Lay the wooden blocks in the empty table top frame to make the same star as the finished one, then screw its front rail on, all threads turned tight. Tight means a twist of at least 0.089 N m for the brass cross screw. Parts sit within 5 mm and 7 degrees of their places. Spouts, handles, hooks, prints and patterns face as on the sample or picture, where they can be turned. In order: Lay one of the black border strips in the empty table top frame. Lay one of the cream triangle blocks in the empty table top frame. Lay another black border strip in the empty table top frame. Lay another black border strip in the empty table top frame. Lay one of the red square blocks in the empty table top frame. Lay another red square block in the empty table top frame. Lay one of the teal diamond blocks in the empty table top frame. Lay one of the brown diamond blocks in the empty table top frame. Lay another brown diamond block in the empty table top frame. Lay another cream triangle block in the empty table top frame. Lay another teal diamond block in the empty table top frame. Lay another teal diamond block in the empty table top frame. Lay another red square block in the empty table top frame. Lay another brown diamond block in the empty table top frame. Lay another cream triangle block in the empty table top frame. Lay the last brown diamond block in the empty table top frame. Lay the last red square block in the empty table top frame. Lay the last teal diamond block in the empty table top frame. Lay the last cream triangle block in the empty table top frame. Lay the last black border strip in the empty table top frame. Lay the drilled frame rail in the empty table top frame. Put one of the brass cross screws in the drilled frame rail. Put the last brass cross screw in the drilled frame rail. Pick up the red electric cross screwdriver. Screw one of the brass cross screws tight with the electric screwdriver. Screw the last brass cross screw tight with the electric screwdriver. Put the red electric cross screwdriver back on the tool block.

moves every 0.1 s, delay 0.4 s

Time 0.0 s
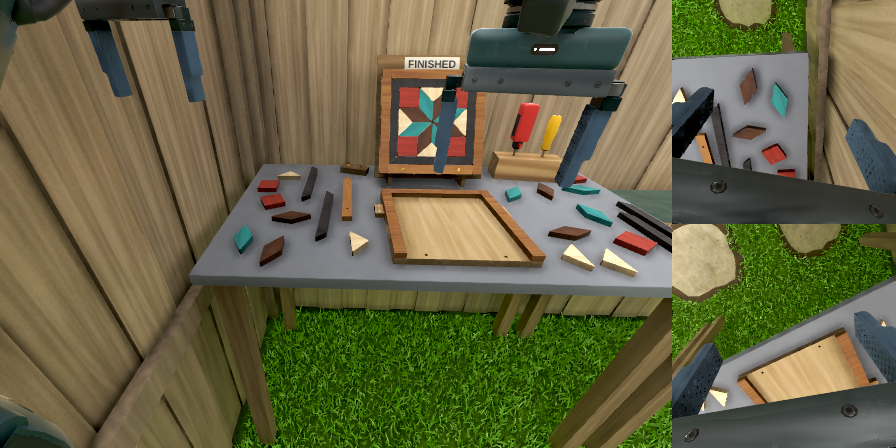C532 R544529323500600500406500533110e584488261 L444515353501600500405500532110e472478287 E518532

hold
R500498500 L500498500
R500493500e500493500 L500493500e500494500
R500487500e500486500 L500487500e500486500
R500482500e500481500 L500482500e500481500
R500477500e499479500 L500477500e499480500
R500474500e498479500 L500474500e498480501
R499476500e499480500 L500477500e499480500
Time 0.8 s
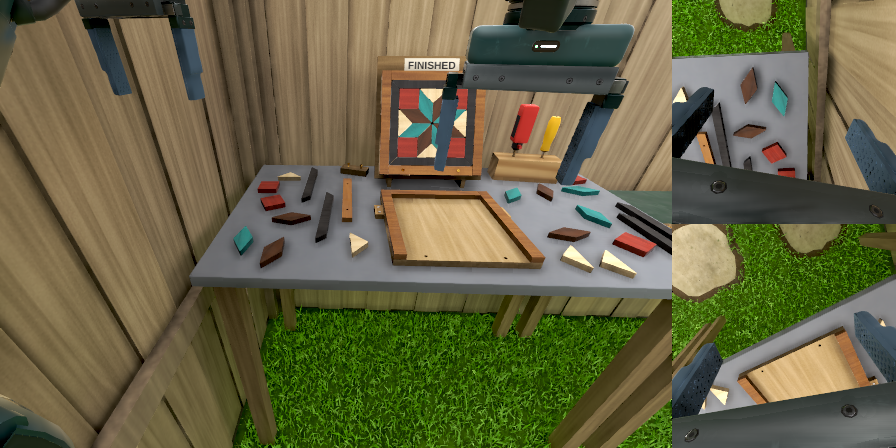C532 R544529323500600500406500533110e584488261 L444514353501600500405500532110e472479287 E518532

R500480500e500480500 L500480500e500480500
R500483500e501481500 L500482500e501480500
R500481500e501480500 L500481500e501480500
R500480500e500480500 L500481500e500480500
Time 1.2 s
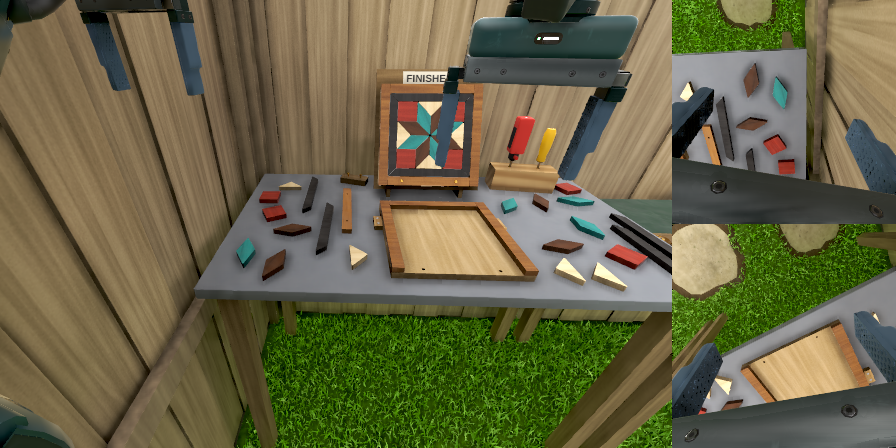C532 R544527323500600500406500533110e584488261 L444513353500600500405500532110e471479287 E518532

R500480500e500480500 L500481500e500480500
R500481500e500480500 L500480500e500480500
R500480500e500480500 L500480500e500480500
R500480500e500480500 L500480500e500480500
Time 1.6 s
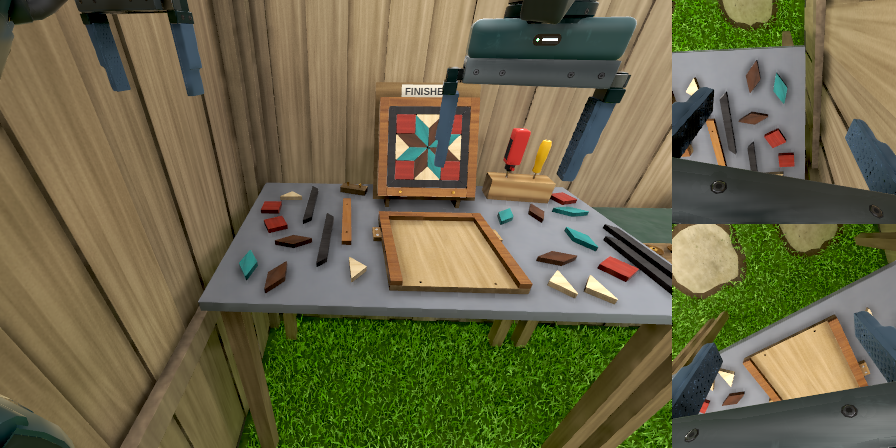C532 R544528323500600500406500533110e584488261 L444513353500600500405500532110e471479287 E518532

R500480500e500480500 L500480500e500480500
R500481500e500480500 L499481500e500480500
R500483500e501480500 L500483500e501480500
R500487500e502482500 L500487500e502481499
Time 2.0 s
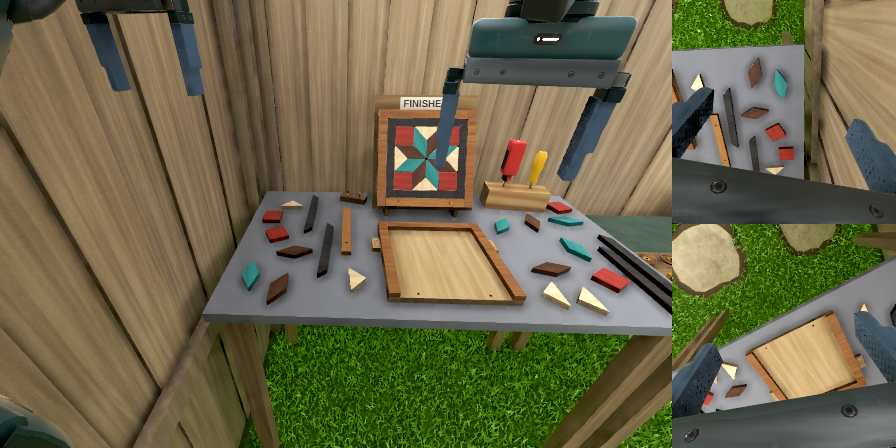C532 R544528323500600500406500533110e584488261 L444513353500600500405500532110e471479287 E518532

R500493500e502490500 L500494500e502489500
L500498500
hold
hold
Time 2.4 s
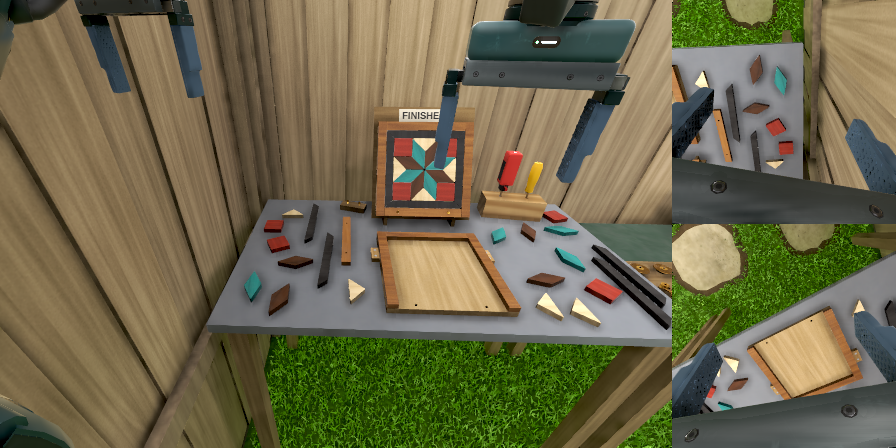C532 R544529323500600500406500533110e584488261 L444514353501600500405501532110e472479287 E518532

hold
R500500500 E497501
E479504
E452508
E427512
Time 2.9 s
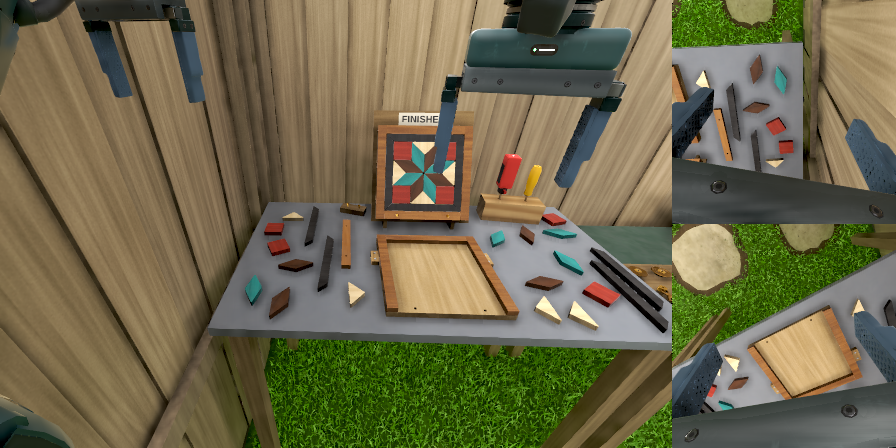C532 R544529323500600500406500533110e584488261 L444515353500600500405500532110e472478287 E518532

E421513
E437511
hold
hold
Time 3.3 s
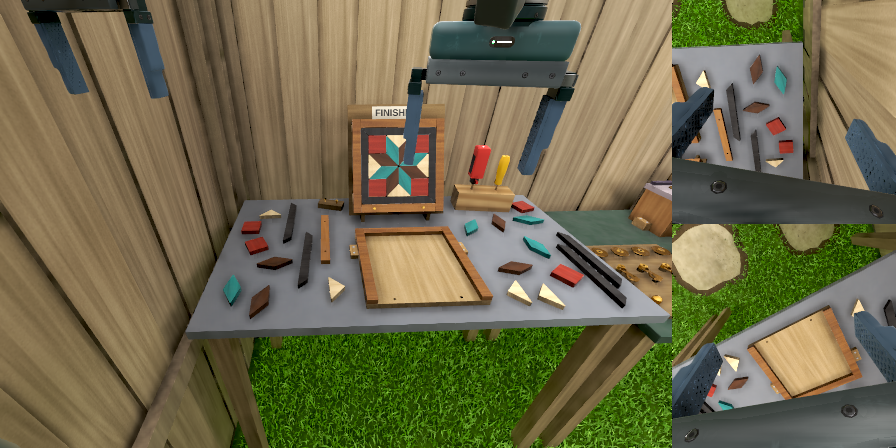C533 R532529328500600500402500521110e580487271 L429514346500600500402500521110e465478283 E511533

hold
hold
hold
hold
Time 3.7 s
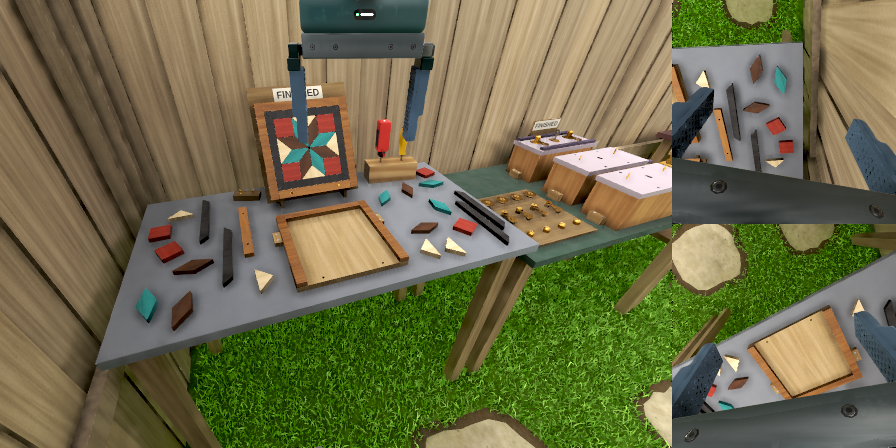C536 R506528333500600500400500496110e566486291 L401513325500600500400500495110e452477273 E497536

hold
B502500500
B509499501
B520497502
B530496504
B539495505
B547495506
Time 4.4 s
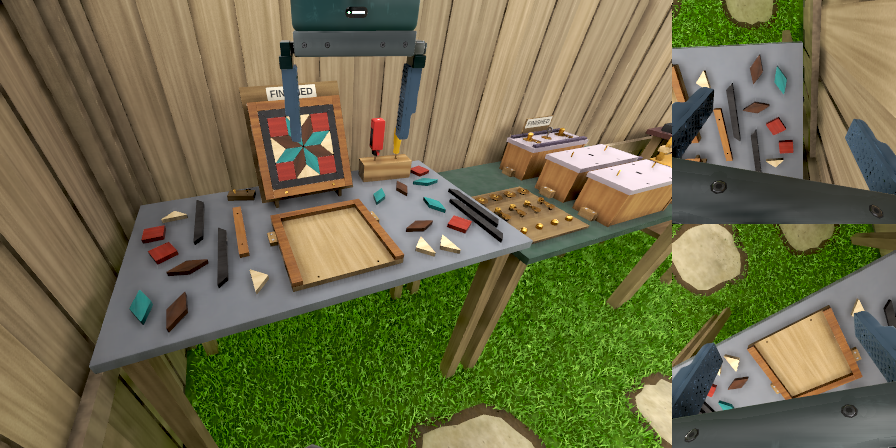C536 R505528334500600500400500495110e565486291 L400513324500600500400500494110e452477273 E496536

B554494506
B559493507
B563492507
B566492508
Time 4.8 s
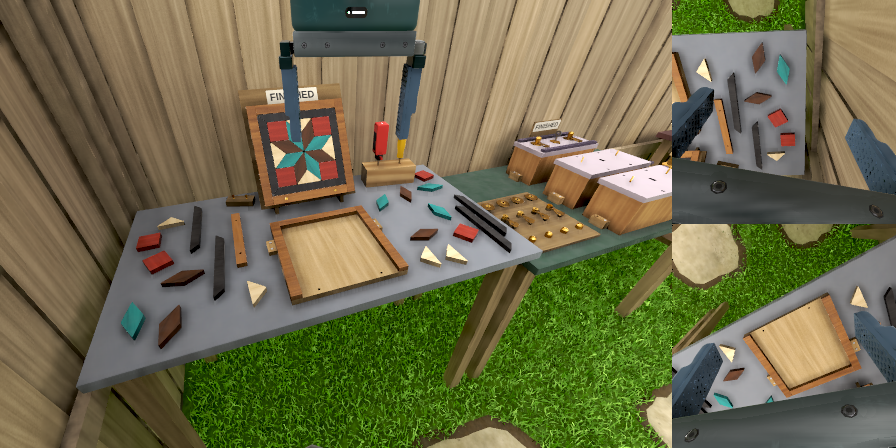C536 R505528333500600500400500495110e565486291 L400513324500600500400500494110e452477273 E496536

B566493508
B565493508
B562493507
B558493507
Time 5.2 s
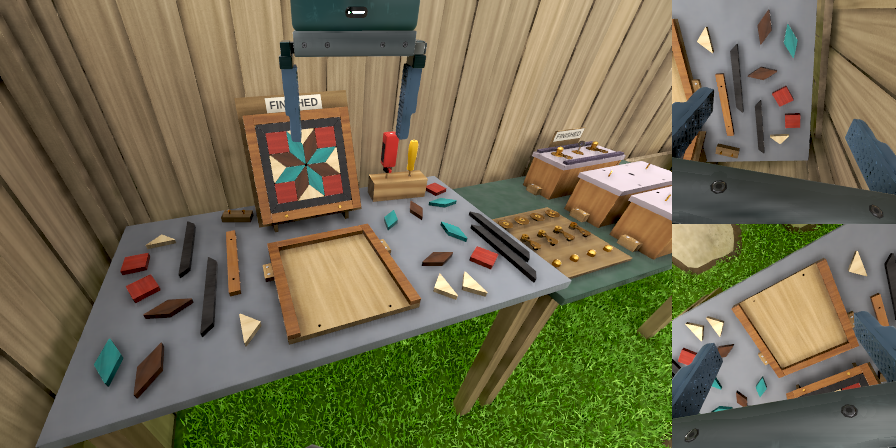C536 R505528334500600500400500495110e565486291 L400513324500600500400500494110e452477273 E496536

B552493506
B545494505
B537496504
B528497504
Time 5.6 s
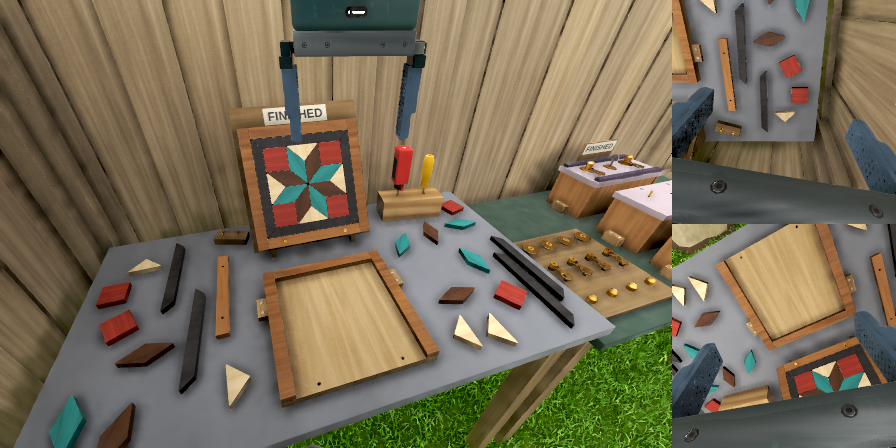C536 R505528333500600500400500495110e565486291 L400513324500600500400501494110e452476273 E496536

B518498503
B508499501
hold
hold
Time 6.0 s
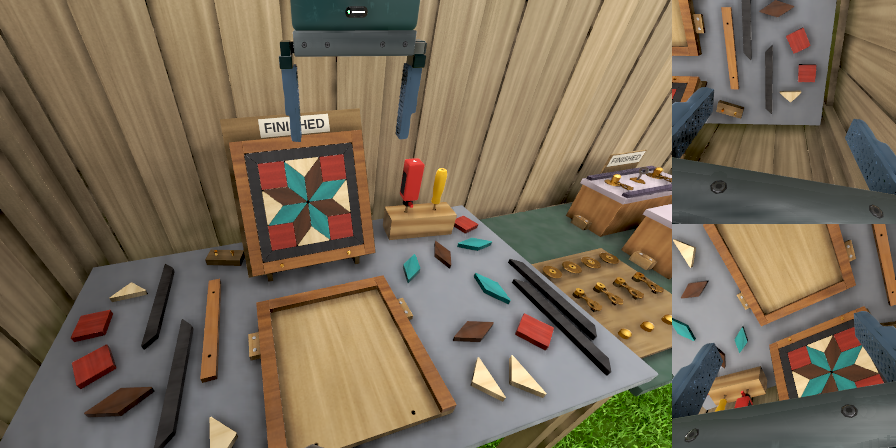C536 R505528333500600500400500495110e565486291 L400513324500600500400500494110e451476272 E496536

hold
hold
hold
E500512
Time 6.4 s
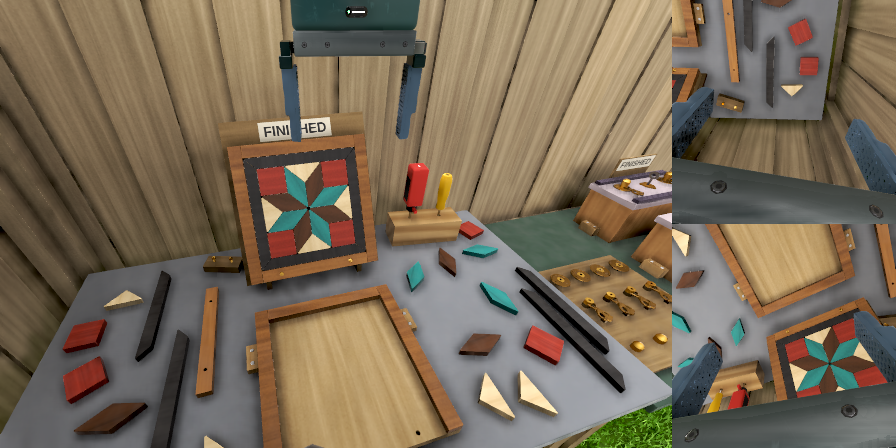C536 R505528333500600500400500495110e565486291 L400513324500600500400500494110e451476273 E496536

E501534
E501551
E501551
hold
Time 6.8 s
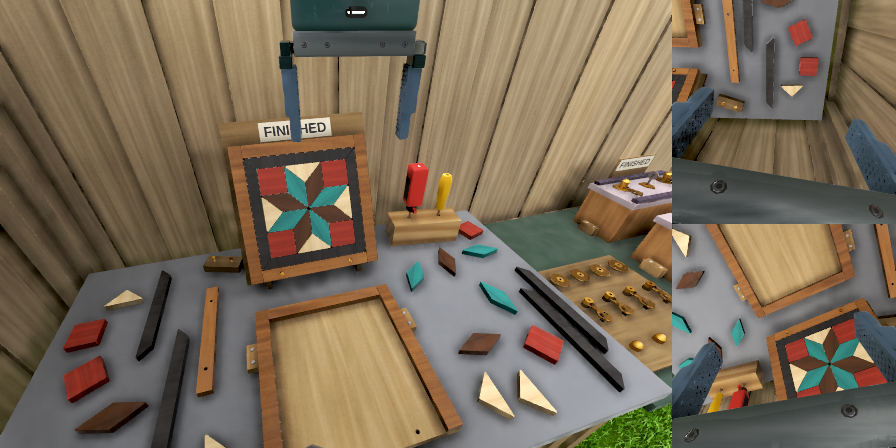C536 R505528333500600500400500495110e565486291 L400513324500600500400500494110e452476273 E496536

hold
hold
hold
hold
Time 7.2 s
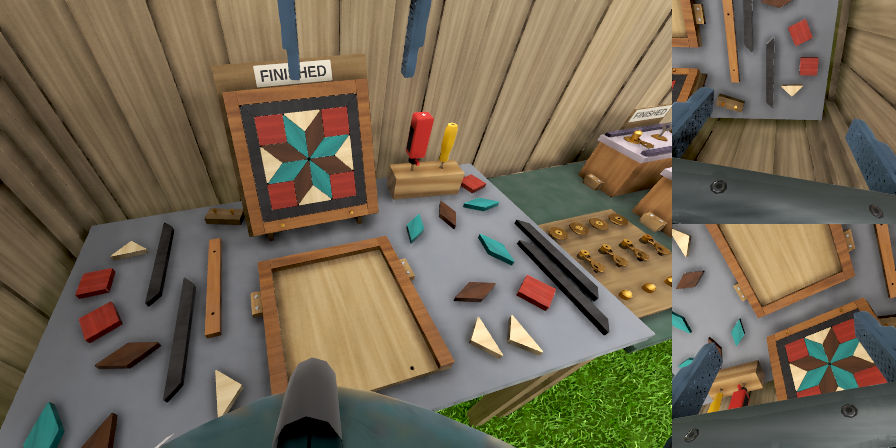C546 R505524336500600500400500495110e565483293 L401510326500600500400500495110e452473275 E496546

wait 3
L499501499
L497503498498501500500
L495505497497501501500
L493508496495502501500
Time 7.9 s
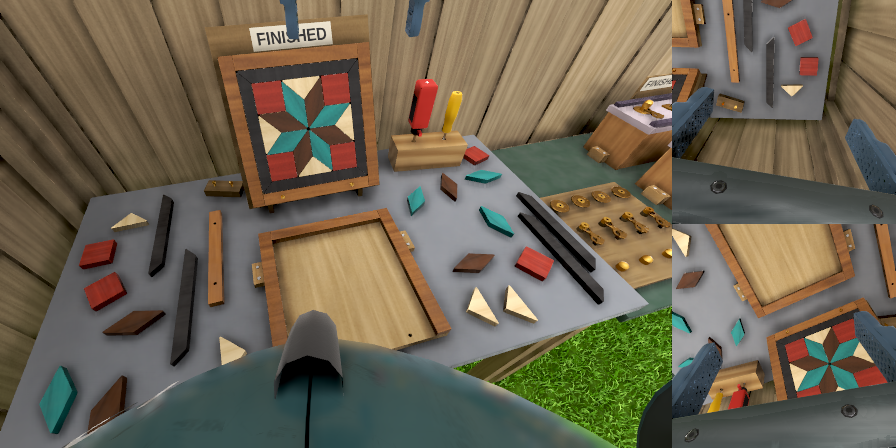C549 R505523336500600500400500495110e566481294 L401509327500600500400500495110e452472276 E496549

L491510494494503502500e499507509
L489512492493503502500e499509512
L487514491491504502500e498509513
L485515489489505501500e496510514
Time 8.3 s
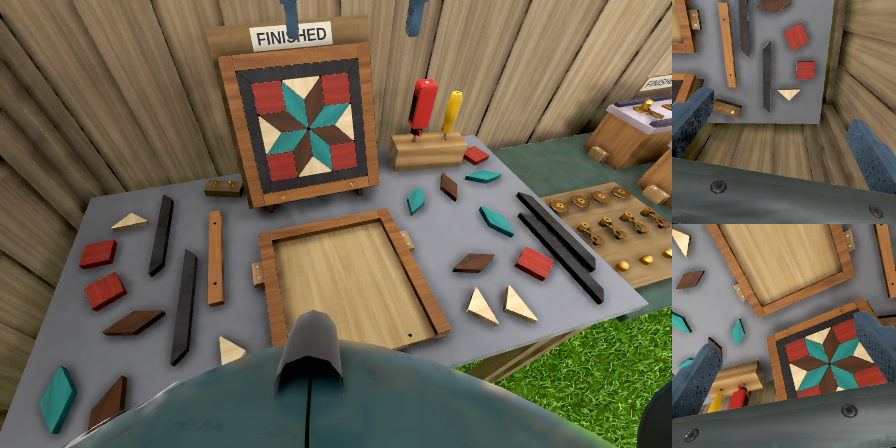C549 R505523336500600500400500495110e566481294 L399510326499600497400499496110e451472276 E496549

L484516486488505501500e496512515
L484517484486505501500e496515516
L483516482484506501500e496517517
L482516480483507500500e495519518
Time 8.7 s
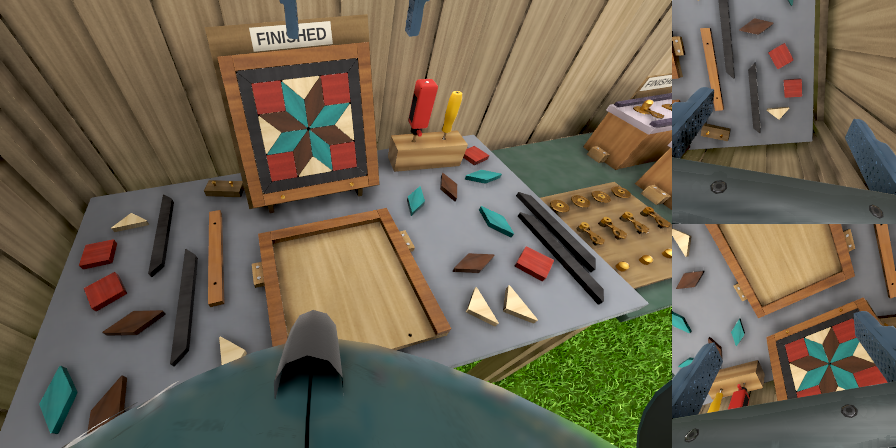C549 R505523336500600500400500495110e565482294 L394516323496599485400497502110e451476281 E496549

L482515478482507499500e495521519
L483513475480506498500e495524519
L484511474478506498500e495526519
L485509474477506496500e495529519
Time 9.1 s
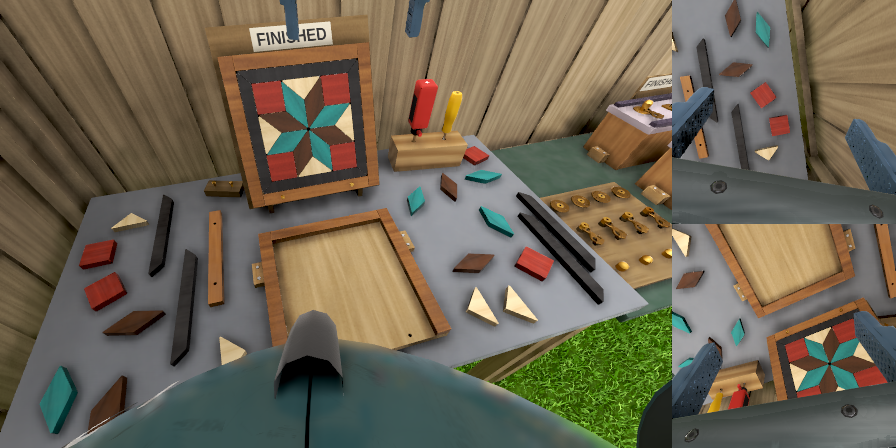C549 R505523336500600500400500495110e565481294 L386523315493593464401497512110e449482288 E496549

L486505473476506494500e494532519
L488502473474505493500e494534518
L491499475473504492500e494536517
L494495477473502491500e494539515
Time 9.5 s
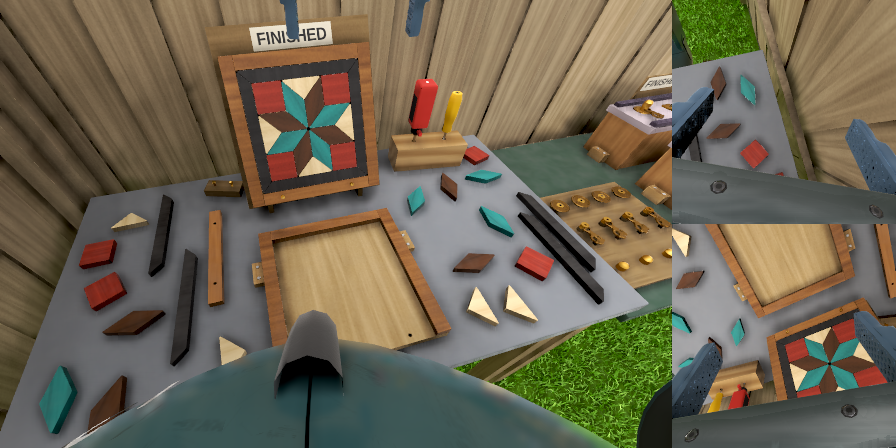C549 R505523336500600500400500495110e565481294 L379529304490578438402505522110e446492297 E496549

L496491479472499491500e493542513
L498485481471497491500e492544511
L500477484470494494500e491547508
L502467488470491501500e486545505
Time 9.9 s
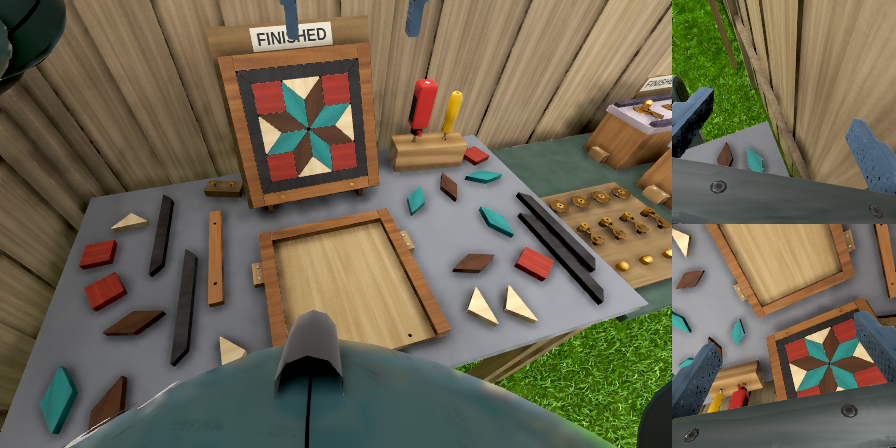C549 R505523336500600500400500495110e566481294 L374529293492549413406525522110e444507304 E496549

L504455493471489511500e481538502
L506445497473490521500e477530498
L509440501476493529500e475520496
L514437503476495535500e471511495
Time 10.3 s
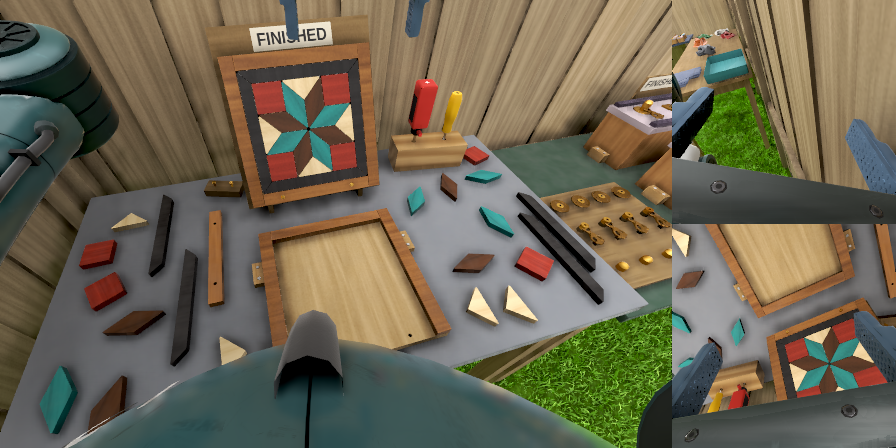C549 R505523336500600500400500495110e566481294 L373521285502507400408539501110e440526309 E496549

L520435507474496539500
L526439512472497539500
L532445519469497538500
L538452526467496536500e471503490
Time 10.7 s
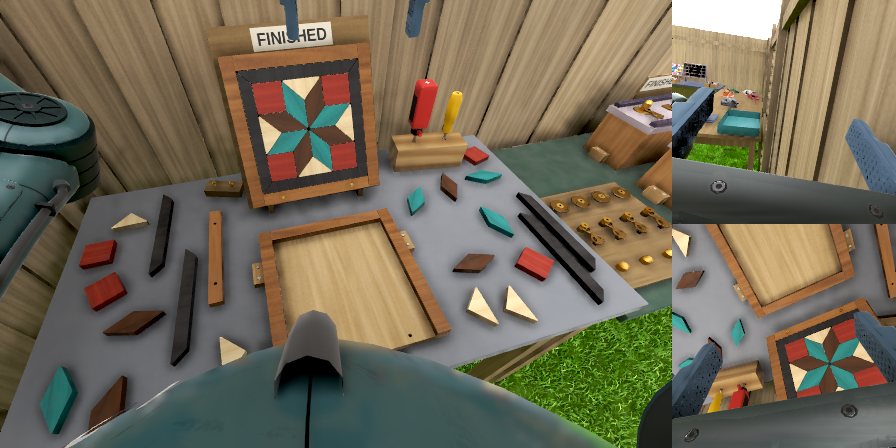C549 R505523336500600500400500495110e566481294 L376497284520473406402500479110e430539309 E496549

L543461533465495535500e471505488
L545472538466492532500e473501488
L547482542468489530500e475497488
L549492544471487528500e476497487
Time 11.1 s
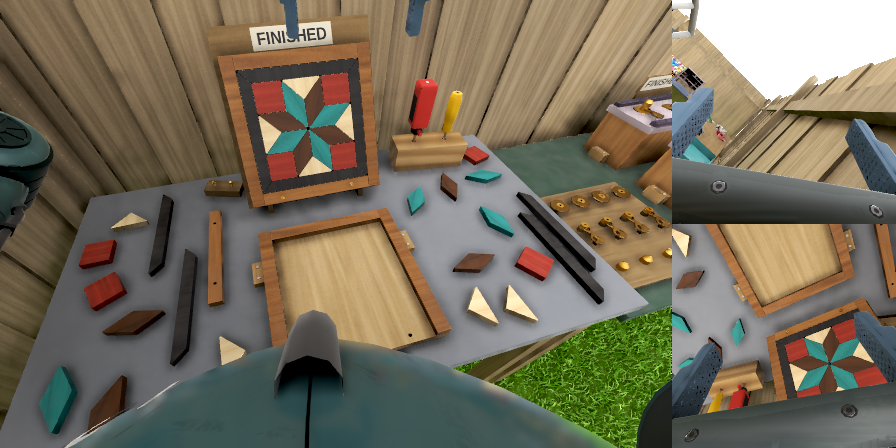C549 R505523336500600500400500495110e565481294 L389471291547456424422438488110e418540306 E496549

L549503545474484526500e478498487
L546513546478482525500e479496487
L541523545482481525500e480494487
L535531545484480525500e481493487
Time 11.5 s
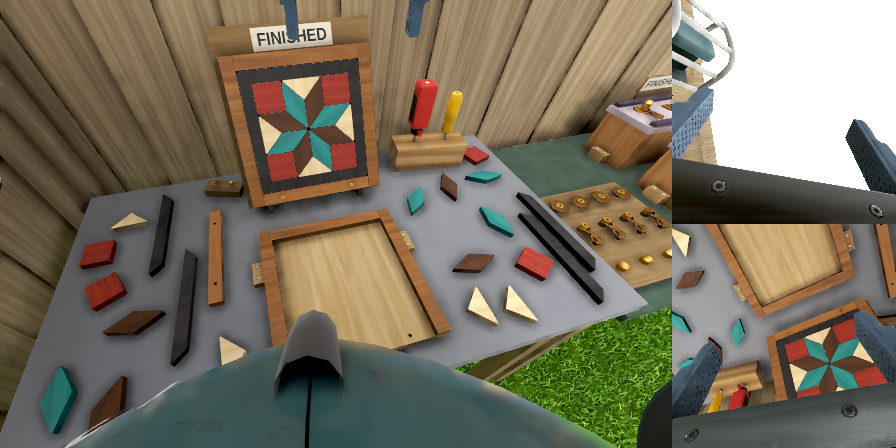C549 R505523336500600500400500495110e566481294 L410461308578457455460410518110e406541301 E496549

L528538545485480525500e483493487
L519546543487480524500e483494487
L510552541488481524500e484494487
L501556538488482523500e484494486
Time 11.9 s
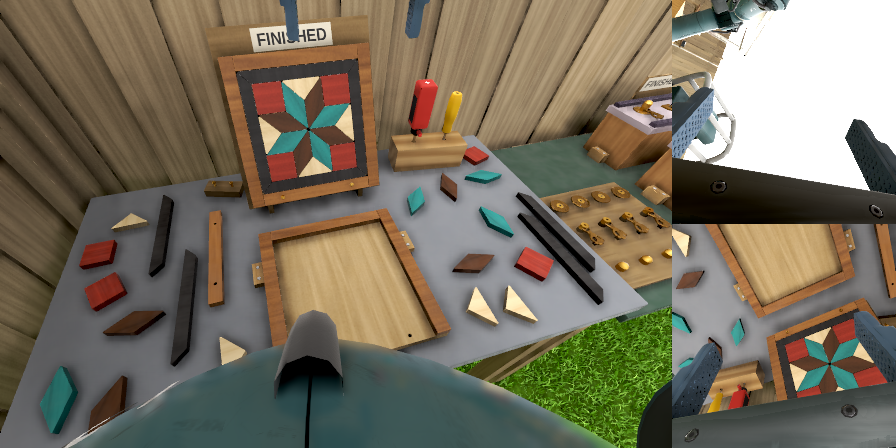C549 R505523336500600500400500495110e566481294 L430469328598483489488409540110e397539296 E496549

L494560535489483523500e485495486
L488561530491485523500e487496488
L484562526493487522500e489498489
L483563522495491522500e491498491
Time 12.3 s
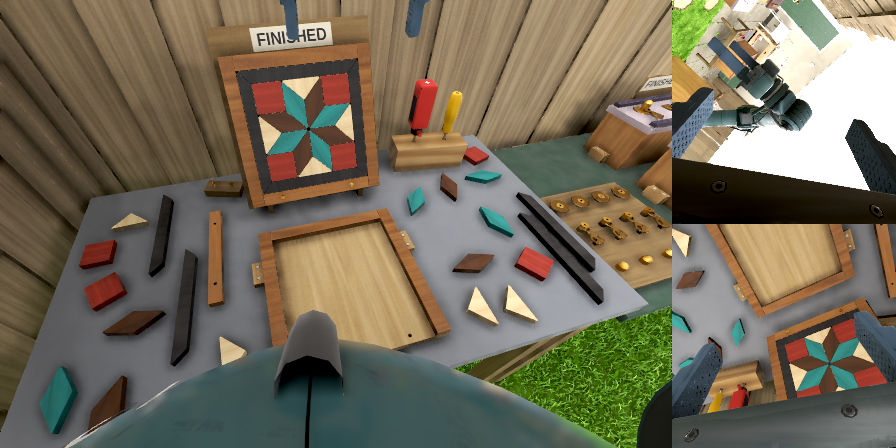C549 R505523336500600500400500495110e566481294 L438490347596521517508418557110e390537290 E496549

L484563518496495522500e494498494
L486561513497499522500e496498497
L487559510498503521500e498498499
L489555507499507520500e500499501
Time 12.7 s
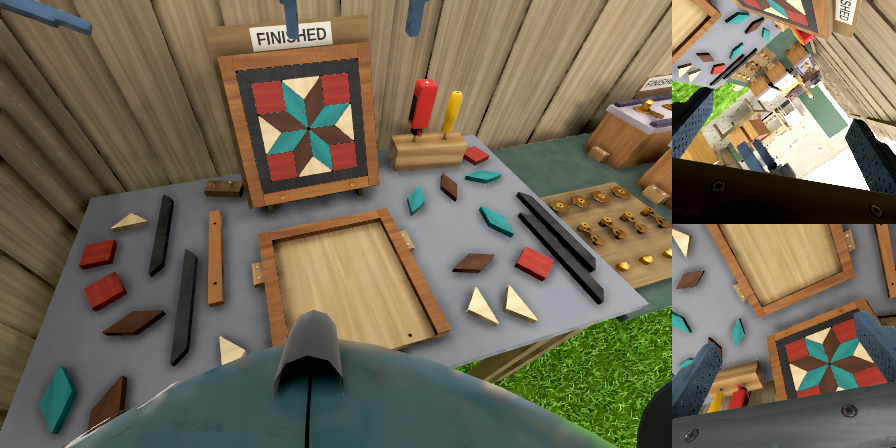C549 R505523336500600500400500495110e565481294 L432518360578554531521431569110e384536285 E496549

L490554504499510520500e501499503
Re500501500 L491551502499511519500e503499503
Re500502500 L490547500499512517500e503499503
L489543498499513516500e503500505
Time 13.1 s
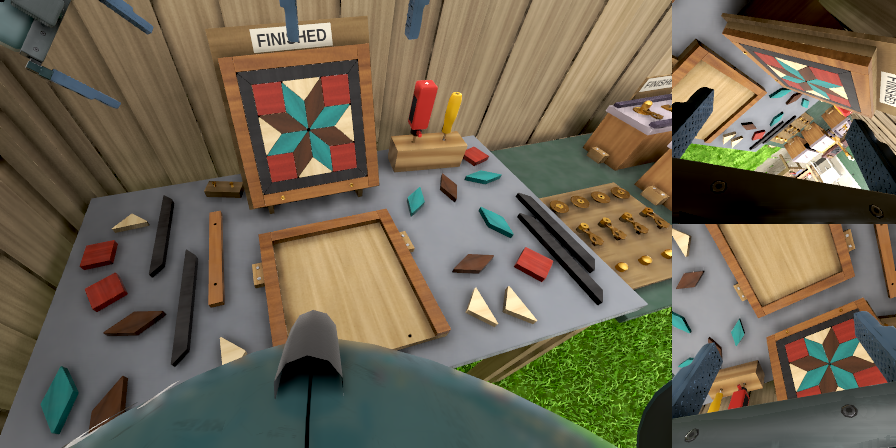C549 R505524336500600500400500495110e566482294 L426546366557577528542443571110e383536283 E496549

Re500500500 L489539496498514515500e503499504
L489536495498513514500e504499504
L487533495498512513500e503500503
Re500500500 L487529494497512511500e503499503
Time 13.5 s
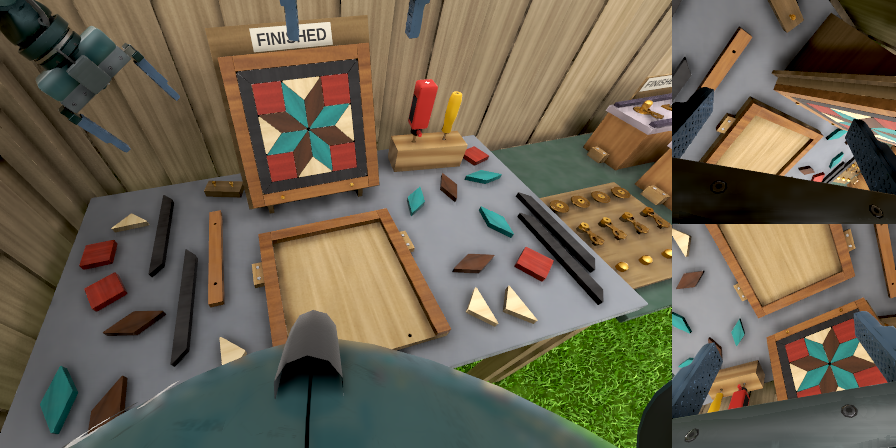C549 R505523336500600500400500495110e566482294 L422568366538591519568459561110e384535284 E496549

L487526494497511510500e503499503
L488523494497510509500e502501501
L488521494497509509500e502501501
L488518494498508508500e501499501
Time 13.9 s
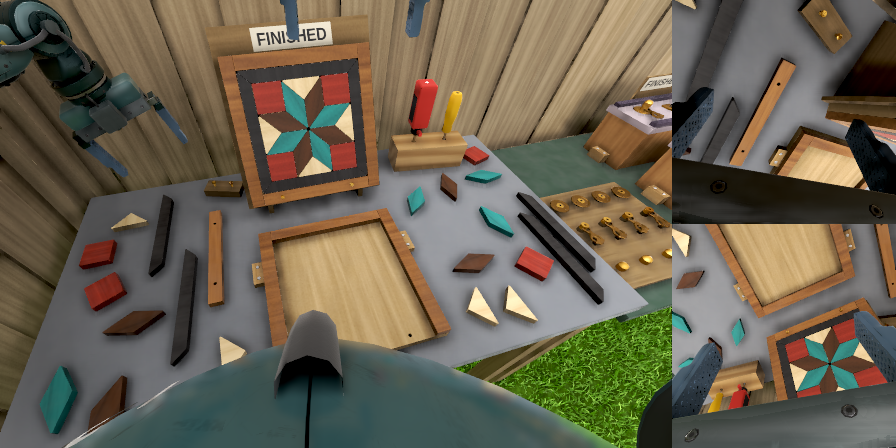C549 R505523336500600500400500495110e566482294 L417583364521597510585477546110e385535286 E496549

L490514495498507506500e501498501
L491511496498506505500e501498500
L493509497498505504500
L495507497498504503500
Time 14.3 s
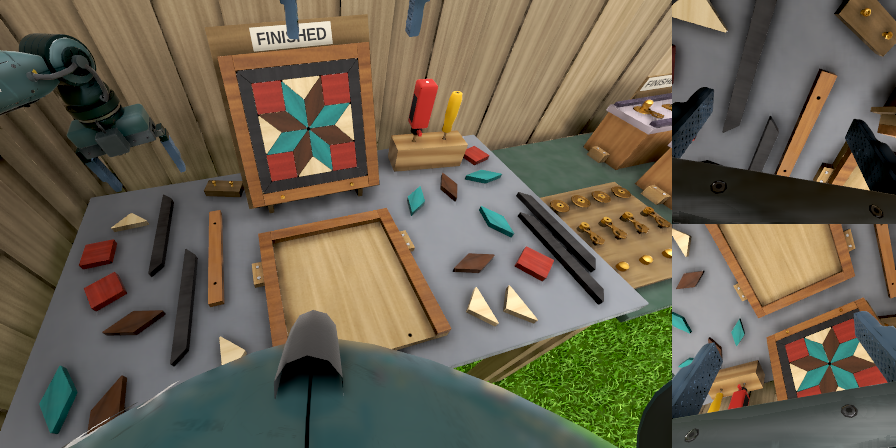C549 R505523336500600500400500495110e566482294 L411593362508600504594491534110e386535287 E496549

L496505498499503502500
L498502499
hold
hold
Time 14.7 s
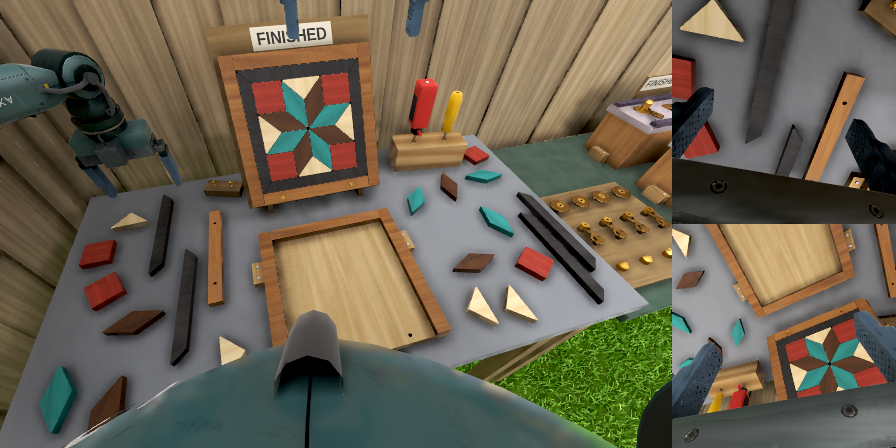C549 R505523336500600500400500495110e566482294 L408598360501600501597498525110e387534287 E496549

R501502499500501500460 L500502500500500500460
R509511497500509500460 L500510499
R518520495500519500460 L501518499499500501500
R526529492500527500460e529499491 L501515500
R531535490500531500460e532499489 L501508500
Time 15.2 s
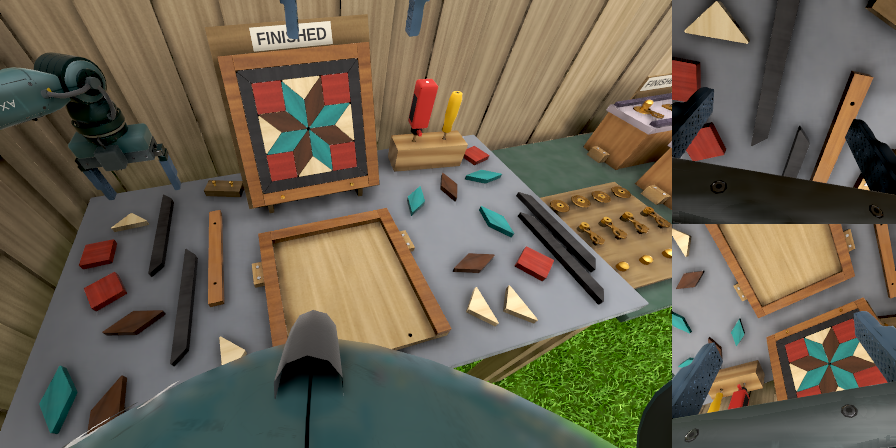C549 R505523336500600500400500495110e566482294 L407599360500600500597500523110e387534287 E496549

R533538489499534500466e532501488
R532537489499534500500e529502488
R532537489500534500500e528504489
R532537489500534500500e532514494
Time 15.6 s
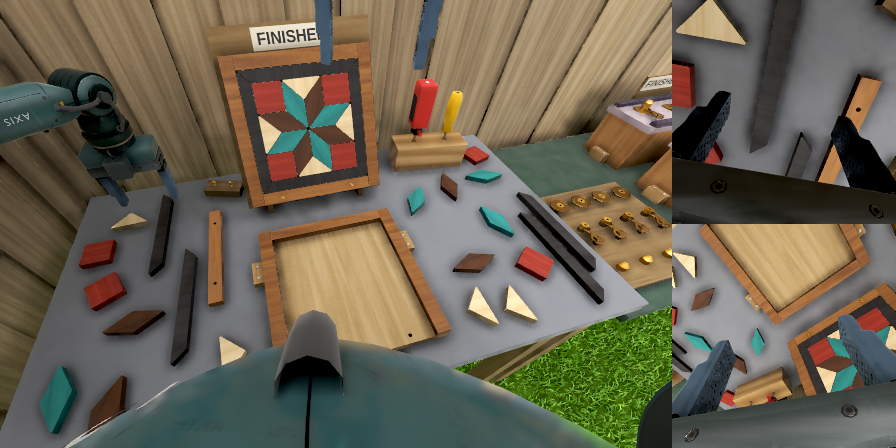C549 R512531334500600500402500521082e574481292 L407604359499600499597501523080e388537288 E496549

R532537489500534500500e534523498
R532538490499534500500e534527498
R532537490499534500500e534531498
R532537489500534499500e535536497
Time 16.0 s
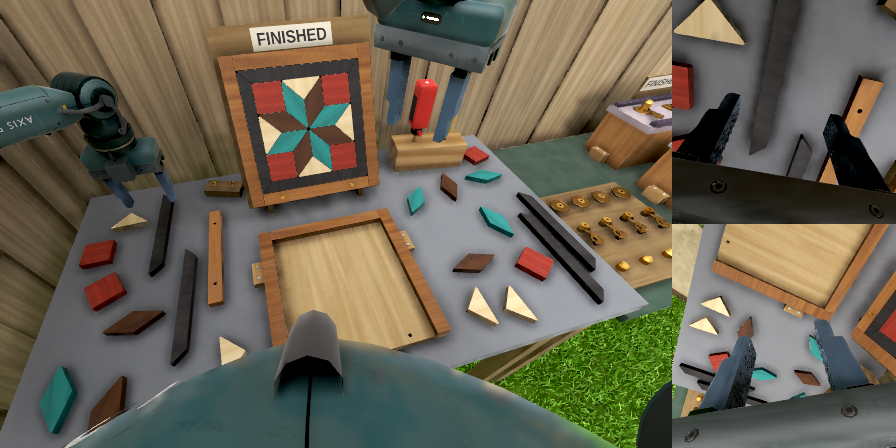C549 R526548329500600500425500567048e587483287 L407605359499600499597501523070e388537288 E496549

R532537489500533499500e534540494
R532537490500534500500e532539489
R532537490500534500500e529538485
R531537490500534500500e526537482
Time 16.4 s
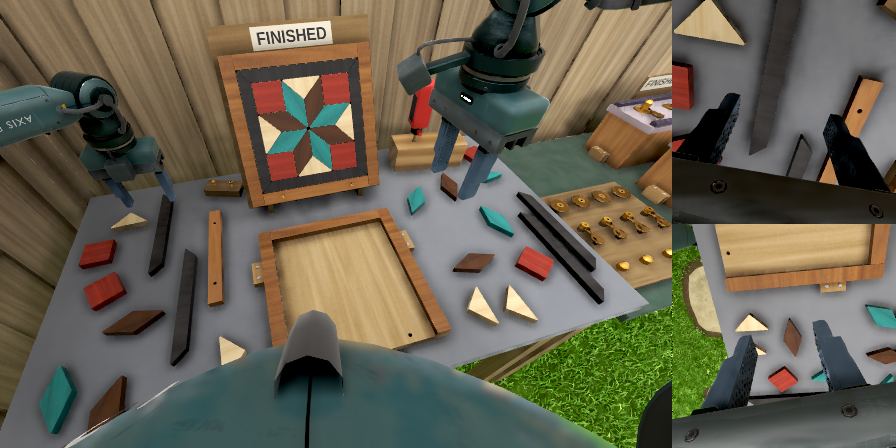C549 R541565324500600499469501595048e603494285 L407605359499600499597501523070e388537288 E496549

R531537490500534499500e524534479
R532537490500534499500e520531477
R532537490500534500500e518530474
R531537490500533500500e516527473
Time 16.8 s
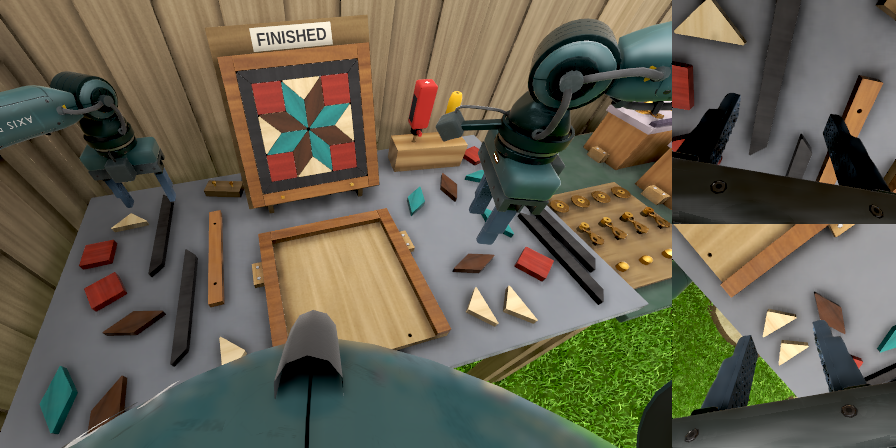C549 R555582319500600500520500598048e617512280 L407605359499600499597501523070e388537288 E496549

R531536490500533500500e512523474
R529533491500531500500
R522527493500524500500
R515519495500516500500
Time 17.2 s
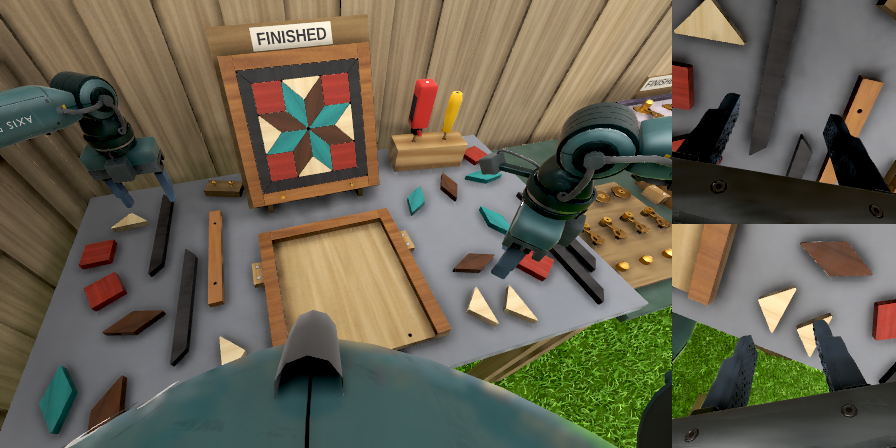C549 R569599315500600500566500575048e627526270 L407605359499600499597501523070e388537288 E496549

R508511498500509500500
R502504499
R500500500500501499500
hold
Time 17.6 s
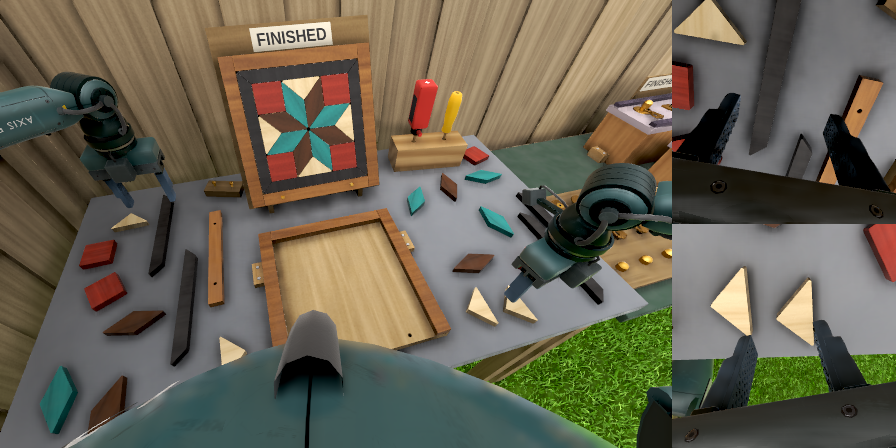C549 R581613311500600500592500539048e631534260 L407605359499600499597501523070e388537288 E496549

R499500500
hold
R500500500 L500502500500500500462
L498512499
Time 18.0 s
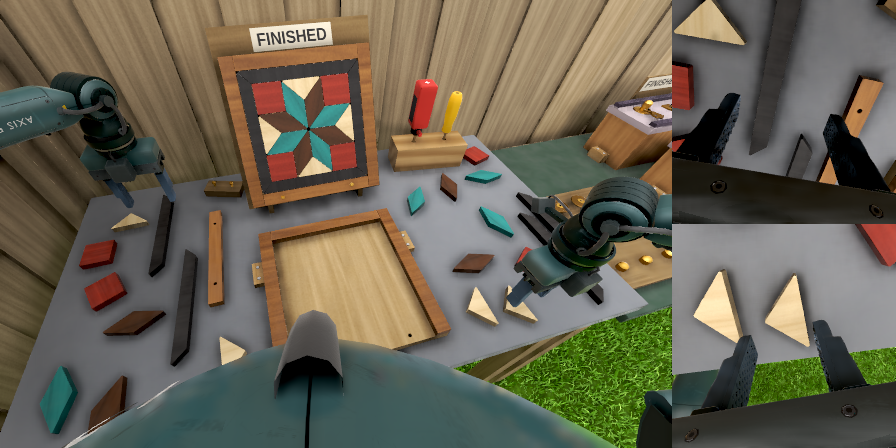C549 R583616310500600500595500531048e631535258 L407605359499600499597501523070e388537288 E496549

L495524498500500499500
L493534496
L493537496
L495532497501500500500
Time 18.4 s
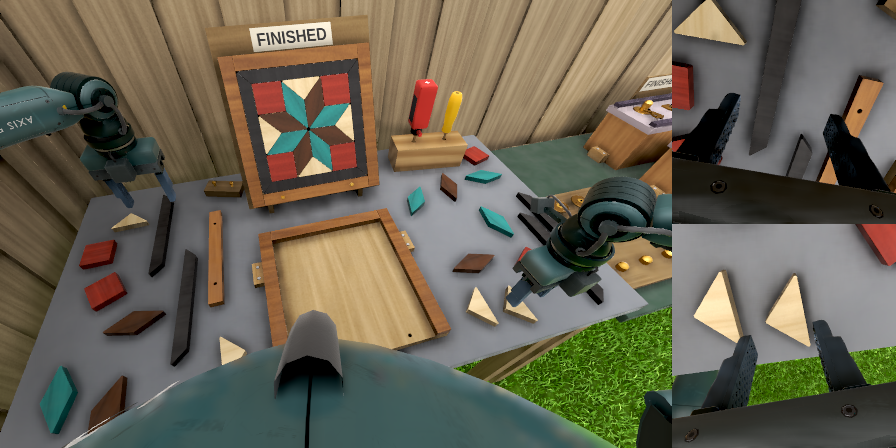C549 R583616310501600500595500531048e631535259 L407605359499600499597501523069e388537288 E496549

L497524499
L499514500
L500507499
hold
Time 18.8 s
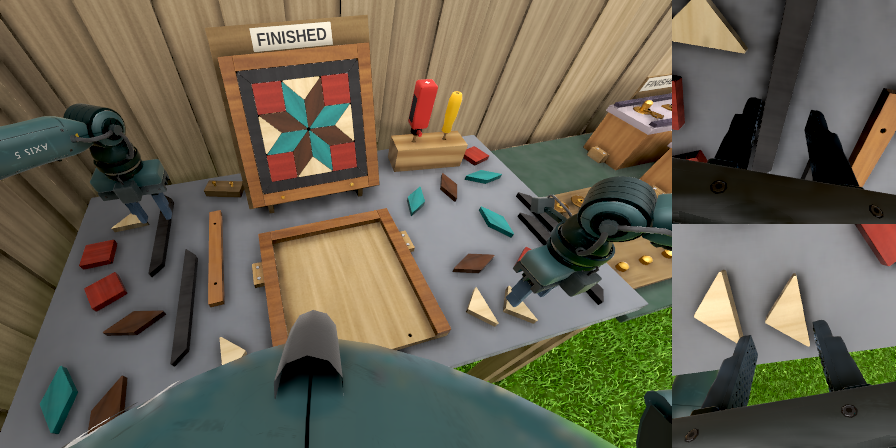C549 R583616310501600500595500531048e631535259 L405619358500600499597500523033e388543288 E496549

hold
hold
L499500501500500499487
hold
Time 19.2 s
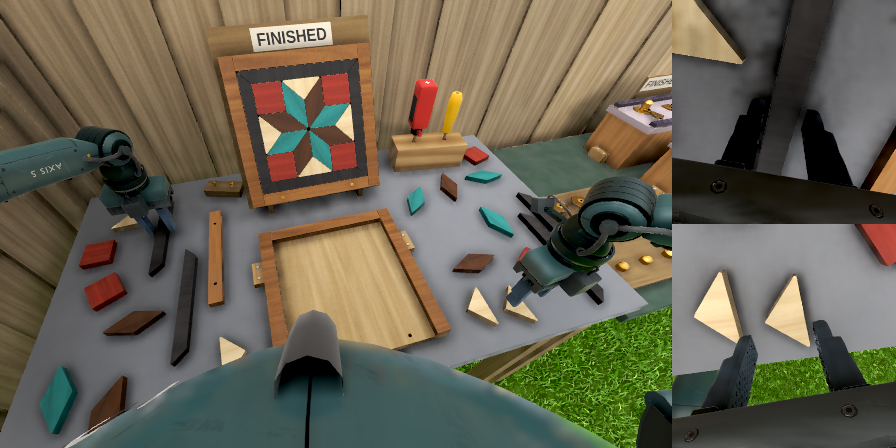C549 R583616310501600500595500531048e631535259 L404626358500600500597500523032e389546288 E496549

L500500500
hold
hold
L500500500500500500495
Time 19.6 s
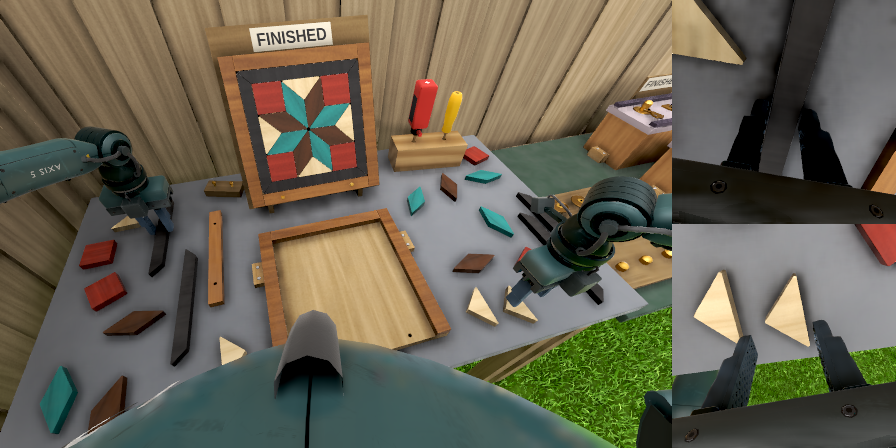C549 R583616310501600500595500531048e631535259 L404626358501600500597499523023e388547288 E496549

L500494500
R500502500 L500483500
L506474494500503500500
R500501500499499500500 L517471484500510500500
L528477474500516500500
R500500500500500500500 L535489465500520500500e487490486
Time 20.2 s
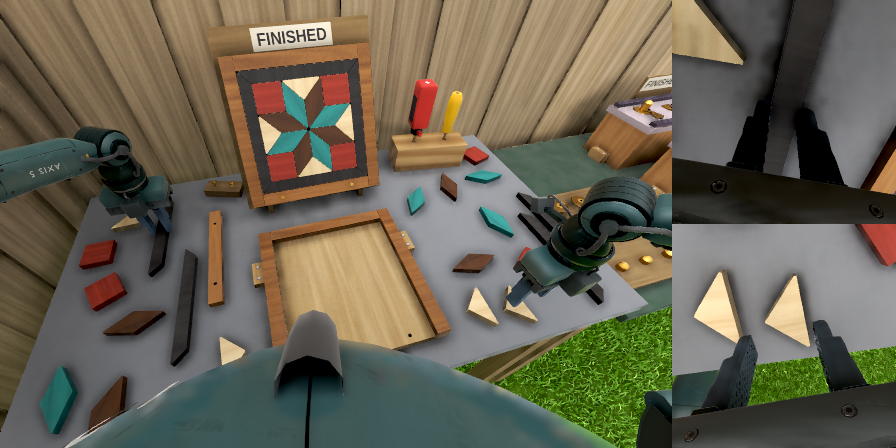C549 R583616310501600500595500531048e631535259 L404625358501600500597499523022e388546287 E496549

Re501504497 L539498462499521500500e491493488
L540500461499521499500e492496490
L541501461499521499500e496499495
L541500462500521500500
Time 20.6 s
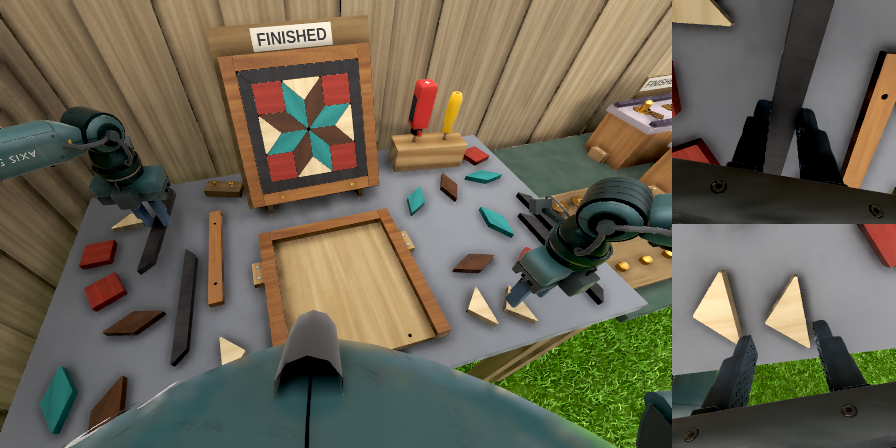C549 R583617310501600499595500532048e631535259 L411614351501600501600499510022e383541283 E496549

L543500466500520500500
L547500472500520499500
L551500484499521499500
L553500498499521500500
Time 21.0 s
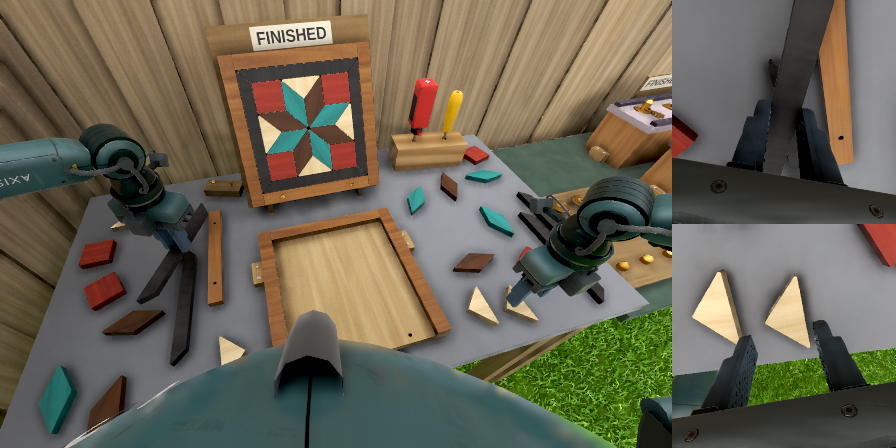C549 R583616310501600499595500531048e631536259 L427613334501600500597499478022e379538278 E496549

L552500511500520500500e538500536
L550500522500521500500
L547500529500521499500
L545500531501520499500
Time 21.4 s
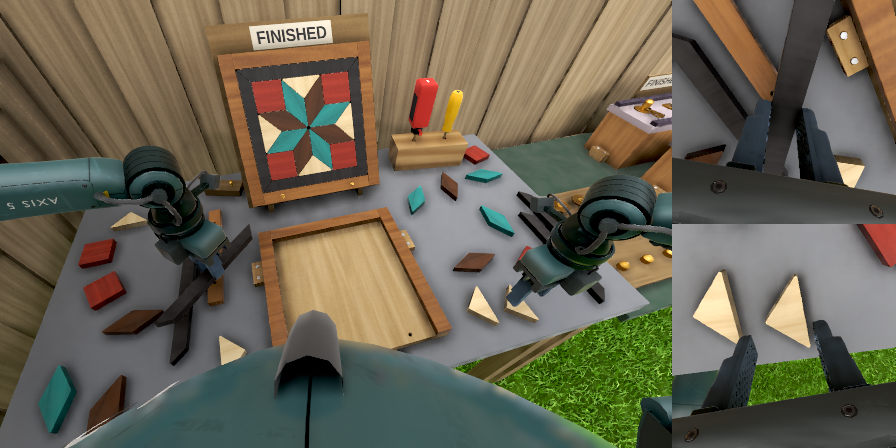C549 R583616310501600499595500531048e631535259 L448613322501600500585499448022e384539284 E496549

L545499533501520500500
L545499533501521500500
L541499531501519499500
L535500527501517500500
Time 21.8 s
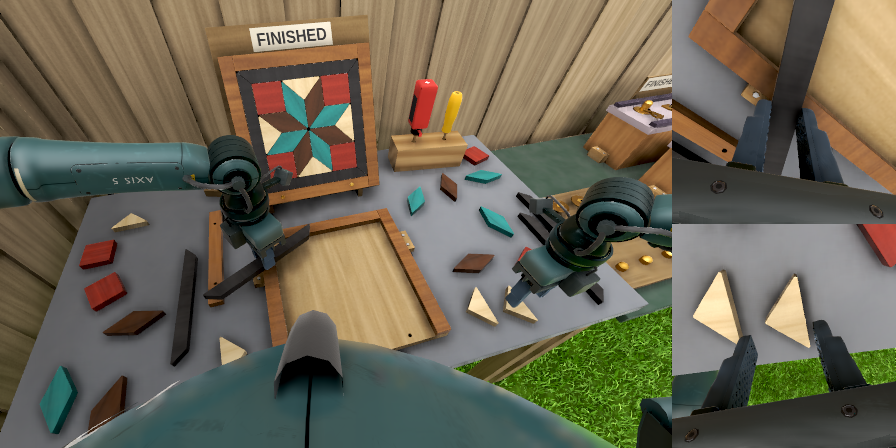C549 R583617310501600499595500531048e631536259 L470614329501600499565498424022e403540299 E496549

L526500520501513500500
L515500512500507500500
L506499507500503499500
hold
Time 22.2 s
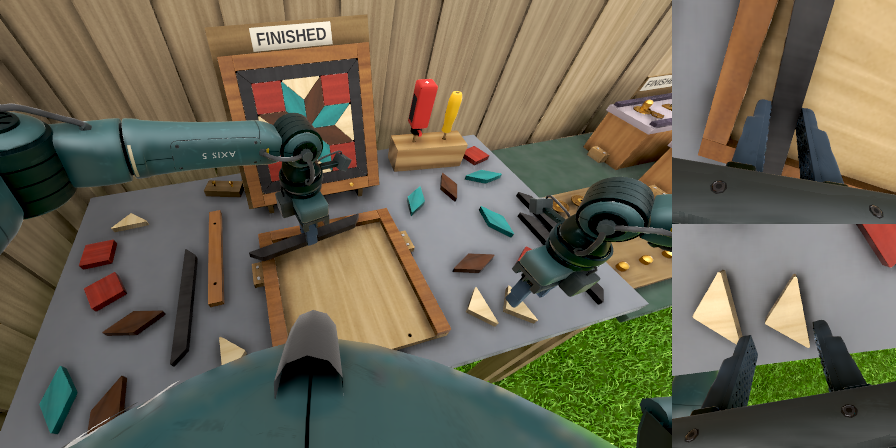C549 R583617310501600499595500531048e631536259 L489613343501600499539499408022e424542308 E496549

L500500500
hold
hold
R500510501 L499509500500500501500
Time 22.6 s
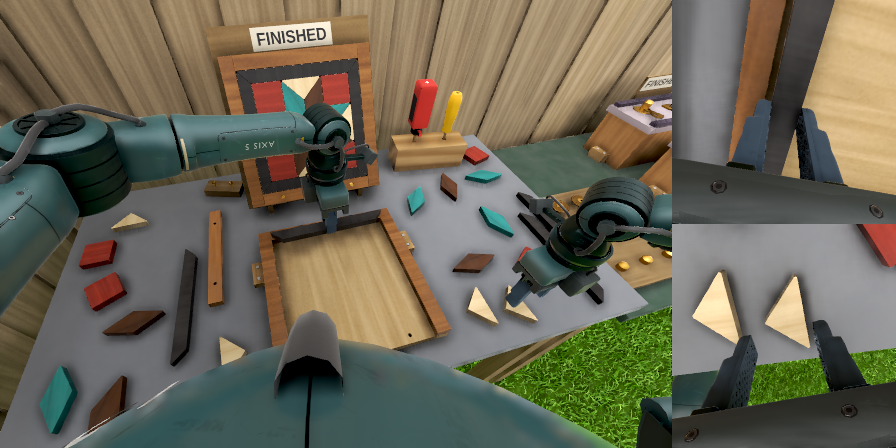C549 R583617310501600499595500531048e631536259 L498613349501600499526499403022e435543309 E496549

R500520502 L499518501500501501500
R500522501500501500500 L500519502
R500517500 L499513502
R500509500501500500500 L499506502
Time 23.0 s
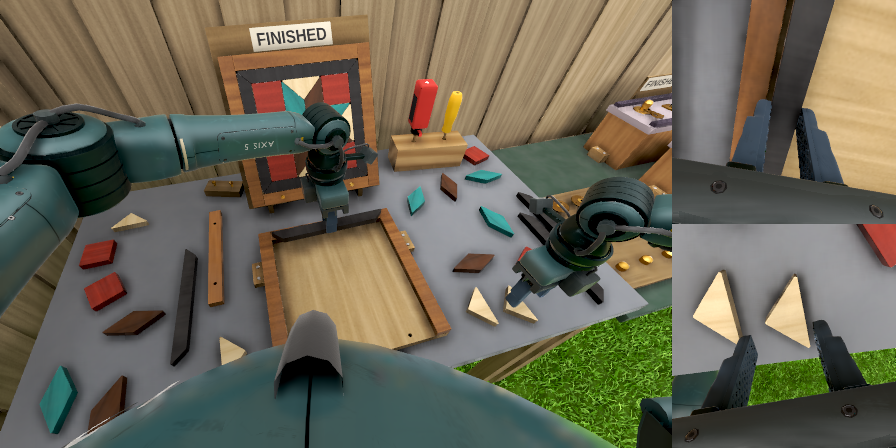C549 R583617310501600499595500531048e631536259 L498613349502600499526499403022e435543309 E496549

R500503500 L499502503
R500501500
hold
hold
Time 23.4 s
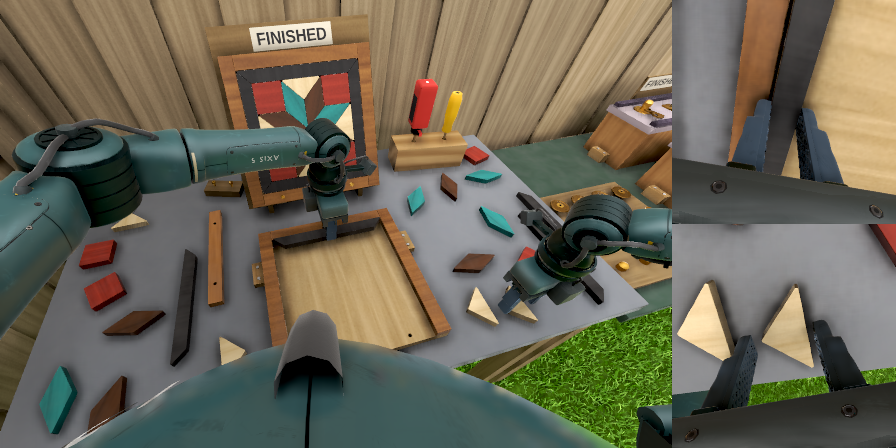C549 R583625310501600499595500530048e630537262 L498620349501600499525499403022e436547309 E496549

R500500500500500500487 L500500501500500500540
L500500501500500500540
L500500500500500500540
L500500499500500500533
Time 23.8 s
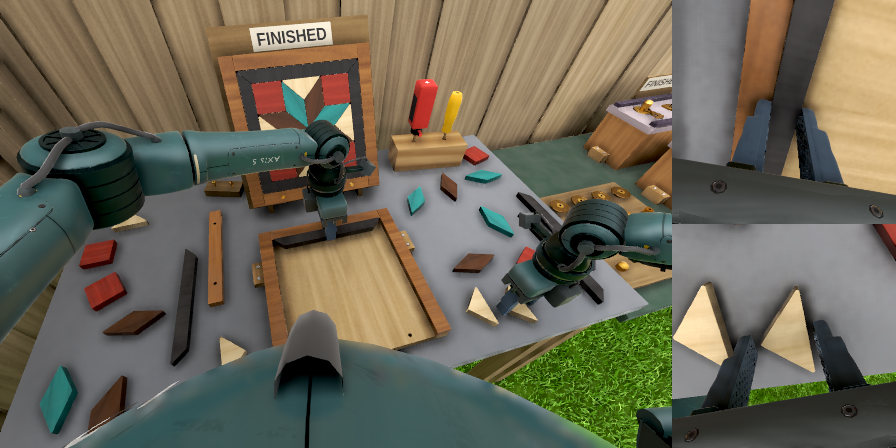C549 R583626310501600500595499531048e630537263 L497621350501600499525499403022e437547309 E496549

hold
R500500500500500500495
hold
hold
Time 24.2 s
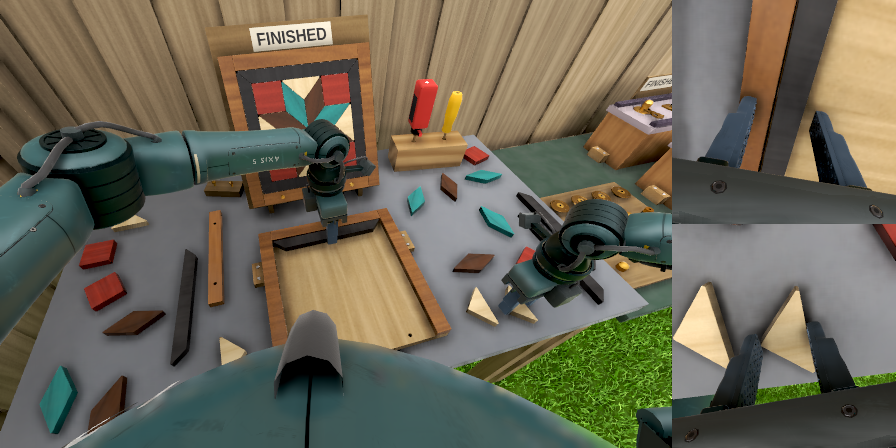C549 R583626310501600500595499531038e630537263 L497621350501600499525499403050e437547309 E496549

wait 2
R500498500 L500498500
R500489500 L500489500
R497478501500499500500 L498479498500498500500
R484473503500494500500 L489474486500489500500
R470474505499488500500 L479475473500480500500
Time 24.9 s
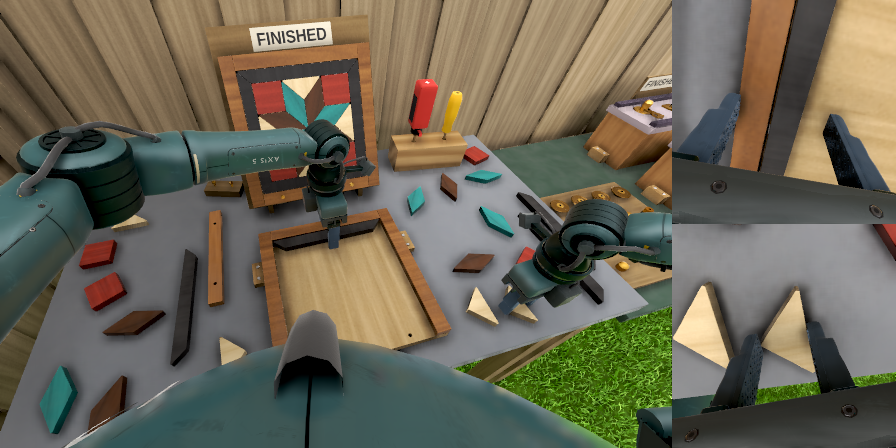C549 R583626310501600500595499531038e630537263 L497621350501600499525499403070e437547309 E496549

R457483508500484500500 L471482465500474500500
R449494510500482500500e475491550 L467490459499471500500
R446500510500481500500e469491554 L465495456499469500500e455489485
R446500511500481500500e465494550 L465495457499469500500e458490481
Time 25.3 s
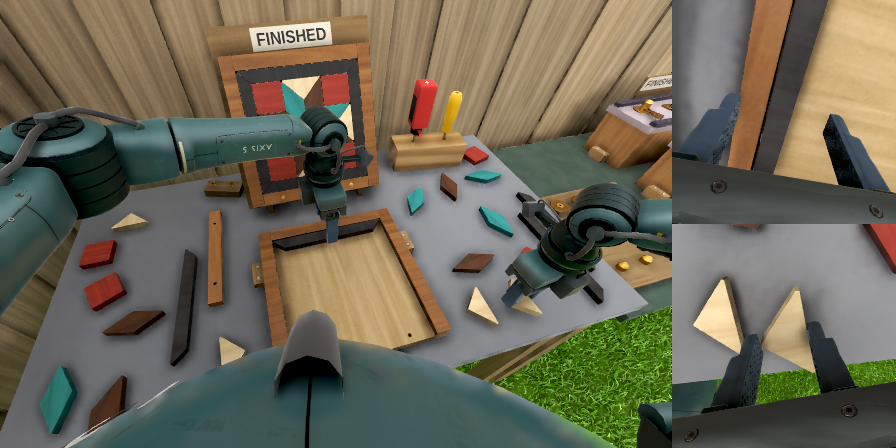C549 R580618311500600500594500534038e630536262 L495613347501600499532499405070e432543309 E496549

R446500510500481501500e461497546 L466494456499469500500
R446500510500480501500 L466495456499469501500
R447500510500480501500 L468496460499472501500
R446500511500481500500 L472496464498475500500
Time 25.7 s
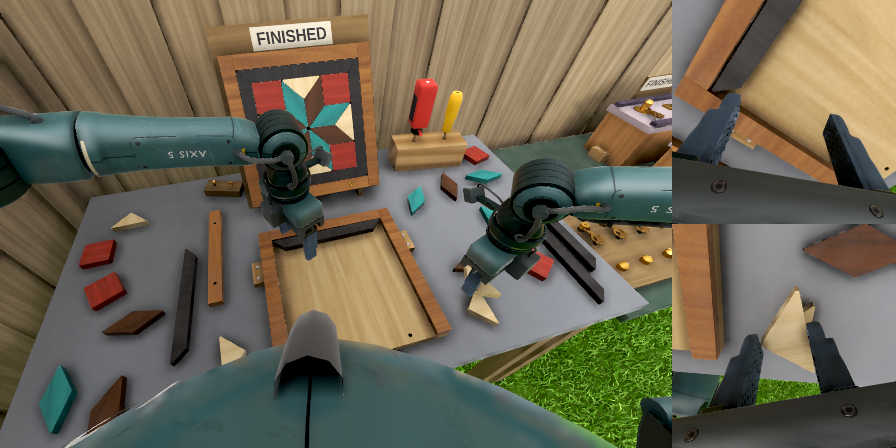C549 R559613316501600500581499558038e621532282 L481607331501600500568499427070e412537304 E496549

R446500511501481500500 L480497475499482500500
R446500511500481501500e451503524 L488499485499489500500
R447500511500481501500e449502520 L494500493
R448499511501481501500
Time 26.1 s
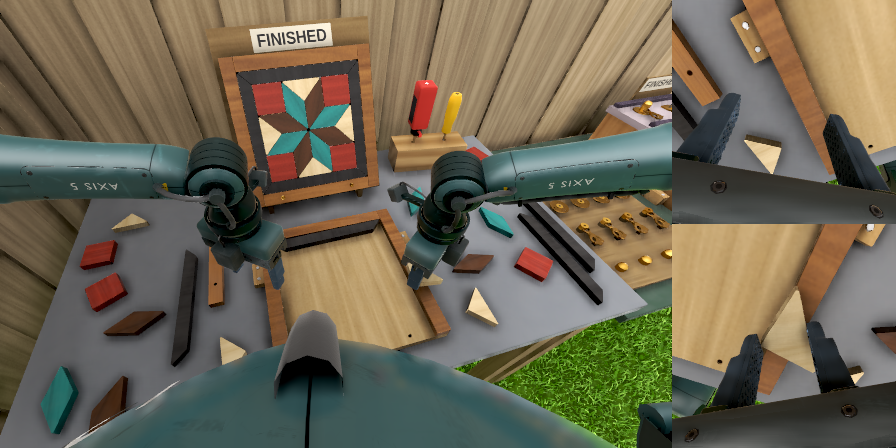C549 R535614320500600499560500580038e602532301 L466605312500600500593500464070e394536294 E496549

R455500509501484501500 L500500500500500501500
R465501507500487500500
R478500505500492500500 L501500500500500500500
R489500502500496500500
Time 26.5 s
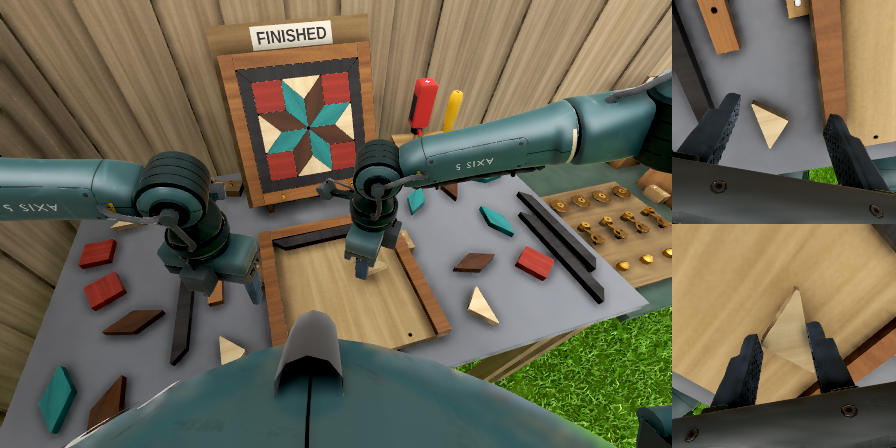C549 R511614326501600499535500594038e580533312 L460604305501600498598499482070e387535288 E496549

R496500501
hold
hold
hold
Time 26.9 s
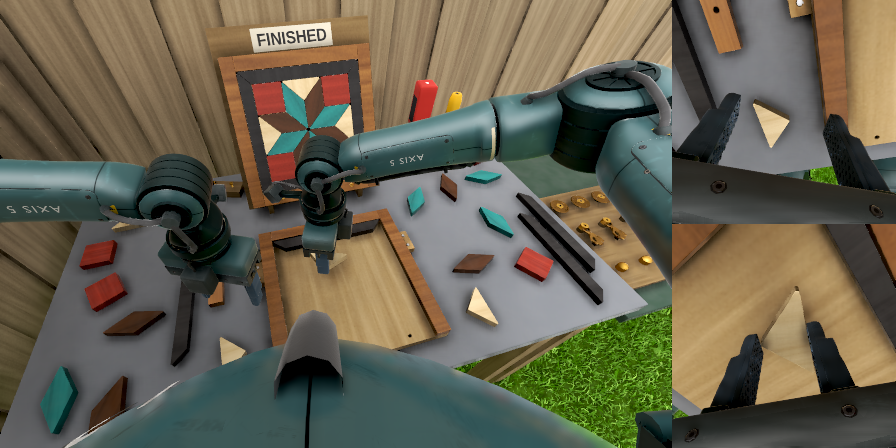C549 R495614329501600499515500599038e565536316 L460604305500600498598500482070e388535288 E496549

B500499501
B501495506
B502490512
B504484518
B505479523
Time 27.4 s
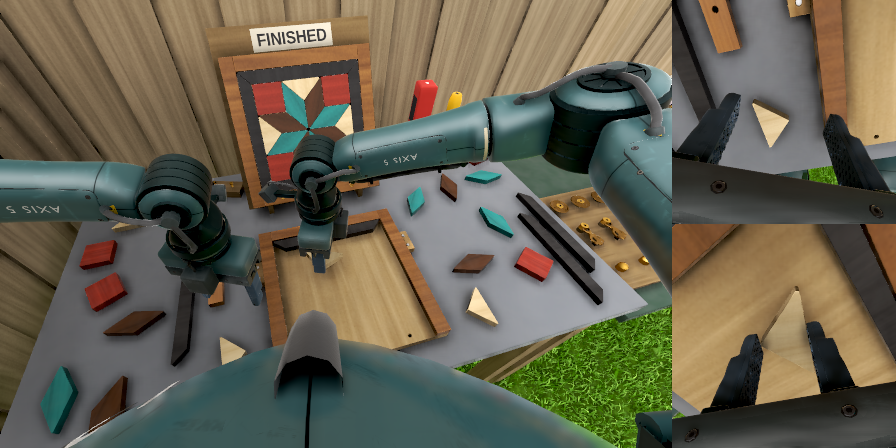C549 R494614329501600499514501599038e564536316 L460604305500600498598500482070e388535288 E496549

B506475528
B507472532
B508468535
B509466537
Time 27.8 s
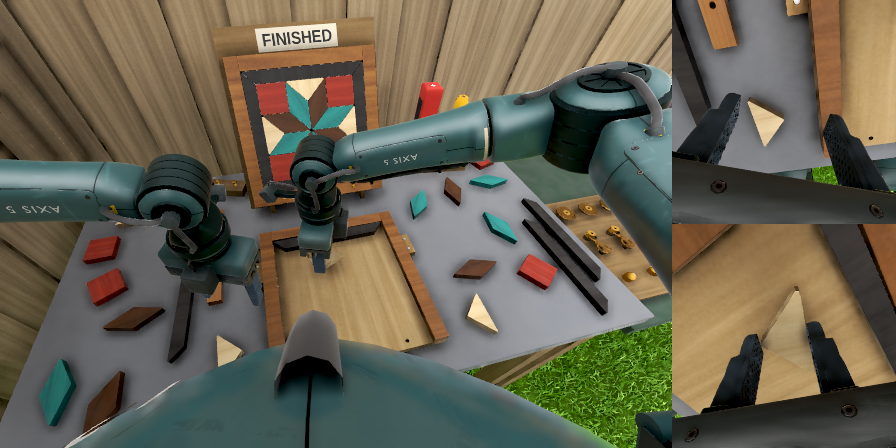C549 R494614329501600499514500599038e564536315 L460604305500600498598499482070e387535289 E496549

B509465540
B510465540
B509466539
R500500500 B509467538
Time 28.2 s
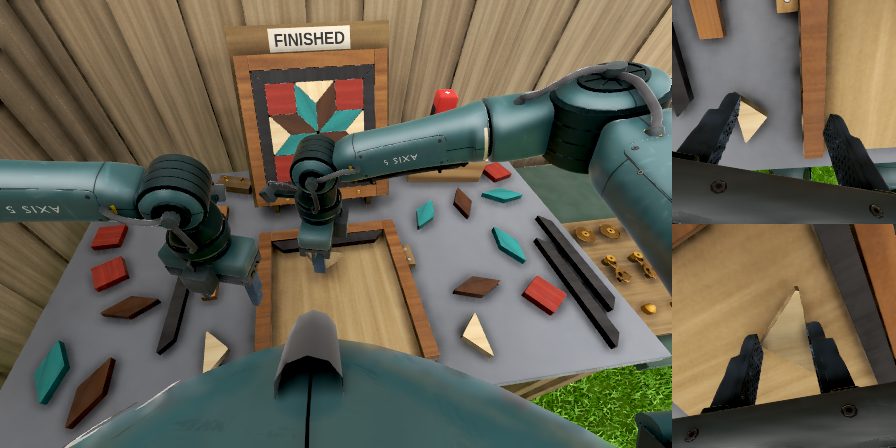C549 R494614329501600499514500599038e563536314 L460604305500600498598499482070e387535289 E496549

B508468536
B507471533
B506475528
L499500500 B506480523
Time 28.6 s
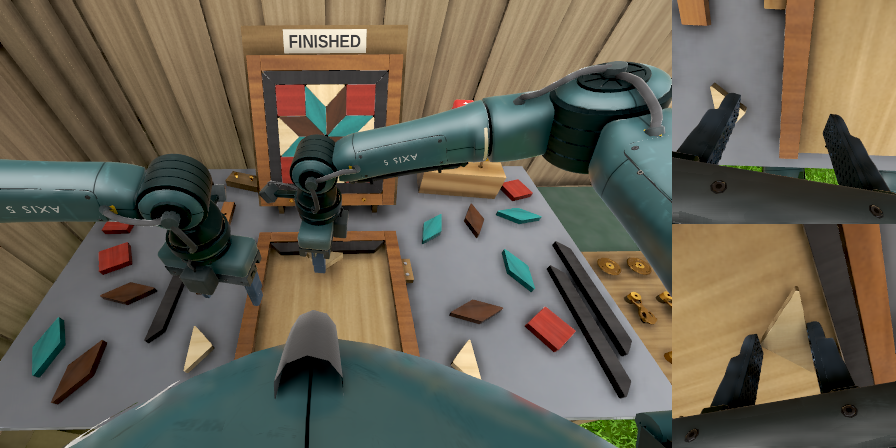C549 R494614329501600499514501599038e563536314 L460604305500600498598500482070e387535289 E496549

B504484518
B503489512
B501495506
hold
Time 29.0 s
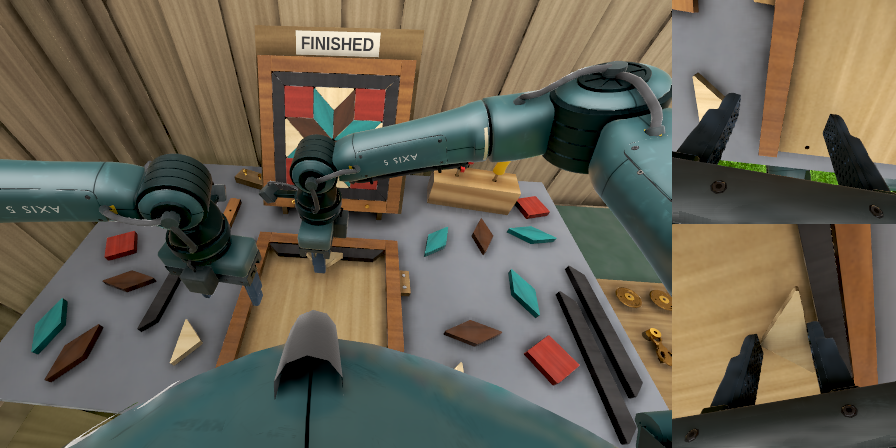C549 R494614329501600499514500599038e564536315 L460604305500600498598500482070e387535289 E496549

hold
hold
hold
L487501509
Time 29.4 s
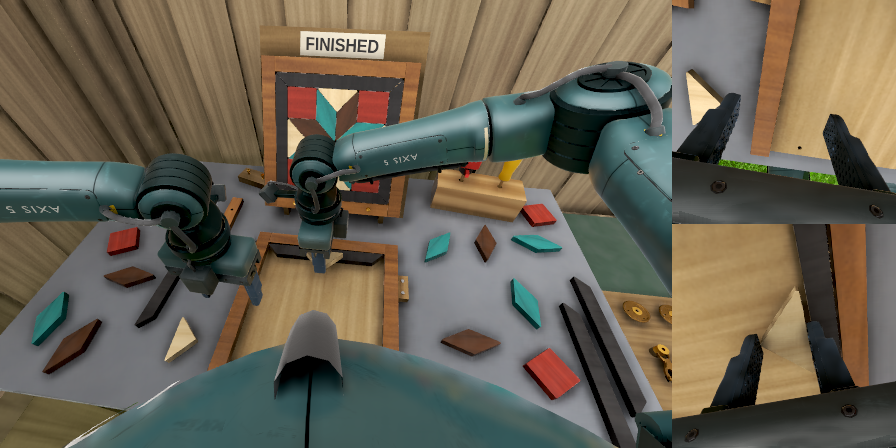C549 R494614329501600499514501599038e564536316 L460604305500600498598500482070e388535288 E496549

L473502518
L463502524
L458502529
L455502531
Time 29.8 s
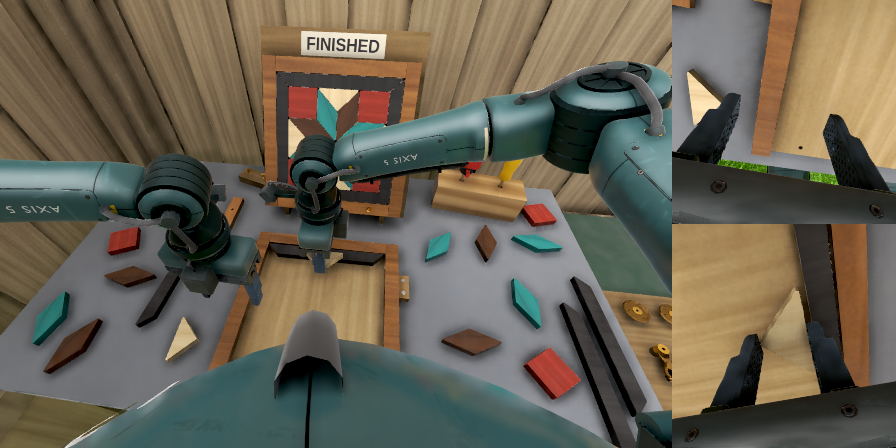C549 R494614329501600499514500599038e564536316 L459604305500600498598500482070e388535288 E496549

L455503530
L459503527
L465502523
L476501516
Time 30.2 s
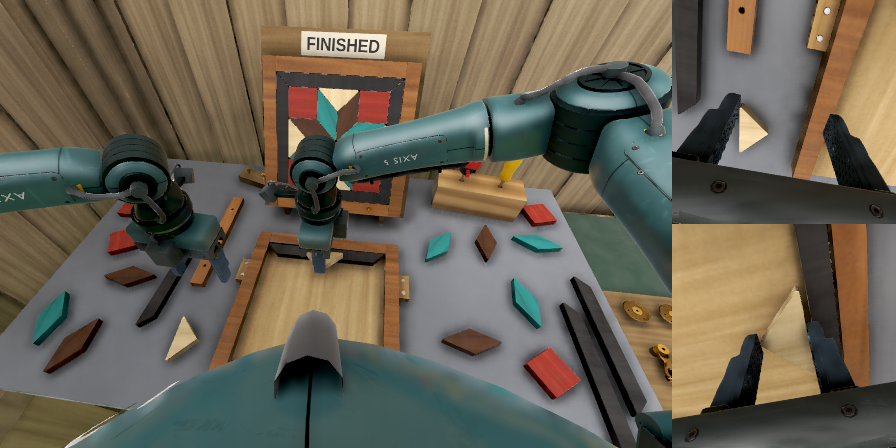C549 R494614329501600499514500599038e564536316 L443605317501600498598499482070e380536280 E496549

L486501510
L494500505
hold
hold
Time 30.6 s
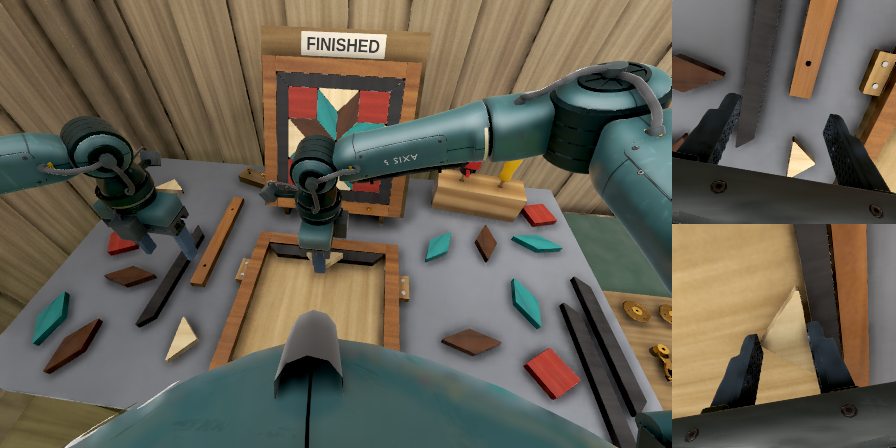C549 R494614329501600499514500599038e564536316 L426606328501600498598499483070e377536274 E496549

hold
R502509501 L498512501500500500462e501499502
R503518503 L495525501501500500500e501505501
R503518504 L492533502
R501512503501500501500 L492536501
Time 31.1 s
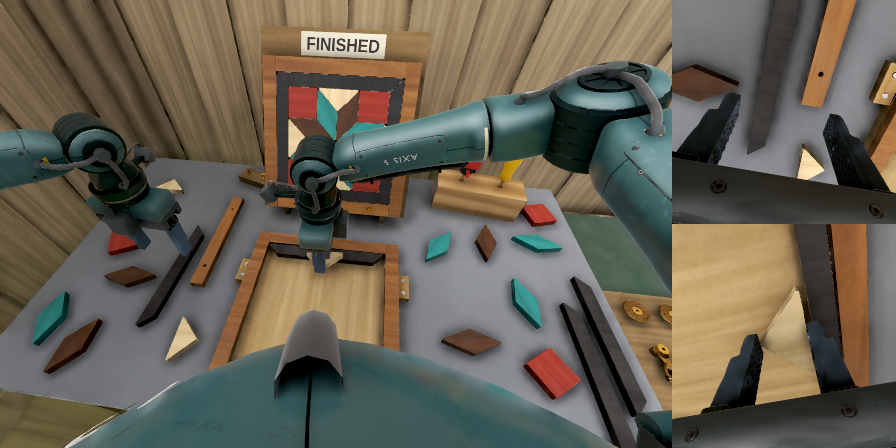C549 R494614329501600499514500599038e564536316 L424606330501600498598499482070e376536274 E496549

R500506503 L495530501
R500503502 L497522500
R500501502 L499512500
L500505500
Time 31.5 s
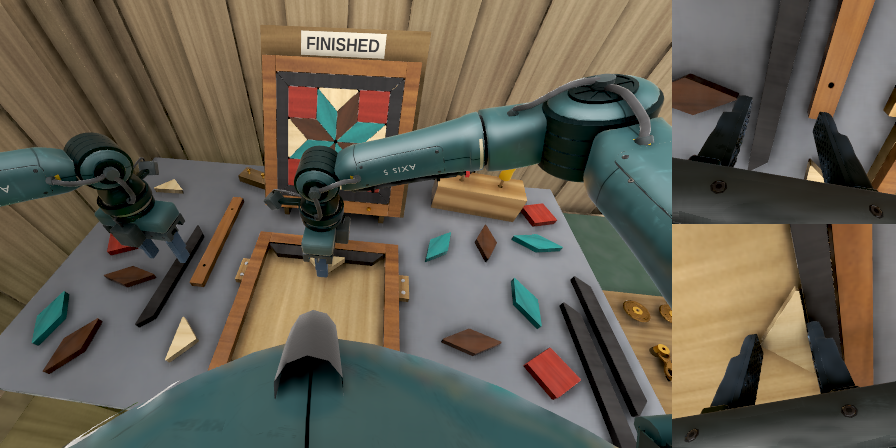C549 R495620330501600499514501599038e564539316 L422616331501600499598499482047e377538274 E496549

L500502500
hold
hold
hold
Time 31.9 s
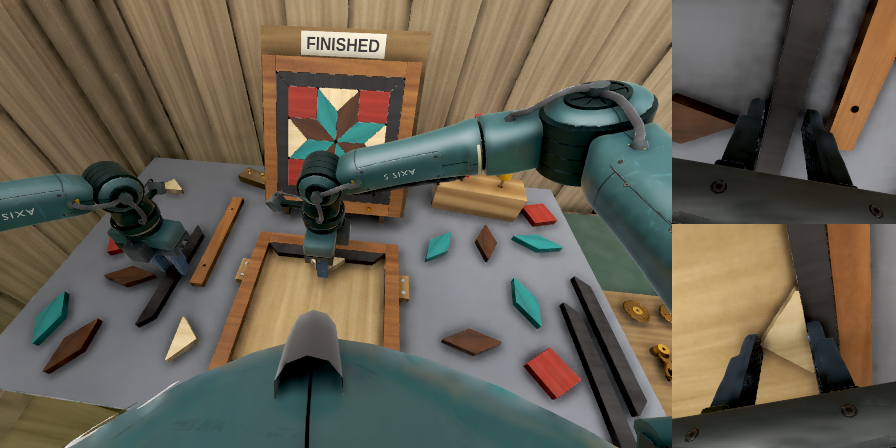C549 R495621331500600500514500599038e564540316 L420626331501600499598499483032e378542275 E496549

R500500500500500500532 L500499500500500500487
hold
L500500500
hold
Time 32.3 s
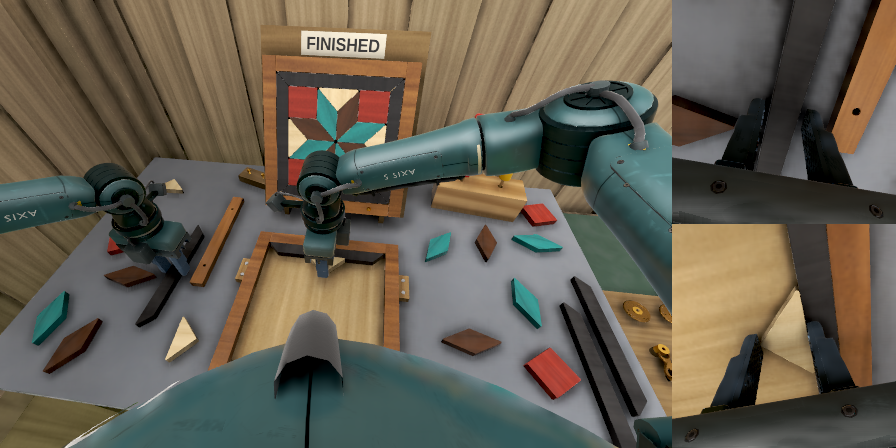C549 R495621331500600500514500599038e564540316 L420626331501600499598499483032e378543276 E496549

hold
L500500500500500500495
hold
hold
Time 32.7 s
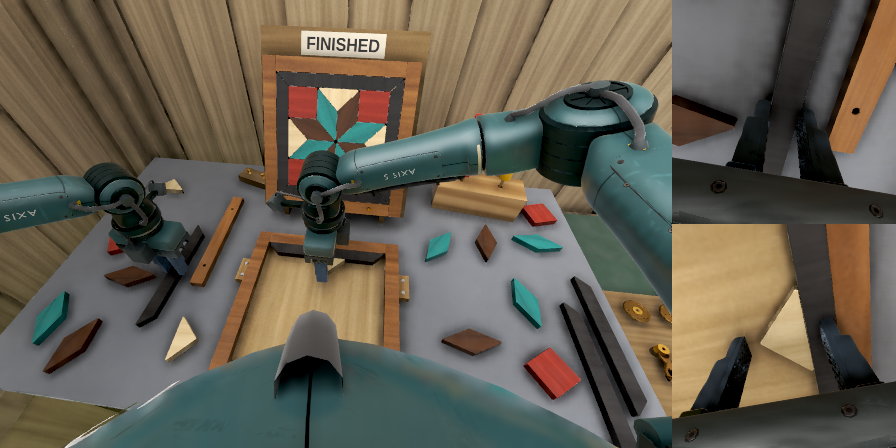C549 R495621331500600500514500599063e564540316 L420626331501600499598499483023e378543276 E496549

R500494500 L500494500
R500483500 L500484500
R510477497500504500500 L508475497
R527476492500511500500 L521471491
R542482489500516500500 L535476486
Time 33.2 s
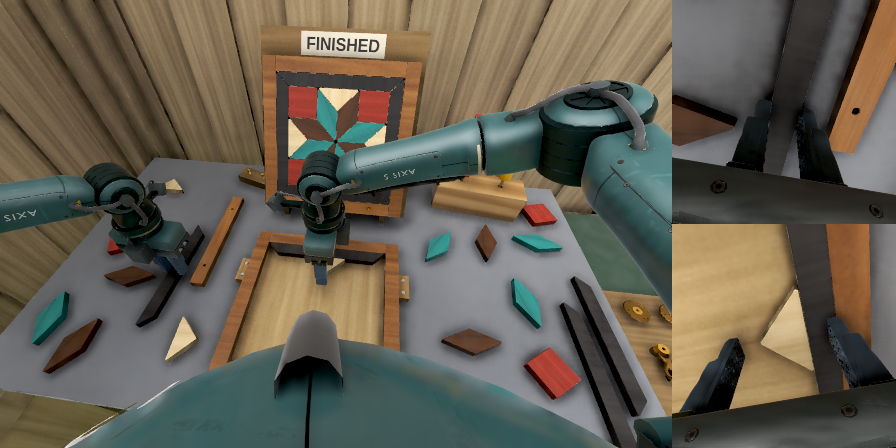C549 R495621331500600500514500599070e564540316 L420626331501600499598499483022e378543276 E496549

R549491487499518500500 L545489483500499500500e510495515
R552497485499520499500 L550498481500498500500e514498520
R553499485499520499500 L551500480e518501523
R553498485499520500500 L551500480500499500500
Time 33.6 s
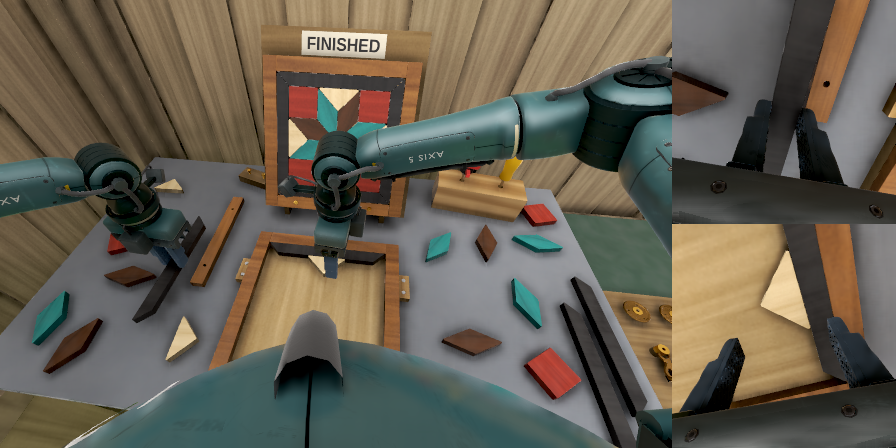C549 R503612329500600501525500597070e571534315 L426615329501600500598499483022e377540275 E496549

R553498486500520500500 L549500481
R552498485500520499500 L541500483500499499500
R552498485499520499500e543496461 L531500487499499499500
R552498486499520500500 L519500492
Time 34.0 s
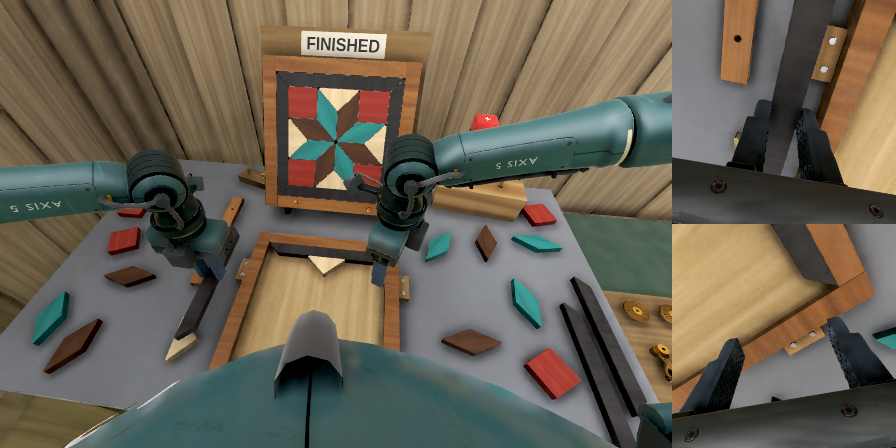C549 R526610322500600500553500585070e593531307 L448614320500600500599500484022e383539283 E496549

R553498486500520500500 L508500497500499500500
R552498486500519499500 L502500499
R551498486500519499500
R553498486499520499500
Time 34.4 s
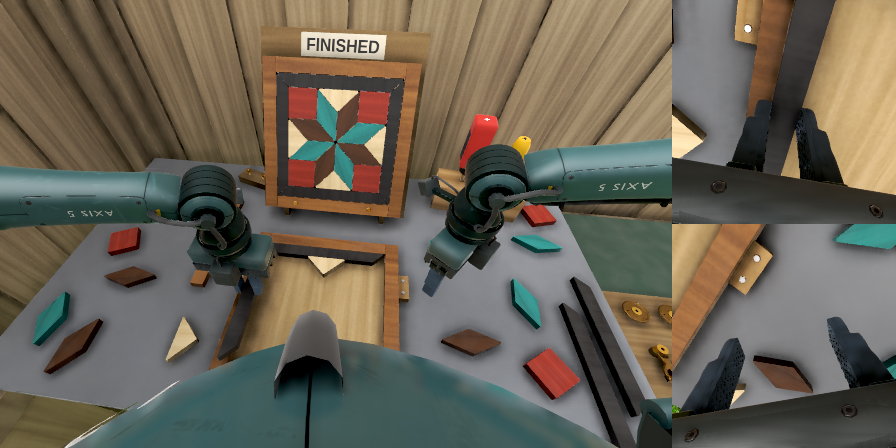C549 R549609315500600500576500565070e613531291 L464614313500600499599499486022e393541292 E496549

R553498486499520500500
R552498486500520500500
R553498486500520499500e506512444
R552498487500519499500e501514451
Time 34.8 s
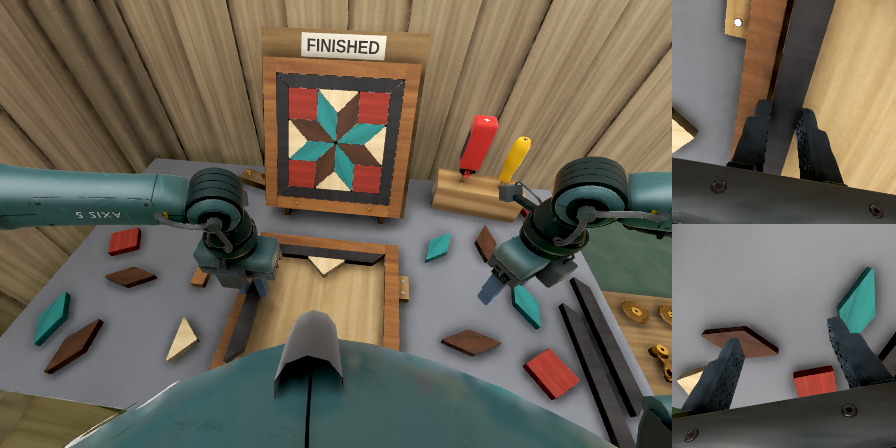C549 R573609309500600500592500539070e628533267 L465614312500600499599499487022e394541293 E496549

R549498487500519500500
R543499489499517500500
R533499491499512499500
R520499495500507499500
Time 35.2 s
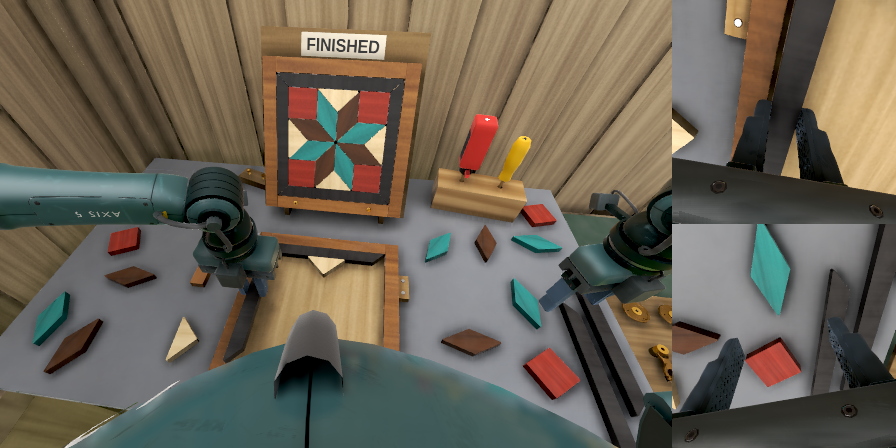C549 R596607302500600500600500509070e634538241 L465614312500600499599500486022e394541293 E496549

R509500498
R503500500
hold
hold
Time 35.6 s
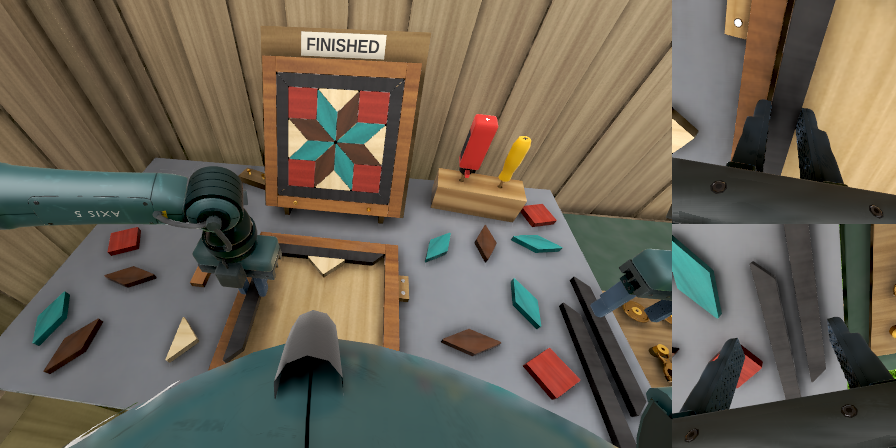C549 R612607297499600499599500487070e633541226 L465614312500600499599500486022e394541293 E496549

hold
R502512499500501500462 L500510500
R505525498 L499519501
R508533498e500502504 L499517503
R509536498500500499500 L499511505
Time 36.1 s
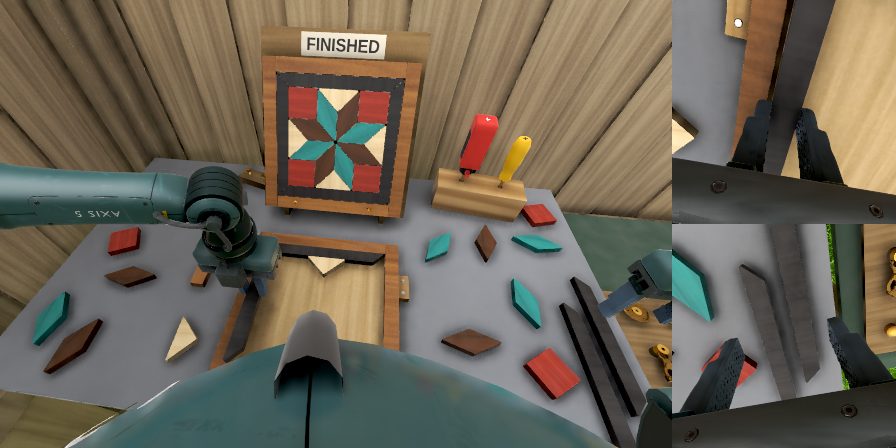C549 R614607297500600499599500486070e632542225 L465614312500600499599500486022e394541293 E496549

R506530499 L499506505
R502522499 L499502503501500500500
R501513499 L499500502
R500505500e501496503
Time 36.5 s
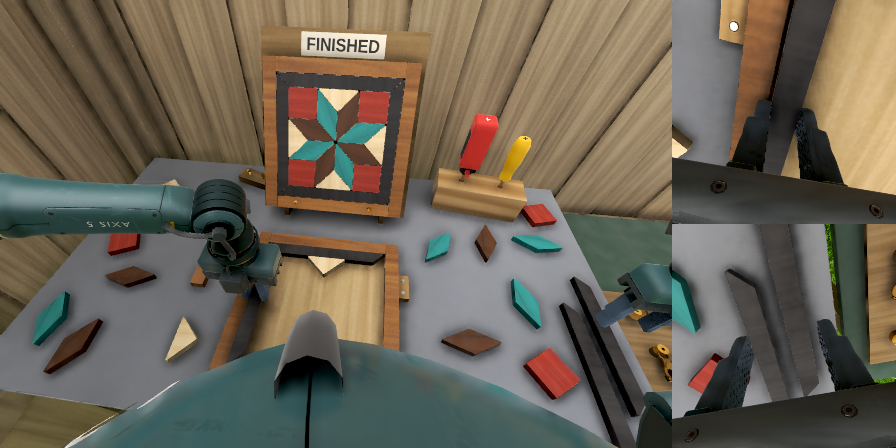C549 R616616296500600499599500485050e633542226 L465620313500600499599500486022e395544293 E496549

R500501500e501494503
R500500500e500498501
hold
hold
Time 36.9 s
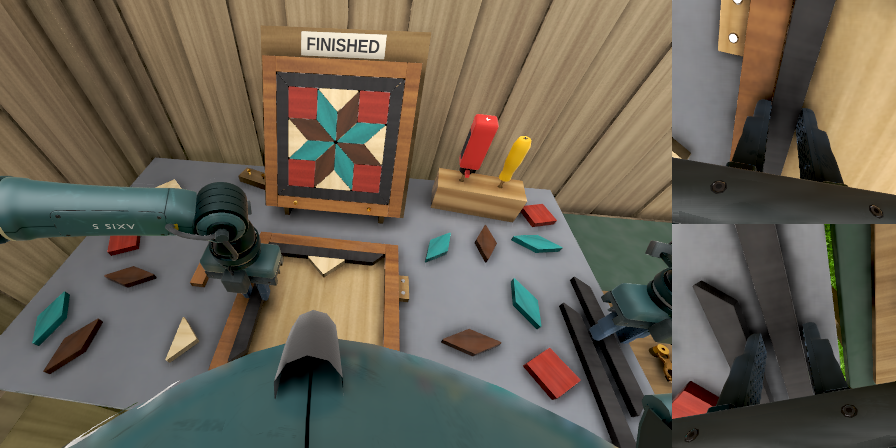C549 R618626295501600499599499485032e633541229 L465621314500600500599500486022e395545293 E496549

R500500500500500500487 L500500500500500500540
L500500500500500500540
L500500500500500500540
L500500500500500500533
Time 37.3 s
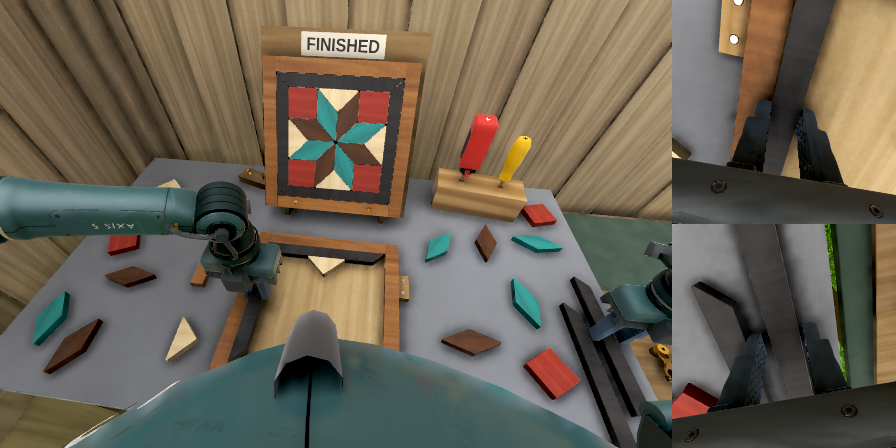C549 R618627295501600499599499485032e633540230 L465621315500600500599500487022e395545293 E496549

hold
R500500500500500500495
hold
hold
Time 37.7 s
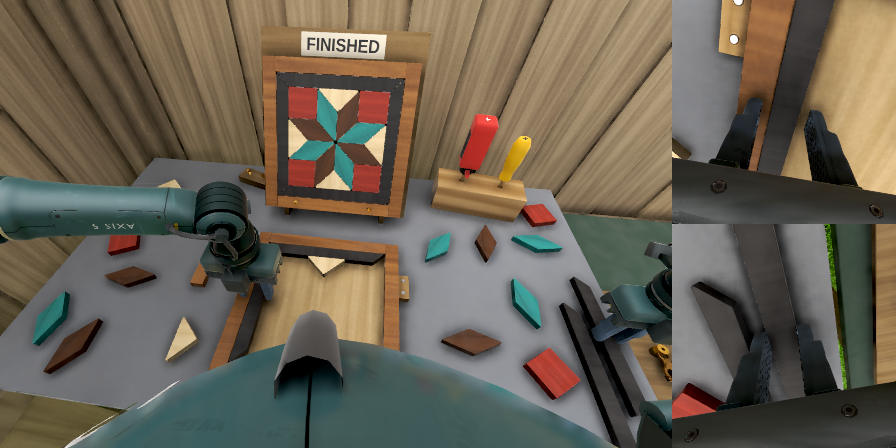C549 R618627295501600499599499485023e633540230 L465621315500600500599500487041e395545293 E496549

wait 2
R500498500 L500498500
R500489500 L499490500500501500500
R499479500500498500500 L494483502500504500500
R490473500500489500500 L478487509499510500500
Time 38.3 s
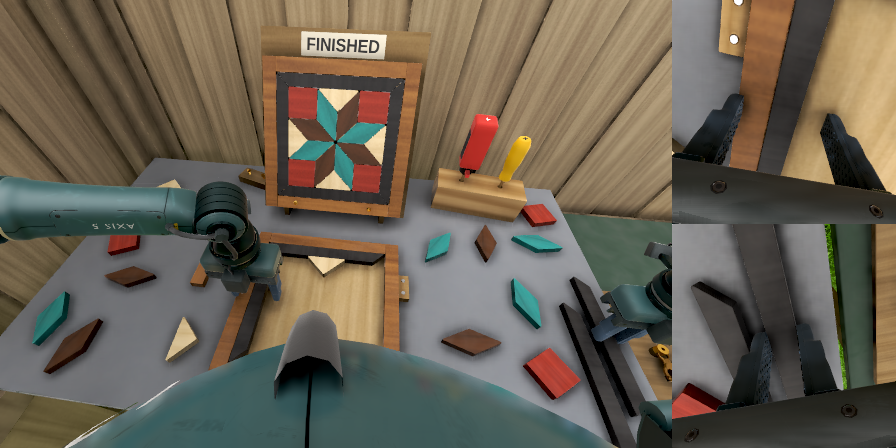C549 R618627295501600499599499485023e633540230 L465621315500600500599500487065e395545293 E496549

R479473501500480500500 L462495517499515500500e480490483
R470483502500473500500 L453500521500518500500e476491478
R464494503500468500500 L450501522500519500500e478492478
R462500503499466500500 L450500522500519501500
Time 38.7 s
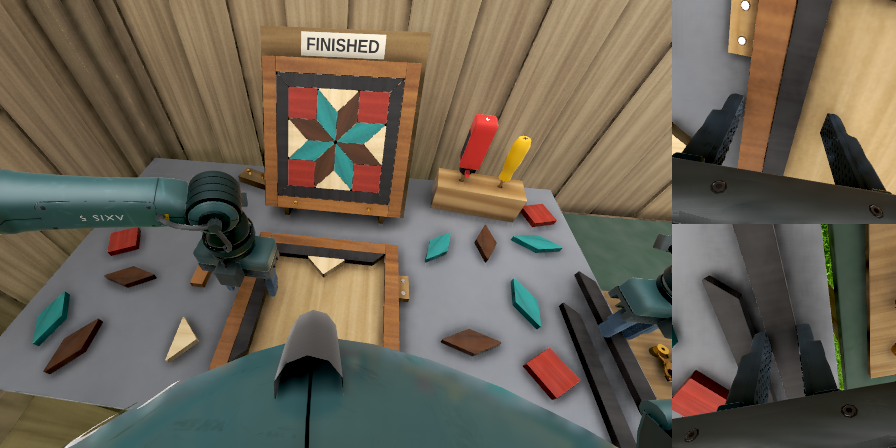C549 R617620296501600499599499489023e633540228 L462616316500600500598500482065e393543293 E496549

R462500503499466501500 L450500522500520501500
R463500503500467501500 L451500521500520500500
R462500502500467501500 L451500522500519500500
R462500502500466501500 L450500522500520500500
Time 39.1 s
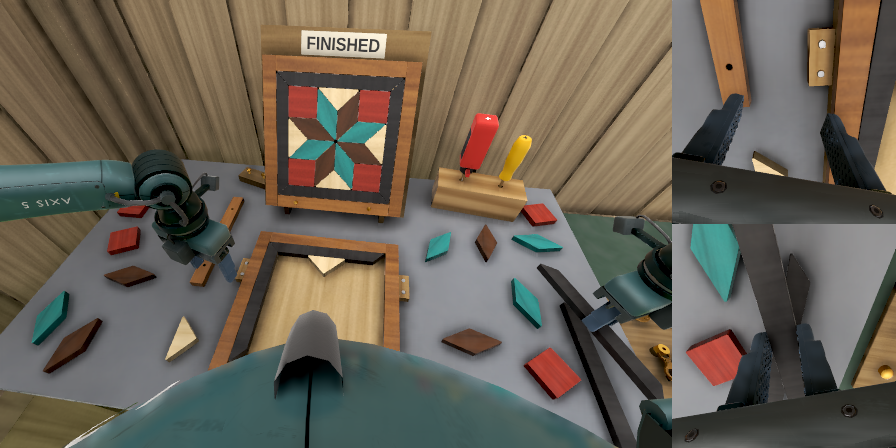C549 R603614297501600500595499532023e633539230 L442616325501600499590499456065e384538284 E496549

R463500503500467501500 L451500521500520500500
R462500503500466500500e494496540 L450500521500520501500
R463499503500466500500e491495542 L451500522500519501500
R463500503500467501500e488494543 L453500522500519500500
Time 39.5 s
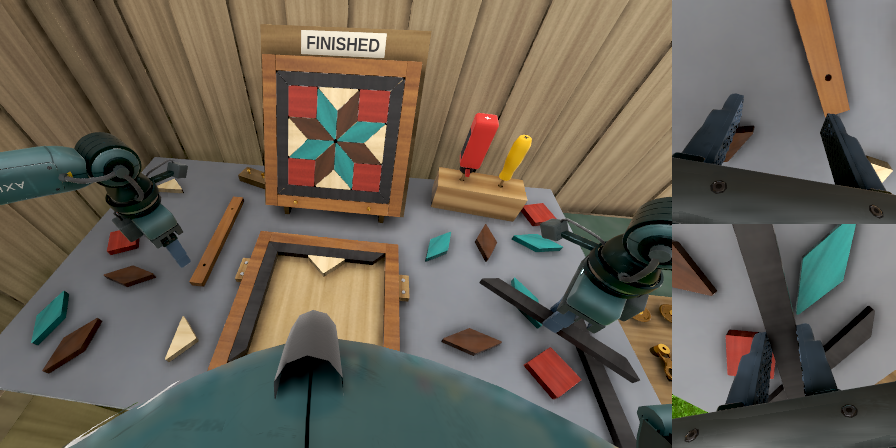C549 R587614298501600499567500575023e634537243 L420615335501600499573499432065e378538277 E496549

R463500503500467501500 L456500520501518500500
R463499503500467501500 L466501515501514501500
R462500502500466501500 L476502510500510501500
R463500503500467501500 L489502505500506500500
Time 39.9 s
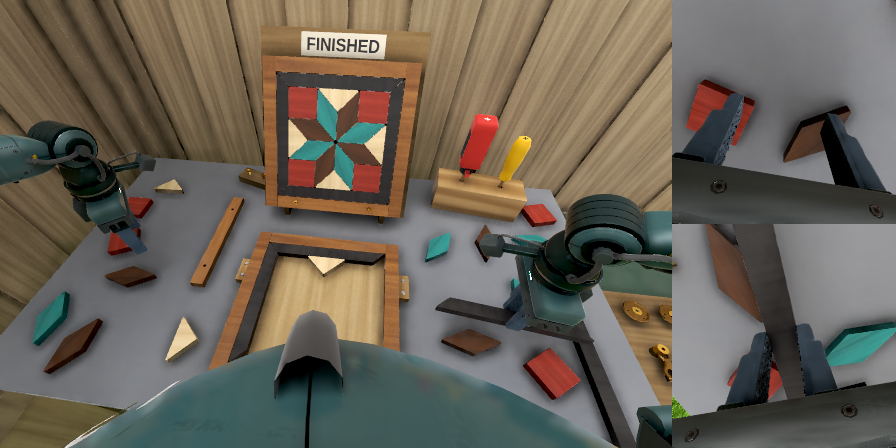C549 R570614300501600499520501598023e631536260 L398616345501600499551499414065e378539276 E496549

R464500503500467501500e471497538 L496501502
R463500503501467501500e468494537
R463500503501467501500e466496534
R463500503500467500500e467499531
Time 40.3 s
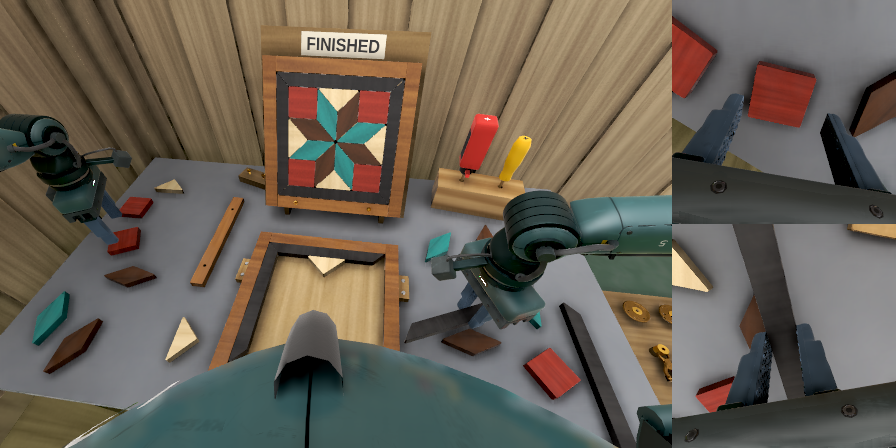C549 R553614302500600499469501595023e622535279 L385616351501600499533499406065e380540279 E496549

R464499503500467500500e466501527
R464499503500468501500e464498524
R466500503500469501500
R473500502500476501500
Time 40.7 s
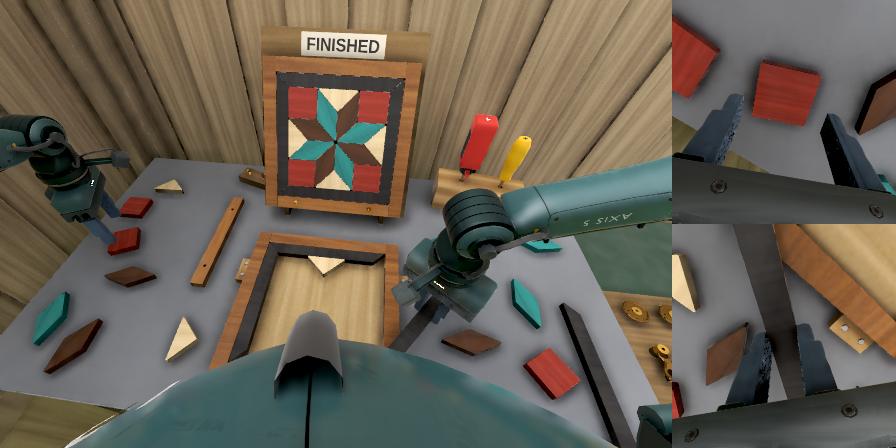C549 R536614303500600499426500567023e609533296 L385617351501600499532499405065e380541279 E496549

R482500501500484501500
R490499501501491501500 L501500500
hold
R500500500500499500500
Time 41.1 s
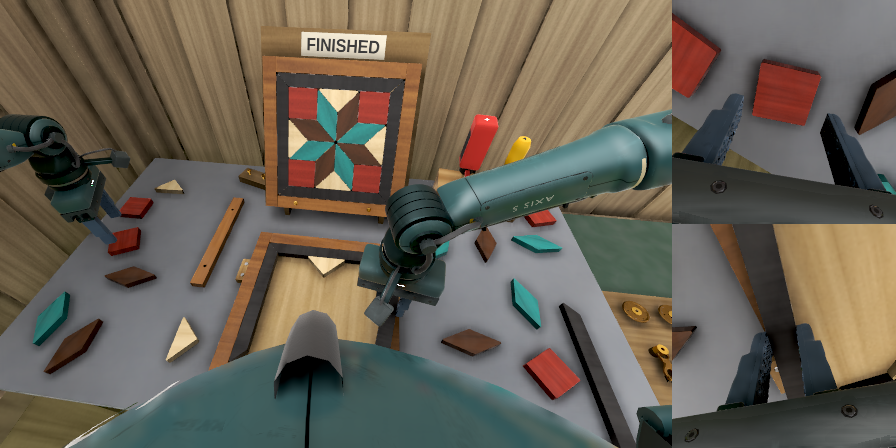C549 R521615305500600499403500526023e593533307 L385617351501600499533499405065e380541279 E496549

hold
hold
R500500500
R500501501
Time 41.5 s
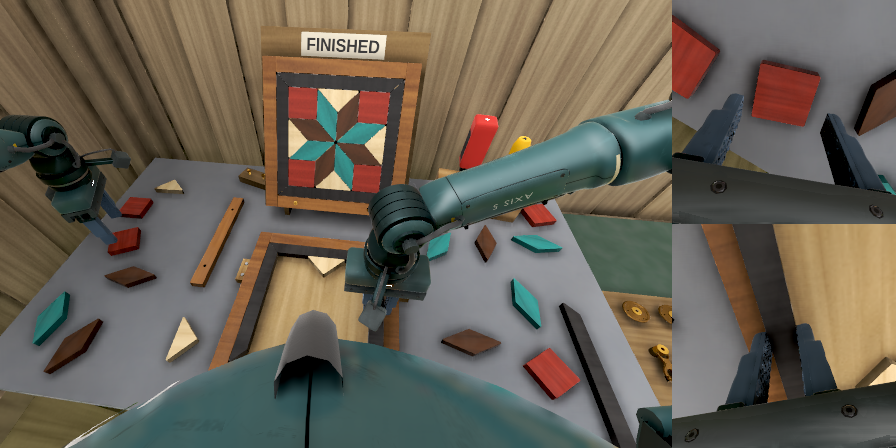C549 R517614305499600500401499514023e588533309 L385617351501600499533499405065e380541279 E496549

R501509503501501499500
R502517505
R502517506
R502512505
R503506504
R502502503
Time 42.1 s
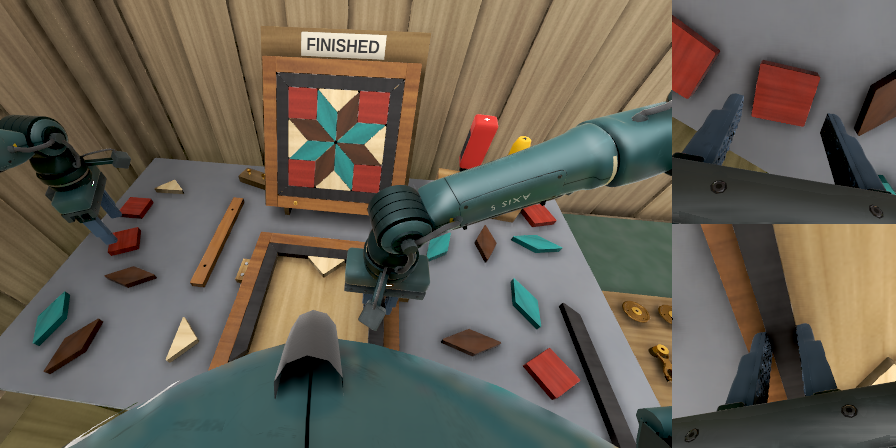C549 R518616306500600500401500514023e588534310 L385617351501600499533499405065e380541279 E496549

R501501502
hold
hold
R500500500500500499540
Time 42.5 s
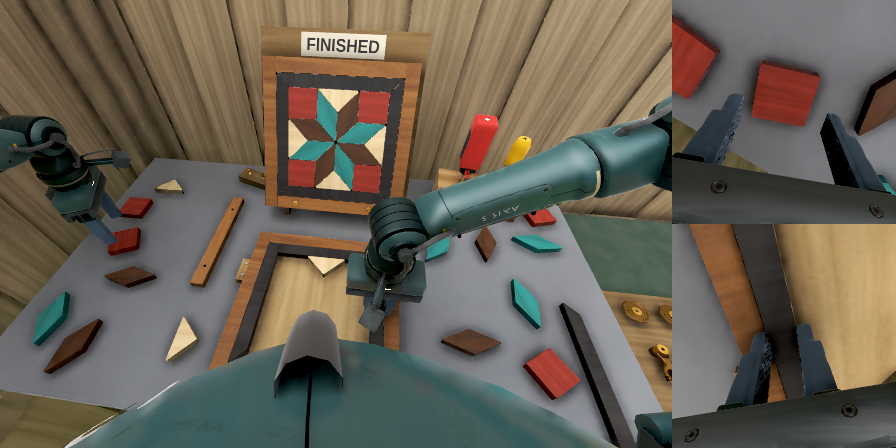C549 R519622308500600500401500515023e588537310 L385617351501600499533499405065e380541279 E496549

R500500500500500499540
R500500500500500500539
hold
hold
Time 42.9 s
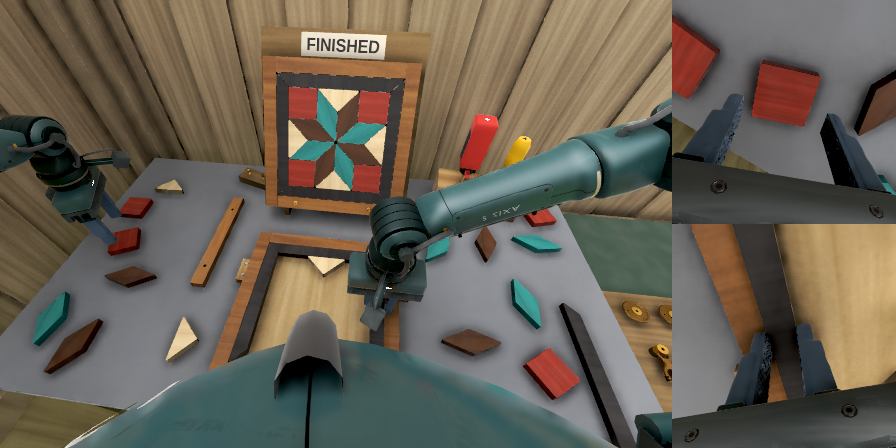C549 R519622308501600500401500515023e588537309 L385617351501600499533499405065e380541279 E496549

hold
hold
hold
hold
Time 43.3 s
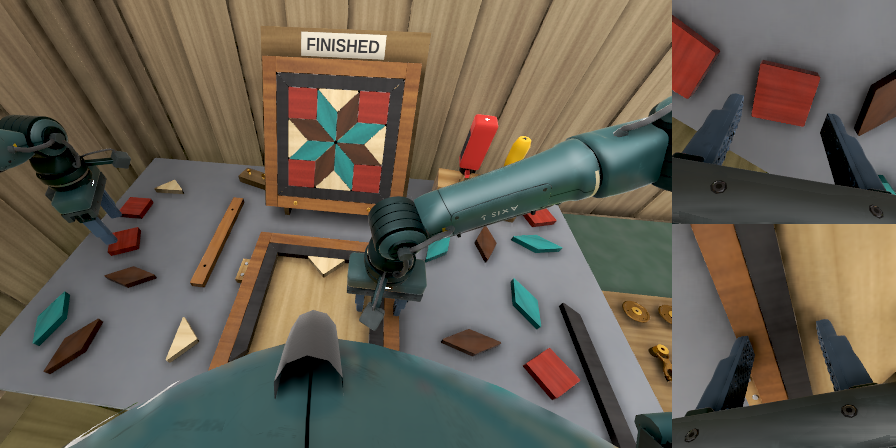C549 R519622308501600500401501515058e588537310 L385617351501600499533499405065e380541279 E496549

hold
R500498500
R502489500500502500500
R506482498499504500500
R523487490498510501500
R540495484496517501500
R549499480495520501500e550498466
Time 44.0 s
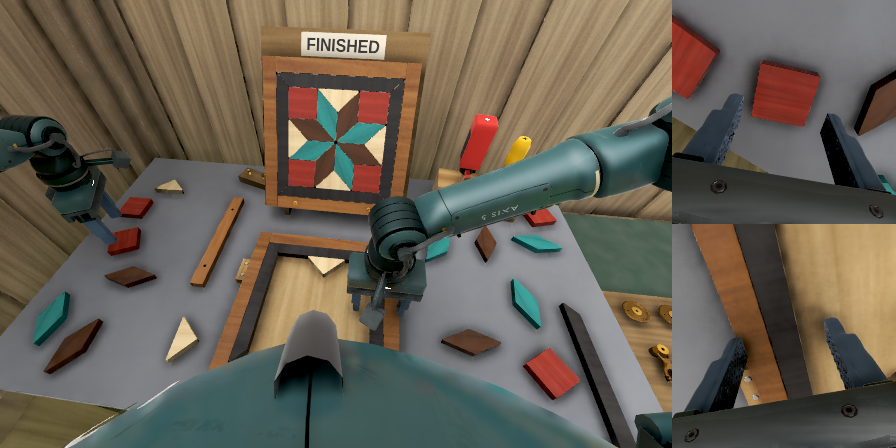C549 R519622308501600500401501515065e588537310 L385617351501600499533499405065e380541279 E496549

R550500480495521502500e551499457
R551500480496521502500e552501447
R551500480496521502500e549502438
R551499480496521502500
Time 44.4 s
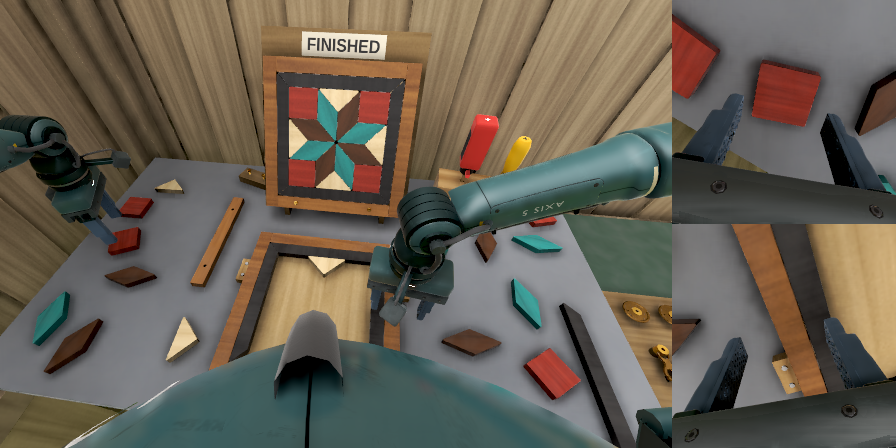C549 R529616304500600497405501530065e599535303 L385617351501600499533499405065e380541279 E496549

R550499480496521503500
R549500481496521503500
R549501481496521503500
R544500483497519503500
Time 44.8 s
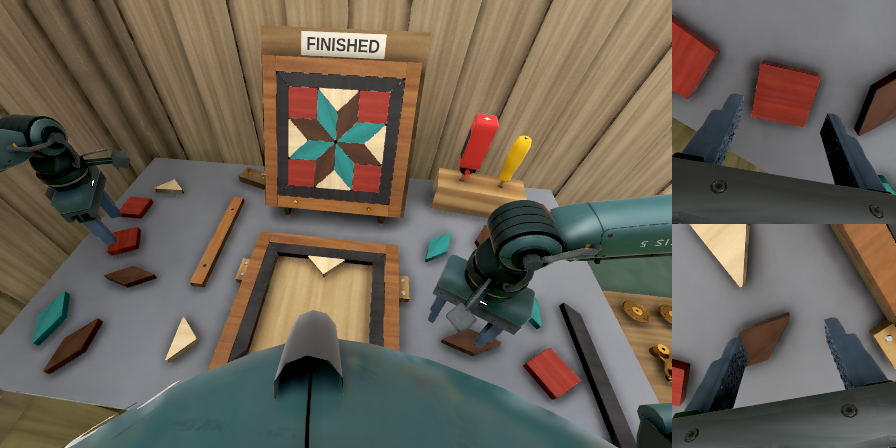C549 R551616295494599492419500558065e622534280 L385617351501600499533499405065e380541279 E496549

R538500486498516502500
R526502491499511501500
R513503495499506501500e497504482
R506502499
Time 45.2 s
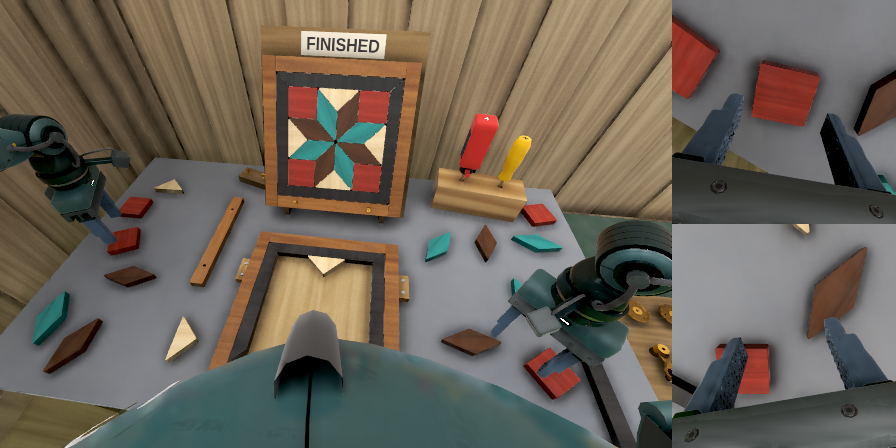C549 R573616286485598489442500581065e634538244 L385617351501600499533499405065e380541279 E496549

hold
R500500500
hold
hold
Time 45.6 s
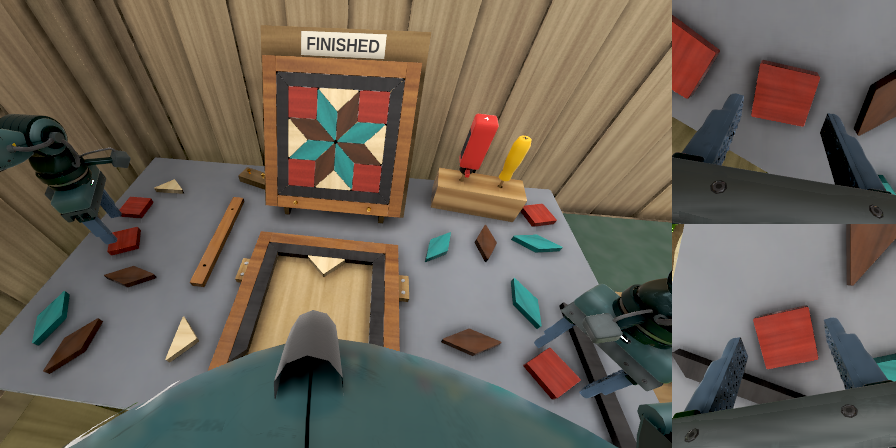C549 R585616281480598490457501590065e632540225 L385617351501600499533499405065e380541279 E496549

hold
R500511500
R501521499
R501522500500499500500e502494516
R500517500
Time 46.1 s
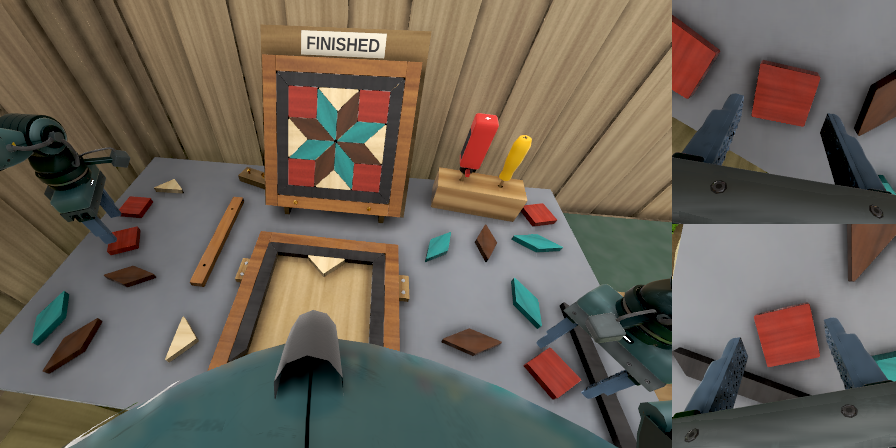C549 R585616281480598490457501590065e632540225 L385616351501600499533499405065e380541279 E496549

R500510500500500500500
R500504500
hold
hold
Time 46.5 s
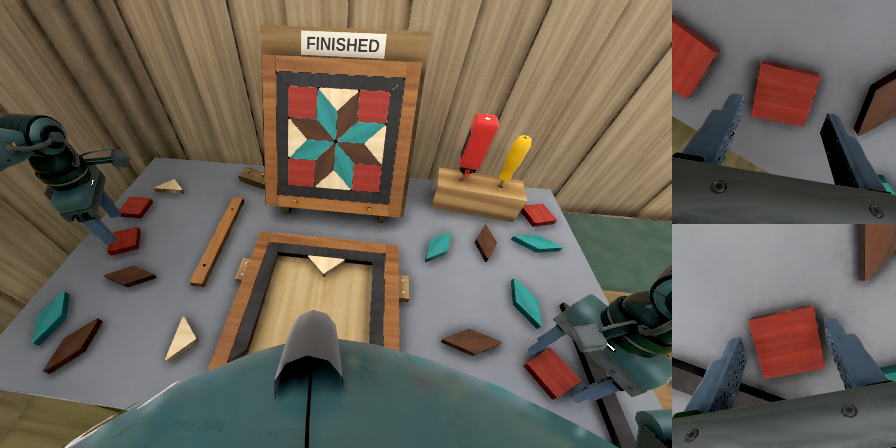C549 R586624281481598489456501590065e633539229 L385617351501600499533499405065e380541279 E496549

hold
R500500500500500500487
hold
hold
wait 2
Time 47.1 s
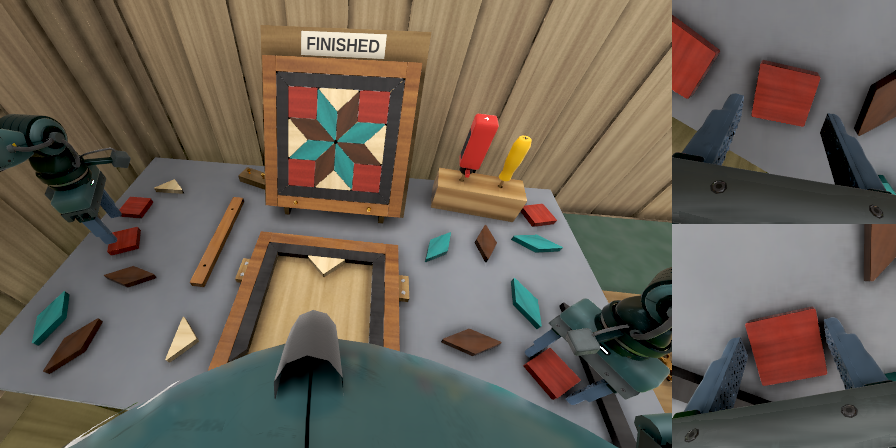C549 R586626281481598489457501590065e633538231 L385617351501600499533499405065e380541279 E496549

R500500500500500500495
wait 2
R500494500
R500483500
R493474504500497500500 L499500500
R479472511500492500500
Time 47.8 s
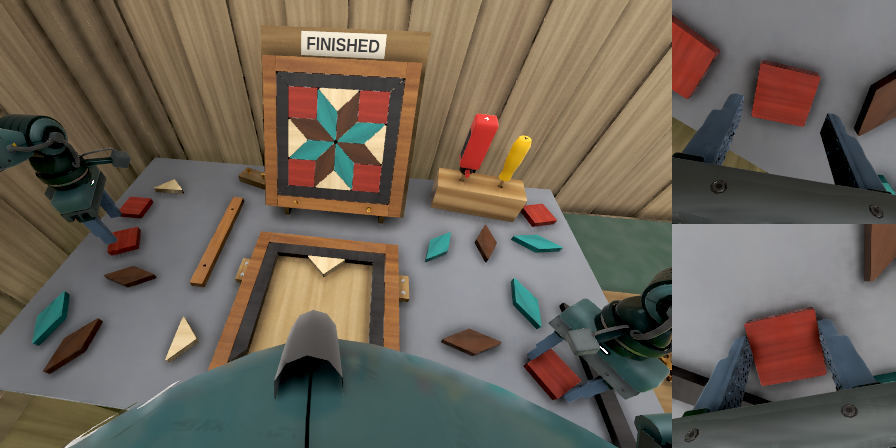C549 R586626281481598489457501590056e633538231 L385617351501600499533499405065e380541279 E496549

R466478518499487500500
R458489523499484500500
R454498524500483500500
R452500525500482501500
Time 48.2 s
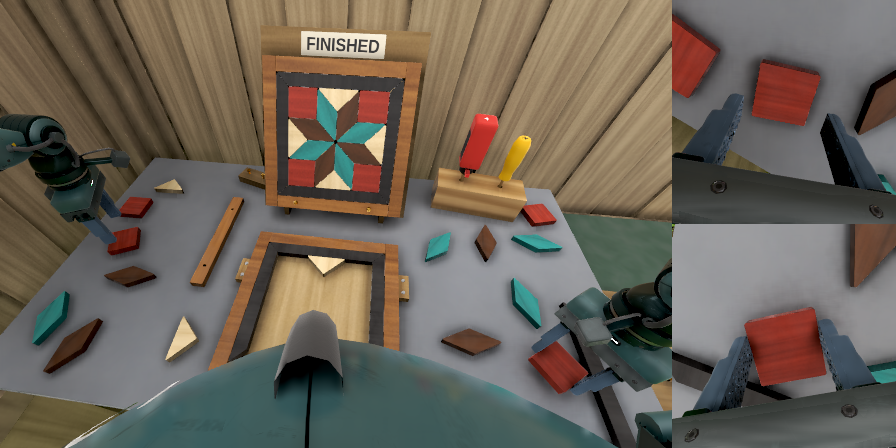C549 R583618282481598489454501589056e633538229 L385617351501600500533499405065e380541279 E496549

R452500525500483501500
R452500526501483501500e466496568
R453500526501483500500e461496561
R453500527500482500500e456497556
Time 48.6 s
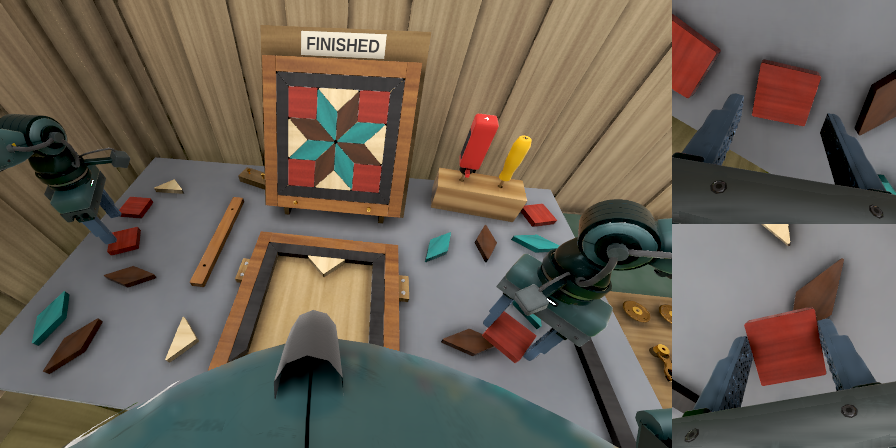C549 R564614292485598484433502574056e632537256 L385617351501600499533499405065e380541279 E496549

R452500526500482501500
R452499527501483501500
R453500526501483500500
R455500525500483500500
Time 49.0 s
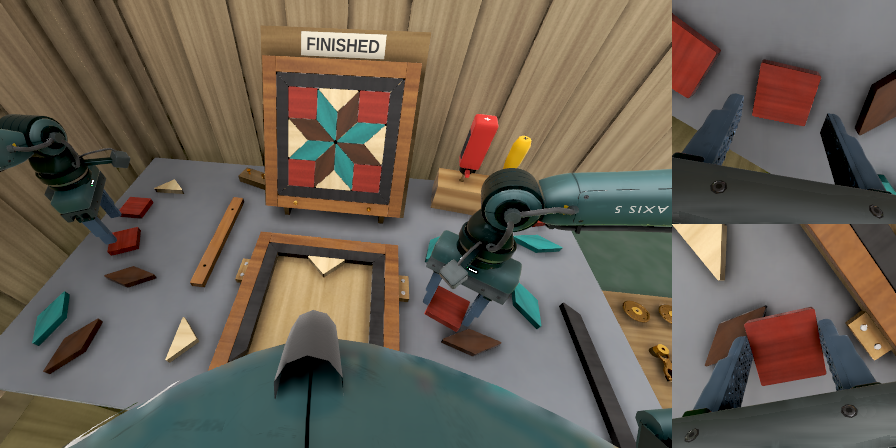C549 R543614305489598481416502554056e618536286 L385617351501600499533499405065e380541279 E496549

R461500522500485501500
R469499517501489501500
R479499511501493500500
R490500506501496500500
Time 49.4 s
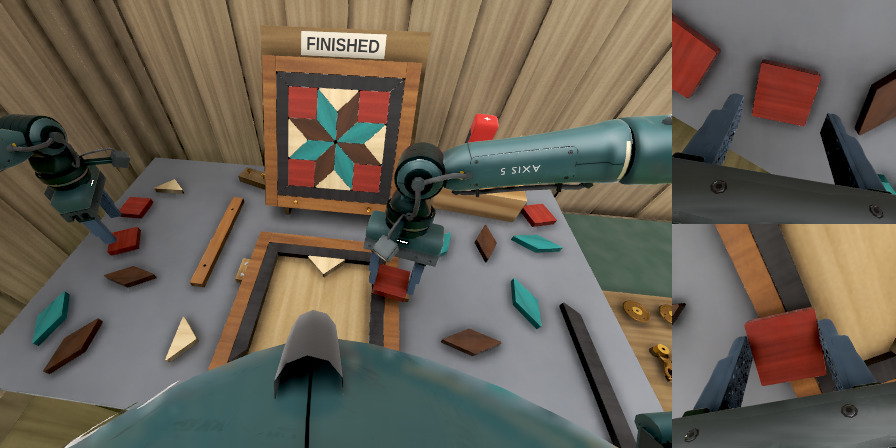C549 R522614317495597478405502530056e596537305 L385617351501600499533499405065e380541279 E496549

hold
hold
hold
R500500500
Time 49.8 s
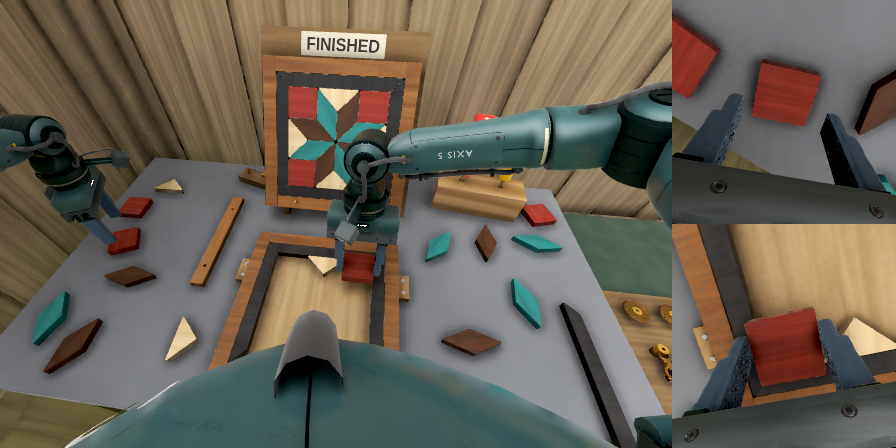C549 R510614323498597478401501515056e580538312 L385617351501600499533499405065e380541279 E496549

hold
R500505500 L500506500
R500514500 L500516499
R500518500 L500522499
R501515501 L500520500
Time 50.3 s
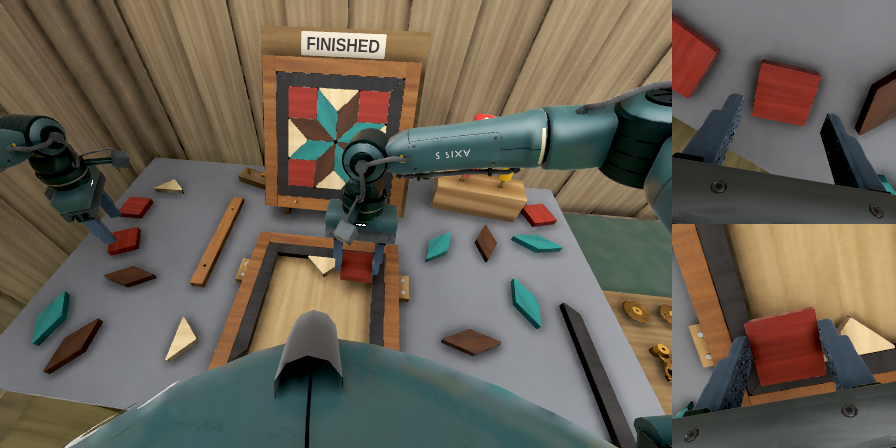C549 R510614323497598478401501515056e580538313 L385617351501600499533499405065e380541279 E496549

R503509502 L501513500
R503504502 L500506500
L500502500
hold
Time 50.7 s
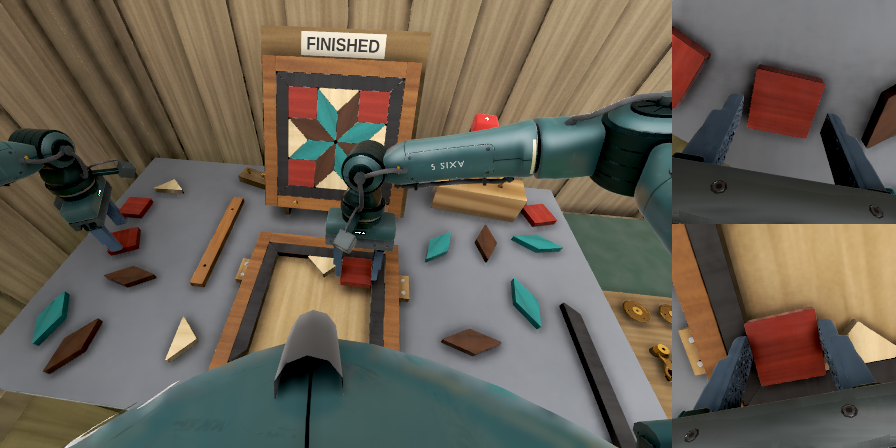C549 R510619323498597478401501515056e579541313 L385624351501600499533499405065e381543280 E496549

hold
hold
R500499500500500500510 L500500500500500500486
R500499500500500500508
R500500500
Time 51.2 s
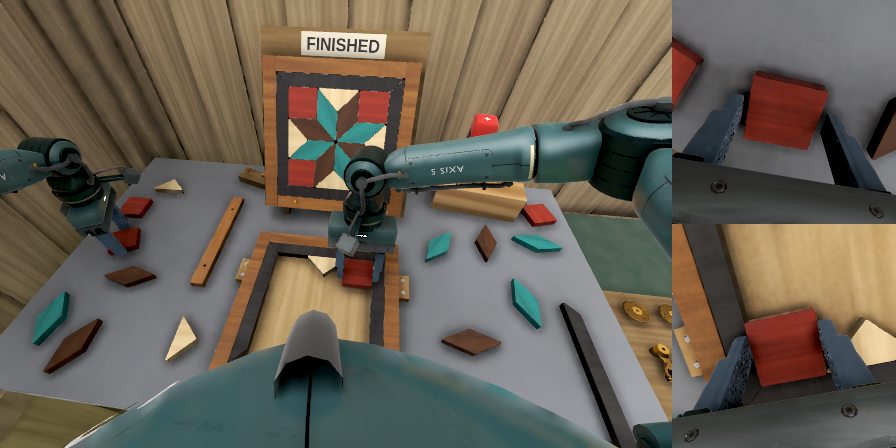C549 R511621324498598478401501515056e579543312 L385626351501600499533499405065e382545281 E496549

hold
hold
L500500500500500500495
hold
hold
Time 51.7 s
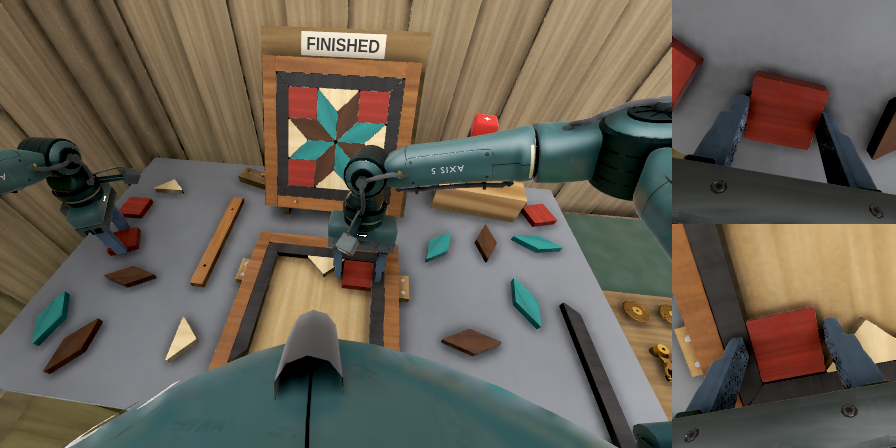C549 R511621324498598478401501515064e579542312 L385626351501600499533499405055e382545281 E496549

R501495500500501500500 L500494500
R503485501500502500500e503489500 L500484500
R515483504501507500500 L507475499500497500500
R533492508502514499500 L521471495500492500500
R547499512503519499500 L536476492500488500500
R552500513503521499500 L546488490500484500500e498491498
R552500513503521499500 L551498489500483500500e502493503
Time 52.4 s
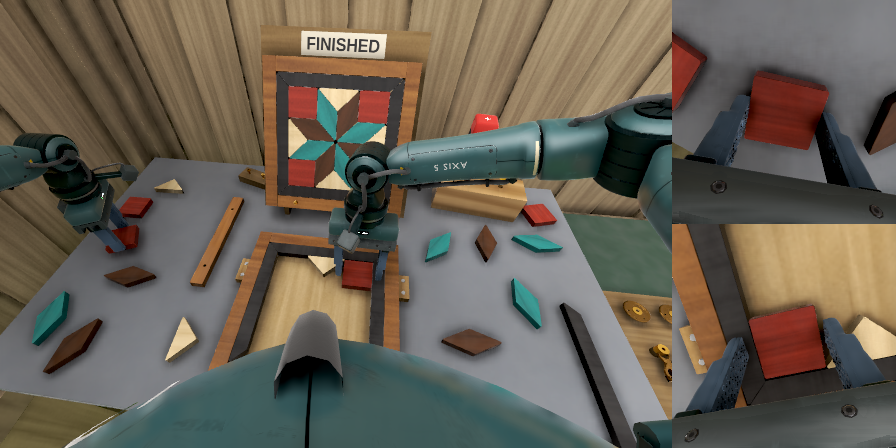C549 R512618324497598478401501516064e580540312 L385623351501600500533499405055e381544280 E496549

R553500514503521498500 L553501489500482499500
R554500514503521498500 L553500488500482499500
R553501513503521498500 L553500488499482499500
R554501513502521497500 L554500489499481500500
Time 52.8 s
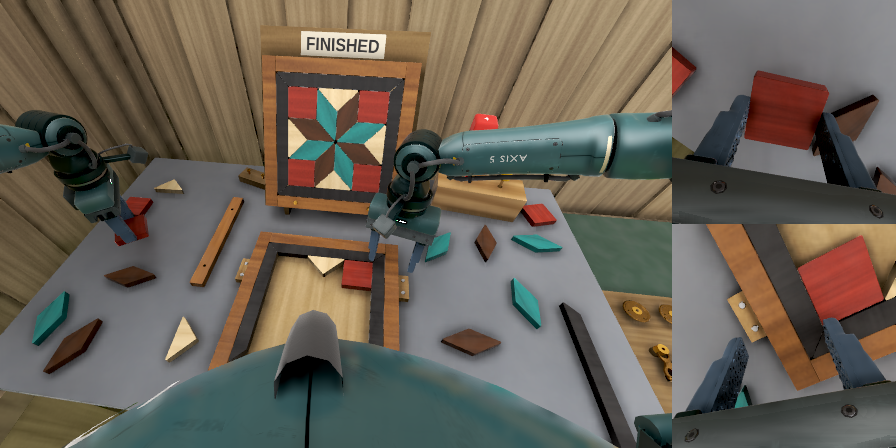C549 R530616329493598483409501541064e596537305 L399614348500600500548500412055e379539278 E496549

R554500514502521497500e521496478 L553500489500481500500
R553500514502521497500e518496479 L552500488500482500500e517499518
R553500513502521497500e515498481 L552500488500482500500e520498520
R555501513502521496500 L553500489500482499500e523500521
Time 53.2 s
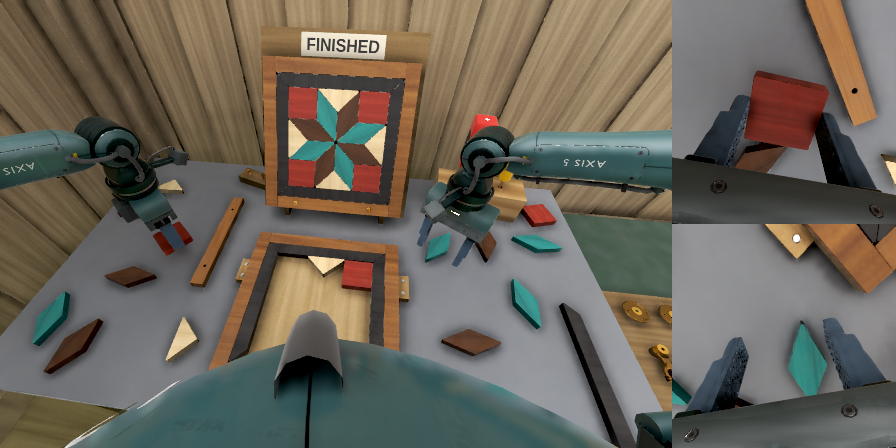C549 R554616334492599491427500568064e612537293 L422614342501600500570499428055e382538282 E496549

R554500514502521496500 L553500489500482499500
R552499513501520497500 L551499489500482500500
R551500512501519497500 L550500489499483500500
R544501510501517497500 L542500491500486499500
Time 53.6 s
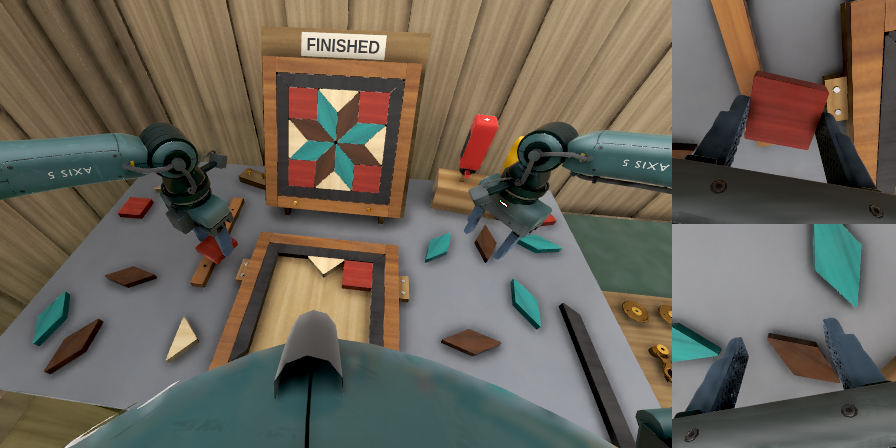C549 R578616340494600496453501588064e620535283 L445614337500600500587500450055e390538290 E496549

R533502508500513497500 L531500493500489500500
R520502505500508498500 L519500495500493500500
R508502502500503499500 L508500498
L502500500500499499500
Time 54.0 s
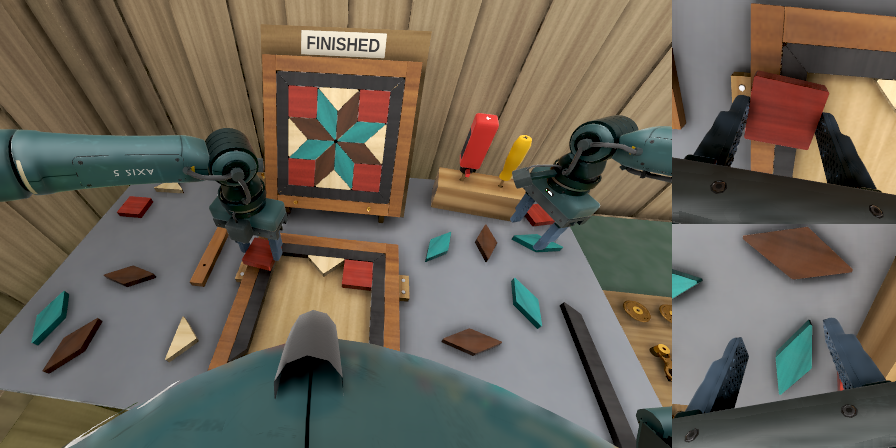C549 R601616345498600499482501598064e623536278 L468613331500600499597500475055e403539299 E496549

hold
hold
hold
R500511500500500500485 L500509499500500501500
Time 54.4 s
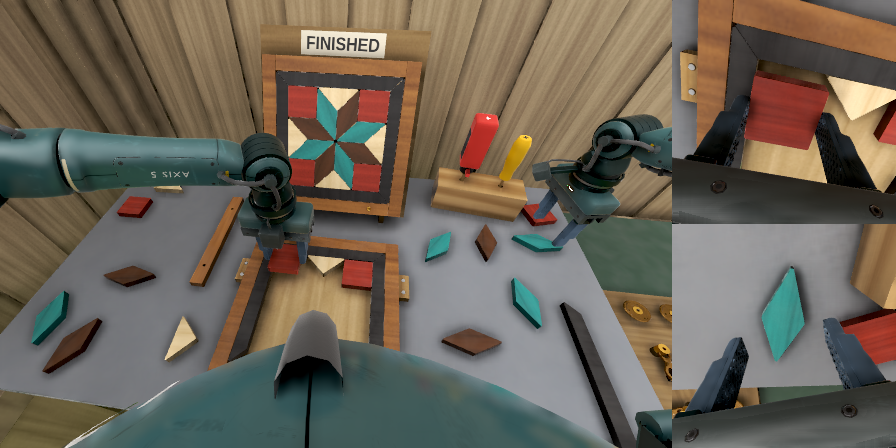C549 R611616347500600499496501600064e623536278 L477613329500600499599500486055e409540303 E496549

R499521500e496503506 L500517499
R499522499 L500517501
R500517499 L498512503
R500511499 L498507502
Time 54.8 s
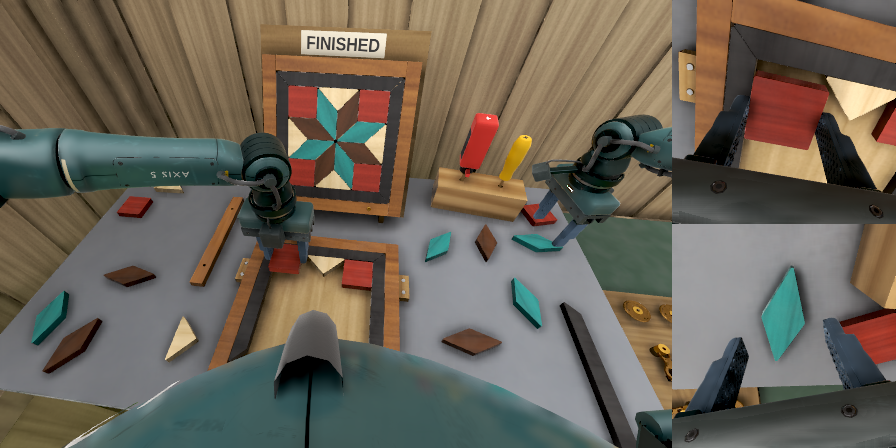C549 R611616347500600499496501600064e623536278 L478613329501600499599499486055e409540303 E496549

L499501503
L499500502
R500500500
hold
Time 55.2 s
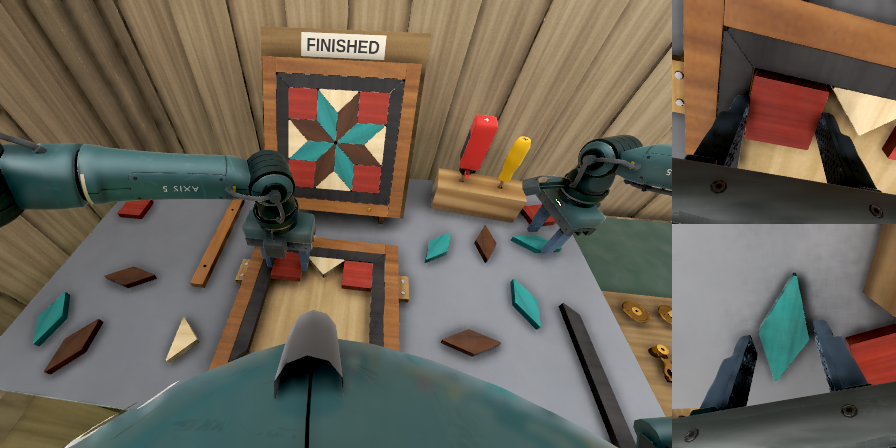C549 R611626347501600499496501600049e622539280 L477621329500600499599500487055e410544303 E496549

hold
R500500500500500500486 L500499500500500500510
L500499500501500500508
hold
hold
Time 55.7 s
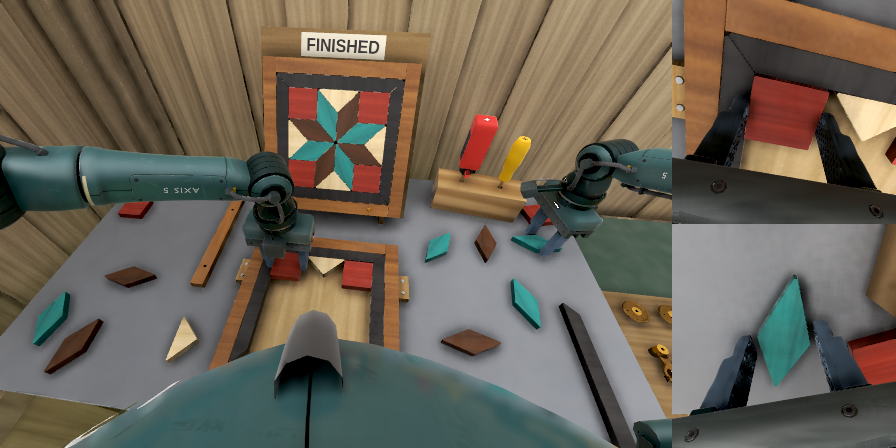C549 R611627347500600499496501600049e622539280 L477621330500600499599500487055e410544303 E496549

hold
R500500500500500500495
hold
hold
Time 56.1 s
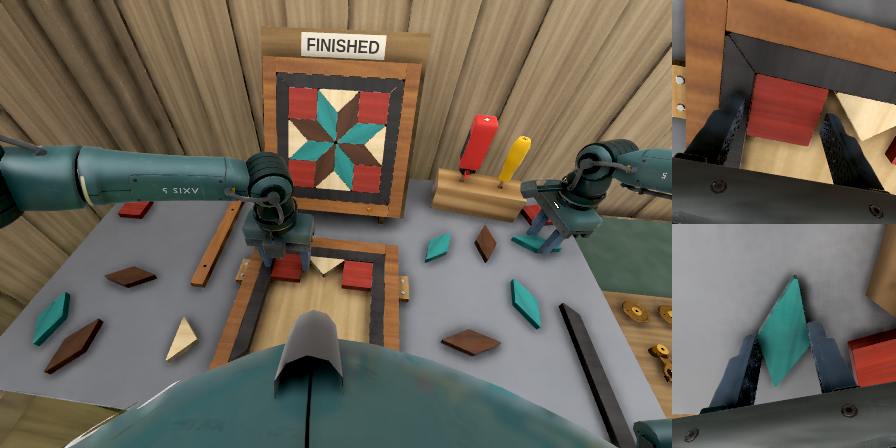C549 R611627347501600499496501600039e622539280 L477621330500600500599500487063e410544303 E496549

R500494500 L499495500
R500483500 L497485499
R492474498500502500500 L486483494500499500500
R477471495500506500500 L468492486
R463477492500509500500 L454499481499499500500
R452489490500511500500 L449500479499499500500e456494469
R447498489500512500500e494496510 L450500479500499500500e459493466
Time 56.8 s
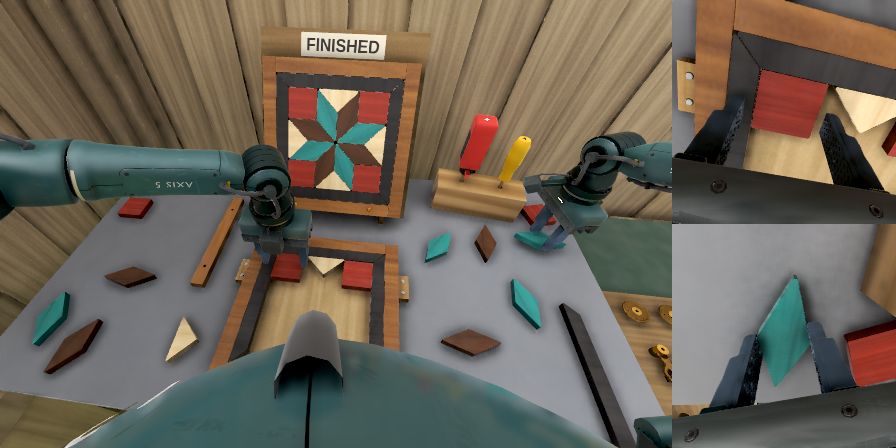C549 R611622347500600499496501600039e622538279 L476617330500600500599500487063e409542302 E496549

R446500488500512501500e492495513 L449500478500499500500e459494460
R446500488500512501500 L449500478500499500500e462496456
R446500488499513500500 L449501479e468498455
R446501488499513500500 L449501479499498501500e471496453
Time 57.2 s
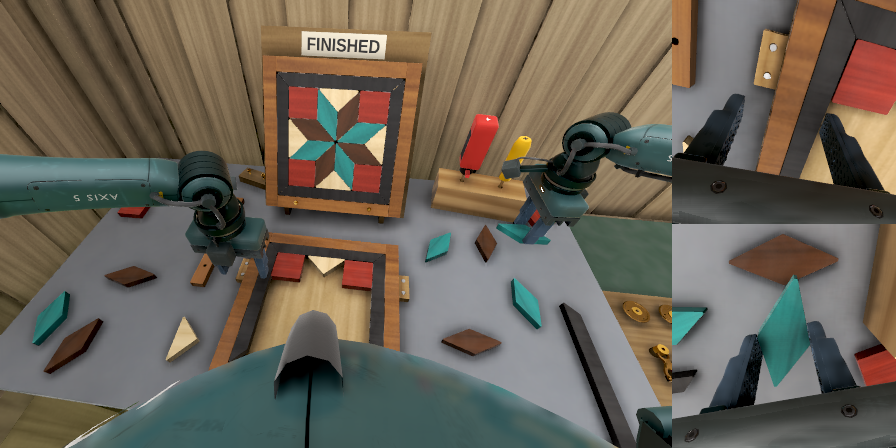C549 R593614343501600500510500599039e623535278 L456615322500600500599500488063e393539292 E496549

R446500488500513500500 L449501479
R446500488500513500500 L449500479500499500500
R446500488500512501500 L449500478500499500500
R446500488500512501500 L449500479
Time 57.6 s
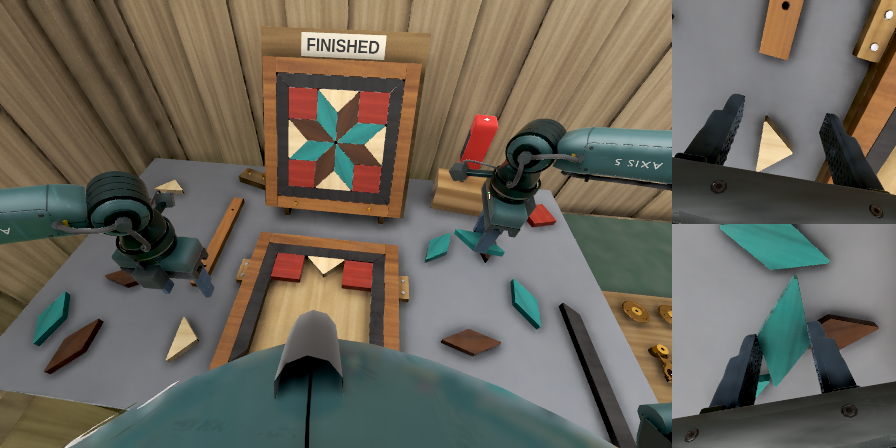C549 R569614339501600500529500596039e618534286 L433616313501600500599500490063e376538273 E496549

R447500489500513500500e465499526 L450500480500499501500
R446500489500513500500 L453500480500498501500
R446499489500513500500 L460501483
R447500489500513500500 L472502488
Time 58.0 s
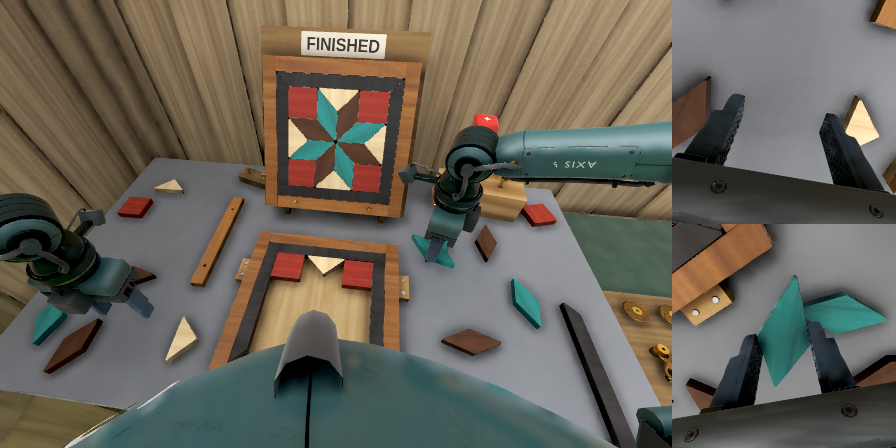C549 R545614334501600500546500589039e608534297 L410616303501600500600499492063e366537250 E496549

R447500488500512500500 L485502494
R447500489500512501500 L494502499
R448500489500512501500 L498501500
R455500490500511500500 L500500500
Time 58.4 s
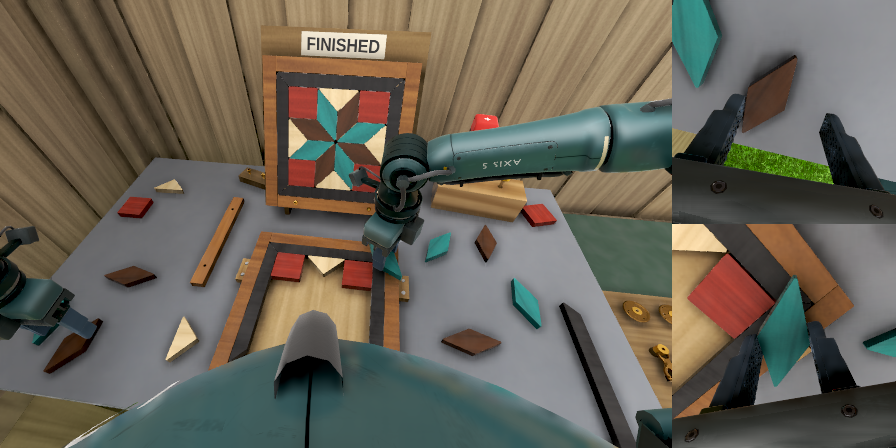C549 R521614329501600500563499578039e591535308 L391616296500600501600500494063e364537230 E496549

R464500492500509500500e464499505
R476500496500505500500e477499502 Le500501501
R488499498500502500500
R496500499500501501500
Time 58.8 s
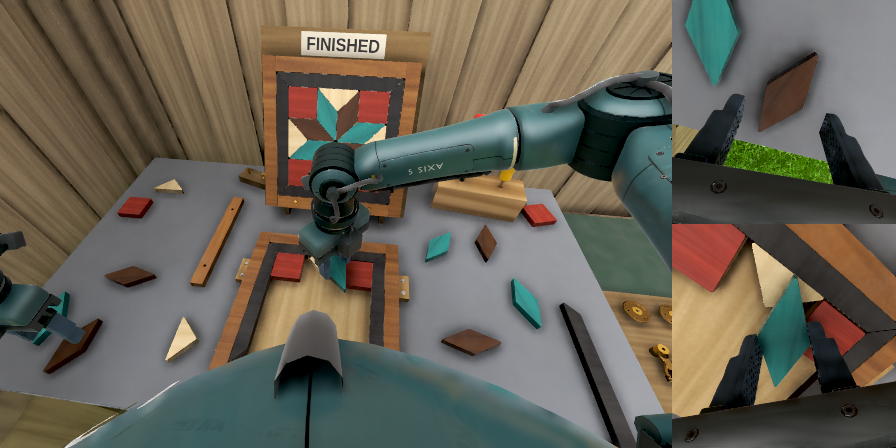C549 R498614324501600500576500565039e571537315 L389617295500600500600500494063e364537227 E496549

hold
hold
hold
R501509500 L501511500500499499485
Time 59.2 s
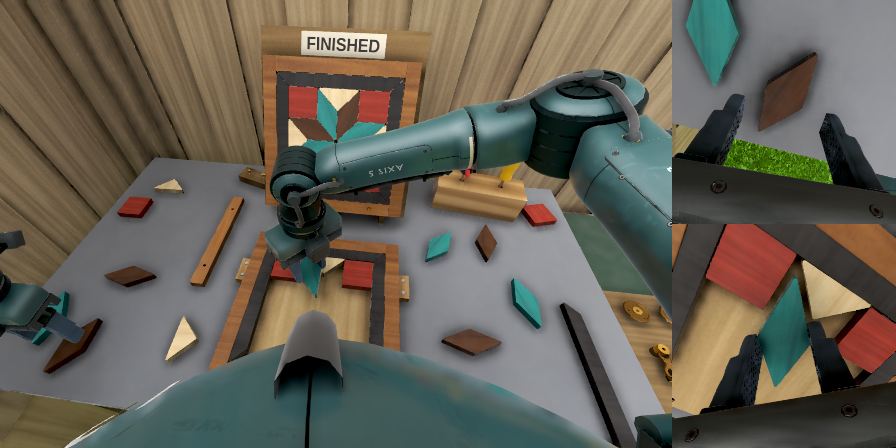C549 R488614323501600500580499560039e560538316 L389616295500600500600500494063e364537227 E496549

R501518501 L501521500
R500518504 L500522500
R498511505 L500517500
R498506504 L500510500
R499502503 L500504500
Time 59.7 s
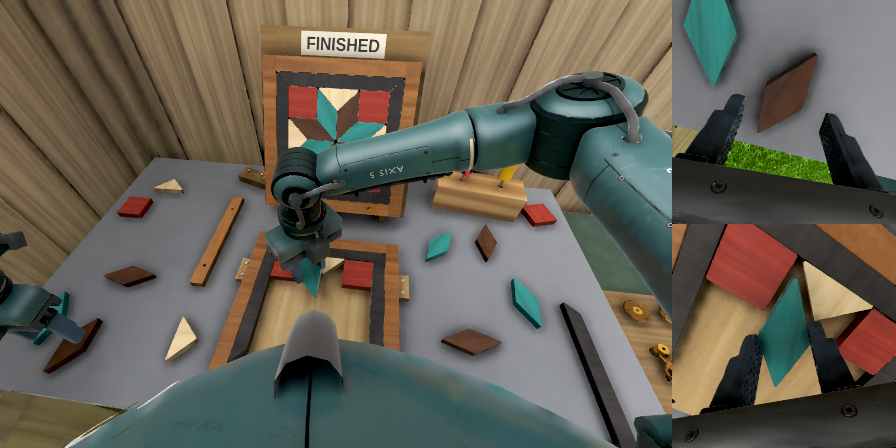C549 R488615323500600500580500560039e560539316 L389618295501600501600499494058e364537228 E496549

R500500502
hold
hold
R500500500500500500510 L500500500499500500486
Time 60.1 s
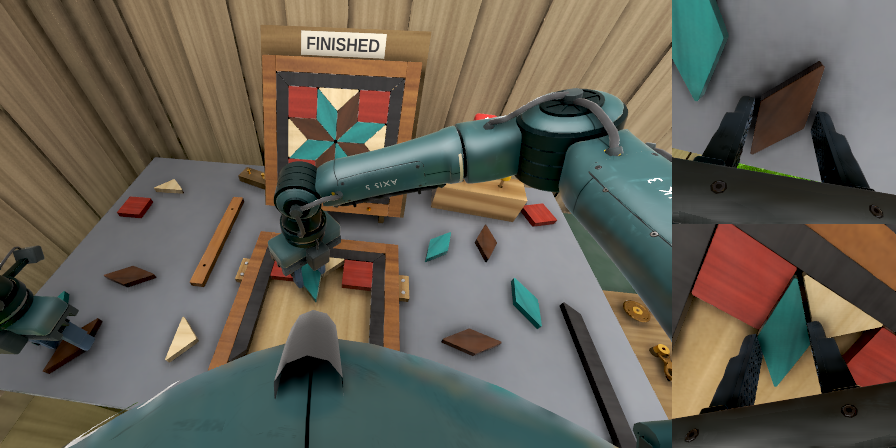C549 R488621324500600500580500560039e559542316 L389626295501600500600499495048e364538231 E496549

hold
L500500500500500500500
hold
hold
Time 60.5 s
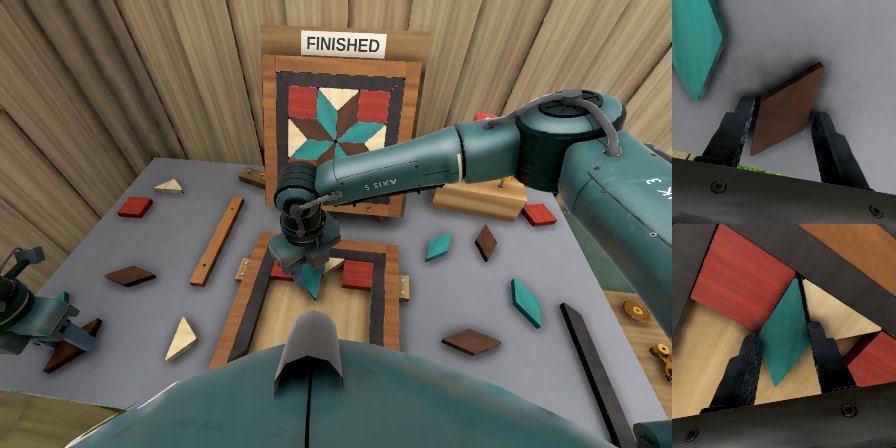C549 R488621325500600500580500560039e559542316 L389626295501600500600499495048e364538232 E496549

L500500500500500500495
R500498500 L500498500
R502490501501498500500 L500489500
R507482502501495500500 L502478501500501500500
R524486506500486500500 L515473504500508500500
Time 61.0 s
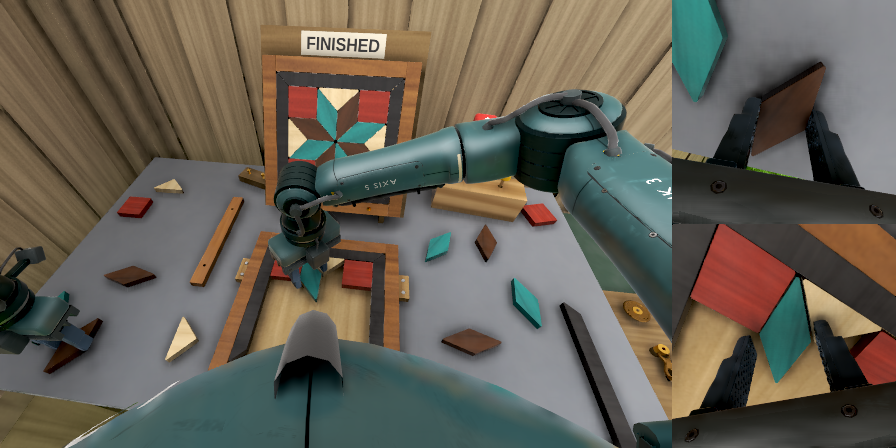C549 R488621325500600500580500560049e559542316 L389626295501600500600499495039e364538232 E496549

R542495511499477500500 L530473507500517500500
R551500513499472500500 L543483511500523500500
R553500514500471500500 L551494513500526500500e501499541
R553500514500471500500 L553500513500527500500e505498549
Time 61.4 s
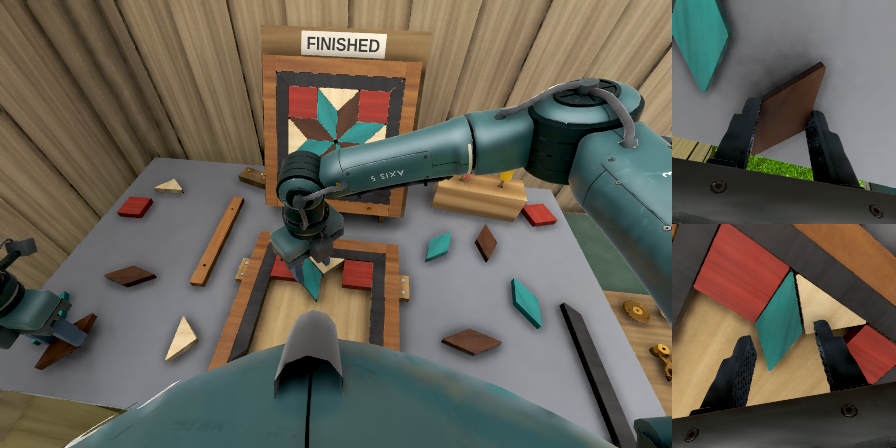C549 R491616326500600501576499565049e561540316 L390620295501600500600499493039e364537230 E496549

R554501514500471500500 L554500513500528500500e509497552
R554501514500470500500 L554500513500528500500e514497555
R553500514500470499500 L554500513500528499500
R552500514500471499500 L553500513500527499500
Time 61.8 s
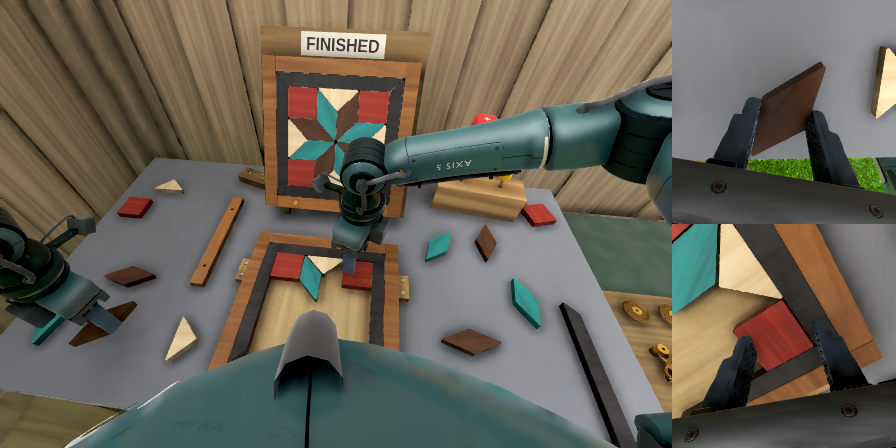C549 R513616331500600500543500590049e579537313 L410614300500600500591500458039e365537240 E496549

R553499515501470500500e531495478 L554500513500528499500
R553500514501470500500e528495478 L554500514500528500500
R553500514500470499500 L553500514501527500500
R553500515500471499500 L553500513501527499500
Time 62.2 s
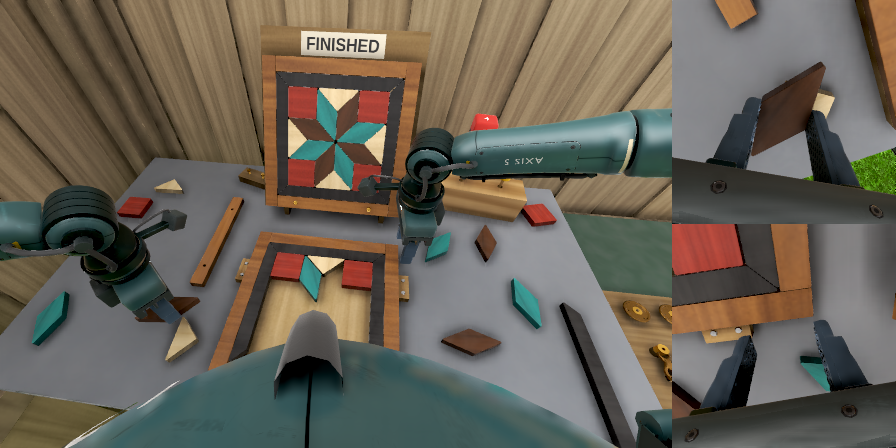C549 R537616337501600500500500600049e597535305 L434614305500600499564499424039e371536264 E496549

R553500514500471500500 L552500512500527499500
R547500512500473500500 L548500511500524500500e541499531
R540500511500477500500 L541500510500521500500
R528501508500484499500 L528499507500515500500
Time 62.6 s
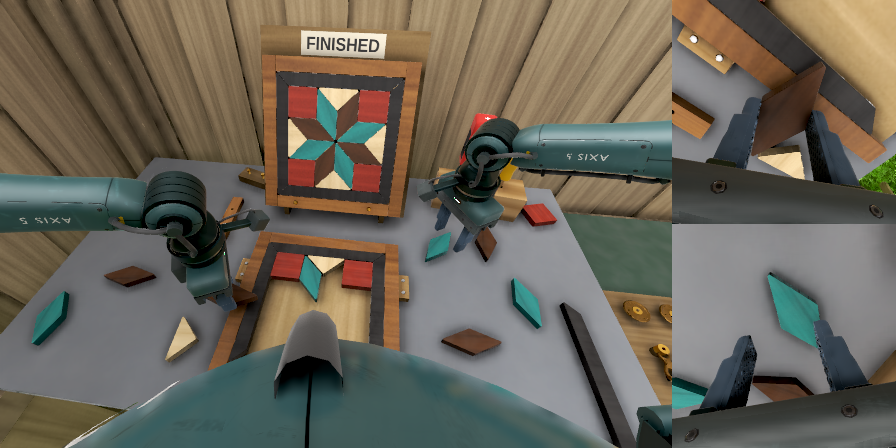C549 R561616343501600500456500590049e610534295 L457614311500600500527500404039e386537287 E496549

R516502504500490499500 L516500504500509499500
R506501502 L507500502
R501501501501499500500
L500500500500500500500
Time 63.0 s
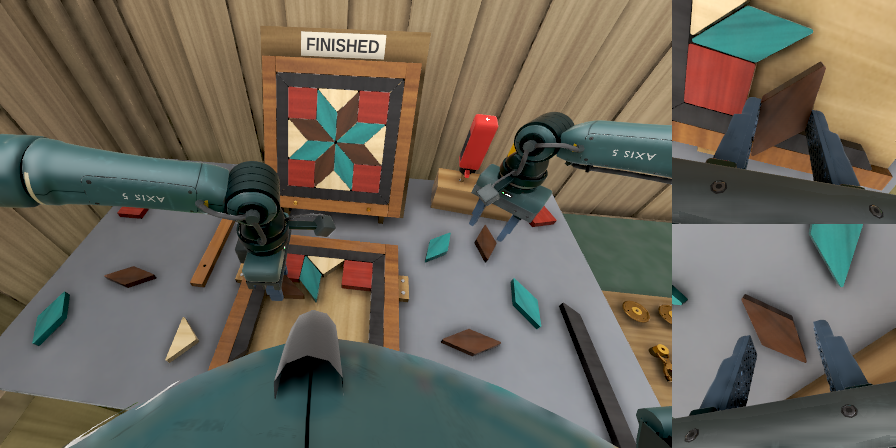C549 R581616348500600500427500568049e616535287 L477614315500600499492499400039e405537301 E496549

R500500499500500500500
R500502500 L500501500
R500511500 L500509500
R500520499 L500517500
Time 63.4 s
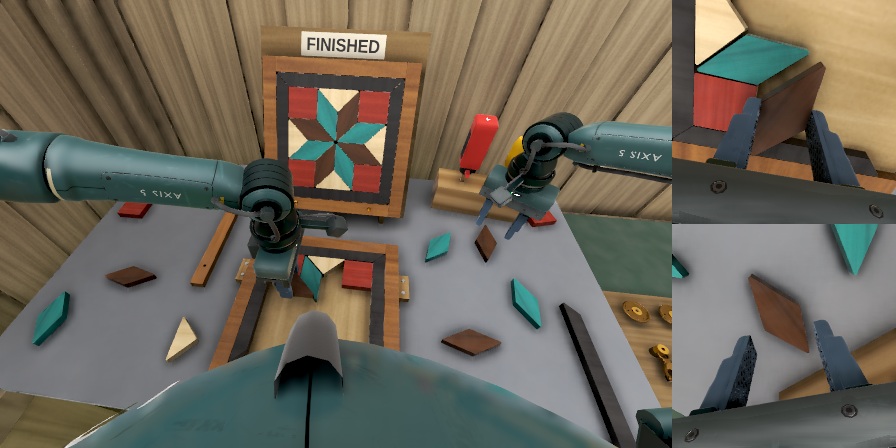C549 R583617348500600500422500563049e617535287 L480614316501600499487499401039e409538302 E496549

R501521499499500500500 L500517502
R500518499 L500512504
R500510500 L499506504
R500504500
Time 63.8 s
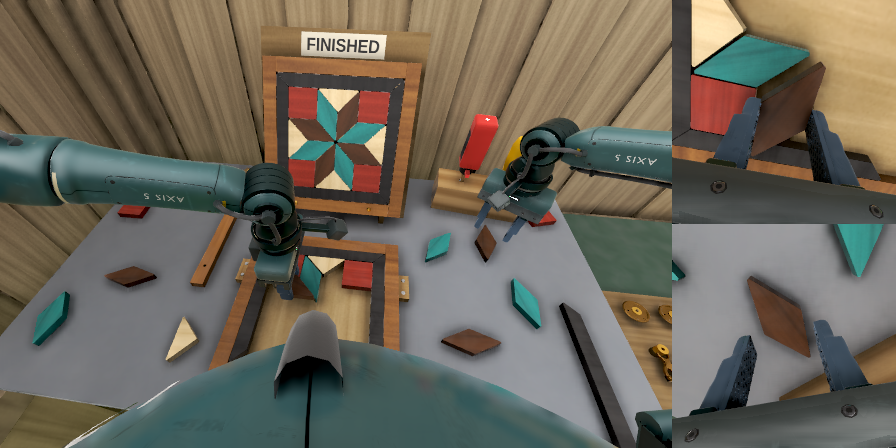C549 R584620348500600500422500563049e617536287 L480617316501600499487499401039e409539303 E496549

L500500502
hold
hold
hold
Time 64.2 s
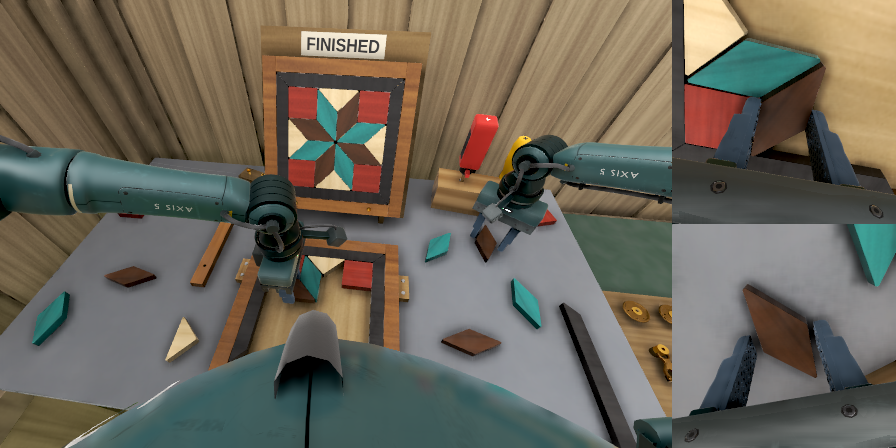C549 R584626348500600499422501563049e616539288 L480621317501600499487499401039e410542303 E496549

R500500500500500500486 L500499500500500500510
L500500500500500500509
L500500500
hold
hold
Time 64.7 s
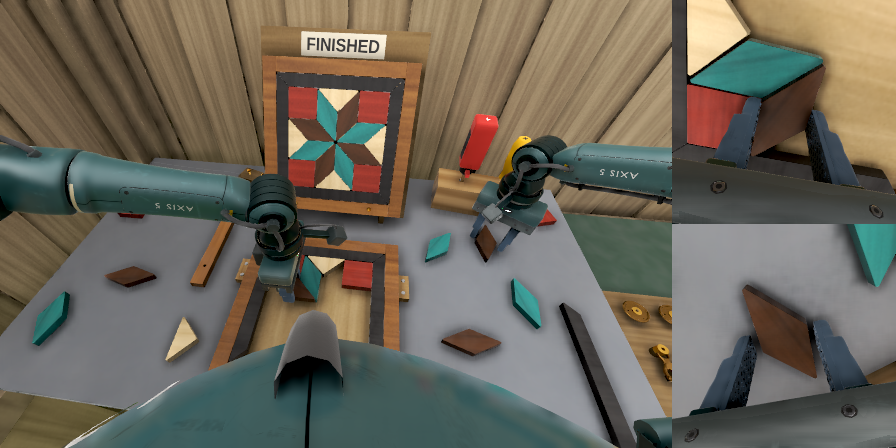C549 R584626348500600499422501563049e616539288 L480621317501600499487499401039e410542303 E496549

hold
hold
hold
hold
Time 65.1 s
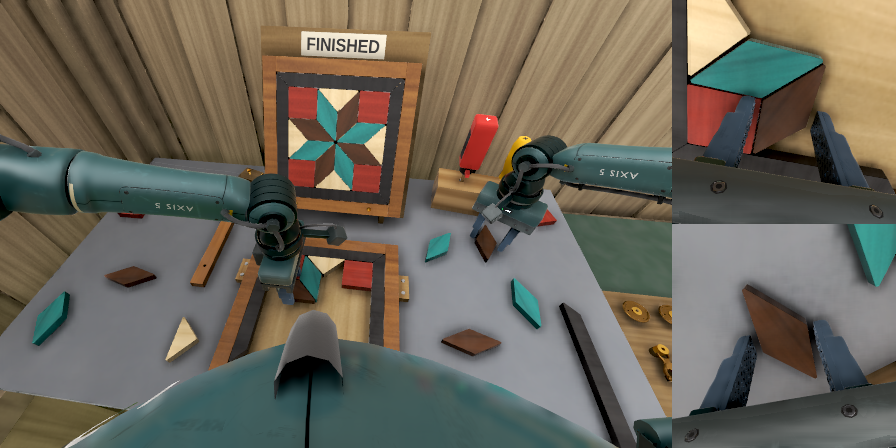C549 R584626348500600499422501563046e616539288 L480621317501600499487499401048e410542303 E496549

R500500500500500500495
R500494500 L500495500500499500500
R500484500 L499486499500497500500
R493475497 L492484496500490500500
R480471490500502500500 L482491491500480500500
R467477484500503500500 L474497487500472500500
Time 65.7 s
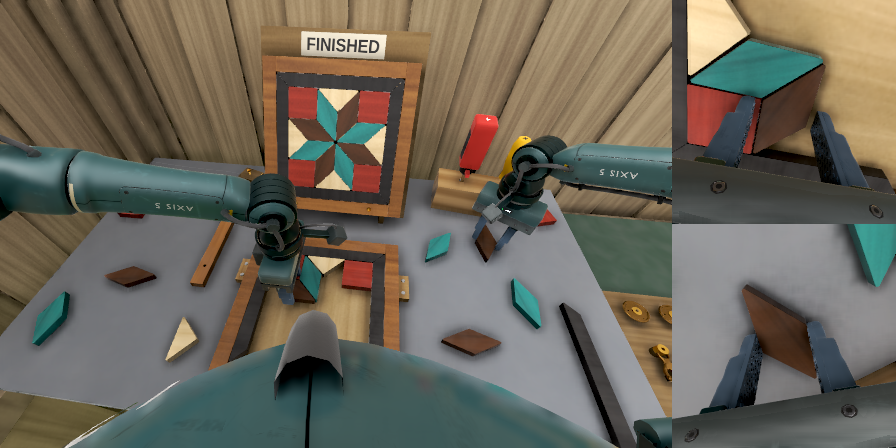C549 R584626348500600499422501563039e616539288 L480621317501600499487499401048e410542303 E496549

R457489480500504500500e493491508 L469499485500468500500e471498482
R453498477500504500500e488493513 L468500484500467500500e470497479
R452500477499504500500 L468501484500467500500e470498477
R452501477499504500500 L468501484499467500500
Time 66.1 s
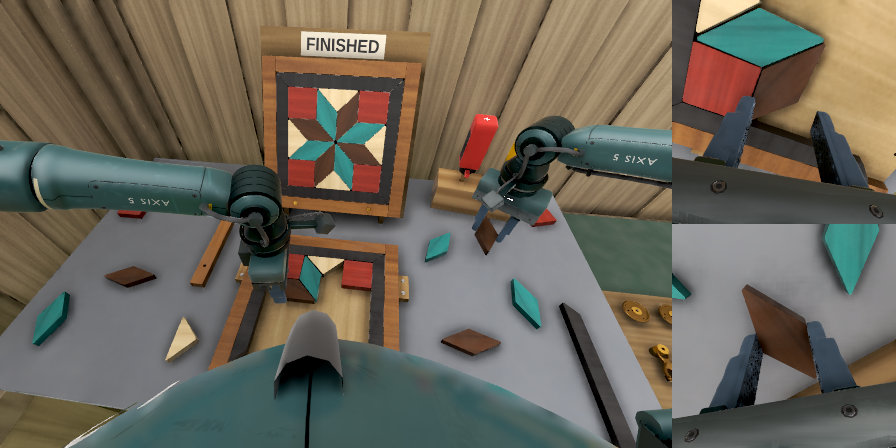C549 R578615345500600500424500565039e617536287 L475616315501600499509499400048e405539301 E496549

R451501476500504500500 L468501484499466500500
R452500477500504500500 L469500485500467500500
R452500477500504501500 L469500485500467501500
R451500477500504501500 L469500485499467501500
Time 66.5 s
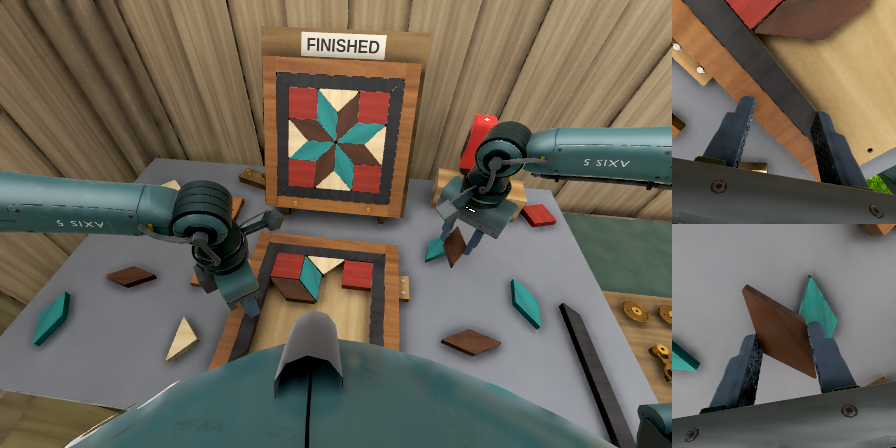C549 R557614336501600500428501569039e613533291 L461616308501600500556499417048e392539292 E496549

R451500477500504500500e464500523 L469501485499469500500
R452500477499504500500e462501522 L474501487500474500500
R453500477499504500500e459503519 L481502491500480500500
R453500478500504500500 L489502494499487500500
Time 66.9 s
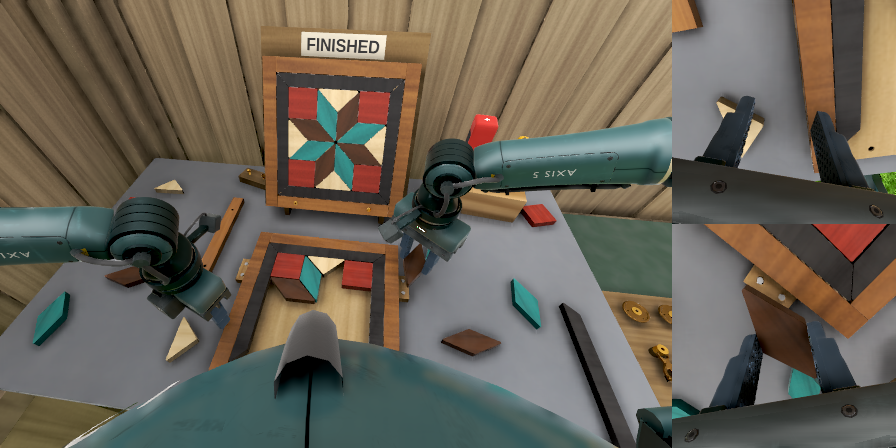C549 R535614326501600500432500573039e603534301 L446616301500600500590500456048e379540278 E496549

R455500479500504501500 L495502498499494501500
R462500482500504501500
R471500486 L500500500500500500500
R482500491500501500500
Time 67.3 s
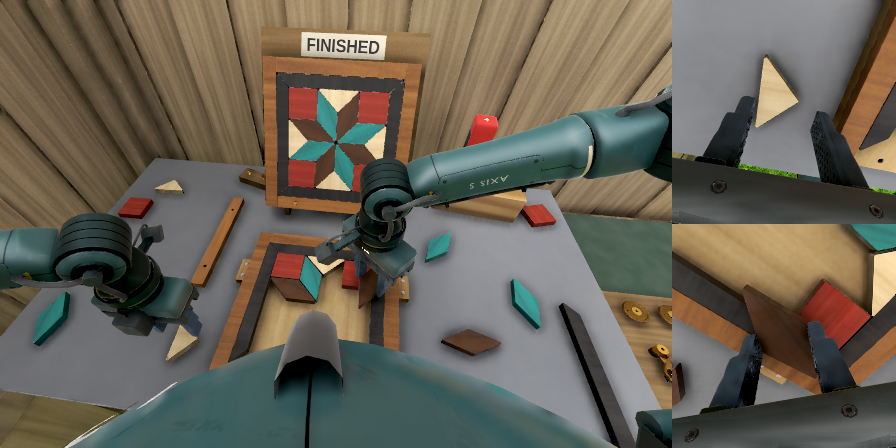C549 R513614316501600500437501577039e586535310 L436617297501600500600499491048e372540265 E496549

R492500496
R498500500
hold
hold
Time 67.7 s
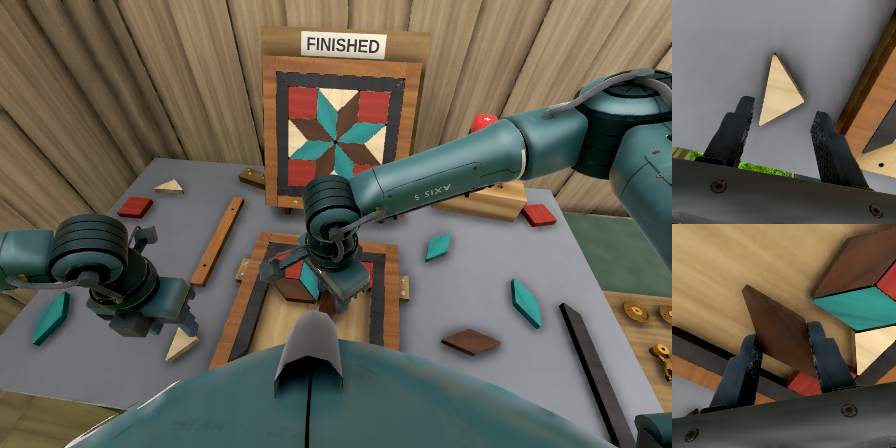C549 R498614309501600500440500580039e570537315 L435617296500600499600499494048e371540264 E496549

hold
R500508499 L501511500
R499516499 L501521500
R500517504 L500522500e504505507
R501513509 L500517500
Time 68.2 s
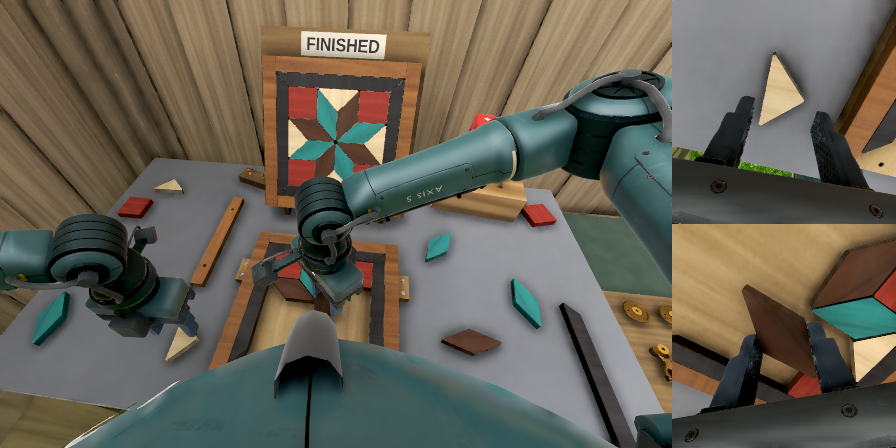C549 R497614308501600500440500580039e568537315 L436617296501600499600499494048e371540264 E496549

R502506515 L500509501
R502502518 L500504500
R502500520
R503500520
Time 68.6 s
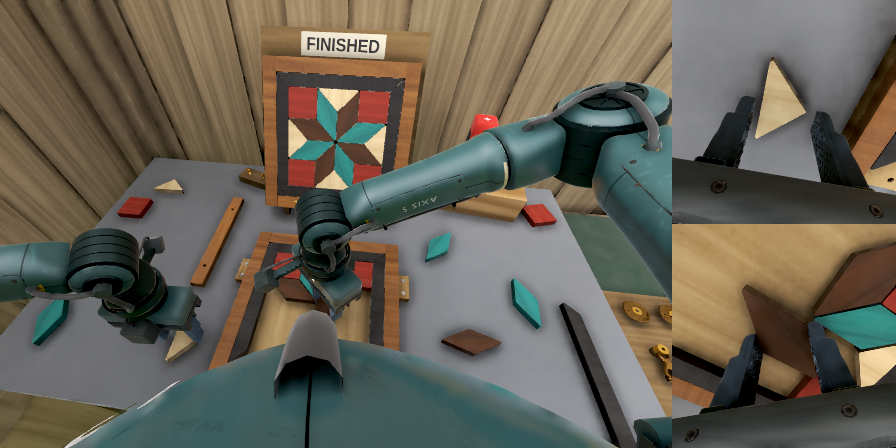C549 R497620309501600500440501580039e567540315 L436624296500600499600499494048e372542266 E496549

R503500517
R502500513
R501501509
R500501505
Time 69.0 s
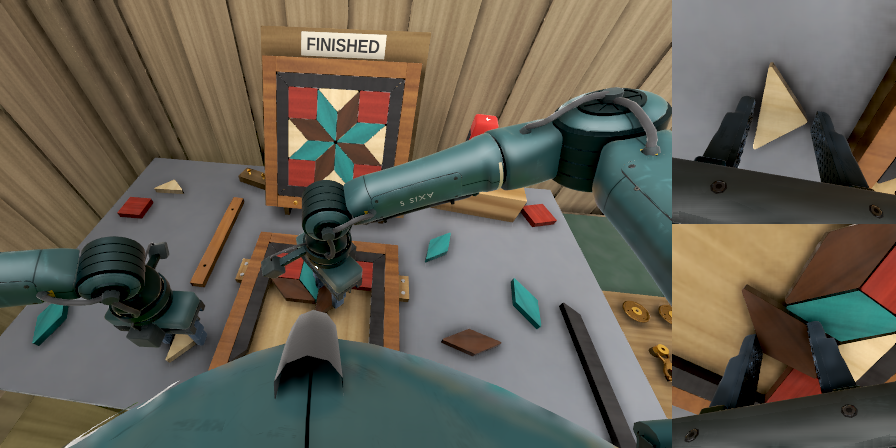C549 R498621316501600500440501580039e568541315 L436626297501600499600499494048e373543267 E496549

hold
hold
hold
R500500500500500500510 L500500500500500500486
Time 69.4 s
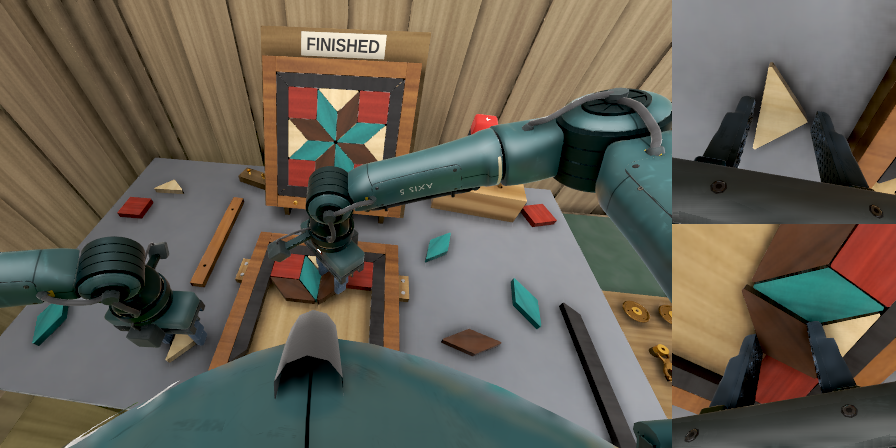C549 R499622322501600500440501580039e569541315 L436626297501600499600499494048e373543267 E496549

hold
hold
hold
hold
L500500500500500500495
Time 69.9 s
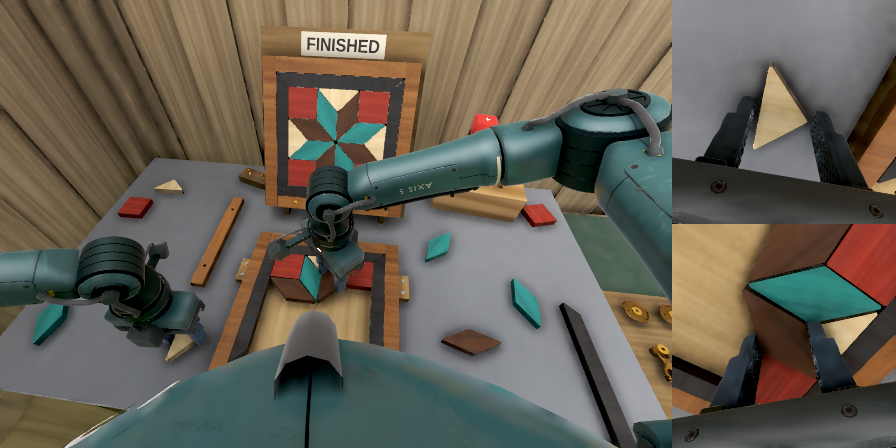C549 R499622323501600500440501580042e569542315 L436626297501600499600499494043e372543267 E496549

R501494500 L500494500
R503484501500501500500 L500483500
R514483505500502500500 L508475503500501500500
R532492513500504500500e530490494 L522471509
R546499519500506500500e539492490 L536477515500502501500
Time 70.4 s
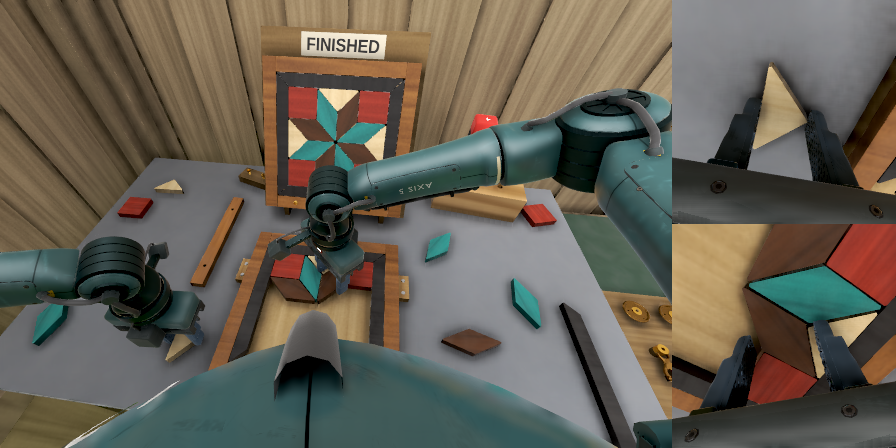C549 R499621323501600500440501580049e569542315 L436626296500600499600499494038e373543266 E496549

R551500522500506500500 L546489519500503501500
R551500521500505500500 L549498521500503500500e538501549
R550500521500506500500 L549500521500503499500
R551500521500506500500 L545500519
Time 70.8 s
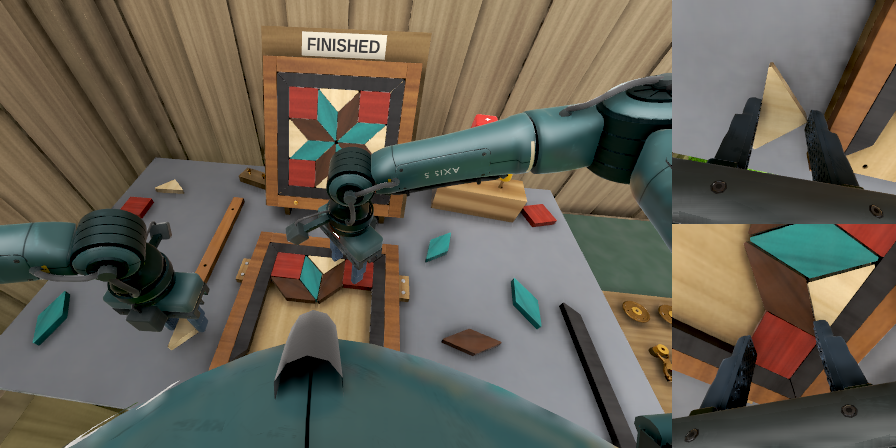C549 R509616327501600500444500583049e576538314 L442615299500600500600500492038e374540269 E496549

R551500521500506500500 L536500514500502500500
R548500520500506500500 L524500510
R543500518500505500500 L512500505
R535501515500504499500 L504500502
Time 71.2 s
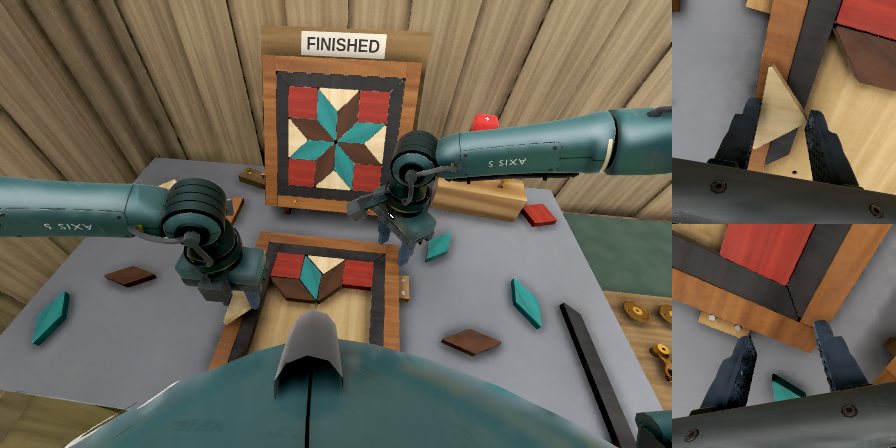C549 R531616336500600500452500588049e593536307 L464614308500600499599500488038e390540290 E496549

R522502510
R511502505500501500500
R504502502
R501501500 L500500500
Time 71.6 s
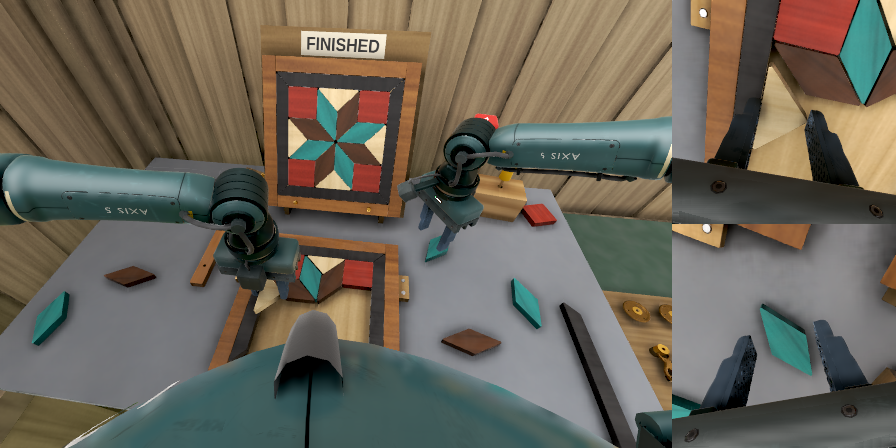C549 R552616344500600500459500591049e605536299 L473614311500600499599500486038e400542298 E496549

hold
hold
R500510500501501499500e498499502 L500510500502500499500
R501521499 L501518501503500499500
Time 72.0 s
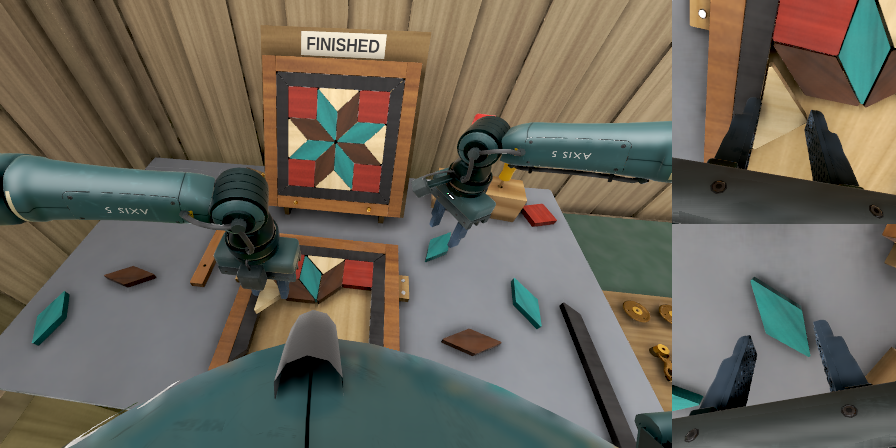C549 R556617346500600499460500592049e607537297 L473614311500600499599500486038e400542298 E496549

R501522500500501500500 L500517503e501506500
R500517500 L499511505501500500500
R500510500 L499507505
R500504500 L499503503
L499500502
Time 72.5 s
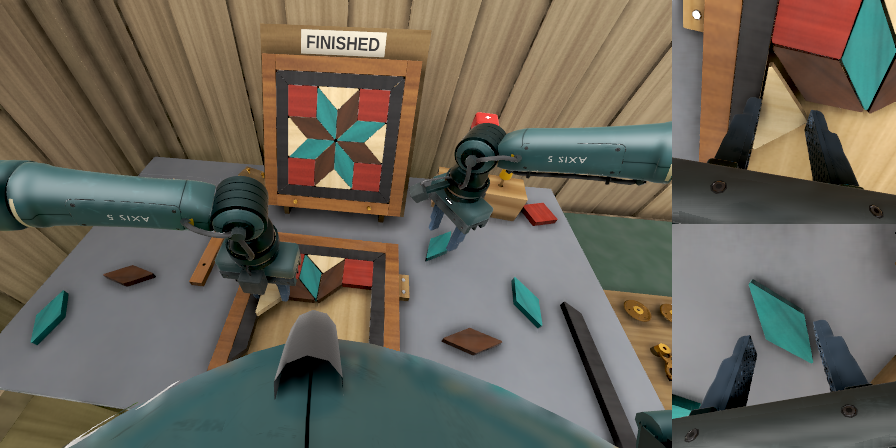C549 R557621345501600500461500592049e607537298 L473617311501600502599500486038e400543298 E496549

hold
hold
R500500500500500500486 L500500500500500500511
hold
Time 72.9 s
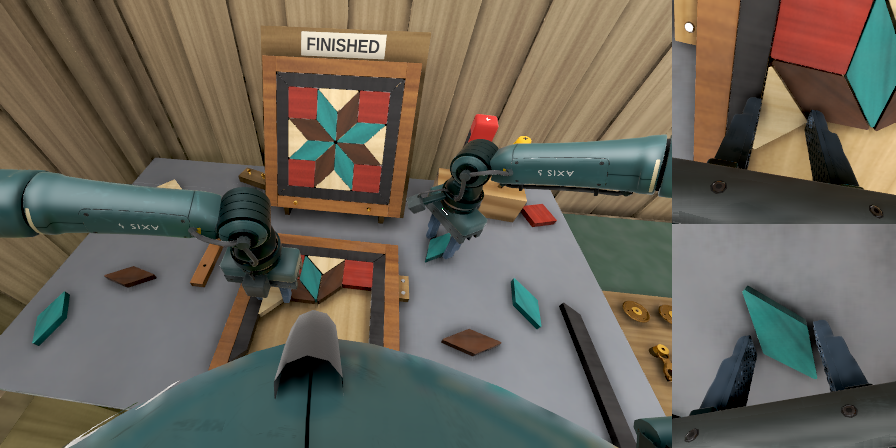C549 R557627345501600500462500592049e606539298 L473621313501600502599500486038e401545298 E496549

hold
hold
hold
R500500500500500500495
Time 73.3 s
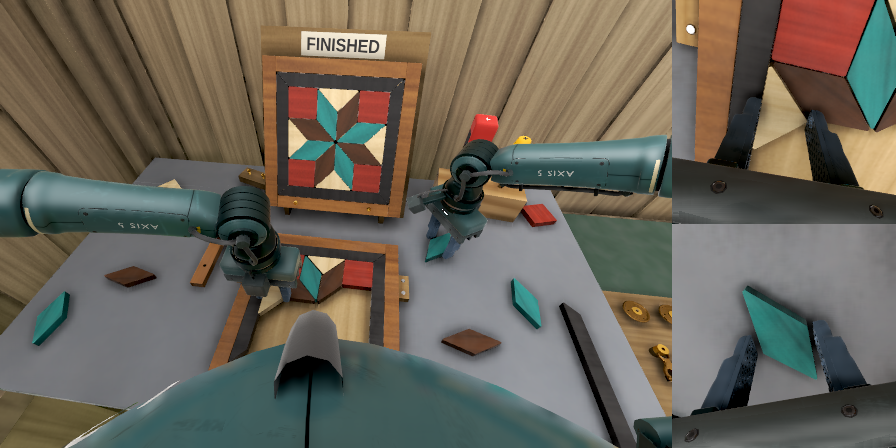C549 R557627345501600500462500592043e606539298 L472621314501600502599500486042e401545298 E496549

R500498500 L500498500
R500489500 L498490500
R498479499500501500500 L493482499500499500500
R487473491500504500500 L476486498500496500500
R474473483500508500500 L458495497500493500500
R462482477500511500500 L447500496500492500500
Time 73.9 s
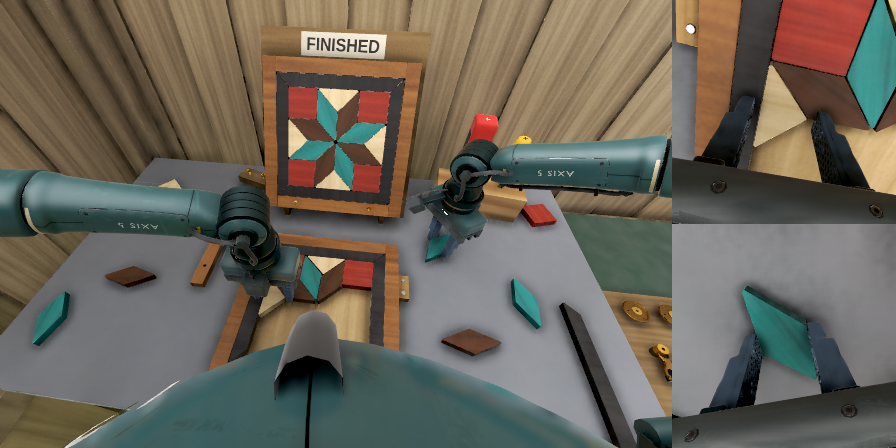C549 R557626345501600500462500592039e606539298 L472621313501600502599500486049e401545298 E496549

R455494472499513500500 L445501496499491500500e461492461
R454500471499514500500 L446501496499491500500
R454501471500514500500 L446500496499491500500
R453500470500514500500 L445500496500491500500
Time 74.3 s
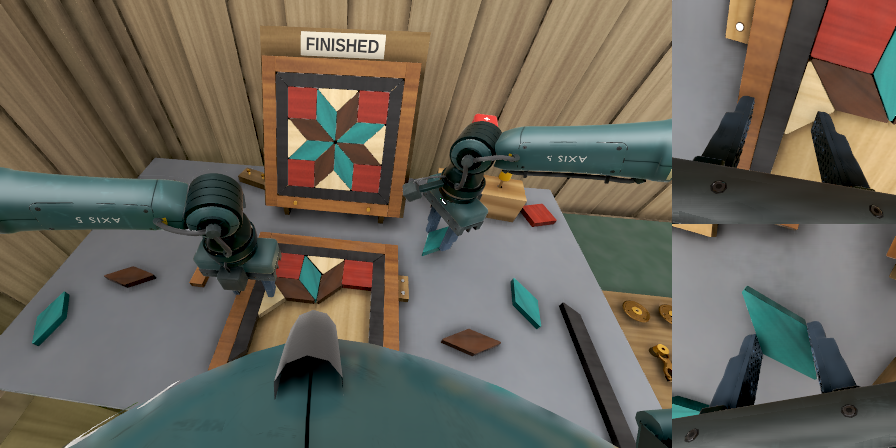C549 R551616342501600501468500595039e606535298 L462616313501600502600500492049e391542291 E496549

R454500471499514500500 L446500497500492501500
R456500473499514500500 L447500496499492501500
R459500474500513500500 L446500496499491500500
R468500479500510500500e471501510 L446500496500491500500
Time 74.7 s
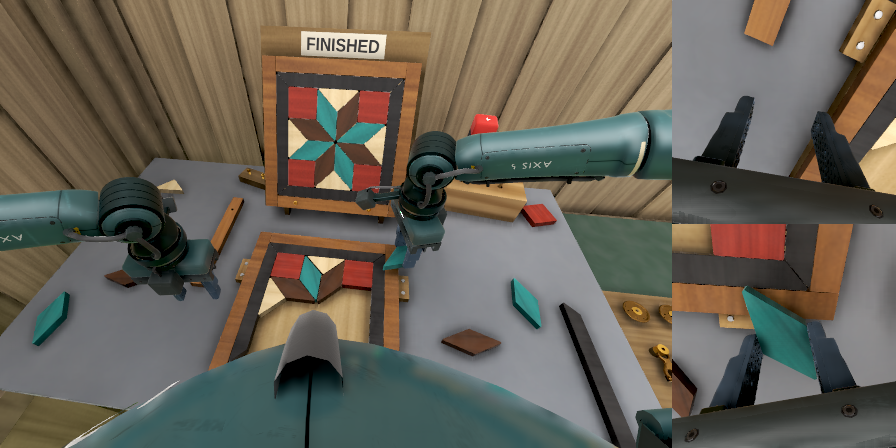C549 R531614330501600501488500599039e597535305 L438616311501600501600499506049e376539273 E496549

R477500486500507501500 L445500496500491501500
R487500493500504501500 L445500496499492500500
L446501496499492500500
R499500500 L448500496500492500500
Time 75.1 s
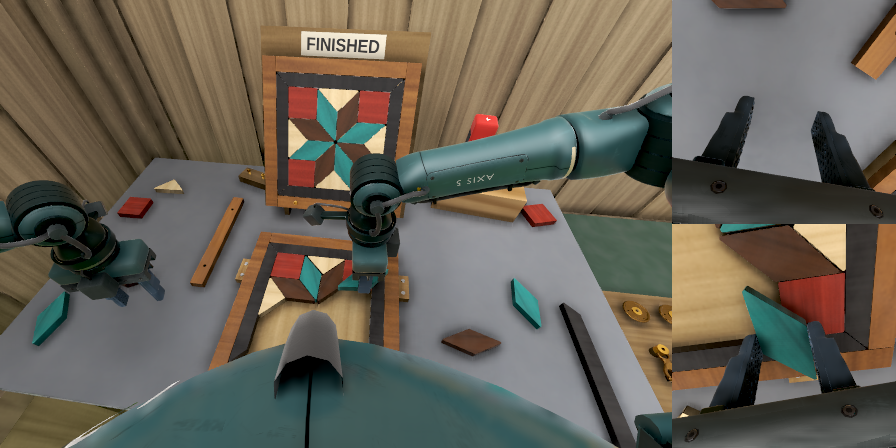C549 R511614318501600500508500600039e582537312 L414616310501600501598499519049e367538254 E496549

L452500496500492500500
L462501497499494501500
L474502499499496501500
L487501500
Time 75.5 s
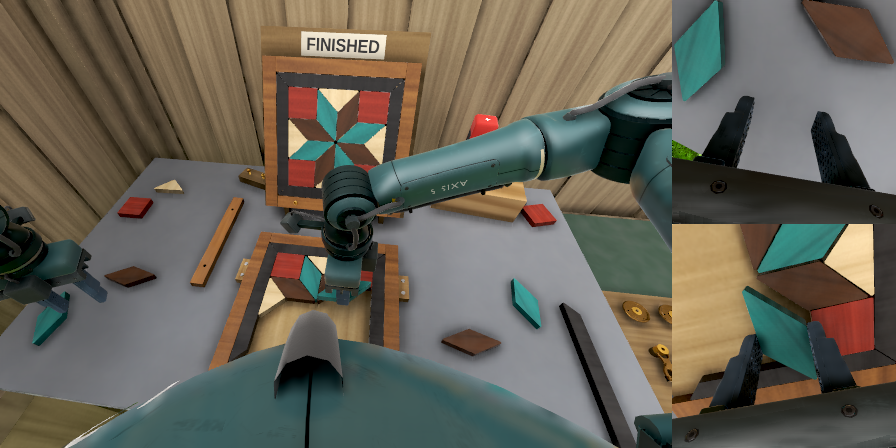C549 R504614314501600500515500599039e576538314 L390616309501600500595499532049e365538241 E496549

L496501500501499500500
hold
hold
hold
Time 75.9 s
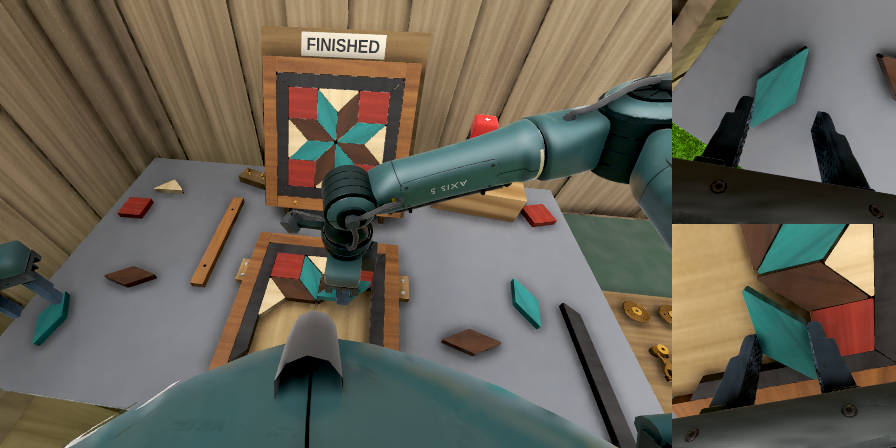C549 R504614314501600500515500599039e576538314 L373616308501600500591499540049e364537237 E496549

R500509499 L500511500
R501518499500500501500 L500521500499499500500
R501517502 L500522500
R502512504 L501517500
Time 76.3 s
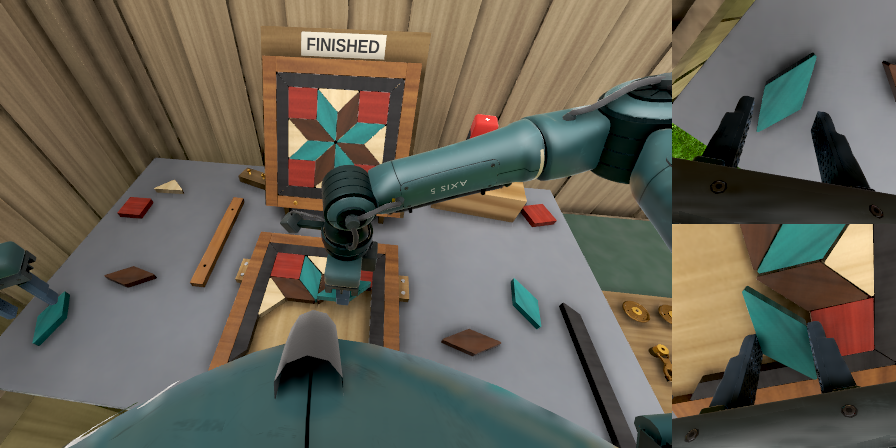C549 R504614314501600500515500599039e576538314 L372617308501600501591499541049e364537236 E496549

R501506503 L500510499
R500502502 L500504500
R500500501
hold
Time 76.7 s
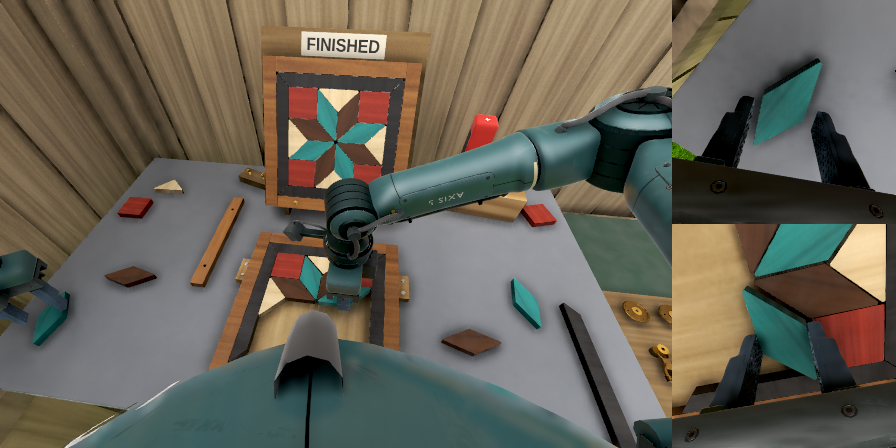C549 R504620314500600500515500599039e576541313 L372624308501600500591499542049e365538239 E496549

hold
R500500500501500500526 L500500500500500500486
hold
hold
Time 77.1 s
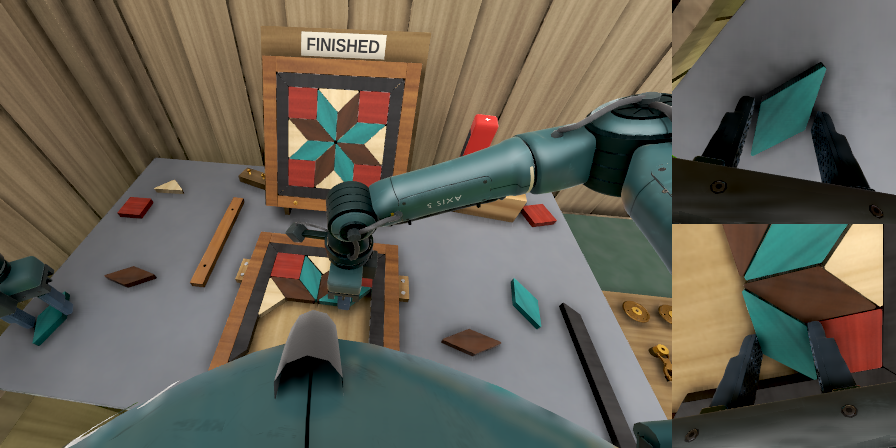C549 R505622315500600500515500599039e576542313 L372626308501600500591499542049e365539240 E496549

hold
hold
L500500500500500500495
hold
hold
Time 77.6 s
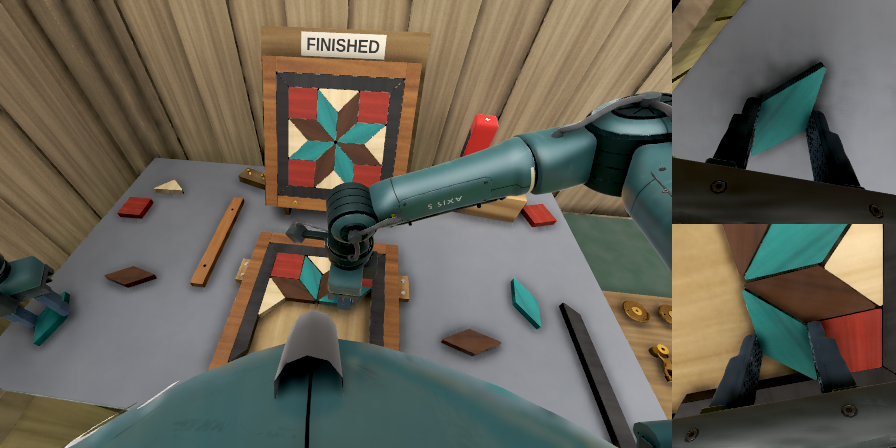C549 R505622315500600501515499599039e576542313 L372626308501600500591499542039e365539240 E496549

hold
hold
hold
hold
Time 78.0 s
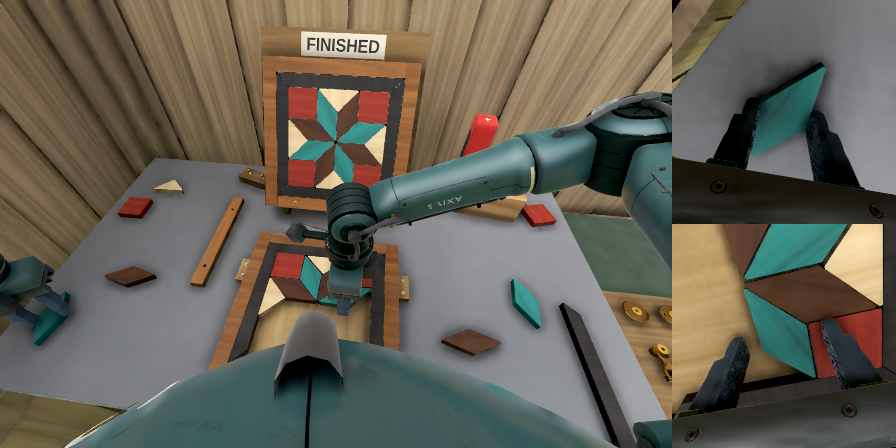C549 R505622315500600501515499599065e576542313 L372626308501600500591499542039e365539240 E496549

R500494500 L500494500
R500484500 L500484500
R502471501500503500500 L508475500500503500500
R506459503500506501500 L522470500500509500500
R518463508500512502500 L535477500500514500500
R534478516501520503500 L547489501500517500500
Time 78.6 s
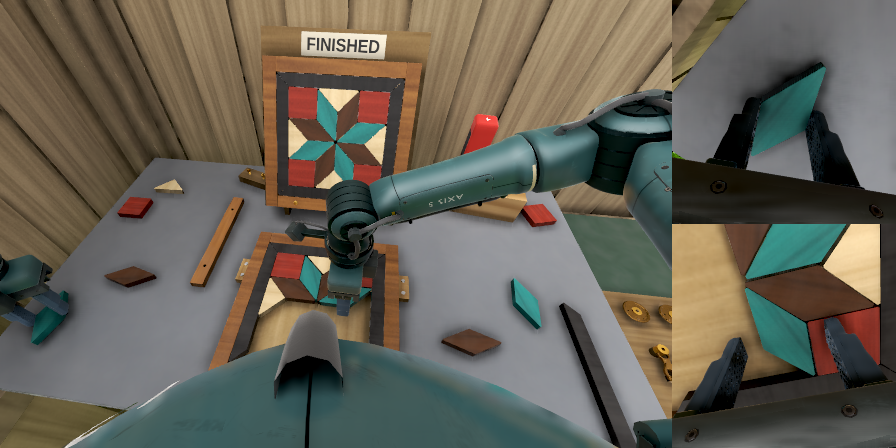C549 R505620315500600501515499599065e576541313 L372625308501600500591499542039e365539239 E496549

R544493522501525504500e546493479 L553498501500519500500
R547498525501526505500 L554500500500519500500
R548500524502526504500 L554500500500519500500
R549500524503526503500 L554500500500519500500e505496533
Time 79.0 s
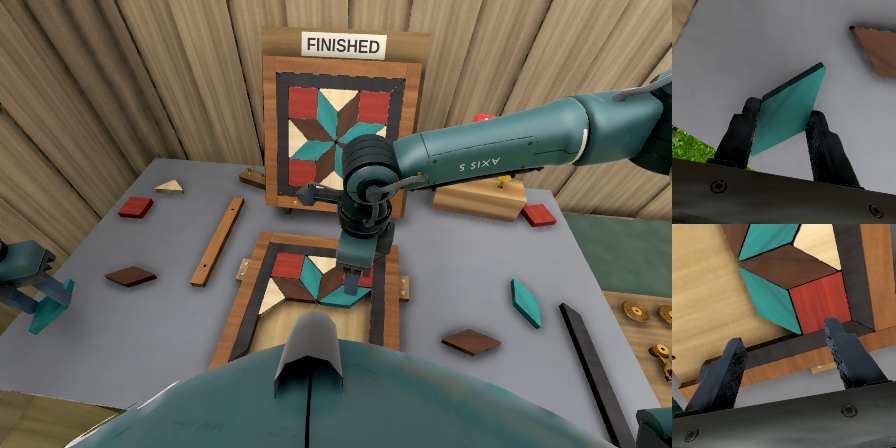C549 R511605318497600502529499596065e583533312 L383614308501600500596499527039e364537237 E496549

R549500525503526503500 L554501500500520500500e508494537
R549500526503526503500 L554500501500520499500e511497539
R548500525504525502500 L554500499499519499500
R548500525504525502500 L554500500500519500500
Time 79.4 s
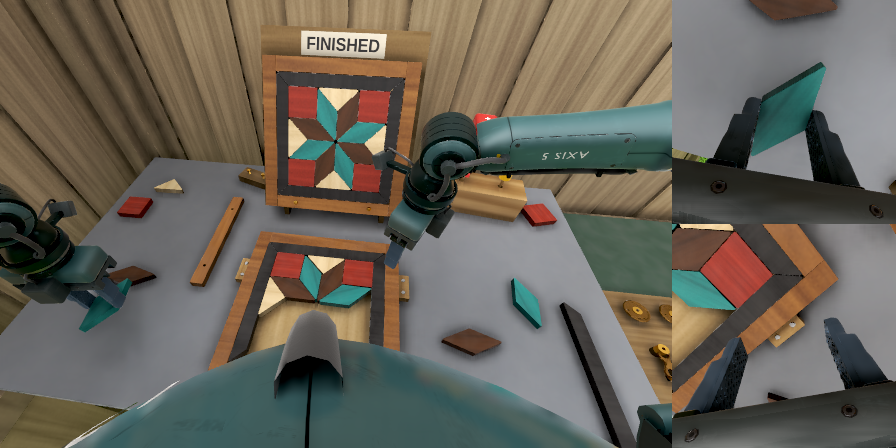C549 R532603328492599507564500577065e603532301 L407614307500600500600500498039e365539245 E496549

R549500525504526502500 L554500500500519500500
R550500525504526501500 L554500500500519499500
R549500524503520500500 L553500500500519499500e533502544
R549500524502511500500e506499489 L554500500500519500500e538501544
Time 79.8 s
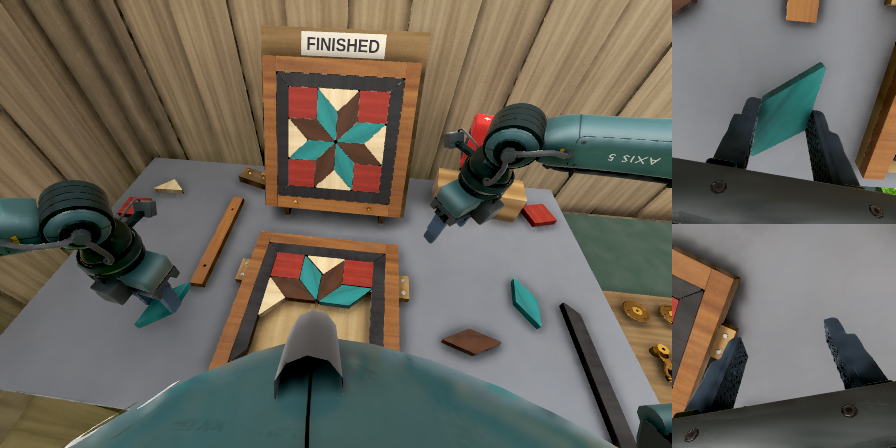C549 R554603339492599515589500546065e616533288 L431614307500600500595500468039e371537263 E496549

R548500524e505498492 L552500500500519500500e540504539
R549500524e503500495 L550500500500518500500e541505534
R549499523e501500500 L543500500500515499500e538502527
R549499523e499501502 L532500500500512499500e529501518
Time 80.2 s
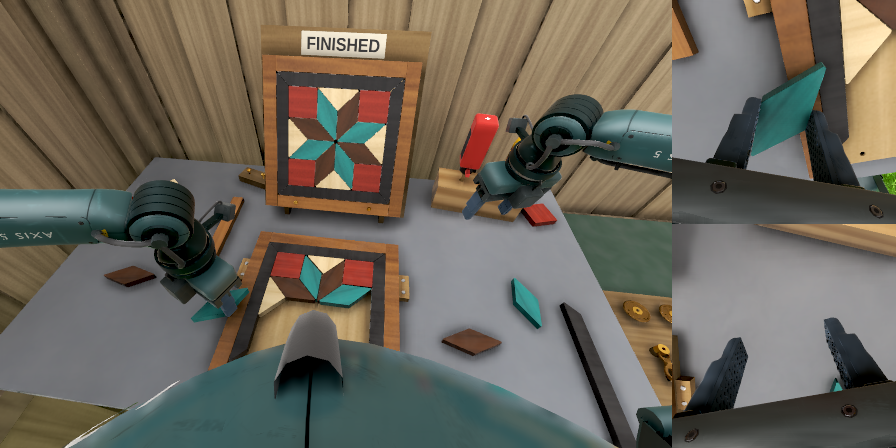C549 R576603349497598522599500514065e622534280 L455614306500600500581500442039e383539283 E496549

R548500524 L519500500500507500500
R549500524 L509500500500503500500
R543508521
R533522516
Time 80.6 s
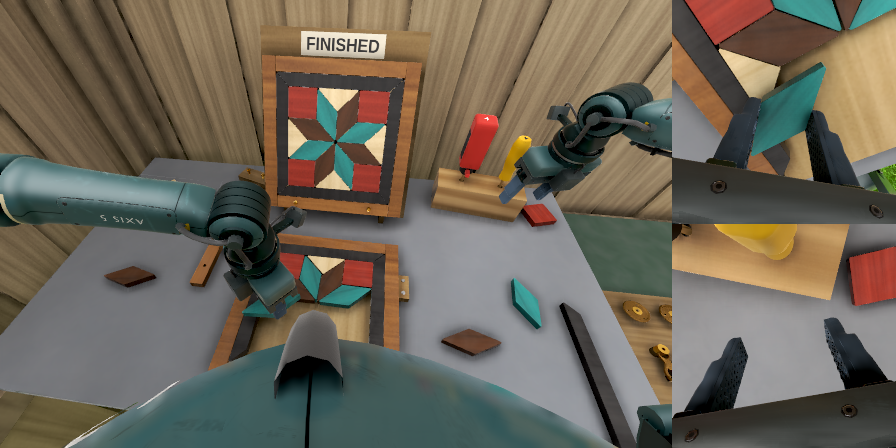C549 R598603359497598522599500513065e623534277 L475614306499600500564500423039e401540298 E496549

R520529510
R509528504
R502520501
R500510500
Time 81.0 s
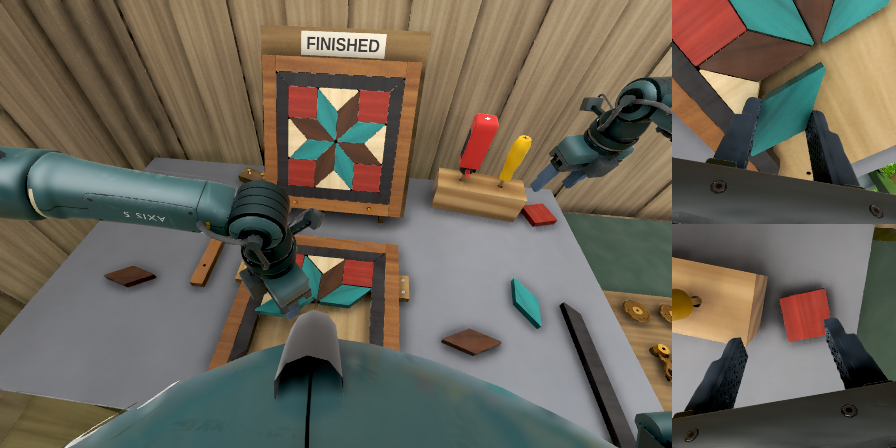C549 R618606368496598522599501513065e621536282 L479614306499600500560500420039e406541301 E496549

hold
hold
hold
R499511500500501500500 L500509500500500499500
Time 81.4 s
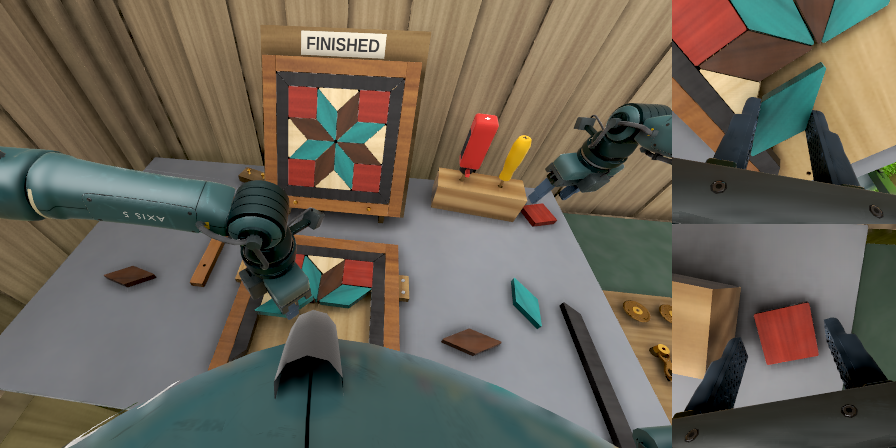C549 R621616370497598522599500514065e617541286 L479614306499600500560500420039e406541301 E496549

R499521500 L500518500
R499522500 L500517502
R500517501 L500511504
R500510500 L500506503
R500504500 L500502503
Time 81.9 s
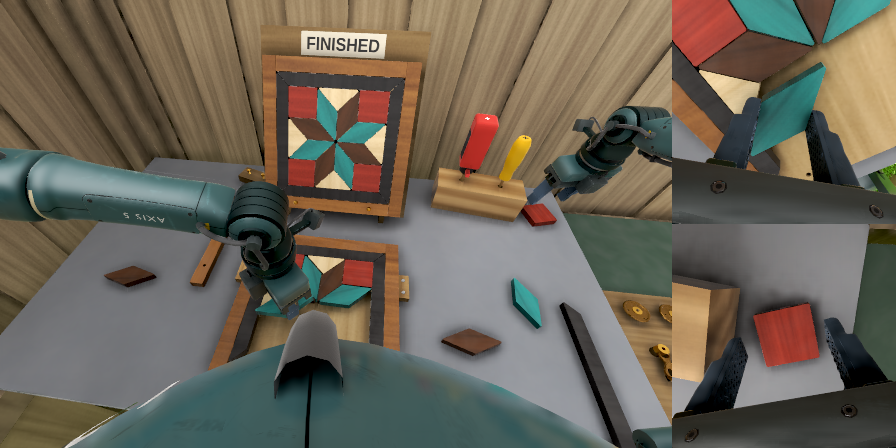C549 R621618370497598522599500513065e617542286 L479615306500600500560500420039e406542301 E496549

hold
hold
L500500500
hold
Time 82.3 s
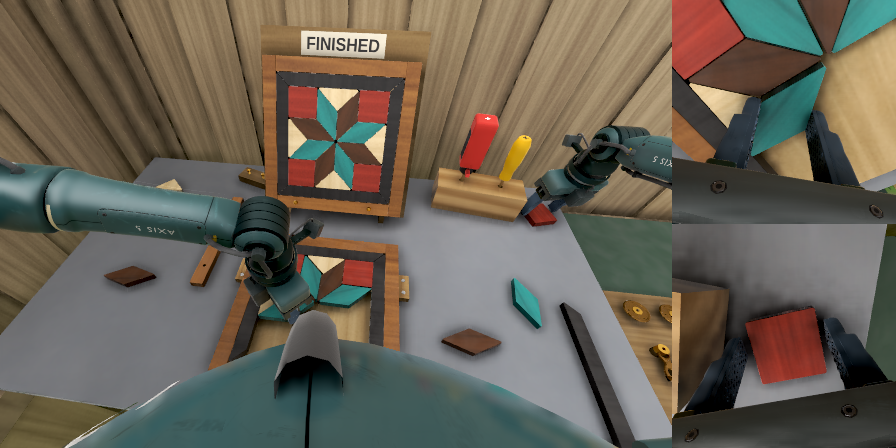C549 R621626370497598522599500513065e615546288 L479621307500600500560499420039e406545301 E496549

R500500500500500500487 L500500500500500500510
hold
hold
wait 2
R500500500500500500495
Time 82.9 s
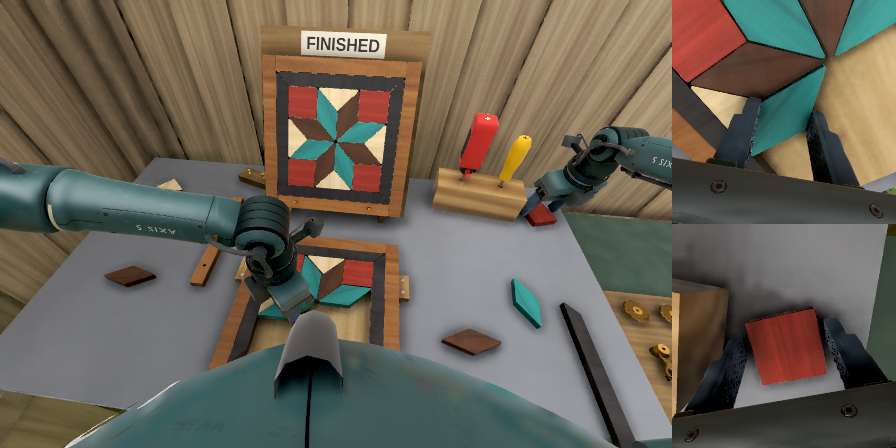C549 R621626370497598522599500513064e615546288 L479621307500600500561499420039e406545301 E496549

R500498500 L500498500
R500489500 L498490500500501500500
R500477500 L493483501500503500500
R500461500 L476486506500509500500
R497452498500499500500 L458495510500516500500
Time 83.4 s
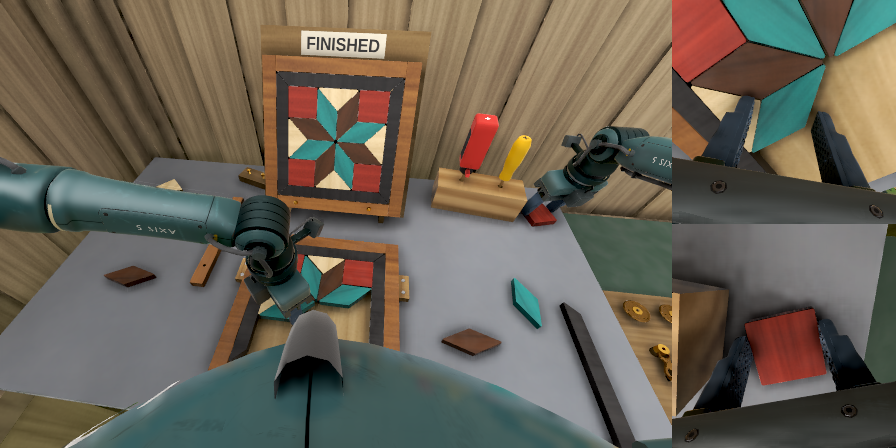C549 R621626370497598522599500513056e615546288 L479621307500600500561499420049e406545301 E496549

R485456492500495500500e511479488 L448500512500519500500
R472467486500491500500 L447501512500519500500
R461483480500489500500 L447500513500519500500
R453495476499488500500 L446500513500519500500
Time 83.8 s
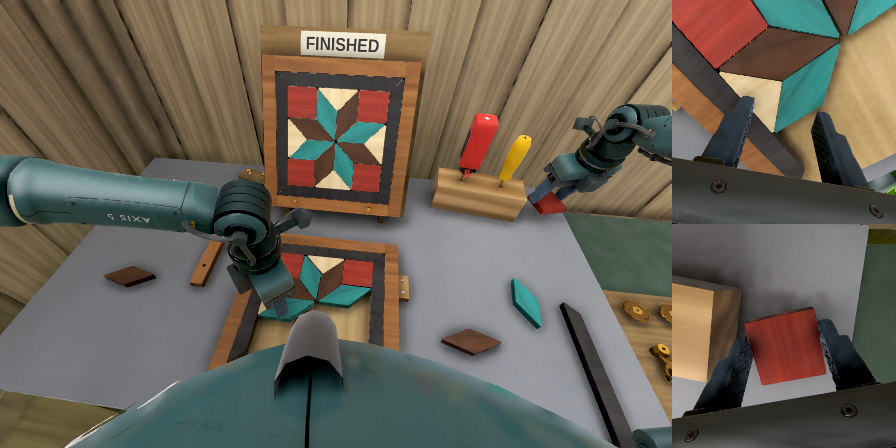C549 R621613370497597522599500513056e617541286 L471615309500600500552500415049e401541298 E496549

R449500475499488500500 L446500513500520501500
R450501475500489500500 L447501513500520501500
R450501474500489501500 L446500514500520501500
R450501474499488501500e499497501 L446500513500520500500e485496476
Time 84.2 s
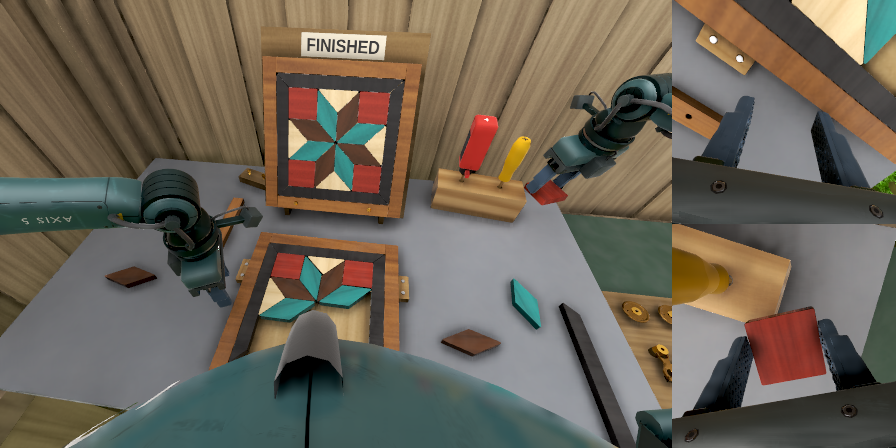C549 R607602363495597522596499526056e622535279 L448616315501600500525499403049e385538285 E496549

R449501475499488500500 L446500513500520500500e489495480
R449500475500488500500 L448500512500519501500
R450500475500488501500 L455500511500517501500
R450500474499489501500 L463501509500514500500
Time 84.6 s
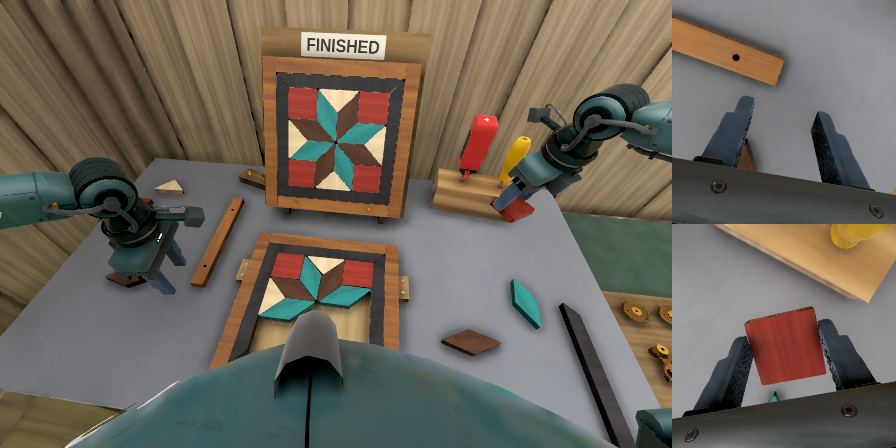C549 R585602352491597521590499543056e624535276 L424616322501600499496499400049e375537272 E496549

R451501475499489500500 L476502505501509500500
R451501475500488500500 L488503503501505501500
R450500474500488500500e482498523 L496501502500502501500
R451500475500489500500e478495526
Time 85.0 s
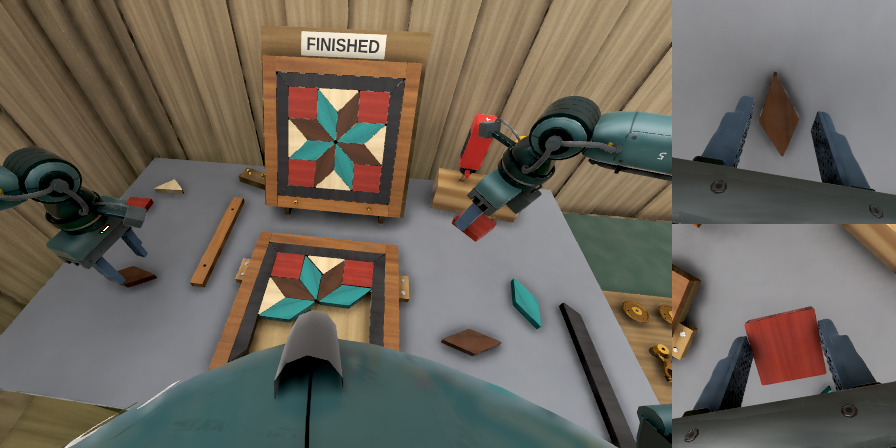C549 R562602342487597519581499558056e622534279 L403616327501600499470500405049e371536264 E496549

R450500475499489500500 L500500500
R450500474499488501500
R451501474500488501500
R451500475500489500500e463501527
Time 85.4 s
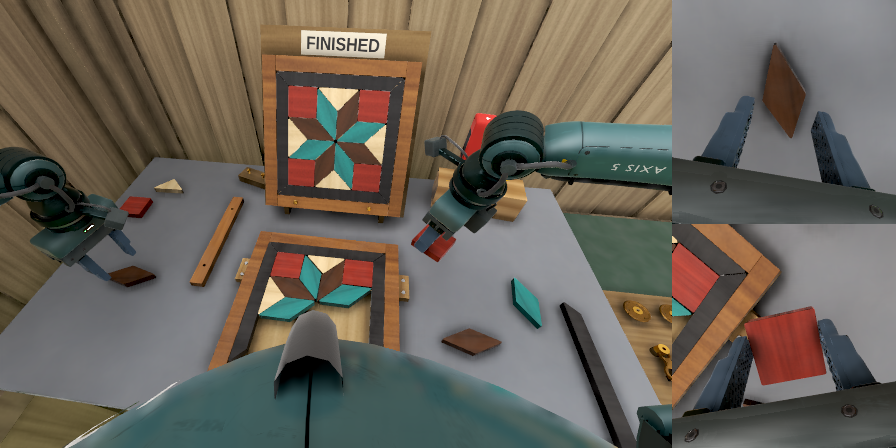C549 R540601331485598516570499572056e616533288 L398616328501600500463500407049e370536263 E496549

R451500475500489500500e457499527 Le499501500
R451499475500489500500e455501524
R451500475500489501500e452502520
R451502475500488501500e451502517
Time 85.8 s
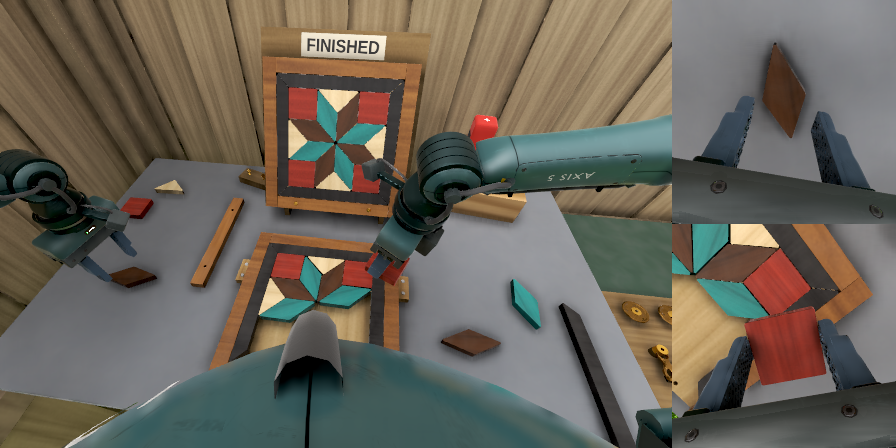C549 R518602320482598513556500583056e603534301 L398617328501600500463500407049e370536263 E496549

R451500475500488500500
R452500475500489500500
R455508477500489500500
R461516480500489500500
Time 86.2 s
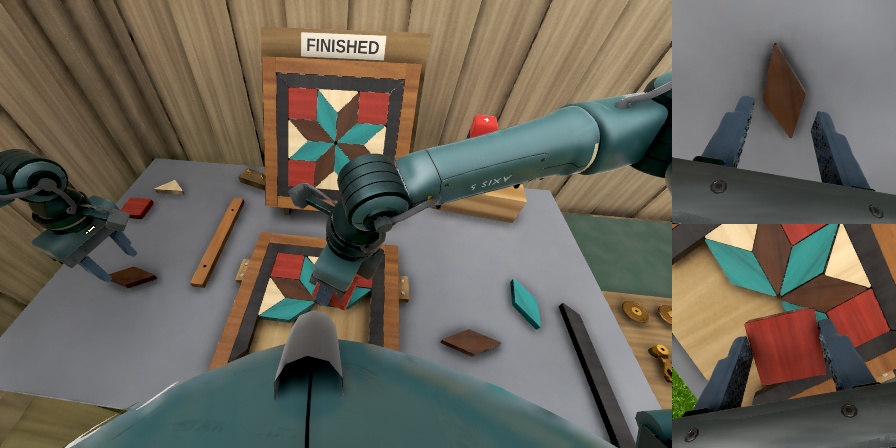C549 R495602309480598509541499591056e582534312 L398617328501600500463500407049e370536263 E496549

R476524488500491501500
R492527496500493501500
R500520500
R500509500500498500500
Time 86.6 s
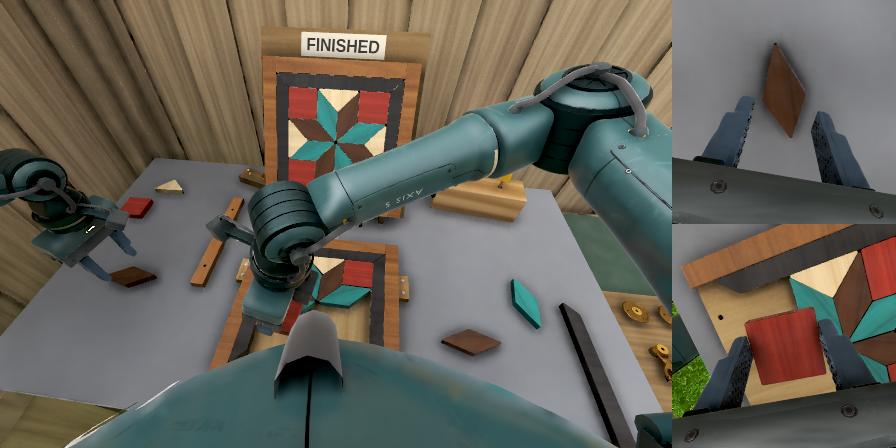C549 R475605299479598506524499597056e559536316 L398617328501600500463500407049e370536263 E496549

R500503500 L500500500
hold
hold
R501508501 L500510500
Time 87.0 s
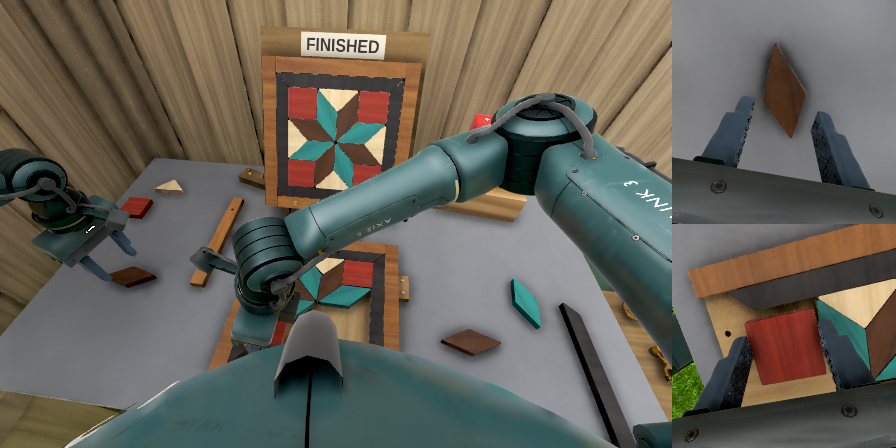C549 R470614296479598504516500599056e552543316 L398617328501600500463500407049e370536263 E496549

R500517501 L500521500
R498516502 L500522500
R498511503 L500517500
R498505502 L500510500
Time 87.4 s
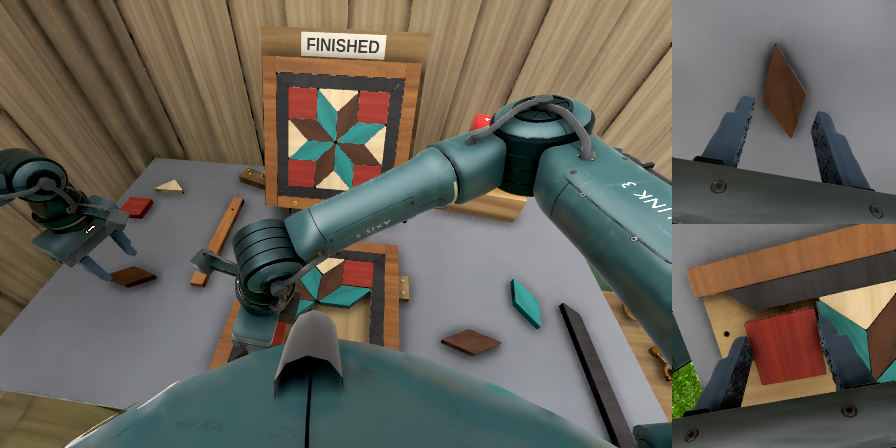C549 R470615297479598504515499599056e552543316 L398617328501600500463500407049e370536263 E496549

R499502502
hold
hold
R500500500500500500510 L500500500500501499486
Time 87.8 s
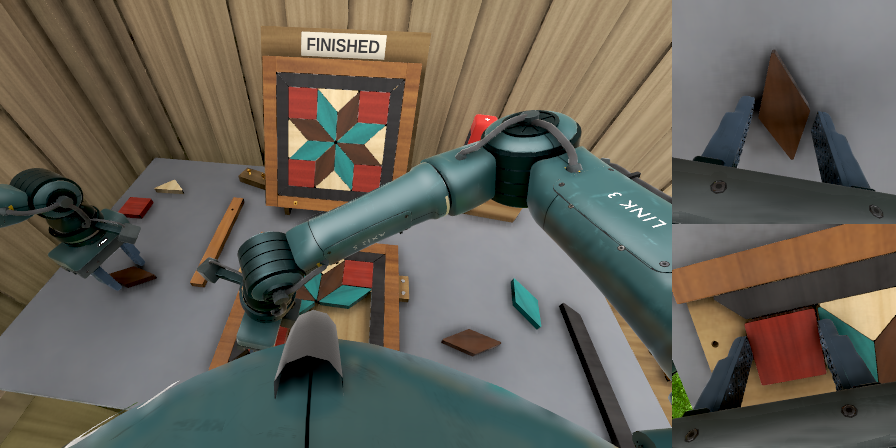C549 R470621297479598504515499599056e551547315 L398626328501600499463500407049e371539265 E496549

R500500500500500500508
L500500500500500500500
hold
L500500500
L500500500500500500495
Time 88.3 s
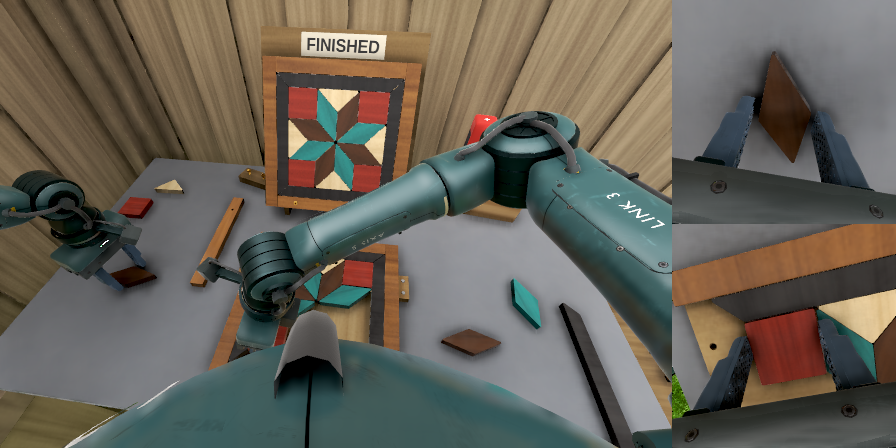C549 R470621298479598504515499599058e551547315 L398626328501600500463500407044e372539265 E496549

R500499500 L500498500
R502490501500502500500 L500489499
R507482502500504499500 L502478499500498500500
R525487506499511497500e519488502 L514473495500491500500
R544496510498518496500e534489501 L529473491500483500500
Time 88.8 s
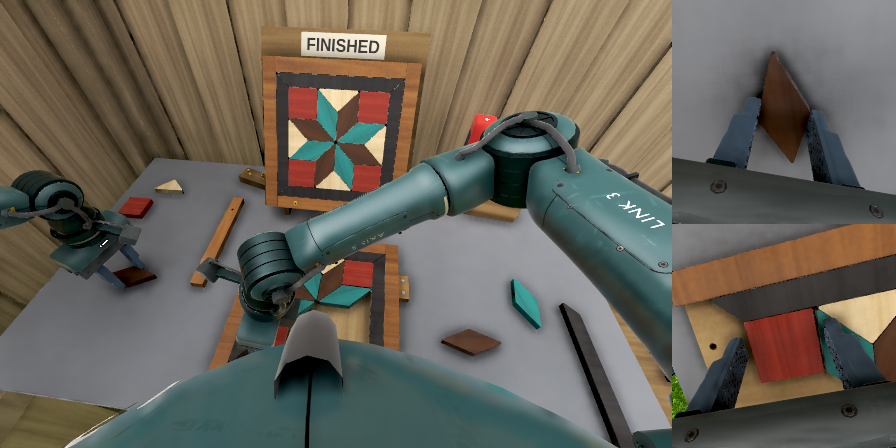C549 R470621298479598504515499599064e551547315 L398626328501600500463500407039e372539265 E496549

R553500512498521496500 L542482487500476500500
R555500512498522496500 L550493484499472500500e505496513
R555500512498522495500 L552499483499471500500e508498519
R556500512498522495500 L553500483500470500500e510500521
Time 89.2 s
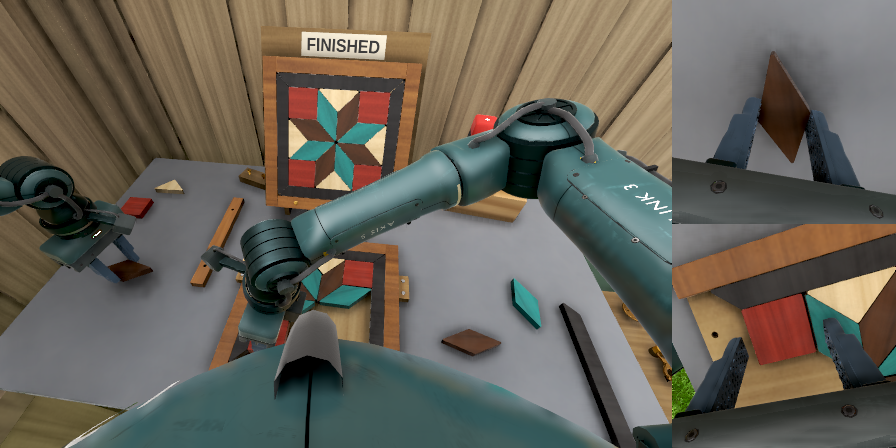C549 R475616299481598505524499597064e556544316 L401618327501600500469500405039e371537263 E496549

R555500512497522496500 L552500483500470499500e513501524
R555499512496523496500 L553499483500470499500
R555500511496523496500 L553499483499470499500
R553500511496522496500 L553499482499470499500
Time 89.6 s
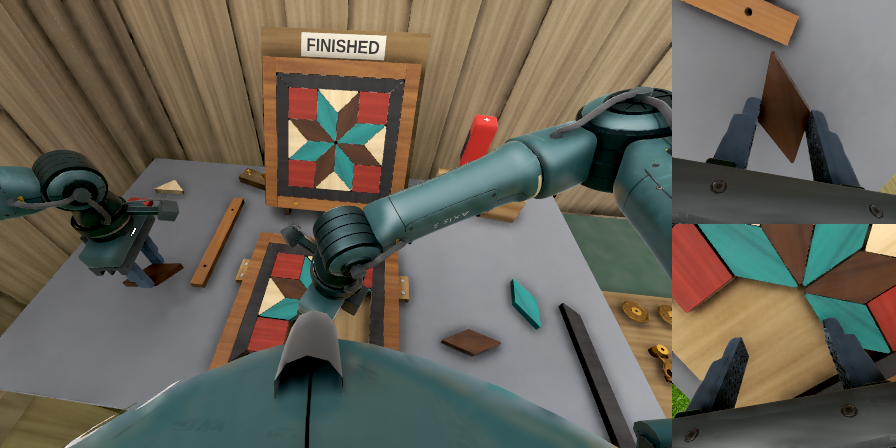C549 R499616304489599507554500584064e576540314 L421614320500600499508499400039e373535267 E496549

R546500510497518497500 L552500483500470500500
R539500509497515498500 L553500483500470500500e534505535
R525500505498510499500 L551499484499471500500e537505533
R513500503499505499500 L548499484499472500500e537508529
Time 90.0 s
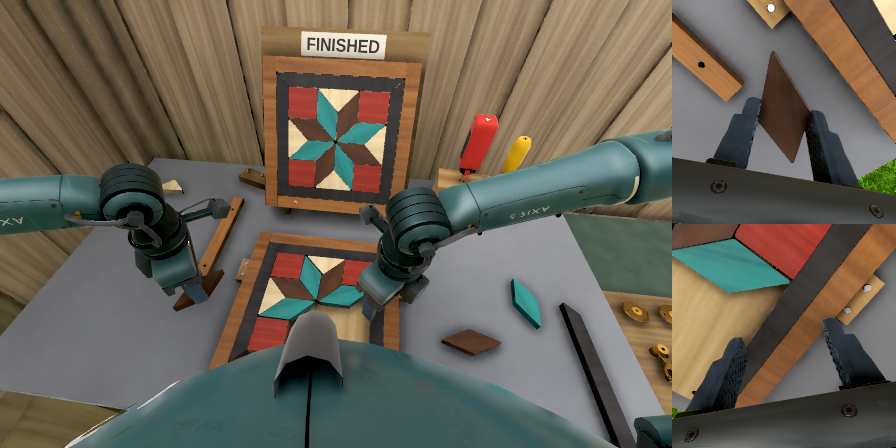C549 R524616309497600505580500560064e597538304 L444613312501600499550499413039e380536279 E496549

R504500501500502499500 L537500487500478499500e530507520
L527500491500484499500
L515499496500491500500
L505500498
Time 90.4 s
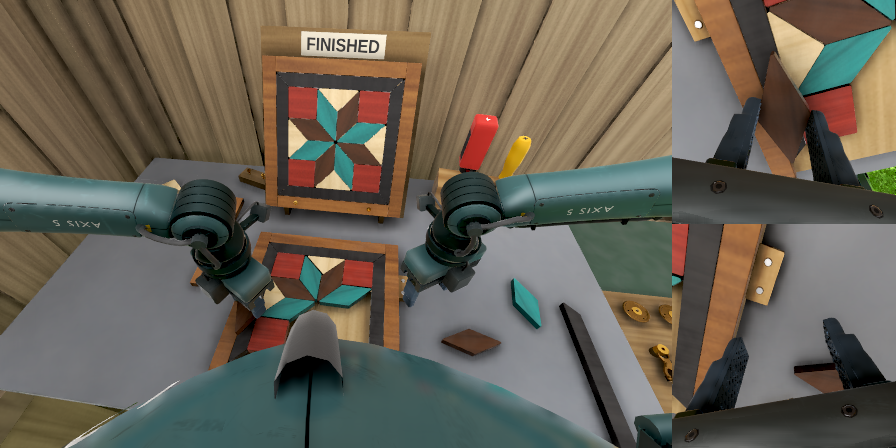C549 R541616312500600500591500540064e610538295 L467613304500600499583499444039e395539294 E496549

L501500500500499500500
hold
hold
hold
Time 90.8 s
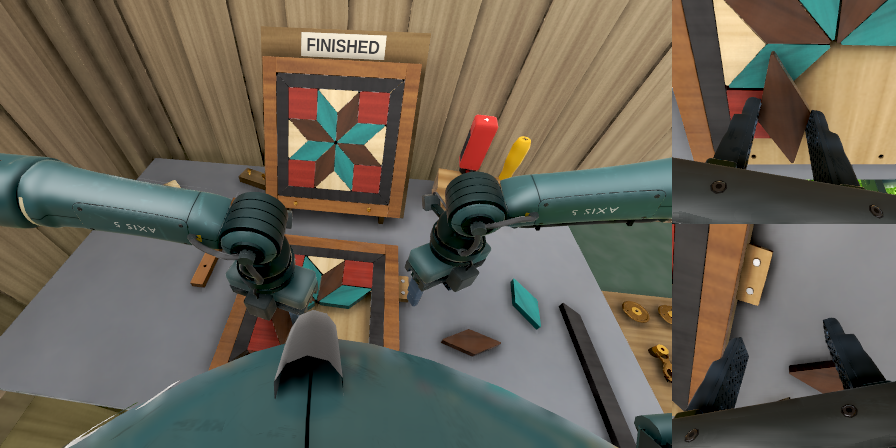C549 R542616312501600500592499539064e610538294 L480613300500600499594499465039e406542301 E496549

B500502497
B499506488
B497512476
B496518463
B495524452
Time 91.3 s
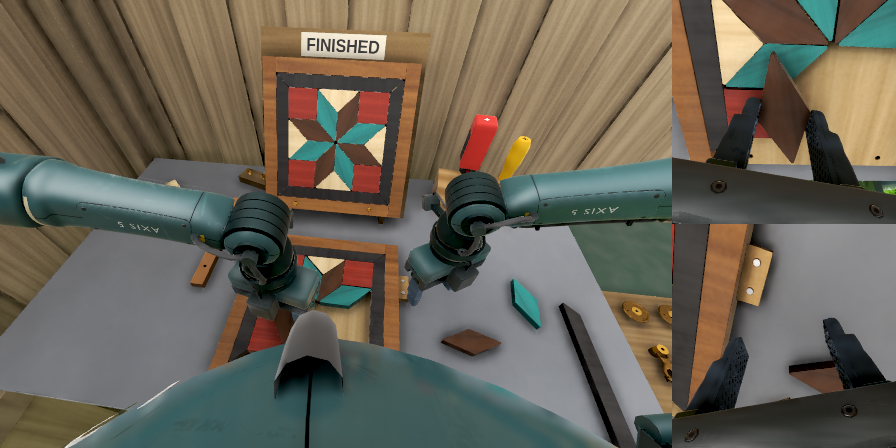C549 R542616312501600500592499539064e610538294 L480613300500600499594499466039e406542301 E496549

B494529443
B494532436
B494533433
L500500500 B494535430
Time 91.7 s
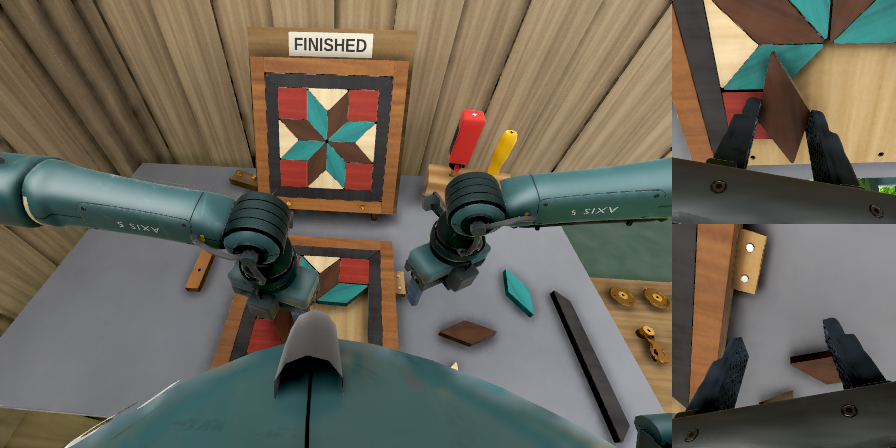C549 R542616312501600500592499539064e610538294 L480613300500600499594499466039e406542301 E496549

B494534431
B494533433
B495529440
B496526447
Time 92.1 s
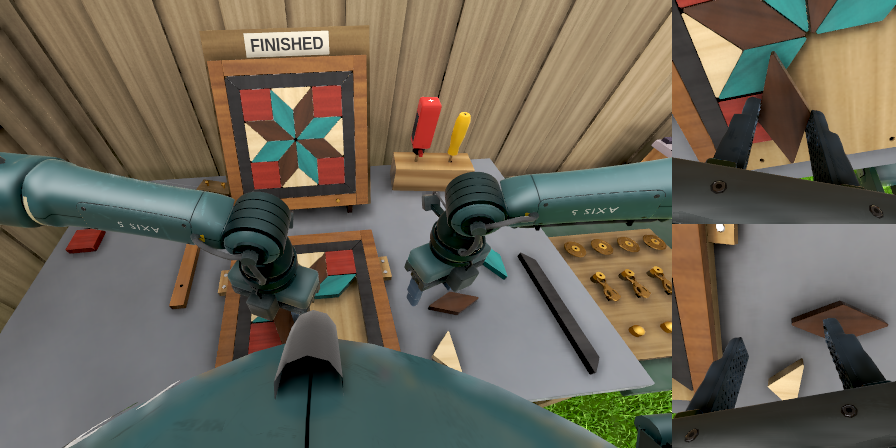C549 R542616312501600500592499539064e610538294 L480613300500600499594499466039e406542301 E496549

B496521458
B496516469
B498509480
B499503492
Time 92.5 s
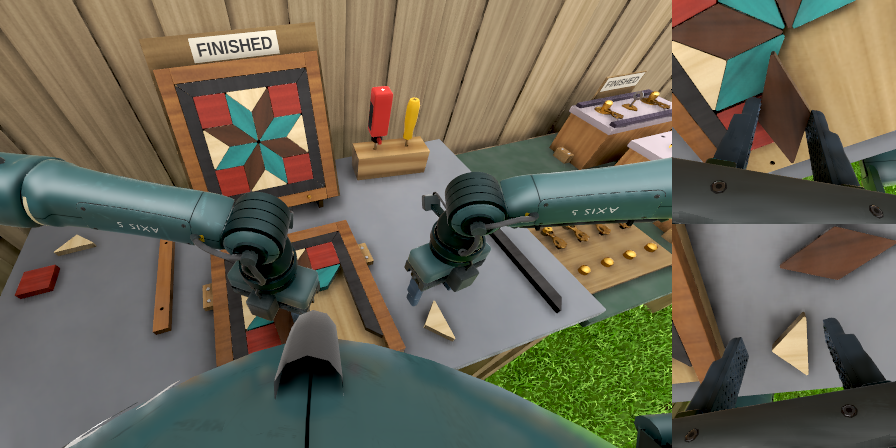C549 R542616312501600500592499539064e610538294 L480613300500600499594499466039e406542301 E496549

hold
hold
hold
hold
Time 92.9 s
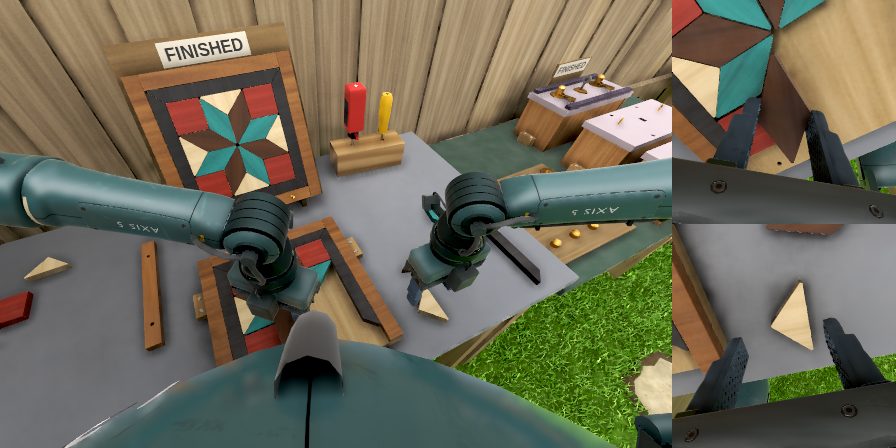C549 R542616313501600500592499539064e611538294 L480613300500600499594499466039e406542301 E496549

R500502500500500500484 L500502500
R502511499 L502510501
R503521499500501500500 L503518503501501500500
R503524499 L502519503
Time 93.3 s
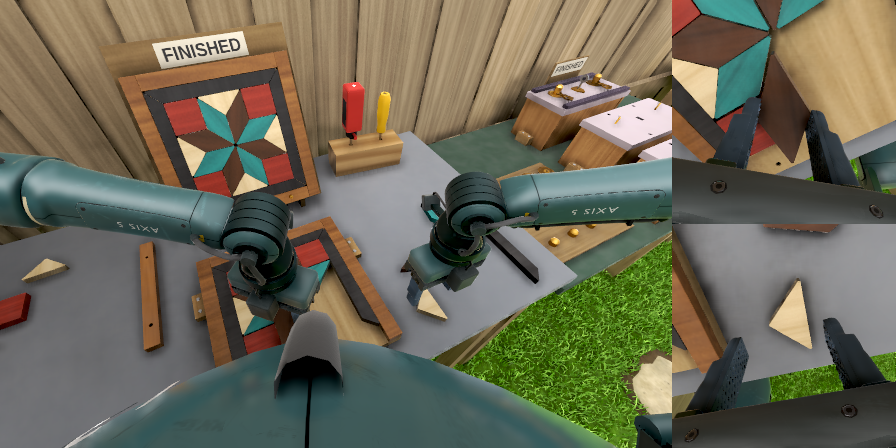C549 R542616312501600500592499539064e610538294 L480613300500600499594499466039e406542301 E496549

R502520499 L499515502
R500512499 L497509501
R500506499 L497503501
R500502500 L498500501
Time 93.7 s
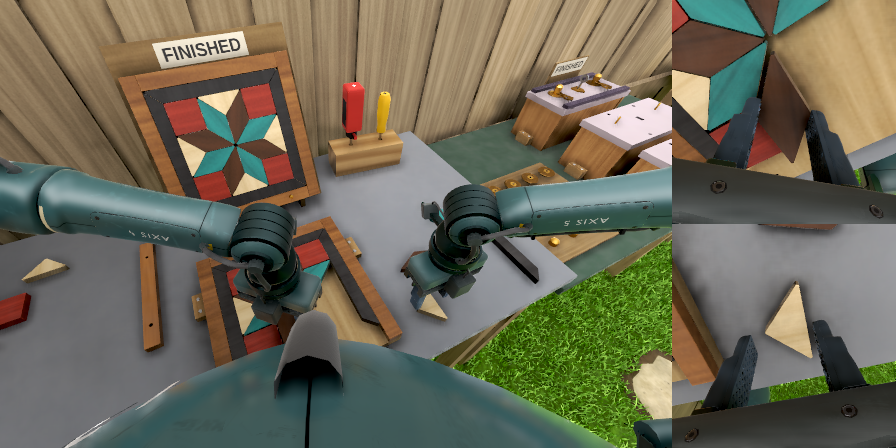C549 R543622312501600500592499538048e610540294 L481618301500600500594500466039e407544301 E496549

L499500500
hold
L500500500
R500500500500500500487 L500500500500500500526
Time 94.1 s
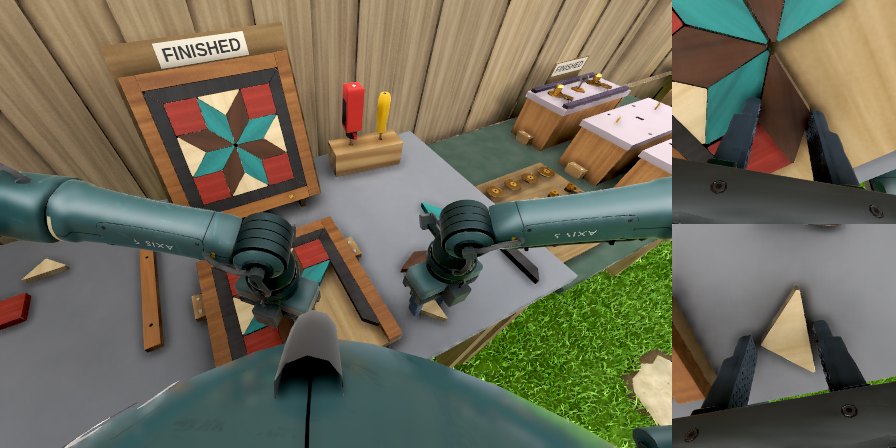C549 R543627312501600500592499538048e610543294 L480621301500600500594500466039e407547301 E496549

hold
hold
hold
hold
R500500500500500500495
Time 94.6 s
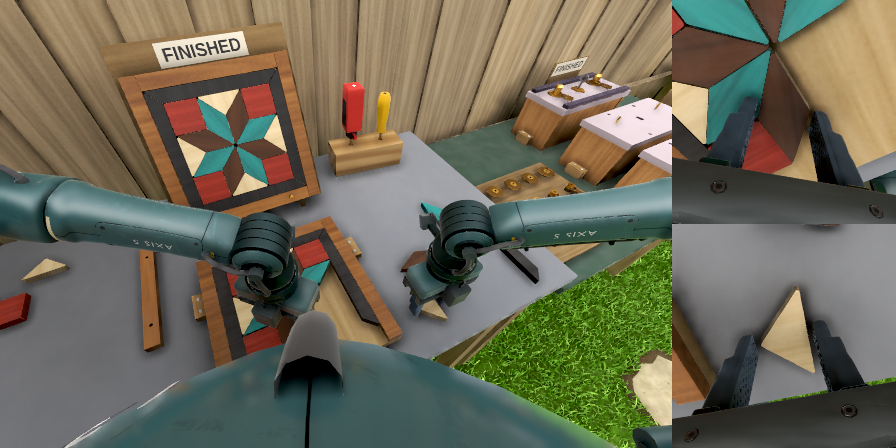C549 R543627312501600500592499538042e610543294 L479621301500600500594500466048e406547300 E496549

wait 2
R500498500 L500498500
R500489500 L498489500
R498479501 L493482500499498500500
R487473503 L475487501498495501500
R474472505e480486518 L457496502496492502500
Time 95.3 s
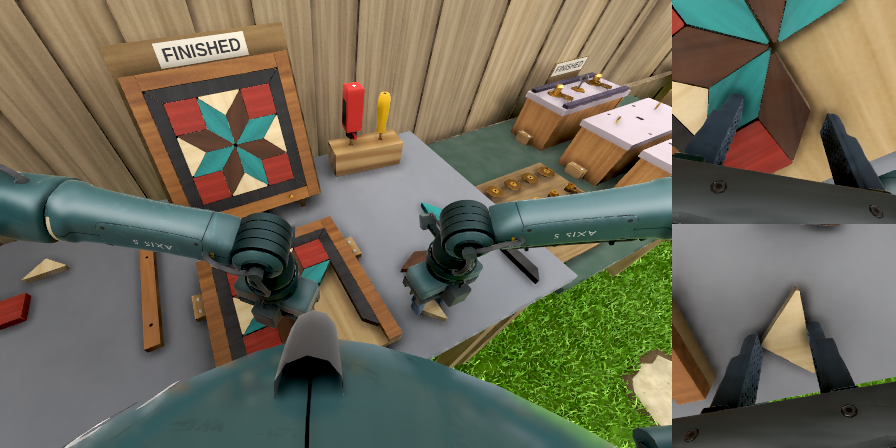C549 R543627312501600500592499538038e610543294 L479621301500600500594500466065e406547300 E496549

R460482508500499500500 L447500502495491501500
R452494510500499500500 L445500502495491501500
R449500511500499500500 L445500502494491501500e464491464
R449501511500499500500 L445500502494491501500
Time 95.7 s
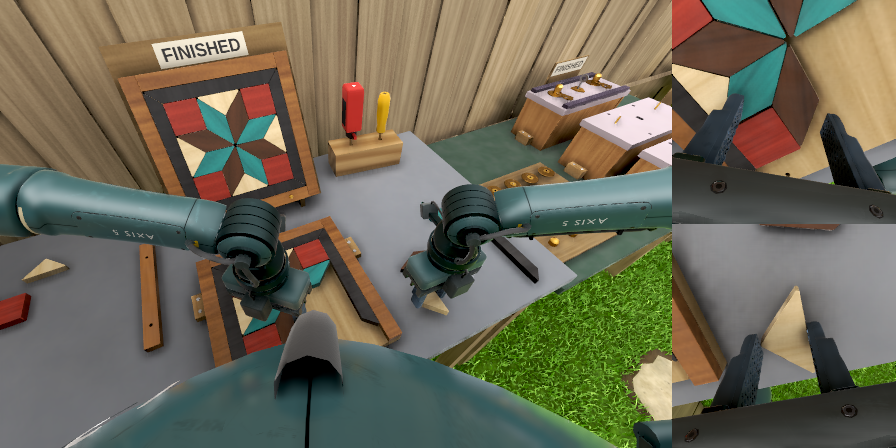C549 R540619313501600501593499538038e609540295 L474616302500600499595500469065e401543298 E496549

R450500510 L445500503495490501500
R454500510500499501500 L445500502495490501500
R465500508 L446500502495491501500
R476500505 L446500502495491501500
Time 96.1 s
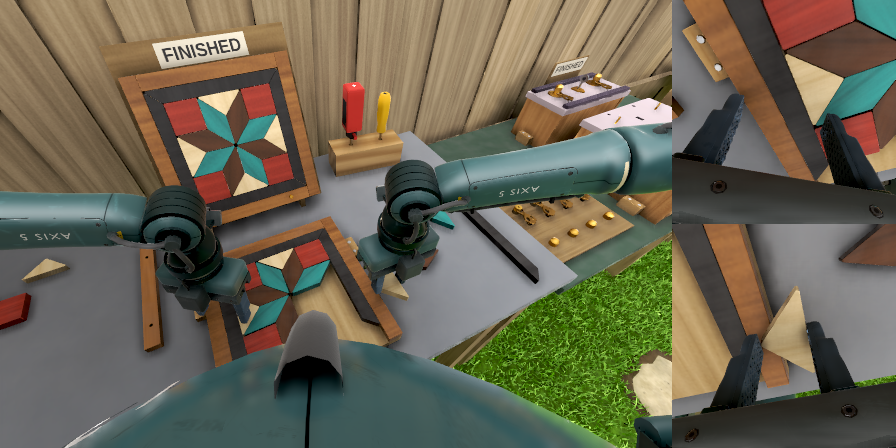C549 R521614317501600500592499539038e592539308 L451616303499600490598499483065e383540283 E496549

R486500503e486497503 L445500502495490500500
Re495497501 L445500502494490500500
L445500503494491500500
L447500503495491500500
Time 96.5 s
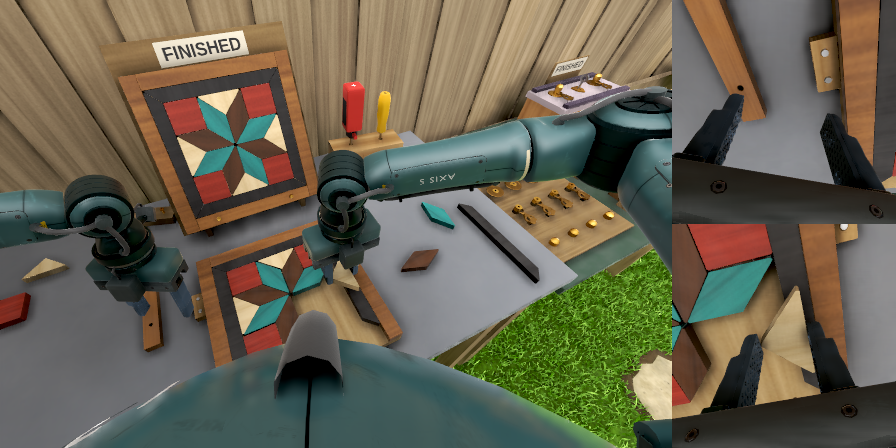C549 R501614321501600500591499540038e574541314 L427616304500598483600499497065e372538266 E496549

R500500500 L446500502495490500500
L446500502495490500500
L447500502495491499500
L447499502495491499500e502500508
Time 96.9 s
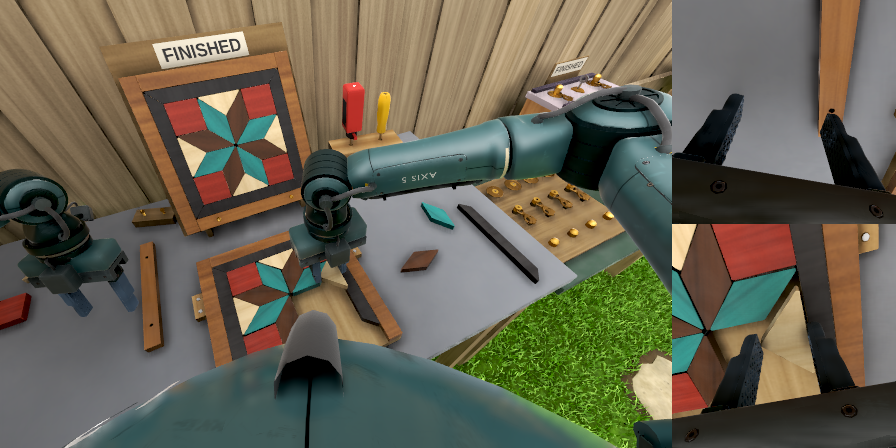C549 R498615322500600500592500540038e570541315 L402616306504597474599499512065e368538256 E496549

L447499503495491499500e504499515
L448500503495491499500
L455500503496492499500
L466500502497494499500
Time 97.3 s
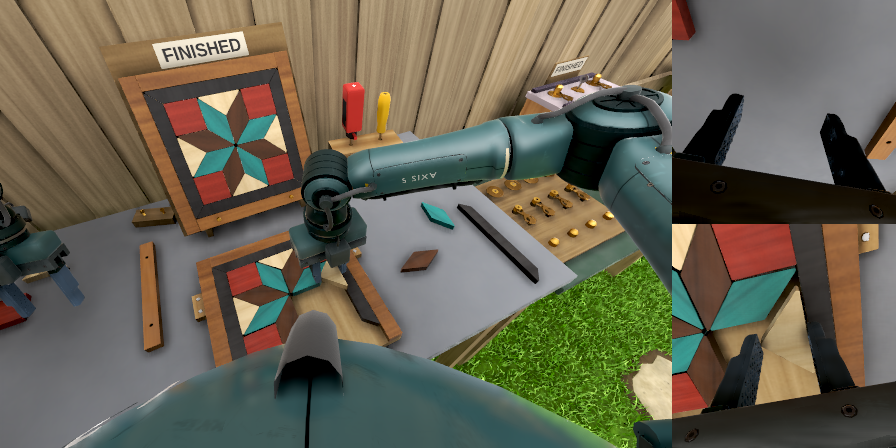C549 R498615322500600500592500540038e570541315 L378616307510594468596499527065e367539254 E496549

L479501501498496500500
L490502501
L496502501
hold
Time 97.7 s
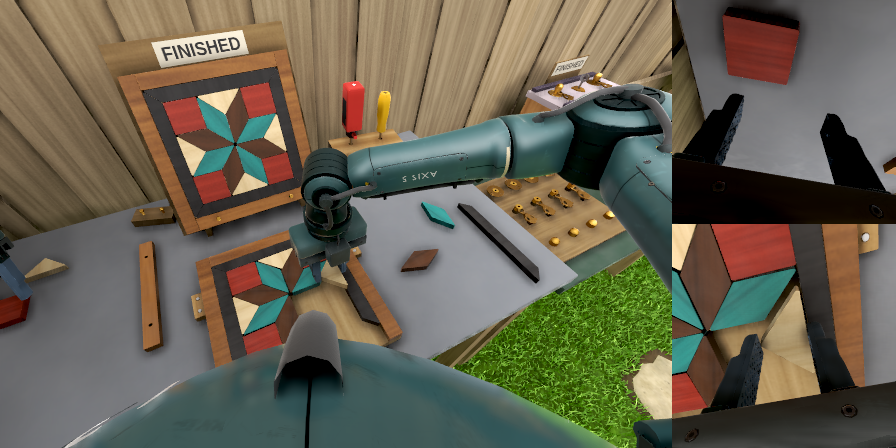C549 R498614322500600500591500540038e570541315 L357615308518591463592498540065e370539262 E496549

hold
hold
R500510499501500500500
R500518499
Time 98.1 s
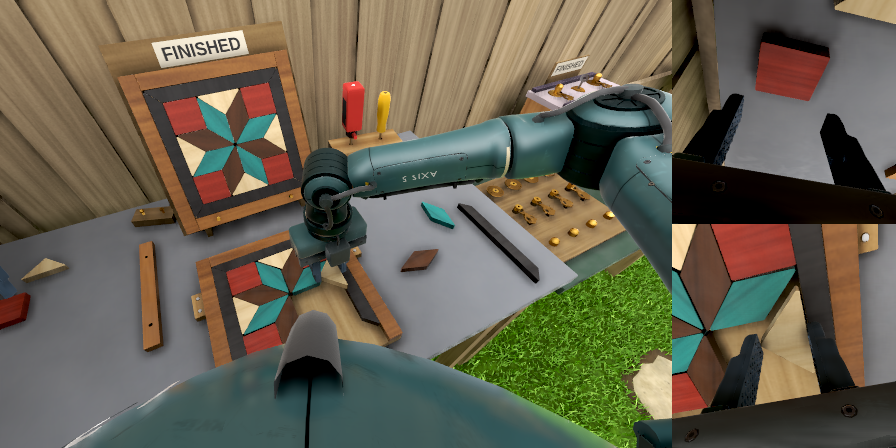C549 R498614322500600500591500540038e570541315 L351616309520591462590498543065e372541266 E496549

R500517502
R500512505
R500506505
R500502504
hold
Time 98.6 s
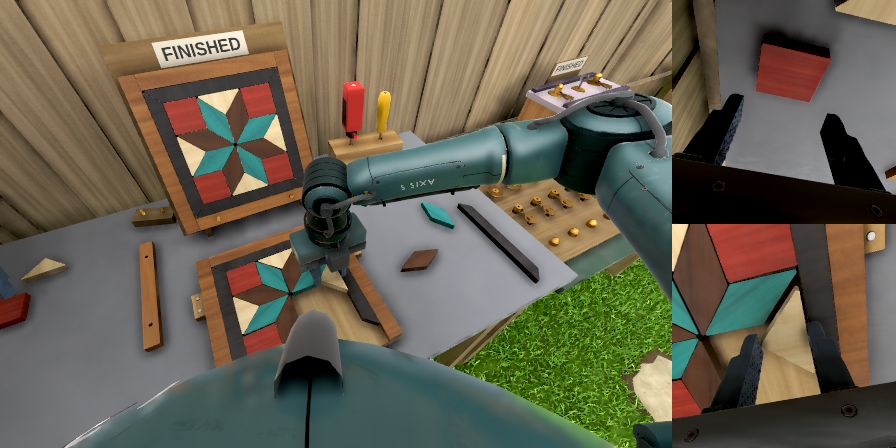C549 R498618322500600501592499540038e569543315 L351616309519591462590499543065e372541266 E496549

R500500501
hold
hold
R500500500500500500511
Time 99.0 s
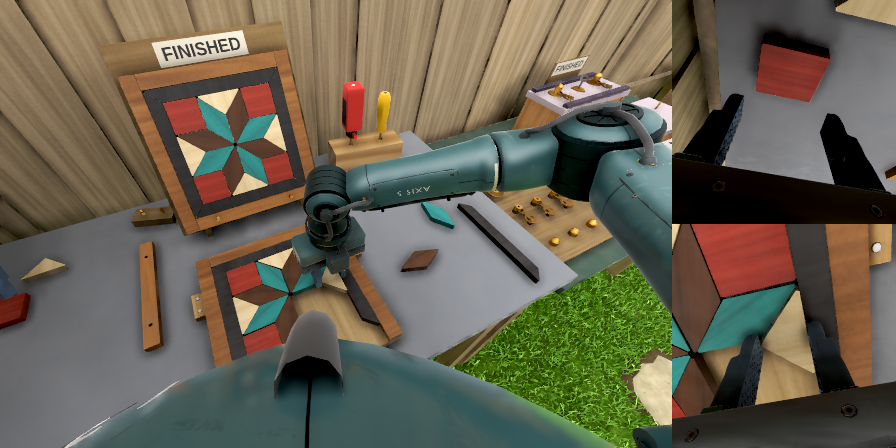C549 R498621324500600501591499540038e569545315 L351616309519591462590499543065e372541266 E496549

hold
hold
hold
hold
hold
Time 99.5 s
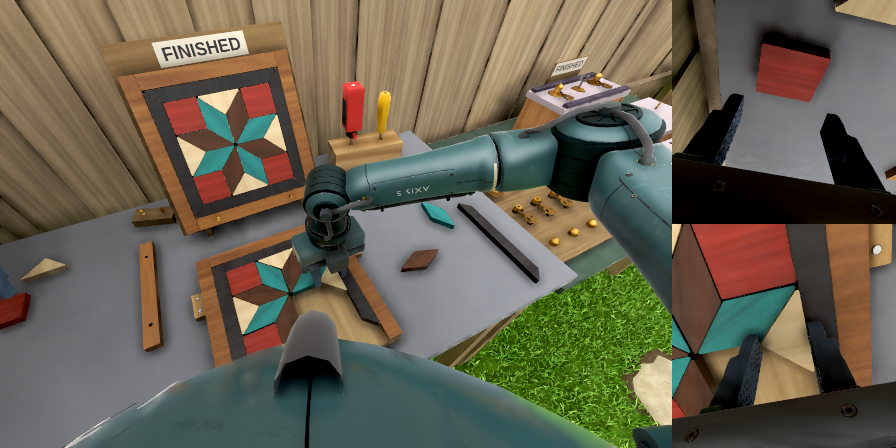C549 R498622324500600501591499541044e569545315 L351616309519591462590499543065e372541266 E496549

R500498500
R501490500500498500500
R505482502500493500500
R520486506500483500500
R535495510500474500500
R543500513500469500500
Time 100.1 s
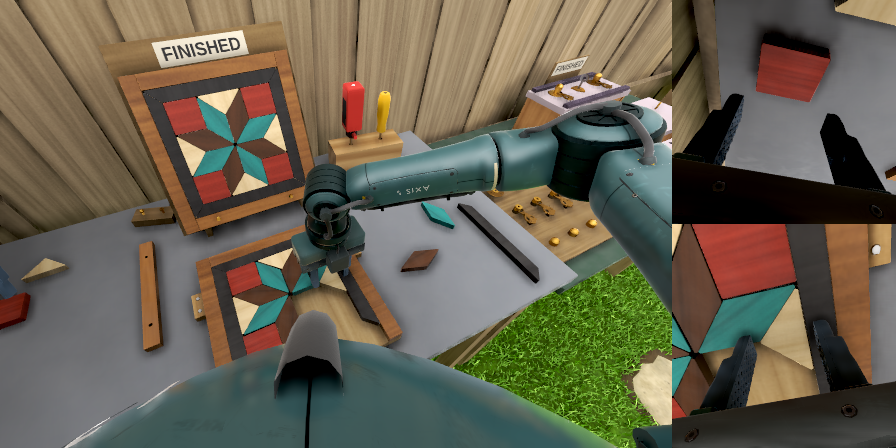C549 R498621324500600501591499541049e569544315 L351616309519591462590499543065e372541266 E496549

R545501514500466499500e537492488
R544500513500466499500e534490487
R544500514500466500500
R545500514500466500500
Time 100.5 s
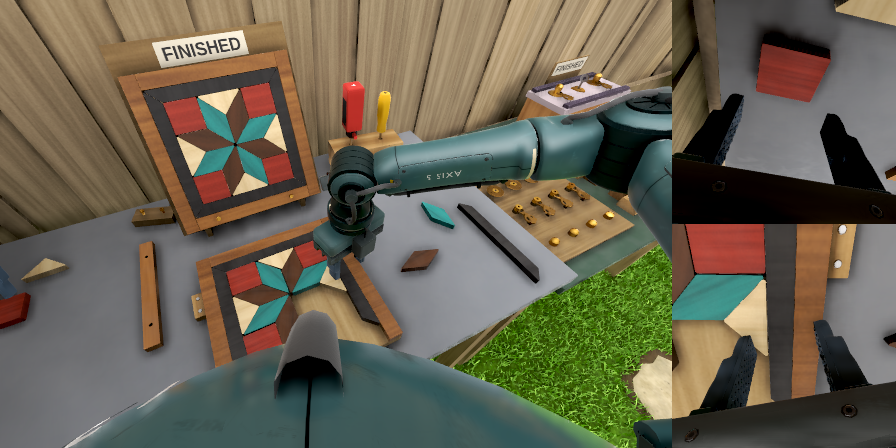C549 R508616327500600501575499566049e577541313 L351616309519591462590499543065e372541266 E496549

R544500513500467499500
R537500511500471499500
R529501509500477499500
R518502506500485500500
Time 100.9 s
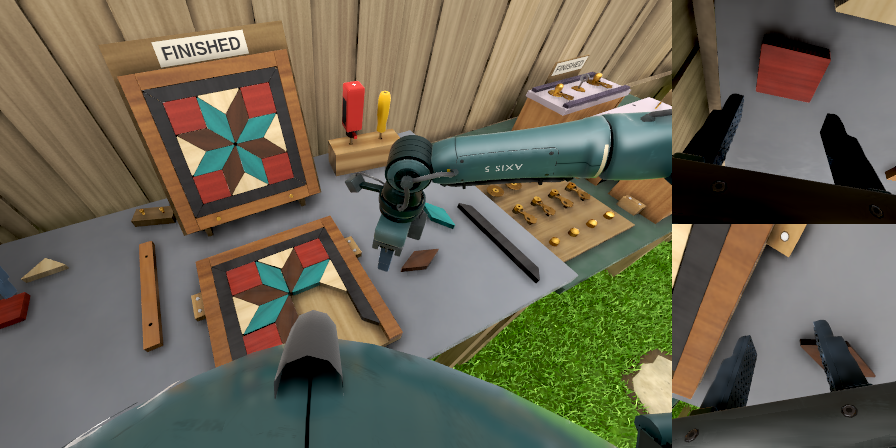C549 R528616333500600501533499594049e593537307 L351616309519591462590499543065e372541266 E496549

R509502503500492500500
hold
hold
hold
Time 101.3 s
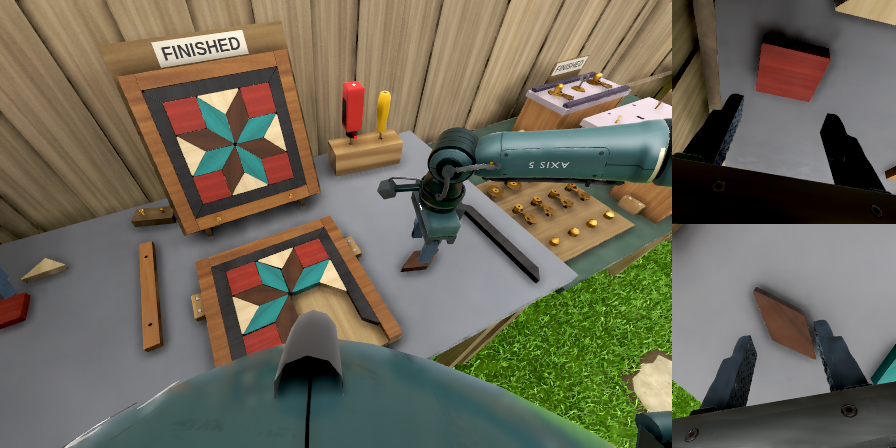C549 R543616337501600500494500600049e603536300 L351616309519591462590499543065e372541266 E496549

R500511500
R500522500
R500523499
R500517500
R501509500
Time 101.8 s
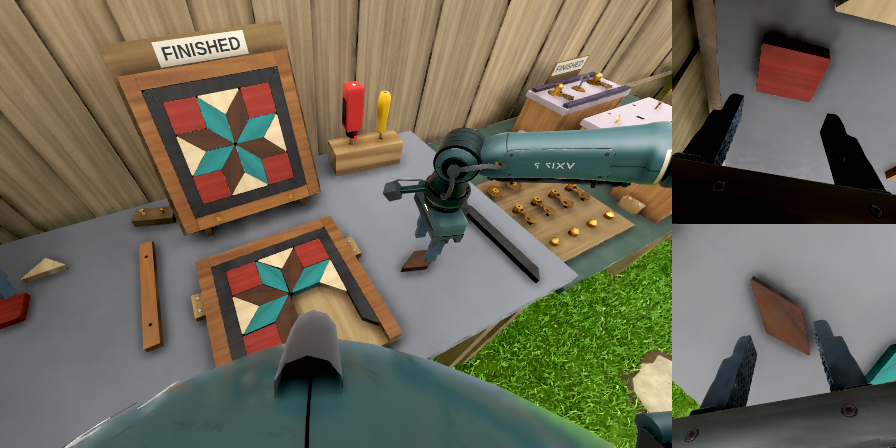C549 R545617337501600500490500599049e605537299 L351616309519591462590499543065e372541266 E496549

R500504500
R500501500e499496501
Re499495501
hold
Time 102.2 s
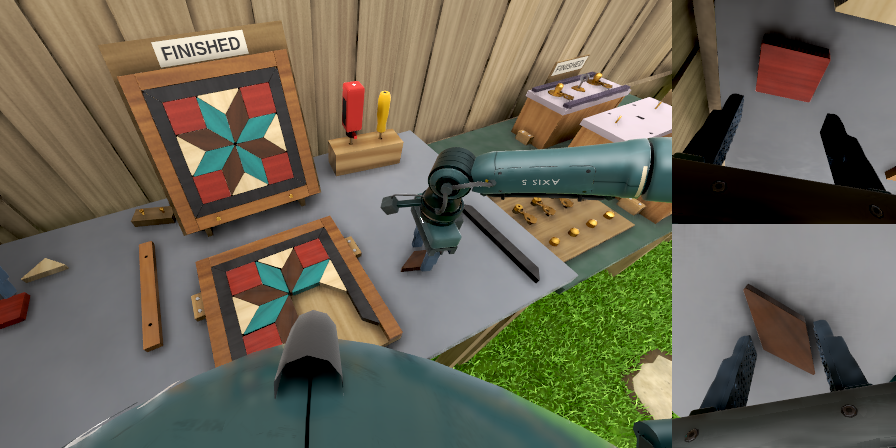C549 R545625337501600500490500599049e603541300 L351616309519591462590499543065e372541266 E496549

hold
R500500500500500500486
hold
hold
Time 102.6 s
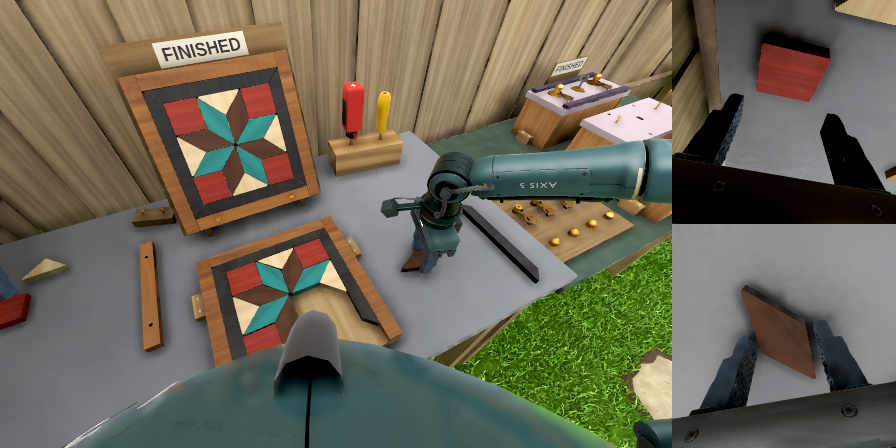C549 R545627337501600501490500599049e603541301 L351616309519591462590499543065e372541266 E496549

hold
hold
R500500500500500500495
R500498500
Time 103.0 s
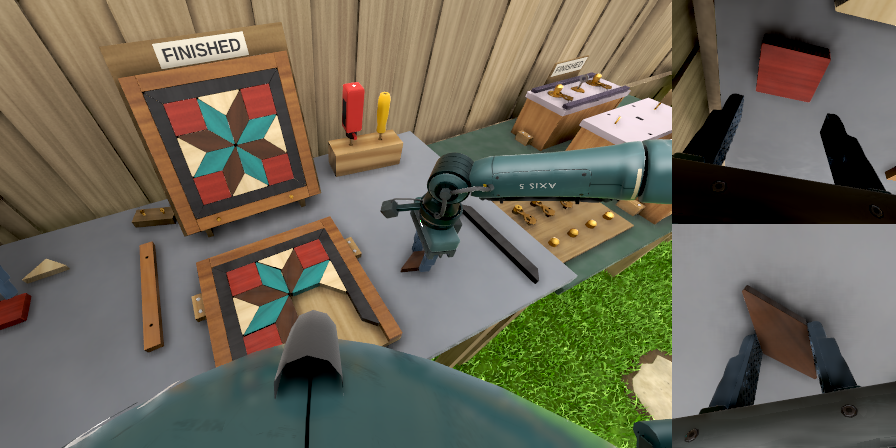C549 R545627337501600500490500599039e603541301 L351617309519591462590499543065e372542266 E496549

R500489500
R497478499500501500500
R485473493500504500500
R472474487500508500500
R460483483499511500500
R452495479499513500500
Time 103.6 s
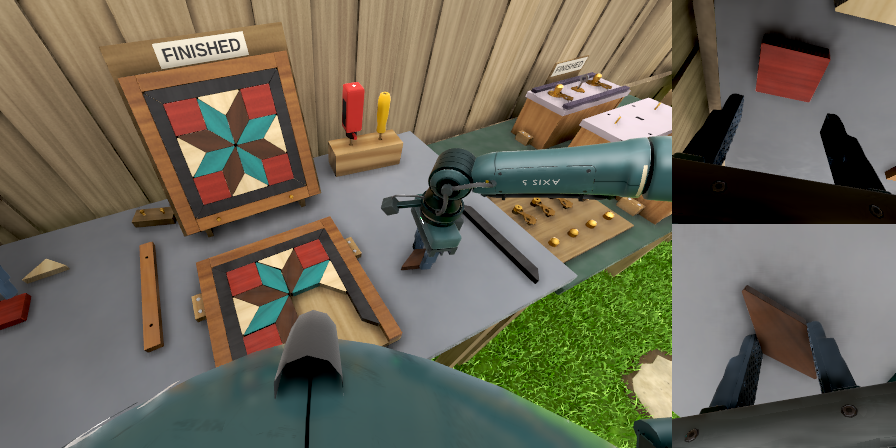C549 R545624337501600501490500599039e603540300 L351616309519591462590499543065e372541266 E496549

R450500477500513500500
R449501477500513500500
R450500478500513500500e457503517
R451500478500513500500e457503514
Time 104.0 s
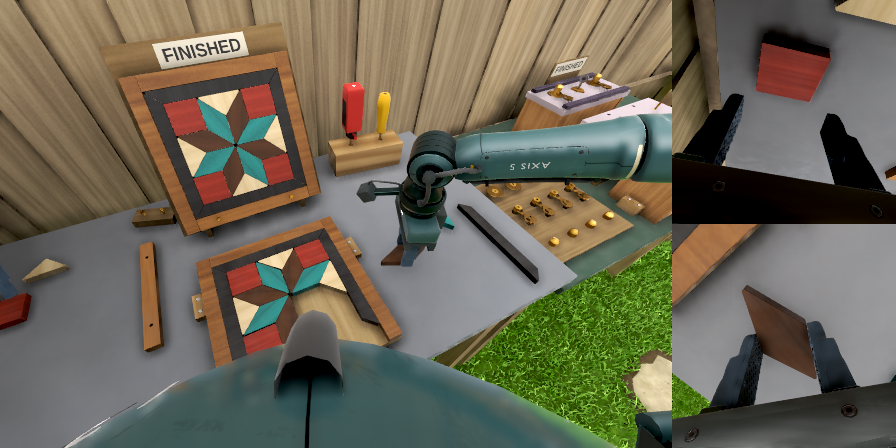C549 R531615331501600500503500600039e599536304 L351616309519591462590499543065e372541266 E496549

R455500480500512500500e458503511
R462500483500510501500
R474500489500506501500 L500500499
R486499494500504500500
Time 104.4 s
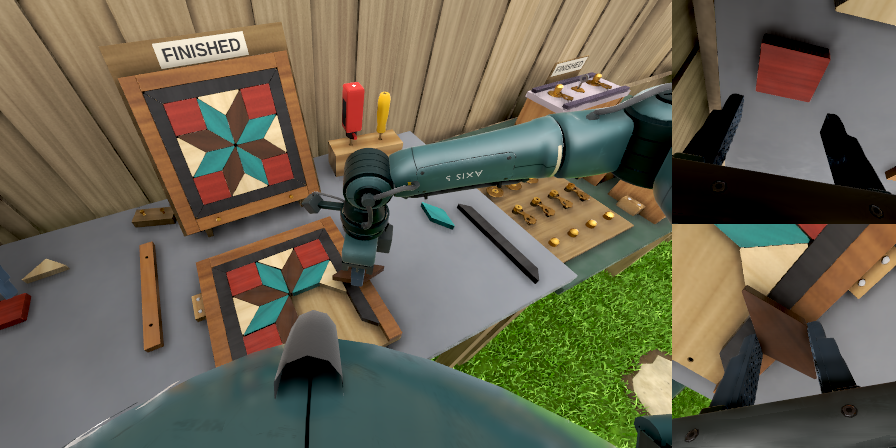C549 R508615322501600500523499597039e582538312 L351616309519591462590499543065e372541266 E496549

R494500497 L500500500
hold
hold
hold
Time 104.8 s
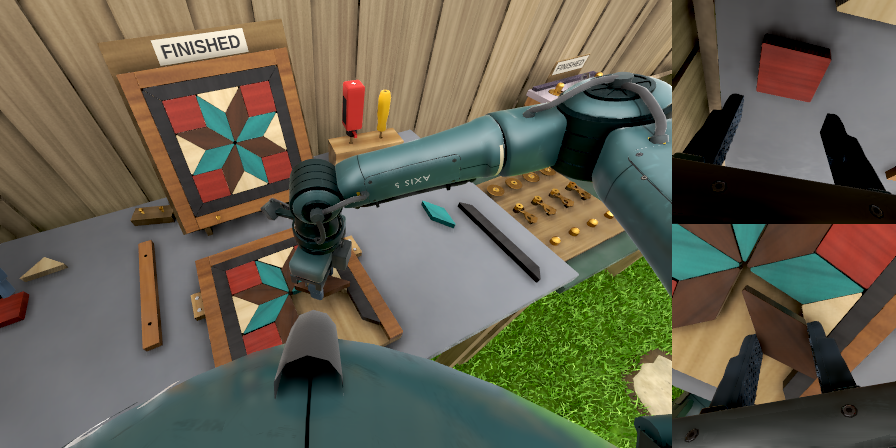C549 R494613316501600501535499594039e566538316 L351615309519591462590499543065e372541266 E496549

hold
R501509500500500501500 L500511500
R501518500500500502500 L501521499
R500518502 L501522499
R499512504 L500517500
R499506503 L500510500
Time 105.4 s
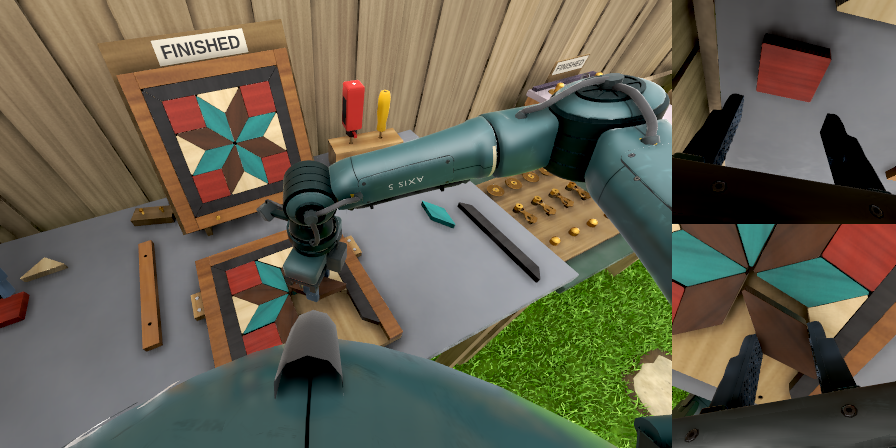C549 R493613315501600500536499593039e565538316 L351615309519591462590499543065e372541266 E496549

R499502502 L500504500
hold
R500500501
hold
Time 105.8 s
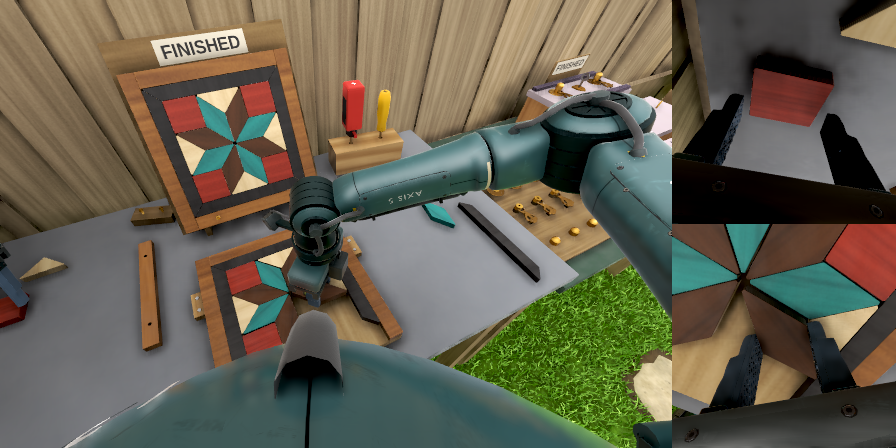C549 R493620316499600500536500593039e565543315 L351624309519591462590499543065e374545268 E496549

hold
hold
hold
R500500500500500500510 L500500500500500500487
hold
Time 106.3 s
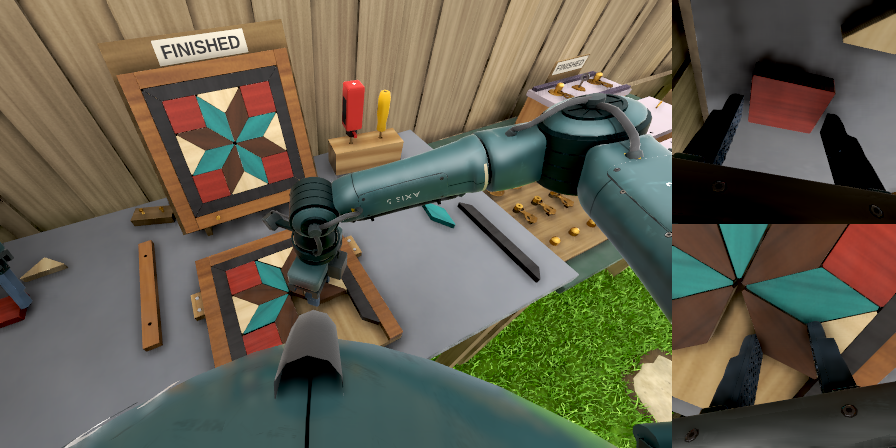C549 R493621317499600500536500593039e565543315 L351625309519591462590499543065e374546269 E496549

hold
hold
hold
L500500500500500500495
R500499500
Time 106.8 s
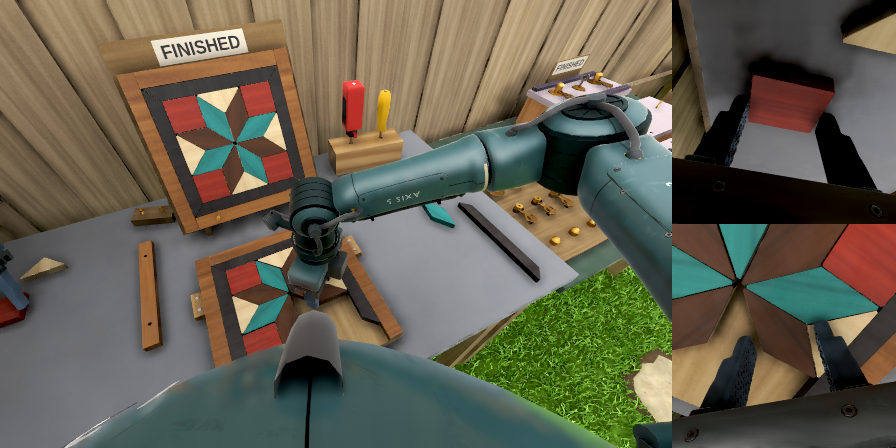C549 R493621317499600501536500593049e565543315 L351625309519591462590499543056e374546269 E496549

R501492501 L500492500
R503483502 L501481500
R514484511500501500500 L511473500
R530493523500502500500 L526472499
R540499532500503500500 L541480499
R544500535500503500500 L551491500
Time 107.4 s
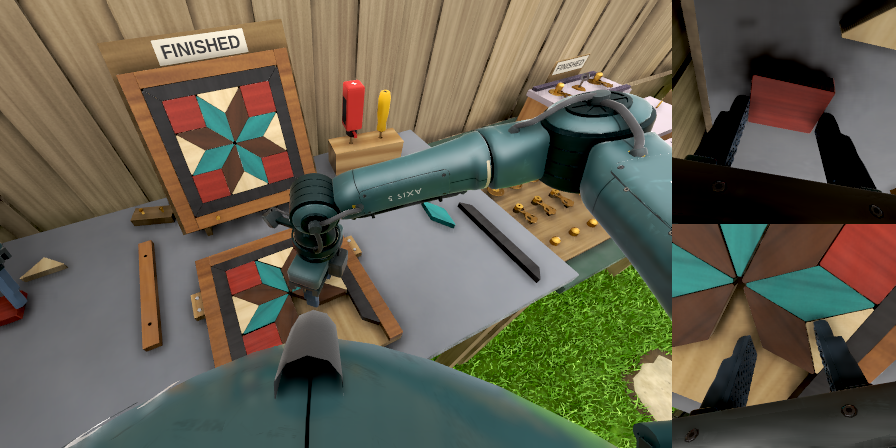C549 R493618317499600501536500593049e565542315 L351622309519591462590499543055e374545268 E496549

R543500534500503500500 L554499500
R543501534500503500500 L556500499
R544501535500503500500 L557500499e500498502
R543500534500503499500 L556500500e502497507
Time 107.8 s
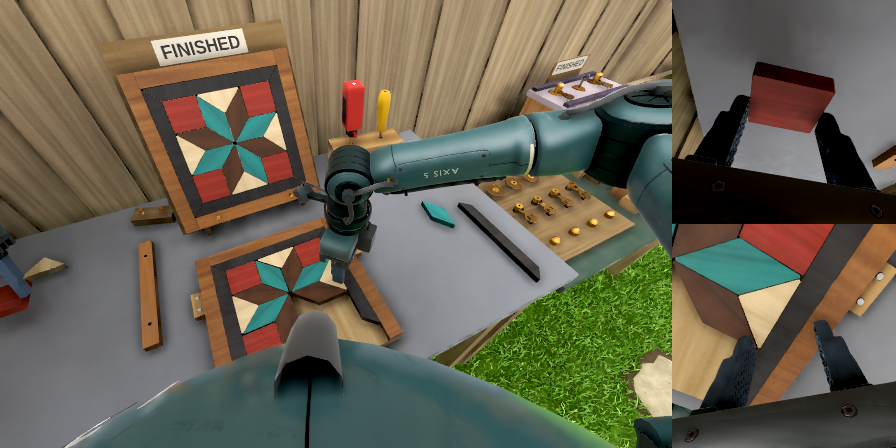C549 R507615327499600500539500592049e576539314 L364612308518591462590500543055e369539260 E496549

R542500534500503499500 L556500500
R542500534500503500500 L555501499
R544500535500503500500 L556500499
R544500534501503499500e506499497 L555500499
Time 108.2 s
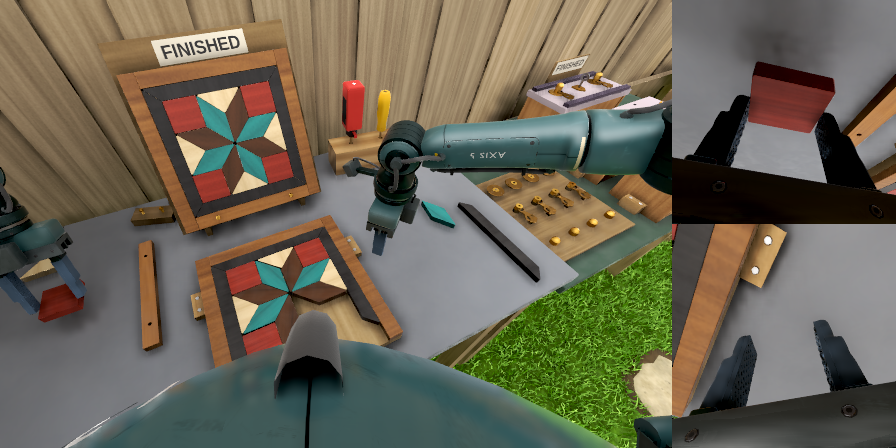C549 R527616342499600500544500590049e589539309 L389612307518591462590500543055e368538257 E496549

R541500532501503499500e503498498 L555500499
R537500530500503500500 L556500499
R527502522500502500500 L556500500
R517503513 L555500500
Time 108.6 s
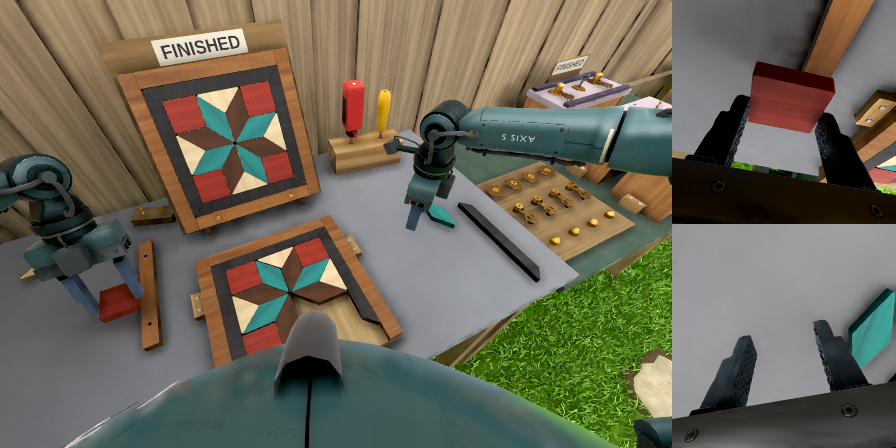C549 R546616357500600499548501588049e595539305 L413612307518591462590500543055e370538263 E496549

R508502507 L554500499
L554500499e527501533
L556499499
R500500500500501500500 L555499499500501500500
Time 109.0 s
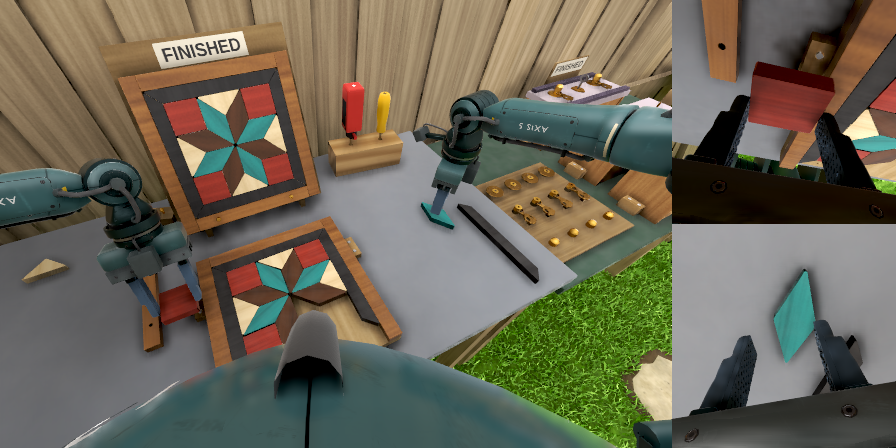C549 R560617368500600499551501586049e596541305 L438613306518591462590500543055e376539274 E496549

L554500499
R500500500 L554500500
L556500500
L555500499
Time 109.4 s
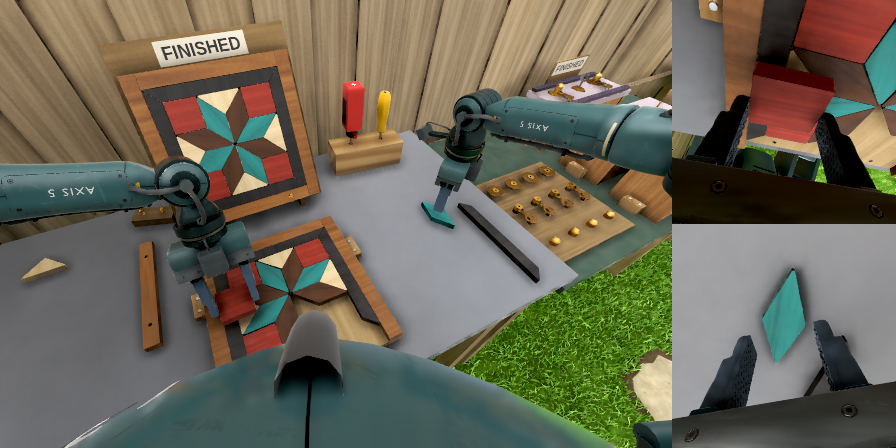C549 R562617369500600500551500586049e595541305 L462613305518590461590500543055e388540288 E496549

L548500499
L541499499
L529499499
L516500500
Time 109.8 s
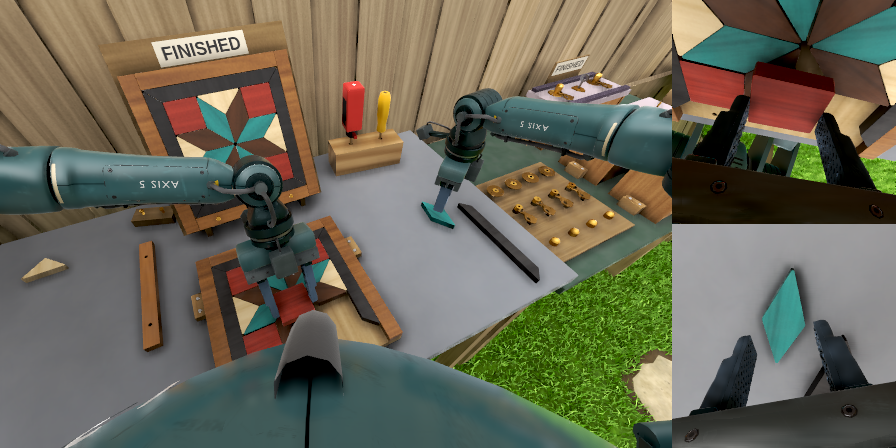C549 R562617369500600499551500586049e595541305 L486613304517590461591501542055e406543301 E496549

L506500500e505497502
L501500500
hold
hold
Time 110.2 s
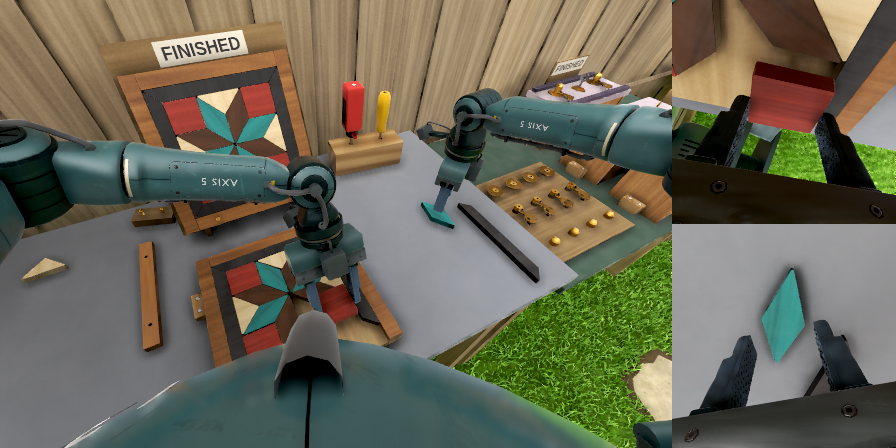C549 R562617369500600500551500586049e595541305 L502613303517590461591501542055e421545306 E496549

R500511499 L500509499
R500521499 L500518499499501500500
R500522499 L501517501
R500518500 L501512503
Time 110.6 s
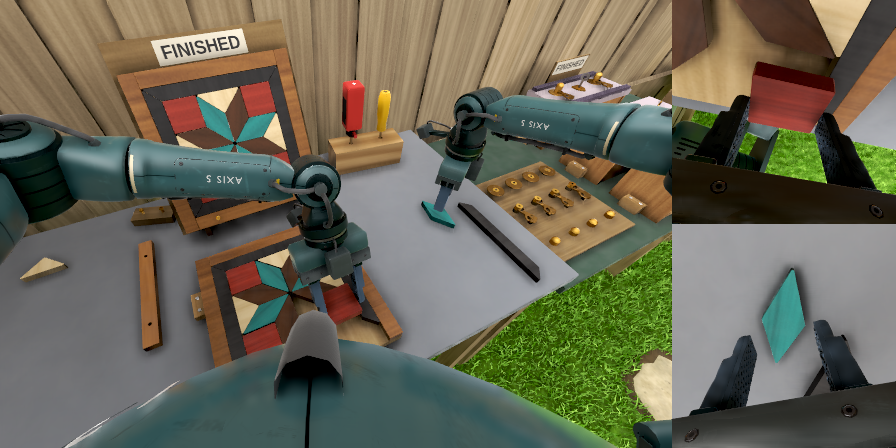C549 R562616369500600500551500586049e595541305 L503612303518590461591500542055e422543307 E496549

R500510500 L501506503
R500504500 L500502503
hold
hold
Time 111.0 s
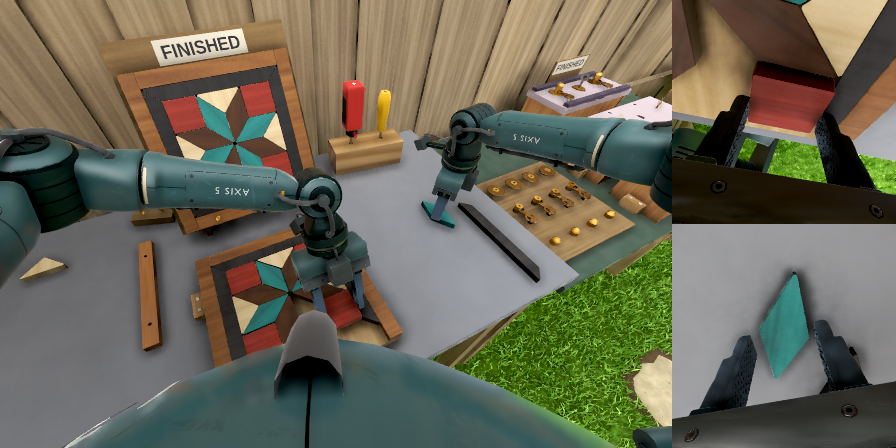C549 R562624369500600499551501586049e594544306 L503618303517590460591501541055e424547307 E496549

hold
R500500500500500499486 L500500500500500500510
L500500500500500500508
hold
hold
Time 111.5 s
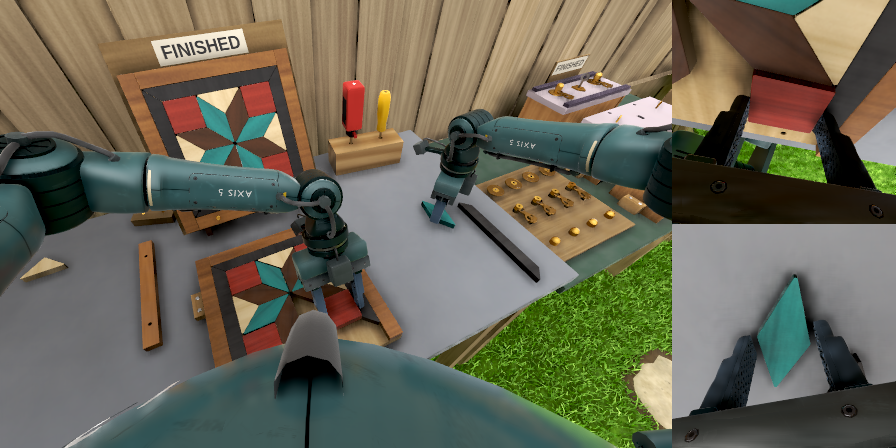C549 R562626369500600500551500586049e594546306 L503619304517590460591501541055e424548307 E496549

hold
R500500500500500500495
R500494500 L499495500500501500500
R500483500 L497486501501503500500
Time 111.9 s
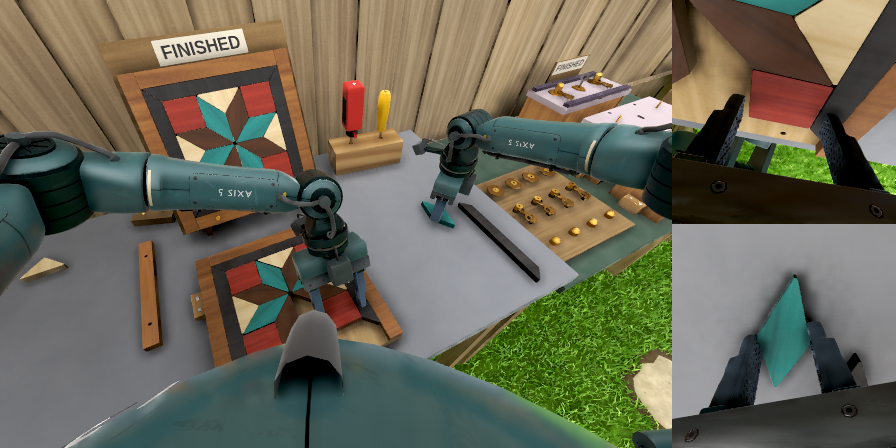C549 R562626369501600499551500586039e593545306 L503619304517590460591501541063e424548307 E496549

R495474493 L484484503503508500500
R485472481500499501500 L464492506505517501500
R475478471500498500500e511483495 L449499508506524502500
R468489463500497500500 L444501510507526502500
R465498459499497500500 L443501511507526501500
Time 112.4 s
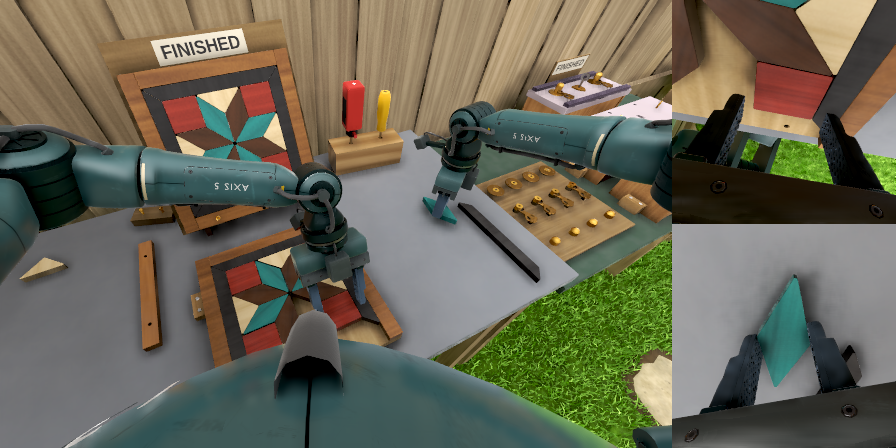C549 R561621368501600500551500586039e594544306 L502615305516591461593500538063e424546307 E496549

R465501457499497500500 L444500511508526500500
R465501458 L445501511508526499500e465486481
R464500457500498501500 L444501512508527499500
R464500458499497501500 L445500512507527498500
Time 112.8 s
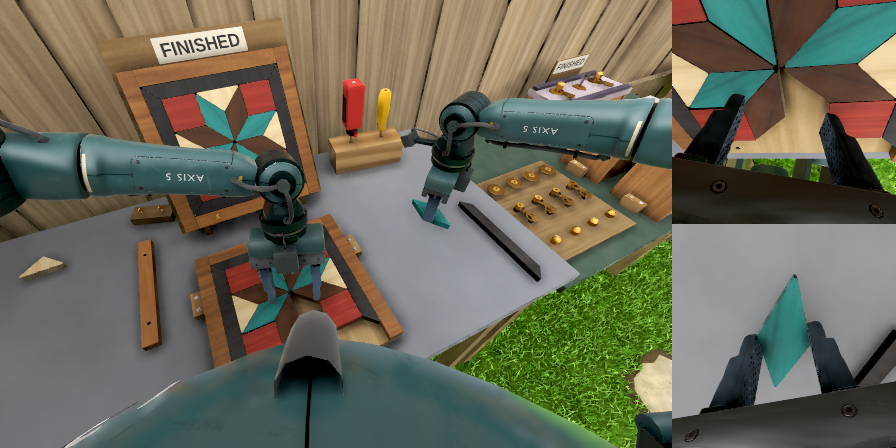C549 R550613355501600501548499588039e599536303 L480614309502594467600499503063e413541304 E496549

R464500457499497500500 L445500511507527497500
R464500458500497500500 L446501511507526497500
R464500458500497500500 L446501511506526496500
R464501458499497500500 L446500511505527495500
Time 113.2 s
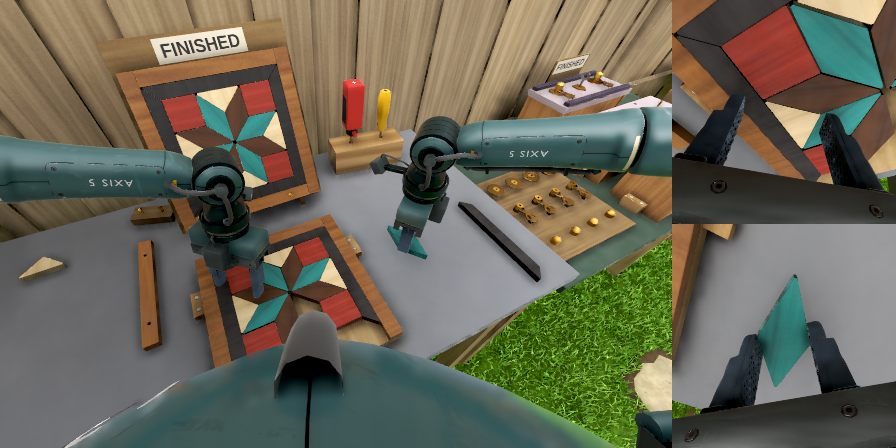C549 R534613336500600501545499589039e598536304 L455614314493598480593499464063e397536296 E496549

R464501458499497500500e469501513 L446500511505527495500e475497461
R465500458500498500500 L447500510505523495500
R466500459500498500500 L447500510503517496500
R470500465500498500500 L447501509501510498500
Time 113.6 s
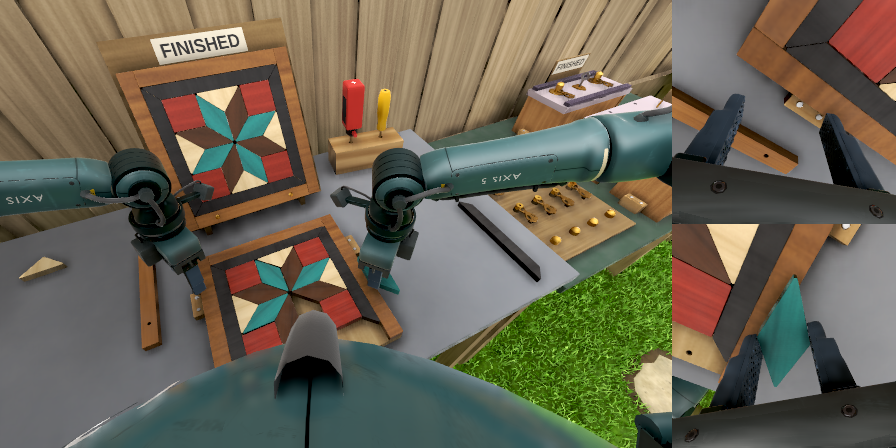C549 R517613318501600501541499591039e590537308 L431615320495600493572499430063e381534281 E496549

R476500472500498500500 L446501510
R485500482 L446500509
R492500491 L445500509
R497500497 L446500509
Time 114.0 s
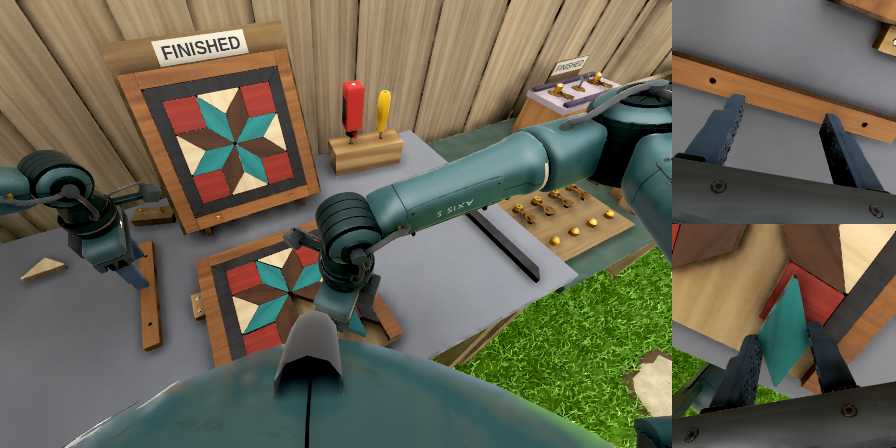C549 R502614300501600501537499593039e574539314 L407615325501600499548499412063e371535265 E496549

L446500509e500499503
L447500509
R501500500500499500500 L449500509
L456501507
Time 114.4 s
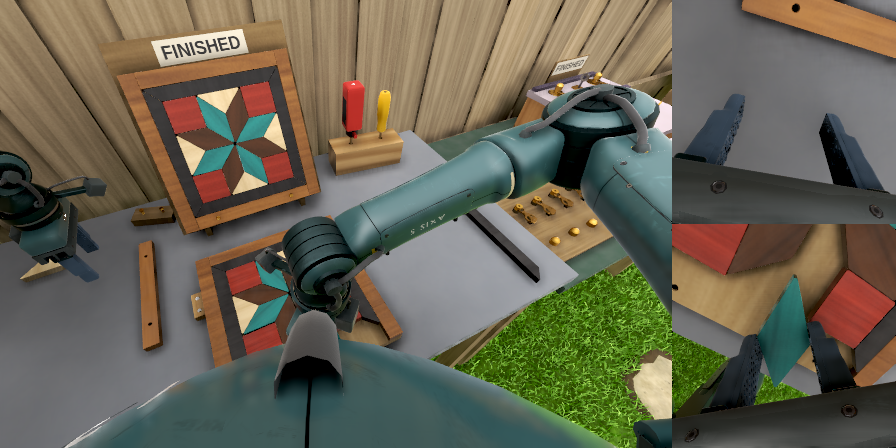C549 R495614293501600501536499593039e565541316 L384616329501600499546499411063e369536259 E496549

L466501506
L479501504
L491502502
hold
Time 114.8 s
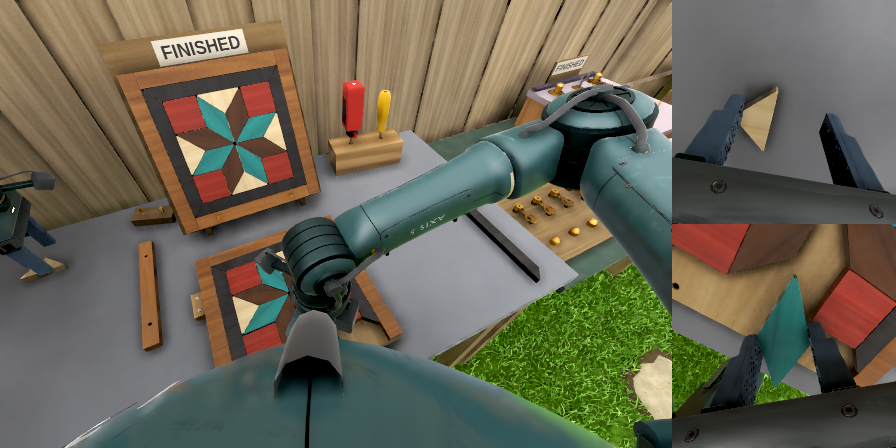C549 R496614293501600501536499593039e565541316 L361616333502600500546499411063e370537262 E496549

hold
hold
R499508500 L499511499500501500484
R498516500500500501500 L499521499
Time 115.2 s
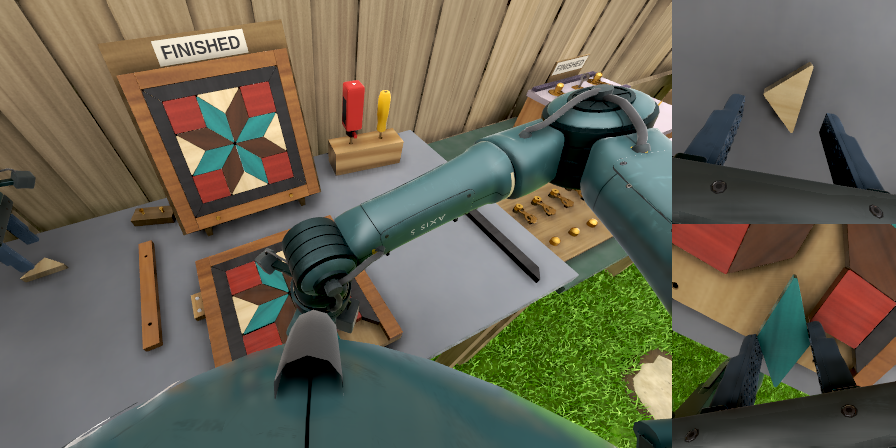C549 R496614293501600501535499593039e565541316 L353616335502600500546499411063e372538266 E496549

R496516504 L500522500
R494512510 L500516500
R493507514 L500509500
R492502516 L500504500
R492500518
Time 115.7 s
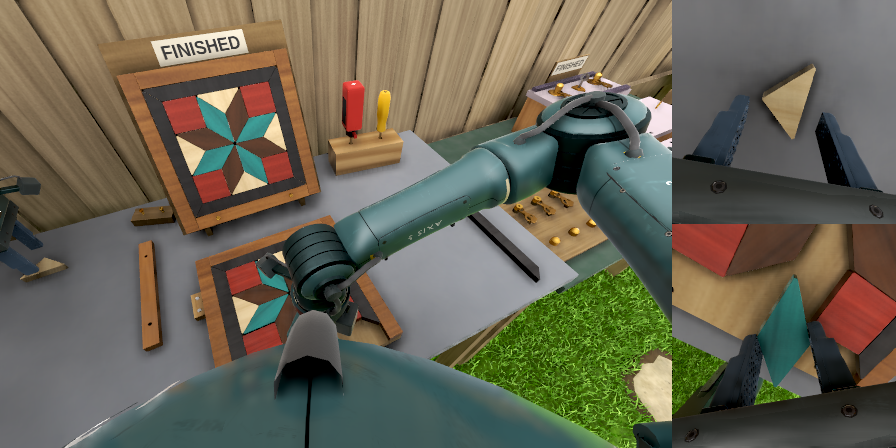C549 R495617293500600501535499593039e564543316 L353621335501600500545499411052e372540267 E496549

R492500518
R492500516
R494500512
R496500507
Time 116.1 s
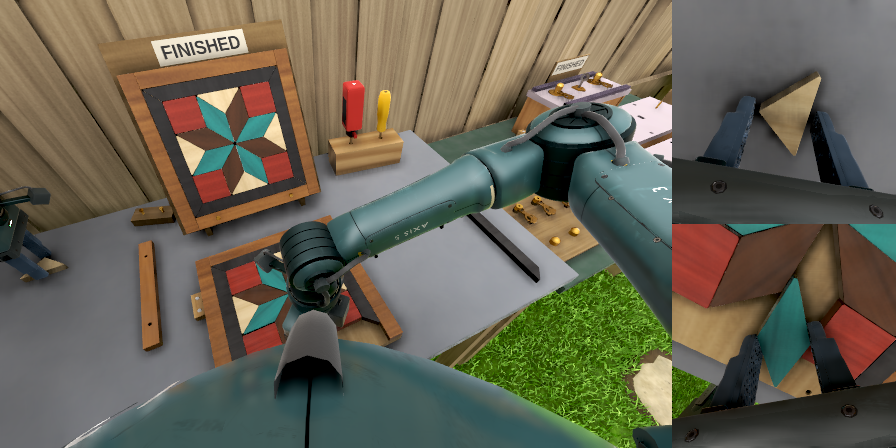C549 R492621299500600501535499593039e563545315 L353626335501600500545499411047e373542268 E496549

R498500504
hold
hold
hold
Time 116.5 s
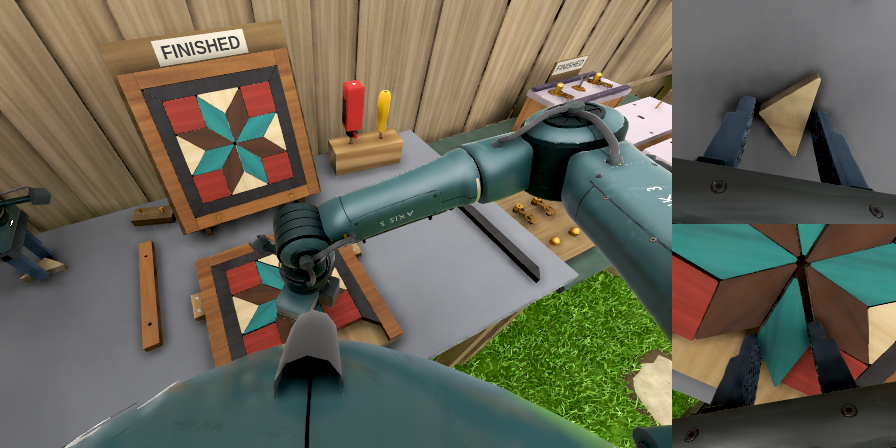C549 R489621306500600501535499593039e561545316 L353626335501600500545499411047e373542268 E496549

R500500500500500500531 L500500500500500500487
hold
hold
hold
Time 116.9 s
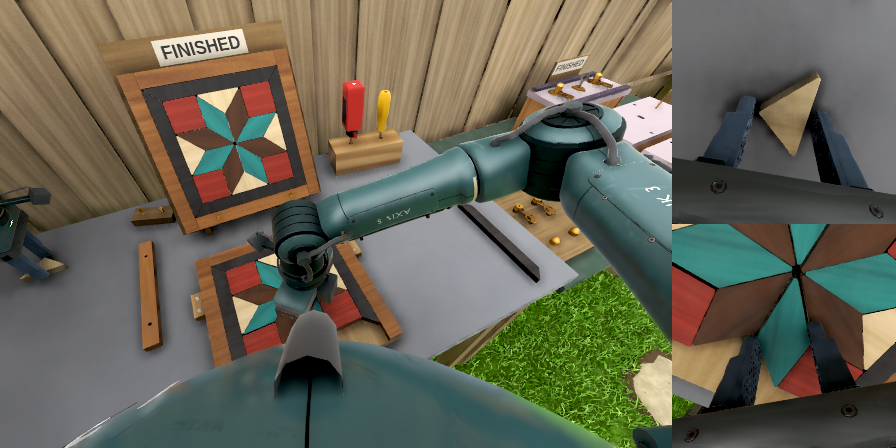C549 R489621307500600501535499594039e561545316 L353626335501600500545499411047e373542268 E496549

hold
L500500500500500500495
hold
hold
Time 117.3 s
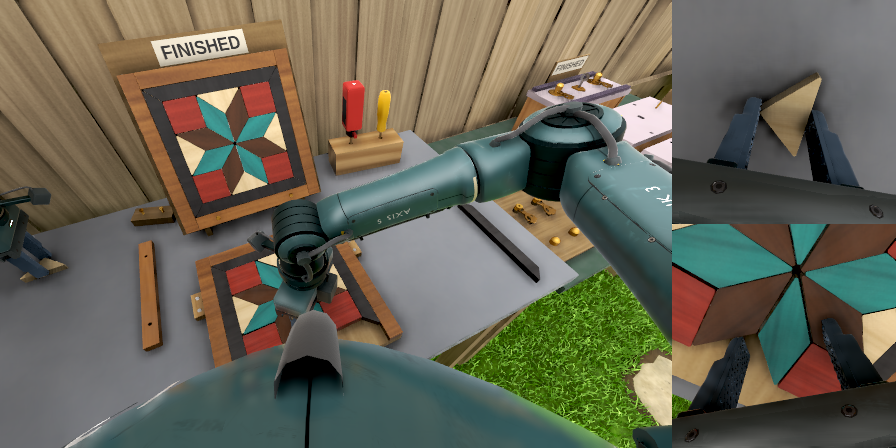C549 R489621307500600501535499594066e561545316 L353626335501600500545499411038e373542268 E496549

R501494500 L500494500
R501483500 L500483500
R510477504500503500500 L508475498
R525477511500507500500e527483498 L523472494
R539482517499509500500e540483495 L536477490
R547491521499510500500e525490496 L547489487e492492480
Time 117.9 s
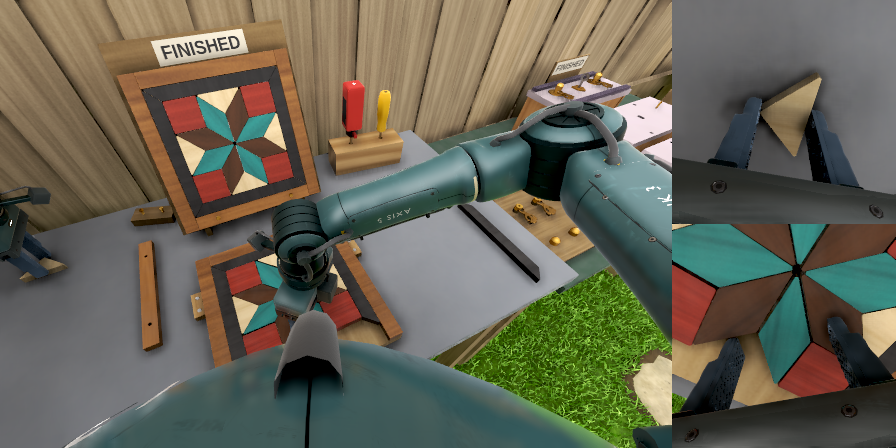C549 R489620307500600501535499594070e561544316 L353625335501600500545499411038e373542268 E496549

R549497522500511500500e550495486 L552499486500500500500
R551496523500512501500 L554500486
R551498522500512500500 L554501485500501499500
R549498523500512499500 L554500486
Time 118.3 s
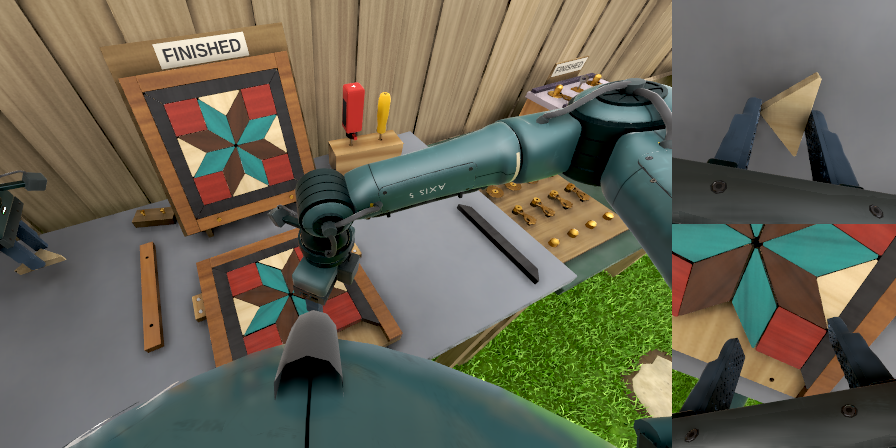C549 R499611311500600501544499590070e572538315 L362614332501600500545500411038e369537261 E496549

R550498523500511499500 L553501486
R550498523500511500500 L554500486
R551497523500512500500 L554500485
R550497523500512499500e524496478 L553500486500501500500
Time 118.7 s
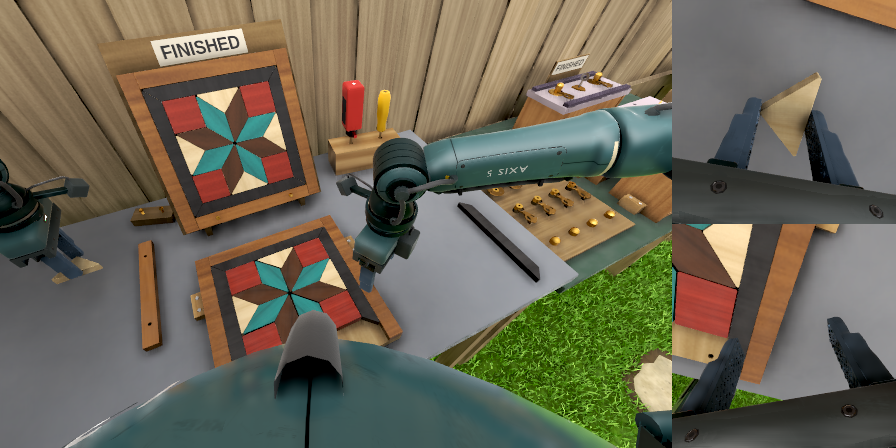C549 R521609321499600500559500581070e593535307 L385613325500600501545500411038e367535255 E496549

R550498524500512499500e521496480 L554500486e510496523
R549498523500511500500e518499481 L553500486
R550498522500511500500e515500483 L553500486
R550498523500512499500e511501487 L553500485
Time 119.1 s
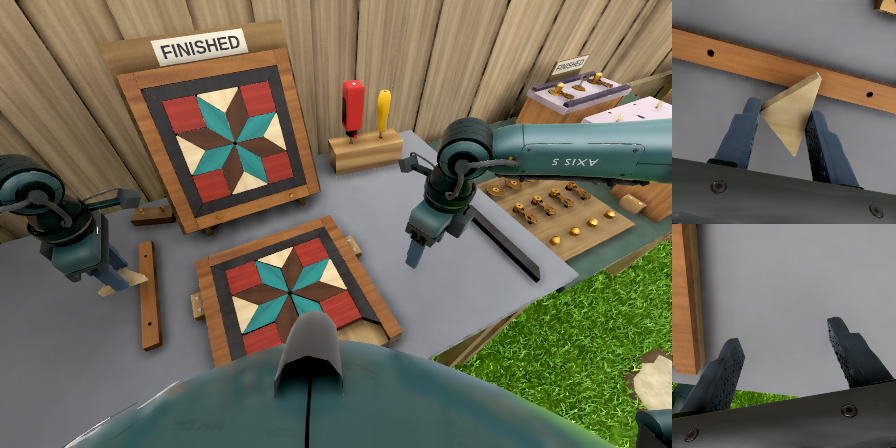C549 R544608330500600500572500569070e608535296 L408613319500600500544500410038e368535258 E496549

R547498522500511499500e508498489 L552500486500501499500
R542498519500509500500e506498492 L553500485
R532498515500507500500e504502495 L554500485
R520499509500505499500e502501497 L553500486
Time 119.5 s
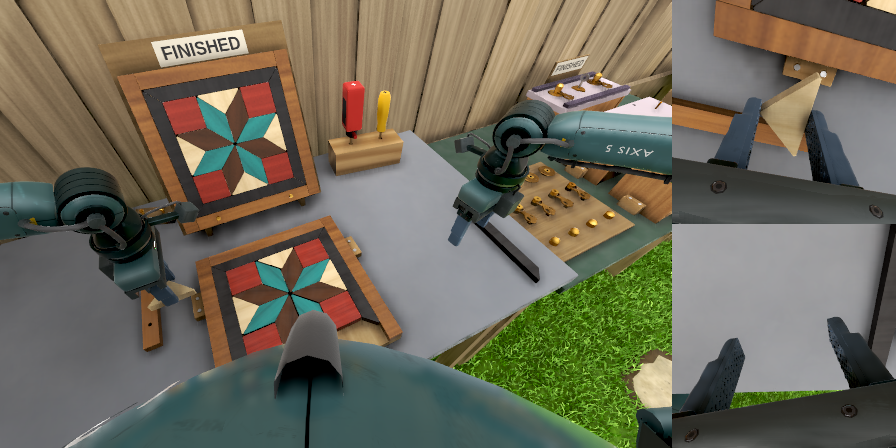C549 R567607340500600500583500555070e617535287 L432614312500600500544500410038e374534270 E496549

R510500505 L553500486499500500500
L553500485
L549500486
L543500488500501499500
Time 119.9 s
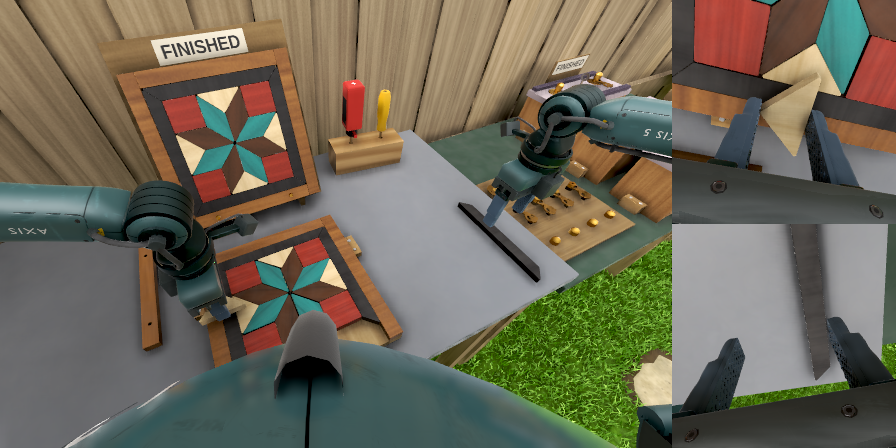C549 R585606348500600499590501543070e619534284 L455613305500600500543500410038e386535286 E496549

L532500492
L520500495
L510499498500500500500
L503500499
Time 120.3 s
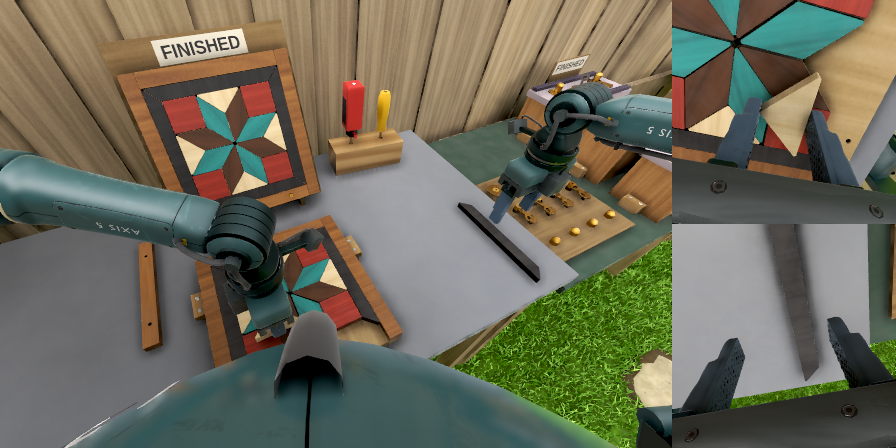C549 R587606349501600499591500541070e619534284 L478613298500600500543500410038e405538301 E496549

hold
hold
hold
R503512501500501500462 L499509500501500499500
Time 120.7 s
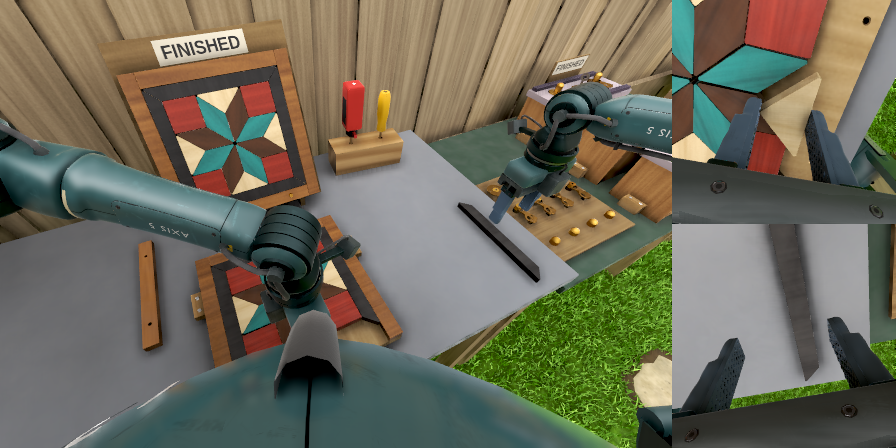C549 R587606349501600499591500541070e619534284 L488613296500600500542500409038e415540305 E496549

R506525503 L499517500e498508499
R507534504 L499517502500500499500e499508499
R508536504501500501500 L498512504e499505499
R506531502 L498506503e499503499
R503522501 L499502502e500499500
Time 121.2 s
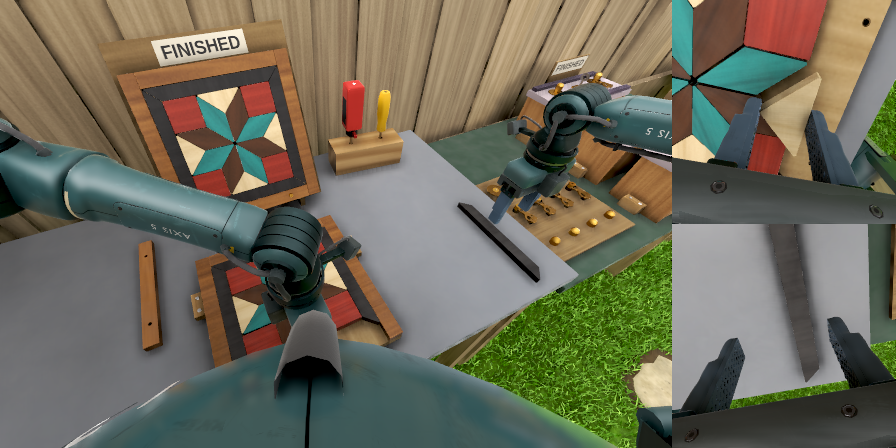C549 R588608350501600499591500540069e619535284 L488615296500600500542500409038e415541305 E496549

R501512501 Le500500500
R500505500
R500502500
hold
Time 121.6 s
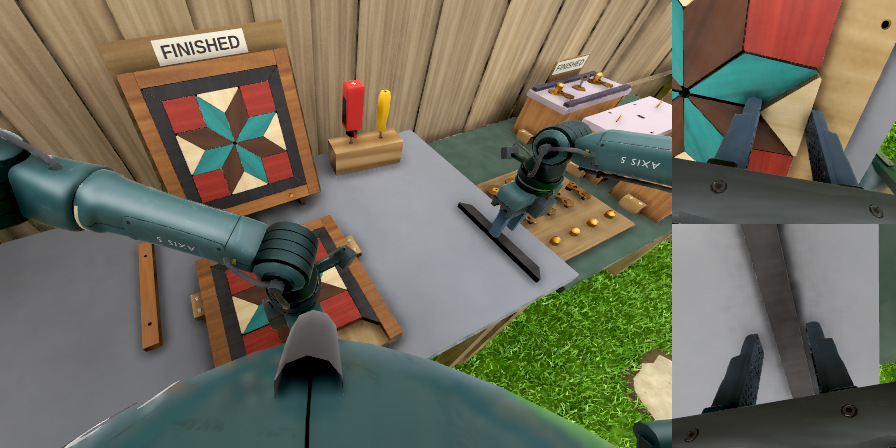C549 R591622351500600500592500540033e617540286 L487620297501600500542500409038e415544305 E496549

hold
hold
R500499500500500499487 L500500500500500500532
hold
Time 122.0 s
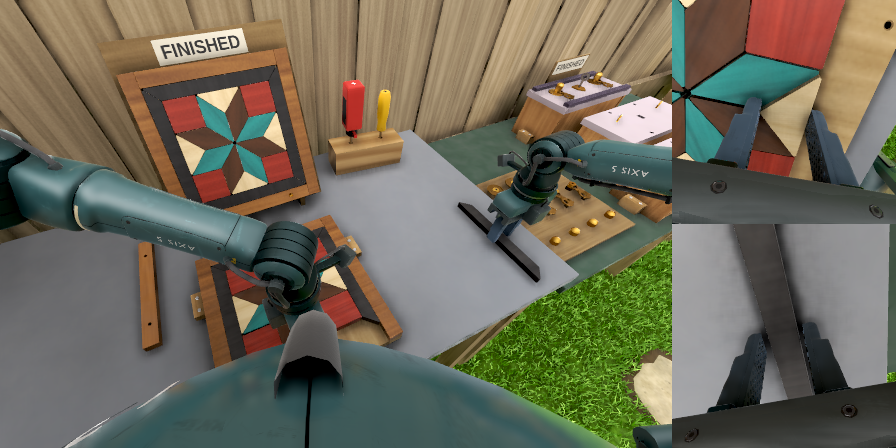C549 R591626351500600500591500540032e617541287 L487620297501600500542500409038e415543305 E496549

R500500500500500500500
hold
hold
R500500500500500500495
hold
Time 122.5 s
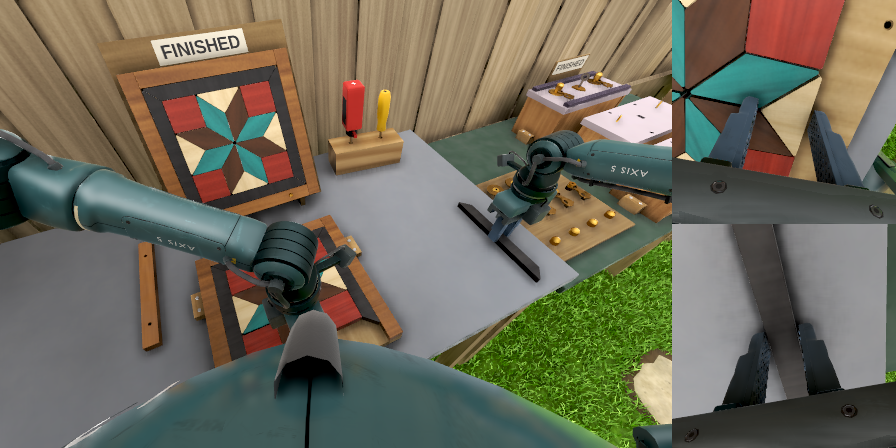C549 R591626351501600500591499540023e617541287 L487620297501600500542500409047e415543305 E496549

hold
R500494500 L499494500
R500484500 L499483500
R492475495500497500500 L490476503500494500500
R480471487500491500500 L474476509500483500500
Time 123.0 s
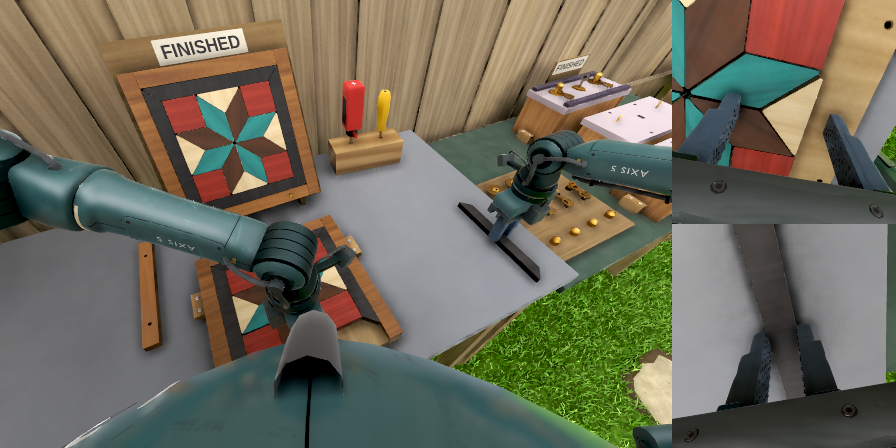C549 R591626351501600500591499540023e617541287 L487620297501600500542500409070e415543305 E496549

R468476480500485500500 L459482514500474500500
R459489474499481500500 L451491516500470500500
R454498471499479500500e497496504 L449496517500469500500e456493469
R453500470500479500500e494496508 L448497517499469500500e460493466
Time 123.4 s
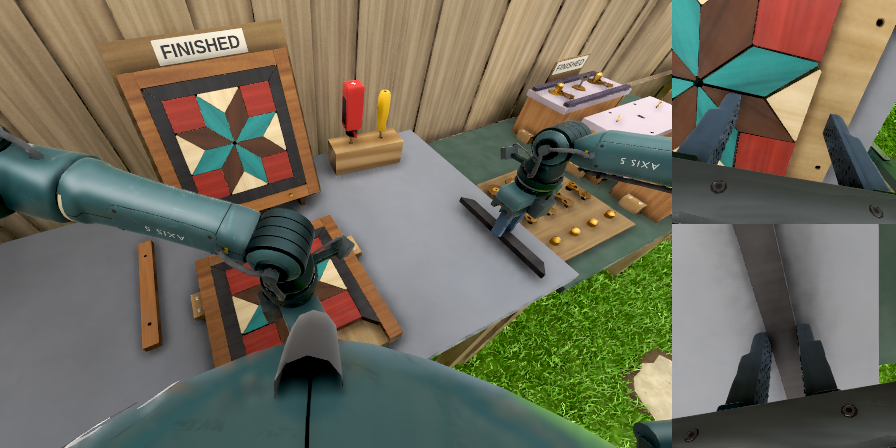C549 R590620350500600500591500542023e618539285 L485614297501600500545500411070e412540304 E496549

R453500469500478501500 L447497517499468501500
R454501470499479501500 L448497517500468501500
R454501470499479500500 L448496517500469500500
R454500470500479500500 L448496517500469500500
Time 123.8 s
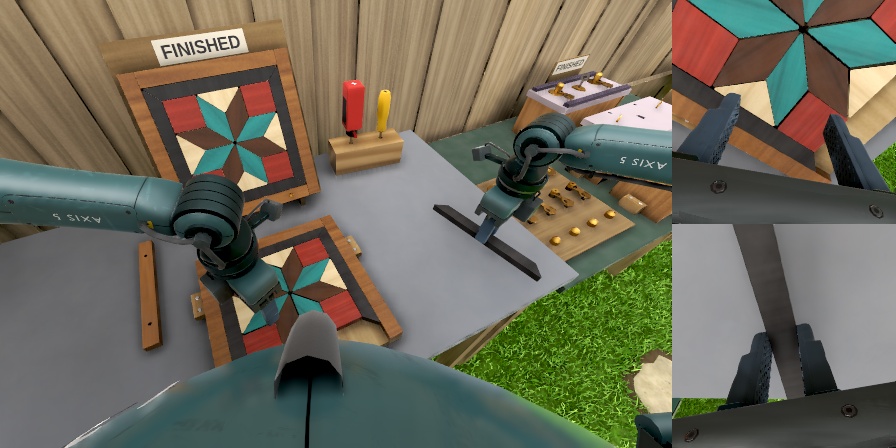C549 R573613340501600500576499565023e619536285 L466609304501600501578500438070e392536292 E496549

R454500470500479500500e476501523 L448497517500469501500
R454500471500479500500e472499525 L449497517499469501500e487497475
R454500471499479501500e468501525 L454497515499473500500e491497481
R454500470499479501500e464503525 L464498512500478500500e493497486
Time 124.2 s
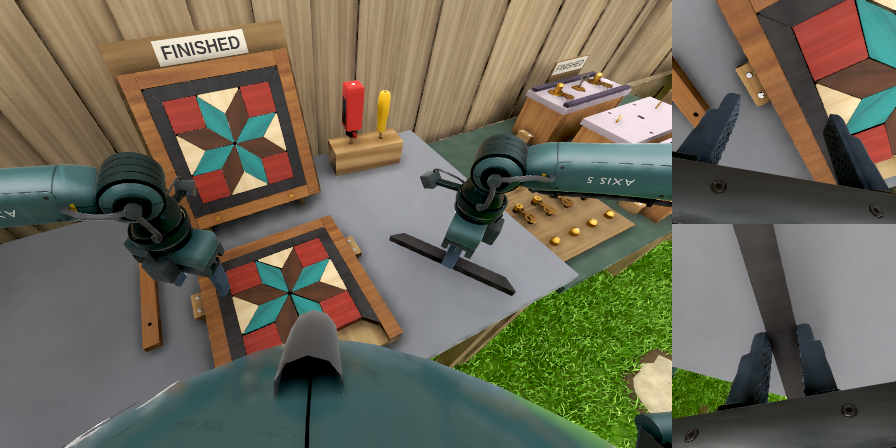C549 R552614327501600500551500586023e614537291 L442607312501600500598499482070e378535276 E496549

R454500470500479500500e459504525 L476499508500485501500e495500492
R453500470500479500500e454503524 L488499504500493501500e497502496
R453500471500479500500 L495500501500498500500e499499497
R455500471500479500500 Le500499500
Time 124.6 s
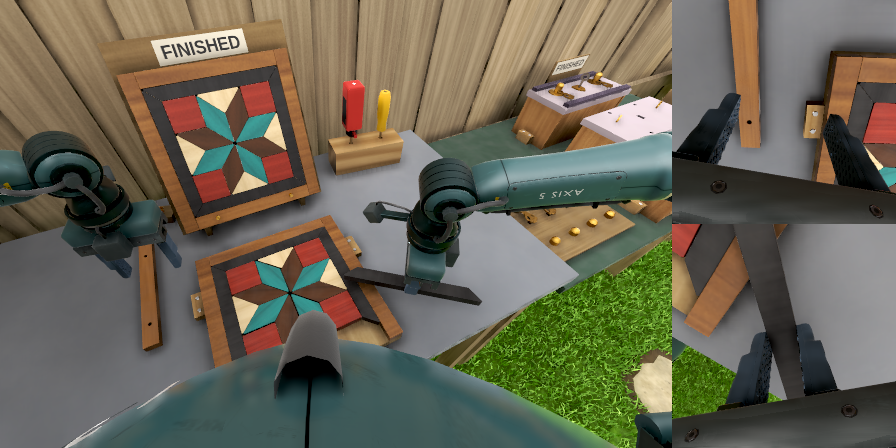C549 R531614314500600500520500598023e602537302 L420606320501600499596499528070e371534265 E496549

R458500473500480501500
R462500476500483501500
R471500482500487501500
R483500489500492500500
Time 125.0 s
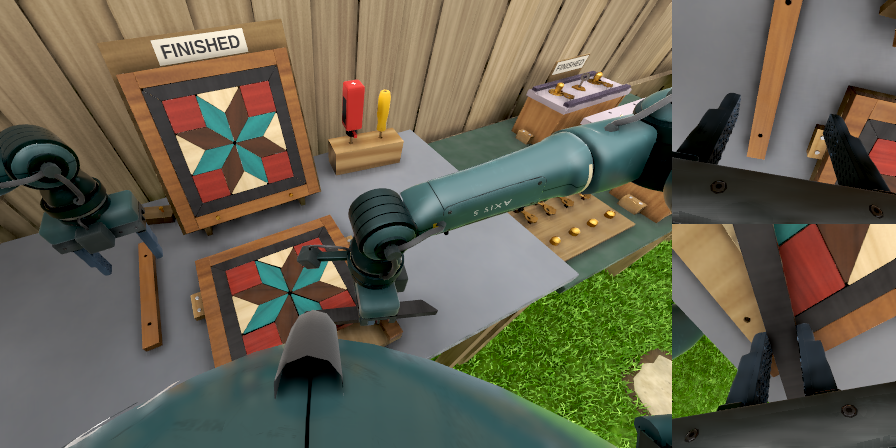C549 R510613301501600500488500599023e581538312 L414605322501600500591499542070e370534262 E496549

R492500495
hold
hold
hold
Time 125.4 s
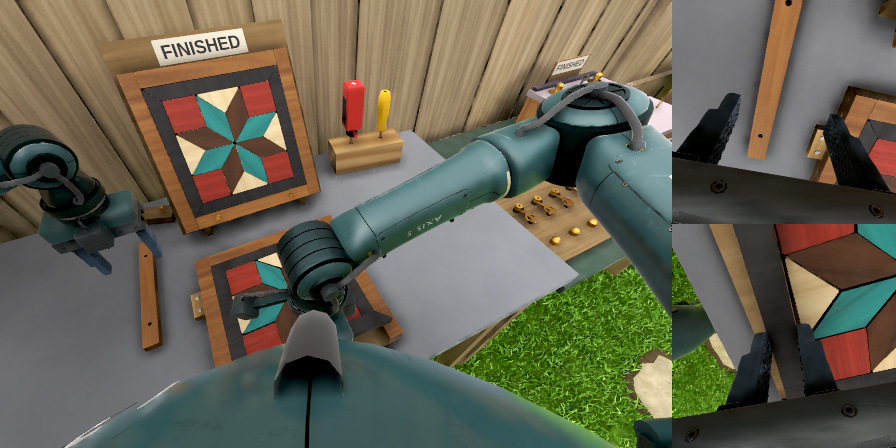C549 R493614291500600501463499593023e562540316 L414605322501600500591499542070e370534262 E496549

hold
R500509499500499500500 L498512499500499500465
R501517499 L495525498
R500516501 L494533497
R498511503 L494535497
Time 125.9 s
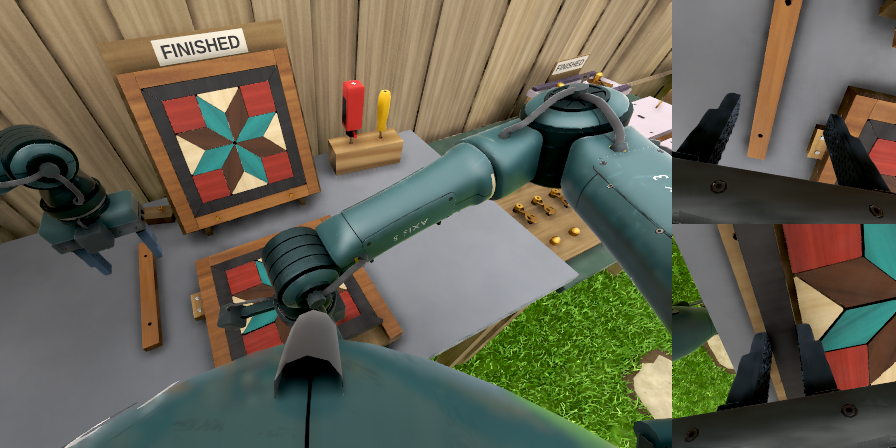C549 R491614290500600501460500592023e559541316 L414605322501600500591499541070e370534262 E496549

R498506503 L496531498
R499502503 L497522499
L499512500
L500505500
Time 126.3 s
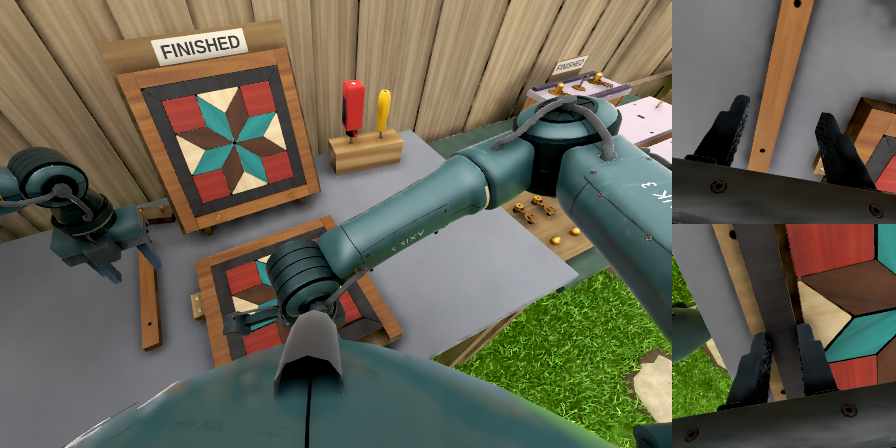C549 R491619290500600501459500591023e559544316 L412615321501600499591500542051e370537262 E496549

hold
hold
L500500500
hold
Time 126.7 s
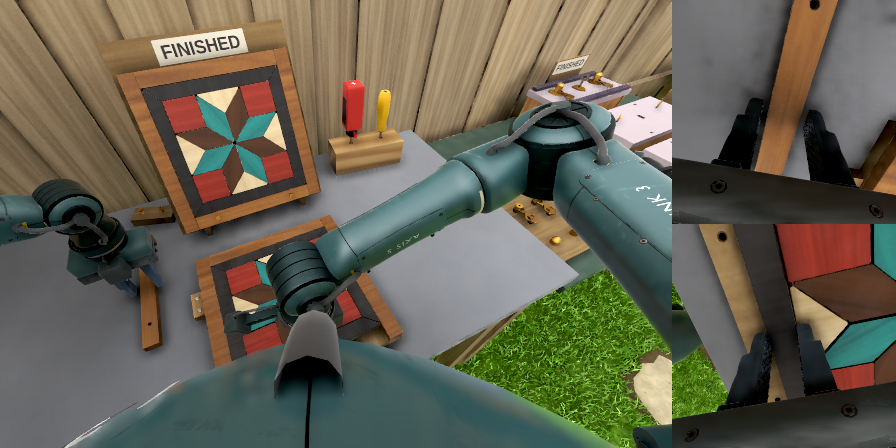C549 R491621291500600501459500591023e558545316 L411625321501600499591499542035e371540264 E496549

R500500500500500500531 L500500500500500500487
hold
hold
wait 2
L500500500500500500495
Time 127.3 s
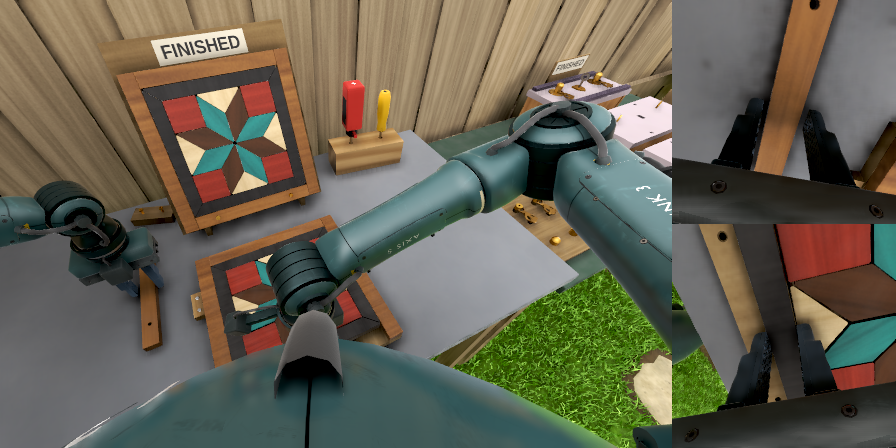C549 R491621291500600501459500591026e558545316 L411625321501600500591499542030e371540264 E496549

hold
hold
R500498500 L500498500
R502489500 L500489500
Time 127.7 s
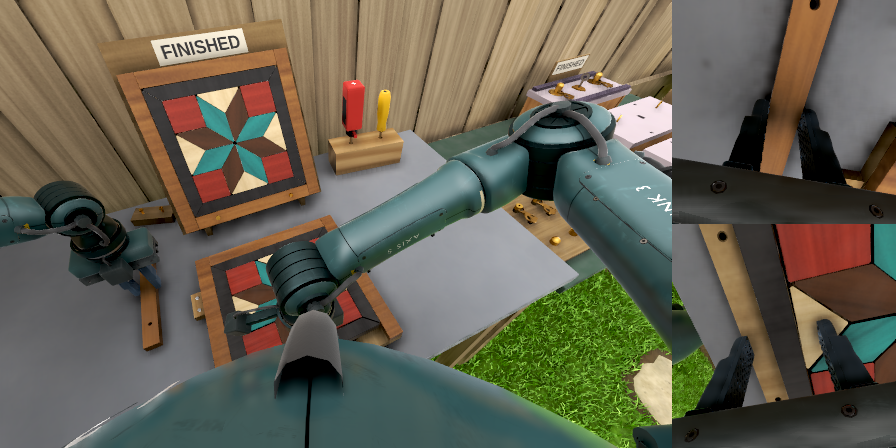C549 R491621291500600501459500591054e558545316 L411625321501600500591499542025e371540264 E496549

R507482502 L502478498500502500500
R524486507 L510472488500509500500
R541494513 L520473477500516501500
R550498516 L531483469500522501500e497493494
R553498516500501500500 L539494465500525500500e500495501
R553498516 L544500468499526500500
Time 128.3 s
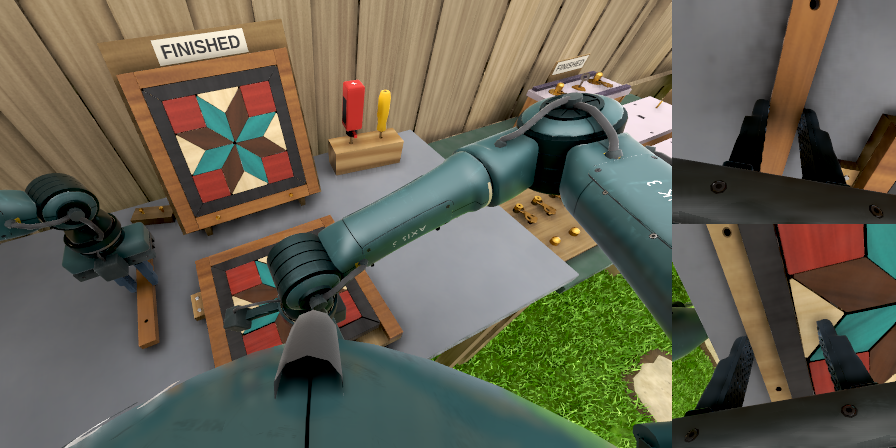C549 R492616291500600501459500591054e560542316 L411621320501600500591499541025e370539262 E496549

R552498517 L548501473499526500500
R553498518 L551501477499527499500
R553498517e547491465 L552500479500526499500
R552498516500501499500e543490463 L552500480500526500500
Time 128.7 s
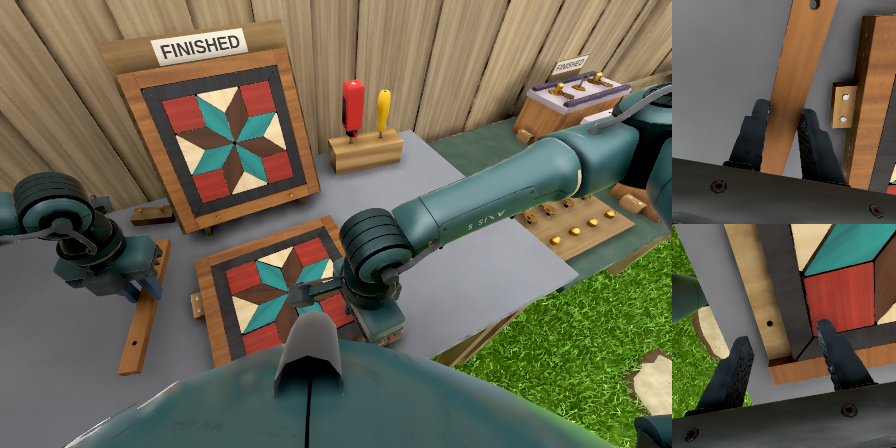C549 R513614297500600501460499592054e583538311 L423613308500600500599500511025e369536259 E496549

R551498516 L552500481500526500500
R548499516 L552500482500526500500
R542499514 L552500482500526500500e549505545
R530499510500500500500 L552501481499526500500e555504542
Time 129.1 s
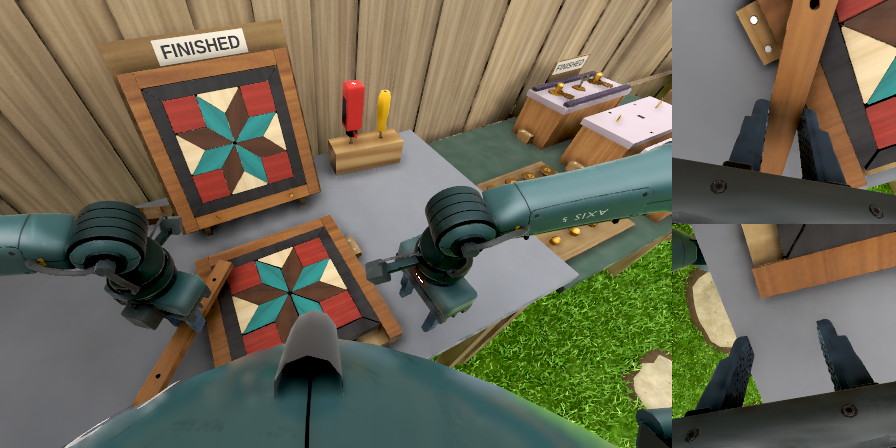C549 R536614305500600500460500592054e607534297 L445613297500600500596500471025e376538273 E496549

R518499506 L552500482499526499500
R508499503 L550500483500525499500
R502500501 L547500483500524500500
L537500486500519500500
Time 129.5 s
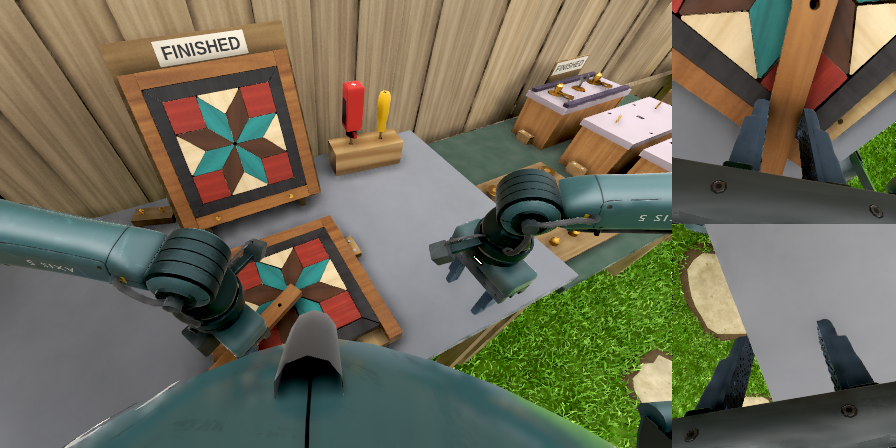C549 R557613311501600500461500592054e621533281 L468613288499600500577501436025e395541294 E496549

L526500490500513499500
L513500495500507499500
L504499499
hold
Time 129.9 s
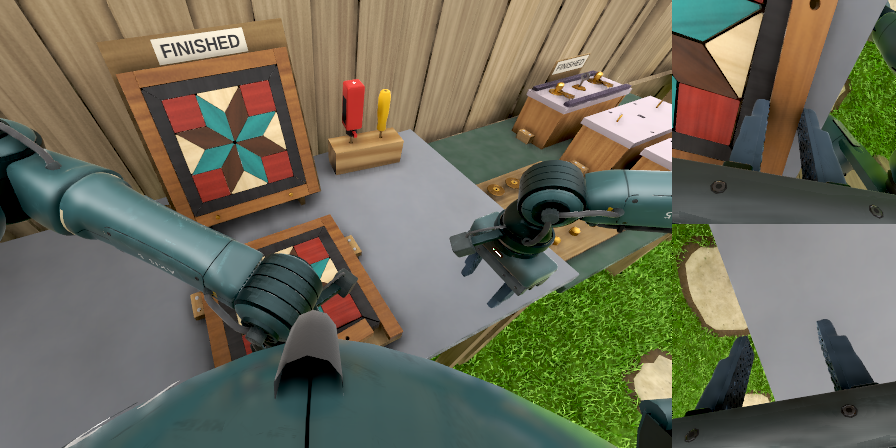C549 R562612312500600500461500592054e624533277 L489613280499600500546501411025e421543307 E496549

L500500500
hold
hold
hold
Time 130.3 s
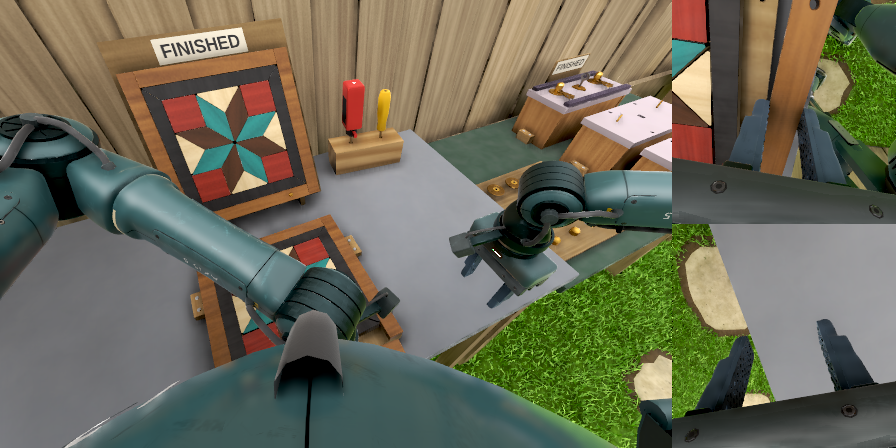C549 R562612312501600500461500592054e624533277 L497613277499600500535500406025e430544309 E496549

L500507500
L500513500500500499500
L501510500
L500504500
L500506499
L500511500
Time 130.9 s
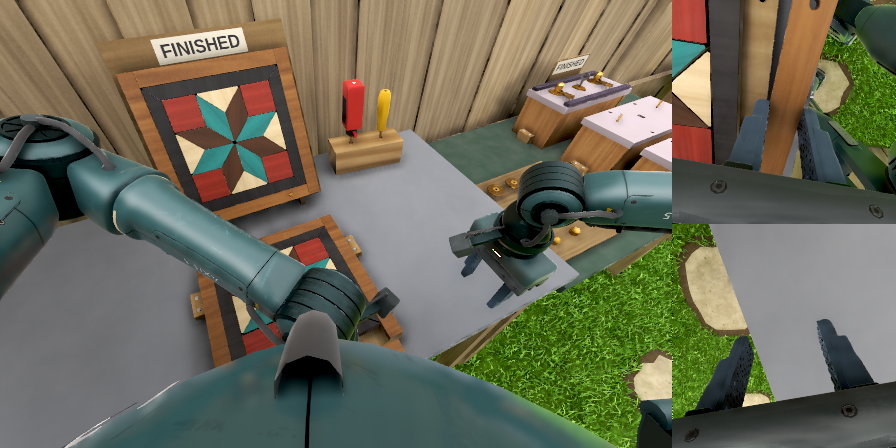C549 R562612312501600500461500592054e624533277 L497614277499600500535500406025e430544309 E496549

L499508503
L497502505
L496500504
L496500502500499500500
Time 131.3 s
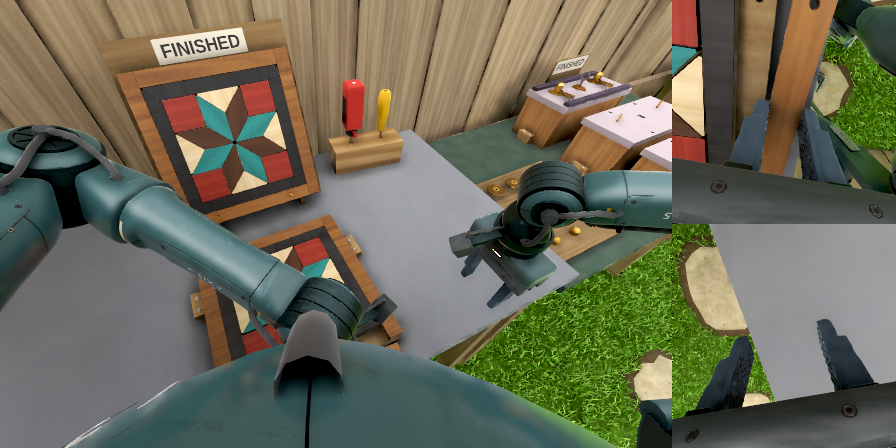C549 R562612312501600500461500592054e624533277 L497618277500600500535500406025e430547308 E496549

L497500503500497500500
L497500505500495500500
L496500506500495500500
L496500507500496500500
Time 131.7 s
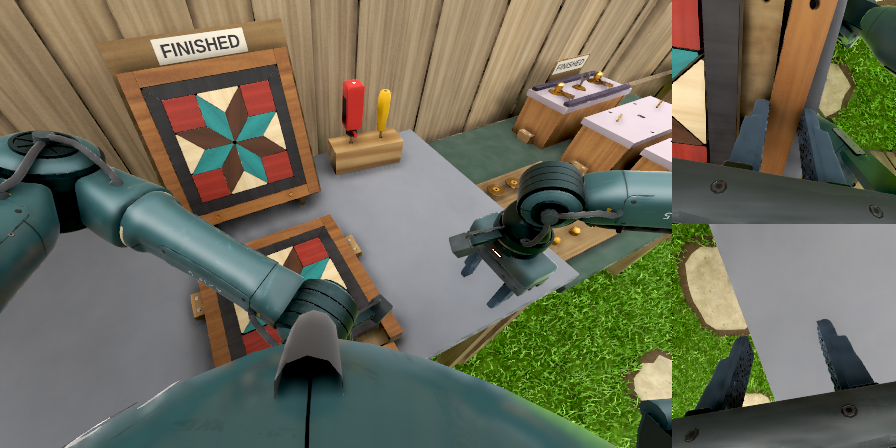C549 R562612312501600500461500592054e624533277 L496620278500600500535500406025e428548308 E496549

L496500507
L497500506e497494500
L497500505
L498500505
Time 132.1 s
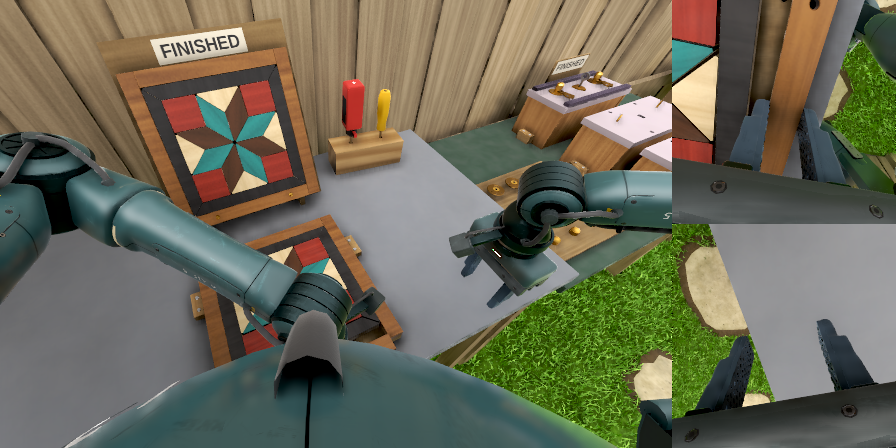C549 R562612312501600500461500592054e624533277 L495620280501600500541499409025e426548307 E496549

hold
hold
hold
L500500500500500500510
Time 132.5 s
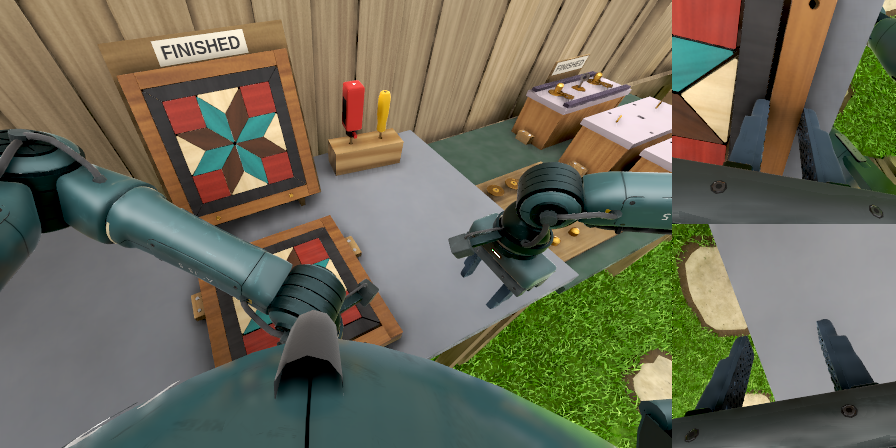C549 R562613312501600500461500592054e624533277 L494621283501600500542500409025e424547307 E496549

L500500500500500500508
hold
hold
hold
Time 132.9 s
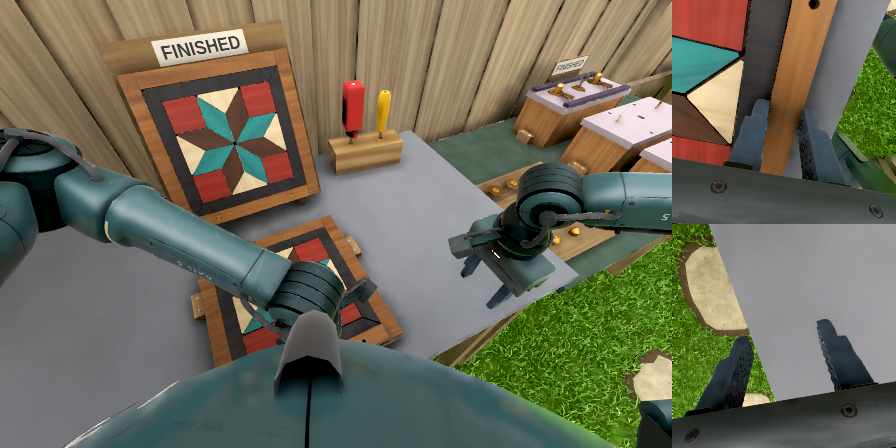C549 R562613312501600500461500592054e624533277 L493621284501600500542500409025e424547307 E496549

hold
L499494500500499500500
L497485501
L486484506500497500500
L469491514500494500500
L456498520500493500500
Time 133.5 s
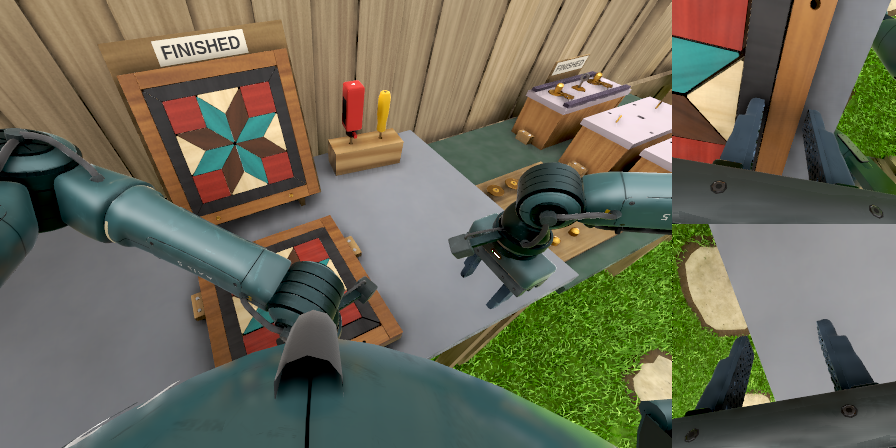C549 R562613312501600500461500592054e624533277 L493621284501600500542500409033e424547307 E496549

L450500522500492500500
L450500522500491500500
L450500522500491501500
L450500522500492501500e459489466
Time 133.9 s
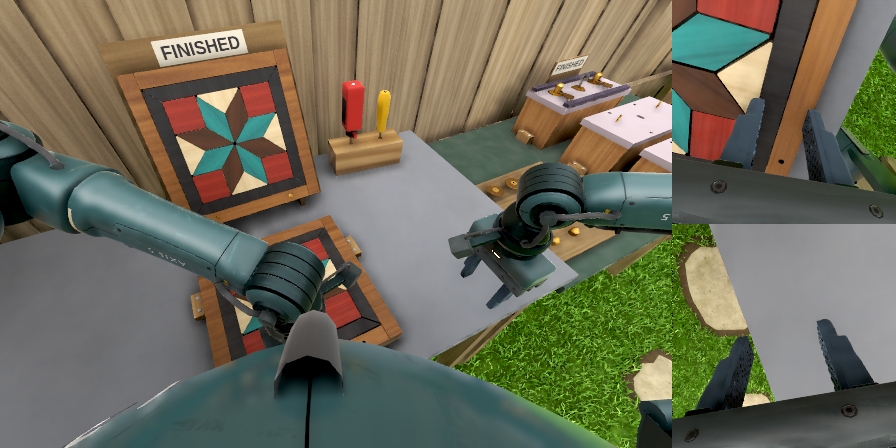C549 R562613312500600500461500592054e624533277 L486615287501600500547500412033e415542305 E496549

L449500523500492500500e464490464
L449500523500492500500
L449500522500491501500
L449500522500491501500
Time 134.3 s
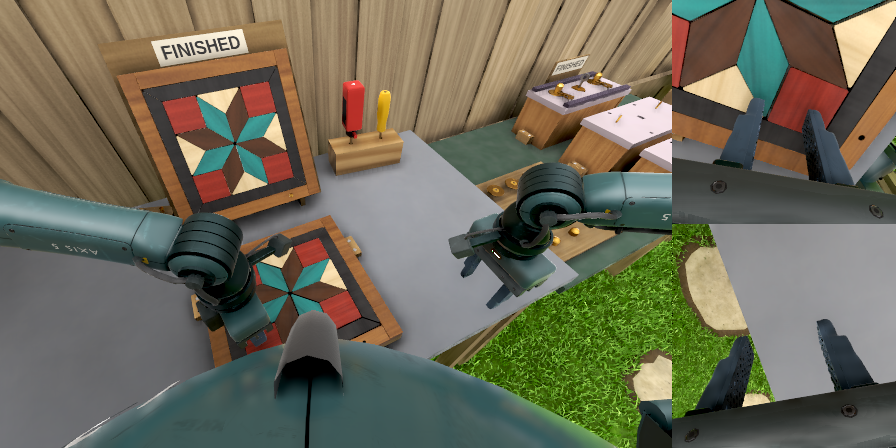C549 R562613312500600500461500592054e624533277 L465615297501600500558500418033e392539292 E496549

L450500523500492500500
L449500523500492500500
L449500522500491501500
L451500523500491501500e493498488
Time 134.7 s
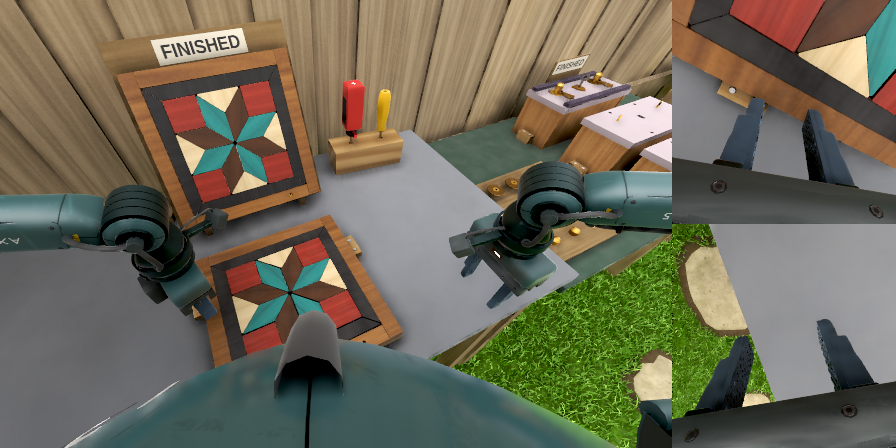C549 R562612312500600500461500592054e624533277 L442615307501600500568499427033e377536276 E496549

L452501525500492500500e497497494
L455501530500492500500e501498502
L459500536500491501500
L465499542500491501500
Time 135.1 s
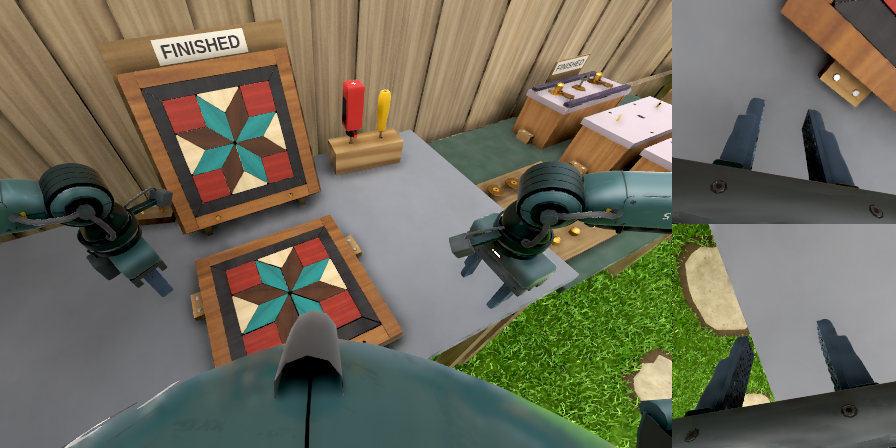C549 R562612312500600500461500592054e624533277 L420615317501600500577499436033e371536265 E496549

L473500547500492501500
L482500550500492501500
L489500554501492501500
L493500551501492501500
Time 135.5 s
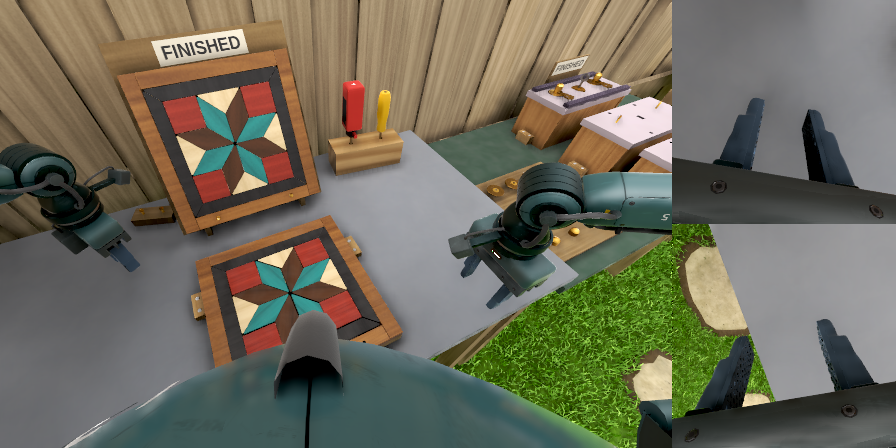C549 R562613312501600500461500592054e624533277 L400615331501600500585499447033e372535266 E496549

L496500543500493500500
L498500532500495500500
L500500519
L501500509501499501500
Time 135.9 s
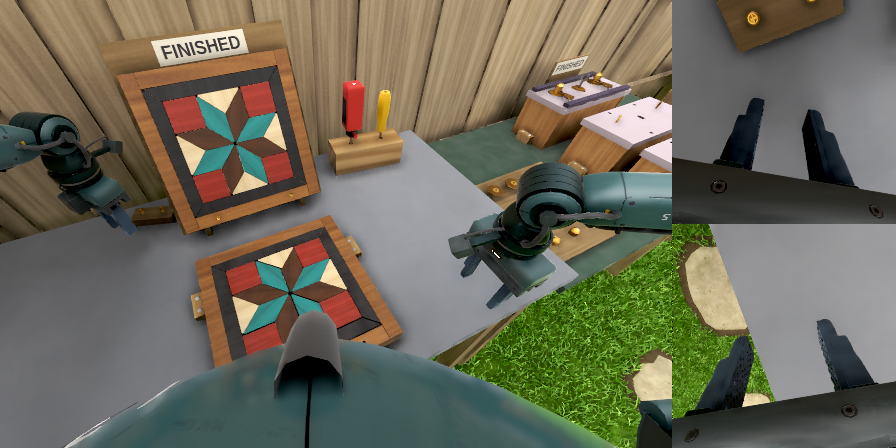C549 R562613312501600500461500592054e624533277 L391615353501600500591499458033e382538282 E496549

hold
hold
hold
hold
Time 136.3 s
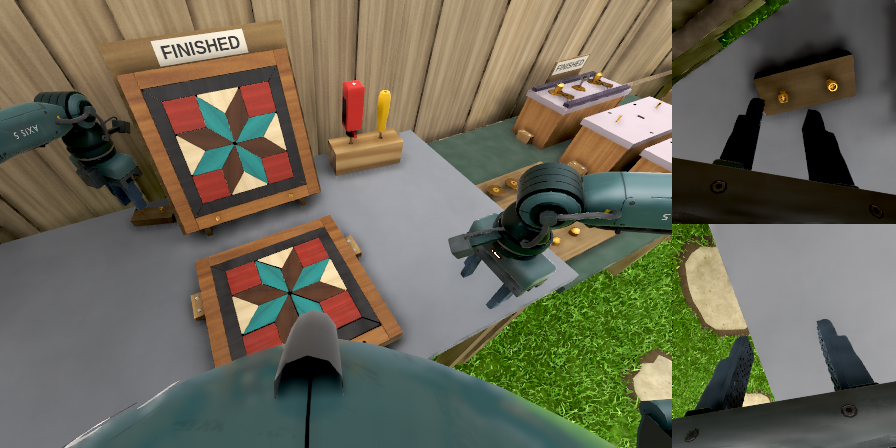C549 R562613312501600500461500592054e624533277 L390615367502600499594498465033e396542295 E496549

L500509500500500500487
L499518500
L499517500
L500510500
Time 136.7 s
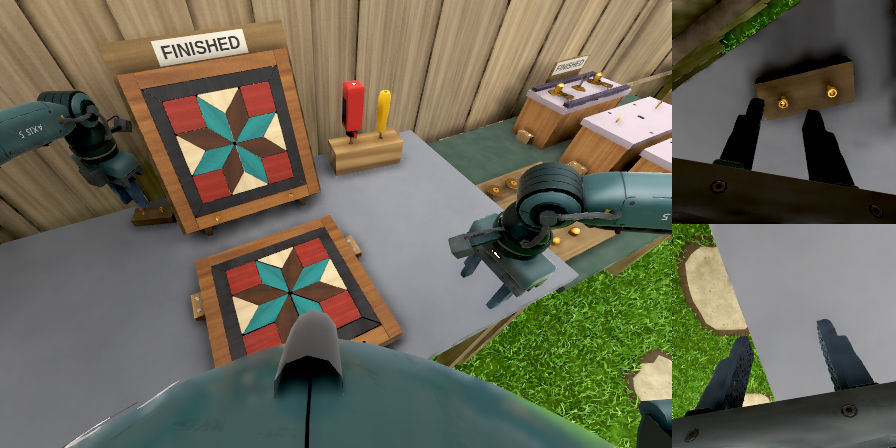C549 R562613312501600500461500592054e624533277 L390615368501600500594499465033e397543295 E496549

L501504500
hold
hold
L500500500500500500487
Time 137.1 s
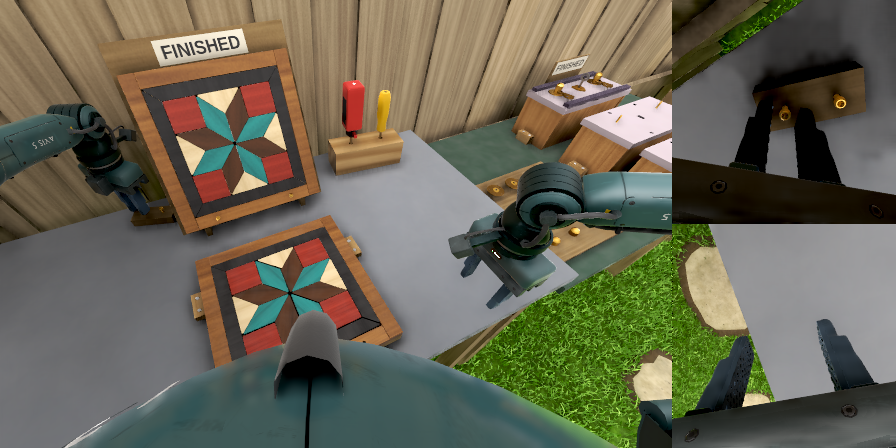C549 R562613312501600500461500592054e624533277 L390621368501600500594499466020e398546296 E496549

hold
hold
hold
hold
L500500500500500500497
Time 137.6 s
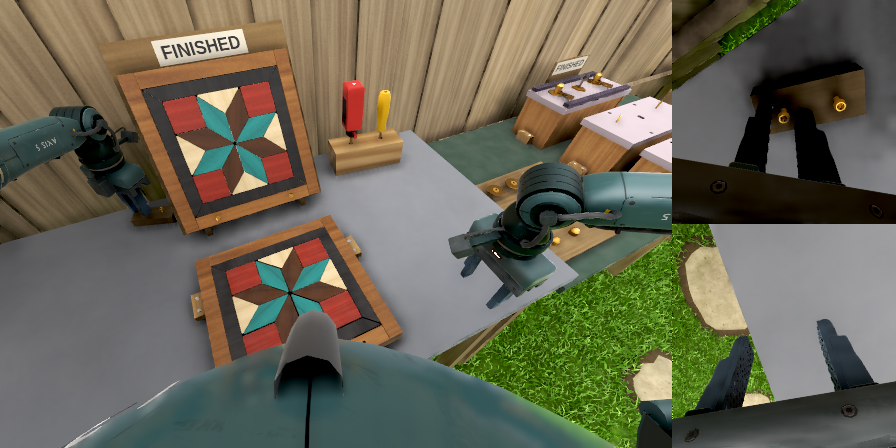C549 R562613312501600500461500592054e624533277 L390622368501600500594499465017e399546296 E496549

L500498500
L500489500
L500479498
L503474488
L506474475
L510482462e462477466
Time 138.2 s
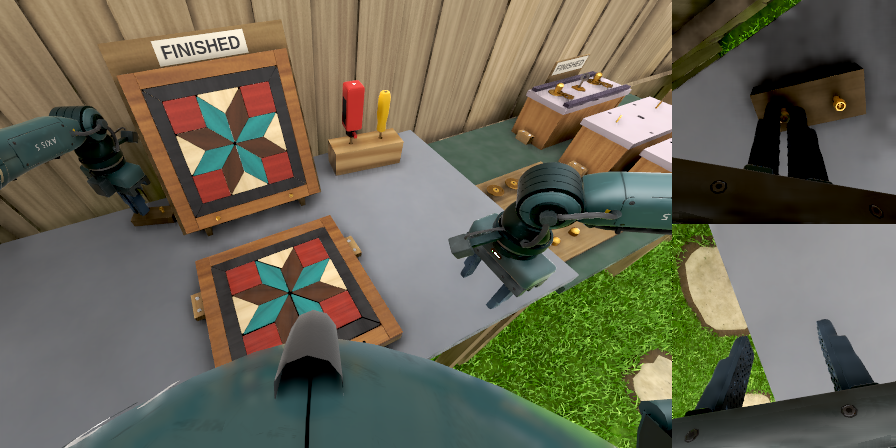C549 R562613312501600500461500592054e624533277 L390622368501600500594499465008e399546296 E496549

L514493452
L518499449
L521500449
L528501453
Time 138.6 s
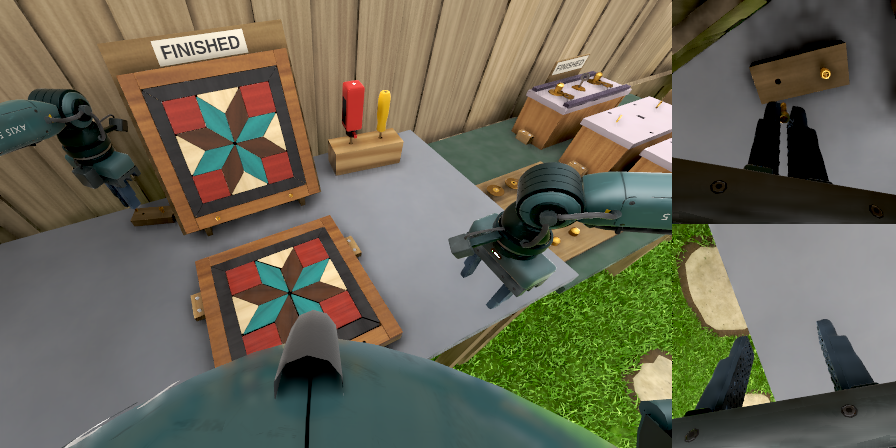C549 R562613312501600500461500592054e624533277 L391611363501600500594499465008e389539289 E496549

L535501458
L541500465
L546500471e501497501
L549500478e506496512
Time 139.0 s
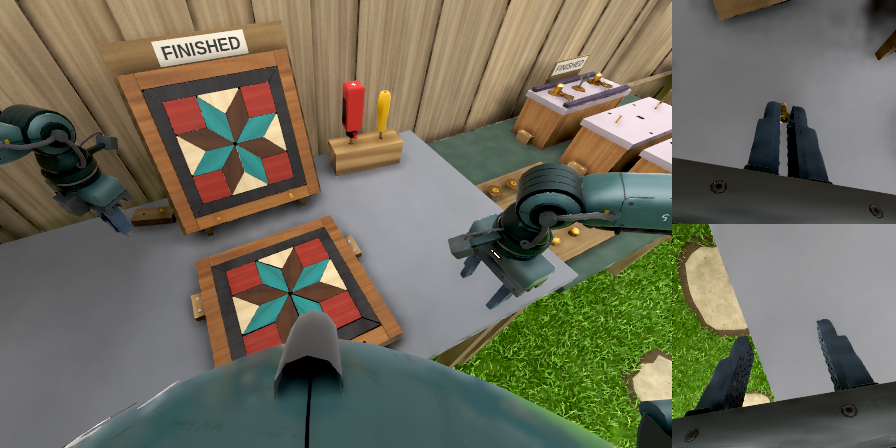C549 R562613312501600500461500592054e624533277 L398609341500600501594500465008e375534272 E496549

L551500482e511498520
L553500483e514499524
L552500484e517500527
L552500484e521500530
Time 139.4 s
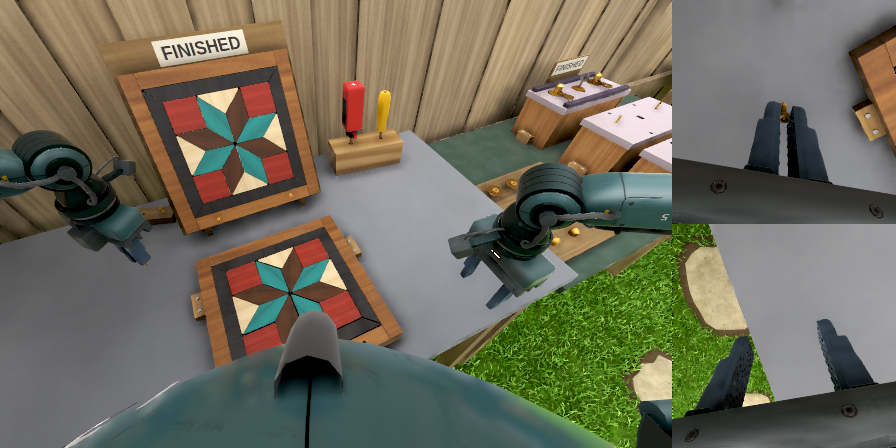C549 R562613312501600500461500592054e624533277 L415609325500600500594500465008e372533267 E496549

L552500484e525500532
L552500483e528502532
L552500483e531500532
L551500484
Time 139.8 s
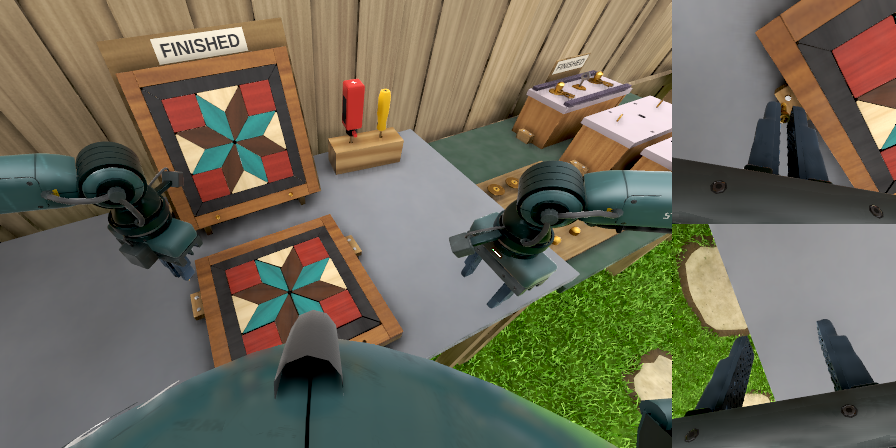C549 R562612312501600500461500592054e624533277 L438609317500600500594500465008e378532277 E496549

L551500484
L552500483
L552500484
L551500484e549505522
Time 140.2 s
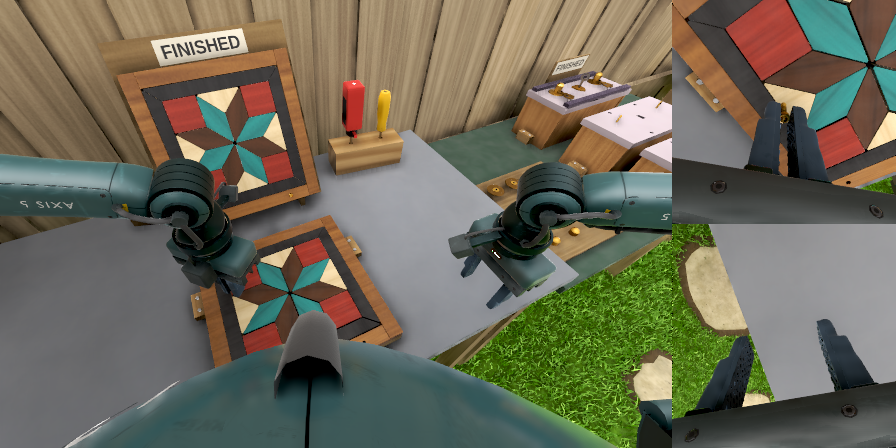C549 R562613312501600500461500592054e624533277 L461609309500600500594500465008e391532291 E496549

L551500484e551503518
L550500484e552505513
L548501484e549506509
L536505489e538507504
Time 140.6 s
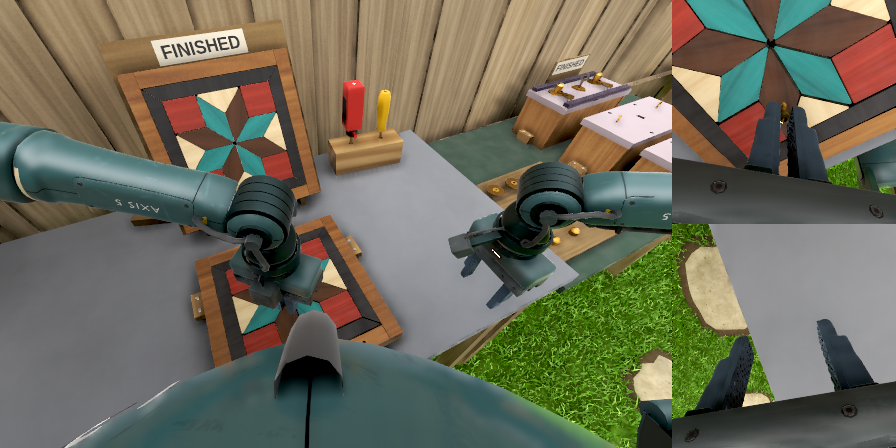C549 R562613312501600500461500592054e624533277 L484609301500600500594500465008e411534304 E496549

L522510493e523508502
Re500500500 L509509497
L503504499
hold
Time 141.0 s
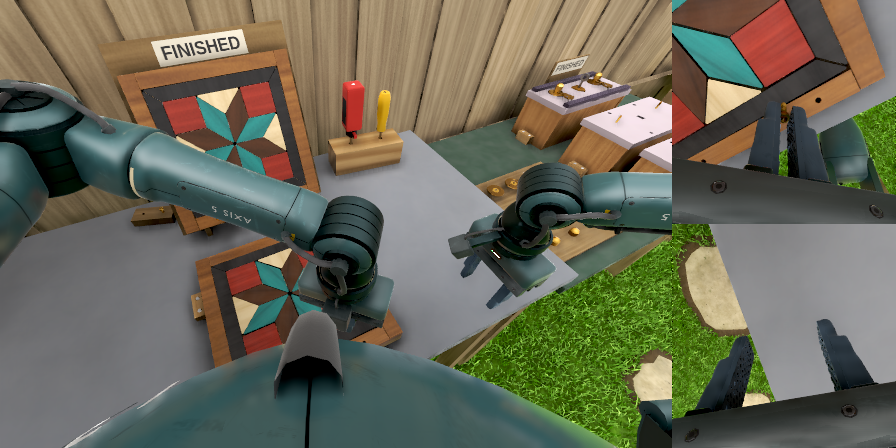C549 R562613312501600500461500592054e624533277 L505609294499600500594500465008e434537310 E496549

L499502500
hold
hold
L500503500
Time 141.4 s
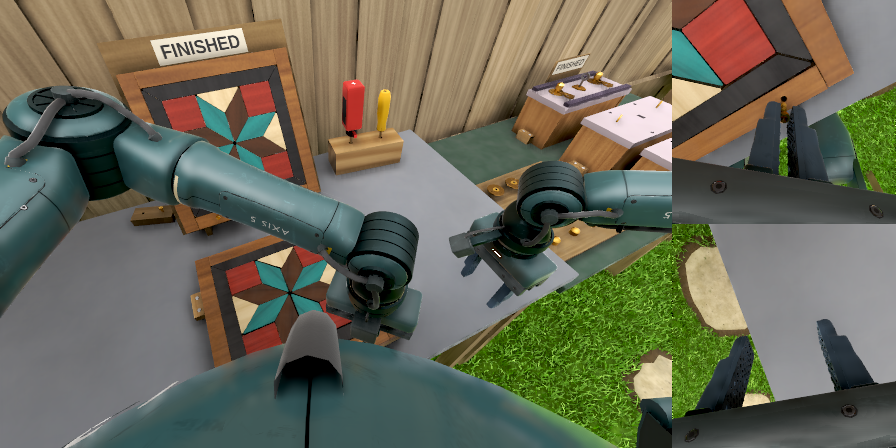C549 R562613312501600500461500592054e624533277 L512612292500600500594500465008e441538310 E496549

L500505500
L500506499
L500506499
L500507500
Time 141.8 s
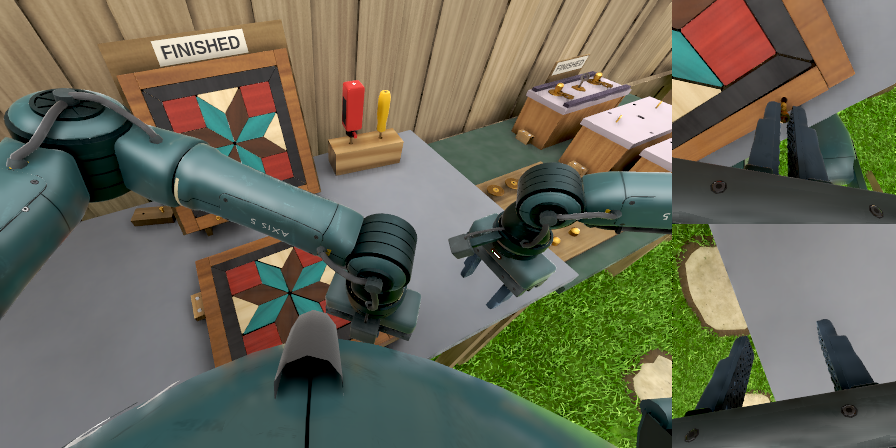C549 R562613312501600500461500592054e624533277 L512613292500600500594500465008e441539310 E496549

L500507501
L500507501
L500507500
L500506500
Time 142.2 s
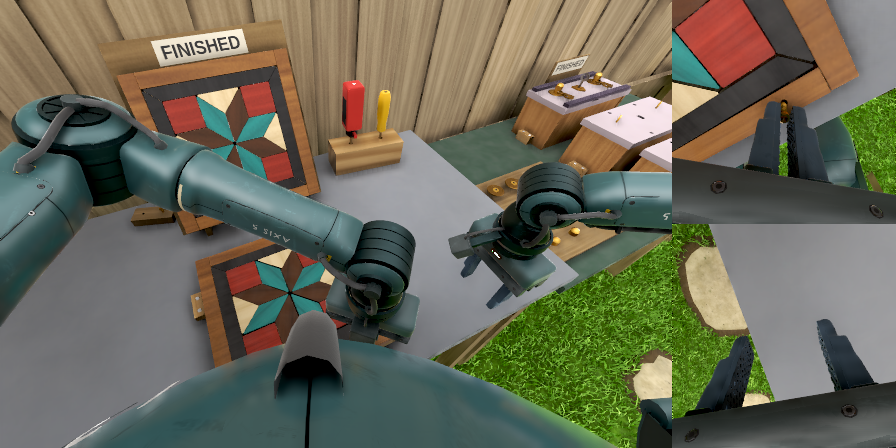C549 R562613312501600500461500592054e624533277 L512615292500600500594500465008e441540310 E496549

L500504500
L500502500
hold
hold
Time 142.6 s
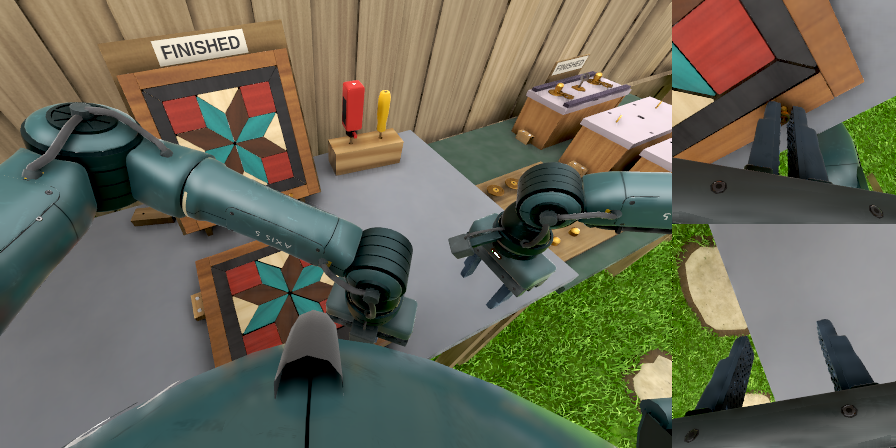C549 R562613312501600500461500592054e624533277 L512618292500600500594500465008e441542310 E496549

L500500500500500500512
hold
hold
hold
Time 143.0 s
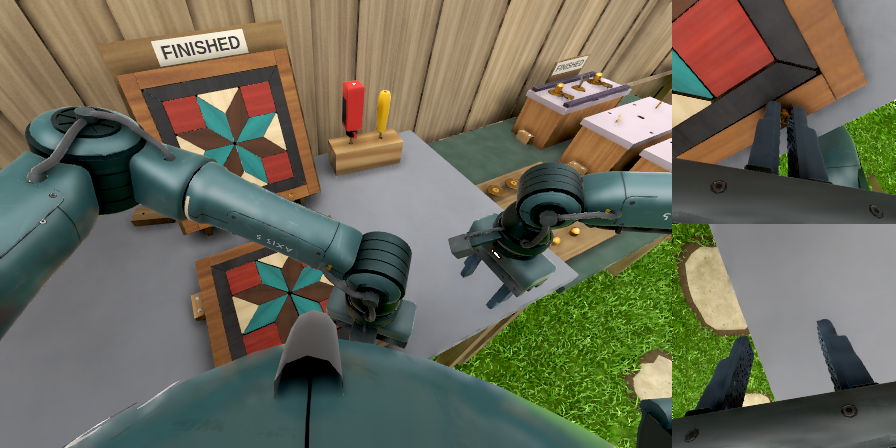C549 R562613312501600500461500592054e624533277 L512620292500600500594500465008e442543310 E496549

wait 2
L498495501500499500500
L495487501500496500500
L484486504499491500500
L466494508498485500500
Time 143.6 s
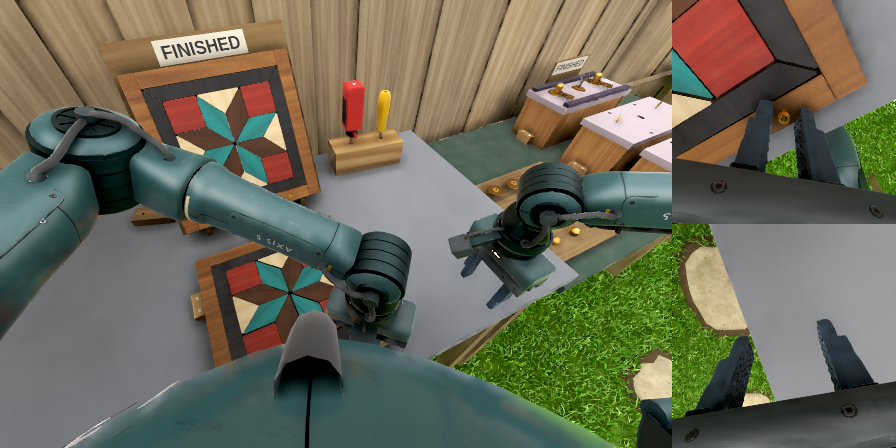C549 R562613312501600500461500592054e624533277 L512620292500600500594500465020e441543310 E496549

L453499511498479500500
L447500512498477500500
L447500513497477500500
L447500513497476501500
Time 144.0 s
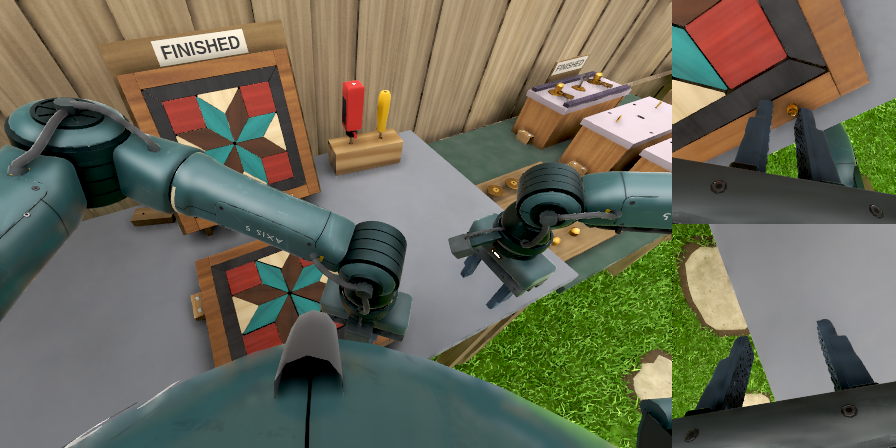C549 R562613312500600500461500592054e623533277 L508615293500600499596500472020e437540310 E496549

L447500512498476501500
L448500512498477500500
L448500513498477499500e455495466
L447501513498477499500e458494463
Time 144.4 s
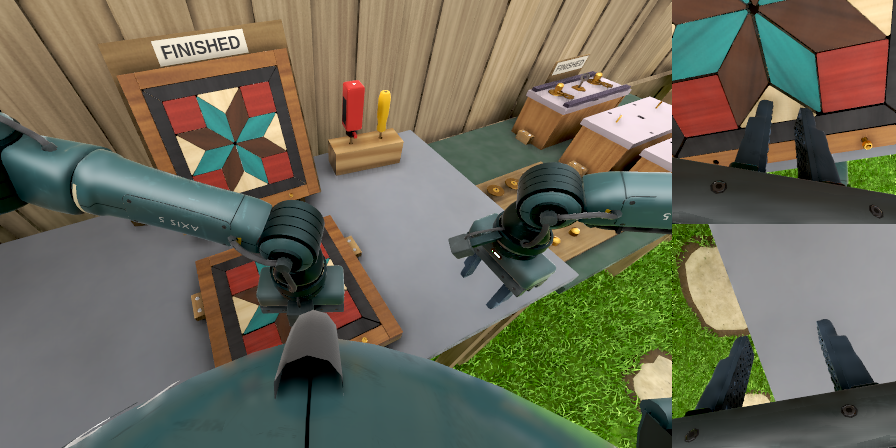C549 R562613312500600500461500592054e624533277 L486615299501600496600499505020e413539304 E496549

L447501513498477499500e465496463
L447500513498476499500
L448500513498477499500
L448500513498477499500
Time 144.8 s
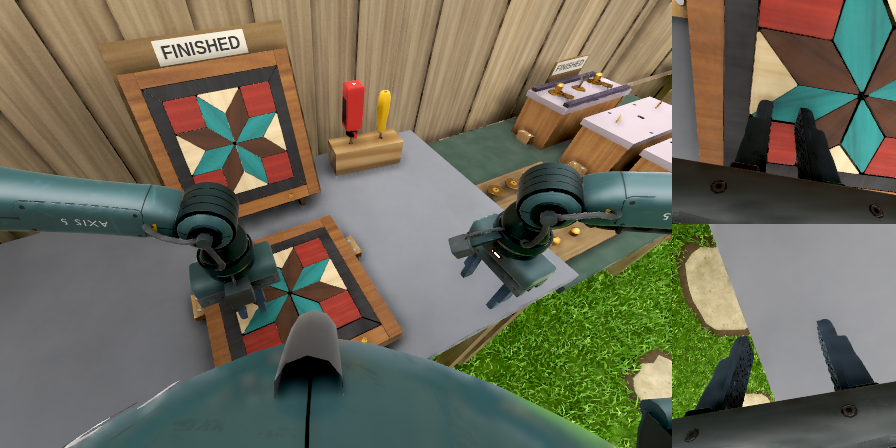C549 R562613312500600500461500592054e624533277 L463615304504600493591499541020e391538291 E496549

L448500514498477499500
L448500515499477498500
L449500519499476498500
L453500525499476499500
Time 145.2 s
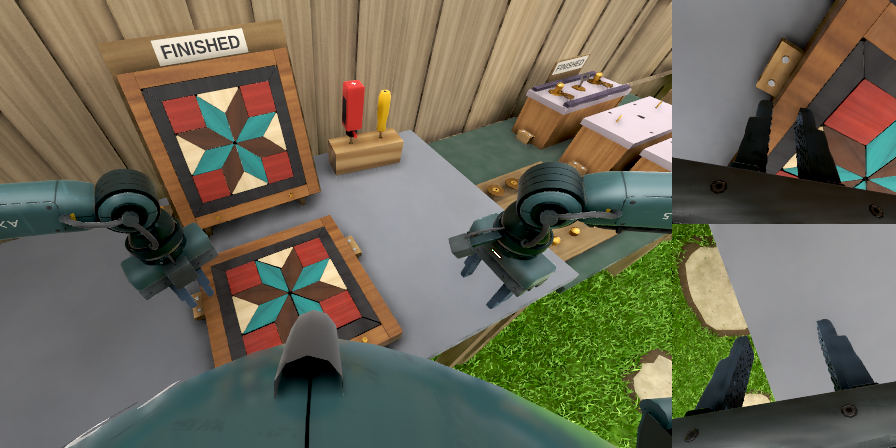C549 R562613312500600500461500592054e624533277 L440615311509599492571499571020e376537274 E496549

L461500535499477499500
L469500544499477498500e508500519
L480500550500477498500e514498531
L490500554500476498500e519502535
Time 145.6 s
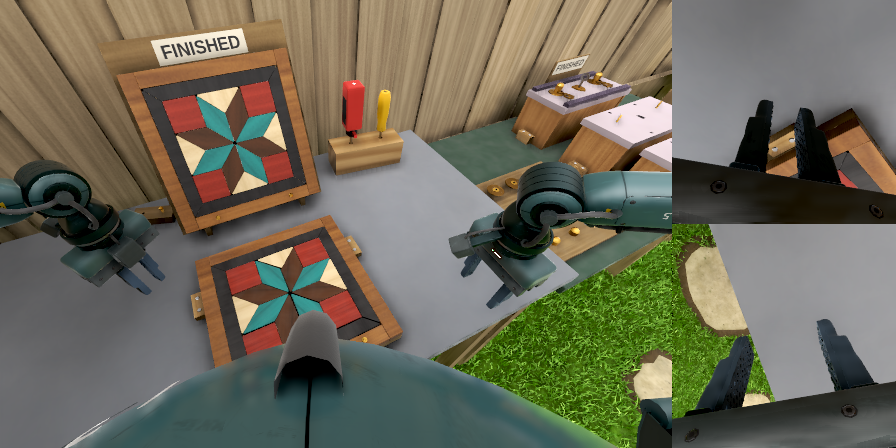C549 R562613312500600500461500592054e624533277 L417615318514599494541500591020e370537261 E496549

L496499557501476498500e524505540
L500500557501476498500e528507539
L502500553501478499500
L502500544501482499500
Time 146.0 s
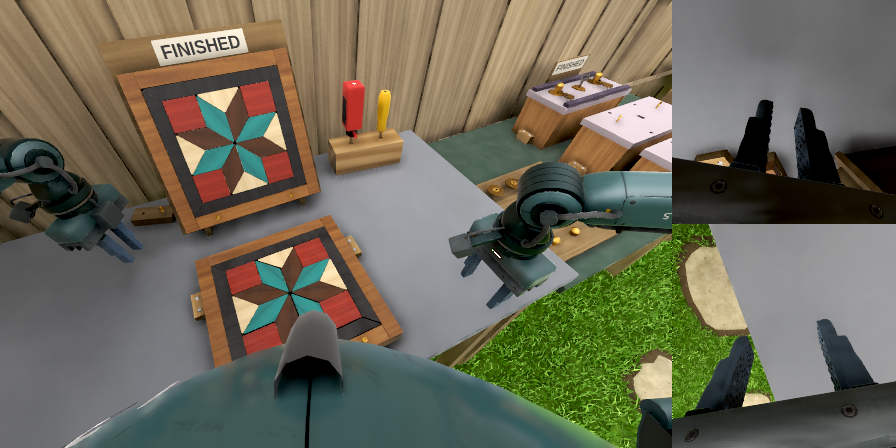C549 R562613312501600500461500592054e624533277 L403615336519598498506501600020e373537268 E496549

L501499532501487499500
L501500519501492500500
L501501509
L500500503500499500500
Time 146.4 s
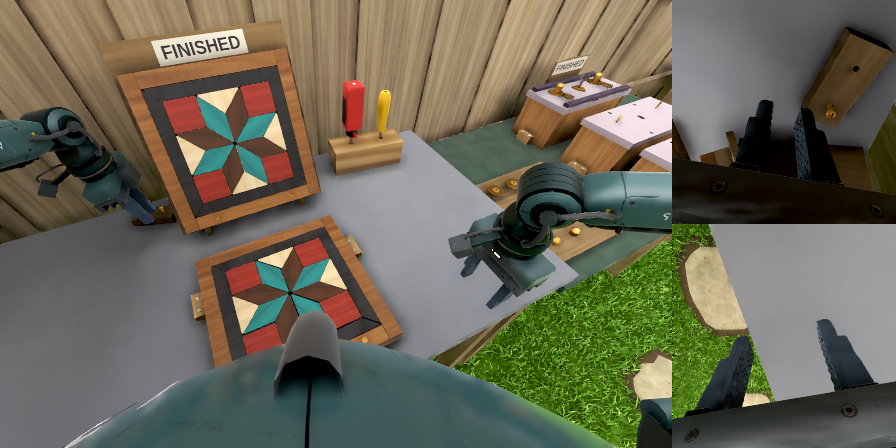C549 R562613312501600500461500592054e624533277 L403615361522597506471501596020e385540285 E496549

L500500501
hold
hold
L500509500
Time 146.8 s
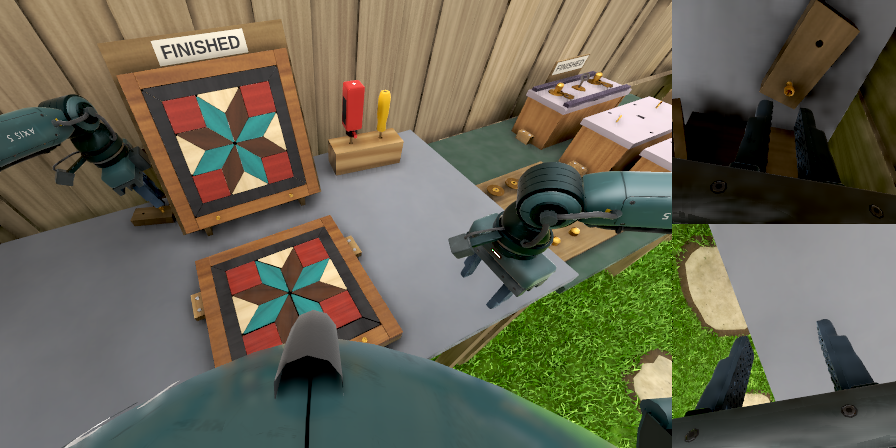C549 R562613312501600500461500592054e624533277 L403615370522597509458501591020e393542292 E496549

L500518500
L500516500
L500510500
hold
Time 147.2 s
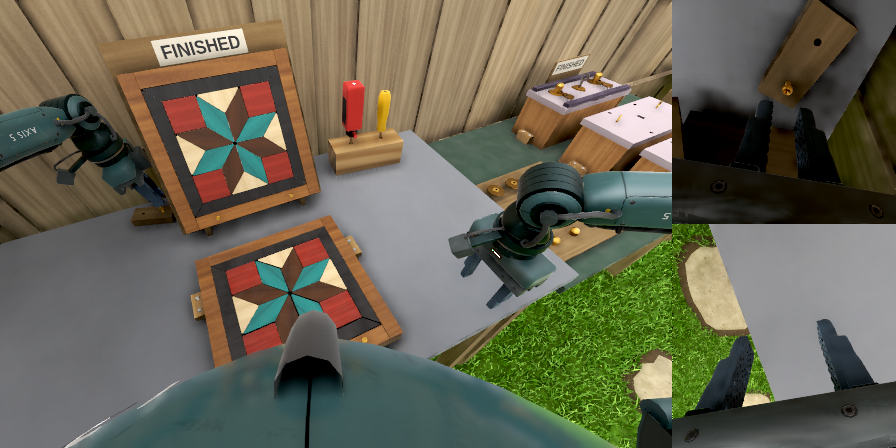C549 R562613312501600500461500592054e624533277 L403615370522597509458501591020e393543292 E496549

hold
hold
L500500500500500500487
hold
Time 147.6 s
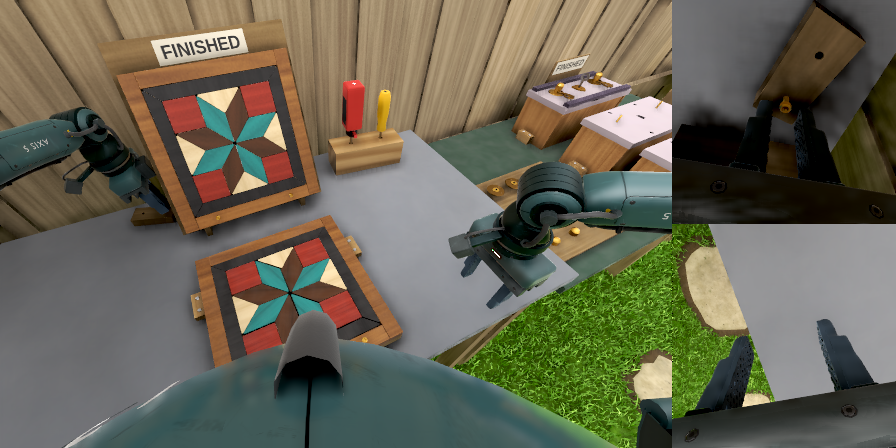C549 R562613312501600500461500592054e624533277 L403621370522597509458501591020e395546293 E496549

hold
hold
hold
L500500500500500500497
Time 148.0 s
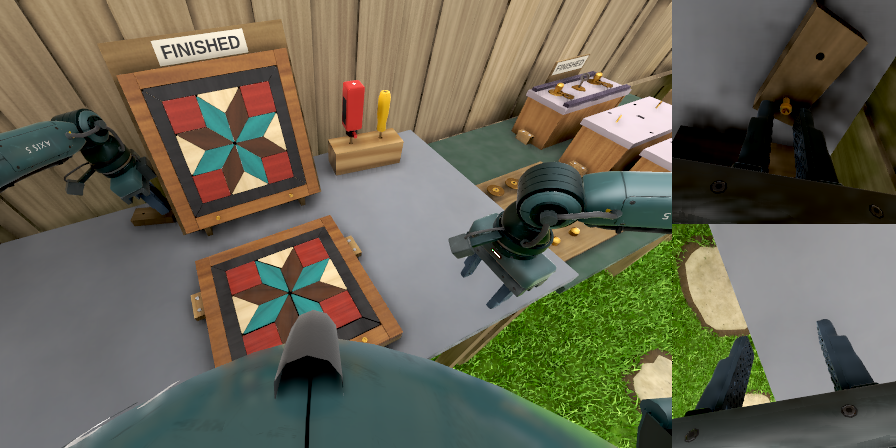C549 R562613312501600500461500592054e624533277 L403621370522597509458501591013e395546293 E496549

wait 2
R504493502500504500500 L500494500
R513482505500510500500 L500484500
R521470508500516500500 L500475493500506500500
R526461510500521500500 L501471481500517500500
R529457511500523500500 L502477469500526500500
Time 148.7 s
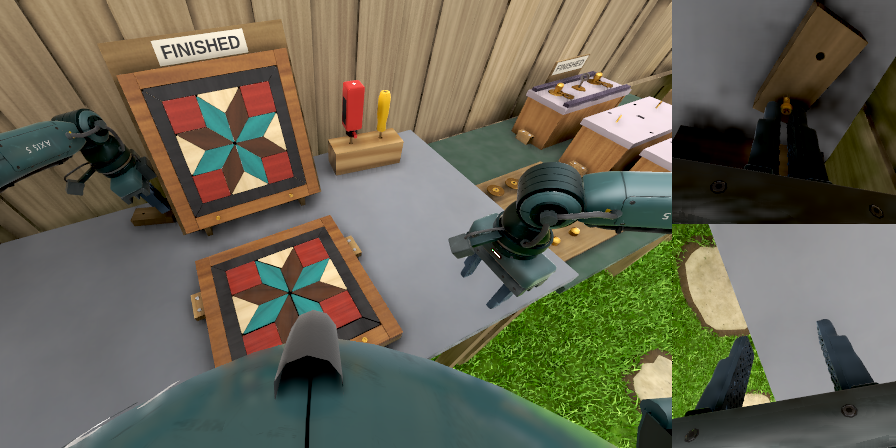C549 R563612312501600500461500592054e624533277 L403621370522597509458501591008e395546293 E496549

R529455511500524500500 L503489460500531500500
R530456512500524499500 L503499455500533500500
R533458513499525499500 L503501453500534500500
R537463514499525500500 L506501454500534499500
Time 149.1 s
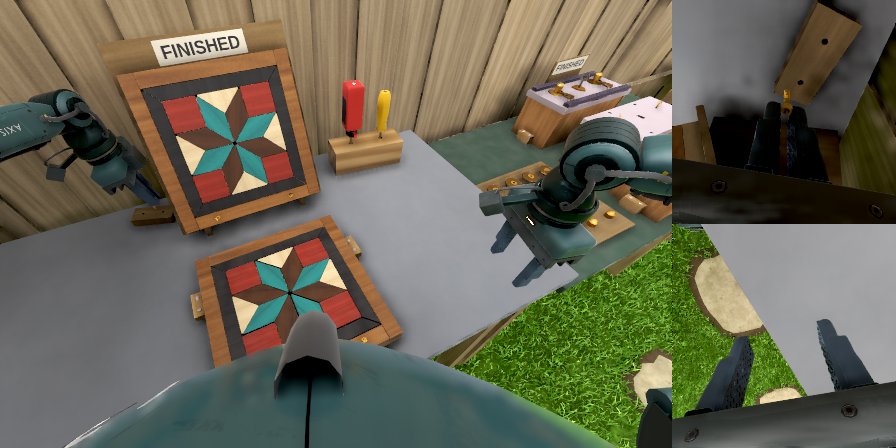C549 R572598316500600500487500599054e628531269 L403610365523597506474501597008e390541290 E496549

R541468516500524500500 L510500455499535499500
R545475518500524499500 L516500458499535500500
R548483520500524499500 L524500463500534500500e494495491
R548490520500523500500 L532501471500534500500
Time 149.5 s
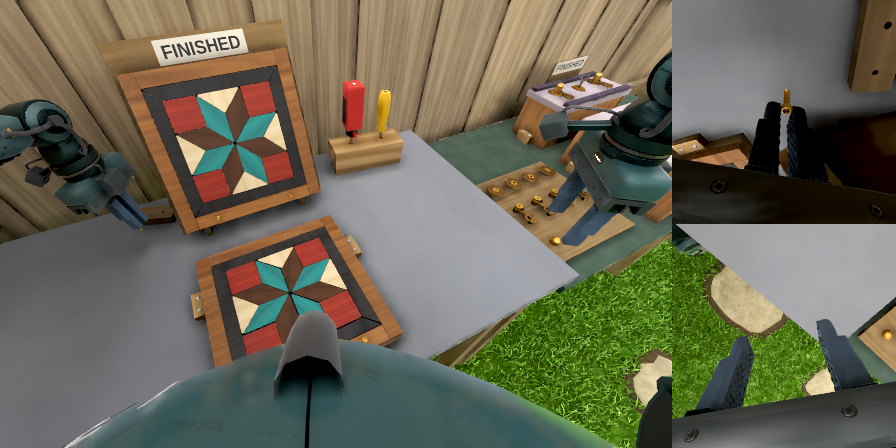C549 R586579321500600499525500597054e630530261 L404609345522597495524499597008e379538277 E496549

R544496518500521499500e498495504 L538500481500534500500
R536499514500517499500e498494505 L541501489499534500500
R523500510501511499500 L542500496499533500500
R512501505501505499500 L543500499500534500500
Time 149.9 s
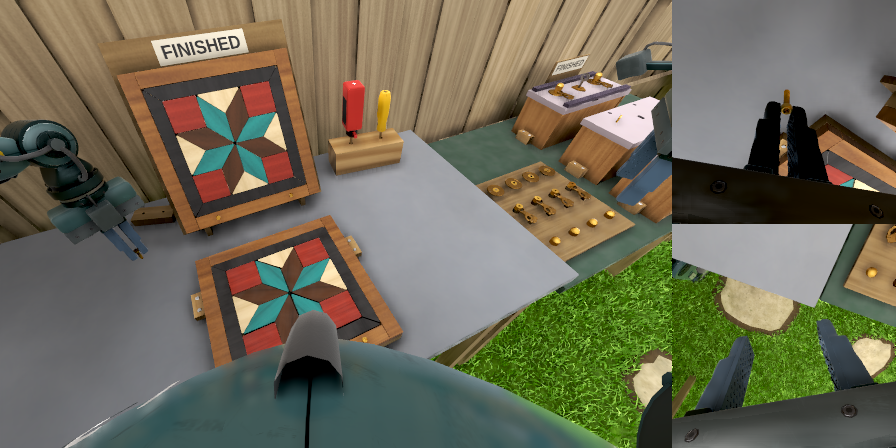C549 R606569329499600499558501581054e631529259 L413609328517597485570499572008e374536269 E496549

R505501502500502499500 L543500500500534500500
L543501501500534500500
L542501502500533500500
L542500502500533499500e532497528
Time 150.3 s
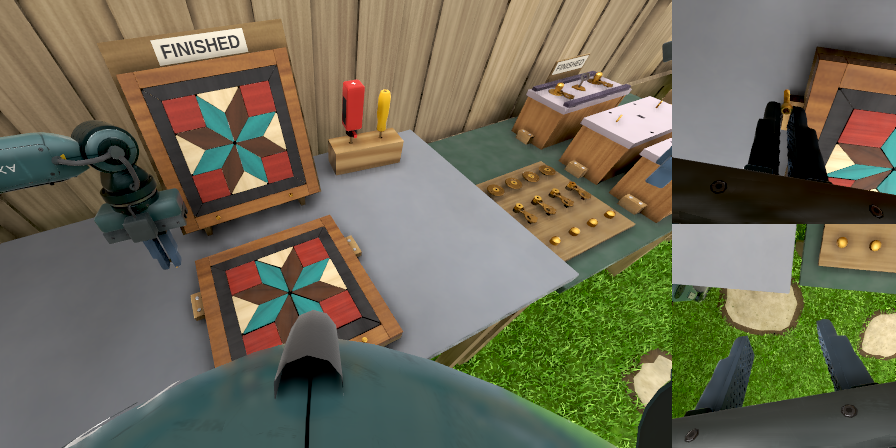C549 R620568333500600500575501566054e630527261 L430609323507597478596500527008e379536278 E496549

L542500502500533499500
L542500502501533500500
L543500502501534500500
L543500503500533500500
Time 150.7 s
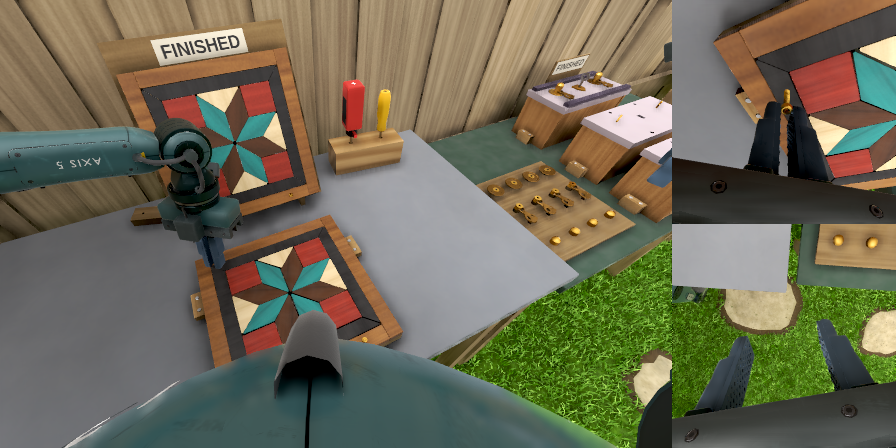C549 R621568334500600499575500566054e630527261 L450609323495597478597499475008e391537291 E496549

L543500503500533500500
L542500502500533500500
L542500502501533500500
L538500503501529500500
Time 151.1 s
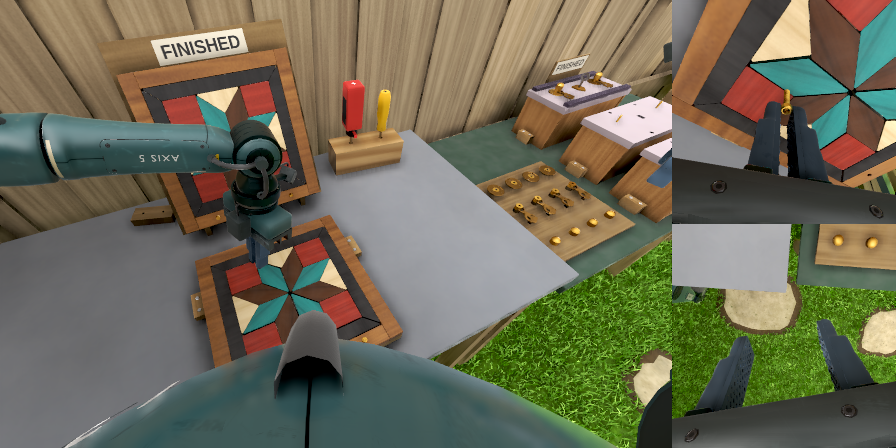C549 R620568334500600499575500566054e630527261 L468609324485597484571499430008e408536302 E496549

L531500503500524500500
L520500501500516499500
L510500500500508499500
L503500500500503500500
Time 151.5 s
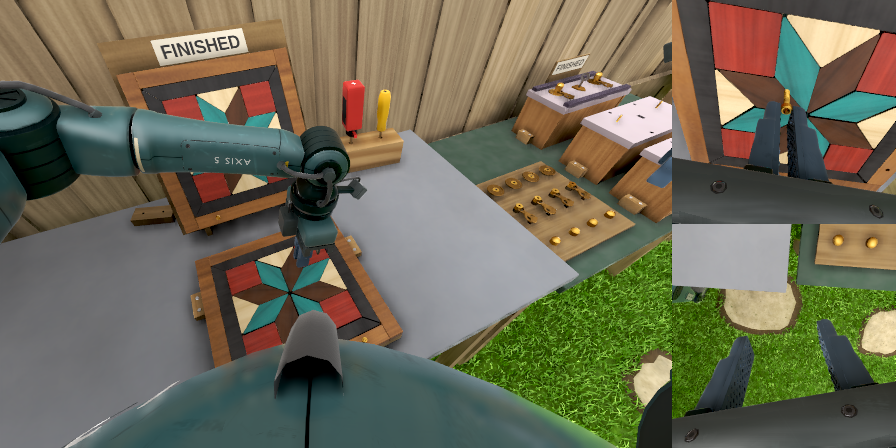C549 R620568334500600499575500566054e630527261 L487609325478597493529500404008e426537308 E496549

hold
hold
B500499502
L500500500 B499496508
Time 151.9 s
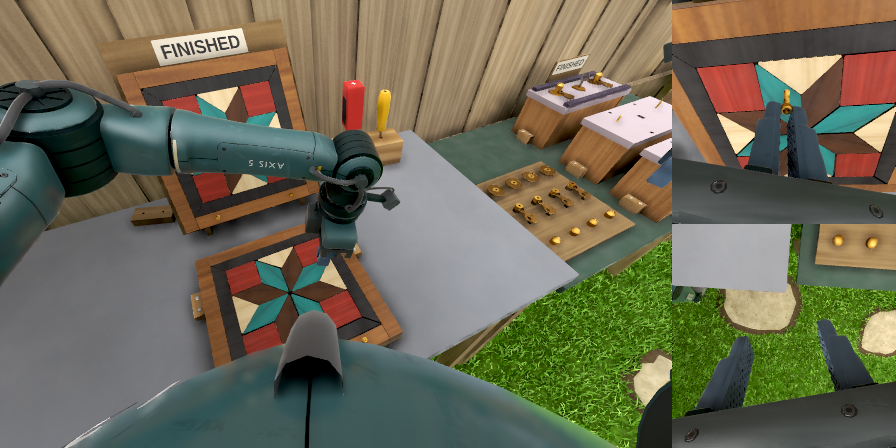C549 R620568334500600499575500566054e630527261 L495609325478598498508500400008e435537310 E496549

R500500500 B497493517
B495489526
L500500500 B493486533
B492482542
B491479549
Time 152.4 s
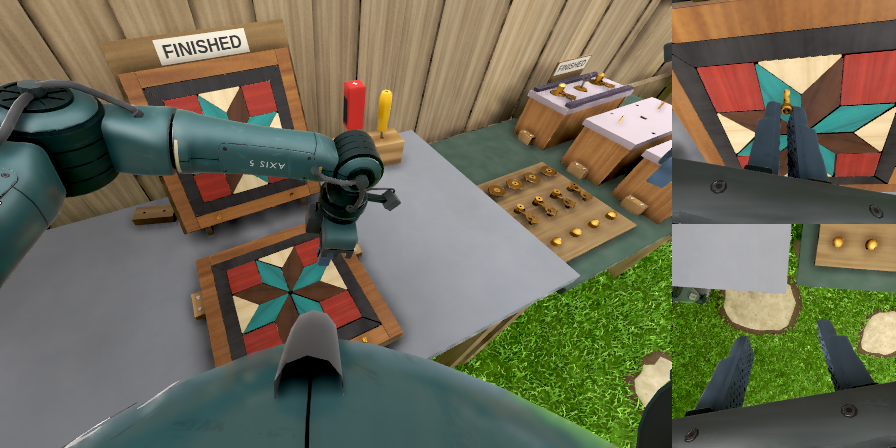C549 R621568334500600499575500566054e630527261 L495609325478597498508500400008e436537310 E496549

B490476555
B489473561
B488471567
B487469571
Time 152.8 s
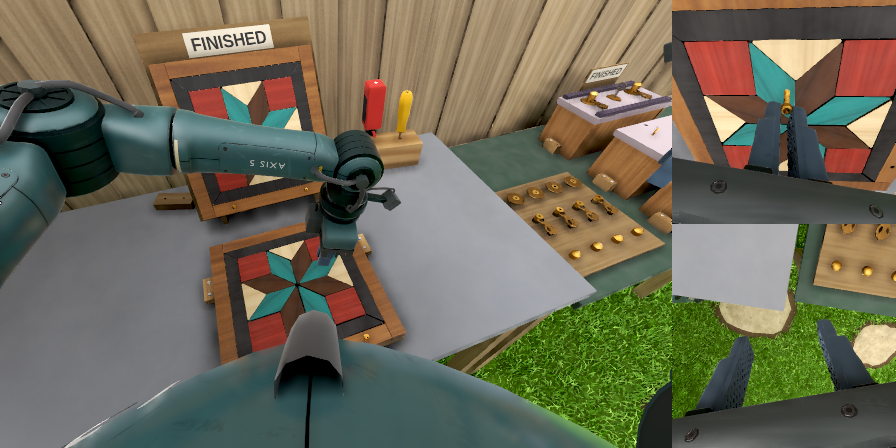C549 R620568334500600499575500566054e630527261 L495609325478598498508500400008e436537310 E496549

B487467575
B487466578
B487465580
B486465581
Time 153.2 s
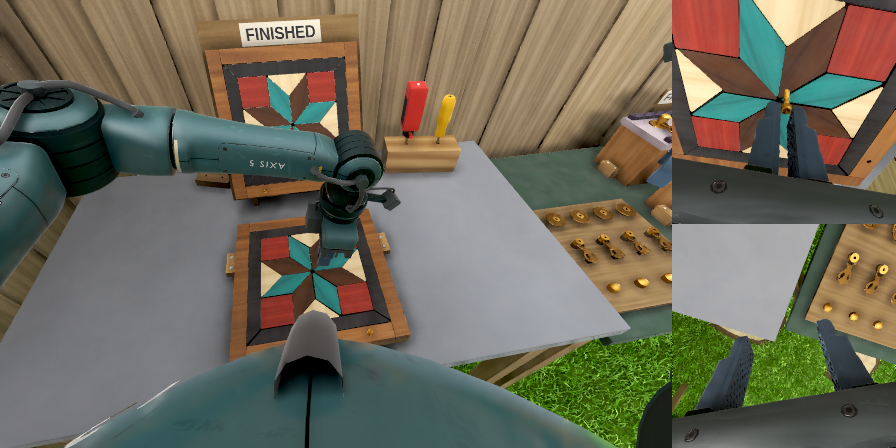C549 R620568334500600499575500566054e630527261 L495609325478598498508500400008e435537310 E496549

B486465580
B487466579
B487466578
B487468574
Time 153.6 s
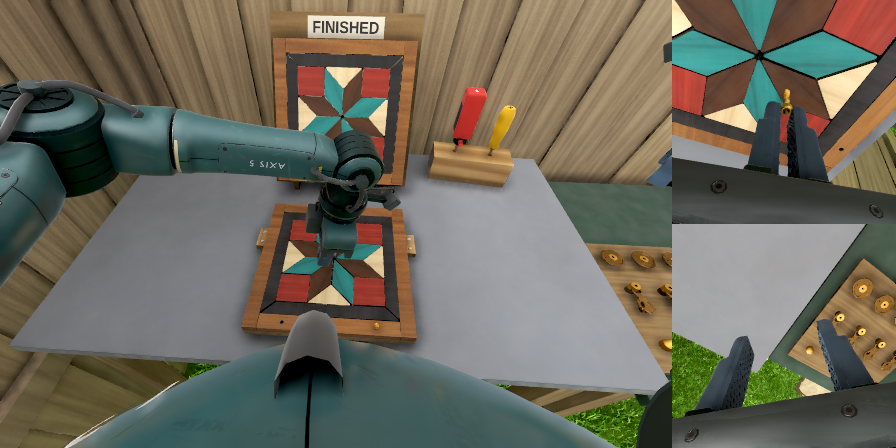C549 R620568334500600499575500566054e630527261 L495609325478598498508500400008e436537310 E496549

B488470570
B489472565
B489474560
B490477553
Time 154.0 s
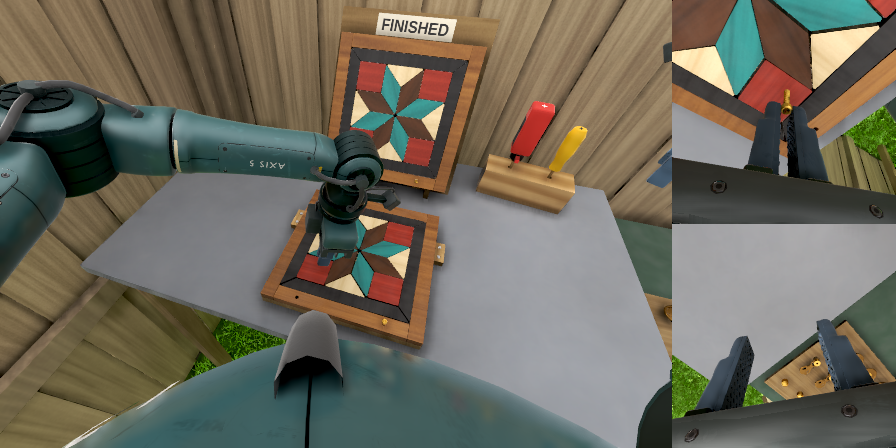C549 R620568334500600499575500566054e630527261 L495609325478598498508500400008e435537310 E496549

B491480547
B493483540
B494486532
B496490524
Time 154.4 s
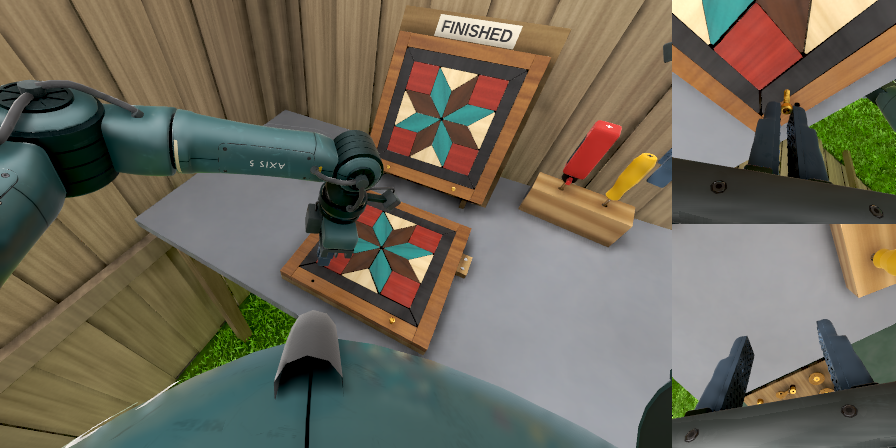C549 R620568334500600499575500566054e630527261 L495609325478598498508500400008e435537310 E496549

B497494515
hold
hold
hold
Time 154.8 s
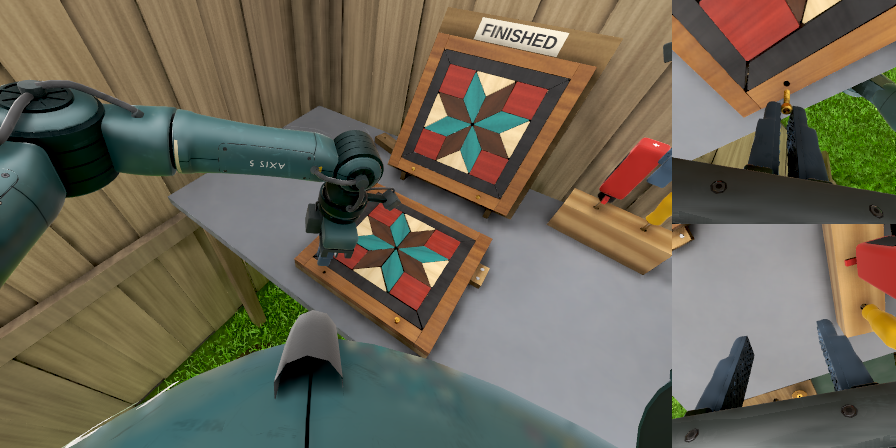C549 R620568334500600499575500566054e630527261 L495609325478598498508500400008e435537310 E496549

hold
R508498507500499500500 L500505502
R518497516 L500509504
R527498526 L501508503
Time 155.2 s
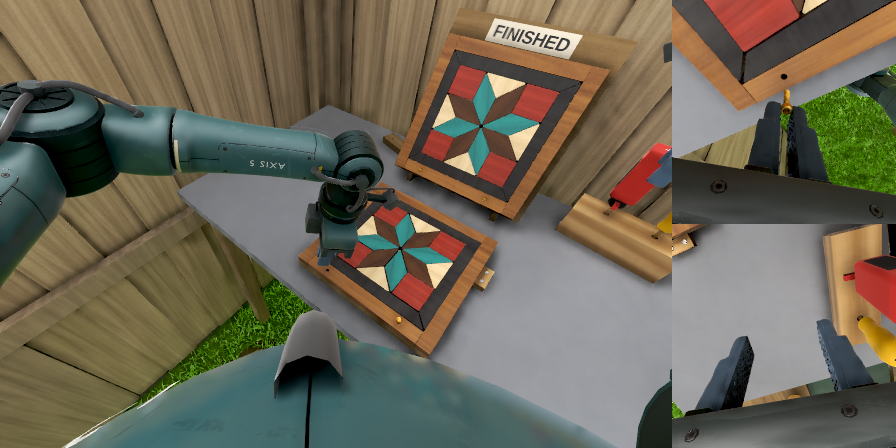C549 R620568334500600499575500566054e630527261 L495609325478597498508500400008e436537310 E496549

R534499534 L501504501500501500500
R535499534 L500501500
R531500529
R521502520
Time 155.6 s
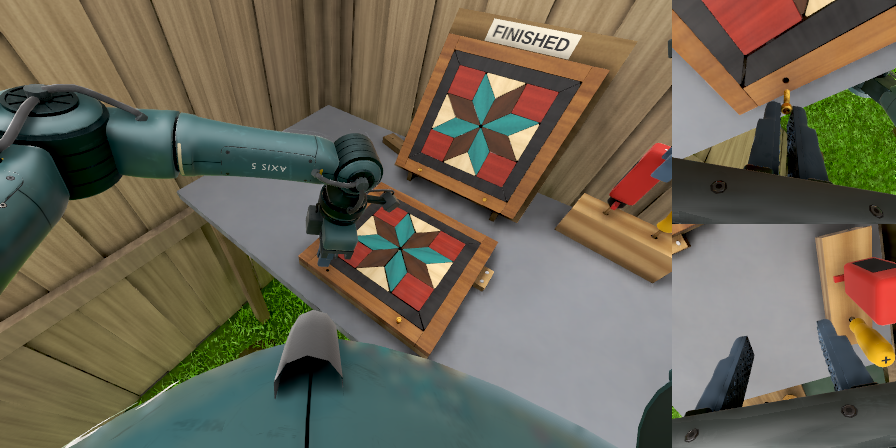C549 R624567337500600499575500566054e629526264 L495611326478597498508500400008e436538310 E496549

R512504512
R506503506
R502501502501501500500
hold
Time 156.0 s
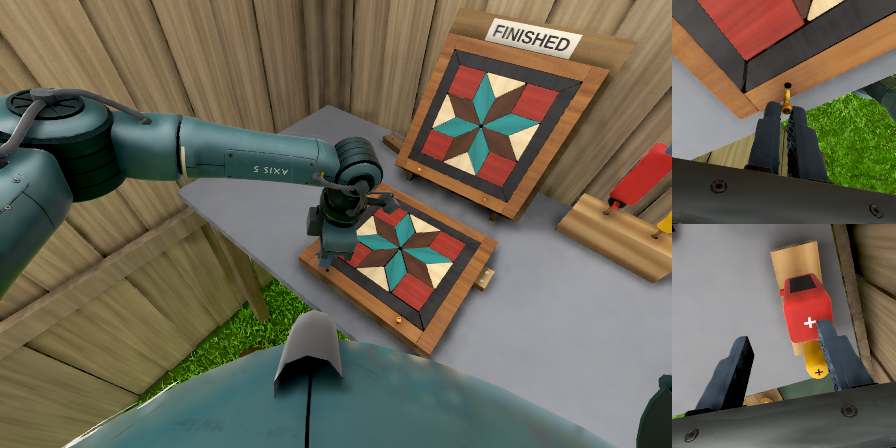C549 R639567350499600499575501566054e621522279 L495612326478597498507500400008e436538310 E496549

R500499500500500500500
hold
hold
R498512498 L499503500
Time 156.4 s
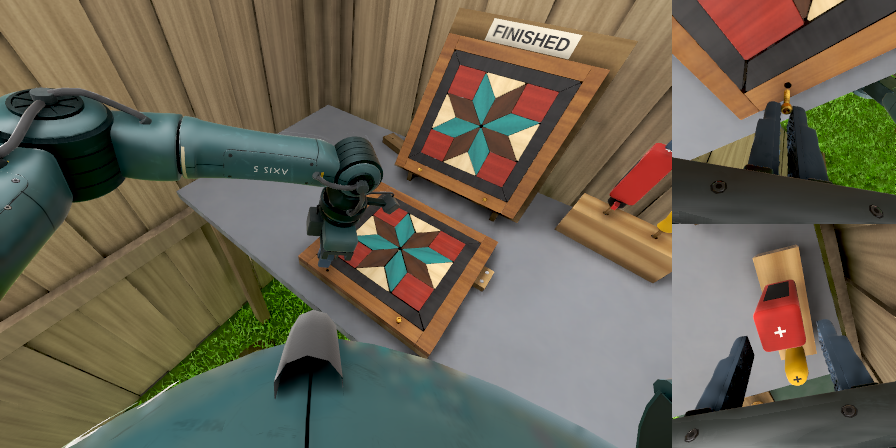C549 R642568354500600499575501566054e618523283 L495612326478597498507500400008e436538310 E496549

R497525497 L499506500499500500500
R499536498 L499507500
R500540500 L500507500
R500535500 L500507500
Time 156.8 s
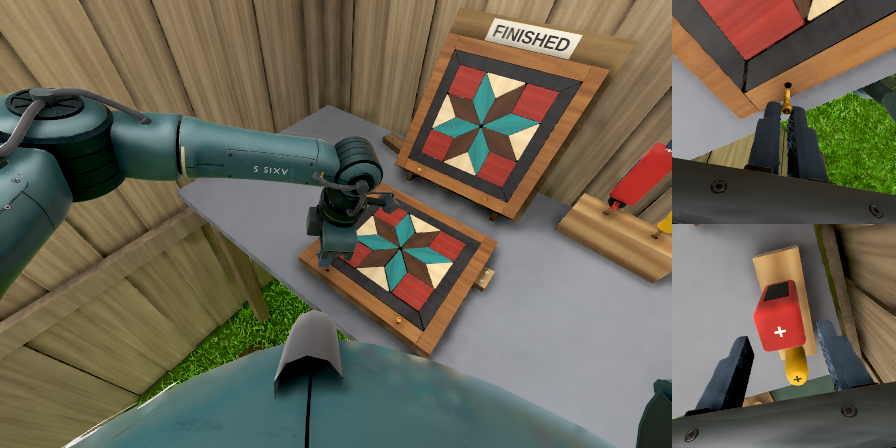C549 R642568354500600500575501566054e618522283 L495612326478597498507500400008e436538310 E496549

R500527500 L500507500
R500517500 L500507500
R500509500 L500507500
L500506500
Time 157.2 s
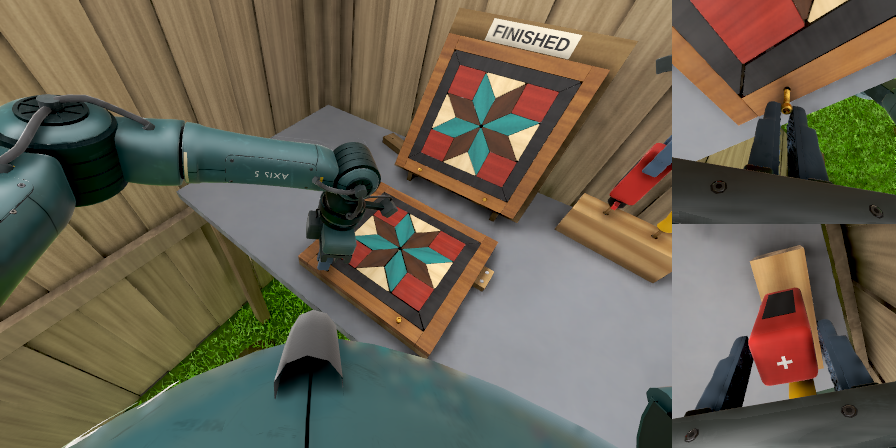C549 R641582353500600499575501566054e621528281 L494615326478597497507499400008e436540310 E496549

L500504500
hold
hold
hold
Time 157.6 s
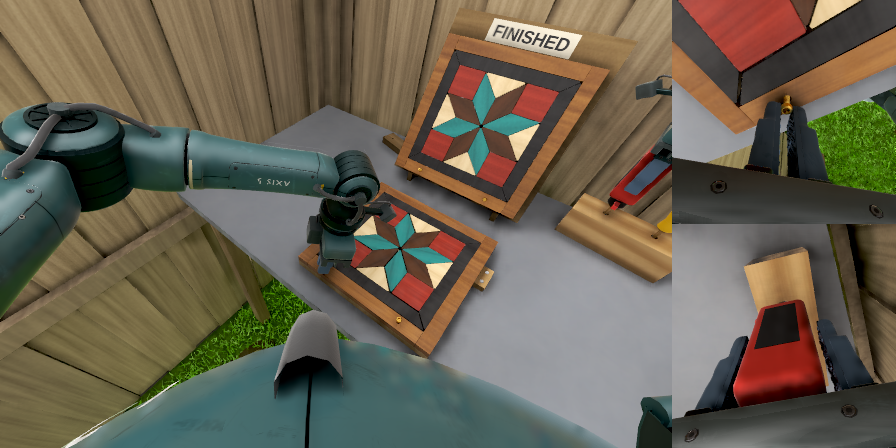C549 R641591353500600499575500566054e621531281 L494618326478597497507499400008e437542309 E496549

L500500500
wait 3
R500500500500500500460 L500500500500500500508
R500500500500500500460
R500500500500500500460
R500500500500500500490
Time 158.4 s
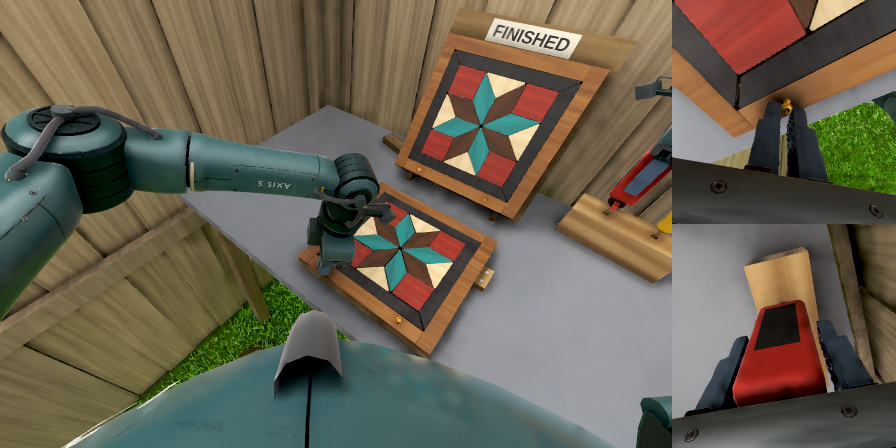C549 R641591353500600500575500566054e621531281 L494619326478597497507499400008e437542310 E496549

R500500499500500500490
R500500500500500500490
hold
hold
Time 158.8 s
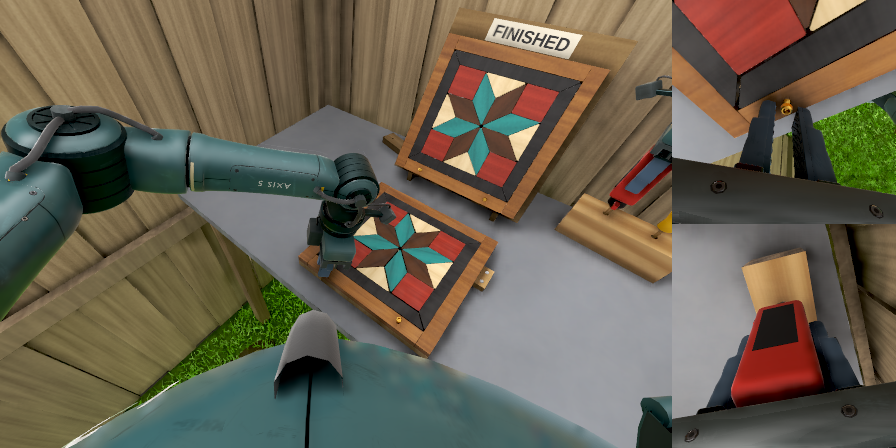C549 R641591353500600500575500566042e621531281 L494619326478597497507499400016e437542309 E496549

R500496500 L499497500
R500486499 L496490499
R499471499 L487486495500500499500
R499456500 L470491489501499497500
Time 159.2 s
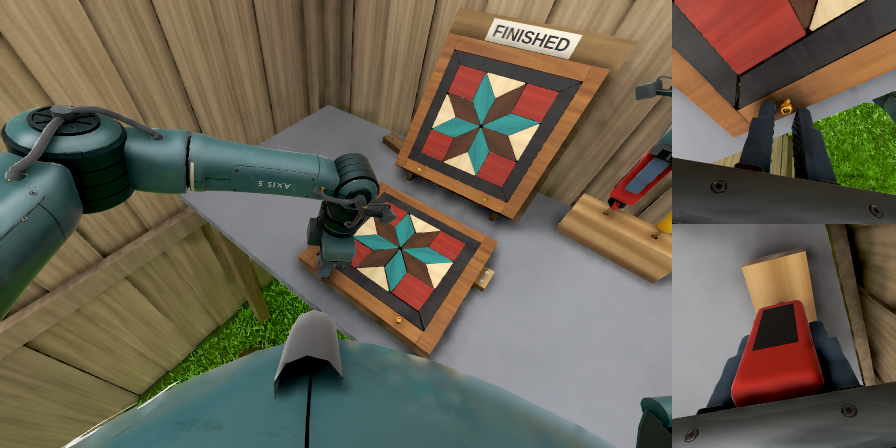C549 R641591353500600500575500566042e621531281 L494619326478597497507499400016e437542309 E496549

R493452497 L457497484501499495500
R478463490 L451498482500500495500
R464480483 L450498482500500495500
R456494479 L449498482500500495500
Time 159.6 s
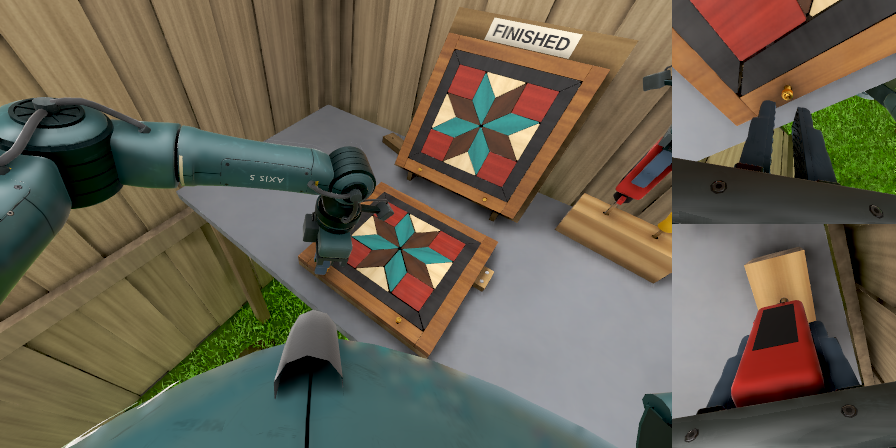C549 R641585353500600500575500566042e621529280 L492615325478598497507499400016e433540309 E496549

R450501476 L448498482500500495500
R448504475 L448498482500500496500
R448504476 L449498481500500496500
R449504477e503500492 L450498482500500495500e455494451
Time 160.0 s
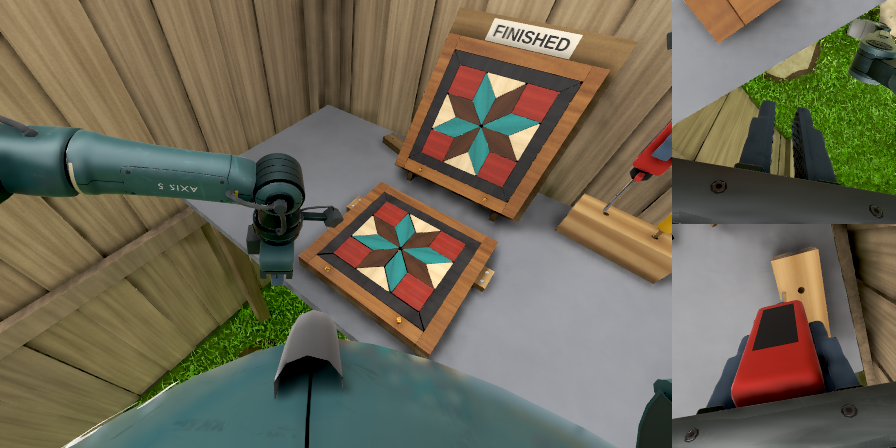C549 R633569349501600500575500566042e624525275 L471614318486599498508500400016e409537303 E496549

R448504476e502497494 L451499483500500496500
R449504476 L458499485500500496500
R449505476499500501500 L468499489500500497500
R449505476 L479499493
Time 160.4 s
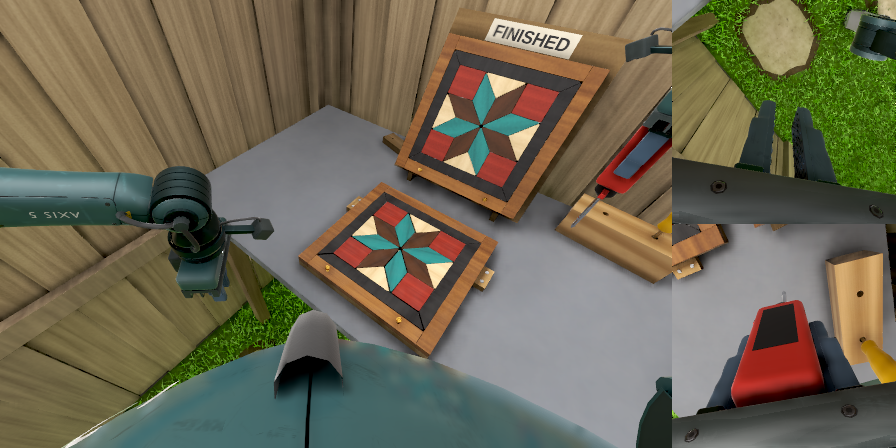C549 R611571339501600500575499566042e628527267 L449613311493600499508500400016e385536285 E496549

R449504476 L489500497
R449504476 L496500499
R449504475 L499500499500500500500
R449504476e486488523 L500500500
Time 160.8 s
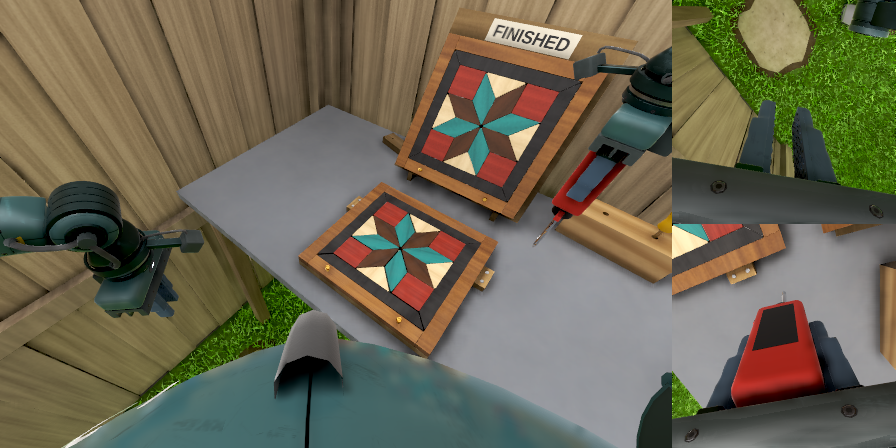C549 R589572329501600500575499566042e628526266 L430612304500600499507499400016e371535264 E496549

R449504476
R449504476
R449504476
R450504477
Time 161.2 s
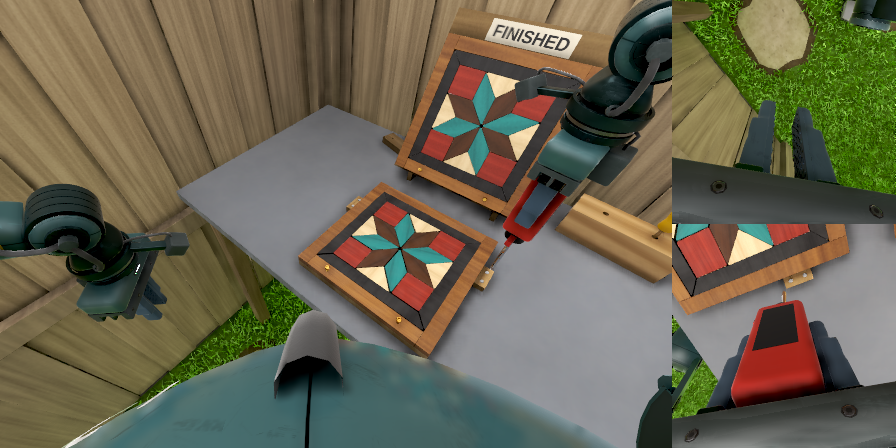C549 R566574319501600501575499566042e625524273 L427612303500600499507499400016e369535261 E496549

R455504479e465488532
R463504483e468488525
R474503488
R487503493
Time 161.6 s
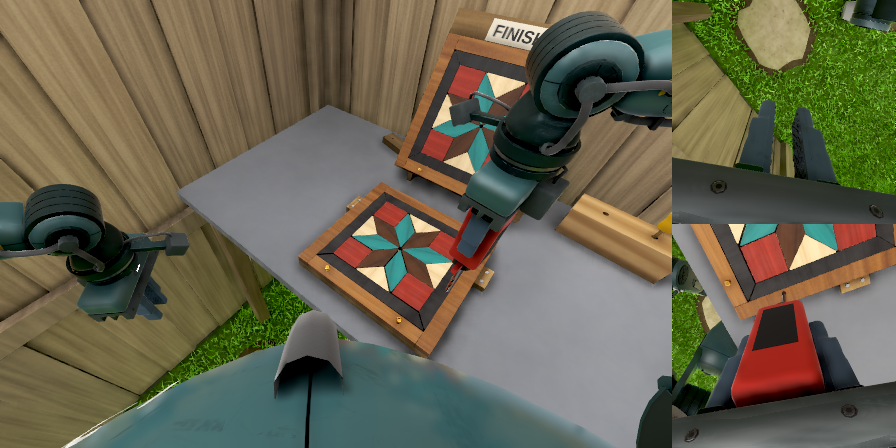C549 R544576309501600501575499566042e615519286 L428612303500600499507499400016e370535261 E496549

R496502498
hold
hold
R499499500
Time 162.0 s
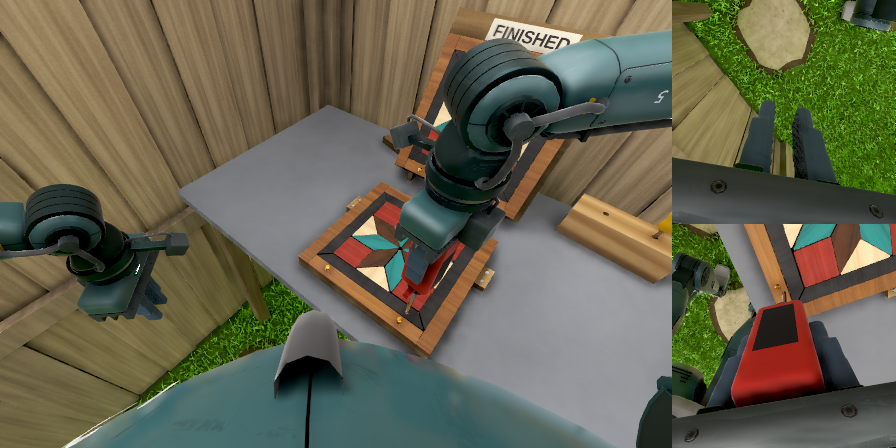C549 R528578302501600501575499566042e602514297 L428612303500600499507499400016e370535261 E496549

hold
hold
hold
R500501500
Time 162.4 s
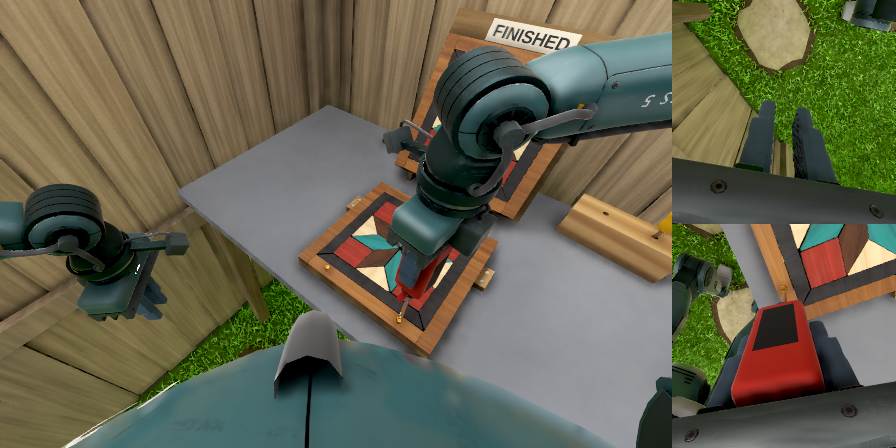C549 R527579301500600501575500566042e601515298 L428612303500600499507499400016e370535261 E496549

R500503501
R500504501
R500504500
R500504500
R500504500
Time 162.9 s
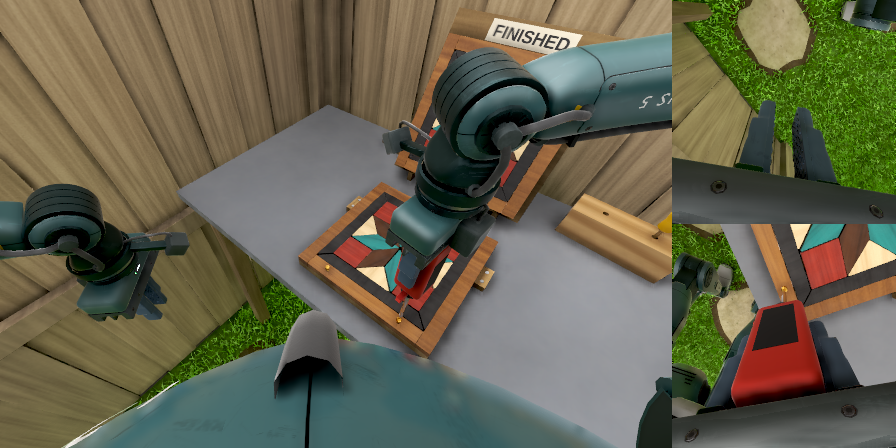C549 R527579302500600501575499566042e601515299 L428612303500600499507499400016e370535261 E496549

R500504500
R500504500
R500504500
hold
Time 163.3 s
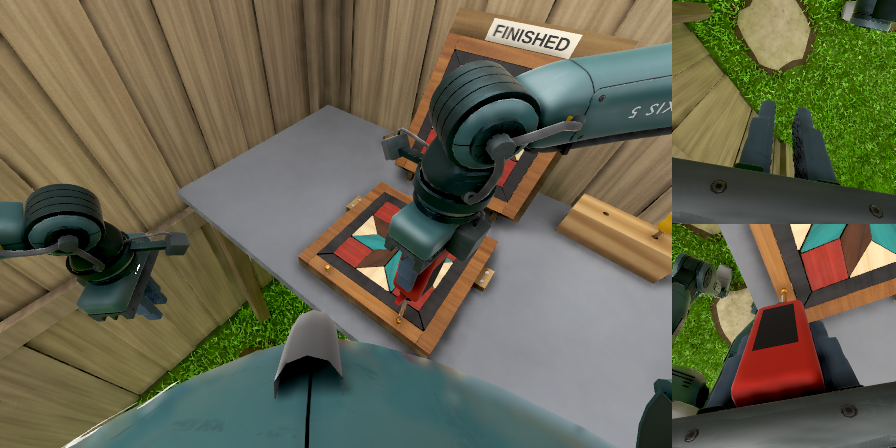C549 R527582302500600501575500566042e601516299 L428612303500600499507499400016e370535261 E496549

hold
hold
R500503500500500500500
hold
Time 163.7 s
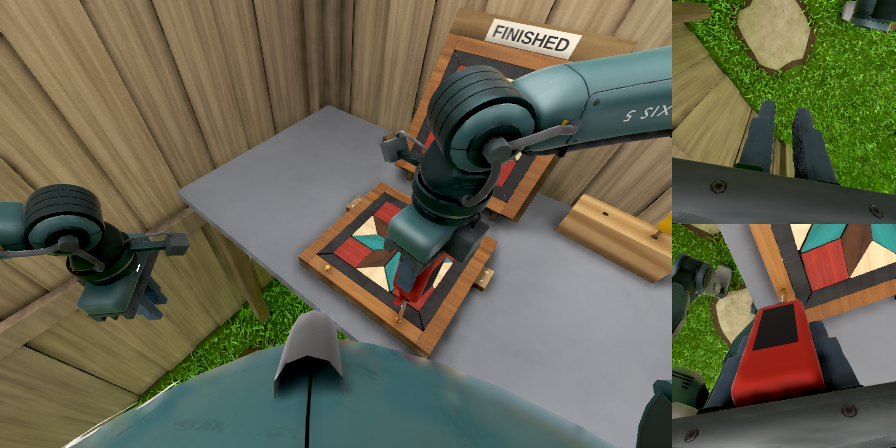C549 R527582302500600501575499566042e601516300 L428612304500600499507499400016e370535261 E496549

R500503500
hold
hold
R501503500
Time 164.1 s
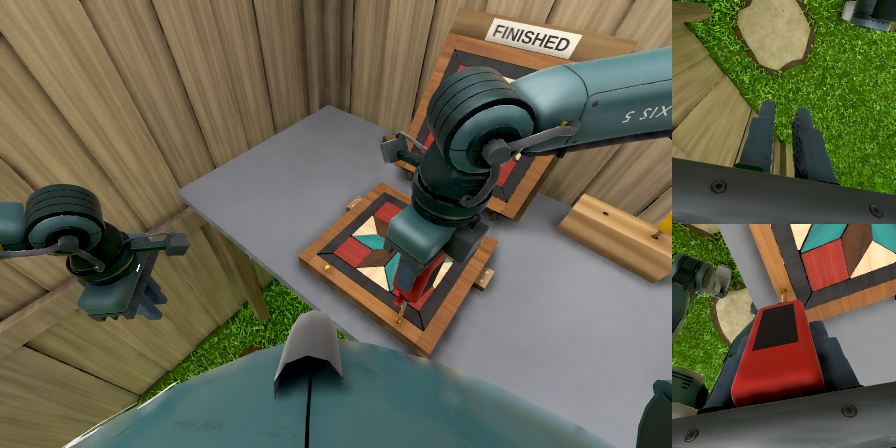C549 R527582302500600501575499566042e601517300 L428612304500600499507499400016e370535261 E496549

hold
R500504500
hold
hold
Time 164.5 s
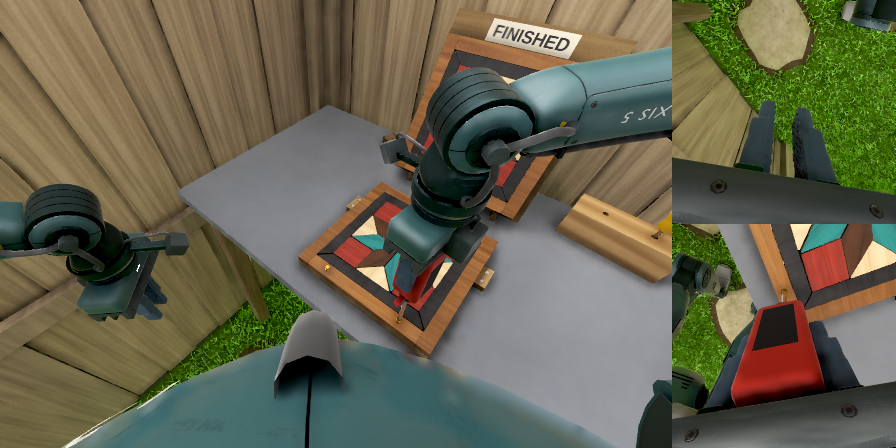C549 R527583302500600501575499566042e601517300 L428612304500600499507499400016e370535261 E496549

R501503500
hold
hold
R500503500
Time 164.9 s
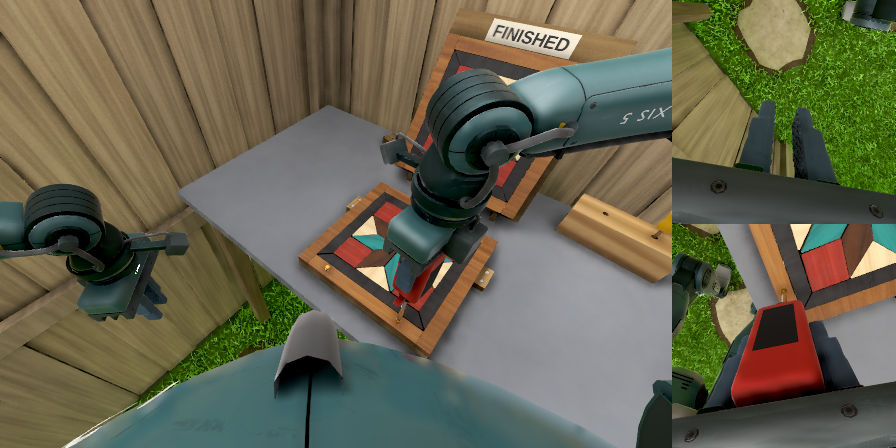C549 R527583302501600501575499566042e601517300 L428612304500600499507499400016e370535261 E496549

hold
R500504500
hold
hold
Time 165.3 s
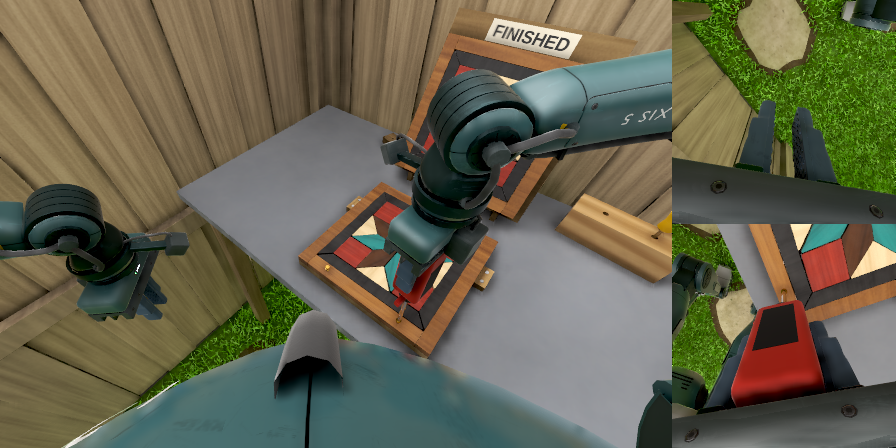C549 R527583302500600501575499566042e601517299 L428612304500600499507499400016e370535261 E496549

hold
hold
hold
hold
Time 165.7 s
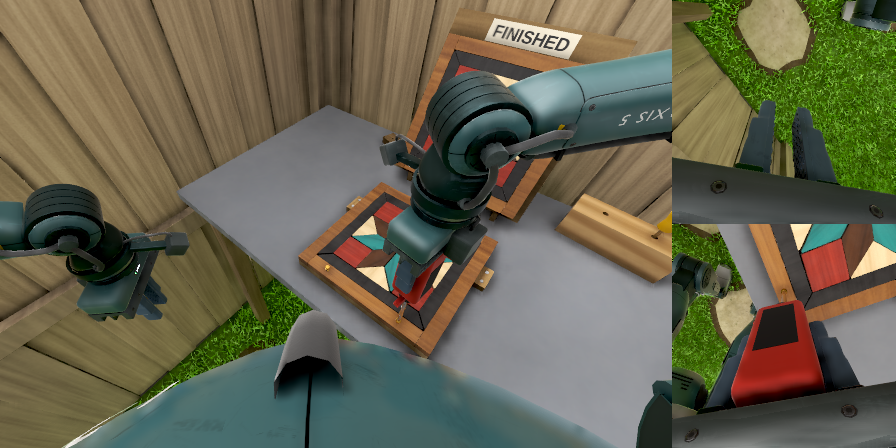C549 R527583302500600501575499566042e601517300 L428612304500600499507499400016e370535261 E496549

R501503500
R501504500
hold
hold
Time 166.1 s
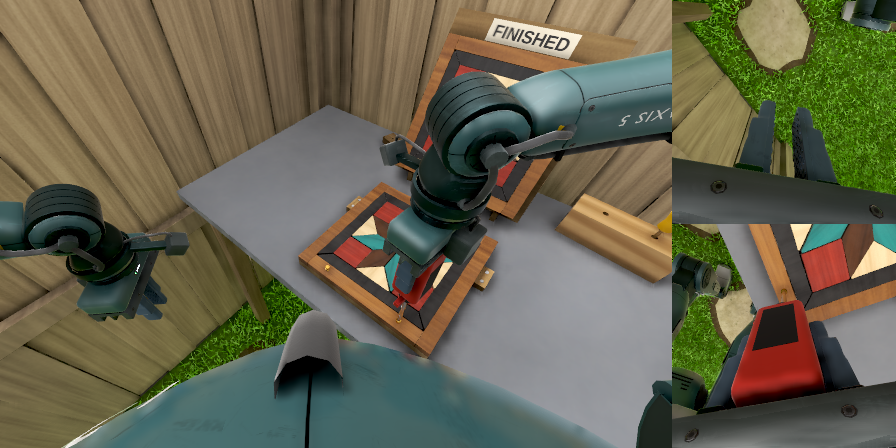C549 R527583302500600501575499566042e601517300 L428612304500600499507499400016e370535261 E496549

hold
hold
hold
R500504500
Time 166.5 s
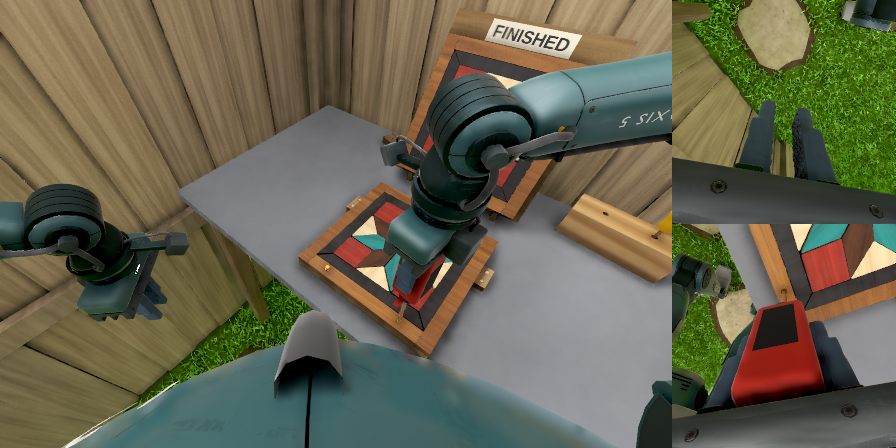C549 R527584302500600501575499566042e601517300 L428612304500600499507499400016e370535261 E496549

hold
hold
hold
hold
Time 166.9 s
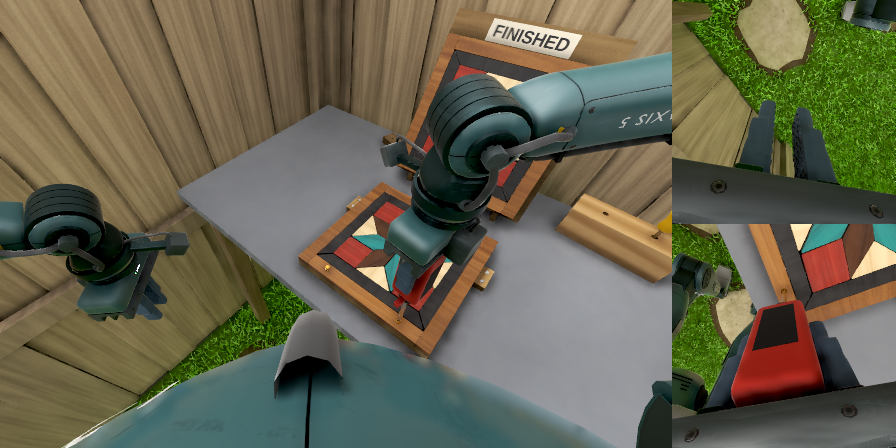C549 R527584302500600501575499566042e601517300 L428612304500600499507499400016e370535261 E496549

hold
hold
R500504500
hold
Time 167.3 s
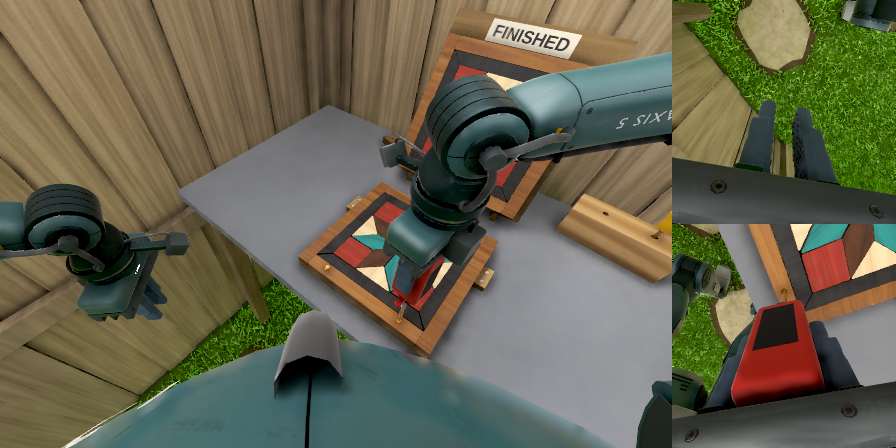C549 R527584302500600501575499566042e601517300 L428612304500600499507499400016e370535261 E496549

hold
hold
hold
hold
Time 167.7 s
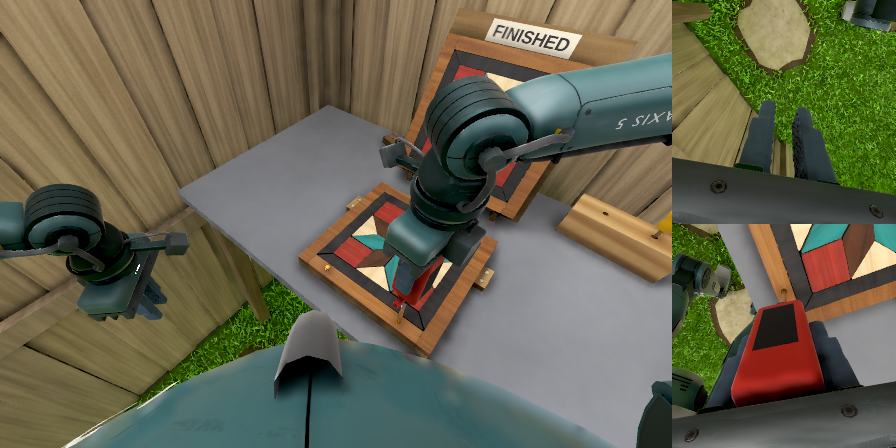C549 R526584302501600501575499566042e601517300 L428612304500600499507499400016e370535261 E496549

hold
R501504500
hold
hold
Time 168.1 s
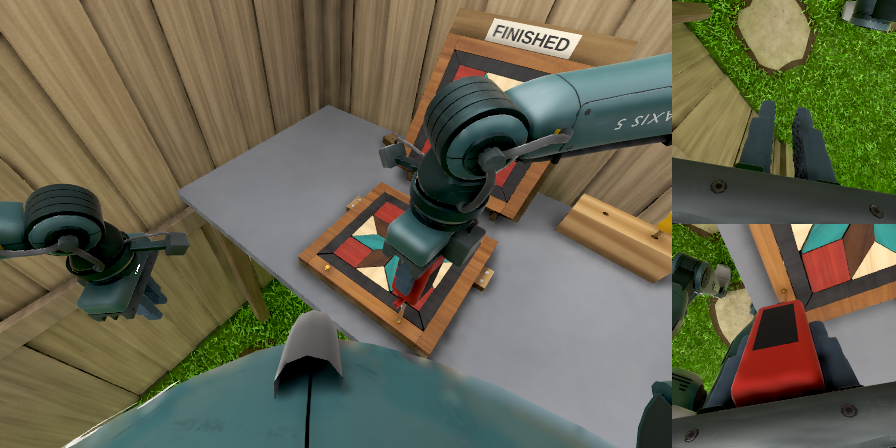C549 R526584302501600501575499566042e600517300 L428612304500600499507499400016e370535261 E496549

hold
hold
hold
hold
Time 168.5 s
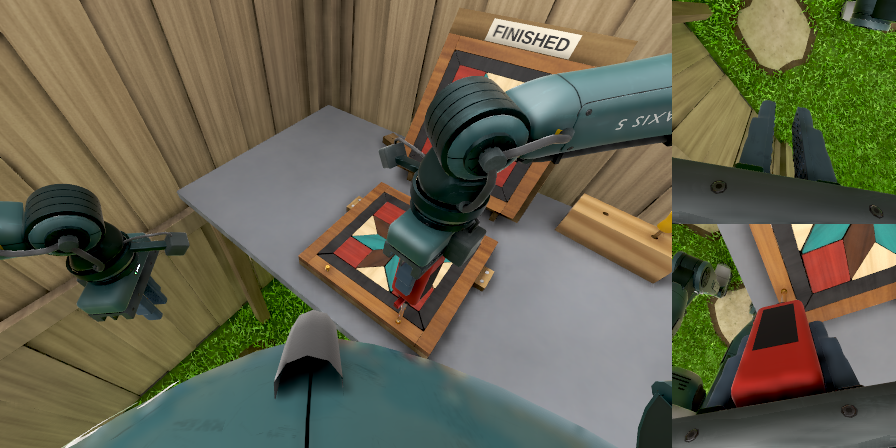C549 R527584302500600501574499567042e601518300 L428612304500600499507499400016e370535261 E496549

hold
hold
hold
R500501500500499500500
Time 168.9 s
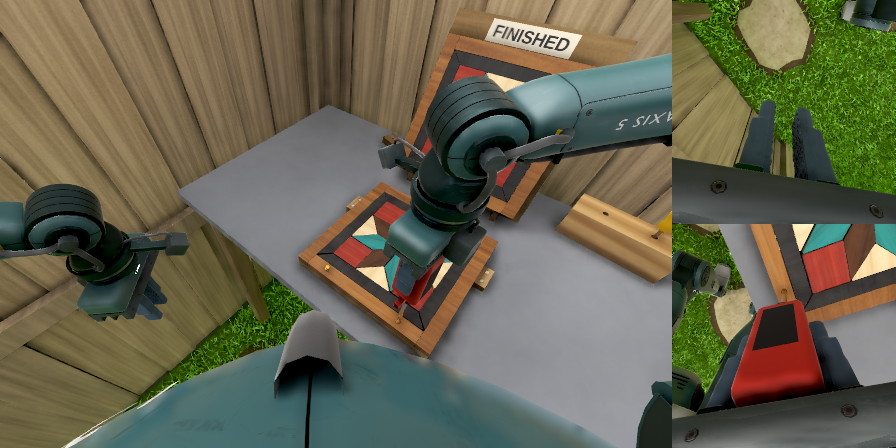C549 R527584302500600501574499568042e601518300 L428612304500600499507499400016e370535261 E496549

R500499500500496500500
R500498500
hold
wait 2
R500488500
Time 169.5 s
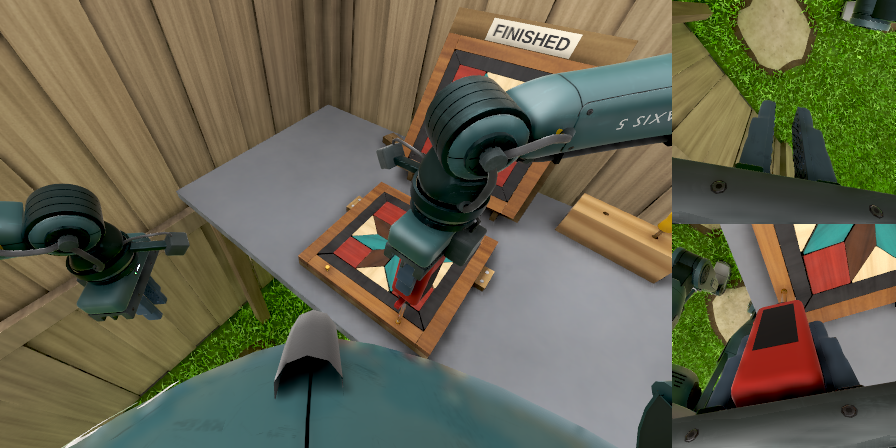C549 R527584302500600501571499570042e601518300 L428612303500600499507499400016e370535261 E496549

R496479503
R482482514
R467491527500501500500
R459497534500502500500
R459499535500503500500
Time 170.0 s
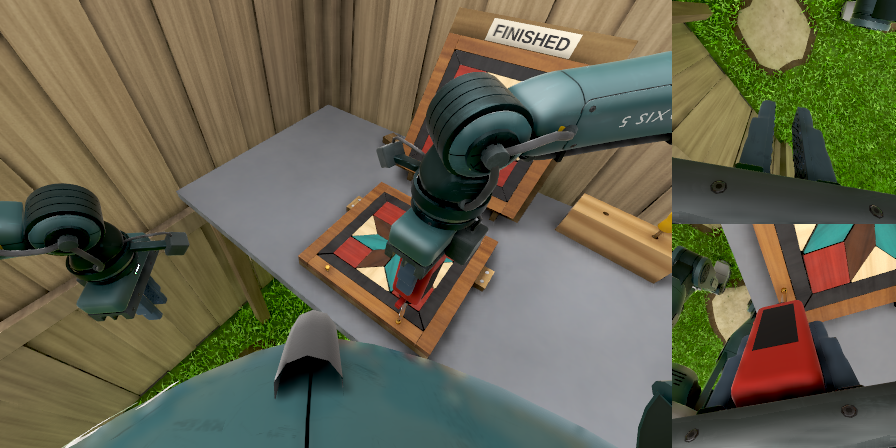C549 R527582302500600501571499570042e601517299 L428612303500600499507499400016e370535261 E496549

R460499533e458499516
R462499531501502501500e460499512
R470501525501502501500
R479503517
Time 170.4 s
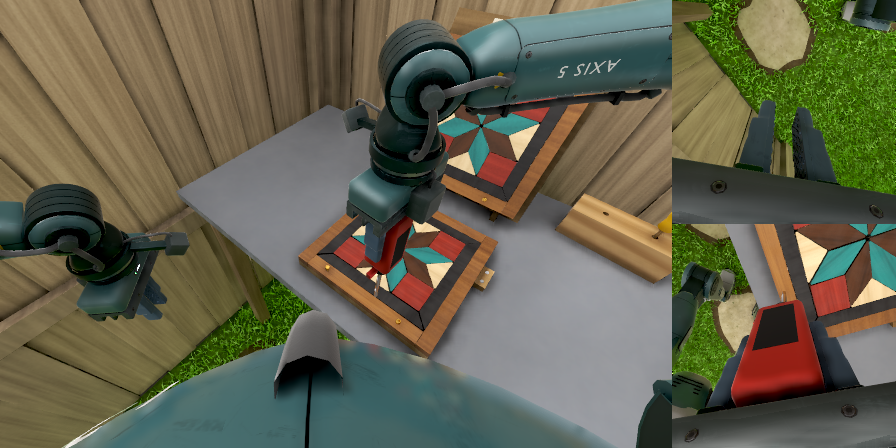C549 R515577312501600500572499569042e589514306 L428612303500600499507499400016e370535261 E496549

R490502509
R497501503
R500500500500501500500
hold
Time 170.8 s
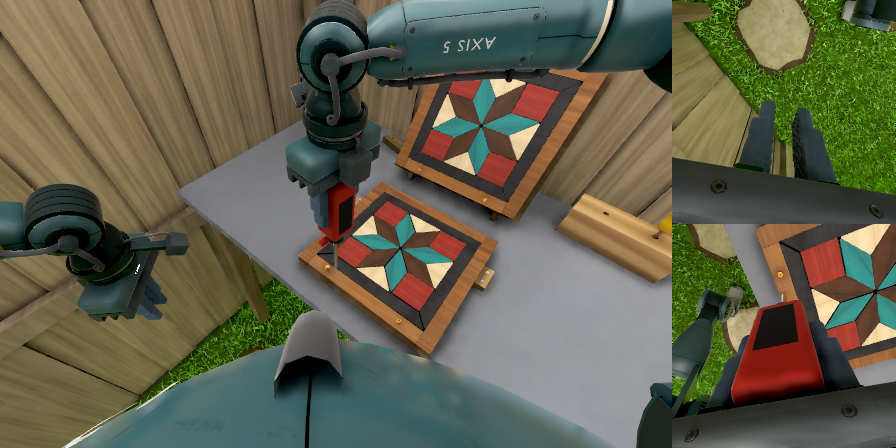C549 R499577325501600500575500567042e573515312 L428612303500600499507499400016e370535261 E496549

hold
hold
R500501501
R501504502
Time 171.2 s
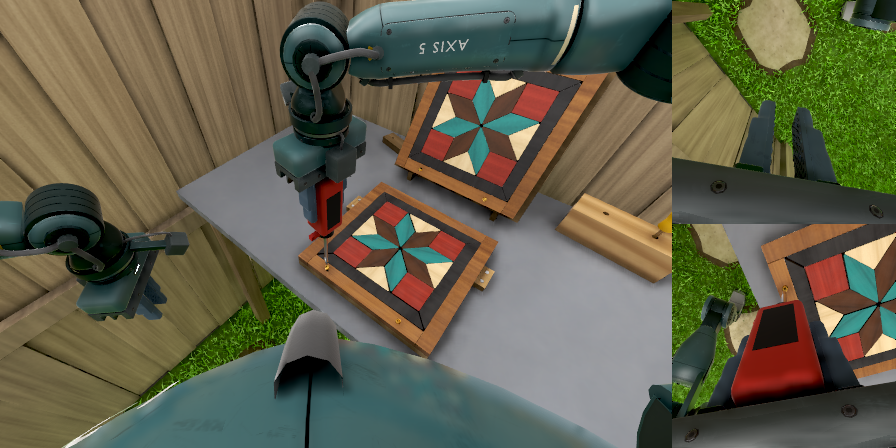C549 R496578327500600500575500566042e569515313 L428612303500600499507499400016e370535261 E496549

R501506501
R500505500
R500504500
R500505500
R500505500
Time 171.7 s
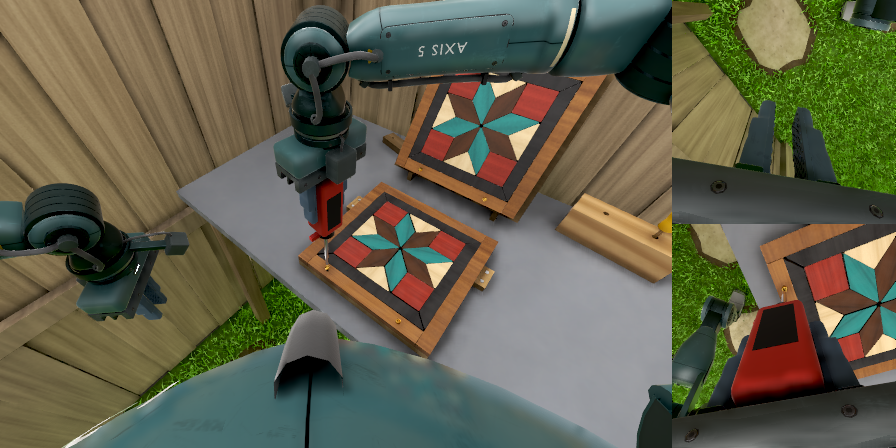C549 R496579328500600500575500566042e569516313 L428612303500600499507499400016e370535261 E496549

R500505500
R500505500
hold
hold
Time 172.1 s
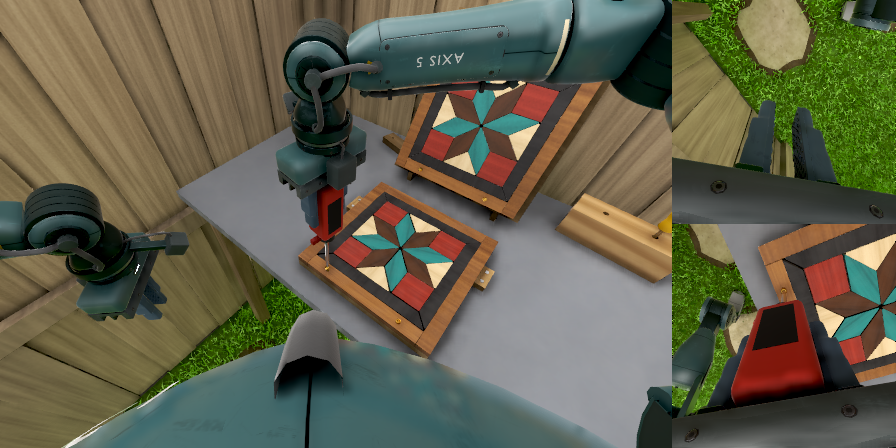C549 R496582328500600500575500566042e569517313 L428612303500600499507499400016e370535261 E496549

hold
hold
hold
hold
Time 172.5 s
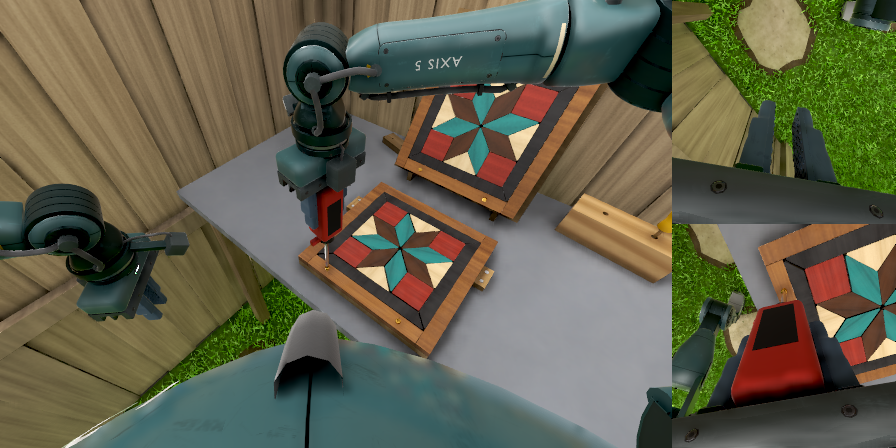C549 R496582328500600500575500566042e569518313 L428612304500600499507499400016e370535261 E496549

R500505500
hold
hold
hold
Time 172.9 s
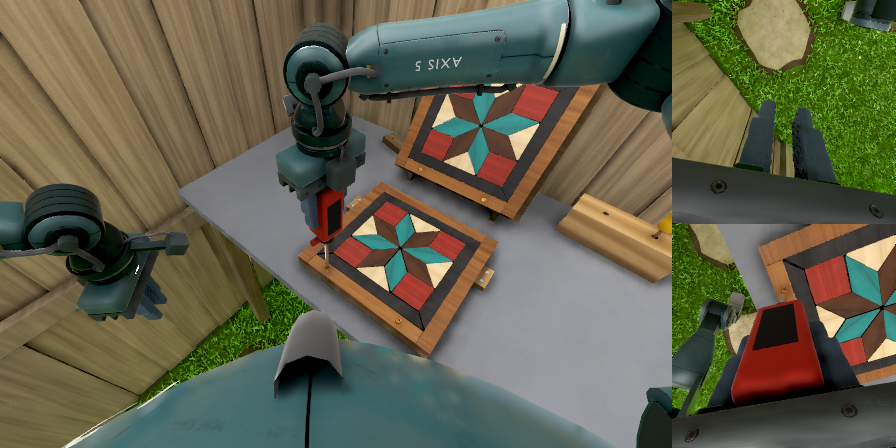C549 R496583328500600500575499566042e569518313 L428612304500600499507499400016e370535261 E496549

hold
hold
hold
R501504500
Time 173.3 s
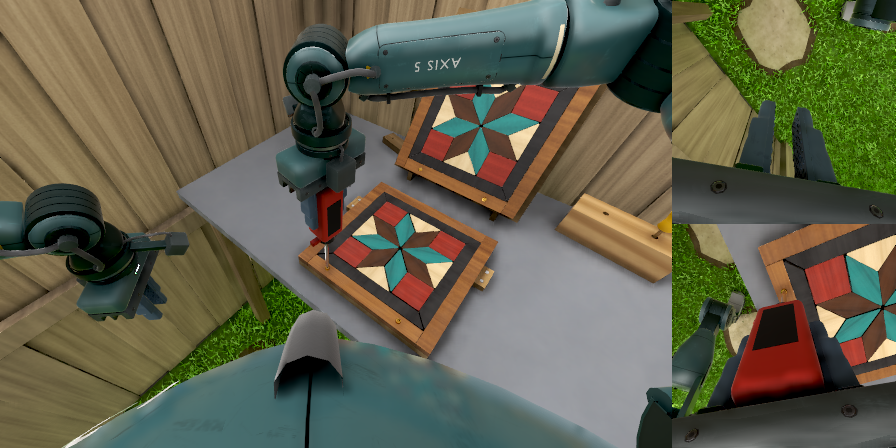C549 R496583328500600500575500566042e569518313 L428612304500600499507499400016e370535261 E496549

hold
R500505500
hold
hold
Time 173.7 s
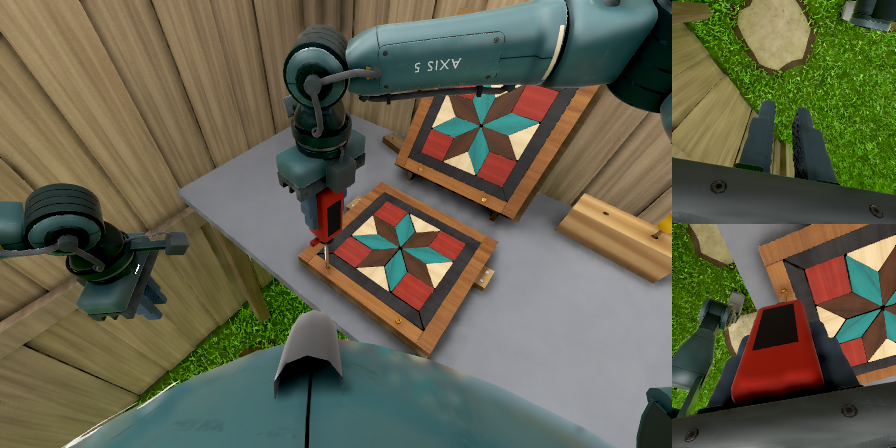C549 R496583328500600500575500566042e569518313 L428612304500600499507499400016e370535261 E496549

hold
hold
hold
hold
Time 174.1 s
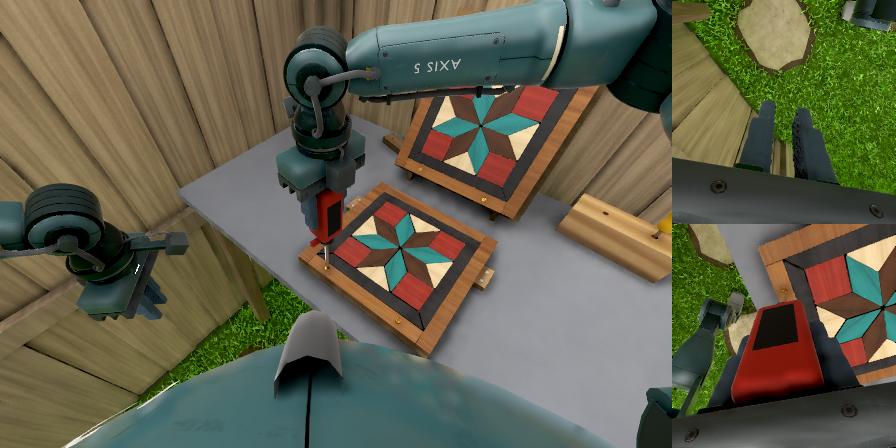C549 R496583328500600500575499566042e569518313 L428612304500600499507499400016e370535261 E496549

R501504500
R501505500
hold
hold
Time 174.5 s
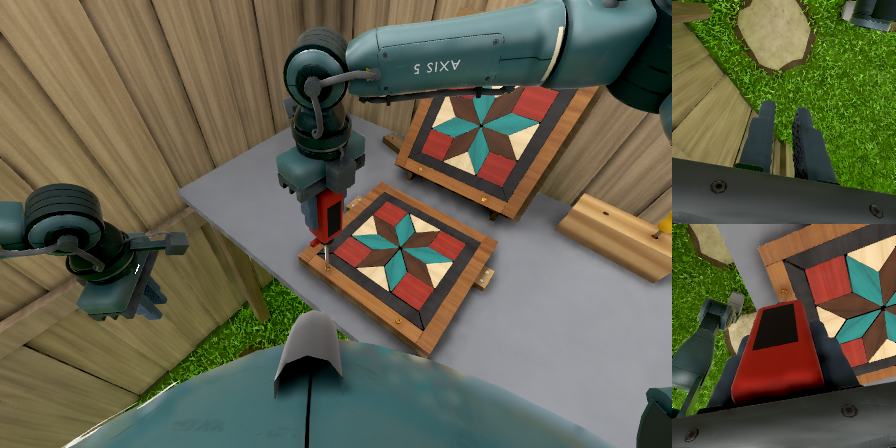C549 R496583328500600500575500566042e569518313 L428612304500600499507499400016e370535261 E496549

R500504500
hold
R500505500
hold
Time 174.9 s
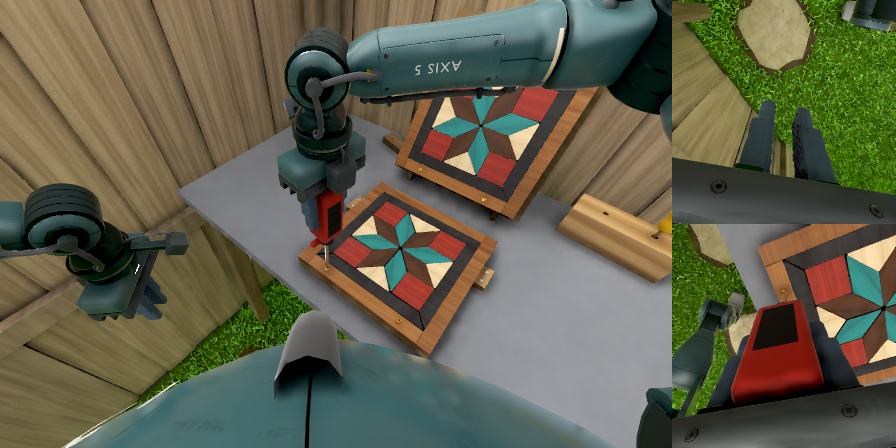C549 R496584328500600500575500566042e569518313 L428612304500600499507499400016e370535261 E496549

hold
hold
hold
hold
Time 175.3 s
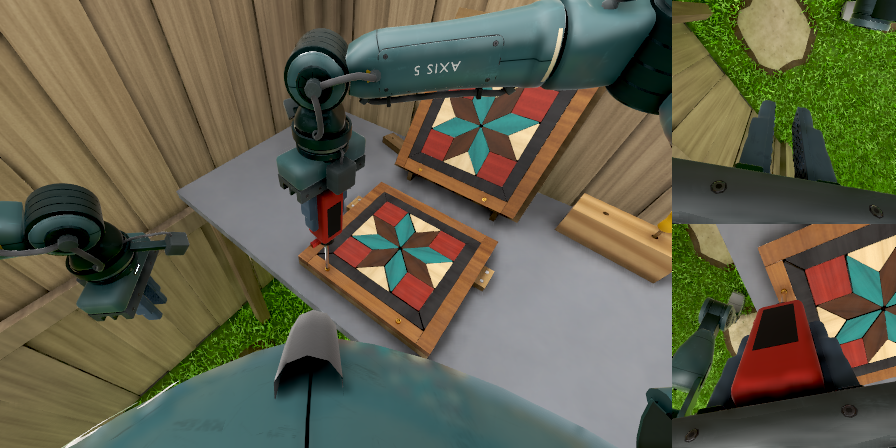C549 R496584328500600500575500566042e569518313 L428612304500600499507499400016e370535261 E496549

R500505500
hold
hold
R501505500
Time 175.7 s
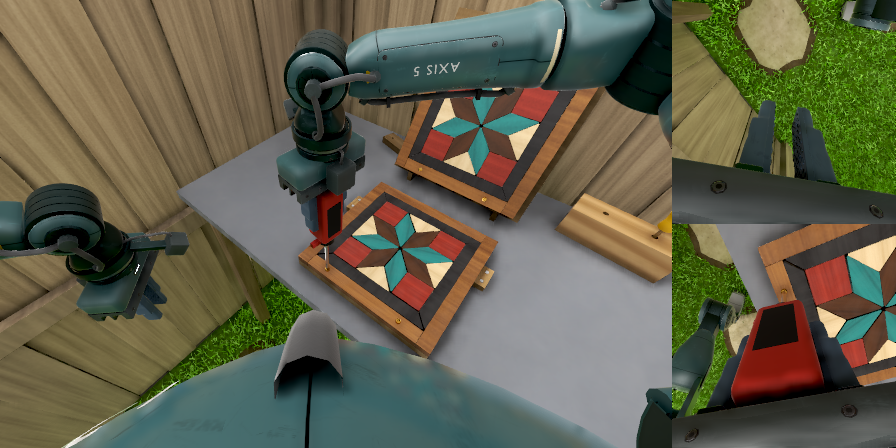C549 R496584328500600500575500566042e569518313 L428612304500600499507499400016e370535261 E496549

hold
hold
hold
hold
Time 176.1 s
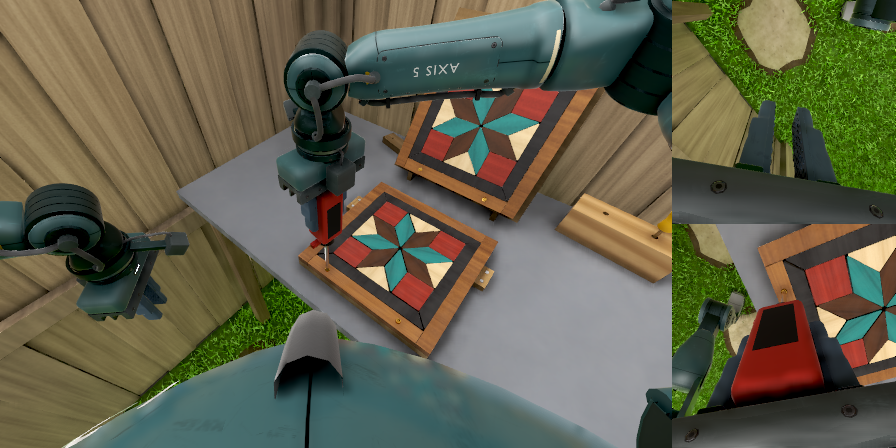C549 R496584328500600500575499566042e569518313 L428612304500600499507499400016e370535261 E496549

hold
hold
hold
hold
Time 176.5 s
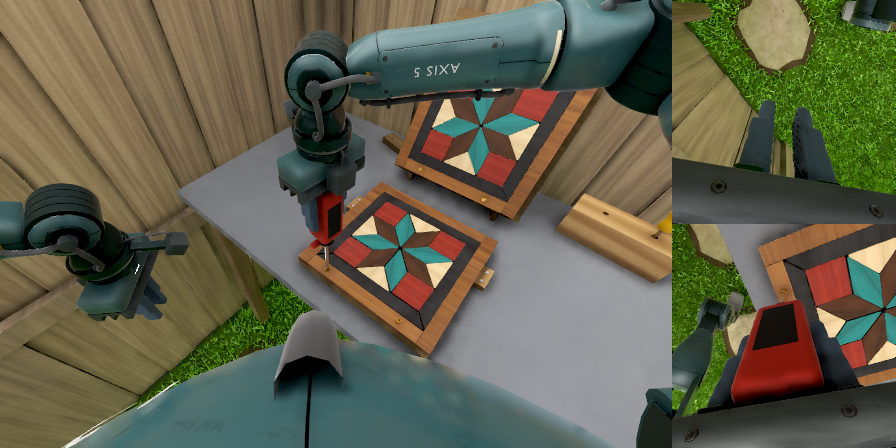C549 R496584328500600500574500567042e569518313 L428612304500600499507499400016e370535261 E496549

hold
hold
R500502500500499500500
R500500500500496500500
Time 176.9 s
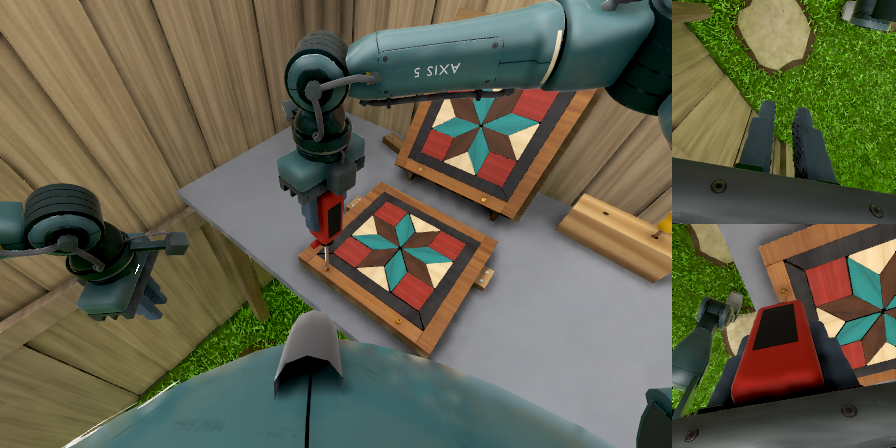C549 R496584328500600500574499568042e569519313 L428612304500600499507499400016e370535261 E496549

R500500500500496500500
hold
hold
R500489500
R500476500
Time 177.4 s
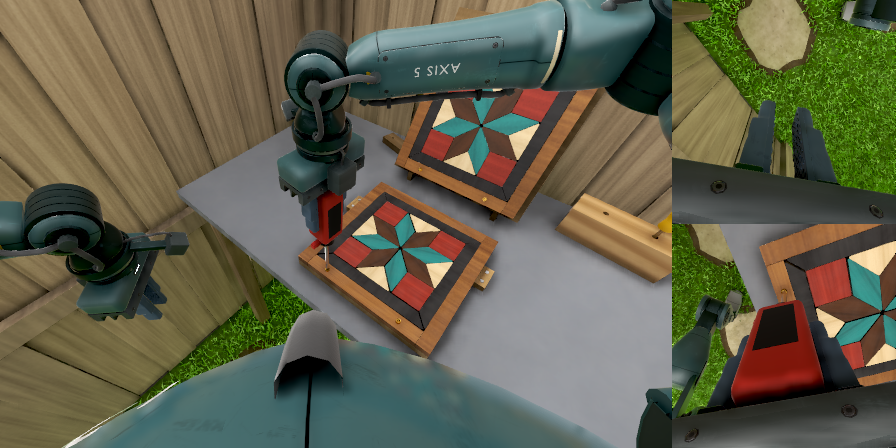C549 R496584328500600500572499569042e569519313 L428612303500600499507499400016e370535261 E496549

R502461500
R509454501
R526465505
R543483508
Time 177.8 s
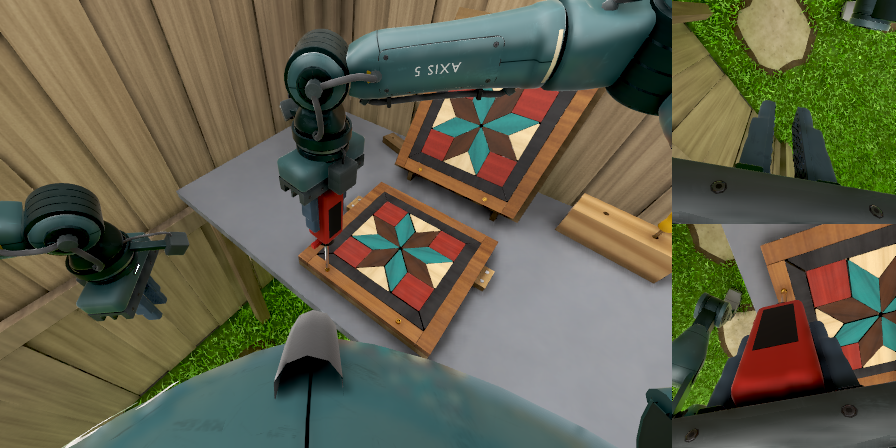C549 R496583328500600500571499571042e569518313 L428612303500600499507499400016e370535261 E496549

R552494510500501500500
R554498510e544503483
R554499510e542505481
R554499510e539506479
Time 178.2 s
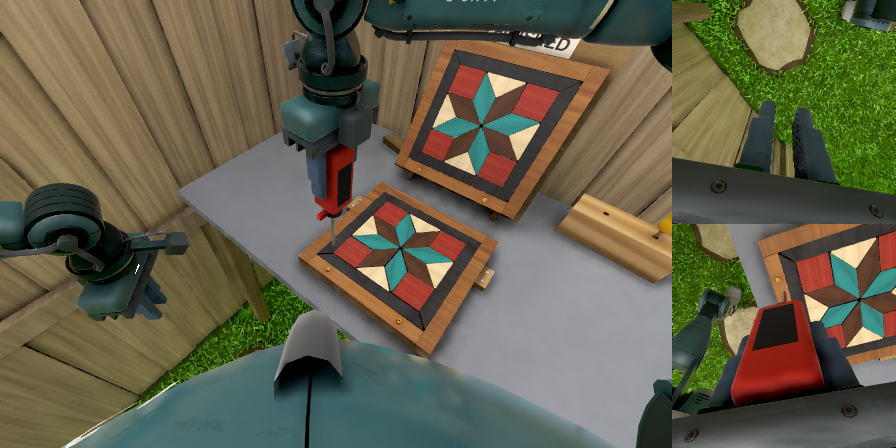C549 R502566329500600501571499571042e575511310 L428612304500600499507499400016e370535261 E496549

R554500510500501500500e536508478
R553499510e533508477
R553499511e529508477
R553499511500501499500e526508477
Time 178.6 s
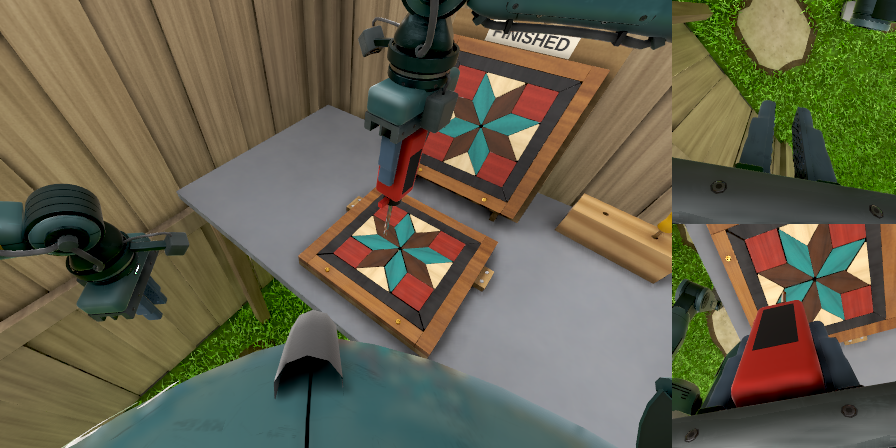C549 R525565333500600501571500570042e594513303 L428612303500600499507499400016e370535261 E496549

R554499511e524509477
R553498510500501500500e521509478
R554499510e518507479
R553499511e515507481
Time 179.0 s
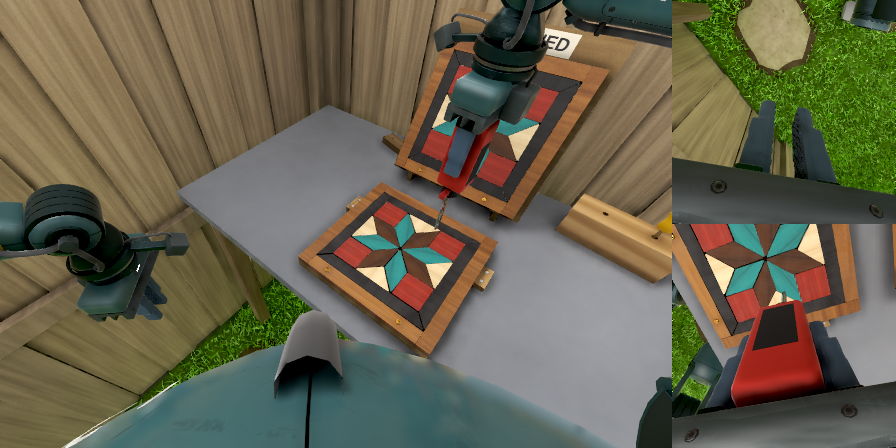C549 R549565337500600500572500569042e609517292 L428612303500600499507499400016e370535261 E496549

R553498511e511505485
R553499511500501499500e509505487
R553499511e507504489
R552499510501501500500e505503493
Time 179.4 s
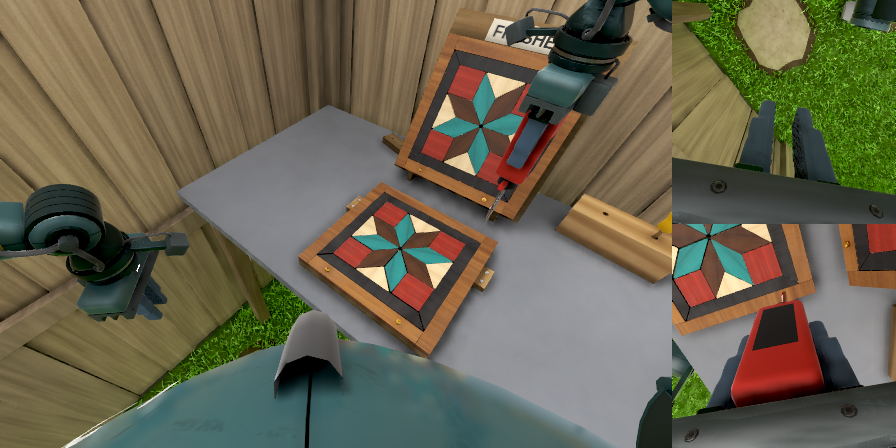C549 R573565341500600500573500568042e619521282 L428612303500600499507499400016e369535261 E496549

R553498511e503502495
R553499511
R553499511500501499500
R553499511
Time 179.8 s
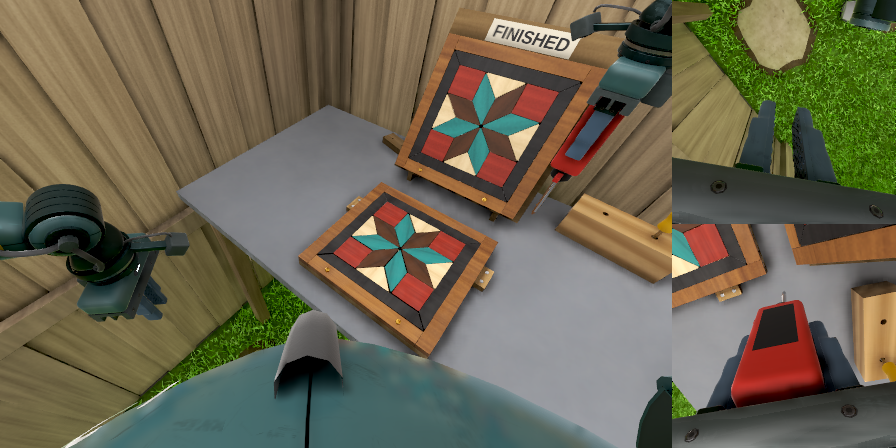C549 R597565346500600499574500568042e623523276 L428612303500600499507499400016e369535261 E496549

R551501511
R546506510
R529513507
R512517504
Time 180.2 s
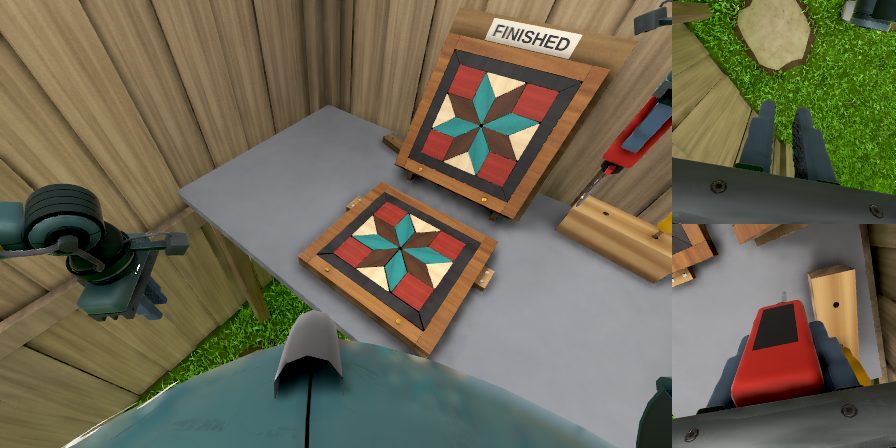C549 R621565350499600500575501567042e623524276 L428612303500600499507499400016e370535261 E496549

R503512502
R500504501500501500500
R499500500
hold
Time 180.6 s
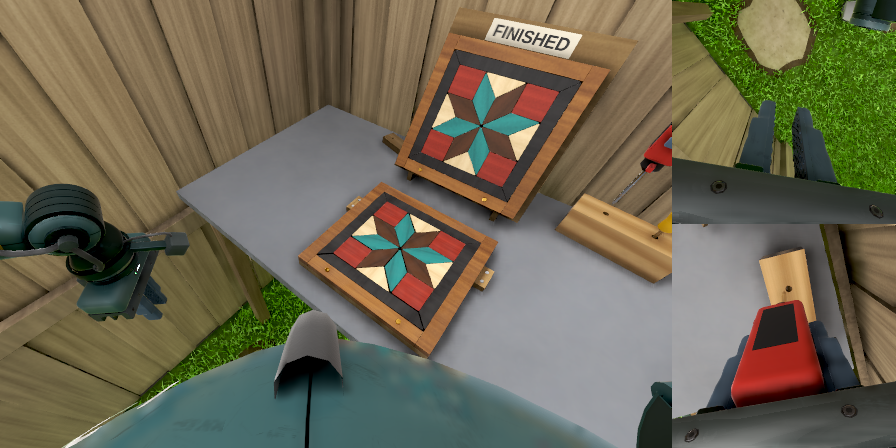C549 R640568353499600500575501566042e620524281 L427612303500600499507499400016e369535261 E496549

hold
hold
R500501500
R500503499
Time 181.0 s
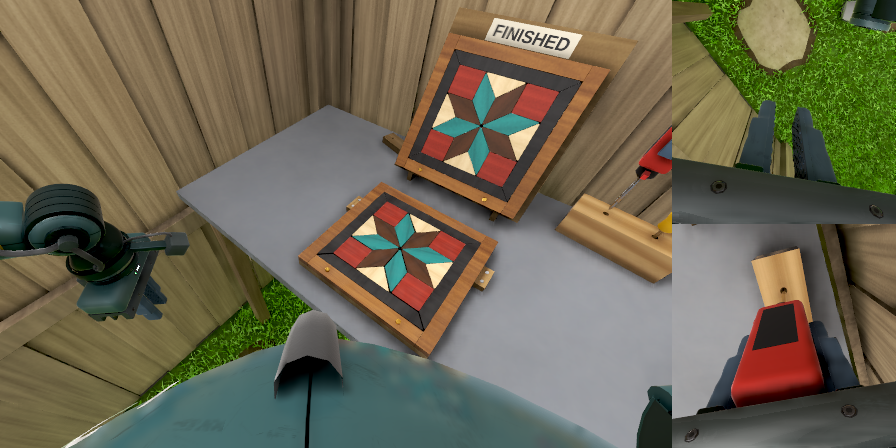C549 R641572353500600500575500566042e620526282 L428612303500600499507499400016e370535261 E496549

R500504499
R500505500
R500505500
R500504500
R500504500
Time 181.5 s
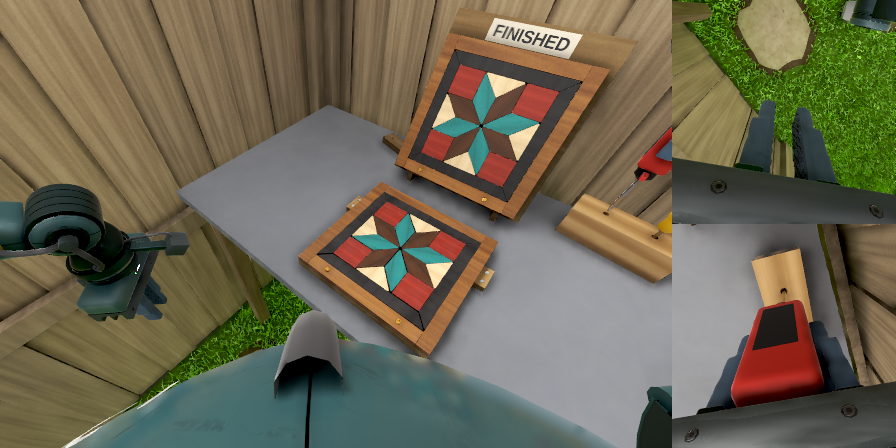C549 R641573353500600500575500566042e620526282 L428612303500600499507499400016e370535261 E496549

R500504500
R500504500
R499504500
R499504500
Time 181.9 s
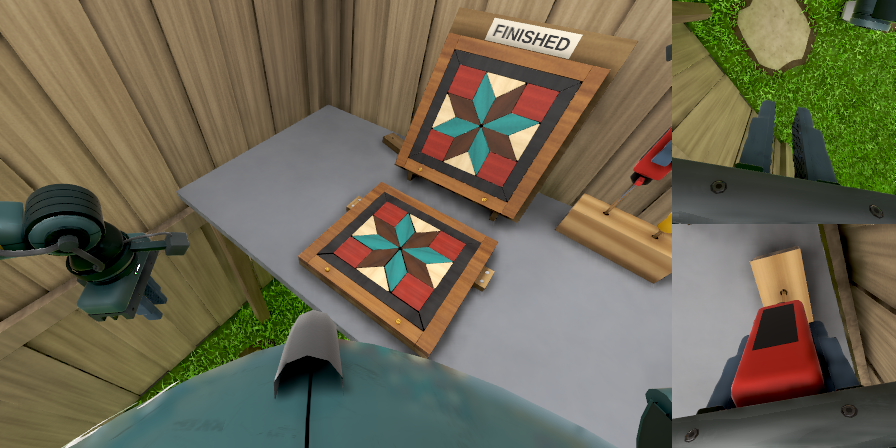C549 R641576353500600500575500566042e620527281 L428612303500600499507499400016e369535261 E496549

R500504500
R500505500
R500505500
R500504500
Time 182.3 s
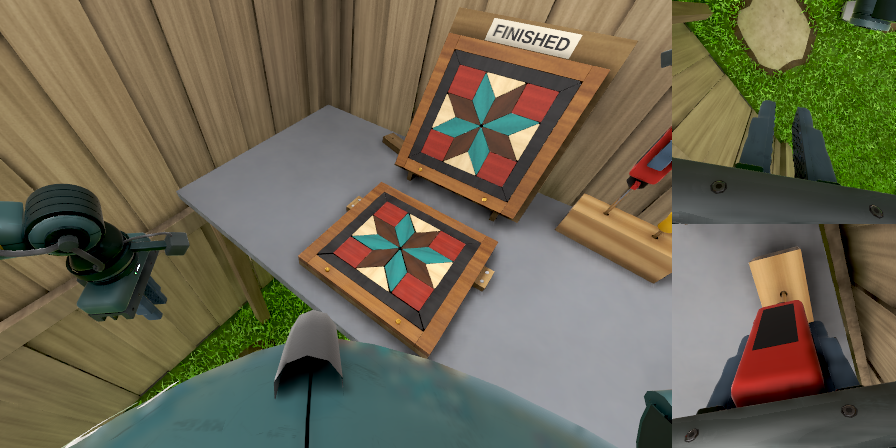C549 R641578353500600500575500566042e620528281 L428612303500600499507499400016e369535261 E496549

R499504500
R499504500501500500500
R500505500
R500504500
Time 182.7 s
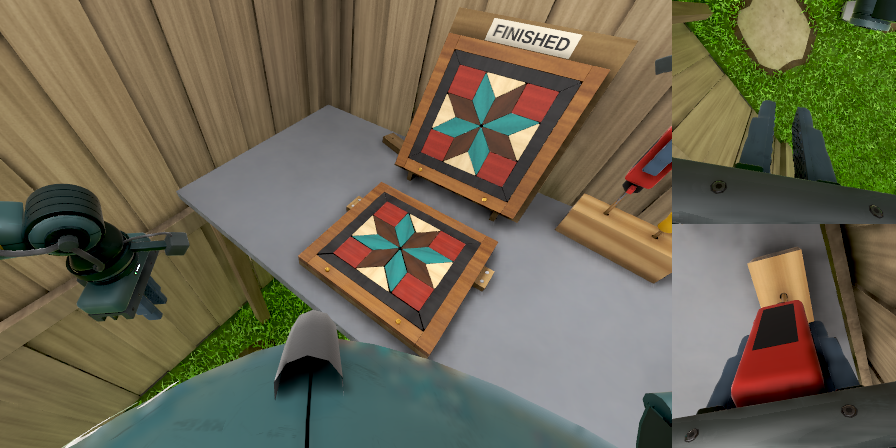C549 R641581353500600500575500566042e621529281 L428612303500600499507499400016e369535261 E496549

R500504500
R500504500
R500505500
R500505501
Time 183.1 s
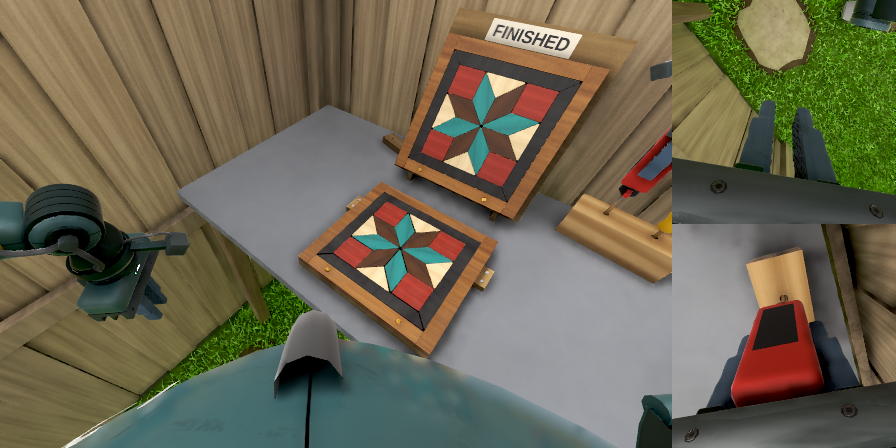C549 R641583353500600500575500566042e621530281 L428612304500600499507499400016e369535261 E496549

R500504501
R499504501
R499505500
R500505500
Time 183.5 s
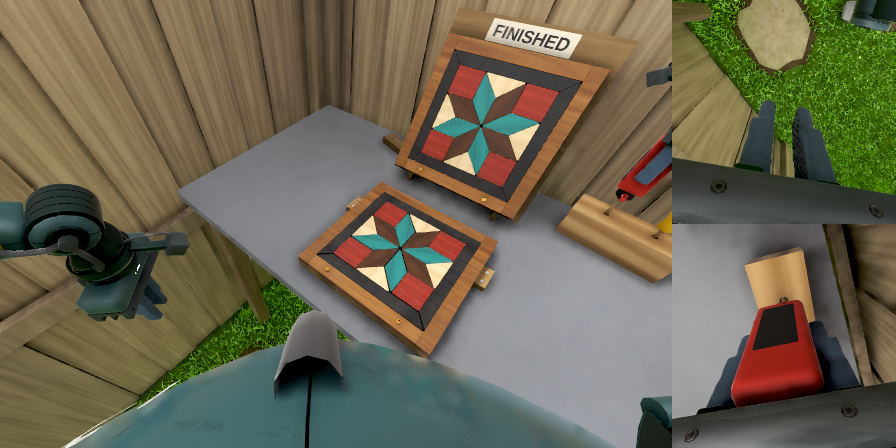C549 R641585353500600500575500566042e621531281 L428612303500600499507499400016e369535261 E496549

R500504500
R500504501
R500503501
hold
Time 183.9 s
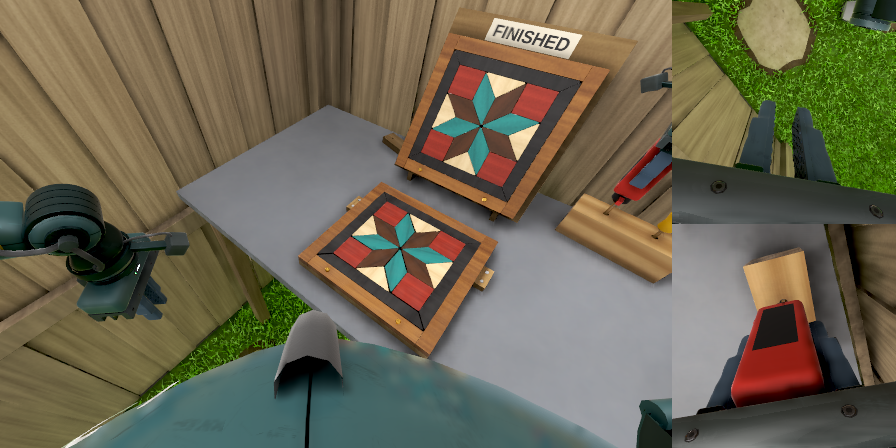C549 R641588353500600500575500566042e621531281 L428612303500600499507499400016e369535261 E496549

hold
hold
R500500500500500500512
hold
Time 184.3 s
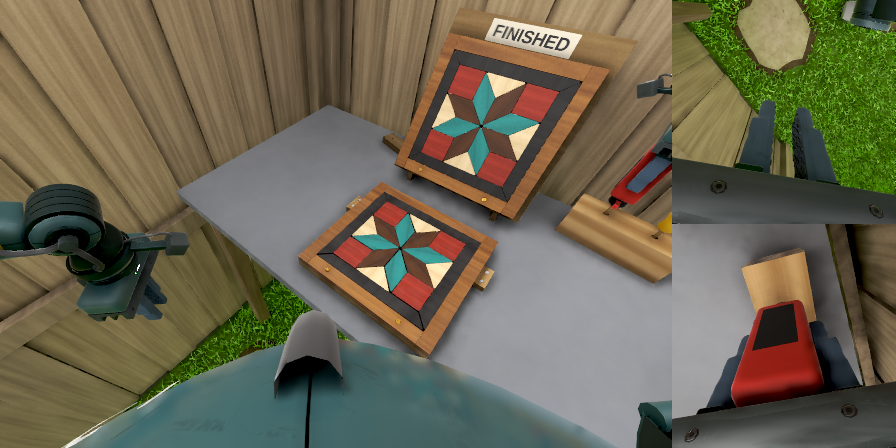C549 R642590353500600500575500566042e621532281 L428612303500600499507499400016e369535261 E496549

hold
hold
hold
hold
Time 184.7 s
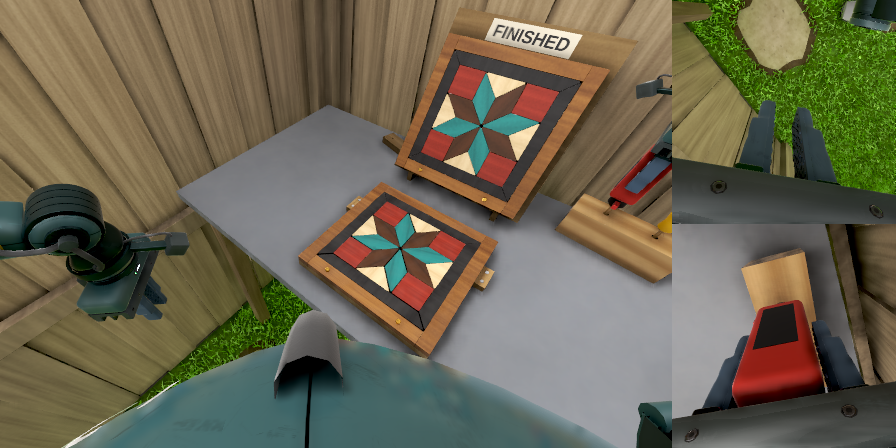C549 R641590353500600500575500566051e621532281 L428612304500600499507499400016e370535261 E496549

R500492500e499492499
R500477500e499487499
R499462500e499488500
R500452500e496484502
R494454494
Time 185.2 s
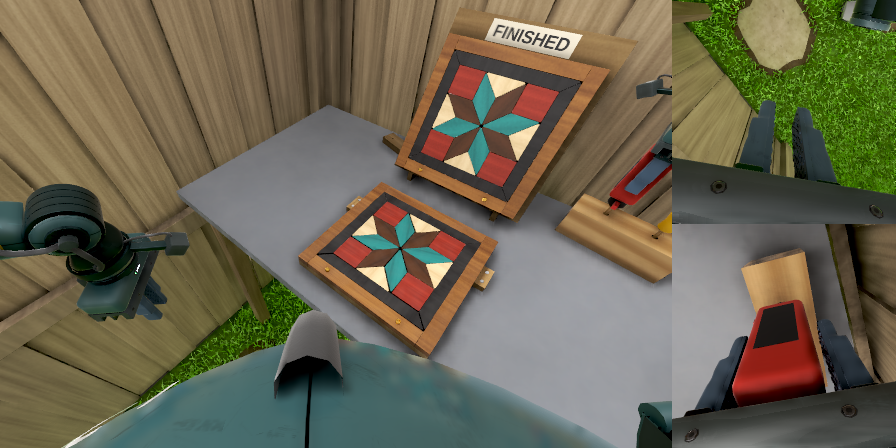C549 R642590353500600500575500566054e621532281 L428612304500600499507499400016e370535261 E496549

R482466483
R475480475
R474493474500500500500
R479499480
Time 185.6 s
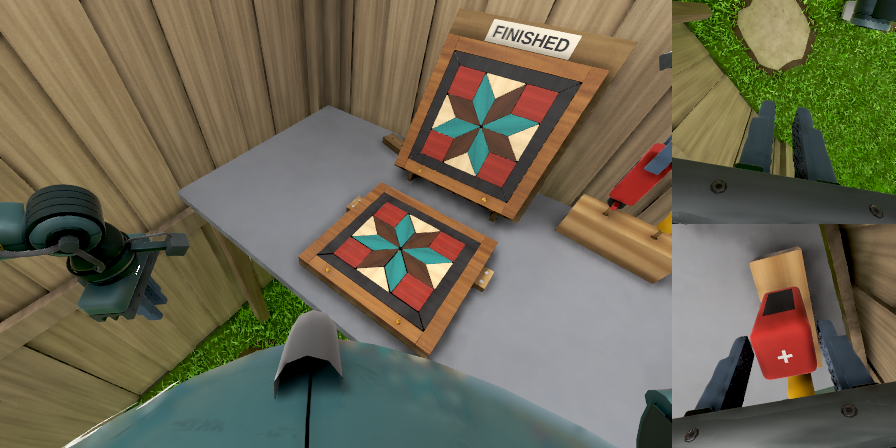C549 R641575353500600500575500566054e620526281 L428613303500600499507499400016e370535261 E496549

R488501489
R494501495
hold
hold
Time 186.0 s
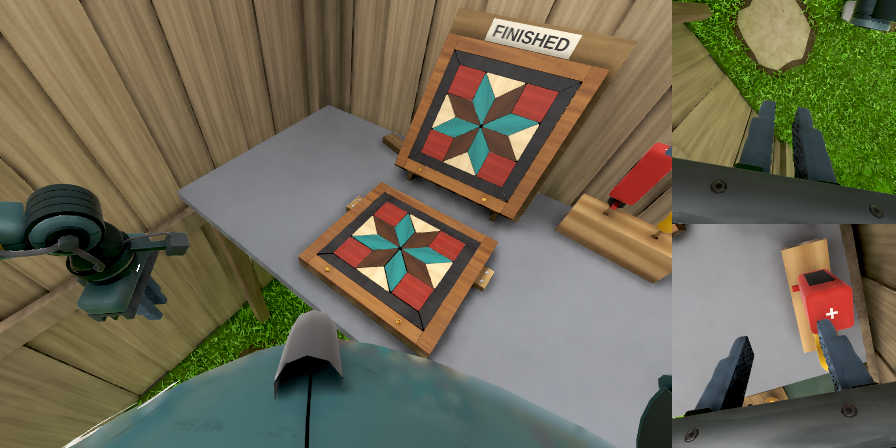C549 R632565344500600500575499566054e626525271 L428612304500600499507499400016e370535261 E496549

hold
hold
hold
hold
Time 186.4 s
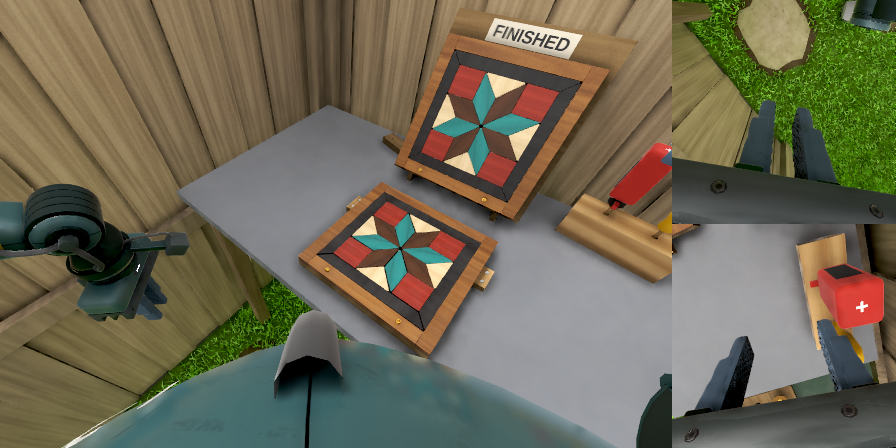C549 R629565341500600500575500566054e628526268 L428612304500600499507499400016e370535261 E496549

hold
hold
hold
hold
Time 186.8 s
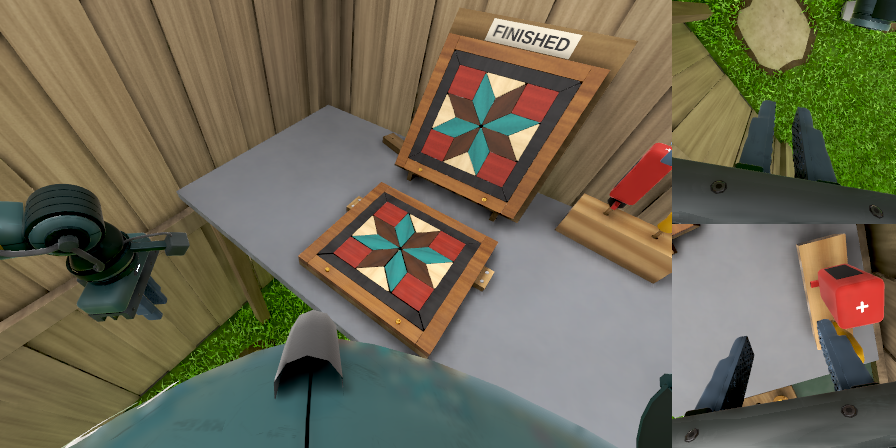C549 R629565341500600500575500566054e628526268 L428612304500600499507499400016e370535261 E496549

hold
hold
hold
hold
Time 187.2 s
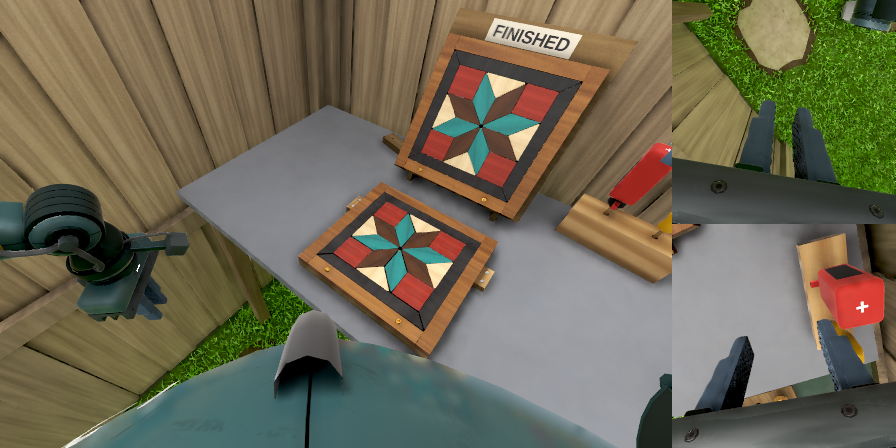C549 R629565341500600500575500566054e628526268 L428612304500600499507499400016e370535261 E496549

done
